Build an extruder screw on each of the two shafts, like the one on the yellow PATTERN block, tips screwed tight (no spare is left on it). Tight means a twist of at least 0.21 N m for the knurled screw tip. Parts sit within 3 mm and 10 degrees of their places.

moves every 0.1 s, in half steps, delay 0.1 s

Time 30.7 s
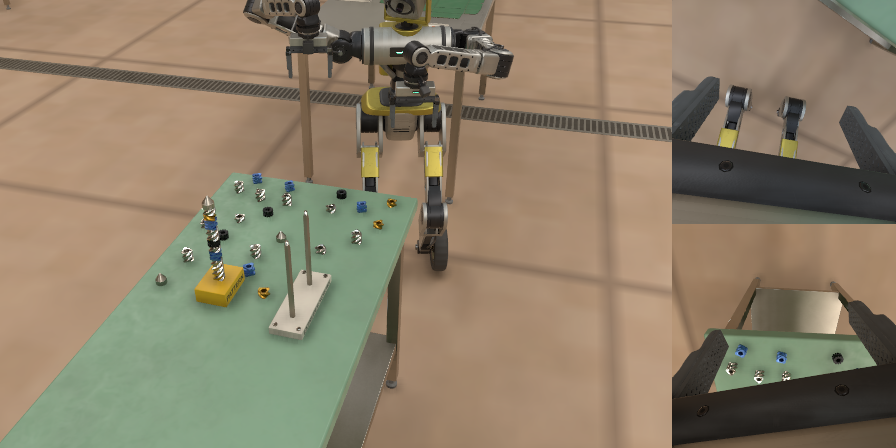C534 R478699744500600500600500498110e436662800 L554721700500600500400500502110e617685729

hold
L513500505
L532500513e540486506
L558500523e572472515
L581498532e587472521
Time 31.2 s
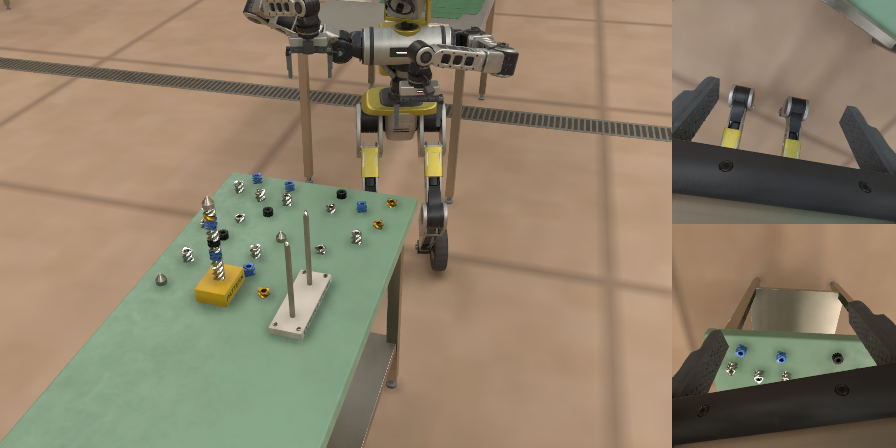C534 R478699744500600500600500498110e436662800 L558721702500600500400500502110e621684730

L592500536e597490527
L593500539
L595500540
L597500541
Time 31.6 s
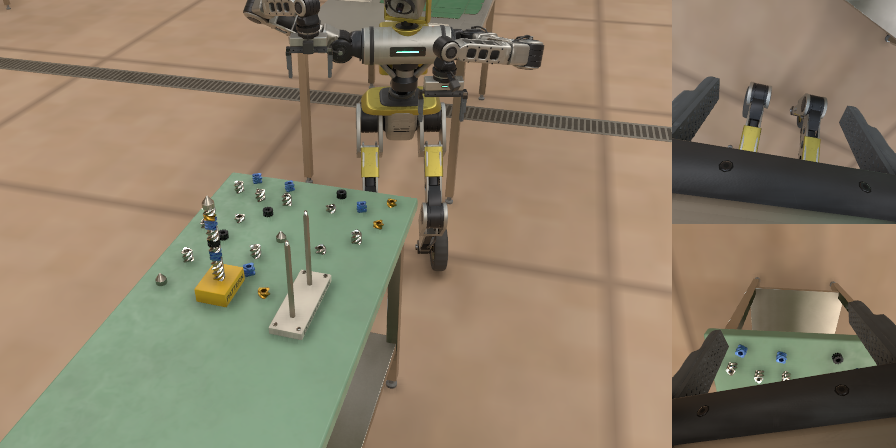C534 R478699744500600500600500498110e436662800 L578721710500600500400500502110e641681736

L595500540
L596500538
L596500538
L596500538
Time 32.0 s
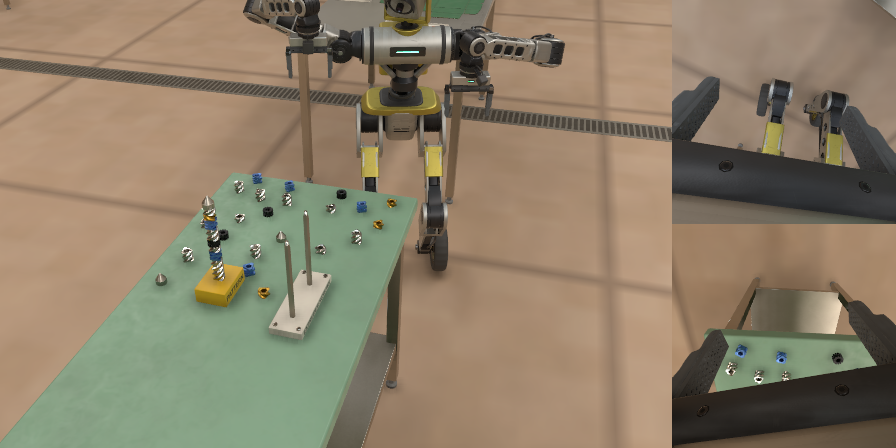C534 R478699744500600500600500498110e436662800 L598721718500600500400500502110e660684747

L595498540
L595500540e562512581
L596500538e557512587
L596500538e550516590
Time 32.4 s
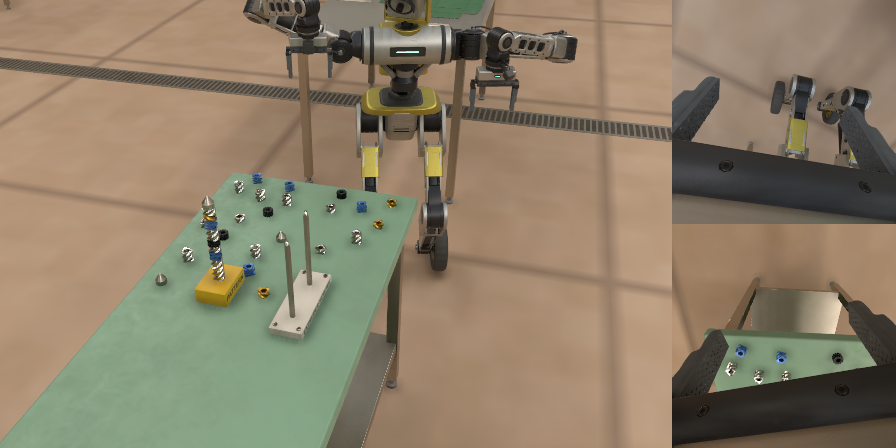C534 R478699744500600500600500498110e436662800 L619721727500600500400500502110e675688763

L593500539
L593500539
L596500538
L593500539
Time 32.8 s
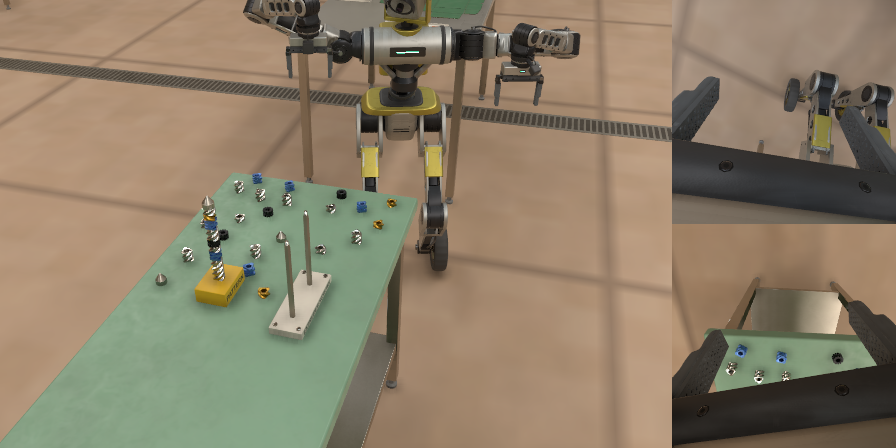C534 R478699744500600500600500498110e436662800 L639721735500600500400500502110e684692783

L580500533
L563500526
L540500515
hold
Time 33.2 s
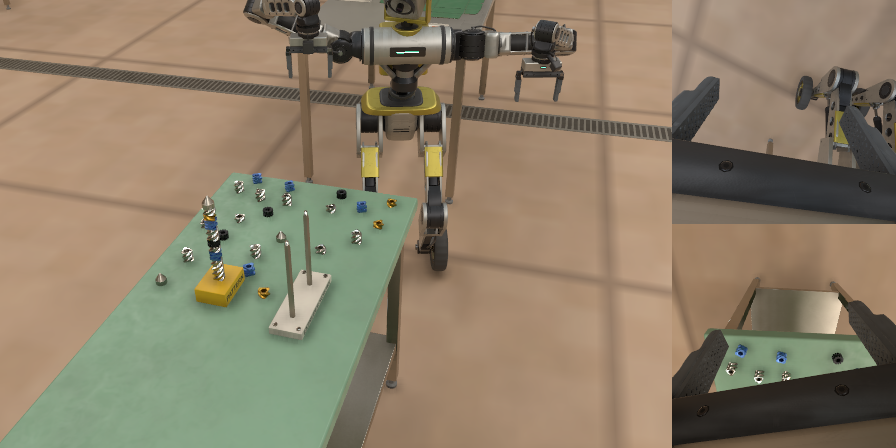C534 R478699744500600500600500498110e436662800 L655721742500600500400500502110e687695799

L503500499
hold
hold
hold
R497502498498506499500
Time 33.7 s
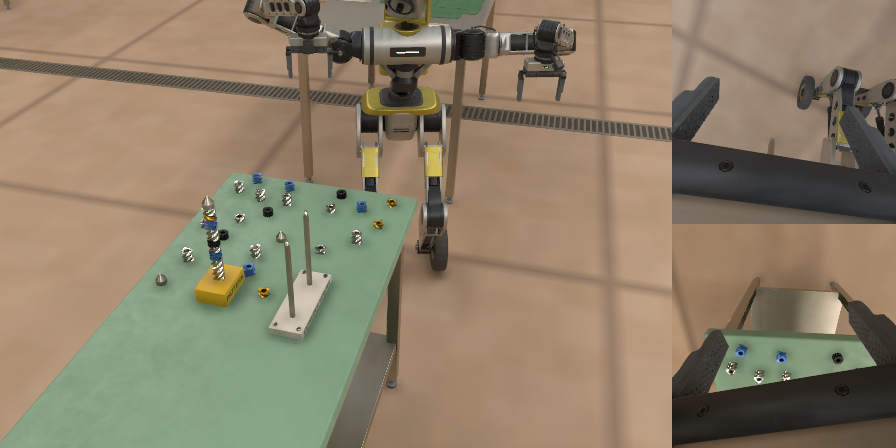C534 R478699744500600500600500498110e436662800 L656721742500600500400500502110e687695801

R493502496497512501500
R491504492495520502500e501498510
R487506490493530501500e500496516
R481506489491538500500e498500520
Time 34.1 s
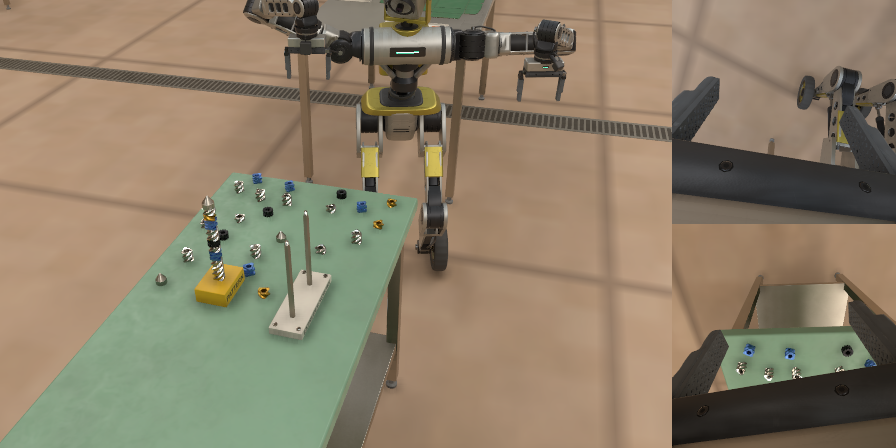C534 R476700743499600497599500487110e436662801 L656721742500600500400500502110e687695801

R476508486489544499500e497504521
R474510485488550498500e498506524
R470510483484558496500e498506529
R464512482482564495500e497508530
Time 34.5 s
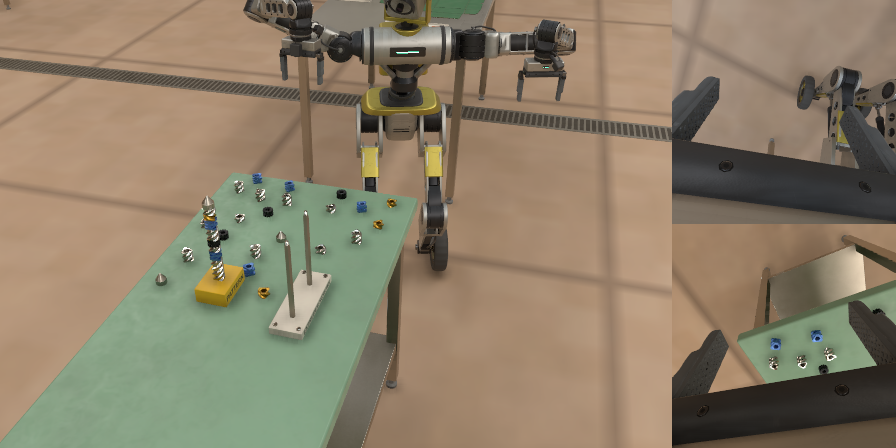C534 R471702740499599489588496454110e435663806 L656721742500600500400500502110e687695801

R460514482482566492500e496512532
R458514481481570489500e497514533
R457514483480574486500e497516533
R454516483478576483500e498518536
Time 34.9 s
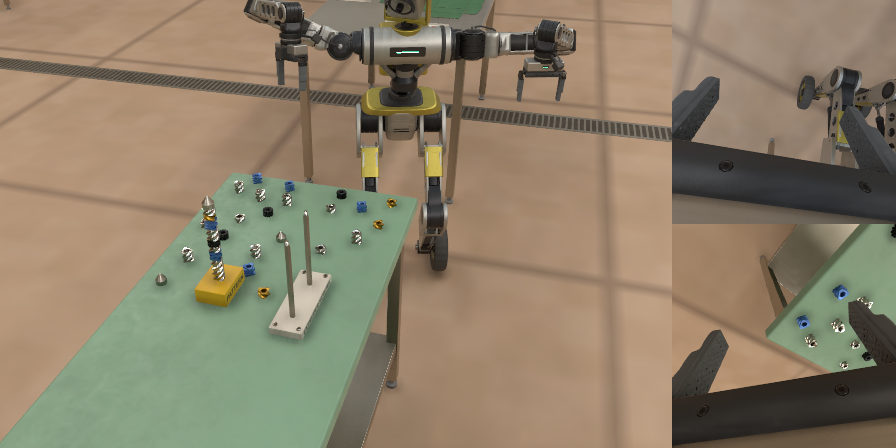C534 R462705736497597476554482418110e434665813 L656721742500600500400500502110e687695801

R454520483477576480500e496522536
R456520484476576477500e496526532
R458522485476576473500e497528533
R462524486476574470500e497532530
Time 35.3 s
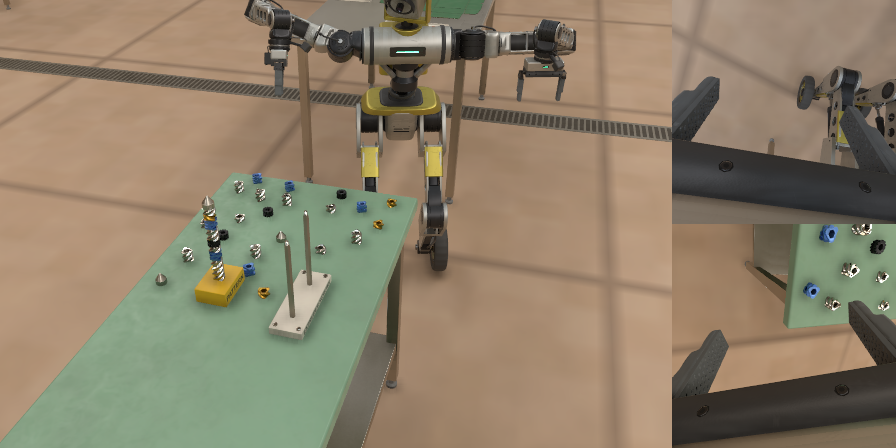C534 R452709732495592462497462408110e434670820 L656721742500600500400500502110e687695801

R465524485476572468500e495534525
R469524485477568467500e496534523
R473526487478564465500e497534521
R478524485479558463500e497534521
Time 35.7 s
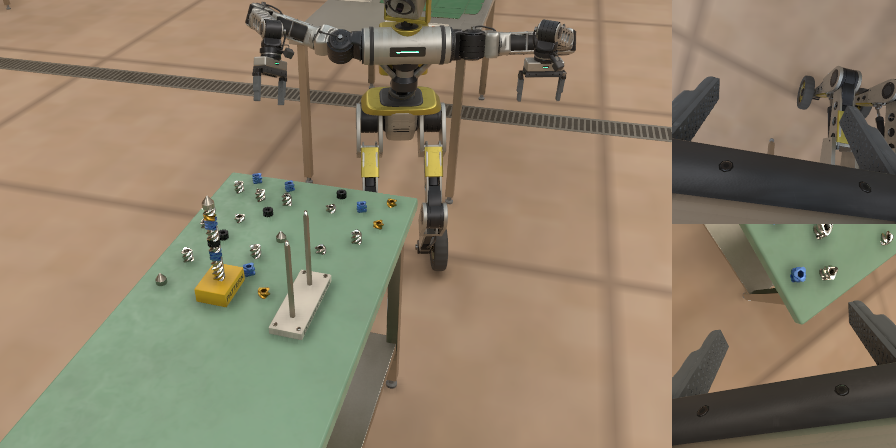C534 R445714729494586450443455431110e433677826 L656721742500600500400500502110e687695801

R486524485479554463500e497534517
R490524485481550464500e498534512 L500500500
R494522485481544464500e499534511
R497520485485538466500e498530508
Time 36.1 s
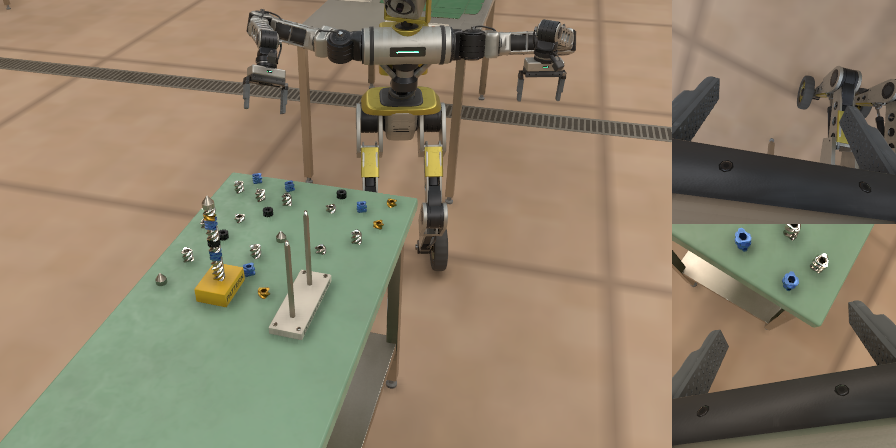C534 R442719726495579439411468466110e432684829 L656721742500600500400500502110e687695801

R501518487485534469500e499528506
R502516488488528473500e499524506
R504512489489524475500e499522502
R504510489491518479500e499516502
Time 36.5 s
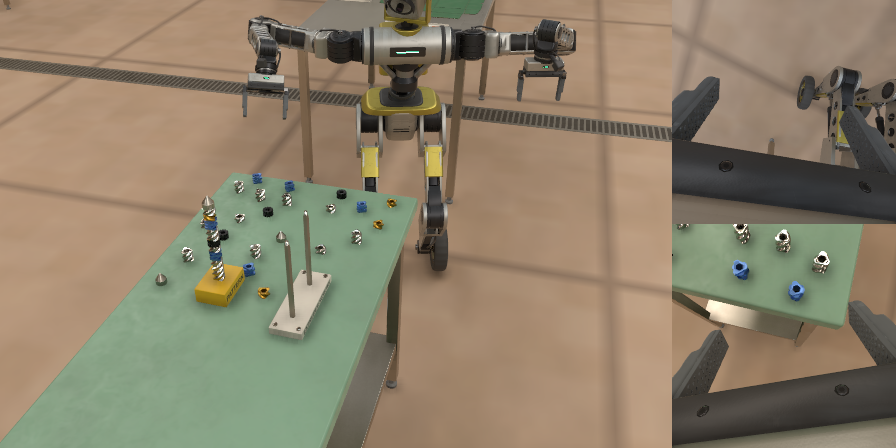C534 R442723723497574432401488491110e432691831 L656721742500600500400500502110e687695800

R505508491494514483500e499512502
R503506495496510486500e499512502
R502502497498506492500
hold
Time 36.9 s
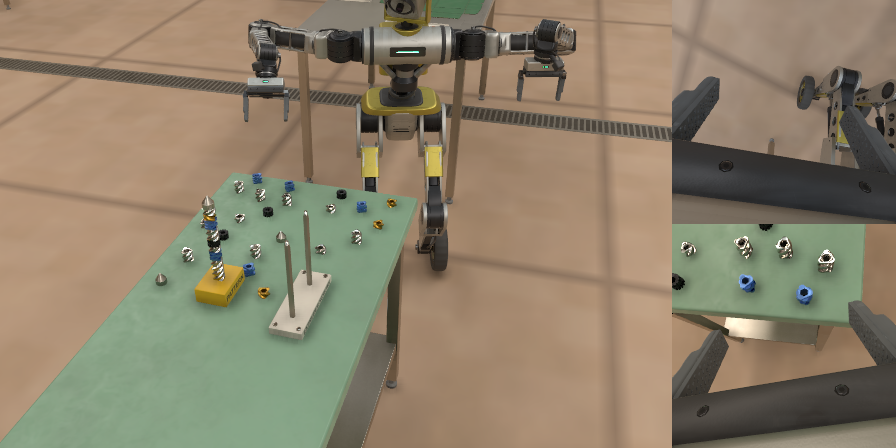C534 R443725721499571430400500501110e432694831 L656721742500600500400500502110e687695801

hold
hold
B500500505
B500500515
B500500528
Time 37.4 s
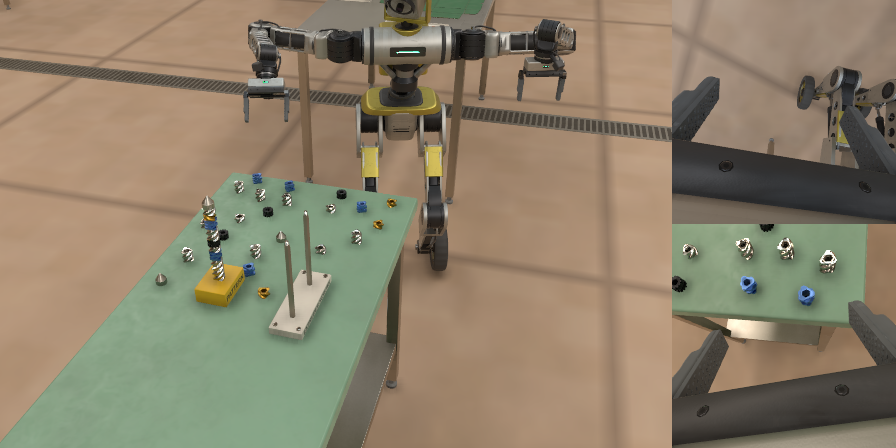C534 R444725720500571429400500500110e432694830 L657721743500600500400500501110e687695801

R503500499 L502500501 B500500541
B500500552
L501500503 B500500560
R501500498 B500500567
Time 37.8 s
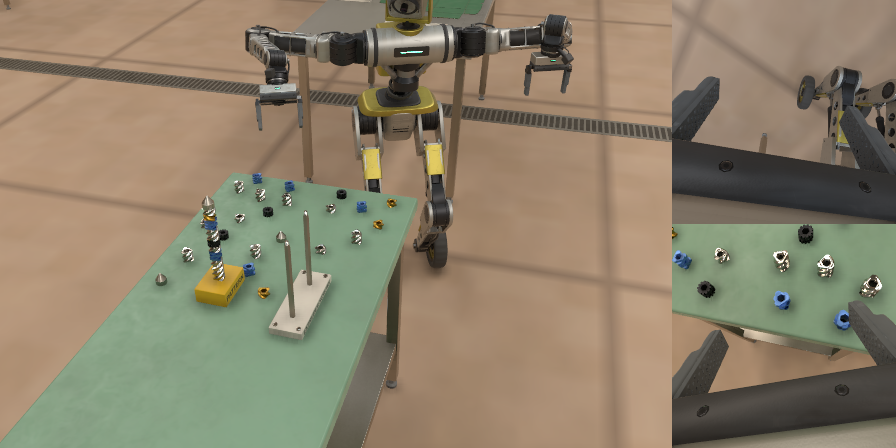C534 R458725706509571430401500487110e431694816 L666721757500600500401500488110e688695816

B500500573
B500500576
B500500577
B500500575
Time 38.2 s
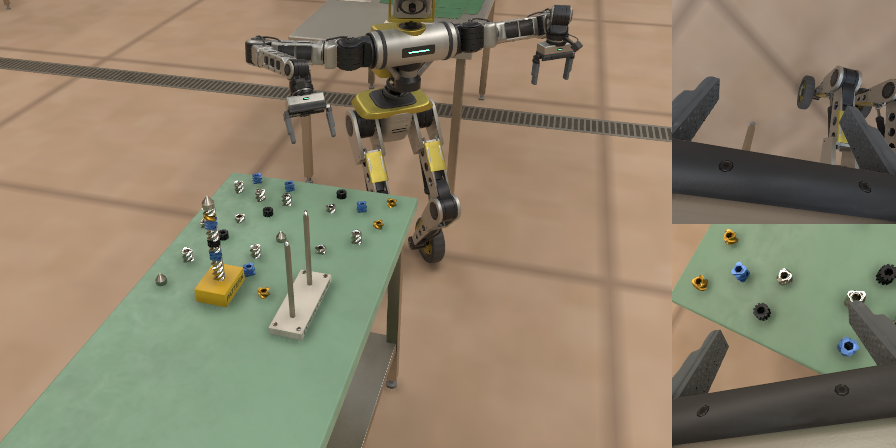C534 R485725687524571434406500466110e434694788 L676721782500600500406500466110e685695844

B500500571
B500500565
B500500557
B500500547
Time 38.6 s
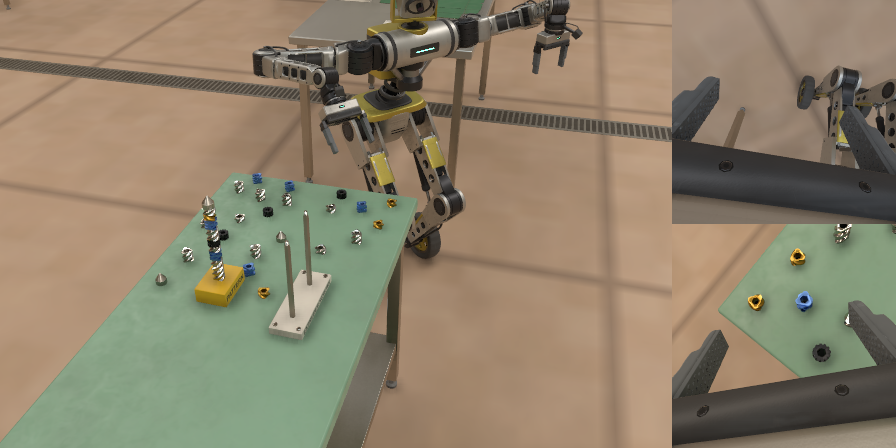C534 R513725675537571440415500447110e443694763 L680721808500600500415500447110e676695871

B500500536
R497500501 B500500524
L501500498 B500500511
R497500501 B504500504
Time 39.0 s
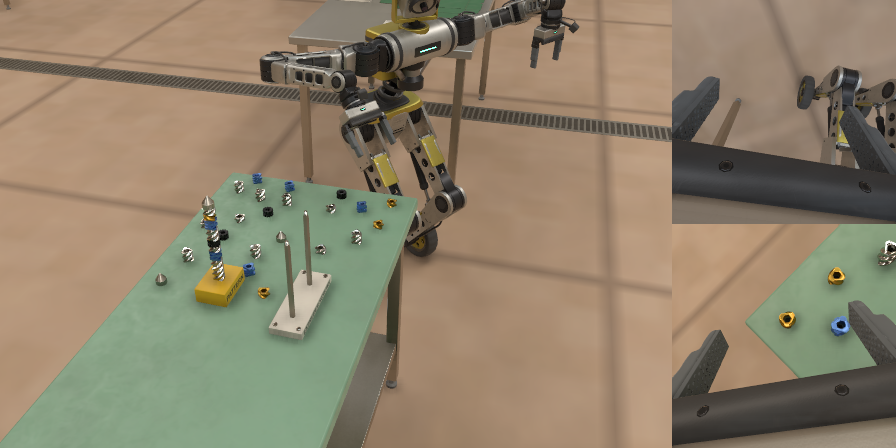C534 R527725671543571444421500439110e450694750 L681721820500600500420500439110e669695884

L499500497 B513500504
B524500508
B534500513
B544501517
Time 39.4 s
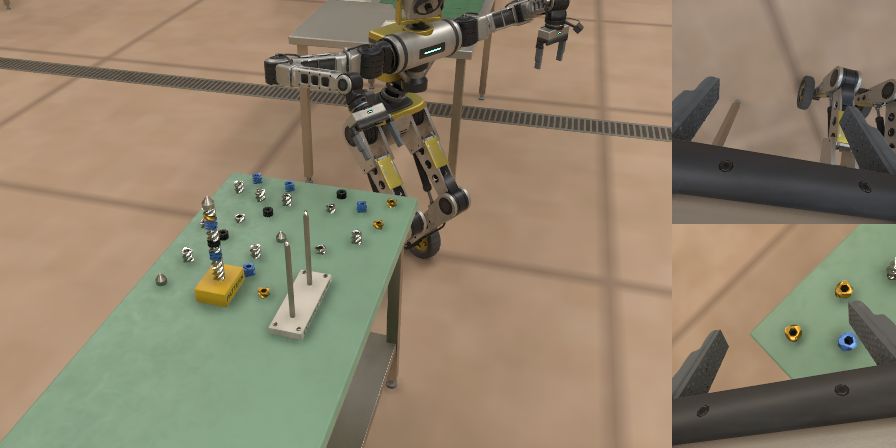C534 R533725665544571445422500438110e454694745 L685721816500600500421500438110e671695882

B552501519
B558501521
L502500501 B563501524
B566502525
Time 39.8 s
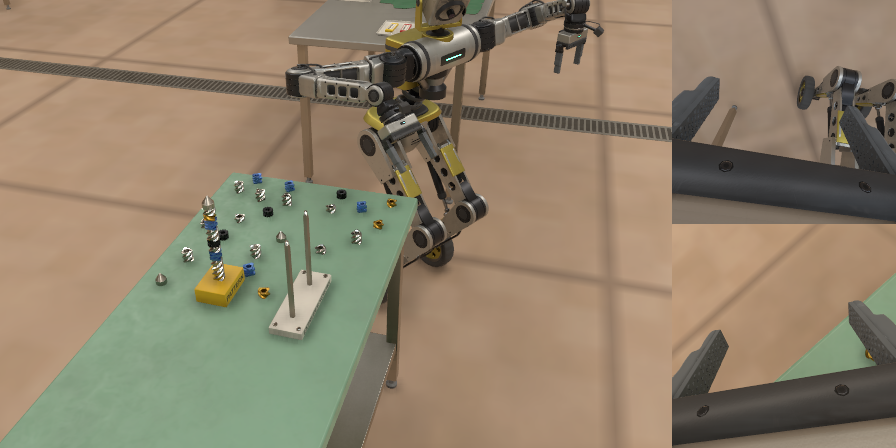C534 R557725646547571448426500433110e471694722 L699721806500600500425500433110e681695871

B567502525
B567502525
B565501525
B561501523
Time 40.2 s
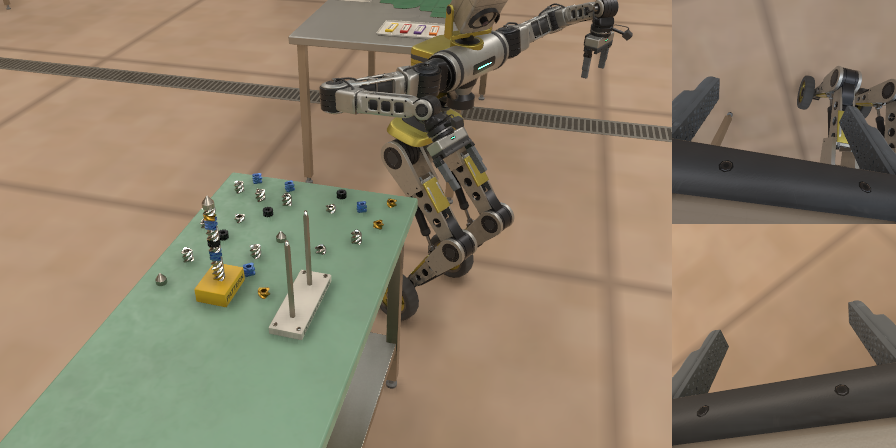C534 R589725624551571451431500428110e497694694 L718721794500600500431500428110e695695858

B556501521
B549501518
L498500499 B540501515
B531501512
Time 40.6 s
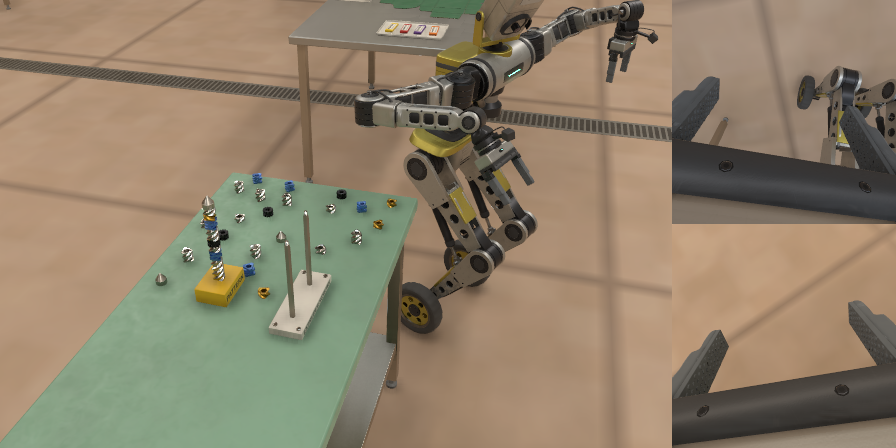C534 R615725608554571455435500424110e521694671 L734721786500600500435500424110e707695848

B521500508
B510500504
B503500499
B504500494
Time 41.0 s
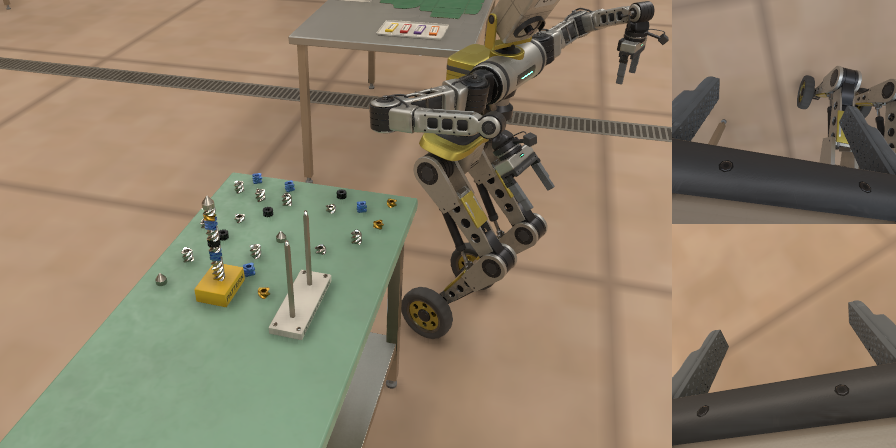C534 R624725603555571456437500422110e531694662 L739721783500600500437500423110e713695844

B509500488
B515499482
B520499477
R498500499 L501500498 B524499471
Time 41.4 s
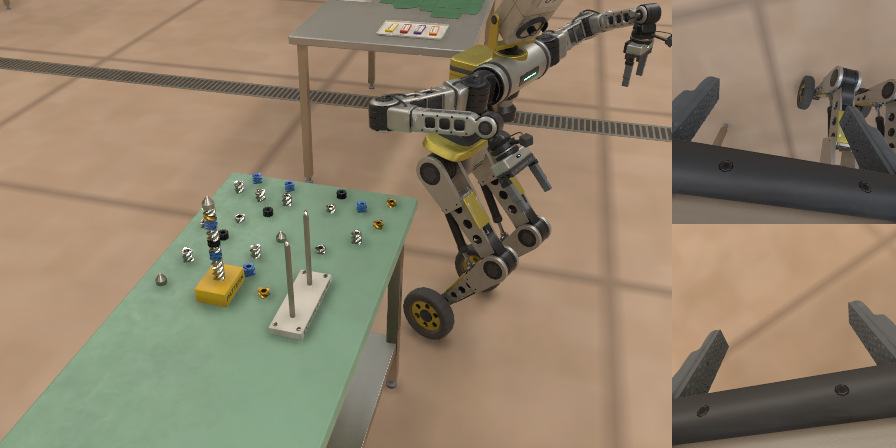C534 R621725601553571453434500425110e530694663 L743721776500600500434500425110e718695839

B528500466
B532499461
B536499456
L501500498 B540498450
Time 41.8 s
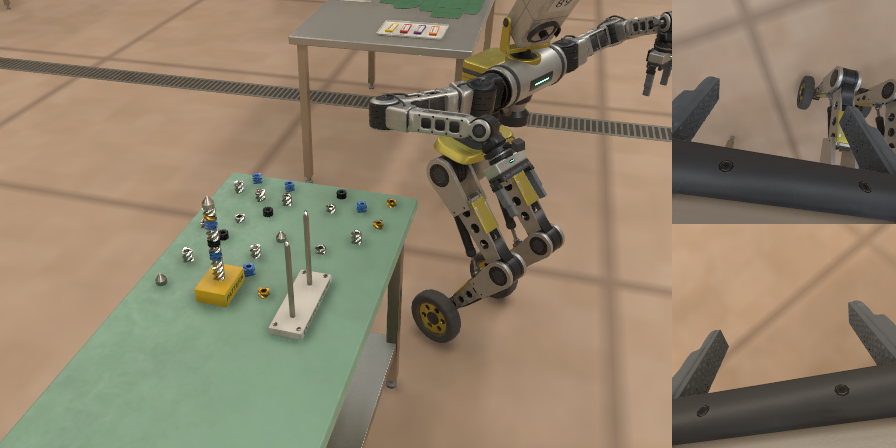C534 R614725593548571448426500433110e530694665 L755721754500600500426500433110e735695821

R498502499 B544498446
B547497442
B550497438
R500500500 L499500497 B553497433
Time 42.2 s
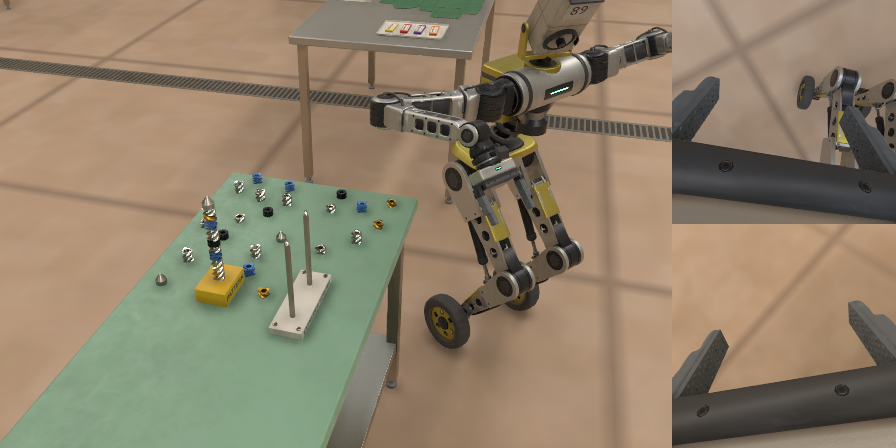C534 R601725583538571441416500446110e531694667 L767721718500600500416500446110e758695788

R500500500 B557497430
B559496427
B561495424
B563495421
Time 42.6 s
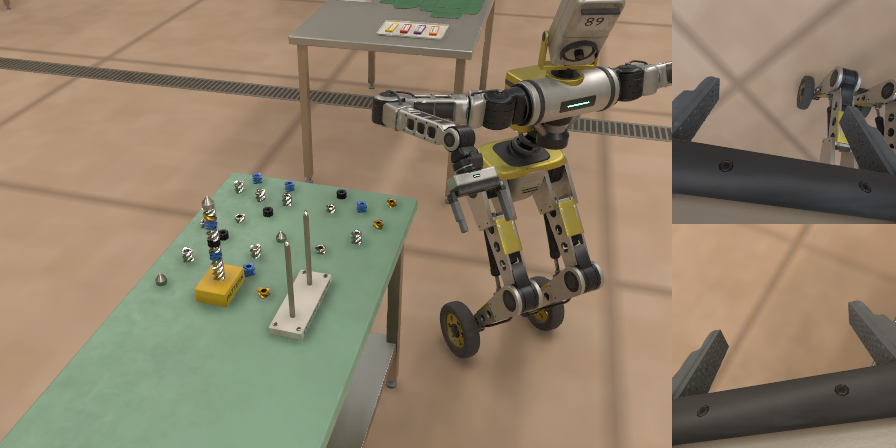C534 R583725573525571434406500465110e533694671 L774721669500600500406500465110e780695741

B565495419
B567495418
B568495416
R497500501500502500500 B569495415
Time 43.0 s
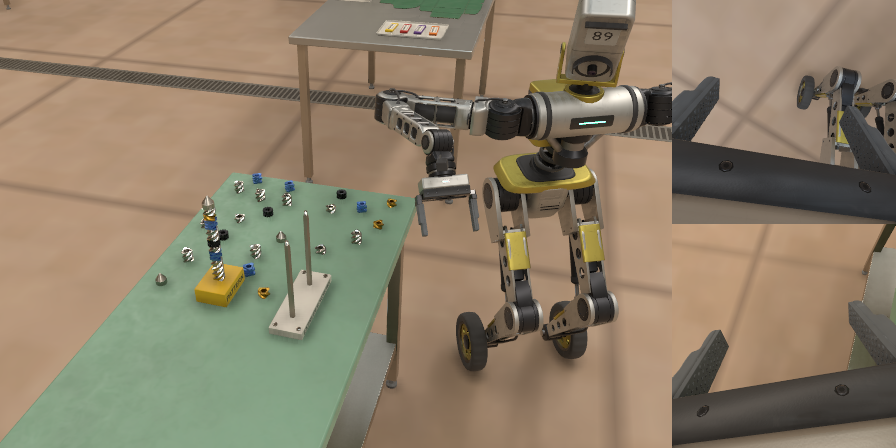C534 R560725567508571430401500489110e535694674 L769721613500600500401500489110e792695683

B569495414
B570494413
R500502500 B570494413
B569494414
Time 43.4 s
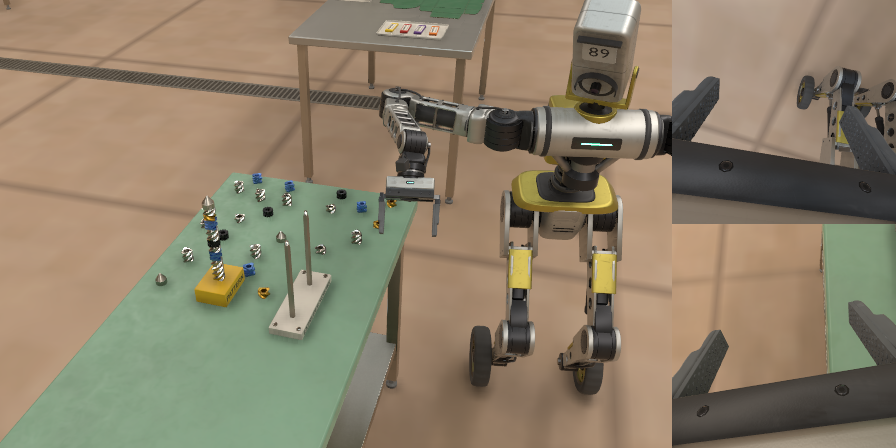C534 R535724567489571430401500516110e538694676 L749721558500600500401500515110e789695619

B568495415
B568495416
B567495417
B565495419
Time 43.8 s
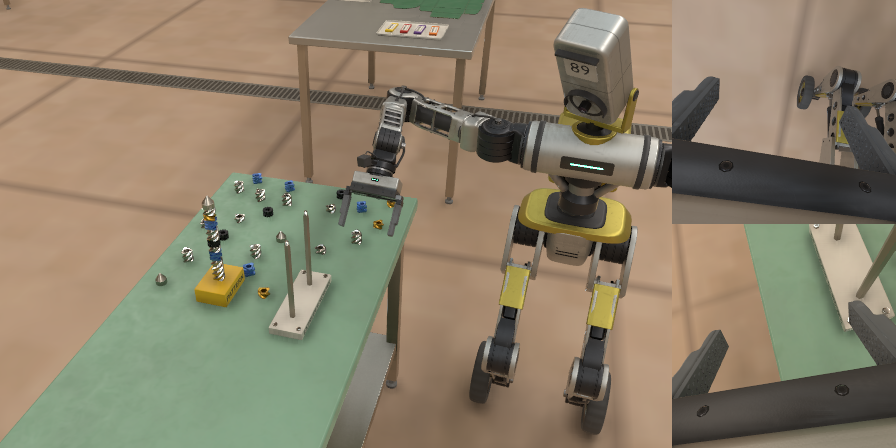C534 R511725573472571435408500540110e542694678 L715721510500600500408500540110e770695558

B563495421
B561496424
B559496427
B556497430
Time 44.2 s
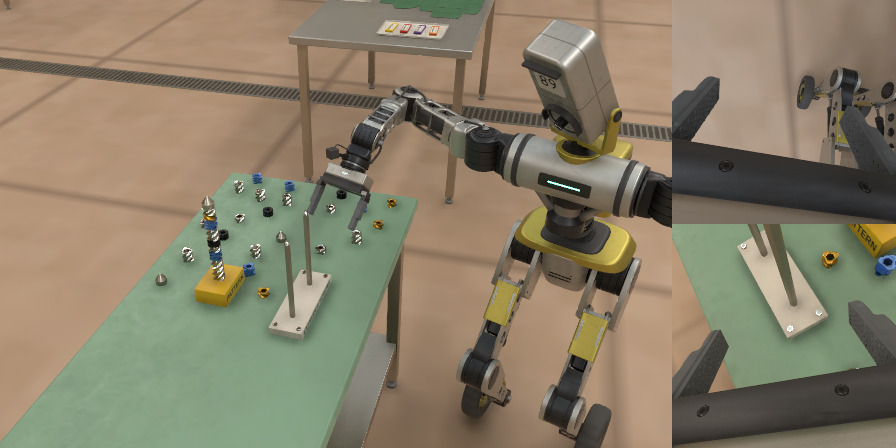C534 R491725583457571444420500561110e546694679 L675721474500600500420500560110e739695508

B553497433
R500500500 B550497437
B547497442
R498500499 B544498447
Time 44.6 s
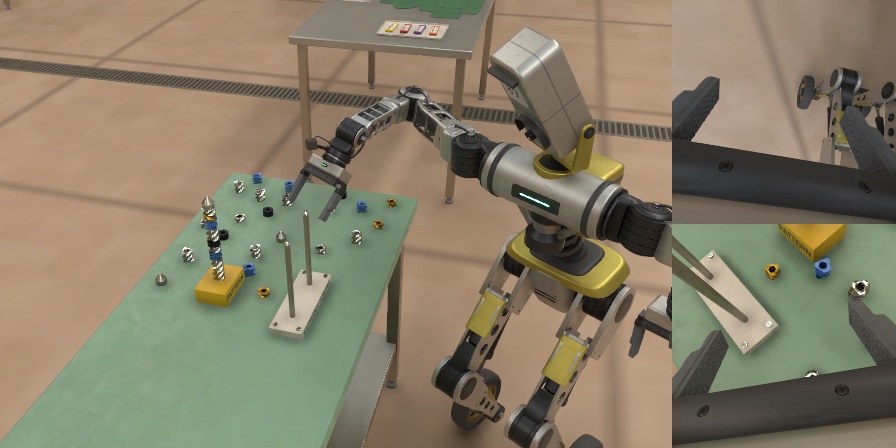C534 R477725596447571453434500575110e549694678 L636721453500600500434500575110e704695473

L502500501 B540499451
B536499455
B532499460
R500500500 B528499466
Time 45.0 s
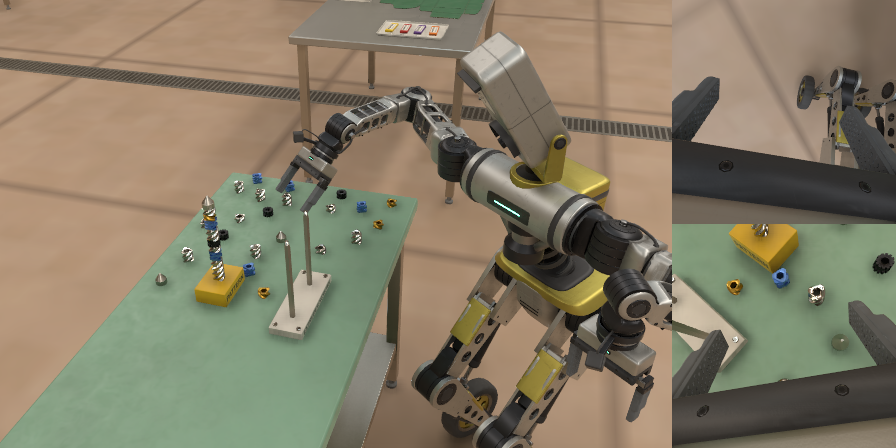C534 R468725606441571461445500584110e551694677 L605721442500600500445500583110e674695451

B523499471
B519499477
R500500500500498500500 L502498501 B514500482
R499500497 L503500499 B510500488
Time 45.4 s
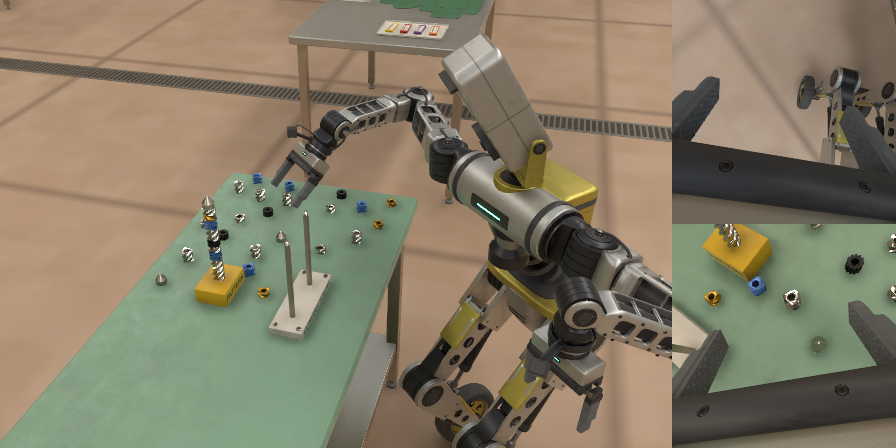C534 R463725613438571466452500588110e553694677 L586721438500600500452500588110e654695441

B505500493
B501500493
B500500482
R502500501 B500500465
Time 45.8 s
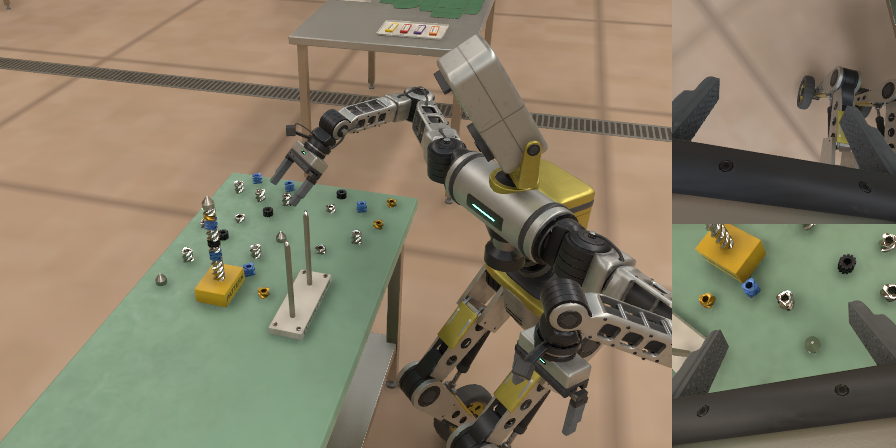C534 R463725616437571468454500589110e553694677 L582721438500600500454500589110e648695438

R501500503 L497500501 B500500449
B500500440
R501500503 B500500438
B500500444
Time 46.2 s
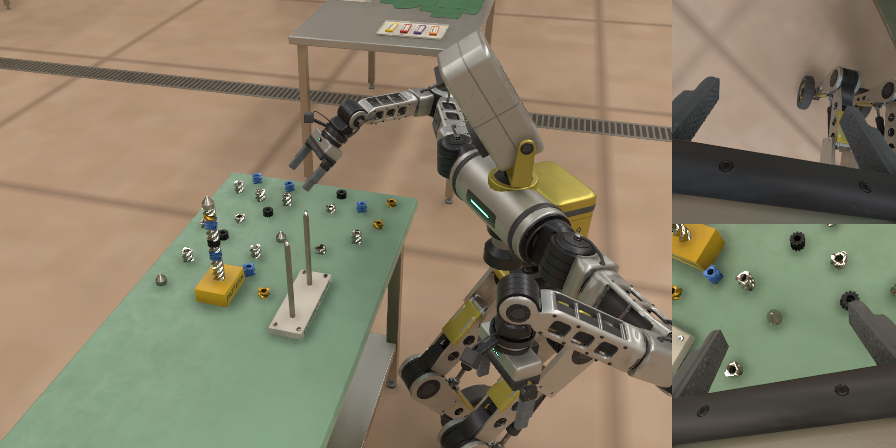C534 R473725637433571478468500595110e570694682 L563721442500600500469500595110e631695433

R500500500 B500500457
B500500475
R499500497
R497500496 L503500499
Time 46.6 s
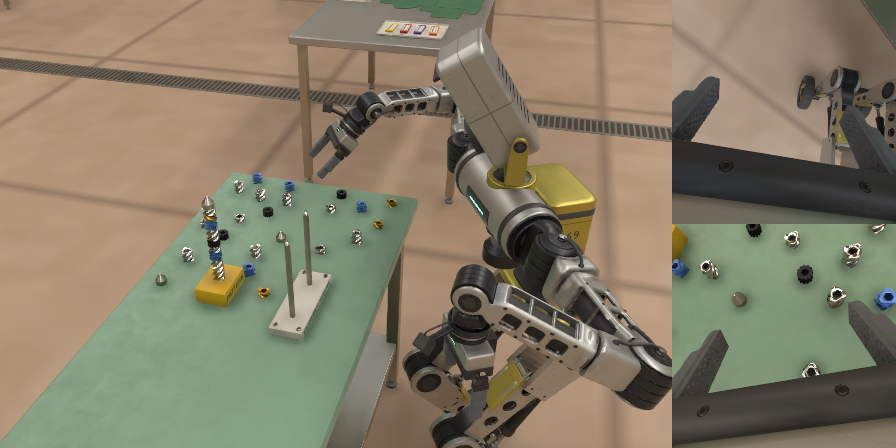C534 R483725650431571485479500598110e587694685 L550721447500600500479500598110e614695430

hold
R500500500
hold
hold
R487508483500502500494
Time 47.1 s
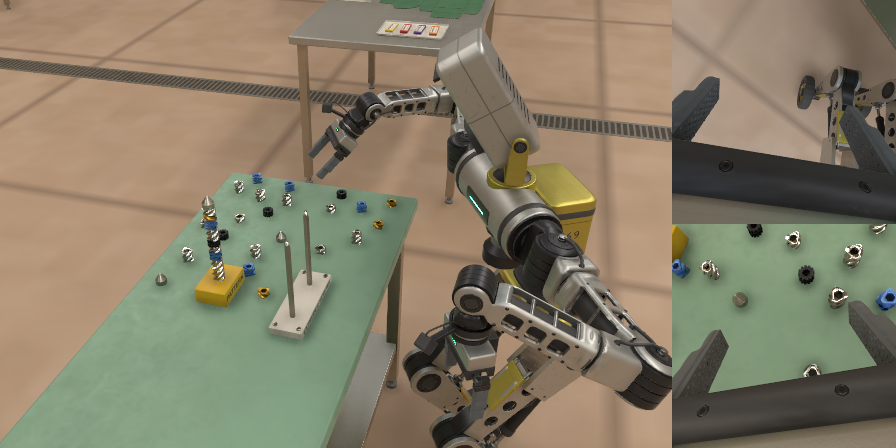C534 R482725649431571485479500598110e586694685 L551721447500600500479500598110e615695430

R470518467500502500482
R453528448500504500500
R444534436500506500489
R439538429500506500500
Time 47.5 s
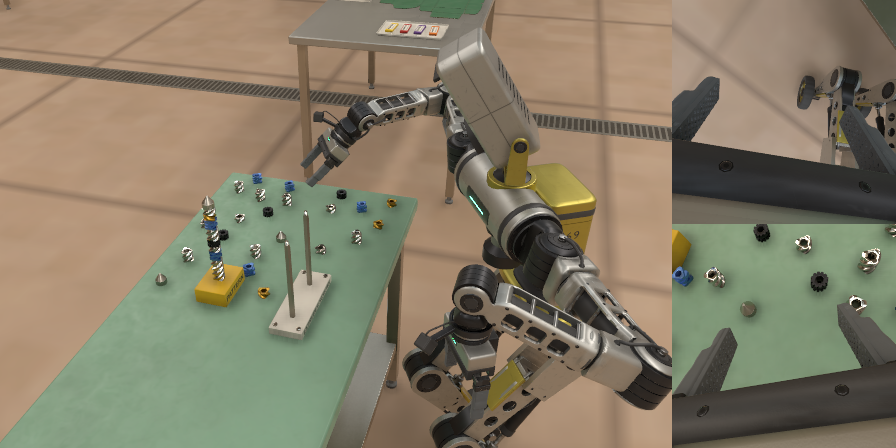C534 R475729641431571487481500598081e577694686 L551721447500600500479500598110e615695430

R437538428500504500488
R437538428500504500500
R437538428499506502488
R437538428500506500500
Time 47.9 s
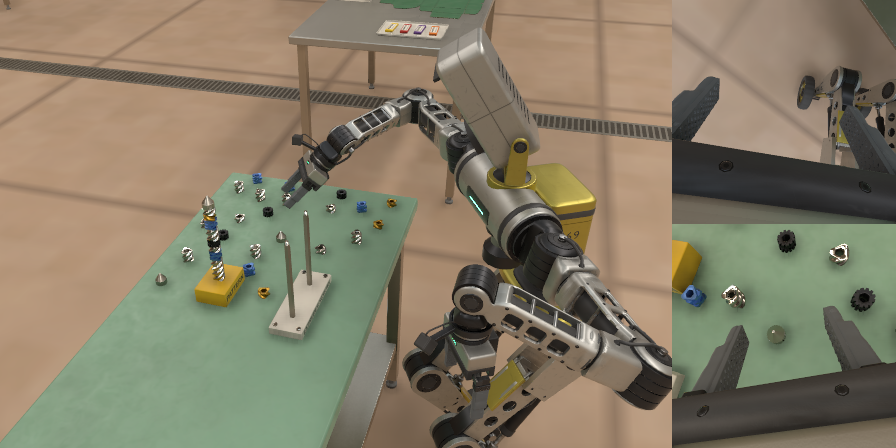C534 R461737626431571489485500599058e554697683 L551721447500600500479500598110e615695430

R437538428502506501491
R438540431e415522447
R443540434499504502500e424518443
R453534446
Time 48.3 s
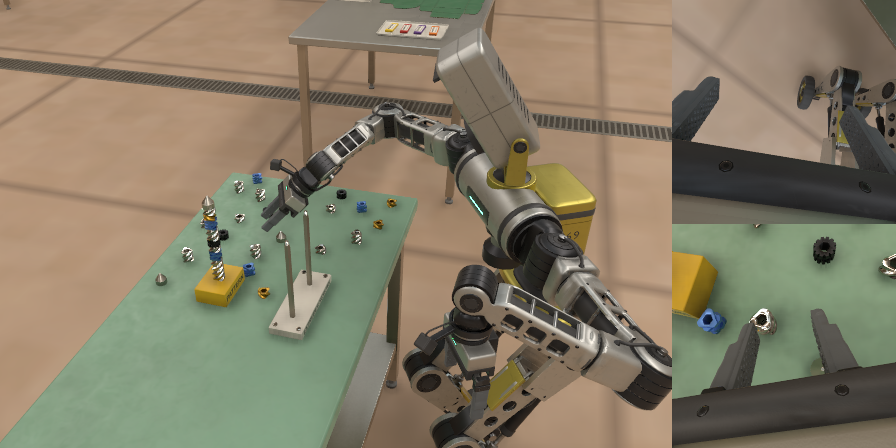C534 R448746610430571492488500599048e534703672 L551721447500600500479500598110e615695430

R468532463
R483518481
hold
hold
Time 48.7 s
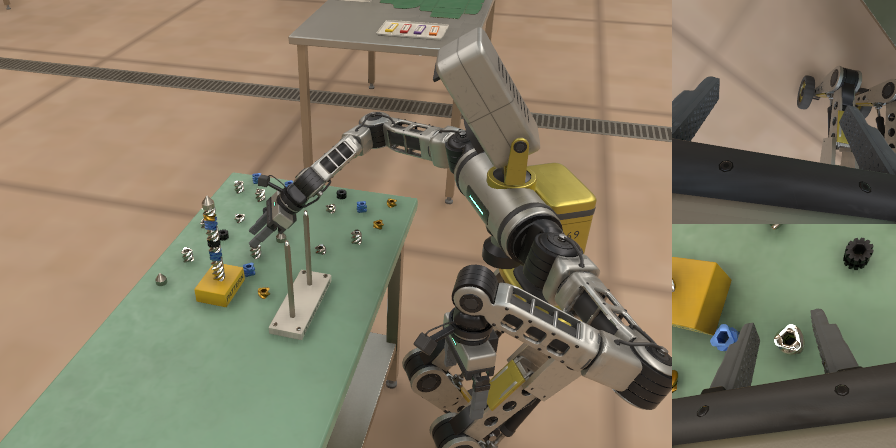C534 R442751603430571492489500599048e525706664 L551721447500600500479500598110e615695430

hold
R499500502500508500500
R499502502500518500500
R499504502500528500500
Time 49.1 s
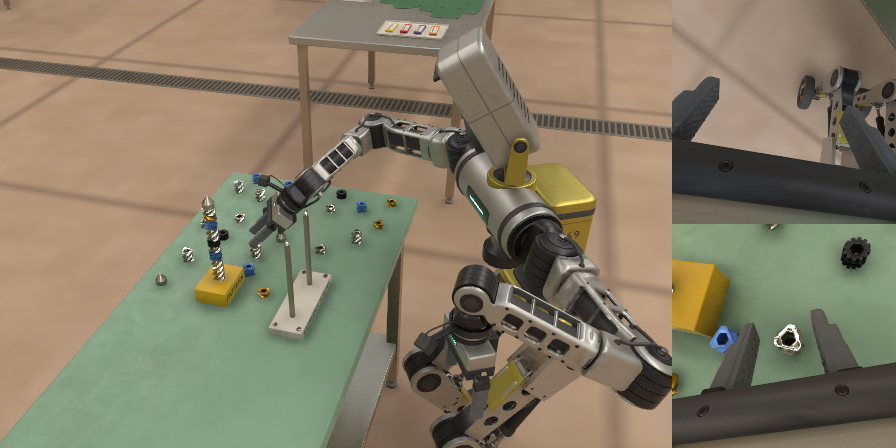C534 R442751603429570495493500600048e524706664 L551721447500600500479500598110e615695430

R499504502500532500500
R499506502500534500500
R499510502501532498500
R500524500501522498500
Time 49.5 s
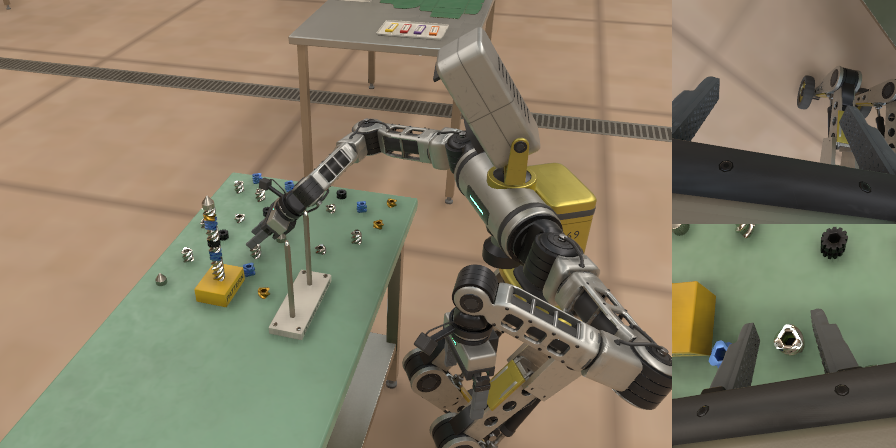C534 R442753604430571512517500599048e520708659 L551721447500600500479500598110e615695430

R500540500500510500500
R502546501
R500540500
R500524500
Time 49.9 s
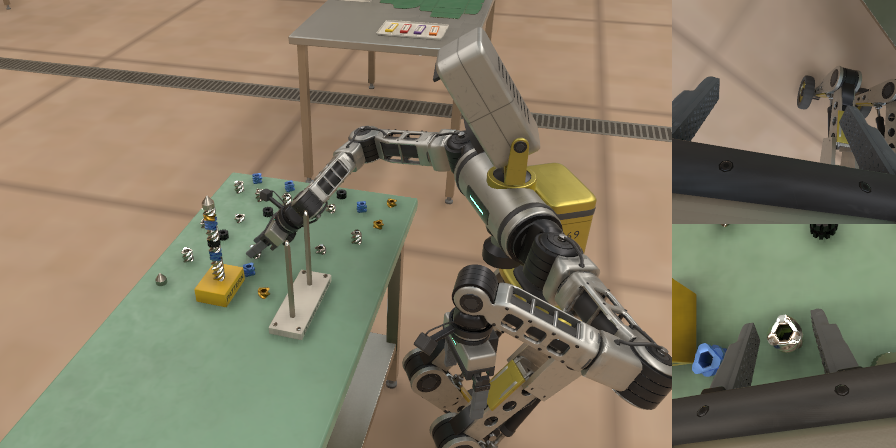C534 R442761604431571517524500597048e518712655 L551721447500600500479500598110e615695430

hold
hold
R500500500500500500460
R500500500500500500460
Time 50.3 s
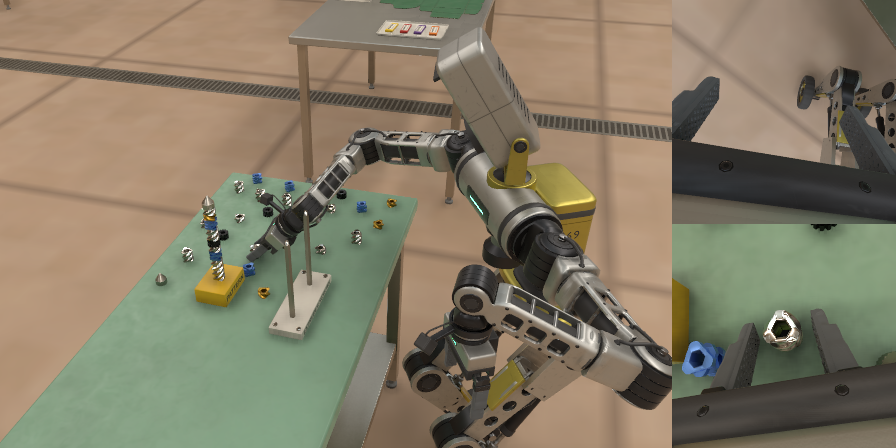C534 R442763604431571517524500597047e518713655 L551721447500600500479500598110e615695430

R500500500500500500466
hold
R500496500
R500482500e497488501
R500460500e496478503
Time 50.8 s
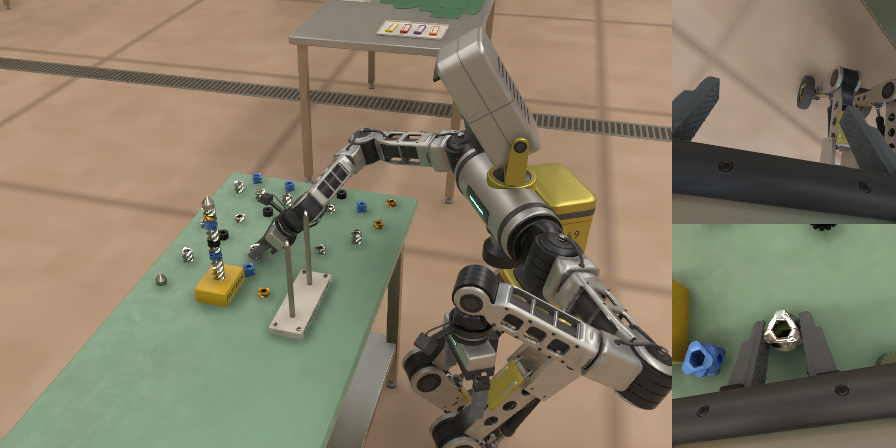C534 R442762604432571517524500597028e518713655 L551721447500600500479500598110e615695430

R500434500e497470505
R500414500
R500404500
R500406500
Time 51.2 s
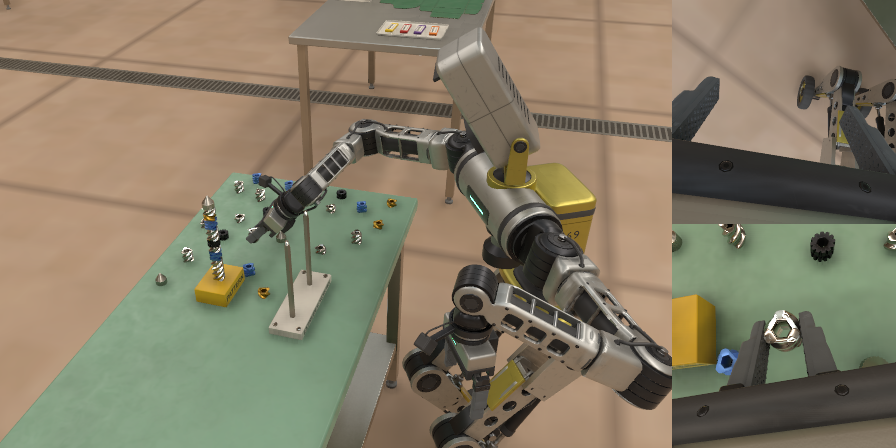C534 R442747604431571517524500597028e517707656 L551721447500600500479500598110e615695430

R500426500
R500450500
R498474499
hold
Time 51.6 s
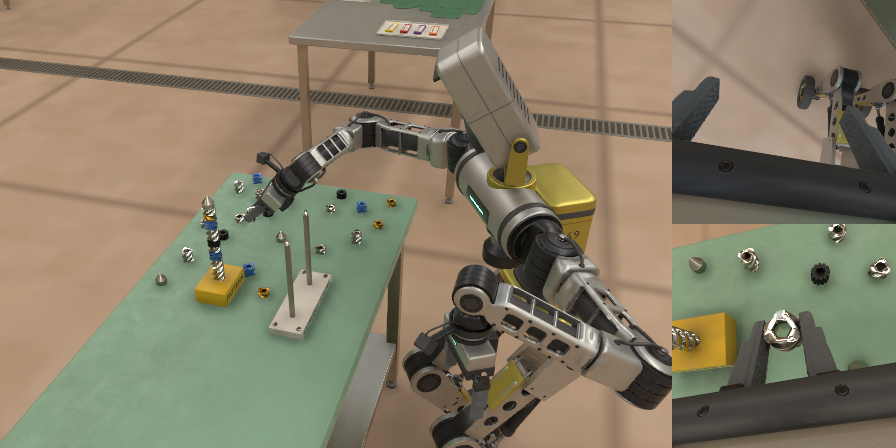C534 R442733604431571517524500597028e517702656 L551721447500600500479500598110e615695430

hold
R500500500
R501496498
R503482483500494500500
R504462464500486500500
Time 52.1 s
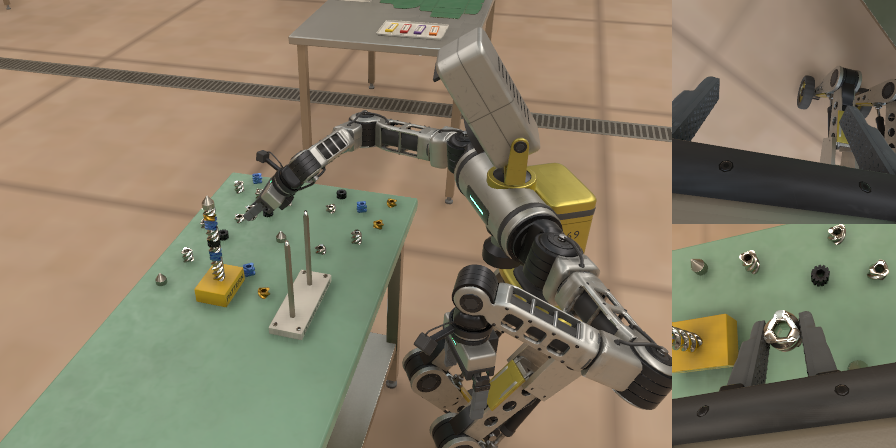C534 R442732603431571517524500597028e517701656 L551721447500600500479500598110e615695430

R514444443502478501500
R524434429500476500500
R535432421500476500500e482466471 Le500502500
R543436419500476500500
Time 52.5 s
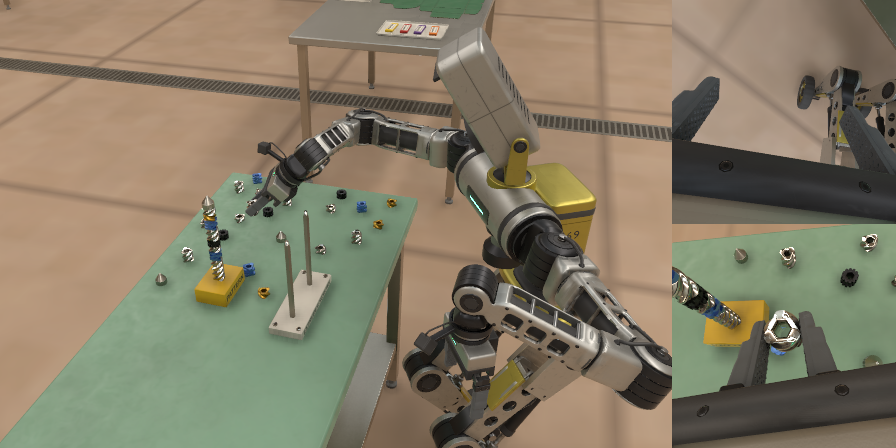C534 R446720590430571506508500600028e514698652 L551721447500600500479500598110e615695430

R552444419500478500500
R559452421500482500500
R565458422500484500500
R568460424500486500500
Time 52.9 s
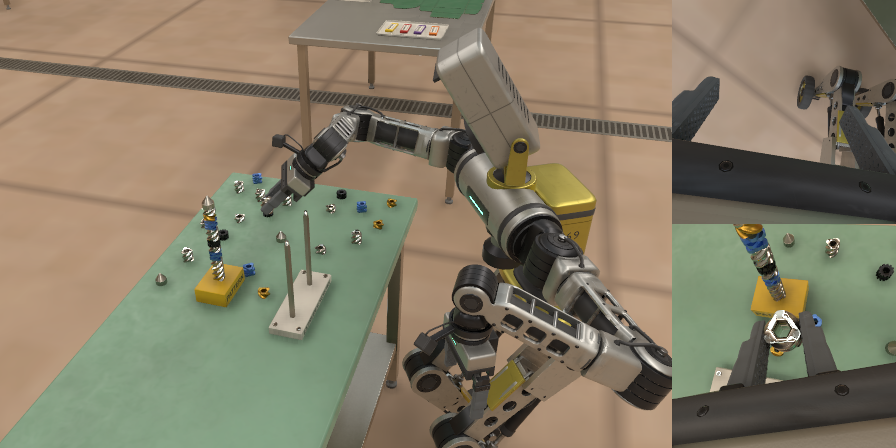C534 R457708573429570495493500600028e510691645 L551721447500600500479500598110e615695430

R569464422500486500500
R569468422500484500500
R568478419500480500500e488472445
R567490418501478498500
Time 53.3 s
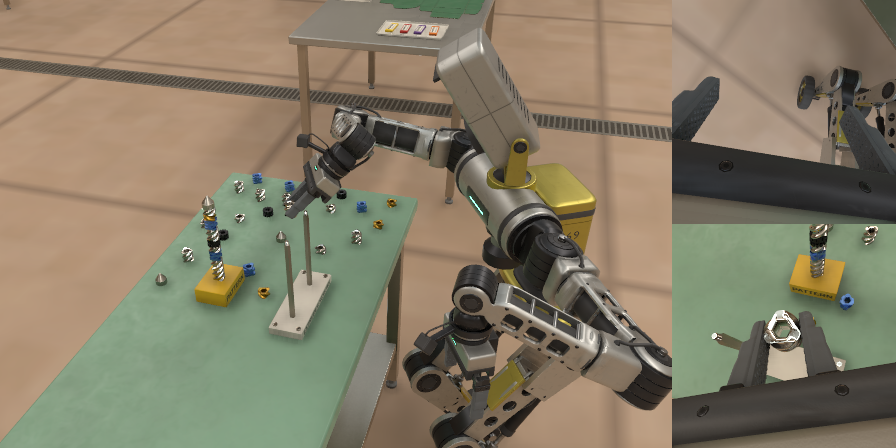C534 R473701556430570487481500598028e506686633 L551721447500600500479500598110e615695430

R555502427501478498500
R539506446498482499500
R520506472498488499500
hold
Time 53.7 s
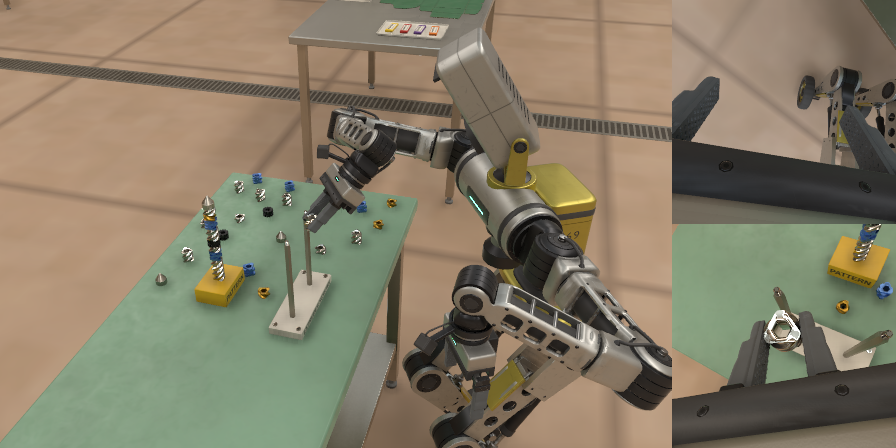C534 R483701543433571477467500595028e504683623 L551721447500600500479500598110e615695430

hold
hold
R484500496
R466502490
R457504487
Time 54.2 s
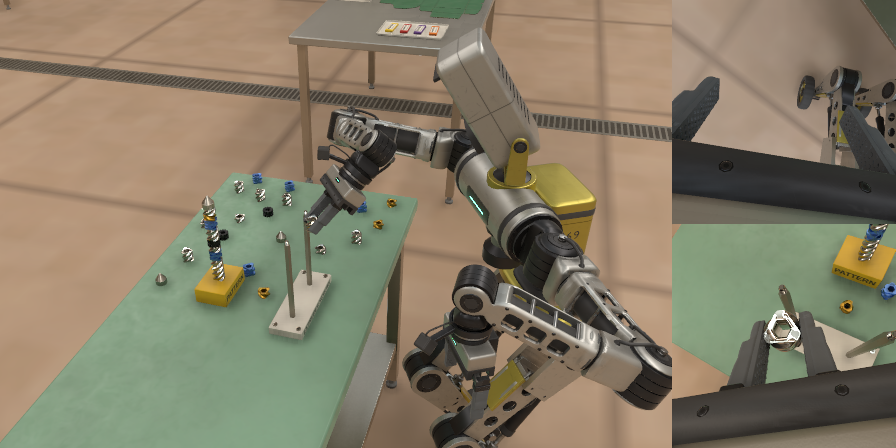C534 R482701542434571476466500594028e504683622 L551721447500600500479500598110e615695430

R456502484499500502500
R456504484
R459506486
R474512492
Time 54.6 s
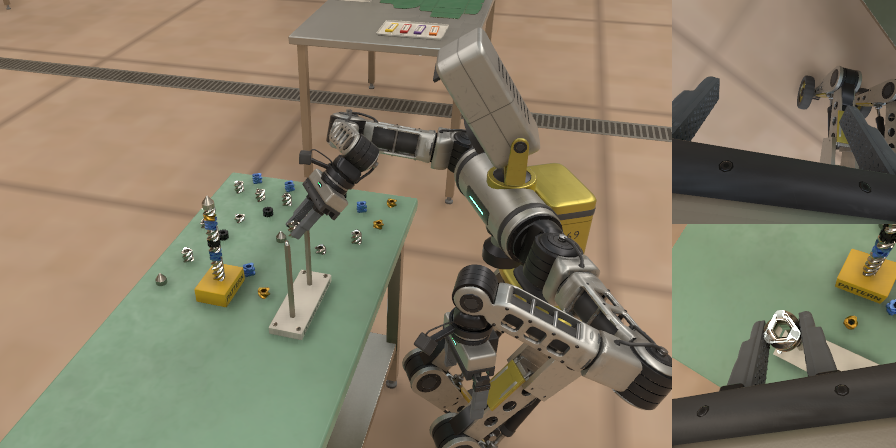C534 R473702539434571476466500594028e503685620 L551721447500600500479500598110e615695430

R490518497
R497522501
R500524500
R500524500
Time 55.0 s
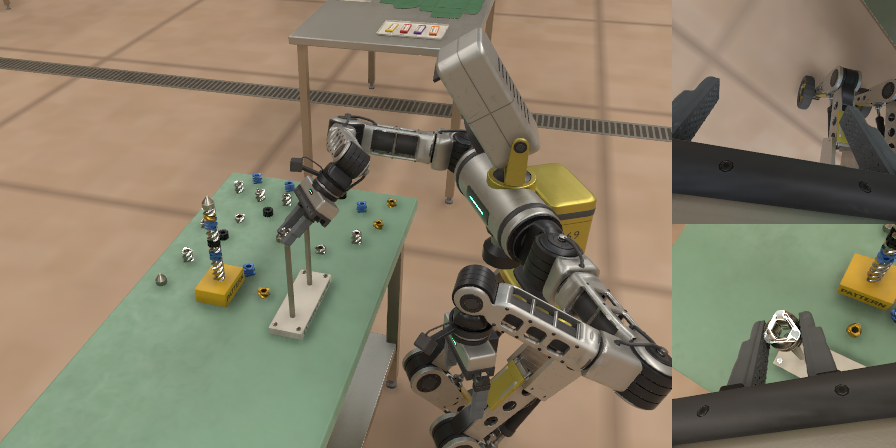C534 R469706538433571476466500594028e503687620 L551721447500600500479500598110e615695430

R500522500
R500514500
hold
hold
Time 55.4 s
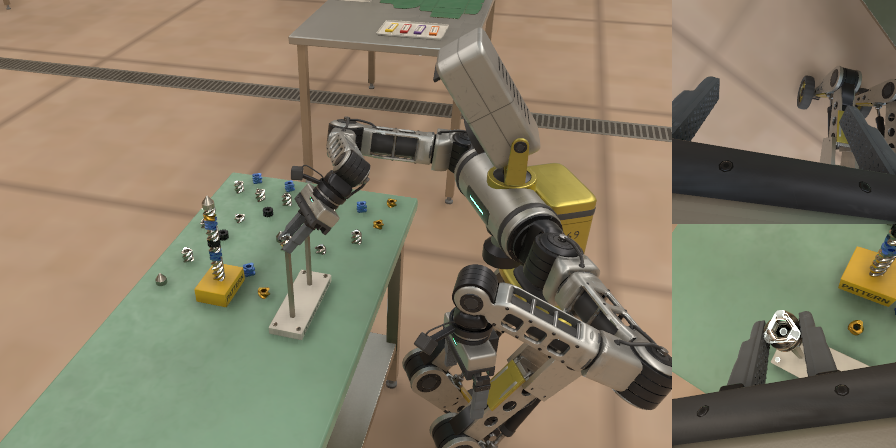C534 R469710538433571476466500594028e503689620 L551721447500600500479500598110e615695430

R498522499
R498548499
R498576499
R498590499
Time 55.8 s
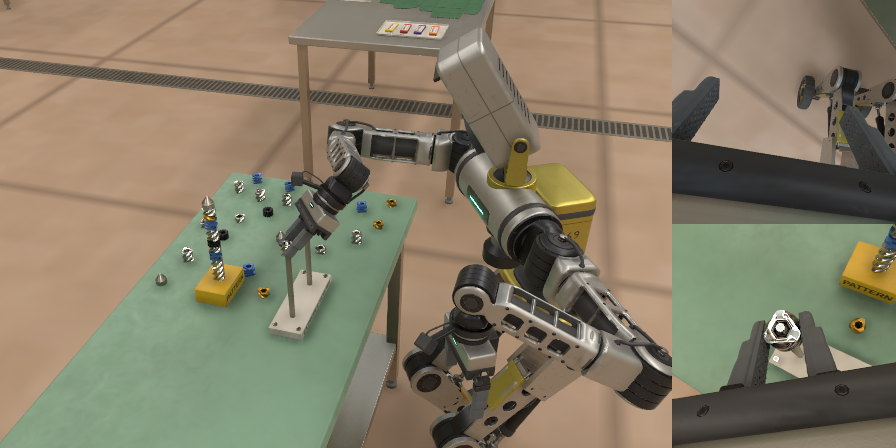C534 R469715538433571476466500594028e503692621 L551721447500600500479500598110e615695430

R498598499
R498598499
R498598499e504544505
R498596499e505542503
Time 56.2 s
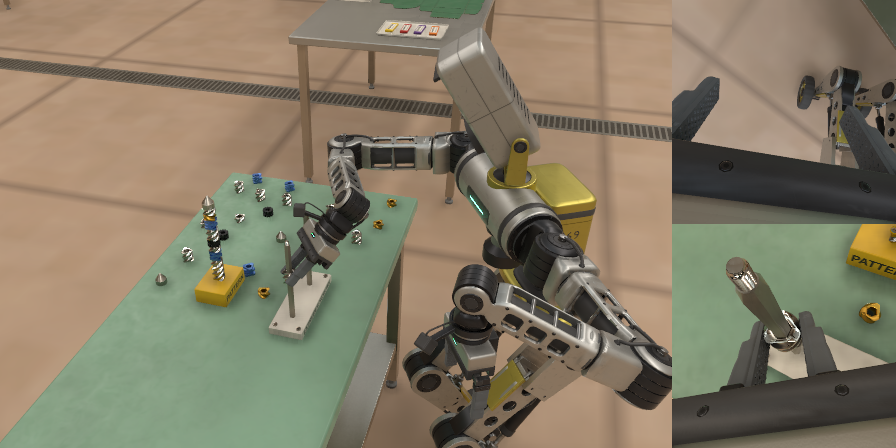C534 R469735538433571476466500594028e503703623 L551721447500600500479500598110e615695430

R500586500e506540501
R498572499
R498552499
R500532500
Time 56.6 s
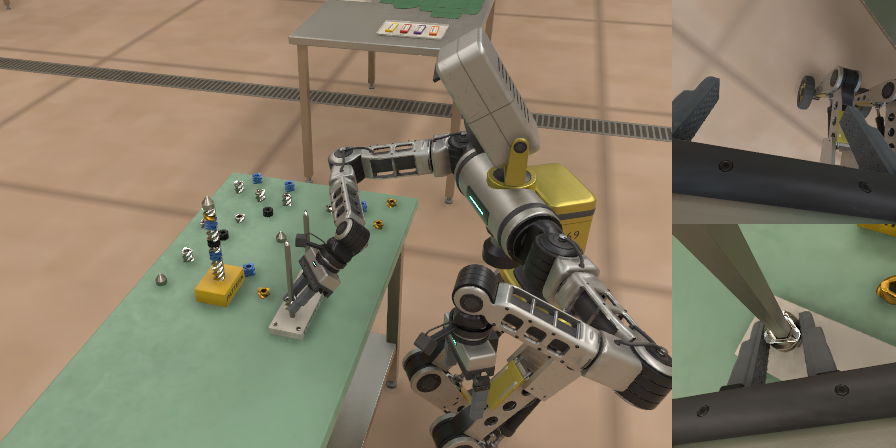C534 R469754538433571476466500594028e504711623 L551721447500600500479500598110e615695430

R500514500
hold
hold
R500502500500500500519
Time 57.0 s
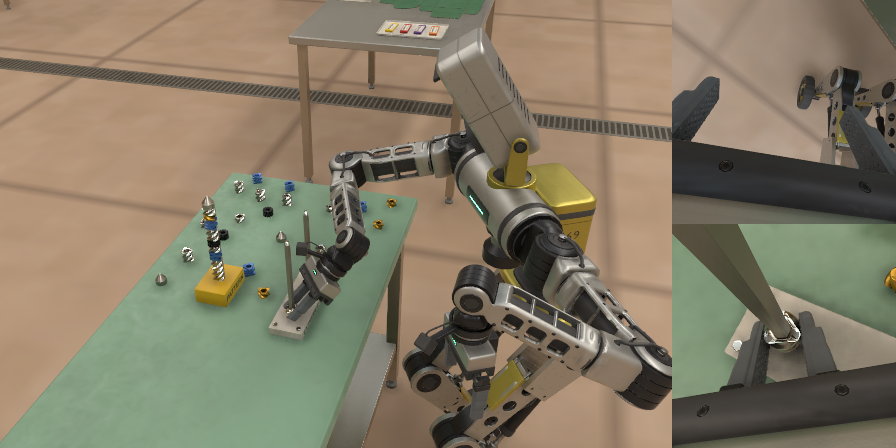C534 R469758538433570476466500594028e505713623 L551721447500600500479500598110e615695430

hold
hold
hold
R510494503
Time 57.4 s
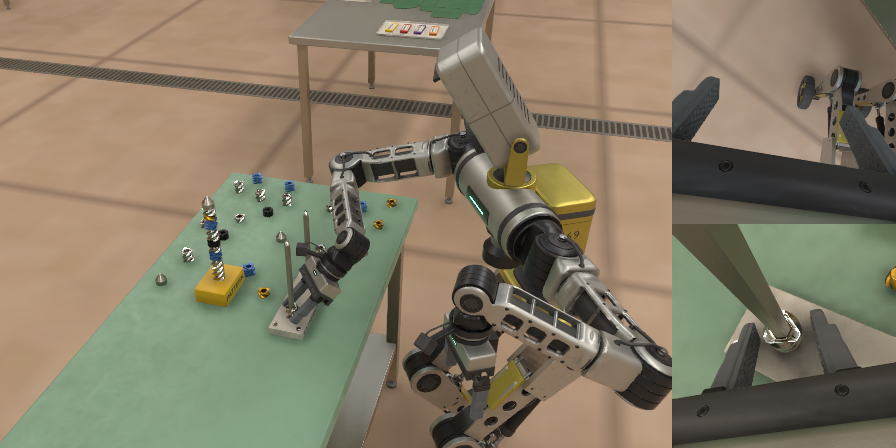C534 R469758538433570476466500594047e505714623 L551721447500600500479500598110e615695430

R529482509
R546460517
R553434521
R545412518
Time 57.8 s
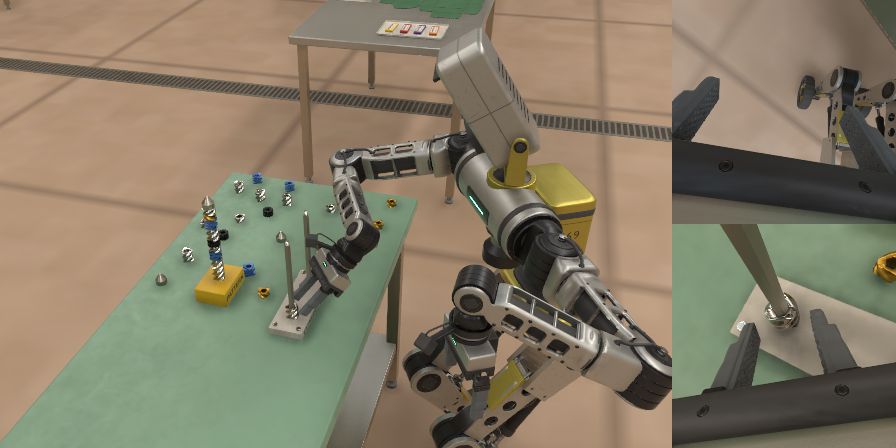C534 R476752540433570476466500594047e505712625 L551721447500600500479500598110e615695430

R532400513e493442501
R523396508
R518392508
R517394510
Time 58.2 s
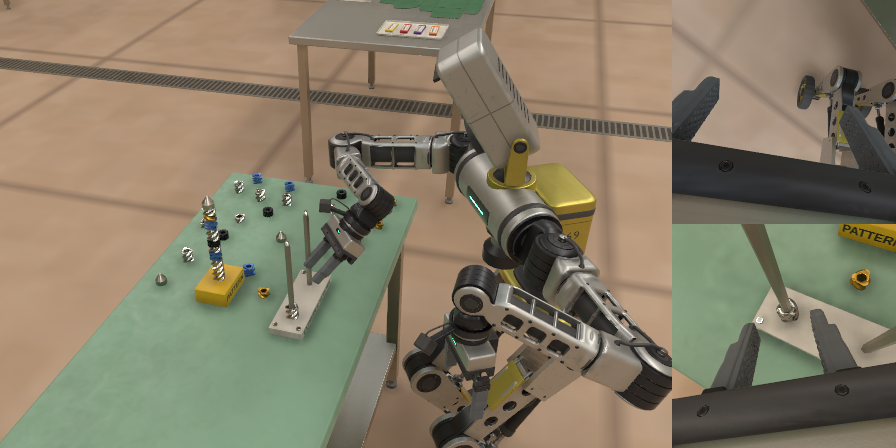C534 R483730543433570476466500594047e504702626 L551721447500600500479500598110e615695430

R515394513
R510396524501502498500
R499402538500506500500e512440520
R485420558500510500500e521440548
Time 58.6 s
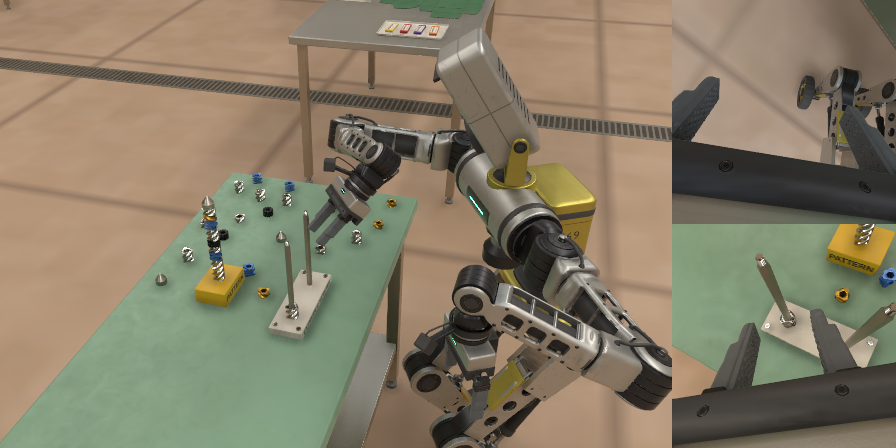C534 R486708547433571477467500594047e504690626 L551721447500600500479500598110e615695430

R467442578500512500500e528458569
R455468592500512500500
R449492595500514500500
R448510597500514500500
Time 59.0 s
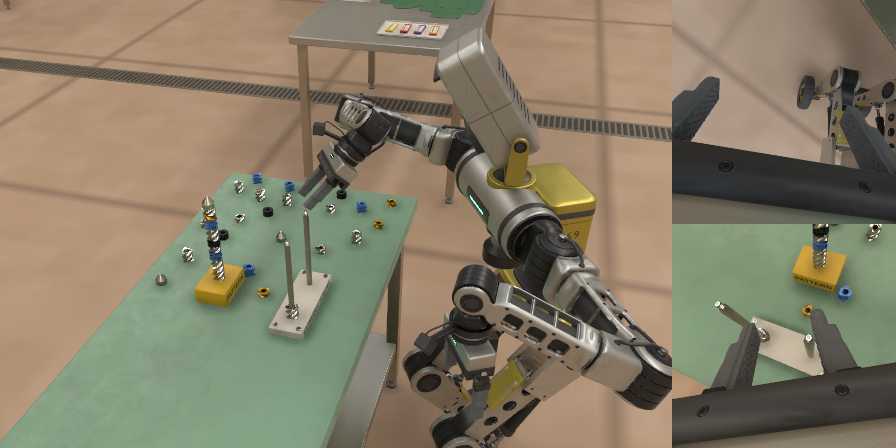C534 R478697564431571482475500597047e509682640 L551721447500600500479500598110e615695430

R448520597500512500500
R450526596500512500500
R454530594502512501500
R455536592502510501500
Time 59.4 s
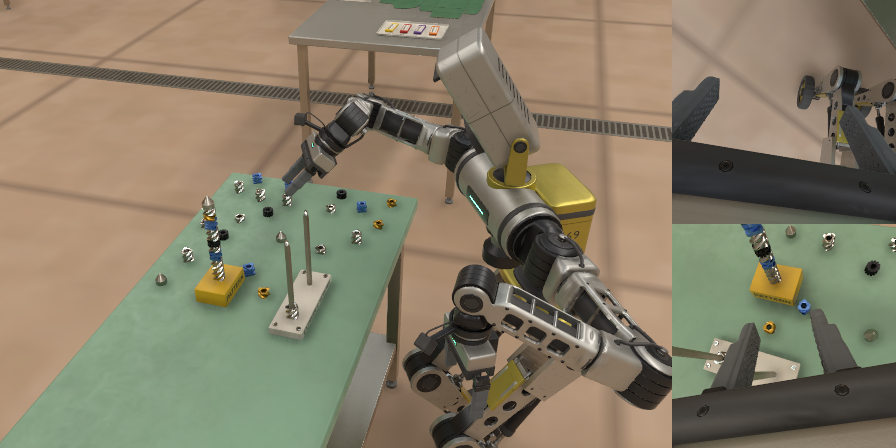C534 R467702585430571489485500599047e517688656 L551721447500600500479500598110e615695430

R457542593500508500500
R457542593500510500500
R458542591500510500500
R458544591500508500500
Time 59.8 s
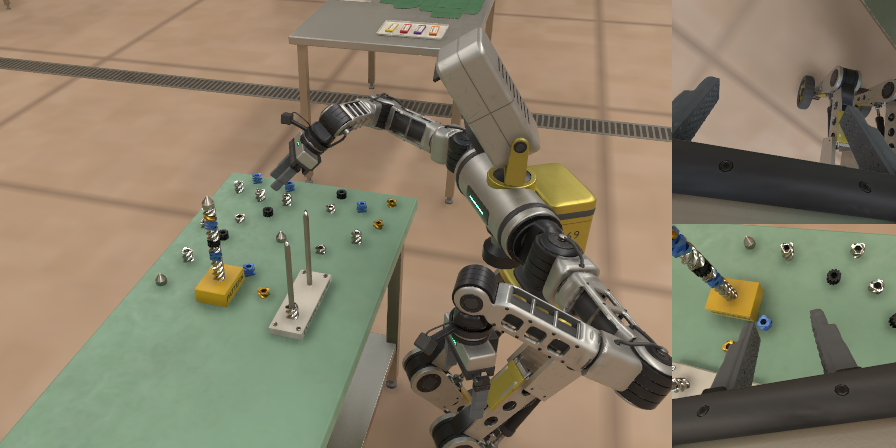C534 R458710605430571494491500600047e527694668 L551721447500600500479500598110e615695430

R458546591500508500500
R460544592500508500500
R460544592500510500500
R458544591500510500500
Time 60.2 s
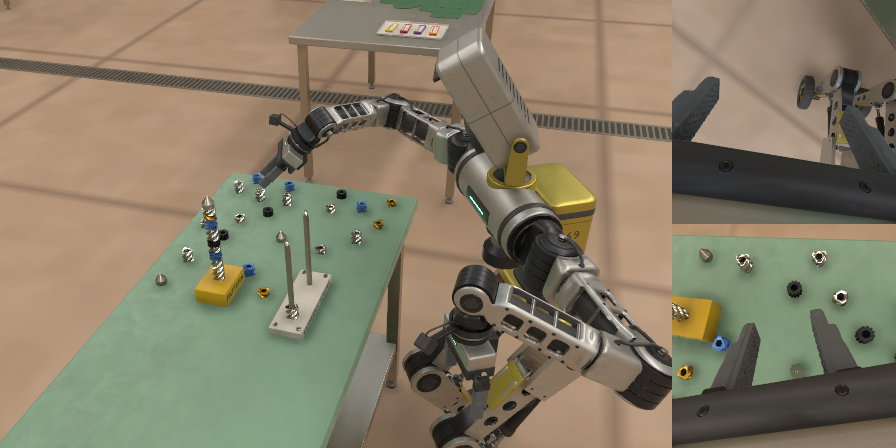C534 R449720625430571498497500600047e536698674 L551721447500600500479500598110e615695430

R458544591502508501500
R458544591501508503500
R460544592499510502500
R461544590500510500500
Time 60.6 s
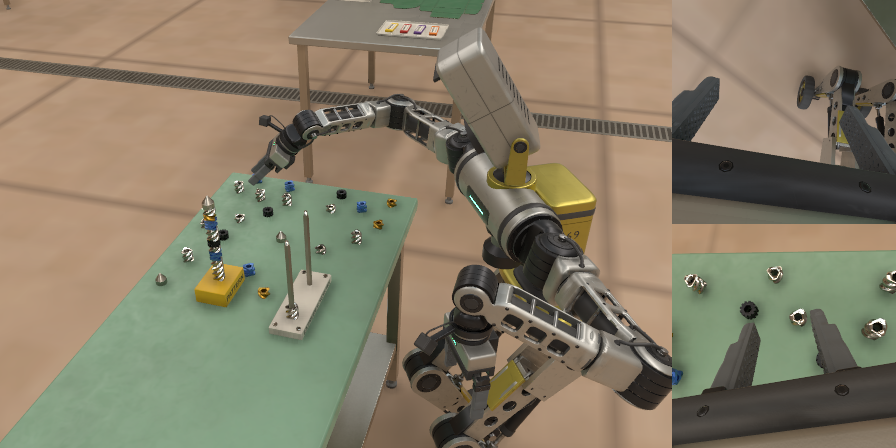C534 R439730645429571503504500600047e541699677 L551721447500600500479500598110e615695430

R459544589500508500500
R459544589500508500500
R458544591500508500500
R459544589500508500500e477508485
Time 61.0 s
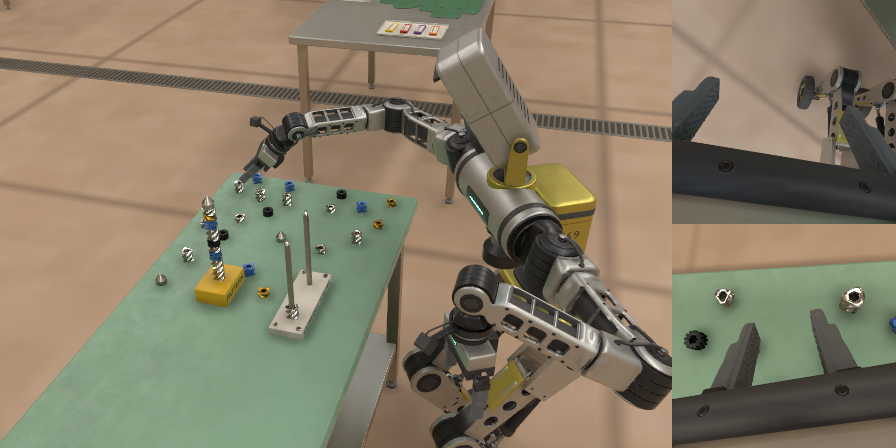C534 R430739664430571507510500599047e540702676 L551721447500600500479500598110e615695430

R460546588500508500500e471508479
R464542576501506503500
R473538560
R484524537500502500500
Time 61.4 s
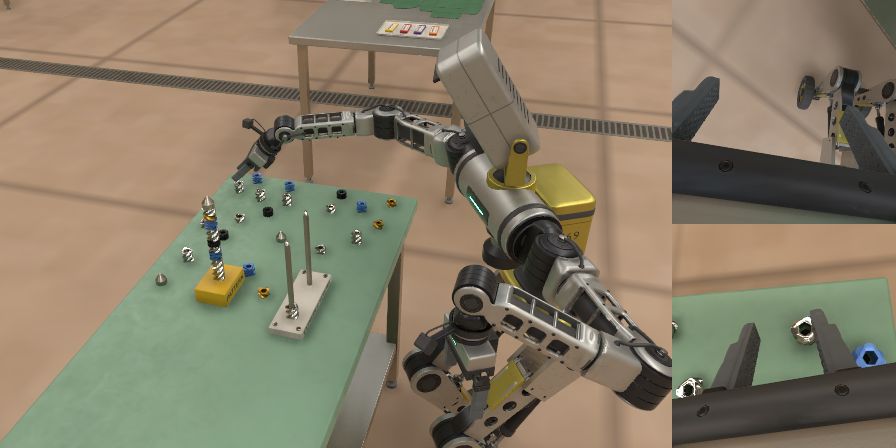C534 R422749682430571511515500599047e534704672 L551721447500600500479500598110e615695430

R492510514
hold
hold
hold
hold
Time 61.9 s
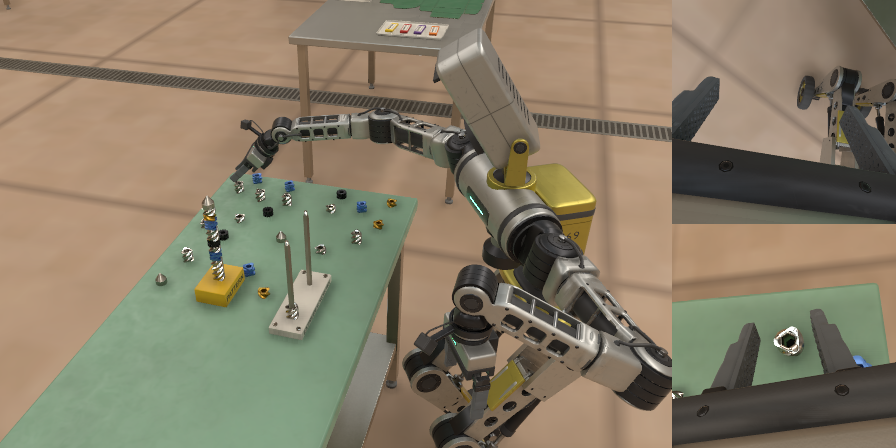C534 R421751686430571511516500599047e530706670 L551721447500600500479500598110e614695430

hold
R499500497
hold
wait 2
R499500502500508500500
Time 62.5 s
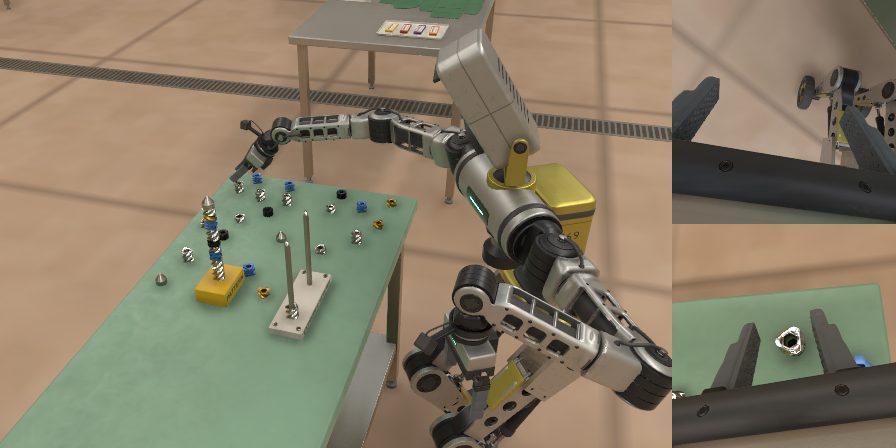C534 R421751685430571511516500599047e530706670 L551721447500600500479500598110e614695430

R499502502500520500500
R500504500500528500500
R502504501500534500500
R503504504500538500500
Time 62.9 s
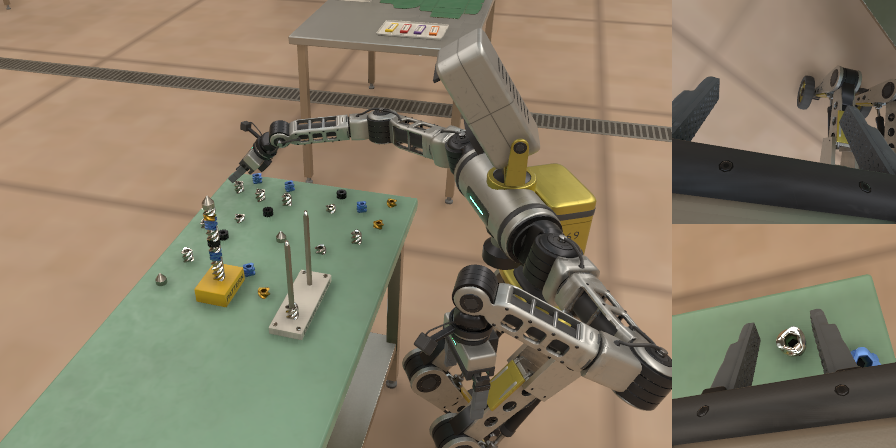C534 R421752685433571522531500595047e530705669 L551721447500600500479500598110e614695430

R501504503500538500500
R501504503500536500500
R503508504500534500500
R502522501500524500500
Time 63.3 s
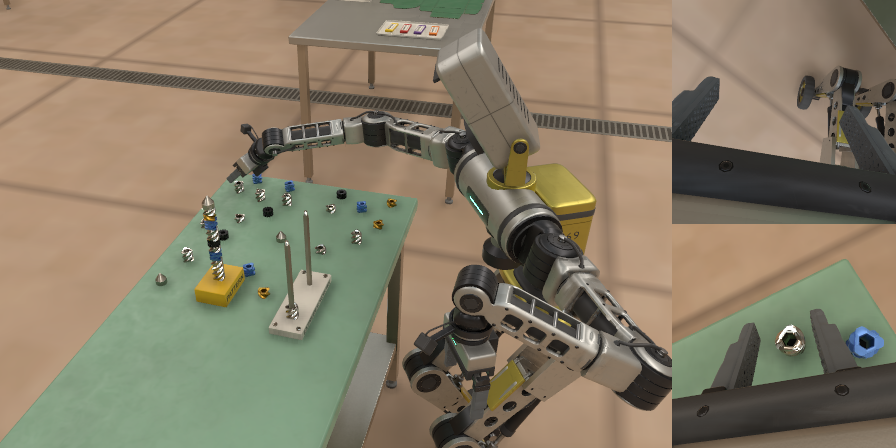C534 R421753686441571539555500583047e526706666 L551721447500600500479500598110e614695430

R500540500500514500500
R502548501
R500542500
R500524500
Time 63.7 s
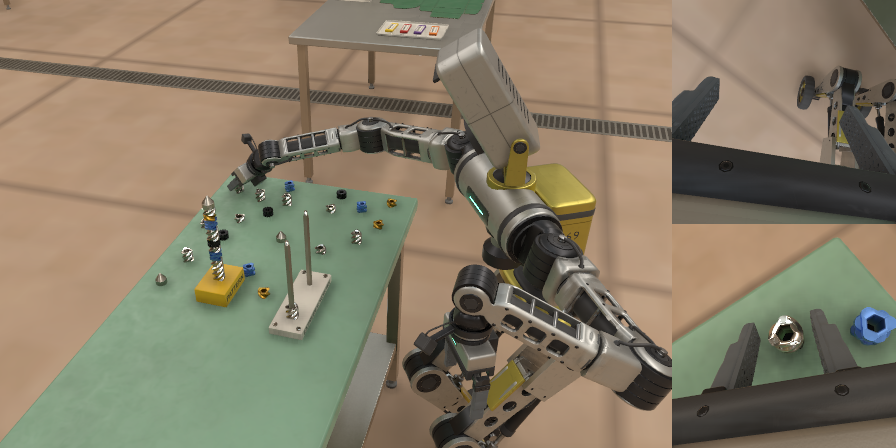C534 R421761686445571544563500578047e523709662 L551721447500600500479500598110e614695430

R501508498
hold
R500500500500500500460
R500500500500500500460
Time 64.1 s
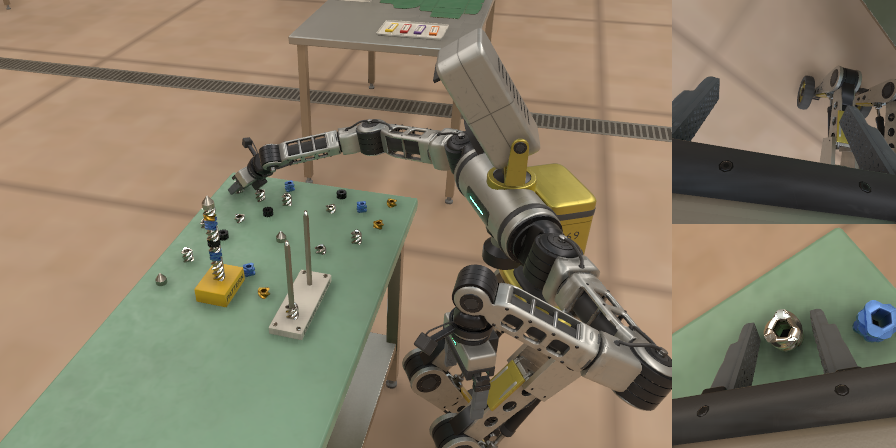C534 R421763686445571544563500578045e523710661 L551721447500600500479500598110e614695430

R500500500500500500470
hold
R500496500
R500482500
R500460500
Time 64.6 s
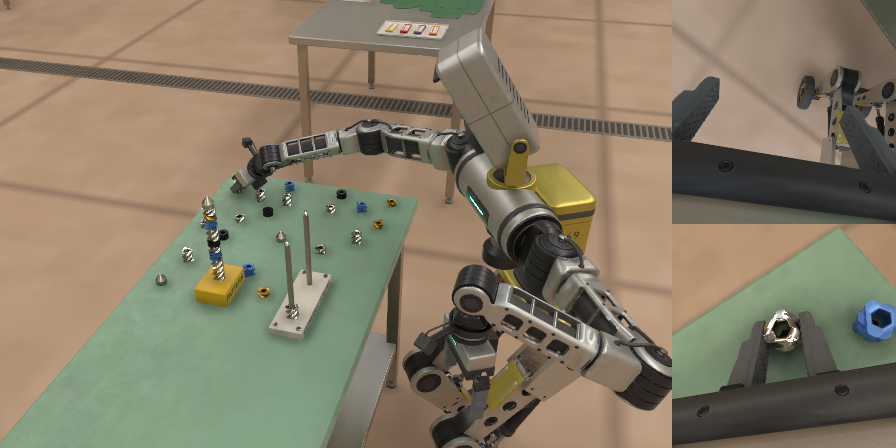C534 R421762686445571544563500578028e523710661 L551721447500600500479500598110e614695430

R500434500
R500414500
R500404500
R500406500
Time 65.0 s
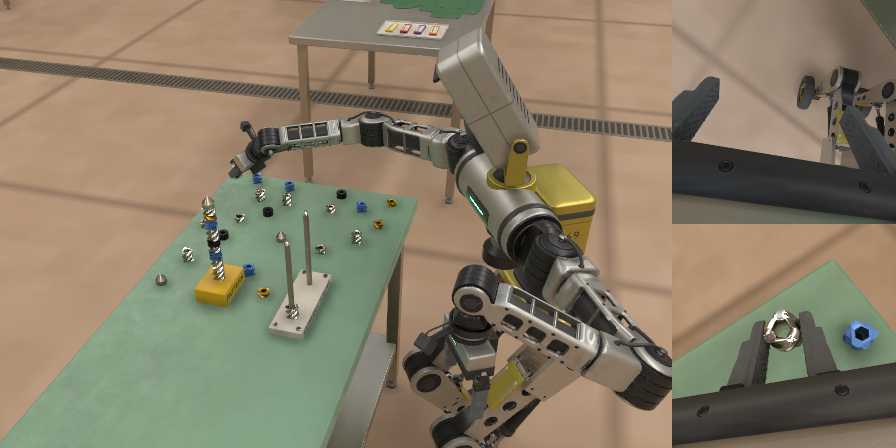C534 R421747686445571544563500578028e524705664 L551721447500600500479500598110e614695430

R500424500
R500448500
R500476500
R497492501
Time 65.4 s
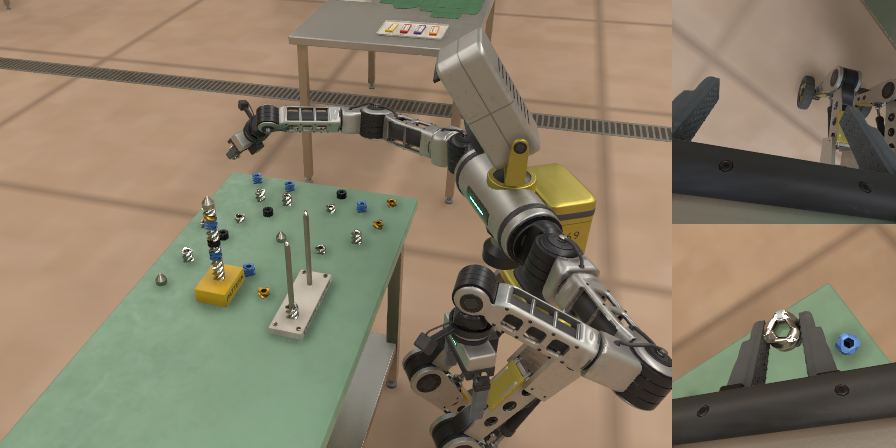C534 R422733686445571544563500578028e524700664 L551721447500600500479500598110e614695430

hold
R500500500
hold
R502498497
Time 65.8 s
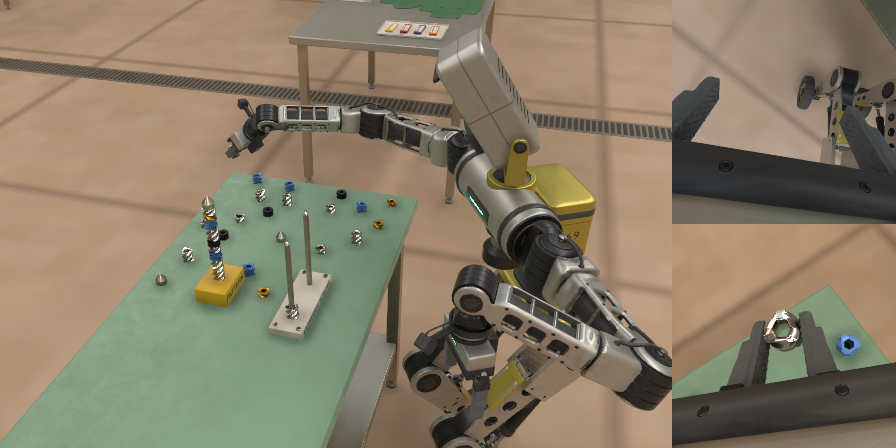C534 R421733686445571544563500578028e524700664 L551721447500600500479500598110e614695430

R507494476500496500500
R516488452500490500500
R524482424500486500500
R530478407500484500500e520486521
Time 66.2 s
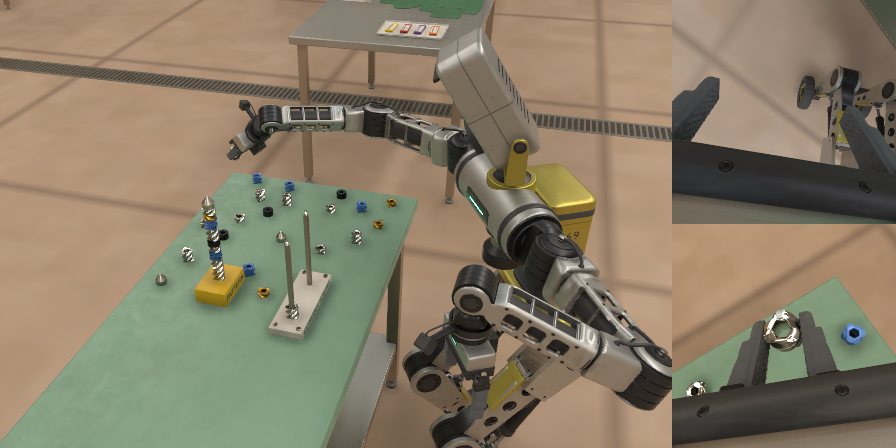C534 R424731679443570542559500581028e526700666 L551721447500600500479500598110e614695430

R531476396500480500500e517488514
R532474394498480499500e509494508
R532476394499480497500e503494504
R532476394501480498500
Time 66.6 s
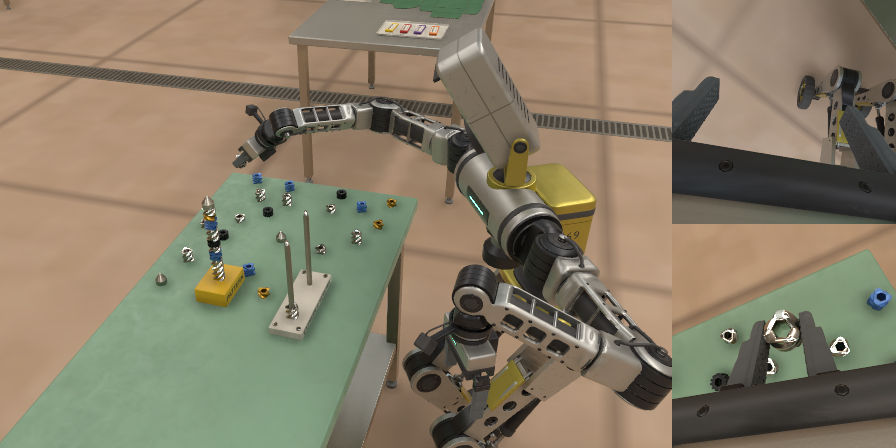C534 R431725657437570533547500588028e529698669 L551721447500600500479500598110e615695430

R533476392500480500500
R533474392498480499500
R533474392498480499500
R532474394500480500500
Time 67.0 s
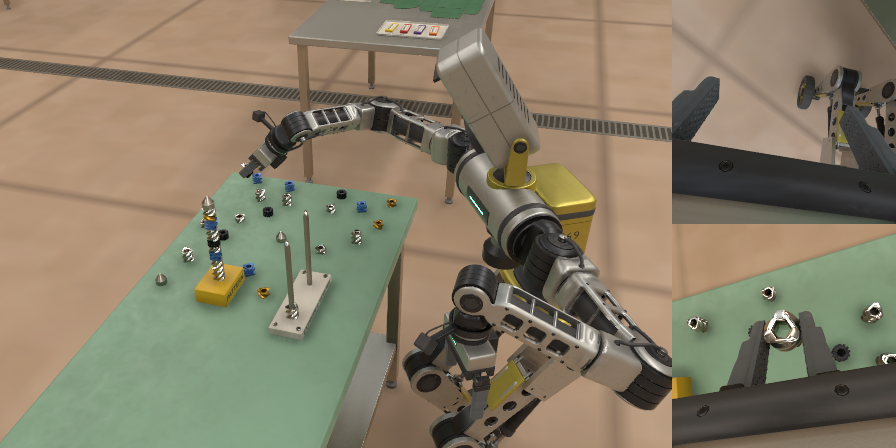C534 R438720635433571524534500594028e528697668 L551721447500600500479500598110e615695430

R532474394500480500500
R532474394500480500500
R532474394500482500500e469482466
R534476395500482500500
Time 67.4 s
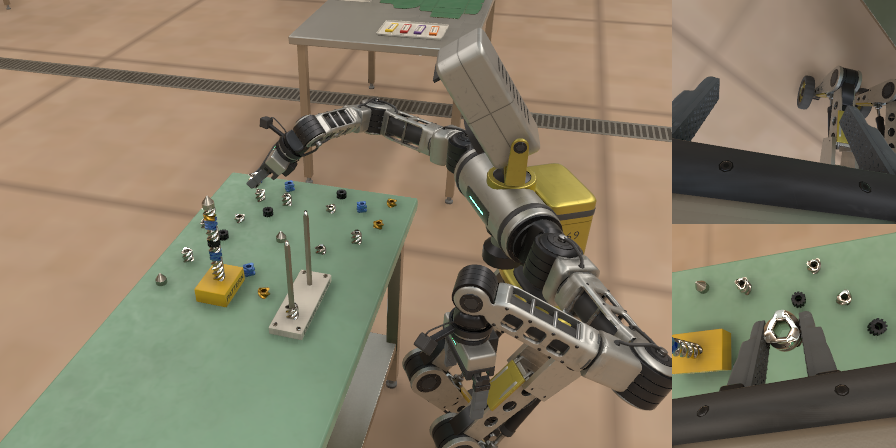C534 R445715612430570514520500598028e523695663 L551721447500600500479500598110e615695430

R534474395500480500500
R534476395498480499500
R534474395498480499500
R534474395500480500500
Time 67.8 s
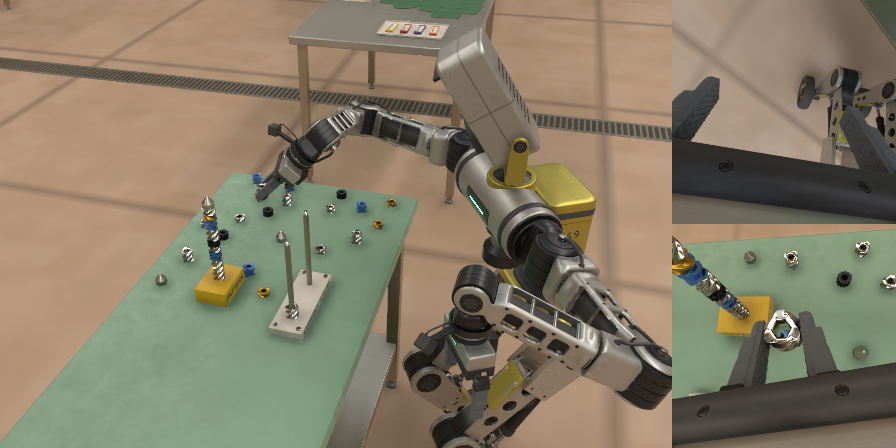C534 R452709589429571504506500600028e515692654 L551721447500600500479500598110e615695430

R534474395500480500500
R535476393500480500500e472476436
R534476395500480500500
R534478395500480500500
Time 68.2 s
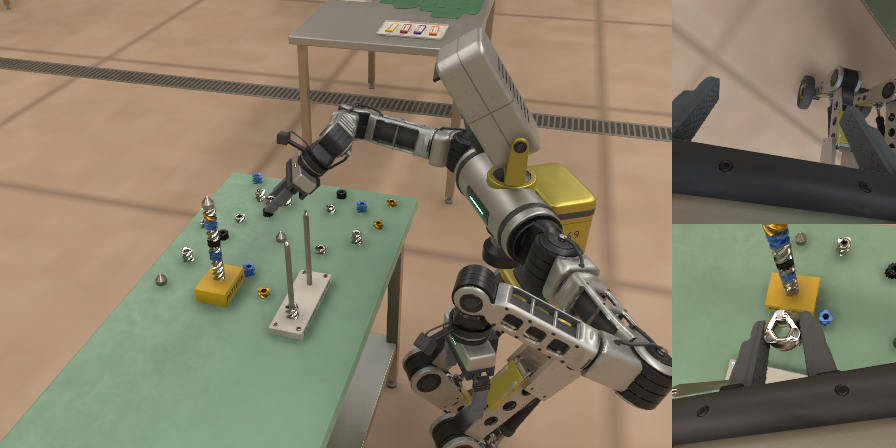C534 R460704566429571493491500600028e508688640 L551721447500600500479500598110e615695430

R535488393500476500500
R534496395500474500500
R528504413500476500500
R522508437500480500500
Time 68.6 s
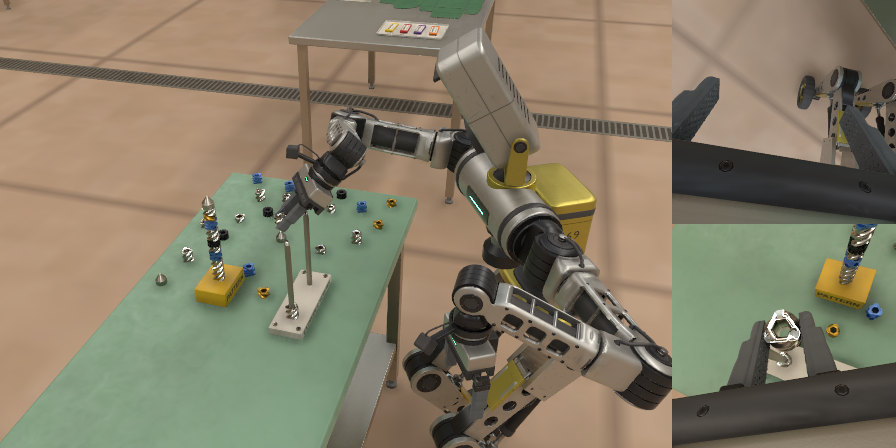C534 R467702544432571482473499596028e504685624 L551721447500600500479500598110e615695430

R511508467497488501500
R504502489
hold
hold
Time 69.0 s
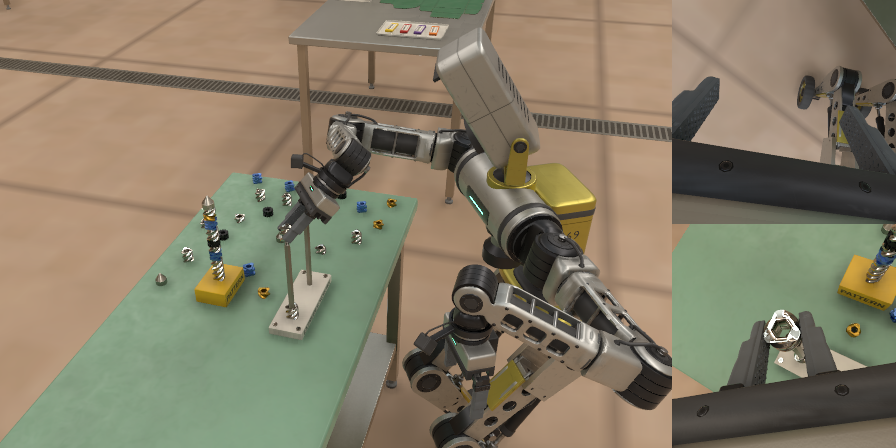C534 R470703537433570476467500594028e503685620 L551721447500600500479500598110e615695430

R497508501
R496518503
R498524503
R499522502
R500520500
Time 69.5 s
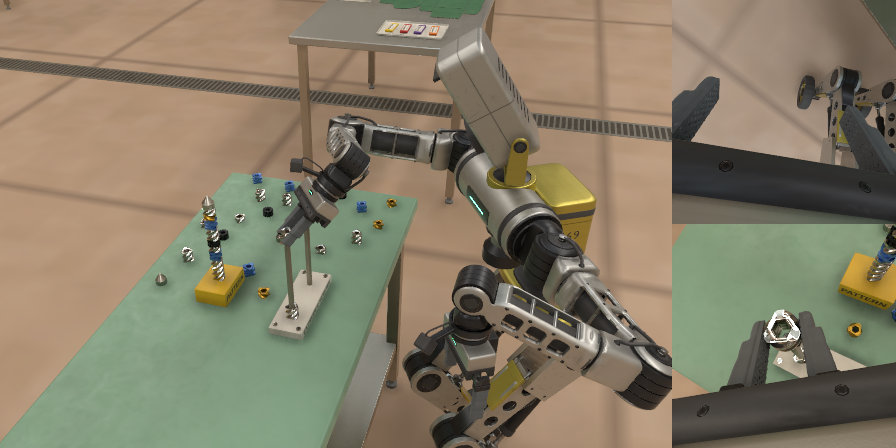C534 R469706538433570476467500594028e503687620 L551721447500600500479500598110e615695430

R500520500503498499500
R500514500
R498506499500500500500
hold
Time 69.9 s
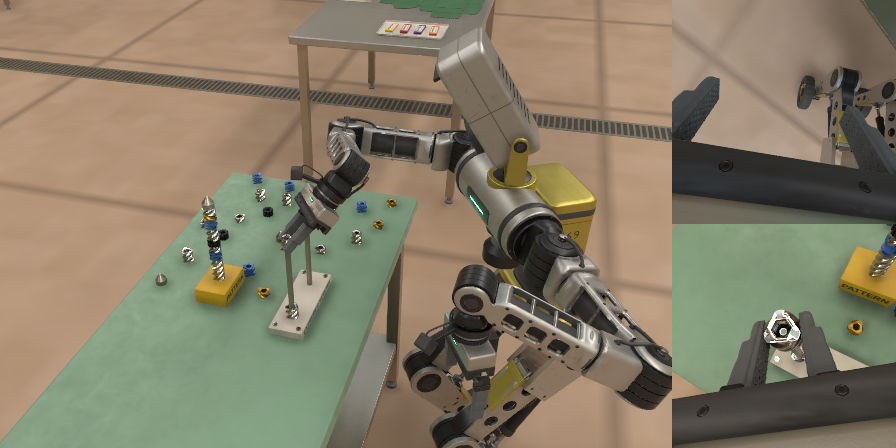C534 R469710538434571476466499594028e503689621 L551721447500600500479500598110e615695430

hold
R500518500
R500540500
R497564501
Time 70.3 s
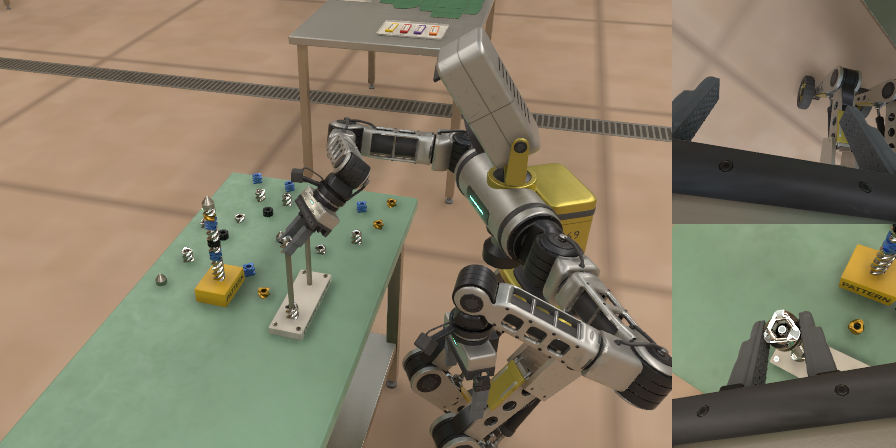C534 R469713538433571476466500594028e503690621 L551721447500600500479500598110e615695430

R500576500
R500586500e501536507
R498586499
R499584502
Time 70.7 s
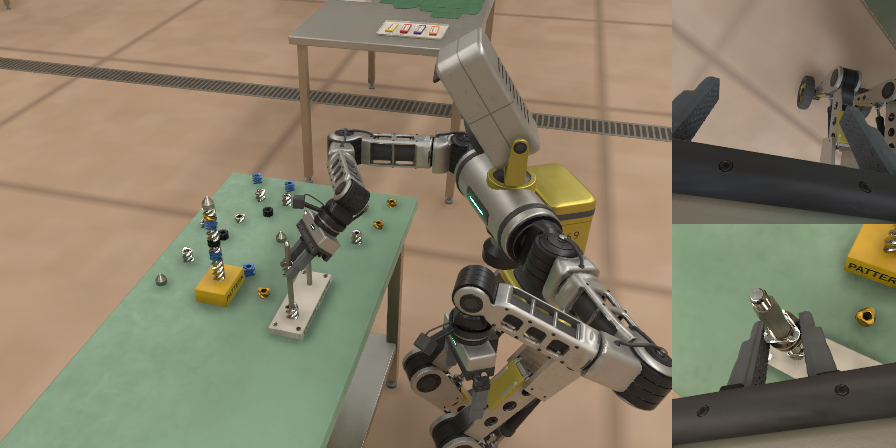C534 R469730538433571476466500594028e503697622 L551721447500600500479500598110e615695430

R499582502
R500572500
R499556502
R500538500
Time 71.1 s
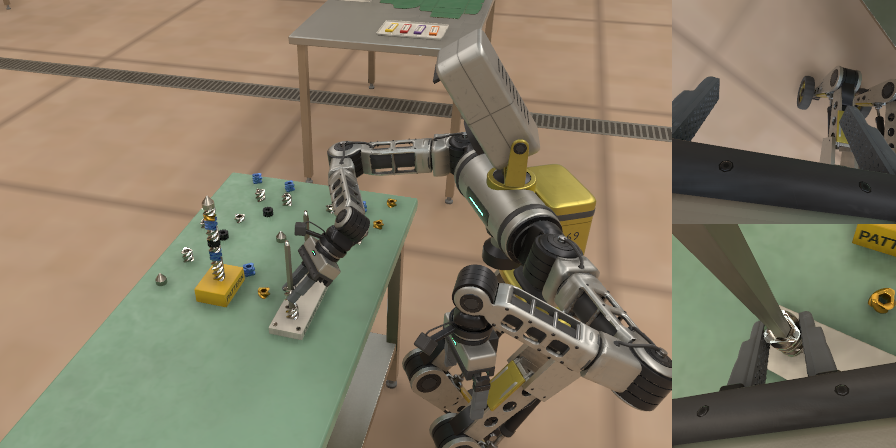C534 R469746538433571476466500594028e503706623 L551721447500600500479500598110e614696430

R500524500
R500512500
hold
hold
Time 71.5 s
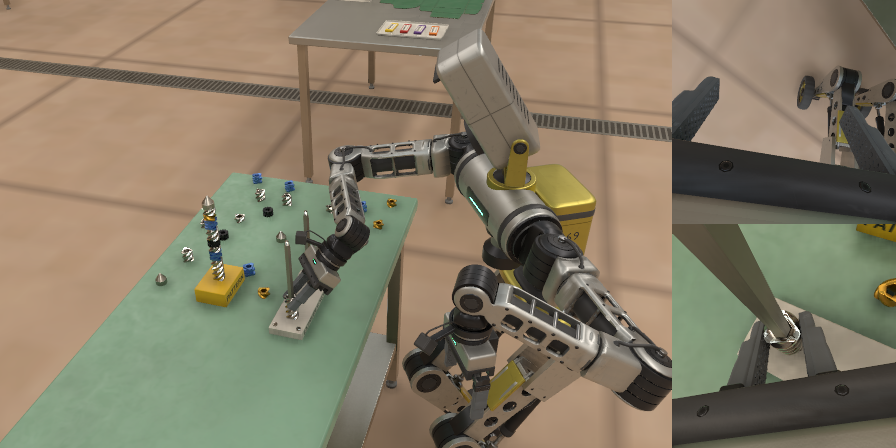C534 R469750538433571476466500594028e504710623 L551721447500600500479500598110e614696430

R499502502500500500519
hold
hold
hold
R512492502
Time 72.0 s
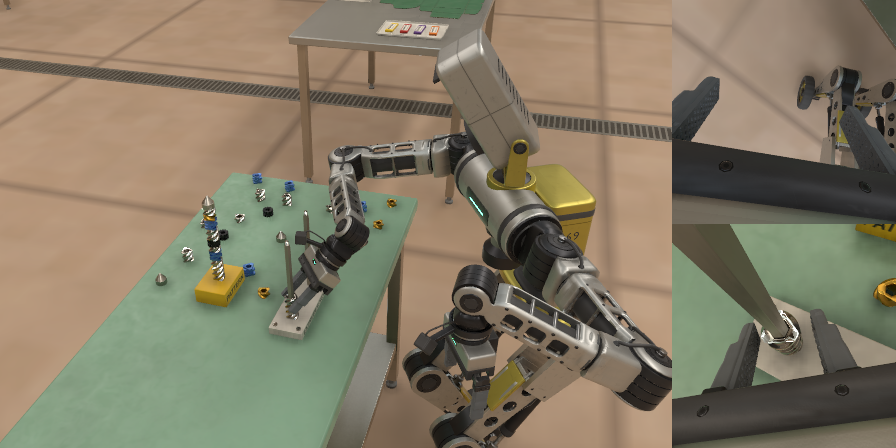C534 R469751538433571476466500594047e504710623 L551721447500600500479500598110e614696430

R532480509
R546458517
R553434521e499464511
R547412518e496450507
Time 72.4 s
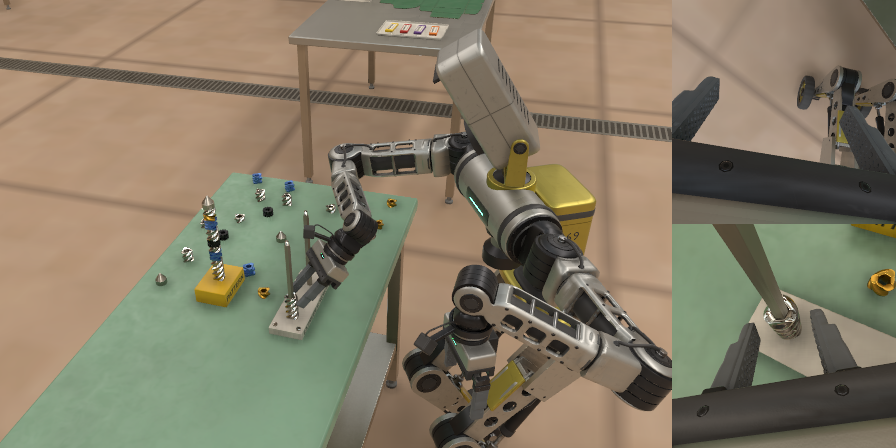C534 R475746540433570476466500594047e504708625 L551721447500600500479500598110e614696430

R533398514e496446503
R524394511e498442499 Le500500500
R521390512
R510394519501498498500
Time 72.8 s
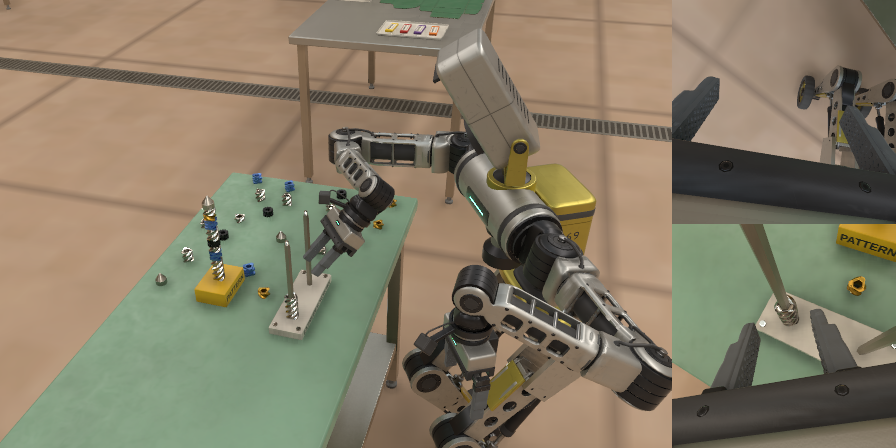C534 R483725543433570476466500594047e503697626 L551721447500600500479500598110e614695430

R493400533501494498500
R469418547500492500500
R444446558500488500500
R426474566500486500500
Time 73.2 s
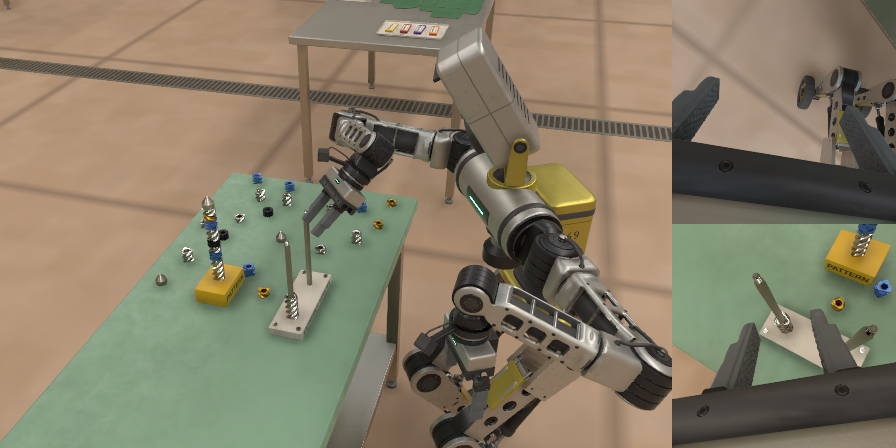C534 R482704550435571474462500593047e506687632 L551721447500600500479500598110e615695430

R418498568500486500500
R414516567500486500500
R415526565499486502500
R419536562499488502500
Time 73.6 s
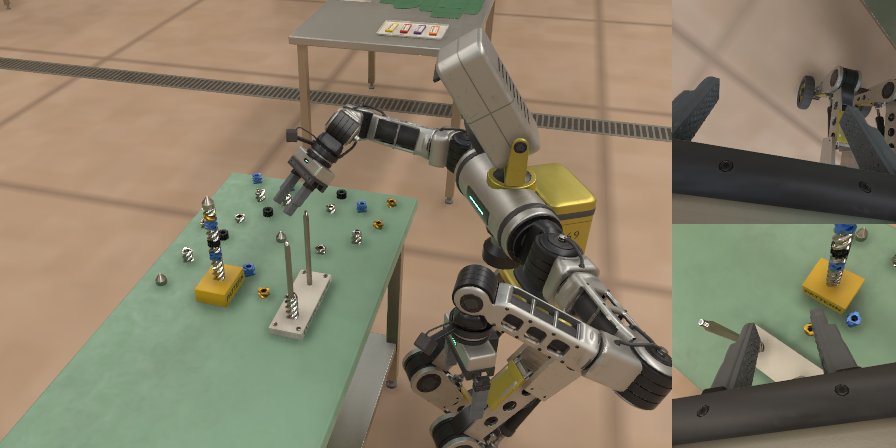C534 R465702564438571467453500588047e511692647 L551721447500600500479500598110e615695430

R425550559
R437568547
R453588535502506501500e513530517
R470600524502512501500
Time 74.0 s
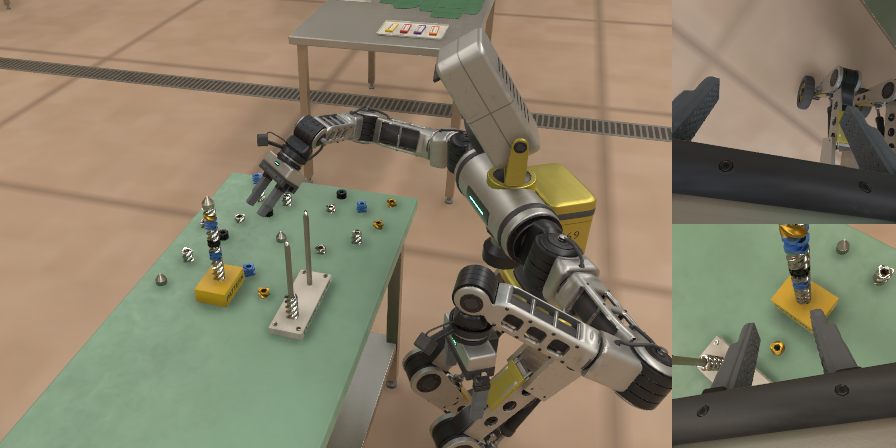C534 R449713576440571463448500586047e516699655 L551721447500600500479500598110e615695430

R487606511500516500500
R494610506500518500500
R495610509499518502500
R488592516499514502500
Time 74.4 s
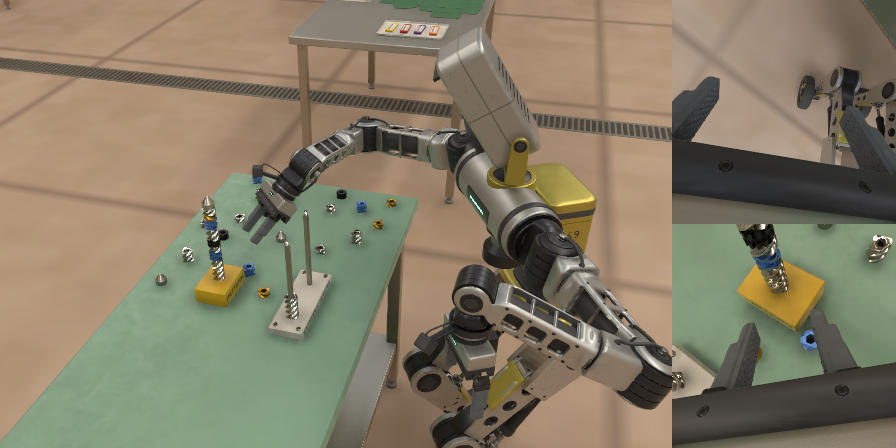C534 R444736580436571470458500591047e518707656 L551721447500600500479500598110e615695430

R479566525500508500500
R478536522
R490516513
hold
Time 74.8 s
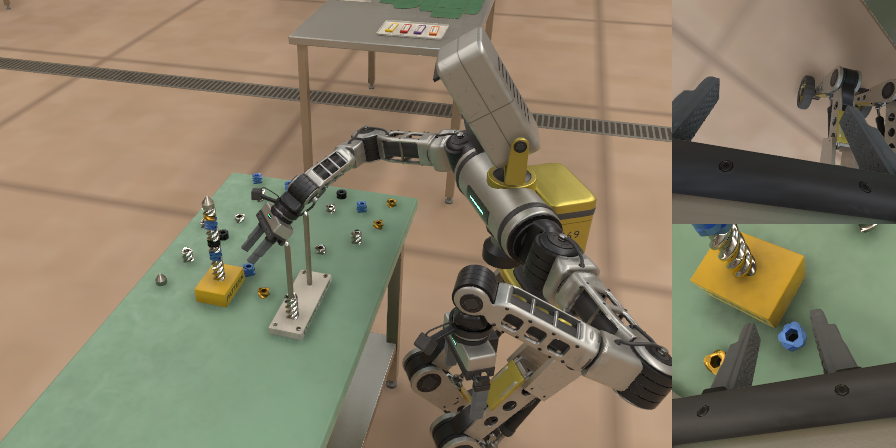C534 R441751584434571475464500593047e519713656 L551721447500600500479500598110e615695430

hold
hold
R497512498
R496526495
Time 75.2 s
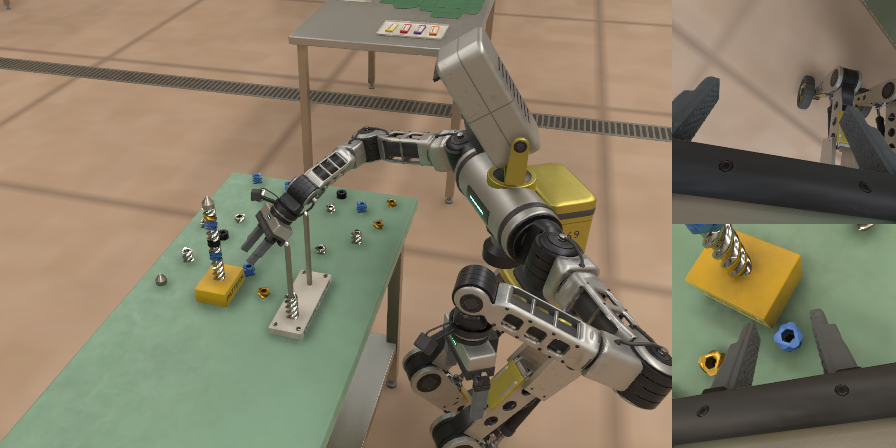C534 R440752585434571475464500593047e520713657 L551721447500600500479500598110e615695430

R496538495e497508494
R497540498
R498536499
R500530500
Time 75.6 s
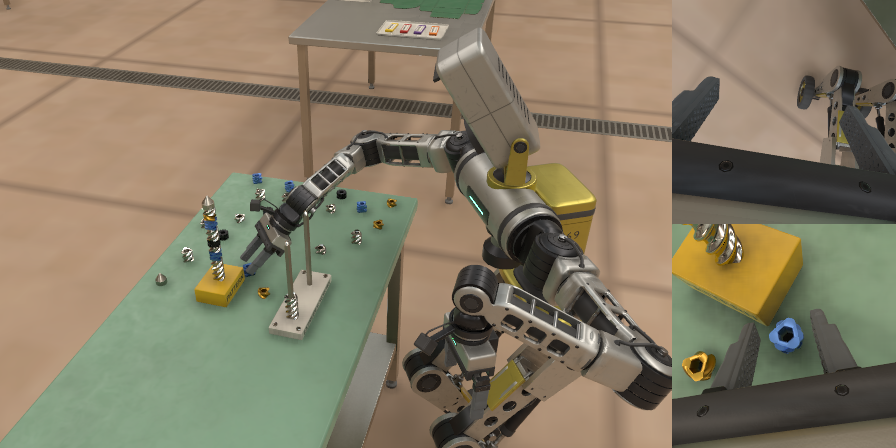C534 R440760584434571475464500593047e519715655 L551721447500600500479500598110e615695430

R500516500
hold
hold
R500500500500500500460
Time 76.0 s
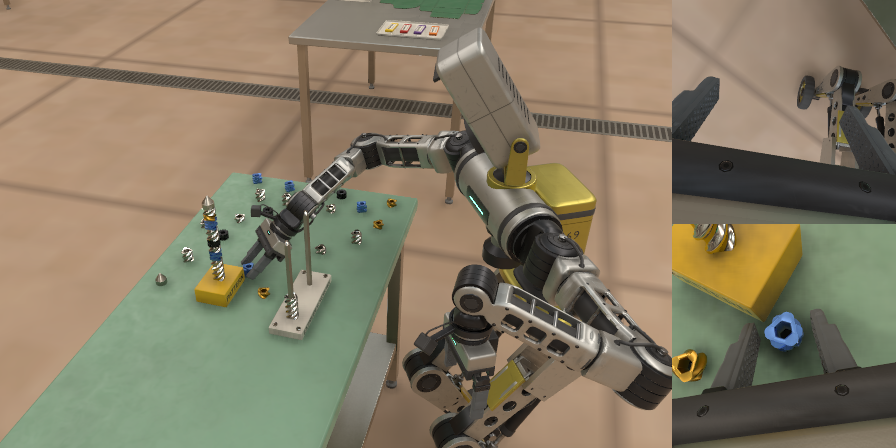C534 R440762584434571475464500593047e519717655 L551721447500600500479500598110e615695430

R500500500500500500460
R500500500500500500467
hold
R500498500
R500482500
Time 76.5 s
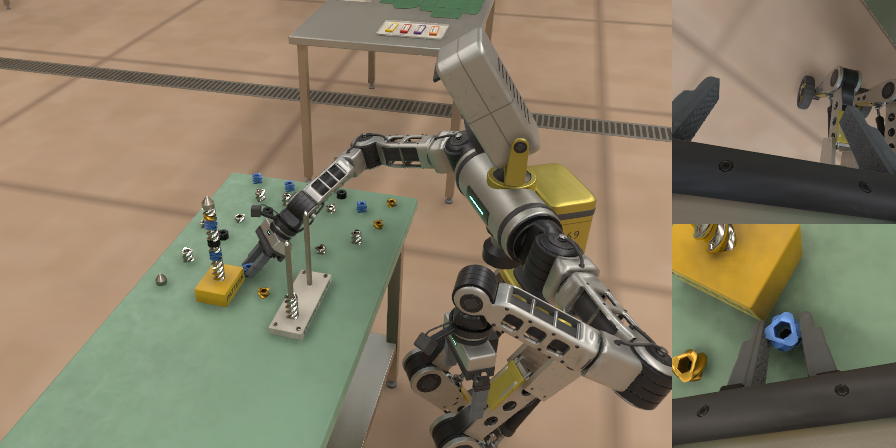C534 R440763584434571475464500593028e519717655 L551721447500600500479500598110e615695430

R500460500
R500432500
R500414500
R498404499
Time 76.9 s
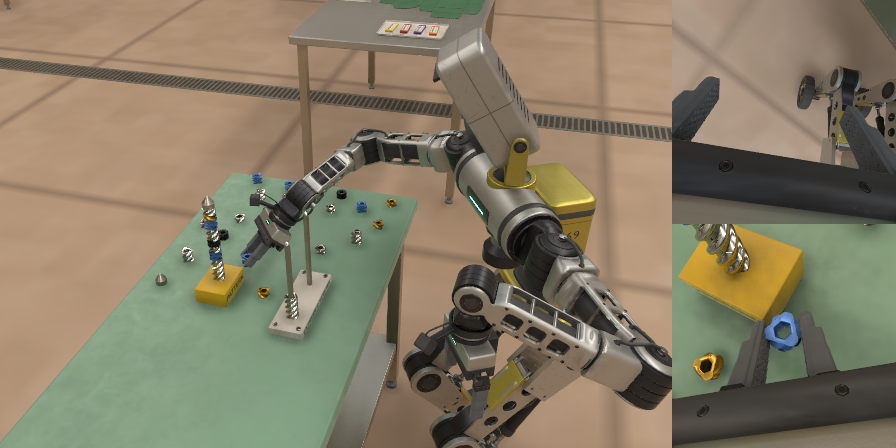C534 R440752584434571475464500593028e519714656 L551721447500600500479500598110e615695430

R500408500
R500426500e492468498
R500450500e496476500
R498474499e497488498
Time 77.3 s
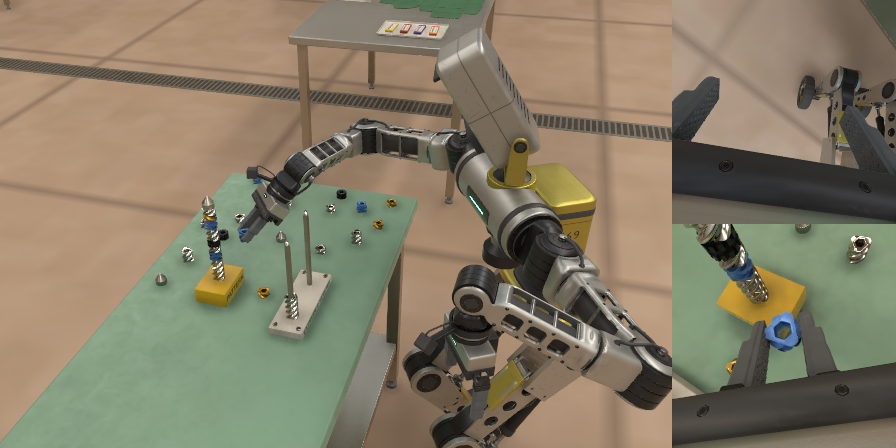C534 R440734584434571475464500593028e517707656 L551721447500600500479500598110e615695430

Re498494499
hold
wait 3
R502500501
hold
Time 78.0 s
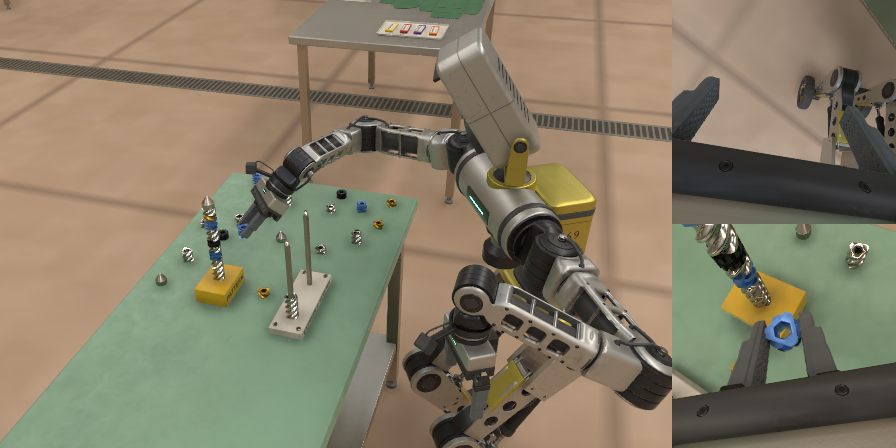C534 R439732584434571475464500593028e517705656 L551721447500600500479500598110e615695430

hold
hold
R508480491500508500500
R515456478500516500500
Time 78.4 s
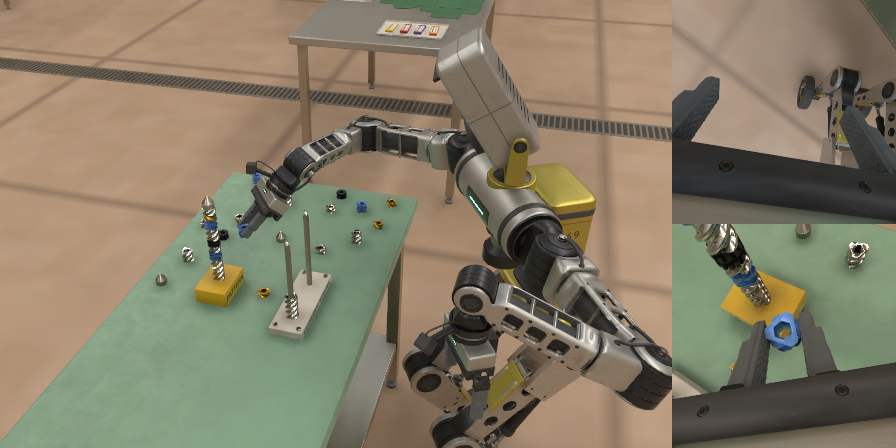C534 R440732584434571475465500594028e517705656 L551721447500600500479500598110e615695430

R522430464500522500500
R527416456500528500500
R531410449500532500500
R535412446500532500500
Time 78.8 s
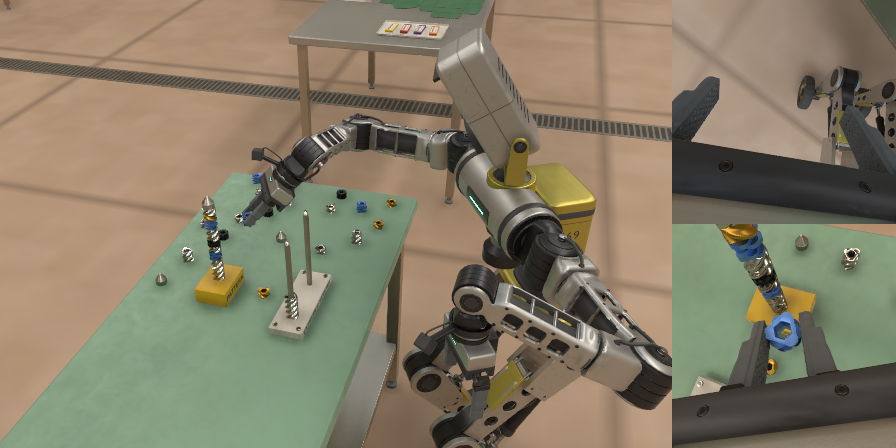C534 R445717576430571487482500598028e512700648 L551721447500600500479500598110e615695430

R540422442500532500500
R544434433500532500500e474442403
R550458423500530500500e484434402
R555482414500530500500e496428401
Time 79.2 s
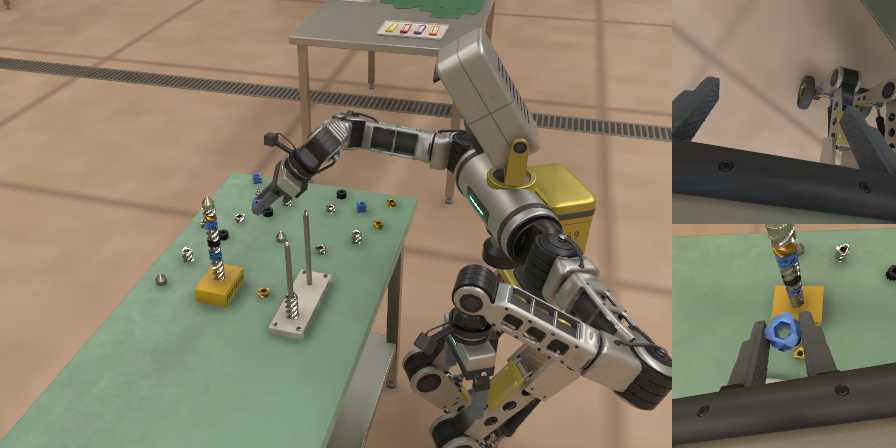C534 R454701562430571504506500600028e505689629 L551721447500600500479500598110e614695430

R556500412500530500500e507428398
R554512416500528500500e516436394
R546514430500524500500e521450411
R536512449500518500500e522462432
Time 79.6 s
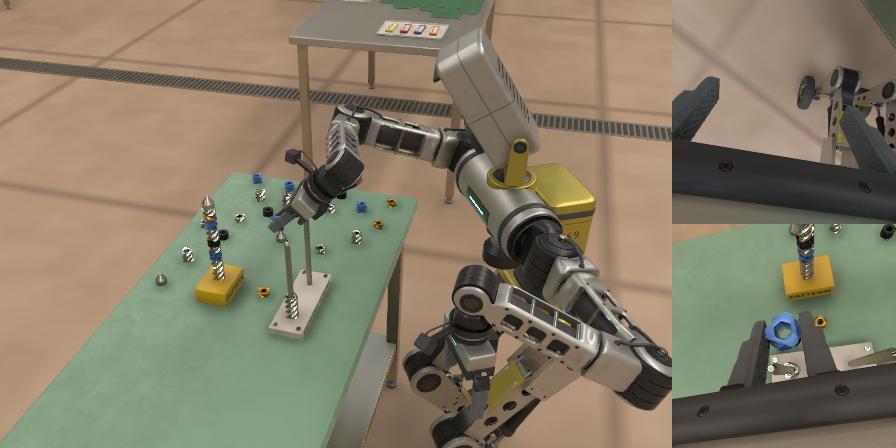C534 R466702544432570519527500596028e506674607 L551721447500600500479500598110e615695430

R519506474498510499500e514478462
hold
R500500500
hold
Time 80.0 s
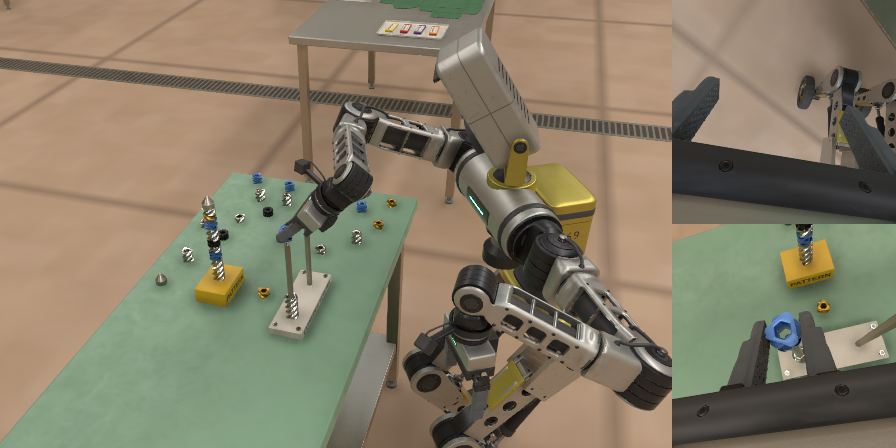C534 R469703539433571524534500594028e509669598 L551721447500600500479500598110e615695430

R500502500
R498510499
R498518499e501498498
R499524497e503492499
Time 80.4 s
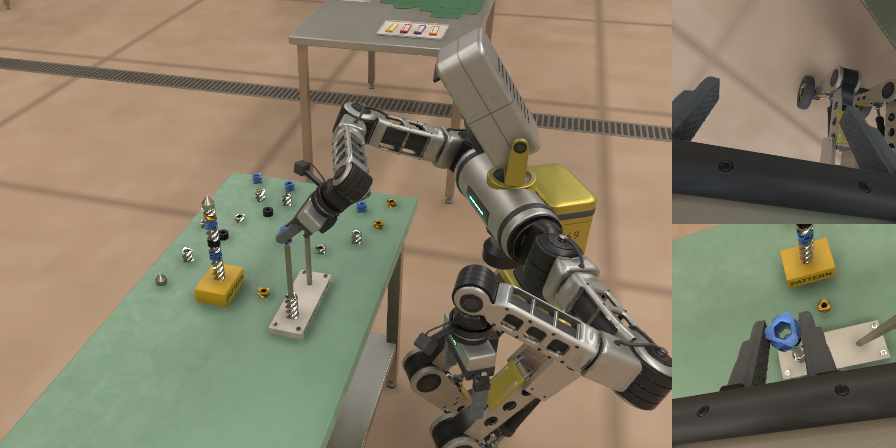C534 R469704539434571523533500594028e509669598 L551721447500600500479500598110e615695430

R501522498e502494501
R502522501e502496501
R500520500e502496501
R498514499500498500500
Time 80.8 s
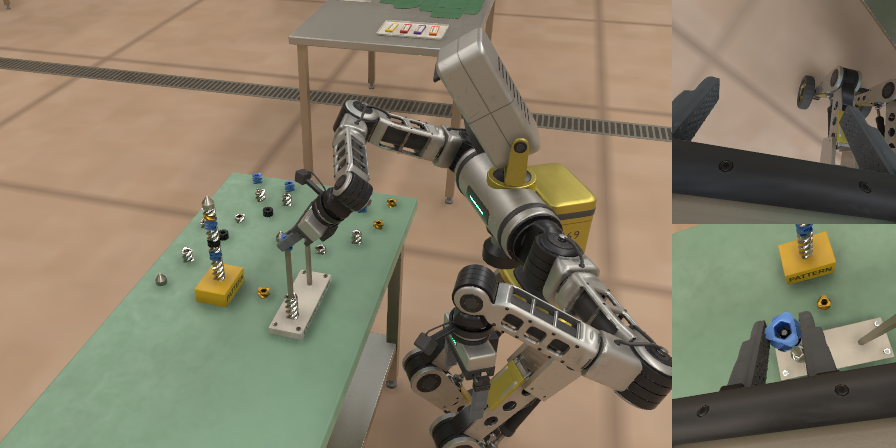C534 R469709539433571523533500594028e509668598 L551721447500600500479500598110e615695430

hold
hold
hold
R498520499
R498542499
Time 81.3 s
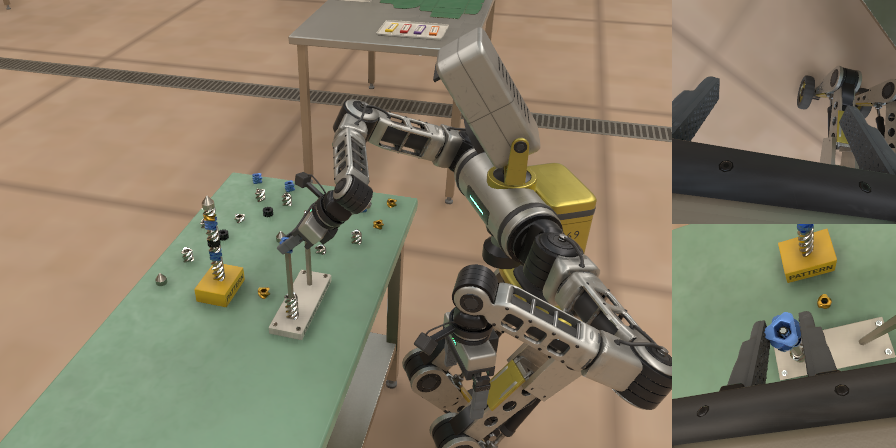C534 R469710539433571523533500595028e509668598 L551721447500600500479500598110e615695430

R498566499
R498582499
R498590499
R498588499
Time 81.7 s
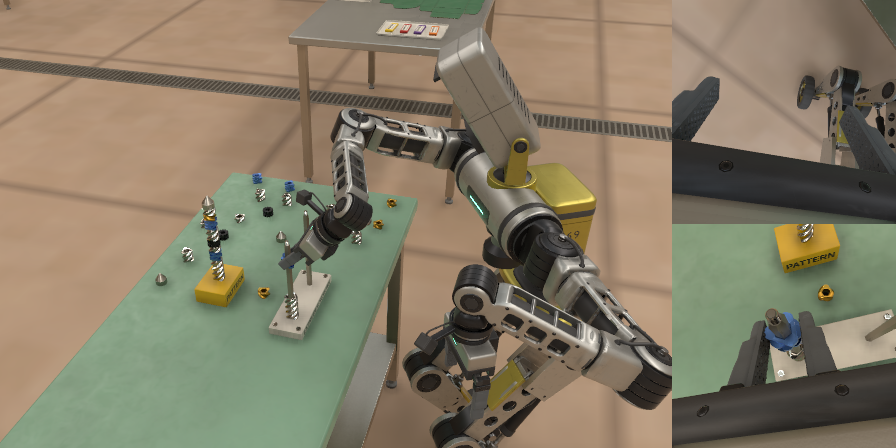C534 R469723539433571523533500594028e507674598 L551721447500600500479500598110e615695430

R499576497
R498560499
R498542499
R498526499
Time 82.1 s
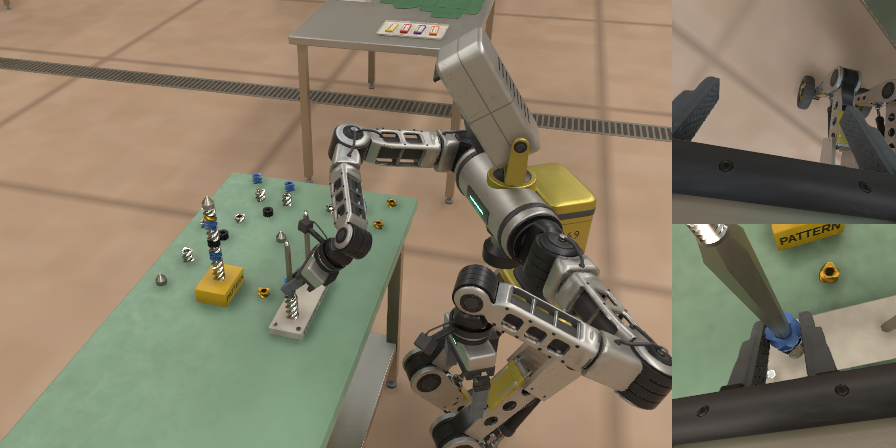C534 R469739539433571523533500594028e505683596 L551721447500600500479500598110e615695430

R498512499
hold
hold
R498506499500500500520
hold
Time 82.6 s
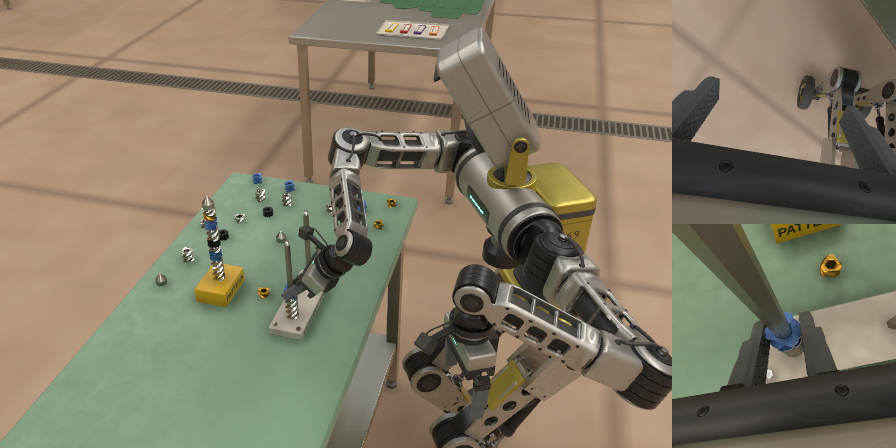C534 R469742539433571523533500595028e505684596 L551721447500600500479500598110e615695430

hold
R500498500
R512490495
R531480490
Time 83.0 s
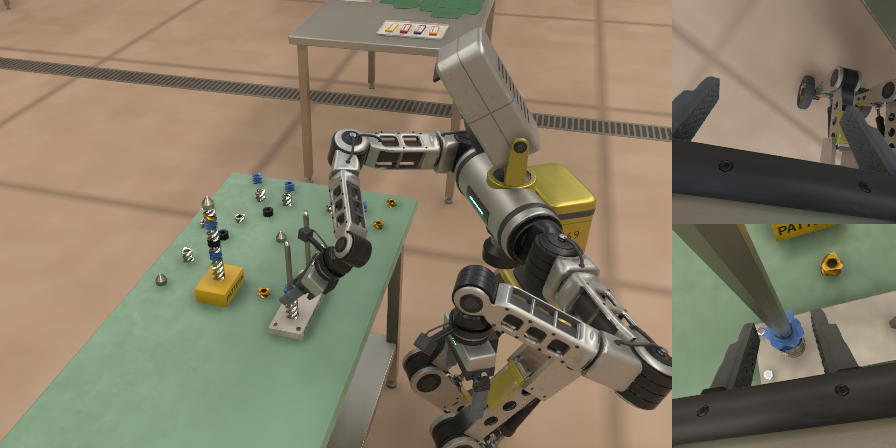C534 R469743539433571523533500595048e505685595 L551721447500600500479500598110e615695430

R544458483500498500500
R546432484500494500500
R535408487500488500500
R515396494500486500500e514438520
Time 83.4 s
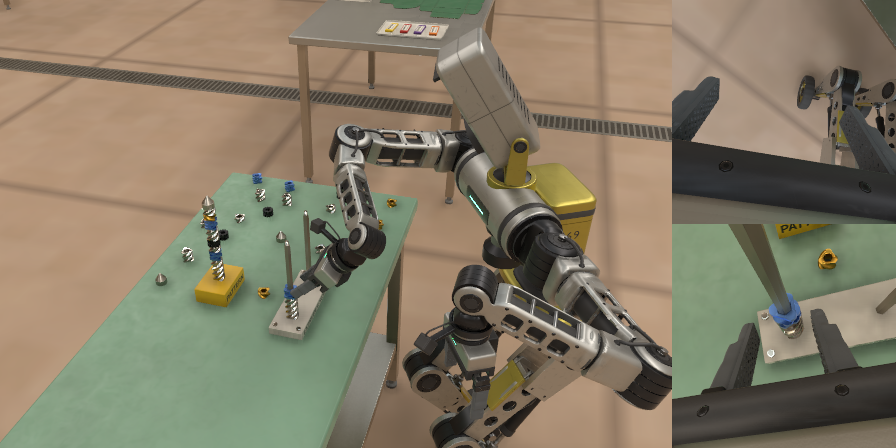C534 R477734536432571522531500595048e506680594 L551721447500600500479500598110e615695430

R503392504500484500500
R499394513500480500500
R501406535501476498500
R502424561501474498500
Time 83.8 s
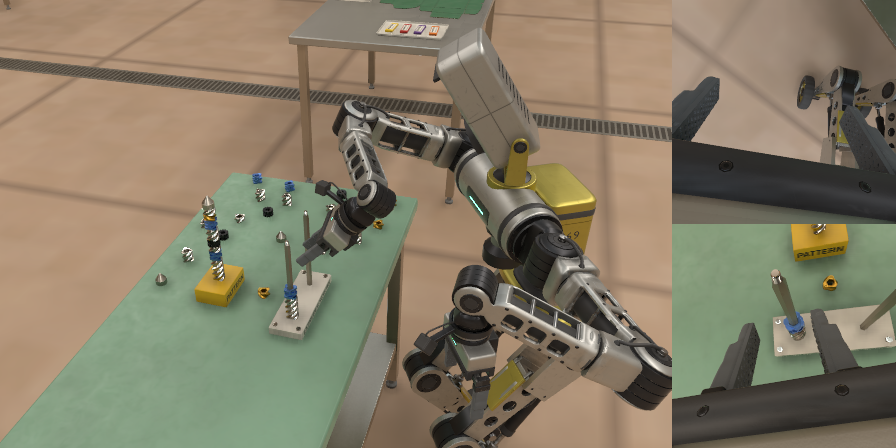C534 R479712536430570513518500598048e509667601 L551721447500600500479500598110e615695430

R504448583500474500500
R506474595500476500500
R505494601500478500500
R506504604500478500500
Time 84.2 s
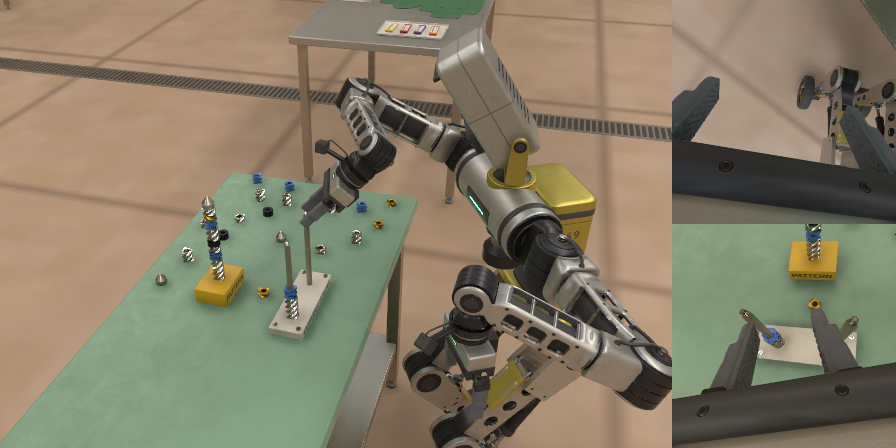C534 R480700553429571499499500600048e511664625 L551721447500600500479500598110e615695430

R505510606500478500500e546538634
R506512607500478500500e562546631
R507512605501480498500e574552625
R507512605501480498500e588558614
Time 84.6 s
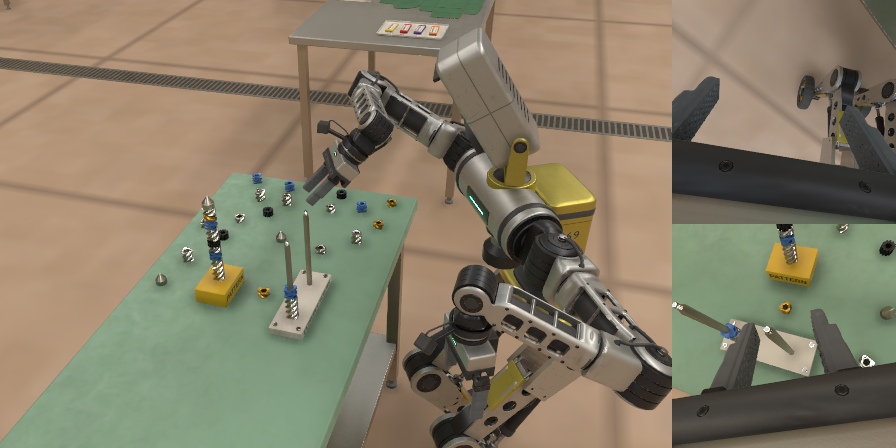C534 R481701575430570487482500598048e520672654 L551721447500600500479500598110e615695430

R506510604500480500500
R507510605500480500500
R507512605500478500500
R506512607500478500500
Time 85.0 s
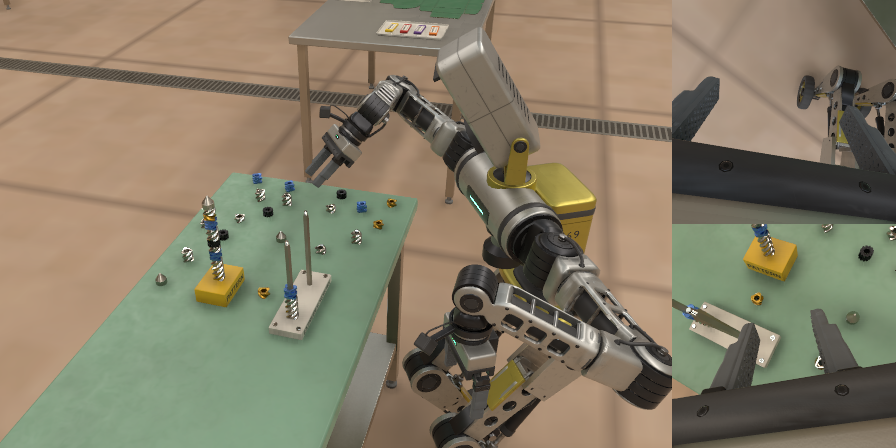C534 R483703598433571476467500594048e541686676 L551721447500600500479500598110e615695430

R506516607502482501500
R508524603503486499500
R510538597e590546512
R510554593500500500500e583548503
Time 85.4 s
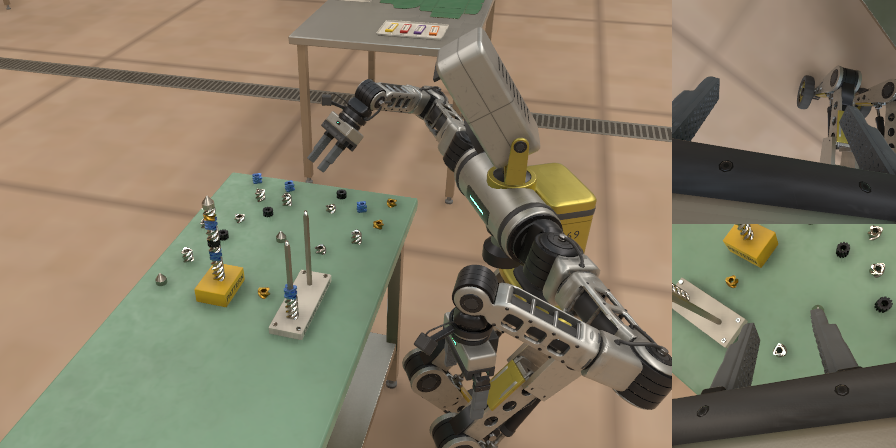C534 R484707621437571468454500589048e565698685 L551721447500600500479500598110e615695430

R511570582500510500500
R514584570500520500500
R514592556500528500500
R515600547501532498500e559512489
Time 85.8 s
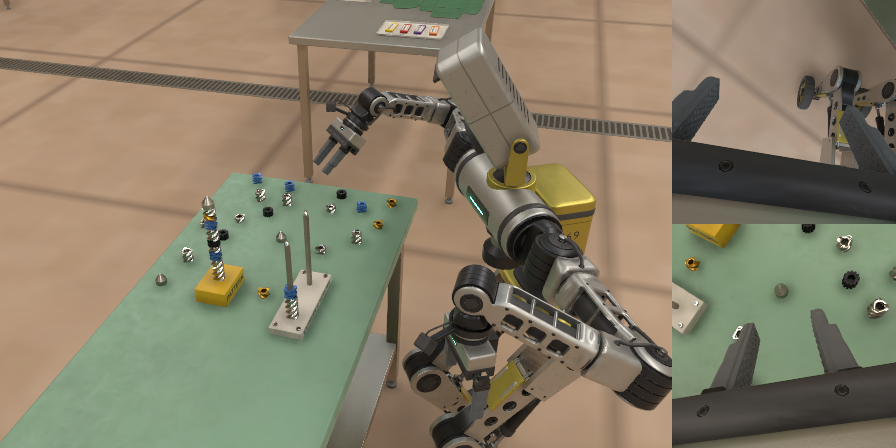C534 R487722638435570471460500592048e583706685 L551721447500600500479500598110e615695430

R512600544503534499500e549512491
R511598545502532501500e540508490
R513584546500524500500e533506491
R510560547500514500500
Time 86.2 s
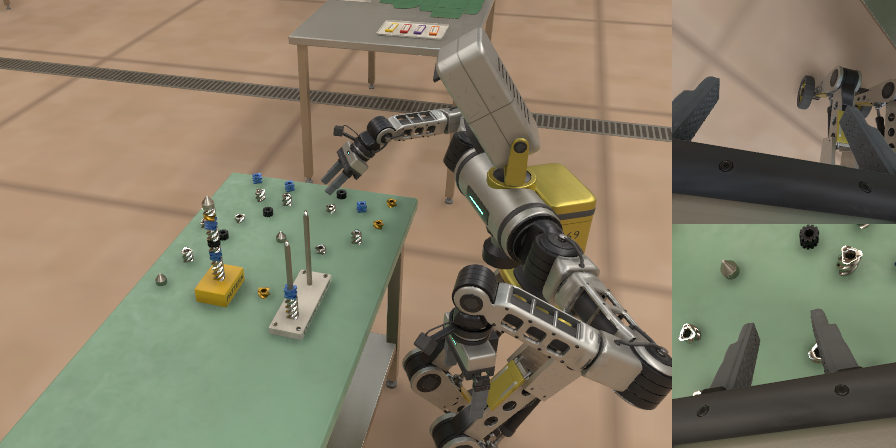C534 R489743649430571488483500599048e594709683 L551721447500600500479500598110e615695430

R504534537500506500500
R502514517
hold
hold
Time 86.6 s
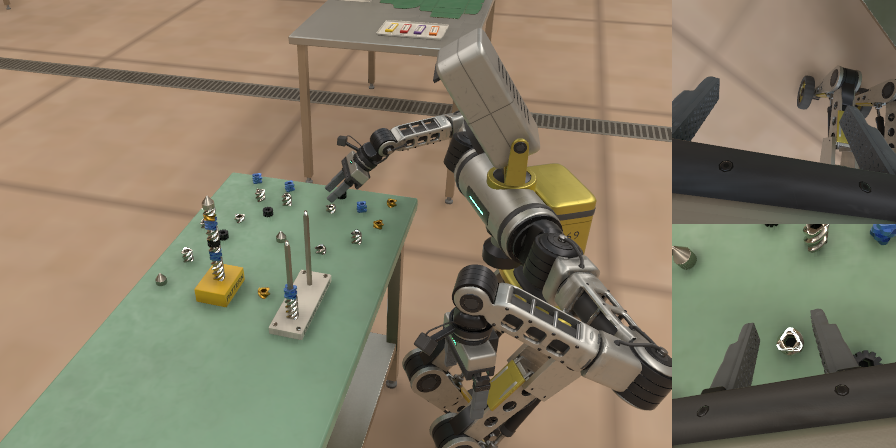C534 R491752656430571492489500599048e598709682 L551721447500600500479500598110e615695430

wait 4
R500498500
hold
hold
hold
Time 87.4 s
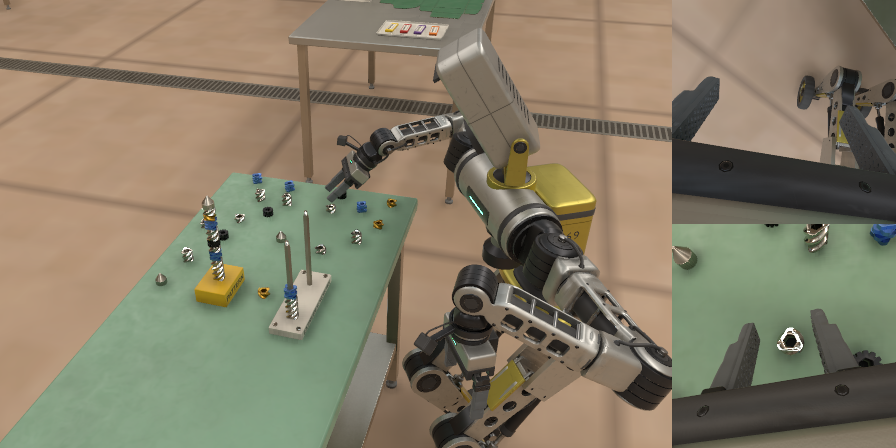C534 R491752656430571492489500599048e598709682 L551721447500600500479500598110e615695430

R498512499500506500500
R498526499500510500500
R498536499500510500500
R500542500500510500500
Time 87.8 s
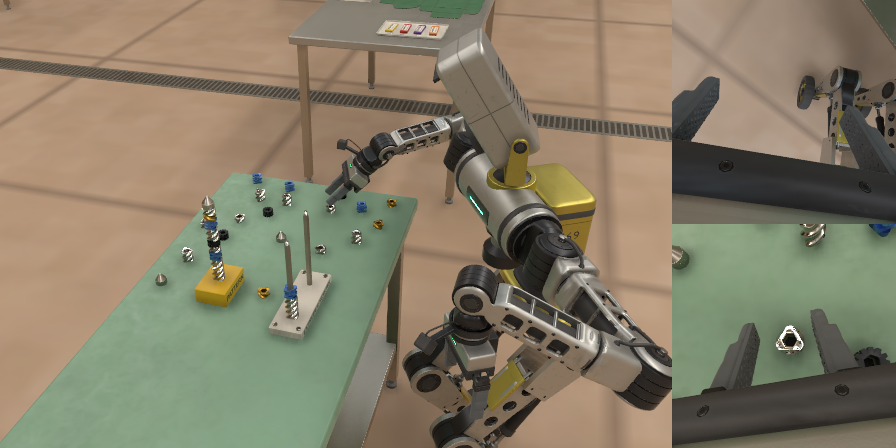C534 R490755656429571496494500600048e597710682 L551721447500600500479500598110e615695430

R500538500
R500530500500504500500
R500518500
R500506500500500500500
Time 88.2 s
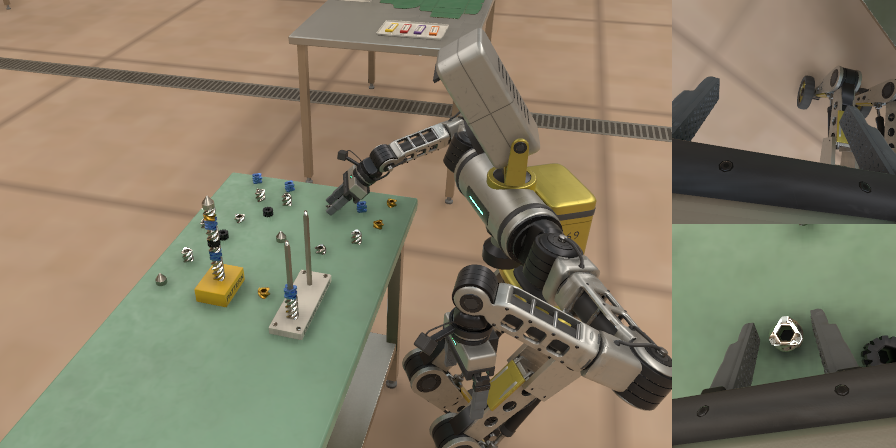C534 R491763656429571499498500600048e596711682 L551721447500600500479500598110e615695430

hold
R500500500500500500460
R500500500500500500460
R500500500500500500460
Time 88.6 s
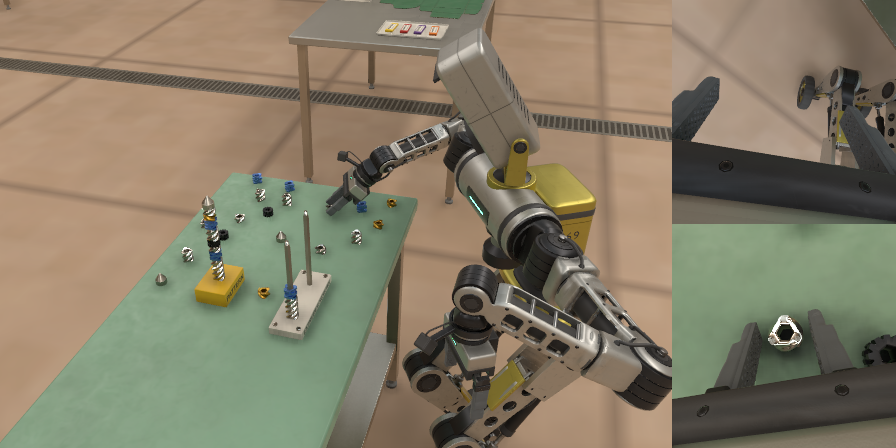C534 R490763656429571499498500600029e596712682 L551721447500600500479500598110e615695430

R500500500500500500490
R500496500500500500490
R500480500500500500490e504502497
R500462500e505498498
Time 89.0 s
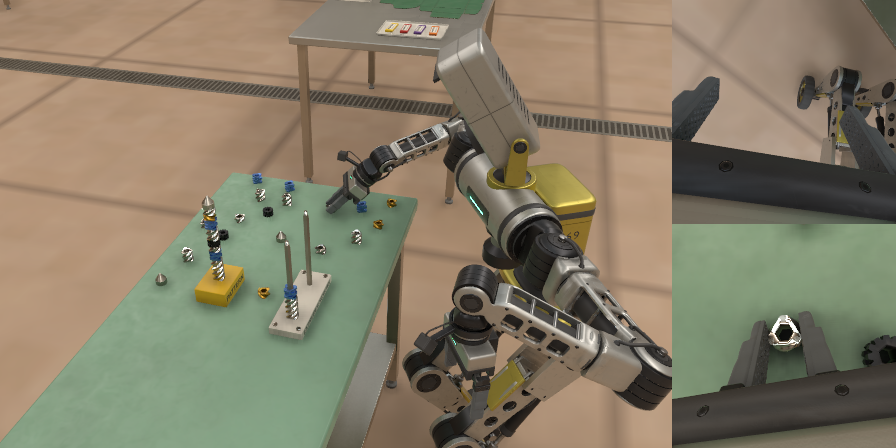C534 R491762656429571499498500600028e596712682 L551721447500600500479500598110e615695430

R500436500e503492499
R500416500e502488501
R500406500e499492502
R500408500e494496503
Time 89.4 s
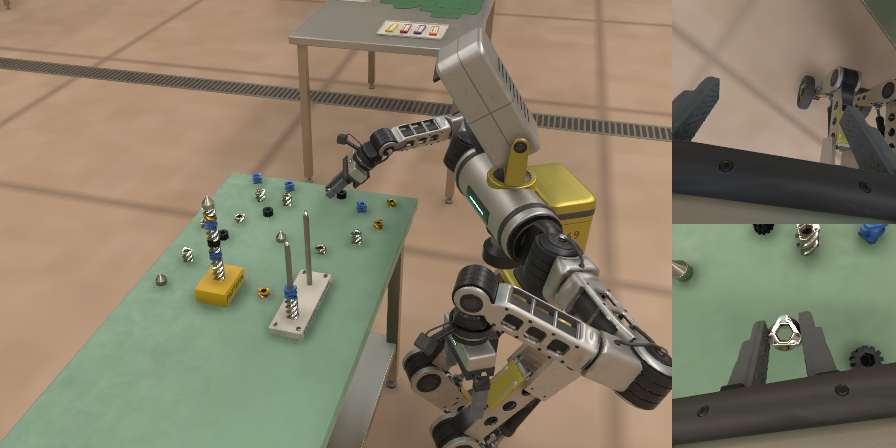C534 R491747656429571499498500600028e597710682 L551721447500600500479500598110e615695430

R500426500e489498503
R498450499
R498474499
hold
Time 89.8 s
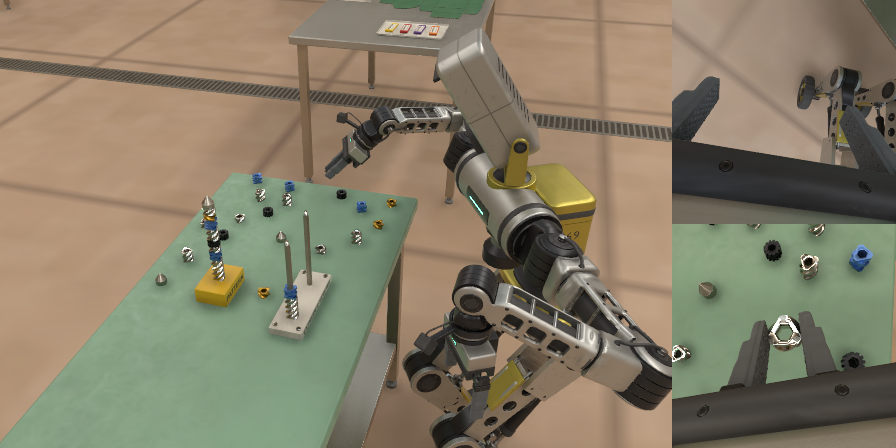C534 R491733655429571499498500600028e595709683 L551721447500600500479500598110e615695430

hold
R500500500
R499498497
R491490479500496500500
R481482457500490500500
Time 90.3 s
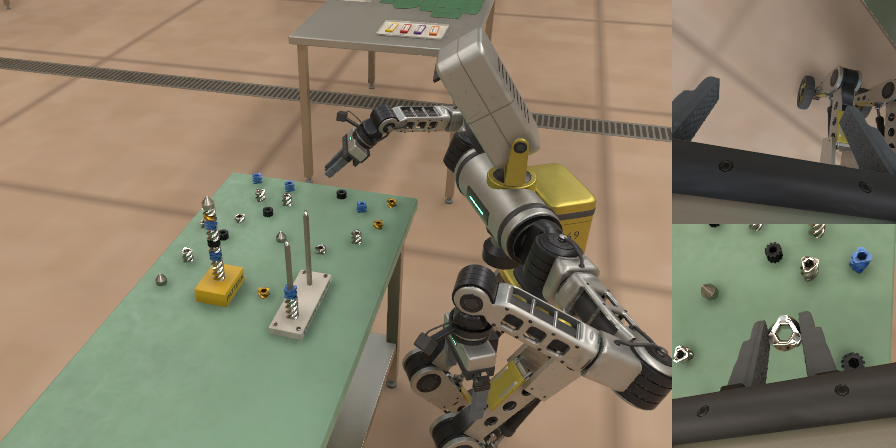C534 R490733655429571499498500600028e595709683 L551721447500600500479500598110e615695430

R469472432500486500500
R462464417500484500500
R460460408500482500500
R461460407500482500500
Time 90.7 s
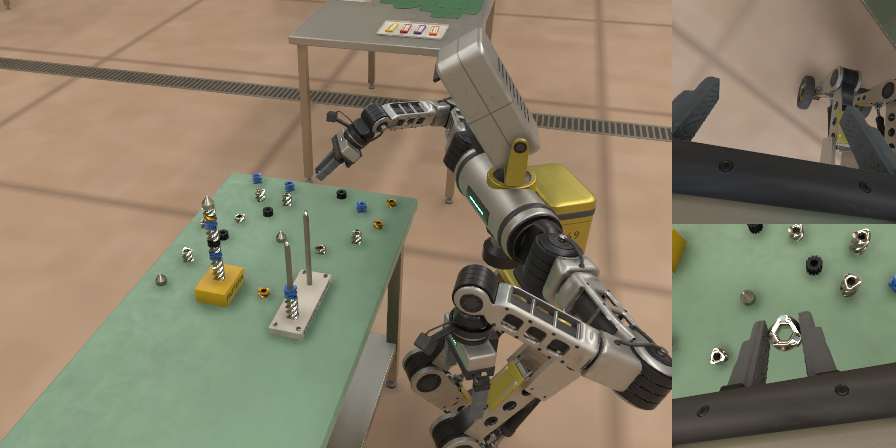C534 R483726640430571491487500599028e581705686 L551721447500600500479500598110e615695430

R459458406499482502500
R459458406499480502500
R460460408500480500500
R461460407500482500500
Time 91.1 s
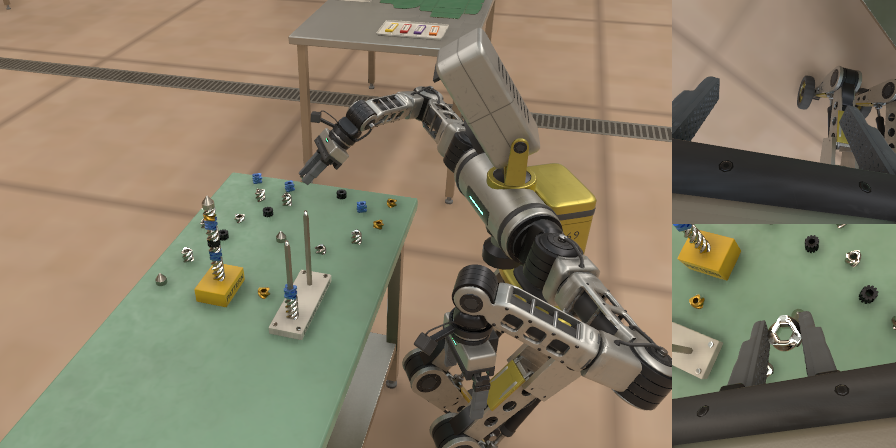C534 R475717619432571481473500596028e560697684 L551721447500600500479500598110e615695430

R462460405500482500500e411454462
R466462405499484502500e418454454
R472462404499488502500e424452448
R478468400500492500500
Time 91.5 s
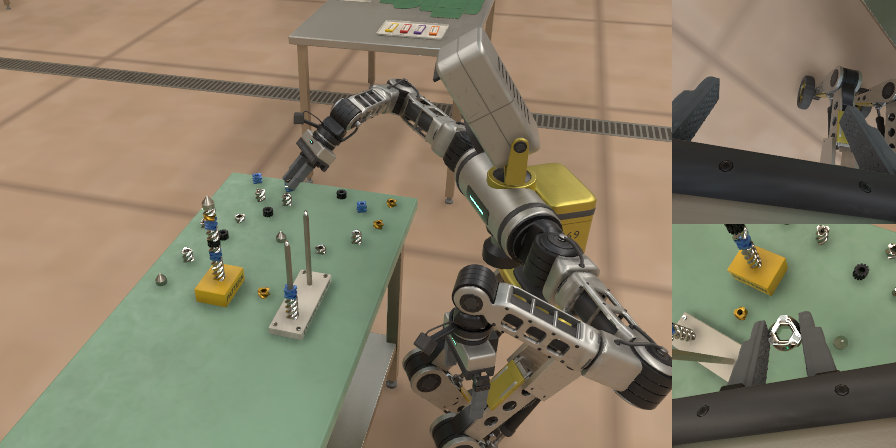C534 R467709599435571473462500592028e540687676 L551721447500600500479500598110e615695430

R488470399
R498476398499502502500
R507480398499508502500
R516484399500512500500e445454410
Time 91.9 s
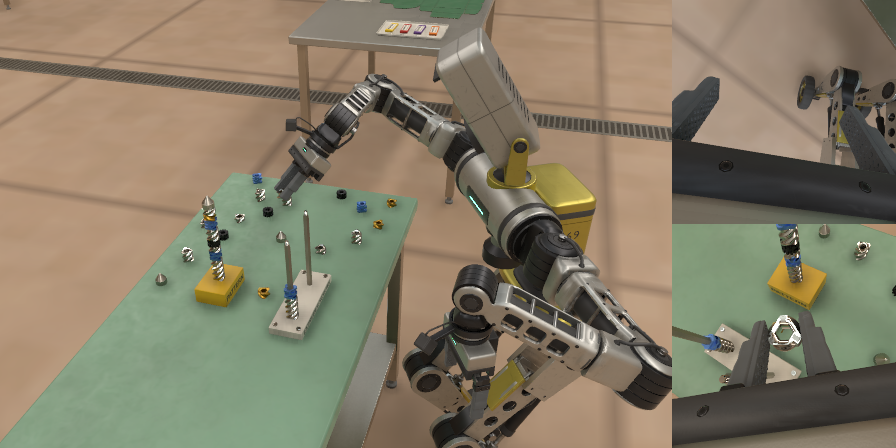C534 R465703577435571473461500592028e525678662 L551721447500600500479500598110e615695430

R523488398500514500500e454452403
R523492398500514500500
R514500398499504502500
R507506398499494502500
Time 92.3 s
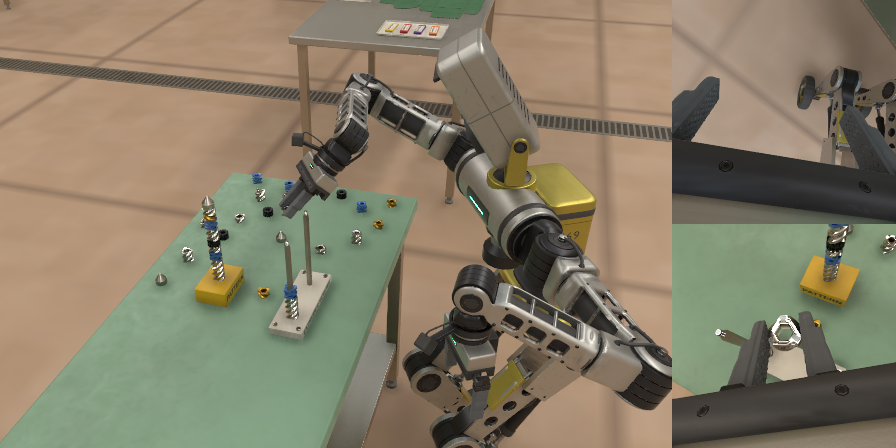C534 R470701554433571479470500595028e514669640 L551721447500600500479500598110e615695430

R500510415498488499500
R494510437500486500500
R495506468
R499502490499496502500
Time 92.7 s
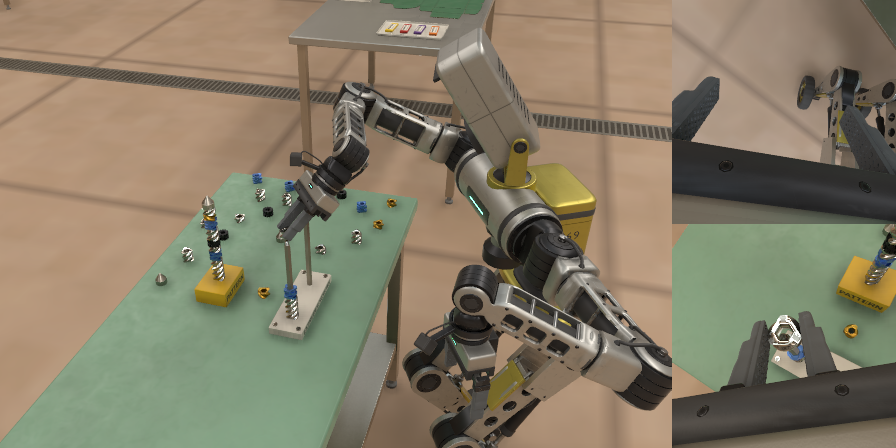C534 R469703538434571474463500593028e509668625 L551721447500600500479500598110e615695430

hold
hold
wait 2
R500510500
R503518499501500498500
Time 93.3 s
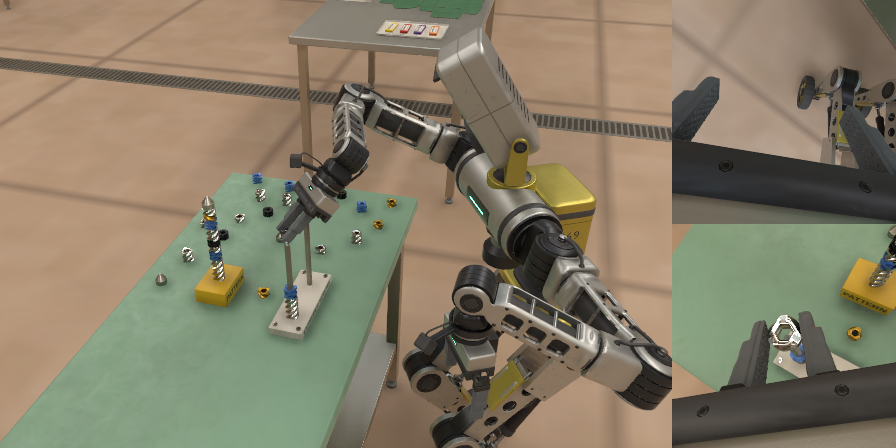C534 R469703538434570473462500592028e509669625 L551721447500600500479500598110e615695430

R503522499
R500522500e499504502
R500524500e499504502
R500520500
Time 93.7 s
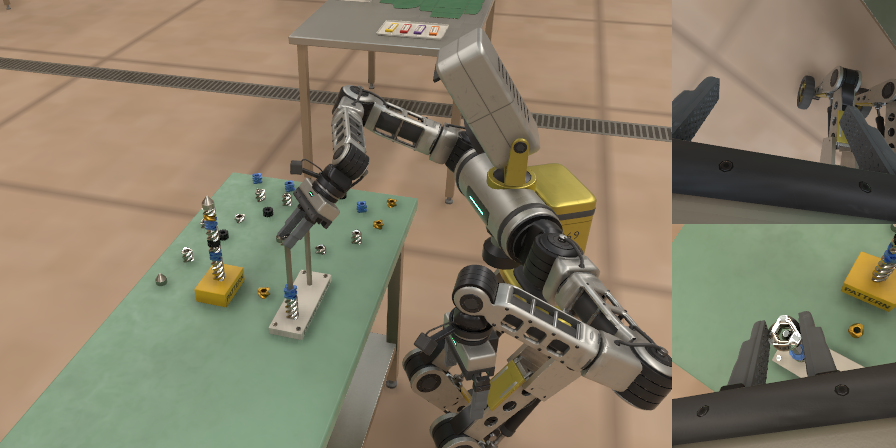C534 R470708538435571473462500592028e508670624 L551721447500600500479500598110e615695430

R500512500
R500504500
hold
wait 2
R500522500
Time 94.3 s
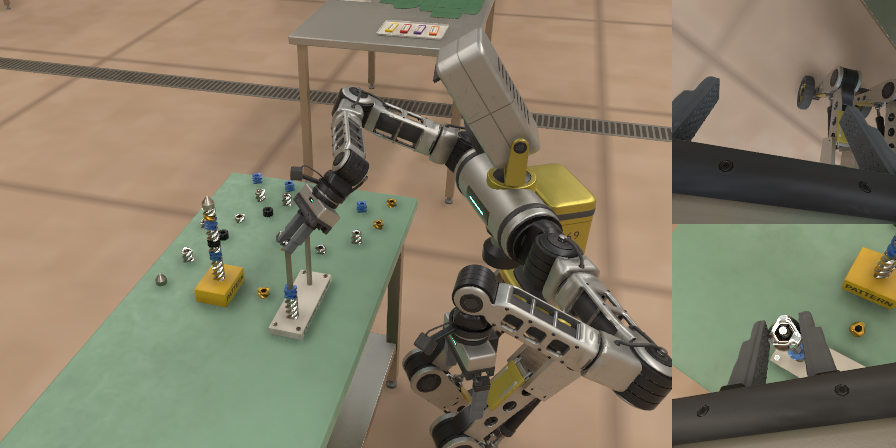C534 R469710538435571473462500592028e508671624 L551721447500600500479500598110e615695430

R500548500
R500574500
R500586500
R500586500e489538496
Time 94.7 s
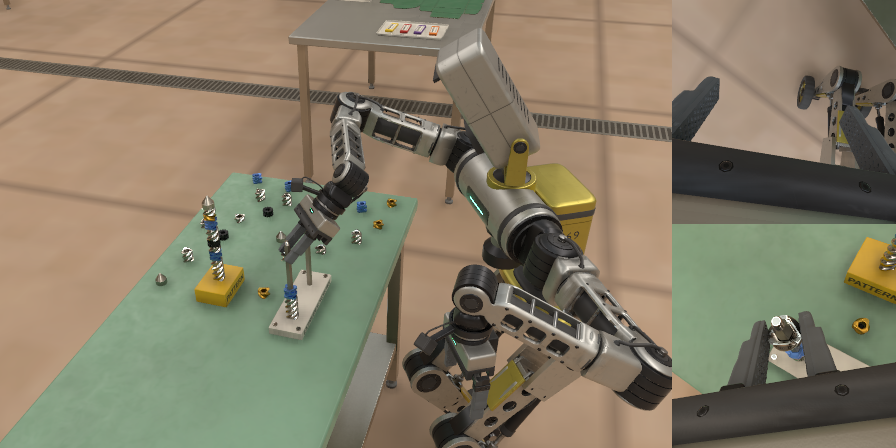C534 R469720538435571473462500592028e506675624 L551721447500600500479500598110e615695430

R500572500e491530495
R502548501
R502532501
R500516500
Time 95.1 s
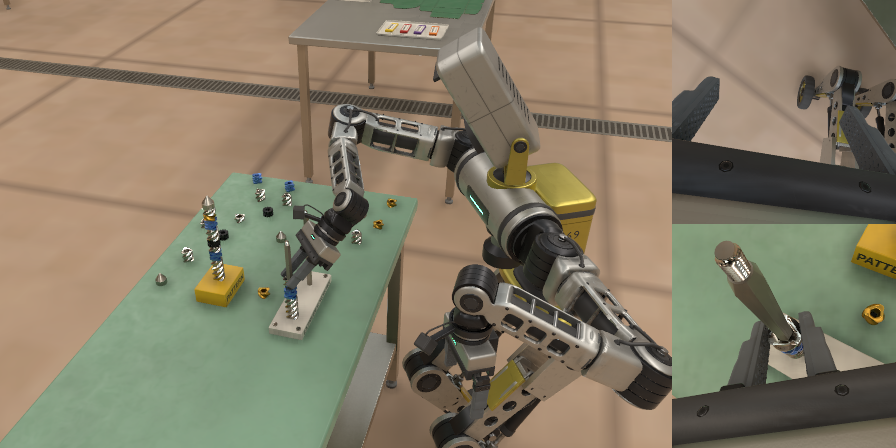C534 R469735538435571473462500592028e504682623 L551721447500600500479500598110e615695430

hold
hold
R500500500500500500520
hold
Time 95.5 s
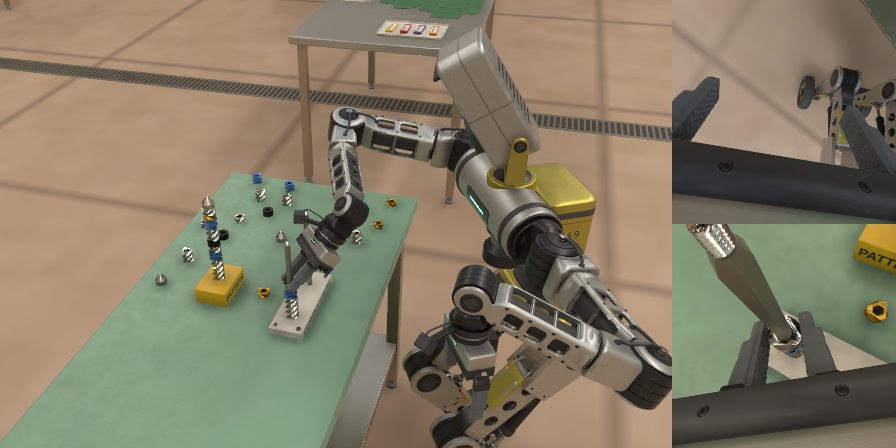C534 R469737538435571473462500592028e504684623 L551721447500600500479500598110e615695430

hold
hold
R510494503
R528482511
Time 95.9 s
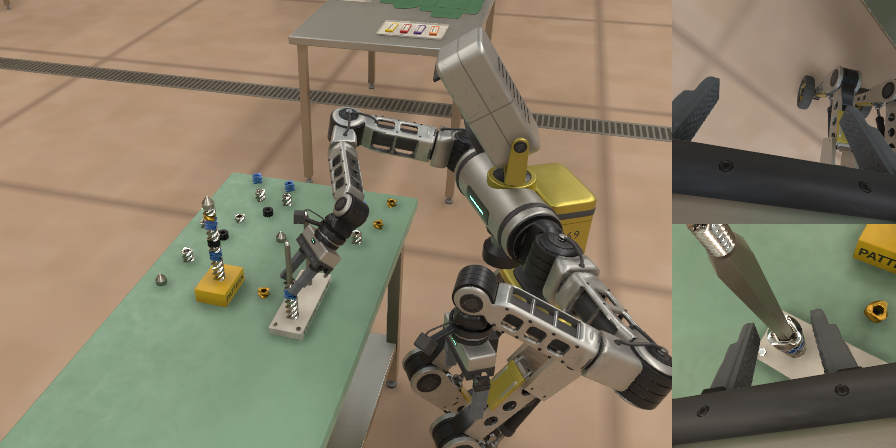C534 R470737538435571473462500592048e504684623 L551721447500600500479500598110e615695430

R544462516500504500500
R553440512500510500500
R547420501500516500500e511446481
R533408491500522500500e513438464
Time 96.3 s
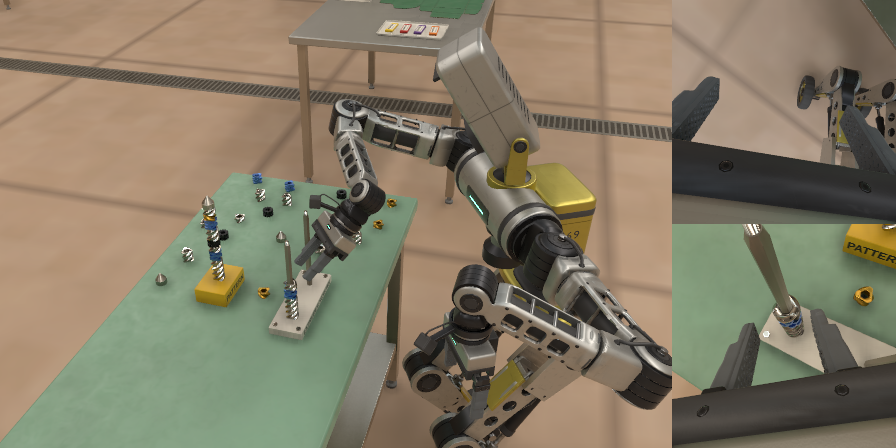C534 R479727540433571476466500594048e505679625 L551721447500600500479500598110e615695430

R511404497501520498500e516444472
R487408515501512498500e518456505
R465422538500502500500
R448444556500490500500
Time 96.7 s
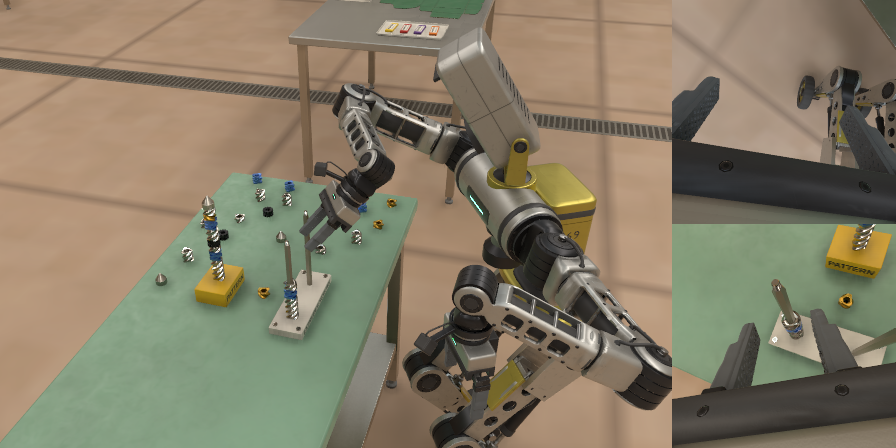C534 R480707542431571484477500597048e509668621 L551721447500600500479500598110e615695430

R437466568500484500500
R433488575500484500500
R434508576500486500500
R438524578500490500500
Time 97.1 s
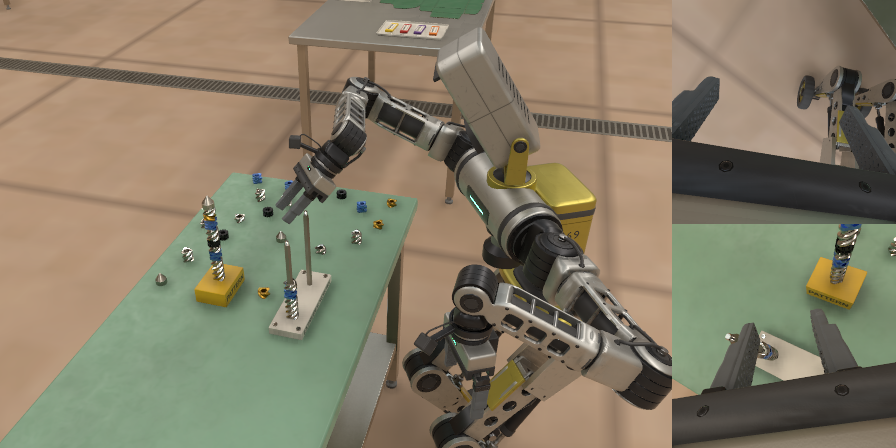C534 R466701556434571477467500594048e512670638 L551721447500600500479500598110e615695430

R442536578499494502500
R444544574499496502500
R447552574e524532548
R450556573
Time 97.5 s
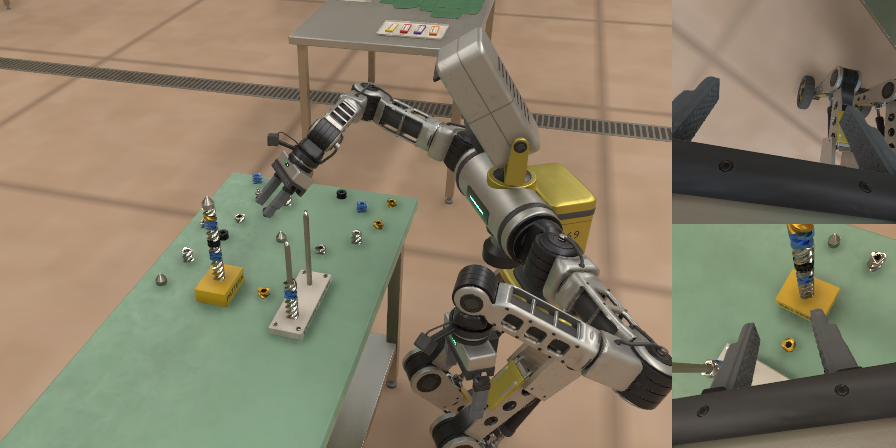C534 R454709573435571473463500593048e516680652 L551721447500600500479500598110e615695430

R451556571
R451558571
R451560571500502500500
R451558571
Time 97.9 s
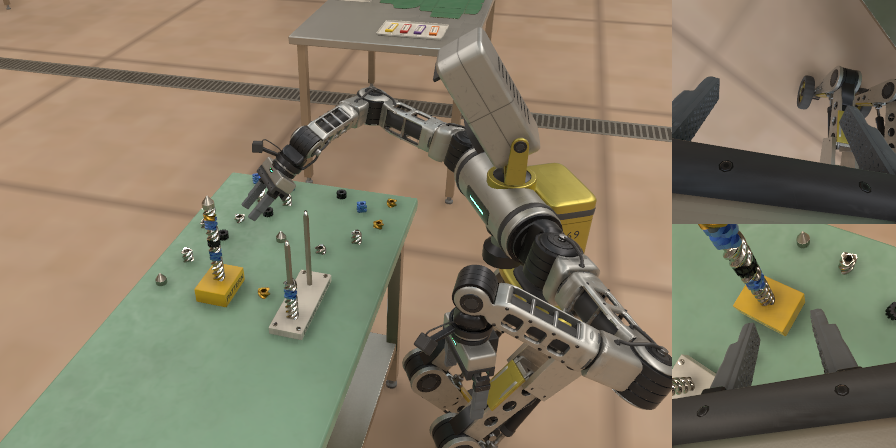C534 R443722588435571474463500593048e521686660 L551721447500600500479500598110e615695430

R451558571
R451558571
R451558571
R451556571e500514500
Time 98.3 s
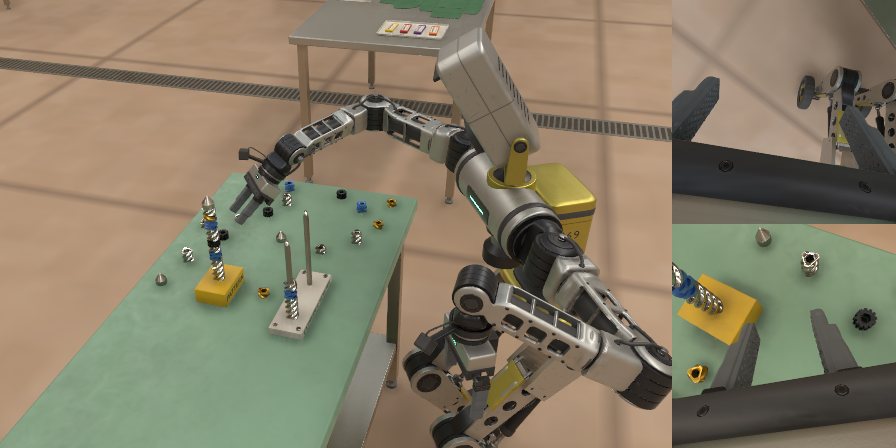C534 R432735603435571474463500593048e523693664 L551721447500600500479500598110e615695430

R451556571
R452556569502502501500
R457552563
R466540548
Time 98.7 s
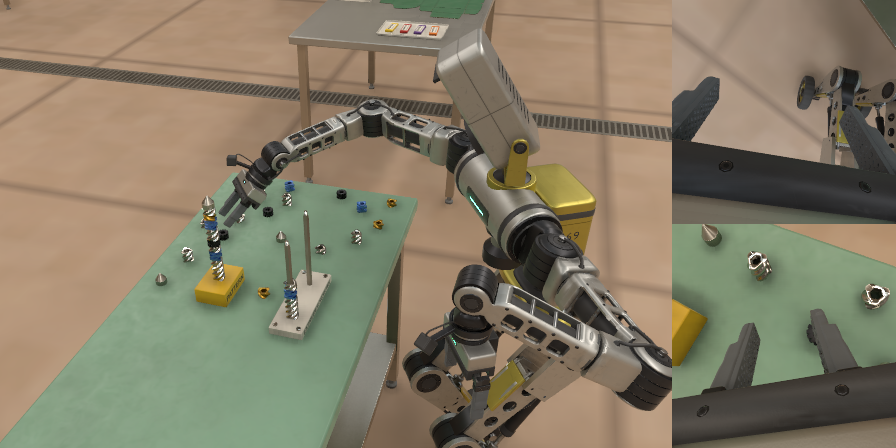C534 R422747619434571475464500593048e523697663 L551721447500600500479500598110e614696430

R477526528
R490512513
hold
hold
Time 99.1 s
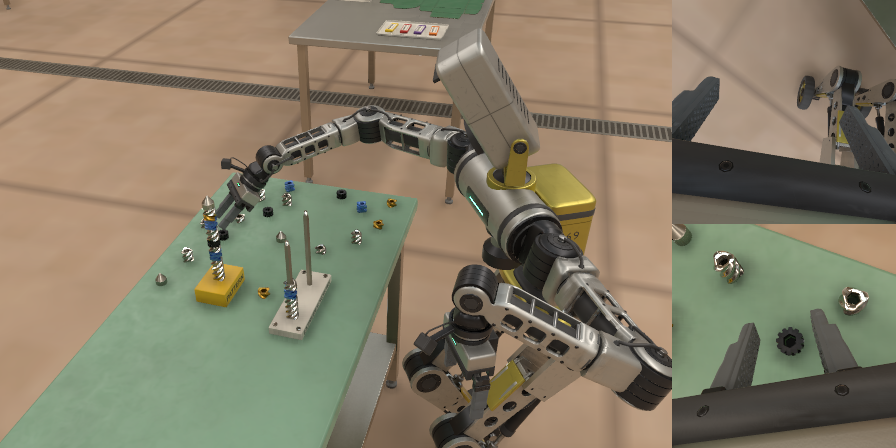C534 R418752624434571475464500593048e521700661 L551721447500600500479500598110e614696430

hold
R500522500
R499544497
R499554497
R500546500
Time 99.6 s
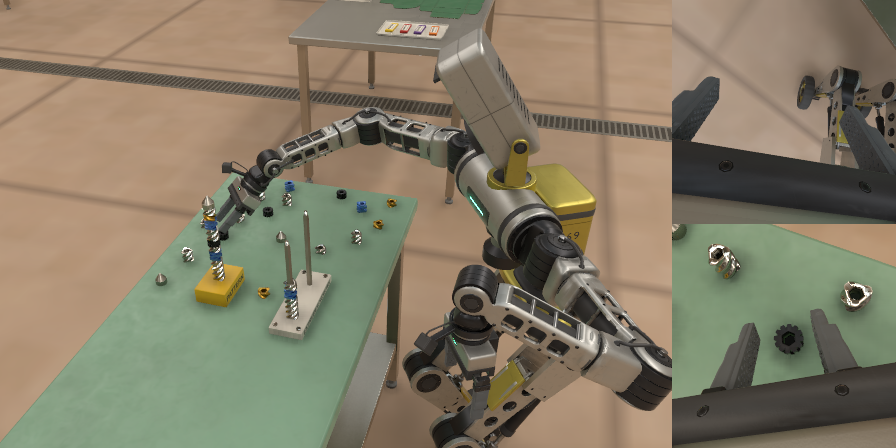C534 R418756624434571475464500593048e520702660 L551721447500600500479500598110e614696430

R502528501
R500510500
hold
R500500500500500500460
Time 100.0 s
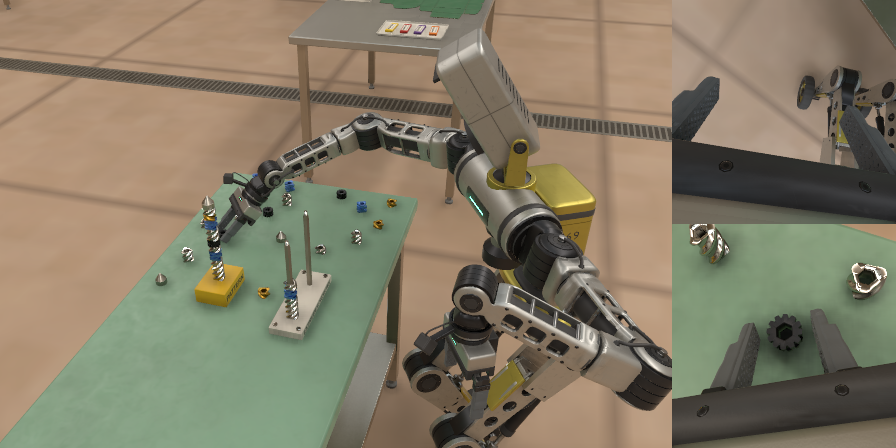C534 R418763624434571475464500593048e520704659 L551721447500600500479500598110e614696430

R500500500500500500460
R500500500500500500460
R500500500500500500490
R500496500500500500490
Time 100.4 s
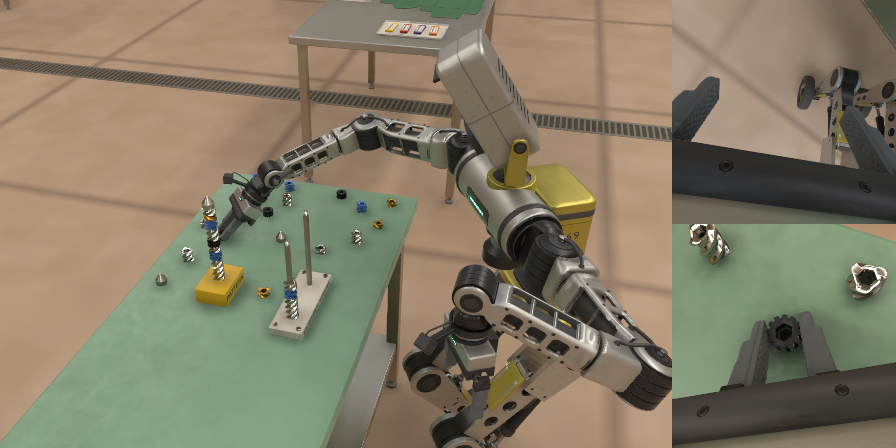C534 R417763624434571475464500593028e520704659 L551721447500600500479500598110e614696430

R500482500500500500490
R500460500
R500434500
R500414500
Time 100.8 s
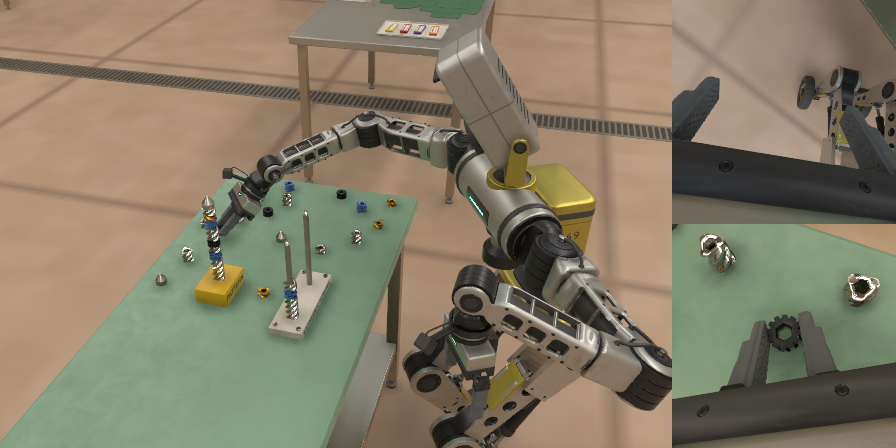C534 R418757624434571475464500593028e520703660 L551721447500600500479500598110e614696430

R500404500
R500408500e503464504
R500426500e503468502
R500448500
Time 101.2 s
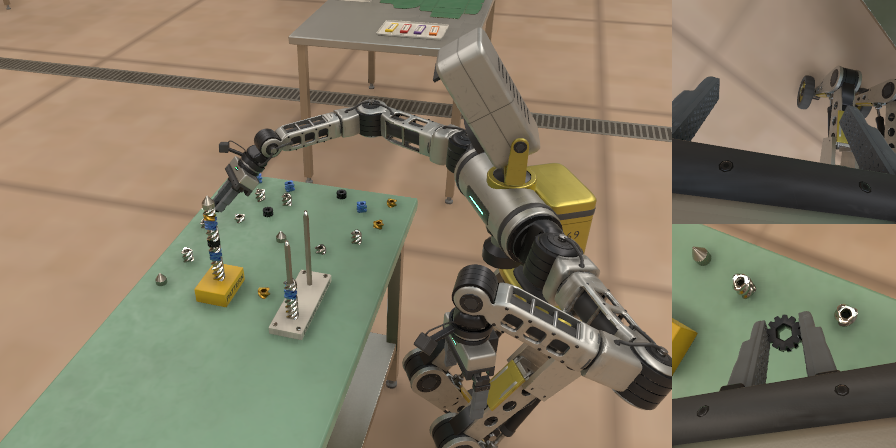C534 R417737624434571475464500593028e522696662 L551721447500600500479500598110e615695430

R500476500
hold
hold
hold
R500500500
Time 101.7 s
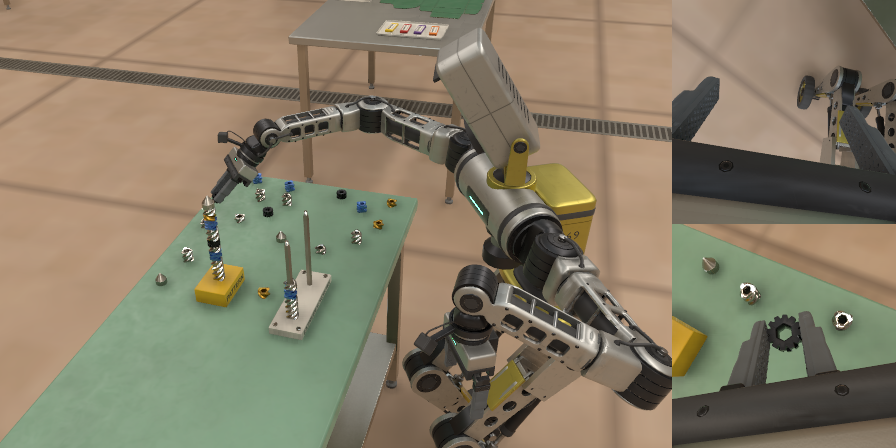C534 R417733624434571475464500593028e522693662 L551721447500600500479500598110e615695430

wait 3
R513492482500504500500
R525482459500506500500
R538472437500510500500
R547466421498512499500
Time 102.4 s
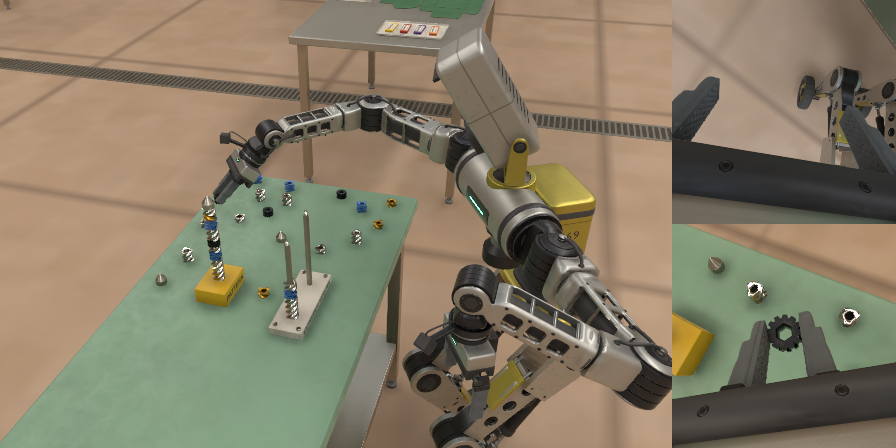C534 R420731620434571477466500594028e522692663 L551721447500600500479500598110e615695430

R551462414500514500500
R552460412500514500500
R551462414500514500500
R551462414498514499500e479468468
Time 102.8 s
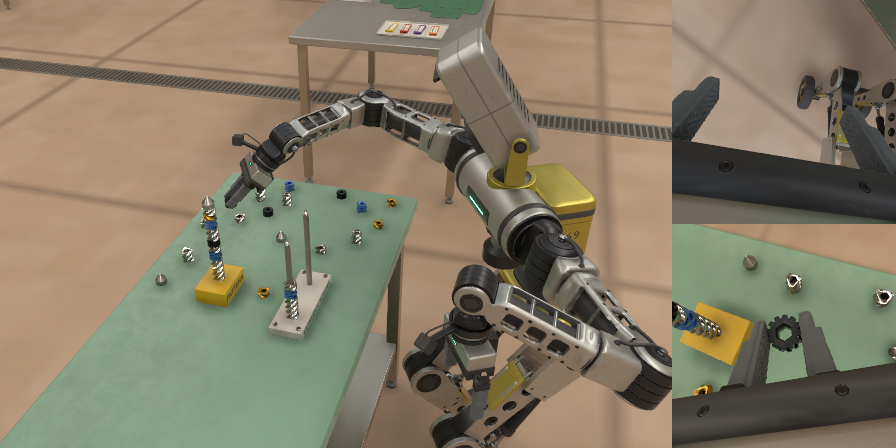C534 R431723602431571483476500597028e521688661 L551721447500600500479500598110e615695430

R552464412498514499500e475464458
R552462412500514500500e473464450
R552462412500514500500
R551462414500514500500
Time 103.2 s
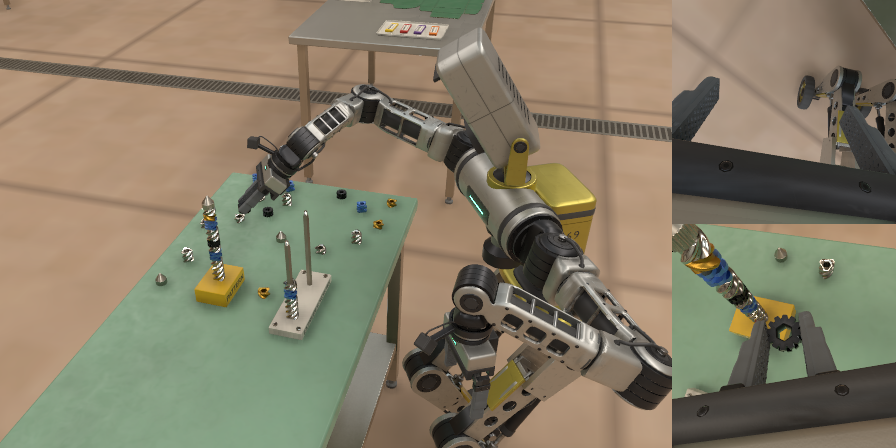C534 R442715583430571490486500599028e516681652 L551721447500600500479500598110e615695430

R553462415500514500500
R553464415501514498500
R552464412500514500500
R552468412500516500500e489460405
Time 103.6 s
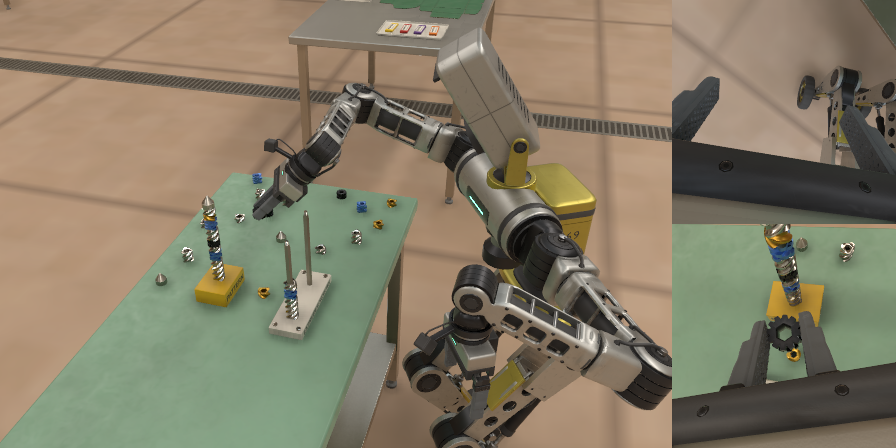C534 R453707565429571498497500600028e510673636 L551721447500600500479500598110e615695430

R554478413500520500500e494462396
R553490415500522500500
R543502428500520500500
R532508447500516500500
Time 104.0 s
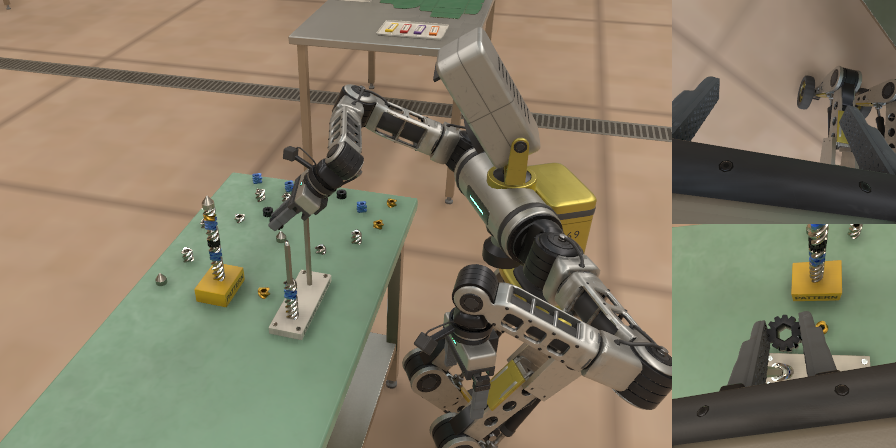C534 R465702546430571508511500599028e509666614 L551721447500600500479500598110e615695430

R518506471498510499500
hold
hold
hold
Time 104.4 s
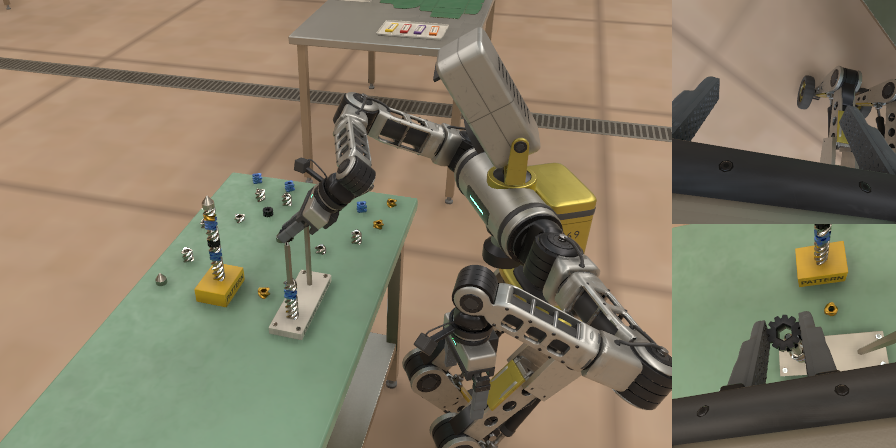C534 R470703539431571513519500598028e509666604 L551721447500600500479500598110e615695430

R498510499
R498518499
R498522499
R500522500
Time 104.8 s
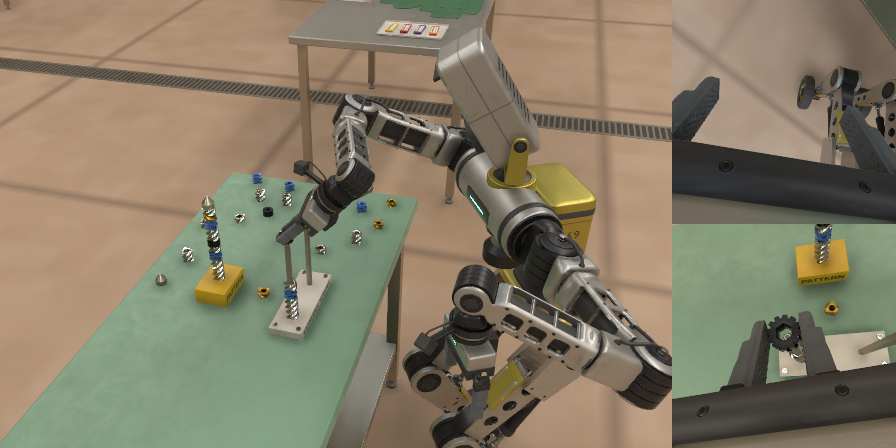C534 R469705539431571513519500598028e509667604 L551721447500600500479500598110e615695430

R500524500
R500522500
hold
hold
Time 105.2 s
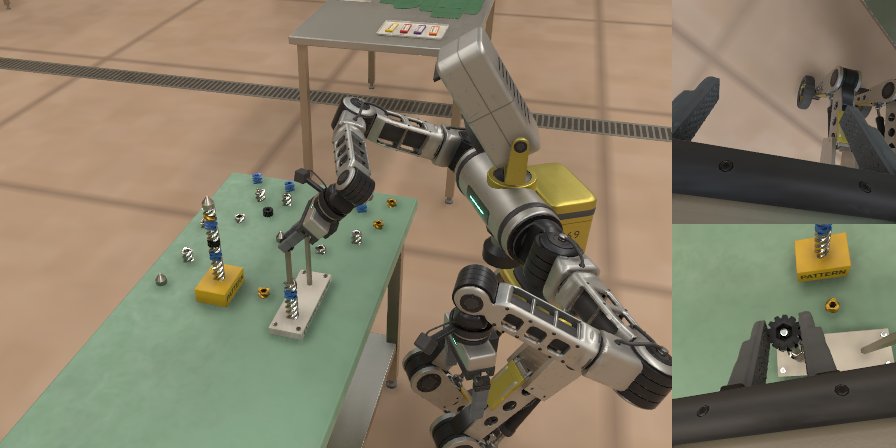C534 R469710539431571513519500598028e508669604 L551721447500600500479500598110e615695430

R500500500
hold
R500504500
R500520500
R498540499
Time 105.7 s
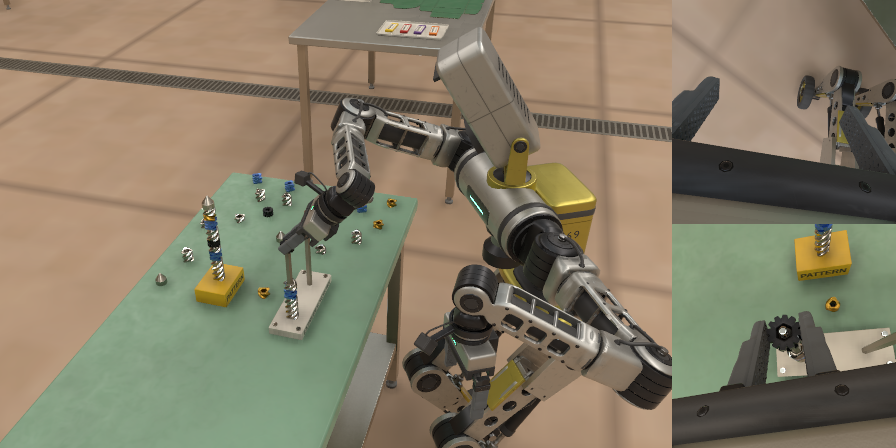C534 R469711539431571513519500598028e508669604 L551721447500600500479500598110e615695430

R498562499
R498576499
R498576499
R500560500
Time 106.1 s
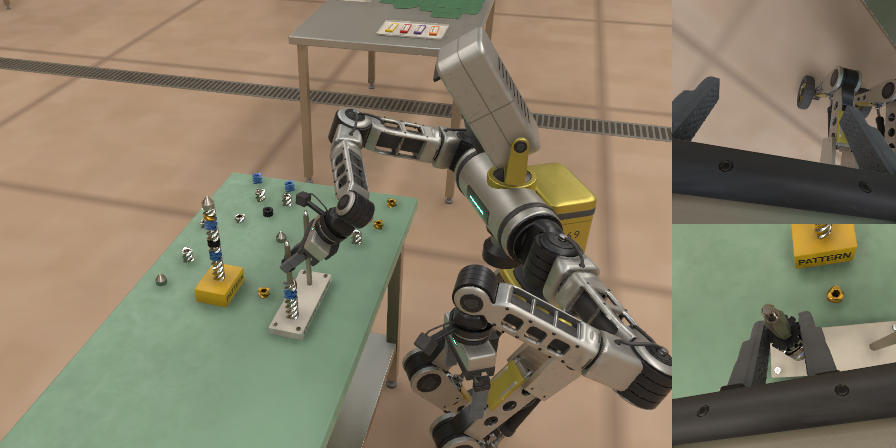C534 R469725539431571513519500598028e506675603 L551721447500600500479500598110e615695430

R500542500
R500526500
R498512499
hold
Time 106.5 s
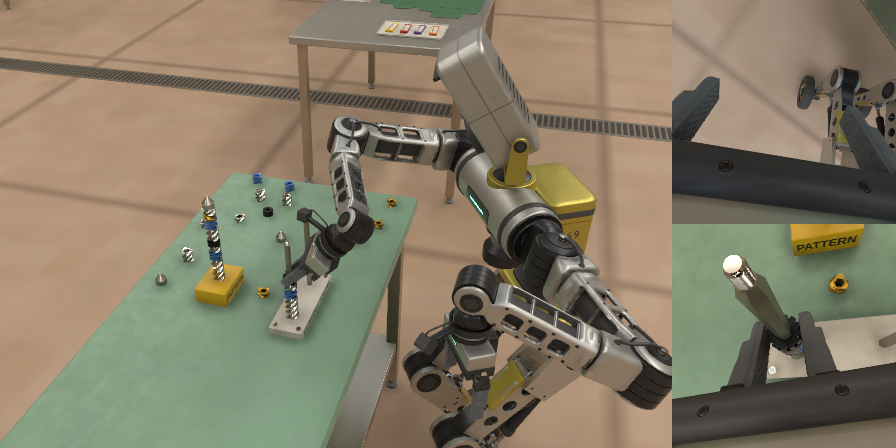C534 R469733539431571513519500598028e504680602 L551721447500600500479500598110e615695430

R500502500500500500500
hold
R498502499500500500520
hold
R500502500
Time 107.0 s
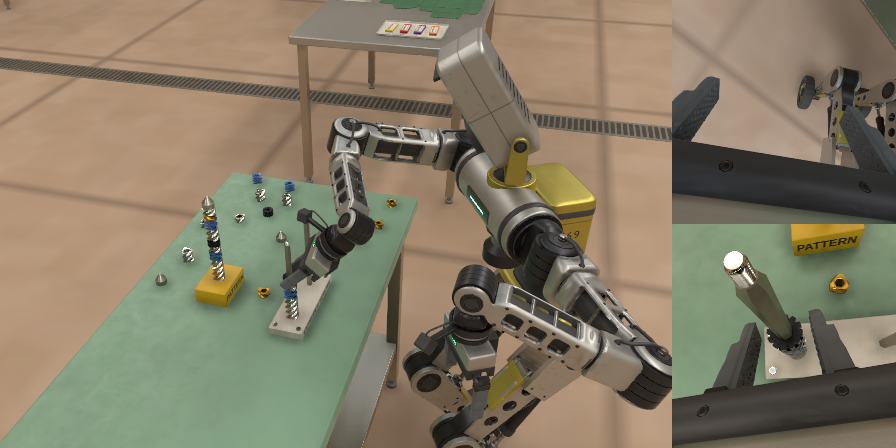C534 R469733538430571513519500598048e504680602 L551721447500600500479500598110e615695430

hold
R504498500
R520488497
R542478498500502500500e507478492
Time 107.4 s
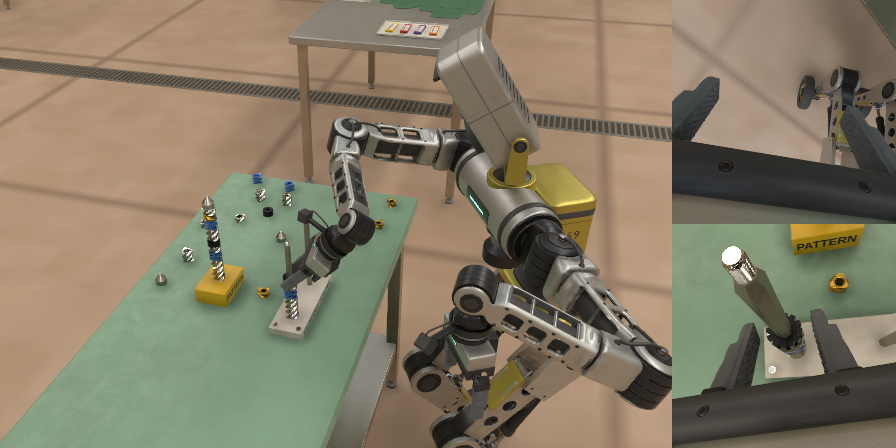C534 R470733539431571513519500598048e504680602 L551721447500600500479500598110e615695430

R563476522500510500500e509470500
R574482551500520500500e512456511
R568494579500528500500e518438521
R555506598501532498500e522434531
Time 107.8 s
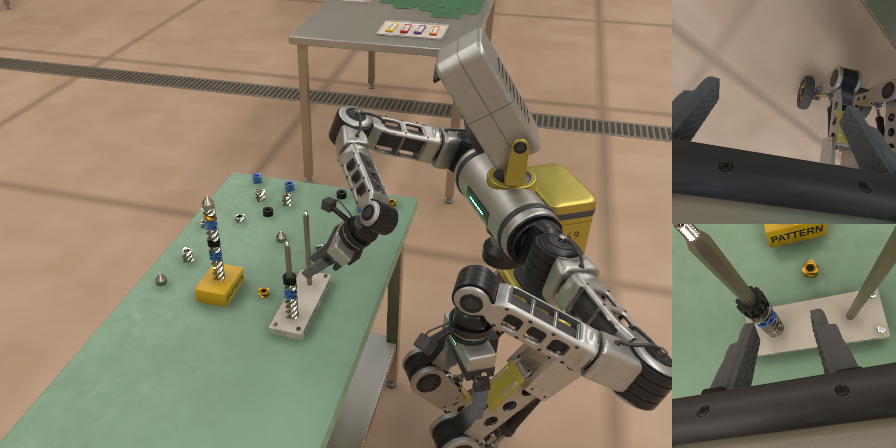C534 R484728545432570520528501596048e506674603 L551721447500600500479500598110e615695430

R548512607501532498500e523444541
R541512610501530498500e521456548
R528512612501526498500e512478564
R512514613501520498500e507496582
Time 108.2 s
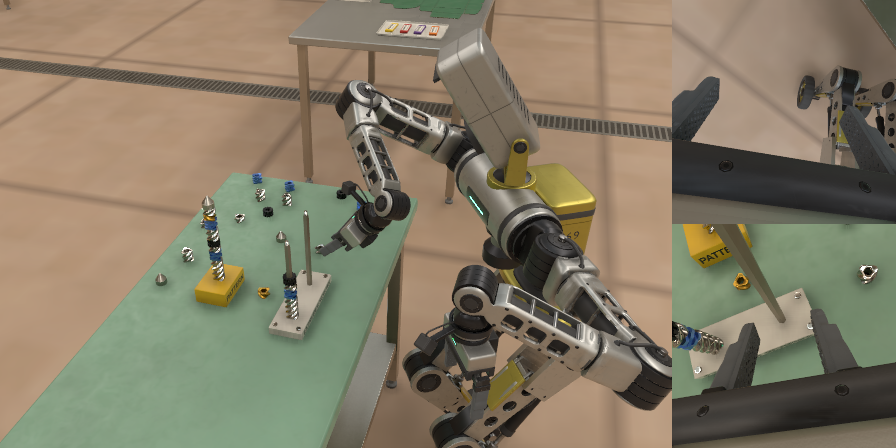C534 R493731568438571534548500588048e511662611 L551721447500600500479500598110e615695430

R493516611500512500500e511508598
R477516606e520514608
R464516601501498498500e526528618
R452516597501492498500
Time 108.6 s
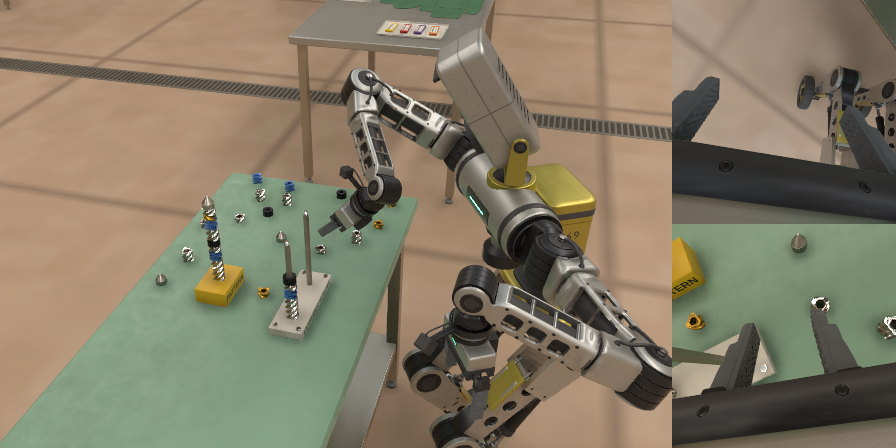C534 R490734591440571538554501584048e513663632 L551721447500600500479500598110e615695430

R444516592500488500500
R441514588500486500500e557560615
R439514587502484501500e563582611
R438516589502484501500e570586597
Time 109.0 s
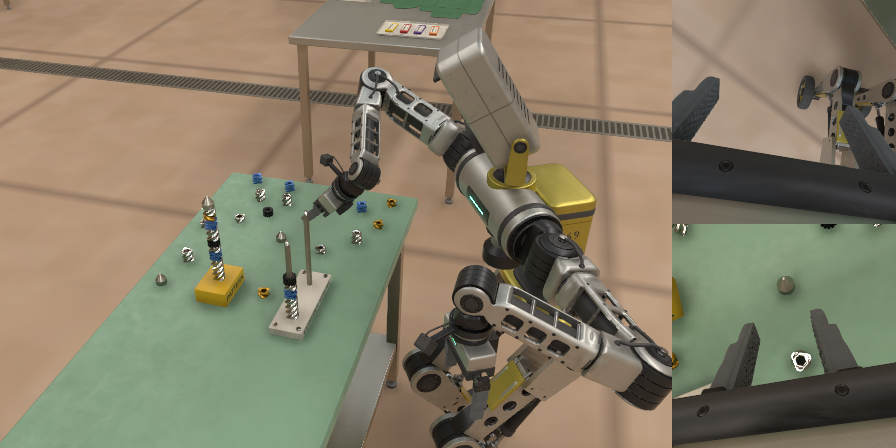C534 R478737611438571532546500589048e523672657 L551721447500600500479500598110e615695430

R439514592502486501500
R440514590499486502500
R438514589499486502500
R438514589500484500500
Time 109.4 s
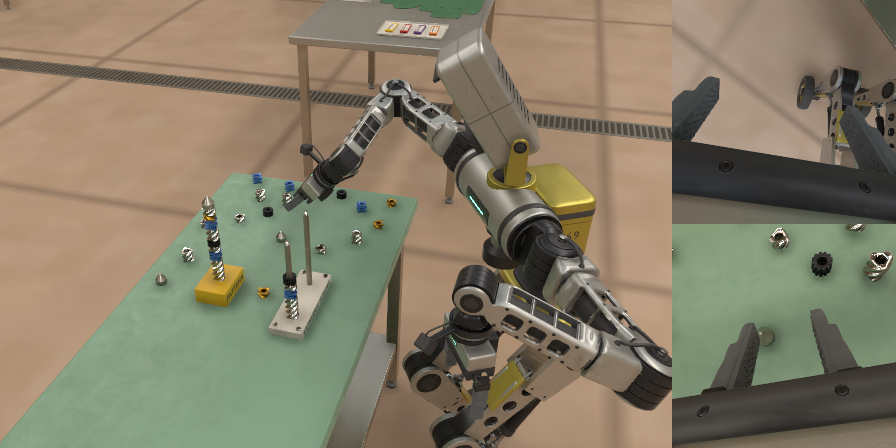C534 R465741630434571525536500593048e538687675 L551721447500600500479500598110e615695430

R439514587500484500500
R439514587499486502500
R439514587499486502500
R439514587499486502500
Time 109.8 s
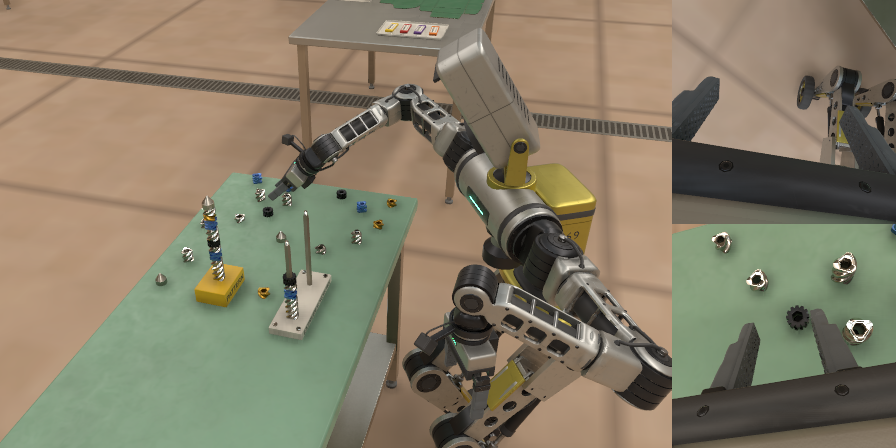C534 R452744650432571518526500597048e547693680 L551721447500600500479500598110e615695430

R439518587499486502500
R444520583500488500500
R459524569500492500500
R474524550
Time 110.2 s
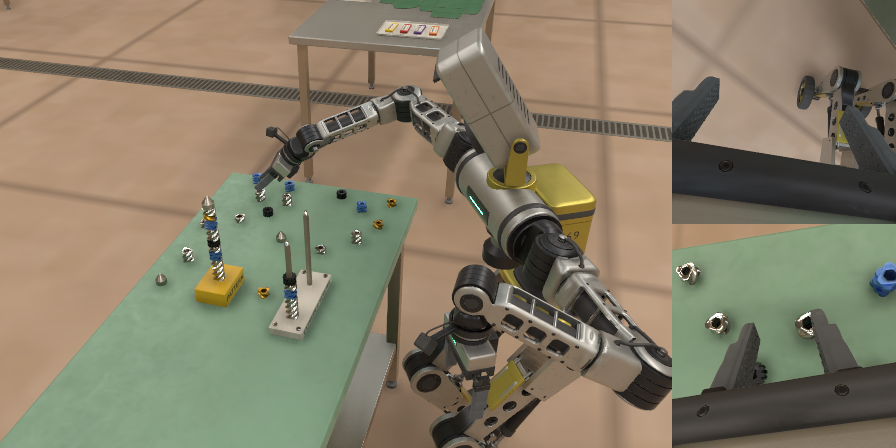C534 R440749669431571512517500599048e547694680 L551721447500600500479500598110e615695430

R488516525499498502500
R494504506
hold
hold
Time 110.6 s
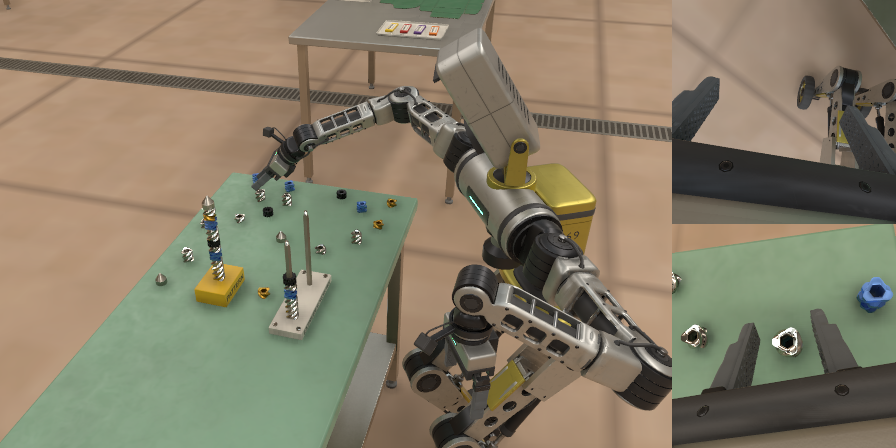C534 R438751674430571511515500599048e545694679 L551721447500600500479500598110e615695430

hold
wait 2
R499500497
hold
hold
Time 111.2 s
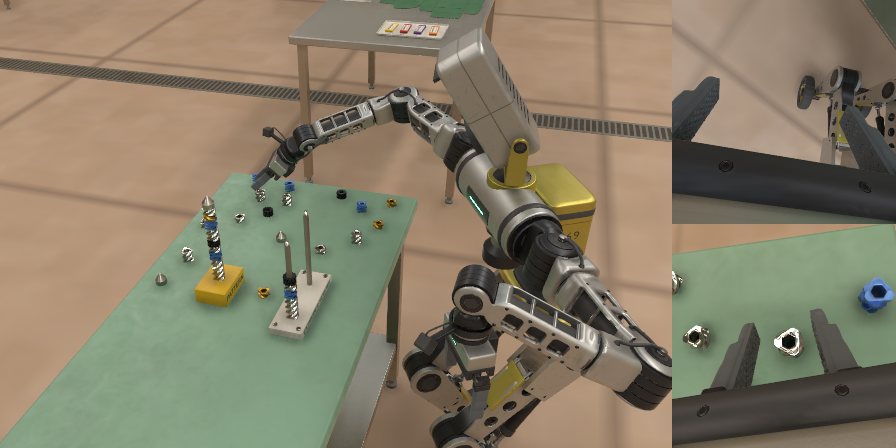C534 R438751673430571511515500599048e545694679 L551721447500600500479500598110e615695430

hold
R500500500500492500500
R500502500500482500500
R501504498500472500500
R502504497500466500500
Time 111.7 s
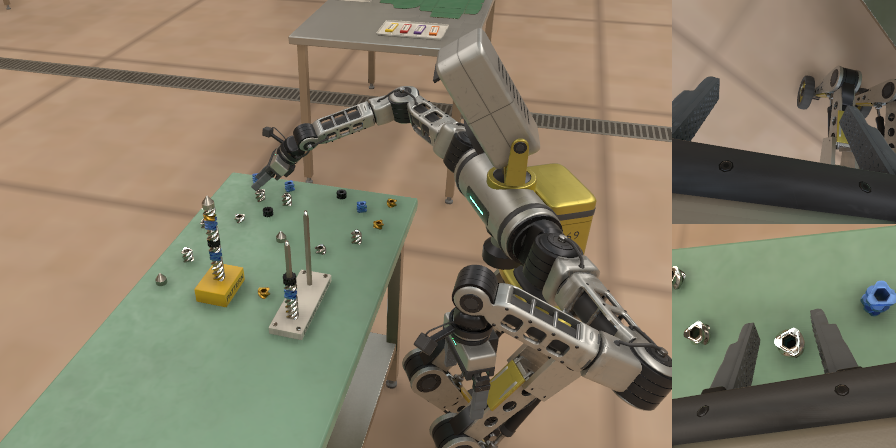C534 R438752673430571506509500600048e546695679 L551721447500600500479500598110e615695430

R502502497500462500500
R501502498502462501500
R501504498502462501500
R502506497500464500500
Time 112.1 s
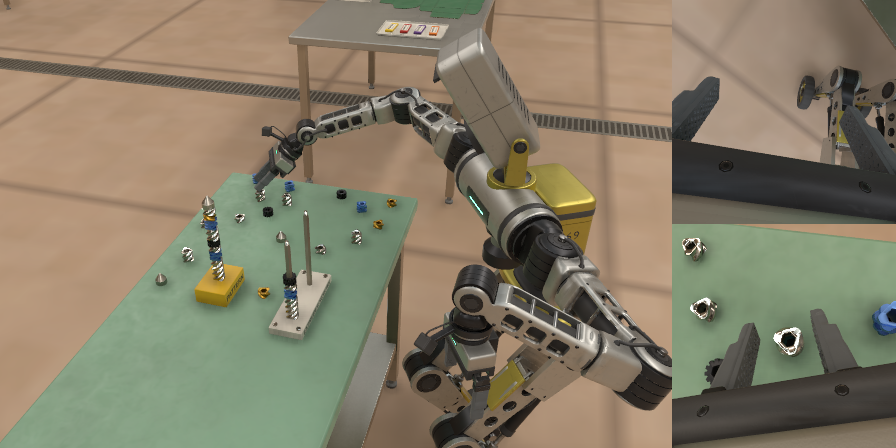C534 R438752673430571488483500599048e546695680 L551721447500600500479500598110e615695430

R502520497500476500500
R501538498500486500500
R501546498
R500542500
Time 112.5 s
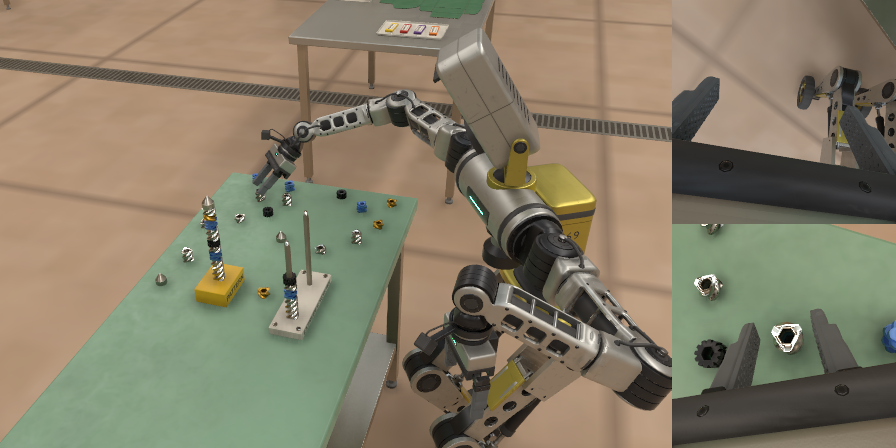C534 R439757672434571475465500594048e543697678 L551721447500600500479500598110e615695430

R500524500
R500508500
hold
R500500500500500500460
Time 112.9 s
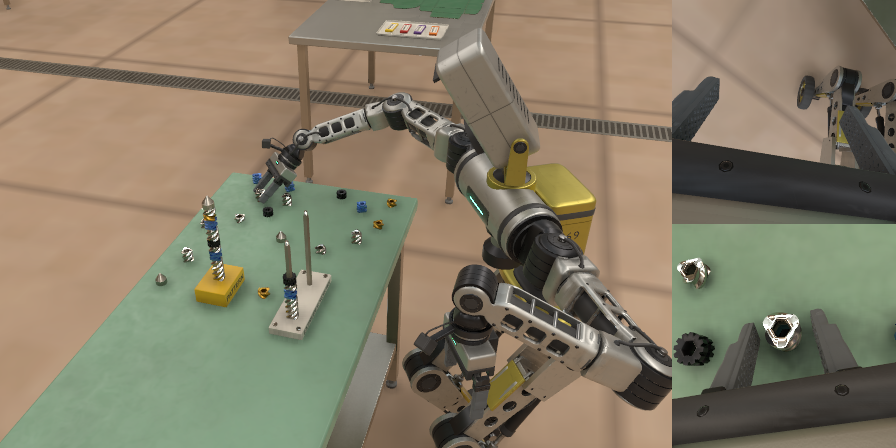C534 R439763672434571475464500593048e542699678 L551721447500600500479500598110e615695430

R500500500500500500460
R500500500500500500467
hold
R500498500
R500482500
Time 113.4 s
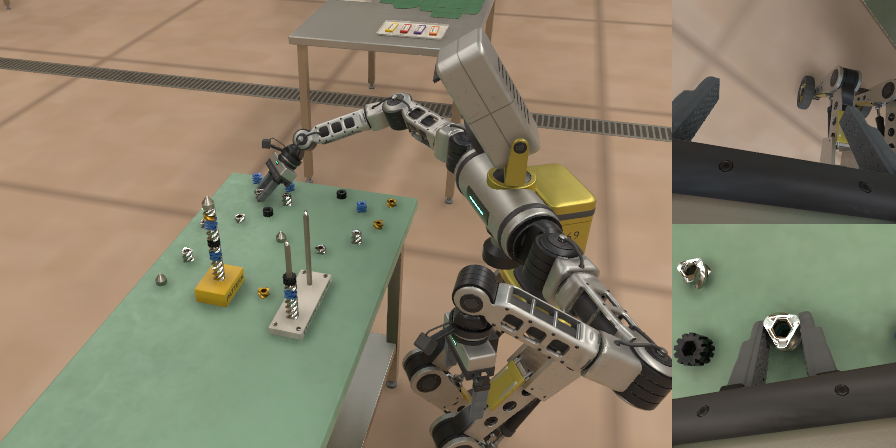C534 R439763672434571475464500593028e542699678 L551721447500600500479500598110e615695430

R500460500
R500434500
R500414500
R501404498
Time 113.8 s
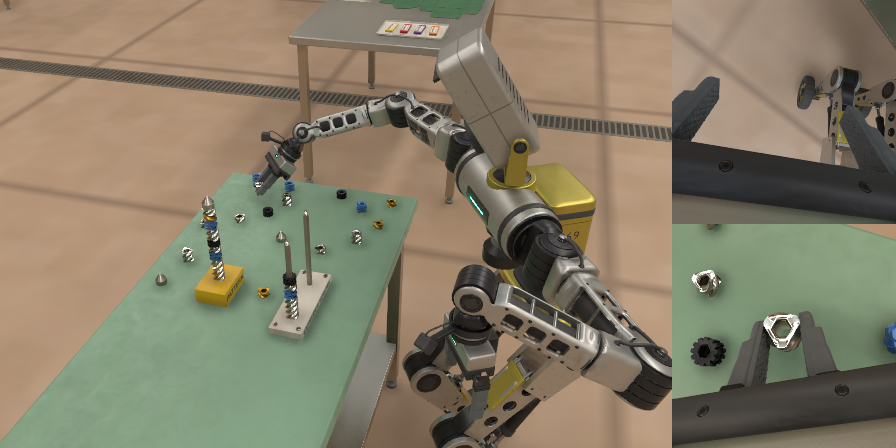C534 R438755672434571475464500593028e544697679 L551721447500600500479500598110e615695430

R500408500
R500426500
R500448500
R500474500
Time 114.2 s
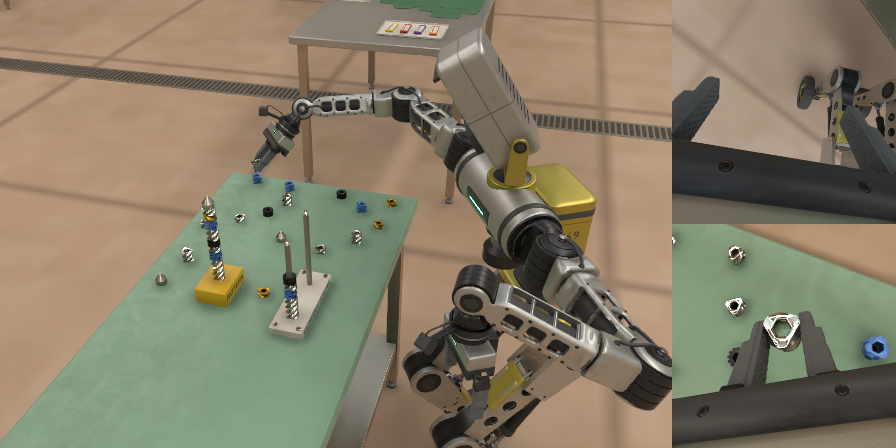C534 R439736672434571475464500593028e547694680 L551721447500600500479500598110e615695430

hold
hold
hold
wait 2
R504492477499504502500
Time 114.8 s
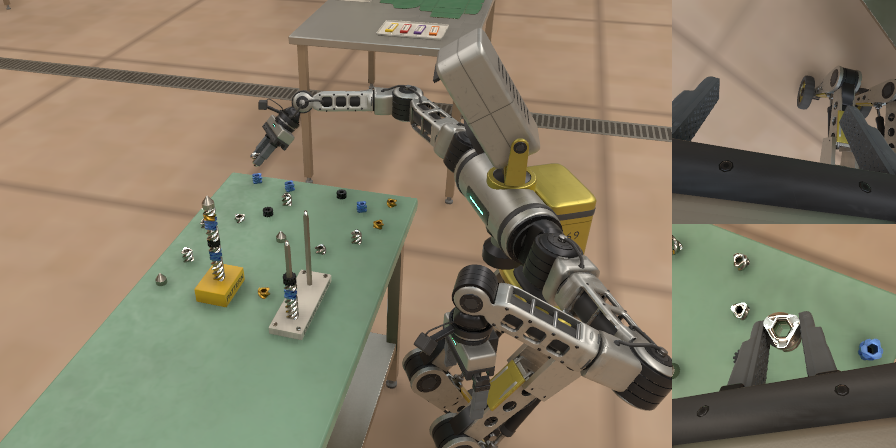C534 R439733672434571475464500593028e547694680 L551721447500600500479500598110e615695430

R510486450500510500500
R517478425500516500500
R520474408500520500500
R522472400500520500500e501490498
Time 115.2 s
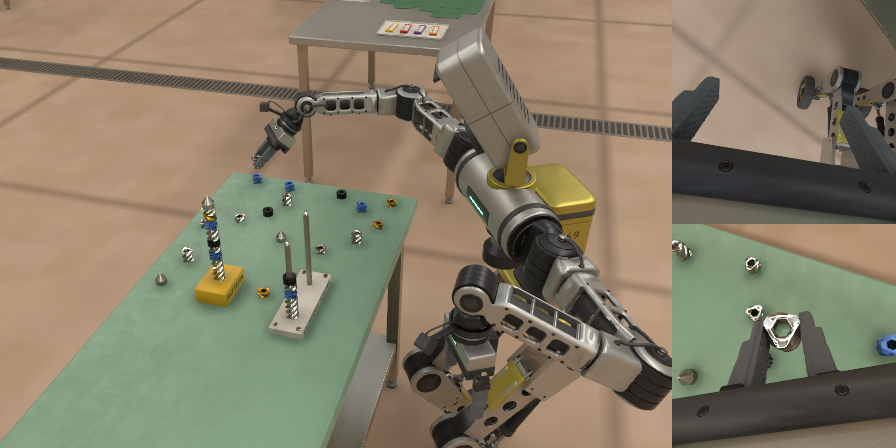C534 R441730663433571479471500596028e549694681 L551721447500600500479500598110e615695430

R521472397500520500500e488482493
R521472397498522499500e476476489
R523474398498522499500
R523474398500522500500
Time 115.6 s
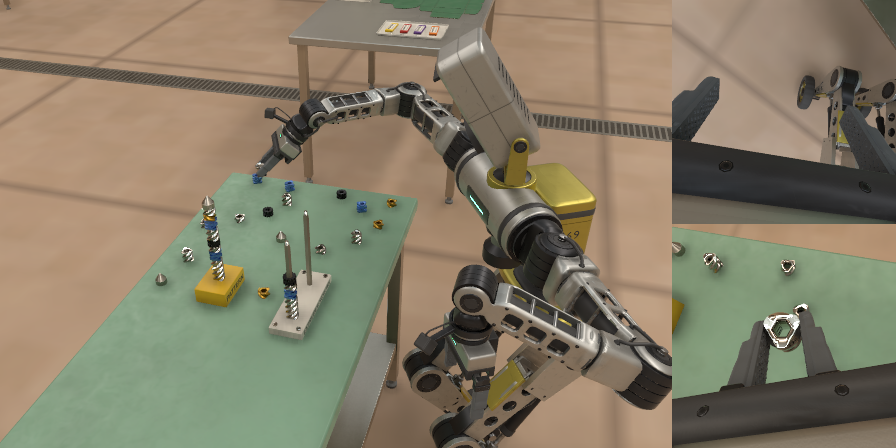C534 R445724641430571490486500599028e547691680 L551721447500600500479500598110e615695430

R522472400500522500500
R522472400498522499500e440452455
R523474398498522499500
R523472398500522500500
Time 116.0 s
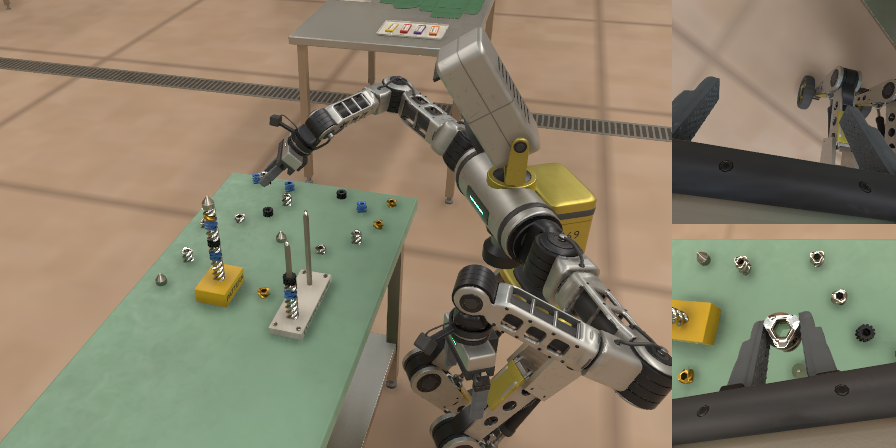C534 R450718619429571501502500600028e536683673 L551721447500600500479500598110e615695430

R523472398500522500500
R523472398498522499500e440446411
R523472398498522499500e445448402
R525472399500520500500e451454395
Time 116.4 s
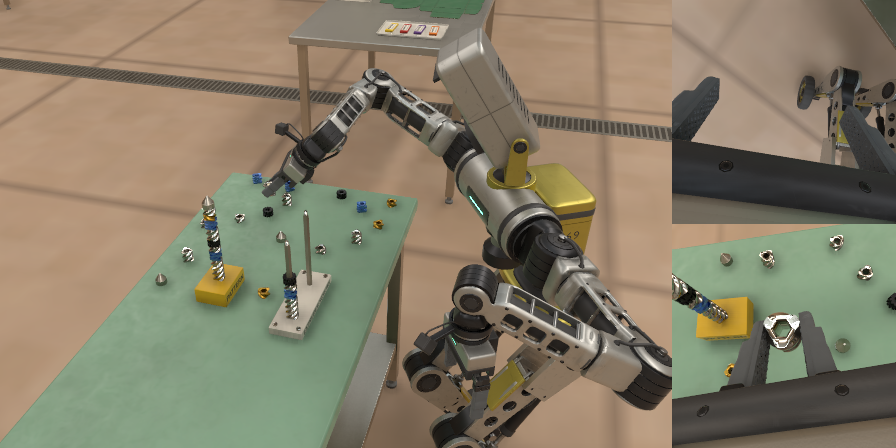C534 R455712597431571513518500598028e522672656 L551721447500600500479500598110e614695430

R525474399500520500500e460460388
R525474399500522500500e469466384
R523472398500522500500e478472380
R523474398500520500500e486478378
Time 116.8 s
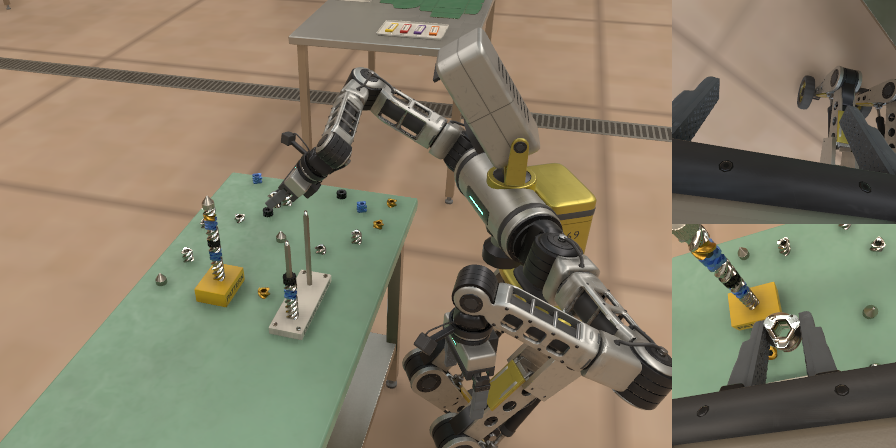C534 R461706575434571524534500594028e513663632 L551721447500600500479500598110e615695430

R526476397499520502500e497482374
R526486397499524502500e515478368
R525496399500526500500e529482363
R519504417500522500500e532492382
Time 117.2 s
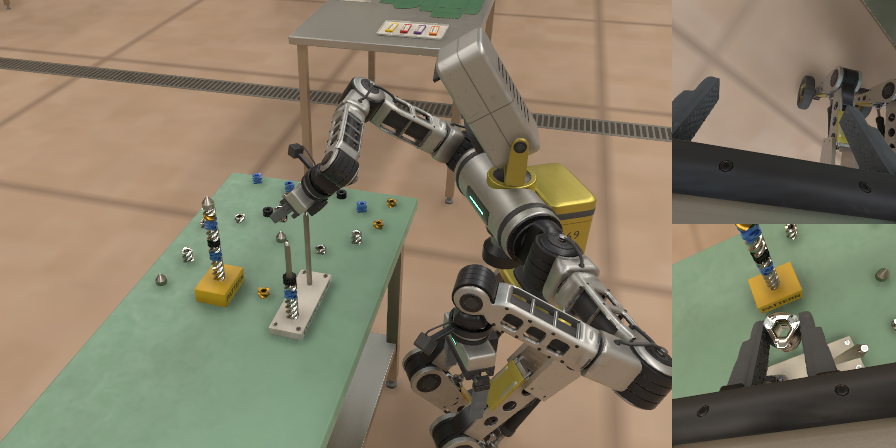C534 R466702553439571535549500587028e513658605 L551721447500600500479500598110e615695430

R514508439499518502500
R506504469499510502500
R503502490
R500500500
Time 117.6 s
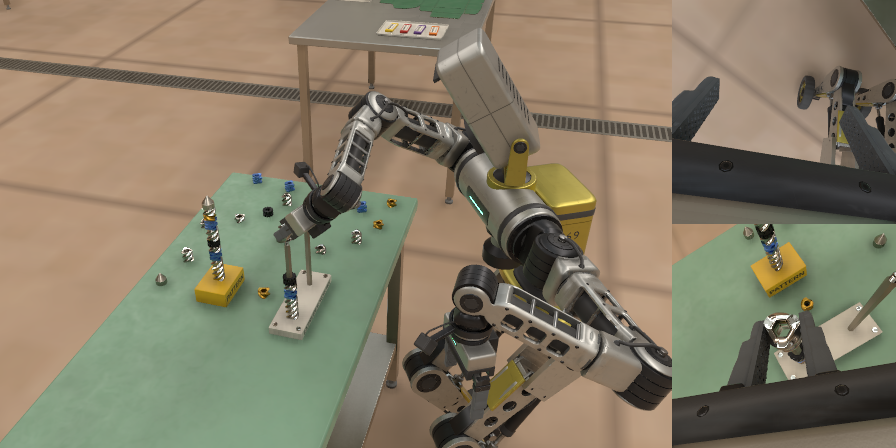C534 R470703539444571543561500579028e518659585 L551721447500600500479500598110e615695430

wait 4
R499500502
hold
hold
hold
R502510501500502500500
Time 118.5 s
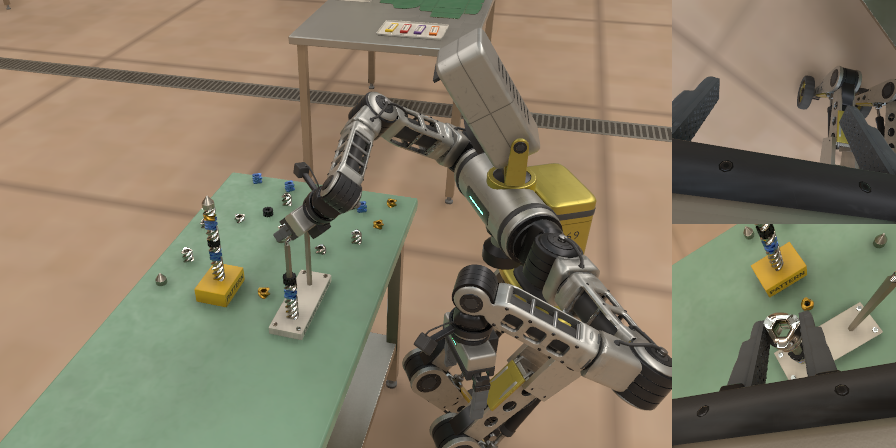C534 R469703539444571543561500579028e518659586 L551721447500600500479500598110e615695430

R503518499
R501522498
R501522498
R500522500
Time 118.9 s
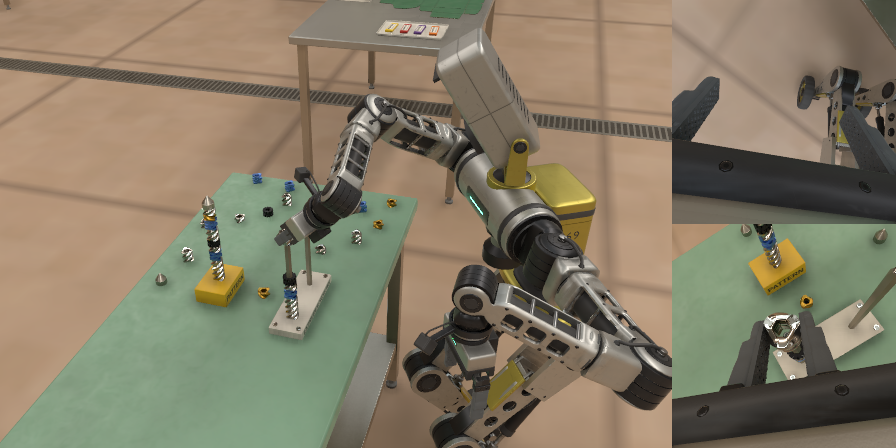C534 R470706539444571543561500579028e517660585 L551721447500600500479500598110e615695430

R500520500
R500512500
hold
R500500500
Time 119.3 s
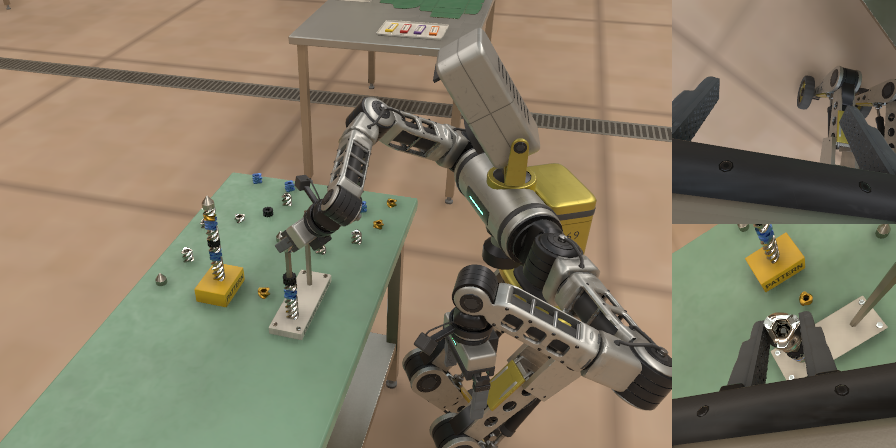C534 R470710539444571544561500579028e517661585 L551721447500600500479500598110e615695430

hold
R500502500
R500516500
R500532500
R500552500
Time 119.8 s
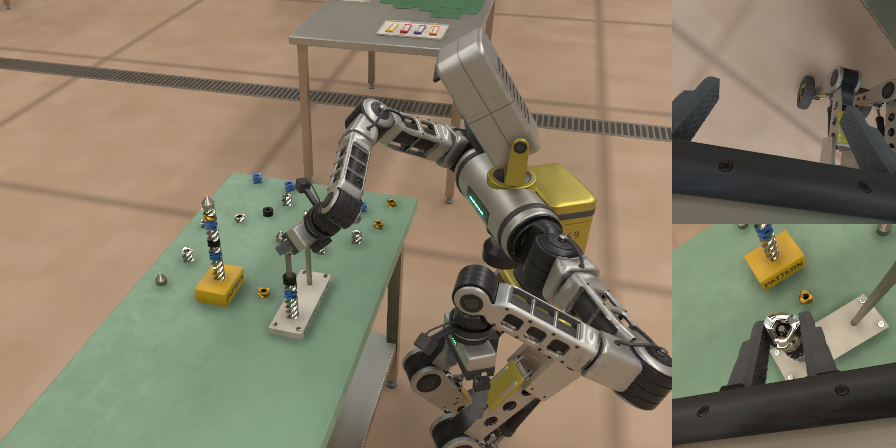C534 R470713539444571543561500579028e516662585 L551721447500600500479500598110e615695430

R500564500
R500558500
R500544500
R500530500
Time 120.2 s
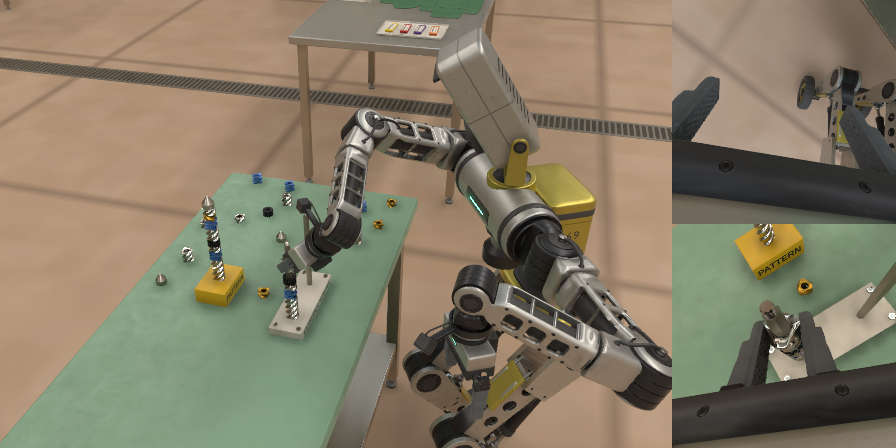C534 R470724539444571543561500579028e514667584 L551721447500600500479500598110e615695430

R500520500
R500510500
hold
hold
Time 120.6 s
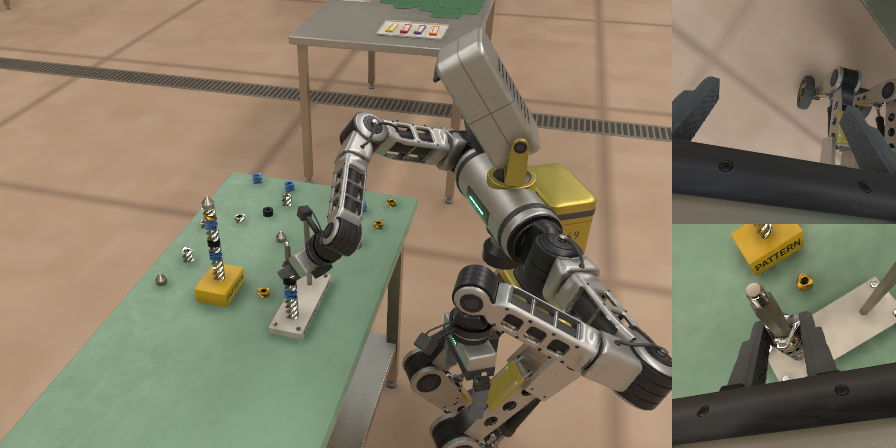C534 R470728539444571543561500579028e513669584 L551721447500600500479500598110e615695430

R500504500500500500520
hold
hold
hold
R508492493
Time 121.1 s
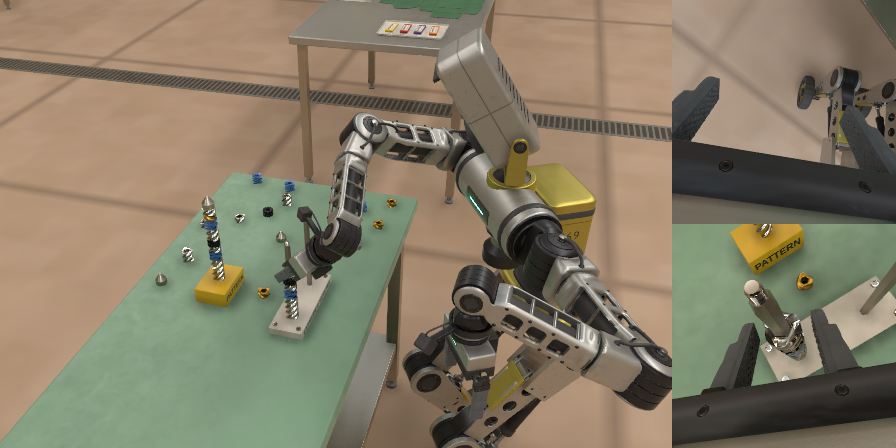C534 R470729539444571543561500579048e513670584 L551721447500600500479500598110e615695430

R524482481
R535460471500498500500
R538434469500492500500
R529412482500486500500
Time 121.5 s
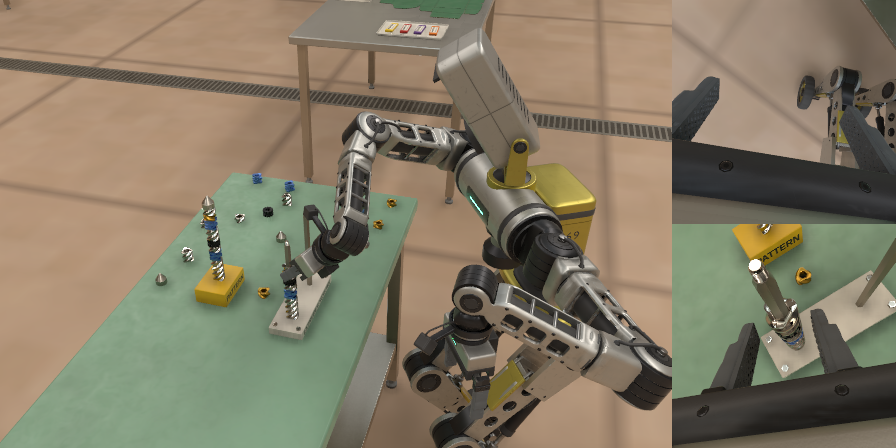C534 R474724536444571543561500579048e515668582 L551721447500600500479500598110e615695430

R512404502501482498500
R495412534500482500500
R487432564500482500500
R483456587500482500500
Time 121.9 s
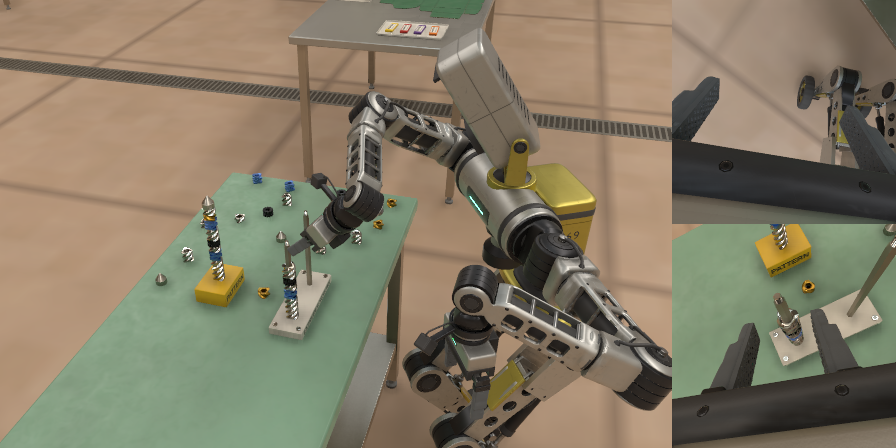C534 R477705536439571536551500586048e518657588 L551721447500600500479500598110e615695430

R482478598500484500500
R482496602500484500500e500488617
R484508601501486498500
R486516602501486498500
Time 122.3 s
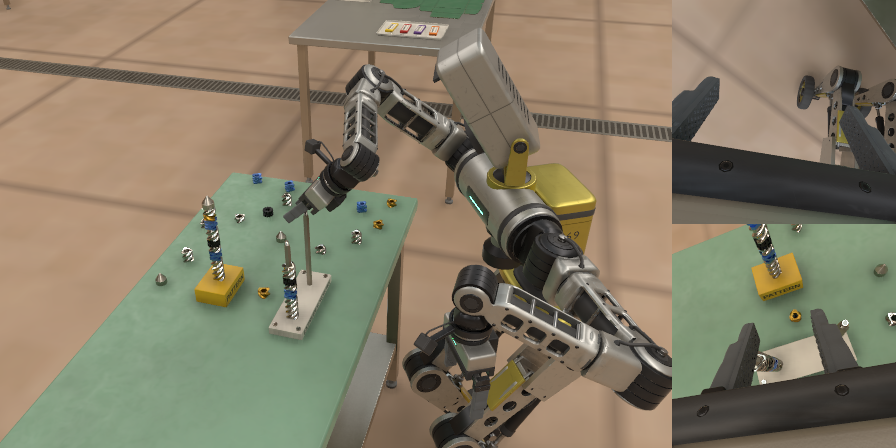C534 R473699556434570527539501592048e517652613 L551721447500600500479500598110e615695430

R485524600500486500500
R488532599500488500500
R489536597500488500500
R490540595501488498500e532542605
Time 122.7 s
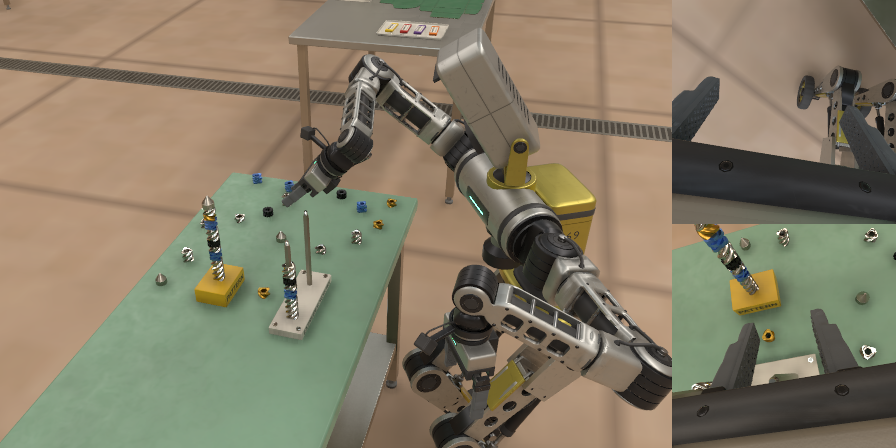C534 R470704578432571520529501596048e520657638 L551721447500600500479500598110e615695430

R492540596501486498500e543546600
R492540596502486501500
R490540595500488500500
R490542595500488500500
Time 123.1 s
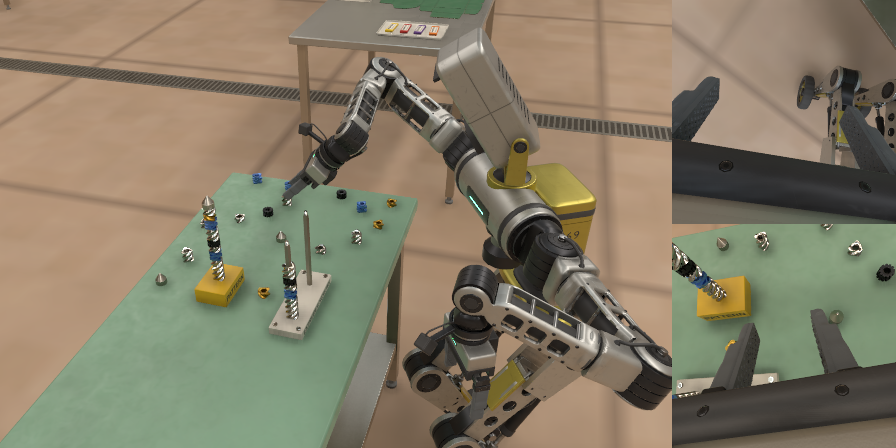C534 R468713599430571514519500598048e528667660 L551721447500600500479500598110e615695430

R490540595500488500500
R492540596500488500500
R490540595500486500500
R490542595500486500500
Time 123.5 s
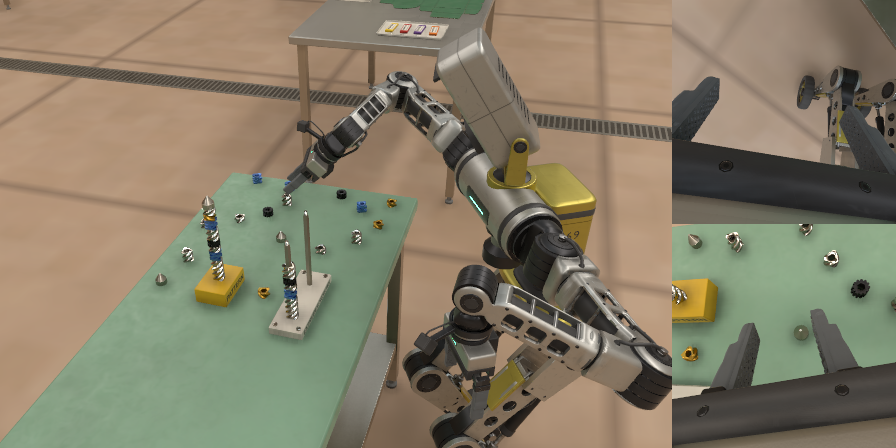C534 R466721620430571507510500600048e543684677 L551721447500600500479500598110e615695430

R492540596500488500500
R492540596502488501500
R492540596502486501500
R490540595500486500500
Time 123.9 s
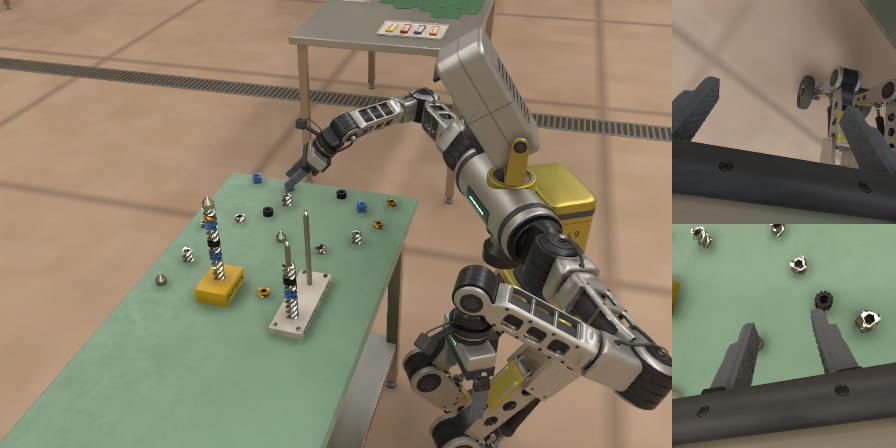C534 R464730640429571500500500600048e560699684 L551721447500600500479500598110e615695430

R490540595500488500500
R492540596500488500500e534526501
R492540596502486501500e523522499
R491540594502486501500e512512500
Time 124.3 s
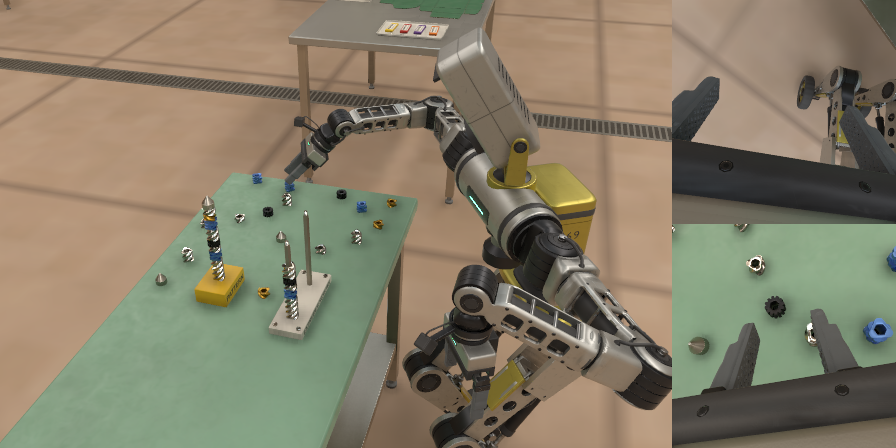C534 R462739661430571493490500600048e570706685 L551721447500600500479500598110e615695430

R491544594500488500500e500502500
R492540583500492500500
R494534563502496501500
R496524539
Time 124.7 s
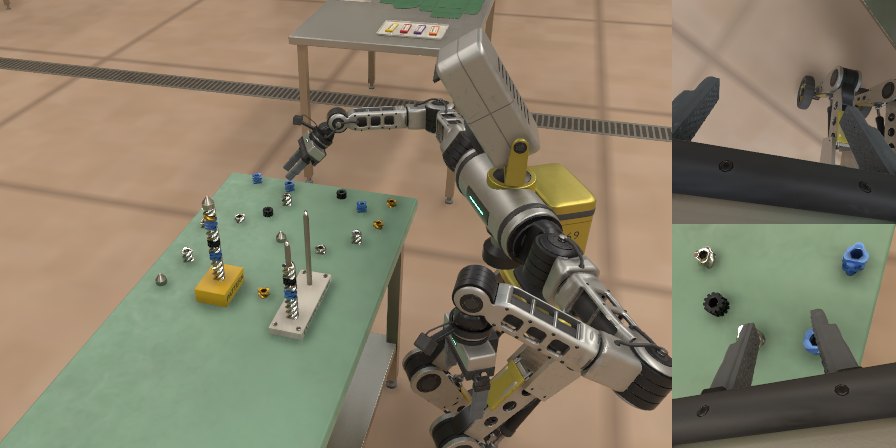C534 R460748681431571486482501598048e570707685 L551721447500600500479500598110e615695430

R497512517
hold
R500500500
hold
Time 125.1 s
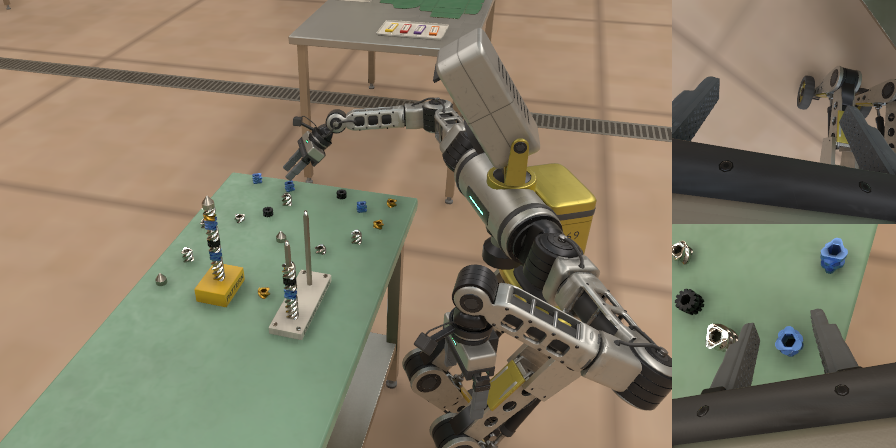C534 R459751686430571487481500598048e569706685 L551721447500600500479500598110e615695430

R501508498e495490502
R499520497e495484502
R499532497e490484501
R501540498e493486501
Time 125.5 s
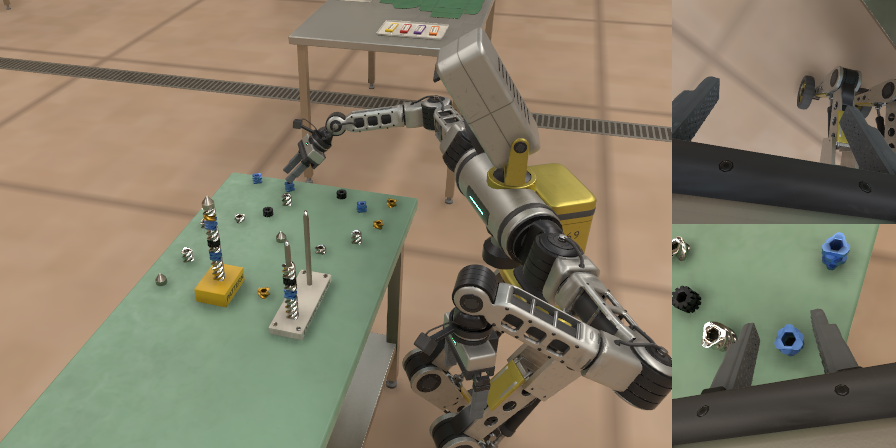C534 R459754686430571487481500598048e569704685 L551721447500600500479500598110e615695430

R501538498
R500532500
R500522500
R500512500
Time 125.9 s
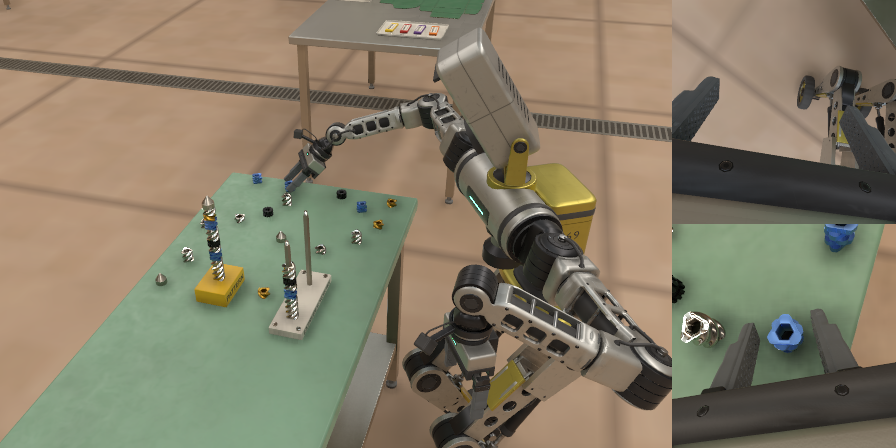C534 R459762685430570487481500598048e567702685 L551721447500600500479500598110e615695430

hold
hold
R500500500500500500460
R500500500500500500460
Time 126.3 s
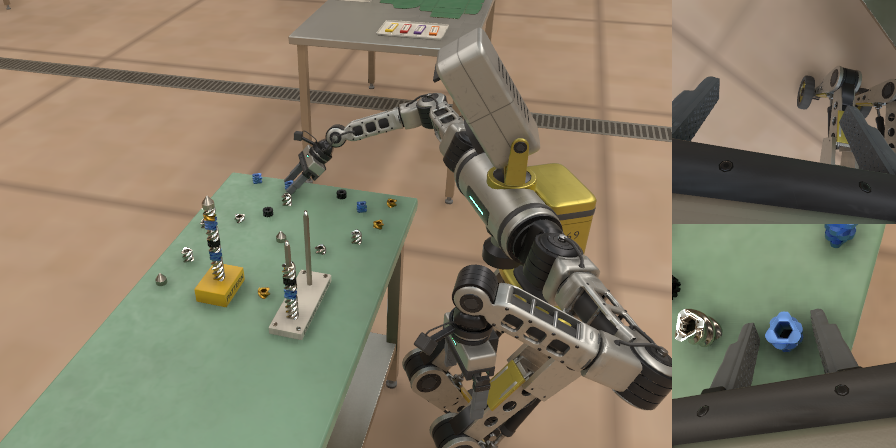C534 R459763685430571487481500598048e566702685 L551721447500600500479500598110e615695430

R500500500500500500460
R500500500500500500490
R500490500500500500490
R500472500500500500490
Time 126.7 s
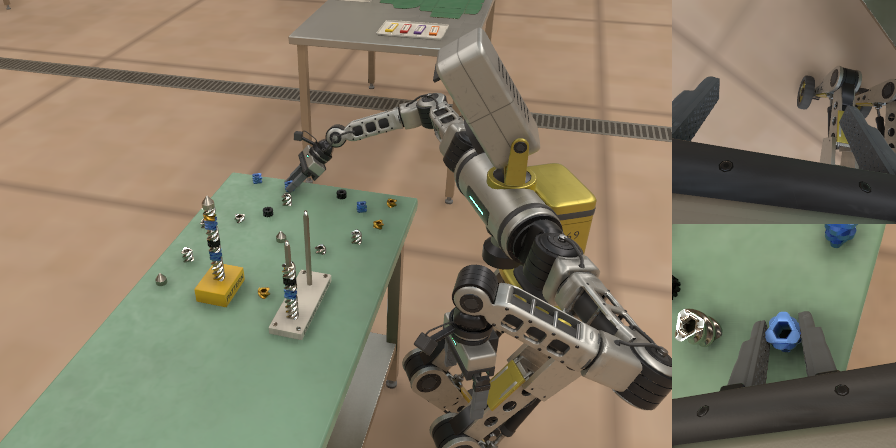C534 R459763685430571487481500598028e566702685 L551721447500600500479500598110e615695430

R500448500
R500422500
R500408500
R500404500
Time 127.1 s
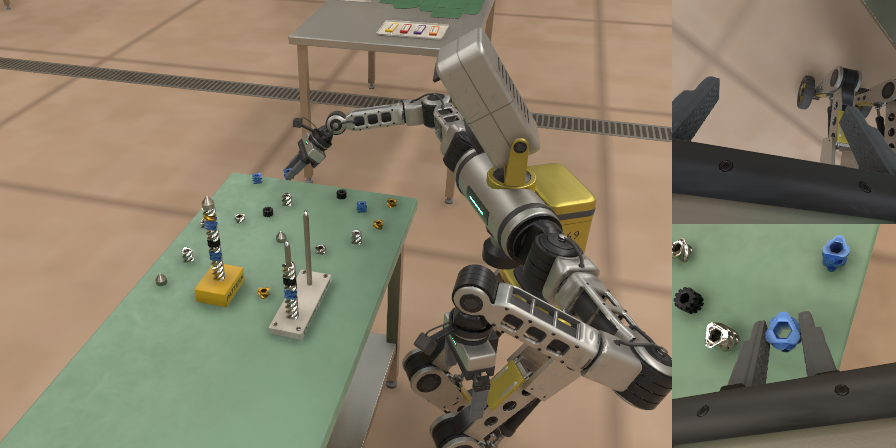C534 R459750685430571487481500598028e569703686 L551721447500600500479500598110e615695430

R498416499
R498436499
R498462499
R500484500
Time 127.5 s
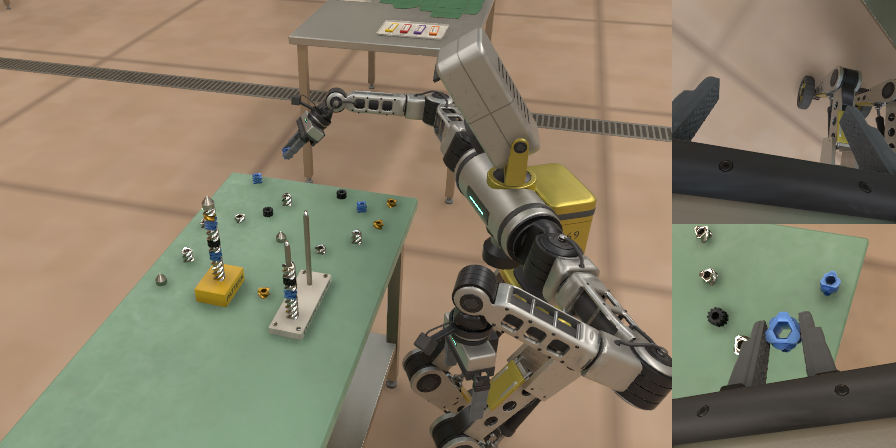C534 R459734685430571487481500598028e569702686 L551721447500600500479500598110e615695430

R500496500
hold
hold
R498494476500502500500
R496488450500506500500
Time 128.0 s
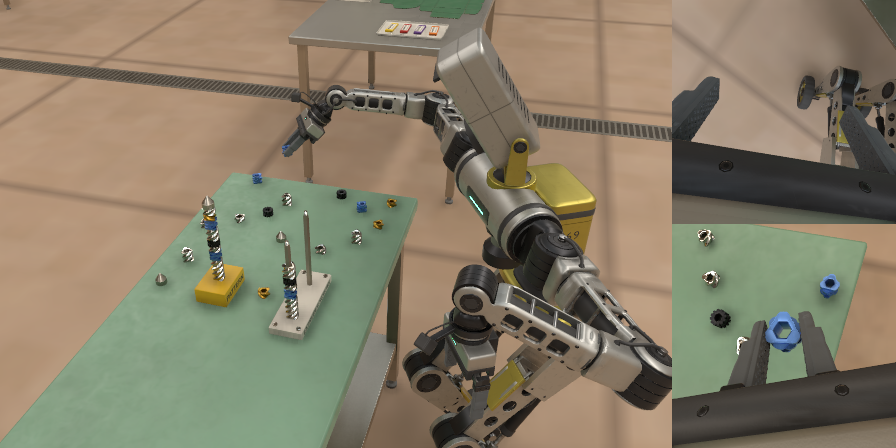C534 R459733685430571487481500598028e569702686 L551721447500600500479500598110e615695430

R493480423500510500500
R491478406500514500500
R491474398500514500500
R492474397498514499500
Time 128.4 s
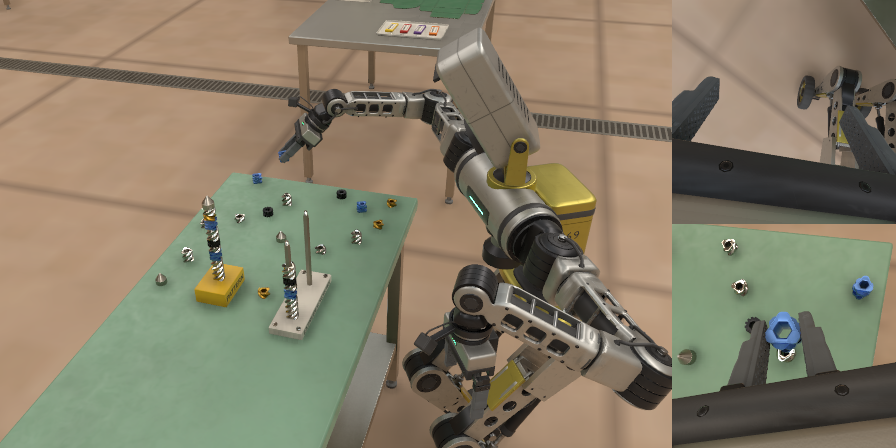C534 R458728667429571493490499599028e567700686 L551721447500600500479500598110e615695430

R490474396498514499500
R490476396500514500500
R492476397500516500500
R494474396498516499500e426466472
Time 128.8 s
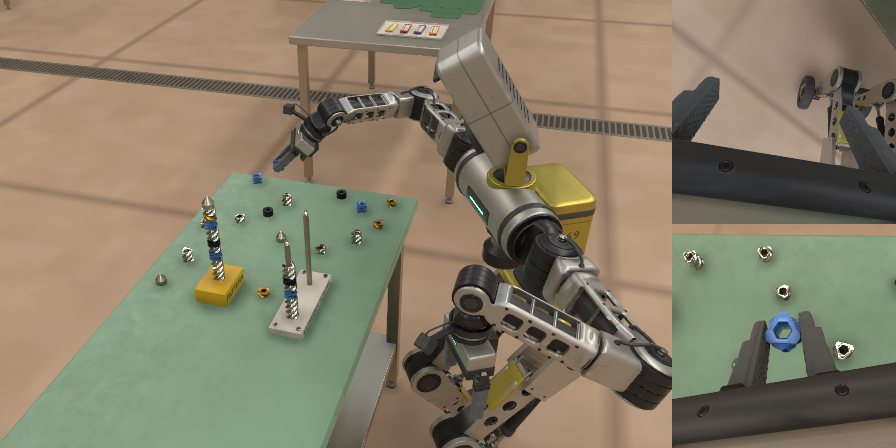C534 R456723645429571500500499600028e557696684 L551721447500600500479500598110e615695430

R497474395498514499500e423460466
R499474396500514500500e422456459
R503476396500516500500e419456448
R506474396500516500500e419452436
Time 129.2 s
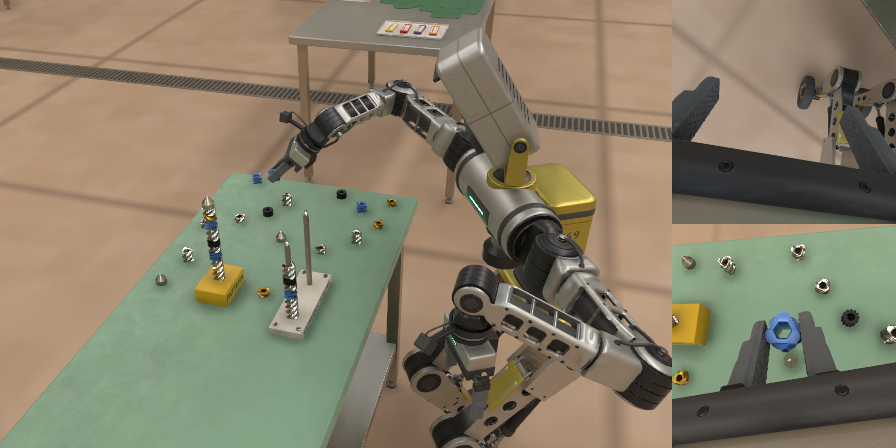C534 R456717623430571508511500599028e540688676 L551721447500600500479500598110e615695430

R511474396500514500500
R514474398500514500500
R517476397500514500500
R518476398500514500500e443456406
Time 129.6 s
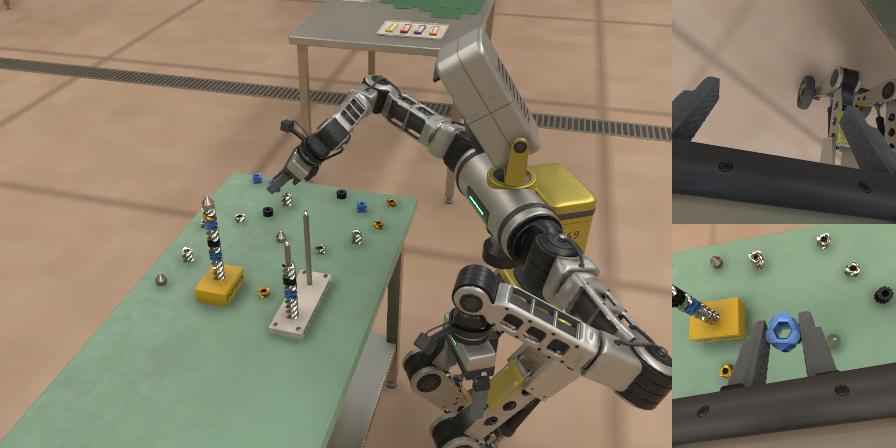C534 R458712600431571516522500598028e524679661 L551721447500600500479500598110e615695430

R521474397500514500500
R523472398500514500500
R523474398500514500500
R523476398500514500500e481460386
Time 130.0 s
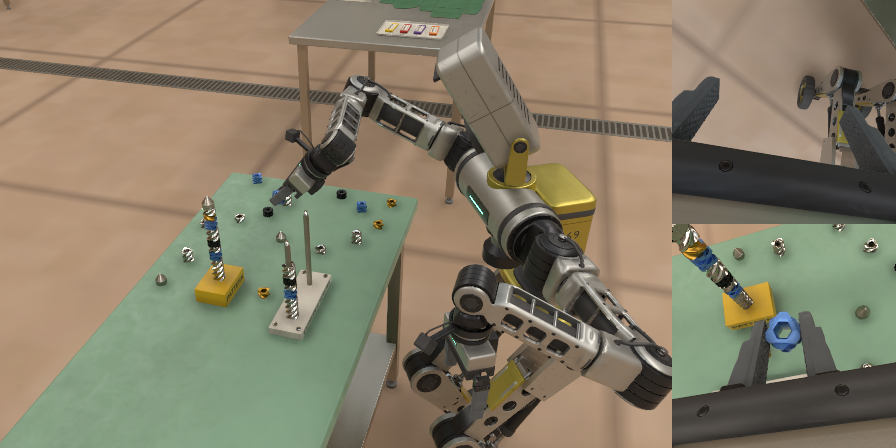C534 R463706578433571524533499595028e513670639 L551721447500600500479500598110e615695430

R521478397500514500500e502442382
R521478397499516502500e516442378
R519486396497520501500e523458370
R516498399498522499500e523482370
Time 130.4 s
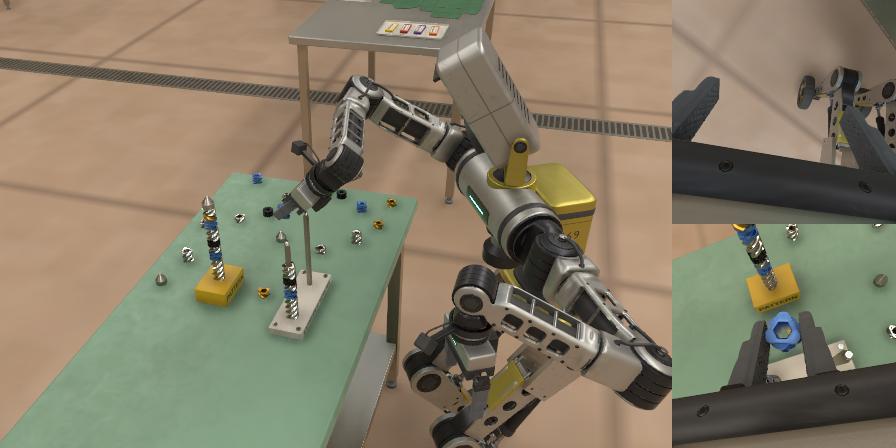C534 R468702556437571531544500590028e512660613 L551721447500600500479500598110e615695430

R510506416500520500500e527494387
R507510439499516502500e524502413
R503504467499508502500
hold
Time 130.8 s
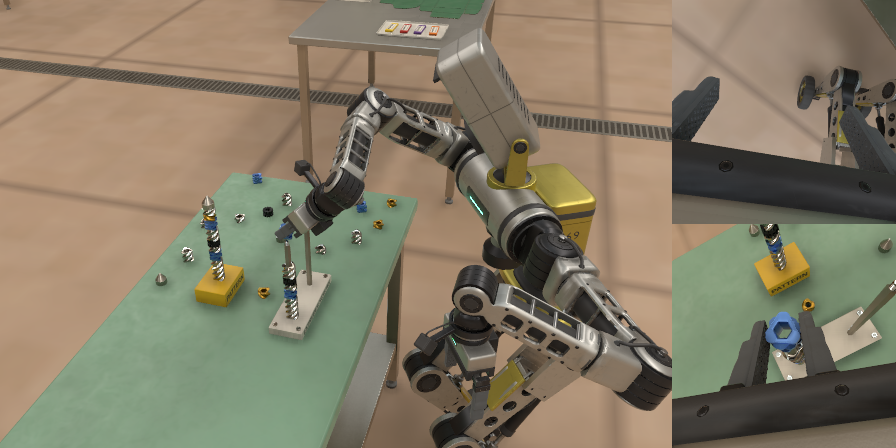C534 R470703540442571540556500583028e517657589 L551721447500600500479500598110e615695430

R499500502500500500500
hold
R500502500
R500508500
R498518499
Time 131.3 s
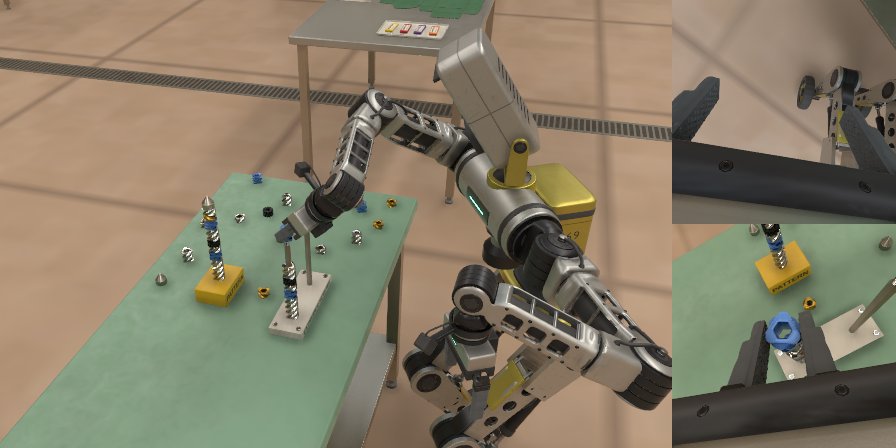C534 R470703539442571540557500582028e518658587 L551721447500600500479500598110e615695430

R498522499
R500524500
R502522501
R499520502
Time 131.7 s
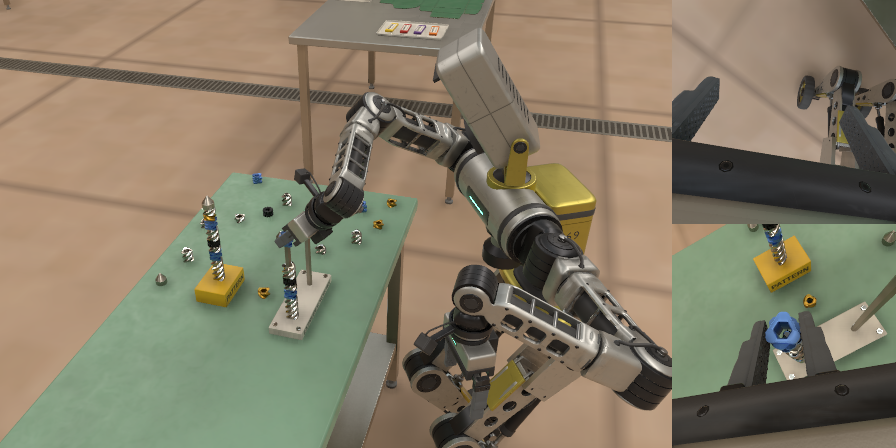C534 R470707539442571540557500582028e517660587 L551721447500600500479500598110e615695430

hold
R500504500
hold
hold
R500516500
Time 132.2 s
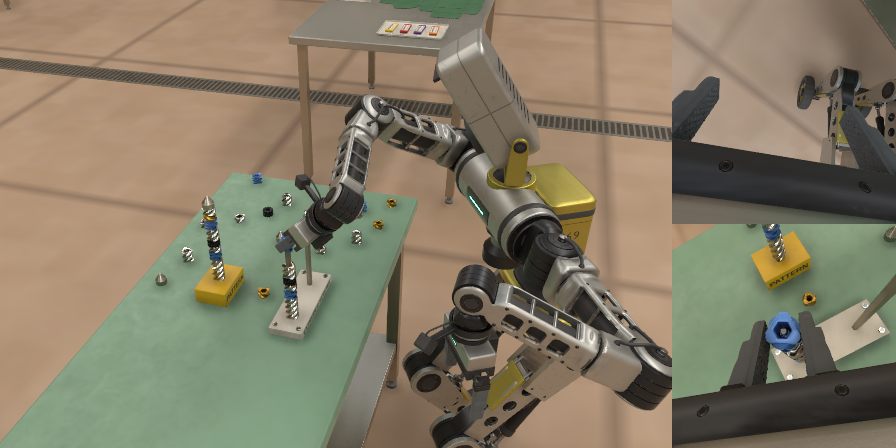C534 R470710539442571540557500582028e516661587 L551721447500600500479500598110e615695430

R500532500
R500542500
R500538500
R500532500
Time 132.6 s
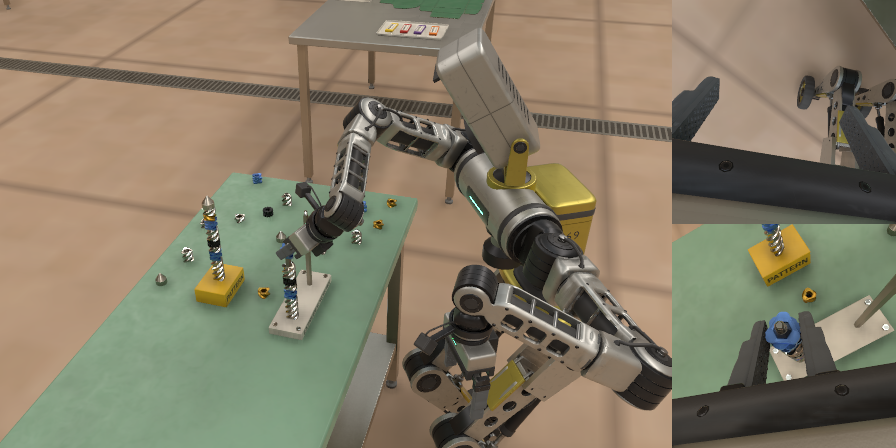C534 R470716539442571540557500582028e515663587 L551721447500600500479500598110e615695430

R500522500
hold
R500504500
R500500500
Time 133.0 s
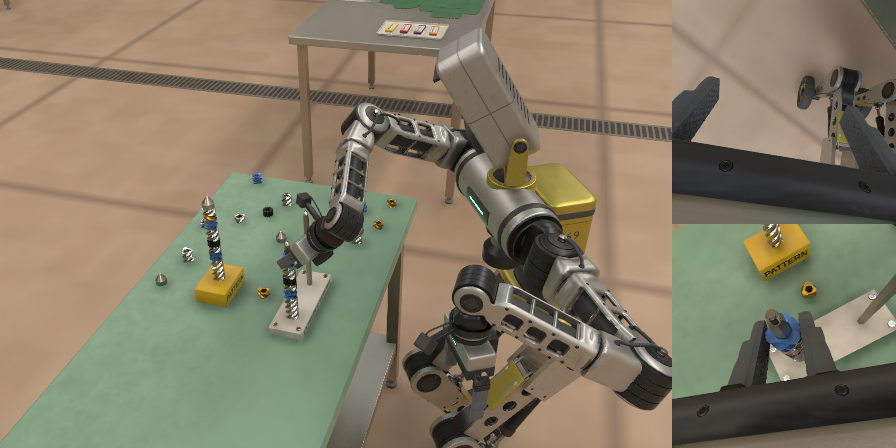C534 R470721539442571540557500582028e514665587 L551721447500600500479500598110e615695430

hold
R500500500500500500520
hold
hold
hold
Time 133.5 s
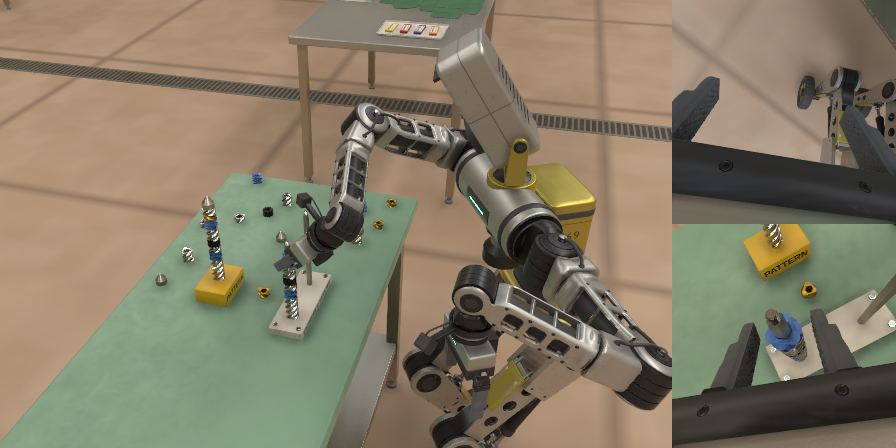C534 R470721539442571540557500582048e514665587 L551721447500600500479500598110e615695430

R504498497
R519488487
R533474477500498500500
R538456478500486500500
R530440487500474500500
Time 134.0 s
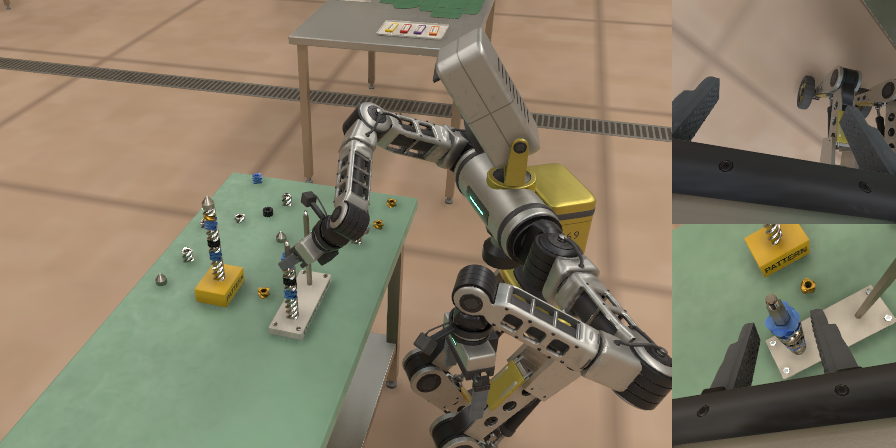C534 R473718537441571540556500583048e515664585 L551721447500600500479500598110e615695430

R512436502500468500500
R498440512500464500500
R493444517500462500500
R492446518501462498500
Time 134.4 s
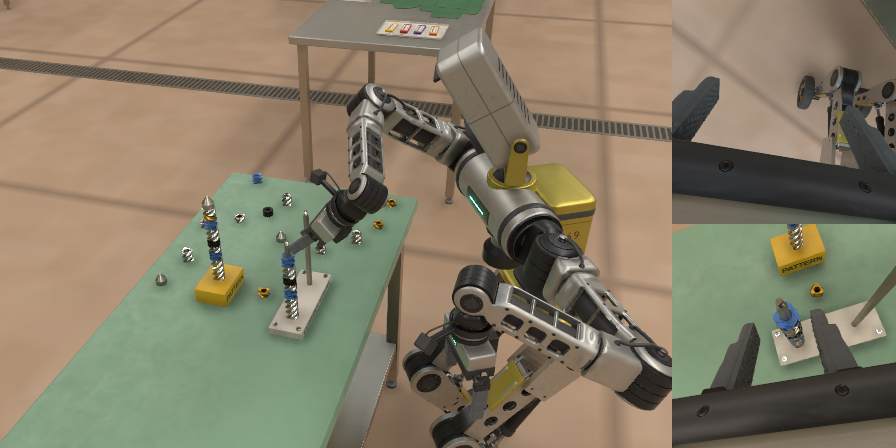C534 R477705536434570525536500593048e517655594 L551721447500600500479500598110e615695430

R492448518501462498500
R489452519500462500500
R485462522500464500500
R482472524500464500500
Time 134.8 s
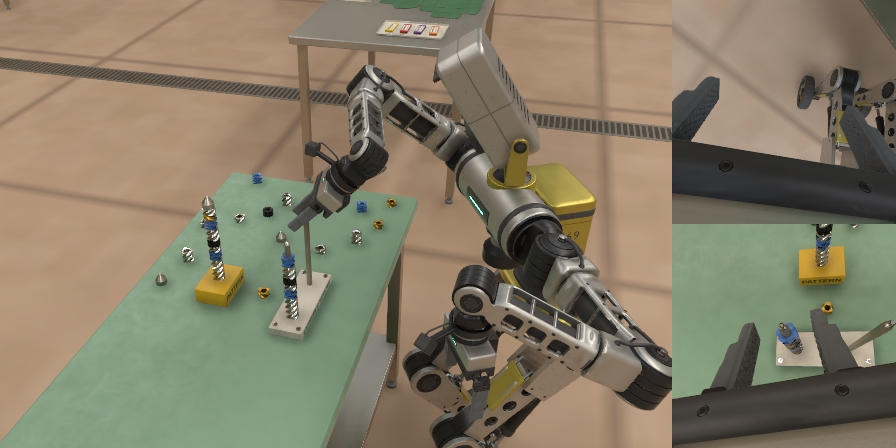C534 R475694540430571506508500600048e518651609 L551721447500600500479500598110e615695430

R475486527500462500500
R471498532500462500500
R463512537500462500500e496532580
R459526541500462500500e499540580
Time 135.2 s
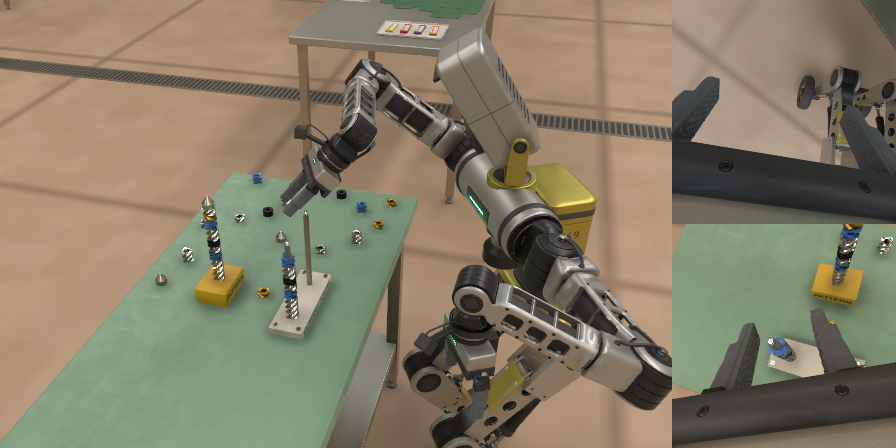C534 R470690546431571486480500598048e517655626 L551721447500600500479500598110e615695430

R452540544500462500500
R447550546498462499500
R443558548498462499500
R445562549500462500500
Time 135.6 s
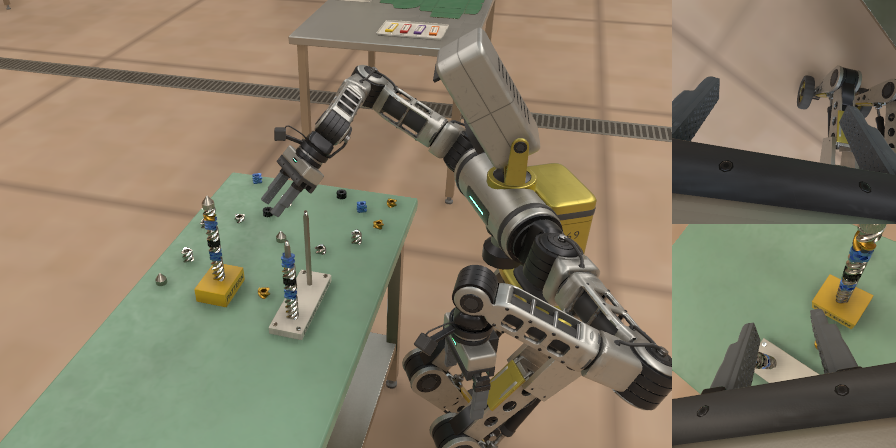C534 R460698555438571467453500588048e516666642 L551721447500600500479500598110e615695430

R448566547502462501500
R454570541500462500500
R463578532500462500500
R477586521499464502500
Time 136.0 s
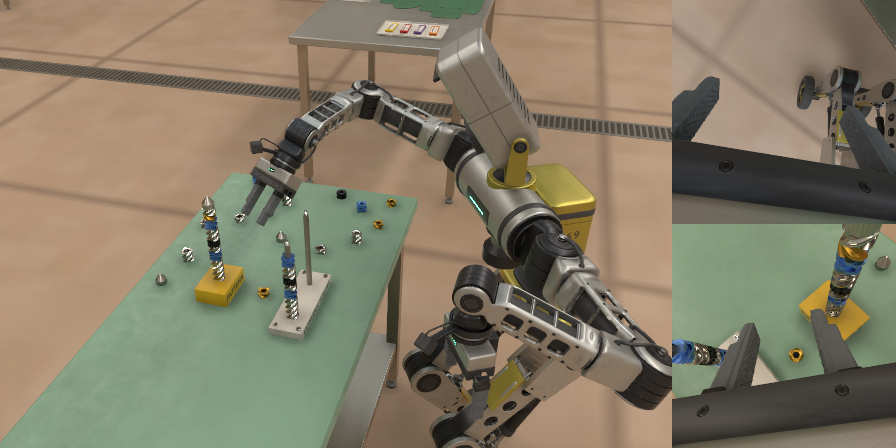C534 R449712565450571451430501572048e516679652 L551721447500600500479500598110e615695430

R496594503499466502500
R515600486502468501500e494542499
R527600472502470501500
R531596469500476500500
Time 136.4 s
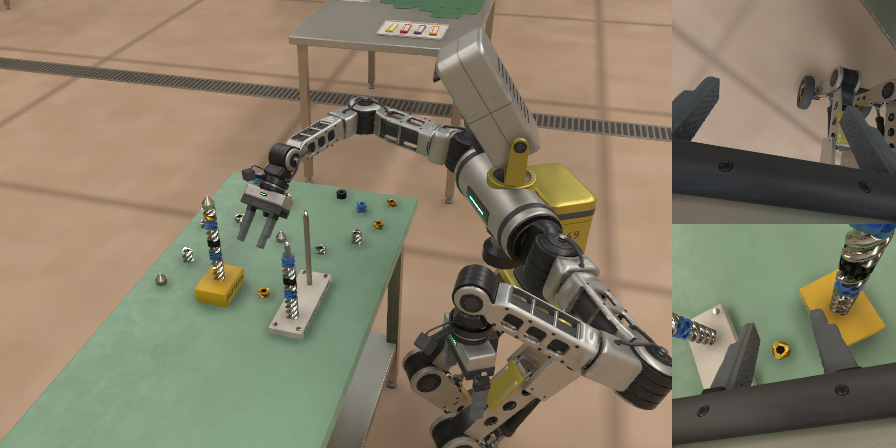C534 R447732567464571439414500552048e515691654 L551721447500600500479500598110e615695430

R522582481500486500500
R512562491500494500500
R505534496
hold
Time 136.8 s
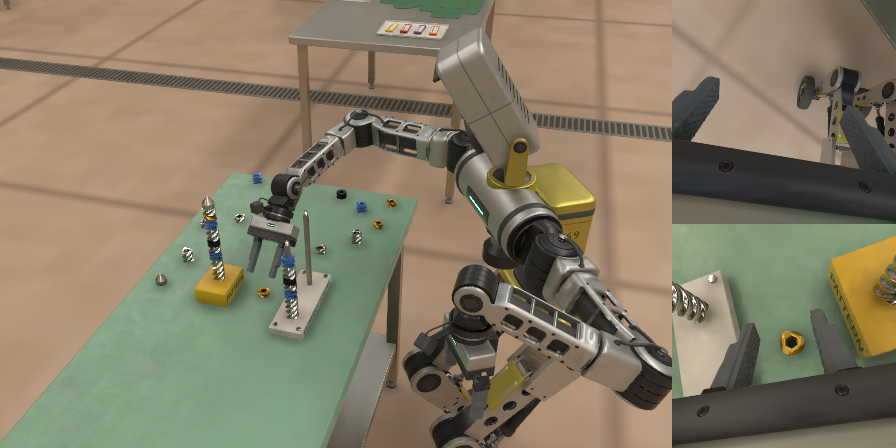C534 R452750562471571436409500541048e514699652 L551721447500600500479500598110e615695430

hold
hold
R499514502
R497528501
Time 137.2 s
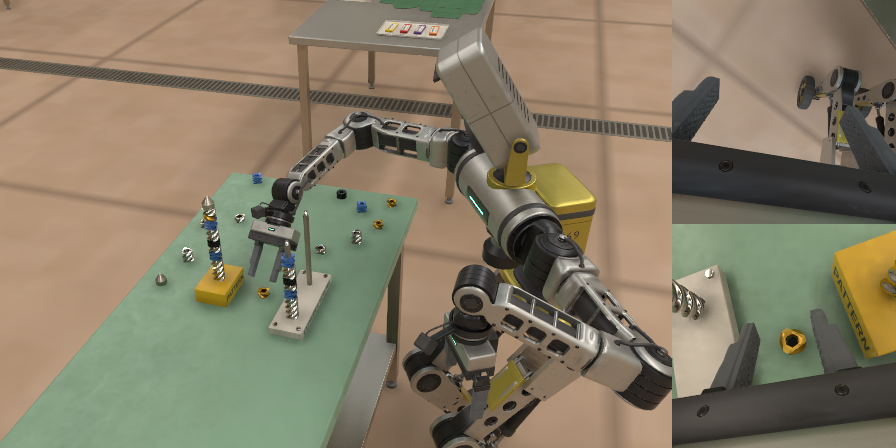C534 R452752562471571436409500541048e514699651 L551721447500600500479500598110e615695430

R498538499
R498540499
R500538500
R500530500
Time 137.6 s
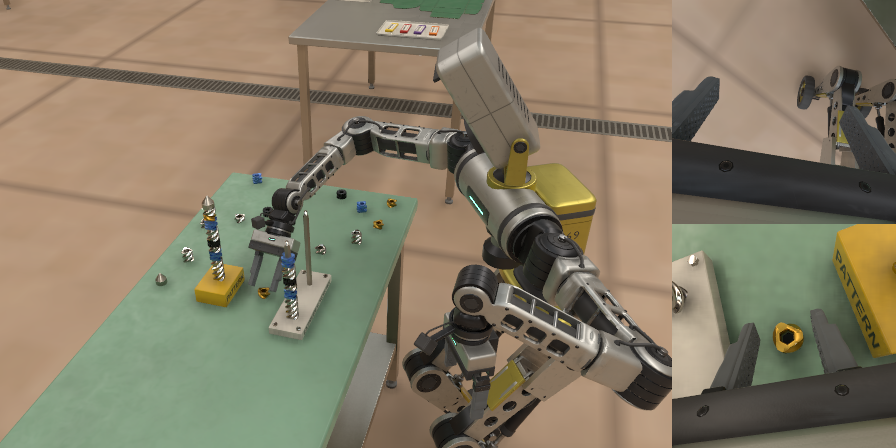C534 R452760562471571436409500541048e513703650 L551721447500600500479500598110e615695430

R500516500499498502500
R500506500
R499500502500500500500
R500498500500500500460
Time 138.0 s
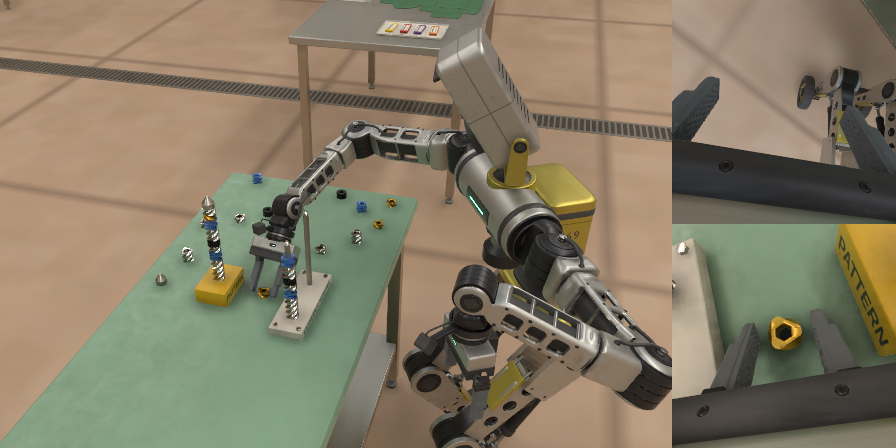C534 R452763562471570435408500540048e513705650 L551721447500600500479500598110e615695430

R500500500500500500460
R500500500500500500472
hold
R500496500
R500482500
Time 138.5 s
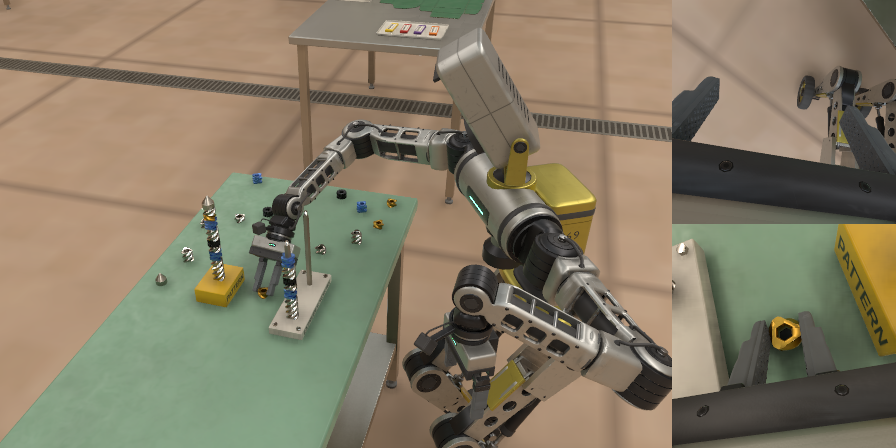C534 R452763562472571435408500540028e513705650 L551721447500600500479500598110e615695430

R500462500
R500434500
R500414500e501454507
R500404500e502454505
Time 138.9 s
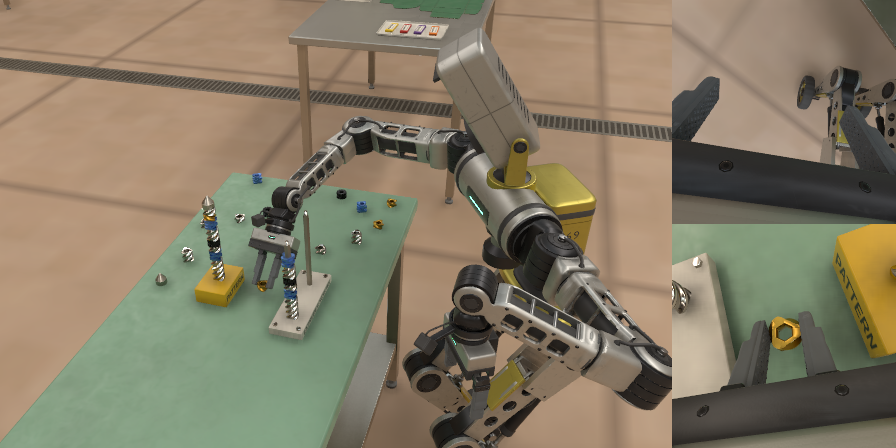C534 R452755562471571435408500540028e514702651 L551721447500600500479500598110e615695430

R500408500
R500426500
R501450498
R501474498
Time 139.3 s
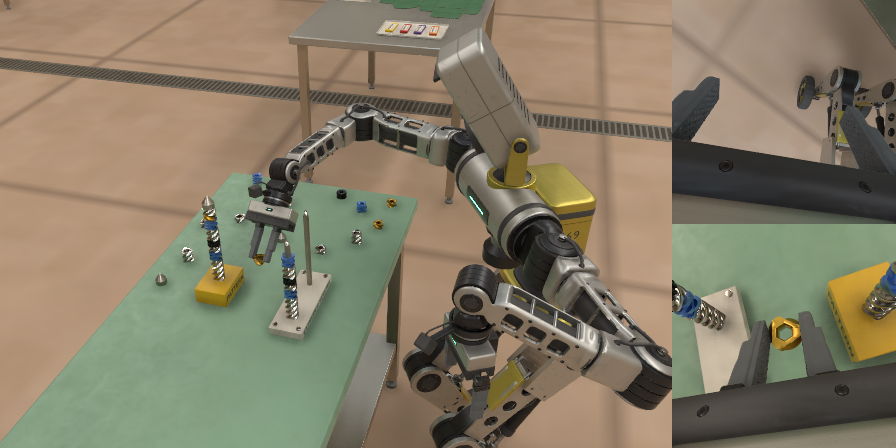C534 R452736562471571435408500540028e514693652 L551721447500600500479500598110e615695430

hold
R500500500
hold
R497500501500502500500
R492492507500510500500
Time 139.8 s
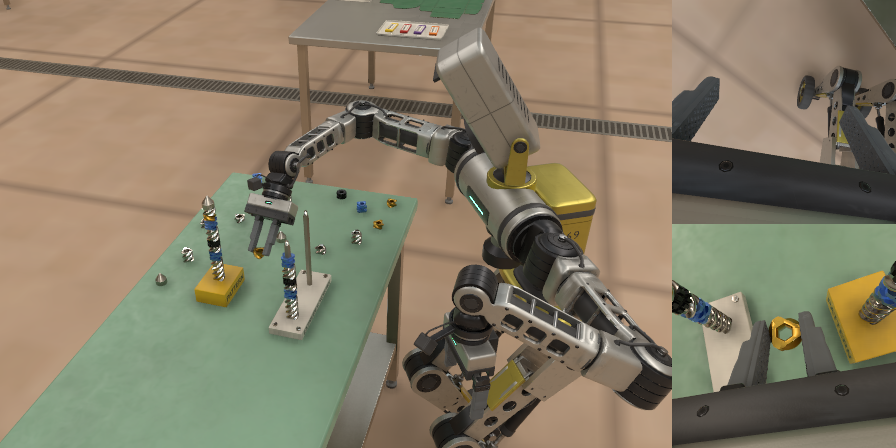C534 R452733562472571435408500540028e514692652 L551721447500600500479500598110e615695430

R484484512500518500500
R476474519500526500500
R468468524500532500500
R469466526502536501500
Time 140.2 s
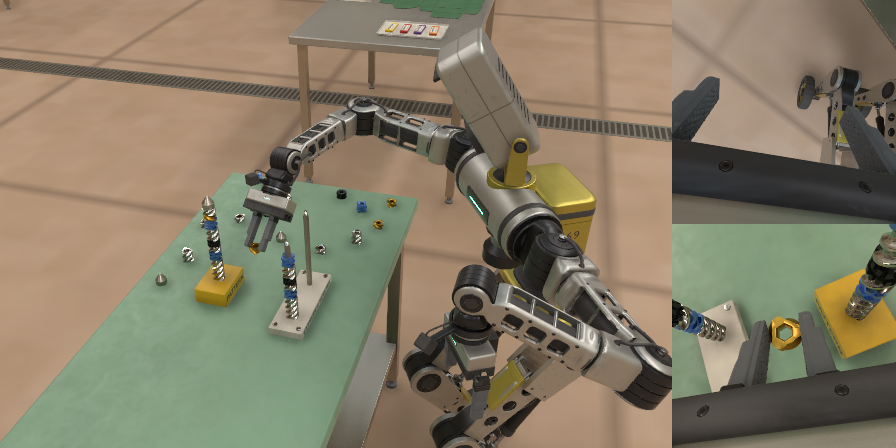C534 R448730564464571439414500551028e515690653 L551721447500600500479500598110e615695430

R470466524502536501500
R476466519500536500500
R481466513500536500500e500466488
R494466503500536500500
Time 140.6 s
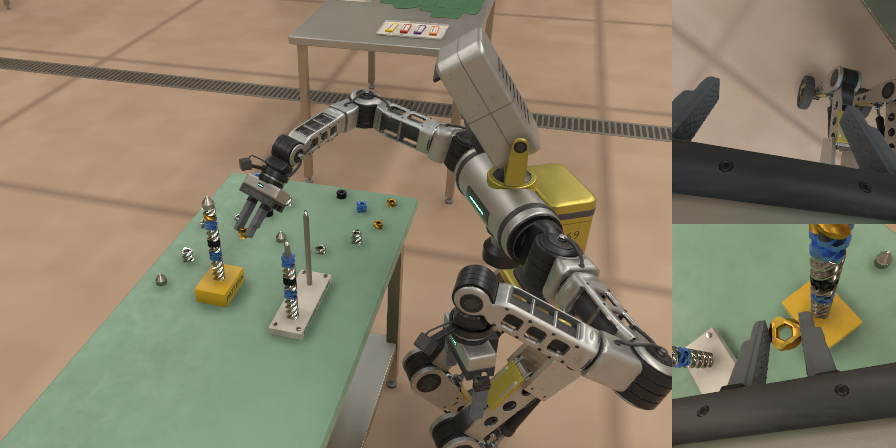C534 R442722569449571451431500572028e515684652 L551721447500600500479500598110e615695430

R500466496500536500500
R510468487500536500500
R517468478500538500500
R528466470500538500500
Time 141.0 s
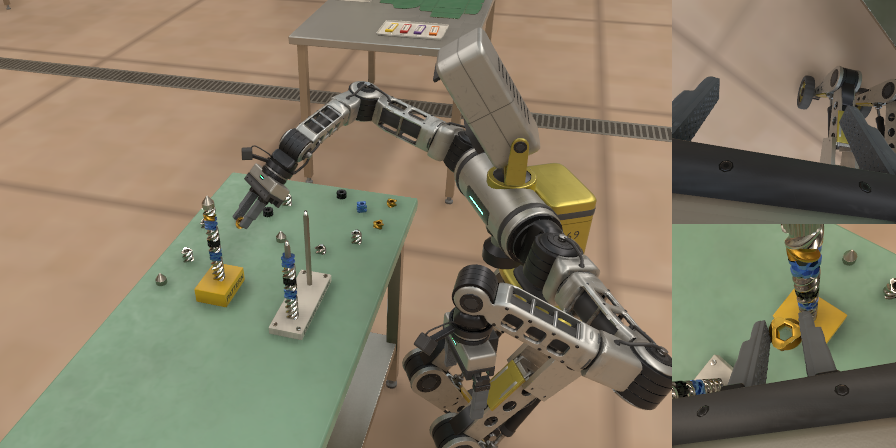C534 R442715569438571466452500588028e515677648 L551721447500600500479500598110e615695430

R537466463500536500500
R544466454500536500500e491454435
R550466448500536500500e494450425
R555470444500536500500
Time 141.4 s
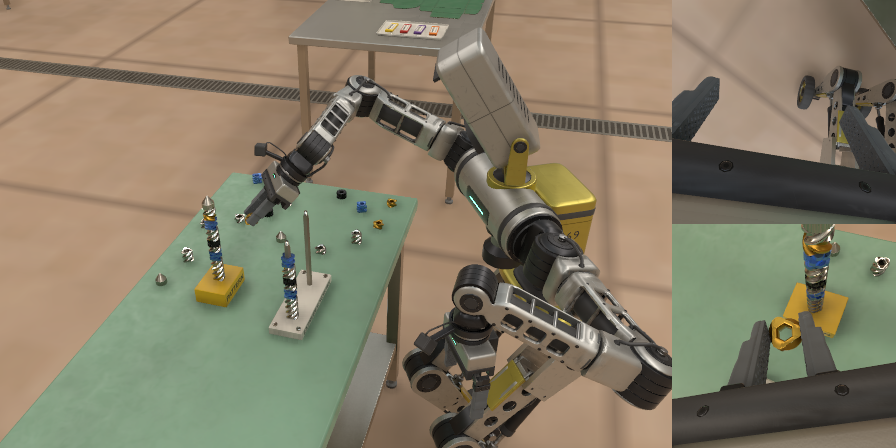C534 R449708561431570484478500597028e512668637 L551721447500600500479500598110e615695430

R556474442500536500500
R556482437500536500500
R555494435500534500500
R549504442500528500500
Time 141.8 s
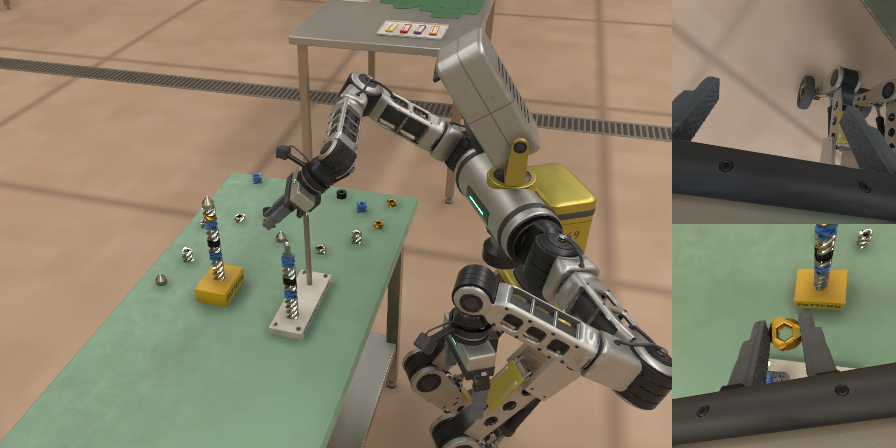C534 R461702548429570503505500600028e512660617 L551721447500600500479500598110e615695430

R535508458500520500500
R517506478498510499500
R505502491
hold
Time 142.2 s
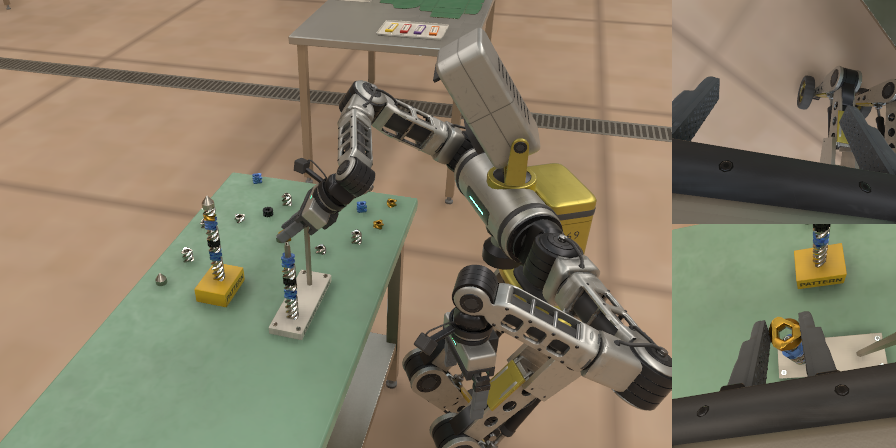C534 R469703539430570514520500598028e513659603 L551721447500600500479500598110e615695430

hold
R500510500
R502518501
R500522500
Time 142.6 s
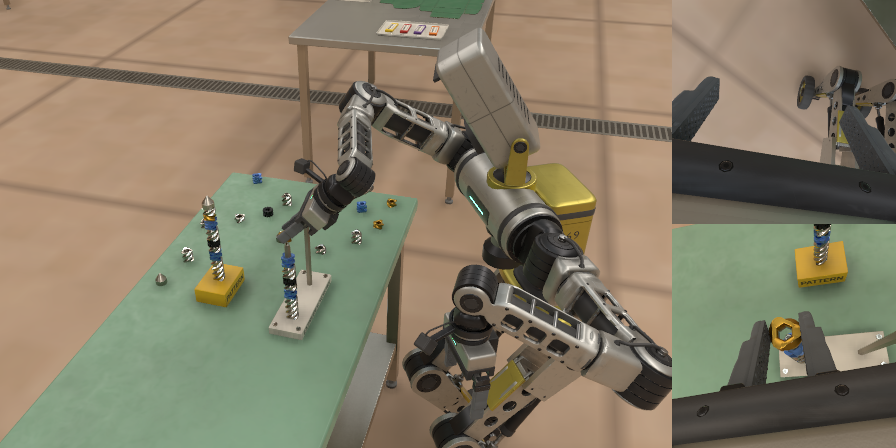C534 R469704539431571514520500598028e513659603 L551721447500600500479500598110e615695430

R500522500
R500522500
R500520500
R500512500
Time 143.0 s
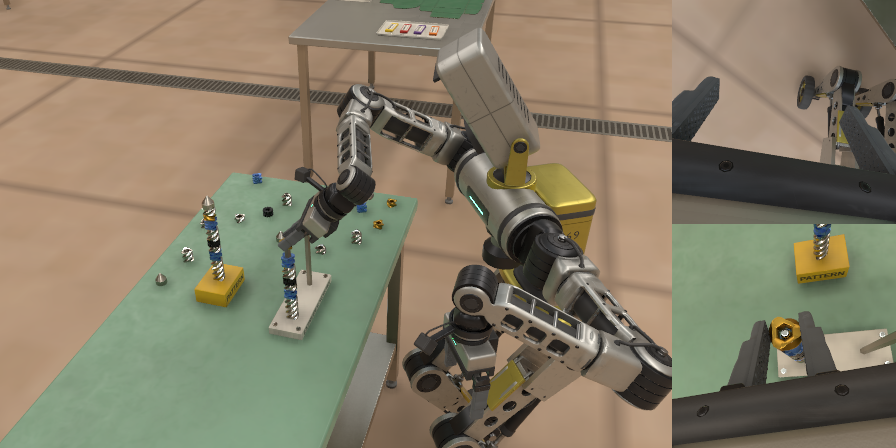C534 R469709539431571514520500598028e512661602 L551721447500600500479500598110e615695430

hold
hold
R500508500
R500518500
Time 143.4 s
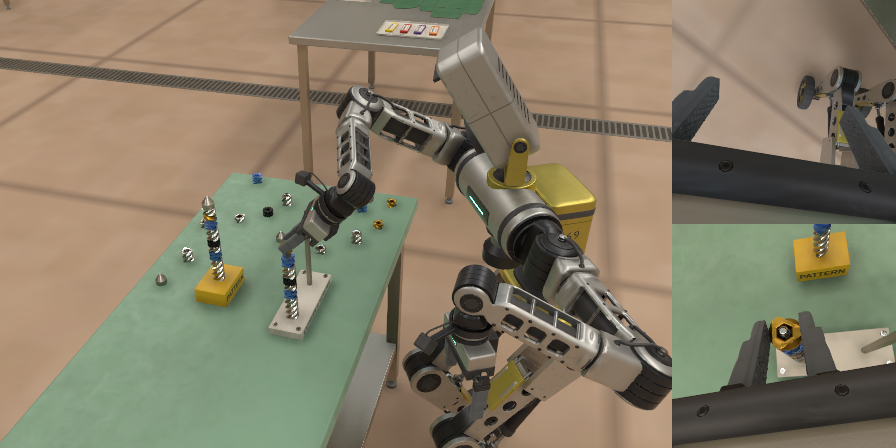C534 R469710539431571514520500598028e511662602 L551721447500600500479500598110e615695430

R500522500
R500518500
R500512500
hold
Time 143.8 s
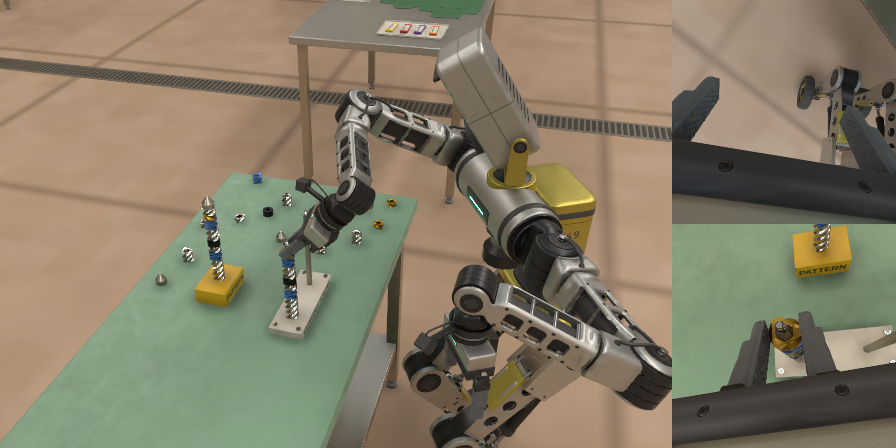C534 R469715539431571514520500598028e511664602 L551721447500600500479500598110e615695430

hold
R500502500500500500520
hold
hold
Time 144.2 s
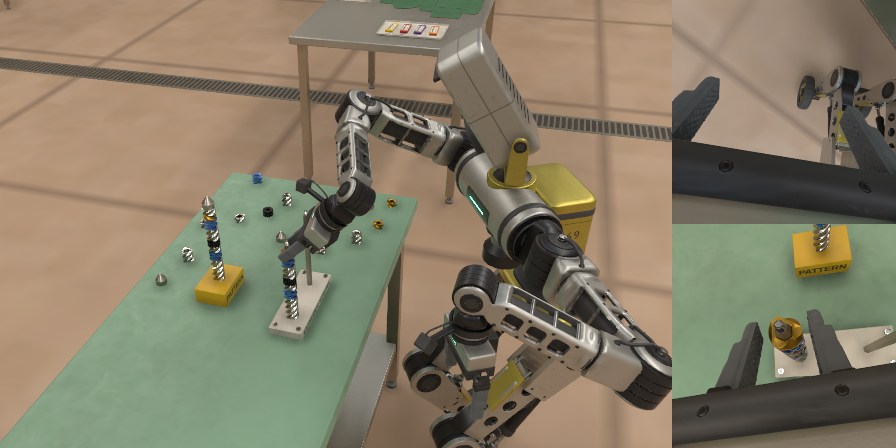C534 R469715539430570514520500598048e510664602 L551721447500600500479500598110e615695430

hold
R511494497e506488497
R529484493
R544464504
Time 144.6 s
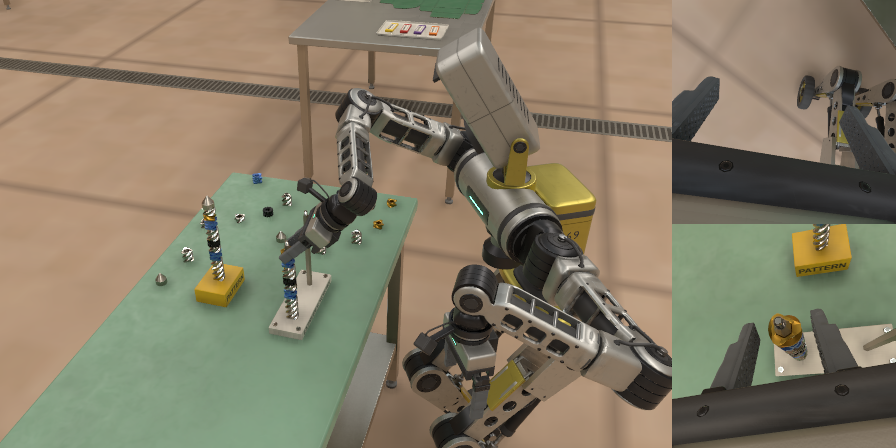C534 R471714538430570514520500598048e511663602 L551721447500600500479500598110e615695430

R548444525
R532436550
R507442573
R480462588501502498500
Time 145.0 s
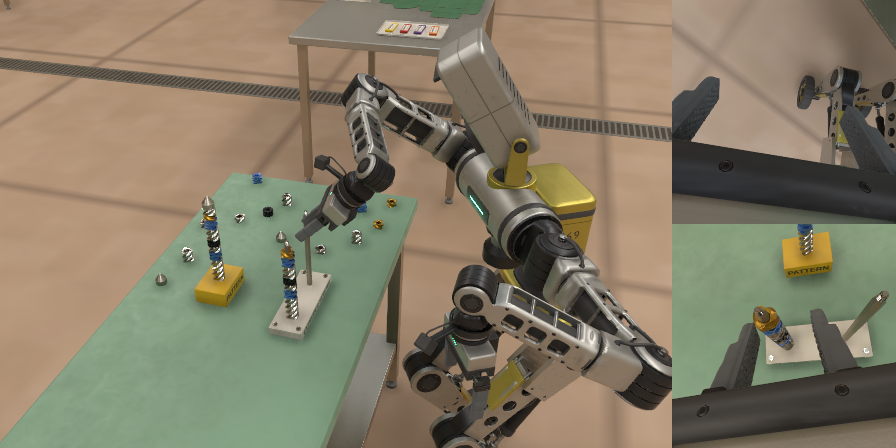C534 R479702545430570514520500598048e514656607 L551721447500600500479500598110e615695430

R463486594
R455506592500504500500
R452522590500506500500
R449534586500508500500e505526569
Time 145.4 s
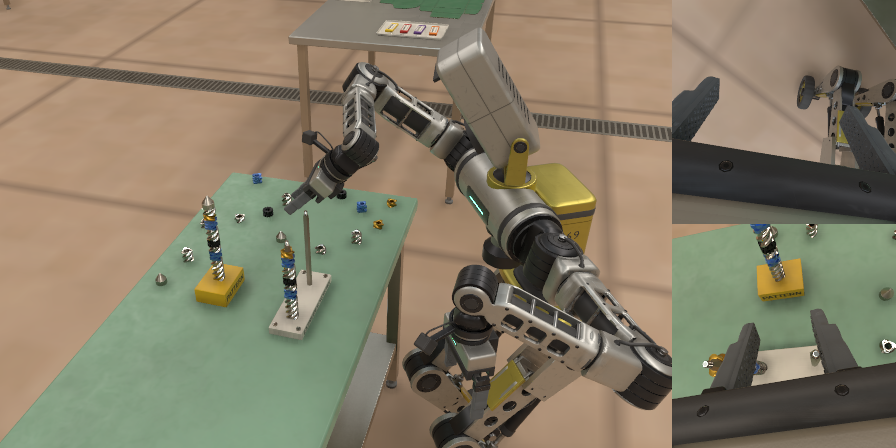C534 R471700565431571515522500598048e515657626 L551721447500600500479500598110e615695430

R450542584500508500500e507528561
R453546584500510500500
R455550585502512501500
R456550583502512501500
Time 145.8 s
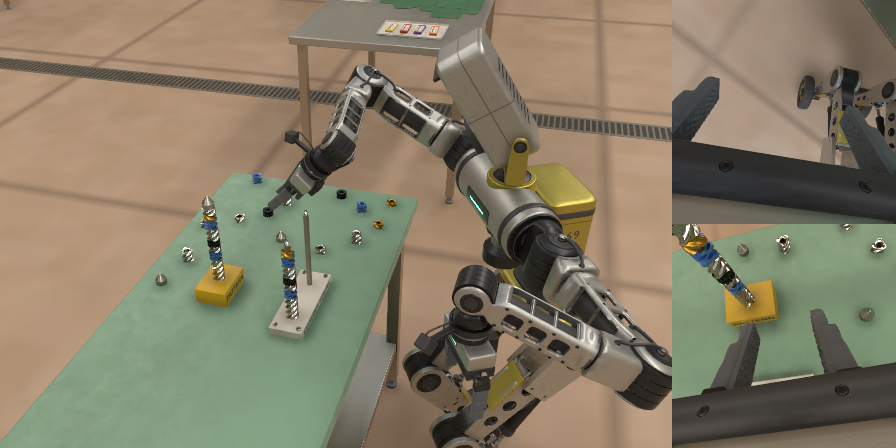C534 R460710583432571520528500596048e516664641 L551721447500600500479500598110e615695430

R457552581500512500500
R457552581500512500500
R457552581500514500500e509530533
R457552581500514500500e509526528
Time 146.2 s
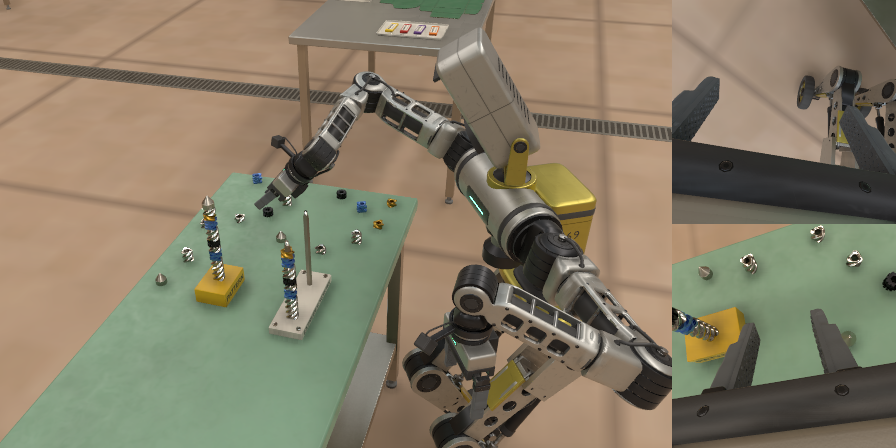C534 R451721601434571526537500593048e518672650 L551721447500600500479500598110e615695430

R457552581500512500500e509528525
R457554581500512500500e508528523
R457552581500512500500
R458552579500512500500
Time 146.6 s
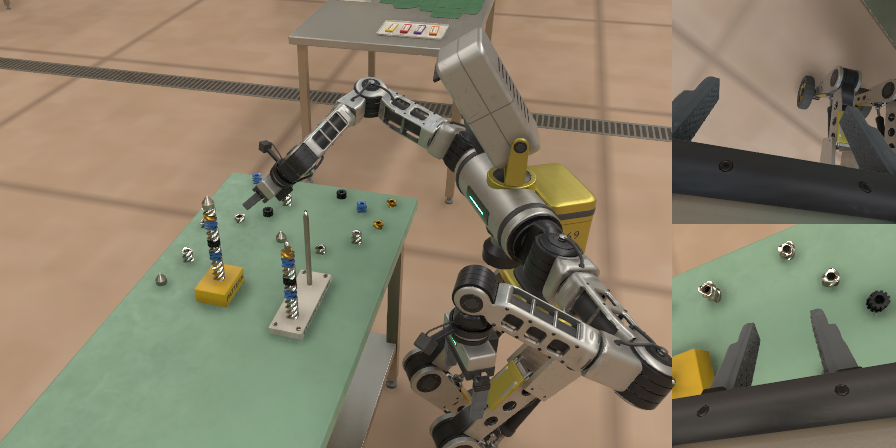C534 R441733619437571532546500589048e520678656 L551721447500600500479500598110e615695430

R458552579500512500500
R458554579499512502500
R458554579501510503500
R462548571502508501500e493520496
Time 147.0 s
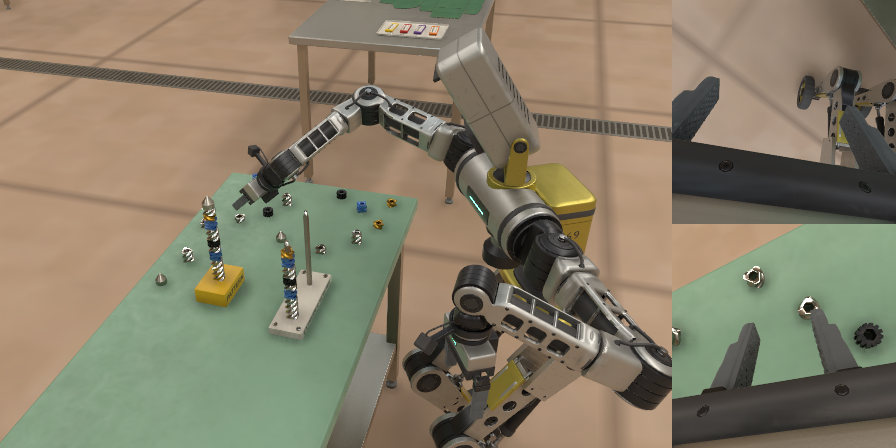C534 R432744636440571538554500584048e519685658 L551721447500600500479500598110e615695430

R472538553e492512493
R484524532
R494512515
hold
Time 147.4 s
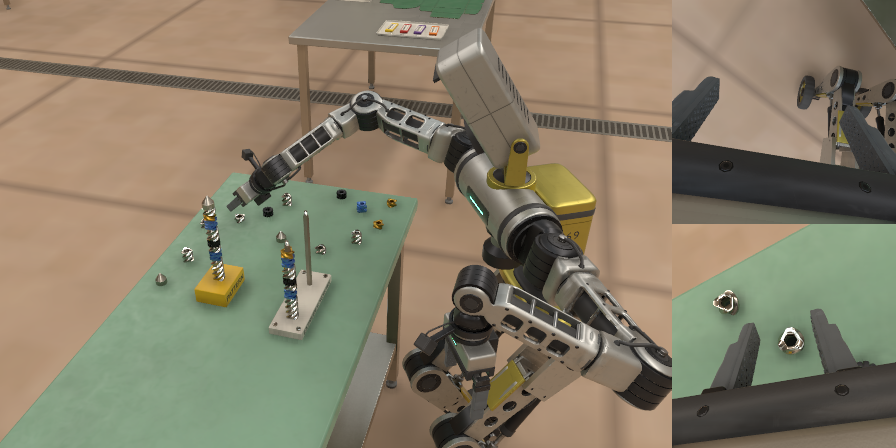C534 R427752646441571540556499583048e518688657 L551721447500600500479500598110e615695430

hold
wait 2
R499512497
R499526497
R498538499
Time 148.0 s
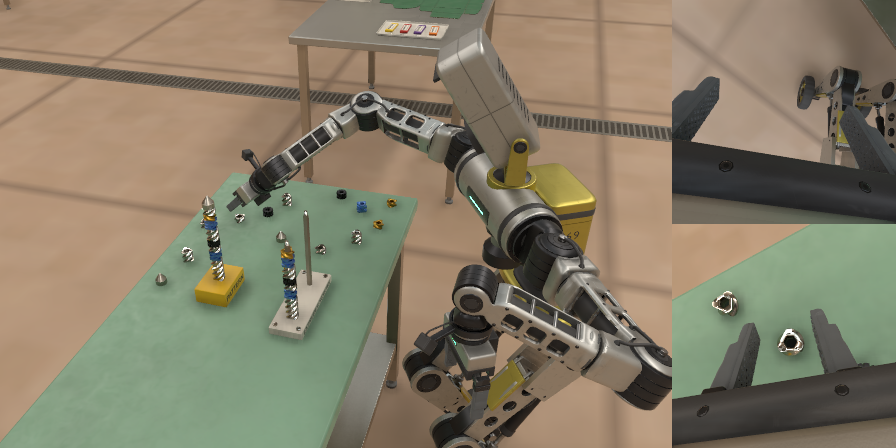C534 R426752646441570540556500583048e518689657 L551721447500600500479500598110e615695430

R500540500
R501538498
R500530500
R500516500
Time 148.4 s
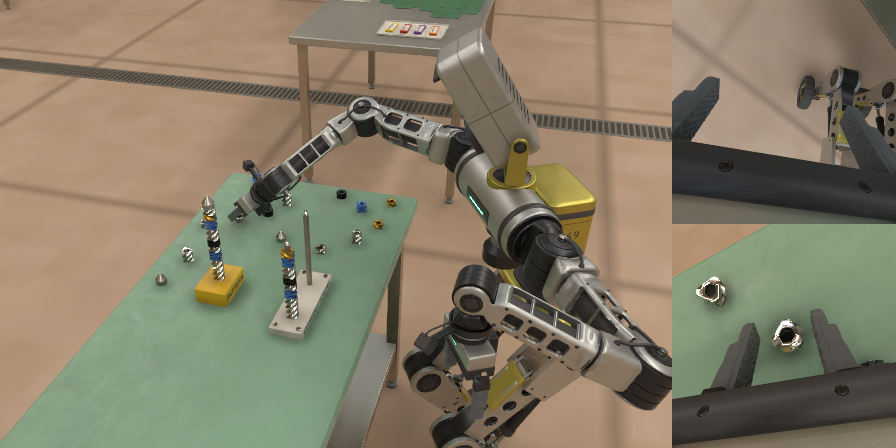C534 R426761646441570540556500583048e517693656 L551721447500600500479500598110e615695430

R500506500498500499500
hold
R500500500500500500460
R500498500500500500460
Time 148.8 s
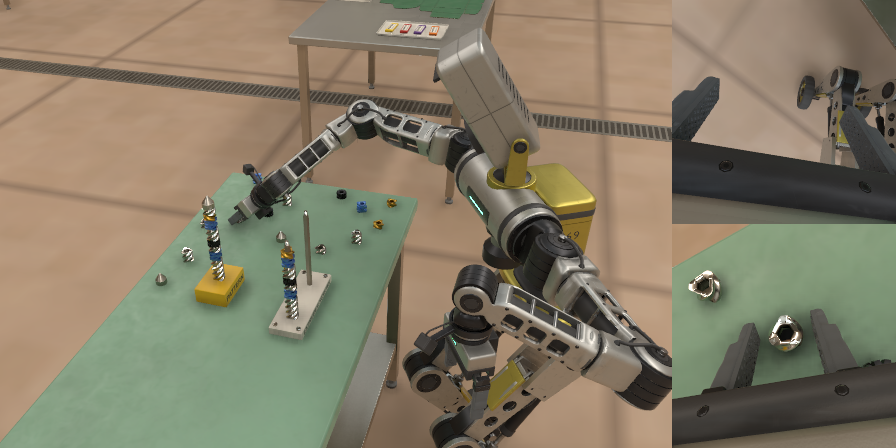C534 R426763646441571539556500583048e516694655 L551721447500600500479500598110e615695430

R500500500500500500472
hold
R500496500
R500480500
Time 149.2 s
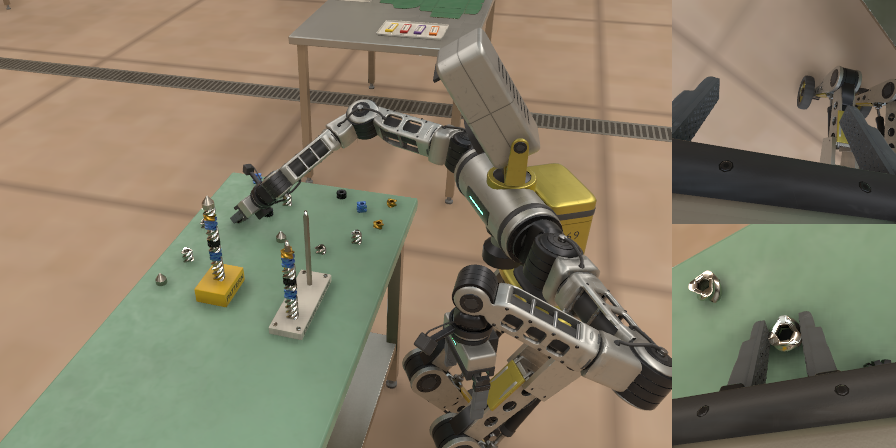C534 R426763646441571539556500583028e516694655 L551721447500600500479500598110e615695430

R500460500
R501436498
R500414500e514466512
R500404500e513460510
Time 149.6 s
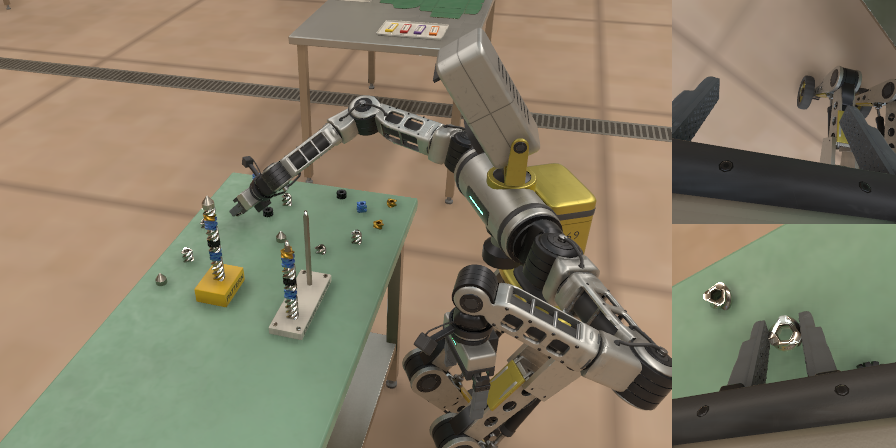C534 R426755646441571539556500583028e518691657 L551721447500600500479500598110e615695430

R500408500e512464507
R500428500e508472502
R500450500
R500474500
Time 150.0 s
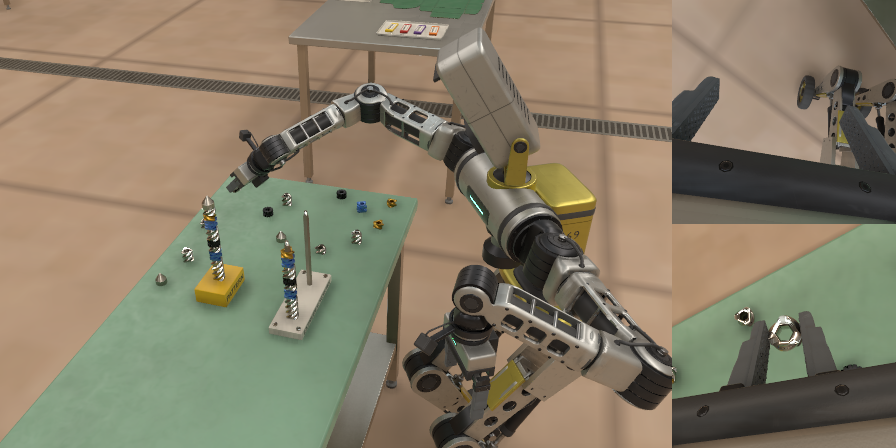C534 R426736646441571539555500583028e521683659 L551721447500600500479500598110e615695430

R498490499
hold
hold
R510494478500496500500
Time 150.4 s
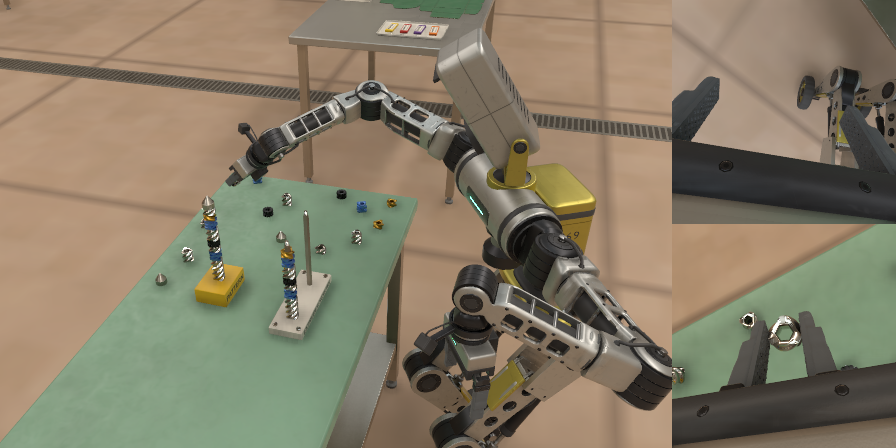C534 R426732646441571539556500583028e521682659 L551721447500600500479500598110e614695430

R519484453500490500500
R527474428500484500500
R533470413500478500500
R536468403500476500500
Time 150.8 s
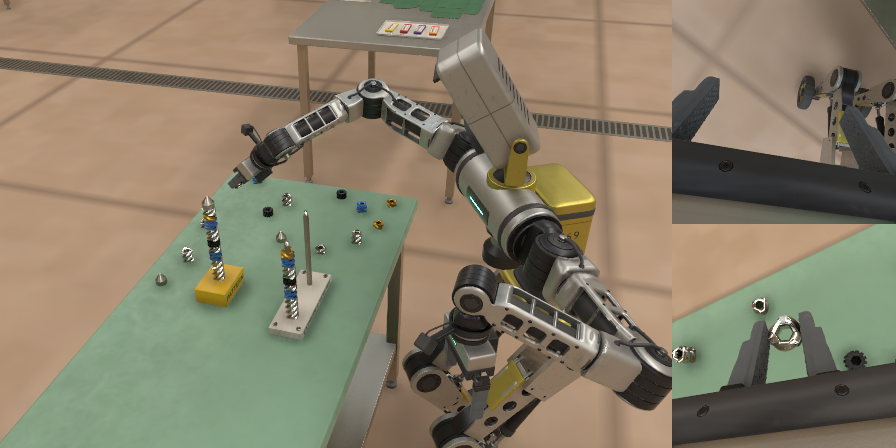C534 R430729637439571535550500587028e522680659 L551721447500600500479500598110e614695430

R537466402500478500500e499476490
R538468400500478500500e494474483
R538468400500476500500e491476479
R537468402498476499500e490476476
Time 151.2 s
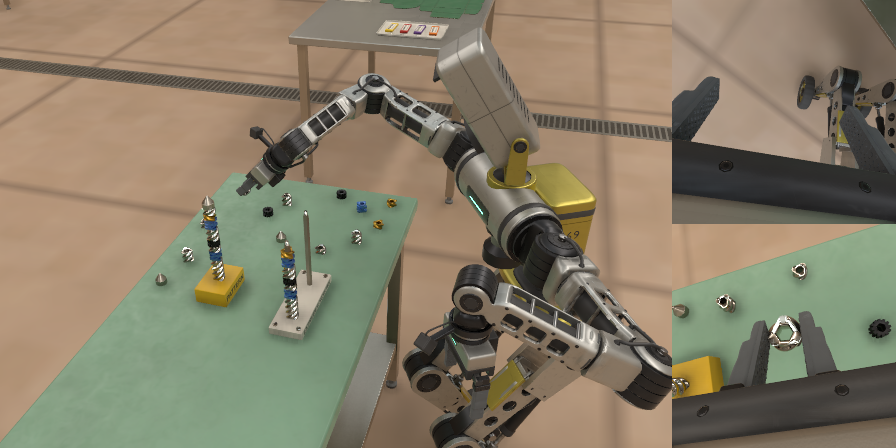C534 R438722616433570524534500594028e521676657 L551721447500600500479500598110e615695430

R537466402498478499500
R537466402500478500500
R540468401500476500500
R540468401500476500500e489472459
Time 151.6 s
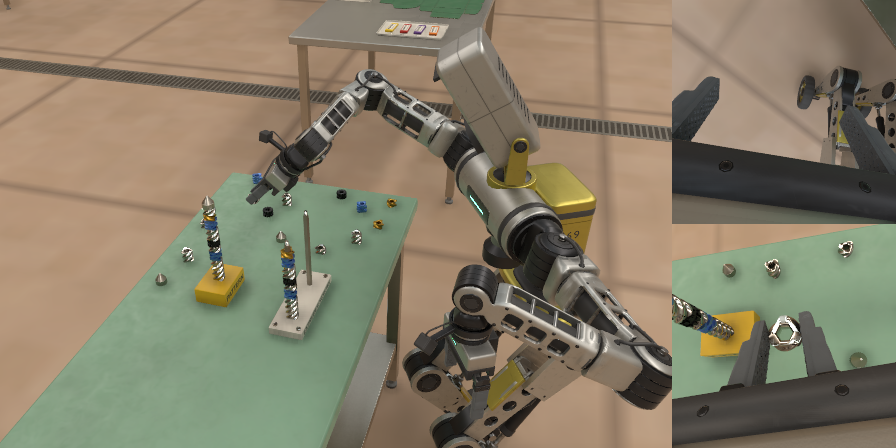C534 R446715595430571512518500598028e519671651 L551721447500600500479500598110e615695430

R537468402500476500500e489470455
R538466400500476500500e488472452
R540466401500476500500e487474449
R540468401500476500500e489476446
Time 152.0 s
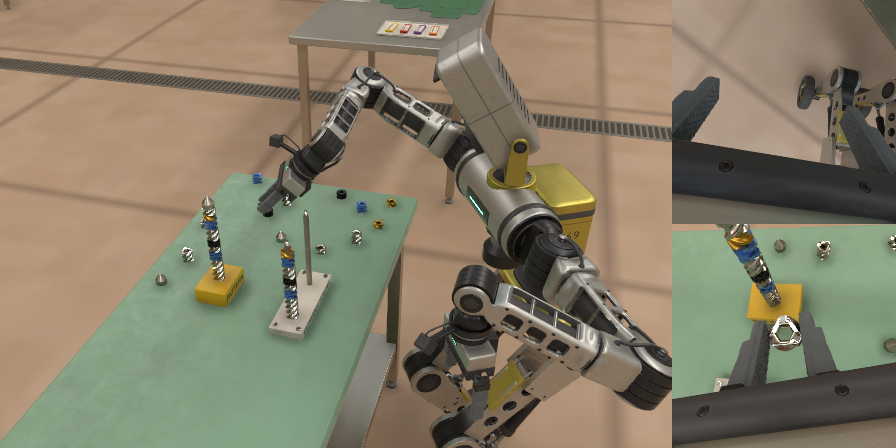C534 R455708573429570500500500600028e516665642 L551721447500600500479500598110e615695430

R540472401498476499500e490480444
R541482399498474499500e490484444
R540492401500472500500
R533502417500474500500
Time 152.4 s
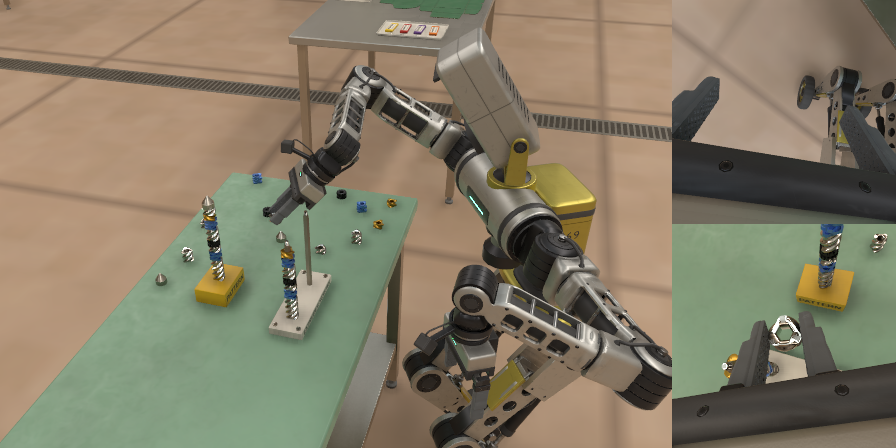C534 R464702551431571487482500598028e514660630 L551721447500600500479500598110e615695430

R524508438500480500500
R511506467
R504502489500496500500
hold
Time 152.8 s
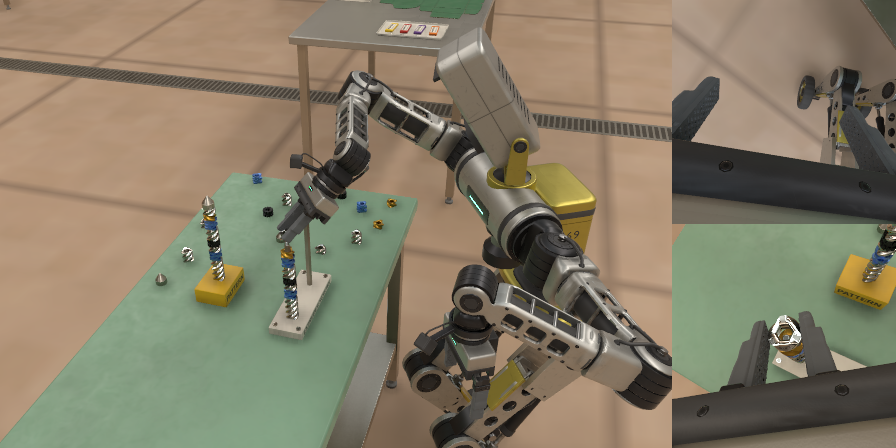C534 R469703538433571478468499595028e512660622 L551721447500600500479500598110e615695430

hold
R501508503
R501518503
R499522502
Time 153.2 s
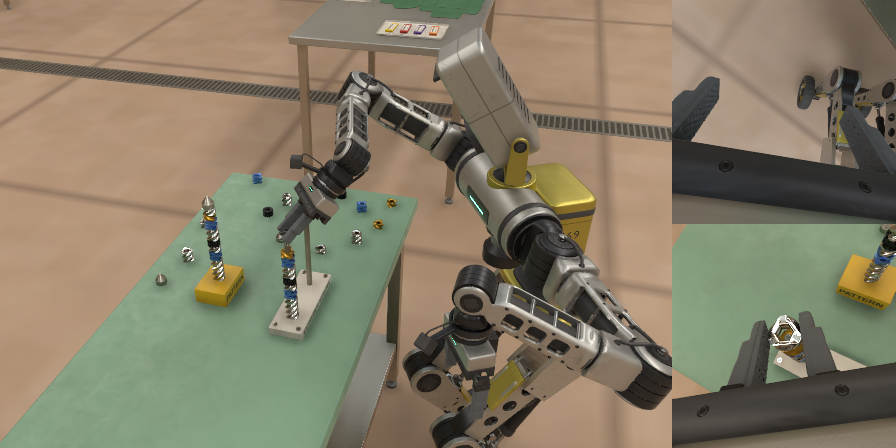C534 R469704538433571477467500594028e512661622 L551721447500600500479500598110e615695430

R499522502
R499522502
R500520500
R500514500
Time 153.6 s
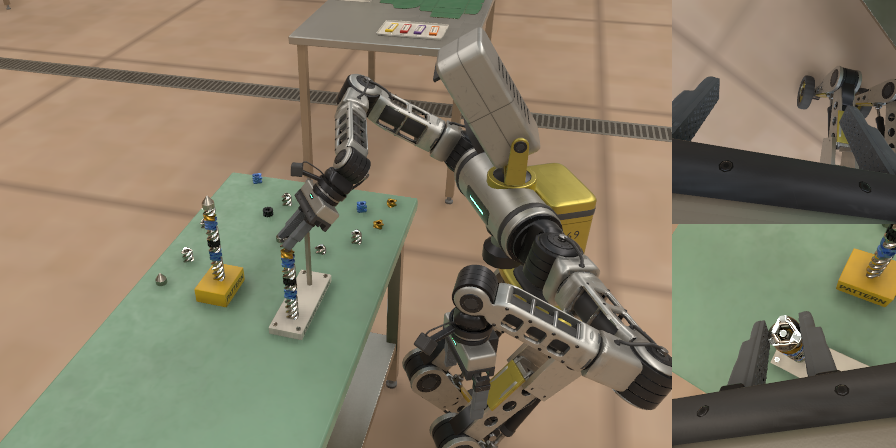C534 R469709538433571477467500594028e511663622 L551721447500600500479500598110e615695430

R499506502500500500500
hold
hold
R499502502
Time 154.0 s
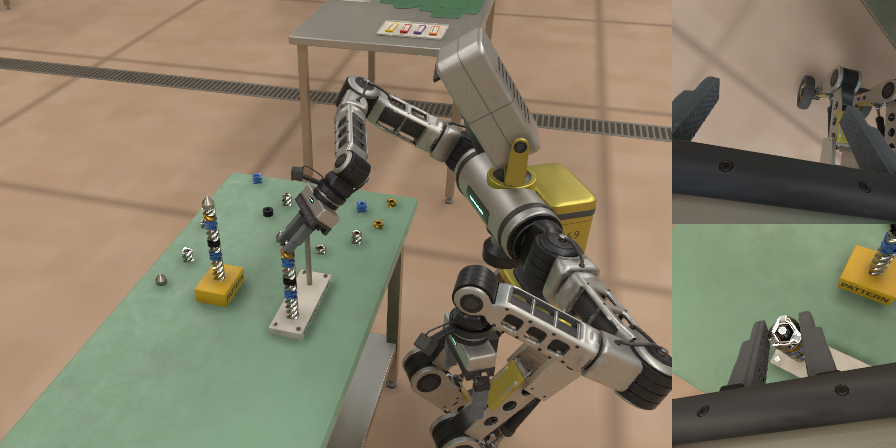C534 R469710538433571477467500594028e511664622 L551721447500600500479500598110e615695430

R499504502
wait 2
R499502502
hold
R499502502500500500520
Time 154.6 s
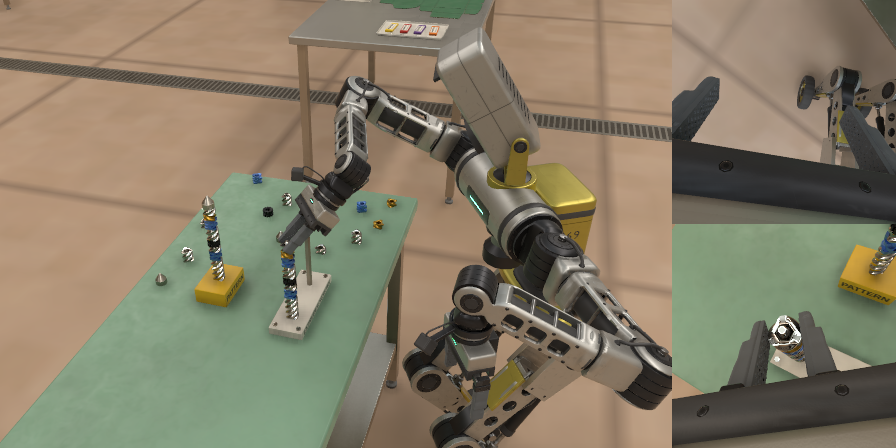C534 R469711538433571477467500594028e510664622 L551721447500600500479500598110e615695430

hold
hold
hold
R504498500
R521488507
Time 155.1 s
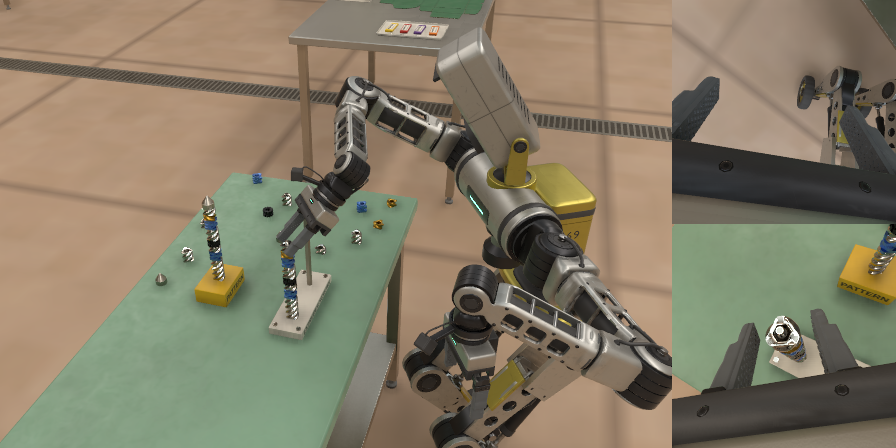C534 R469711538433571477467500594048e510664623 L551721447500600500479500598110e615695430

R538476519e515478518
R540464543e524476543
R530458570e530484570
R510458588e533496588
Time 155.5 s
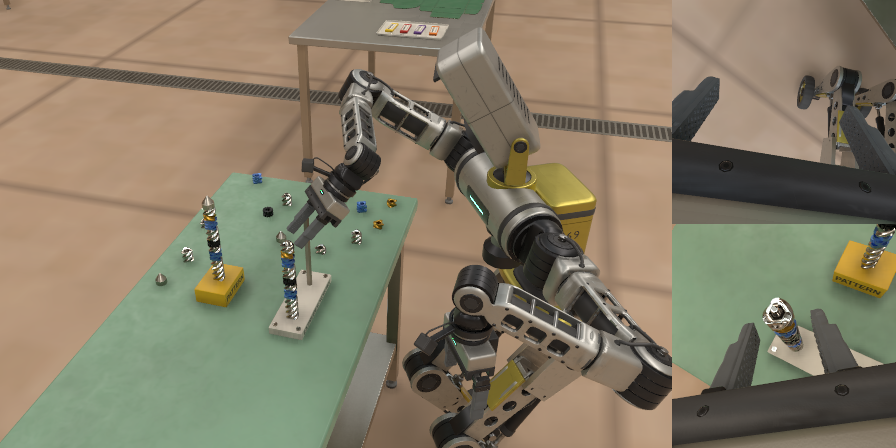C534 R476706543433571477467500594048e513661628 L551721447500600500479500598110e615695430

R492464596e537510594
R480472601e538524595
R477484602e541532590
R481508599500498500500e541542585
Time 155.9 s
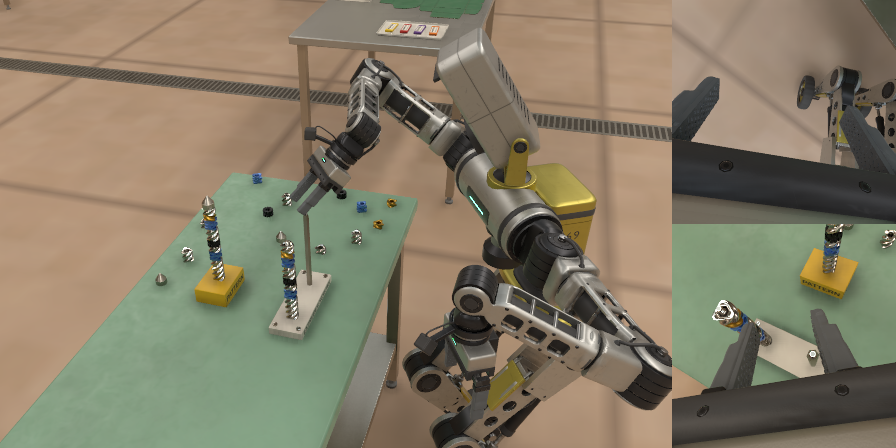C534 R475699563433571476467500594048e521662647 L551721447500600500479500598110e615695430

R483534596
R484548594
R485552592
R486552593
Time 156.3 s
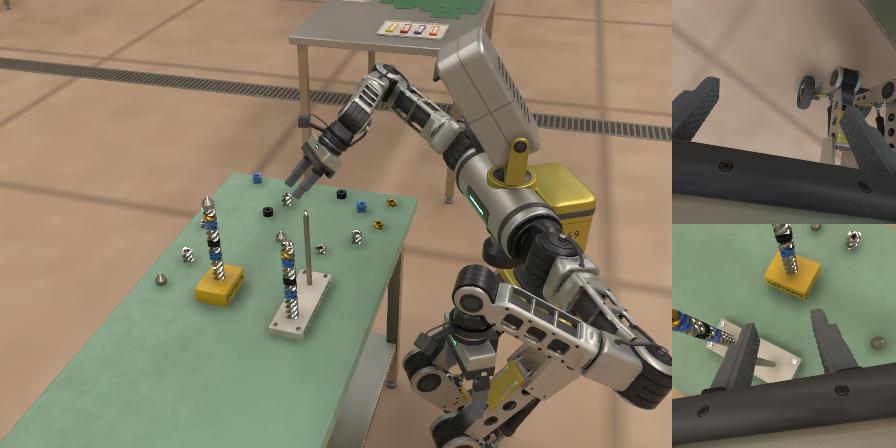C534 R471704584433570475466500594048e530674665 L551721447500600500479500598110e615695430

R487552592
R487554592
R487554592500498500500
R486552593
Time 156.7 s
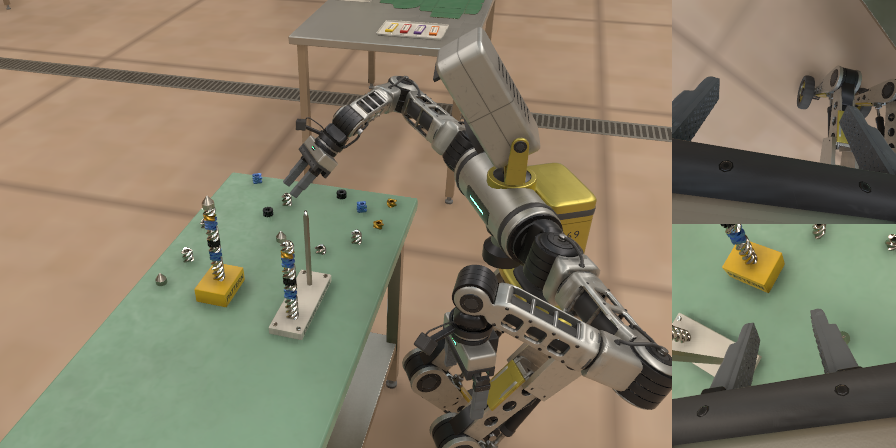C534 R468715604433571476466500594048e543687677 L551721447500600500479500598110e615695430

R485552592
R485552592
R486552593
R487552592
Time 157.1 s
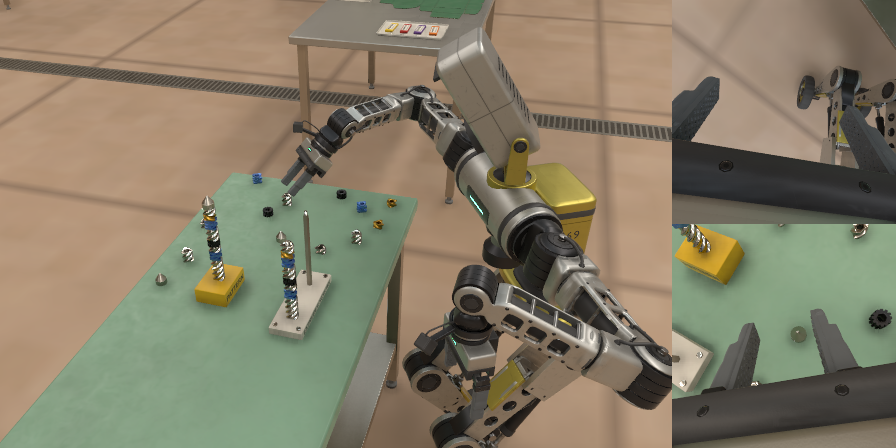C534 R465727624434570475465501594048e557696683 L551721447500600500479500598110e615695430

R487552592e538524505
R486554593e530522503
R485552592500498500500e520514502
R486552591e513508501
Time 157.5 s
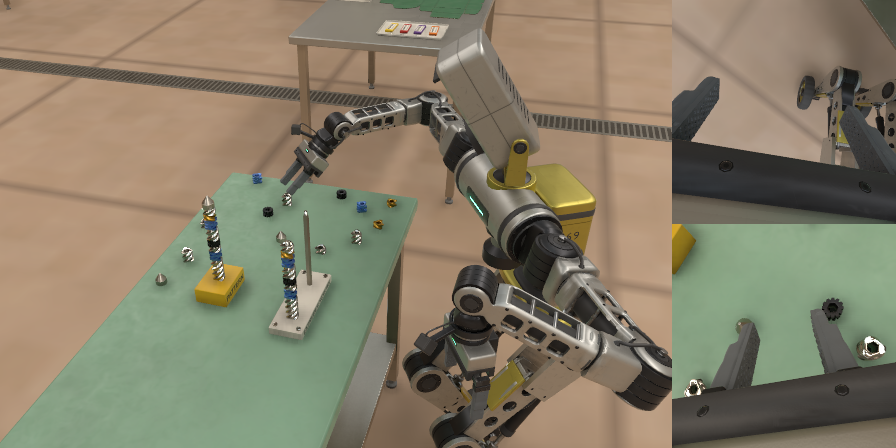C534 R462738644434571475465501594048e565701685 L551721447500600500479500598110e615695430

R488552587
R489544572502500501500
R491536552
R496520528
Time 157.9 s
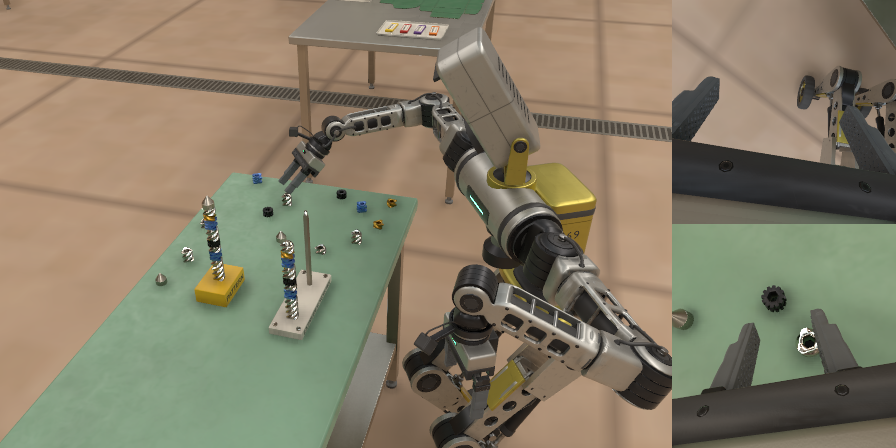C534 R459749662434570474464501593048e567702685 L551721447500600500479500598110e615695430

hold
hold
hold
hold
hold
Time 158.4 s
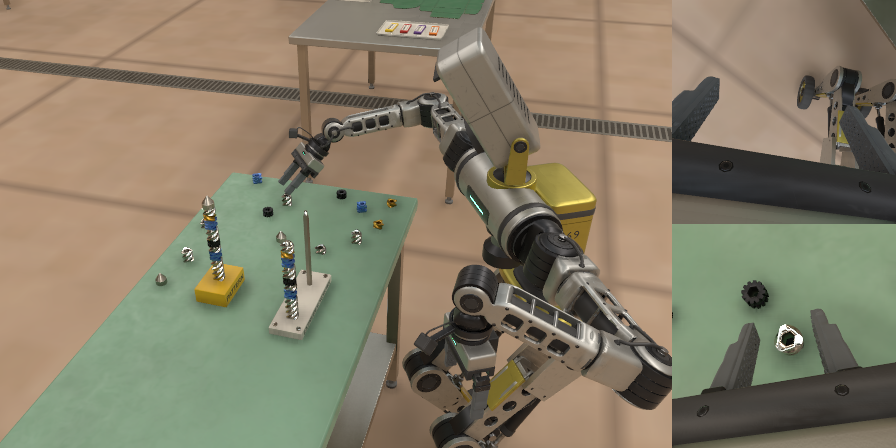C534 R459751665434570474464500593048e566702685 L551721447500600500479500598110e615695430

hold
R499500497
hold
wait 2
R500522500
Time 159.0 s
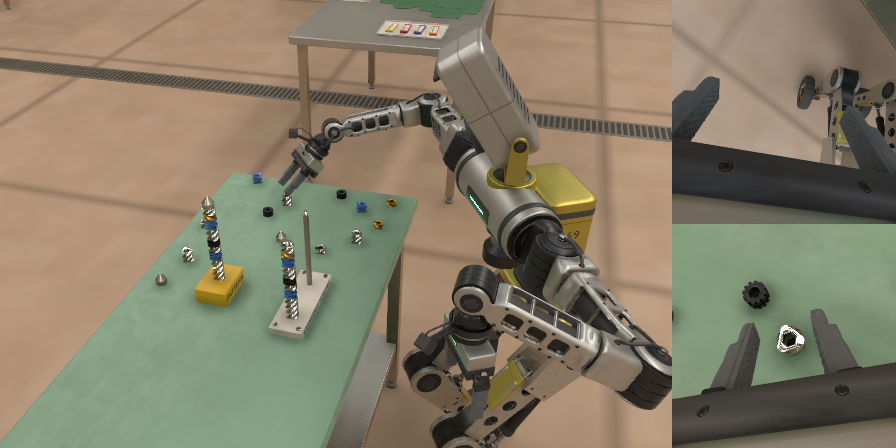C534 R458751665434570474464500593048e566702685 L551721447500600500479500598110e615695430

R500544500
R500554500
R500546500
R500528500
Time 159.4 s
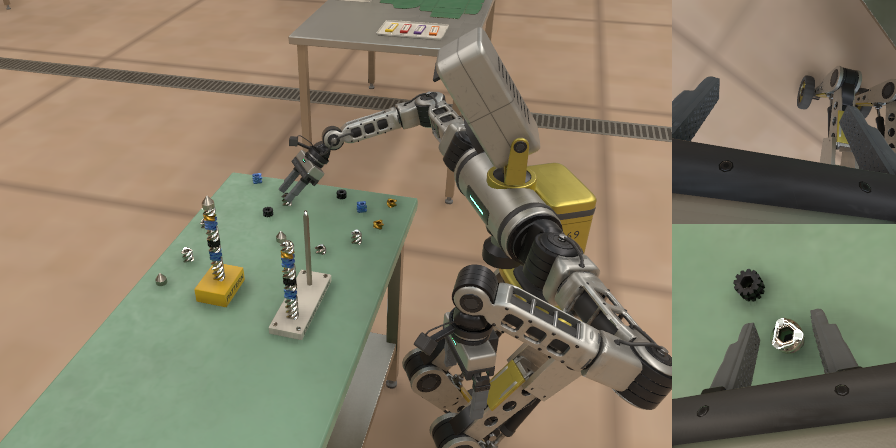C534 R458759665434571474464500593048e564701685 L551721447500600500479500598110e615695430

hold
hold
R500500500500500500460
R500500500500500500460
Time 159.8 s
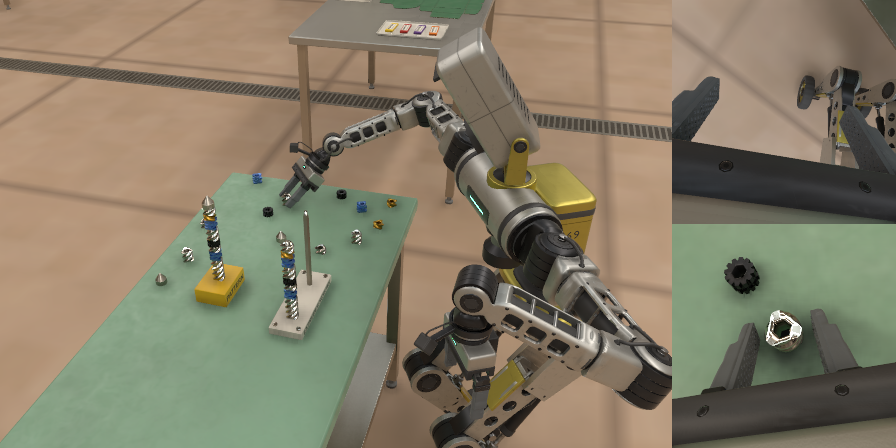C534 R458763665434570474464500593048e563701685 L551721447500600500479500598110e615695430

R500500500501500498460
R500500500500500500490
R500498500500500500490
R502482501500500500490
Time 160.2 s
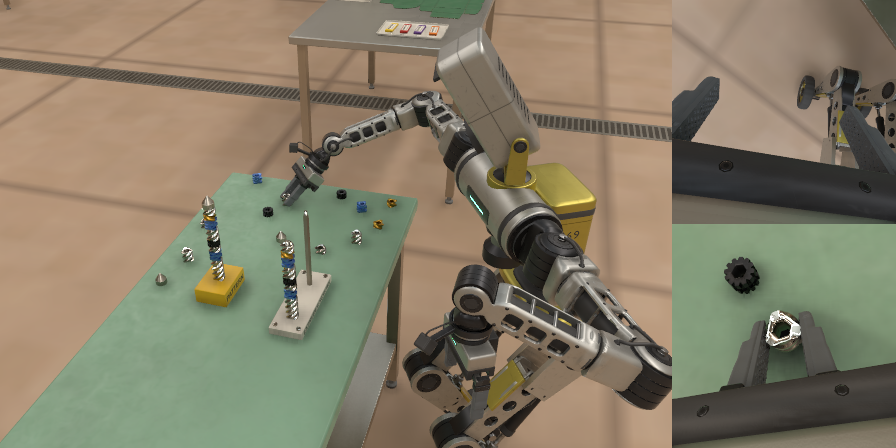C534 R458763665434571475464500593028e563701685 L551721447500600500479500598110e615695430

R500460500
R498434499
R498414499
R500404500
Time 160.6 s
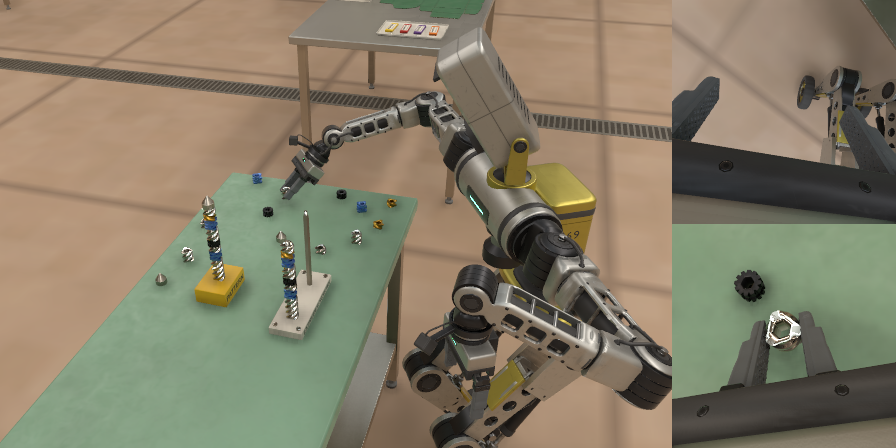C534 R458755665434571475464500593028e565701685 L551721447500600500479500598110e615695430

R500406500
R500426500
R500448500
R498474499
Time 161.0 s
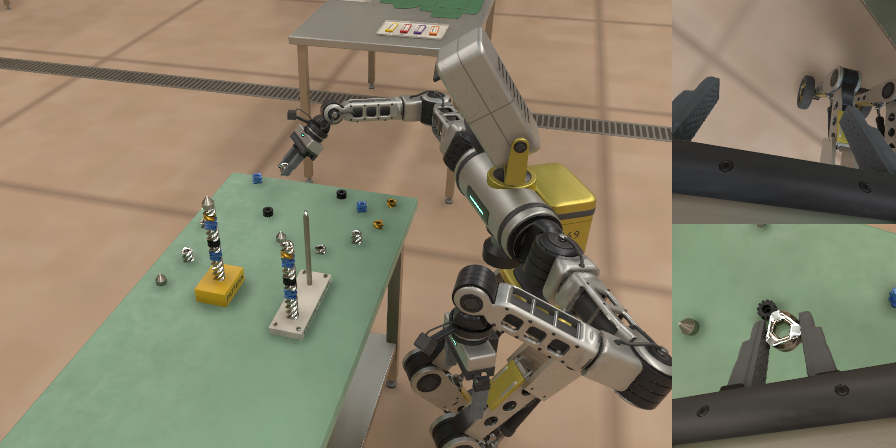C534 R459736665434571475464500593028e567701685 L551721447500600500479500598110e615695430

R498492499
hold
hold
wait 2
R506490478500502500500
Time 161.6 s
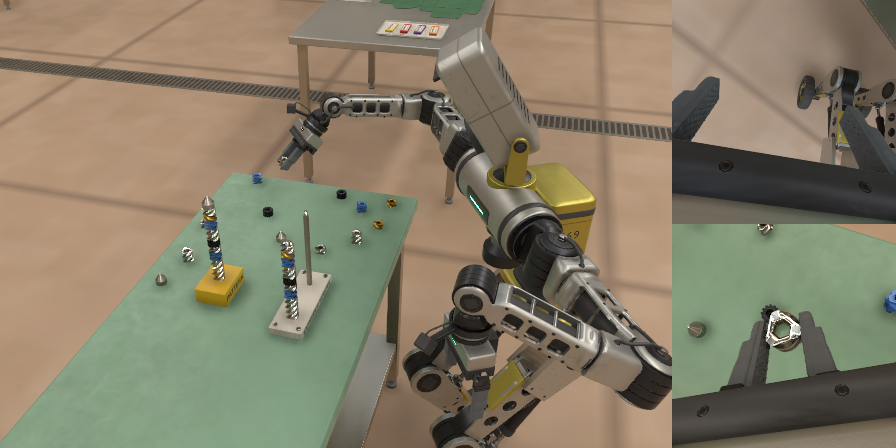C534 R458733665434571475464500593028e566701685 L551721447500600500479500598110e615695430

R509480452
R514470425500504500500
R517466409500506500500
R519462401500506500500
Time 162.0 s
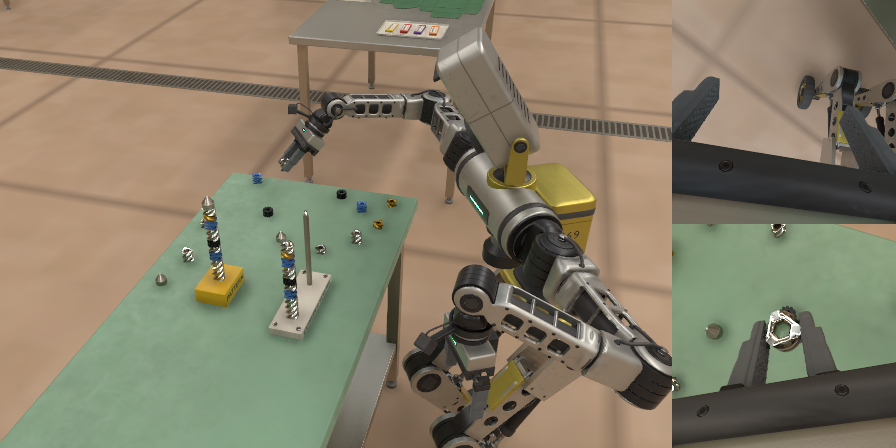C534 R460729656434571476466500594028e566700685 L551721447500600500479500598110e615695430

R519462401500504500500
R519462401498504499500
R519462401498506499500
R519462401500506500500
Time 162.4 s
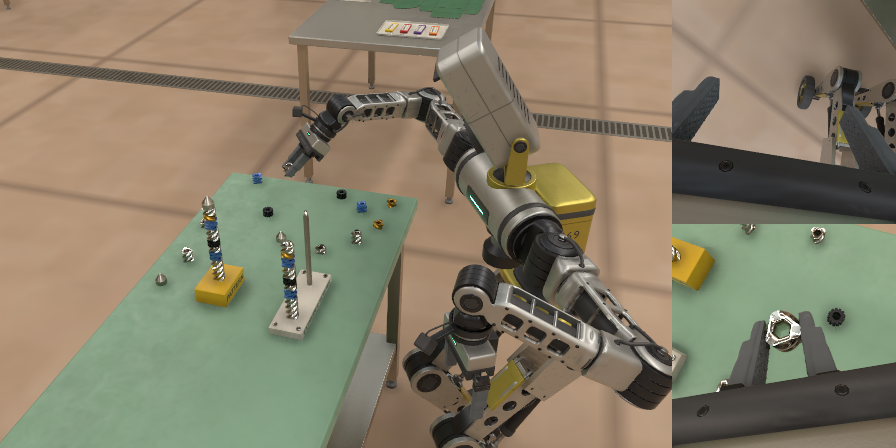C534 R465721635433571479470500595028e561697684 L551721447500600500479500598110e615695430

R519462401500506500500
R520462399500506500500
R520462399498506499500e428450464
R519462401498504499500e428440453
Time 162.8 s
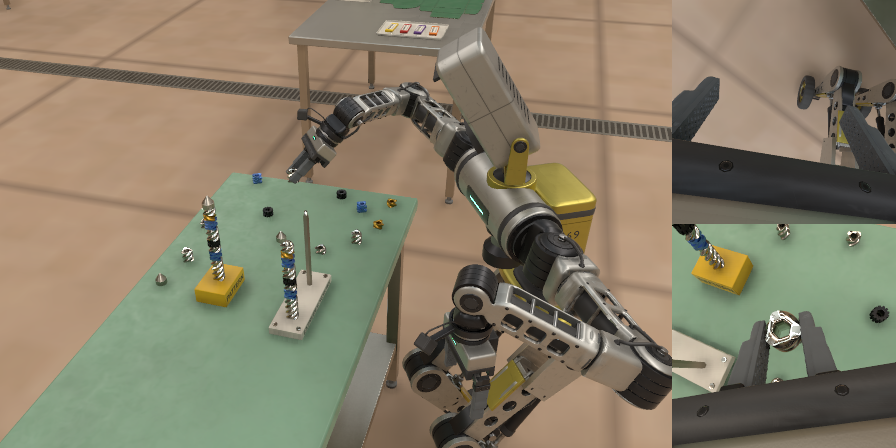C534 R469713613432571482474500597028e547691680 L551721447500600500479500598110e615695430

R519462401500504500500
R519464401500506500500
R519466401500508500500
R520478399500514500500
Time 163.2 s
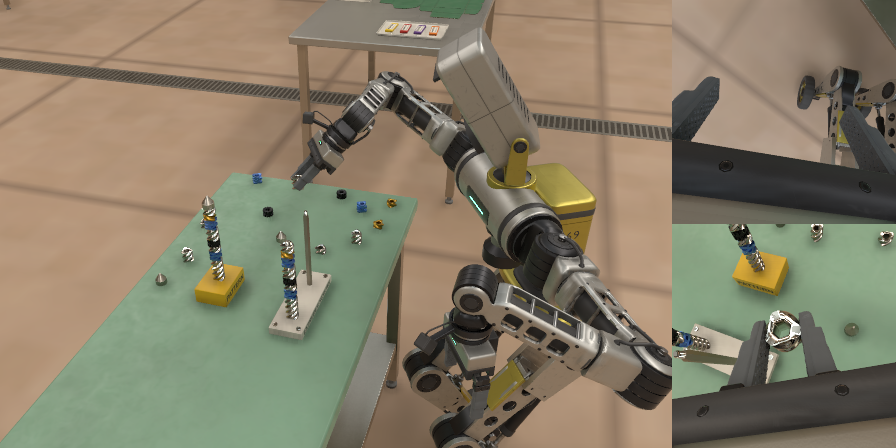C534 R473705591431571485478500598028e531678668 L551721447500600500479500598110e615695430

R519492401500518500500e438440394
R515502417499518502500
R513506441499516502500
R508506470
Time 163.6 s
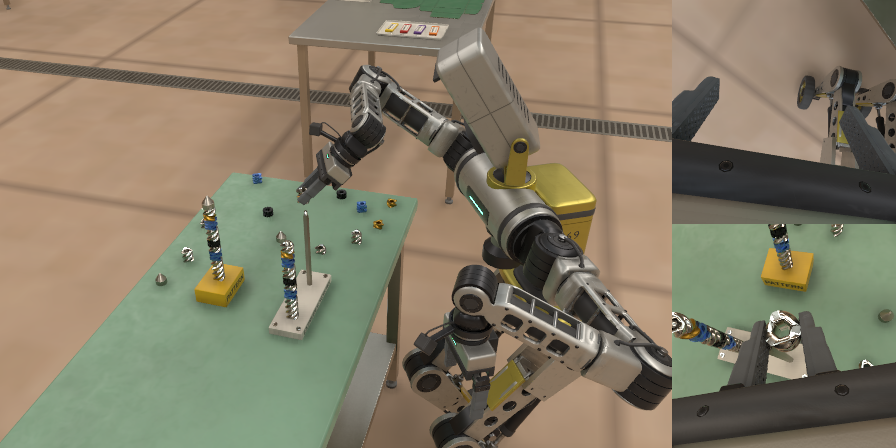C534 R477702571430571493490500599028e518666647 L551721447500600500479500598110e615695430

R501502489
R500500500498502499500
hold
R500500500500500500500
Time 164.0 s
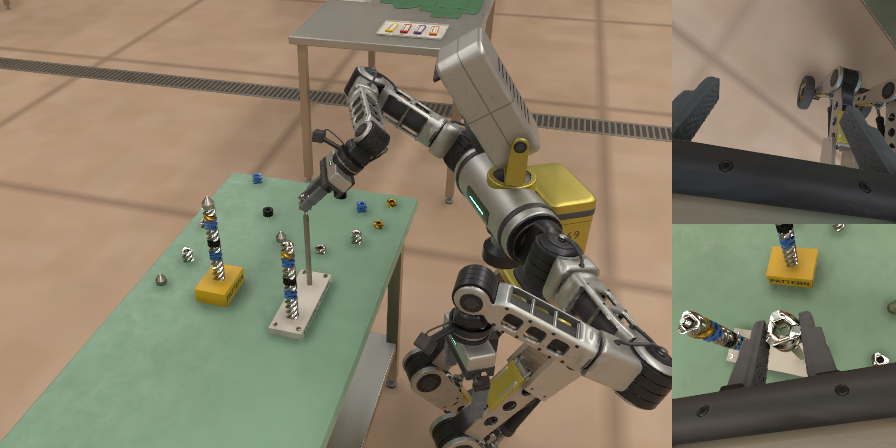C534 R478703567429571496494500600028e516665642 L551721447500600500479500598110e615695430

hold
R500508500
R500518500
R498522499
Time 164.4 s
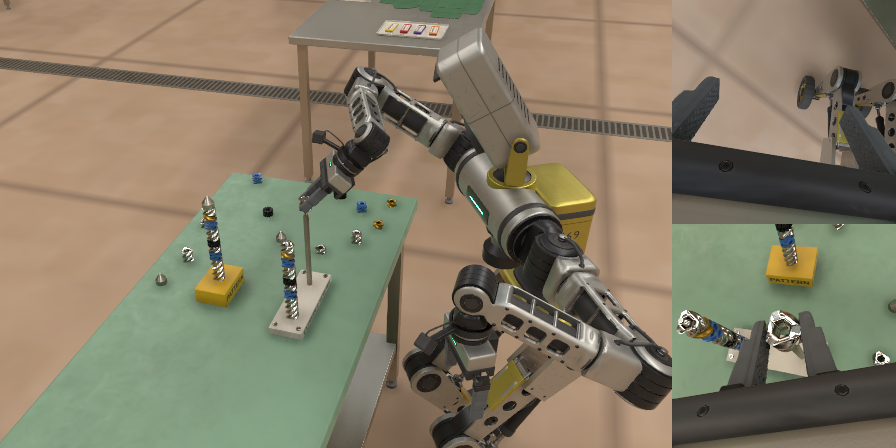C534 R478704567429571496494500600028e516665641 L551721447500600500479500598110e615695430

R500522500
R500522500
R500520500
R500514500
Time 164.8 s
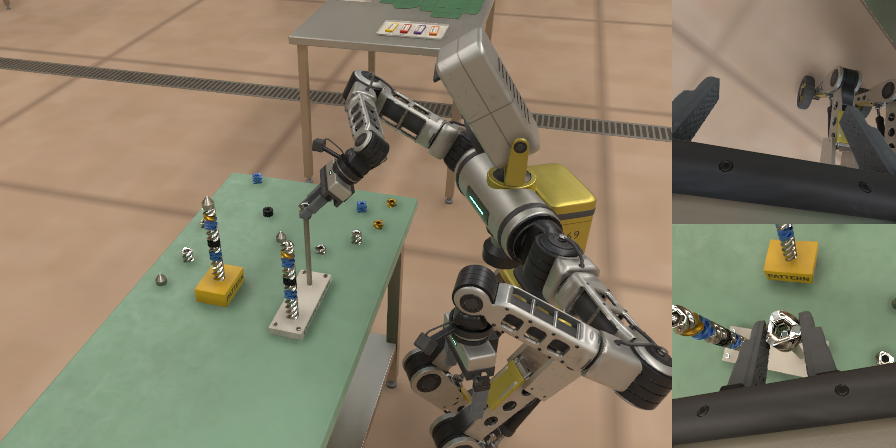C534 R478709567429571496494500600028e515667641 L551721447500600500479500598110e615695430

hold
hold
hold
R500522500
R500548500
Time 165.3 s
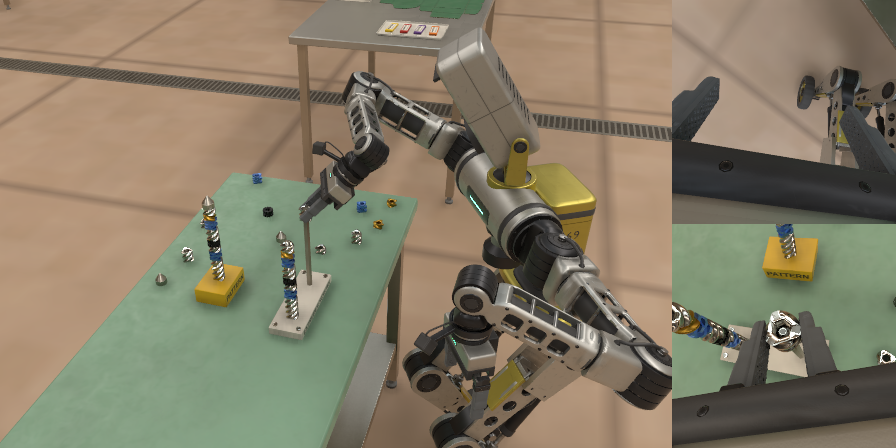C534 R478710567429571496494500600028e514668641 L551721447500600500479500598110e615695430

R498574499e486526492
R498588499e484534488
R497598501e482542487
R499598502
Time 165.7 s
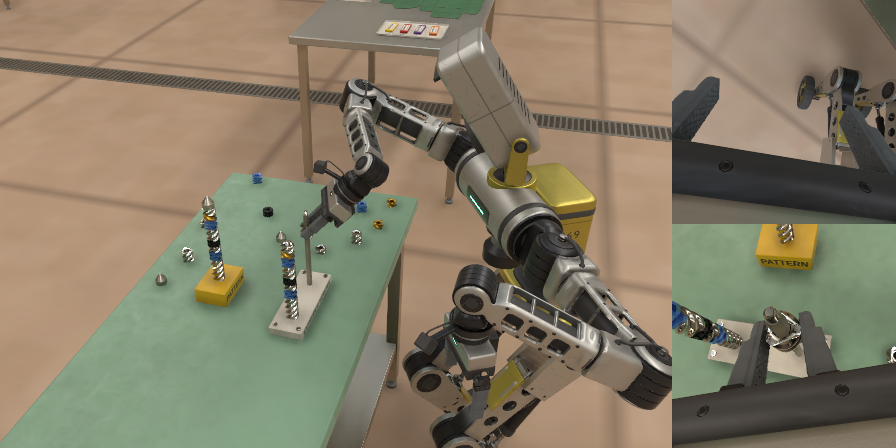C534 R478724567429571496495500600028e512674640 L551721447500600500479500598110e615695430

R500596500500500500500
R500596500
R499586502e487546486
R500572500e491536488
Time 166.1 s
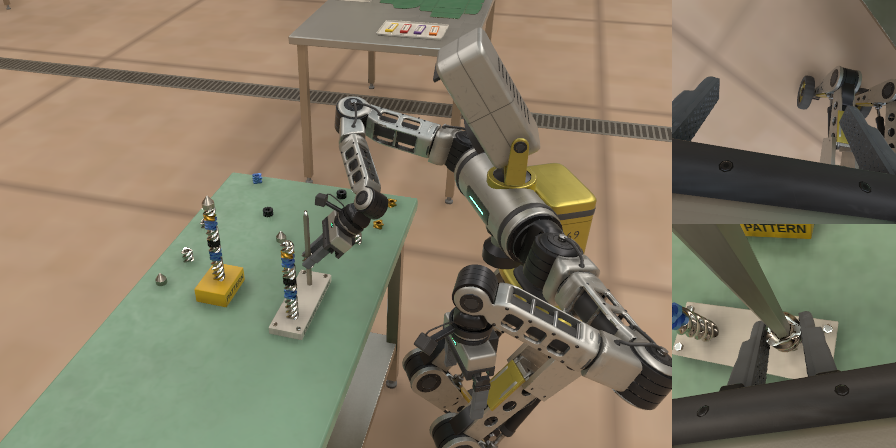C534 R478745567429571496495500600028e508685637 L551721447500600500479500598110e615695430

R500550500e493526487
R500530500
R500514500
hold
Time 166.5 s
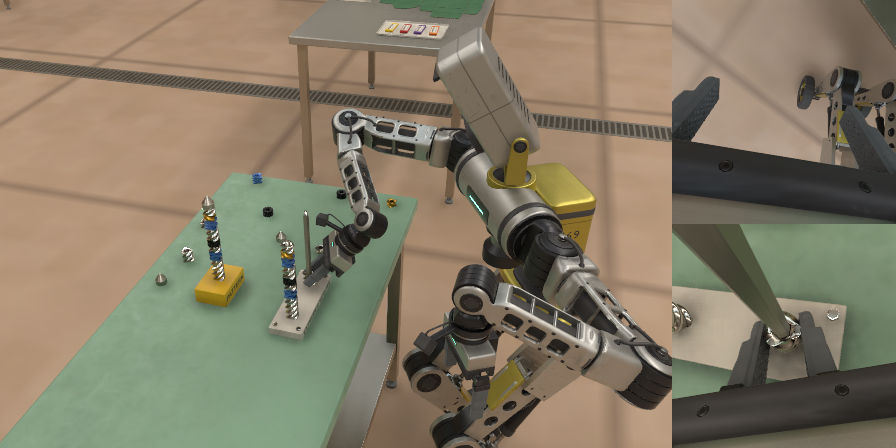C534 R478757567429571496494500600028e506691635 L551721447500600500479500598110e615695430

hold
R500500500501500498519
hold
hold
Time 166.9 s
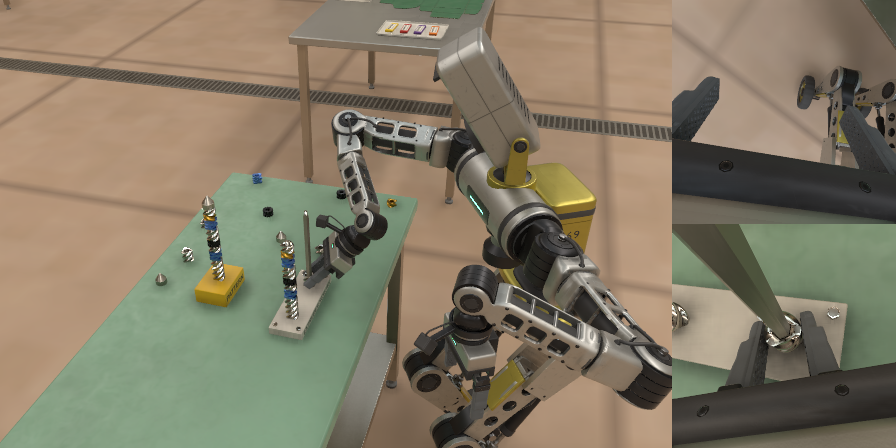C534 R478758567429571496495500600045e506691635 L551721447500600500479500598110e615695430

R500500500
R504498500
R521488503
R538478510500498500500
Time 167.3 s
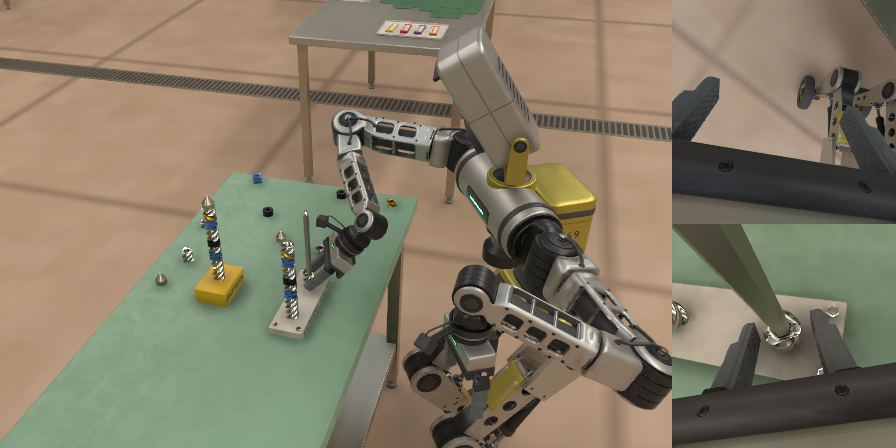C534 R479757567430571496494500600047e506691635 L551721447500600500479500598110e615695430

R536472538500488500500
R523474570500476500500
R500480590500468500500e589482647
R483488596500464500500e621502651
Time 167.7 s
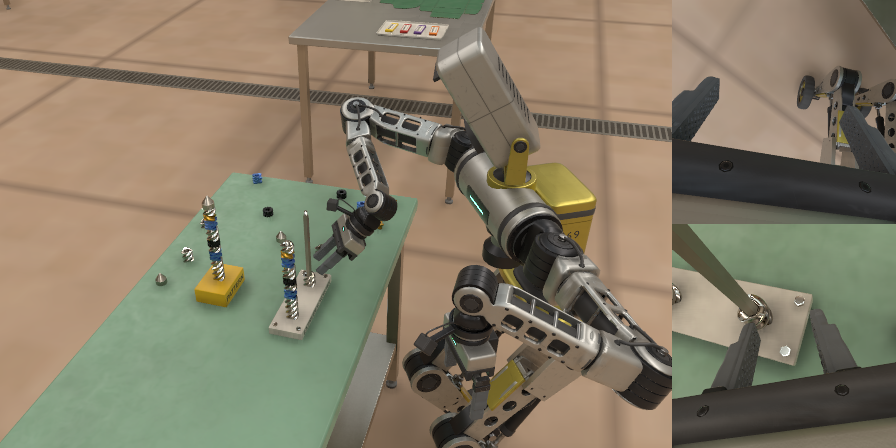C534 R485752577431571488482500598047e512689647 L551721447500600500479500598110e615695430

R472492594500464500500e640530639
R466492593500466500500e641544609
R453490584500472500500
R441492572500480500500
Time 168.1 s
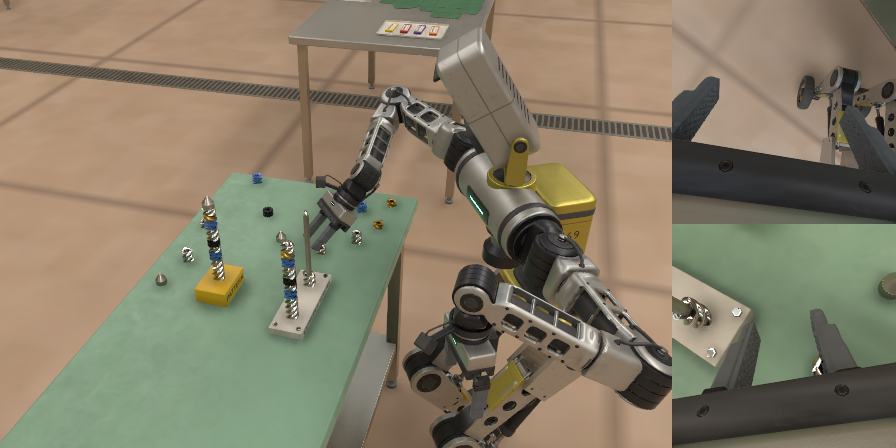C534 R478750598436571470458500591047e539693676 L551721447500600500479500598110e615695430

R423492555
R409494539
R399494517502508501500
R393496499502518501500
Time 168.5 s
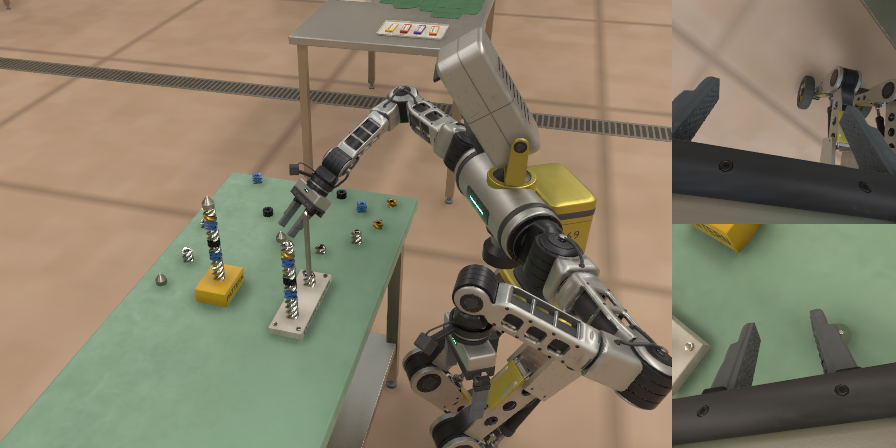C534 R461748608438571467453500588047e544694679 L551721447500600500479500598110e615695430

R391496487500524500500e413476439
R390498479500526500500e415478431
R391496478501528503500e416482421
R391498478502528501500
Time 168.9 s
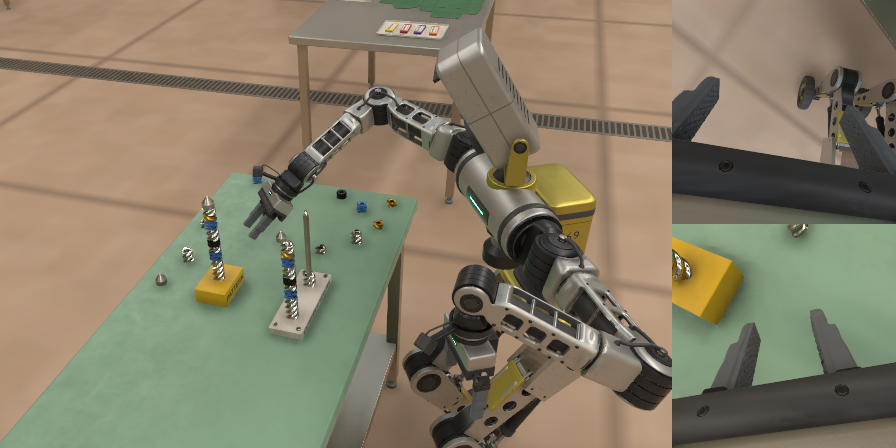C534 R437747605433571477469501595047e527689667 L551721447500600500479500598110e615695430

R391498478502528501500
R393500479500528500500
R400502483502526501500
R405506485502522501500
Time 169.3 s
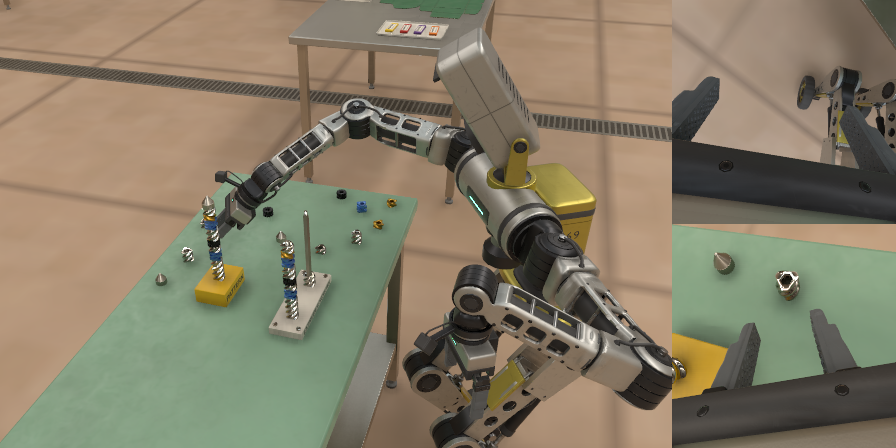C534 R414747601430571491488501599047e512689647 L551721447500600500479500598110e615695430

R419516493502516501500
R438524504
R464520507499504502500
R487512502
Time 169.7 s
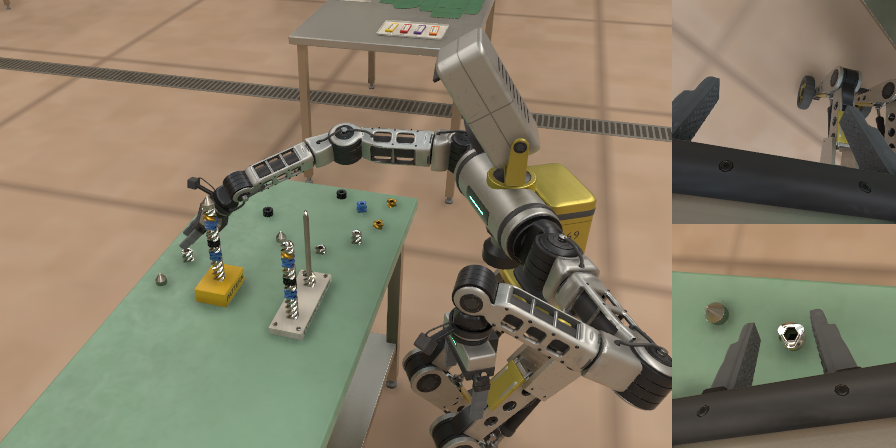C534 R398750600430571498497500600047e504697627 L551721447500600500479500598110e615695430

R498504499502500501500
hold
hold
R500514500
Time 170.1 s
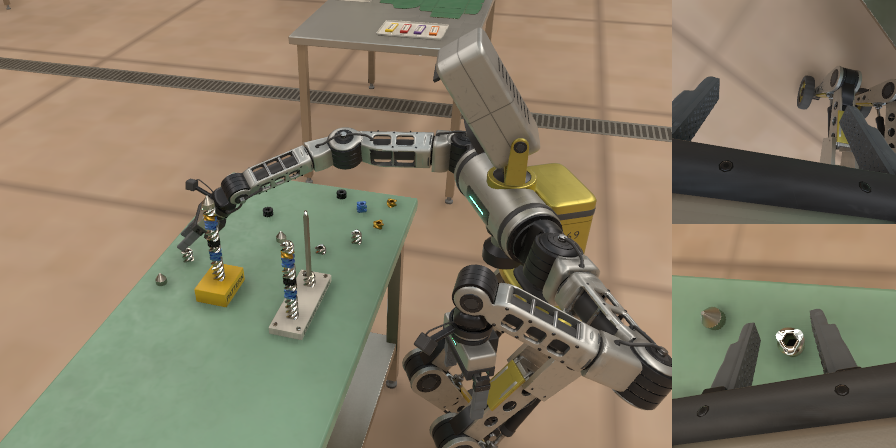C534 R397751600429571499498500600047e503698625 L551721447500600500479500598110e615695430

R500528500
R500540500
R500542500
R501538498
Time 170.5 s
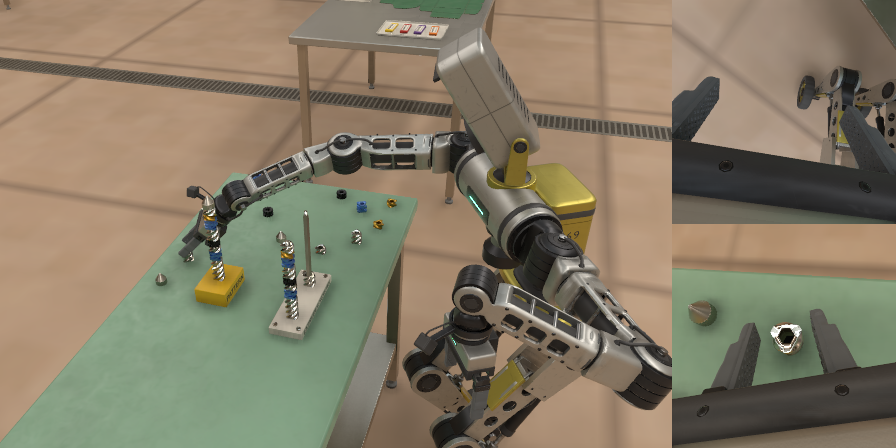C534 R397757600429571499498500600047e503701623 L551721447500600500479500598110e615695430

R500530500
R500516500
hold
R500500500
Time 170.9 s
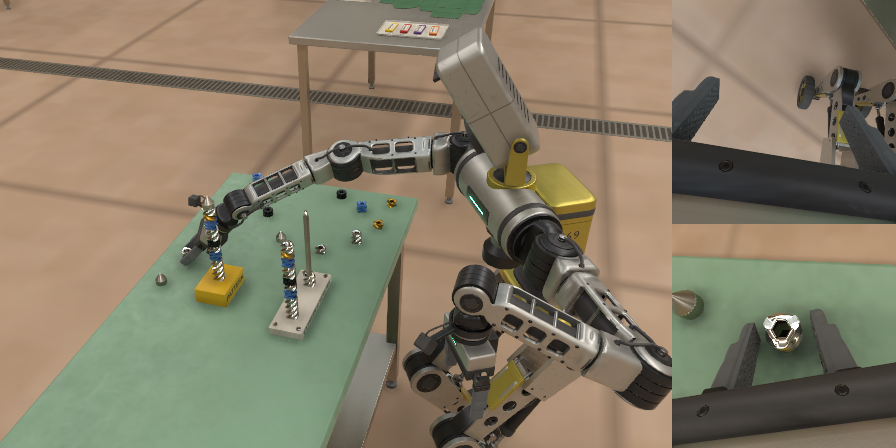C534 R397763600429571499498500600047e503705621 L551721447500600500479500598110e615695430

R500500500500500500460
R500500500500500500460
R500500500500500500460
R500500500500500500490
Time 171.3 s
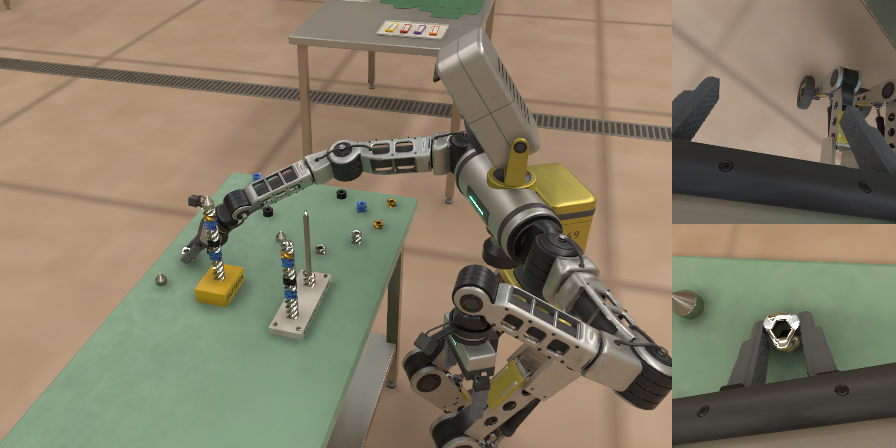C534 R397763600429571499498500600028e503705621 L551721447500600500479500598110e615695430

R500498500500500500490
R500482500500500500490
R500460500
R500432500
R500414500
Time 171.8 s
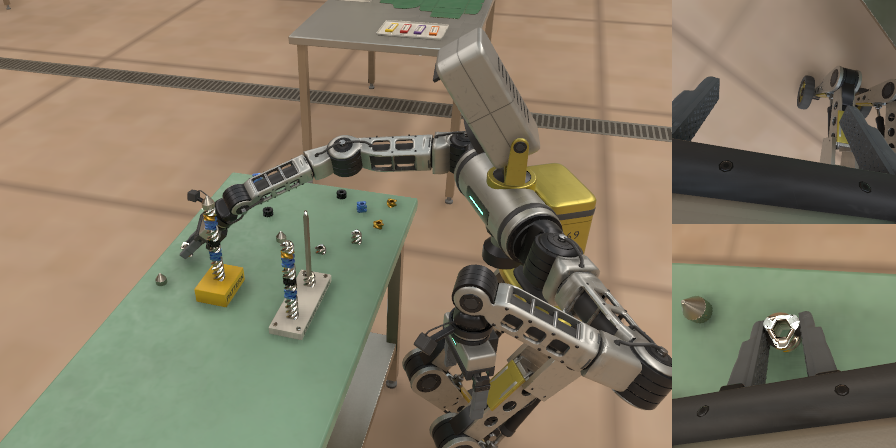C534 R398757600429571499498500600028e503703623 L551721447500600500479500598110e615695430

R500404500
R500408500
R500426500
R500448500
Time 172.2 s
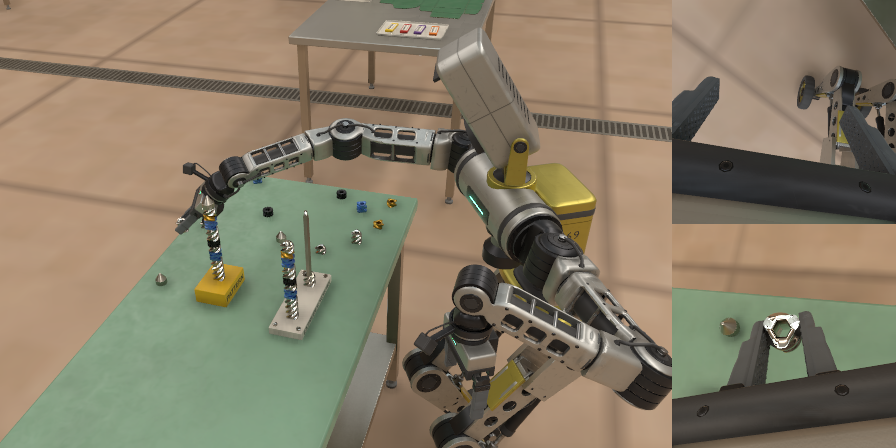C534 R397738600429571499498500600028e504693626 L551721447500600500479500598110e615695430

R500474500
hold
R500500500
hold
R504498500500502500500
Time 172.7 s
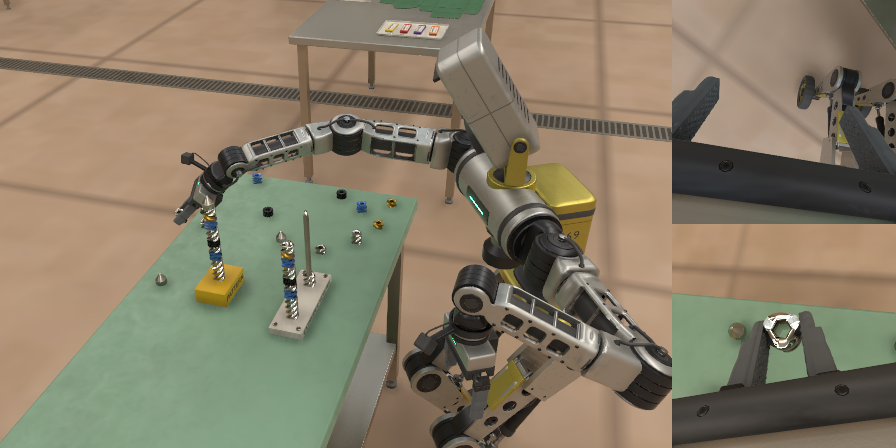C534 R398733600429571499498500600028e504690627 L551721447500600500479500598110e615695430

R522488501500508500500e505472519
R545478502500516500500e517456539
R572466502500524500500
R591460498498530499500
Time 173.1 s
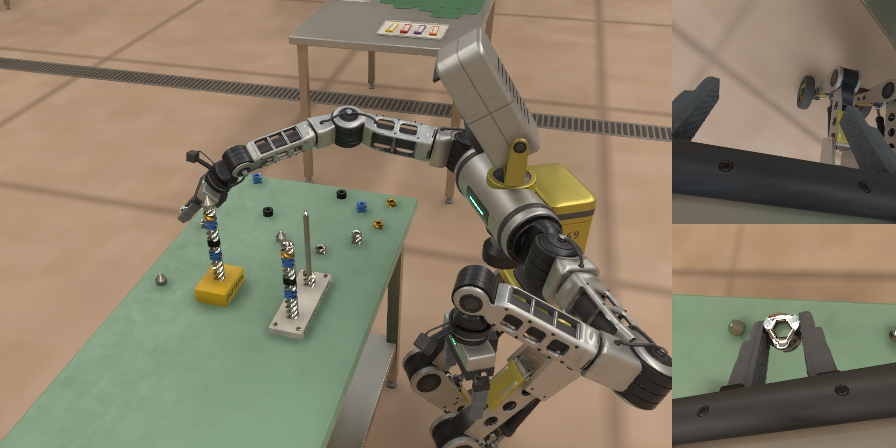C534 R402730601429570503504500600028e506685631 L551721447500600500479500598110e615695430

R598456489498530499500
R597456479501528498500
R594456468501524498500
R593454458501522498500
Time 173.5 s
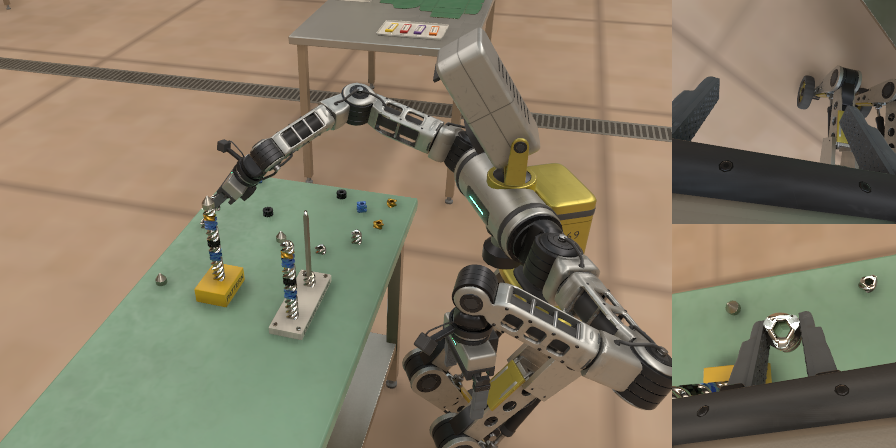C534 R422721598431570517525500597028e511674639 L551721447500600500479500598110e615695430

R589456452501520498500e510456478
R588456446501518498500
R586458445501516498500
R587458443500516500500
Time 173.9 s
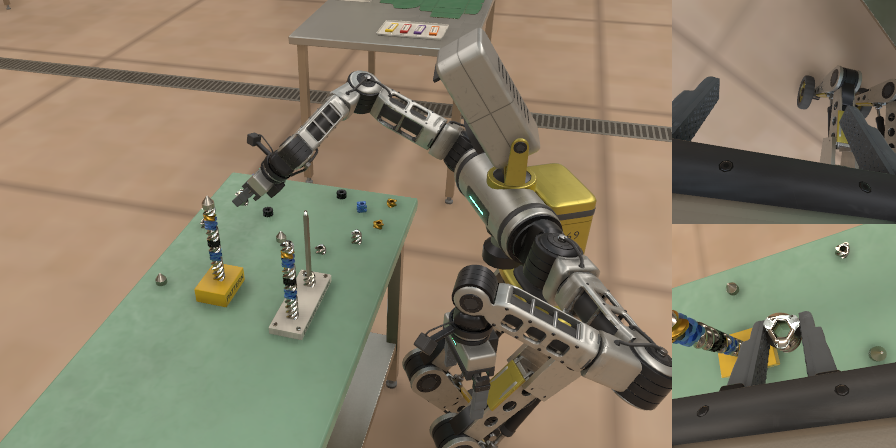C534 R442712589434570527539500592028e514665636 L551721447500600500479500598110e615695430

R587458443500516500500
R588462442501516498500
R591474444499520497500e509462439
R593486449499524497500e521450429
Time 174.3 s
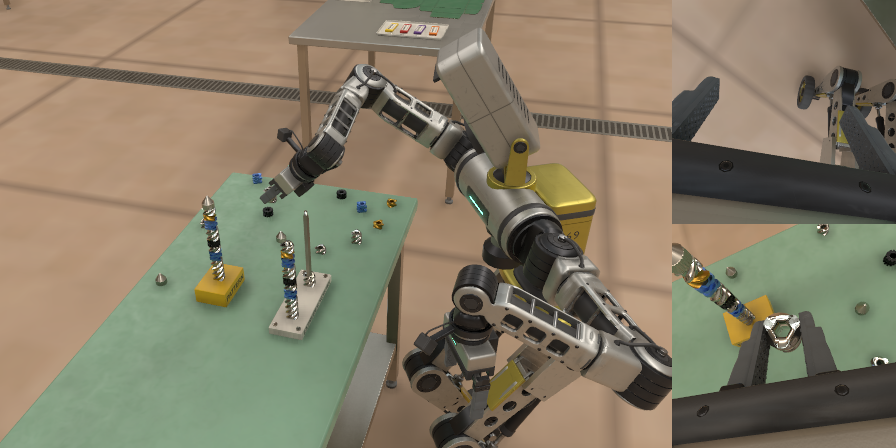C534 R460703577438570535549500587028e515658627 L551721447500600500479500598110e615695430

R581498458501524498500e529448432
R562506471501520498500e523464447
R534508485e511484472
hold
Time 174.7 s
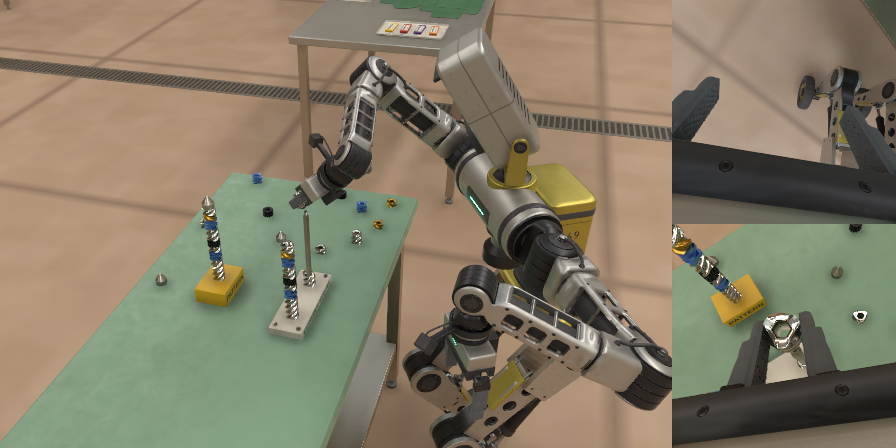C534 R477702569445570544563500578028e520649614 L551721447500600500479500598110e615695430

R501500498500500500500
hold
R500500500
R500508500
R500518500
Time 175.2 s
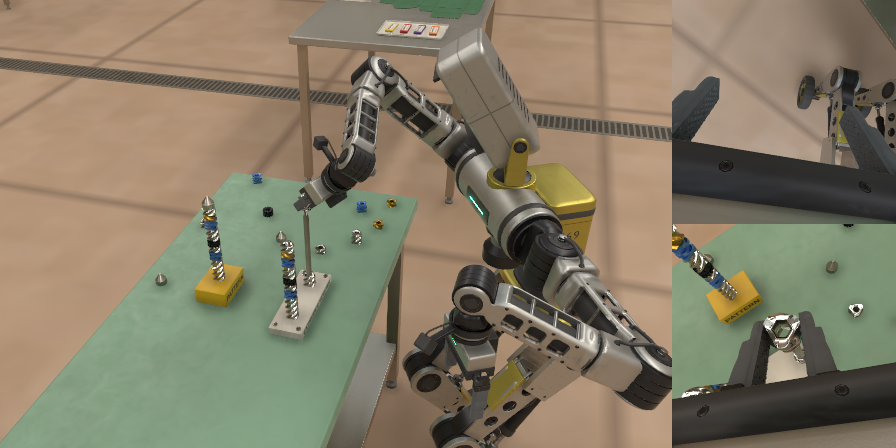C534 R478703568445571545564500577028e520648613 L551721447500600500479500598110e615695430

R500524500
R500522500
R500522500
R500520500
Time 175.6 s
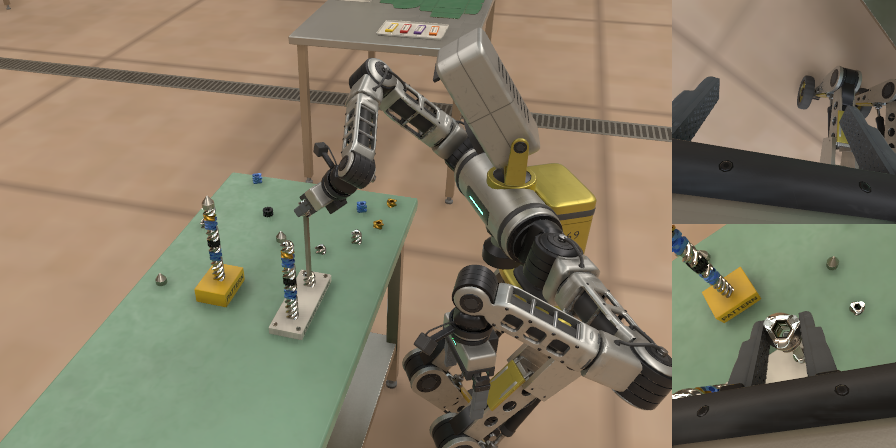C534 R478707568445571545564500577028e519650612 L551721447500600500479500598110e615695430

R500512500
R500504500
hold
hold
hold
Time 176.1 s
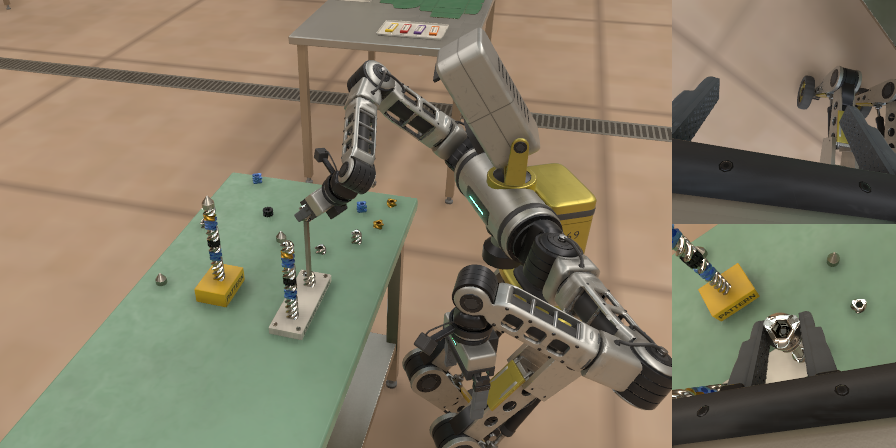C534 R479710568445571545564500577028e518651612 L551721447500600500479500598110e615695430

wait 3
R500518500
R500540500
R500562500
R500576500
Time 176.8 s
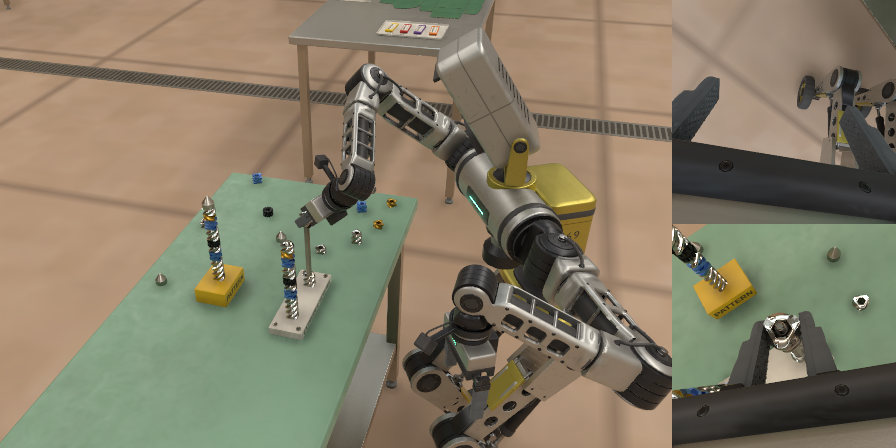C534 R479716568445571545564500577028e517652611 L551721447500600500479500598110e615695430

R500586500
R500586500
R500584500
R500582500
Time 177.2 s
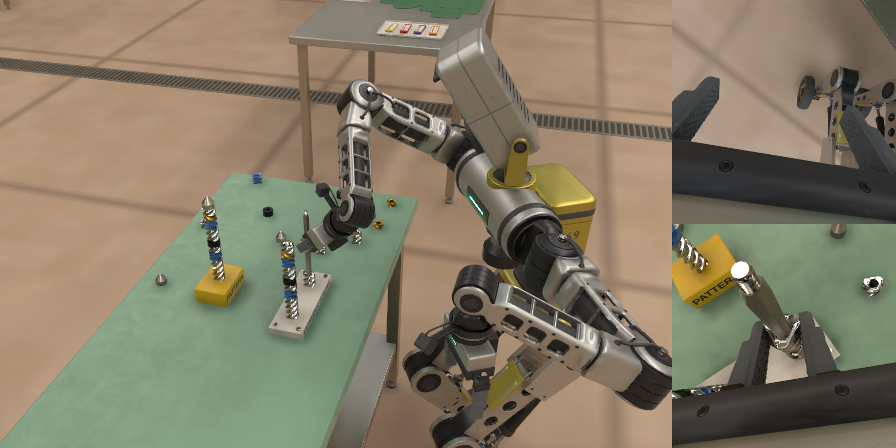C534 R479734568445571545564500577028e512660608 L551721447500600500479500598110e615695430

R500570500e486534480
R500554500e490524485
R500538500
R500526500
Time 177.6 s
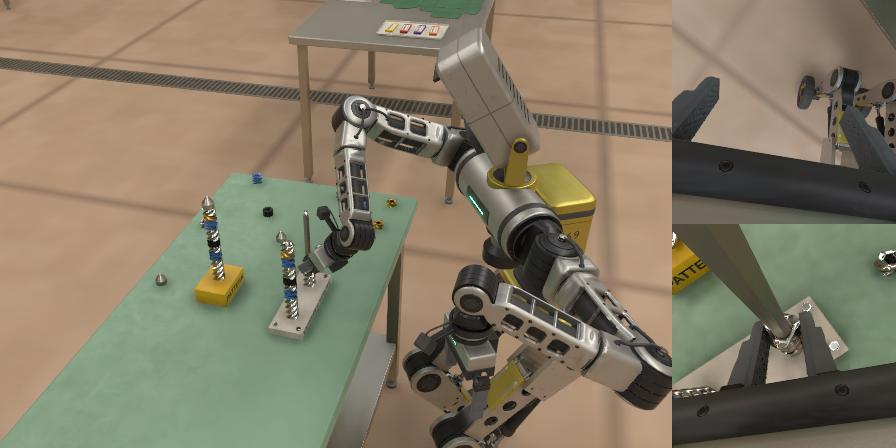C534 R479748568445571545564500577028e508668604 L551721447500600500479500598110e615695430

R500512500
hold
hold
R500500500500500500519
hold
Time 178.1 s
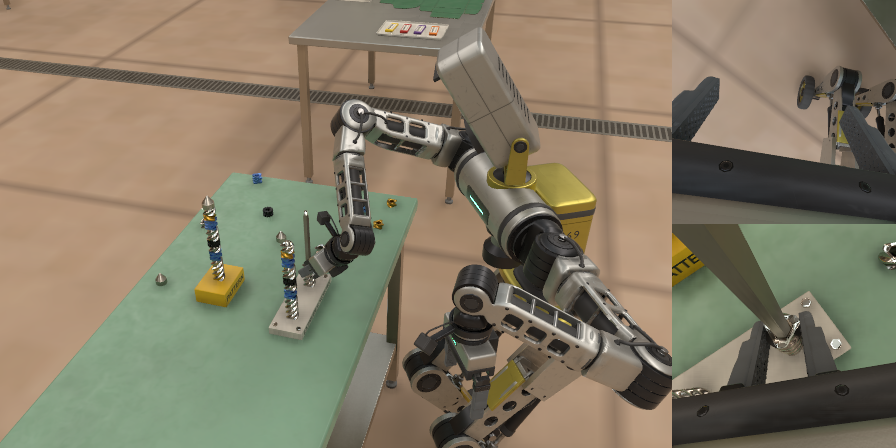C534 R479750568445571545564500577028e507670603 L551721447500600500479500598110e615695430

hold
hold
R508494493
R524484481
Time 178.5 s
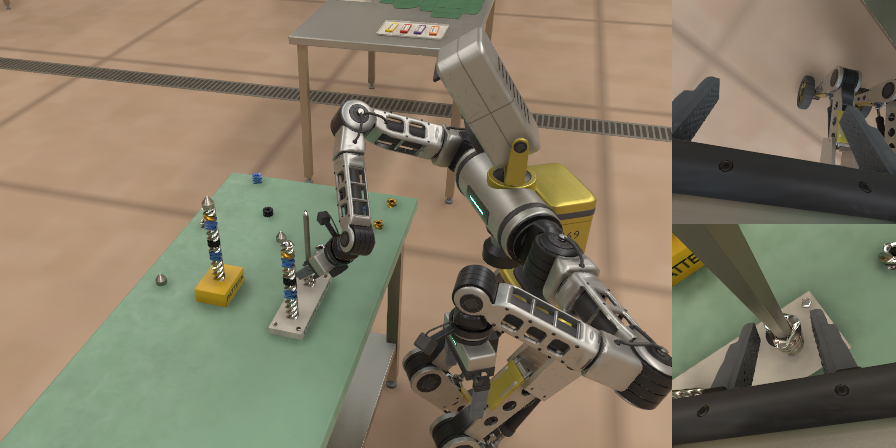C534 R479750568445571545564500577047e507670603 L551721447500600500479500598110e615695430

R536462470500496500500
R538436462500492500500
R527414465500490500500
R512402475500486500500
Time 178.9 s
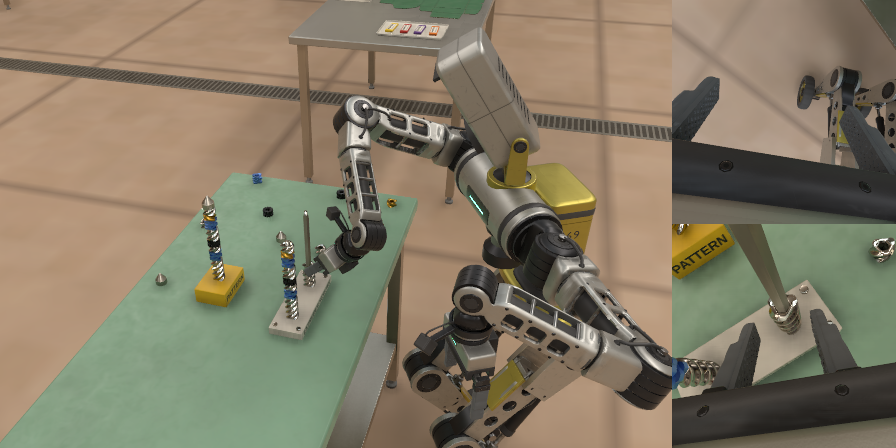C534 R485742562444571543561500579047e510666600 L551721447500600500479500598110e615695430

R503398483500484500500
R500396484500484500500
R498396483500484500500e533450523
R498394483500484500500
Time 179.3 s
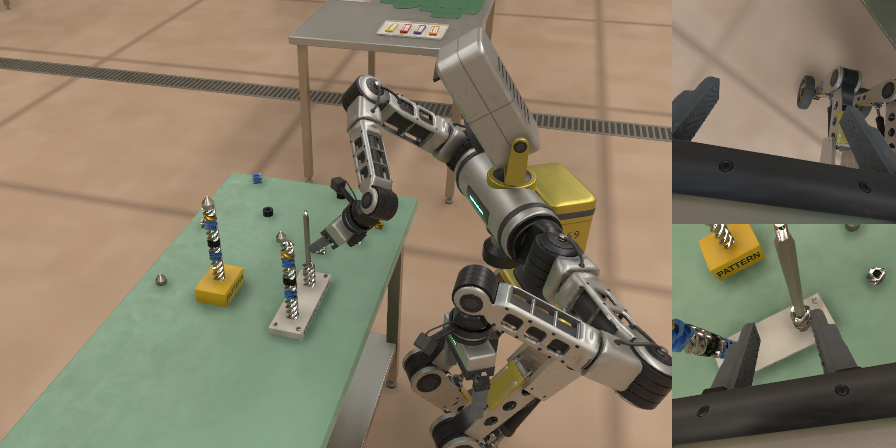C534 R487720558440571537552500585047e515655604 L551721447500600500479500598110e615695430

R500396488500482500500
R502396497500478500500
R503406515500472500500
R505422535500468500500
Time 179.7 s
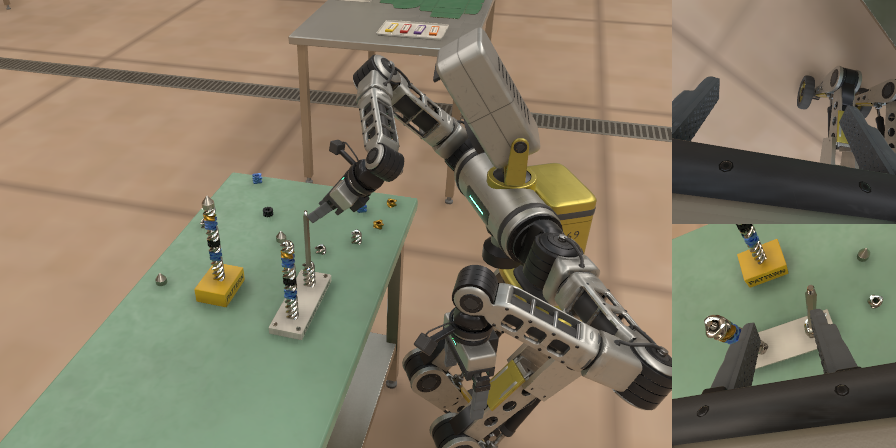C534 R487698555435571528539500592047e522646611 L551721447500600500479500598110e615695430

R508446555500466500500
R511470570500464500500
R513492583502464501500
R513506590500464500500e534552636
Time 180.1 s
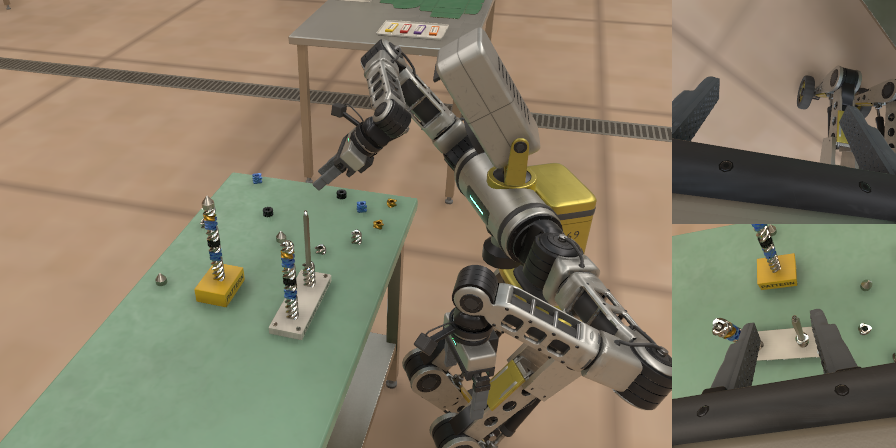C534 R489685566430571510515500599047e527646633 L551721447500600500479500598110e615695430

R513512595500464500500e544570637
R514516597500464500500e553590633
R517516597500464500500e565606621
R517516597501464498500e575618607
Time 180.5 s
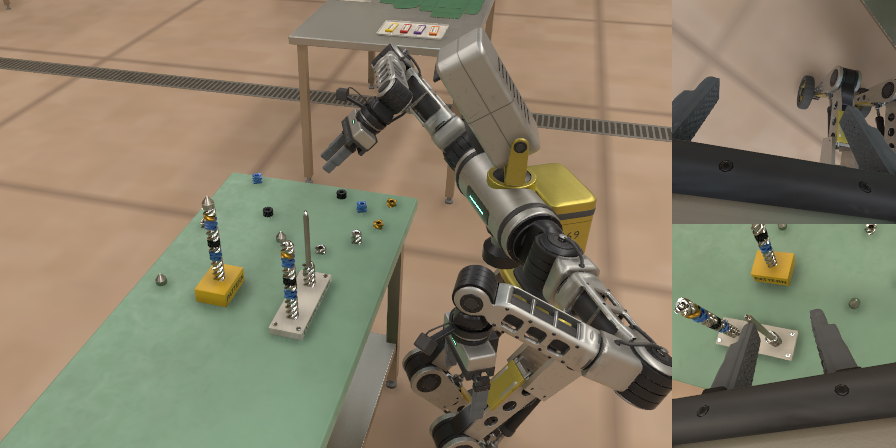C534 R491687586430570491487500599047e535661662 L551721447500600500479500598110e615695430

R516516598501464498500e583626588
R516518598500464500500
R517518597500464500500
R518516598503464499500
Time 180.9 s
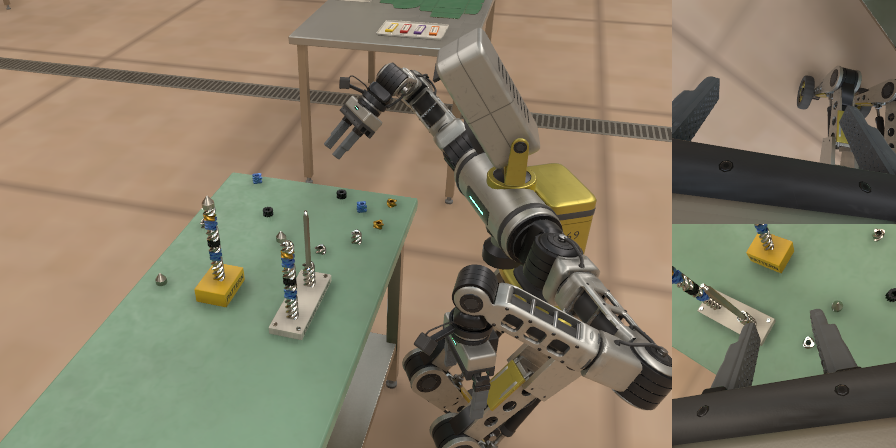C534 R495691607435570472461501592047e553687682 L551721447500600500479500598110e615695430

R518522598503466499500
R519528596500466500500e557586500
R521540590500470500500e554578494
R521556581502478501500e553568488
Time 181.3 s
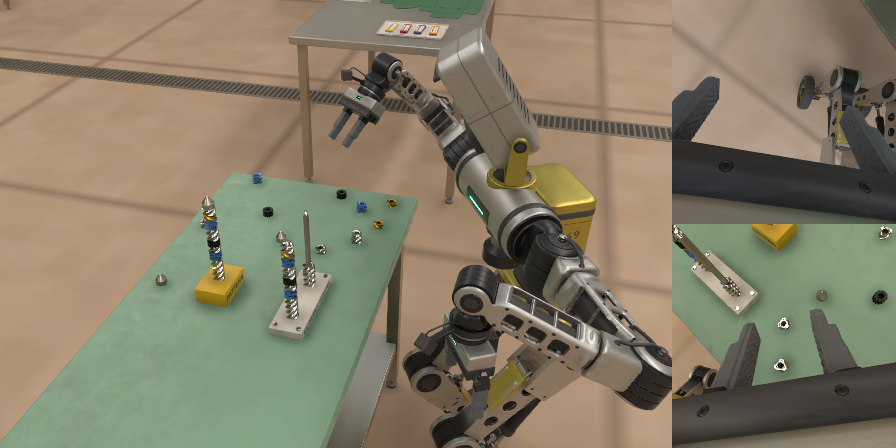C534 R499695628444570456439501579047e569708685 L551721447500600500479500598110e615695430

R523572568503486499500e557566484
R525584553e561568477
R522592538503502499500e565566470
R520600525502508501500e570566461
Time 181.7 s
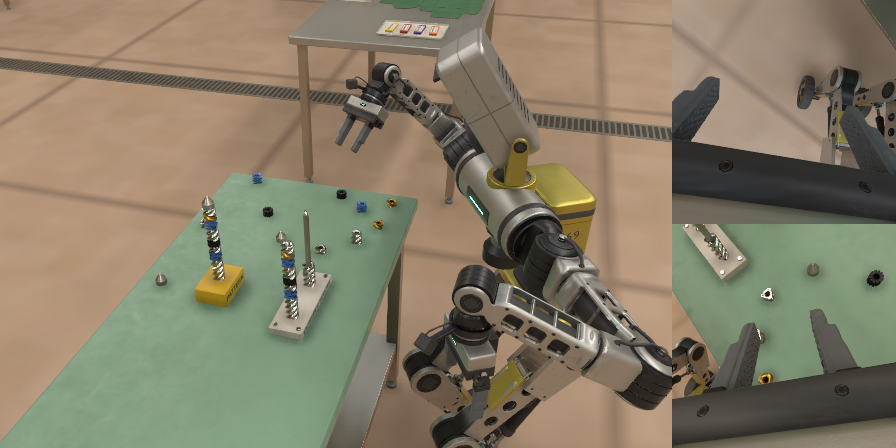C534 R504710643450570450430500571047e581723681 L551721447500600500479500598110e615695430

R521602516500512500500e571560455
R521602512501514498500e571554451
R520600514501514498500e575532453
R520600521500512500500e586502461
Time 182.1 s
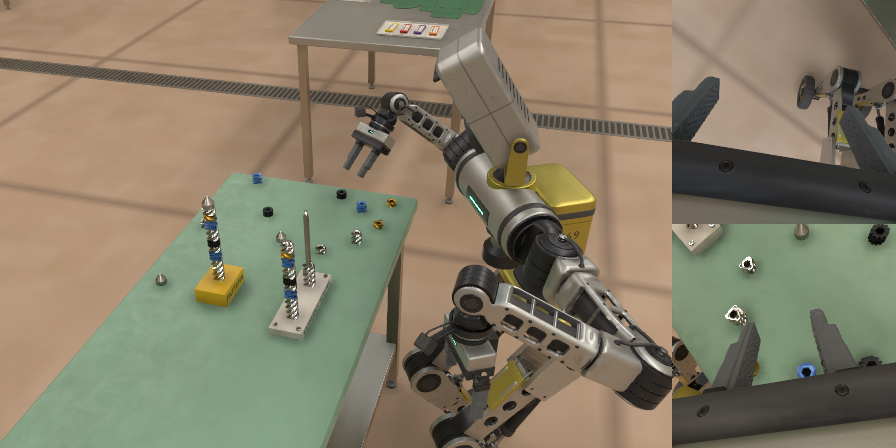C534 R509732647446571454435500576047e596736672 L551721447500600500479500598110e615695430

R521584528500510500500e578478475
R517558535e554470489
R510532531e529476498
R506514515
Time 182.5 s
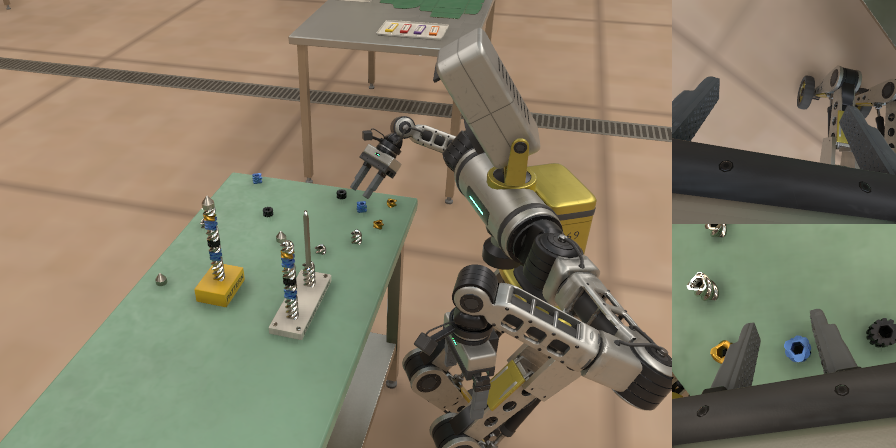C534 R513749653443571458441500581047e612734666 L551721447500600500479500598110e615695430

R501504503
hold
hold
R499512497e508488502
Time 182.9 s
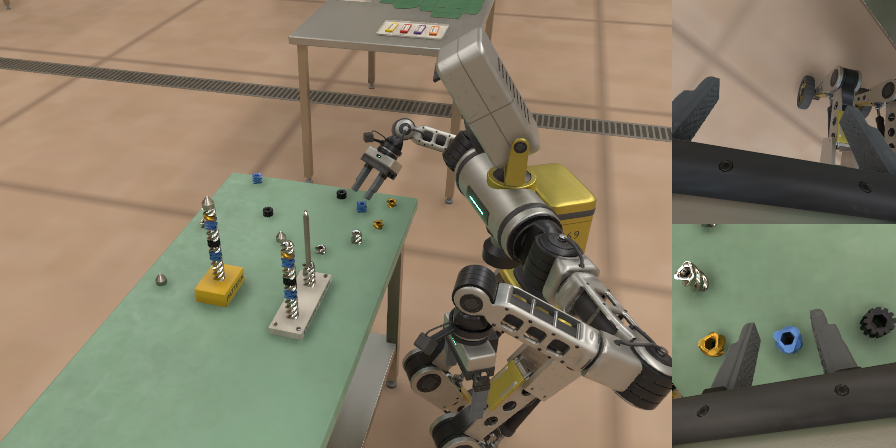C534 R513751655443571458441500581047e613732666 L551721447500600500479500598110e615695430

R499526497e515476506
R499536497500502500500e515474506
R499540497e512476507
R499536497e506480506
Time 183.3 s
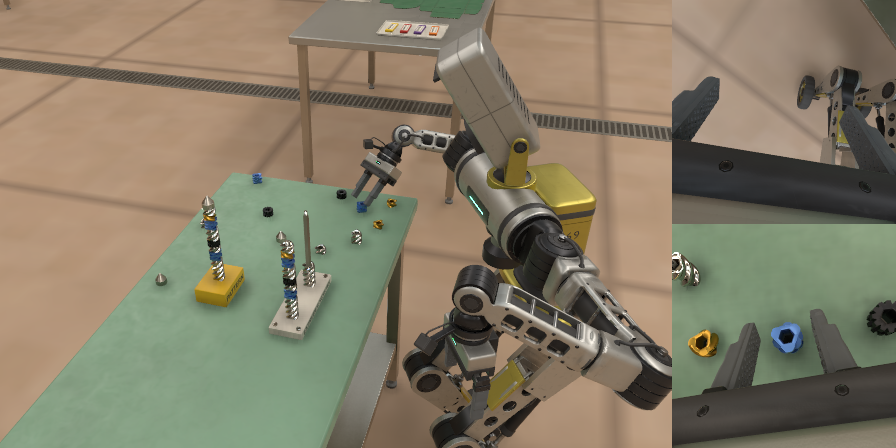C534 R513757654443571458441500581047e615729667 L551721447500600500479500598110e615695430

R501530498e503486504
R500516500
R500506500
hold
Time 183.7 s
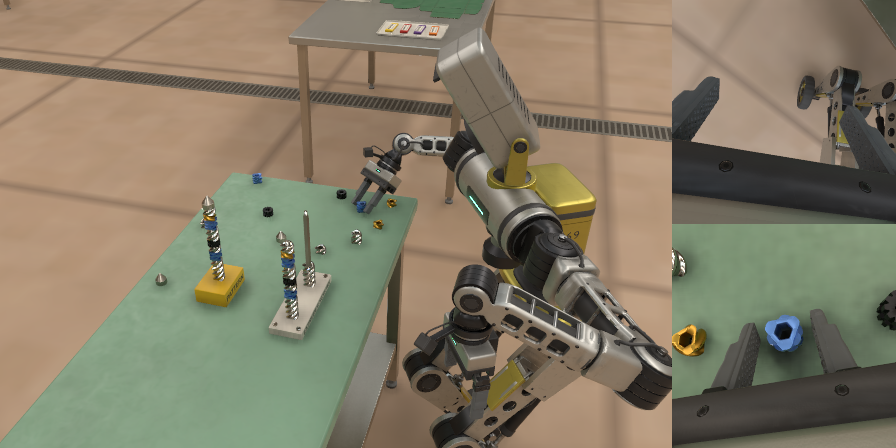C534 R513763654443571459441500581047e616726668 L551721447500600500479500598110e615695430

R500500500500500500460
R500500500500500500460
R500500500500500500461
hold
R500496500
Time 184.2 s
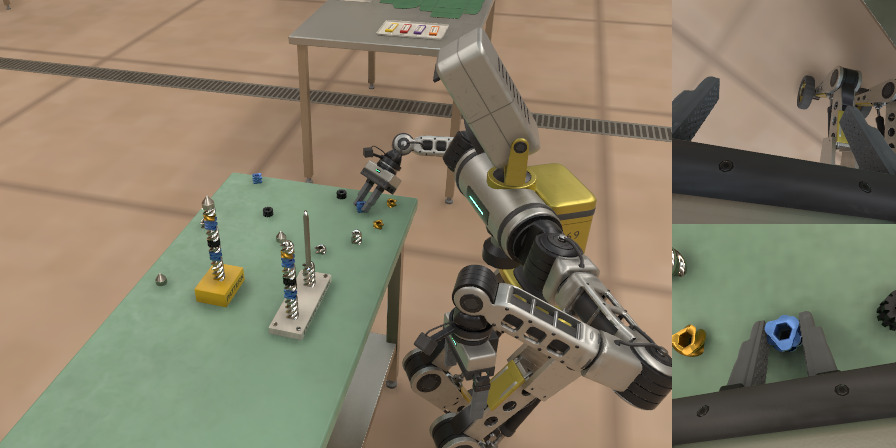C534 R513763654443571459441500581028e616726668 L551721447500600500479500598110e615695430

R500482500e501478510
R500460500e501456519
R500434500e501438523
R500414500
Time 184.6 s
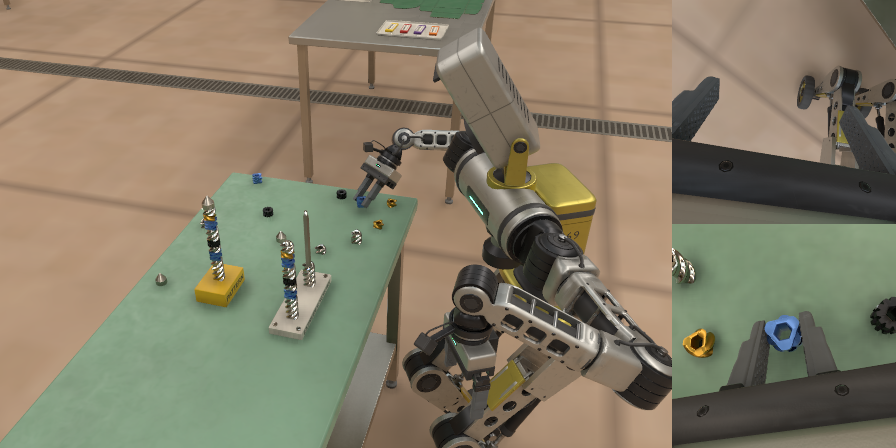C534 R513757654443571459441500581028e616721670 L551721447500600500479500598110e615695430

R501406498
R500408500
R498426499
R498450499e489496508
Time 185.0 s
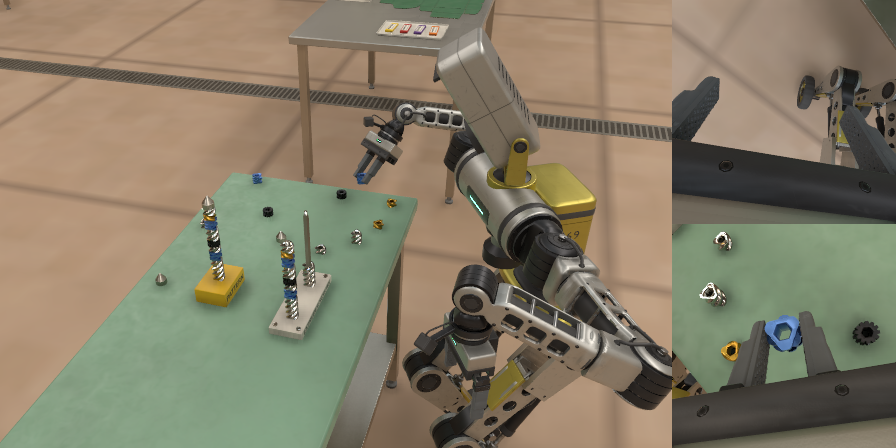C534 R513737654443571459441500581028e616712673 L551721447500600500479500598110e615695430

R500474500
hold
hold
hold
hold
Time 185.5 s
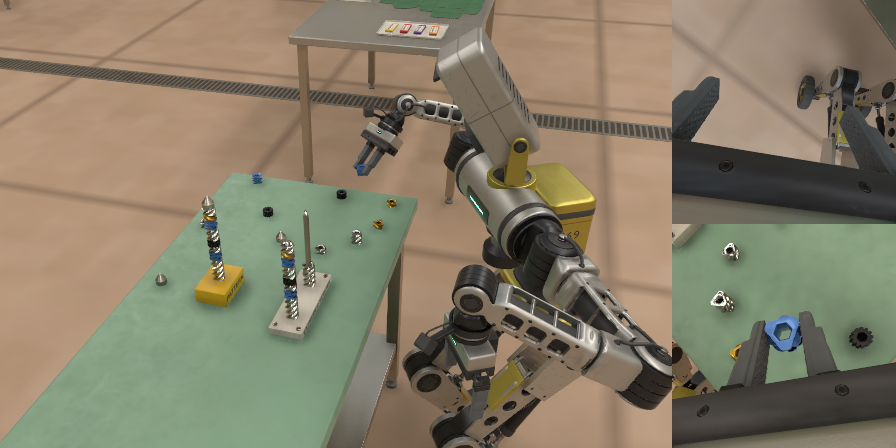C534 R513732654443571458441500581028e614711674 L551721447500600500479500598110e615695430

R487492481
R474480460500502500500
R460470441500506500500
R452464427500506500500e435474534
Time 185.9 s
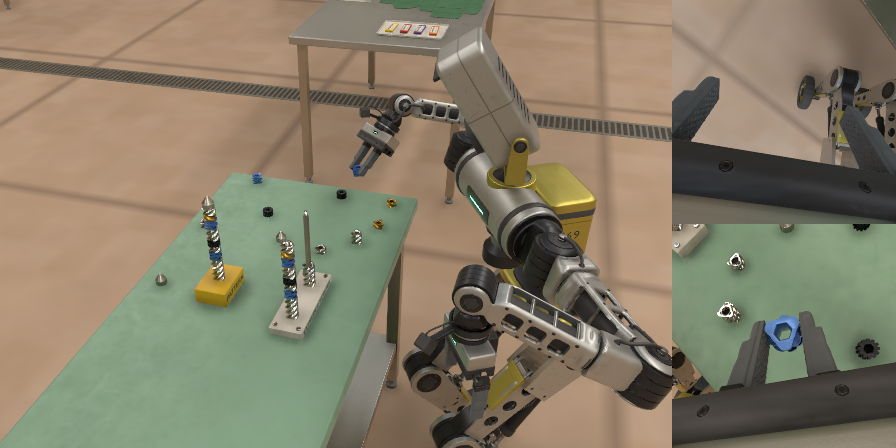C534 R509730648442571459442500582028e612710676 L551721447500600500479500598110e615695430

R447460419500506500500e417474538
R445458418500506500500
R445458418499506502500
R445458418499506502500
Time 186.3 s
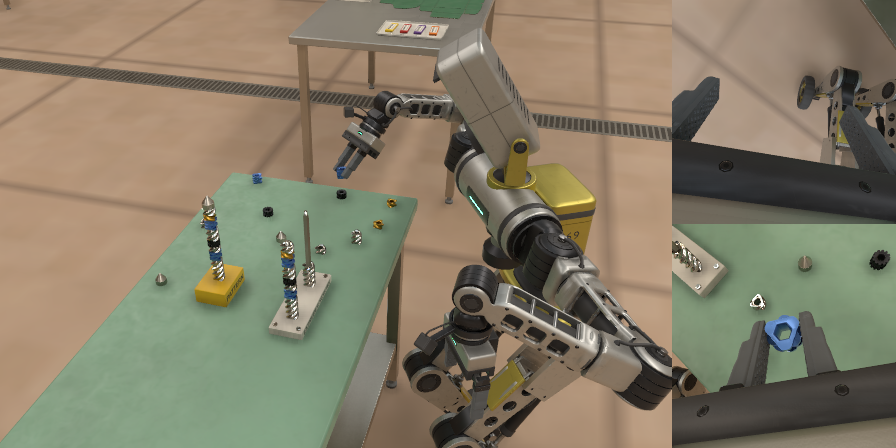C534 R498721631441571462446500584028e594703684 L551721447500600500479500598110e615695430

R448460418499506502500
R449458416500508500500
R451458415500508500500
R455460413500510500500
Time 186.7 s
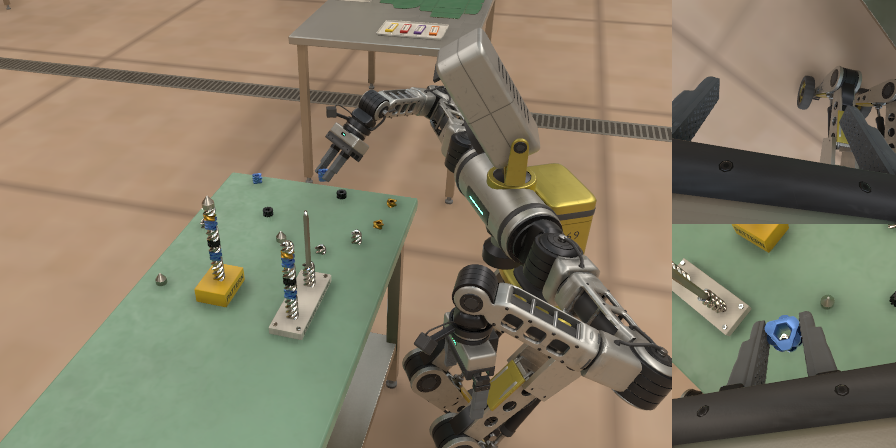C534 R487712613439571465450500587028e567697686 L551721447500600500479500598110e615695430

R467462408499510502500
R478462405499512502500e385460444
R493468402500514500500e391454432
R503474401500518500500
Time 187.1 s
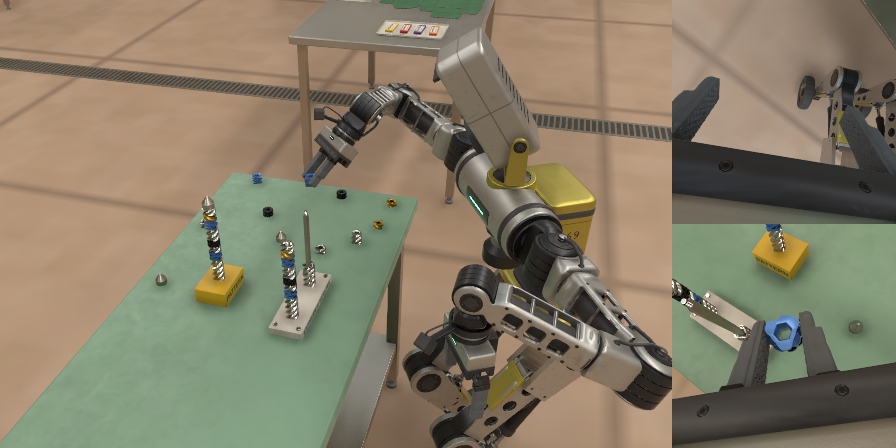C534 R480704593436571470458500591028e540690676 L551721447500600500479500598110e615695430

R501486400500522500500
R492496404499524502500
R488504420499522502500
R486508444500518500500
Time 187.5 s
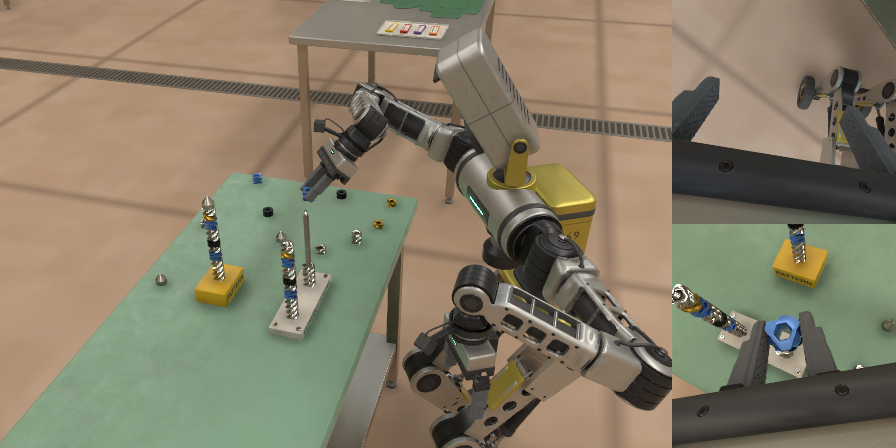C534 R480702572432571481473499596028e518681656 L551721447500600500479500598110e614695430

R491506472
R496504491
R500500500497500501500
hold
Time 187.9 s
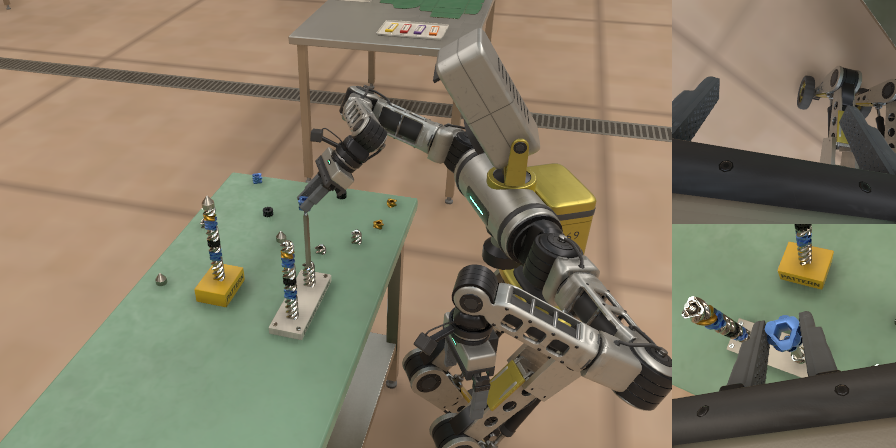C534 R478703567431571485479500598028e513679645 L551721447500600500479500598110e614695430

R500500500500500500500
R500502500
R500508500500502500500
R500516500500504500500
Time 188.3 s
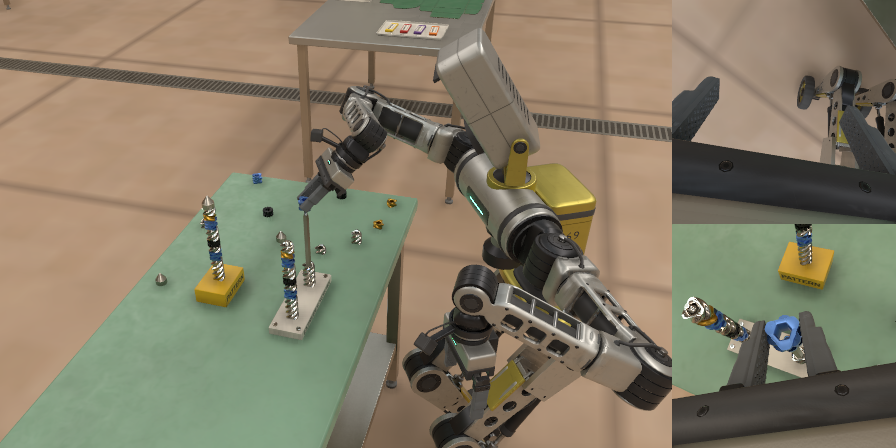C534 R478703567431571485479500598028e513679646 L551721447500600500479500598110e615695430

R501522498
R501524498
R500522500
R499520502
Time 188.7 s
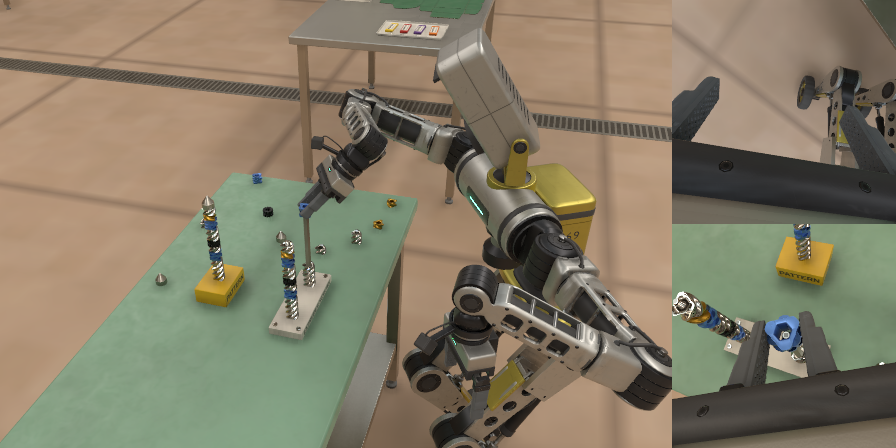C534 R478708566430571486481500598028e512681645 L551721447500600500479500598110e615695430

R500512500
R500504500
hold
hold
R500520500e501502503
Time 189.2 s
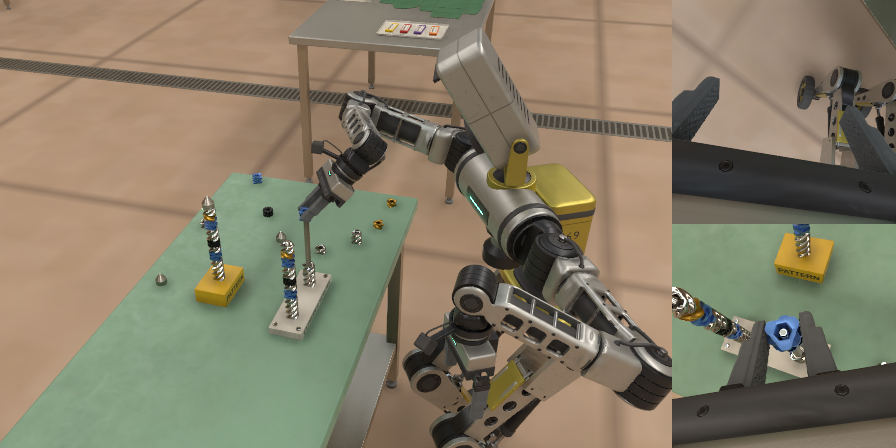C534 R478710567431571486481500598028e512682645 L551721447500600500479500598110e615695430

R500542500
R500566500
R500580500
R500588500
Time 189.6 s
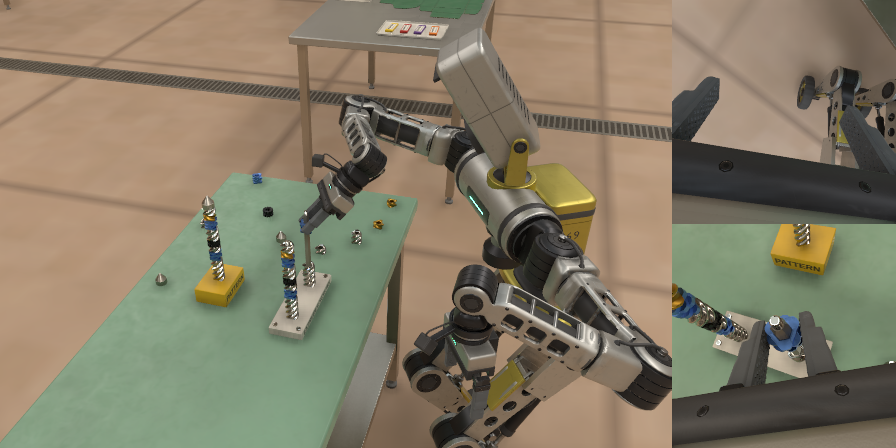C534 R478721567431571486481500598028e511685646 L551721447500600500479500598110e615695430

R500588500
R500576500e497534501
R500560500e498524499
R500540500
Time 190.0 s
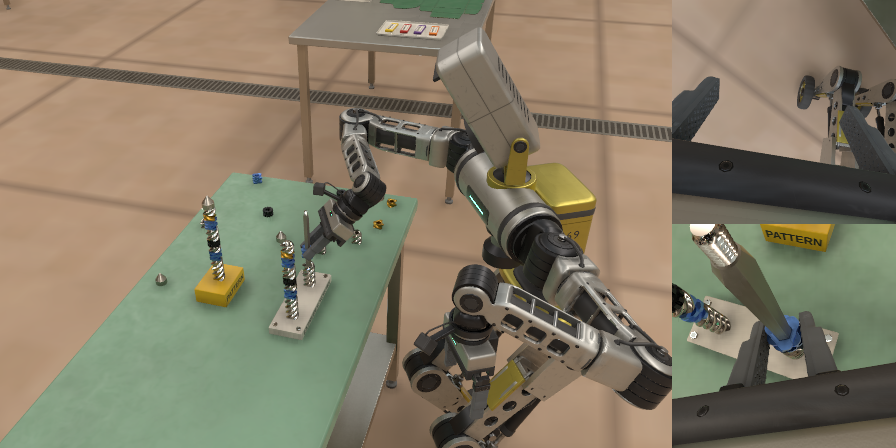C534 R478738567430571486481500598028e510695646 L551721447500600500479500598110e615695430

R500526500
R500512500
hold
hold
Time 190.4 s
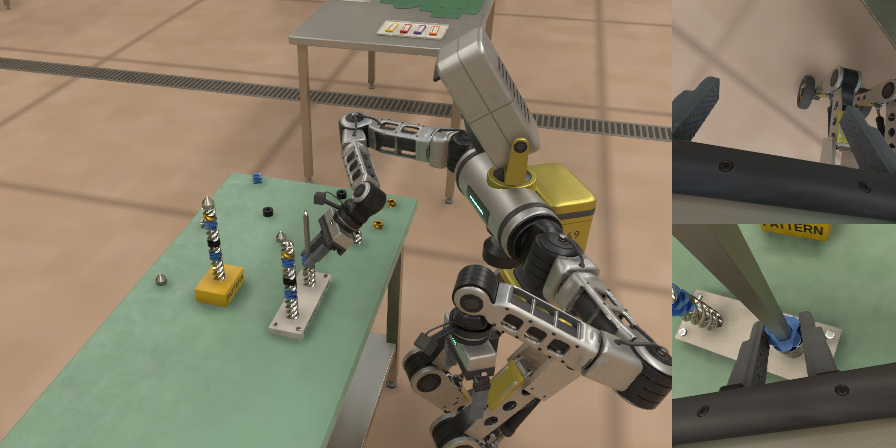C534 R478742567430570486481500598028e510697646 L551721447500600500479500598110e615695430

R500502500501500498519
hold
hold
hold
R512494502
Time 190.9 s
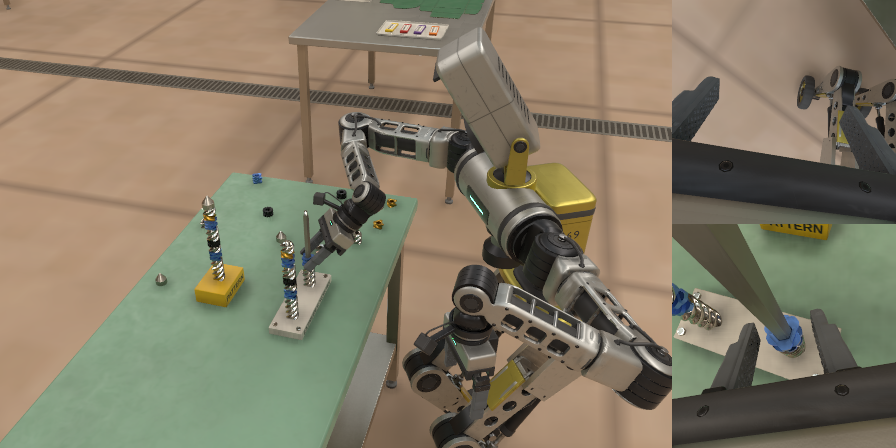C534 R478743567431571487481500598047e510697646 L551721447500600500479500598110e615695430

R531484506
R542484510500492500500
R544496511500480500500
R531512510500470500500
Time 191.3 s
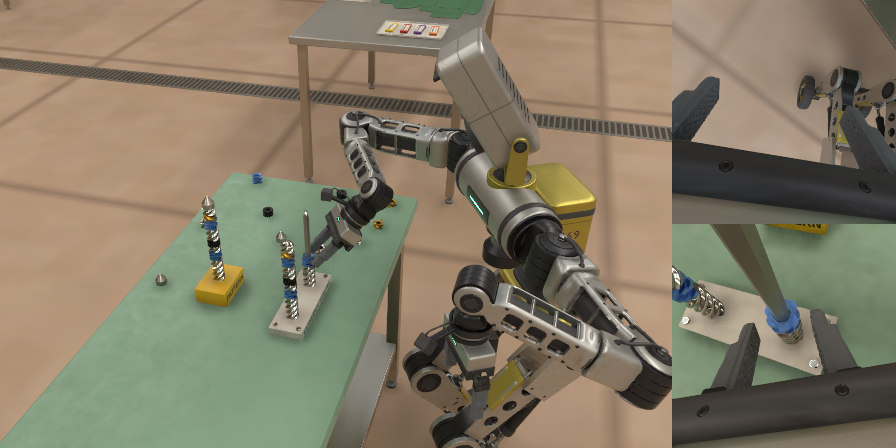C534 R483741568431571485478500598047e511697647 L551721447500600500479500598110e615695430

R513528510500464500500
R500534521500462500500
R495530545500464500500
R494520572500468500500
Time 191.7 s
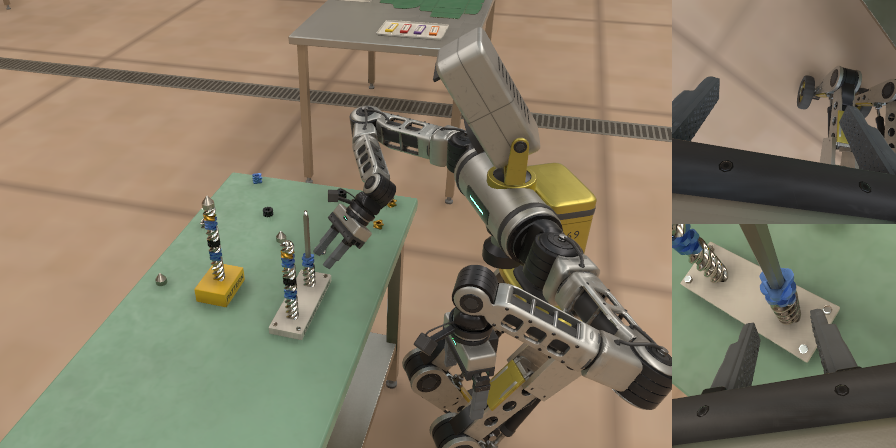C534 R487745571437571469455500589047e520699660 L551721447500600500479500598110e615695430

R494506593498474499500
R493502602498480499500
R494504604500486500500
R495510591500490500500
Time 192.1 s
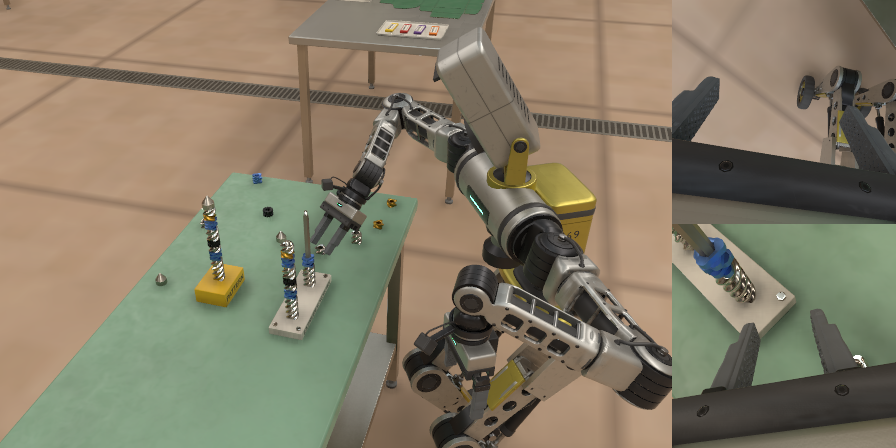C534 R486748589445571456438500579047e544698679 L551721447500600500479500598110e615695430

R496520569500494500500
R494520543
R496512519
R500504504502500501500
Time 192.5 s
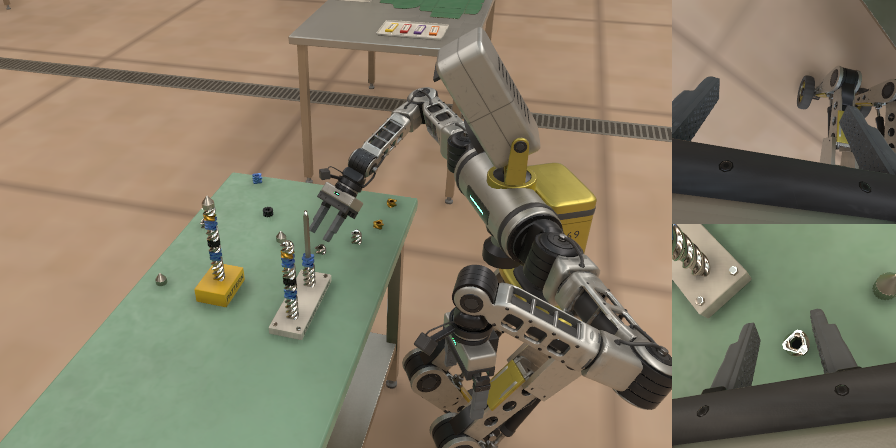C534 R485751604447571453435501576047e559698684 L551721447500600500479500598110e615695430

hold
hold
R500514500
R500528500
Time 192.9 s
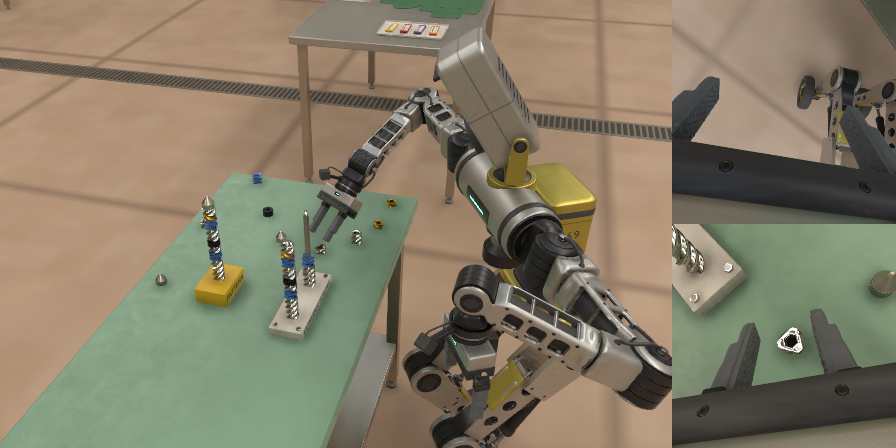C534 R485752605447571454435500576047e560698684 L551721447500600500479500598110e615695430

R500538500
R500540500
R500538500
R500530500
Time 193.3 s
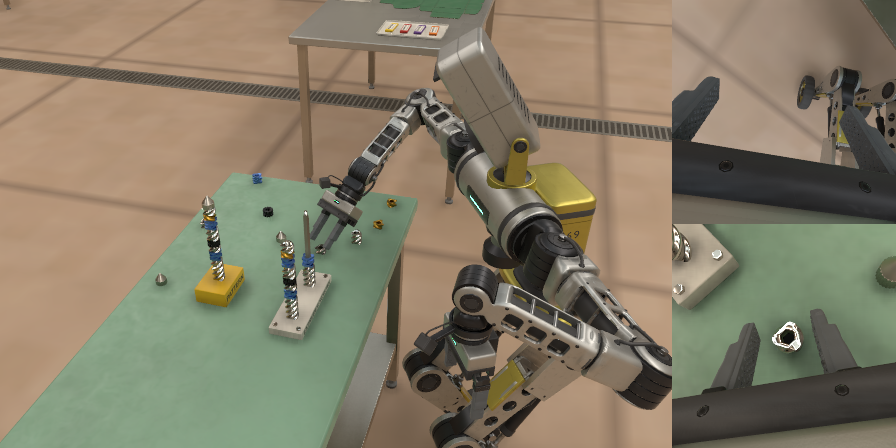C534 R485759605447571454435500576047e558698684 L551721447500600500479500598110e615695430

R500516500
R500504500
R500500500
R500500500500500500460
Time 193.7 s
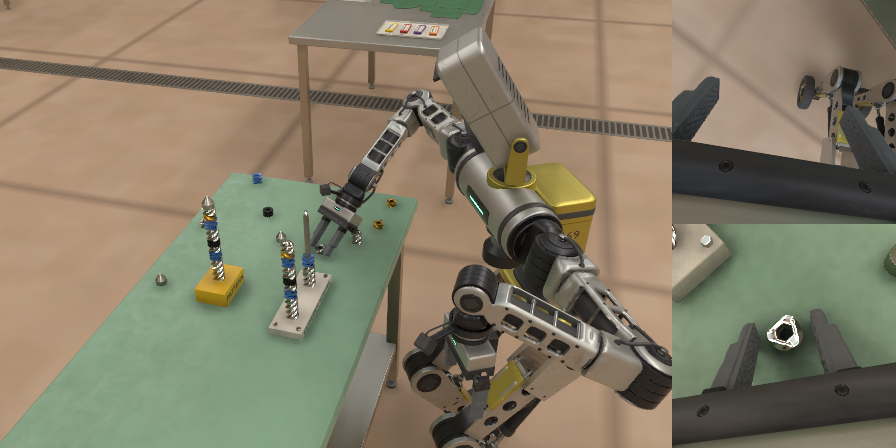C534 R485763605446571454435500576047e556699683 L551721447500600500479500598110e615695430

R500500500500500500460
R500500500500500500472
hold
R500496500
R500482500
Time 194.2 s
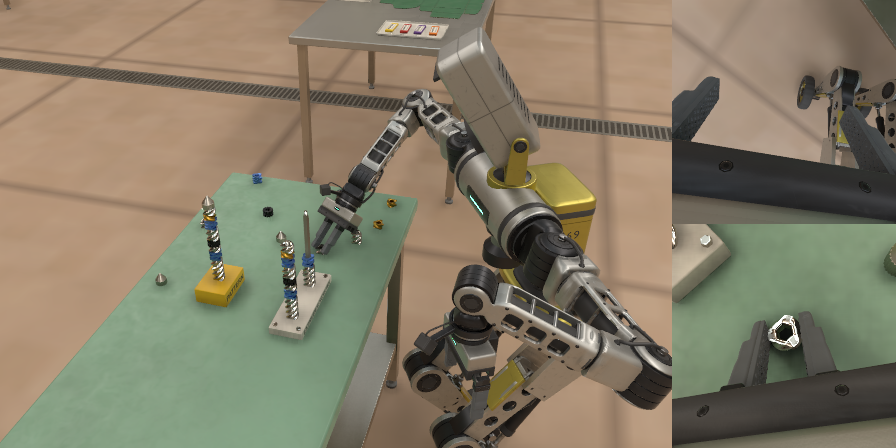C534 R485763605446571454435500576028e556699683 L551721447500600500479500598110e615695430

R500462500
R500434500
R500414500
R498406499
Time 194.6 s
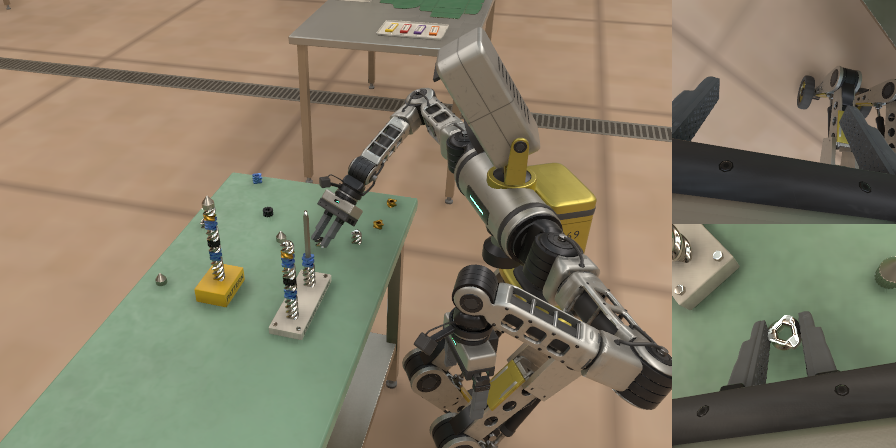C534 R485755605446571454435500576028e559698684 L551721447500600500479500598110e615695430

R498408499e511500501
R500426500e504502500
R501448498e502500501
R500474500
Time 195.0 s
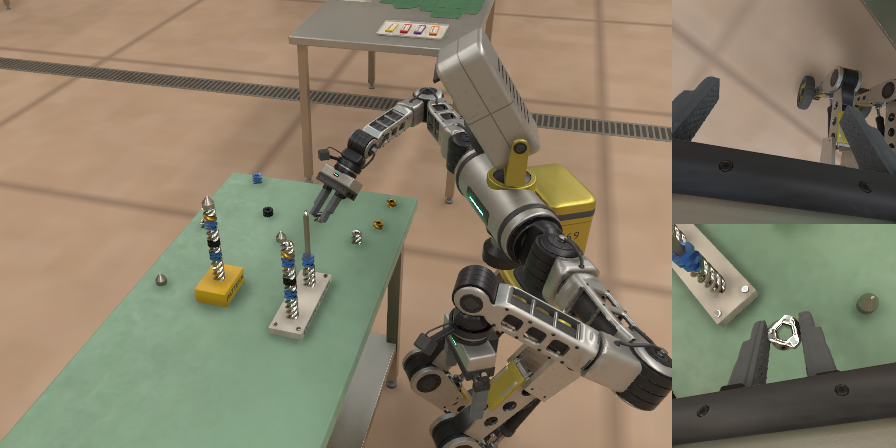C534 R485736605447571454435500576028e562697685 L551721447500600500479500598110e614696430

hold
hold
R498500499
R499498497
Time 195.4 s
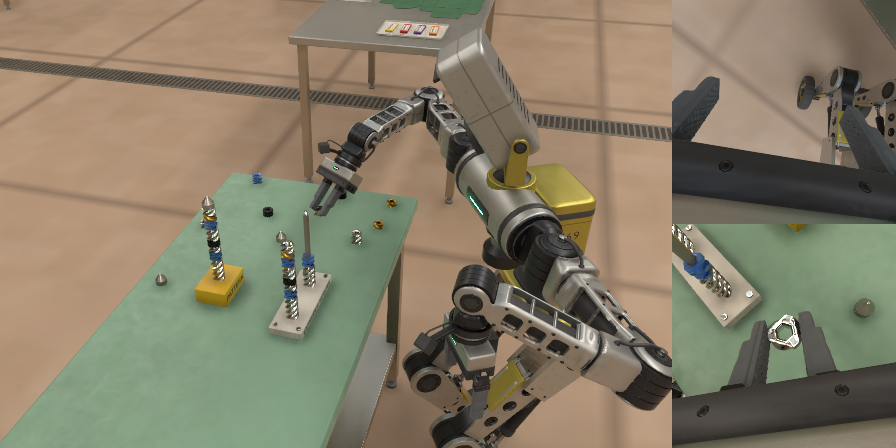C534 R485733605446571454435500576028e562697685 L551721447500600500479500598110e614695430

R498484487
R495466472
R493446455
R490432444e435480477
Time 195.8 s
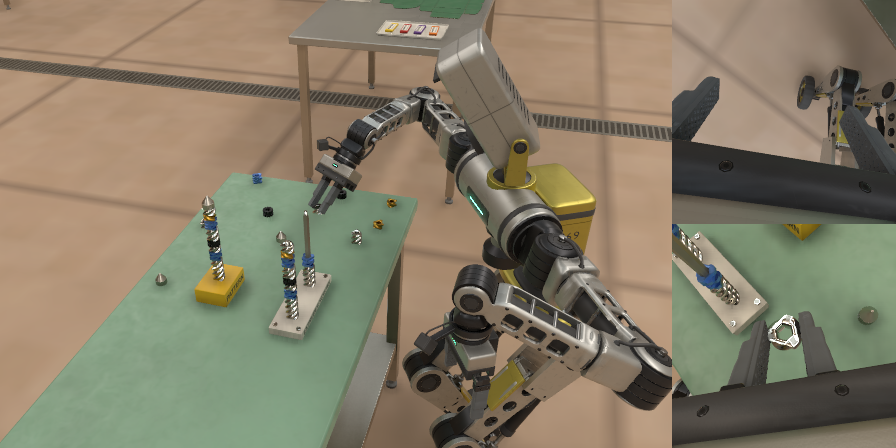C534 R484728601446571454435500576028e558697684 L551721447500600500479500598110e614695430

R489426439e427468470
R490424437
R491426435
R488432431
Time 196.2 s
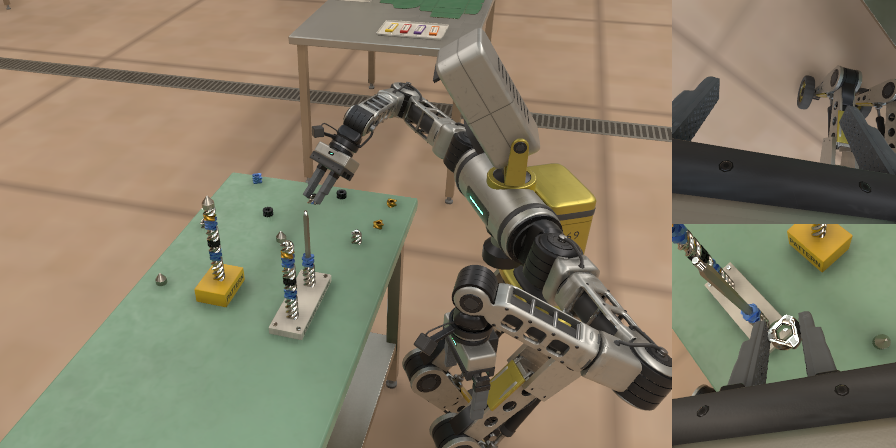C534 R482712588446571454435500576028e543691678 L551721447500600500479500598110e615695430

R486448423497498501500
R487468417
R488490427
R492502445e465478460
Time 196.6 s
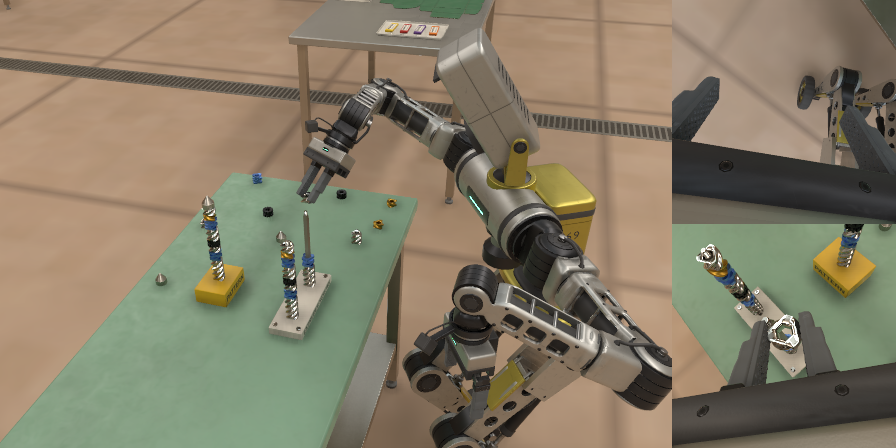C534 R479702571447571453434500575028e528683666 L551721447500600500479500598110e615695430

R495504472500498500500e483486477
hold
R500502500500500500500
hold
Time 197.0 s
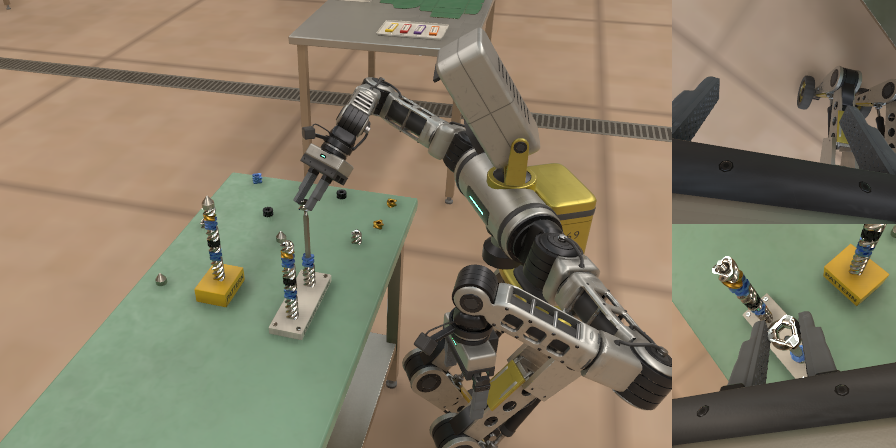C534 R478703566447571453433500575028e523680660 L551721447500600500479500598110e615695430

hold
R503508502
R503518504500502500500
R501522503
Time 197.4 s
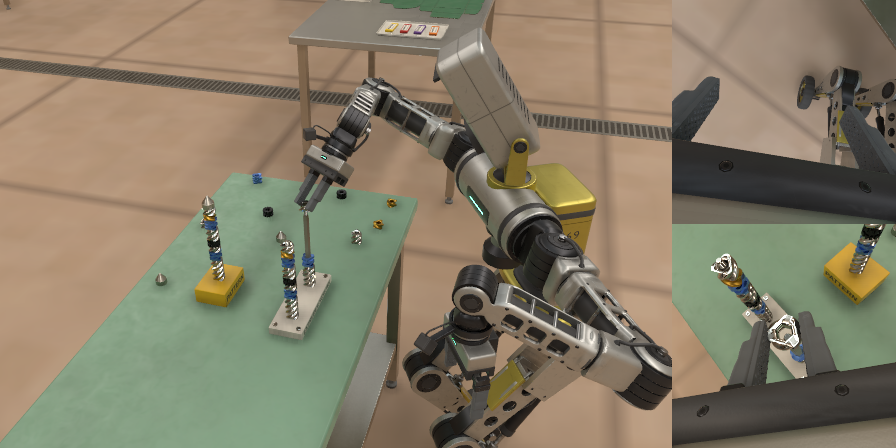C534 R479704566447571453434500575028e523680661 L551721447500600500479500598110e615695430

R502522501
R502522501
R500522500
hold
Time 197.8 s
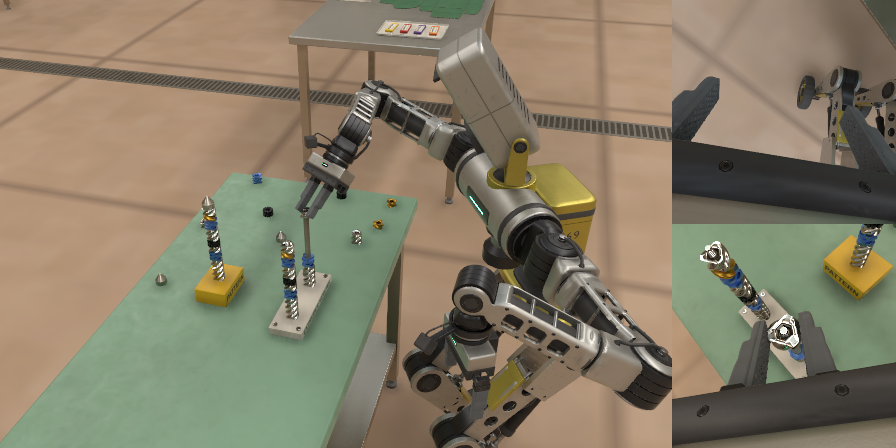C534 R479709566446570453434500575028e523682661 L551721447500600500479500598110e615695430

hold
hold
R502524501
R502550501
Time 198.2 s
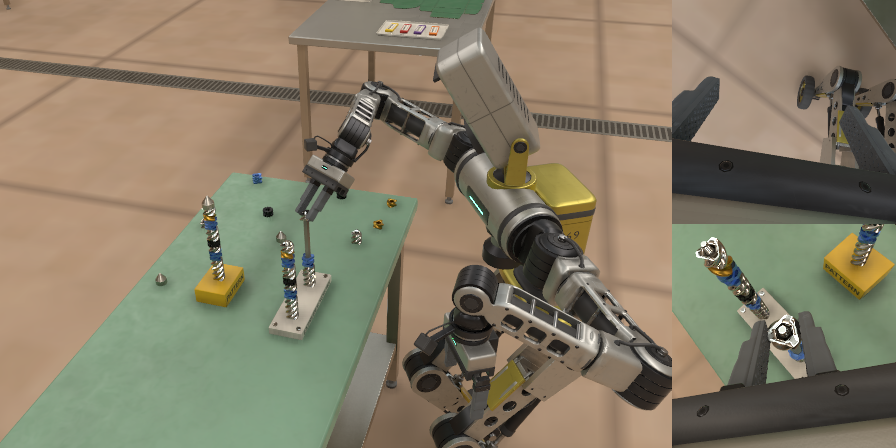C534 R479711566447570453434500575028e523683661 L551721447500600500479500598110e615695430

R499574502
R499586502
R502584501e500528504
R502572501
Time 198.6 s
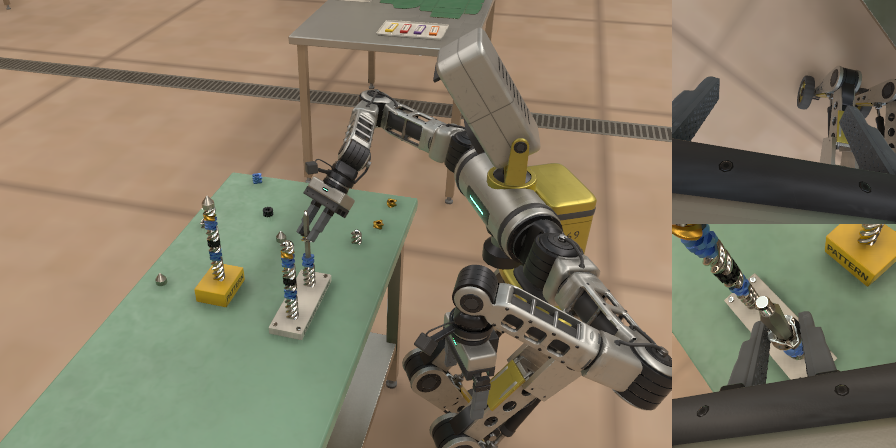C534 R479727566447571453434500575028e522689662 L551721447500600500479500598110e615695430

R502550501
R502532501
R502514501
hold
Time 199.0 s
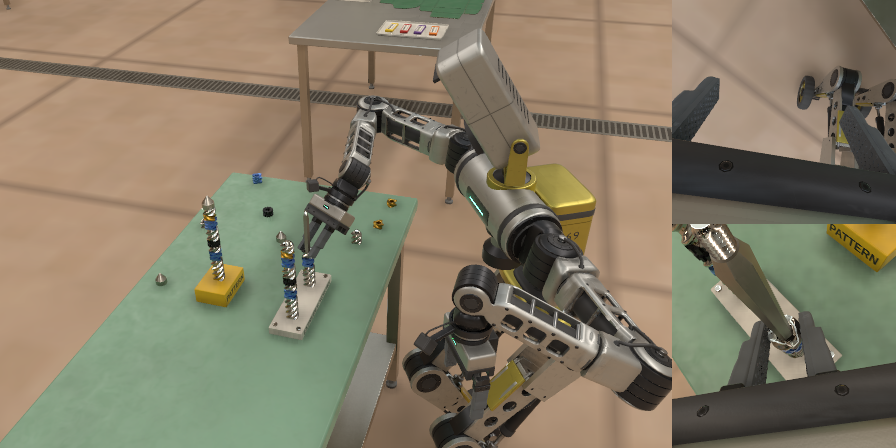C534 R479737566446570453434500575028e522693662 L551721447500600500479500598110e614696430

hold
R501502503501500498520
hold
R500500500
hold
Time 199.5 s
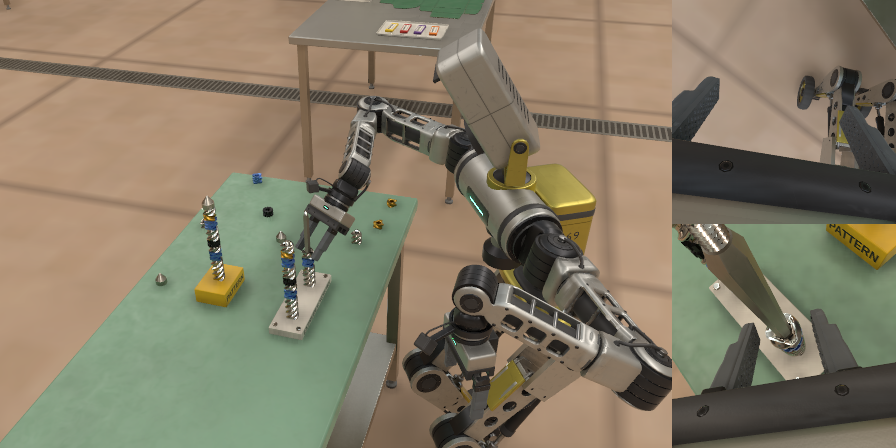C534 R479737566447571454434500576048e522694662 L551721447500600500479500598110e614696430

R508492507
R521484519
R525480542
R516482569
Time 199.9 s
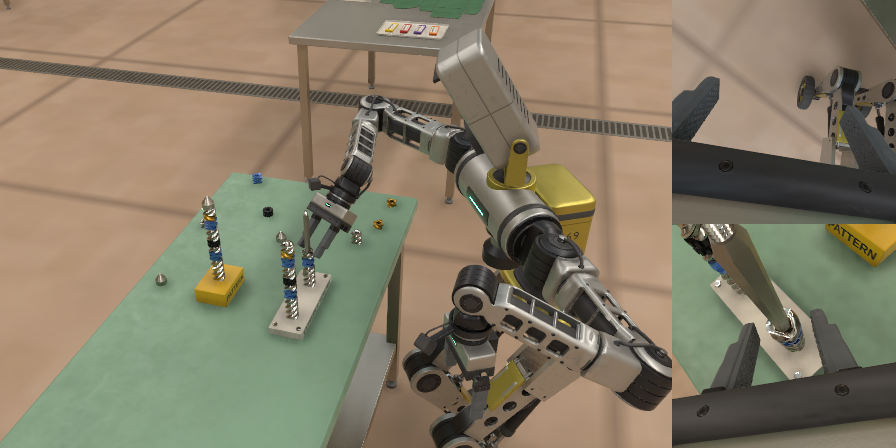C534 R481735568447571454434500575048e524693664 L551721447500600500479500598110e614696430

R498492586
R475506589
R459518589
R453522591
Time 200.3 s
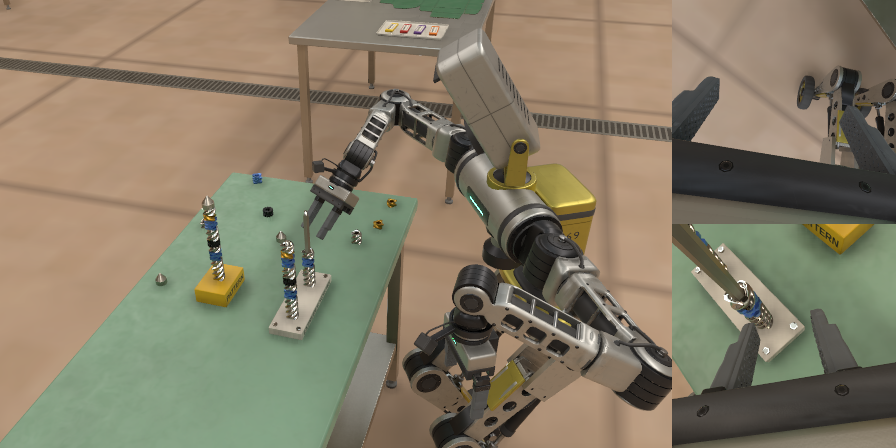C534 R481734585447571454434500575048e539695676 L551721447500600500479500598110e614696430

R453520591
R453520588
R453518588
R453520591
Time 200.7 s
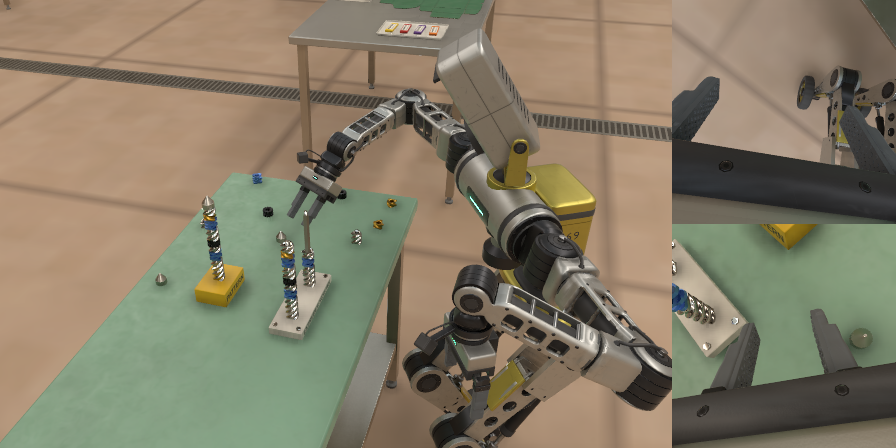C534 R471738604447571453434501575048e550697681 L551721447500600500479500598110e614696430

R453518591
R454520589
R453518588
R453520591
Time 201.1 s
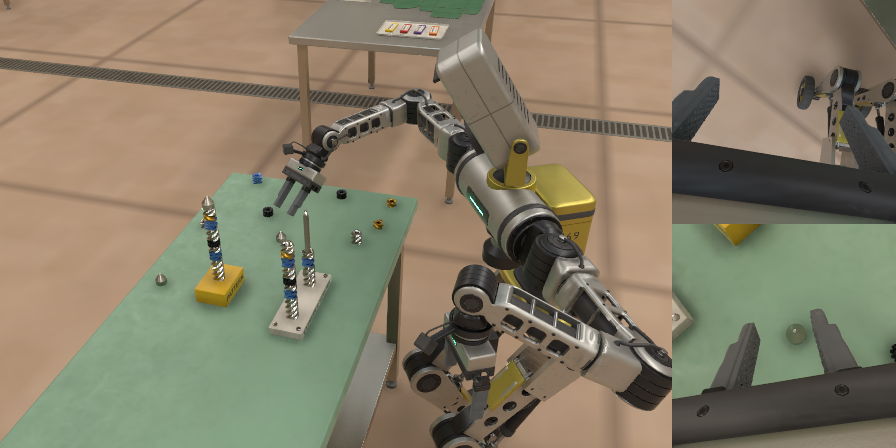C534 R460742623447571453434501575048e553698682 L551721447500600500479500598110e614696430

R454522589
R455526587e474498492
R461528574e471498491
R470530557e474502492
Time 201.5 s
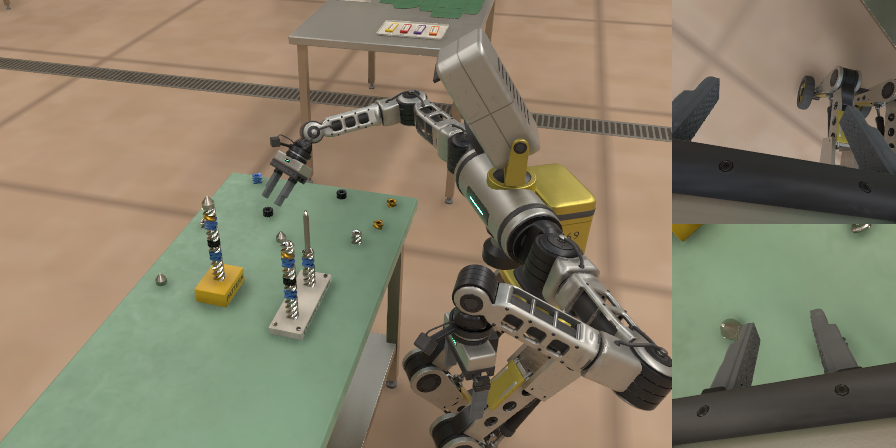C534 R450747643447571453434501575048e550698681 L551721447500600500479500598110e615695430

R483524534e484502496
R492510514
hold
hold
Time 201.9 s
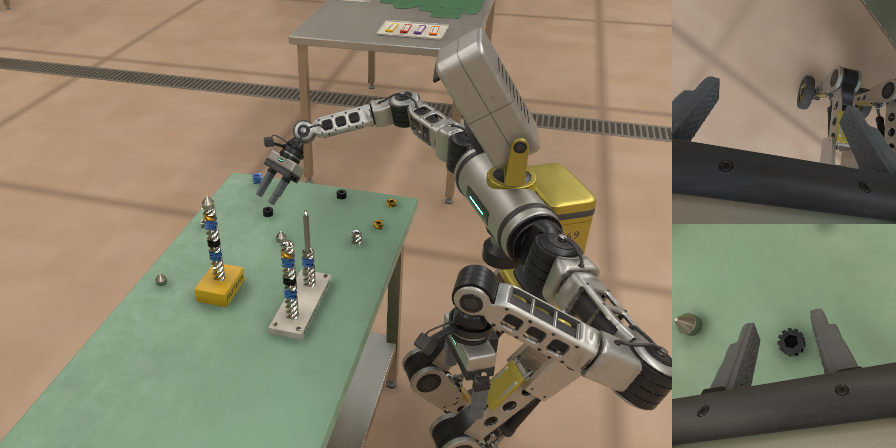C534 R446752651447571453434500575048e546698679 L551721447500600500479500598110e615695430

hold
hold
R500512500
R500526500
R500538500
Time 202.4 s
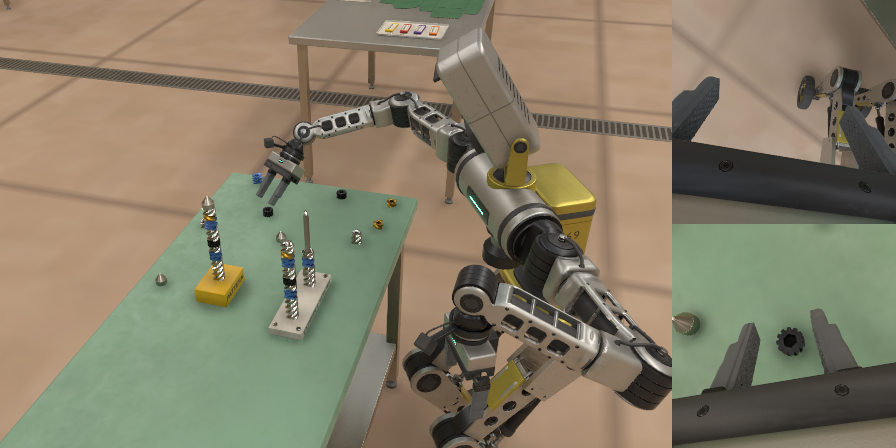C534 R446753651447571454434500575048e546698679 L551721447500600500479500598110e615695430

R503540499
R502538501
R500530500
R500516500
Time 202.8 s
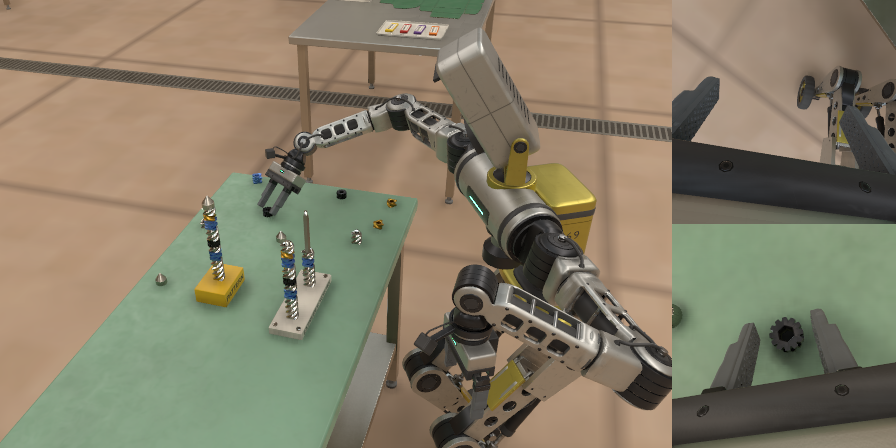C534 R446762651447571454434500575048e544700679 L551721447500600500479500598110e615695430

R500506500
hold
R500500500500500500460
R500498500500500500460
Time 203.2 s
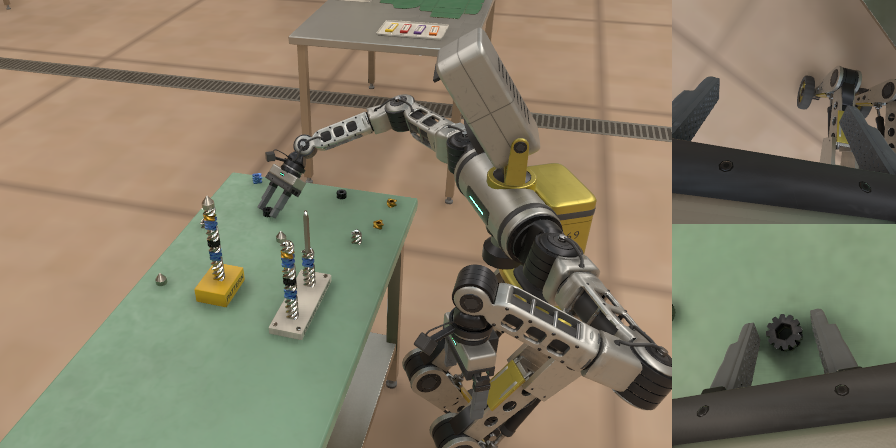C534 R446763651447571454434500575048e544700678 L551721447500600500479500598110e615695430

R500498500500500500464
hold
R500496500
R500482500
R500462500
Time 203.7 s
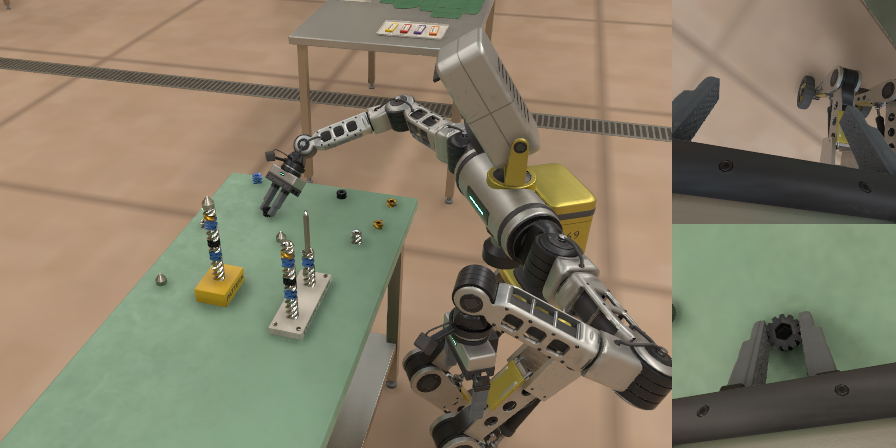C534 R446763651447571454434500575028e544700678 L551721447500600500479500598110e615695430

R500434500
R500414500
R501404498
R500408500
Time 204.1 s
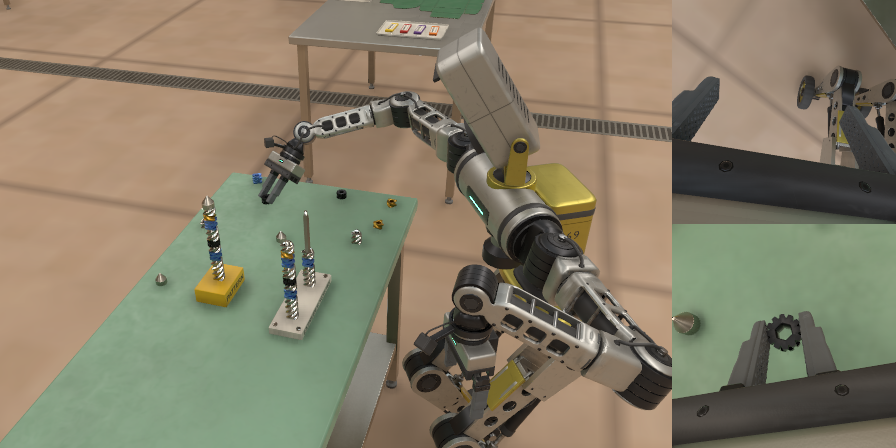C534 R446750651447571454434500575028e546698680 L551721447500600500479500598110e615695430

R500426500
R498450499
R498474499
hold
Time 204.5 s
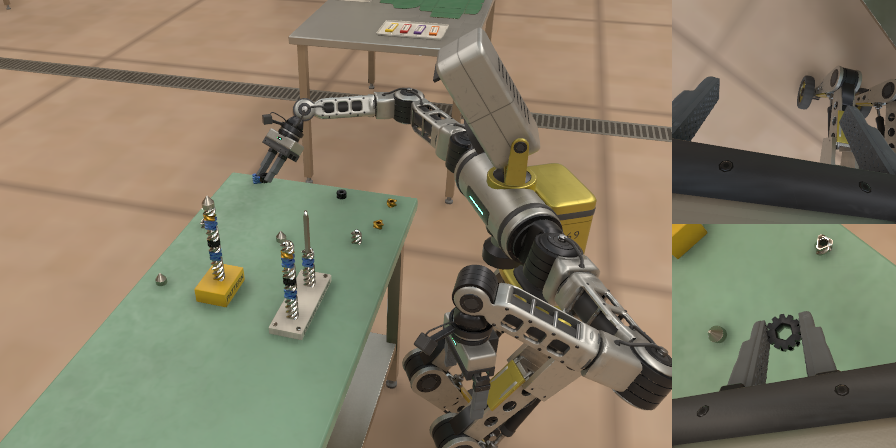C534 R446734651447571454434500576028e547696680 L551721447500600500479500598110e615695430

hold
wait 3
R501502498
hold
hold
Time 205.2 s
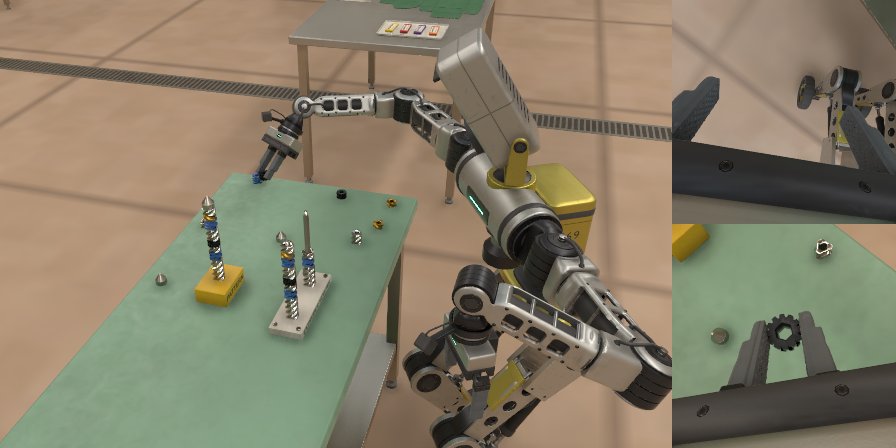C534 R446733651447571454434500575028e547696680 L551721447500600500479500598110e615695430

hold
R509490480
R518478455
R526466430
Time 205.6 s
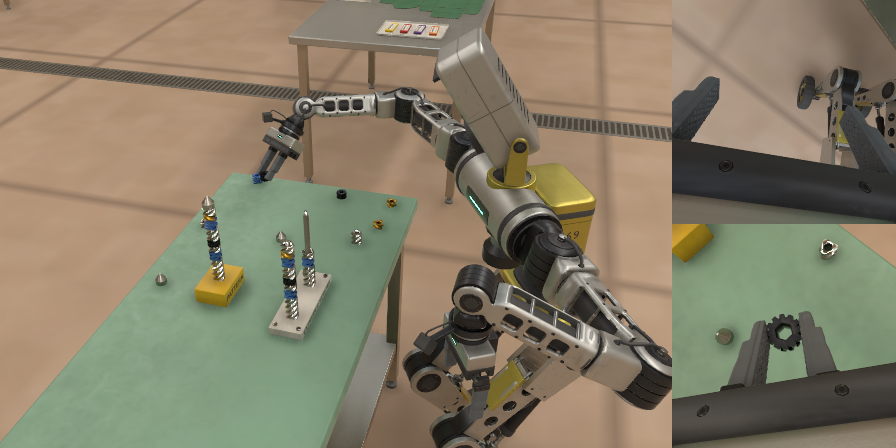C534 R447732648447571454434500575028e548696680 L551721447500600500479500598110e615695430

R533460413
R536456403
R536456403
R535456405
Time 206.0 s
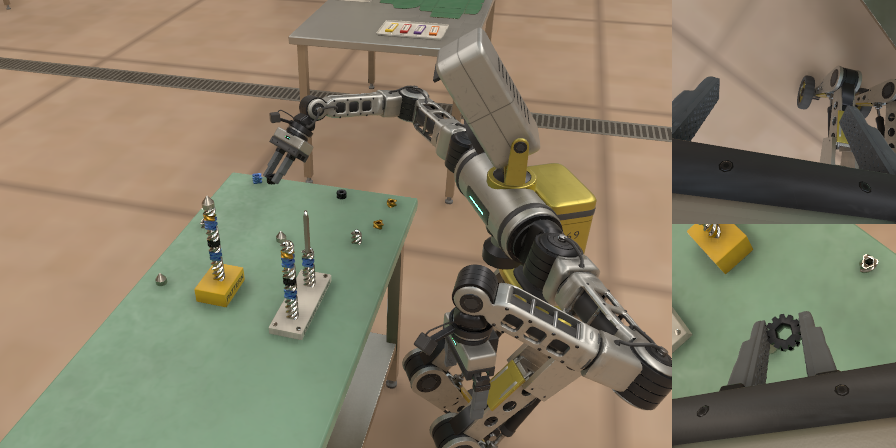C534 R455723629447571454435500576028e550695681 L551721447500600500479500598110e615695430

R536458403
R536458403e476480489
R538456404e471476486
R537456406e462474478
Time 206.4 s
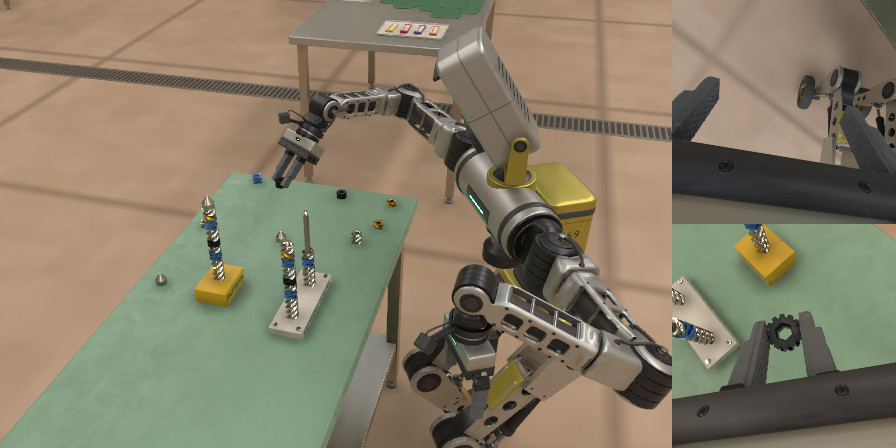C534 R462714608447571454435500576028e546693679 L551721447500600500479500598110e615695430

R535458405e456472473
R536458403
R537462402
R537474402499502502500
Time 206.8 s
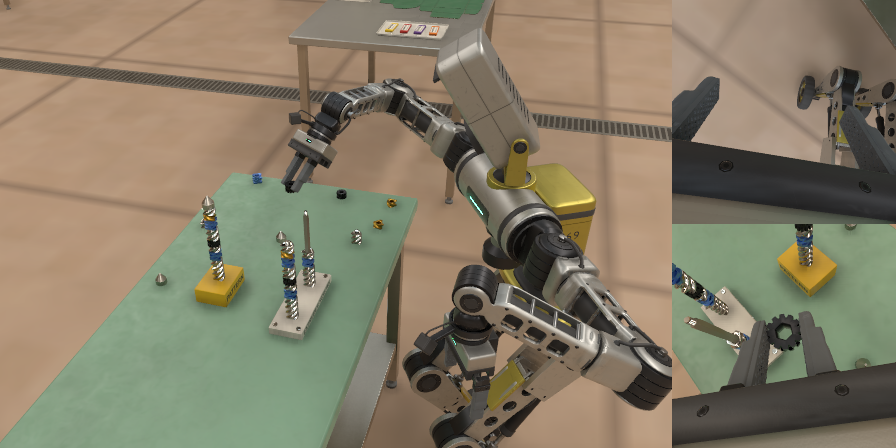C534 R471705588447571454434500576028e537686674 L551721447500600500479500598110e615695430

R536486403499504502500
R530498418500504500500
R523506439498504499500e468474459
R513506468
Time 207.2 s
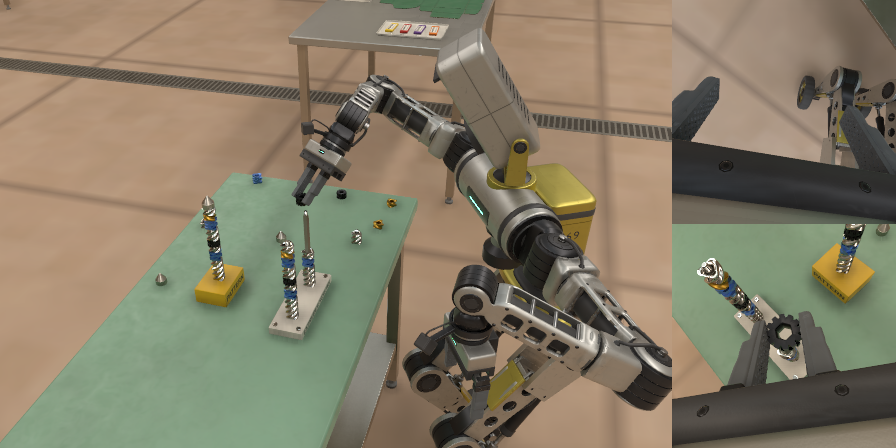C534 R478703569445571455437500577028e525679663 L551721447500600500479500598110e614695430

hold
R500500500500500500500
hold
R500502500
R500510500
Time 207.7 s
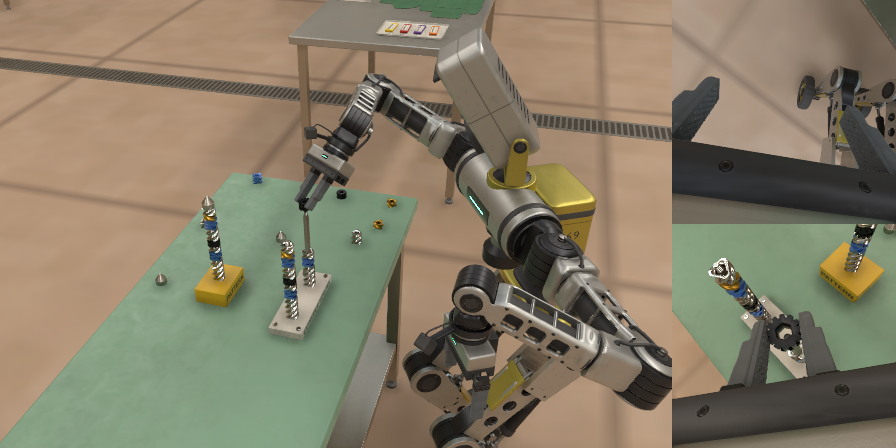C534 R479703566445571455437500578028e524677660 L551721447500600500479500598110e615695430

R500518500
R500522500
R500522500
R500524500
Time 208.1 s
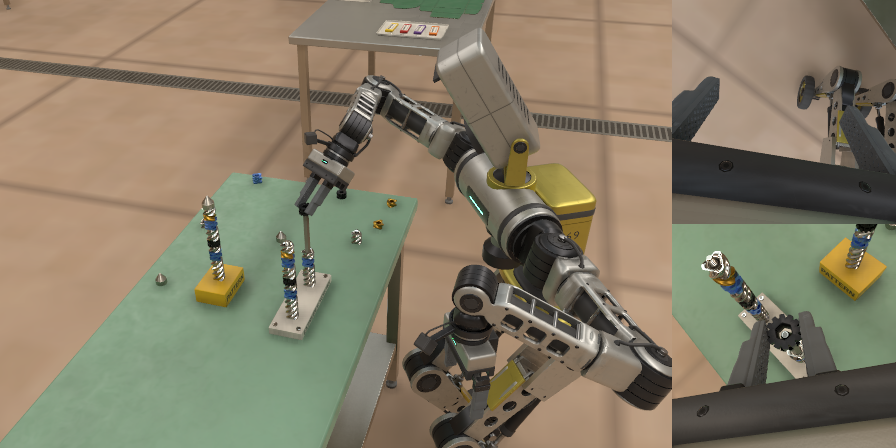C534 R479707566445571455437500578028e523678660 L551721447500600500479500598110e615695430

R500522500
R500512500
hold
hold
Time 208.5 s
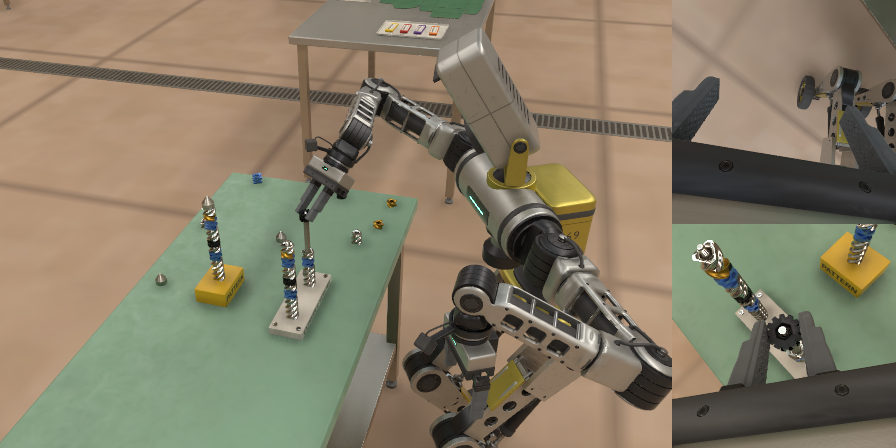C534 R479710566445571455437500578028e523680661 L551721447500600500479500598110e615695430

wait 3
R499498502
hold
hold
R499518502
R499542502
R499568502
R499578502
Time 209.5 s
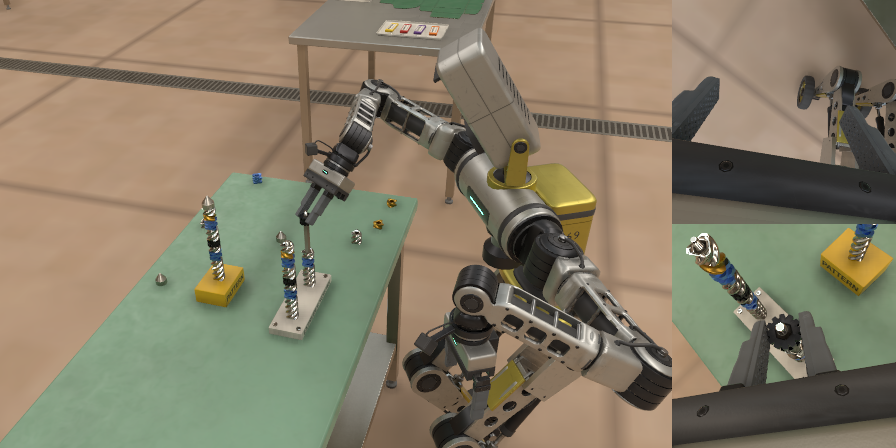C534 R479714566445571455437500578028e523682661 L551721447500600500479500598110e615695430

R499574502e496526500
R499560502e497516498
R499544502
R499530502
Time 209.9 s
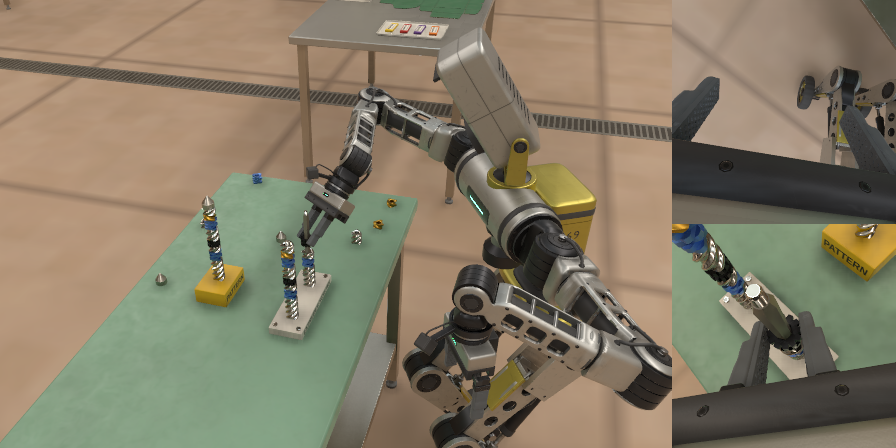C534 R479729566445570455437500578028e522688662 L551721447500600500479500598110e615695430

hold
R499504502
hold
hold
R499502502502502501520
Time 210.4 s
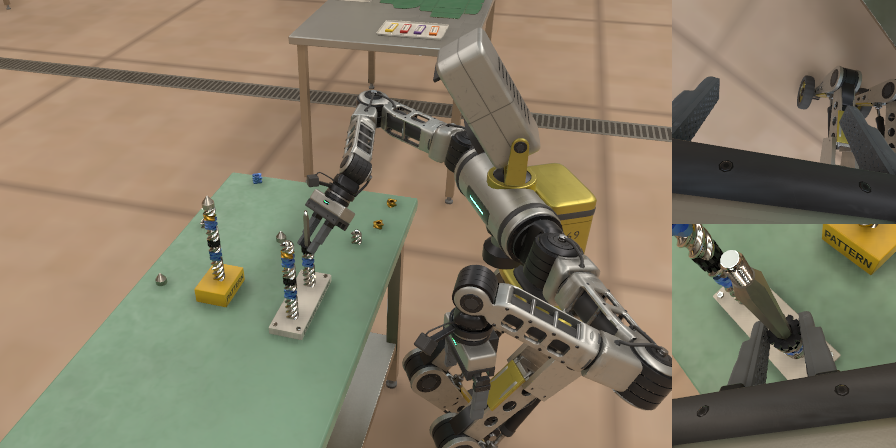C534 R479733566445570455437500578028e522689662 L551721447500600500479500598110e615695430

hold
hold
hold
R510494506
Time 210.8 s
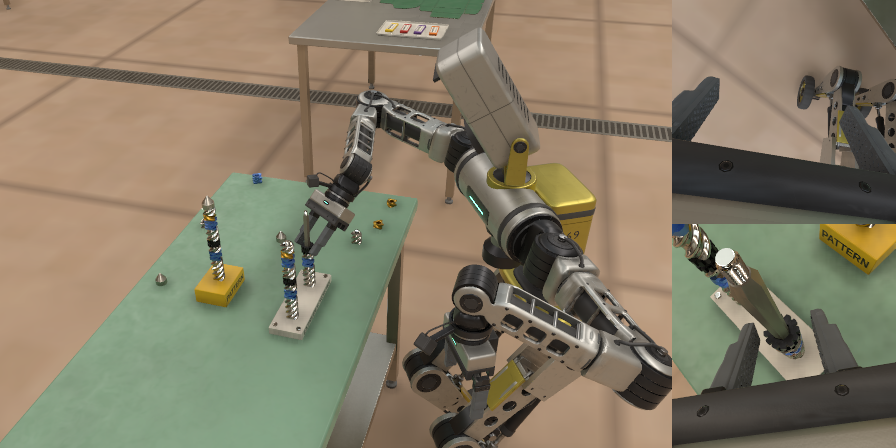C534 R478733566444571456438499578048e522689661 L551721447500600500479500598110e615695430

R524484518
R528478541500494500500
R522484567500484500500
R515502584498476499500
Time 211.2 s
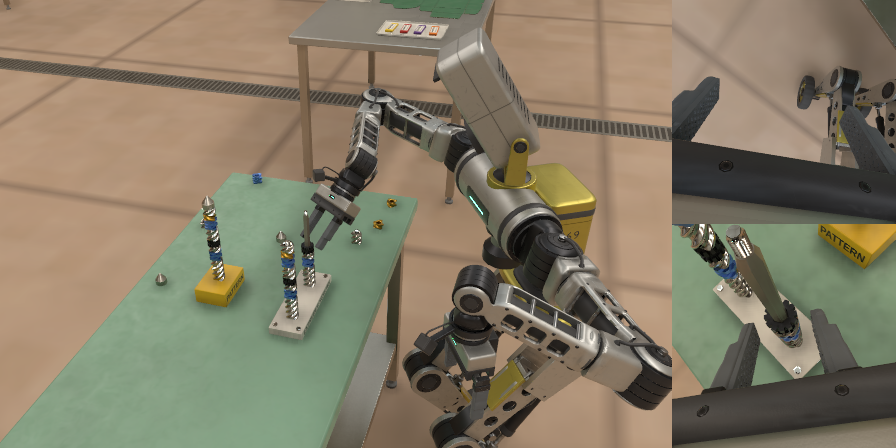C534 R482730571445571455436499577048e526689666 L551721447500600500479500598110e615695430

R513524587499472497500
R524540584501470498500
R544546577500472500500
R560544573501474503500
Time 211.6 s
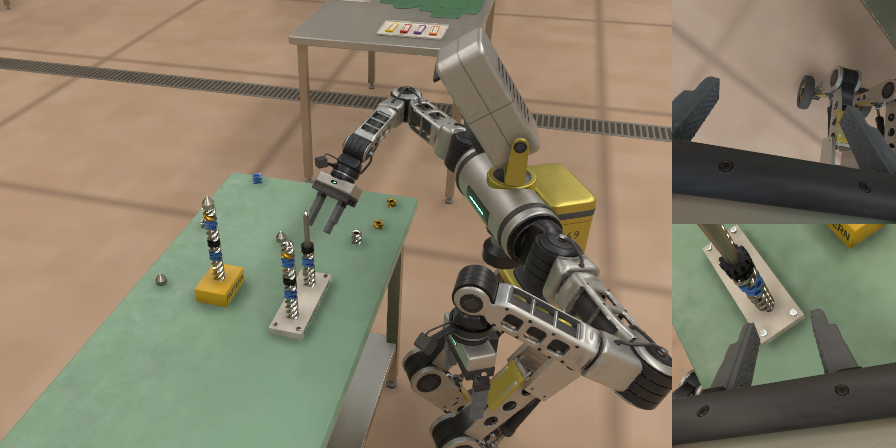C534 R486734589456571445423500563048e548695681 L551721447500600500479500598110e615695430

R567542568502474501500
R568542566500474500500e609524511
R566542570500476500500
R554540563500482500500
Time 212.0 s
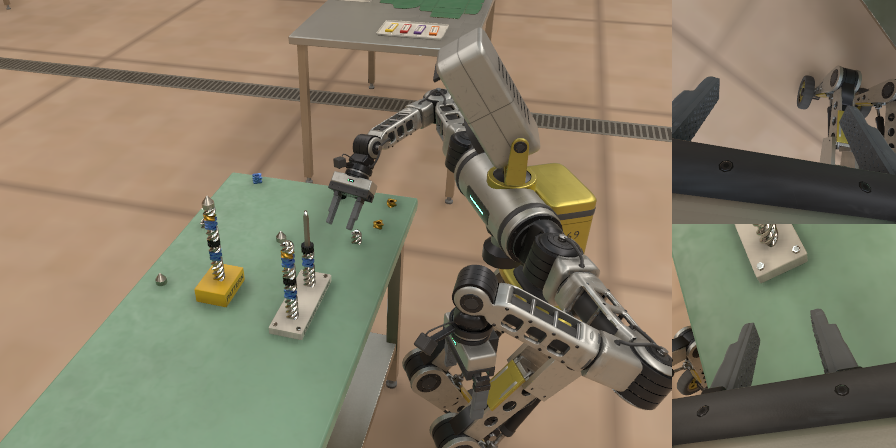C534 R500744604466571438412500548048e573700686 L551721447500600500479500598110e615695430

R539538549503490499500
R521526532
R508512514
hold
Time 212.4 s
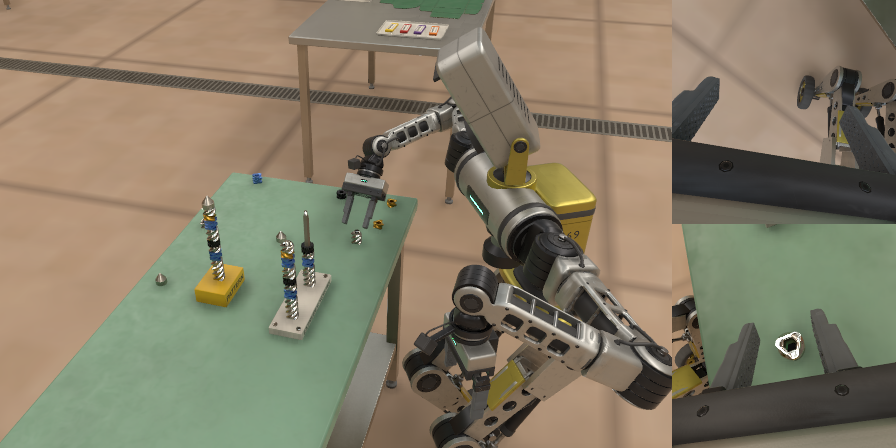C534 R509751615471571435409500541048e587702685 L551721447500600500479500598110e615695430

R500500500
hold
hold
R500514500
R500528500
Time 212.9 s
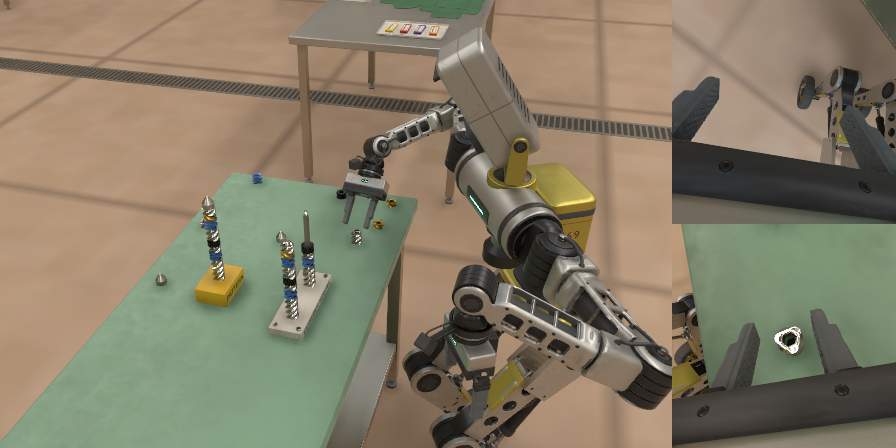C534 R509751616471571436409500541048e588702685 L551721447500600500479500598110e615695430

R500538500
R499540502
R499538502
R500530500
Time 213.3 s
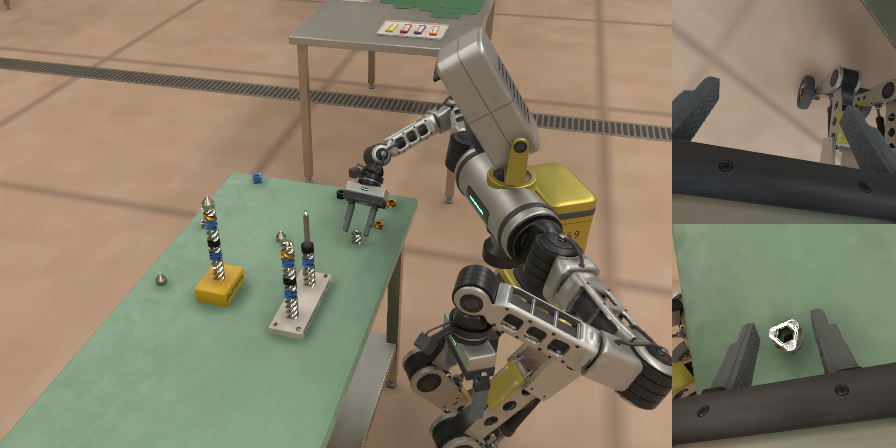C534 R509758616471571436409500541048e586702685 L551721447500600500479500598110e615695430

R500518500
hold
hold
R500500500500500500460
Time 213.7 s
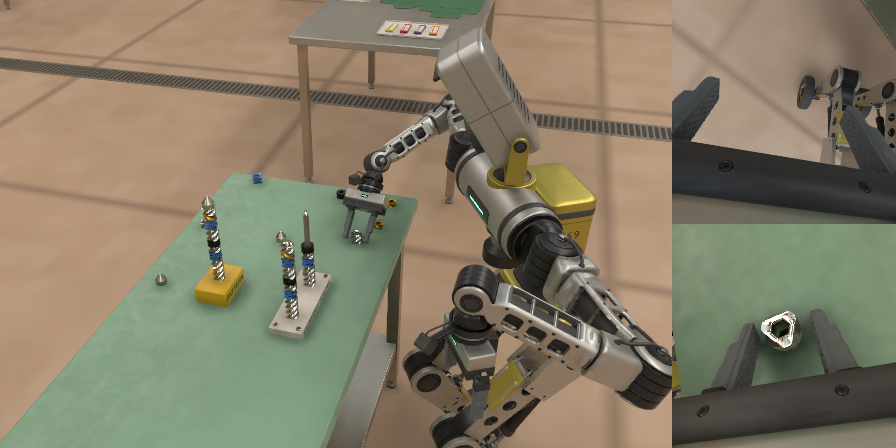C534 R509763616471571436409500541048e584701686 L551721447500600500479500598110e615695430

R500500500500500500460
R500500500500500500467
hold
R500496500
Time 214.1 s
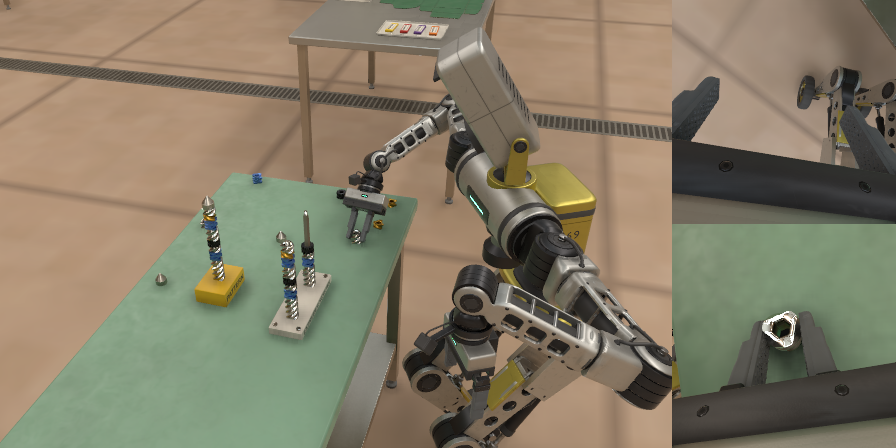C534 R509763616471571436409500541028e584701686 L551721447500600500479500598110e615695430

R500480500e510506499
R500460500e515508497
R500436500e518506496
R501414498e520504497
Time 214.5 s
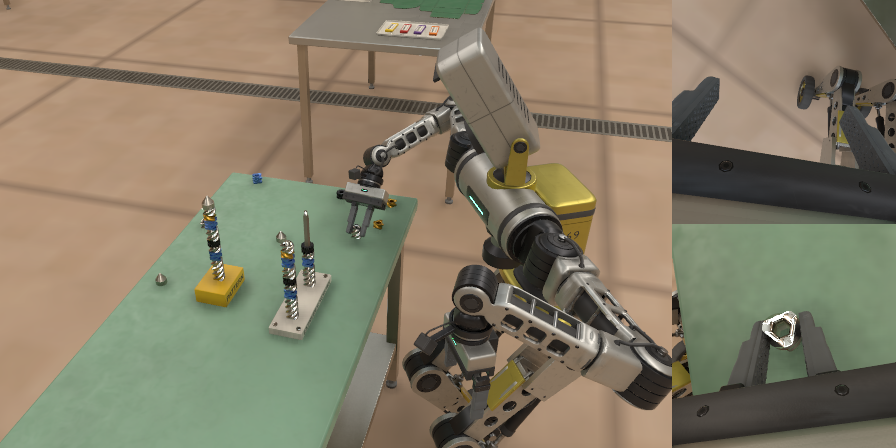C534 R509757616471571436409500541028e586702685 L551721447500600500479500598110e615695430

R501406498e513506498
R501408498e501504498
R500426500e496504500
R500448500
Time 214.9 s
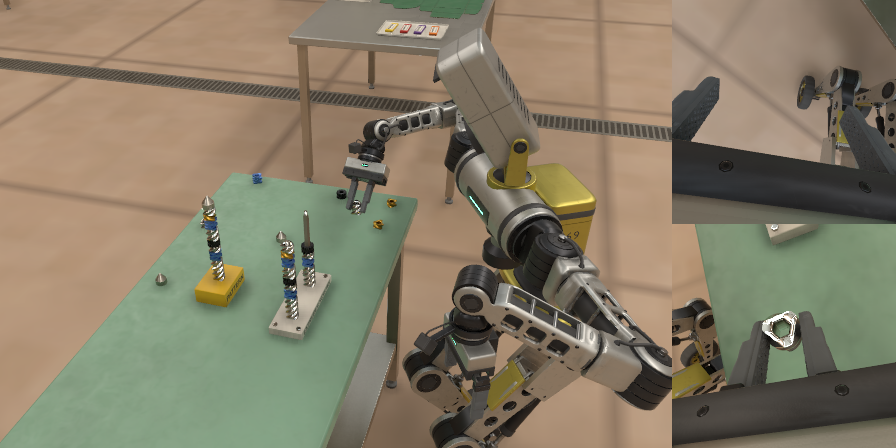C534 R509737616471571436409500541028e588703685 L551721447500600500479500598110e615695430

R498474499
R498492499
hold
hold
hold
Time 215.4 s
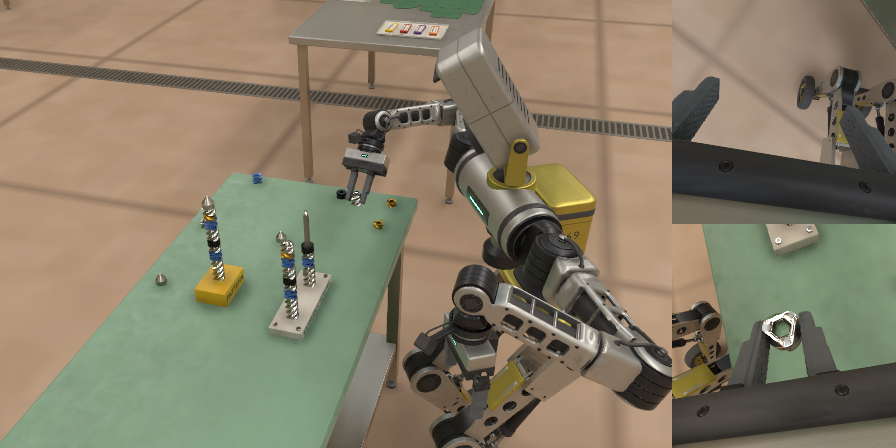C534 R509732616471571436409500541028e588703685 L551721447500600500479500598110e614695430

R491486483
R480472466
R468456447
R461446435
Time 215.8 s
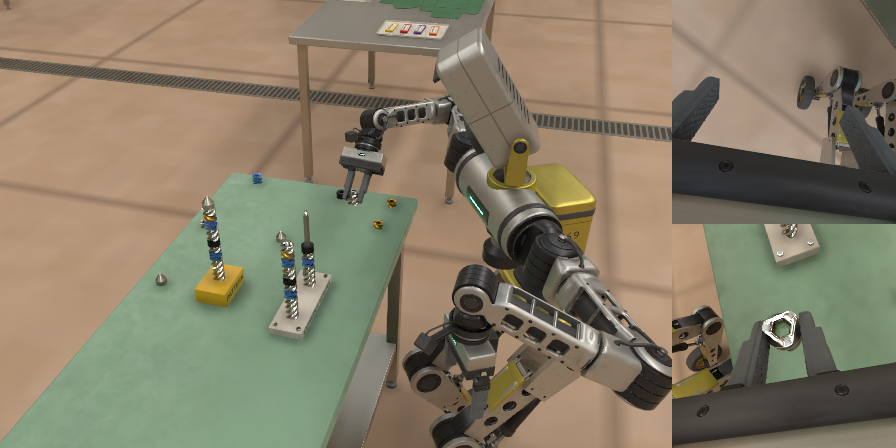C534 R506729611471571436409500541028e583702686 L551721447500600500479500598110e614695430

R458440428
R456438427
R456438427
R456440427
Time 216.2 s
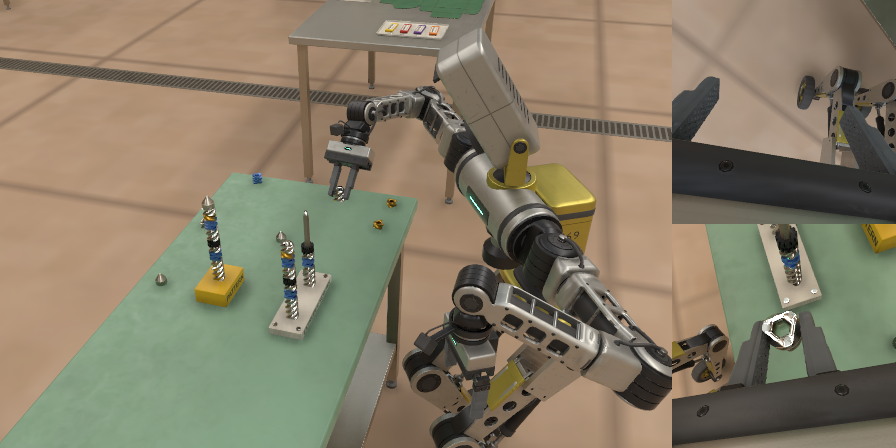C534 R497716595472571436409500541028e560697684 L551721447500600500479500598110e614695430

R456442427e406456459
R454444426e412456453
R452460422499504502500e419460448
R451480420498508499500
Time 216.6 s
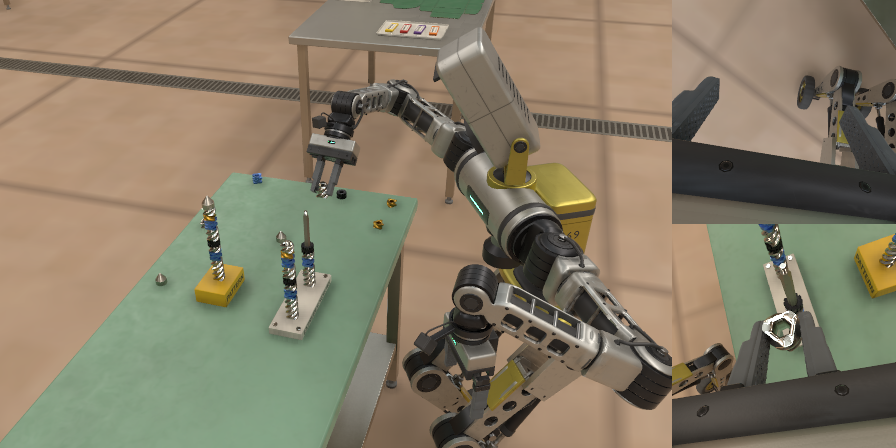C534 R487704579471571436409500541028e539688676 L551721447500600500479500598110e615695430

R459494431499510502500
R469504448499508502500
R482506474
R494502494500502500500
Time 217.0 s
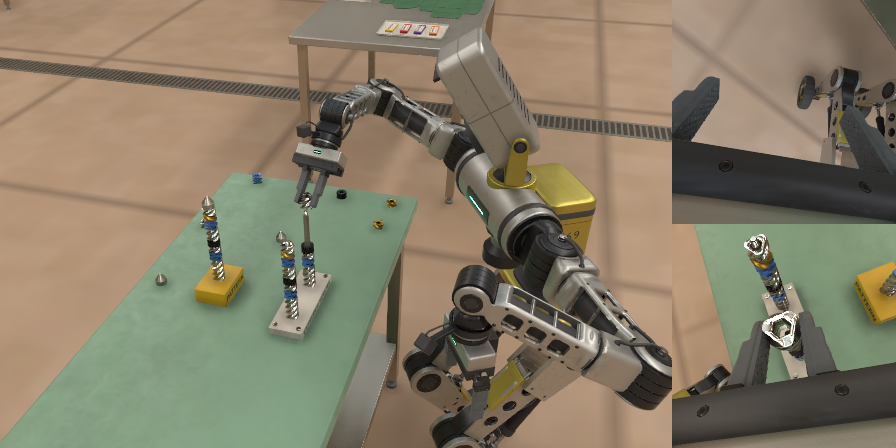C534 R479703565468571437411500546028e526682664 L551721447500600500479500598110e615695430

hold
hold
R502510501
R502518501500502500500
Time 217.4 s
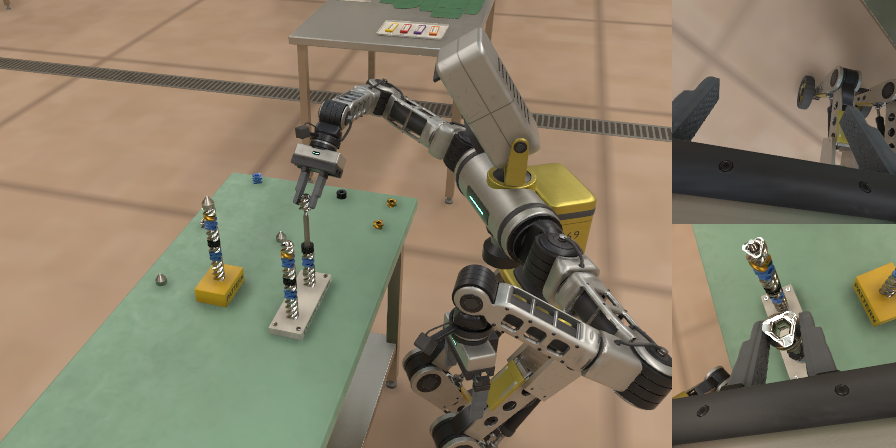C534 R479703565467571438412500547028e525682664 L551721447500600500479500598110e615695430

R502522501
R500522500
R500522500
R500520500
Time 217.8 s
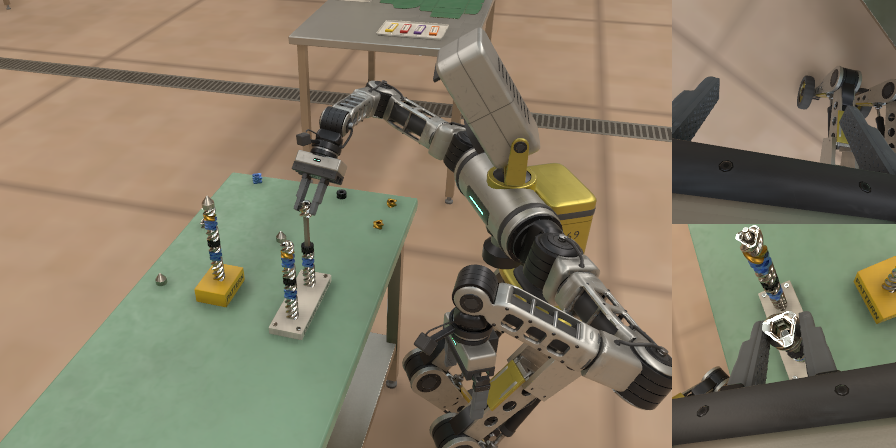C534 R479708565466571438412500547028e526684664 L551721447500600500479500598110e615695430

R500512500
hold
hold
R500516500
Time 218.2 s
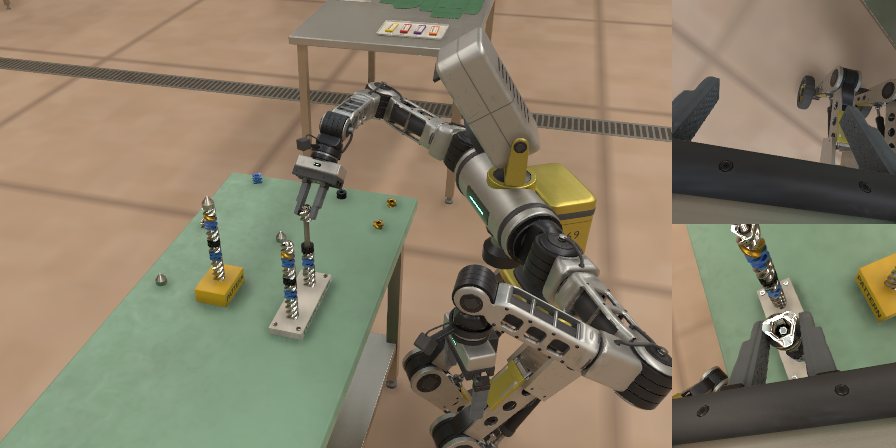C534 R479710565466571438412500547028e526685665 L551721447500600500479500598110e615695430

R500534500
R499554502
R502564501
R502558501
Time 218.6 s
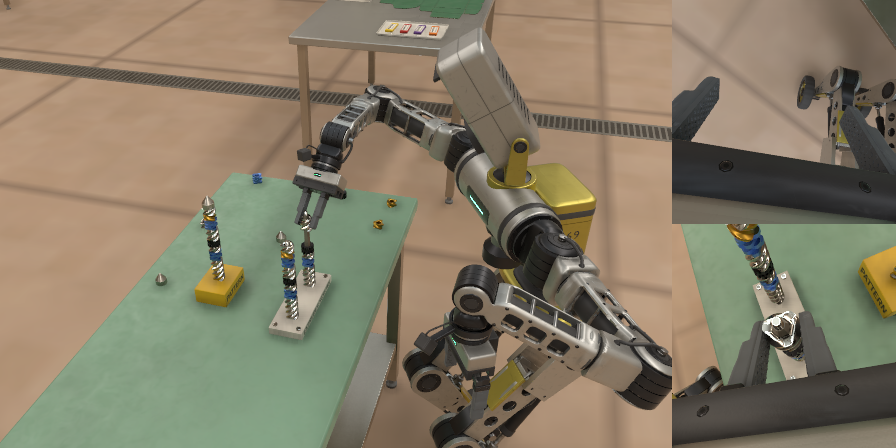C534 R479719566467571438412500547028e526687665 L551721447500600500479500598110e615695430

R500544500
R500530500e500504500
R500520500e500502500
R500508500e500502500
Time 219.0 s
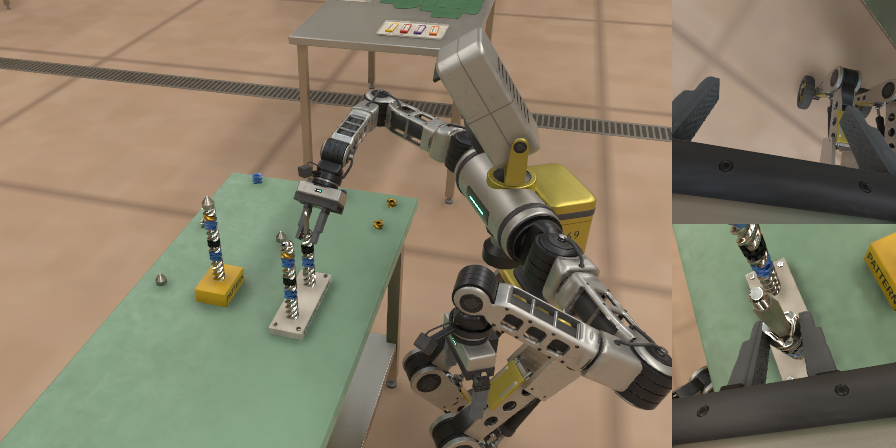C534 R479728566467571438412500547028e526691666 L551721447500600500479500598110e615695430

Re500500500
hold
hold
R500502500500500500520
hold
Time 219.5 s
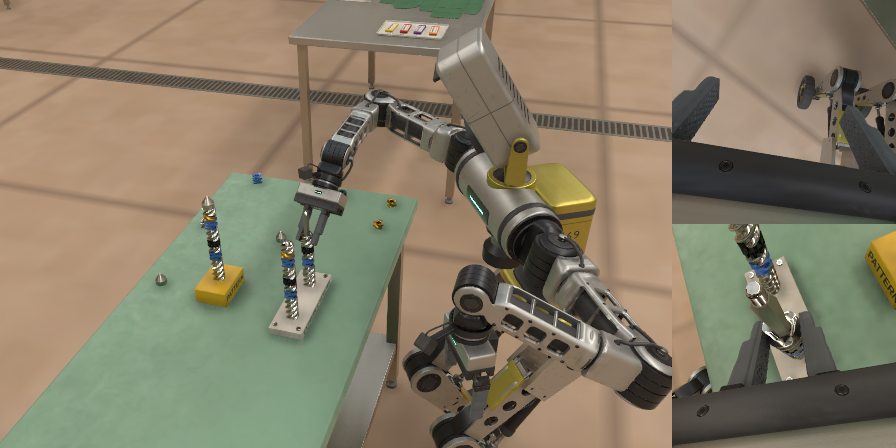C534 R479728566467571438412500547028e526691666 L551721447500600500479500598110e615695430

hold
hold
R503498504
R510488519
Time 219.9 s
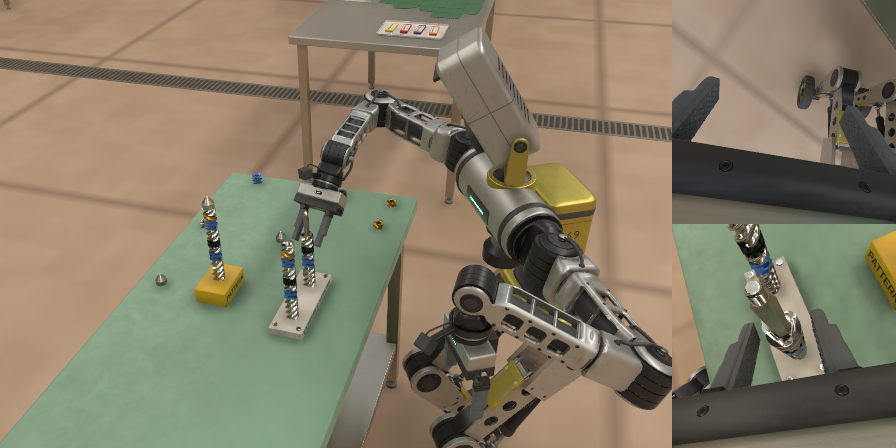C534 R479728566467571438412500547048e526691666 L551721447500600500479500598110e615695430

R518478542
R511480570500508500500
R498488593500514500500
R480502601500520500500
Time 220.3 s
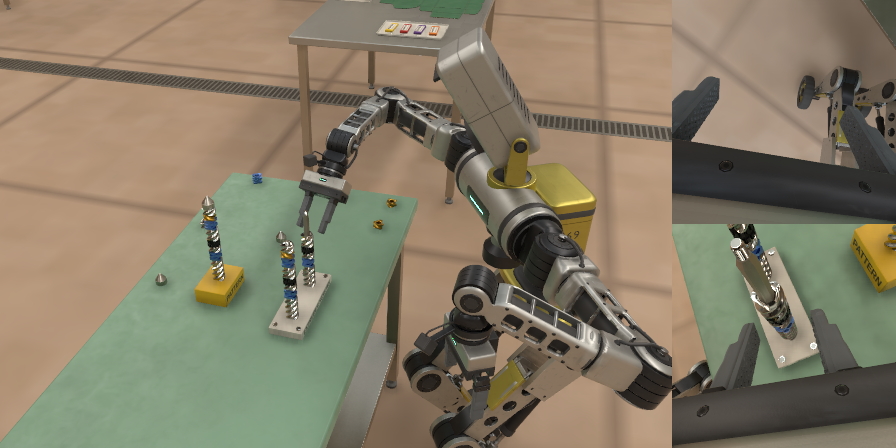C534 R481725577464571439414500551048e533691672 L551721447500600500479500598110e615695430

R464516604500524500500
R455522603500526500500
R456522602500528500500
R456522602500528500500
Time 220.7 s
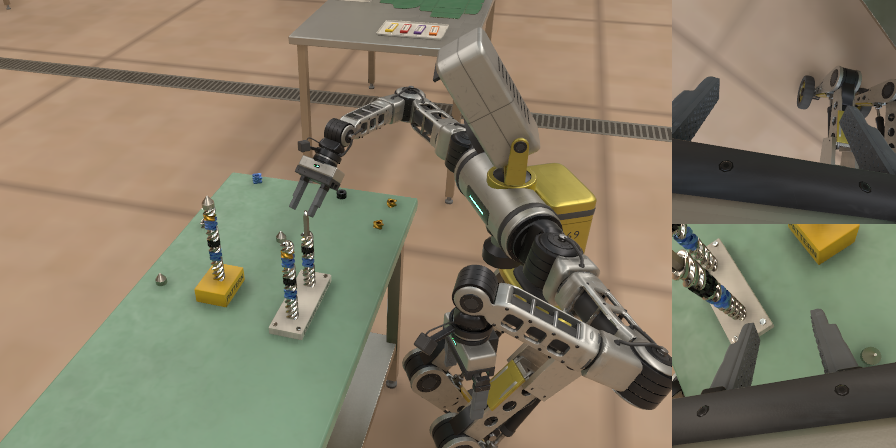C534 R474728599454570446424500565048e548695680 L551721447500600500479500598110e615695430

R455522603500526500500
R457522604500526500500
R458520603500528500500
R458520603500528500500
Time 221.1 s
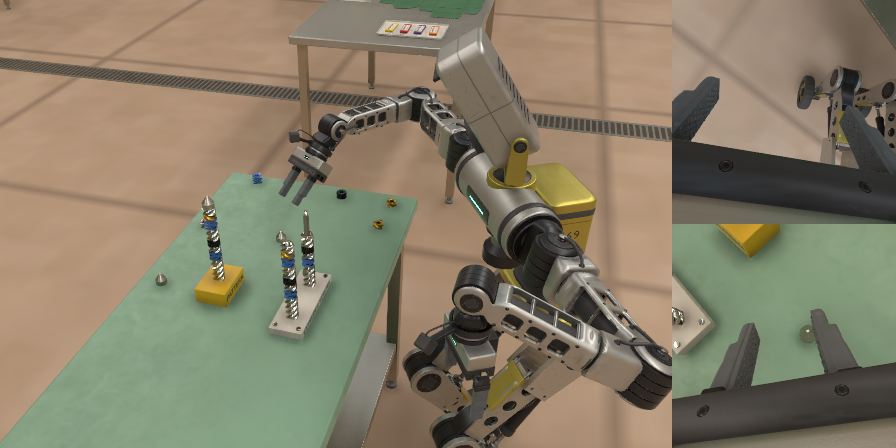C534 R464733622444570456439501579048e556696683 L551721447500600500479500598110e615695430

R458522603503528499500
R457522604503526499500
R458520603500526500500
R458520603500528500500
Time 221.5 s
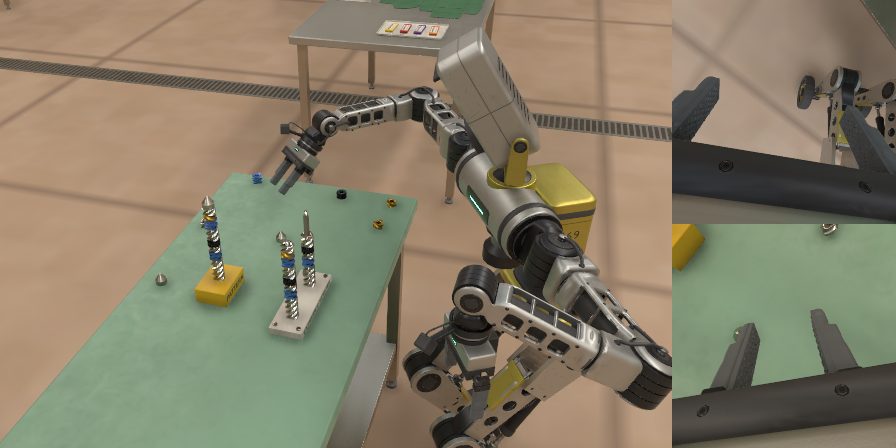C534 R455737644437571469456500590048e558697684 L551721447500600500479500598110e615695430

R458520603500528500500
R460520604502528501500
R459522605502528501500
R460522604500526500500
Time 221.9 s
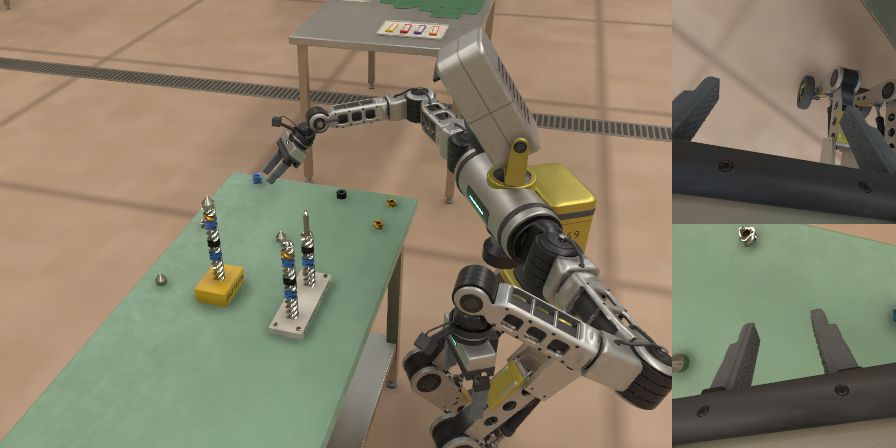C534 R446742666432571482475500597048e556697683 L551721447500600500479500598110e615695430

R460522604500526500500
R461524602502526501500e456498484 Le500502500
R462528596502522501500
R467526578502514501500
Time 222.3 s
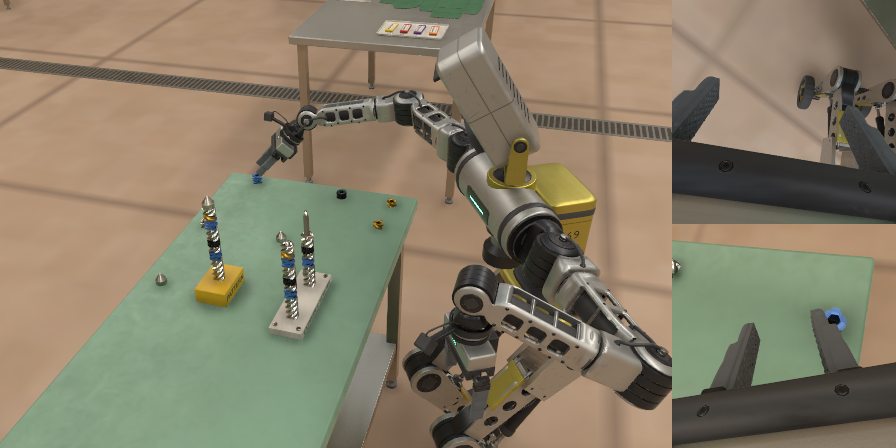C534 R438747688430571495493500600048e548698681 L551721447500600500479500598110e615695430

R479530554500506500500
R487516527
R495506509
hold
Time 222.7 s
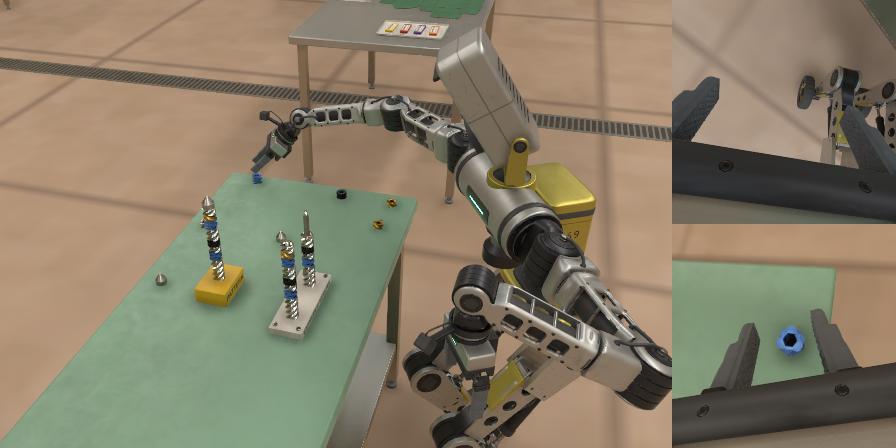C534 R434751698429571498497501600048e540699676 L551721447500600500479500598110e615695430

hold
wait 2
R500522500
R501546498500502500500
R501554498
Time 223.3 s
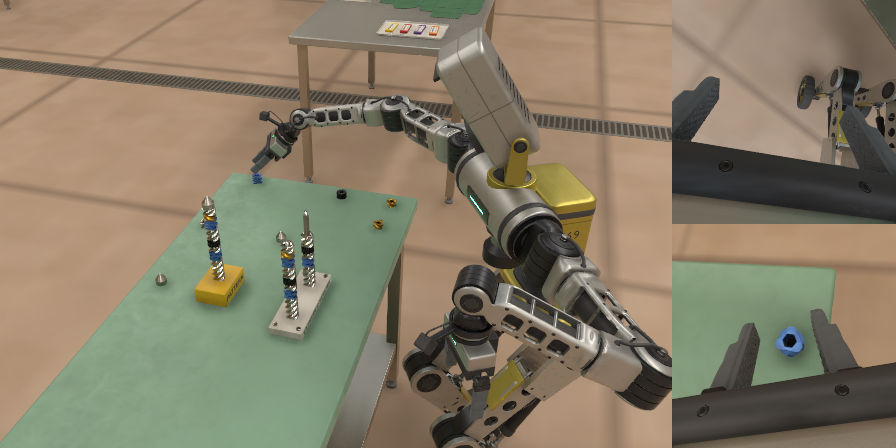C534 R434753698429571498498500600048e539700676 L551721447500600500479500598110e615695430

R501546498
R500528500
R500510500
hold
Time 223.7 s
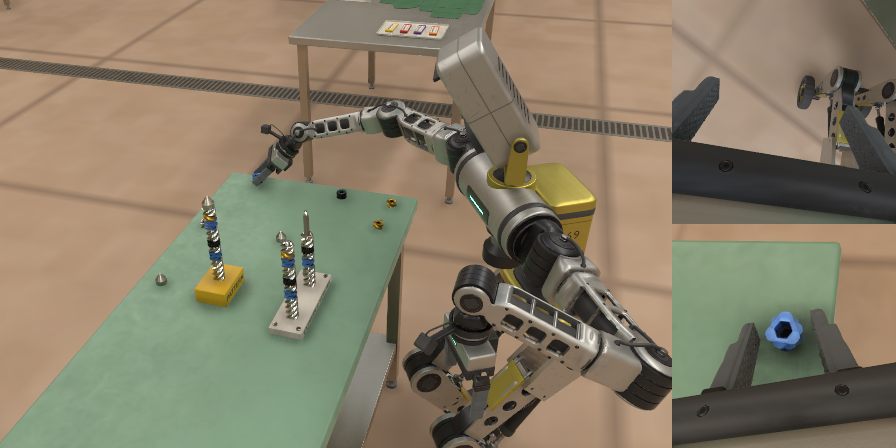C534 R434763698429571499498500600048e538703675 L551721447500600500479500598110e615695430

R500498500500500500460
R500500500500500500460
R500500500500500500460
R500500500500500500490
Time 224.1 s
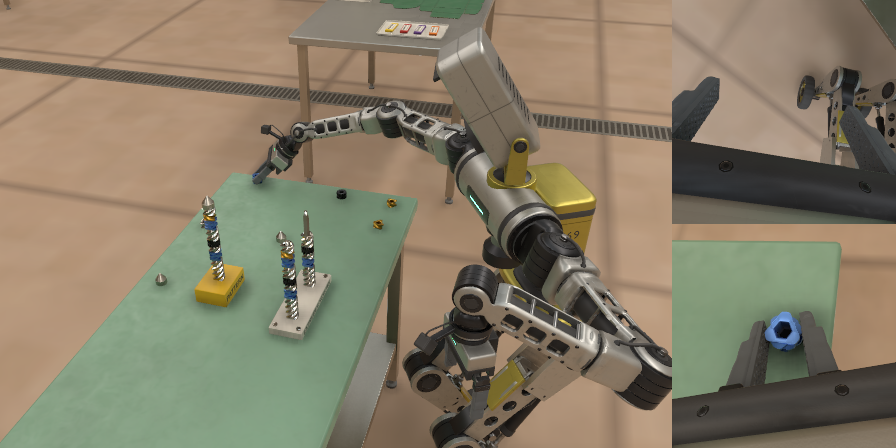C534 R434763698429571499498500600028e538703675 L551721447500600500479500598110e615695430

R500498500500500500490
R500482500500500500490
R500460500
R500434500
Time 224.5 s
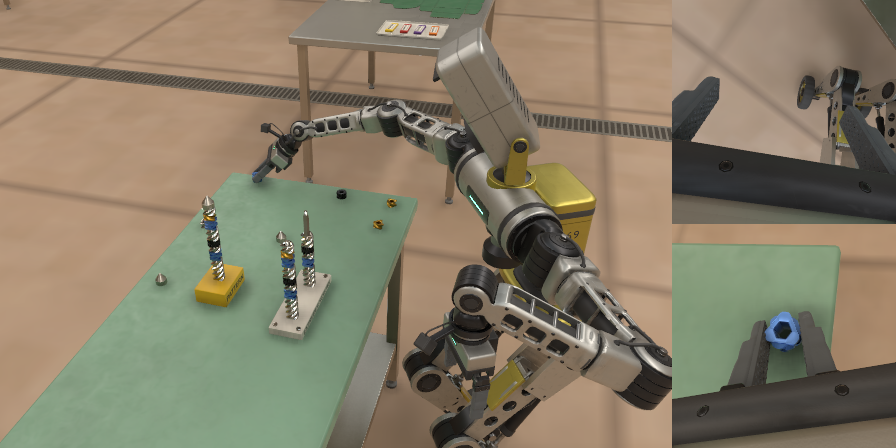C534 R434760698429571499498500600028e538703675 L551721447500600500479500598110e615695430

R500414500
R500404500
R500406500
R500426500
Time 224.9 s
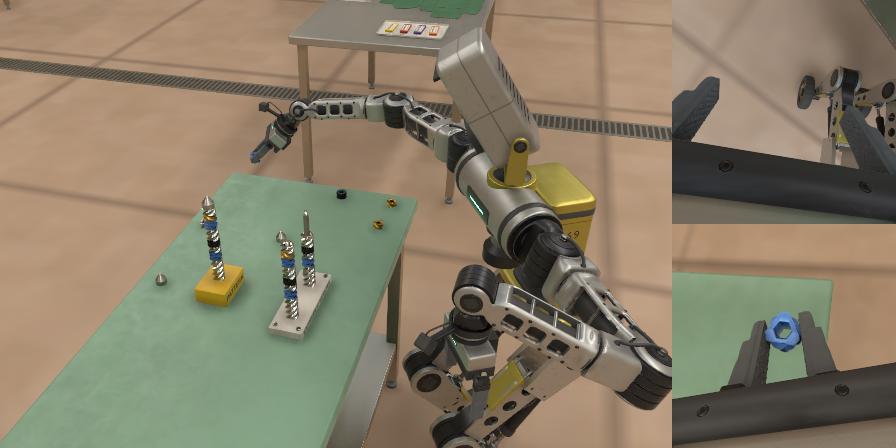C534 R434742698429571499499500600028e541698677 L551721447500600500479500598110e615695430

R500450500
R500474500
hold
hold
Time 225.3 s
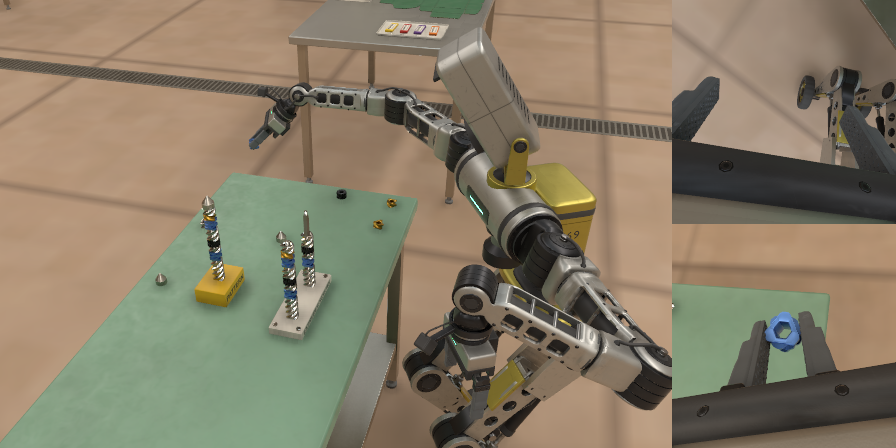C534 R434732698429571499498500600028e542695677 L551721447500600500479500598110e615695430

hold
hold
R508494477500502500500
R516488452500504500500
R525478427500506500500
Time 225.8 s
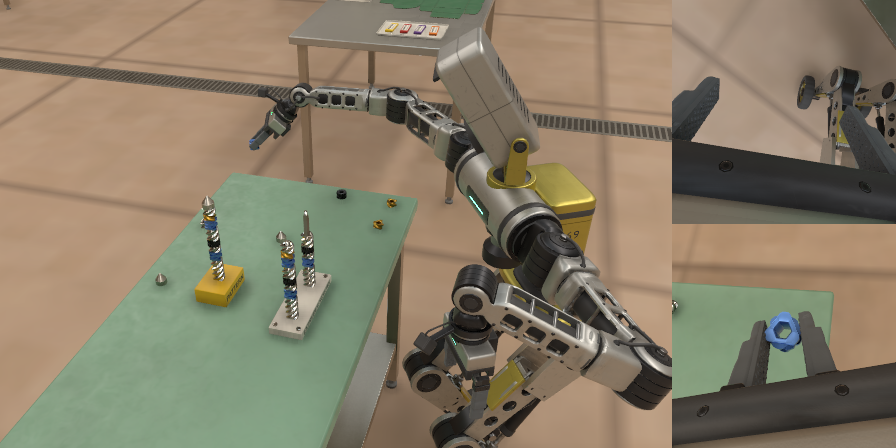C534 R435732695429571500500500600028e543695678 L551721447500600500479500598110e615695430

R530474409500508500500
R533472401500508500500
R534472400500508500500
R534474400498508499500
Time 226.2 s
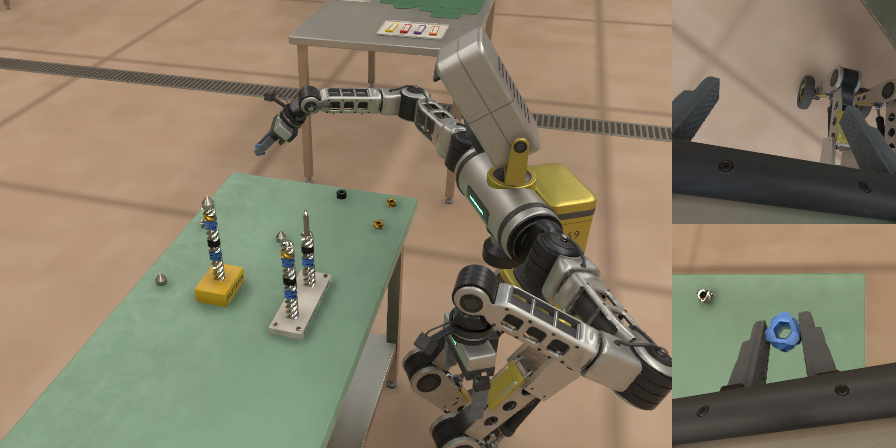C534 R442726676429570504505500600028e551695682 L551721447500600500479500598110e615695430

R532474399498508499500
R532472399500508500500
R532472399501508498500
R534472400499510497500e468480487 Le500502500
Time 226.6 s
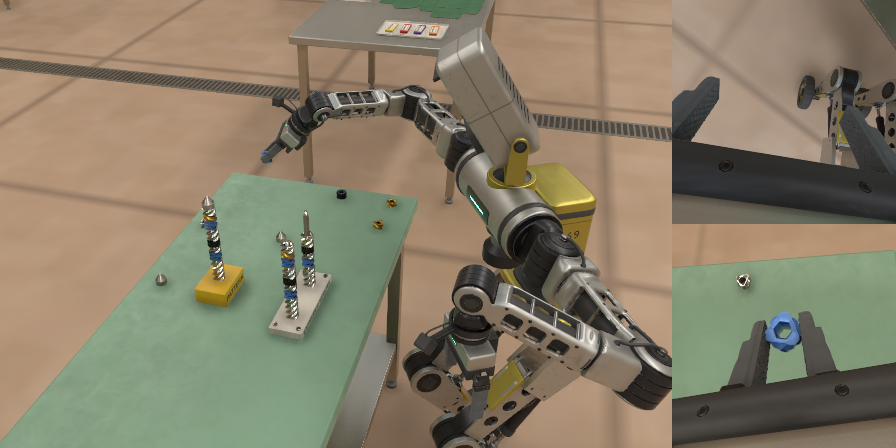C534 R449720654429570508511500599028e552695682 L551721447500600500479500598110e615695430

R534474400498510499500
R534472400500508500500
R534476400501508498500
R531474400500508500500
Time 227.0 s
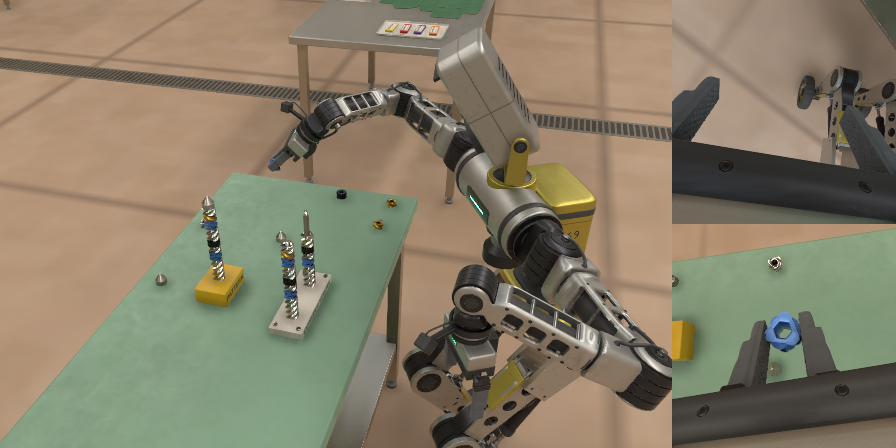C534 R456714632430571513518500598028e544691678 L551721447500600500479500598110e614695430

R534472400500508500500e439460454
R534472400498510499500e436456446
R534472400498510499500e435456436
R534474400500508500500e437456425
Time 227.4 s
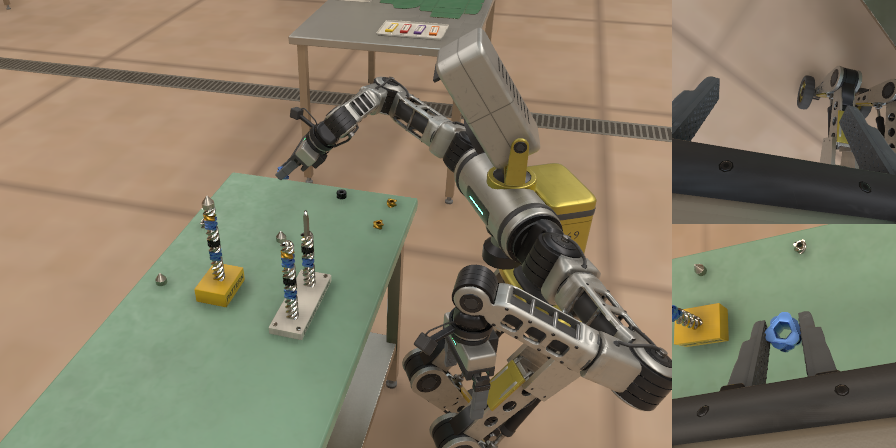C534 R464708611431571518525500597028e531683669 L551721447500600500479500598110e614696430

R534474400500508500500e441454417
R534474400500510500500e448450409
R534476400500510500500e462436401
R534486400500514500500e478422389
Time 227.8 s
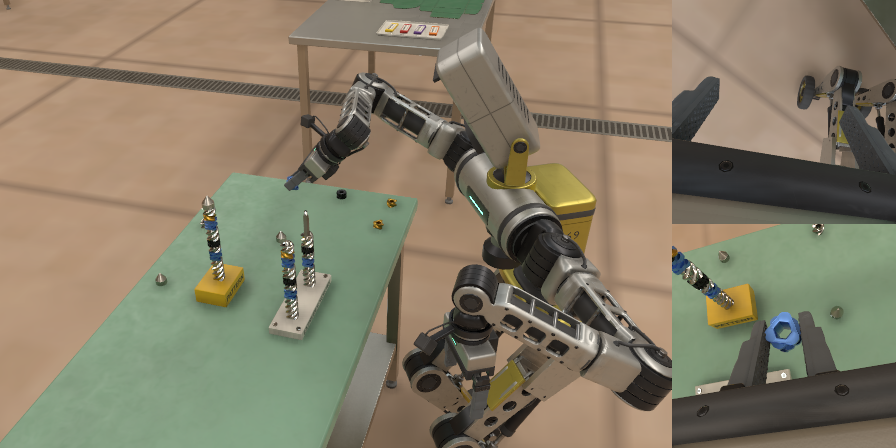C534 R471703589433570522532500595028e518673651 L551721447500600500479500598110e614696430

R533496404500520500500e492420383
R527504419500520500500e503434394
R520508440498516499500e510450416
R510506469498510499500e509472455
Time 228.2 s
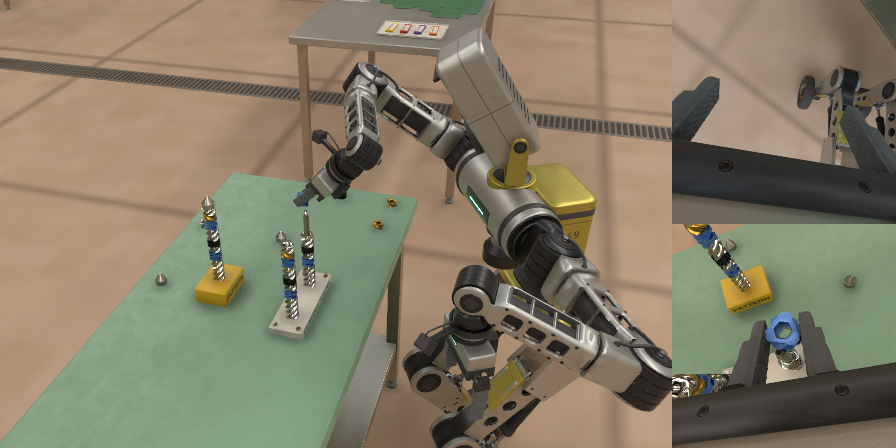C534 R478702570436570532544500590028e515657627 L551721447500600500479500598110e614696430

R505502491
hold
hold
R498510499
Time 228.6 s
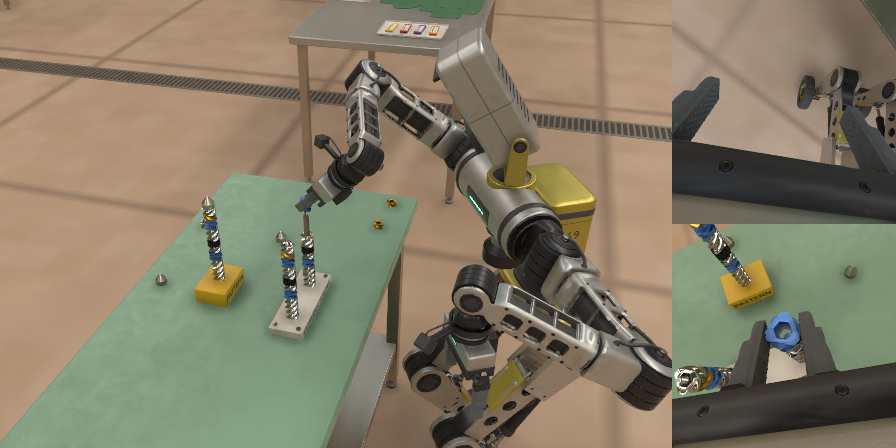C534 R479703568438571533547500588028e517653621 L551721447500600500479500598110e614696430

R498518499
R497522501
R500522500
R500522500
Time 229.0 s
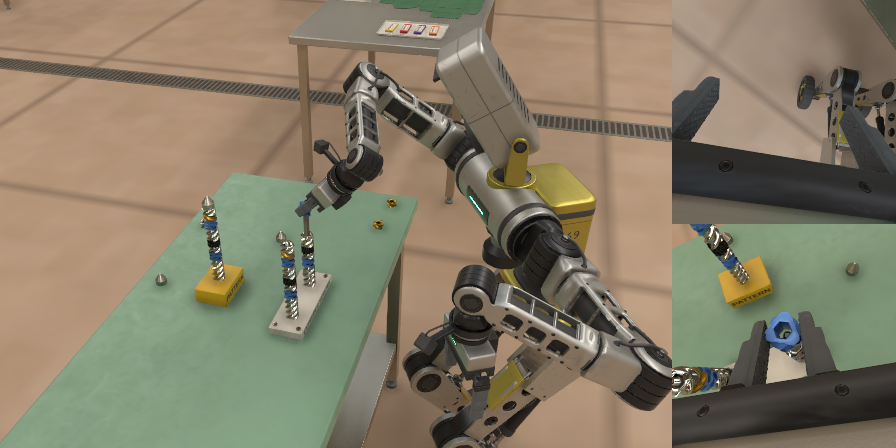C534 R478707568438571533547500588028e516655620 L551721447500600500479500598110e614696430

R500518500
R500512500
hold
hold
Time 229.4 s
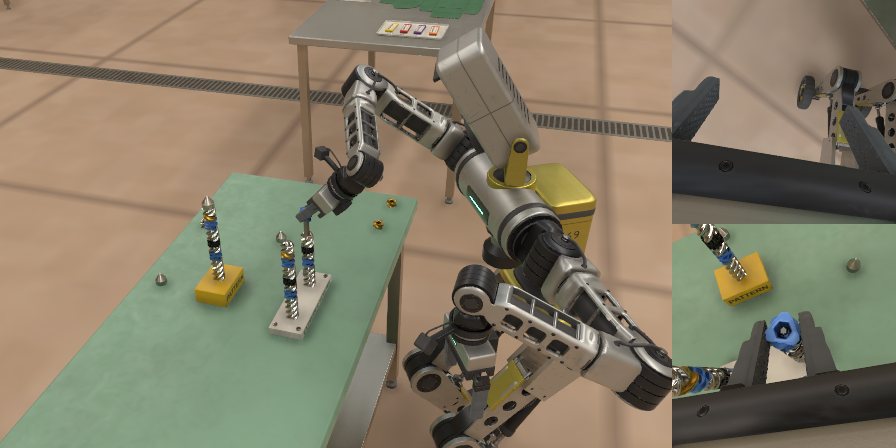C534 R478710568438571533547500588028e515656620 L551721447500600500479500598110e614696430

hold
R498516499
R498534499
R498542499
R498540499500498500500
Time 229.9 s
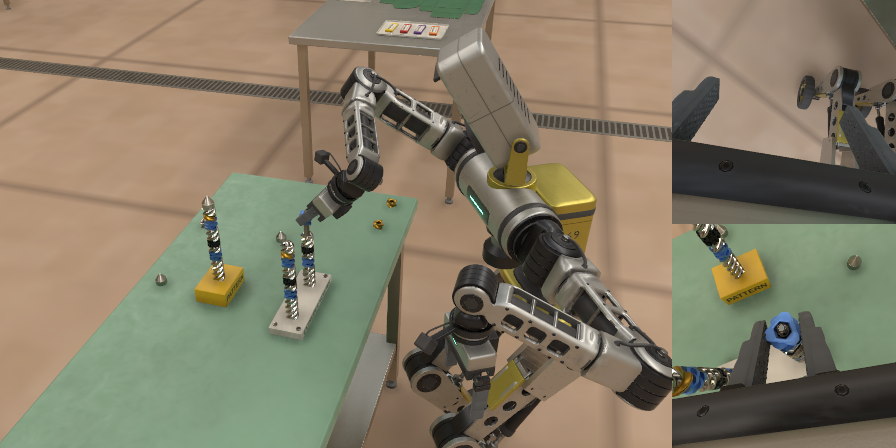C534 R478713568438571533547500588028e514658620 L551721447500600500479500598110e614696430

R500532500
R500522500
R498512499
hold
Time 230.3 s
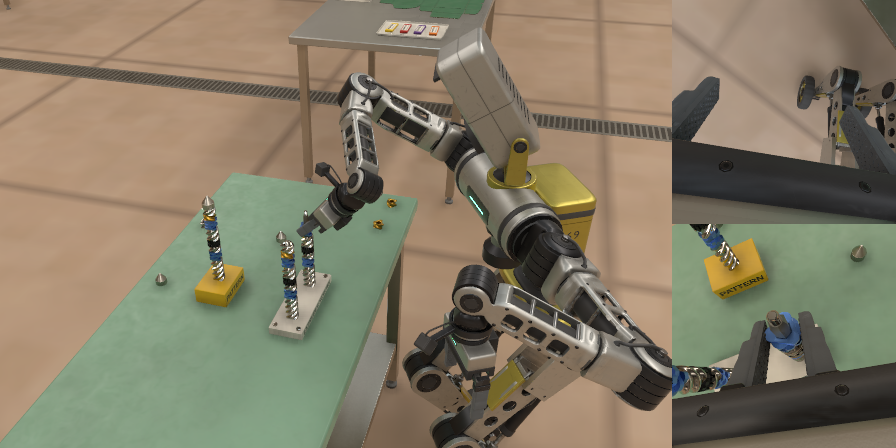C534 R478720568437571533546500589028e512661619 L551721447500600500479500598110e614696430

hold
R498502499500500500520
hold
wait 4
R500502500
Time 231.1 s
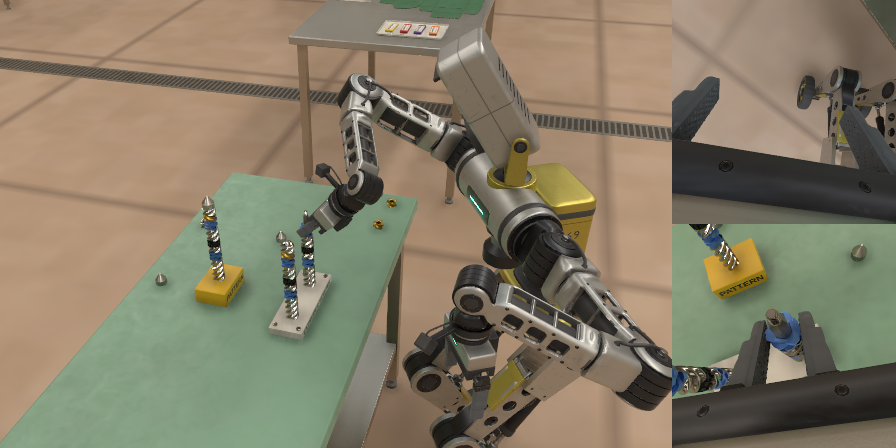C534 R478721568437570533547500588039e512661619 L551721447500600500479500598110e614696430

hold
R504498497
R519488490
R537476484500498500500
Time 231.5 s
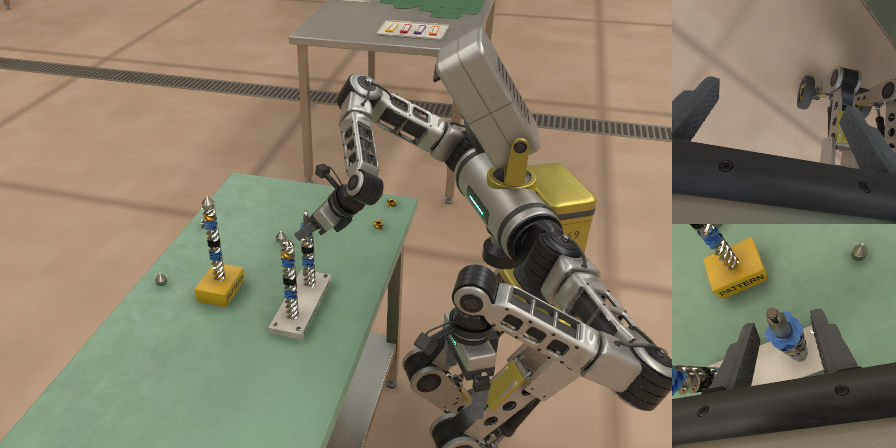C534 R478721568437571533546500589048e512661618 L551721447500600500479500598110e614696430

R551458492500488500500
R553444507500476500500
R544442527500468500500e534468570
R531448538501464498500
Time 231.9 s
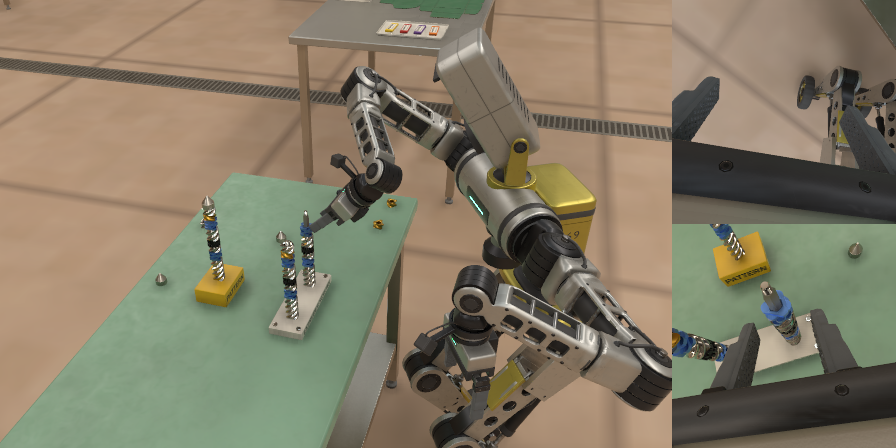C534 R488712566434570527538500592048e515656621 L551721447500600500479500598110e614696430

R527450543501464498500
R526450544500464500500
R526450544500462500500
R526454544500462500500
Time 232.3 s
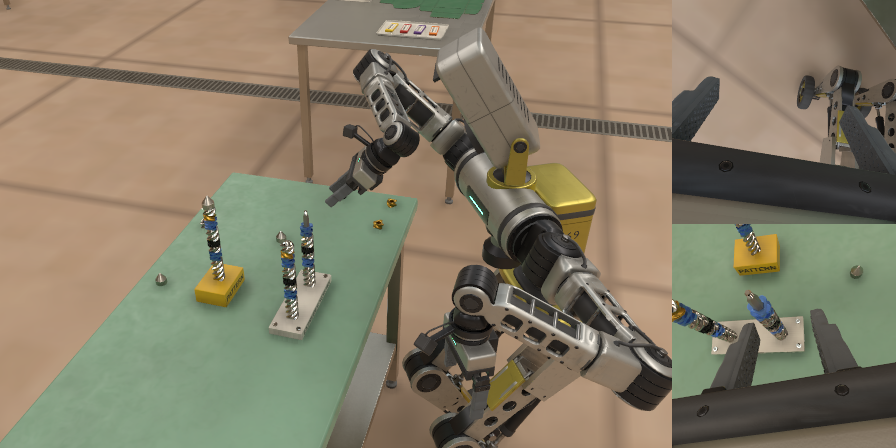C534 R495701575430570508512500599048e523654641 L551721447500600500479500598110e614696430

R523460545500464500500
R522468547501464498500
R520480550501462498500
R516494553500462500500
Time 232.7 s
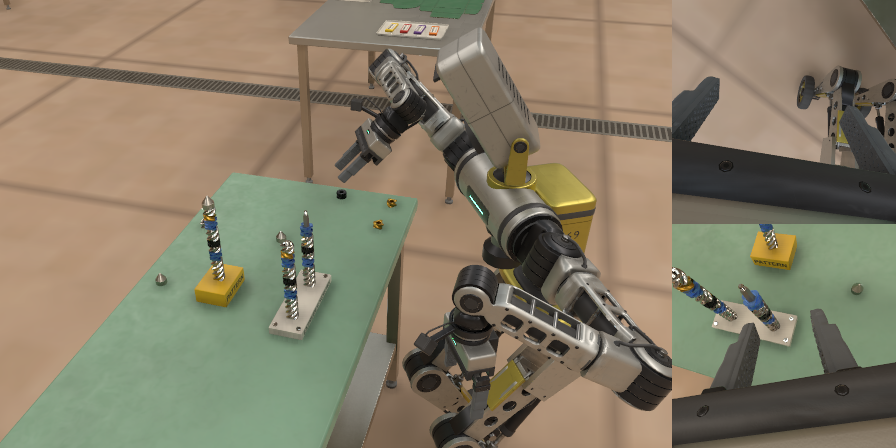C534 R500692585430571488484500599048e534663663 L551721447500600500479500598110e614696430

R512510557500464500500
R507524561500464500500
R505540565500462500500
R503556568502462501500
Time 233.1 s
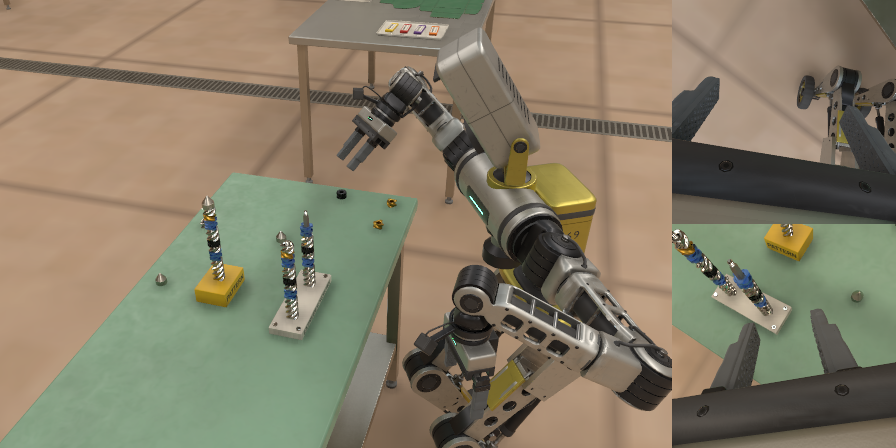C534 R503694597436571469457500590048e549683679 L551721447500600500479500598110e614696430

R500568569502464501500
R500576569500466500500e602598507
R507582566501470498500
R517586560502474501500
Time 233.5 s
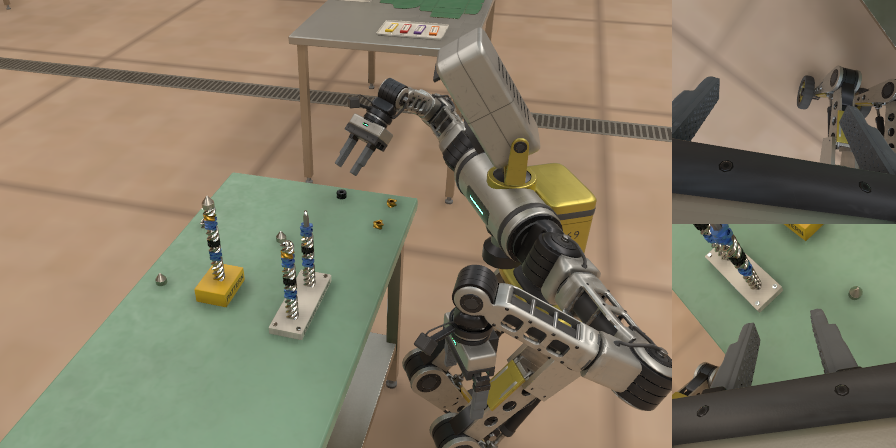C534 R503708612447571453435500576048e571706685 L551721447500600500479500598110e614696430

R529590551502478501500e593564477
R538590542502484501500e591558469
R547590531e594552459
R556590522501496498500e599544450
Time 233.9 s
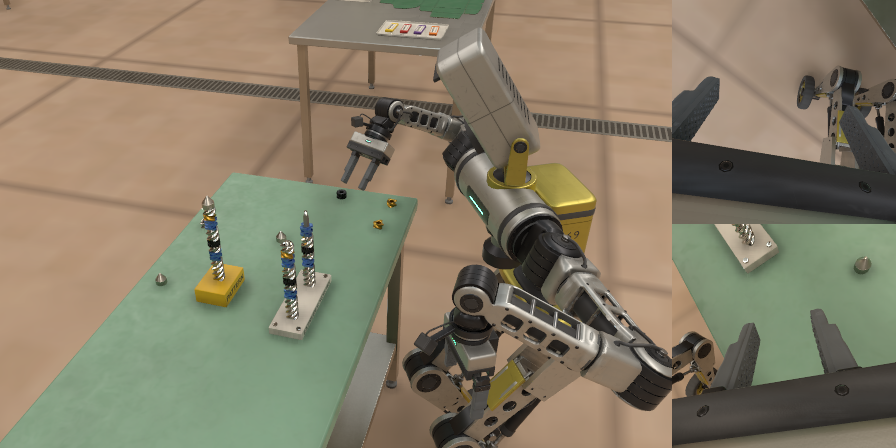C534 R508727623454570445423500564048e592721681 L551721447500600500479500598110e614696430

R559588522e604522446
R555582524e602484454
R544564532e578456471
R529544535e554452487
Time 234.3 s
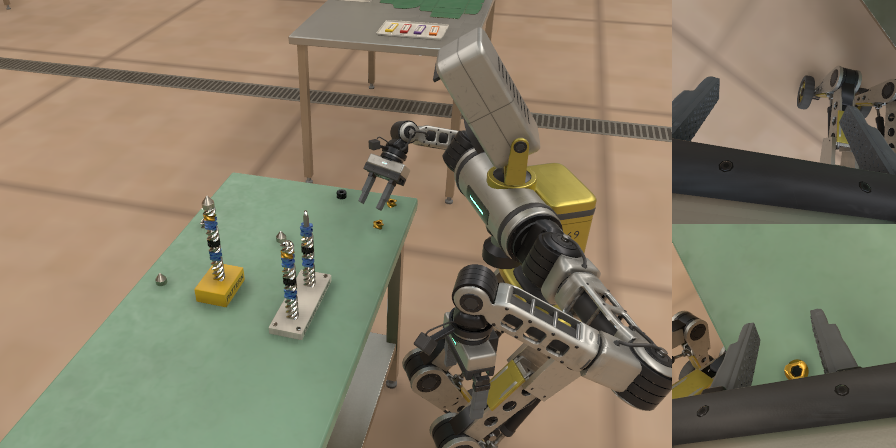C534 R520746628456570444422500563048e614725670 L551721447500600500479500598110e614695430

R514522524e525468496
hold
hold
R498500499
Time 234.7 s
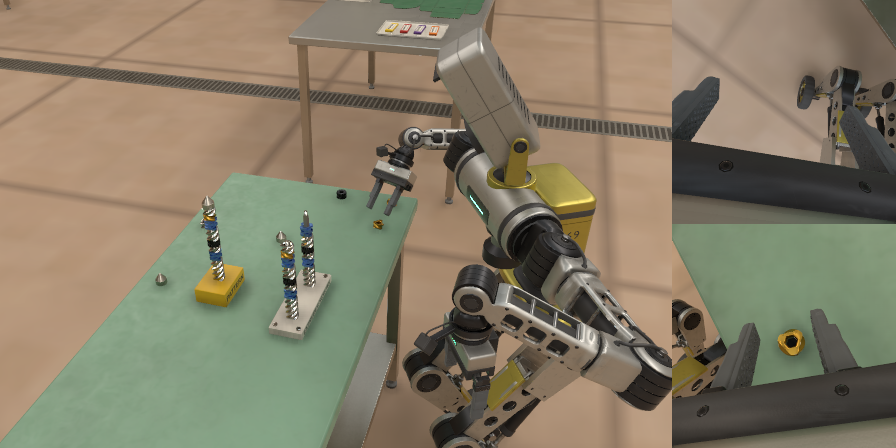C534 R524752633456571445422500563048e621718668 L551721447500600500479500598110e614696430

R498502499
R500514500e503486504
R500526500e502474508
R501536498e499470511
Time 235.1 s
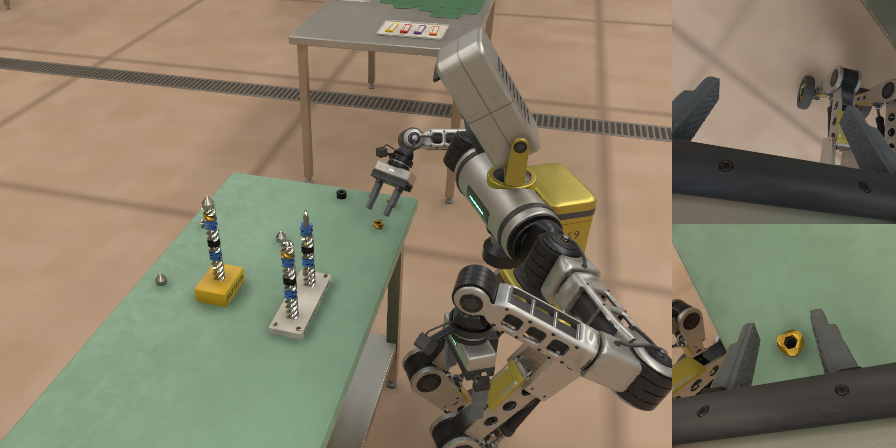C534 R524753633456571445422500563048e620717668 L551721447500600500479500598110e614695430

R500540500e495470513
R500536500e492470514
R500530500e489470515
R500518500502500501500
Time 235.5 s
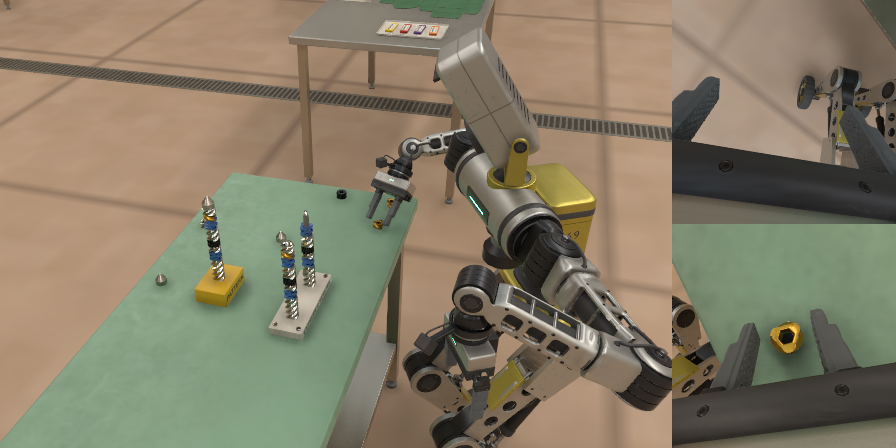C534 R524761633456571445422501563048e619711671 L551721447500600500479500598110e614696430

hold
hold
R500498500500500500460
R500500500500500500460
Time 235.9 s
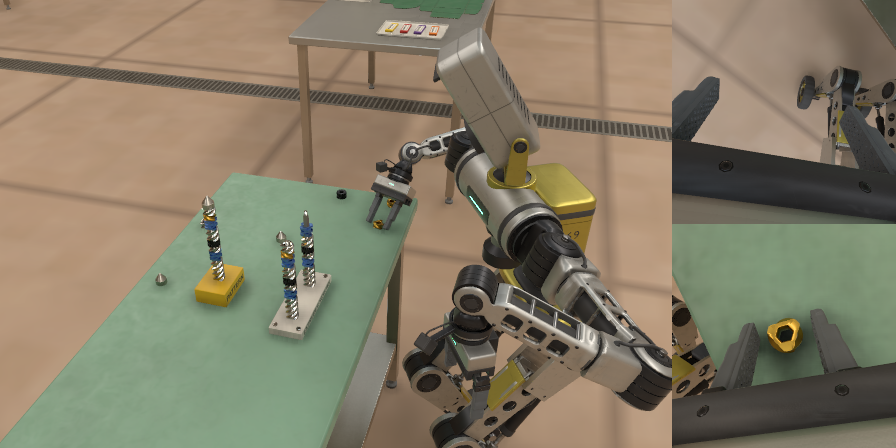C534 R524763633456571445422500563048e618708672 L551721447500600500479500598110e614696430

R500500500500500500464
hold
R500498500
R500482500e501484503
R500460500e499462506
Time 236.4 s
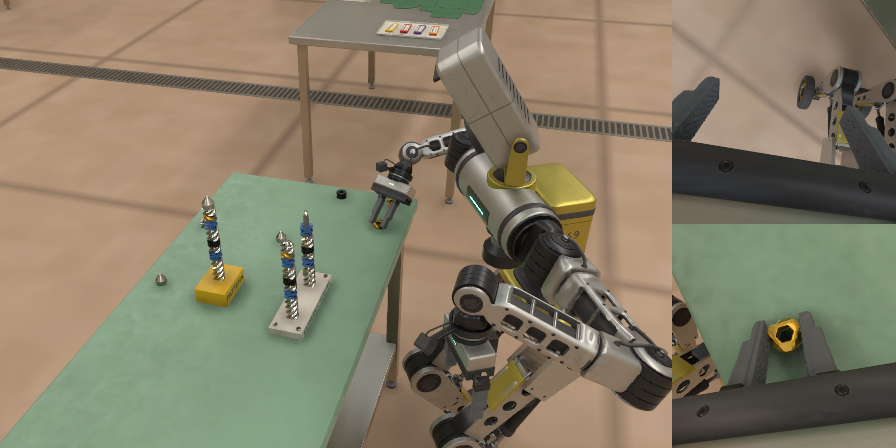C534 R524763633456571445422500563028e618708672 L551721447500600500479500598110e614696430

R500436500e503442506
R500416500e507450499
R498406499e512474495
R498406499e508492493 Le500498500
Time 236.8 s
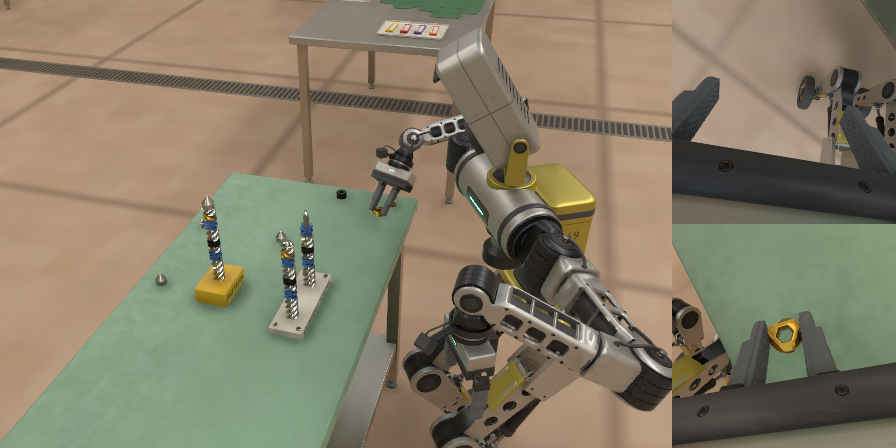C534 R524750633456571446422500563028e619698673 L551721447500600500479500598110e614696430

R501426498
R501448498
R500474500
hold
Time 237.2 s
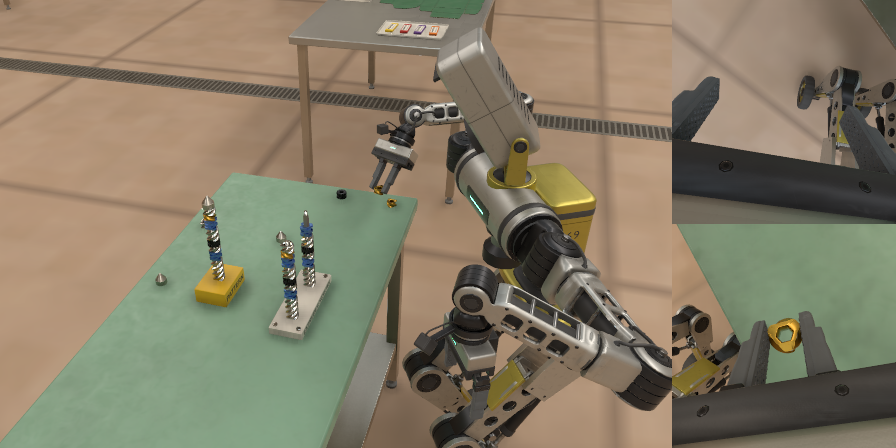C534 R524734633456571445422500563028e620697672 L551721447500600500479500598110e614696430

hold
hold
R488490484
R476478466500498500500
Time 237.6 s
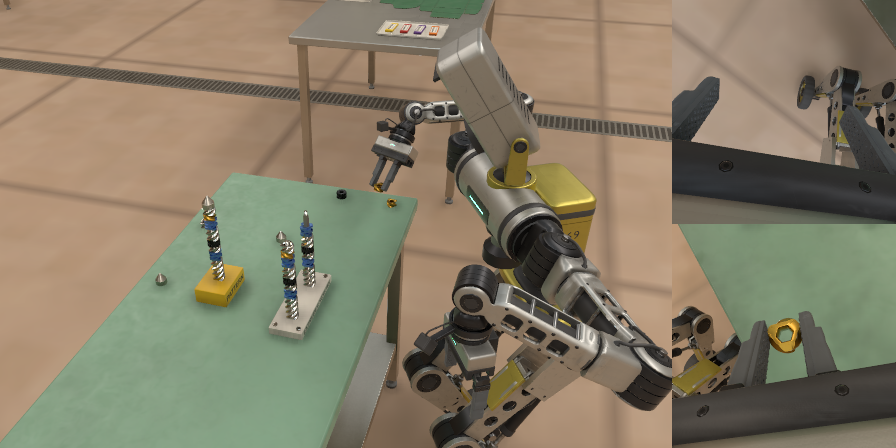C534 R524733632456571445422500563028e620697672 L551721447500600500479500598110e614696430

R461468446500496500500
R453462432499494502500
R449458423499494502500
R449456423500494500500e381494541
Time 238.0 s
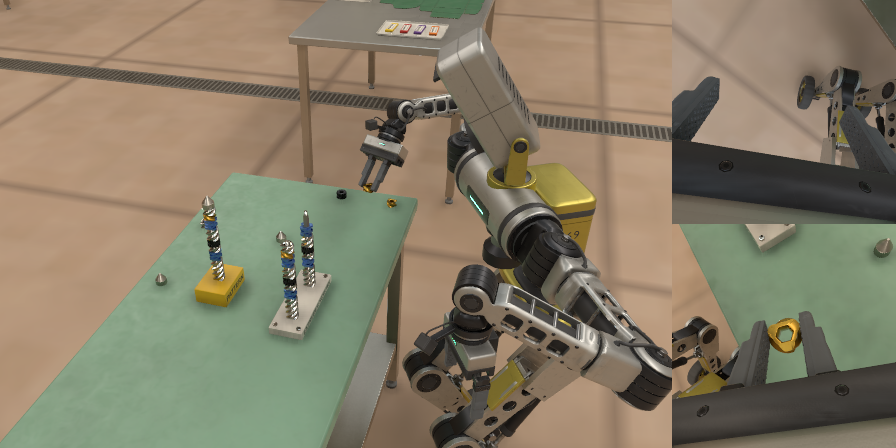C534 R516726620458571444420500560028e607693679 L551721447500600500479500598110e614696430

R449454423498494499500
R448454425497496501500
R448456425499496502500
R448456425500494500500
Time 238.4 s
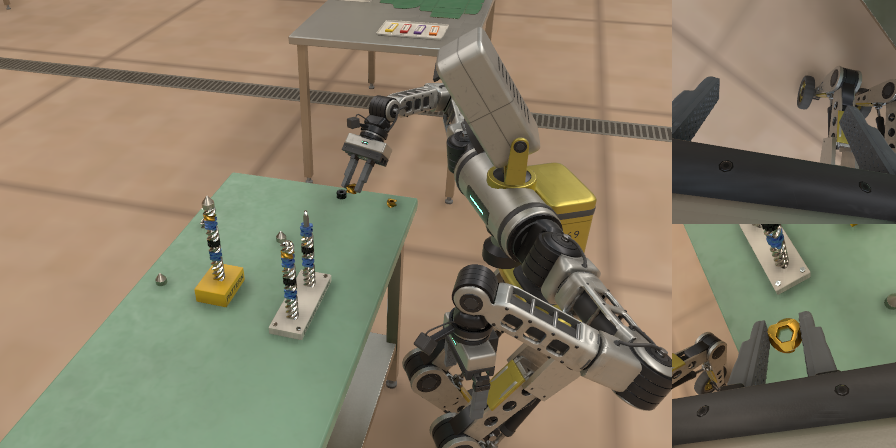C534 R505716603460571442418500557028e579692686 L551721447500600500479500598110e614695430

R449456423500494500500
R447456422499494502500
R447458422499494502500
R447462422500492500500
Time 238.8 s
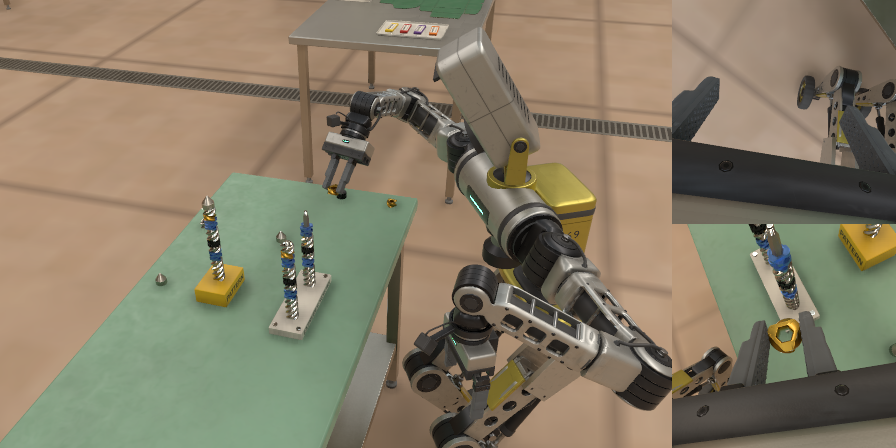C534 R493706587463571440415500553028e548695680 L551721447500600500479500598110e614695430

R447474419500486500500
R448488420499482502500e418498433 Le500502500
R457502434499482502500
R469506453499484502500
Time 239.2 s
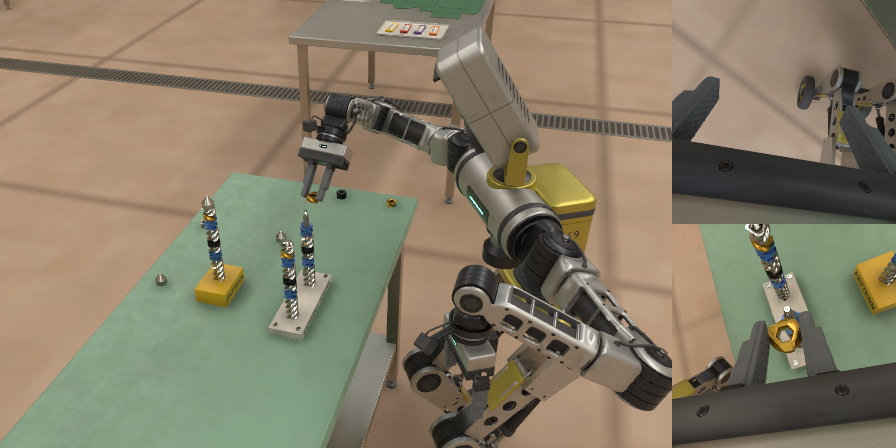C534 R482702570470571437410500543028e525696666 L551721447500600500479500598110e614696430

R484506475
hold
hold
hold
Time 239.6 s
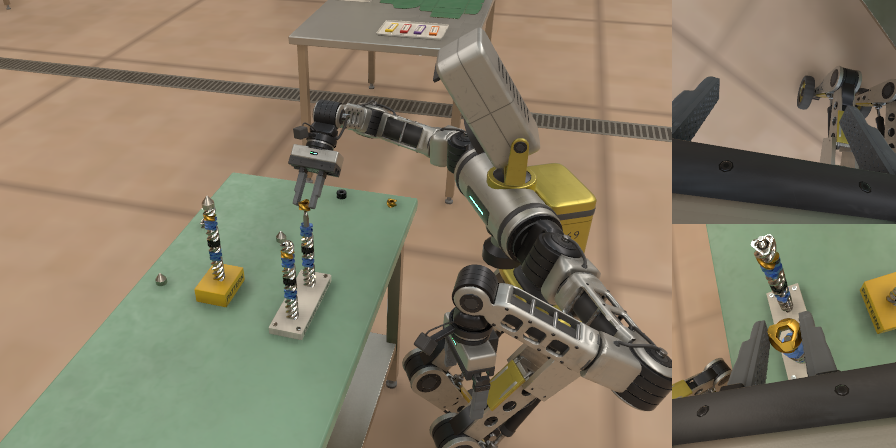C534 R479703565473571435408500538028e520697660 L551721447500600500479500598110e614696430

R500510500500498500500
R500518500500496500500
R500522500
R500522500
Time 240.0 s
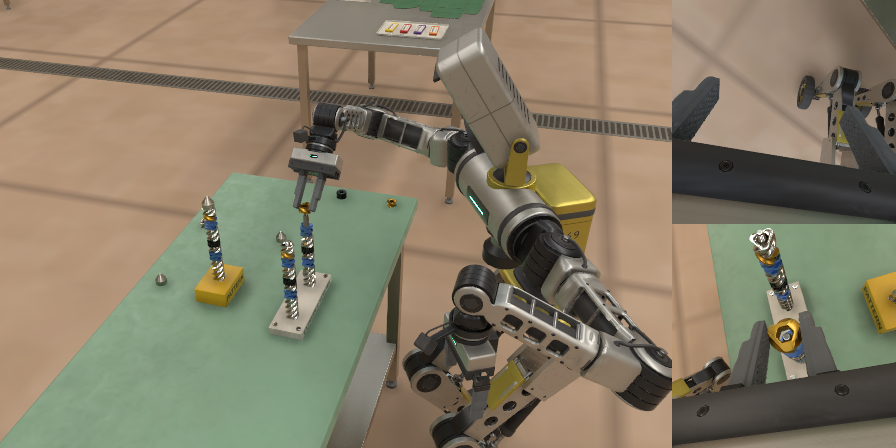C534 R479706565474571434407500537028e520698660 L551721447500600500479500598110e614696430

R500524500
R500522500
hold
hold
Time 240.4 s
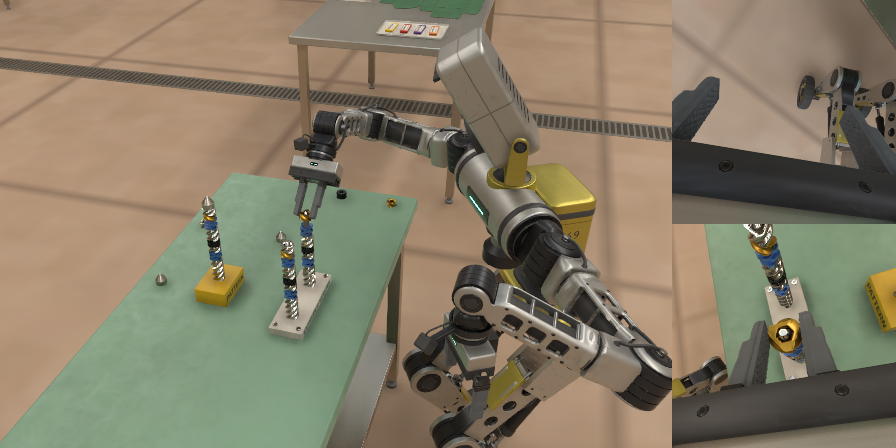C534 R479710565474571434407500537028e521700661 L551721447500600500479500598110e614696430

R499500502
hold
R499502502
R500508500
R500516500
R500520500
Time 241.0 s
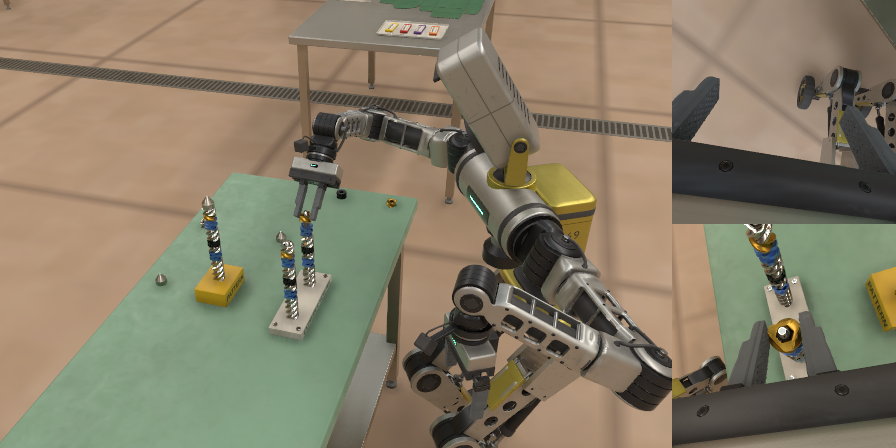C534 R479712565474571434407500537028e521700662 L551721447500600500479500598110e614696430

R499520502
hold
R499504502
hold
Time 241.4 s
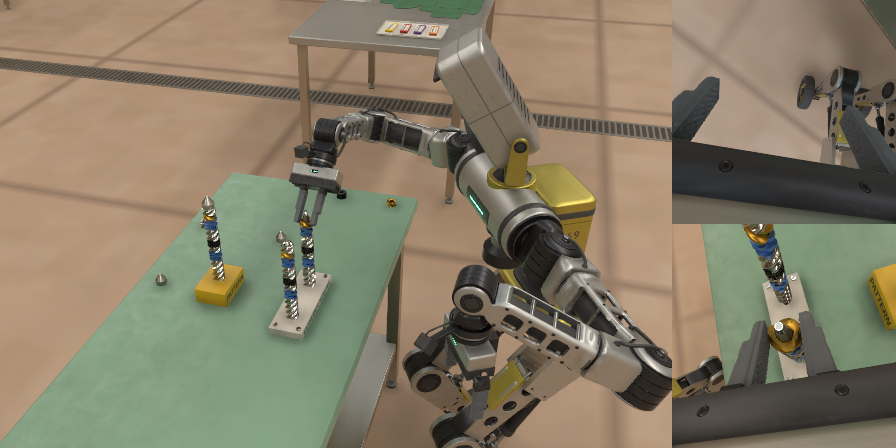C534 R479715565474571434407500537028e522701662 L551721447500600500479500598110e614696430

hold
R500502500500500500519
hold
R500500500
hold
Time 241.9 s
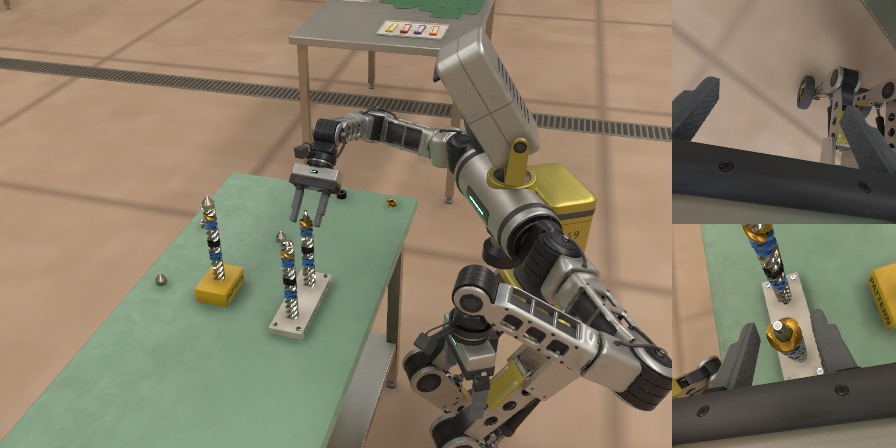C534 R479715565474571434407500537047e522702662 L551721447500600500479500598110e614696430

R504494509
R510484526
R504482550500506500500
R486490570500516500500
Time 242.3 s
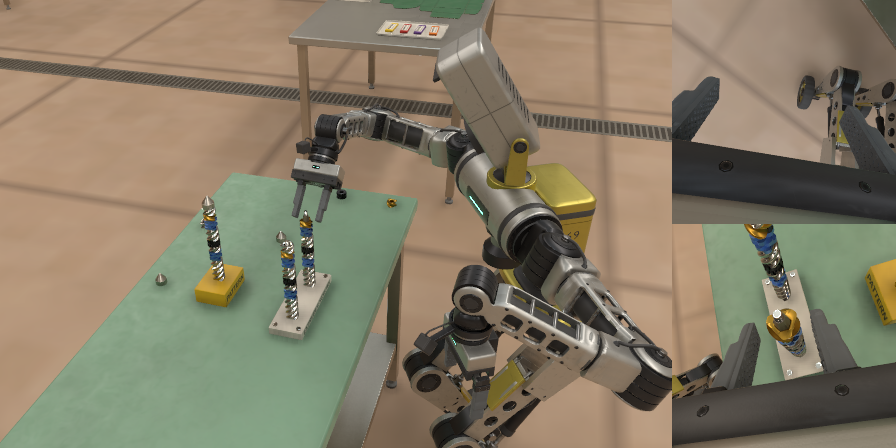C534 R480713569474571434407500537047e524701664 L551721447500600500479500598110e614696430

R462508575500524500500
R441522568500530500500
R427534560501534498500
R424538558500536500500
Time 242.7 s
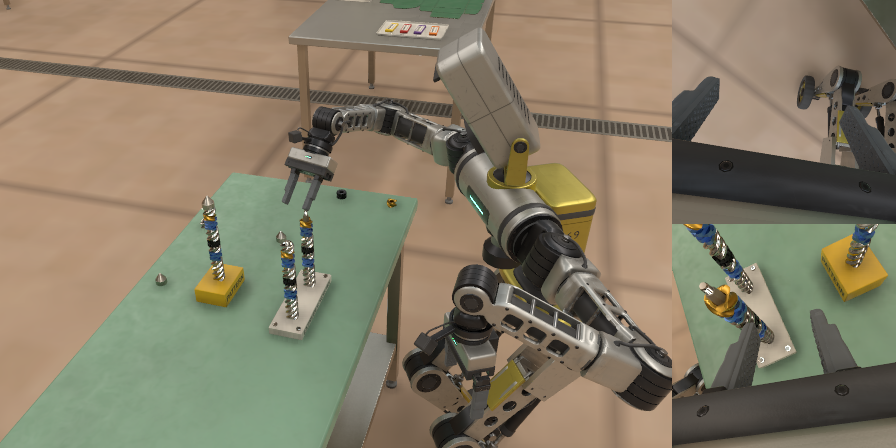C534 R471715584462571440416500554047e532701671 L551721447500600500479500598110e614696430

R425538559500536500500
R425536559500536500500
R426536557500536500500
R425536559502536501500e492504493
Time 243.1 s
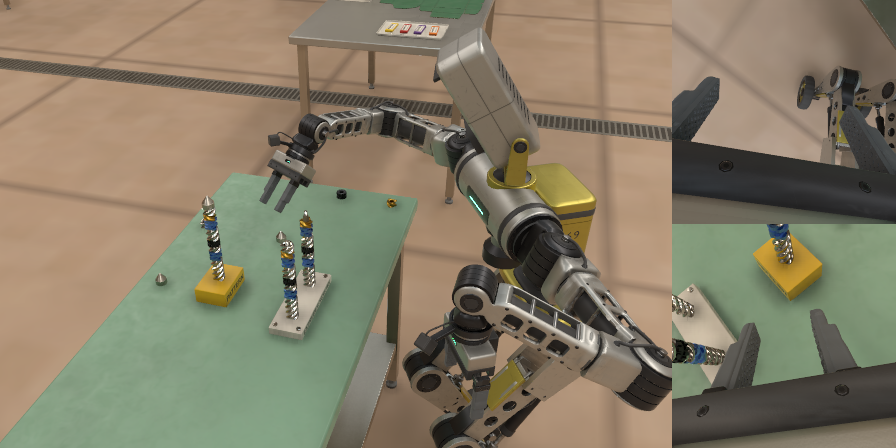C534 R454723597448571452433500574047e533702672 L551721447500600500479500598110e614696430

R427538560500536500500e489502491
R428536558500536500500
R428536558502536501500
R427536560501536503500
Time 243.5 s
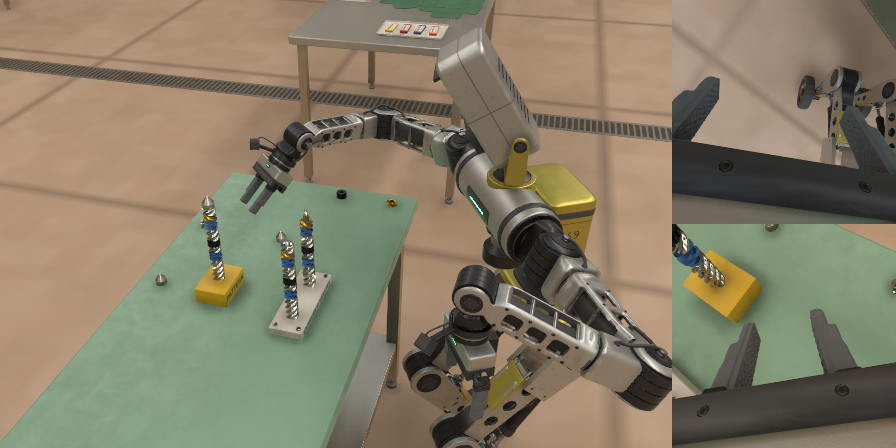C534 R439731610437571468455500589047e531704670 L551721447500600500479500598110e614696430

R427536560499536502500
R428536558500534500500
R430536559500534500500
R430536559500536500500
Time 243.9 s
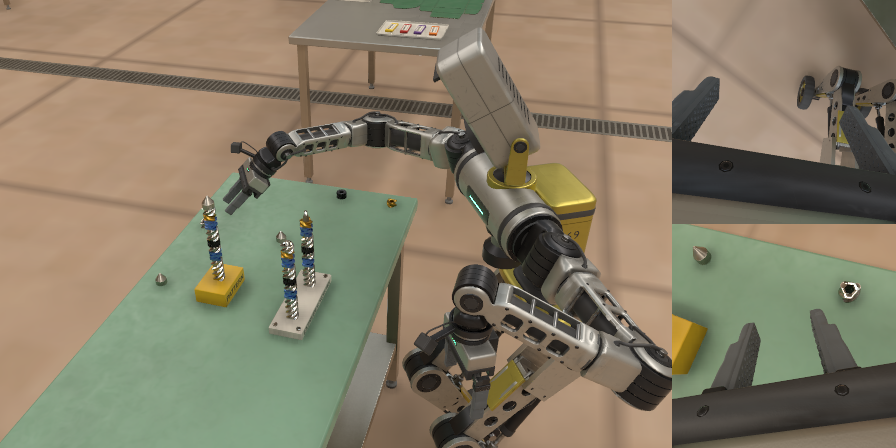C534 R423739622431571485479500598047e525707665 L551721447500600500479500598110e614696430

R430538559502534501500
R429540557502530501500
R439538551499524502500
R453532538499514502500
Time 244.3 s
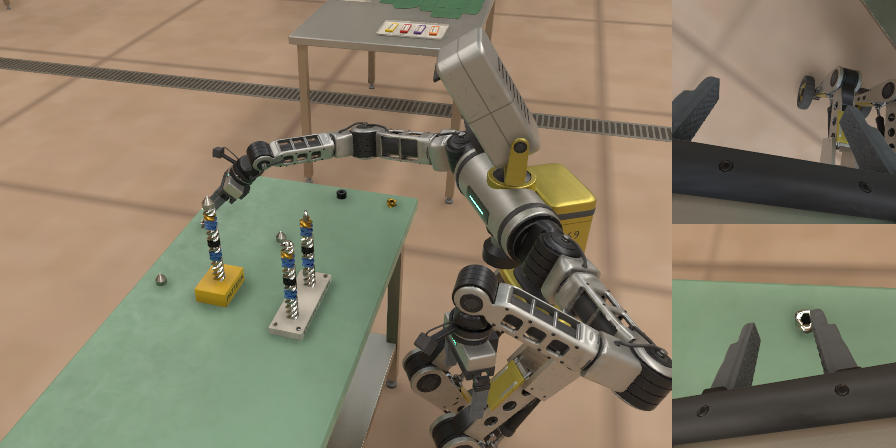C534 R408748635430571502503500600047e517710655 L551721447500600500479500598110e614696430

R468520524
R484508507
hold
hold
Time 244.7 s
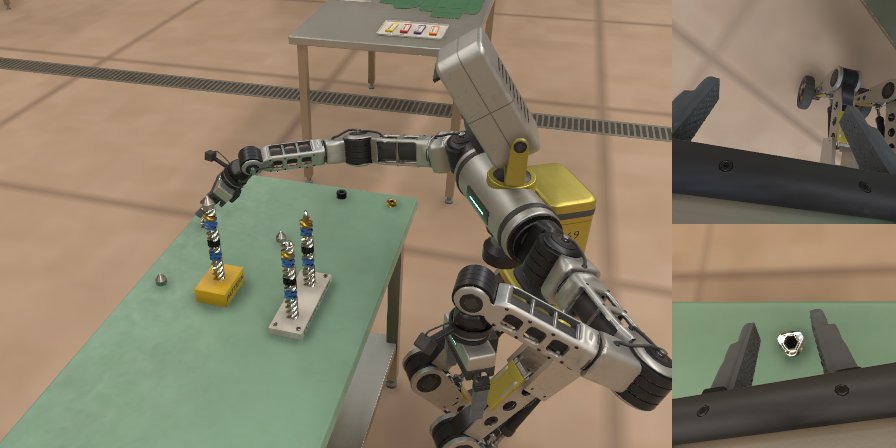C534 R403752639429571504507500600047e513711647 L551721447500600500479500598110e614696430

hold
R500512500
R502526501
R501538498
R501540498
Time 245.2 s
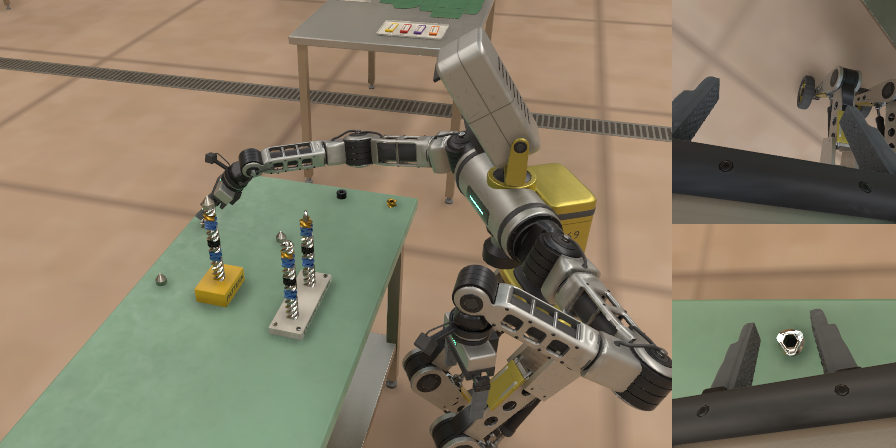C534 R403754639429571505507500600047e513712647 L551721447500600500479500598110e614696430

R501538498
R500530500
R500518500
hold
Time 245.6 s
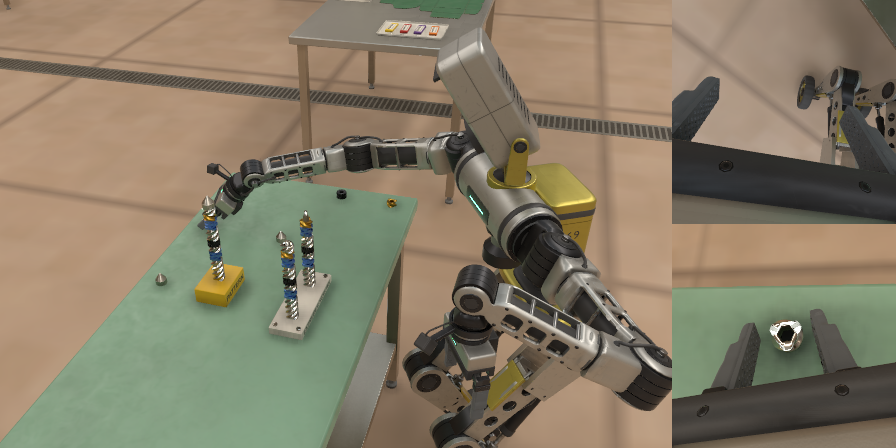C534 R403762639429571505507500600047e513715646 L551721447500600500479500598110e614696430

hold
R500500500501500498460
R500500500501500498460
R500498500500500500464
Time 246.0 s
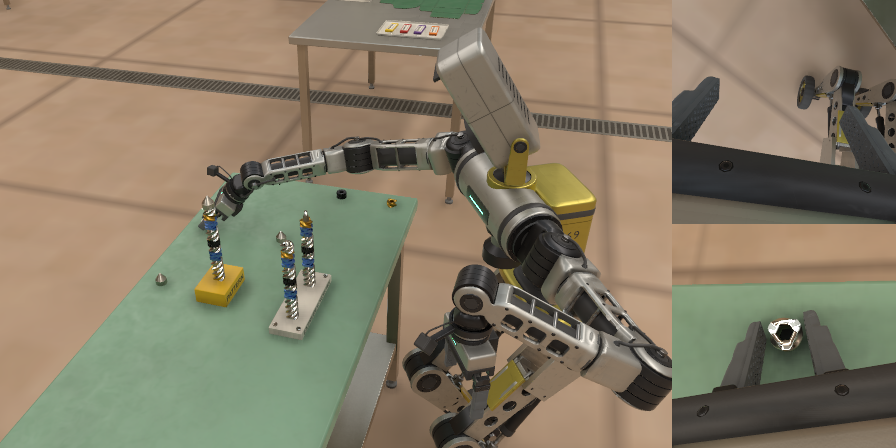C534 R403763639430571505507500600028e513715645 L551721447500600500479500598110e614696430

hold
R500496500
R500482500
R500462500
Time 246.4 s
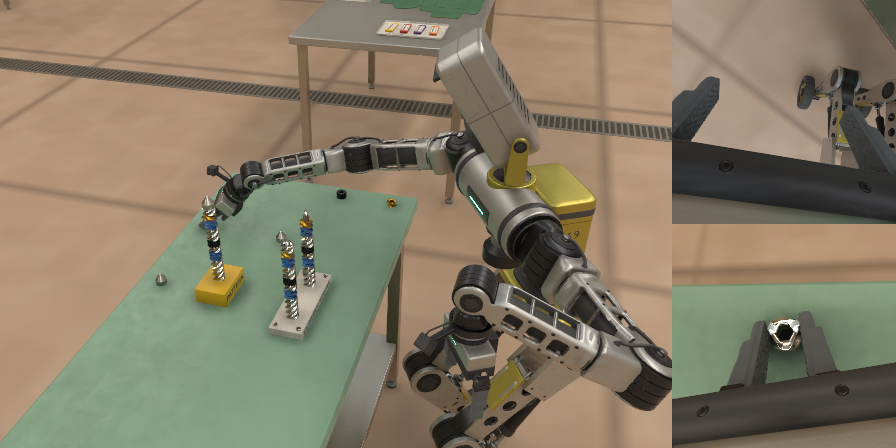C534 R403762639430571505507500600028e513715645 L551721447500600500479500598110e614696430

R500434500
R500414500
R500404500
R500408500
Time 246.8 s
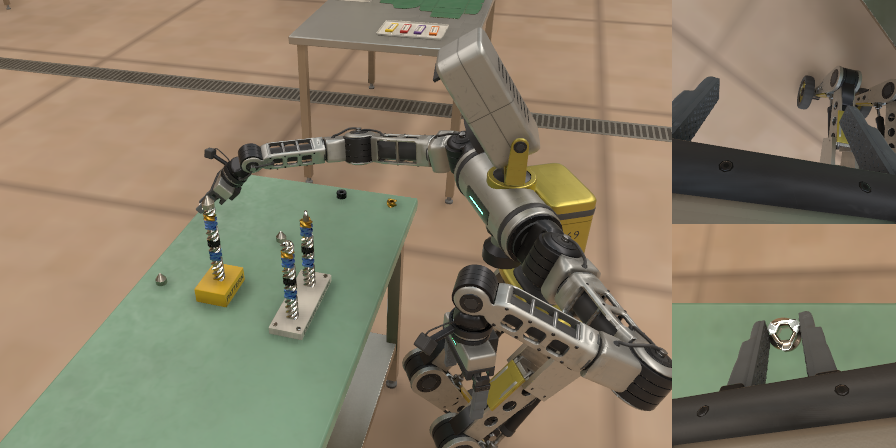C534 R403747639430571505507500600028e513710648 L551721447500600500479500598110e614696430

R500426500
R500448500
R500474500
hold
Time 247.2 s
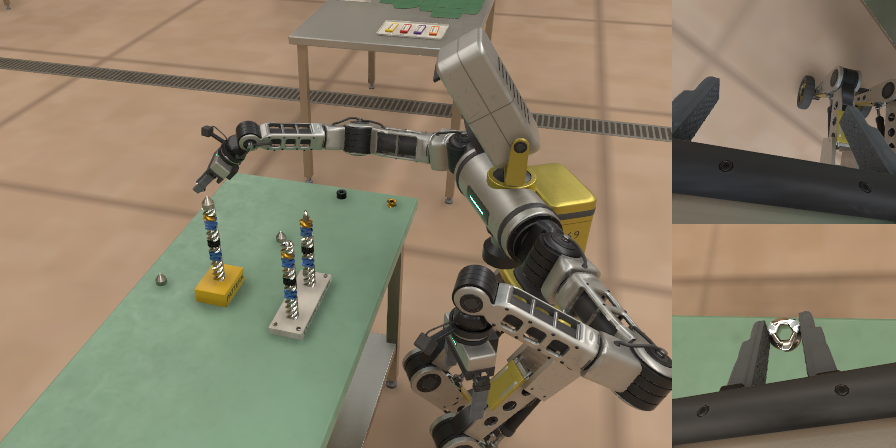C534 R403733639430571505507500600028e512704649 L551721447500600500479500598110e614696430

hold
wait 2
R513494485500504500500
R531486469500508500500
R549476454502512501500
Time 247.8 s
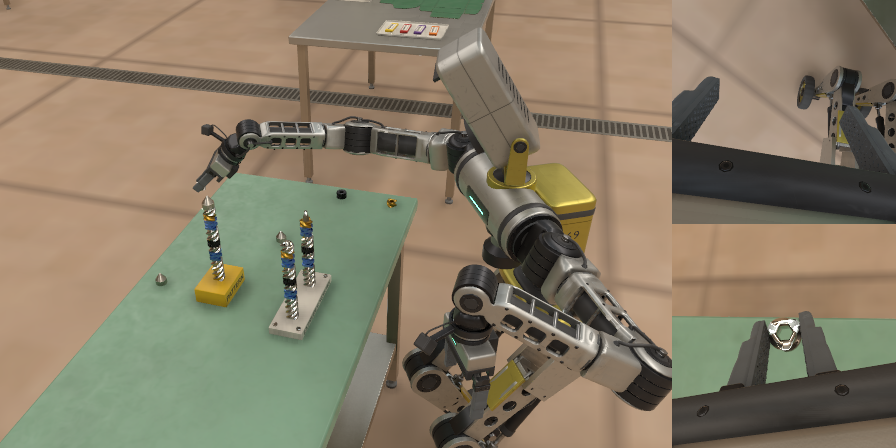C534 R404732638430571505508500600028e513703649 L551721447500600500479500598110e614696430

R562470443500514500500
R569466435500516500500e509486517
R569464435501516498500e503482506
R569466435499516497500
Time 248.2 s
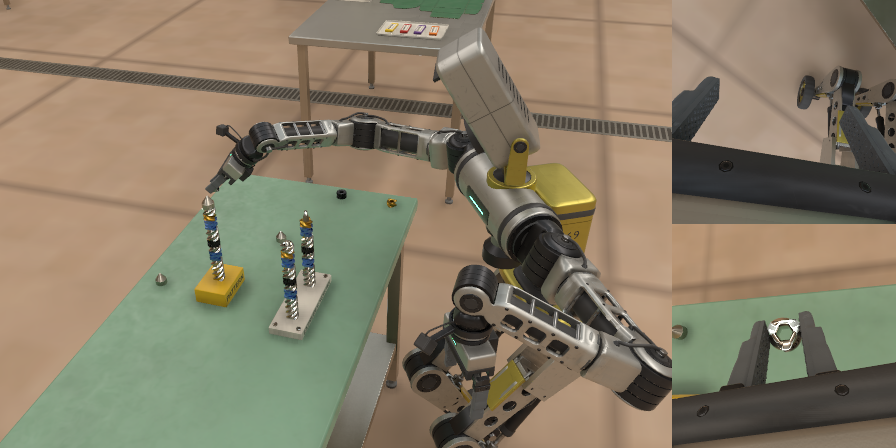C534 R416726627430570513518500598028e516702655 L551721447500600500479500598110e614696430

R567466434498516499500
R568468433500516500500
R570466434501516498500
R570466434501518498500
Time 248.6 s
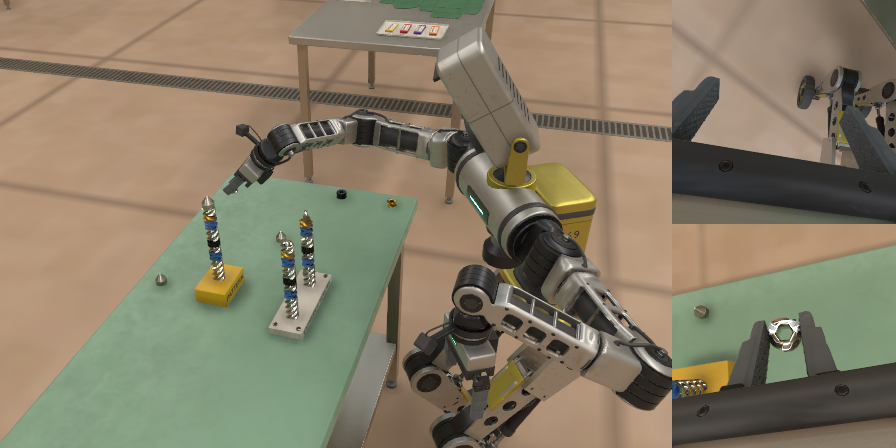C534 R431719613432570521529500596028e515700653 L551721447500600500479500598110e614695430

R568464433500518500500
R569466431500516500500e477458455
R571466432499516497500e480438454
R570464434499516497500e485426450
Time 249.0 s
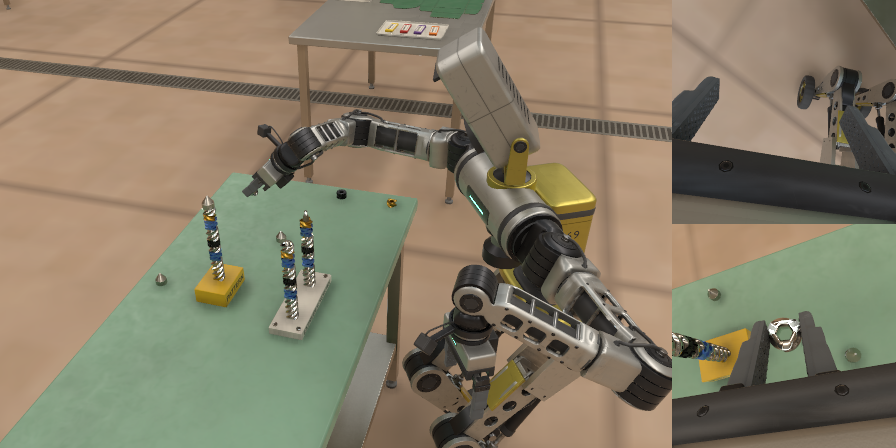C534 R446712598435570529541500591028e510695645 L551721447500600500479500598110e614696430

R571466432501516498500e488422443
R572468433501518498500e492426436
R571472432498520499500e501418429
R571482432498522499500e510414425
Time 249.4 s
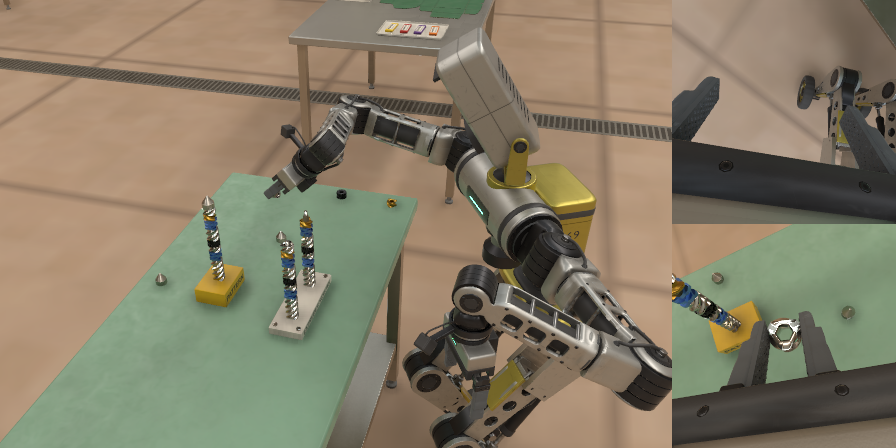C534 R461704584439570537552500586028e508679634 L551721447500600500479500598110e614696430

R570492436500524500500e516420419
R557504447500522500500e515444428
R542508462500518500500e513466445
R523506479e506484469
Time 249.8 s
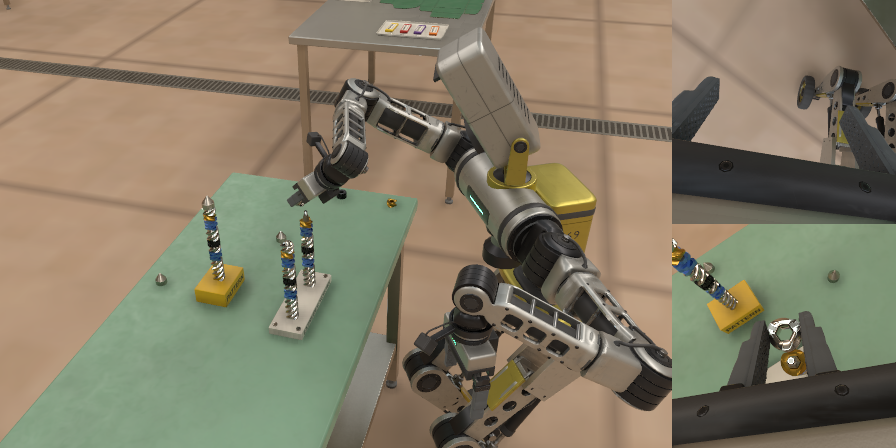C534 R476703571446570546565500576028e510663617 L551721447500600500479500598110e614696430

hold
hold
hold
R498508499
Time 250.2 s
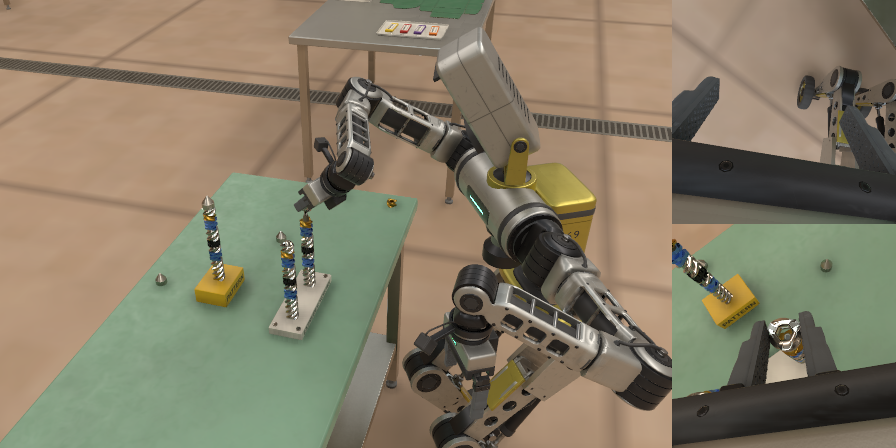C534 R479703568448570548568500573028e511661614 L551721447500600500479500598110e614695430

R498518499e503496499
R498522499e504494497
R500520500e504494497
R500522500e504494497
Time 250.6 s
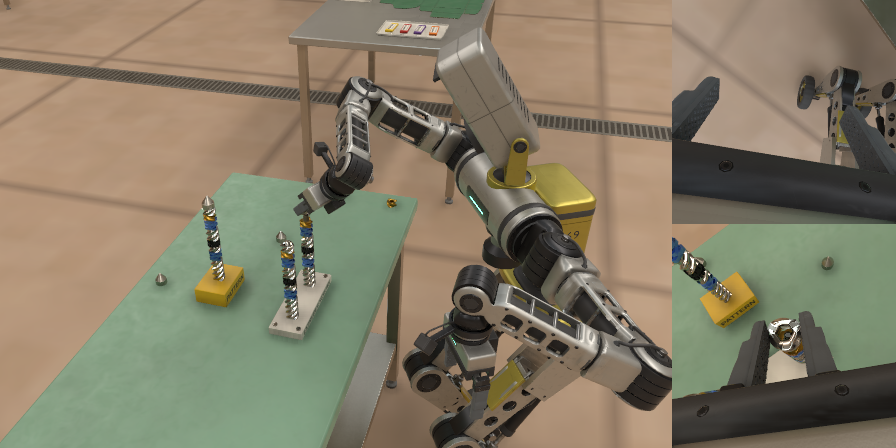C534 R478706568448570548568500573028e511660613 L551721447500600500479500598110e614696430

R500520500e504494497
R500512500498500499500
hold
hold
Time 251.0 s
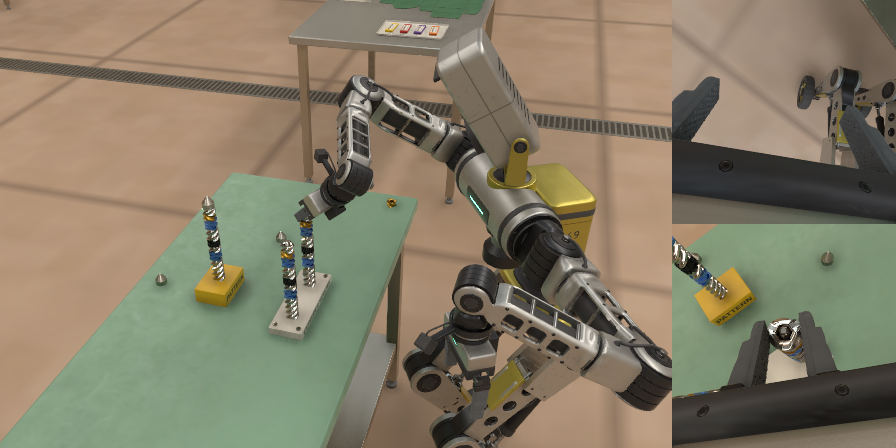C534 R479710568448571548568500573028e512660613 L551721447500600500479500598110e614696430

R498504499e502494497
R498506499e505490496
hold
hold
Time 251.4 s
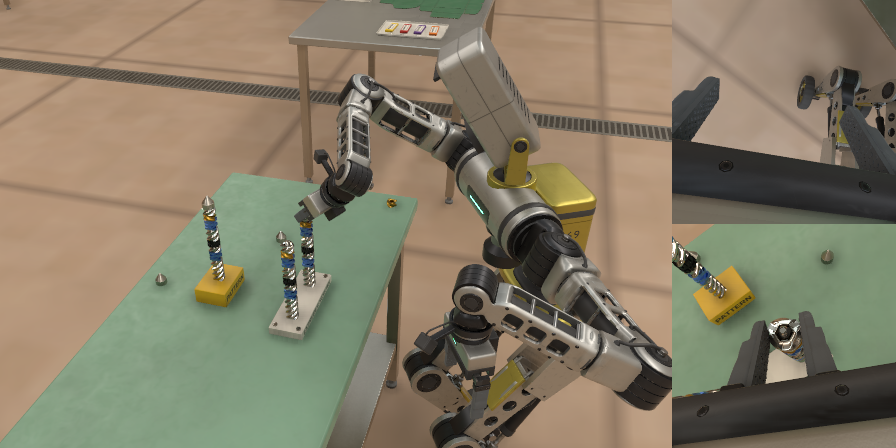C534 R479711568448571548568500573028e512658612 L551721447500600500479500598110e614695430

hold
R498502499500500500519
hold
hold
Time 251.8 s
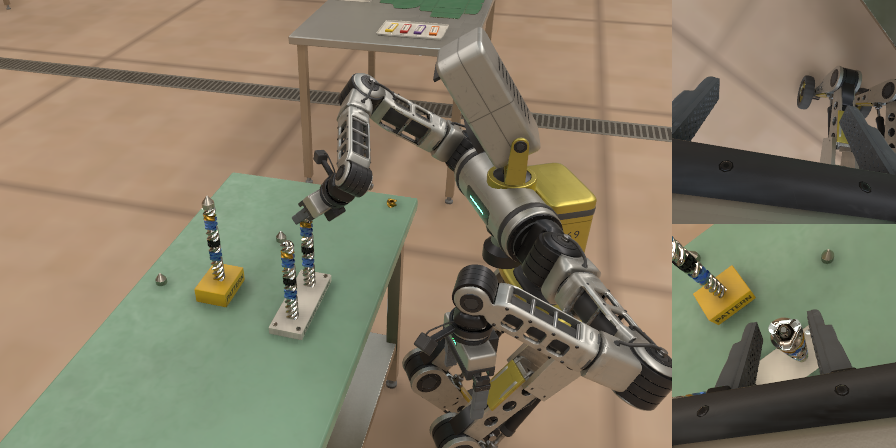C534 R478711568449571548568500573047e513658612 L551721447500600500479500598110e614695430

hold
R508494493
R522484481e517474478
R520464481e531454478
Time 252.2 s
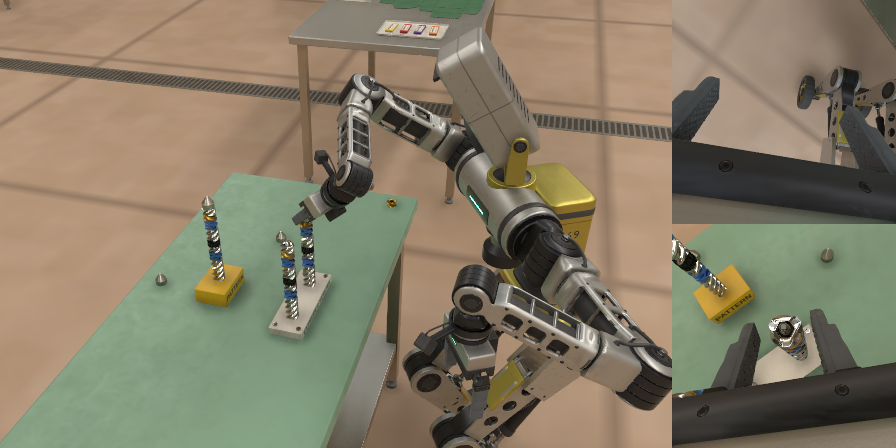C534 R480710567449571548568500573047e513658612 L551721447500600500479500598110e614695430

R503444499e531456497
R482450529497500496500
R464478560492500491500
R460514579486500485500
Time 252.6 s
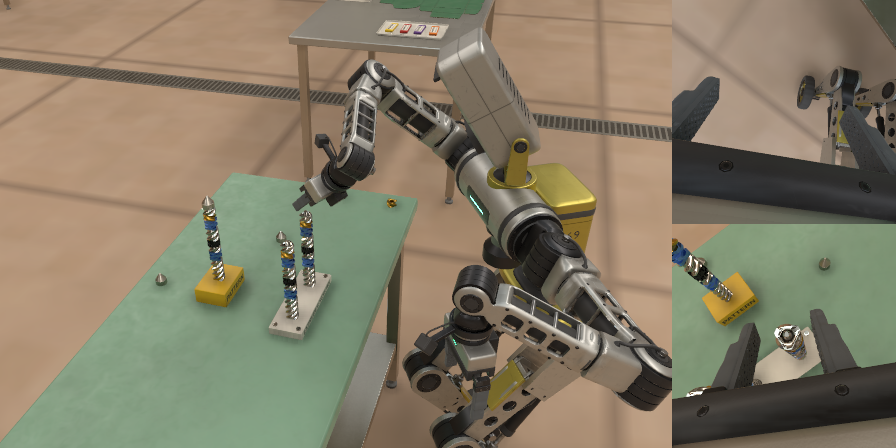C534 R479701569450572547568500573047e518650612 L551721447500600500479500598110e614696430

R468544581481500480500
R478562575478502478500
R481570570479502477500
R482576565479500477500
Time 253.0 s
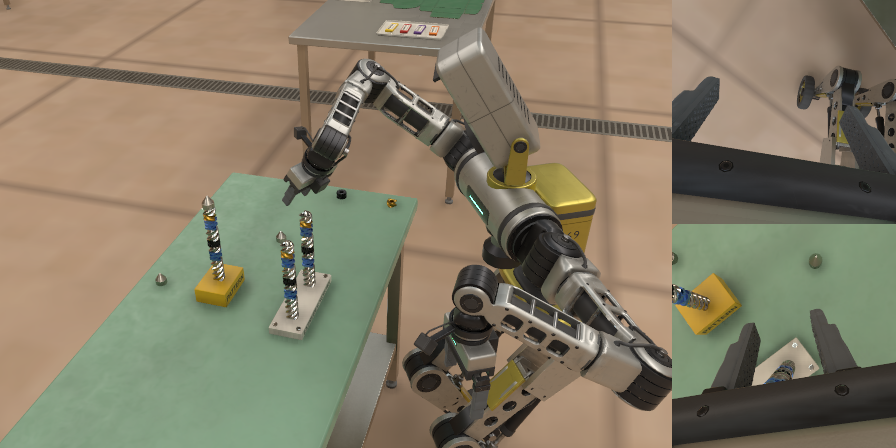C534 R472711586462585536569500573047e517657632 L551721447500600500479500598110e614696430

R479578562477500476500
R478580559477502476500
R478580556476502477500e510548552
R478578556478500478500
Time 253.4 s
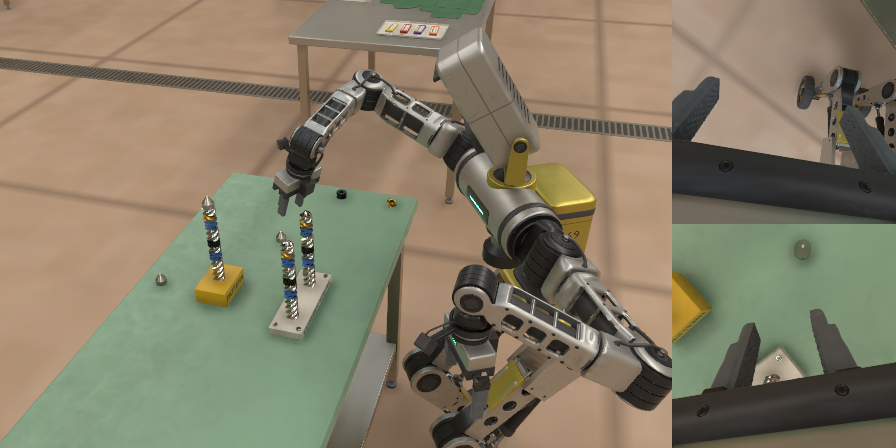C534 R468728599479595521569499572047e517670648 L551721447500600500479500598110e614696430

R479578554478500478500
R478578556478500478500
R477576558481500480500
R477564553487500486500
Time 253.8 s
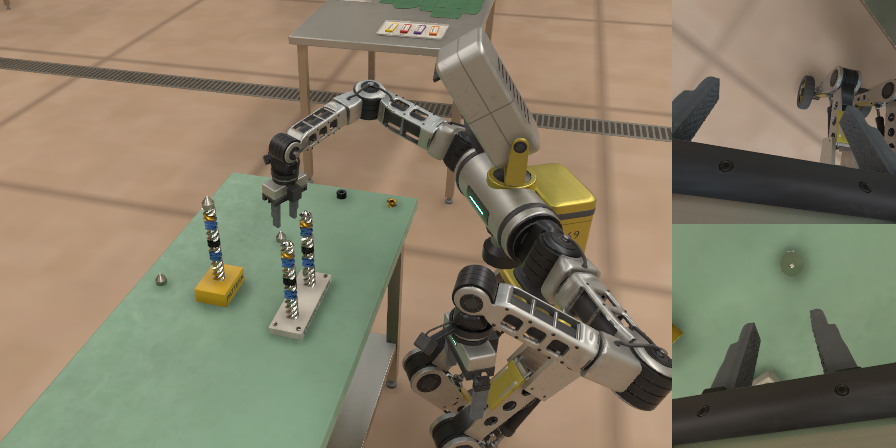C534 R463745612495600505569500572047e519680656 L551721447500600500479500598110e614696430

R479546546492500493500
R487526532
R495512513
hold
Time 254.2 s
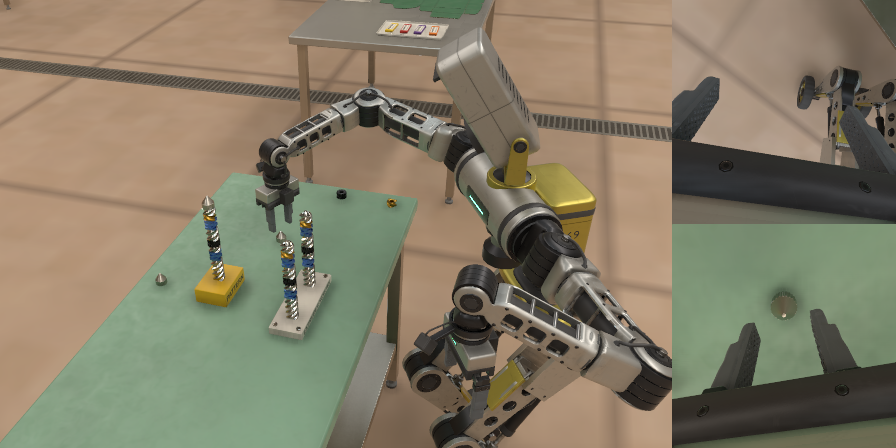C534 R459754620500600499569500572047e519686658 L551721447500600500479500598110e614696430

hold
R500498500
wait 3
R498498499
hold
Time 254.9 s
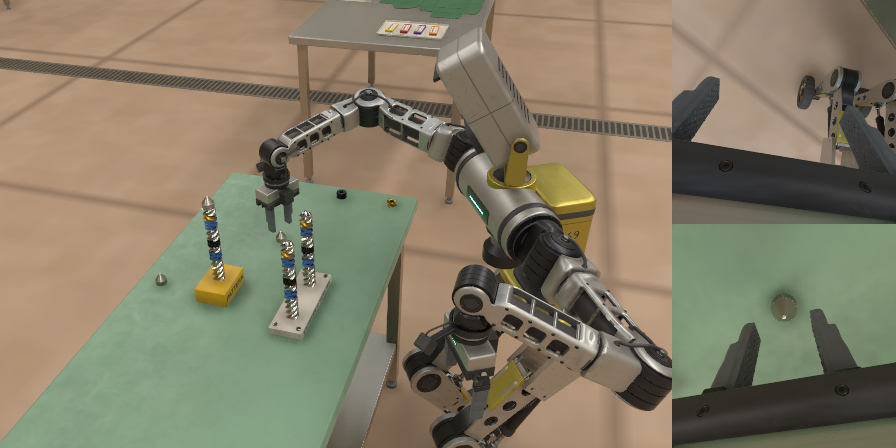C534 R459754620500600500569500572047e519686658 L551721447500600500479500598110e614696430

hold
hold
R500514500
R502528501
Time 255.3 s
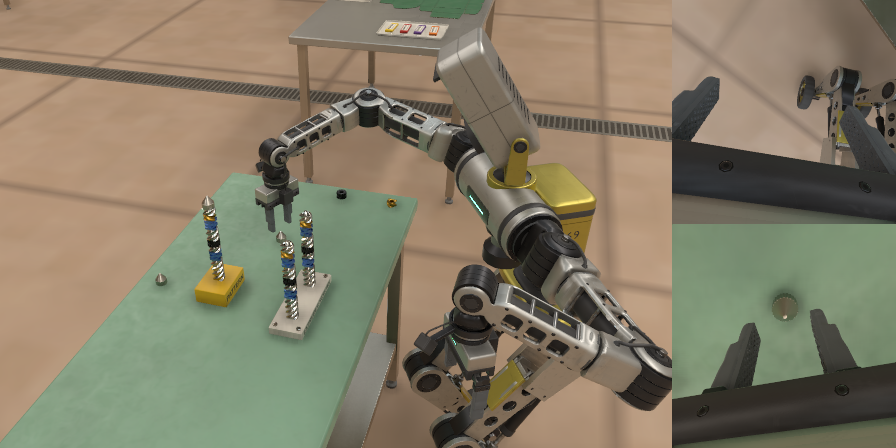C534 R459754620500600500569500572047e519686658 L551721447500600500479500598110e614696430

R502540501
R500542500
R500538500
R500530500
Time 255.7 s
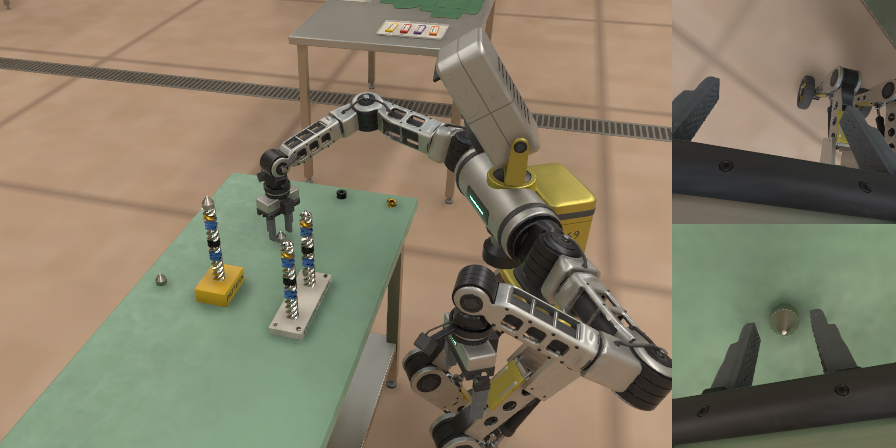C534 R459762620500600500569500572047e518689658 L551721447500600500479500598110e614696430

R500518500
R500506500500502500500
hold
R502500501500500500460
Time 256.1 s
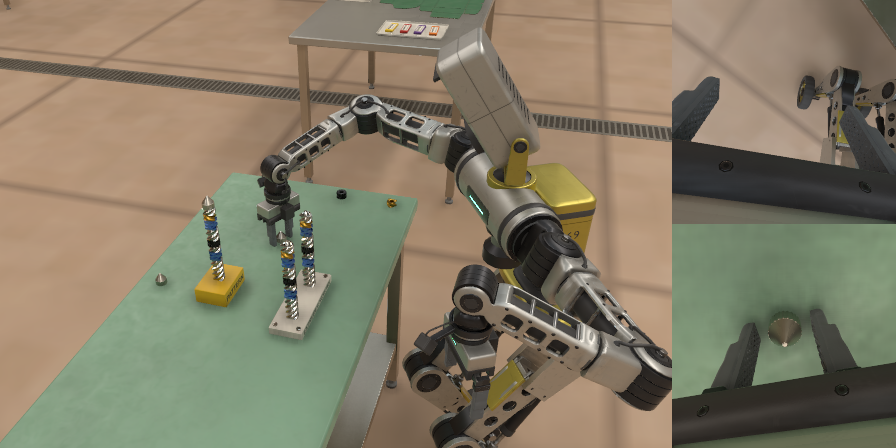C534 R459765620500600500570500572047e518691657 L551721447500600500479500598110e614696430

R500500500500500500460
R500500500500500500464
hold
R500498500
R500482500
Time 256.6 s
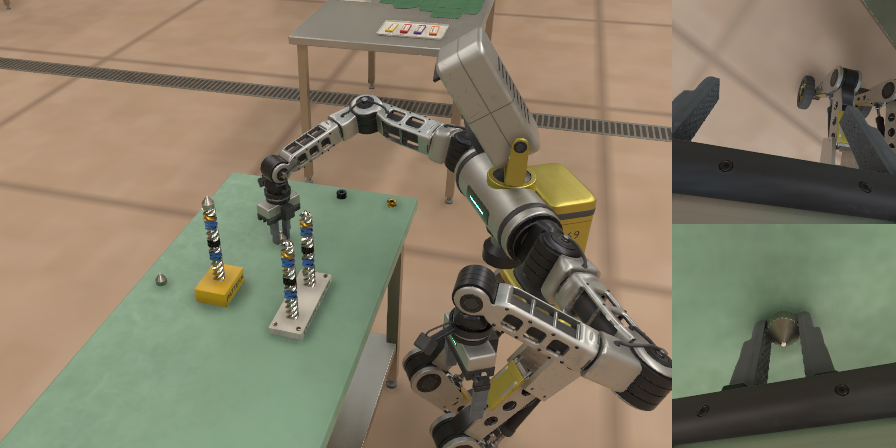C534 R459765620500600500569500572026e518691657 L551721447500600500479500598110e614696430

R500460500
R498434499e507472504
R498414499e508464502
R500404500e507462499
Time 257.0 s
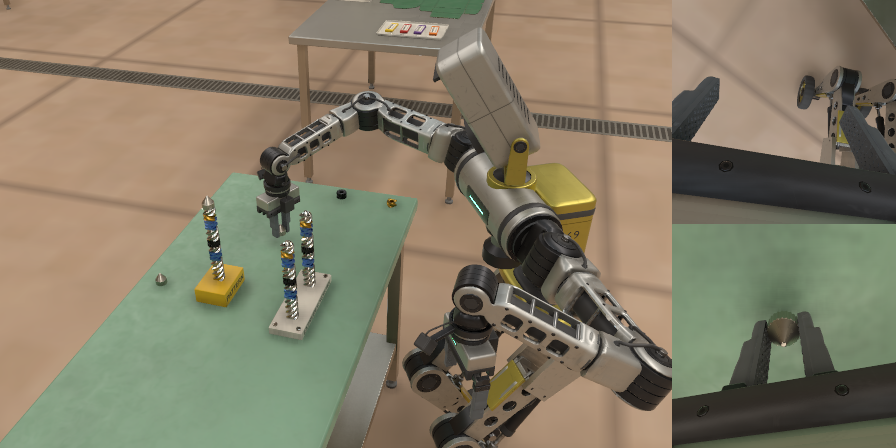C534 R459757620500600500570500572026e519688658 L551721447500600500479500598110e614695430

R501408498
R500426500
R500448500
R500474500
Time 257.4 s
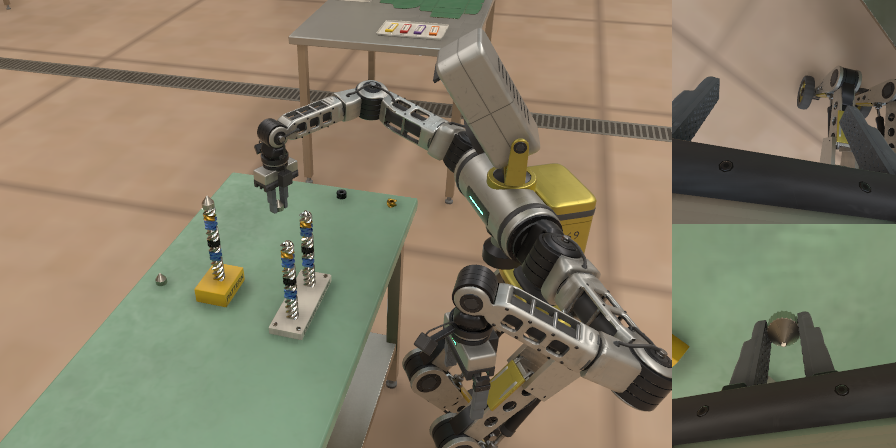C534 R459738620500600500569500572026e521681658 L551721447500600500479500598110e614696430

hold
hold
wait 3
R500502500
hold
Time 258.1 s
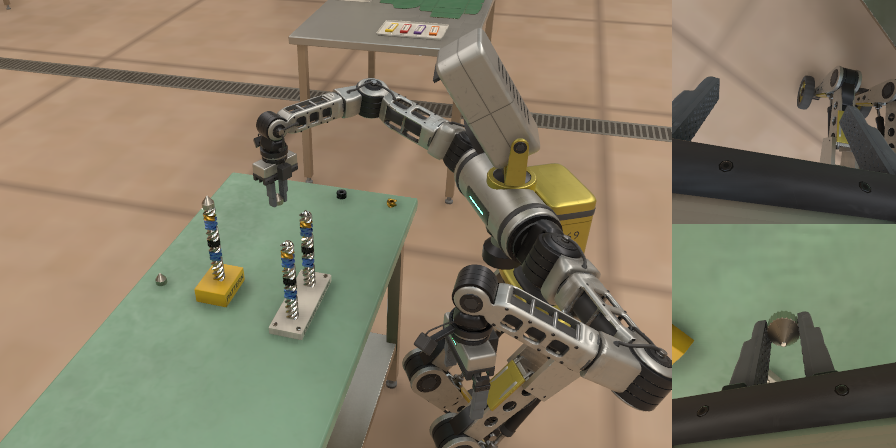C534 R459735620500600500569500572026e521680658 L551721447500600500479500598110e614696430

hold
hold
R504490481500490500500
R506480460500480500500
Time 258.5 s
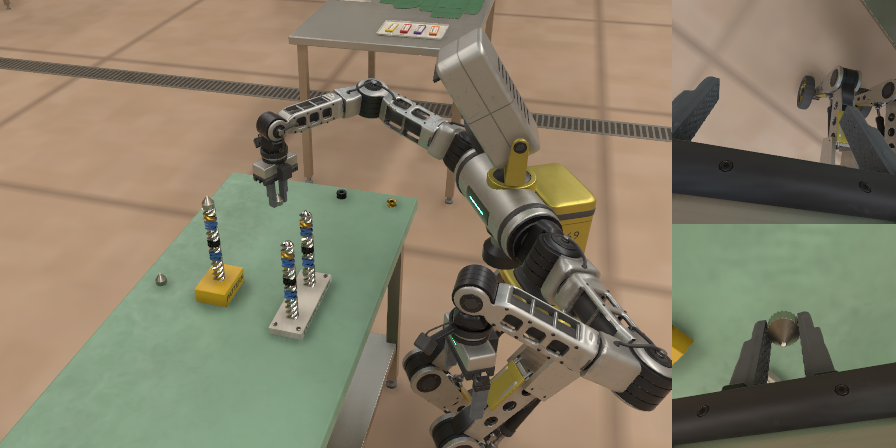C534 R459735620500600500569500572026e521680658 L551721447500600500479500598110e614696430

R508470438500470500500
R510464425500464500500
R512462422500462500500
R512462422500462500500
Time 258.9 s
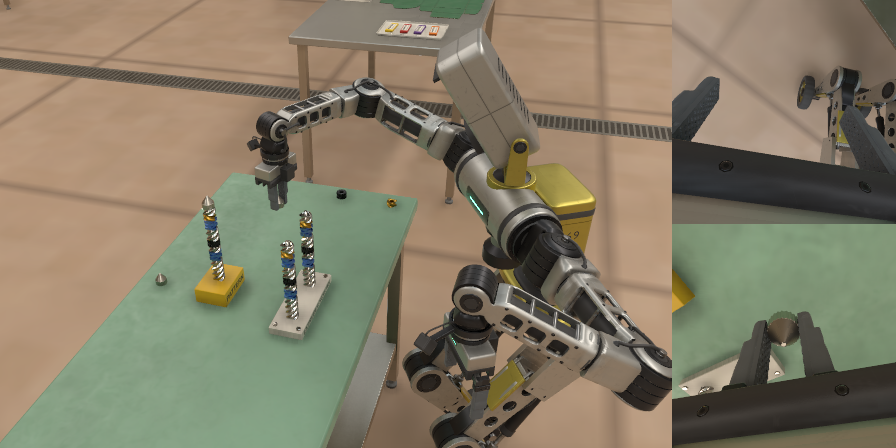C534 R461729606500600500550500586026e518677653 L551721447500600500479500598110e614696430

R512462422500462500500
R510462421500462500500
R510462421500462500500e484474447
R510462421498462499500
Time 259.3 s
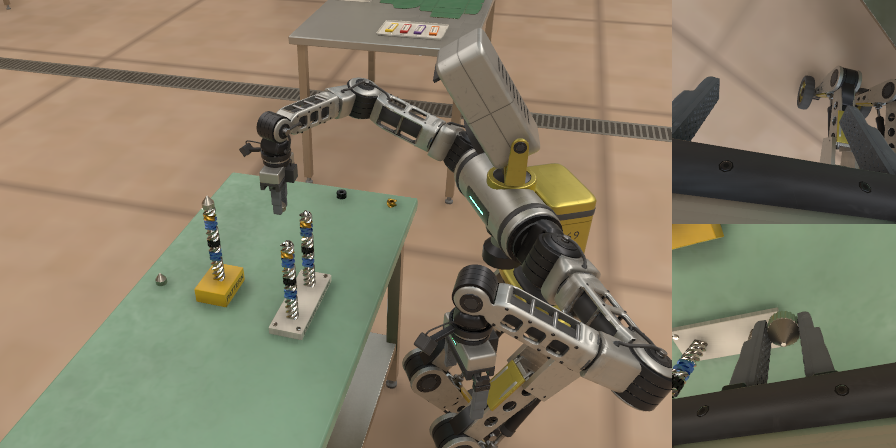C534 R464721589500600500524500597026e513673643 L551721447500600500479500598110e614696430

R512462422500462500500
R512464422500462500500
R510462421500462500500
R512462422500462500500
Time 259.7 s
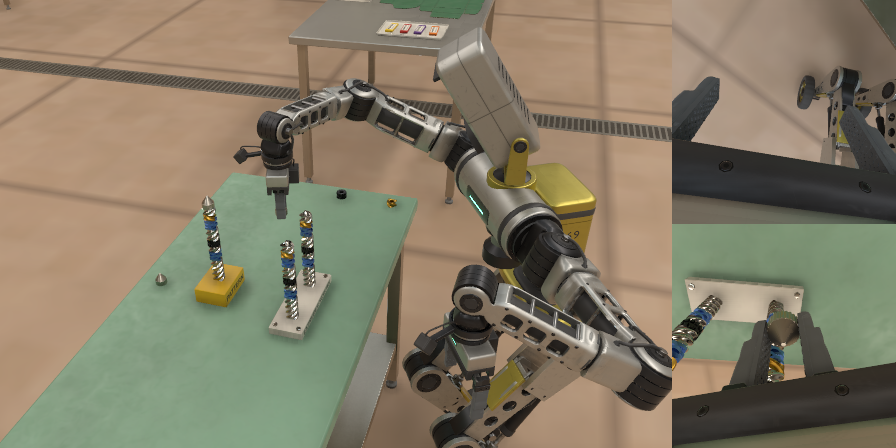C534 R466712572500600500495500600026e510668630 L551721447500600500479500598110e614696430

R512464422499462502500
R510466421499464502500
R512476413498464499500
R513490408500464500500
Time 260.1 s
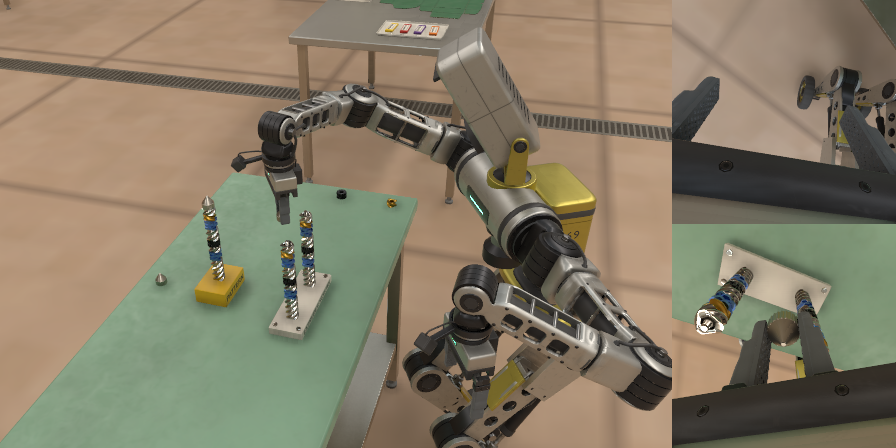C534 R469705554500600500468500595026e509665615 L551721447500600500479500598110e614696430

R511502419500470500500
R509508439500478500500
R504506468499488502500
hold
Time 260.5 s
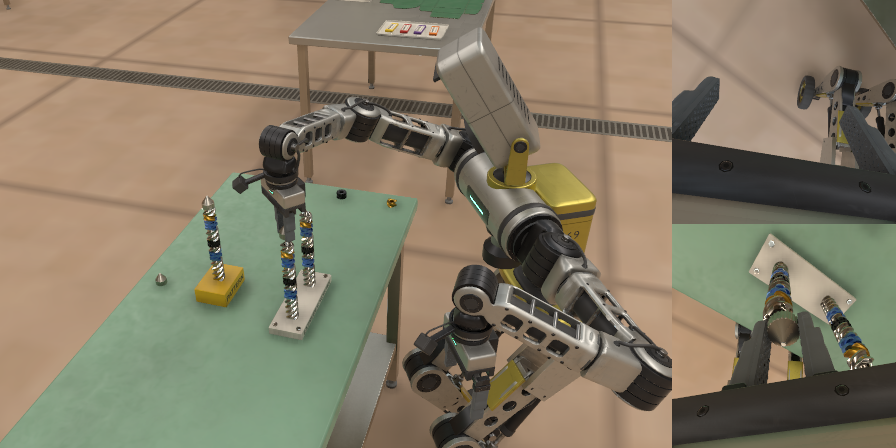C534 R471705539501600501449500586026e510666598 L551721447500600500479500598110e614696430

R500498500
hold
hold
hold
R500500500500458500500
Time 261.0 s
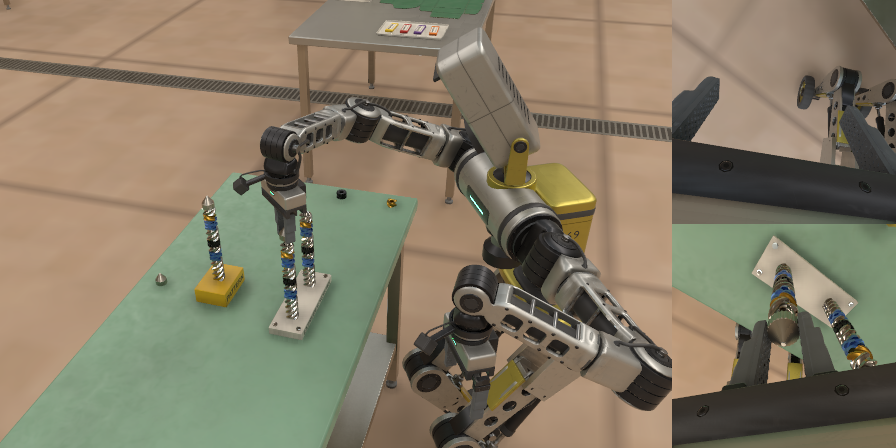C534 R471705539500600500449500586026e510666597 L551721447500600500479500598110e614696430

R500500500500418500500
R500500500501402498500
R500500500500400500500
R500500500500400500500
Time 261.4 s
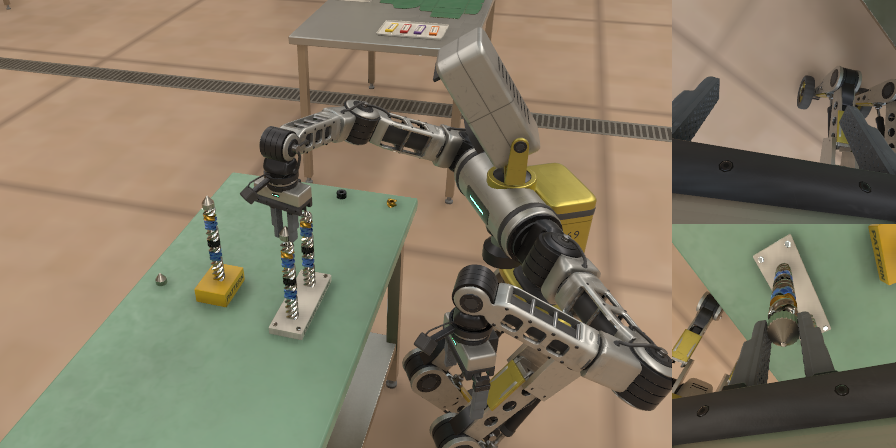C534 R471705538500600500410500544026e509668597 L551721447500600500479500598110e614696430

R500500500500402500500
R500500500500402500500
R500500500500400500500
R500500500500400500500
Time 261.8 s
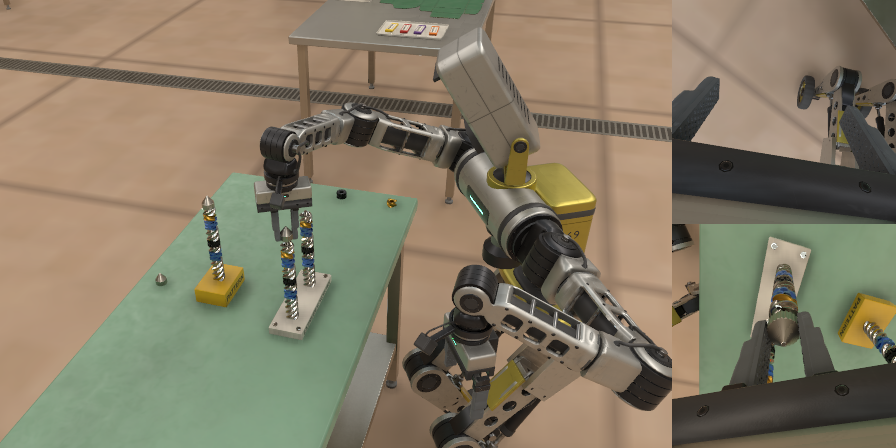C534 R471705538500600500404500472026e509669597 L551721447500600500479500598110e614696430

R500500500500400500500
R500498500500400500500
R500498500500400500500
R500500500500400500500
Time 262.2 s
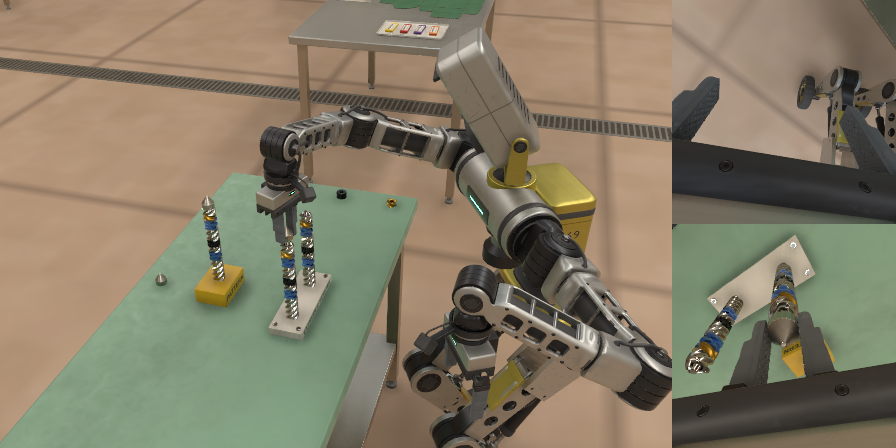C534 R471705539500600500448500414026e508670597 L551721447500600500479500598110e614696430

R500500500500400500500
R500500500500400500500e501498498
R500500500500400500500
R500500500500402500500
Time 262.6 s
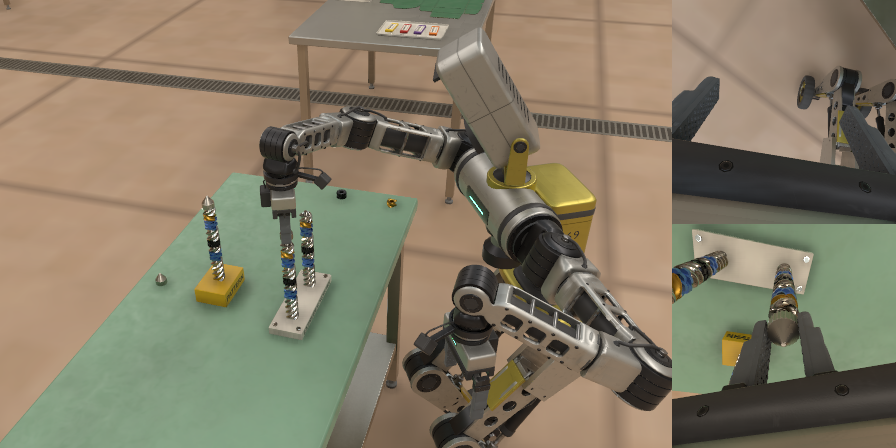C534 R471705538500600500520500402026e508671597 L551721447500600500479500598110e614696430

R500502500500408500500
R500506500500442500500
R501512498500478500500
R498516499
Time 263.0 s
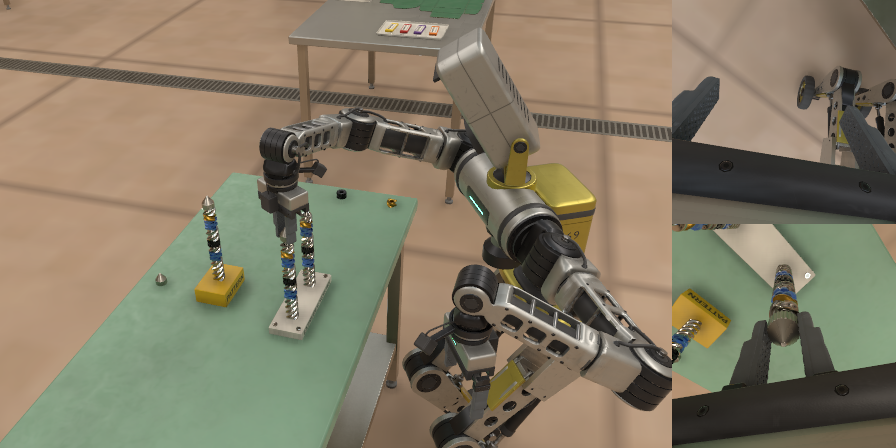C534 R471706538500600500567500426026e508672597 L551721447500600500479500598110e614696430

R498514499
R500508500
hold
hold
R500504500500544500500
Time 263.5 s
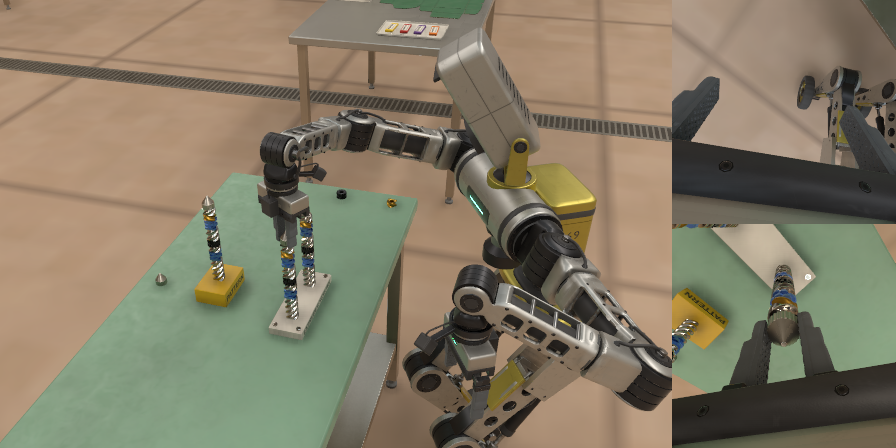C534 R471708538500600500567500426026e507673597 L551721447500600500479500598110e614696430

R499504502500590500500
R500504500500610500500
R500504500500610500500
R500504500500610500500
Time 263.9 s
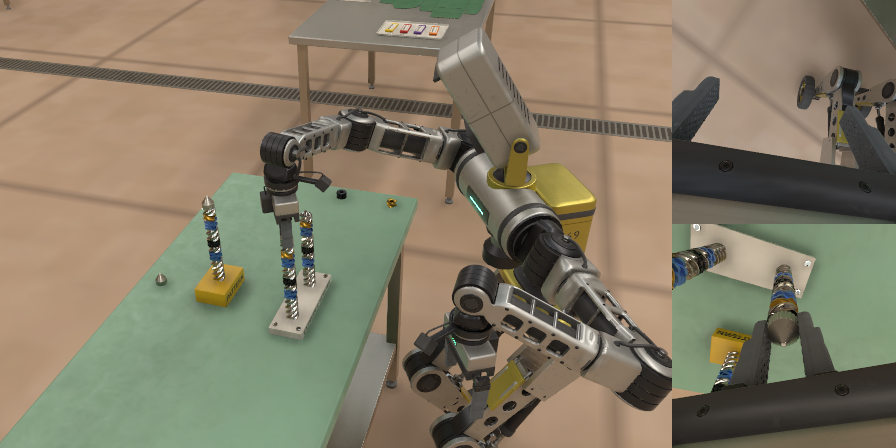C534 R471708538500600500512500401026e507673598 L551721447500600500479500598110e614696430

R500504500501610498500
R500504500501612498500
R500504500500612500500
R500504500502610501500
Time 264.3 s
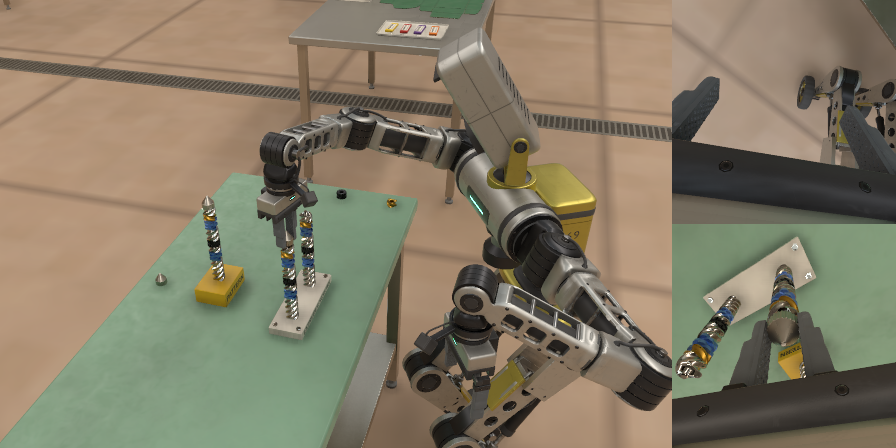C534 R471708539500600500436500423026e508672598 L551721447500600500479500598110e614696430

R500504500502610501500e504488500
R498502499500610500500
R498502499500612500500
R498502499500612500500
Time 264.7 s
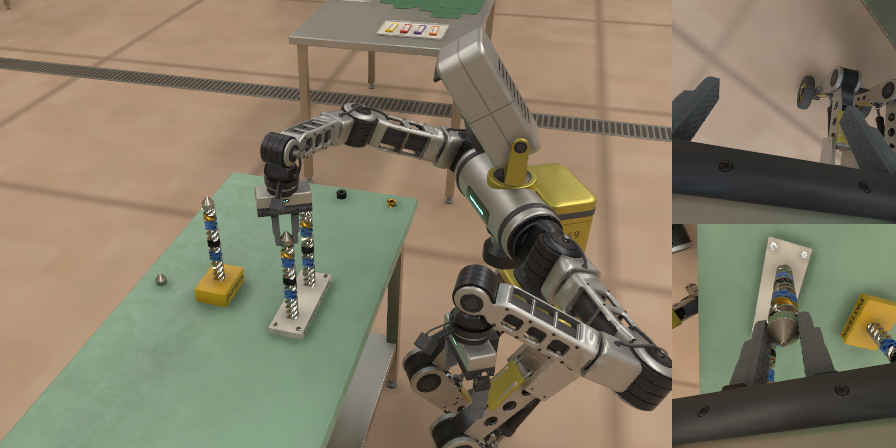C534 R471708539500600500400500493026e508670598 L551721447500600500479500598110e614696430

R498502499500610500500
R498502499500610500500
R498502499500610500500
R498502499500610500500
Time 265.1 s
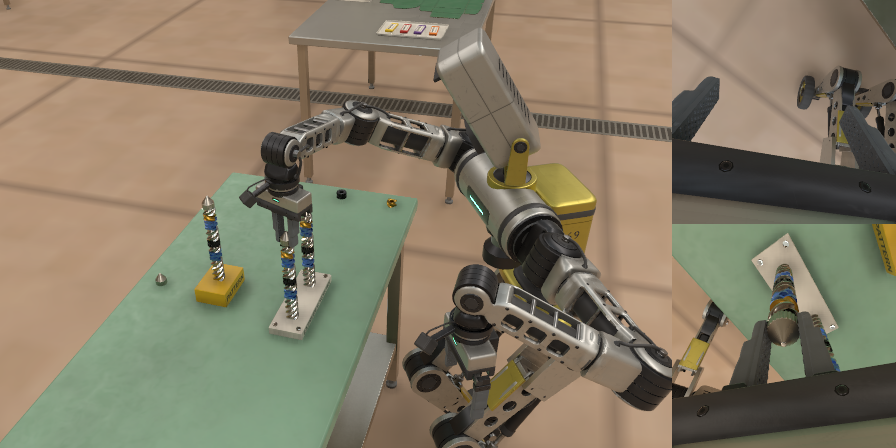C534 R471708539500600500426500567026e509669598 L551721447500600500479500598110e614696430

R497502498500610500500
R497502498500612500500
R497502498500612500500
R497502498500610500500e506486497
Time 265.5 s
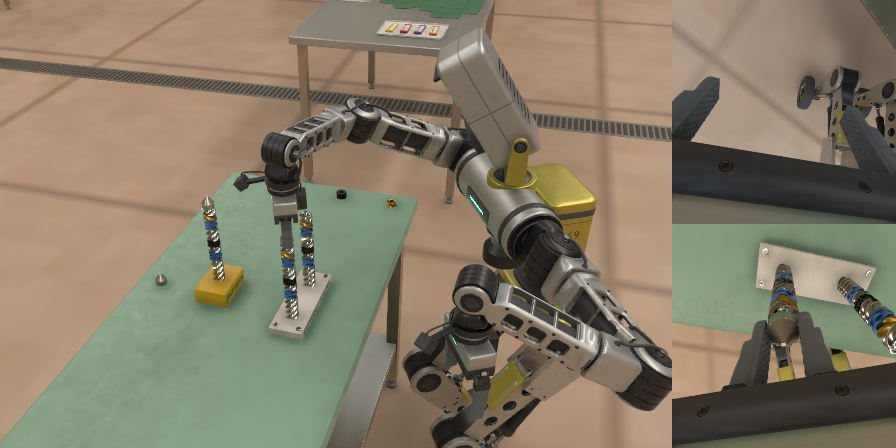C534 R471708538500600500498500600026e510667598 L551721447500600500479500598110e614696430

R496502500500610500500
R497502501500610500500
R497502501500610500500
R497502501500612500500
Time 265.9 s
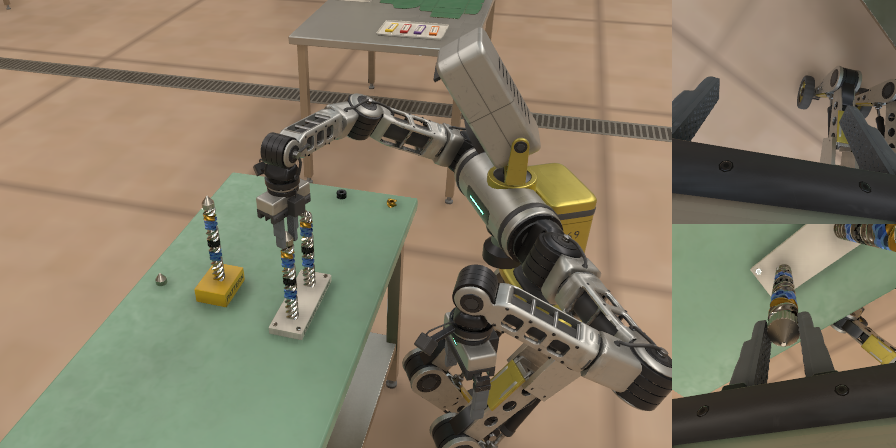C534 R471708538500600500571500571026e511665598 L551721447500600500479500598110e614696430

R497502501500612500500
R497502501500610500500
R497502501500602500500
R497502501500566500500
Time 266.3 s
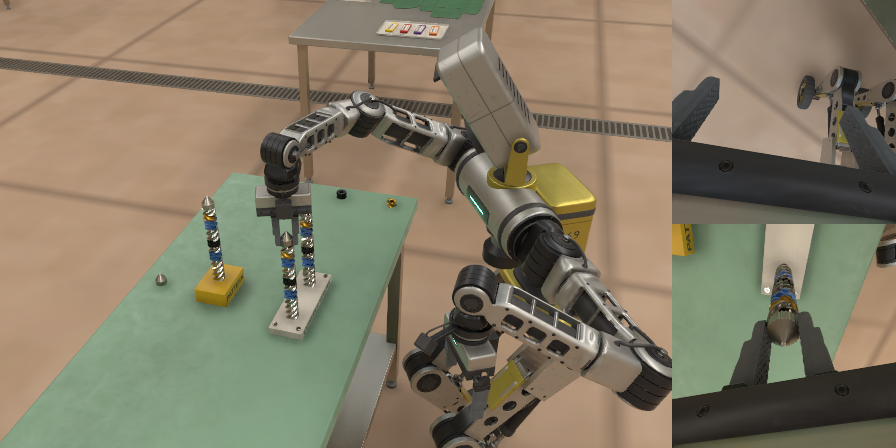C534 R471708538500600500600500498026e512663597 L551721447500600500479500598110e614696430

hold
R499502502500504500500
hold
R499502502500500500515
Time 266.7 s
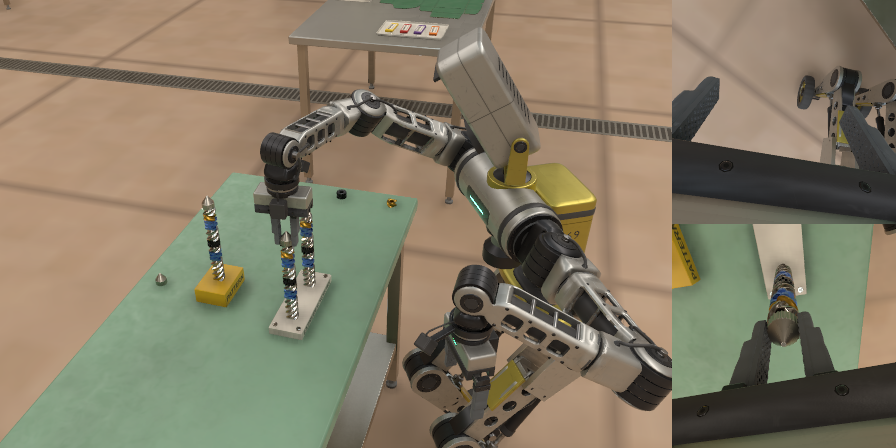C534 R471708538500600500598500478026e512662597 L551721447500600500479500598110e614696430

hold
hold
hold
R501500498500492500500
R500500500500456500500
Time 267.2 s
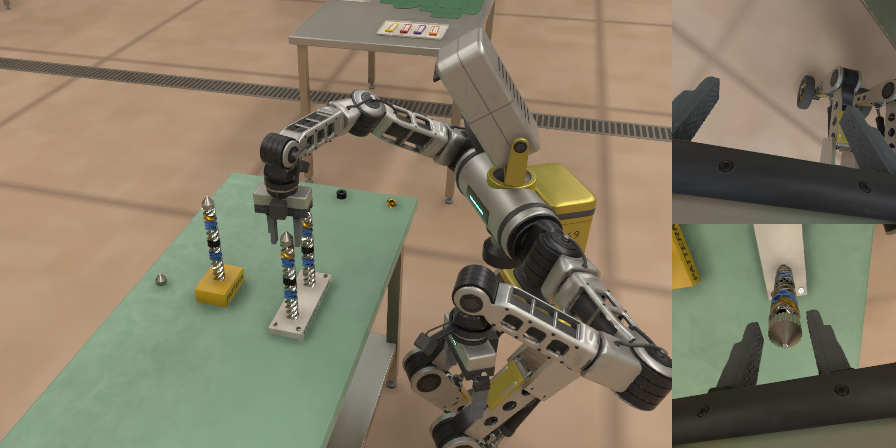C534 R471709538500600500598500478041e512662597 L551721447500600500479500598110e614696430

R500500500500418500500
R500500500500398500500
R500500500500394500500
R500500500500394500500
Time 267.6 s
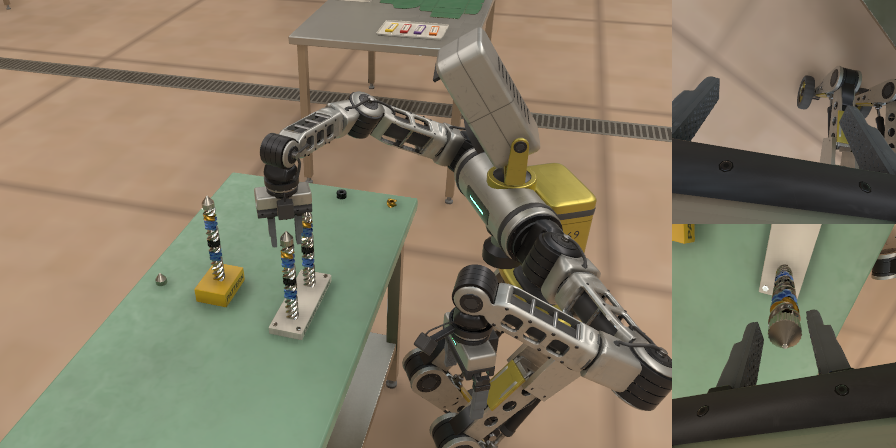C534 R471709538500600500596500529041e511664597 L551721447500600500479500598110e614696430

R500500500500394500500
R500500500500394500500
R500500500500394500500
R500500500500392500500
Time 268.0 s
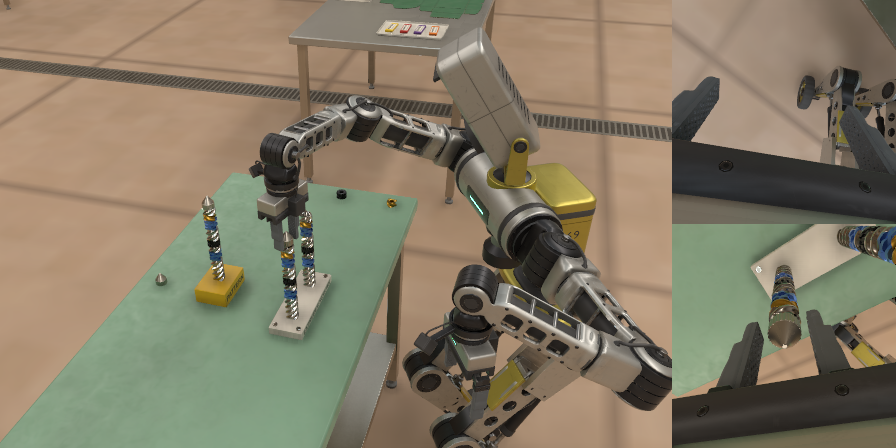C534 R471709538500600500547500588041e510666598 L551721447500600500479500598110e614696430

R500500500500392500500e500502500
R500500500500394500500
R501500498500394500500
R500500500500394500500
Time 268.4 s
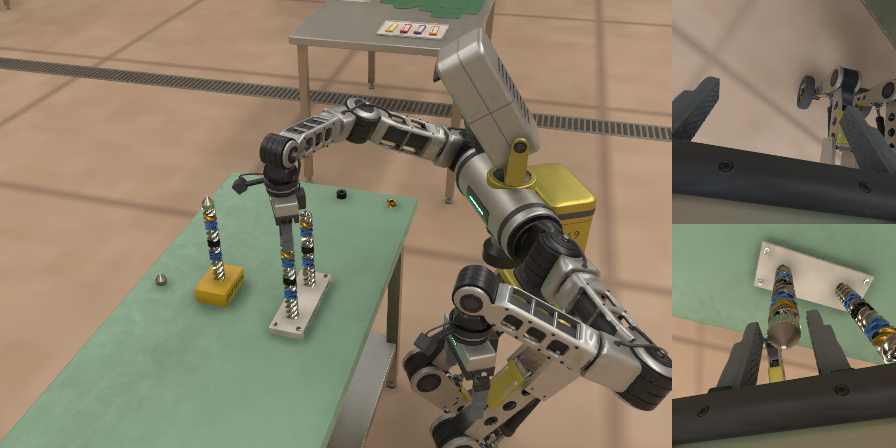C534 R471709538500600500470500595041e510667598 L551721447500600500479500598110e614696430

R498500499500394500500
R500500500498394499500
R500500500498394499500
R500500500500394500500
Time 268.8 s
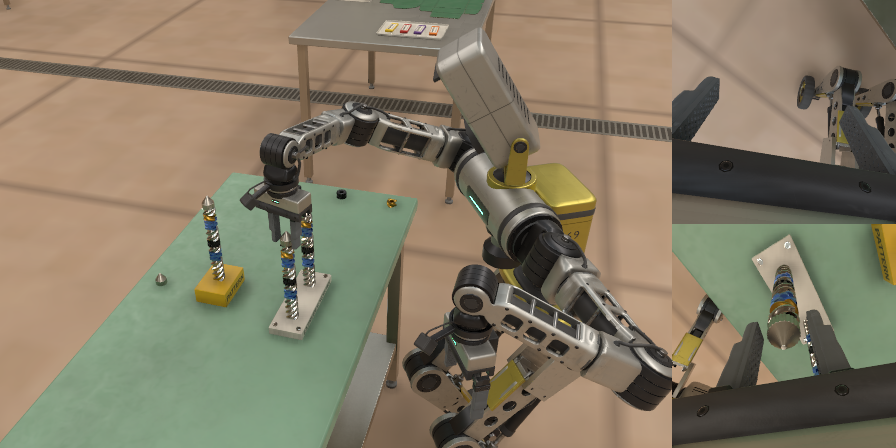C534 R471709538500600500411500546041e509669597 L551721447500600500479500598110e614696430

R500500500500394500500
R500500500500392500500
R499500502500394500500
R500500500500394500500
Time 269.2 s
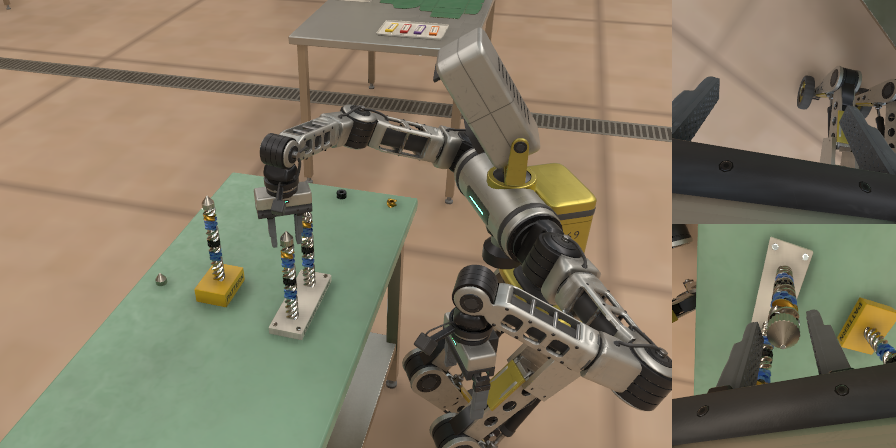C534 R471709538500600500405500468041e508671597 L551721447500600500479500598110e614696430

R500500500500394500500
R500500500500394500500
R500500500498394499500
R500500500500394500500
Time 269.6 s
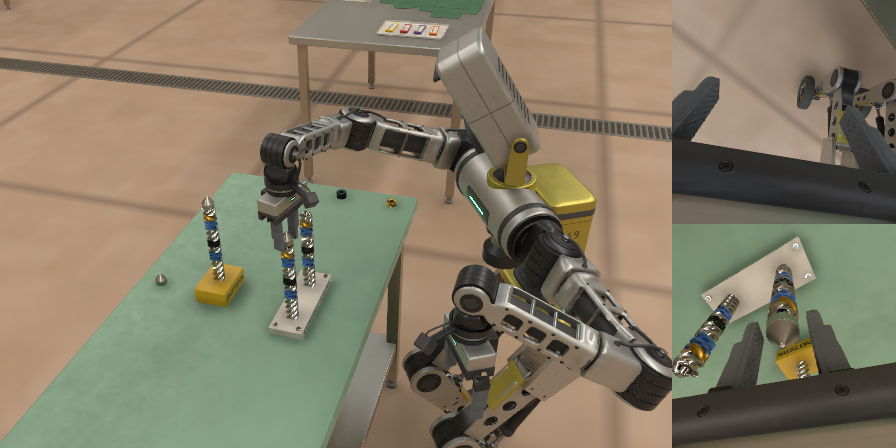C534 R471709538500600500455500410041e508672597 L551721447500600500479500598110e614696430

R500500500500394500500
R501502498500392500500
R500502500500398500500
R500500500500422500500
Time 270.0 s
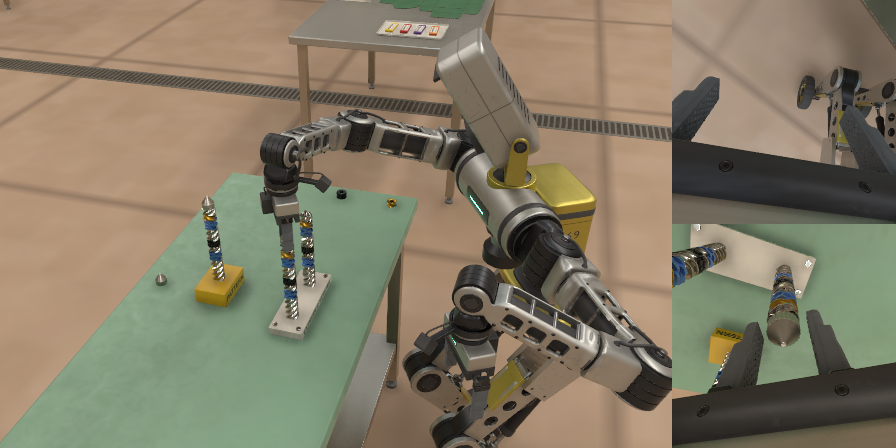C534 R471709538500600500533500405041e507673597 L551721447500600500479500598110e614696430

R500498500500450500500
R500498500500476500500
hold
hold
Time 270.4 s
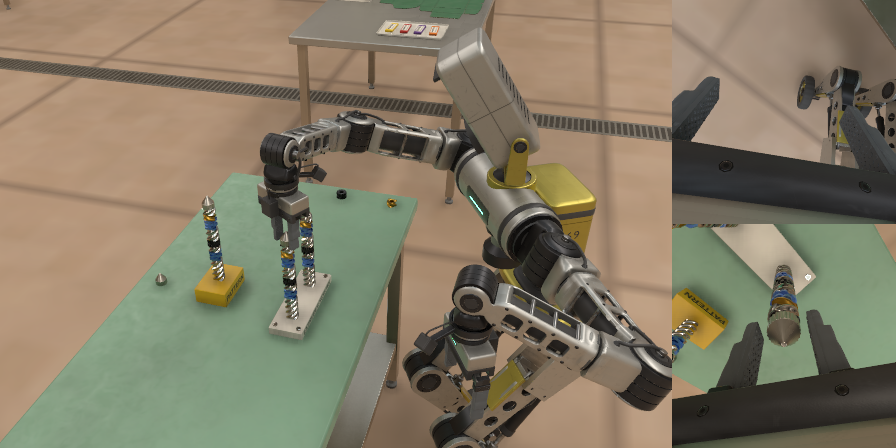C534 R471708538500600500568500427041e507674597 L551721447500600500479500598110e614696430

R500500500500500500460
hold
hold
hold
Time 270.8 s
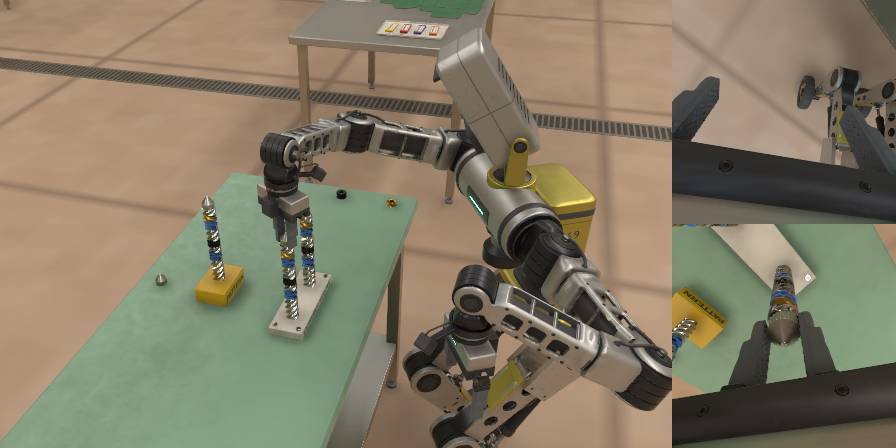C534 R471708538500600500569500427027e507674597 L551721447500600500479500598110e614696430

R500500500500508500500
R500500500500546500500
R500500500500588500500
R500500500500606500500e503488502
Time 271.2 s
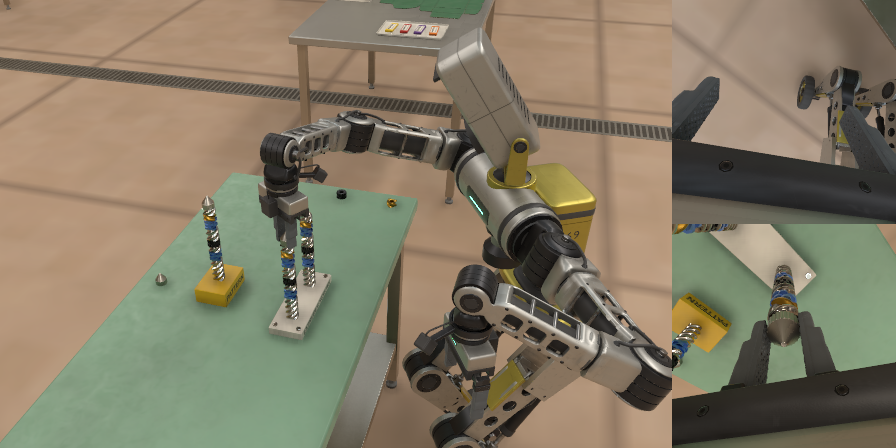C534 R471708538500600500558500418027e507674597 L551721447500600500479500598110e614696430

R500500500500610500500
R500500500500610500500
R500500500500610500500
R500500500500610500500
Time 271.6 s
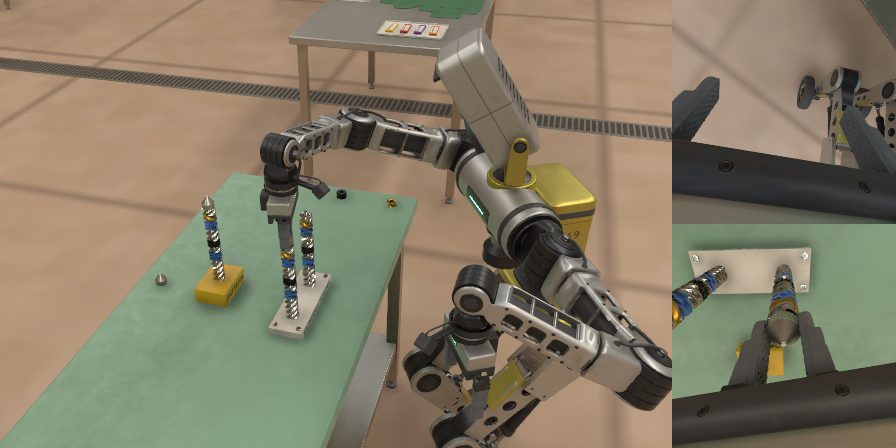C534 R471709538500600500481500402027e508672598 L551721447500600500479500598110e614696430

R500500500500612500500
R501500498500612500500
R499500497501610498500
R499500497501610498500
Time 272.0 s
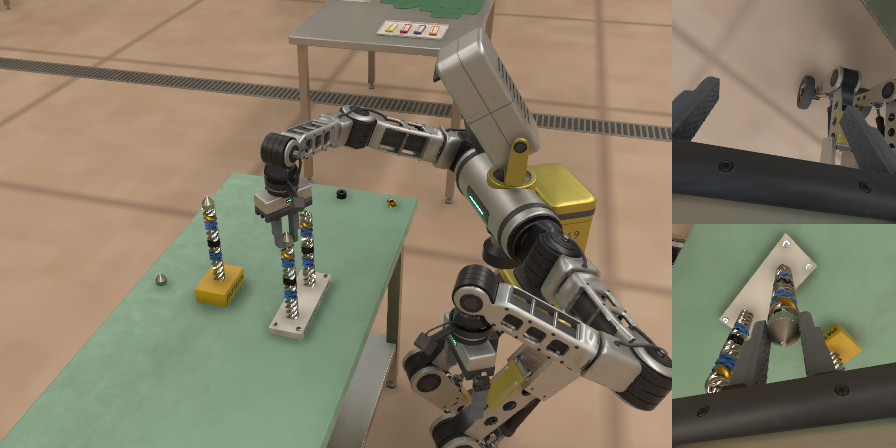C534 R471709539500600500415500447027e508671598 L551721447500600500479500598110e614696430

R499500497500612500500
R498500499500612500500
R498500499500610500500
R498500499500610500500
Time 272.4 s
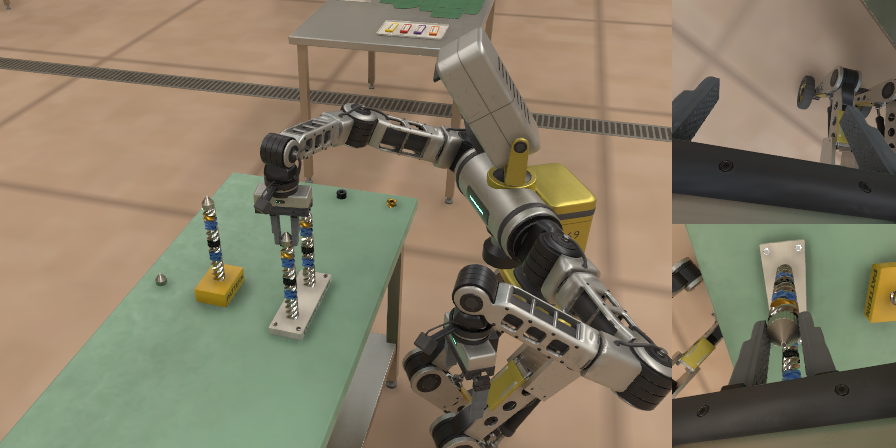C534 R471709539501600500404501526027e508670598 L551721447500600500479500598110e614696430

R498500499502612501500e506486497
R498500499502612501500
R498500499500610500500
R498498499499610502500
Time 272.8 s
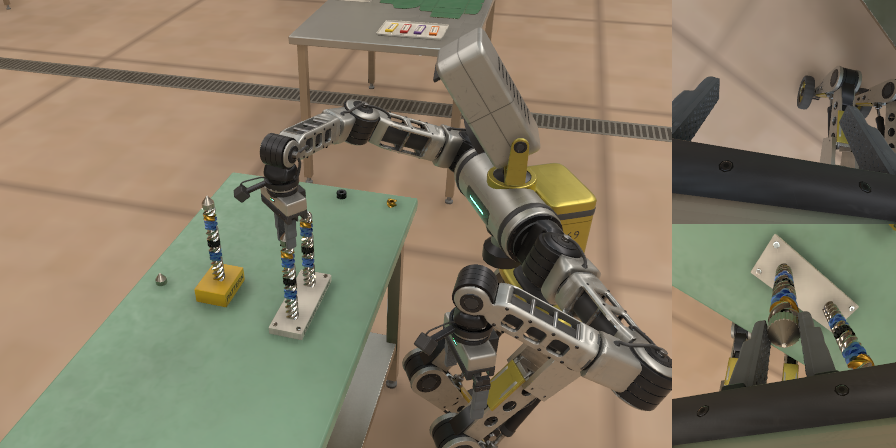C534 R471709538501600500454500589027e509668598 L551721447500600500479500598110e614696430

R498498499502610501500
R498498499500610500500
R500498500500612500500
R500498500500612500500
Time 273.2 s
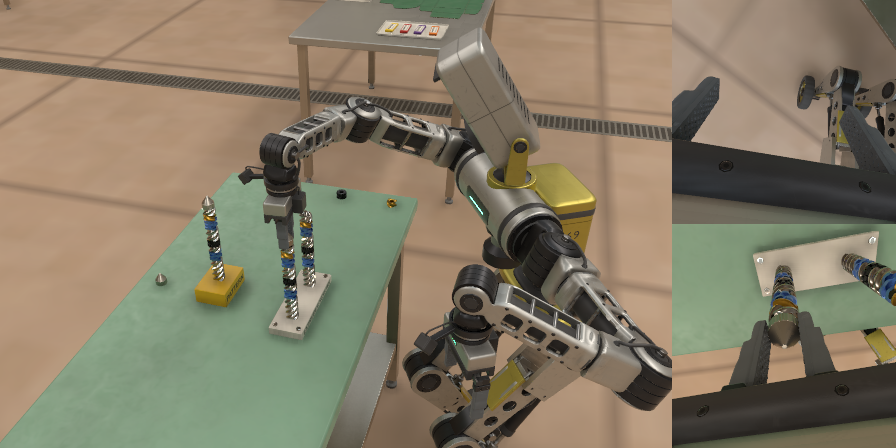C534 R471709538500600500533500594026e510666598 L551721447500600500479500598110e614696430

R501498498502610501500
R499498497502610501500
R499498497500610500500
R499498497500612500500e510484494
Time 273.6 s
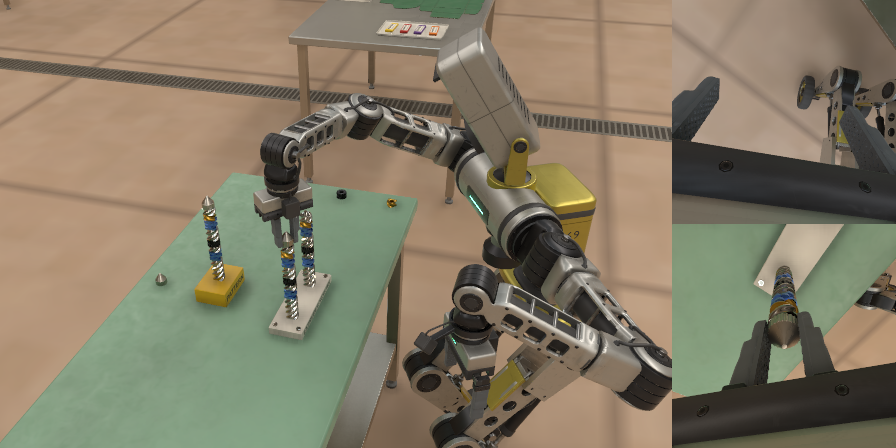C534 R471709539500600500592500540026e511664598 L551721447500600500479500598110e614696430

R499498497500604500500
R499498497500564500500
R497498496500524500500
hold
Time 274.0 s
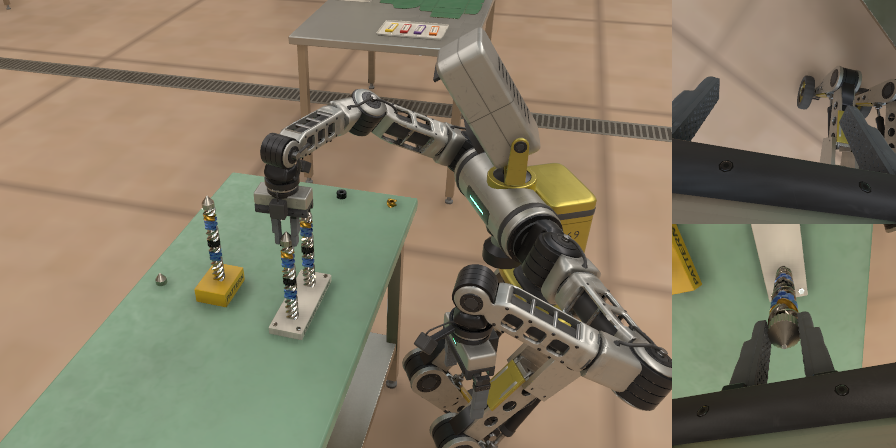C534 R471709539500600500596500473026e513661597 L551721447500600500479500598110e614696430

hold
R497498496498498499515
hold
hold
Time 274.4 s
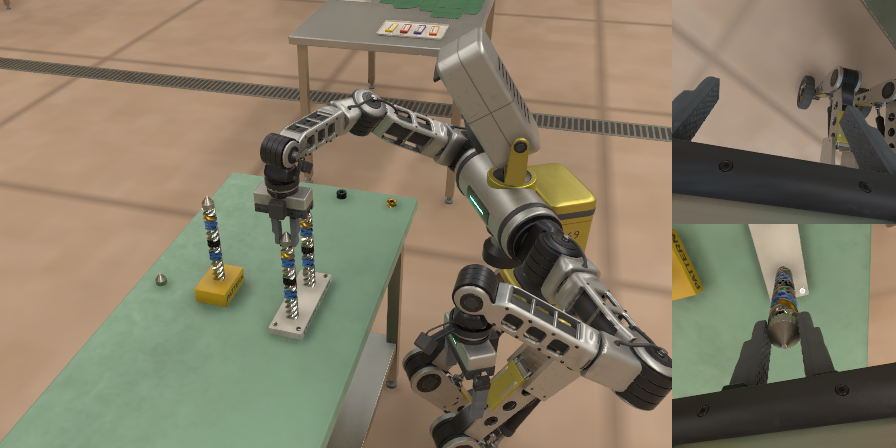C534 R471709539500600500596500471027e513662597 L551721447500600500479500598110e614696430

R500500500500500500500
R501500503500492500500
R499500502500456500500
R500502500500416500500
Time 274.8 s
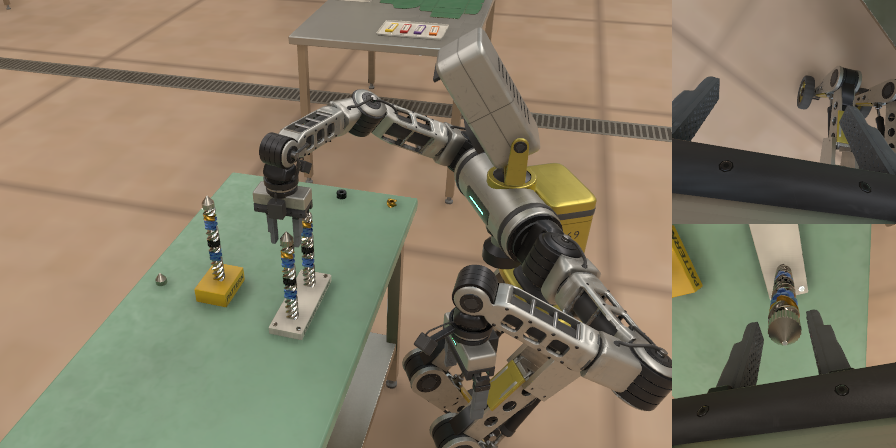C534 R471708538500600500596500473041e513662597 L551721447500600500479500598110e614696430

R500502500500396500500
R500500500500392500500
R500498500500392500500
R500500500500392500500
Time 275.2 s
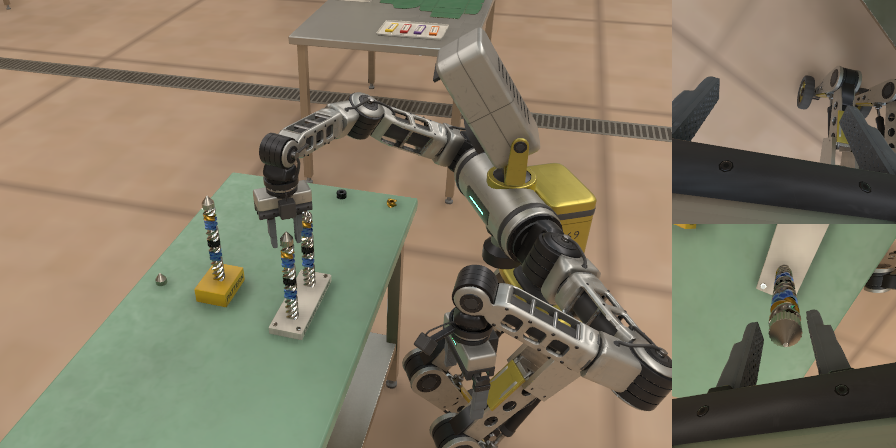C534 R471708538500600500591500541041e511664597 L551721447500600500479500598110e614696430

R500500500500392500500
R500500500499392502500
R500500500500392500500
R500500500500392500500
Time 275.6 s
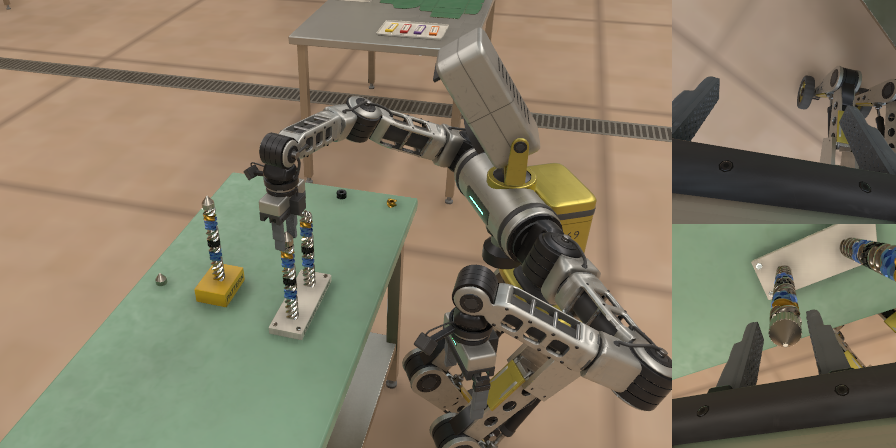C534 R471708538500600500534500594041e510666598 L551721447500600500479500598110e614696430

R501500498500392500500
R500500500500392500500
R500502500500392500500
R500500500498392499500
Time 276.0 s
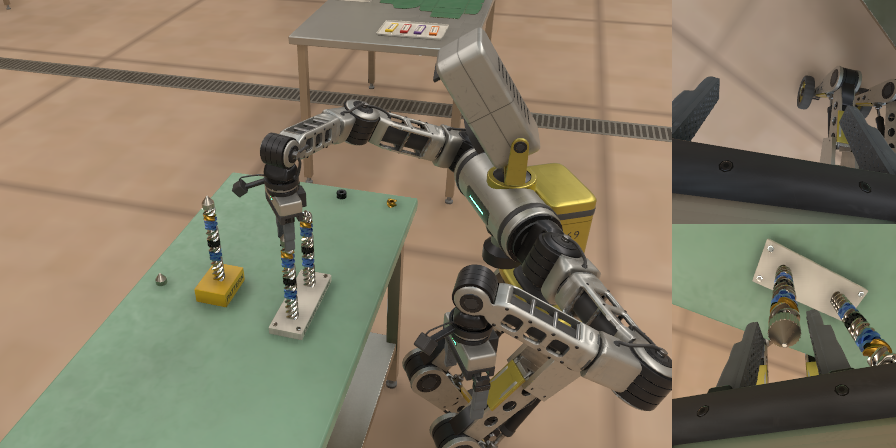C534 R471708538500600500455500589041e509668597 L551721447500600500479500598110e614696430

R500500500500392500500
R500500500500392500500
R500500500500392500500
R500500500500394500500
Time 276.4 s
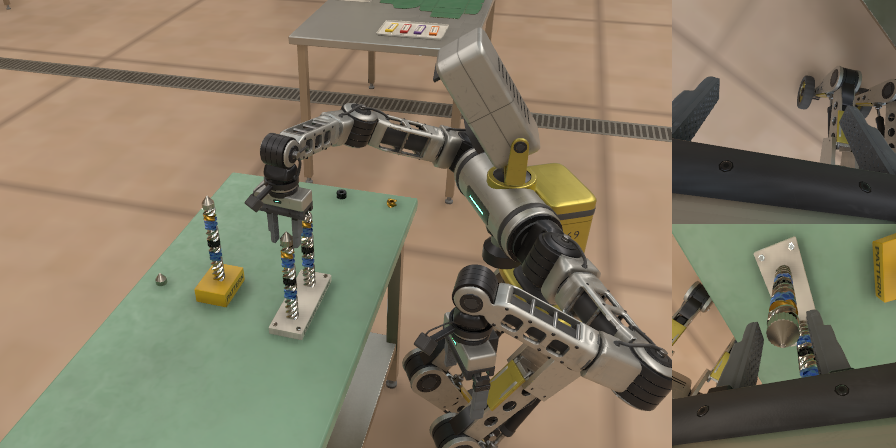C534 R471708538500600500405500530041e508670598 L551721447500600500479500598110e614696430

R500500500500394500500
R500500500500392500500e500500500
R500500500500392500500
R500500500500392500500
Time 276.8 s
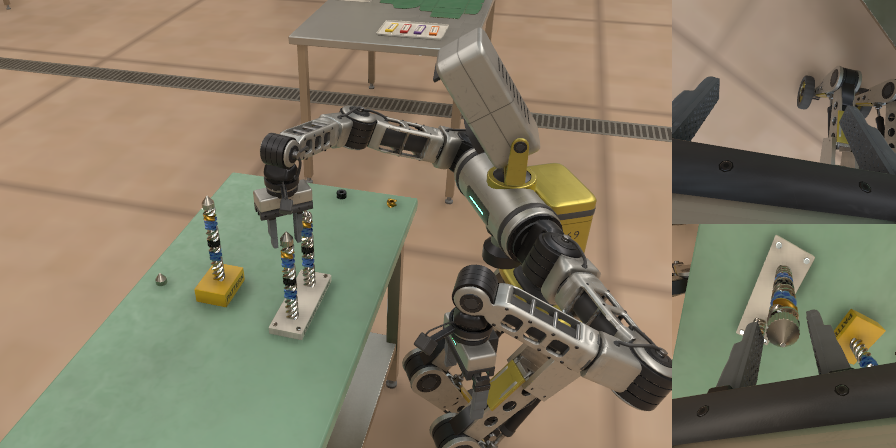C534 R471708538500600500412500453041e508671598 L551721447500600500479500598110e614696430

R500500500500392500500
R500500500500392500500
R500500500500392500500
R499500502500392500500
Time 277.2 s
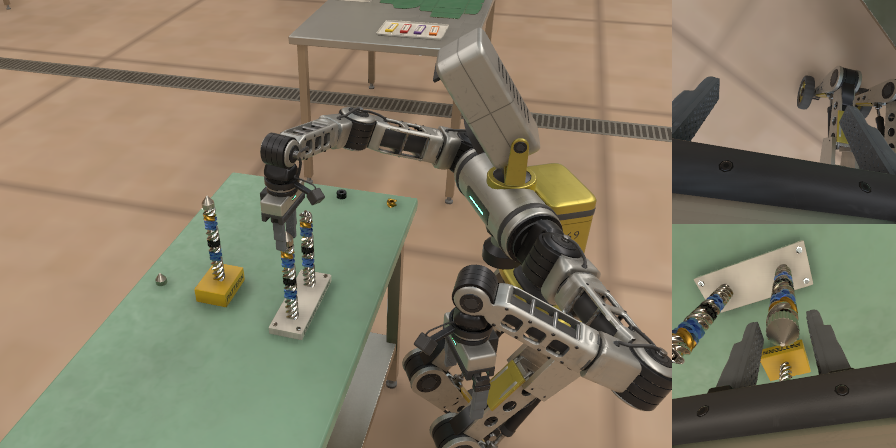C534 R471708538500600500473500404041e508672598 L551721447500600500479500598110e614696430

R500500500501392498500
R500500500500396500500
R501502498500422500500
R500502500500450500500
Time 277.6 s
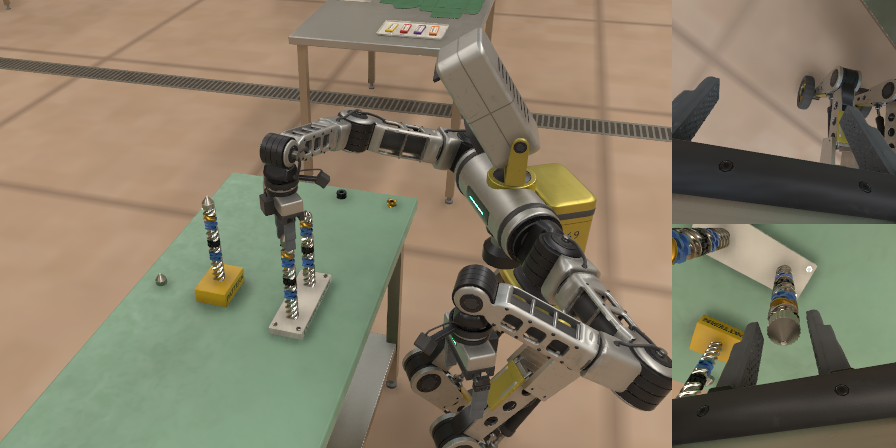C534 R471708538500600500550500413041e507673597 L551721447500600500479500598110e614696430

R500502500500476500500
R500500500500492500500
hold
R500500500500500500460
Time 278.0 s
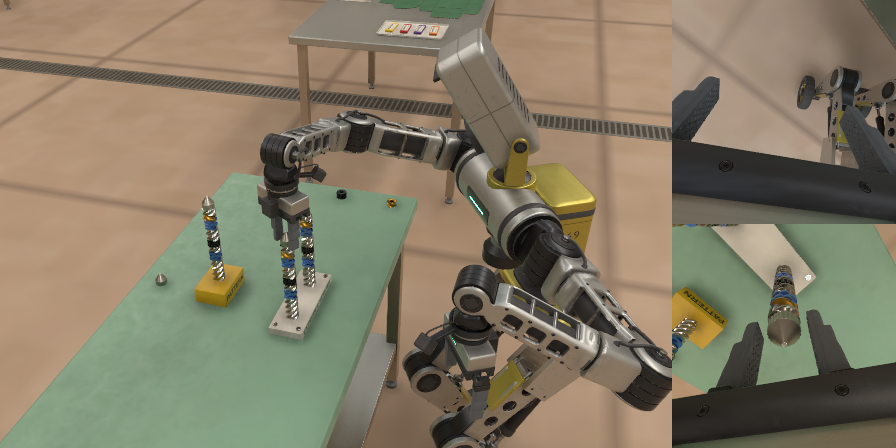C534 R471709538500600500569500427041e507674597 L551721447500600500479500598110e614696430

hold
hold
hold
R500500500500508500500
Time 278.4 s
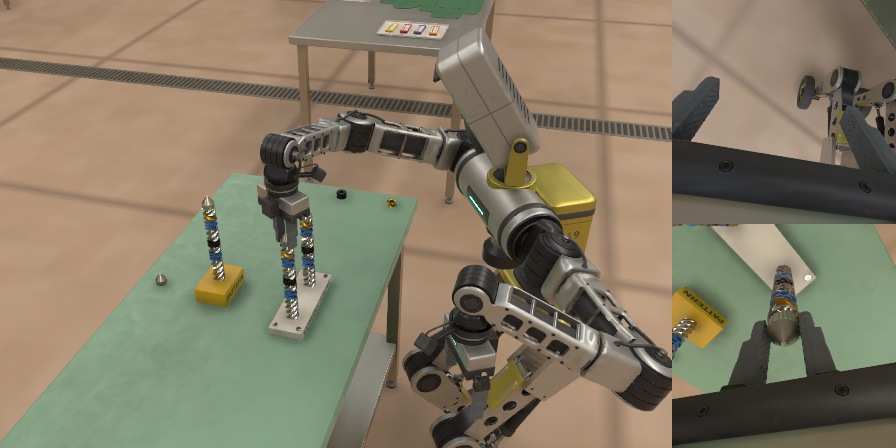C534 R471709538500600500569500427027e507674597 L551721447500600500479500598110e614696430

R500500500500546500500
R500500500500588500500
R500500500500608500500
R500500500500610500500
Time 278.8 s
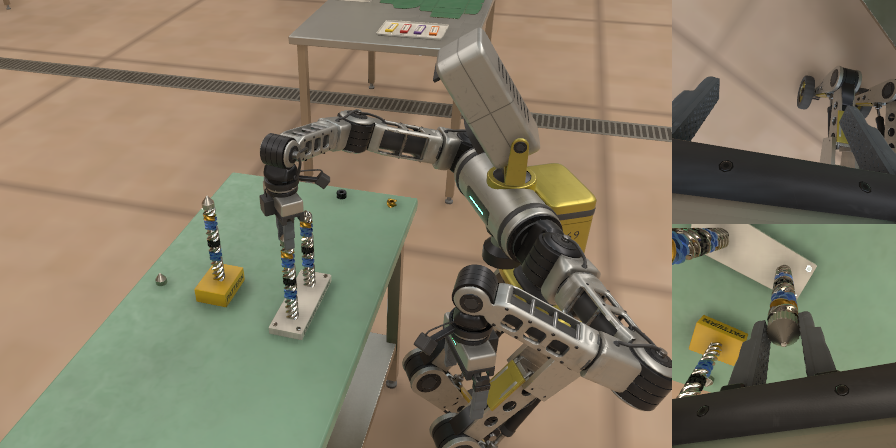C534 R471709538500600500531500405027e507674598 L551721447500600500479500598110e614696430

R500500500500610500500
R500500500500610500500
R500500500500610500500e503488502
R500500500501612498500
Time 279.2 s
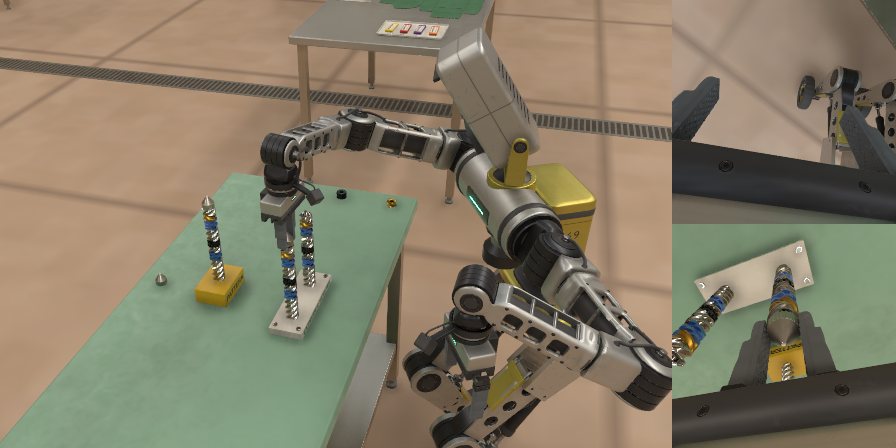C534 R471709538500600500452500412027e507673598 L551721447500600500479500598110e614696430

R501500498501612498500
R499500497500610500500
R499500497500610500500
R499500497500610500500
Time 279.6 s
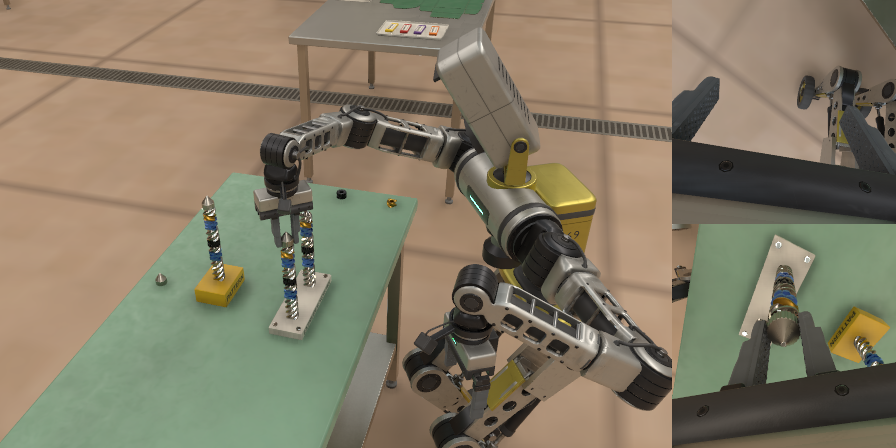C534 R471709539500600500403500475027e508671598 L551721447500600500479500598110e614696430

R499500497500610500500
R499500497500612500500
R497500498500612500500
R497500498500610500500
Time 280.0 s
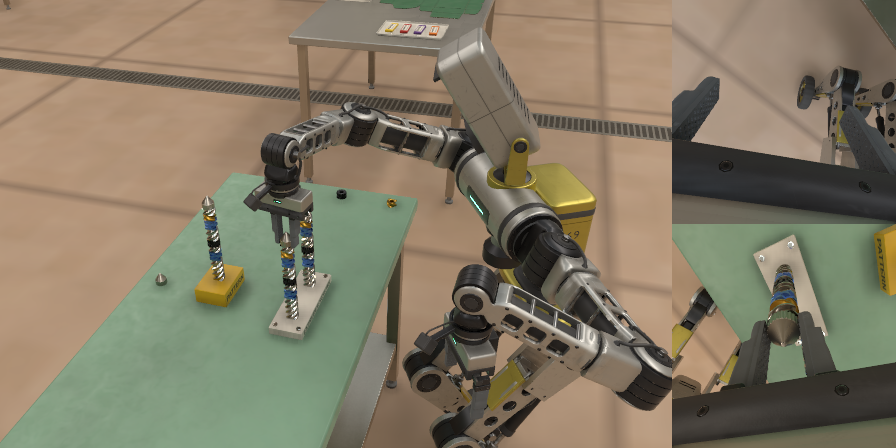C534 R471709539500600500416500554027e508670598 L551721447500600500479500598110e614696430

R497500498500610500500
R497500498500612500500e506486497
R497498498500612500500
R497498498502612501500
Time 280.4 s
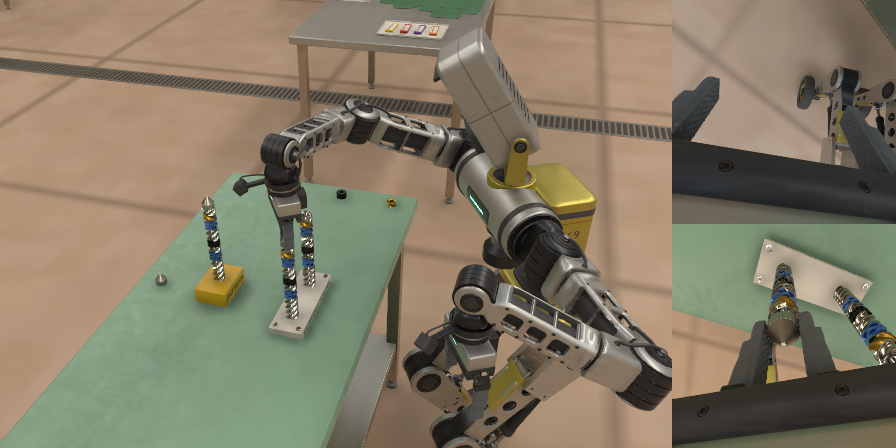C534 R471709538501600500483500598027e509668598 L551721447500600500479500598110e614696430

R496498500502610501500
R496498500502610501500
R496498500502612501500
R497498501501612503500
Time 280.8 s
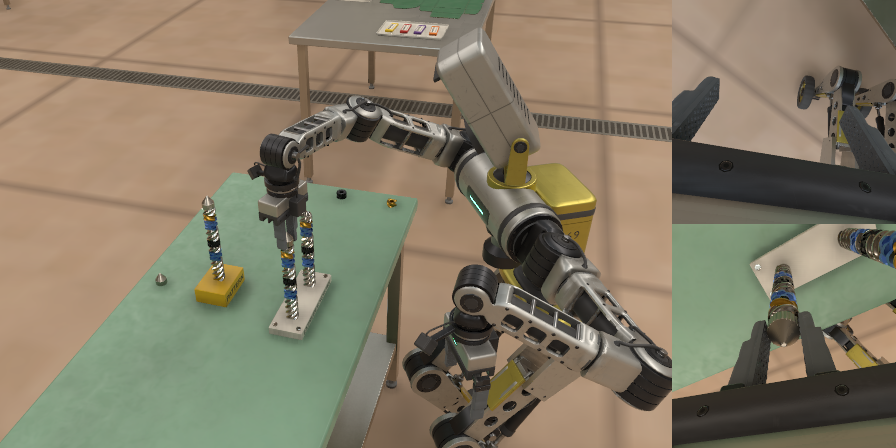C534 R471709538501600500560499580027e510666598 L551721447500600500479500598110e614696430

R497498501502610501500
R497498501502610501500
R497498501500612500500
R497498501500604500500
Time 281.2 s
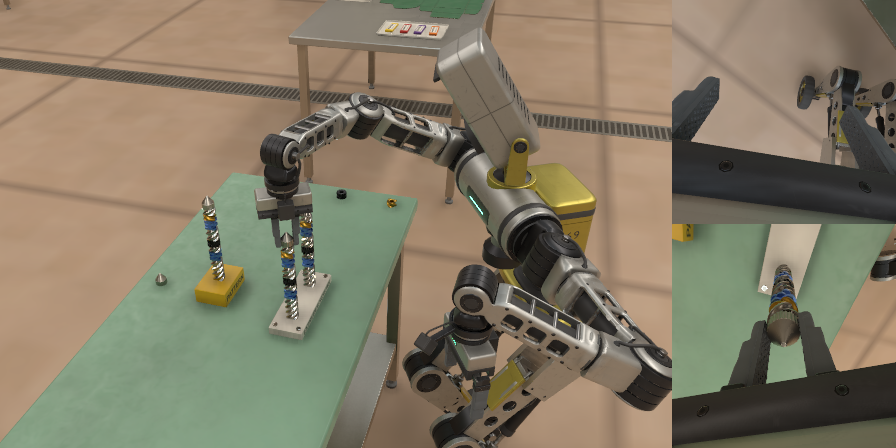C534 R471709538500600500599500510027e511664597 L551721447500600500479500598110e614696430

R497498501500566500500
hold
hold
hold
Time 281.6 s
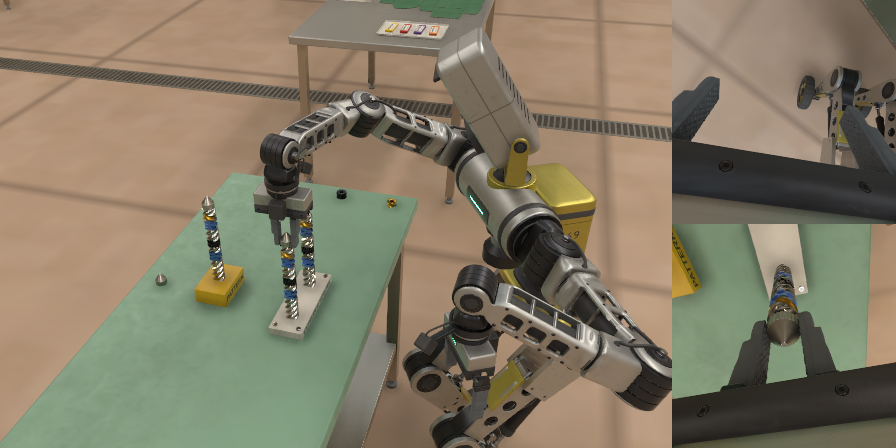C534 R471709538500600500596500471027e512663597 L551721447500600500479500598110e614696430

R499498502502500501514
hold
hold
hold
R500500500500476500500
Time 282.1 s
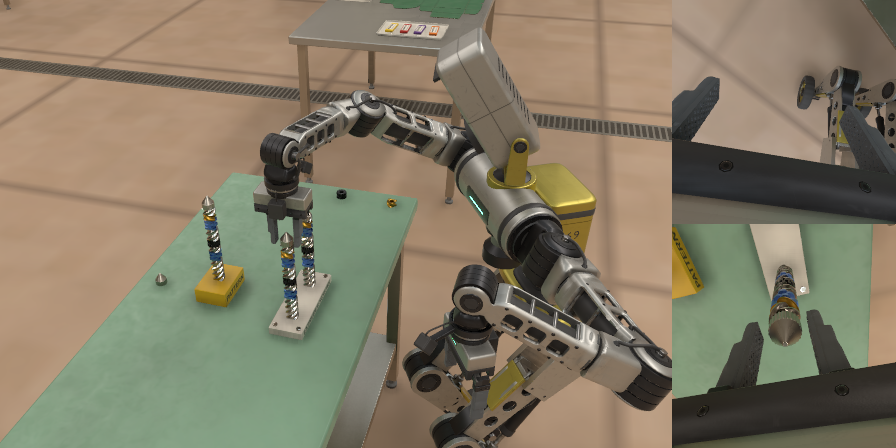C534 R471709538500600500596500471041e512662597 L551721447500600500479500598110e614696430

R500500500500432500500
R500500500500402500500
R500500500500394500500
R500500500500392500500
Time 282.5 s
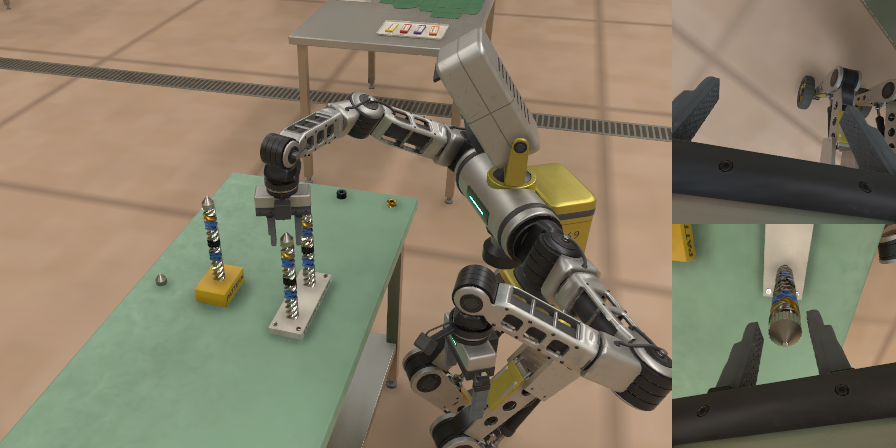C534 R471709538500600500599500513041e511664597 L551721447500600500479500598110e614696430

R500502500500392500500e497504501
R500500500500392500500
R500500500500392500500
R500500500500392500500
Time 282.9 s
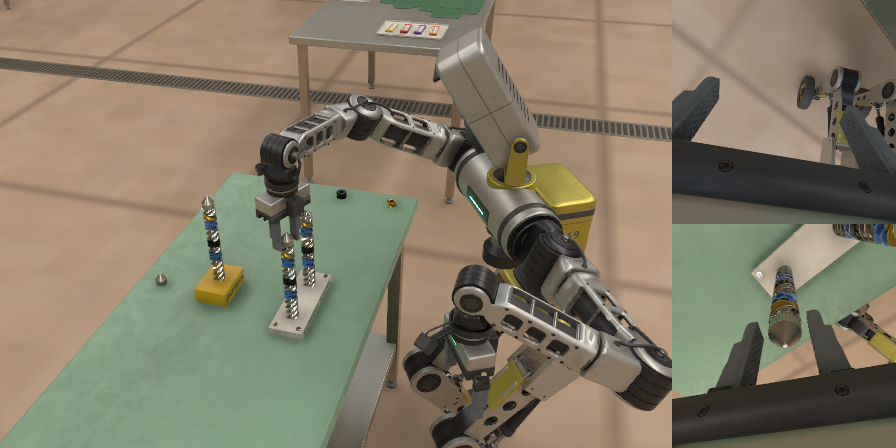C534 R471709538500600500560500580041e511665598 L551721447500600500479500598110e614696430

R500500500500392500500
R500500500500392500500
R500500500500392500500
R500500500500392500500
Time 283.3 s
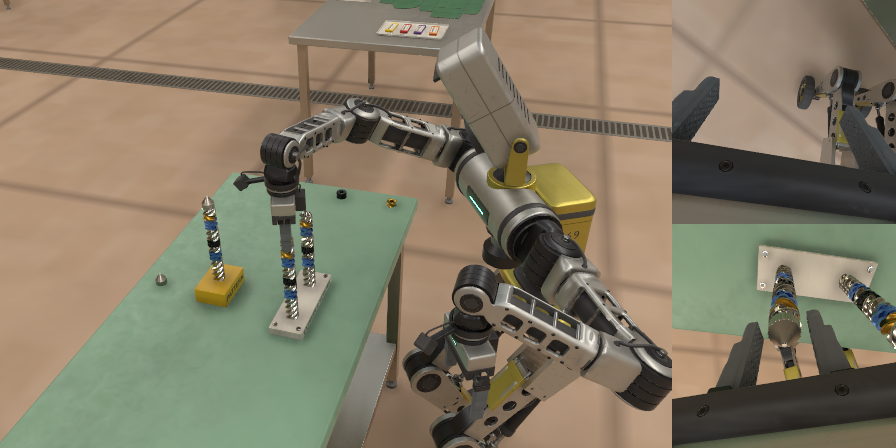C534 R471709538500600500484500599041e509667598 L551721447500600500479500598110e614696430

R500500500500392500500
R500500500500392500500
R500500500500392500500
R500500500500392500500
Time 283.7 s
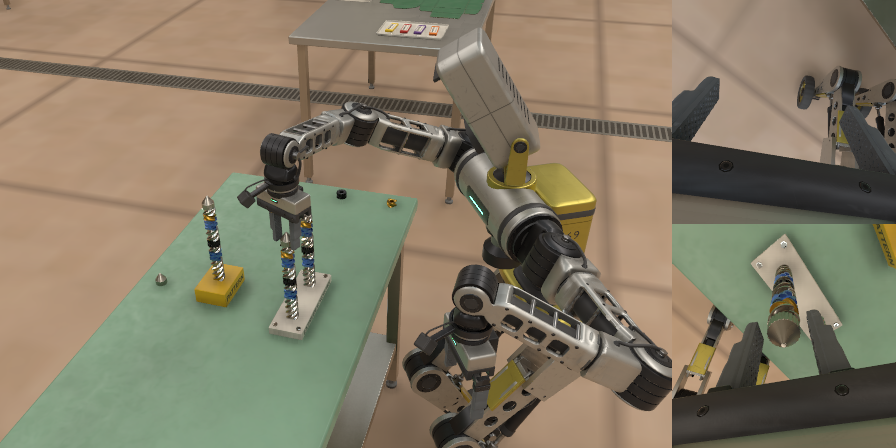C534 R471709538500600500418500557041e509669598 L551721447500600500479500598110e614696430

R500500500500392500500
R500500500500392500500
R500500500500392500500
R500500500500392500500
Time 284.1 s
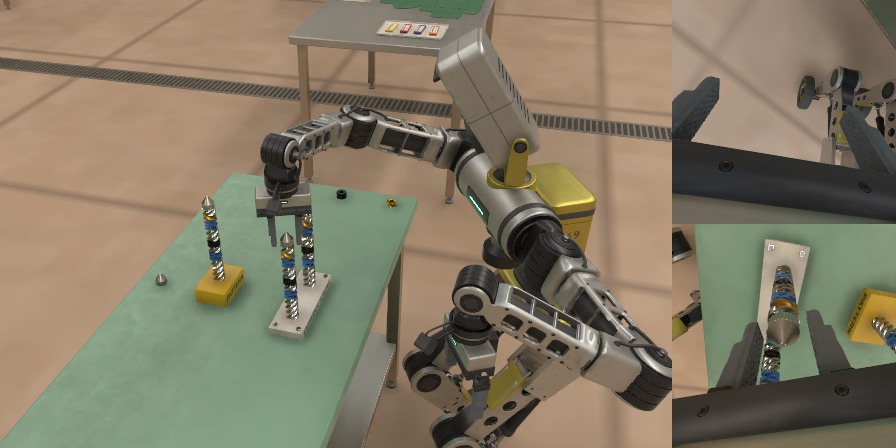C534 R471709538500600500402500480041e508671598 L551721447500600500479500598110e614696430

R500500500500394500500
R500500500500394500500
R500500500500392500500
R500500500501392498500
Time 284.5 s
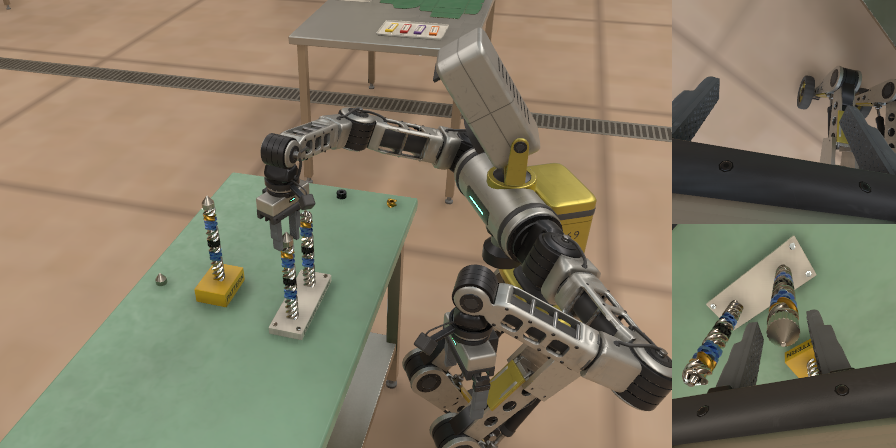C534 R471709538500600500446500416041e507672598 L551721447500600500479500598110e614696430

R500500500501392498500
R500502500500392500500
R500500500500392500500
R500500500500408500500
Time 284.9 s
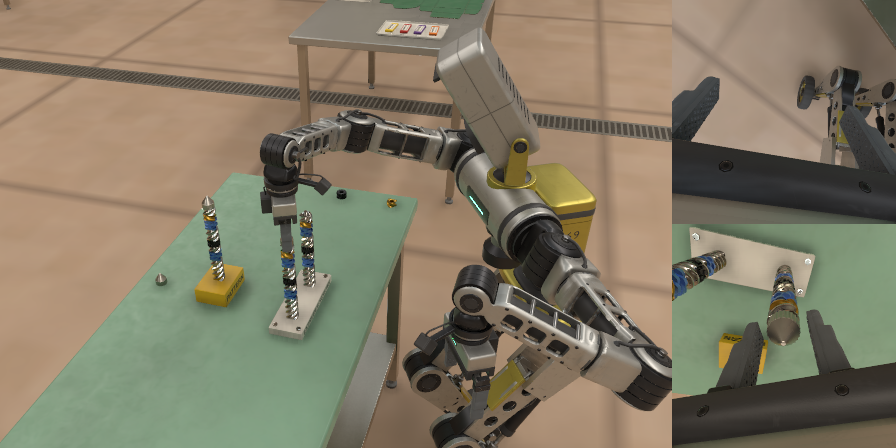C534 R471709538500600500523500403041e507674597 L551721447500600500479500598110e614696430

R500502500500434500500
R500502500500464500500
R500500500500486500500
hold
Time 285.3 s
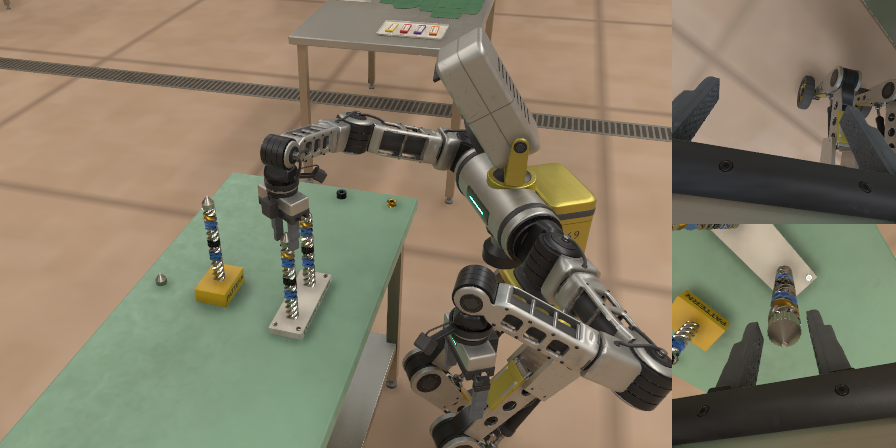C534 R471709538500600500568500426041e507674597 L551721447500600500479500598110e614696430

hold
R500500500500500500460
hold
hold
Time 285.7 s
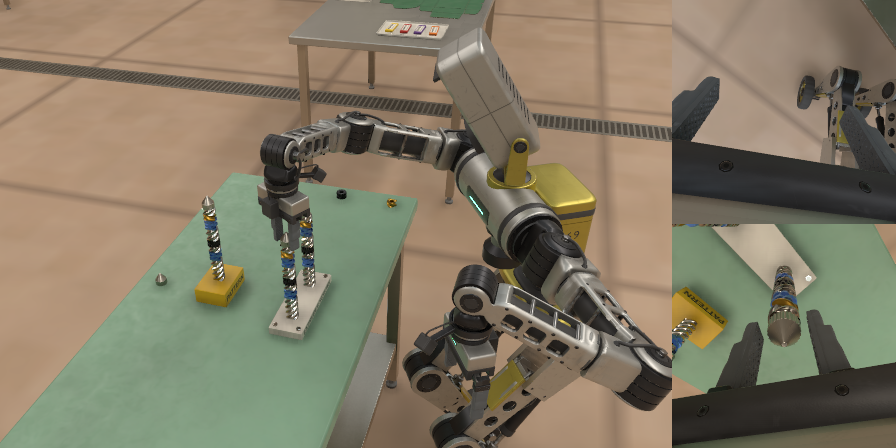C534 R471709538500600500569500428037e507674597 L551721447500600500479500598110e614696430

hold
R500500500500526500500e502492501
R500500500500570500500
R500500500500600500500
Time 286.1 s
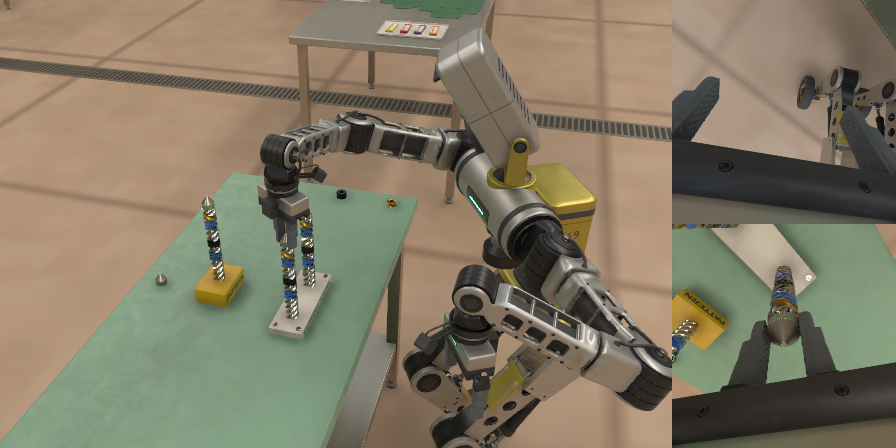C534 R471709538500600500564500423027e507674597 L551721447500600500479500598110e614696430

R500500500500608500500
R500500500500610500500
R500500500500610500500
R500500500500610500500
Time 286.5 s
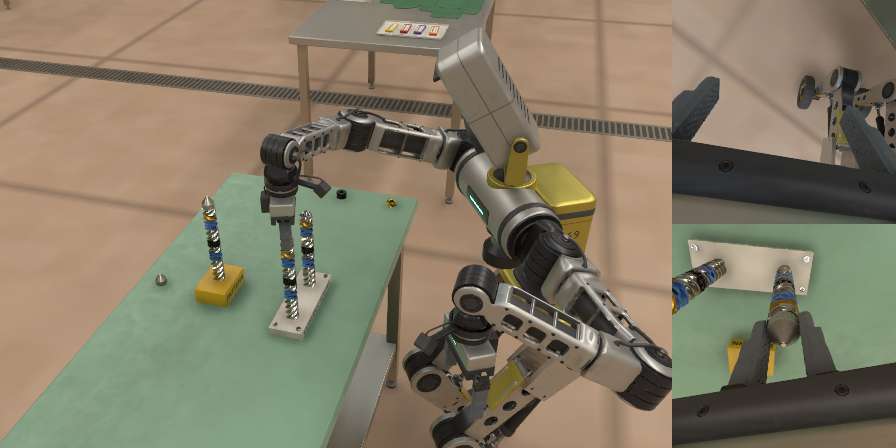C534 R471709538500600500492500400027e507673598 L551721447500600500479500598110e614696430

R500500500500610500500
R498500499500612500500
R498500499500612500500
R498500499500610500500
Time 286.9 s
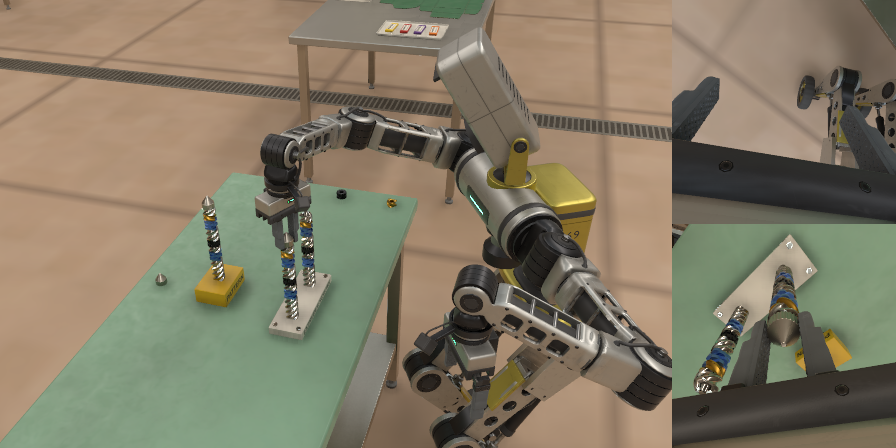C534 R471709538500600500421500438027e508672598 L551721447500600500479500598110e614696430

R498500499500610500500
R498500499500612500500e505486498
R498500499500612500500
R498500499500610500500
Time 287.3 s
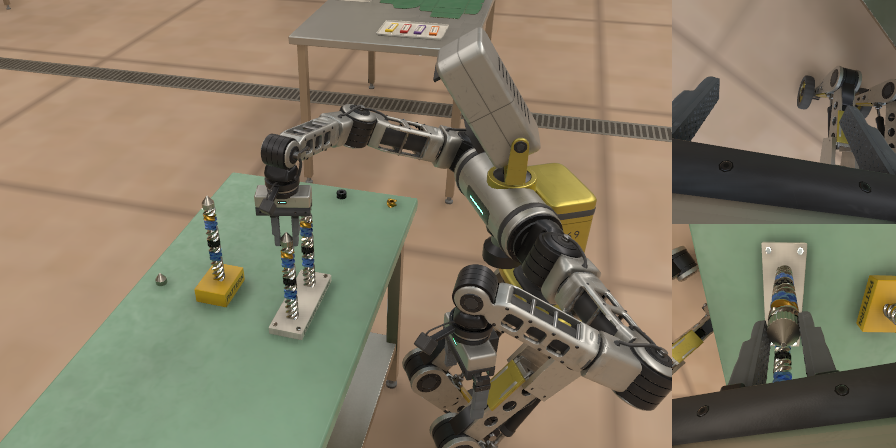C534 R471709539500600500401500516027e508670598 L551721447500600500479500598110e614696430

R498500499500610500500
R498500499500612500500
R498500499500612500500
R498498499500610500500
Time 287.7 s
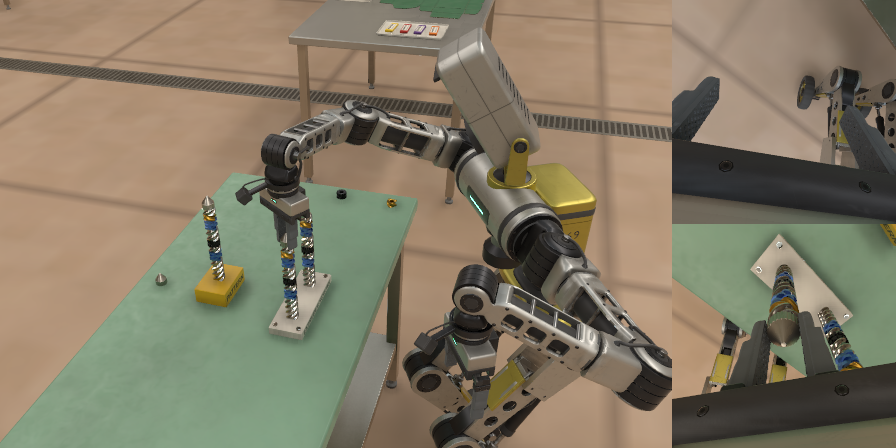C534 R471709538500600500444500583027e509668598 L551721447500600500479500598110e614696430

R498498499500610500500
R498498499500612500500
R497498501500612500500
R497498501500610500500
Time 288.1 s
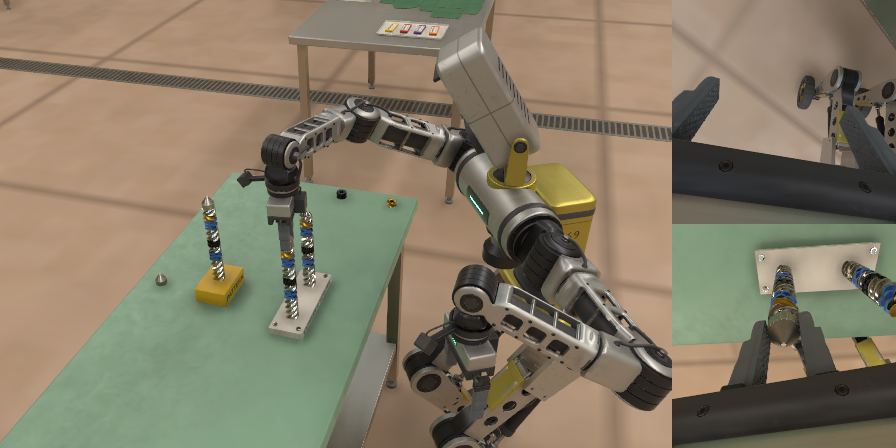C534 R471709538500600500523500597027e510667598 L551721447500600500479500598110e614696430

R497498501500610500500
R497498501500612500500
R497498501500612500500
R497498501500612500500e508484493
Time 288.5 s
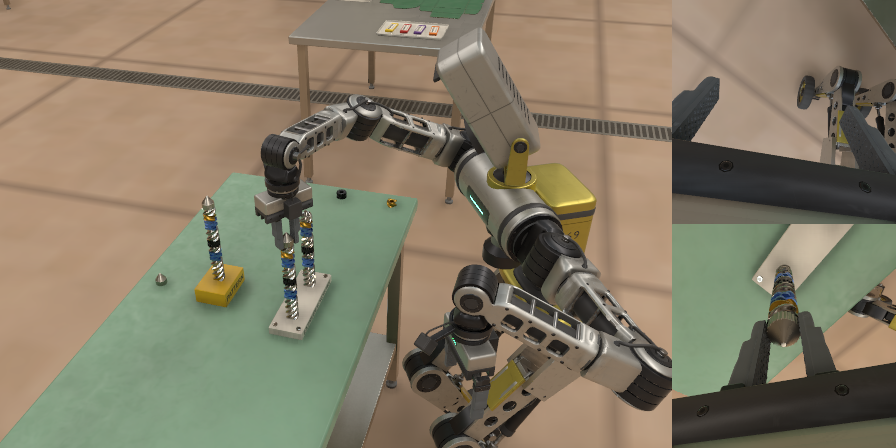C534 R471709538500600500587500549027e511665598 L551721447500600500479500598110e614696430

R497498501500610500500
R497498501500586500500
R497498501500544500500
hold
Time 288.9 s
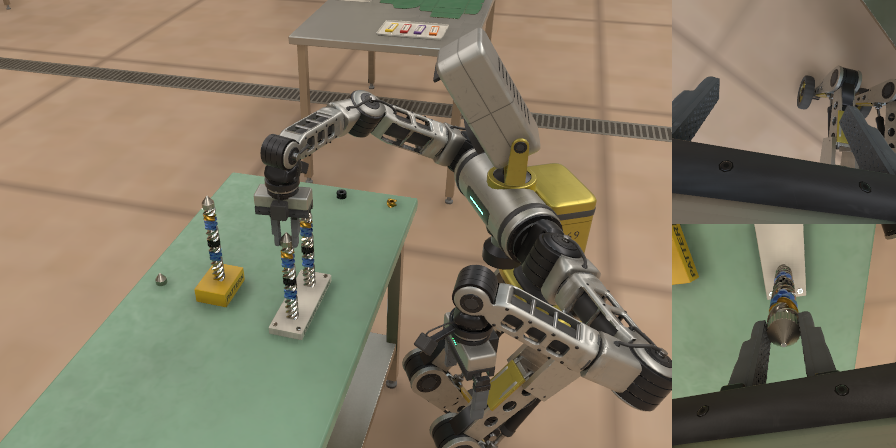C534 R471709538500600500597500477027e512662597 L551721447500600500479500598110e614696430

hold
R499498502500498500515
R499498502500498500514
hold
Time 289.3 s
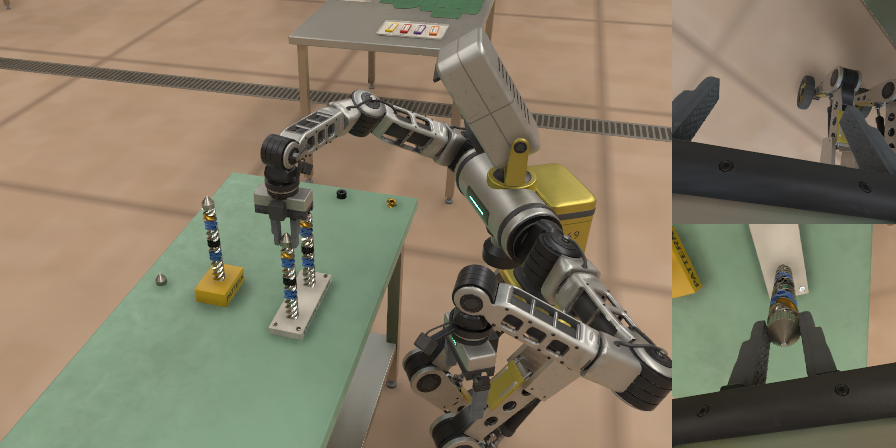C534 R471709538500600500596500471041e512662597 L551721447500600500479500598110e614696430

hold
R501500498501492498500
R500500500500456500500
R500500500500416500500
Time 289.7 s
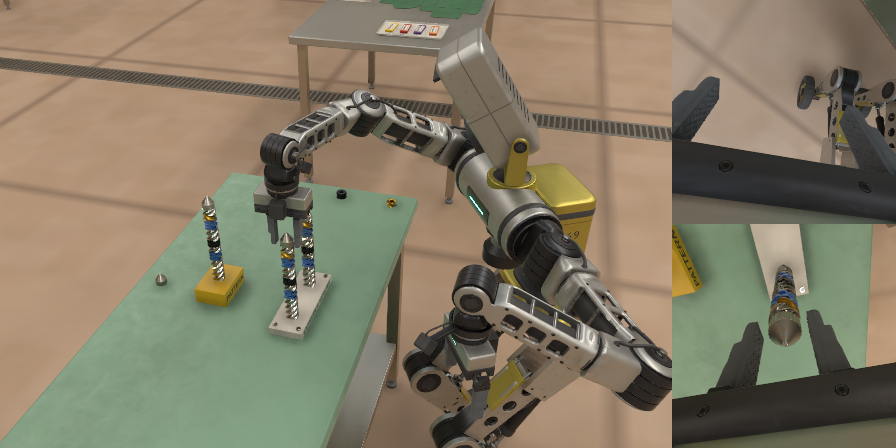C534 R471709538500600500596500474041e512662597 L551721447500600500479500598110e614696430

R500500500500396500500
R500500500500392500500
R500502500500390500500
R500502500500390500500
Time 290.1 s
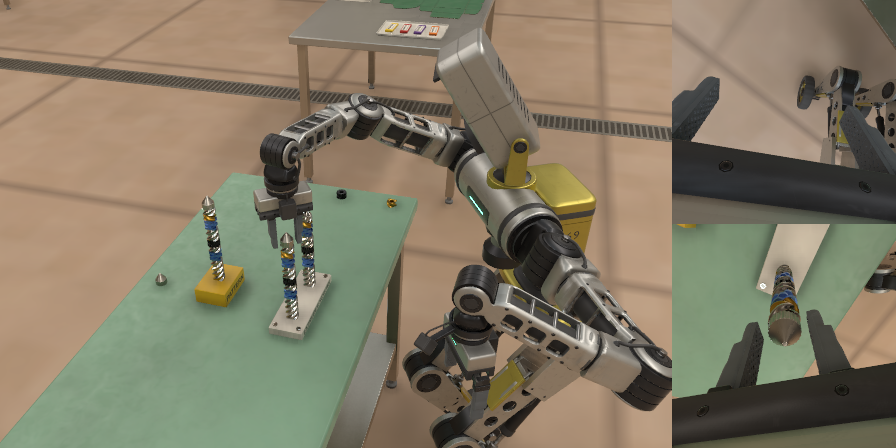C534 R471709538500600500591500542041e511664598 L551721447500600500479500598110e614696430

R500500500500392500500
R500500500500392500500
R500500500500392500500
R500498500500392500500
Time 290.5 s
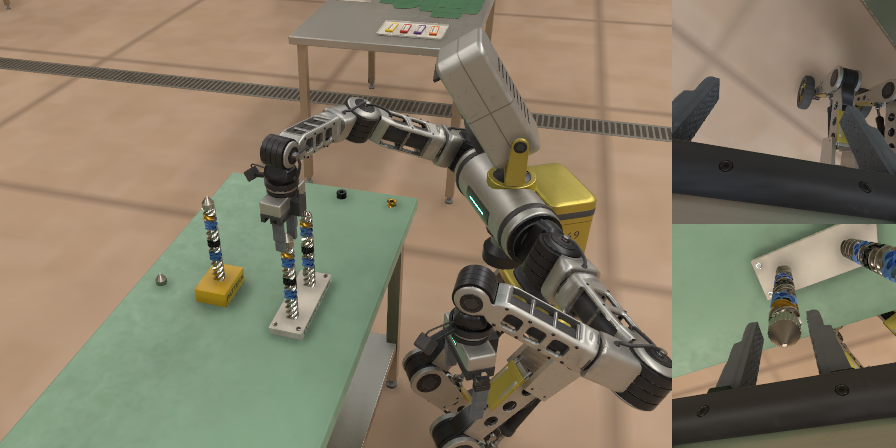C534 R471709538500600500532500595041e510667598 L551721447500600500479500598110e614696430

R500500500500390500500
R498500499500390500500
R500500500498392499500
R500500500498392499500
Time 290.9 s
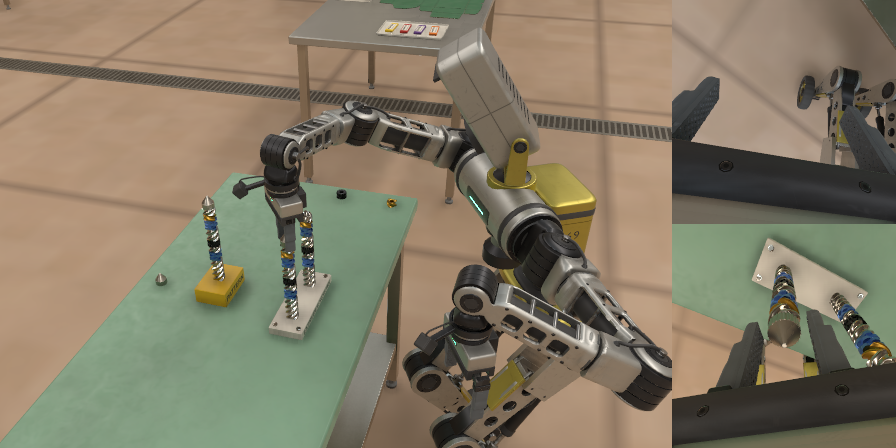C534 R471709538500600500453500588041e509669598 L551721447500600500479500598110e614696430

R500500500500392500500
R500500500500392500500
R500500500500390500500
R499500502500390500500e501500503
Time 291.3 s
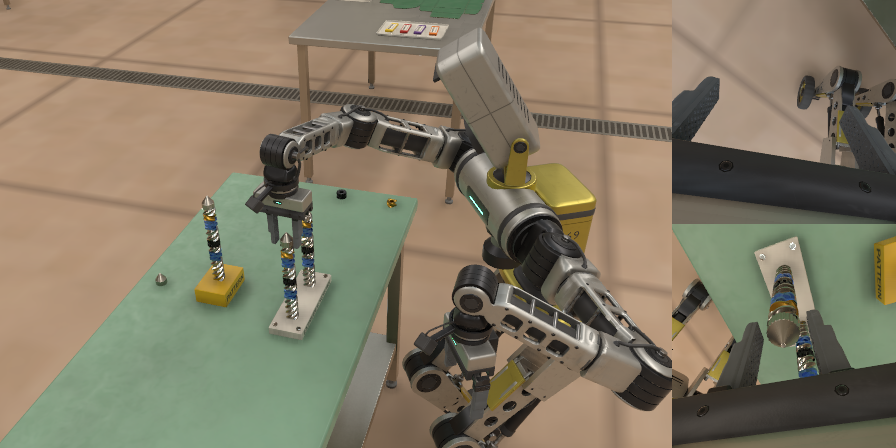C534 R471709538501600500404500528041e508671598 L551721447500600500479500598110e614696430

R500500500500392500500
R501500498500392500500
R501502498498392499500
R500500500498392499500
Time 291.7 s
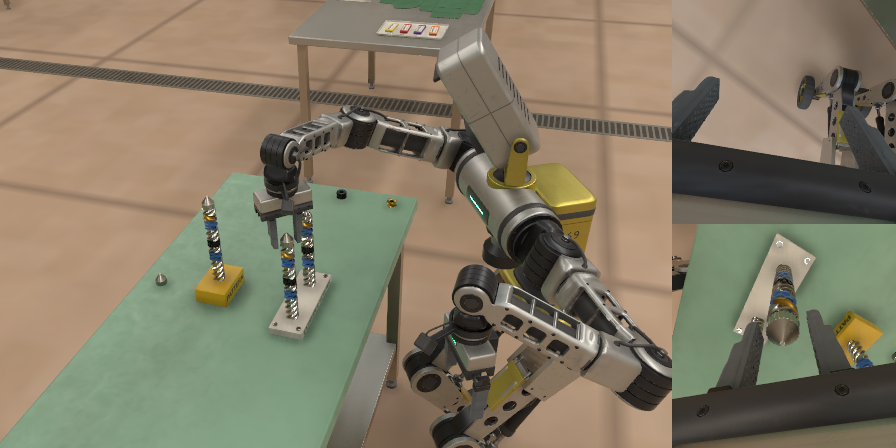C534 R471709538500600500414500450041e508671598 L551721447500600500479500598110e614696430

R499500502500392500500
R500500500500390500500
R500500500500390500500
R500500500500396500500
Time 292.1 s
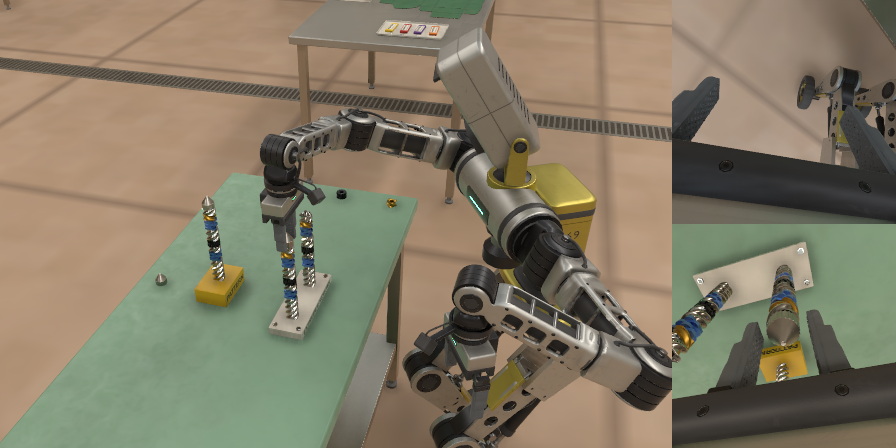C534 R471709538500600500477500403041e507673598 L551721447500600500479500598110e614696430

R500502500500422500500
R500502500500450500500
R500500500500476500500
R500500500500492500500
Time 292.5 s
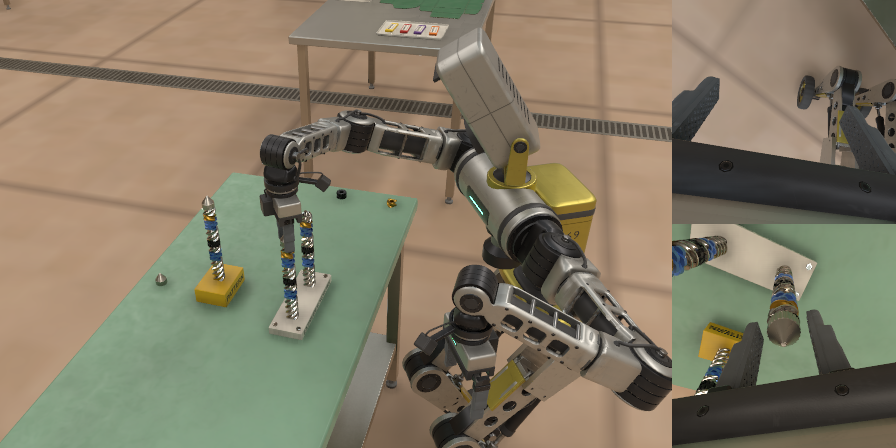C534 R471709538500600500535500406041e507674598 L551721447500600500479500598110e614696430

hold
R500500500500500500460
hold
hold
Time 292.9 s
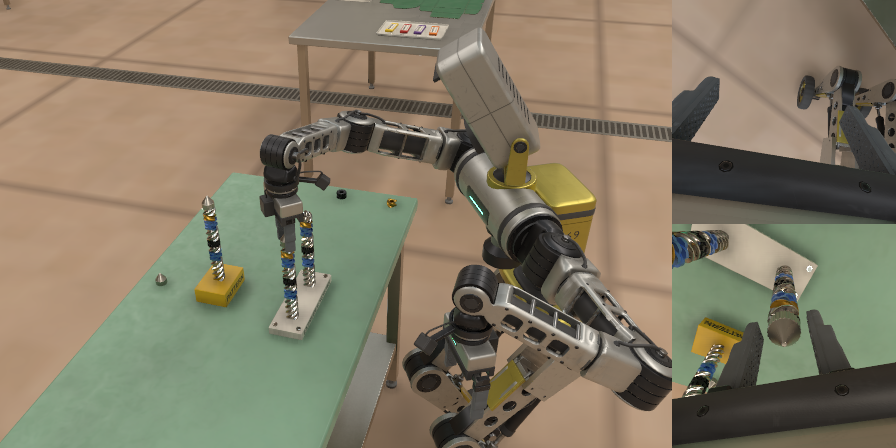C534 R471709538500600500539500408040e507674598 L551721447500600500479500598110e614696430

R500500500
R500500500500508500500
R500500500500546500500
R500500500500586500500
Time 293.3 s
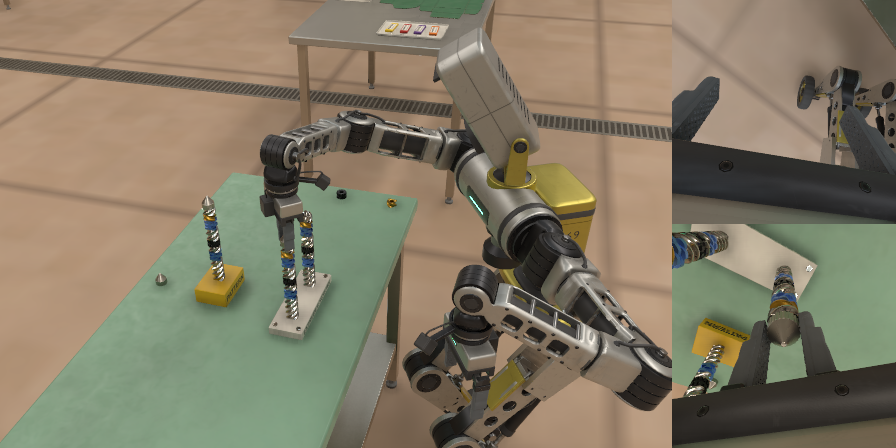C534 R471709538500600500537500407027e507674598 L551721447500600500479500598110e614696430

R500500500500604500500
R500500500500606500500
R500500500500606500500
R500500500500608500500
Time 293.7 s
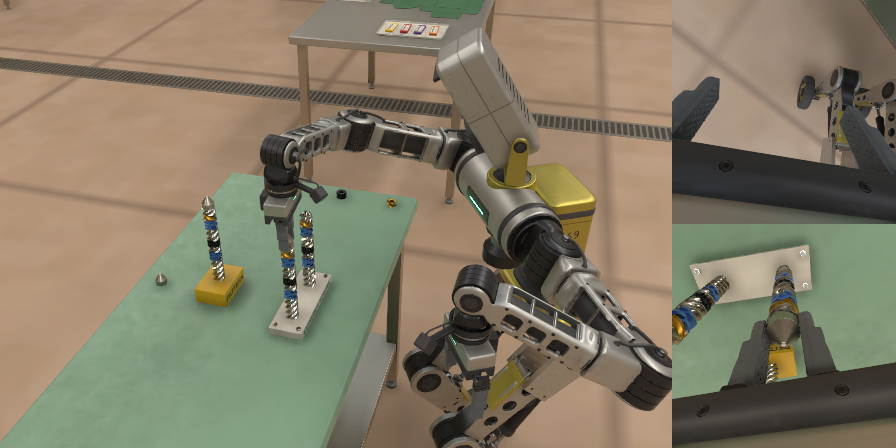C534 R471709538500600500468500405027e507673598 L551721447500600500479500598110e614696430

R500500500500608500500e503488499
R499500497500608500500
R499500497500608500500
R499500497500608500500
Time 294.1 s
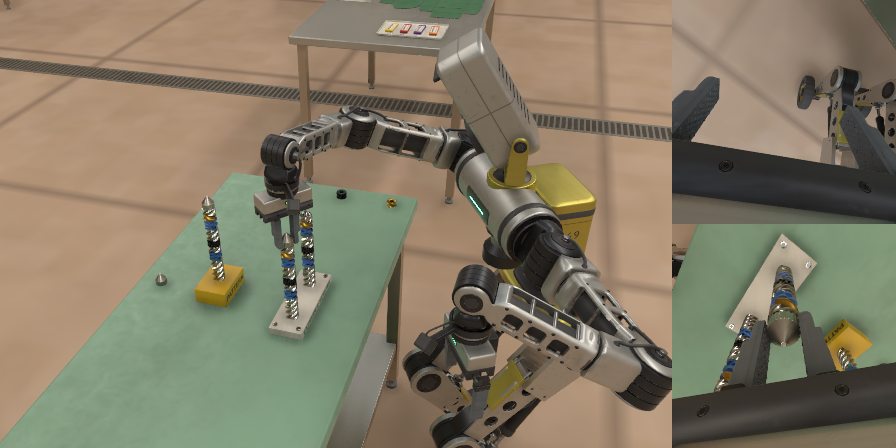C534 R471709539500600500410500456027e508671598 L551721447500600500479500598110e614696430

R498500499501608498500
R498500499501610498500
R498500499502610501500
R499500502500608500500
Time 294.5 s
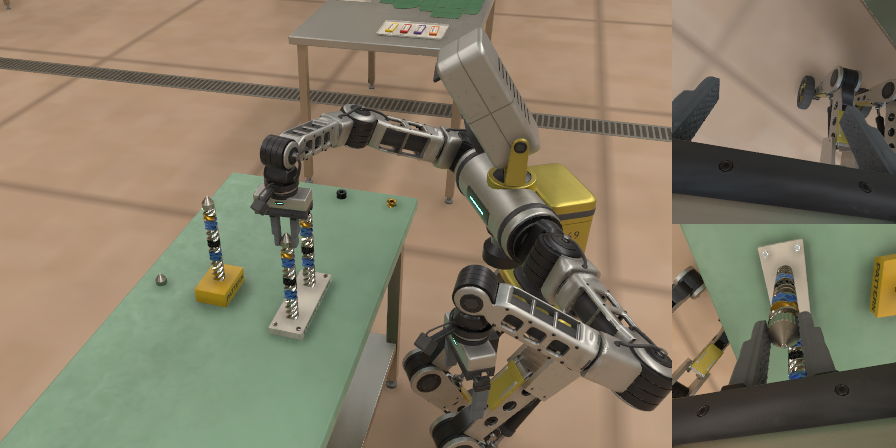C534 R471709538501600500406501534026e508670598 L551721447500600500479500598110e614696430

R499500502500610500500
R499500502502610501500
R500500500502610501500
R500498500500610500500
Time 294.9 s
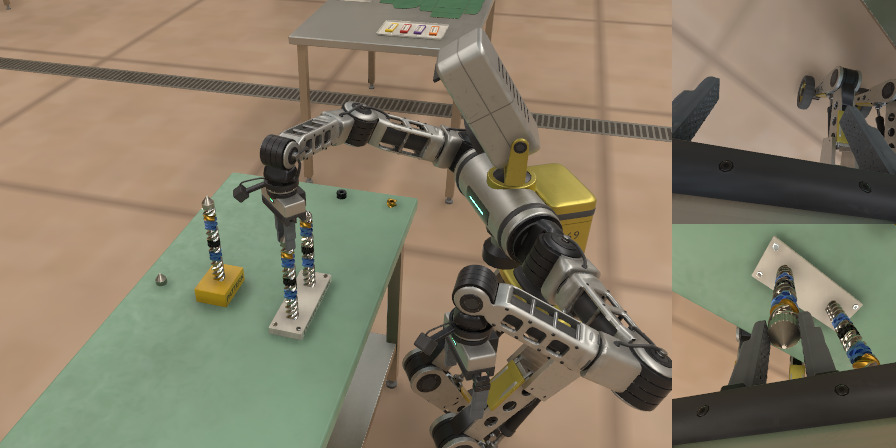C534 R471709538500600500458500591027e509669598 L551721447500600500479500598110e614696430

R500498500500610500500e507484499
R502498501500610500500
R503498499501608498500
R501500498500608500500
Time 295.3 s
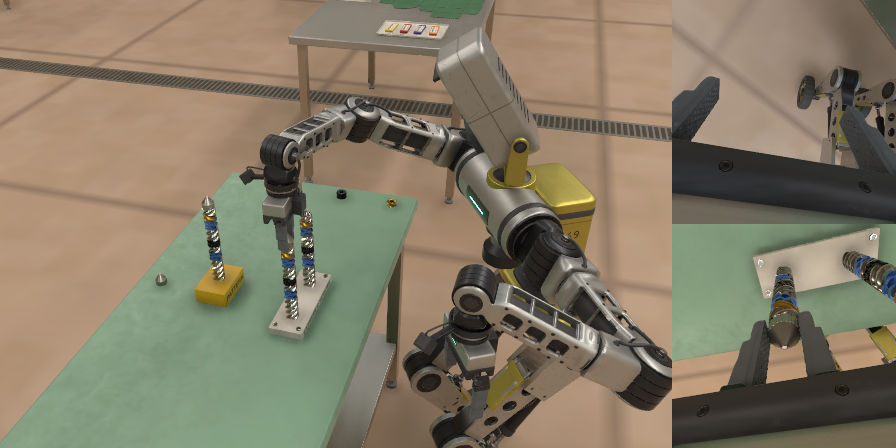C534 R471709538500600500537500593027e510666598 L551721447500600500479500598110e614696430

R498500499500610500500
R500500500500602500500
R498500499500564500500
R498500499500524500500
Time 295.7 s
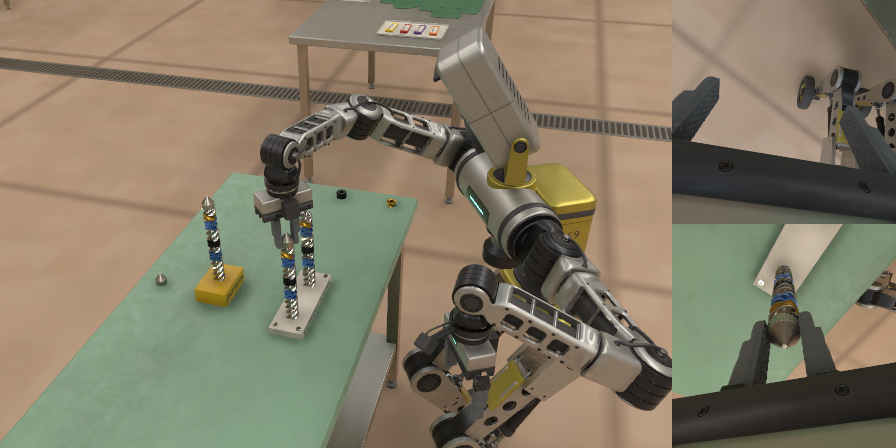C534 R471709539500600500592500540027e511664598 L551721447500600500479500598110e614696430

hold
hold
R499500497500502500522
hold
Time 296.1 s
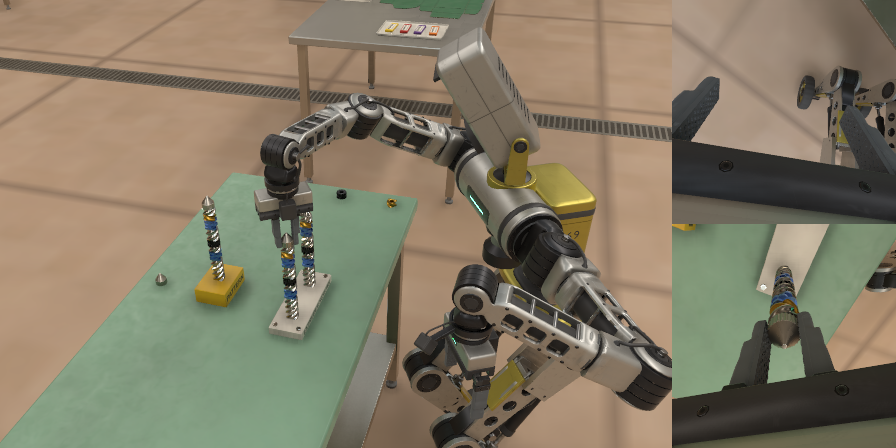C534 R471709539500600500595500531026e511664598 L551721447500600500479500598110e614696430

hold
hold
R500500500500492500500
R500500500500454500500
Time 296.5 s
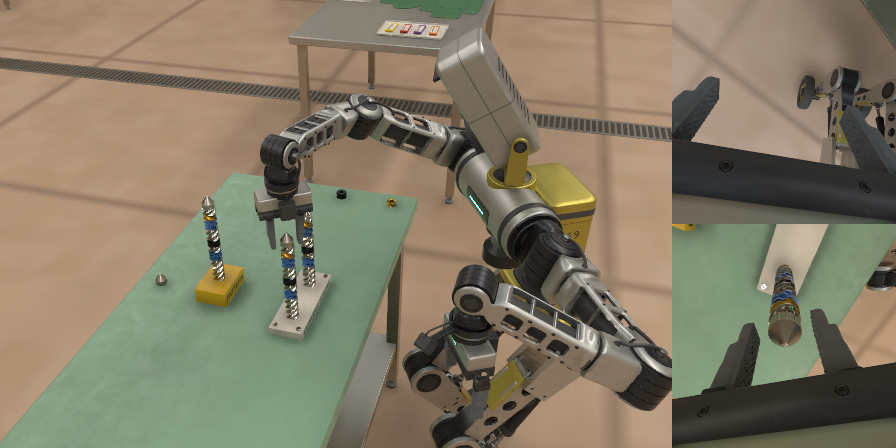C534 R471709538500600500595500531048e511664598 L551721447500600500479500598110e614696430

R500500500500414500500
R499500502500396500500
R499500502500392500500
R500500500500390500500
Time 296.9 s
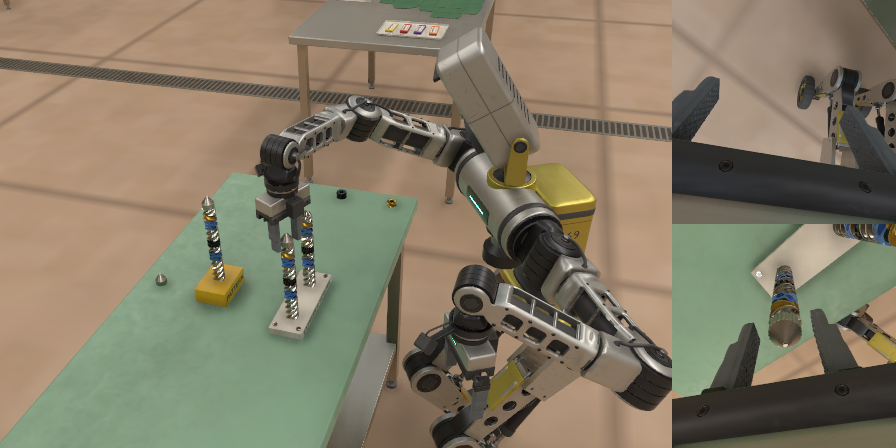C534 R471709538500600500560500580048e510666598 L551721447500600500479500598110e614696430

R500500500500390500500
R500500500500392500500
R500500500500392500500
R500500500500390500500
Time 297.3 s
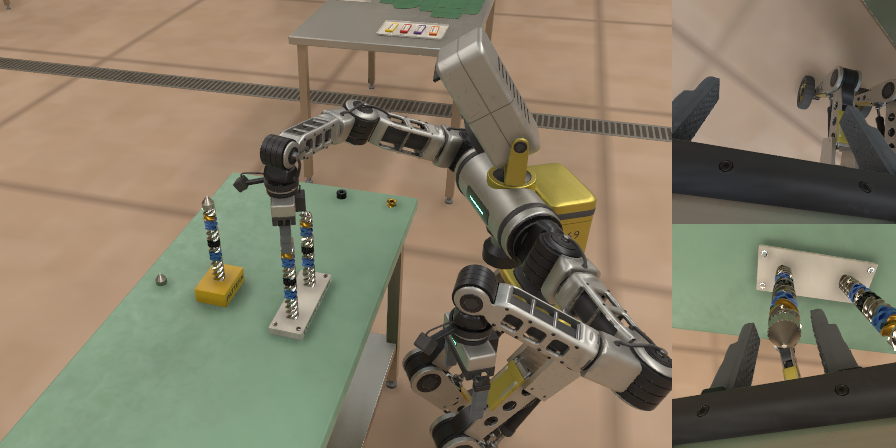C534 R471709538500600500483500599048e509668598 L551721447500600500479500598110e614696430

R500496500500398500500
R500478500500436500500
R501456503
R508438523500500500500
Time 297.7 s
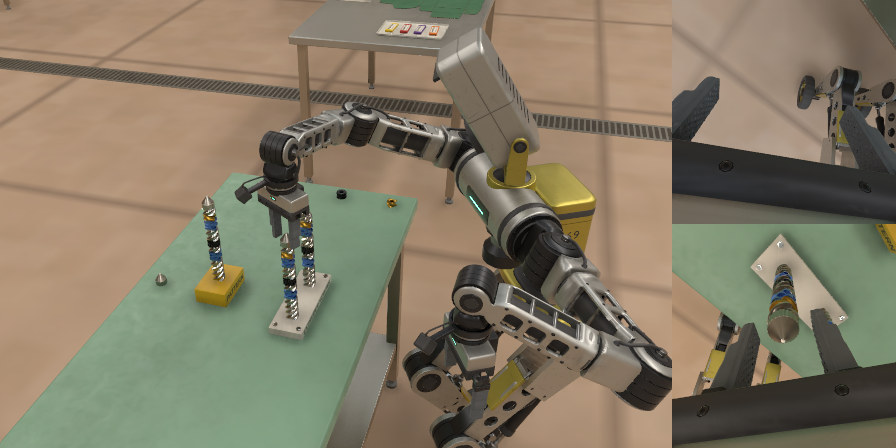C534 R471706538500600500431500572048e509669597 L551721447500600500479500598110e614696430

R515434547500508500500
R515458575500512500500e505470576
R514490593500516500500
R509512602500518500500
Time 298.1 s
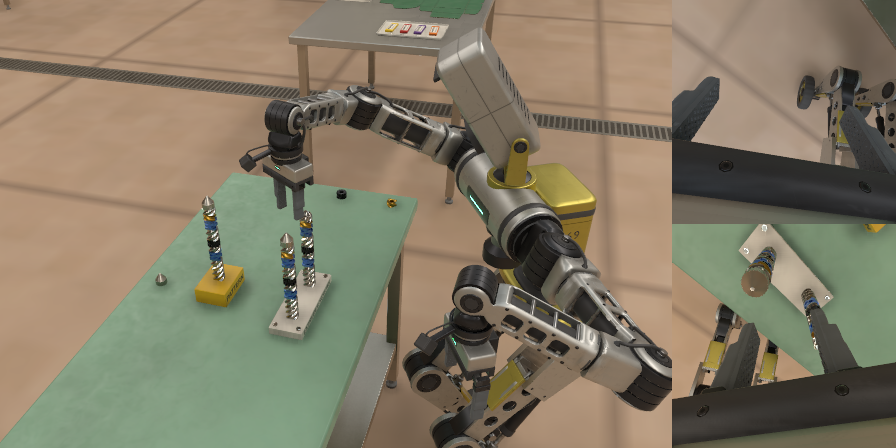C534 R474696550500600500435500576048e511662605 L551721447500600500479500598110e614696430

R504522603500518500500
R499528600501518498500
R494532600501518498500
R494532600501518498500
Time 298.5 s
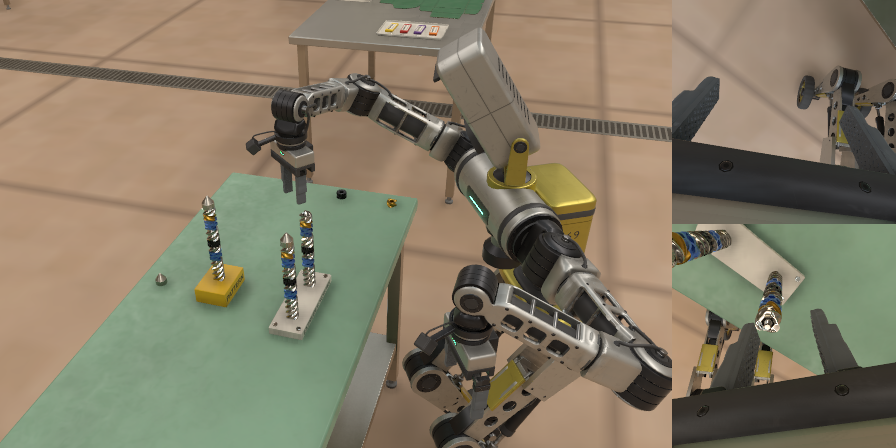C534 R474700572500600500446500584048e512664628 L551721447500600500479500598110e614696430

R495532598501516498500
R495534598500516500500
R494534600500518500500
R494534600500518500500
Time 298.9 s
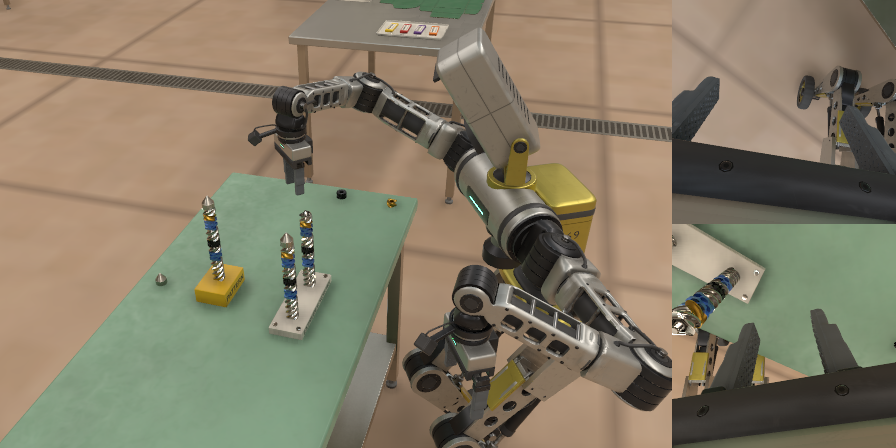C534 R473708594500600500457500590048e516670646 L551721447500600500479500598110e614696430

R493534597501516498500e536522559
R493534597501516498500
R493532597500518500500
R494532600500518500500
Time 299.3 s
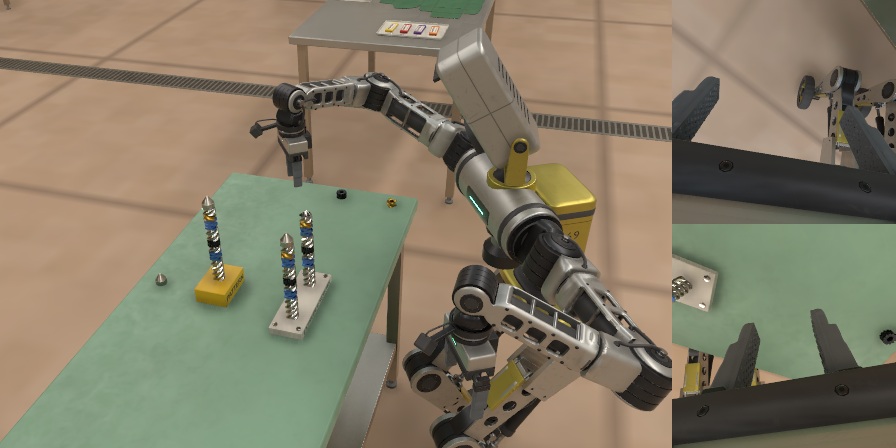C534 R471715615500600500469500595048e523676660 L551721447500600500479500598110e614696430

R494532600502516501500
R495534598502516501500
R495532594500516500500
R495526578500514500500
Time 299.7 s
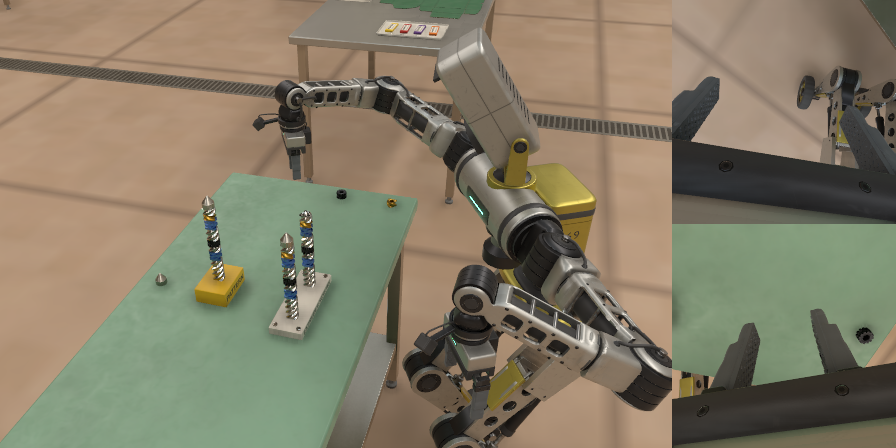C534 R470722636500600500482500598048e531682669 L551721447500600500479500598110e614696430

R495518557500510500500
R497510530502506501500
hold
hold
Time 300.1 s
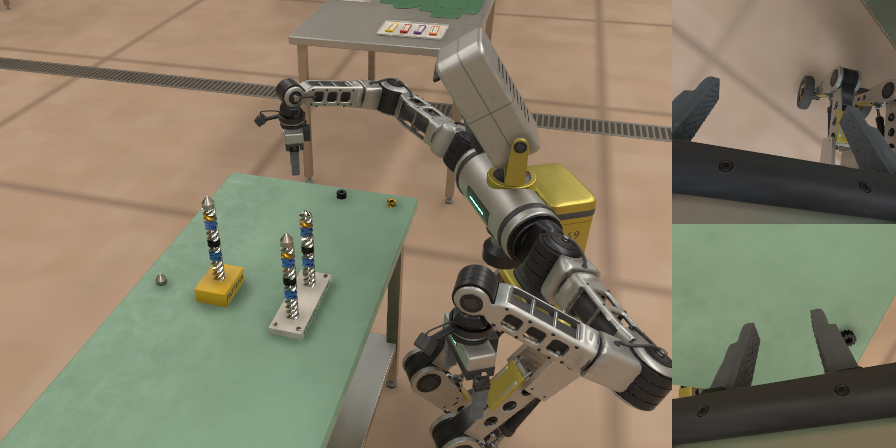C534 R469726647500600500488500599048e535686673 L551721447500600500479500598110e614696430

hold
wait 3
R498498499
hold
hold
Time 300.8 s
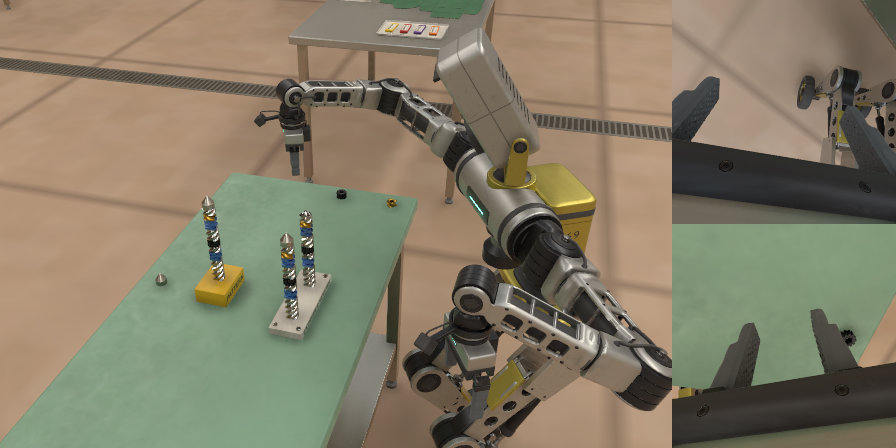C534 R469725647500600500488500599048e535686672 L551721447500600500479500598110e614696430

hold
B500500504
B500500516
B500500533
R499500497 L501500498 B500500548
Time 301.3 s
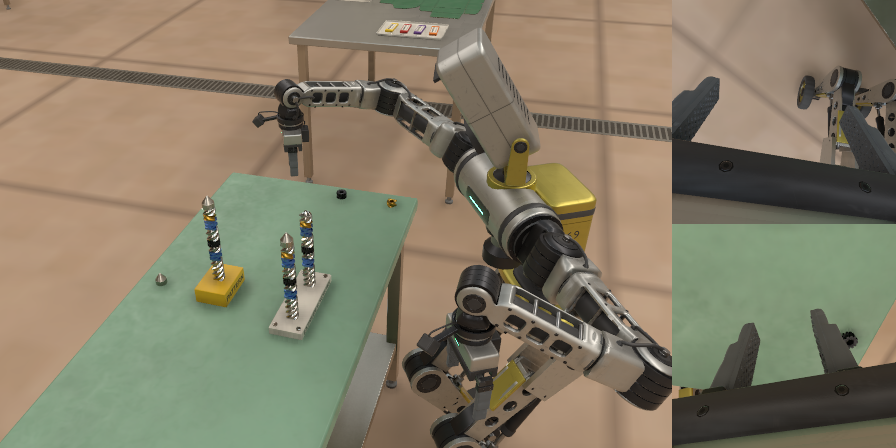C534 R467725644500600500486500599048e533685671 L553721446500600500477500597110e617696430

L503500499 B500500559
R499500497 L503500499 B500500566
B500500568
B500500564
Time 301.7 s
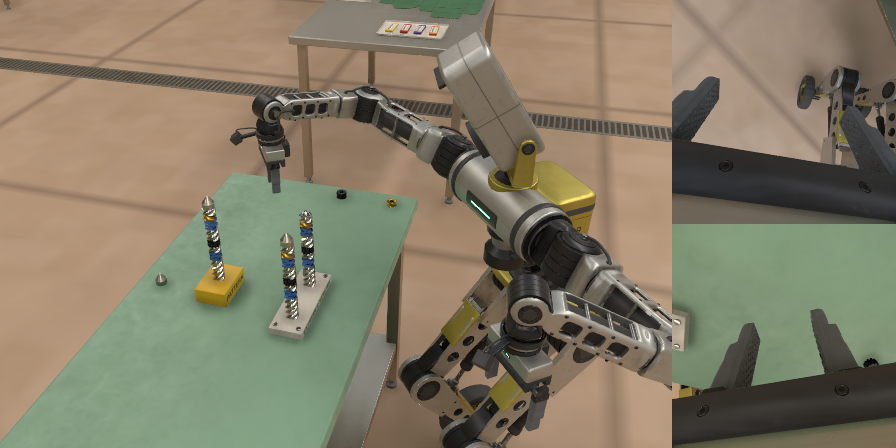C534 R455725620500600500470500595048e515685658 L573721440500600500461500592110e638696435

B500500555
B500500542
R501500503 B500500527
L497500501
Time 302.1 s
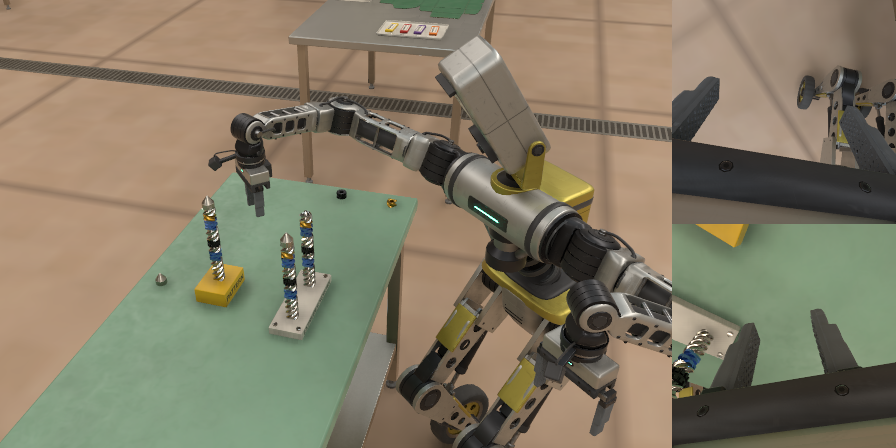C534 R447725595500600500454500589048e500685642 L593721437500600500446500584110e659696443

R500500504
hold
hold
hold
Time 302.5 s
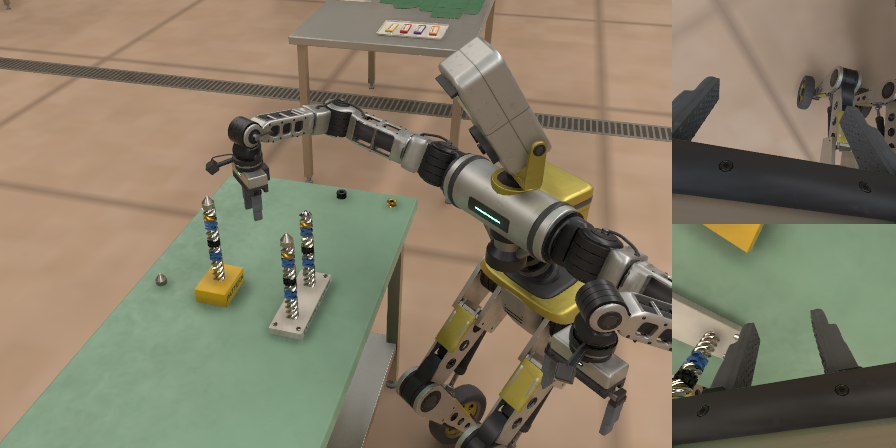C534 R447725593500600500453500588048e499686641 L595721437500600500445500584110e661696444

R496500500
R475502504497504505500
R449504508496506511500
R420506515495510518500
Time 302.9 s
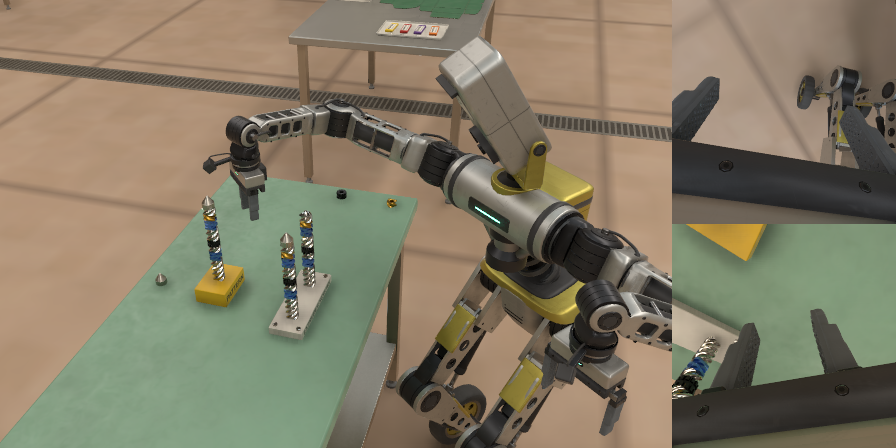C534 R443725594497600499455500589048e498685640 L595721437500600500445500583110e661696444

R401506517492514523500
R389506518490514526500
R387508517489514528500
R390514507488514530500
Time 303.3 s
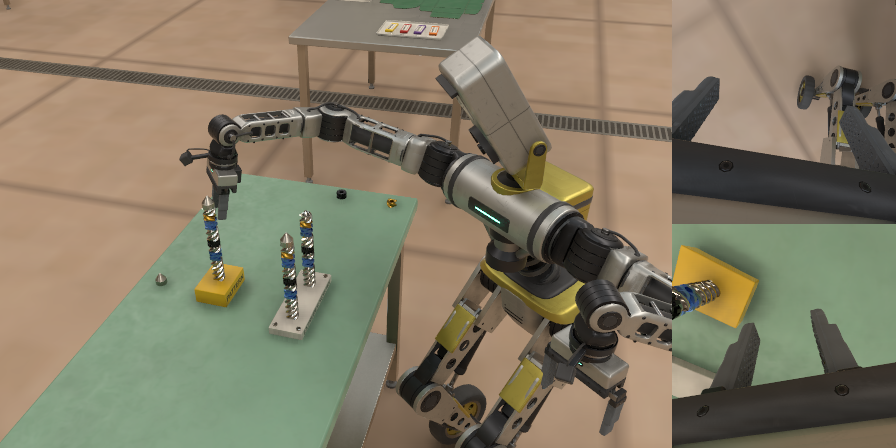C534 R422727597481598493463499593048e495686636 L595721437500600500445500584110e661696444

R396520497489514533500
R409530483490510534500
R424540471489508535500
R443550454488506537500
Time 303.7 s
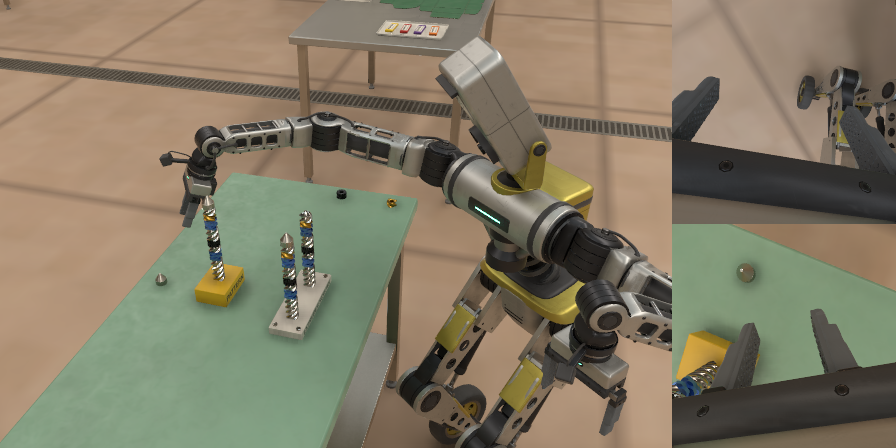C534 R401732595459590488471499596048e491688628 L595721437500600500445500583110e661696444

R459558438488502537500
R466564430489500535500e497528494
R467564433491500532500e490524476
R464554450493498521500
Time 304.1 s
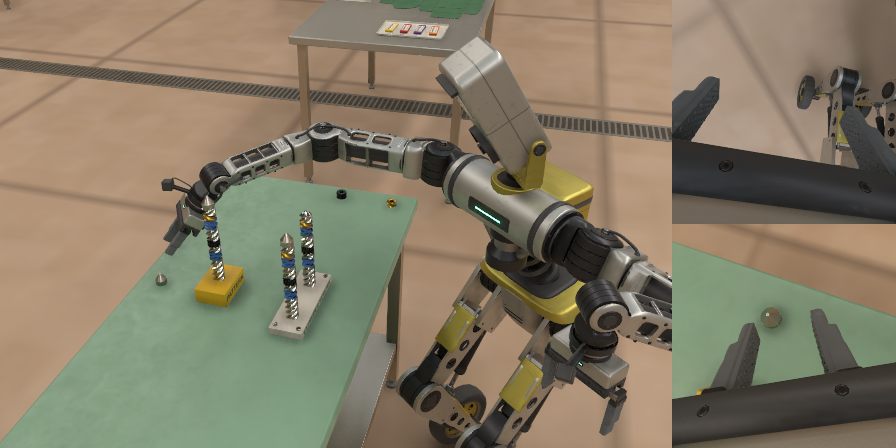C534 R392745583437576483473500596048e490695627 L595721437500600500445500583110e661696444

R464540470497498510500
R477520487
R491506495
hold
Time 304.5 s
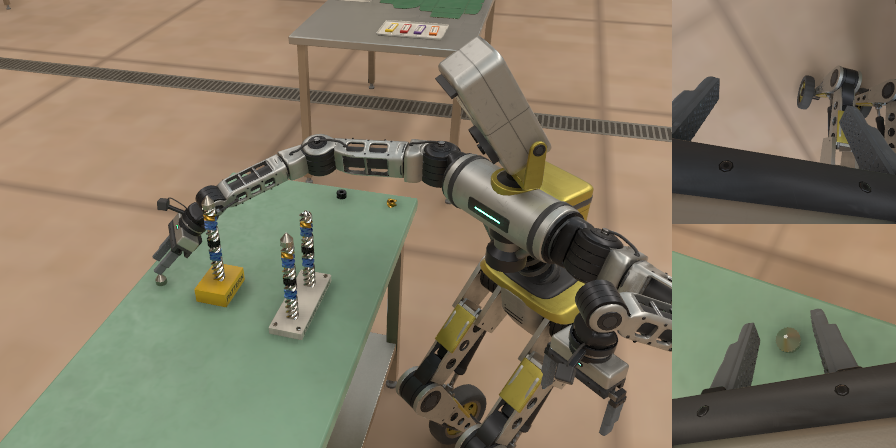C534 R386752577432571481473500596048e487699618 L595721437500600500445500583110e661696444

hold
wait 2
R501502503
R503502504
hold
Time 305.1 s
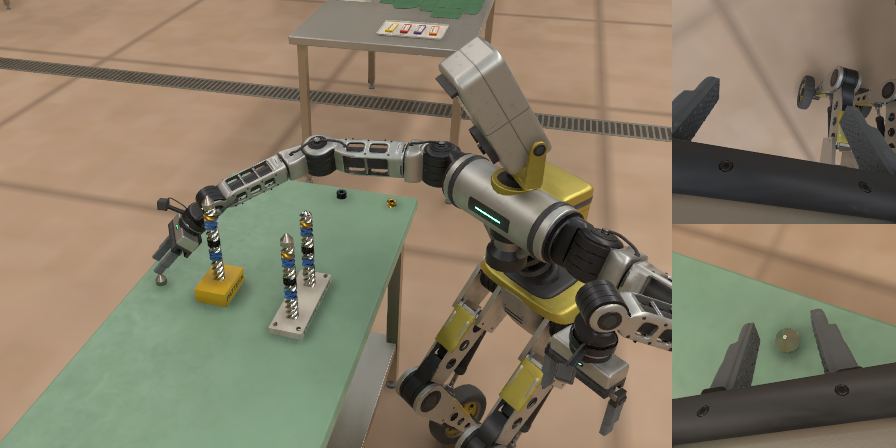C534 R386752577432571481473500596048e487700618 L595721437500600500445500583110e661696444

hold
hold
R497512496
R497526494
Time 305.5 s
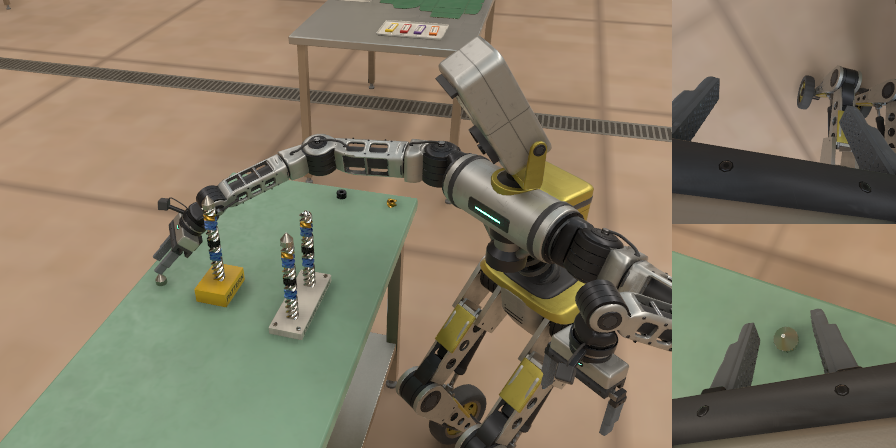C534 R386752578432571481473500596048e487700619 L595721437500600500445500583110e661696444

R498536492
R498540495
R497536496
R498530499
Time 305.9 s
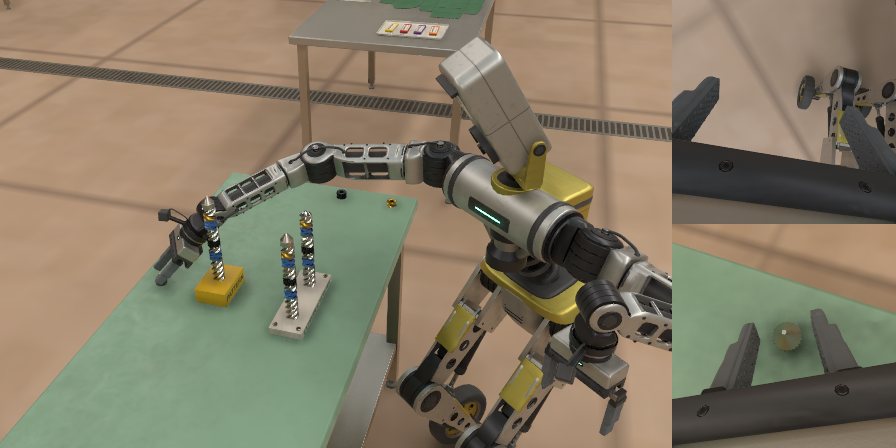C534 R385760576432571481473500596048e487703615 L595721437500600500445500583110e661696444

R500516500
hold
hold
R500500500500502500460
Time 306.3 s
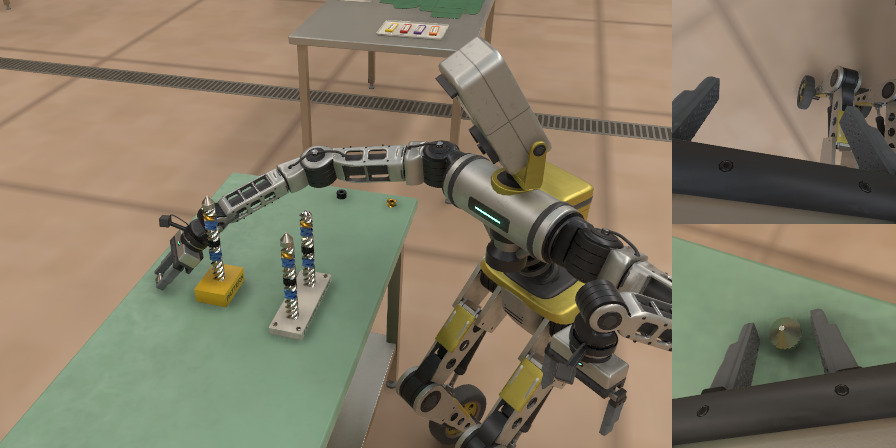C534 R385763576432571481473500596048e487705614 L595721437500600500445500583110e661696444

R500500500500502500460
R500500500500500500467
hold
R500496500
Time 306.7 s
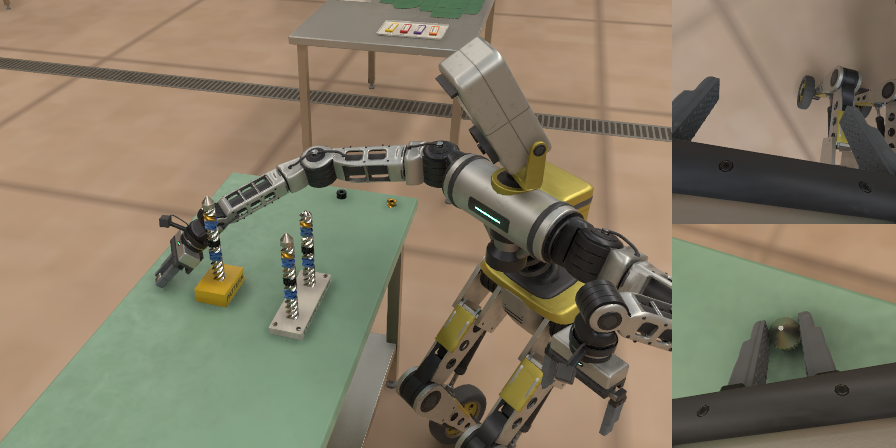C534 R385763576432571481473500596027e487705614 L595721437500600500445500583110e661696444

R500480500
R500460500
R500434500
R500414500
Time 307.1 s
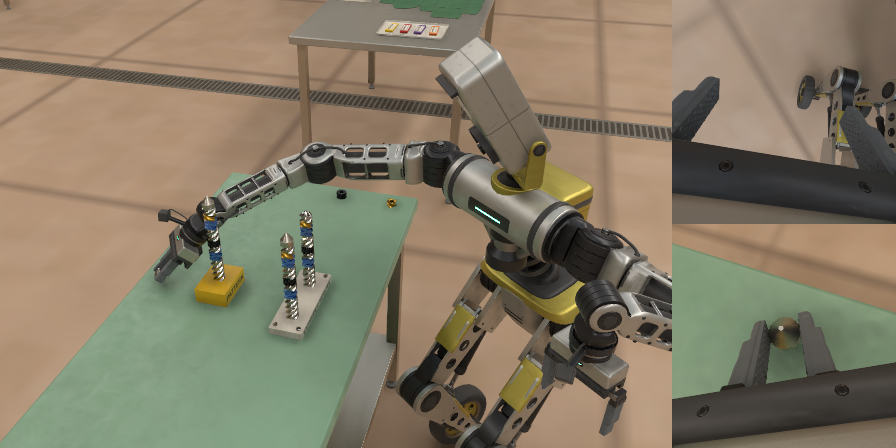C534 R385757576432571481473500596027e487703615 L595721437500600500445500583110e661696444

R500404500
R500408500
R500426500
R501448498
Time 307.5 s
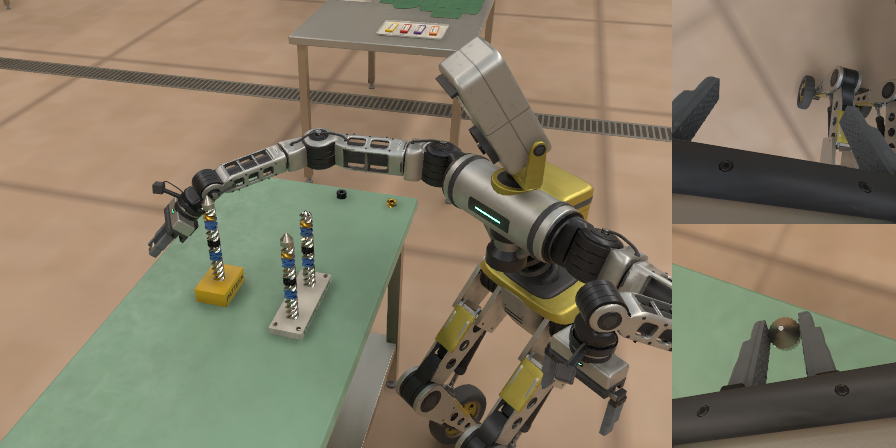C534 R385738576432571481473500596027e487695618 L595721437500600500445500583110e661696444

R500474500
hold
hold
hold
R518496508500492500500
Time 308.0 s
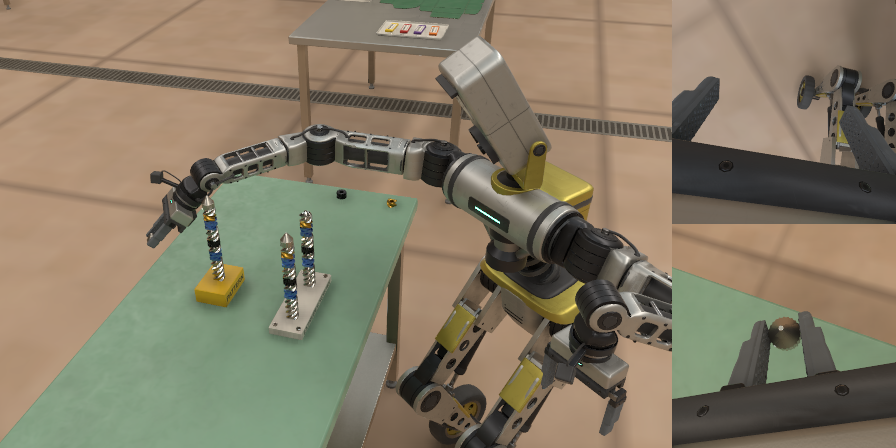C534 R385733576432571481473500596027e488693619 L595721437500600500445500583110e661696444

R539490520500482500500
R561482534499474502500
R574480539500468500500
R584480543500466500500
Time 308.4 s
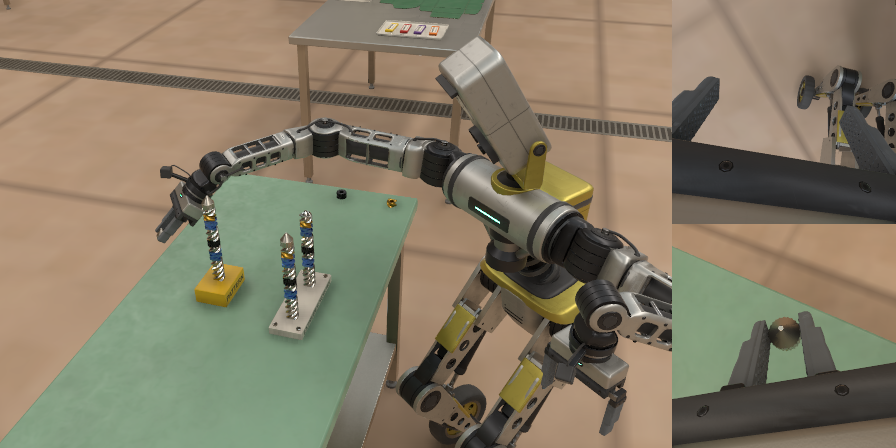C534 R393731580434570474463500593027e492692630 L595721437500600500445500583110e661696444

R585480541498464499500
R585476536498464499500
R586474530501464498500
R588470520501464498500
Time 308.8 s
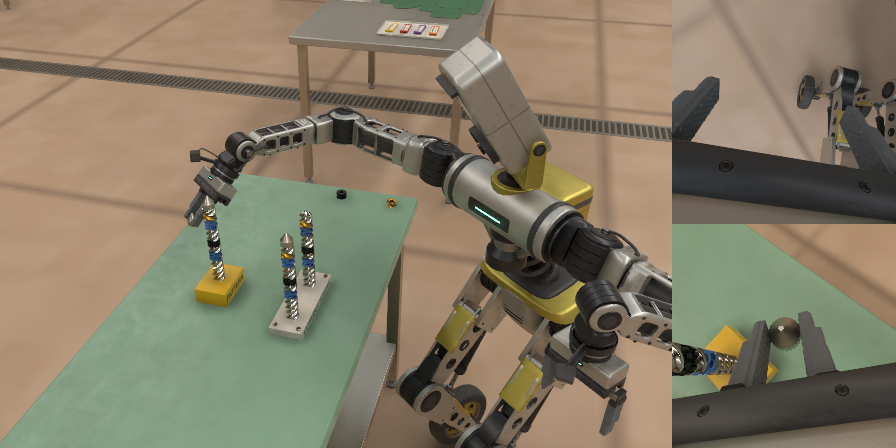C534 R411727589443570458441500580027e504694649 L595721437500600500445500583110e661696444

R585468511500464500500
R586464502500462500500
R587462496500462500500
R587458485499464497500
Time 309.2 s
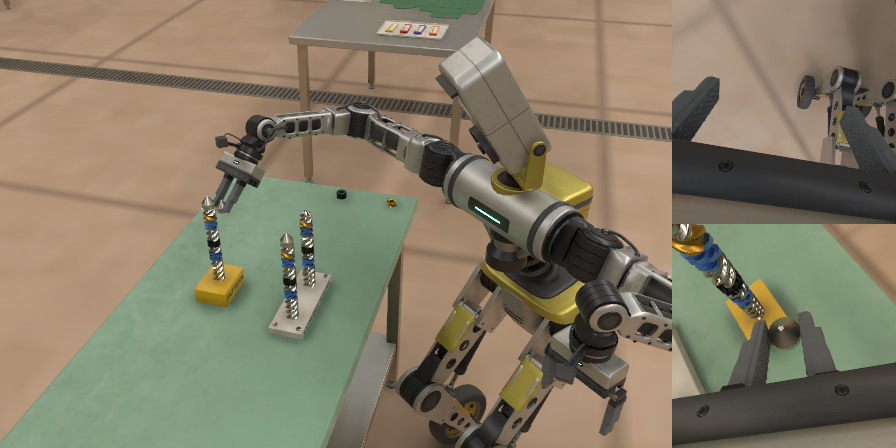C534 R429720592455571445422499562027e514696659 L595721437500600500445500583110e661696444

R586454477499464497500
R587450468500464500500
R587450464500464500500
R587450464500464500500
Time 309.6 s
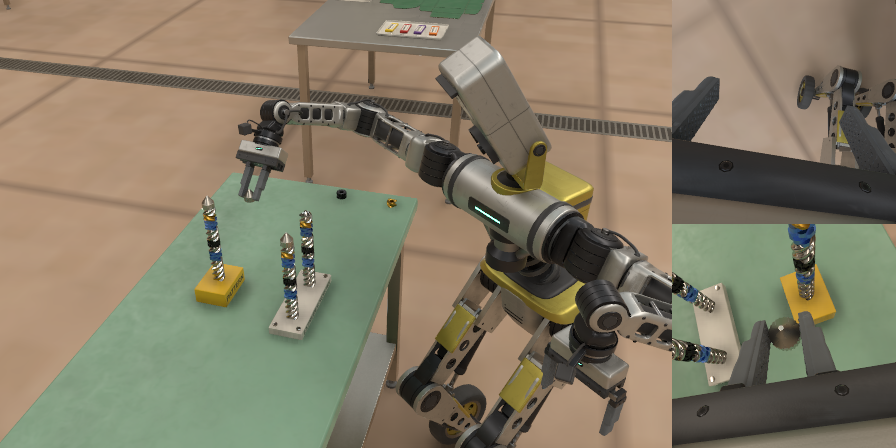C534 R447710588471571435408499540027e519696662 L595721437500600500445500583110e661696444

R590454466500464500500
R595470473499464497500
R595484482499464497500e510512506 Le500498500
R580496492500470500500
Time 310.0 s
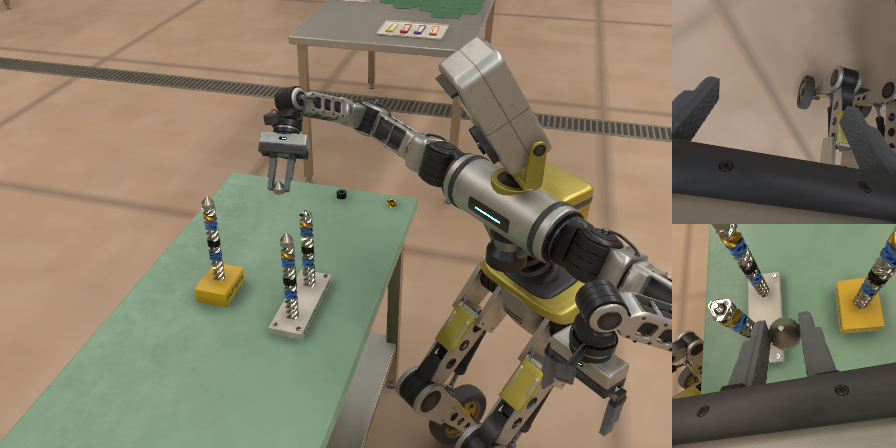C534 R467702581489571430401500515027e520696663 L595721437500600500445500583110e661696444

R561504498500478500500
R534506501
hold
hold
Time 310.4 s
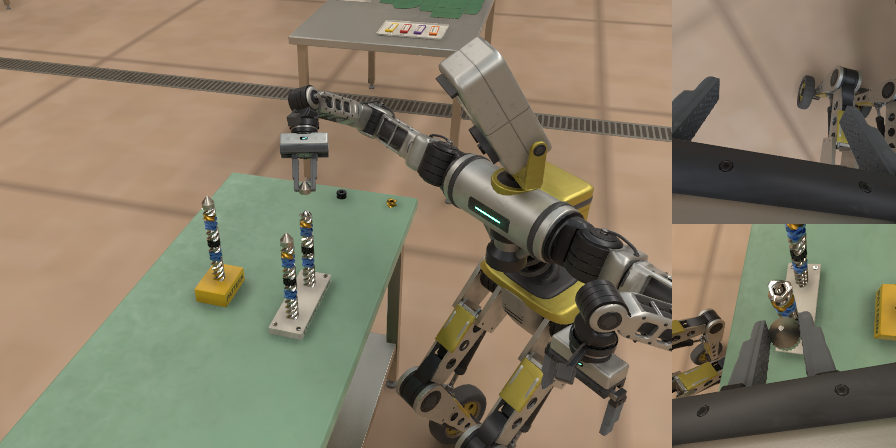C534 R480702580500571429400500499027e523699664 L595721437500600500445500584110e661695444

hold
hold
R496500482
R494502462
R493502452
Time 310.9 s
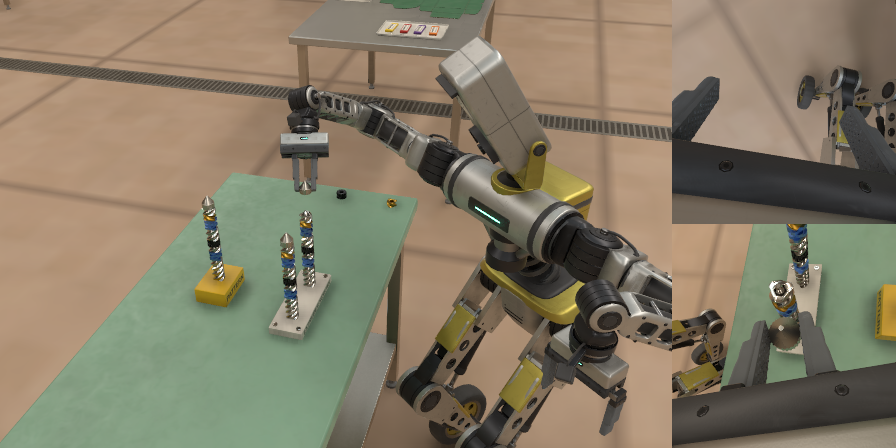C534 R480702579500571429400500499027e522698664 L595721437500600500445500583110e661695444

R491502451
R492506454
R493508459
R496512475
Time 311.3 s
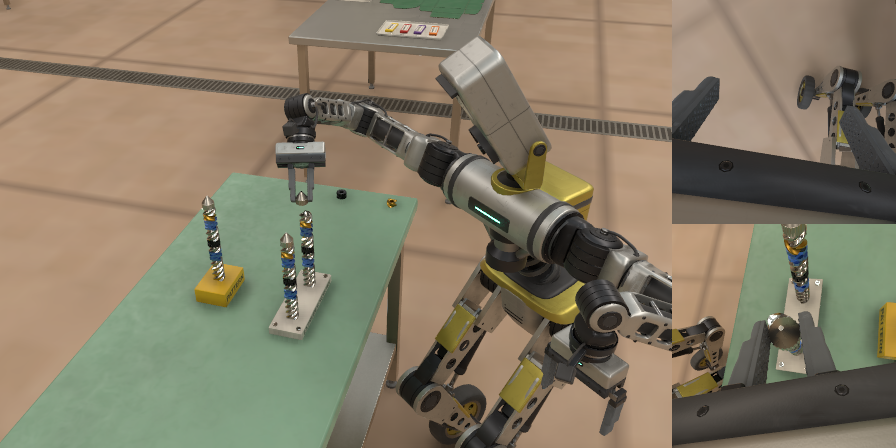C534 R478703568501571430400500499027e516695660 L595721437500600500445500583110e661695444

R499516490
R500516500
R501512503
R499512502
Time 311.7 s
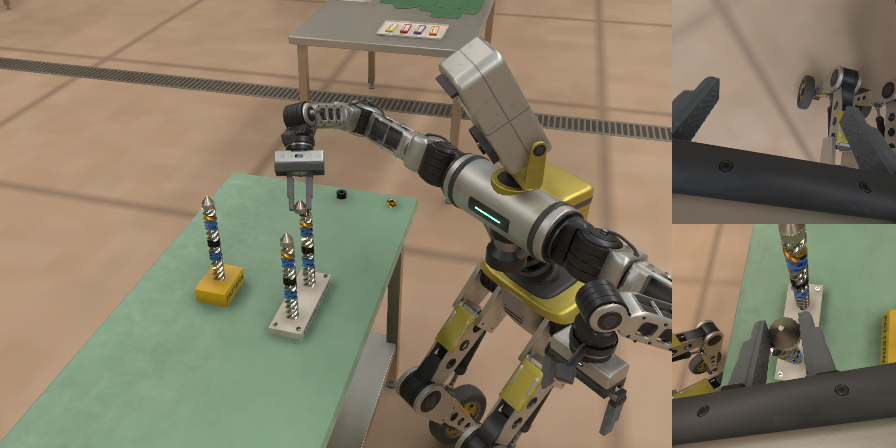C534 R477705565500570429400500499027e515695659 L595721437500600500445500583110e661695444

hold
R499512502503498499500
hold
hold
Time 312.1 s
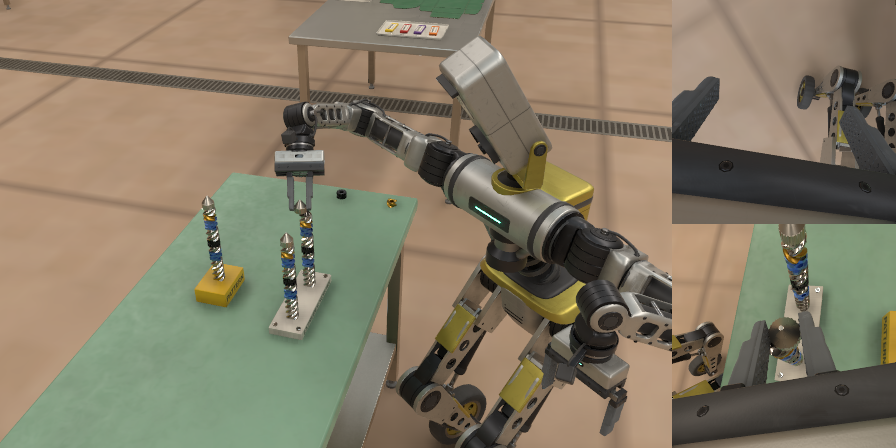C534 R477705565500570428400500499027e515695659 L596721437500600500445500583110e661695444

R499512502503508499500
R499512502503516499500
R499512502503524499500
R498512499503530499500
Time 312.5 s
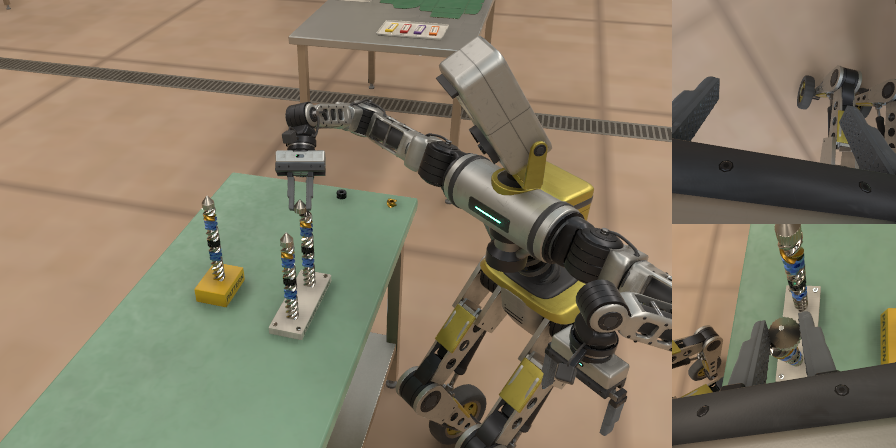C534 R477705565497569428400500505027e516695660 L596721437500600500445500583110e661695444

R498512499503534499500
R498512499503534499500
R498512499503534499500
R500512500502534497500
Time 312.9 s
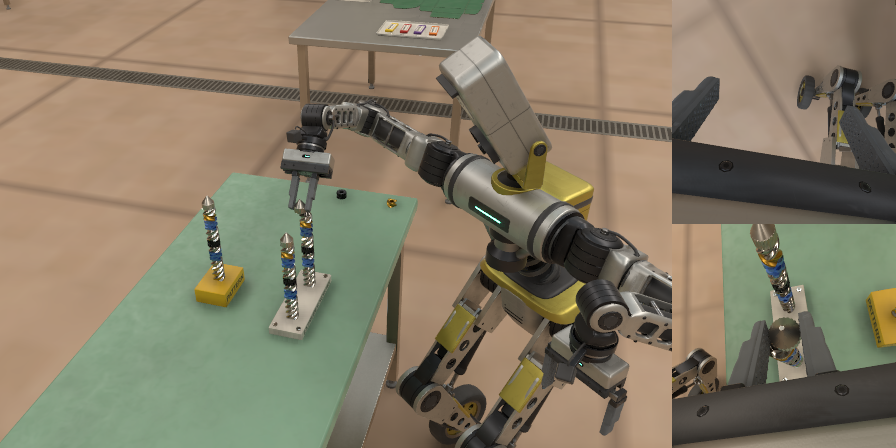C534 R477705565479570431404499528027e518696662 L596721437500600500445500583110e661695444

R500512500502528497500
R500512500502520497500
R501512498501512498500
hold
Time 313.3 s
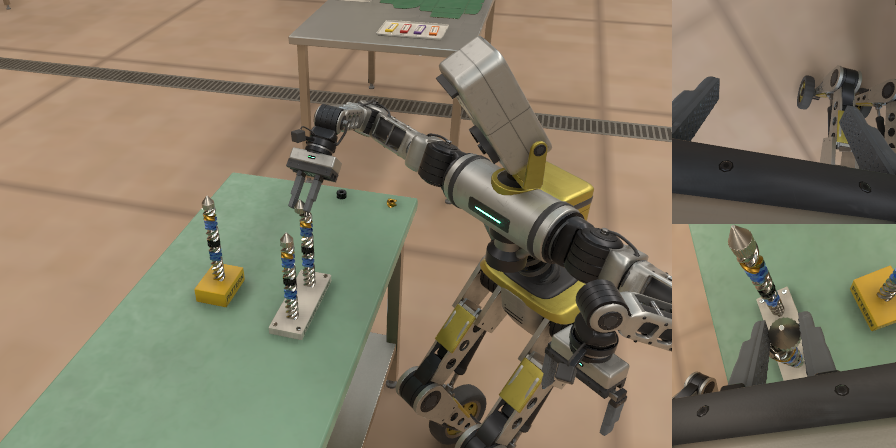C534 R476705566466570437412500547027e519696662 L596721437500600500445500583110e661695444

hold
R501512498504500497500
R502512497
hold
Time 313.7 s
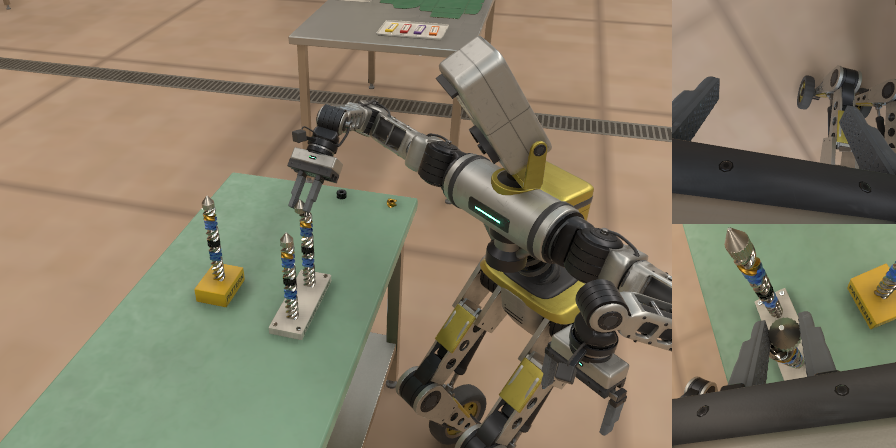C534 R476705566464569438413500549027e519696662 L595721437500600500445500583110e661695444

hold
R503512499
hold
R502512501
hold
R500512500
hold
R498512499
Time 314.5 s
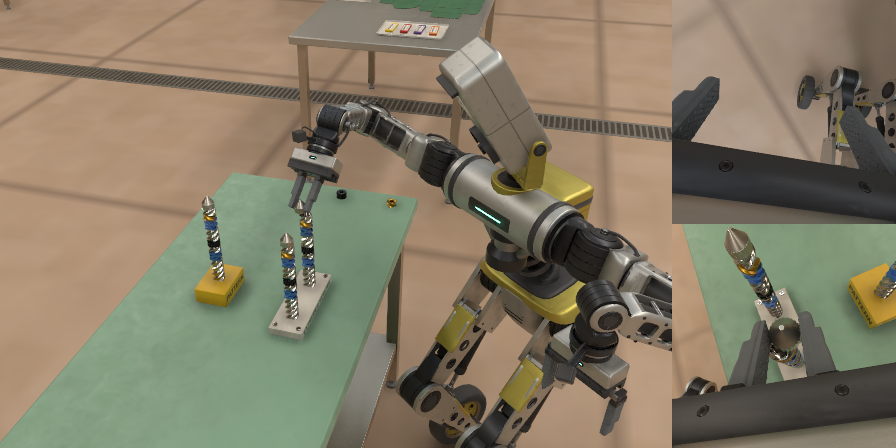C534 R476705566464570438413500549027e519696662 L596721437500600500445500583110e661695444

R499512497
hold
R502512497
R501512498
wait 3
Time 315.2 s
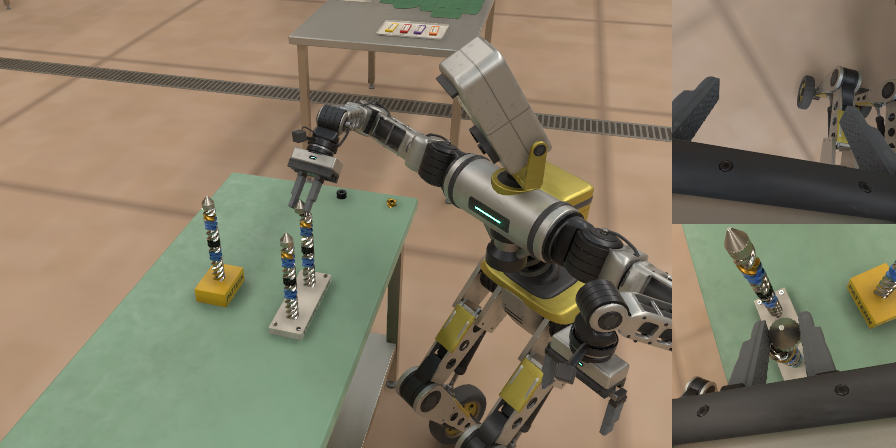C534 R476705566464570438413499549027e519696662 L595721437500600500445500583110e661695444

R501512494
R503512495
R505512498
R505512503
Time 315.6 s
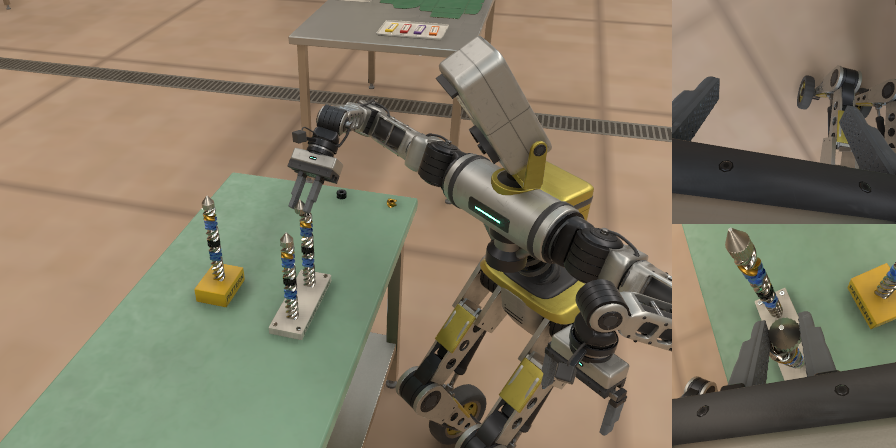C534 R476705565464570438413499549027e518696662 L595721437500600500445500583110e661695444

R504512505
R502512505
R499512506
R495512504
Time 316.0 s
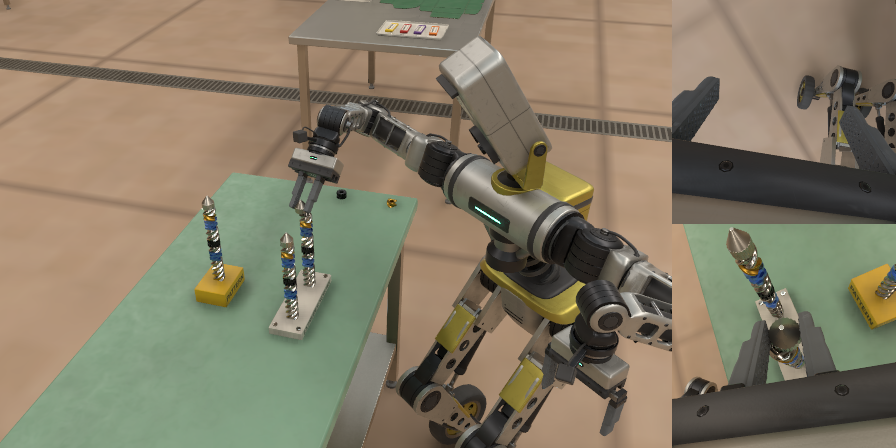C534 R477705565464569437413500549027e519696662 L596721436500600500445500583110e661695444

R494512503
R493512501
R494512499
R497510496
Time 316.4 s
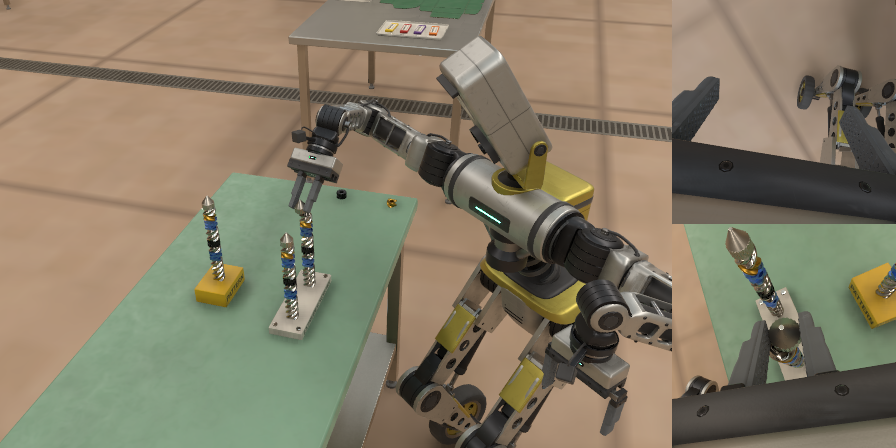C534 R476705565465570437413500549027e519696662 L596721437500600500445500584110e661695444

R499510497
R501510498
R502510501
R501510503
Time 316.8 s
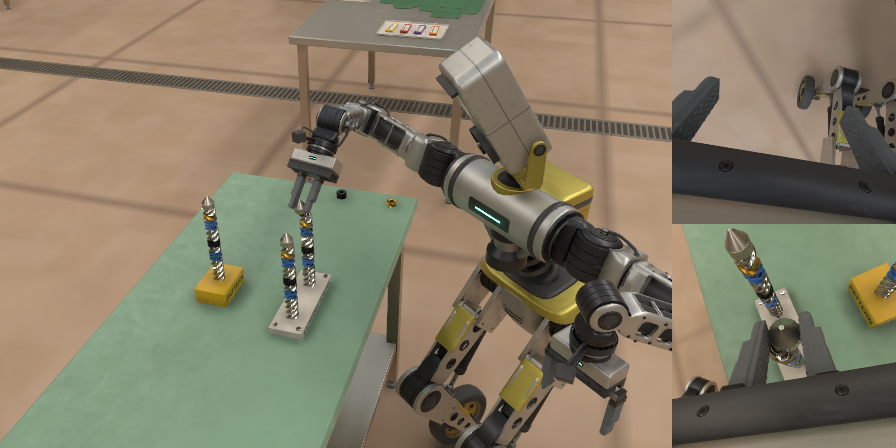C534 R476705565464570438413500549027e518696661 L595721437500600500445500583110e661695444

hold
hold
R502500501
R503490502
R512486500
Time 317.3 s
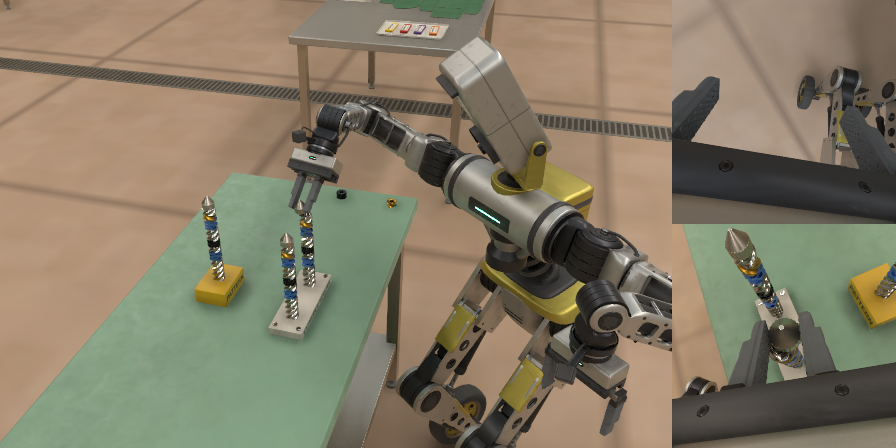C534 R476705565465570438413500549027e518696661 L595721437500600500445500583110e661696444

R519490499
R514498499
hold
hold
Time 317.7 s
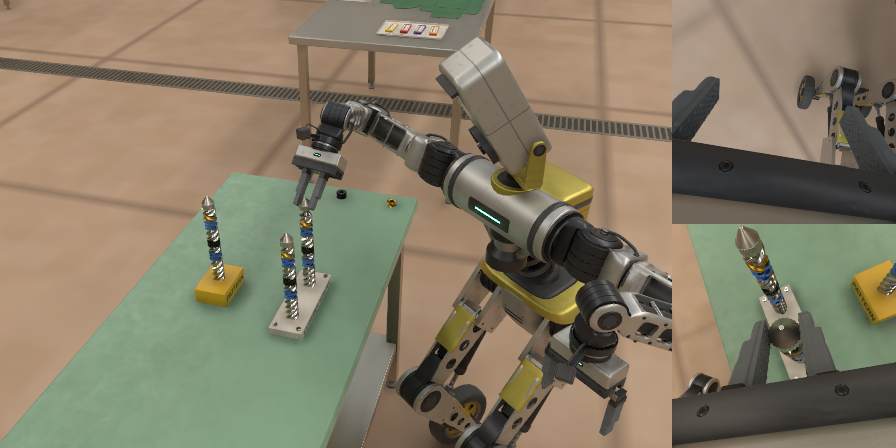C534 R479704565465571439413500549027e518696661 L595721437500600500445500583110e661696444

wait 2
R500502500495500502500
R500504500491500504500
R501508503493500505500
R499510502496500503500
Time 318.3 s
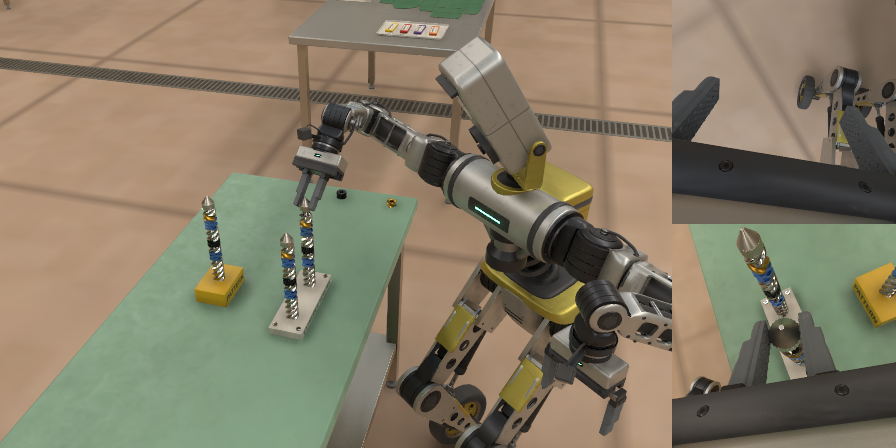C534 R479704565464568436413500549027e520696663 L595721437500600500445500584110e661695444

R500512500
R500510500
R500506500
hold
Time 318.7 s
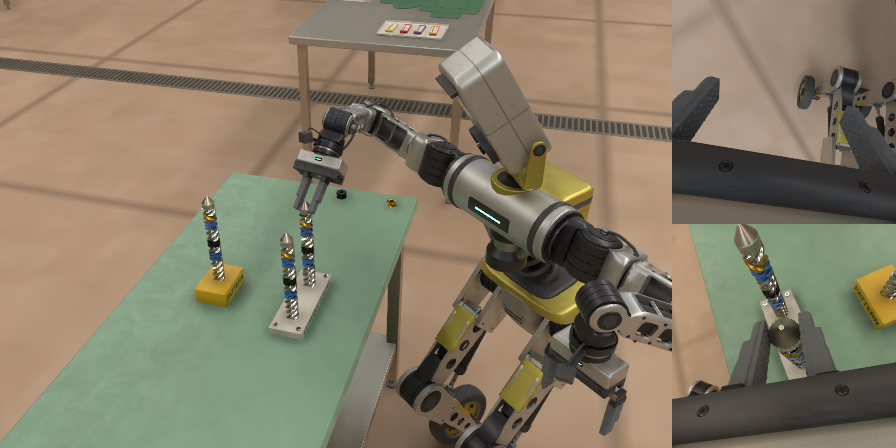C534 R479706565463566435413500549027e522697664 L595721437500600500445500583110e661695444

hold
R500502500500508500500
R500502500500516500500
R499502502500524500500
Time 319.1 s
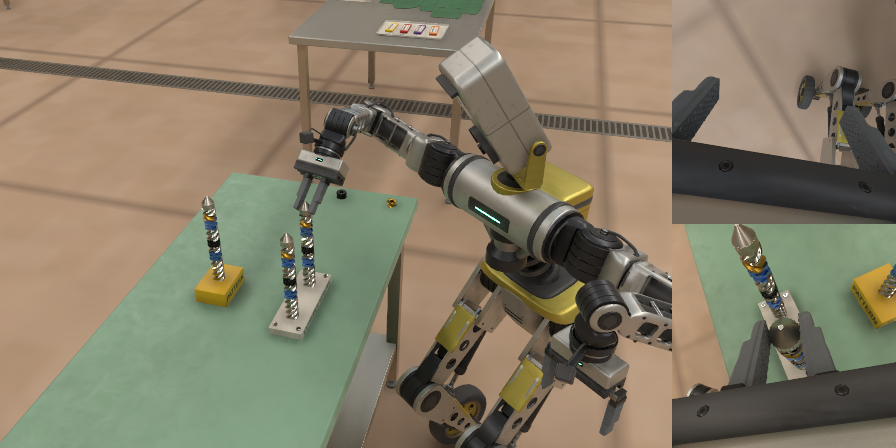C534 R479706565460566436415500553027e522697664 L595721437500600500445500583110e661695444

R499504502500530500500
R499504502501534498500
R499504502501534498500
R499504502501534498500
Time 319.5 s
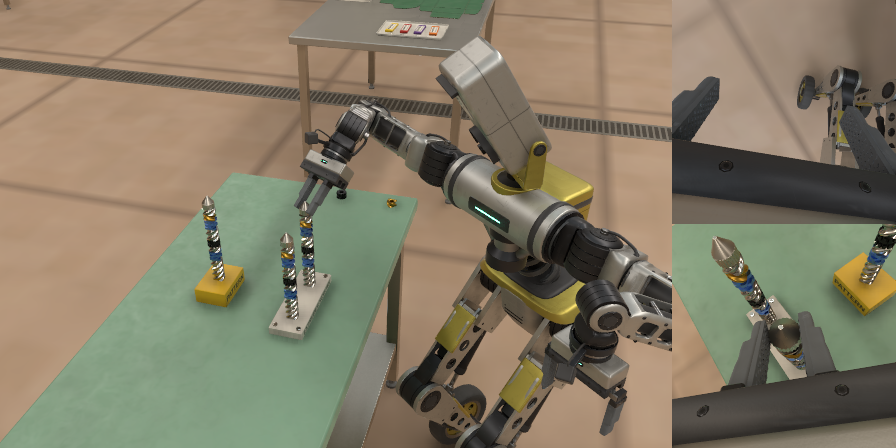C534 R479706566447566447429500571027e519696662 L595721437500600500445500583110e661695444

R499502502499532497500
R499502502499526497500
R500502500501514498500
hold
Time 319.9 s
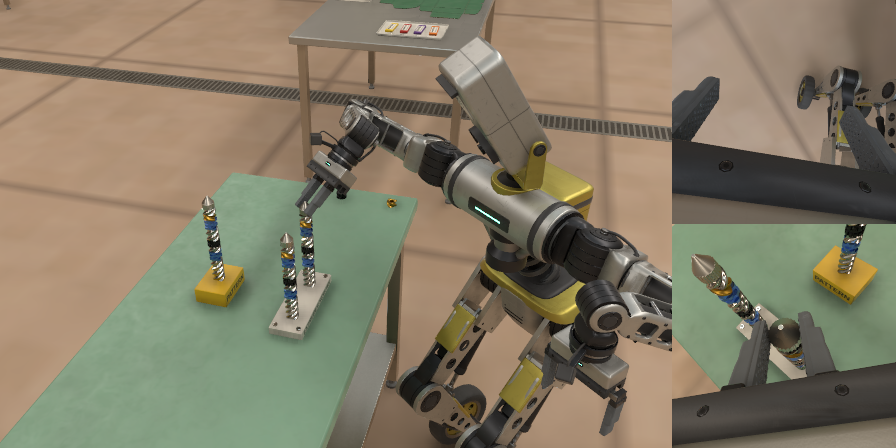C534 R478706566437566459445500584027e512693657 L595721437500600500445500583110e661696444

R500502500498500499500
hold
hold
R500502500500500500517
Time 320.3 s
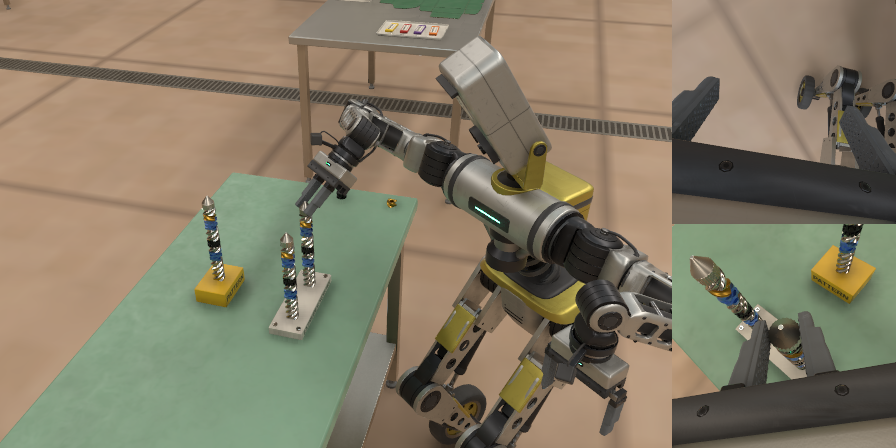C534 R478706566437566459446500584027e512693657 L595721437500600500445500583110e661695444

hold
hold
hold
R498500499501500498500
R500500500505500491500
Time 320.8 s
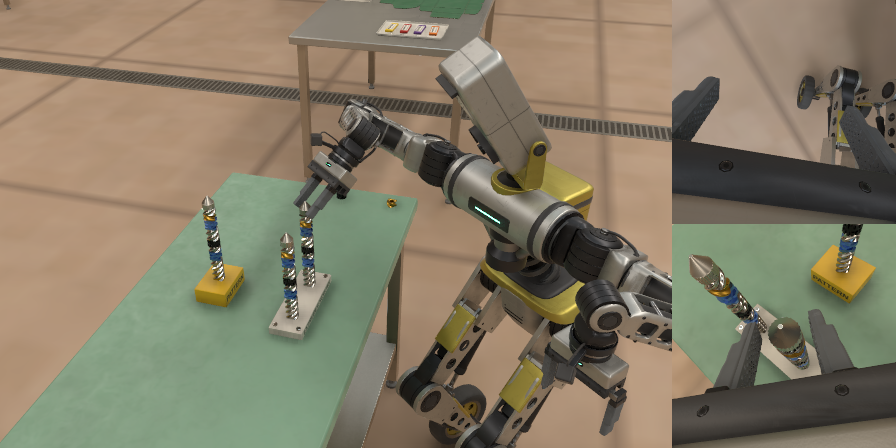C534 R478707566437566460446500584044e512693657 L595721437500600500445500583110e661695444

R500502500509500484500
R500504500515500478500e478480478
R500504500518500471500
R502502501519500470500
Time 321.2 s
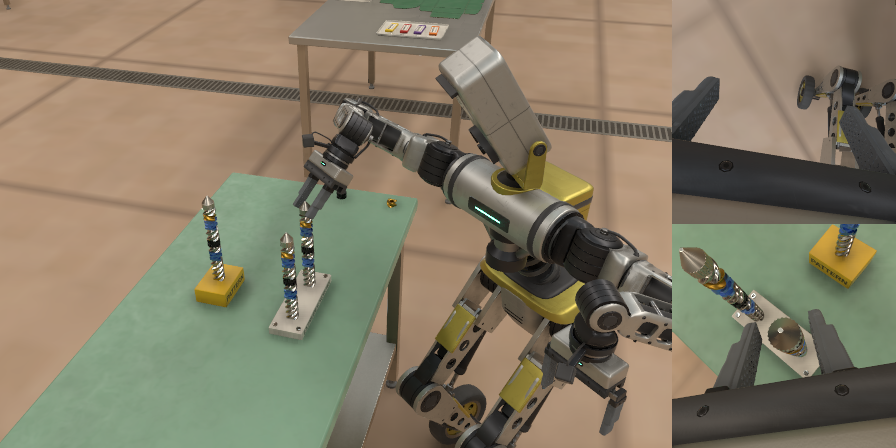C534 R478707566446577466446500584044e508691653 L595721437500600500445500584110e661695444

R503504502520500468500
R503504502519500470500
R502502501519500470500
R502502501519500470500
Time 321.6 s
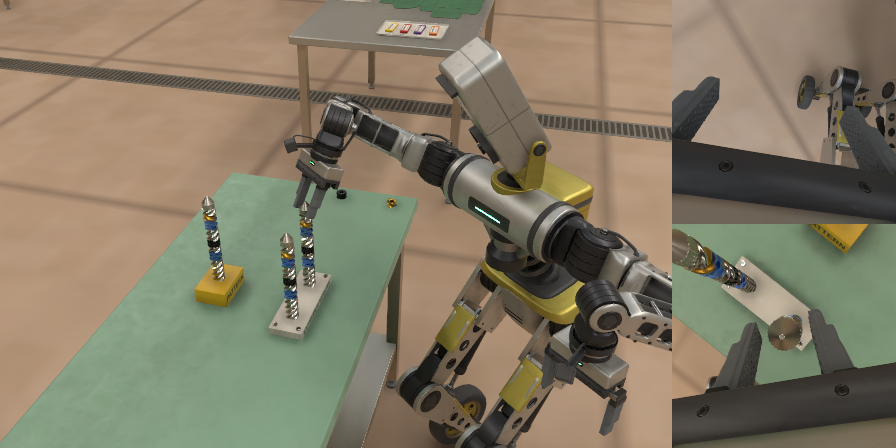C534 R479708566466591478446500584044e502686646 L595721437500600500445500584110e661695444

R503502502519500470500
R503502502520500468500
R503500502519500470500
R502500501516500475500e485486469
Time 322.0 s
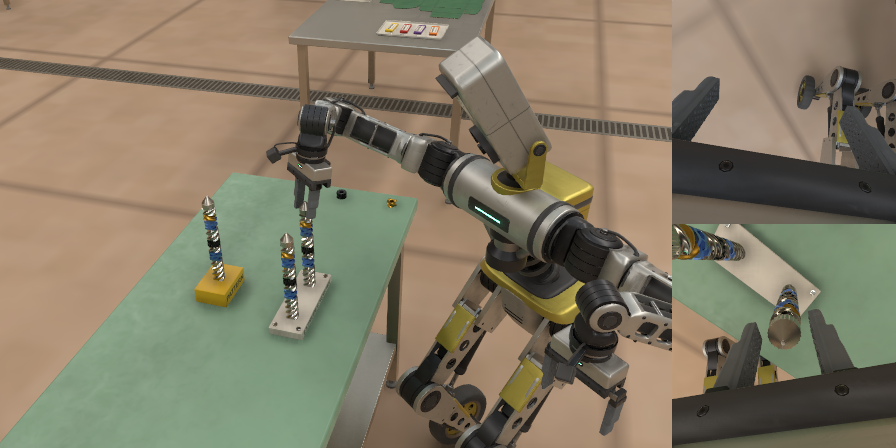C534 R479708567489599492446501584044e497683637 L595721437500600500445500583110e661695444

R502500501513500482500
R502500501508500491500
hold
R499500502
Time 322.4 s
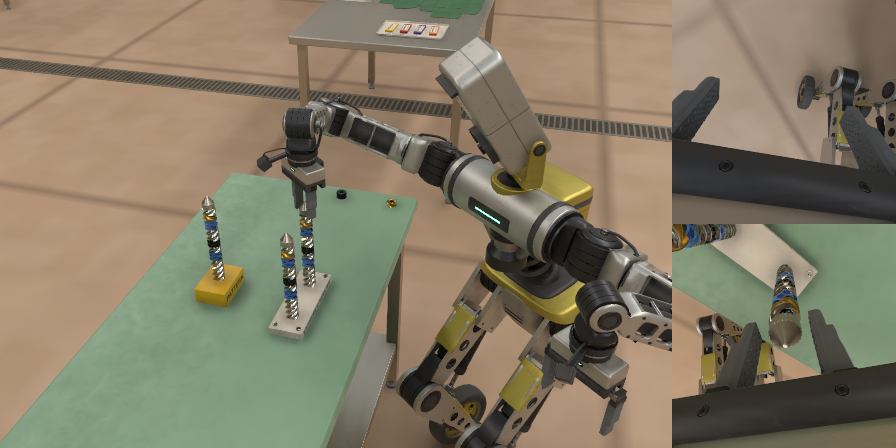C534 R480708567500600500446500584044e494680632 L595721437500600500445500583110e661695444

hold
R500500500500492500500
R500500500500456500500e505488503
R500500500500416500500
R500498500497398501500
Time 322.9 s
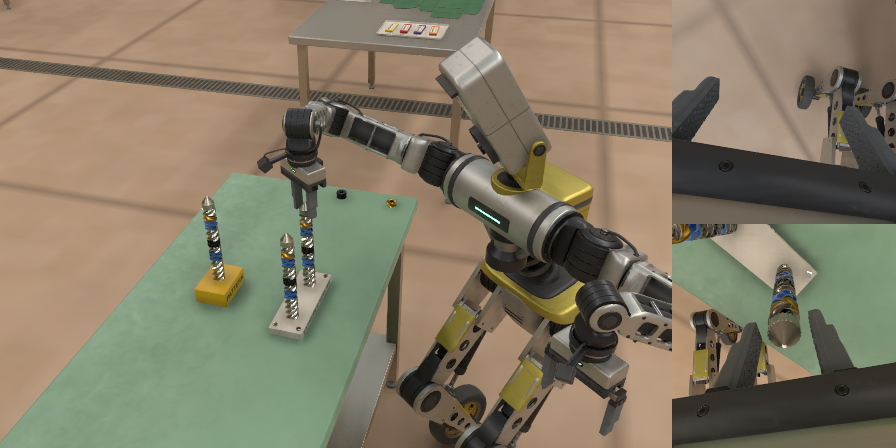C534 R480708567501600500435500576044e495680632 L595721437500600500445500584110e661696444

R500500500498394499500
R500500500500392500500e500498500
R500500500500392500500e503488502
R500500500500392500500
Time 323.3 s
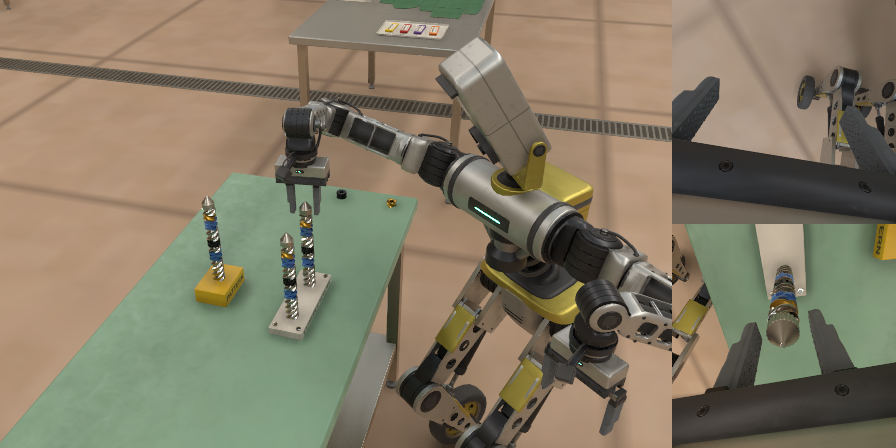C534 R480708567501600500400501509044e495680632 L595721437500600500445500583110e661696444

R500500500500392500500
R500500500500394500500e498504499
R500500500500394500500
R500500500498392499500e504494505
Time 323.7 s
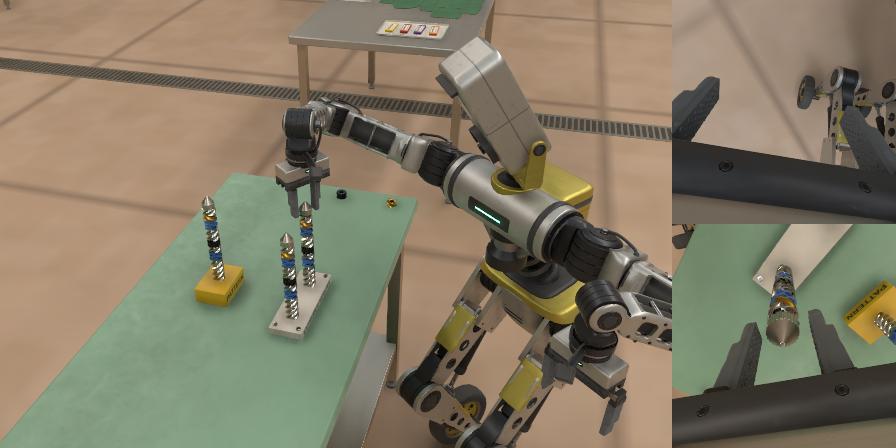C534 R480708567500600500424501435044e494680632 L595721437500600500445500584110e661695444

R500500500498392499500
R500500500499394502500
R500502500500394500500e498504499
R500500500500392500500
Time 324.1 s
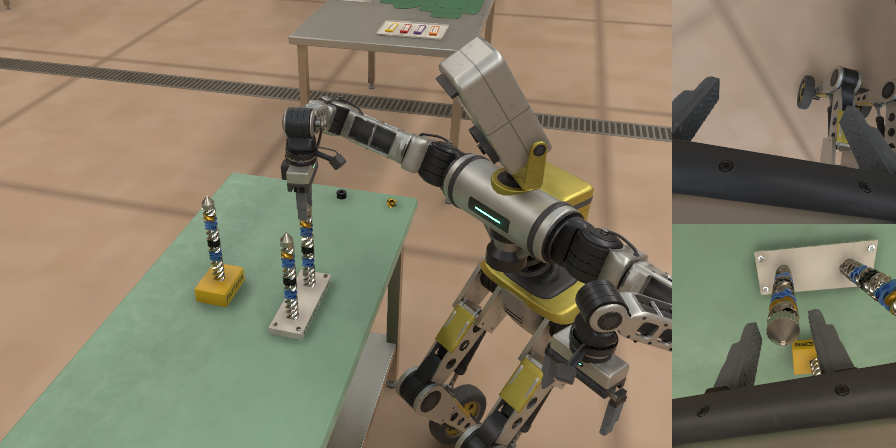C534 R480708567500600500494500400044e495680632 L595721437500600500445500583110e661696444

R498498499500392500500e502494501
R500500500500392500500
R500500500500398500500e500500500
R500502500500422500500
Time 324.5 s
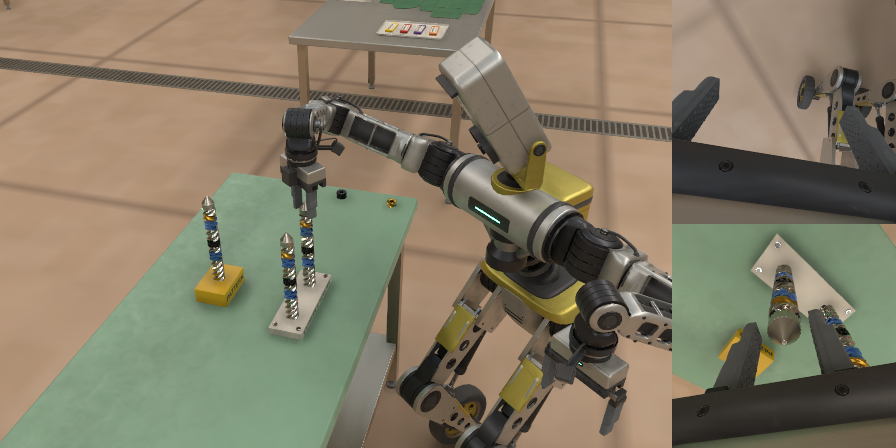C534 R480708567500600500568500426044e495680632 L595721437500600500445500583110e661695444

R500500500500450500500
R502500501500476500500
hold
hold
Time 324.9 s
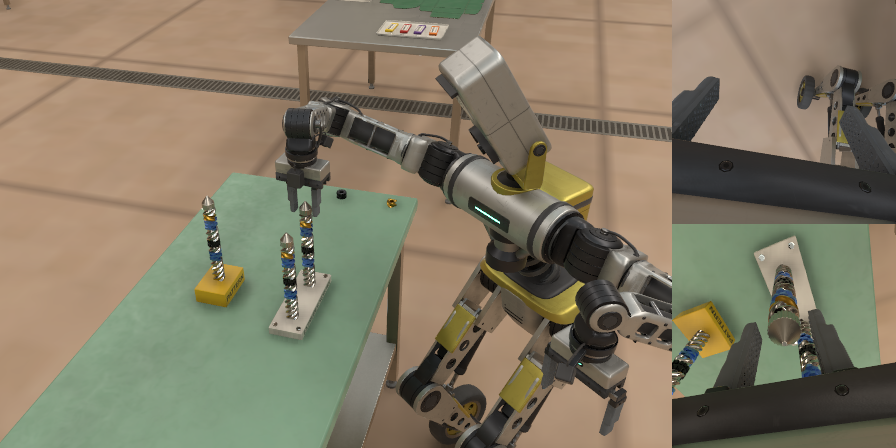C534 R480708567500600500592500460044e494680632 L595721437500600500445500583110e661695444

R500500500500500500460
R500500500500500500460
R500500500500500500460
R500500500500500500490
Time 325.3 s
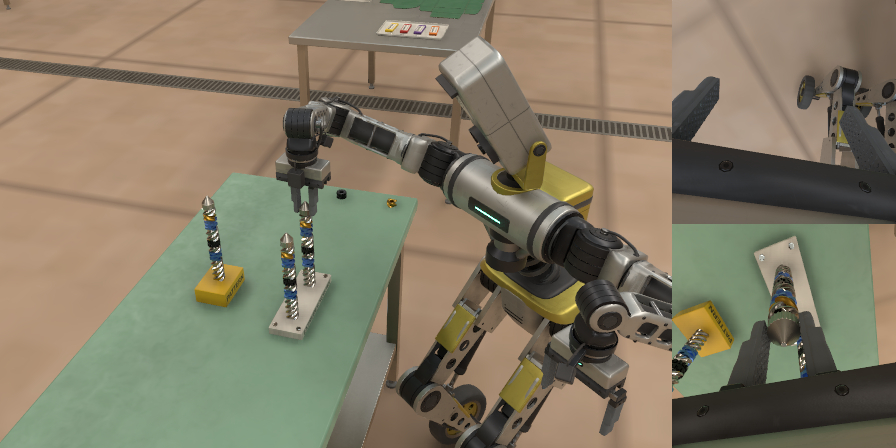C534 R480708567500600500592500460026e494680632 L595721437500600500445500583110e661695444

R500500500500508500490
R500500500500546500490
R500500500500586500500e503490502
R500500500500606500500
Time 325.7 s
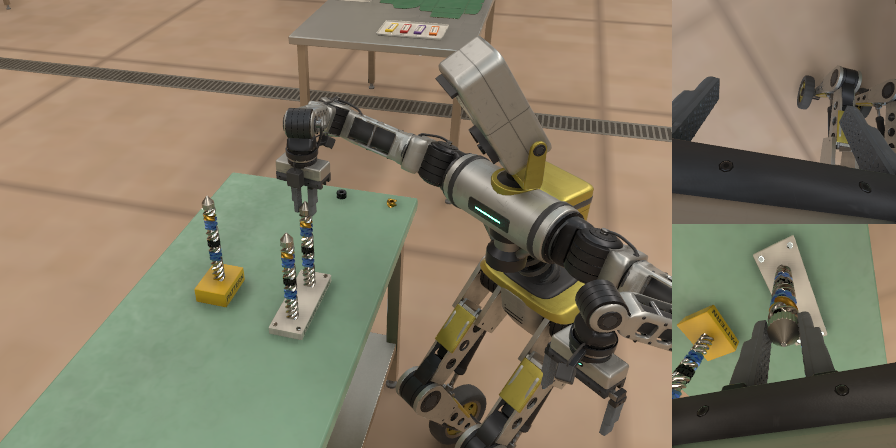C534 R480708567500600500585500448026e495680632 L595721437500600500445500583110e661695444

R500500500500610500500
R500500500500610500500
R500500500500610500500e504488500
R500500500500610500500
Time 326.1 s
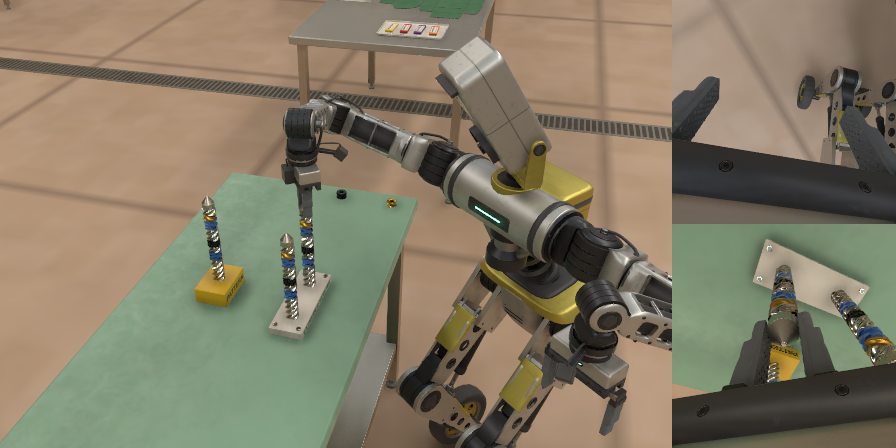C534 R480708567500600500522500402026e495679633 L595721437500600500445500584110e661695444

R500500500500610500500
R500500500501610498500
R500500500500610500500e503492502
R500500500500610500500
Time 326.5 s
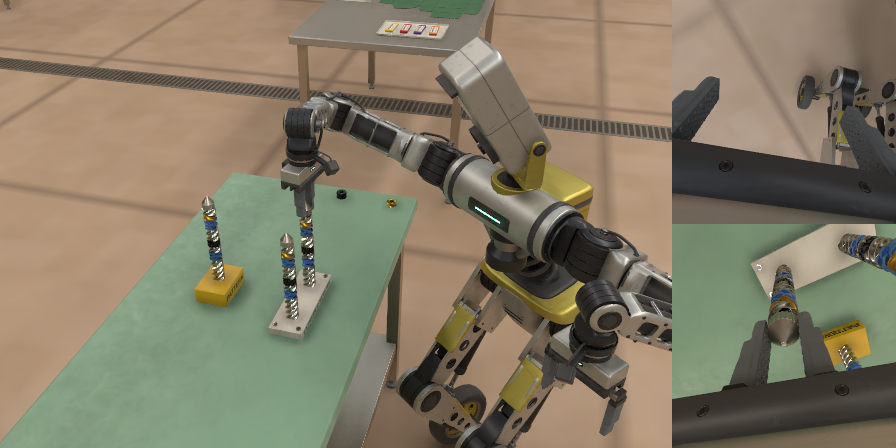C534 R480708567500600500444500417026e496677633 L595721437500600500445500583110e661696444

R500500500500610500500
R498500499500610500500e504488500
R498500499501610498500
R498500499501610498500
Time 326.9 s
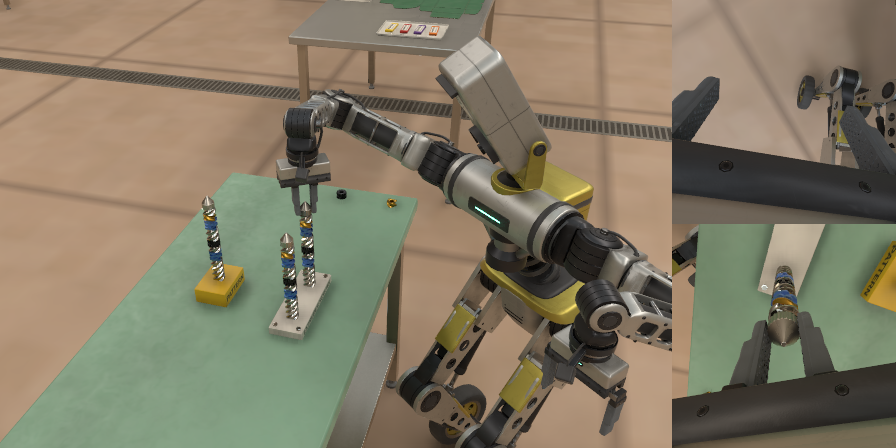C534 R480708567500600500401500484026e497676634 L595721437500600500445500583110e661695444

R498500499500610500500
R498500499500610500500e504488500
R498500499500610500500
R498500499500610500500
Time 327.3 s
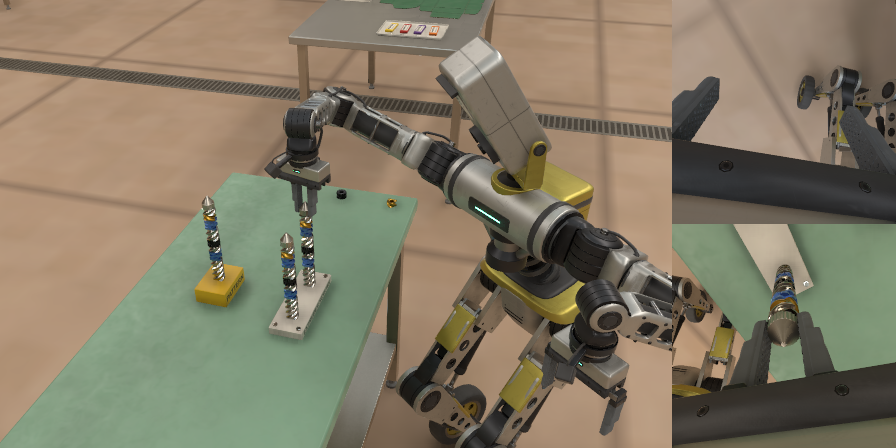C534 R480708567500600500421500561026e498674634 L595721437500600500445500583110e661695444

R498500499501610498500
R498500499501610498500e504488497
R498500499500610500500
R498500499500610500500
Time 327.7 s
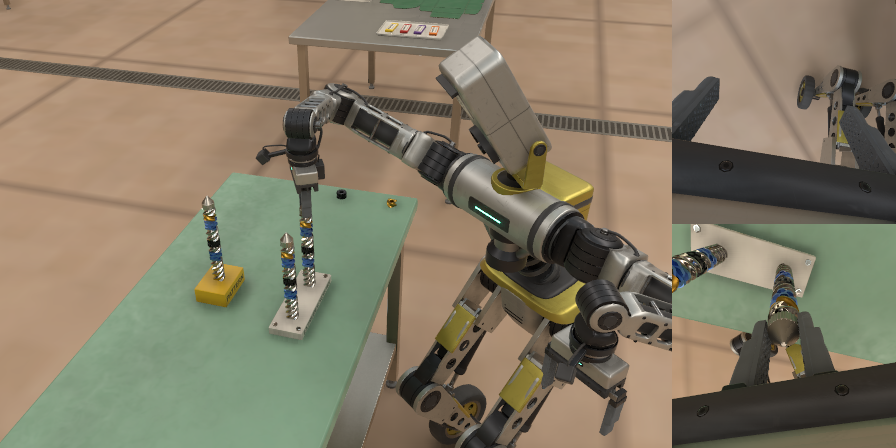C534 R480708567501600500490500600026e498672634 L595721437500600500445500584110e661695444

R498498499500612500500
R498498499502612501500e505486498
R498498499502610501500
R498498499500610500500
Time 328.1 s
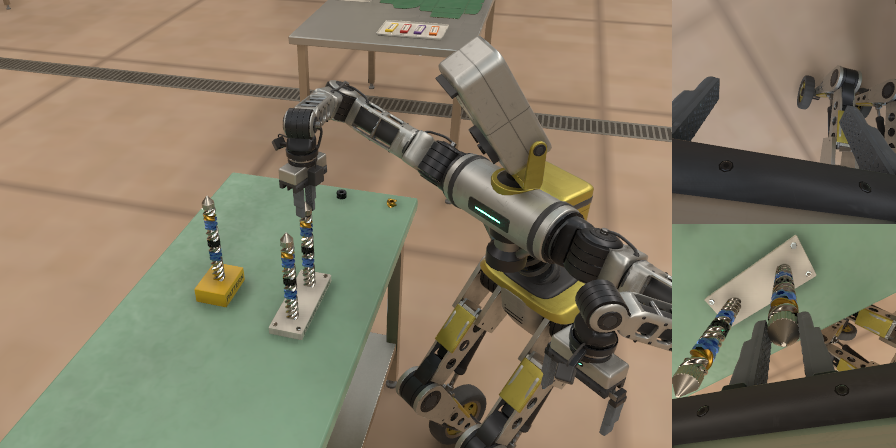C534 R480708567500600500567500575026e499670634 L595721437500600500445500583110e661695444

R498498499500602500500e507486499
R498498499500564500500
R500498500500524500500
hold
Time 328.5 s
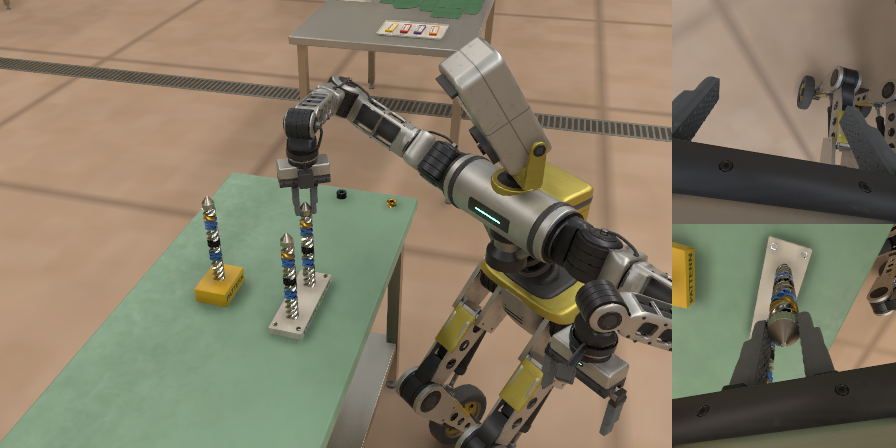C534 R480708567500600500599500516026e500668635 L595721437500600500445500583110e661696444

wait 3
R498498499
R498496499
hold
hold
R498496499500500500515
hold
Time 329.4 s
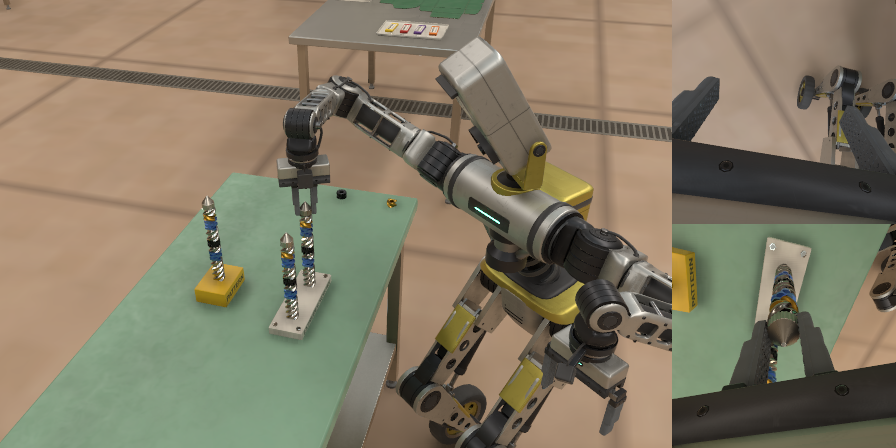C534 R480708567500600500599500515026e501668635 L595721437500600500445500583110e661696444

hold
hold
R500502500501476498500
R500502500500434500500
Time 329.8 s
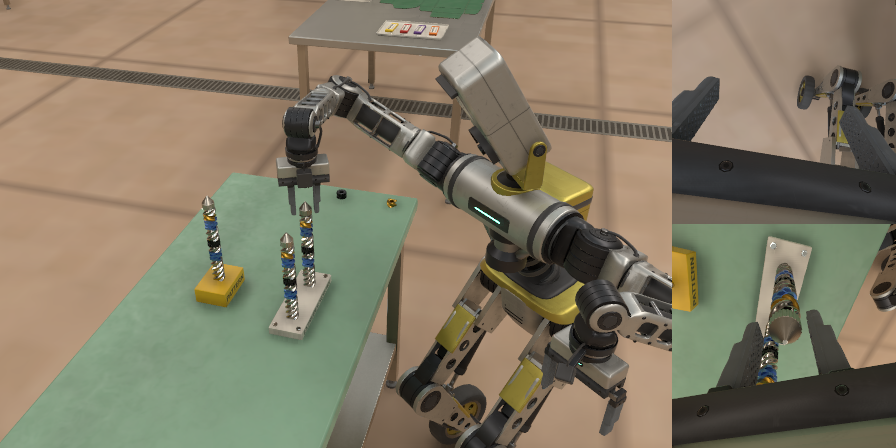C534 R480708567500600500599500517041e500668634 L595721437500600500445500584110e661696444

R500500500500406500500
R502500501500396500500
R500500500500394500500e496506500
R500500500500394500500
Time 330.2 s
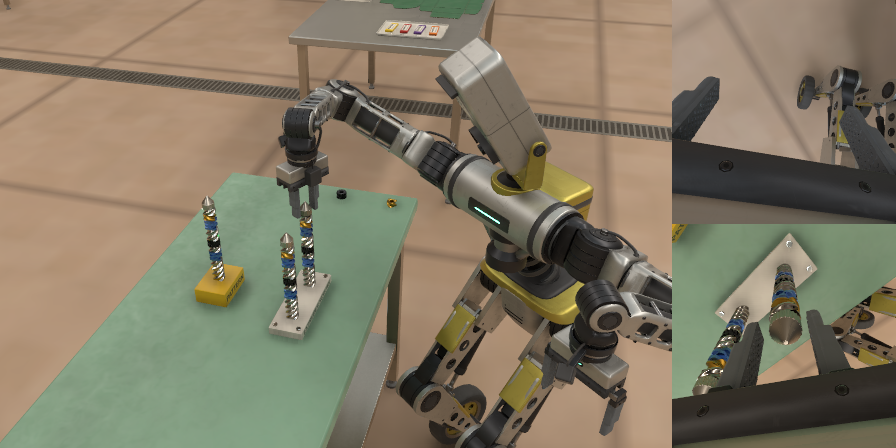C534 R480708567501600500566500575041e499670634 L595721437500600500445500583110e661696444

R500500500500394500500
R500502500500394500500
R500500500499394502500e499506502
R500500500500394500500
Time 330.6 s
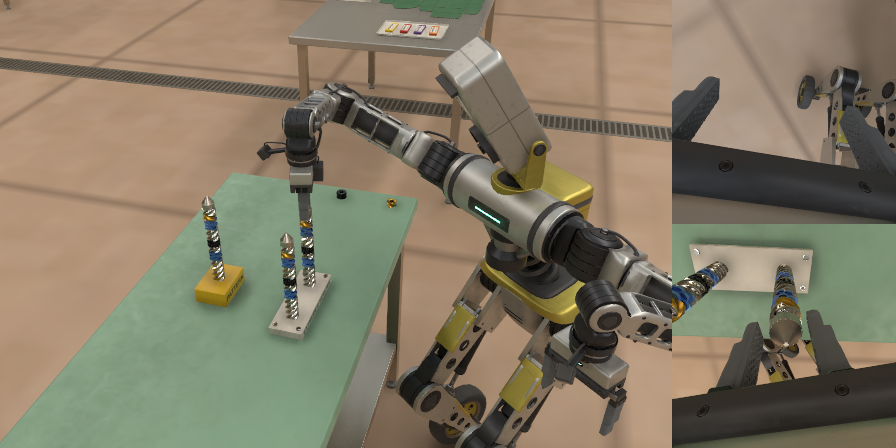C534 R480708567500600500493500600041e498672634 L595721437500600500445500583110e661695444

R500498500500396500500
R500500500498396499500
R500500500498394499500e499506502
R500500500500394500500
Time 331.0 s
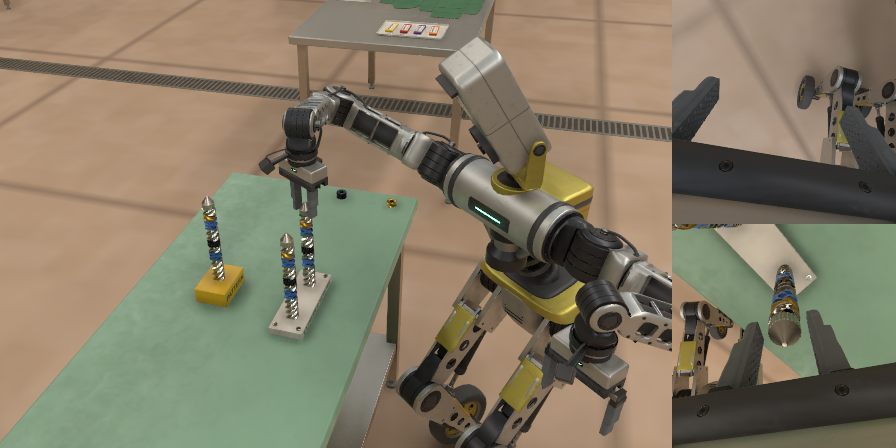C534 R480708567501600500425501566041e497674634 L595721437500600500445500583110e661695444

R500500500500394500500
R500502500500394500500
R500500500500394500500e498502499
R500500500500394500500
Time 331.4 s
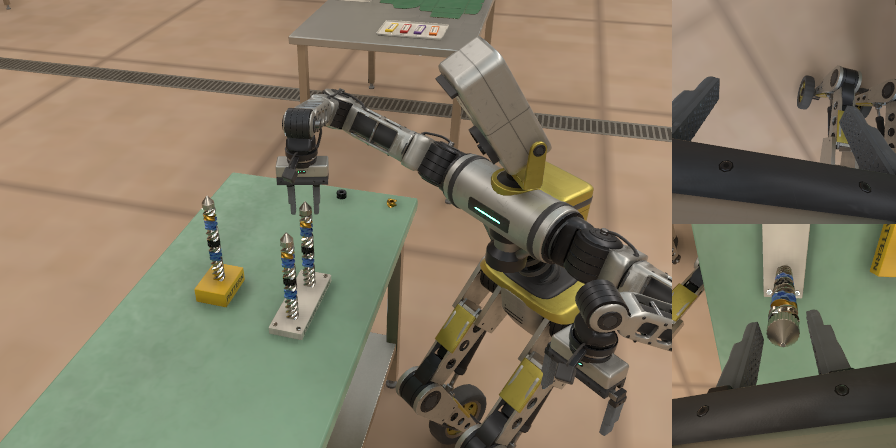C534 R480708567500600500400500493041e497675633 L595721437500600500445500583110e661696444

R500500500500394500500
R500500500498396499500
R500500500498396499500
R500500500500394500500e498504499
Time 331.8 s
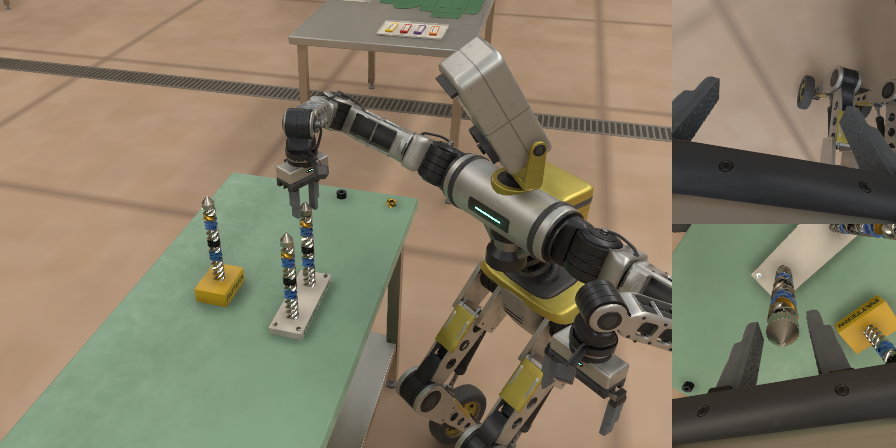C534 R480708567501600500434500425041e496677633 L595721437500600500445500584110e661695444

R500500500500394500500
R500500500500394500500
R500500500500394500500
R500500500500394500500e500500500
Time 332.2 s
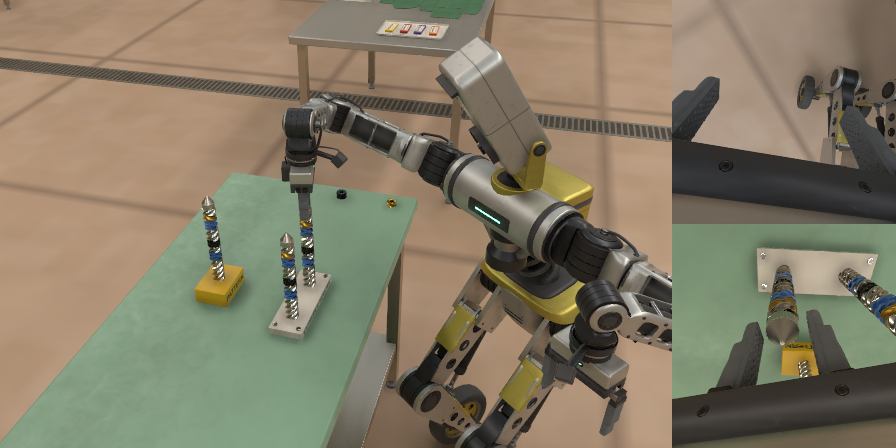C534 R480708567500600500507500400041e495678632 L595721437500600500445500583110e661696444

R500500500500394500500
R500500500500394500500
R500502500500410500500
R500502500500438500500
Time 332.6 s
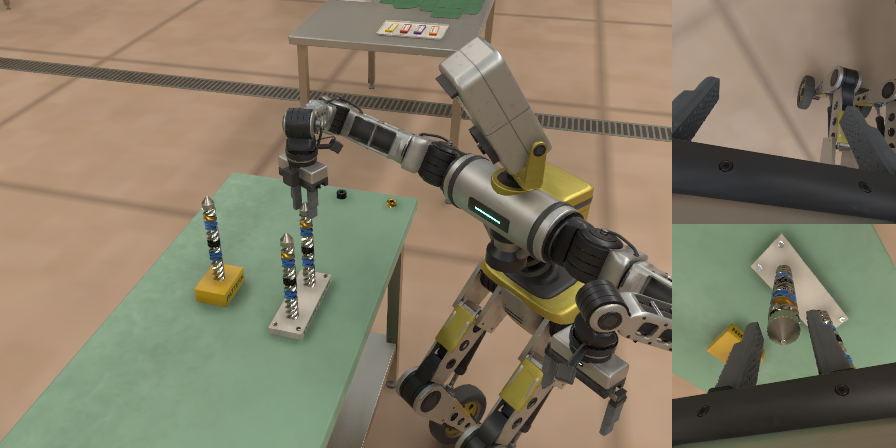C534 R480708567500600500575500434041e495679632 L595721437500600500445500583110e661696444

R500502500500464500500
hold
hold
R500500500500500500500
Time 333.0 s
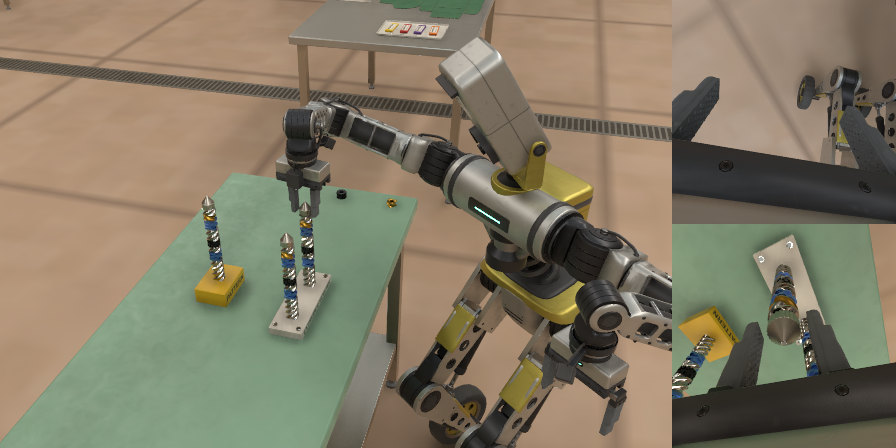C534 R480708567500600500588500453041e494680632 L595721437500600500445500583110e661696444

R500500500500500500460
hold
hold
hold
R500500500500524500500
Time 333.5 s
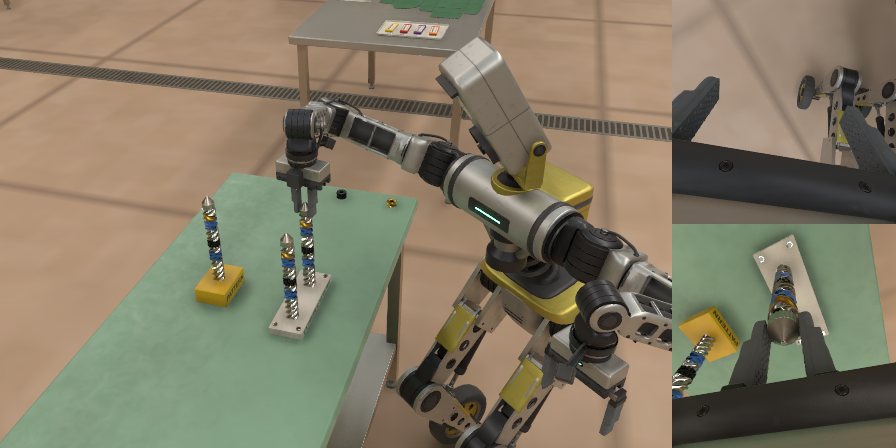C534 R480708567500600500588500453027e494680632 L595721437500600500445500583110e661696444

R500500500500568500500e504492505
R500500500500600500500
R500500500500610500500
R500500500500610500500
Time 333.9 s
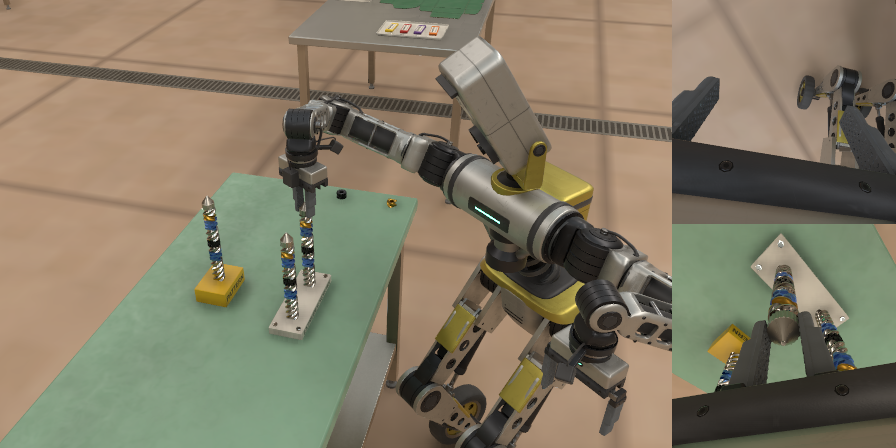C534 R480708567500600500561500420027e495679632 L595721437500600500445500583110e661696444

R501500498500610500500e504492505
R501500498500610500500
R501500498500612500500
R501500498500612500500e503492502
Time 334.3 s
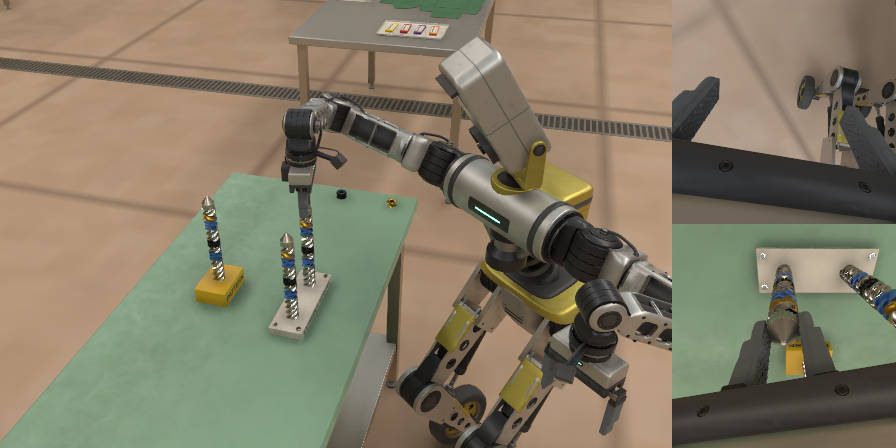C534 R480708567500600500483500401027e496678633 L595721437500600500445500584110e661695444

R501500498500610500500
R502500497500610500500
R500498496500610500500e504488500
R499498497500610500500
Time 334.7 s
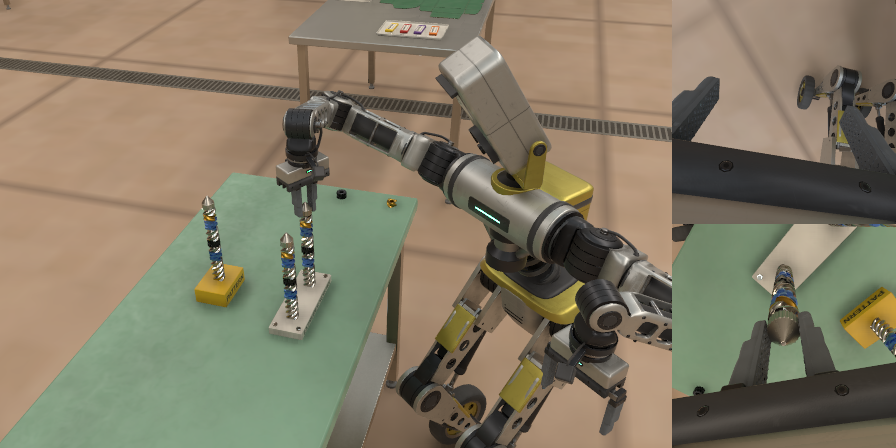C534 R480708567500600500416500446027e496677633 L595721437500600500445500583110e661695444

R499498497500612500500
R498498499500612500500
R498498499500610500500e505488503
R498498499500610500500
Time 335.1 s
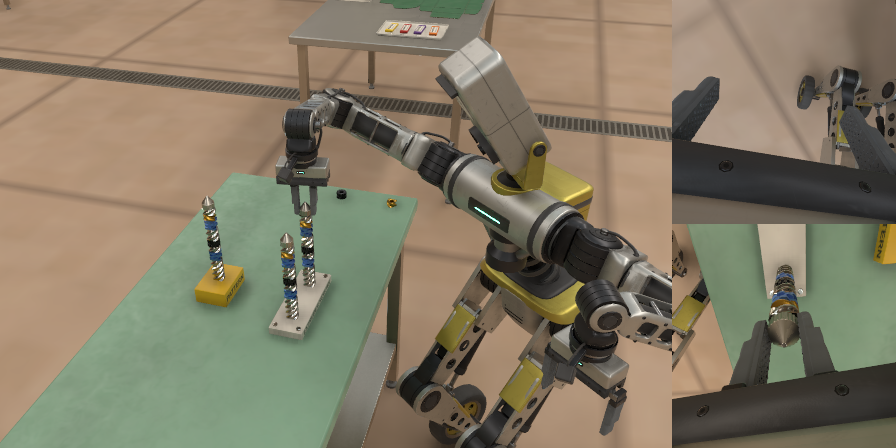C534 R480708567501600500403501525026e497675633 L595721437500600500445500583110e661696444

R498498499502610501500
R498498499502612501500
R499498497502612501500
R499498497500610500500e506486501
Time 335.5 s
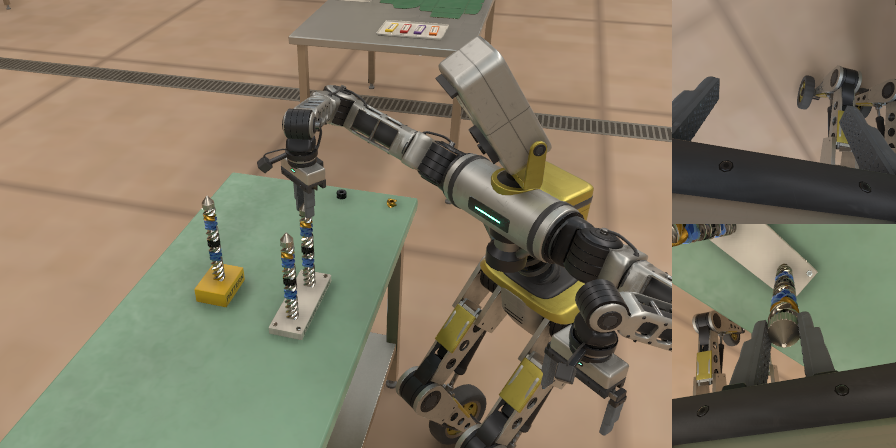C534 R480708567501600500452500588026e498673634 L595721437500600500445500584110e661695444

R499498497502610501500
R499498497502610501500
R499498497500610500500
R499498497500612500500e506486501
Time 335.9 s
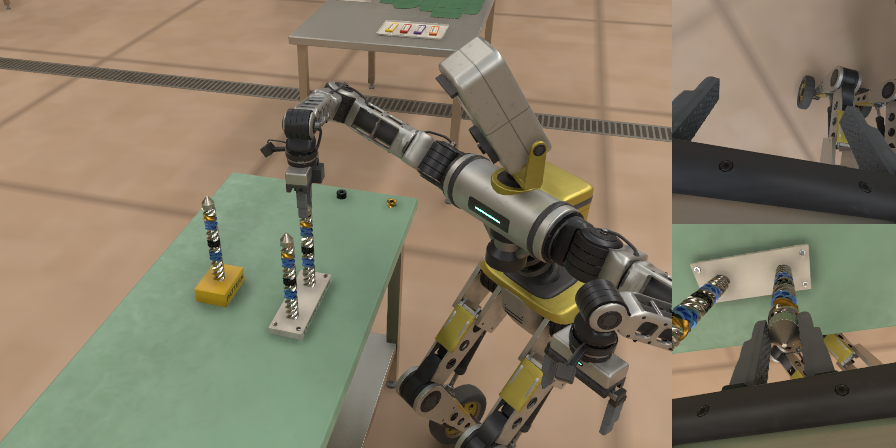C534 R480708567501600500531500595026e499671634 L595721437500600500445500584110e661695444

R499498497502612501500
R499498497502610501500
R499498497500610500500
R499498497500586500500
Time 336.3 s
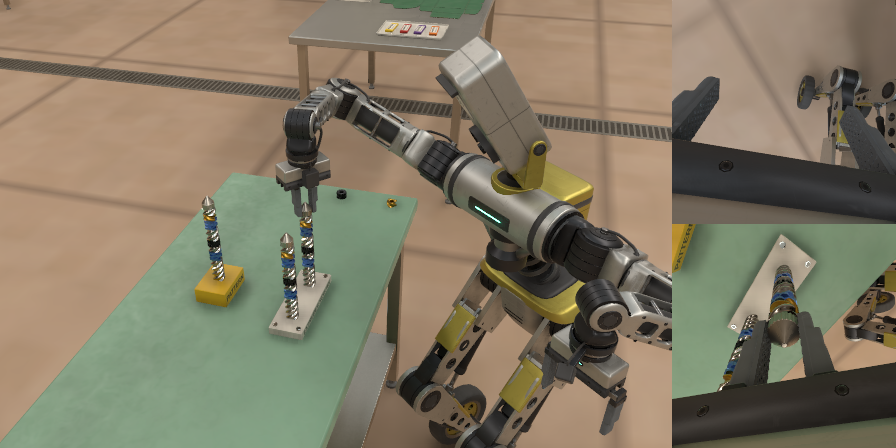C534 R480708567500600500591500541026e500669635 L595721437500600500445500583110e661695444

R499498497500542500500
hold
hold
R499498497500500500515
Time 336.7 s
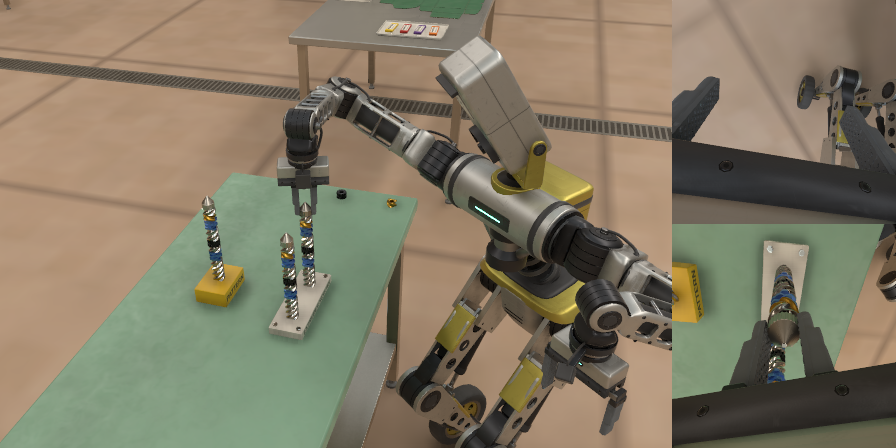C534 R480708567500600500600500503026e500669635 L595721437500600500445500583110e661695444

hold
hold
hold
R500500500500492500500
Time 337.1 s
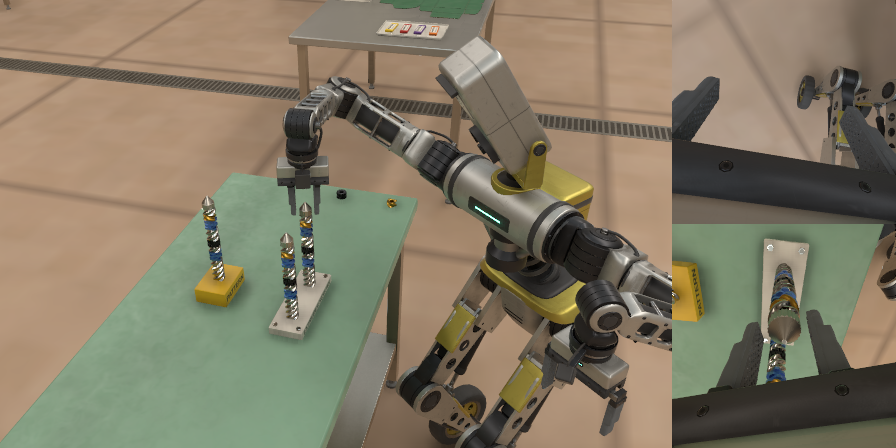C534 R480708567500600500600500503041e500669634 L595721437500600500445500583110e661695444

R500500500500454500500e501498498
R500500500500416500500
R500500500500396500500
R500500500500392500500
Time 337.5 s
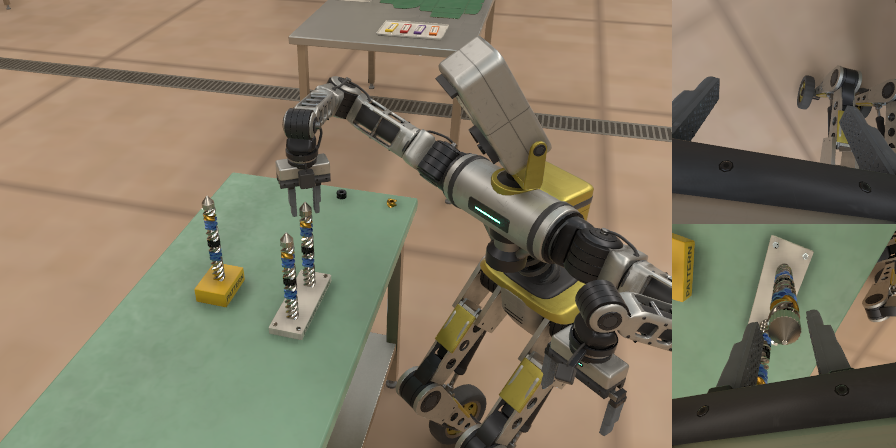C534 R480708567500600500594500535041e500669634 L595721437500600500445500583110e661696444

R500500500500392500500e497506501
R500500500500392500500
R500500500500392500500
R499500502500392500500
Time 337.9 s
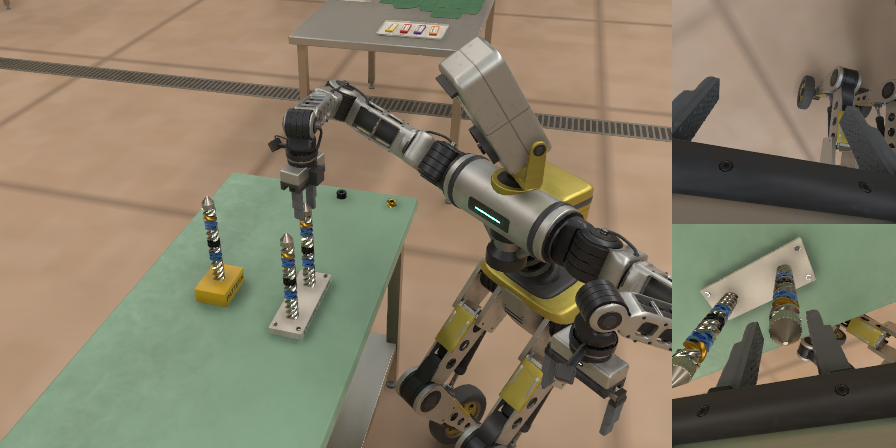C534 R480708567500600500540500592041e499671634 L595721437500600500445500583110e661695444

R500500500500392500500
R500500500500392500500e498504499
R500500500498392499500
R500500500498392499500
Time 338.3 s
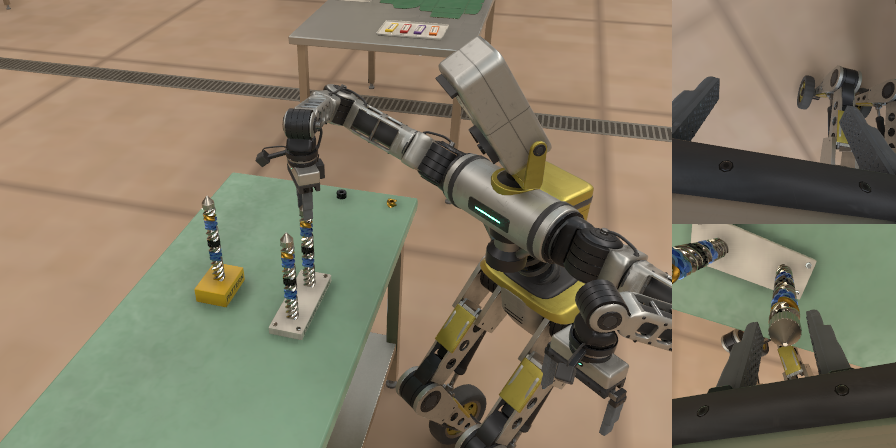C534 R480708567500600500462500592041e498673634 L595721437500600500445500583110e661696444

R500502500500392500500
R500500500499392502500e498504499
R500500500500392500500
R500500500500392500500
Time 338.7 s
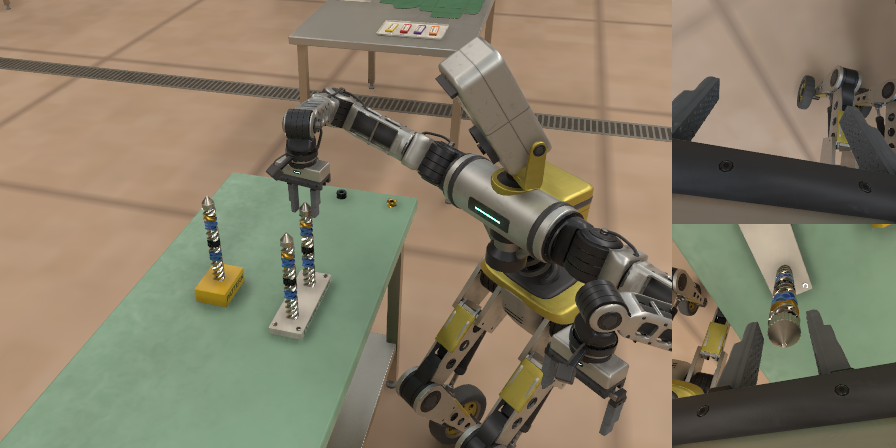C534 R480708567500600500407500537041e497675634 L595721437500600500445500583110e661696444

R500500500500392500500
R500500500500392500500e498504499
R500500500500392500500
R500500500500392500500
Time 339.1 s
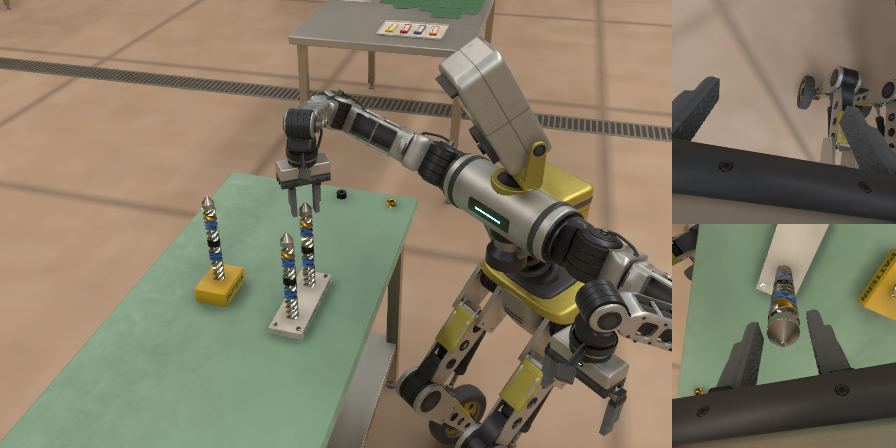C534 R480708567500600500409500459041e496676633 L595721437500600500445500583110e661696444

R500500500500392500500
R500500500500392500500e498504499
R500500500498392499500
R500500500500392500500
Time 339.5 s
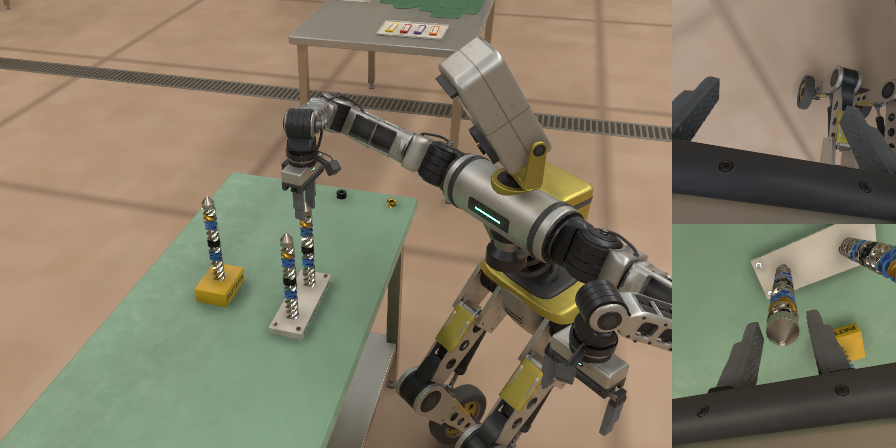C534 R480708567500600500467500406041e496678633 L595721437500600500445500583110e661696444

R500500500500394500500
R500500500500392500500e498504499
R500500500500392500500
R500500500500398500500
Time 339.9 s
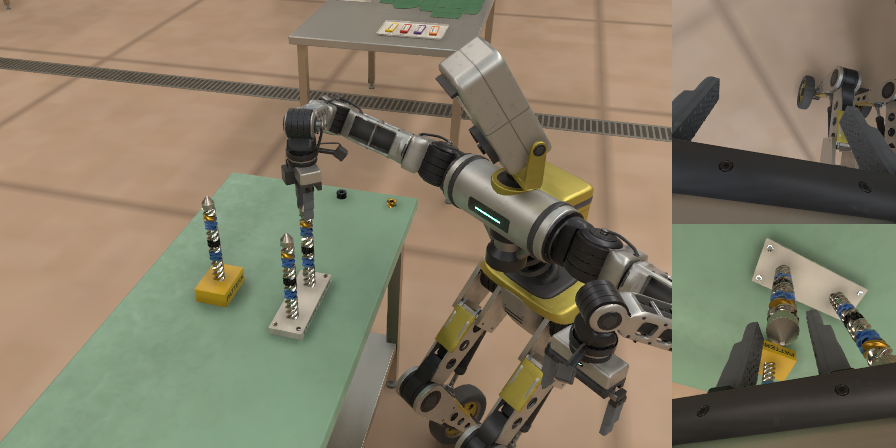C534 R480708567500600500545500411041e495679633 L595721437500600500445500583110e661695444

R500502500500422500500
R500502500500450500500
R500502500500476500500
R500500500500492500500
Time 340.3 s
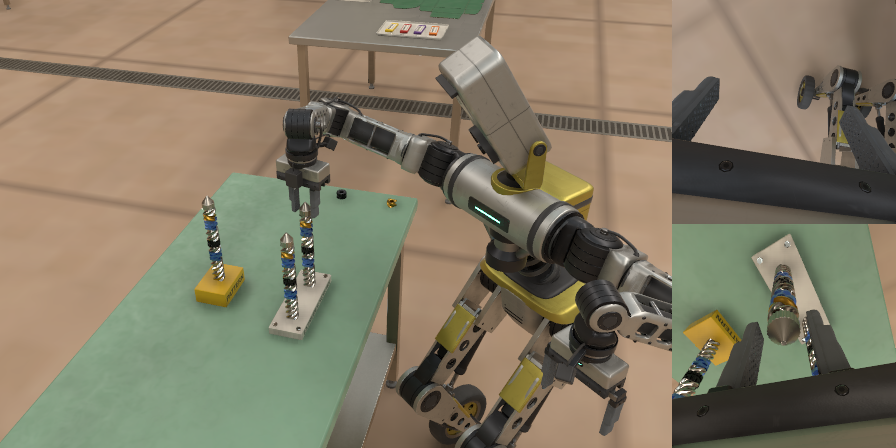C534 R480708567500600500587500450041e494681632 L595721437500600500445500583110e661695444

hold
R500500500500500500460
hold
hold
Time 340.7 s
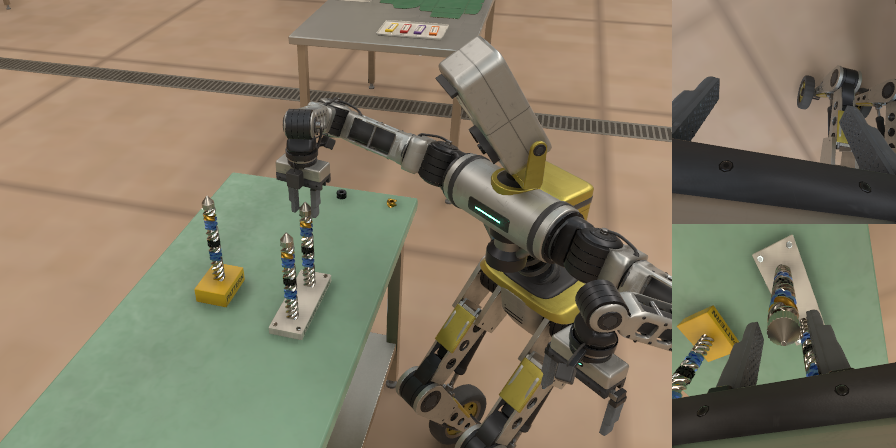C534 R480708567500600500589500454036e494681632 L595721437500600500445500583110e661695444

hold
R500500500500508500500
R500500500500546500500e503490502
R500500500500588500500
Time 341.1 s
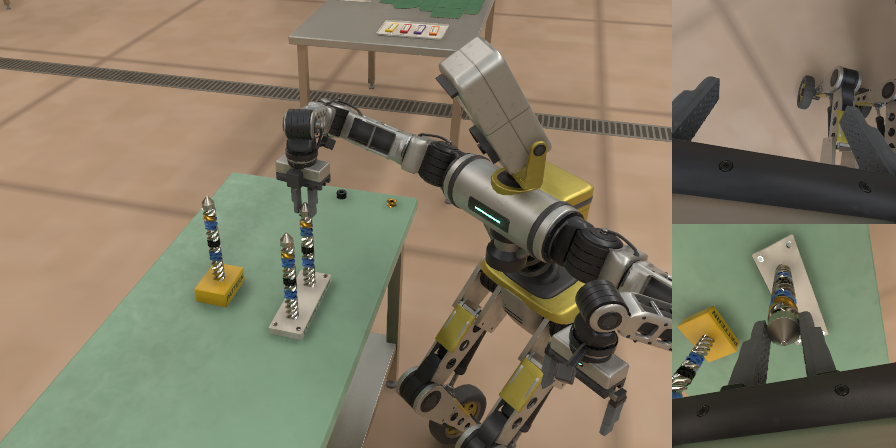C534 R480708567500600500588500452027e494681632 L595721437500600500445500583110e661695444

R500500500500606500500
R500500500500610500500
R500500500501610498500e503492502
R501500498501610498500
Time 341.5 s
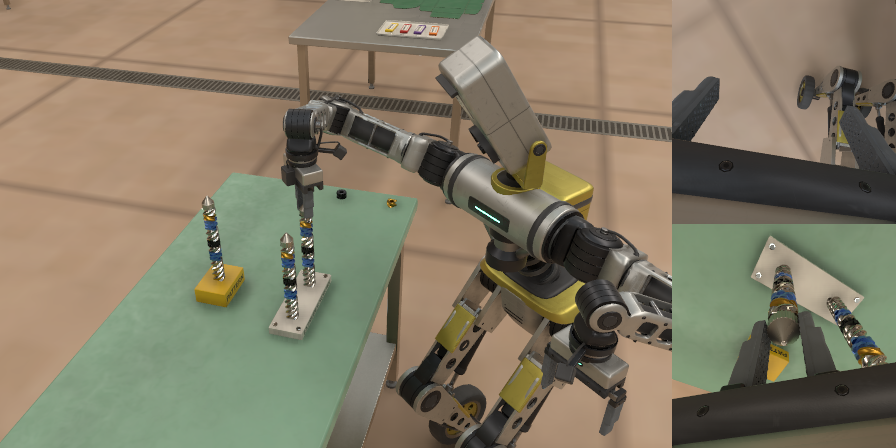C534 R480708567500600499534500406027e495680633 L595721437500600500445500584110e661695444

R501500498500612500500
R501500498502612501500e503490499
R501500498500610500500
R501500498500610500500
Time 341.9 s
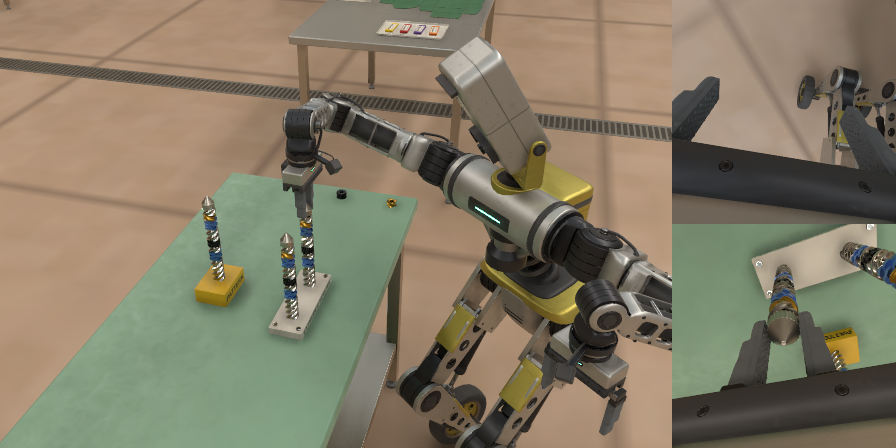C534 R480709567500600500454500411027e496678633 L595721437500600500445500583110e661695444

R499500497500610500500e503490499
R500500496500610500500
R500500496500610500500
R499500497500610500500e504490500
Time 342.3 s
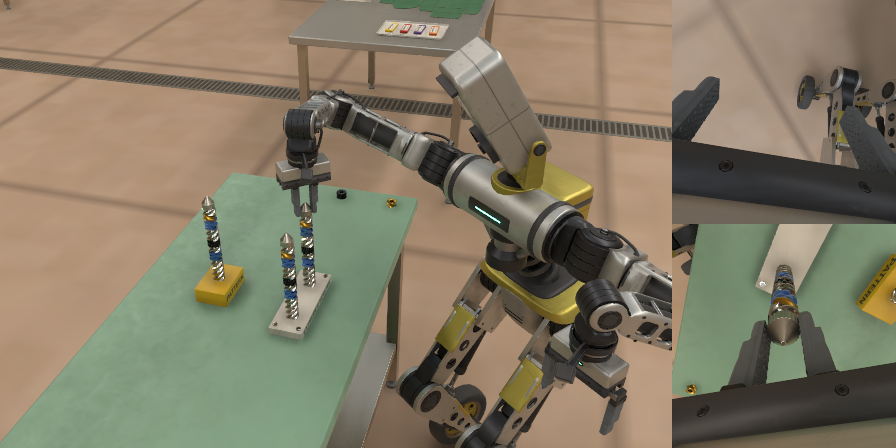C534 R480709567500600500404500473027e496676634 L595721437500600500445500584110e661695444

R499500497500612500500
R497498496500612500500
R497498496500610500500
R497498496499610502500e505488503
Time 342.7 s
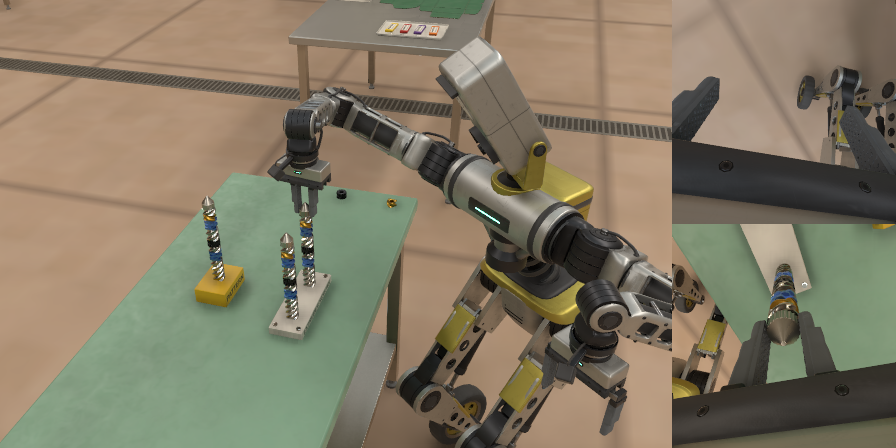C534 R480709567501600501415500552027e497675634 L595721437500600500445500583110e661696444

R497498496499612502500
R497498496499612502500
R497498496500610500500
R497498498502610501500e504488500
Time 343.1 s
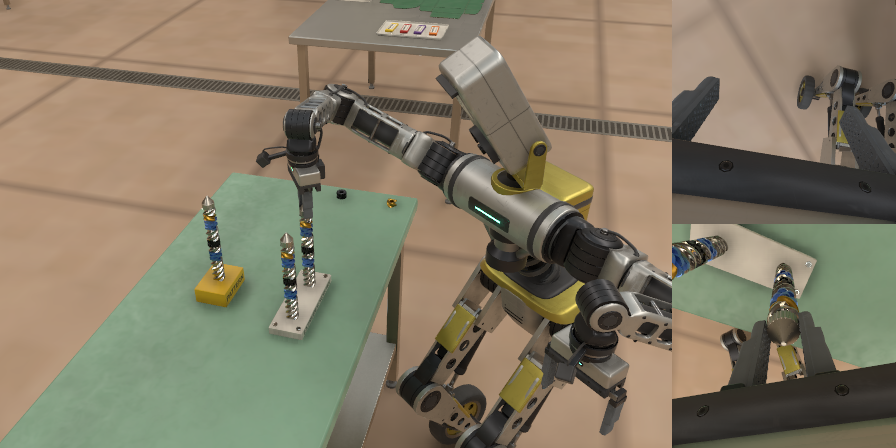C534 R480709567501600500481500598027e498673634 L595721437500600500445500583110e661695444

R497498498502610501500
R497498498501612503500
R497498498502612501500e505486498
R498498499502610501500
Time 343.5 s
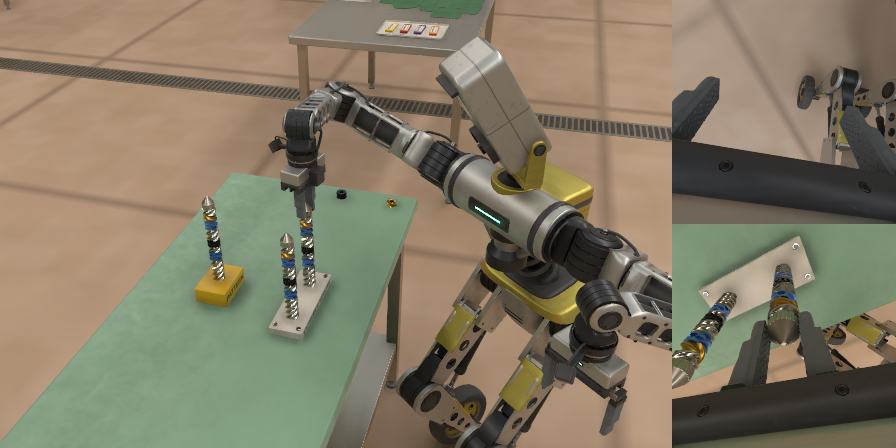C534 R480709567501600500558500581027e499671634 L595721437500600500445500583110e661695444

R498498499502610501500
R498498499500604500500
R498498499500566500500
R498498499500524500500
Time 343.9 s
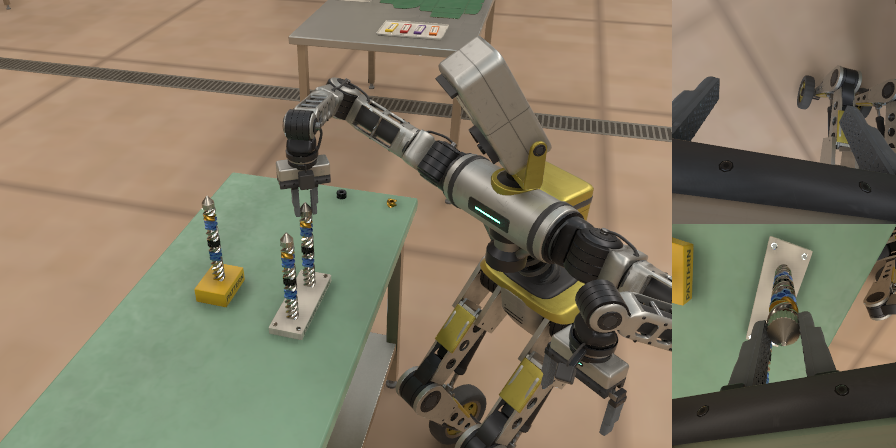C534 R480709567500600500599500514027e500669634 L595721437500600500445500583110e661696444

hold
hold
R498498499500500500514
hold
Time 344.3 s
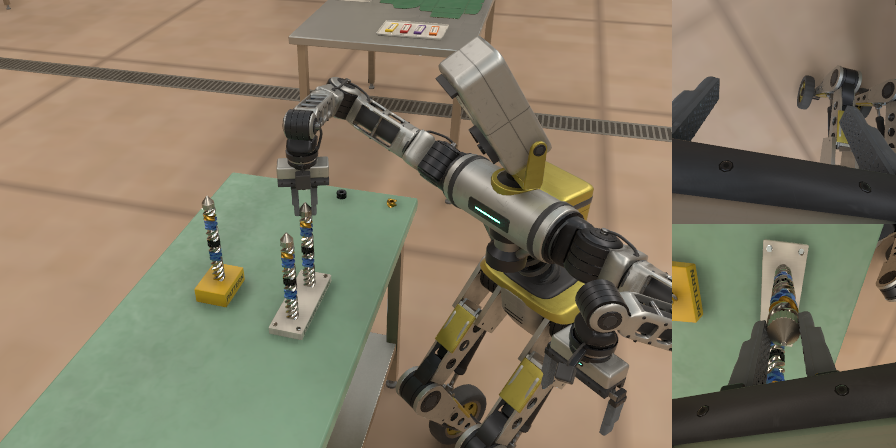C534 R480709567500600500600500503027e500669634 L595721437500600500445500583110e661696444

hold
R502500501500498500500
R502500501500474500500e502496501
R500500500500432500500
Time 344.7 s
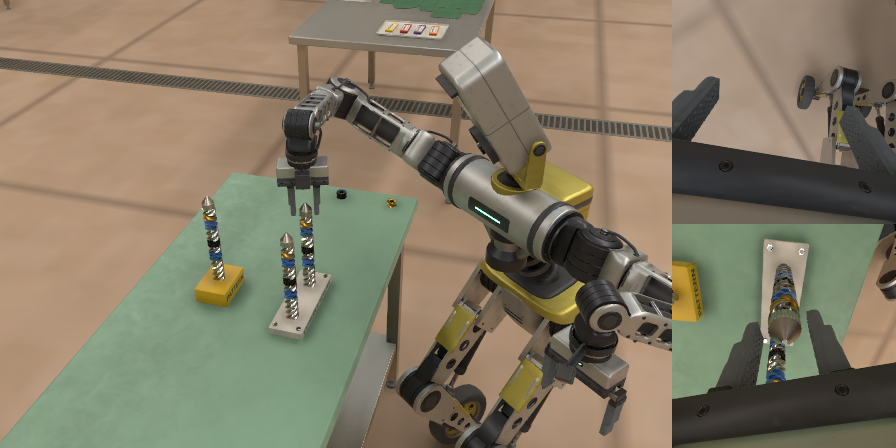C534 R480708567500600500600500504041e500669634 L595721437500600500445500583110e661696444

R500500500500404500500
R499502502500394500500
R500500500500392500500
R500500500500392500500e498504499
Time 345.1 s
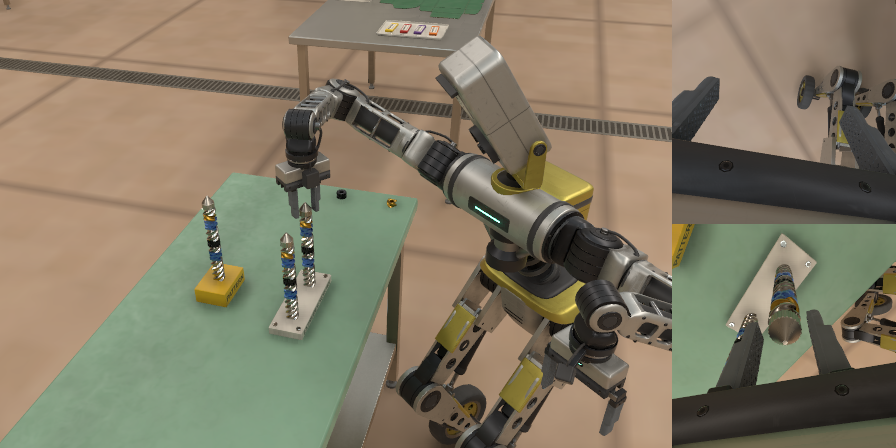C534 R480708567500600500579500561041e499670634 L595721437500600500445500584110e661695444

R500500500500392500500
R500500500498392499500
R500500500498392499500
R500500500499392502500e498504499
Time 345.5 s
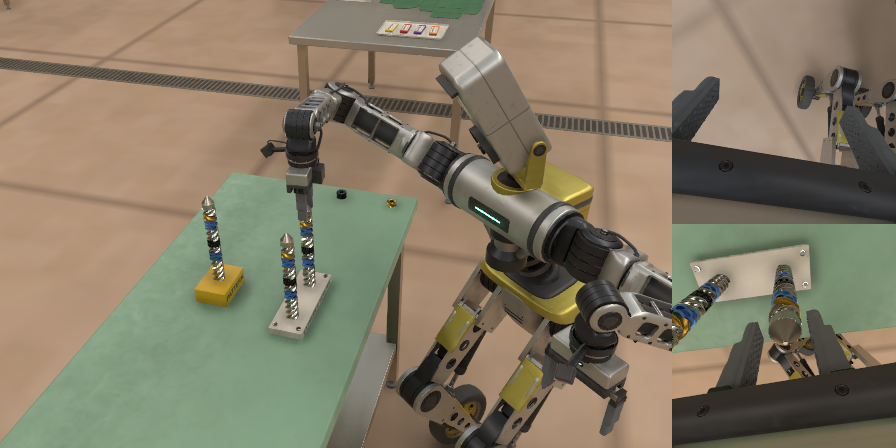C534 R480708567501600500511500599041e498672634 L595721437500600500445500583110e661695444

R500500500499392502500
R500500500500392500500
R500500500500392500500
R500500500500392500500
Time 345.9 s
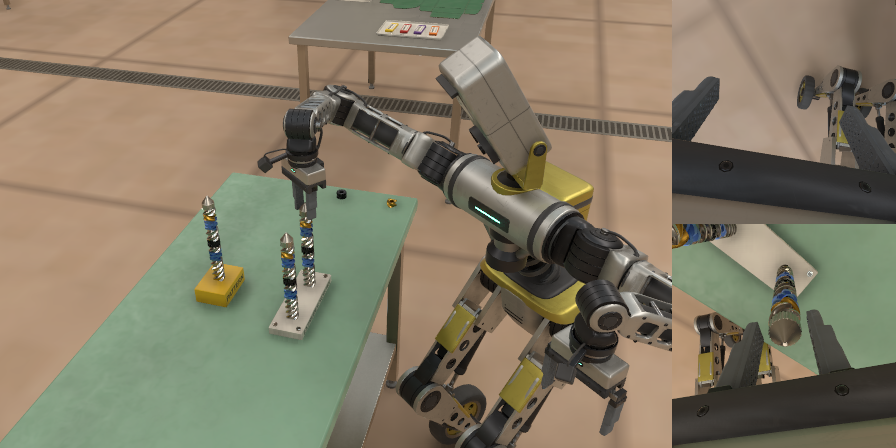C534 R480708567500600500436500577041e497674634 L595721437500600500445500583110e661696444

R500500500500392500500e498504499
R500500500500392500500
R500500500500392500500
R500502500500392500500
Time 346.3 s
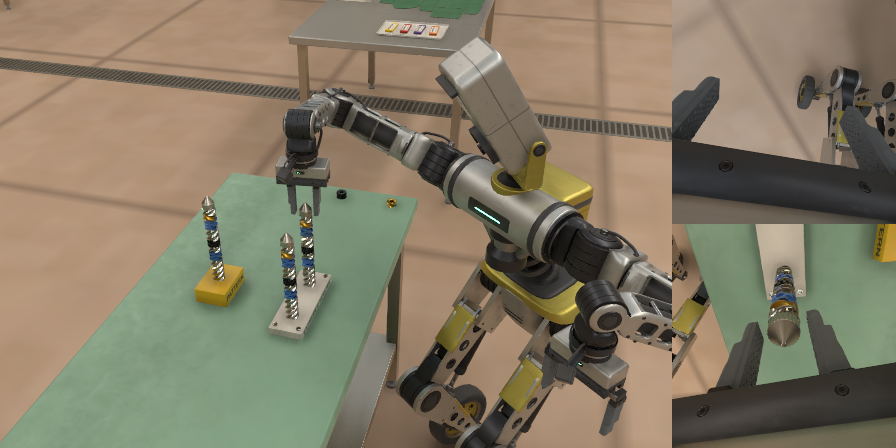C534 R480708567500600500400500507041e497675633 L595721437500600500445500584110e661696444

R500500500498392499500e498504499
R500500500500392500500
R500500500500394500500
R500500500500394500500
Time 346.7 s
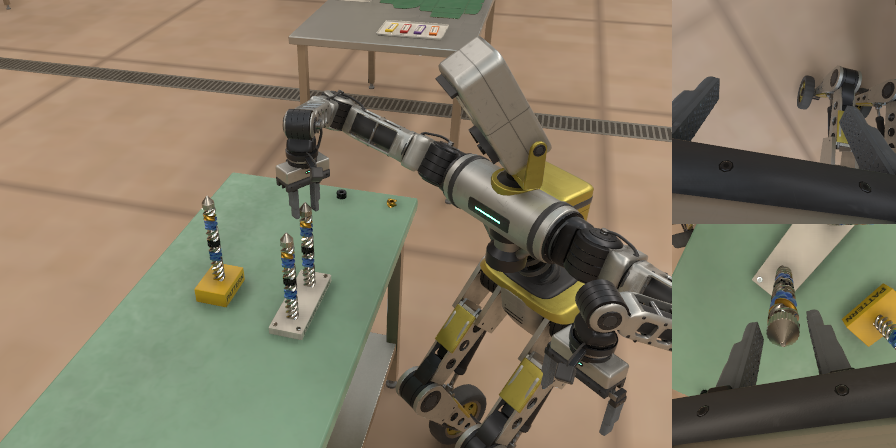C534 R480708567500600500426500433041e496677633 L595721437500600500445500583110e661696444

R500500500500392500500e498504499
R500500500500392500500
R500498500500392500500
R500500500500392500500
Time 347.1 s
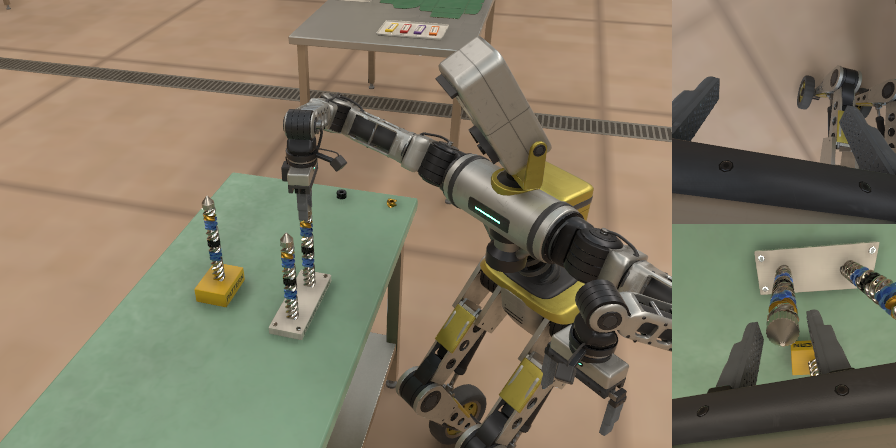C534 R480708567500600500496500400041e495678633 L595721437500600500445500584110e661696444

R500502500500392500500e498504499
R500500500500392500500
R500500500500408500500
R500502500500436500500
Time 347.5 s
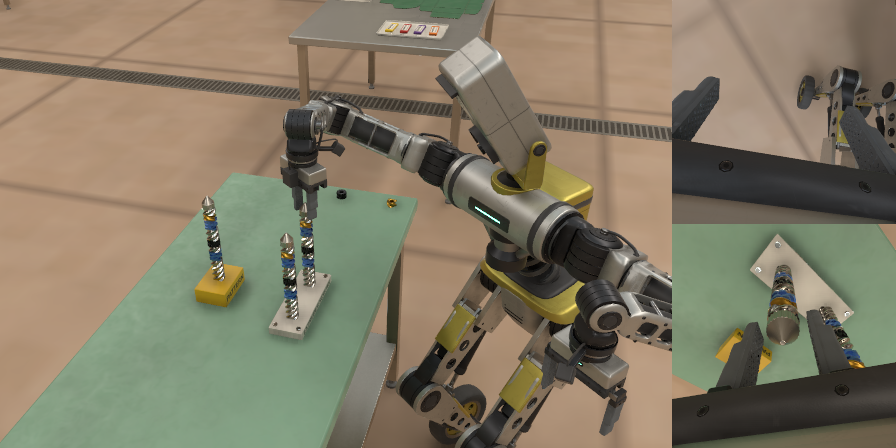C534 R480708567500600500569500428041e495680632 L595721437500600500445500583110e661695444

R500502500500464500500
R500500500500484500500
hold
hold
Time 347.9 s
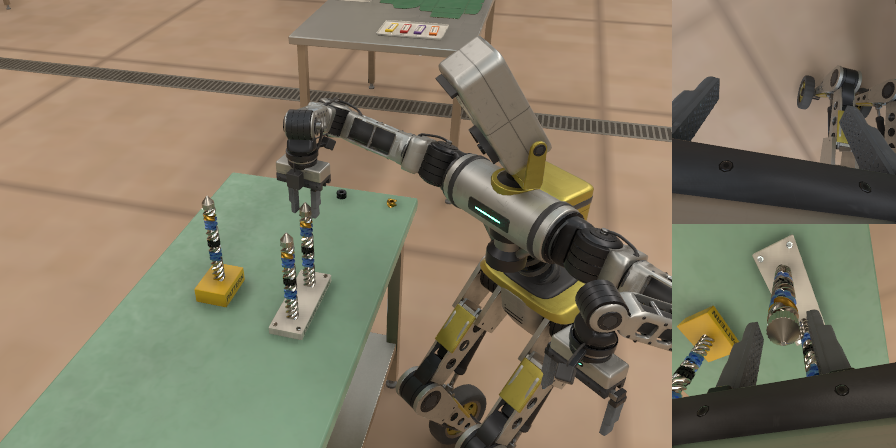C534 R480709567500600500589500454041e494681632 L595721437500600500445500583110e661695444

R500500500500502500460
hold
hold
hold
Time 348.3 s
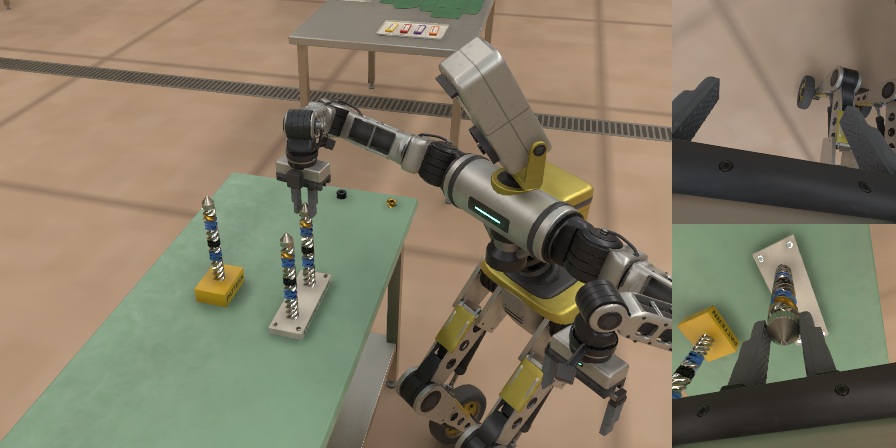C534 R480709567500600500589500454027e494681632 L595721437500600500445500583110e661695444

R500500500500524500500
R500500500500568500500e503490502
R500500500500600500500
R500500500500610500500
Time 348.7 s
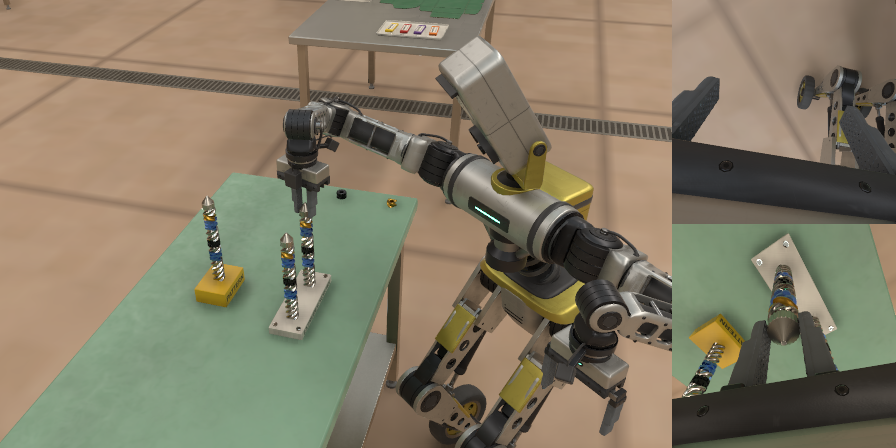C534 R480709567500600500576500435027e495680632 L595721437500600500445500583110e661695444

R500500500500610500500
R501500498500610500500e503492502
R501500498500610500500
R501500498500610500500
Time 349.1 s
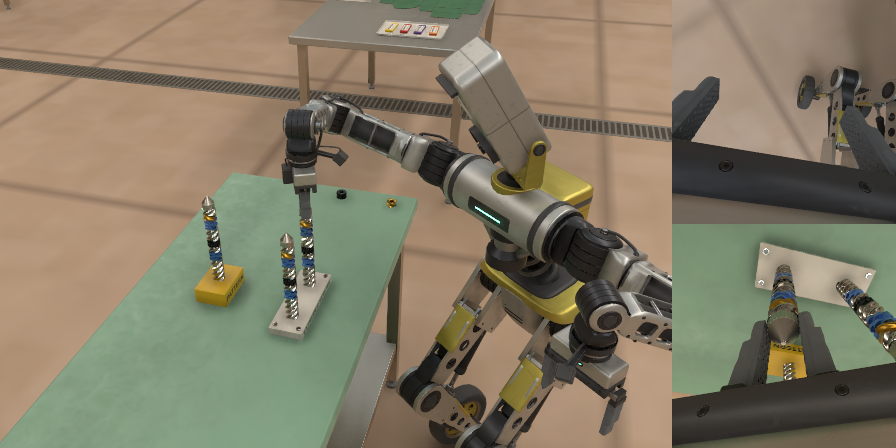C534 R480709567500600500504500400027e495679633 L595721437500600500445500584110e661695444

R501500498500610500500e503490502
R501500498500612500500
R502500497500612500500
R500500496500610500500
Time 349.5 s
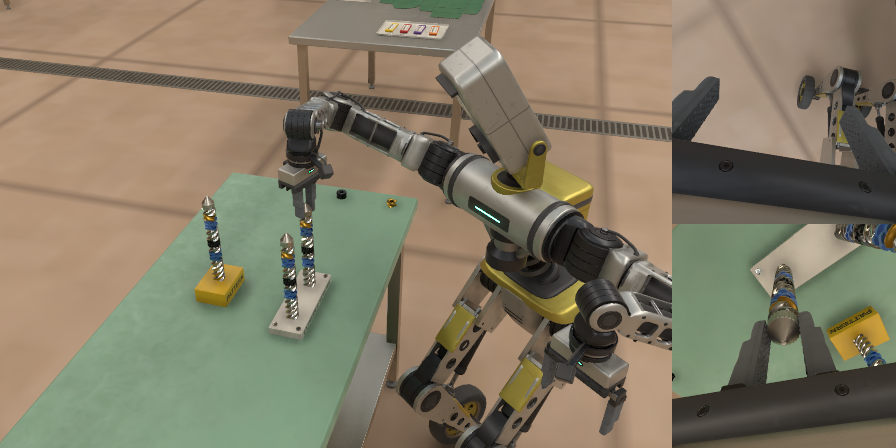C534 R480709567500600500430500429027e496677633 L595721437500600500445500583110e661695444

R500500496500610500500e504488500
R500500496498610499500
R500500496498610499500
R498500495500610500500
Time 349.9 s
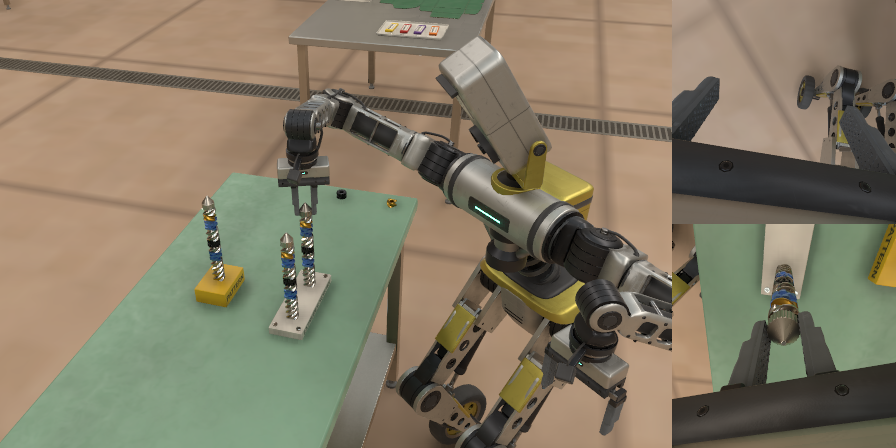C534 R480709567500600500400500503027e497676634 L595721437500600500445500583110e661695444

R497500496500612500500e504488500
R497500496499612502500
R497500496499610502500
R497500496499610502500
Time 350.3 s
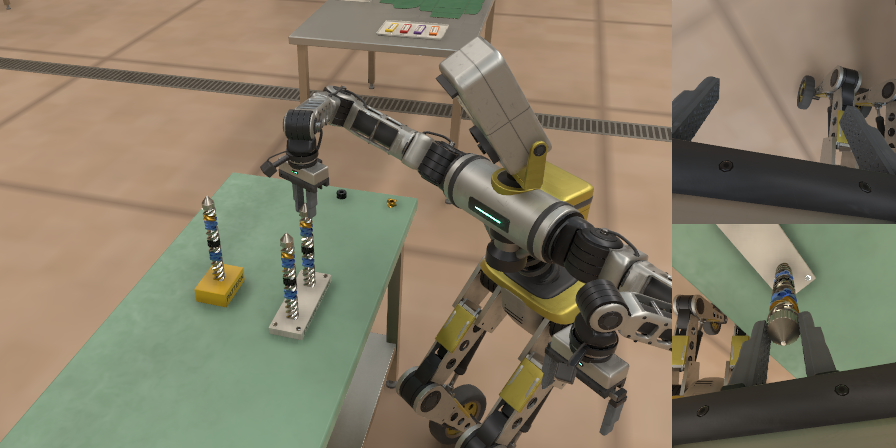C534 R480709567501600500435500576027e497674634 L595721437500600500445500583110e661695444

R497500496499612502500e504488500
R497500498500612500500
R497500498500610500500
R497500498502610501500e505488498
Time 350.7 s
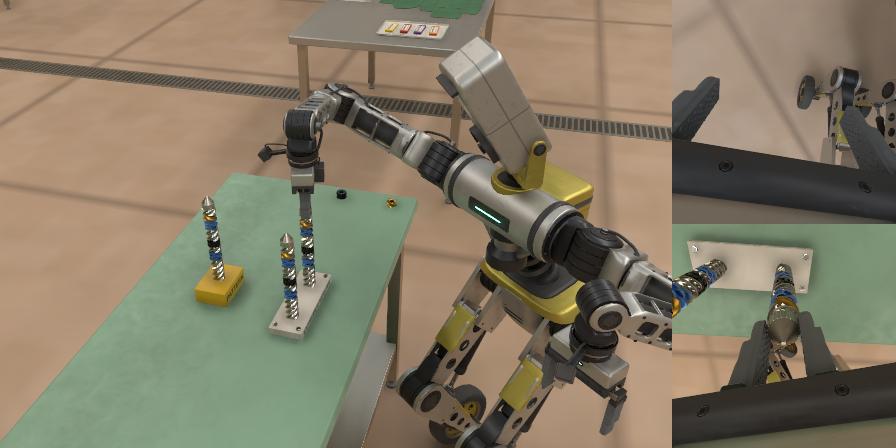C534 R480709567501600500511500599027e498672634 L595721437500600500445500583110e661695444

R497498498502610501500
R497498498502612501500
R498498499500612500500
R498498499500610500500e506486501
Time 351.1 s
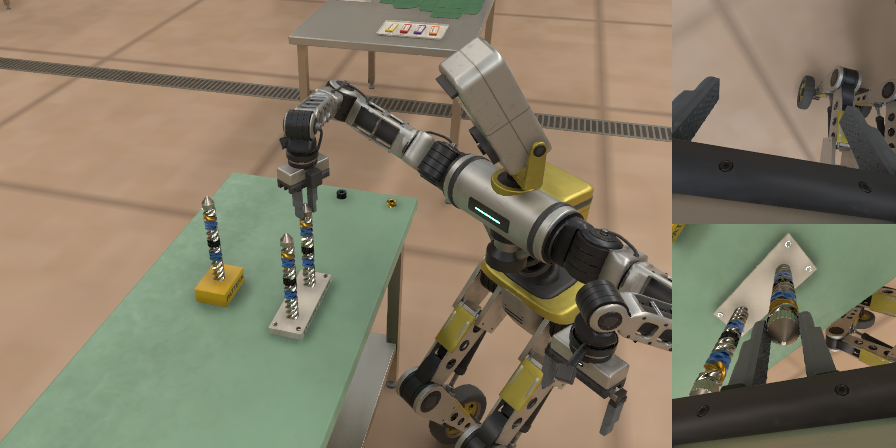C534 R480709567500600500580500560027e499670634 L595721437500600500445500583110e661696444

R498498499500586500500
R498498499500544500500
hold
hold
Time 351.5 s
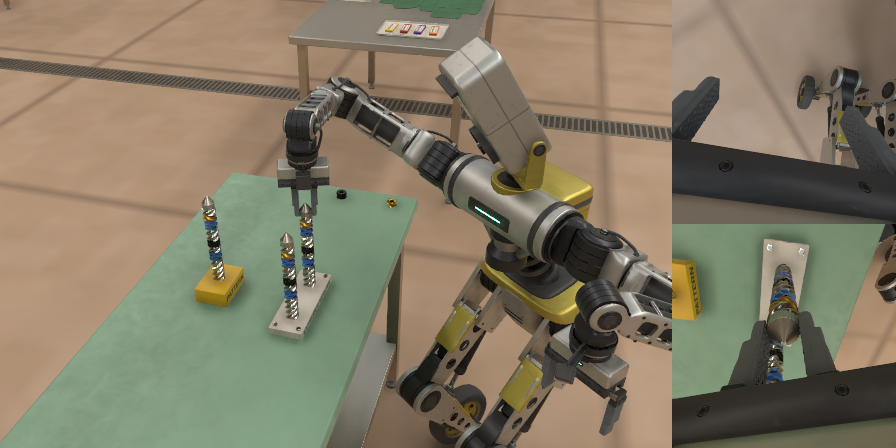C534 R480709567500600500600500504027e500669635 L595721437500600500445500583110e661695444

R498498499500500500514
hold
hold
hold
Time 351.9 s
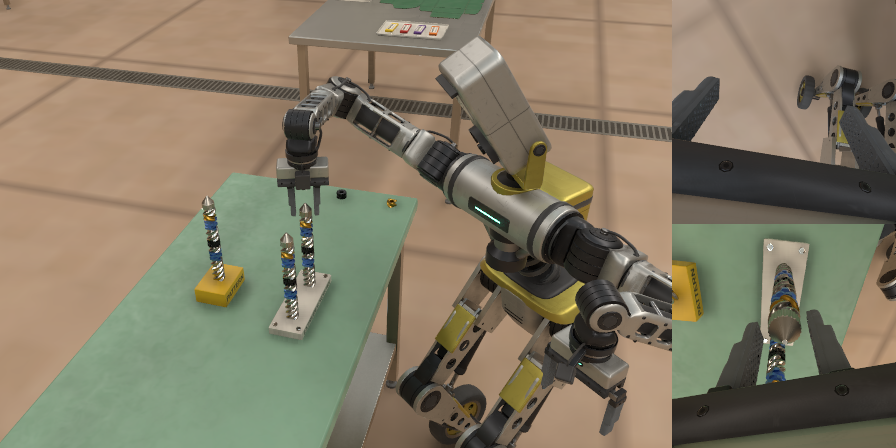C534 R480709567500600500600500503041e500668634 L595721437500600500445500583110e661695444

R502500501500492500500
R500500500500456500500
R499502502500416500500
R499502502500398500500
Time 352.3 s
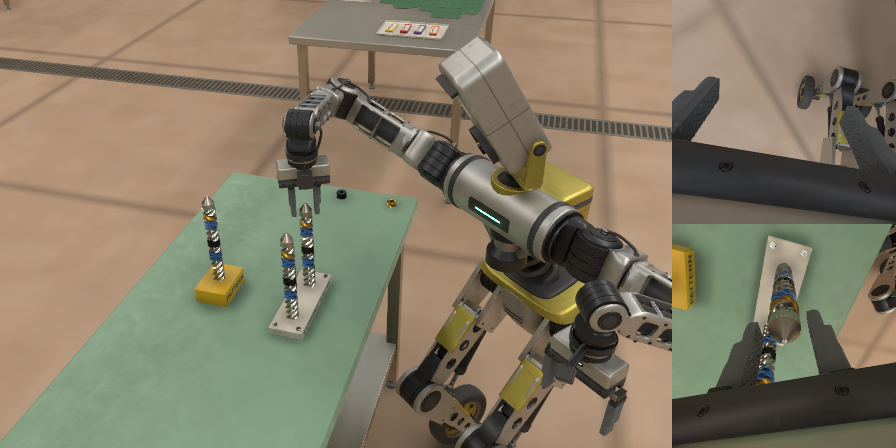C534 R480709567500600500597500525041e500669634 L595721437500600500445500583110e661696444

R500500500500396500500e498504499
R500500500500396500500
R500498500500396500500
R500500500500396500500
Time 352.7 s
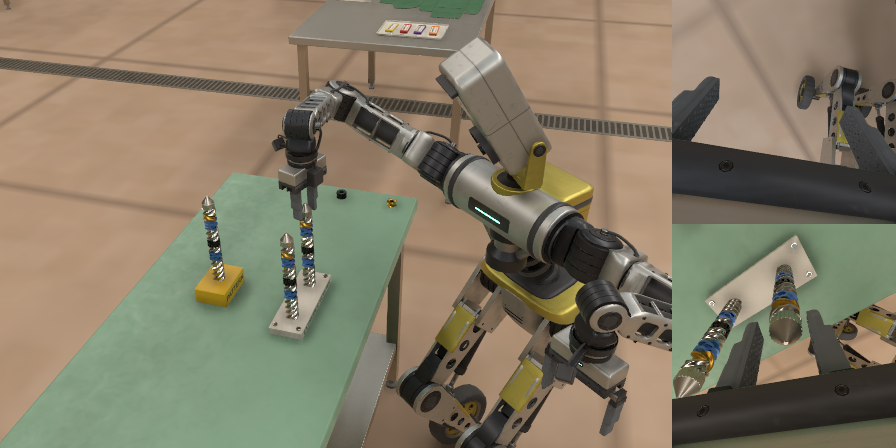C534 R480709567501600500551500586041e499671634 L595721437500600500445500583110e661696444

R500502500499396502500
R500500500499394502500e497506501
R500500500500394500500
R500500500500396500500
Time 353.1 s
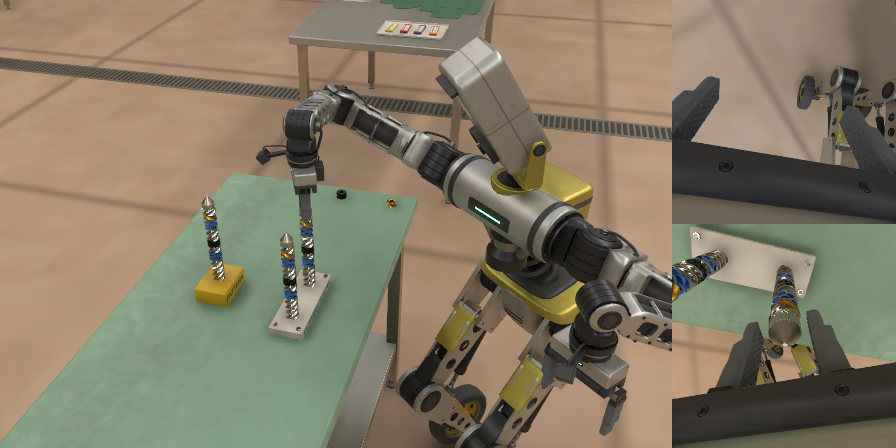C534 R480709567500600500476500597041e498673634 L595721437500600500445500584110e661696444

R500500500500396500500e498506499
R500500500500396500500
R501500498500396500500
R500500500500396500500
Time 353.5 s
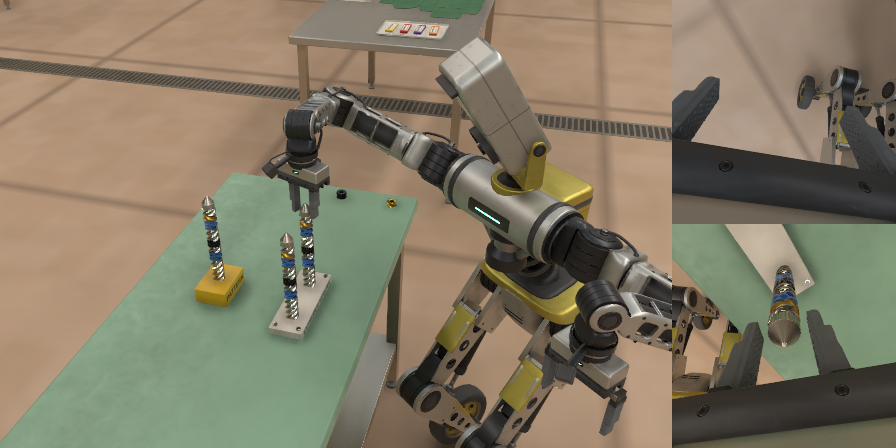C534 R480709567500600500415500552041e497674634 L595721437500600500445500583110e661696444

R500500500500394500500e497506501
R500500500500394500500
R500500500500396500500
R500500500500396500500e498504499
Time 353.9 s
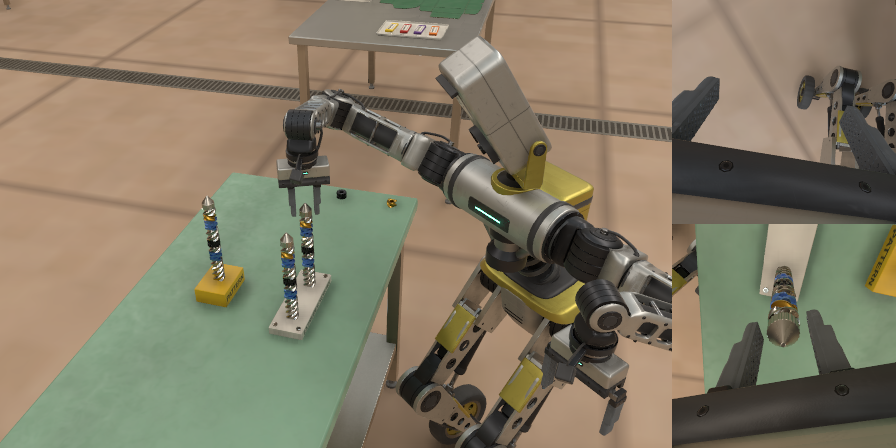C534 R480709567500600500403500477041e496676633 L595721437500600500445500583110e661695444

R500500500500396500500
R500500500500396500500
R500502500500396500500
R500500500500394500500e498504499
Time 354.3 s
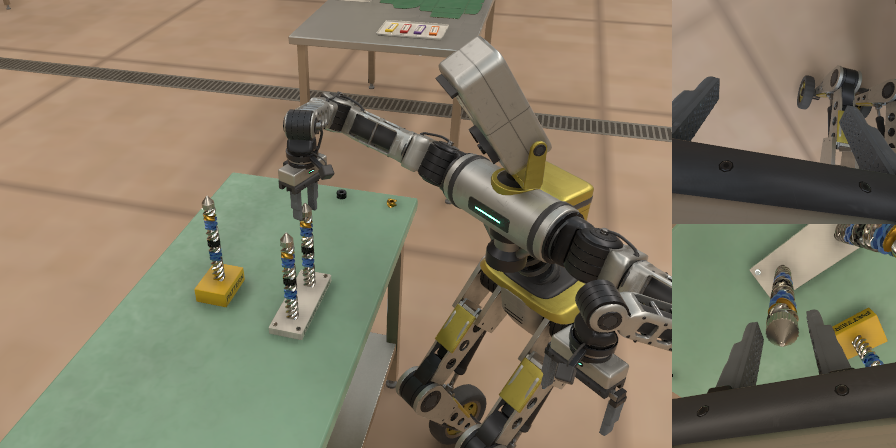C534 R480709567500600500446500416041e496678633 L595721437500600500445500584110e661695444

R500500500501400498500
R500500500500424500500
R500502500500450500500
R500502500500476500500
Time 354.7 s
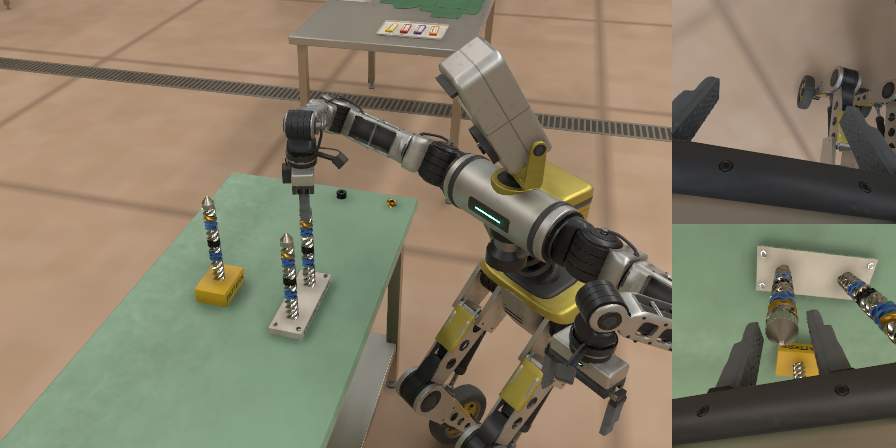C534 R480709567500600500508500400041e495679633 L595721437500600500445500583110e661695444

R500500500500492500500
hold
R500500500500500500460
hold
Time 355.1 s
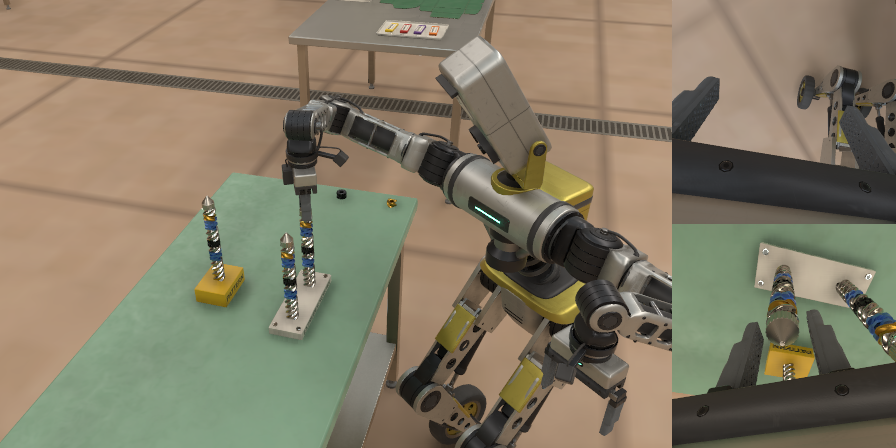C534 R480709567500600500515500401041e495679633 L595721437500600500445500583110e661695444

hold
hold
R501500498500508500500
R501500498500544500500
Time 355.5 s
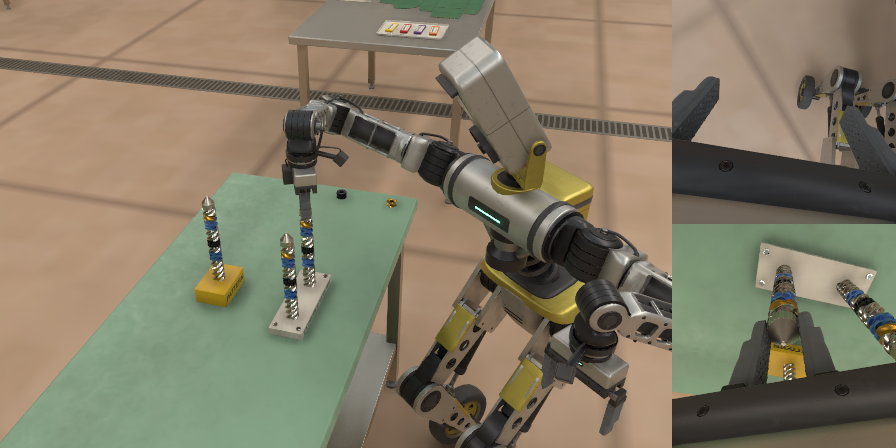C534 R480709567500600500514500401026e495679633 L595721437500600500445500583110e661695444

R501500498500582500500e503492502
R501500498500600500500
R501500498500604500500
R499500497500604500500e503490502
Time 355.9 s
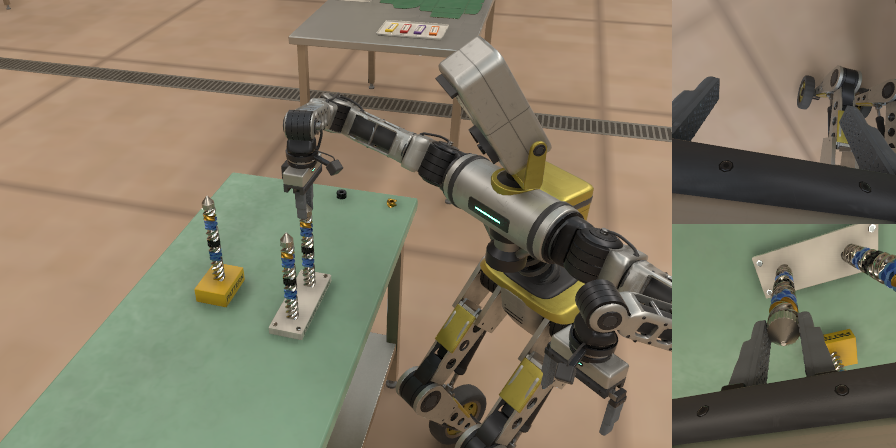C534 R480709567500600500457500410026e496678633 L595721437500600500445500583110e661696444

R499500497500604500500
R499500497500604500500
R499500497500606500500
R499500497500606500500e504490500
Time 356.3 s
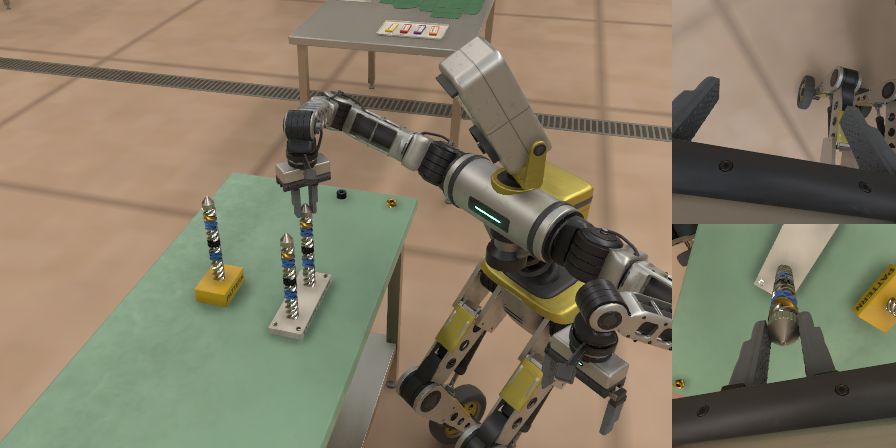C534 R480709567500600500407500464026e496677633 L595721437500600500445500584110e661695444

R499500497500606500500
R499500497500606500500
R498500499500606500500
R498500499500606500500e505488503
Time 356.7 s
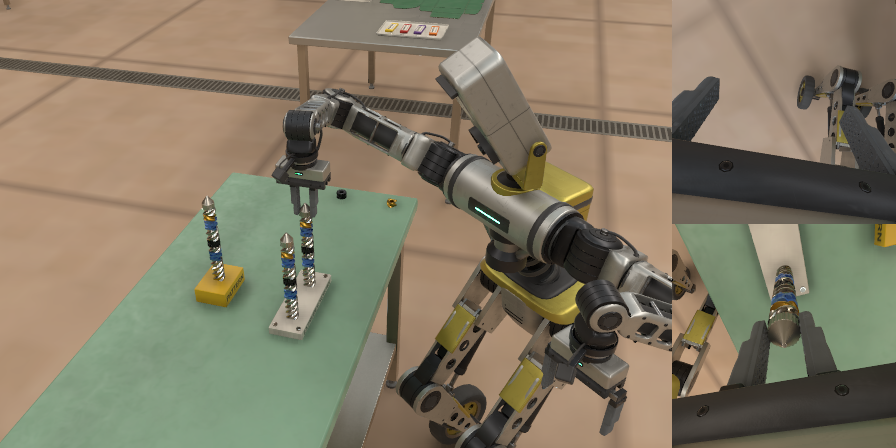C534 R480709567500600500408500539028e497675634 L595721437500600500445500583110e661696444

R500500500500606500500
R500500500500604500500
R500500500500606500500
R501500498500606500500
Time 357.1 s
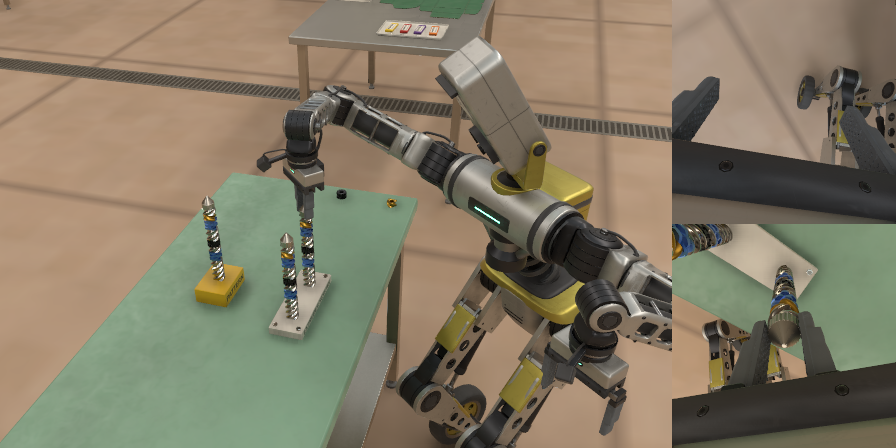C534 R480709567500600500461500592027e498674634 L595721437500600500445500584110e661696444

R501500498500606500500e504488500
R501500498500606500500
R501498498500604500500
R501498498500604500500
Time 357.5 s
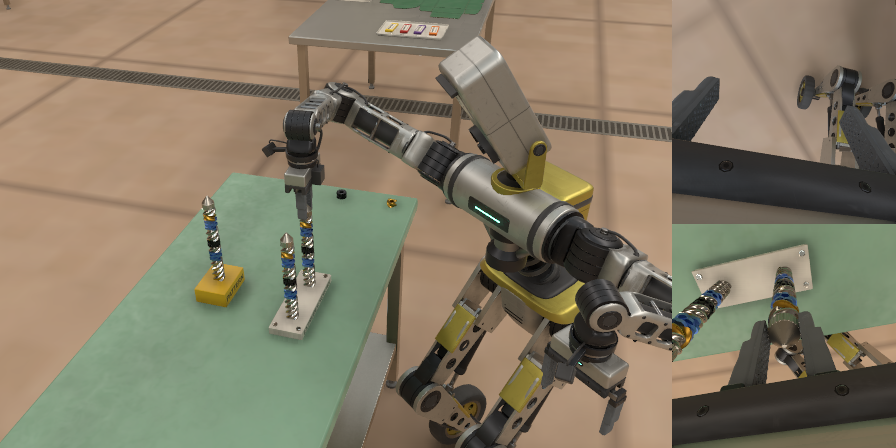C534 R480709567500600500536500593027e498672634 L595721437500600500445500583110e661695444

R501500498500598500500e506488501
R500500496500564500500
hold
hold
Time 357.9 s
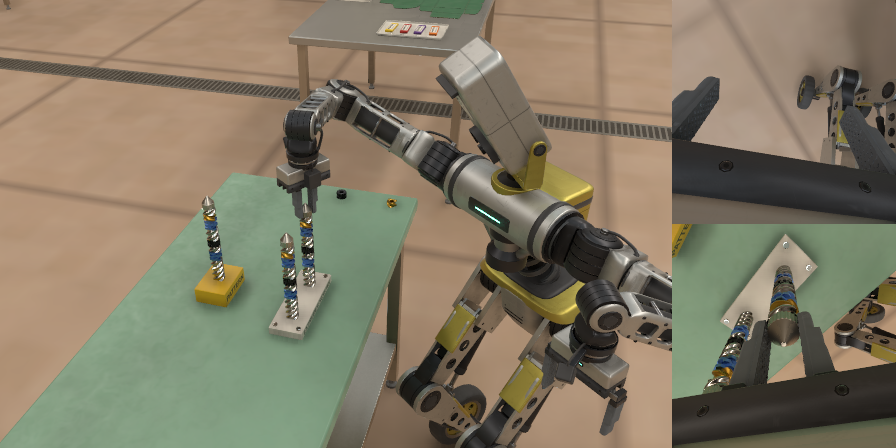C534 R480709567500600500581500559026e499670634 L595721437500600500445500583110e661696444

hold
R498500499498542499500
R498500499500578500500
R498500499500562500500
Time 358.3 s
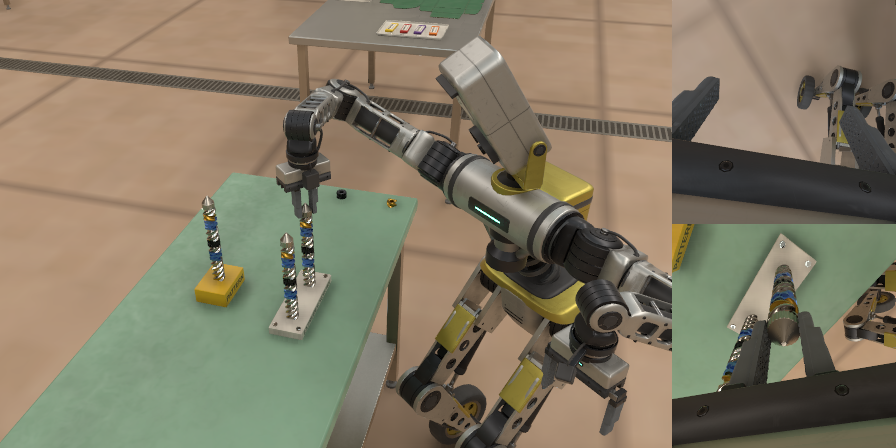C534 R480709567500600500590500543027e499670635 L595721437500600500445500583110e661696444

R498500499500526500500
R498500499
hold
R498500499500500500520
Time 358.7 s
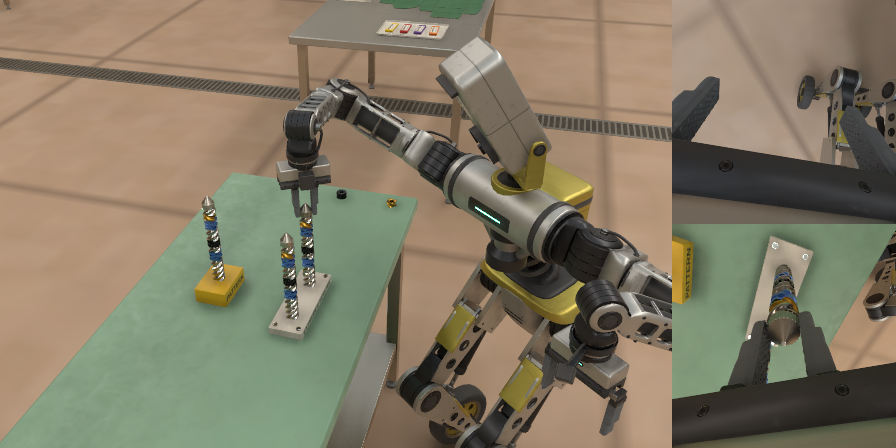C534 R480709567500600500597500525027e500670634 L595721437500600500445500583110e661696444

hold
hold
hold
R500496500500500500511
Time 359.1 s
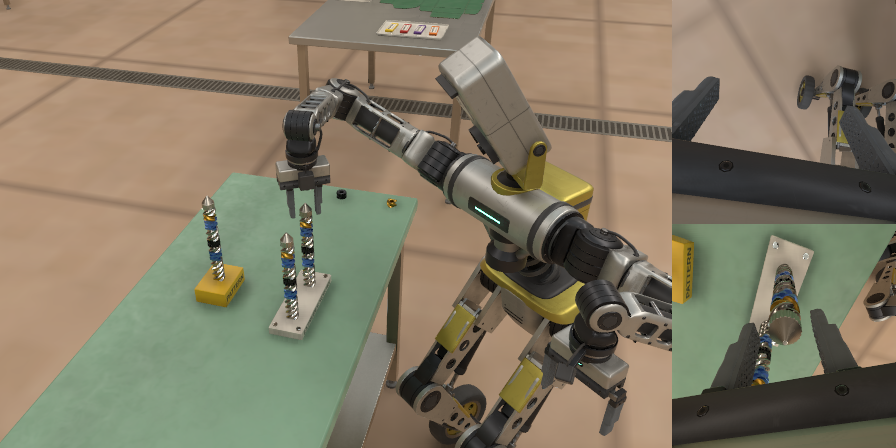C534 R480709567500600500597500525047e499670634 L595721437500600500445500583110e661696444

R500476500
R503450502500500500521
R517426507e518462496
R533416514500500500513e528454504
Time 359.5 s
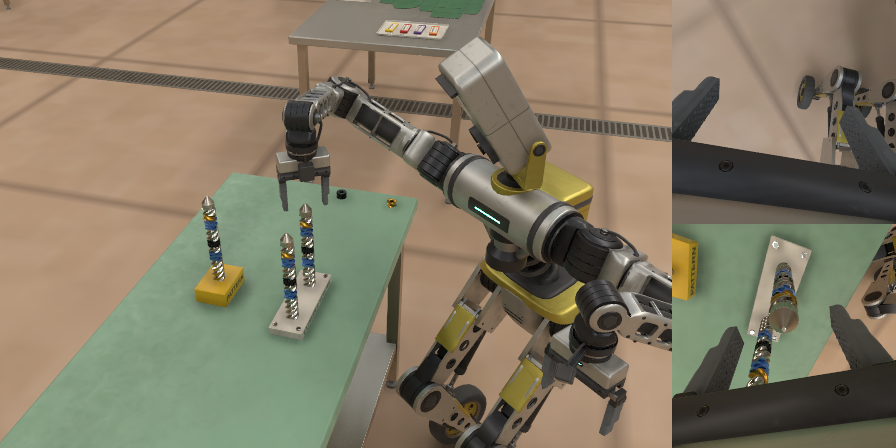C534 R480702567500600500597500524079e500668634 L595721437500600500445500583110e661696444

R560428527e530470519
R581448536500500500511e528490532
R592462540e528498536
R592468540501500498507
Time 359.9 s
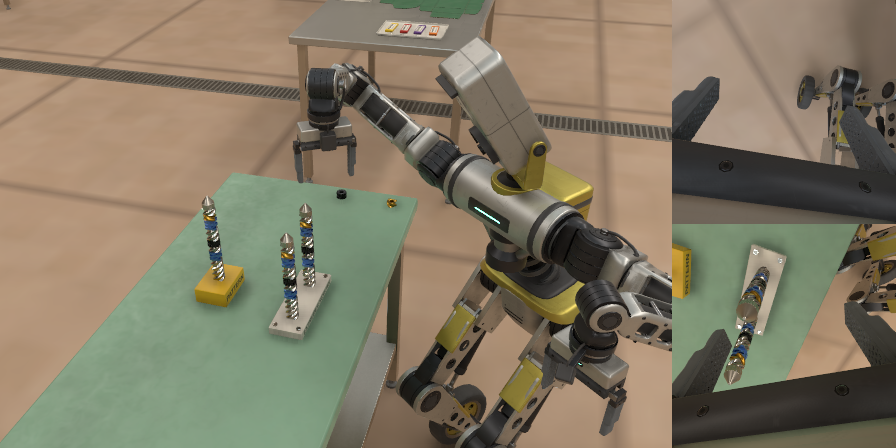C534 R494688573500600500597500524104e506661637 L595721437500600500445500583110e661696444

R577476534
R557484525
R532492513
hold
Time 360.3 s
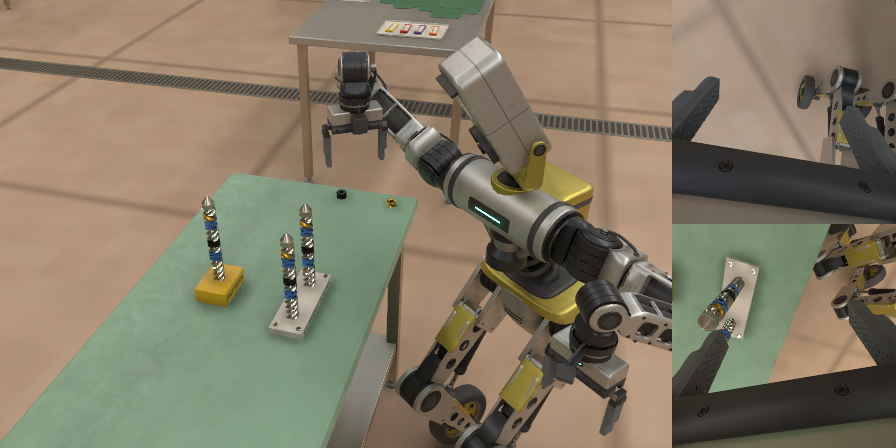C534 R509683580500600500597500524110e511662643 L595721437500600500445500583110e661695444

R500500500
R498500499500500500500
hold
R500500500
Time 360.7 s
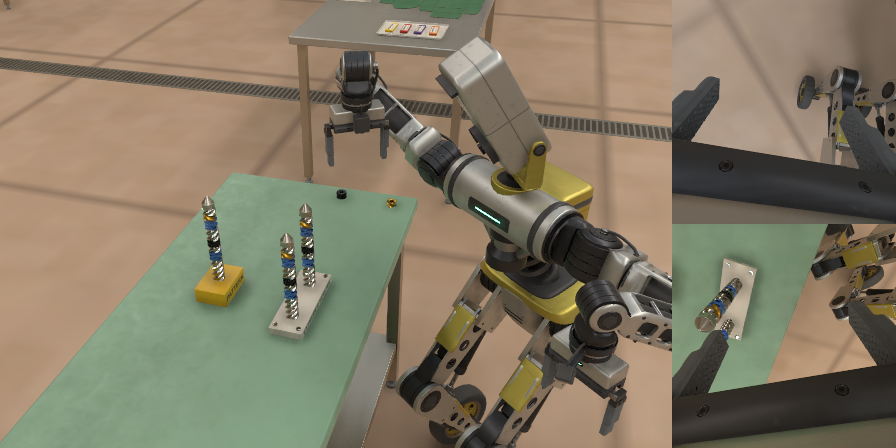C534 R510683580500600500597500524110e511662644 L595721437500600500445500583110e661695444

hold
hold
hold
hold
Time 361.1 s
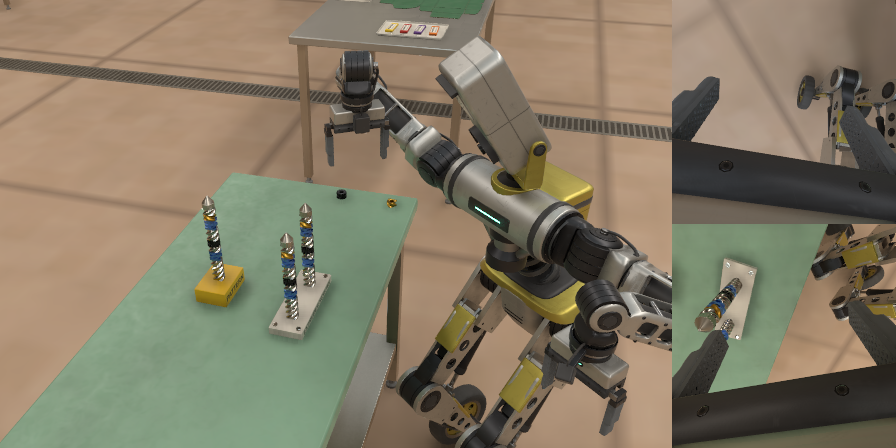C534 R510683580500600500597500524110e511662644 L595721437500600500445500583110e661695444

hold
hold
hold
hold
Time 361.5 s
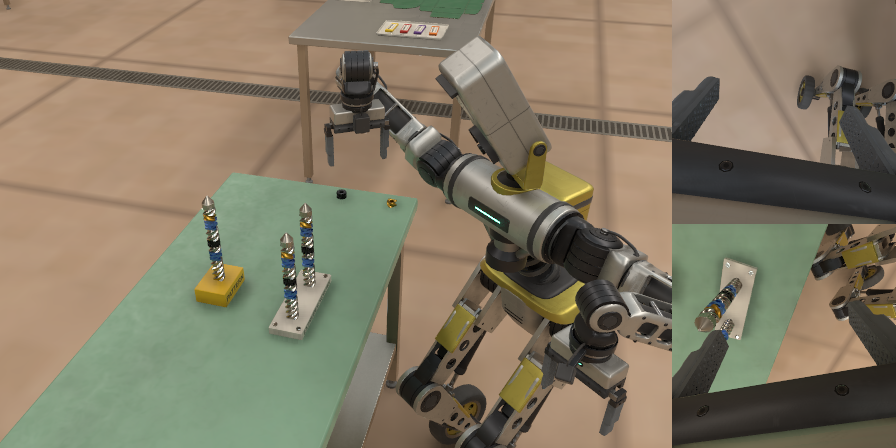C534 R510683580500600500597500524110e511662644 L595721437500600500445500583110e661695444

done
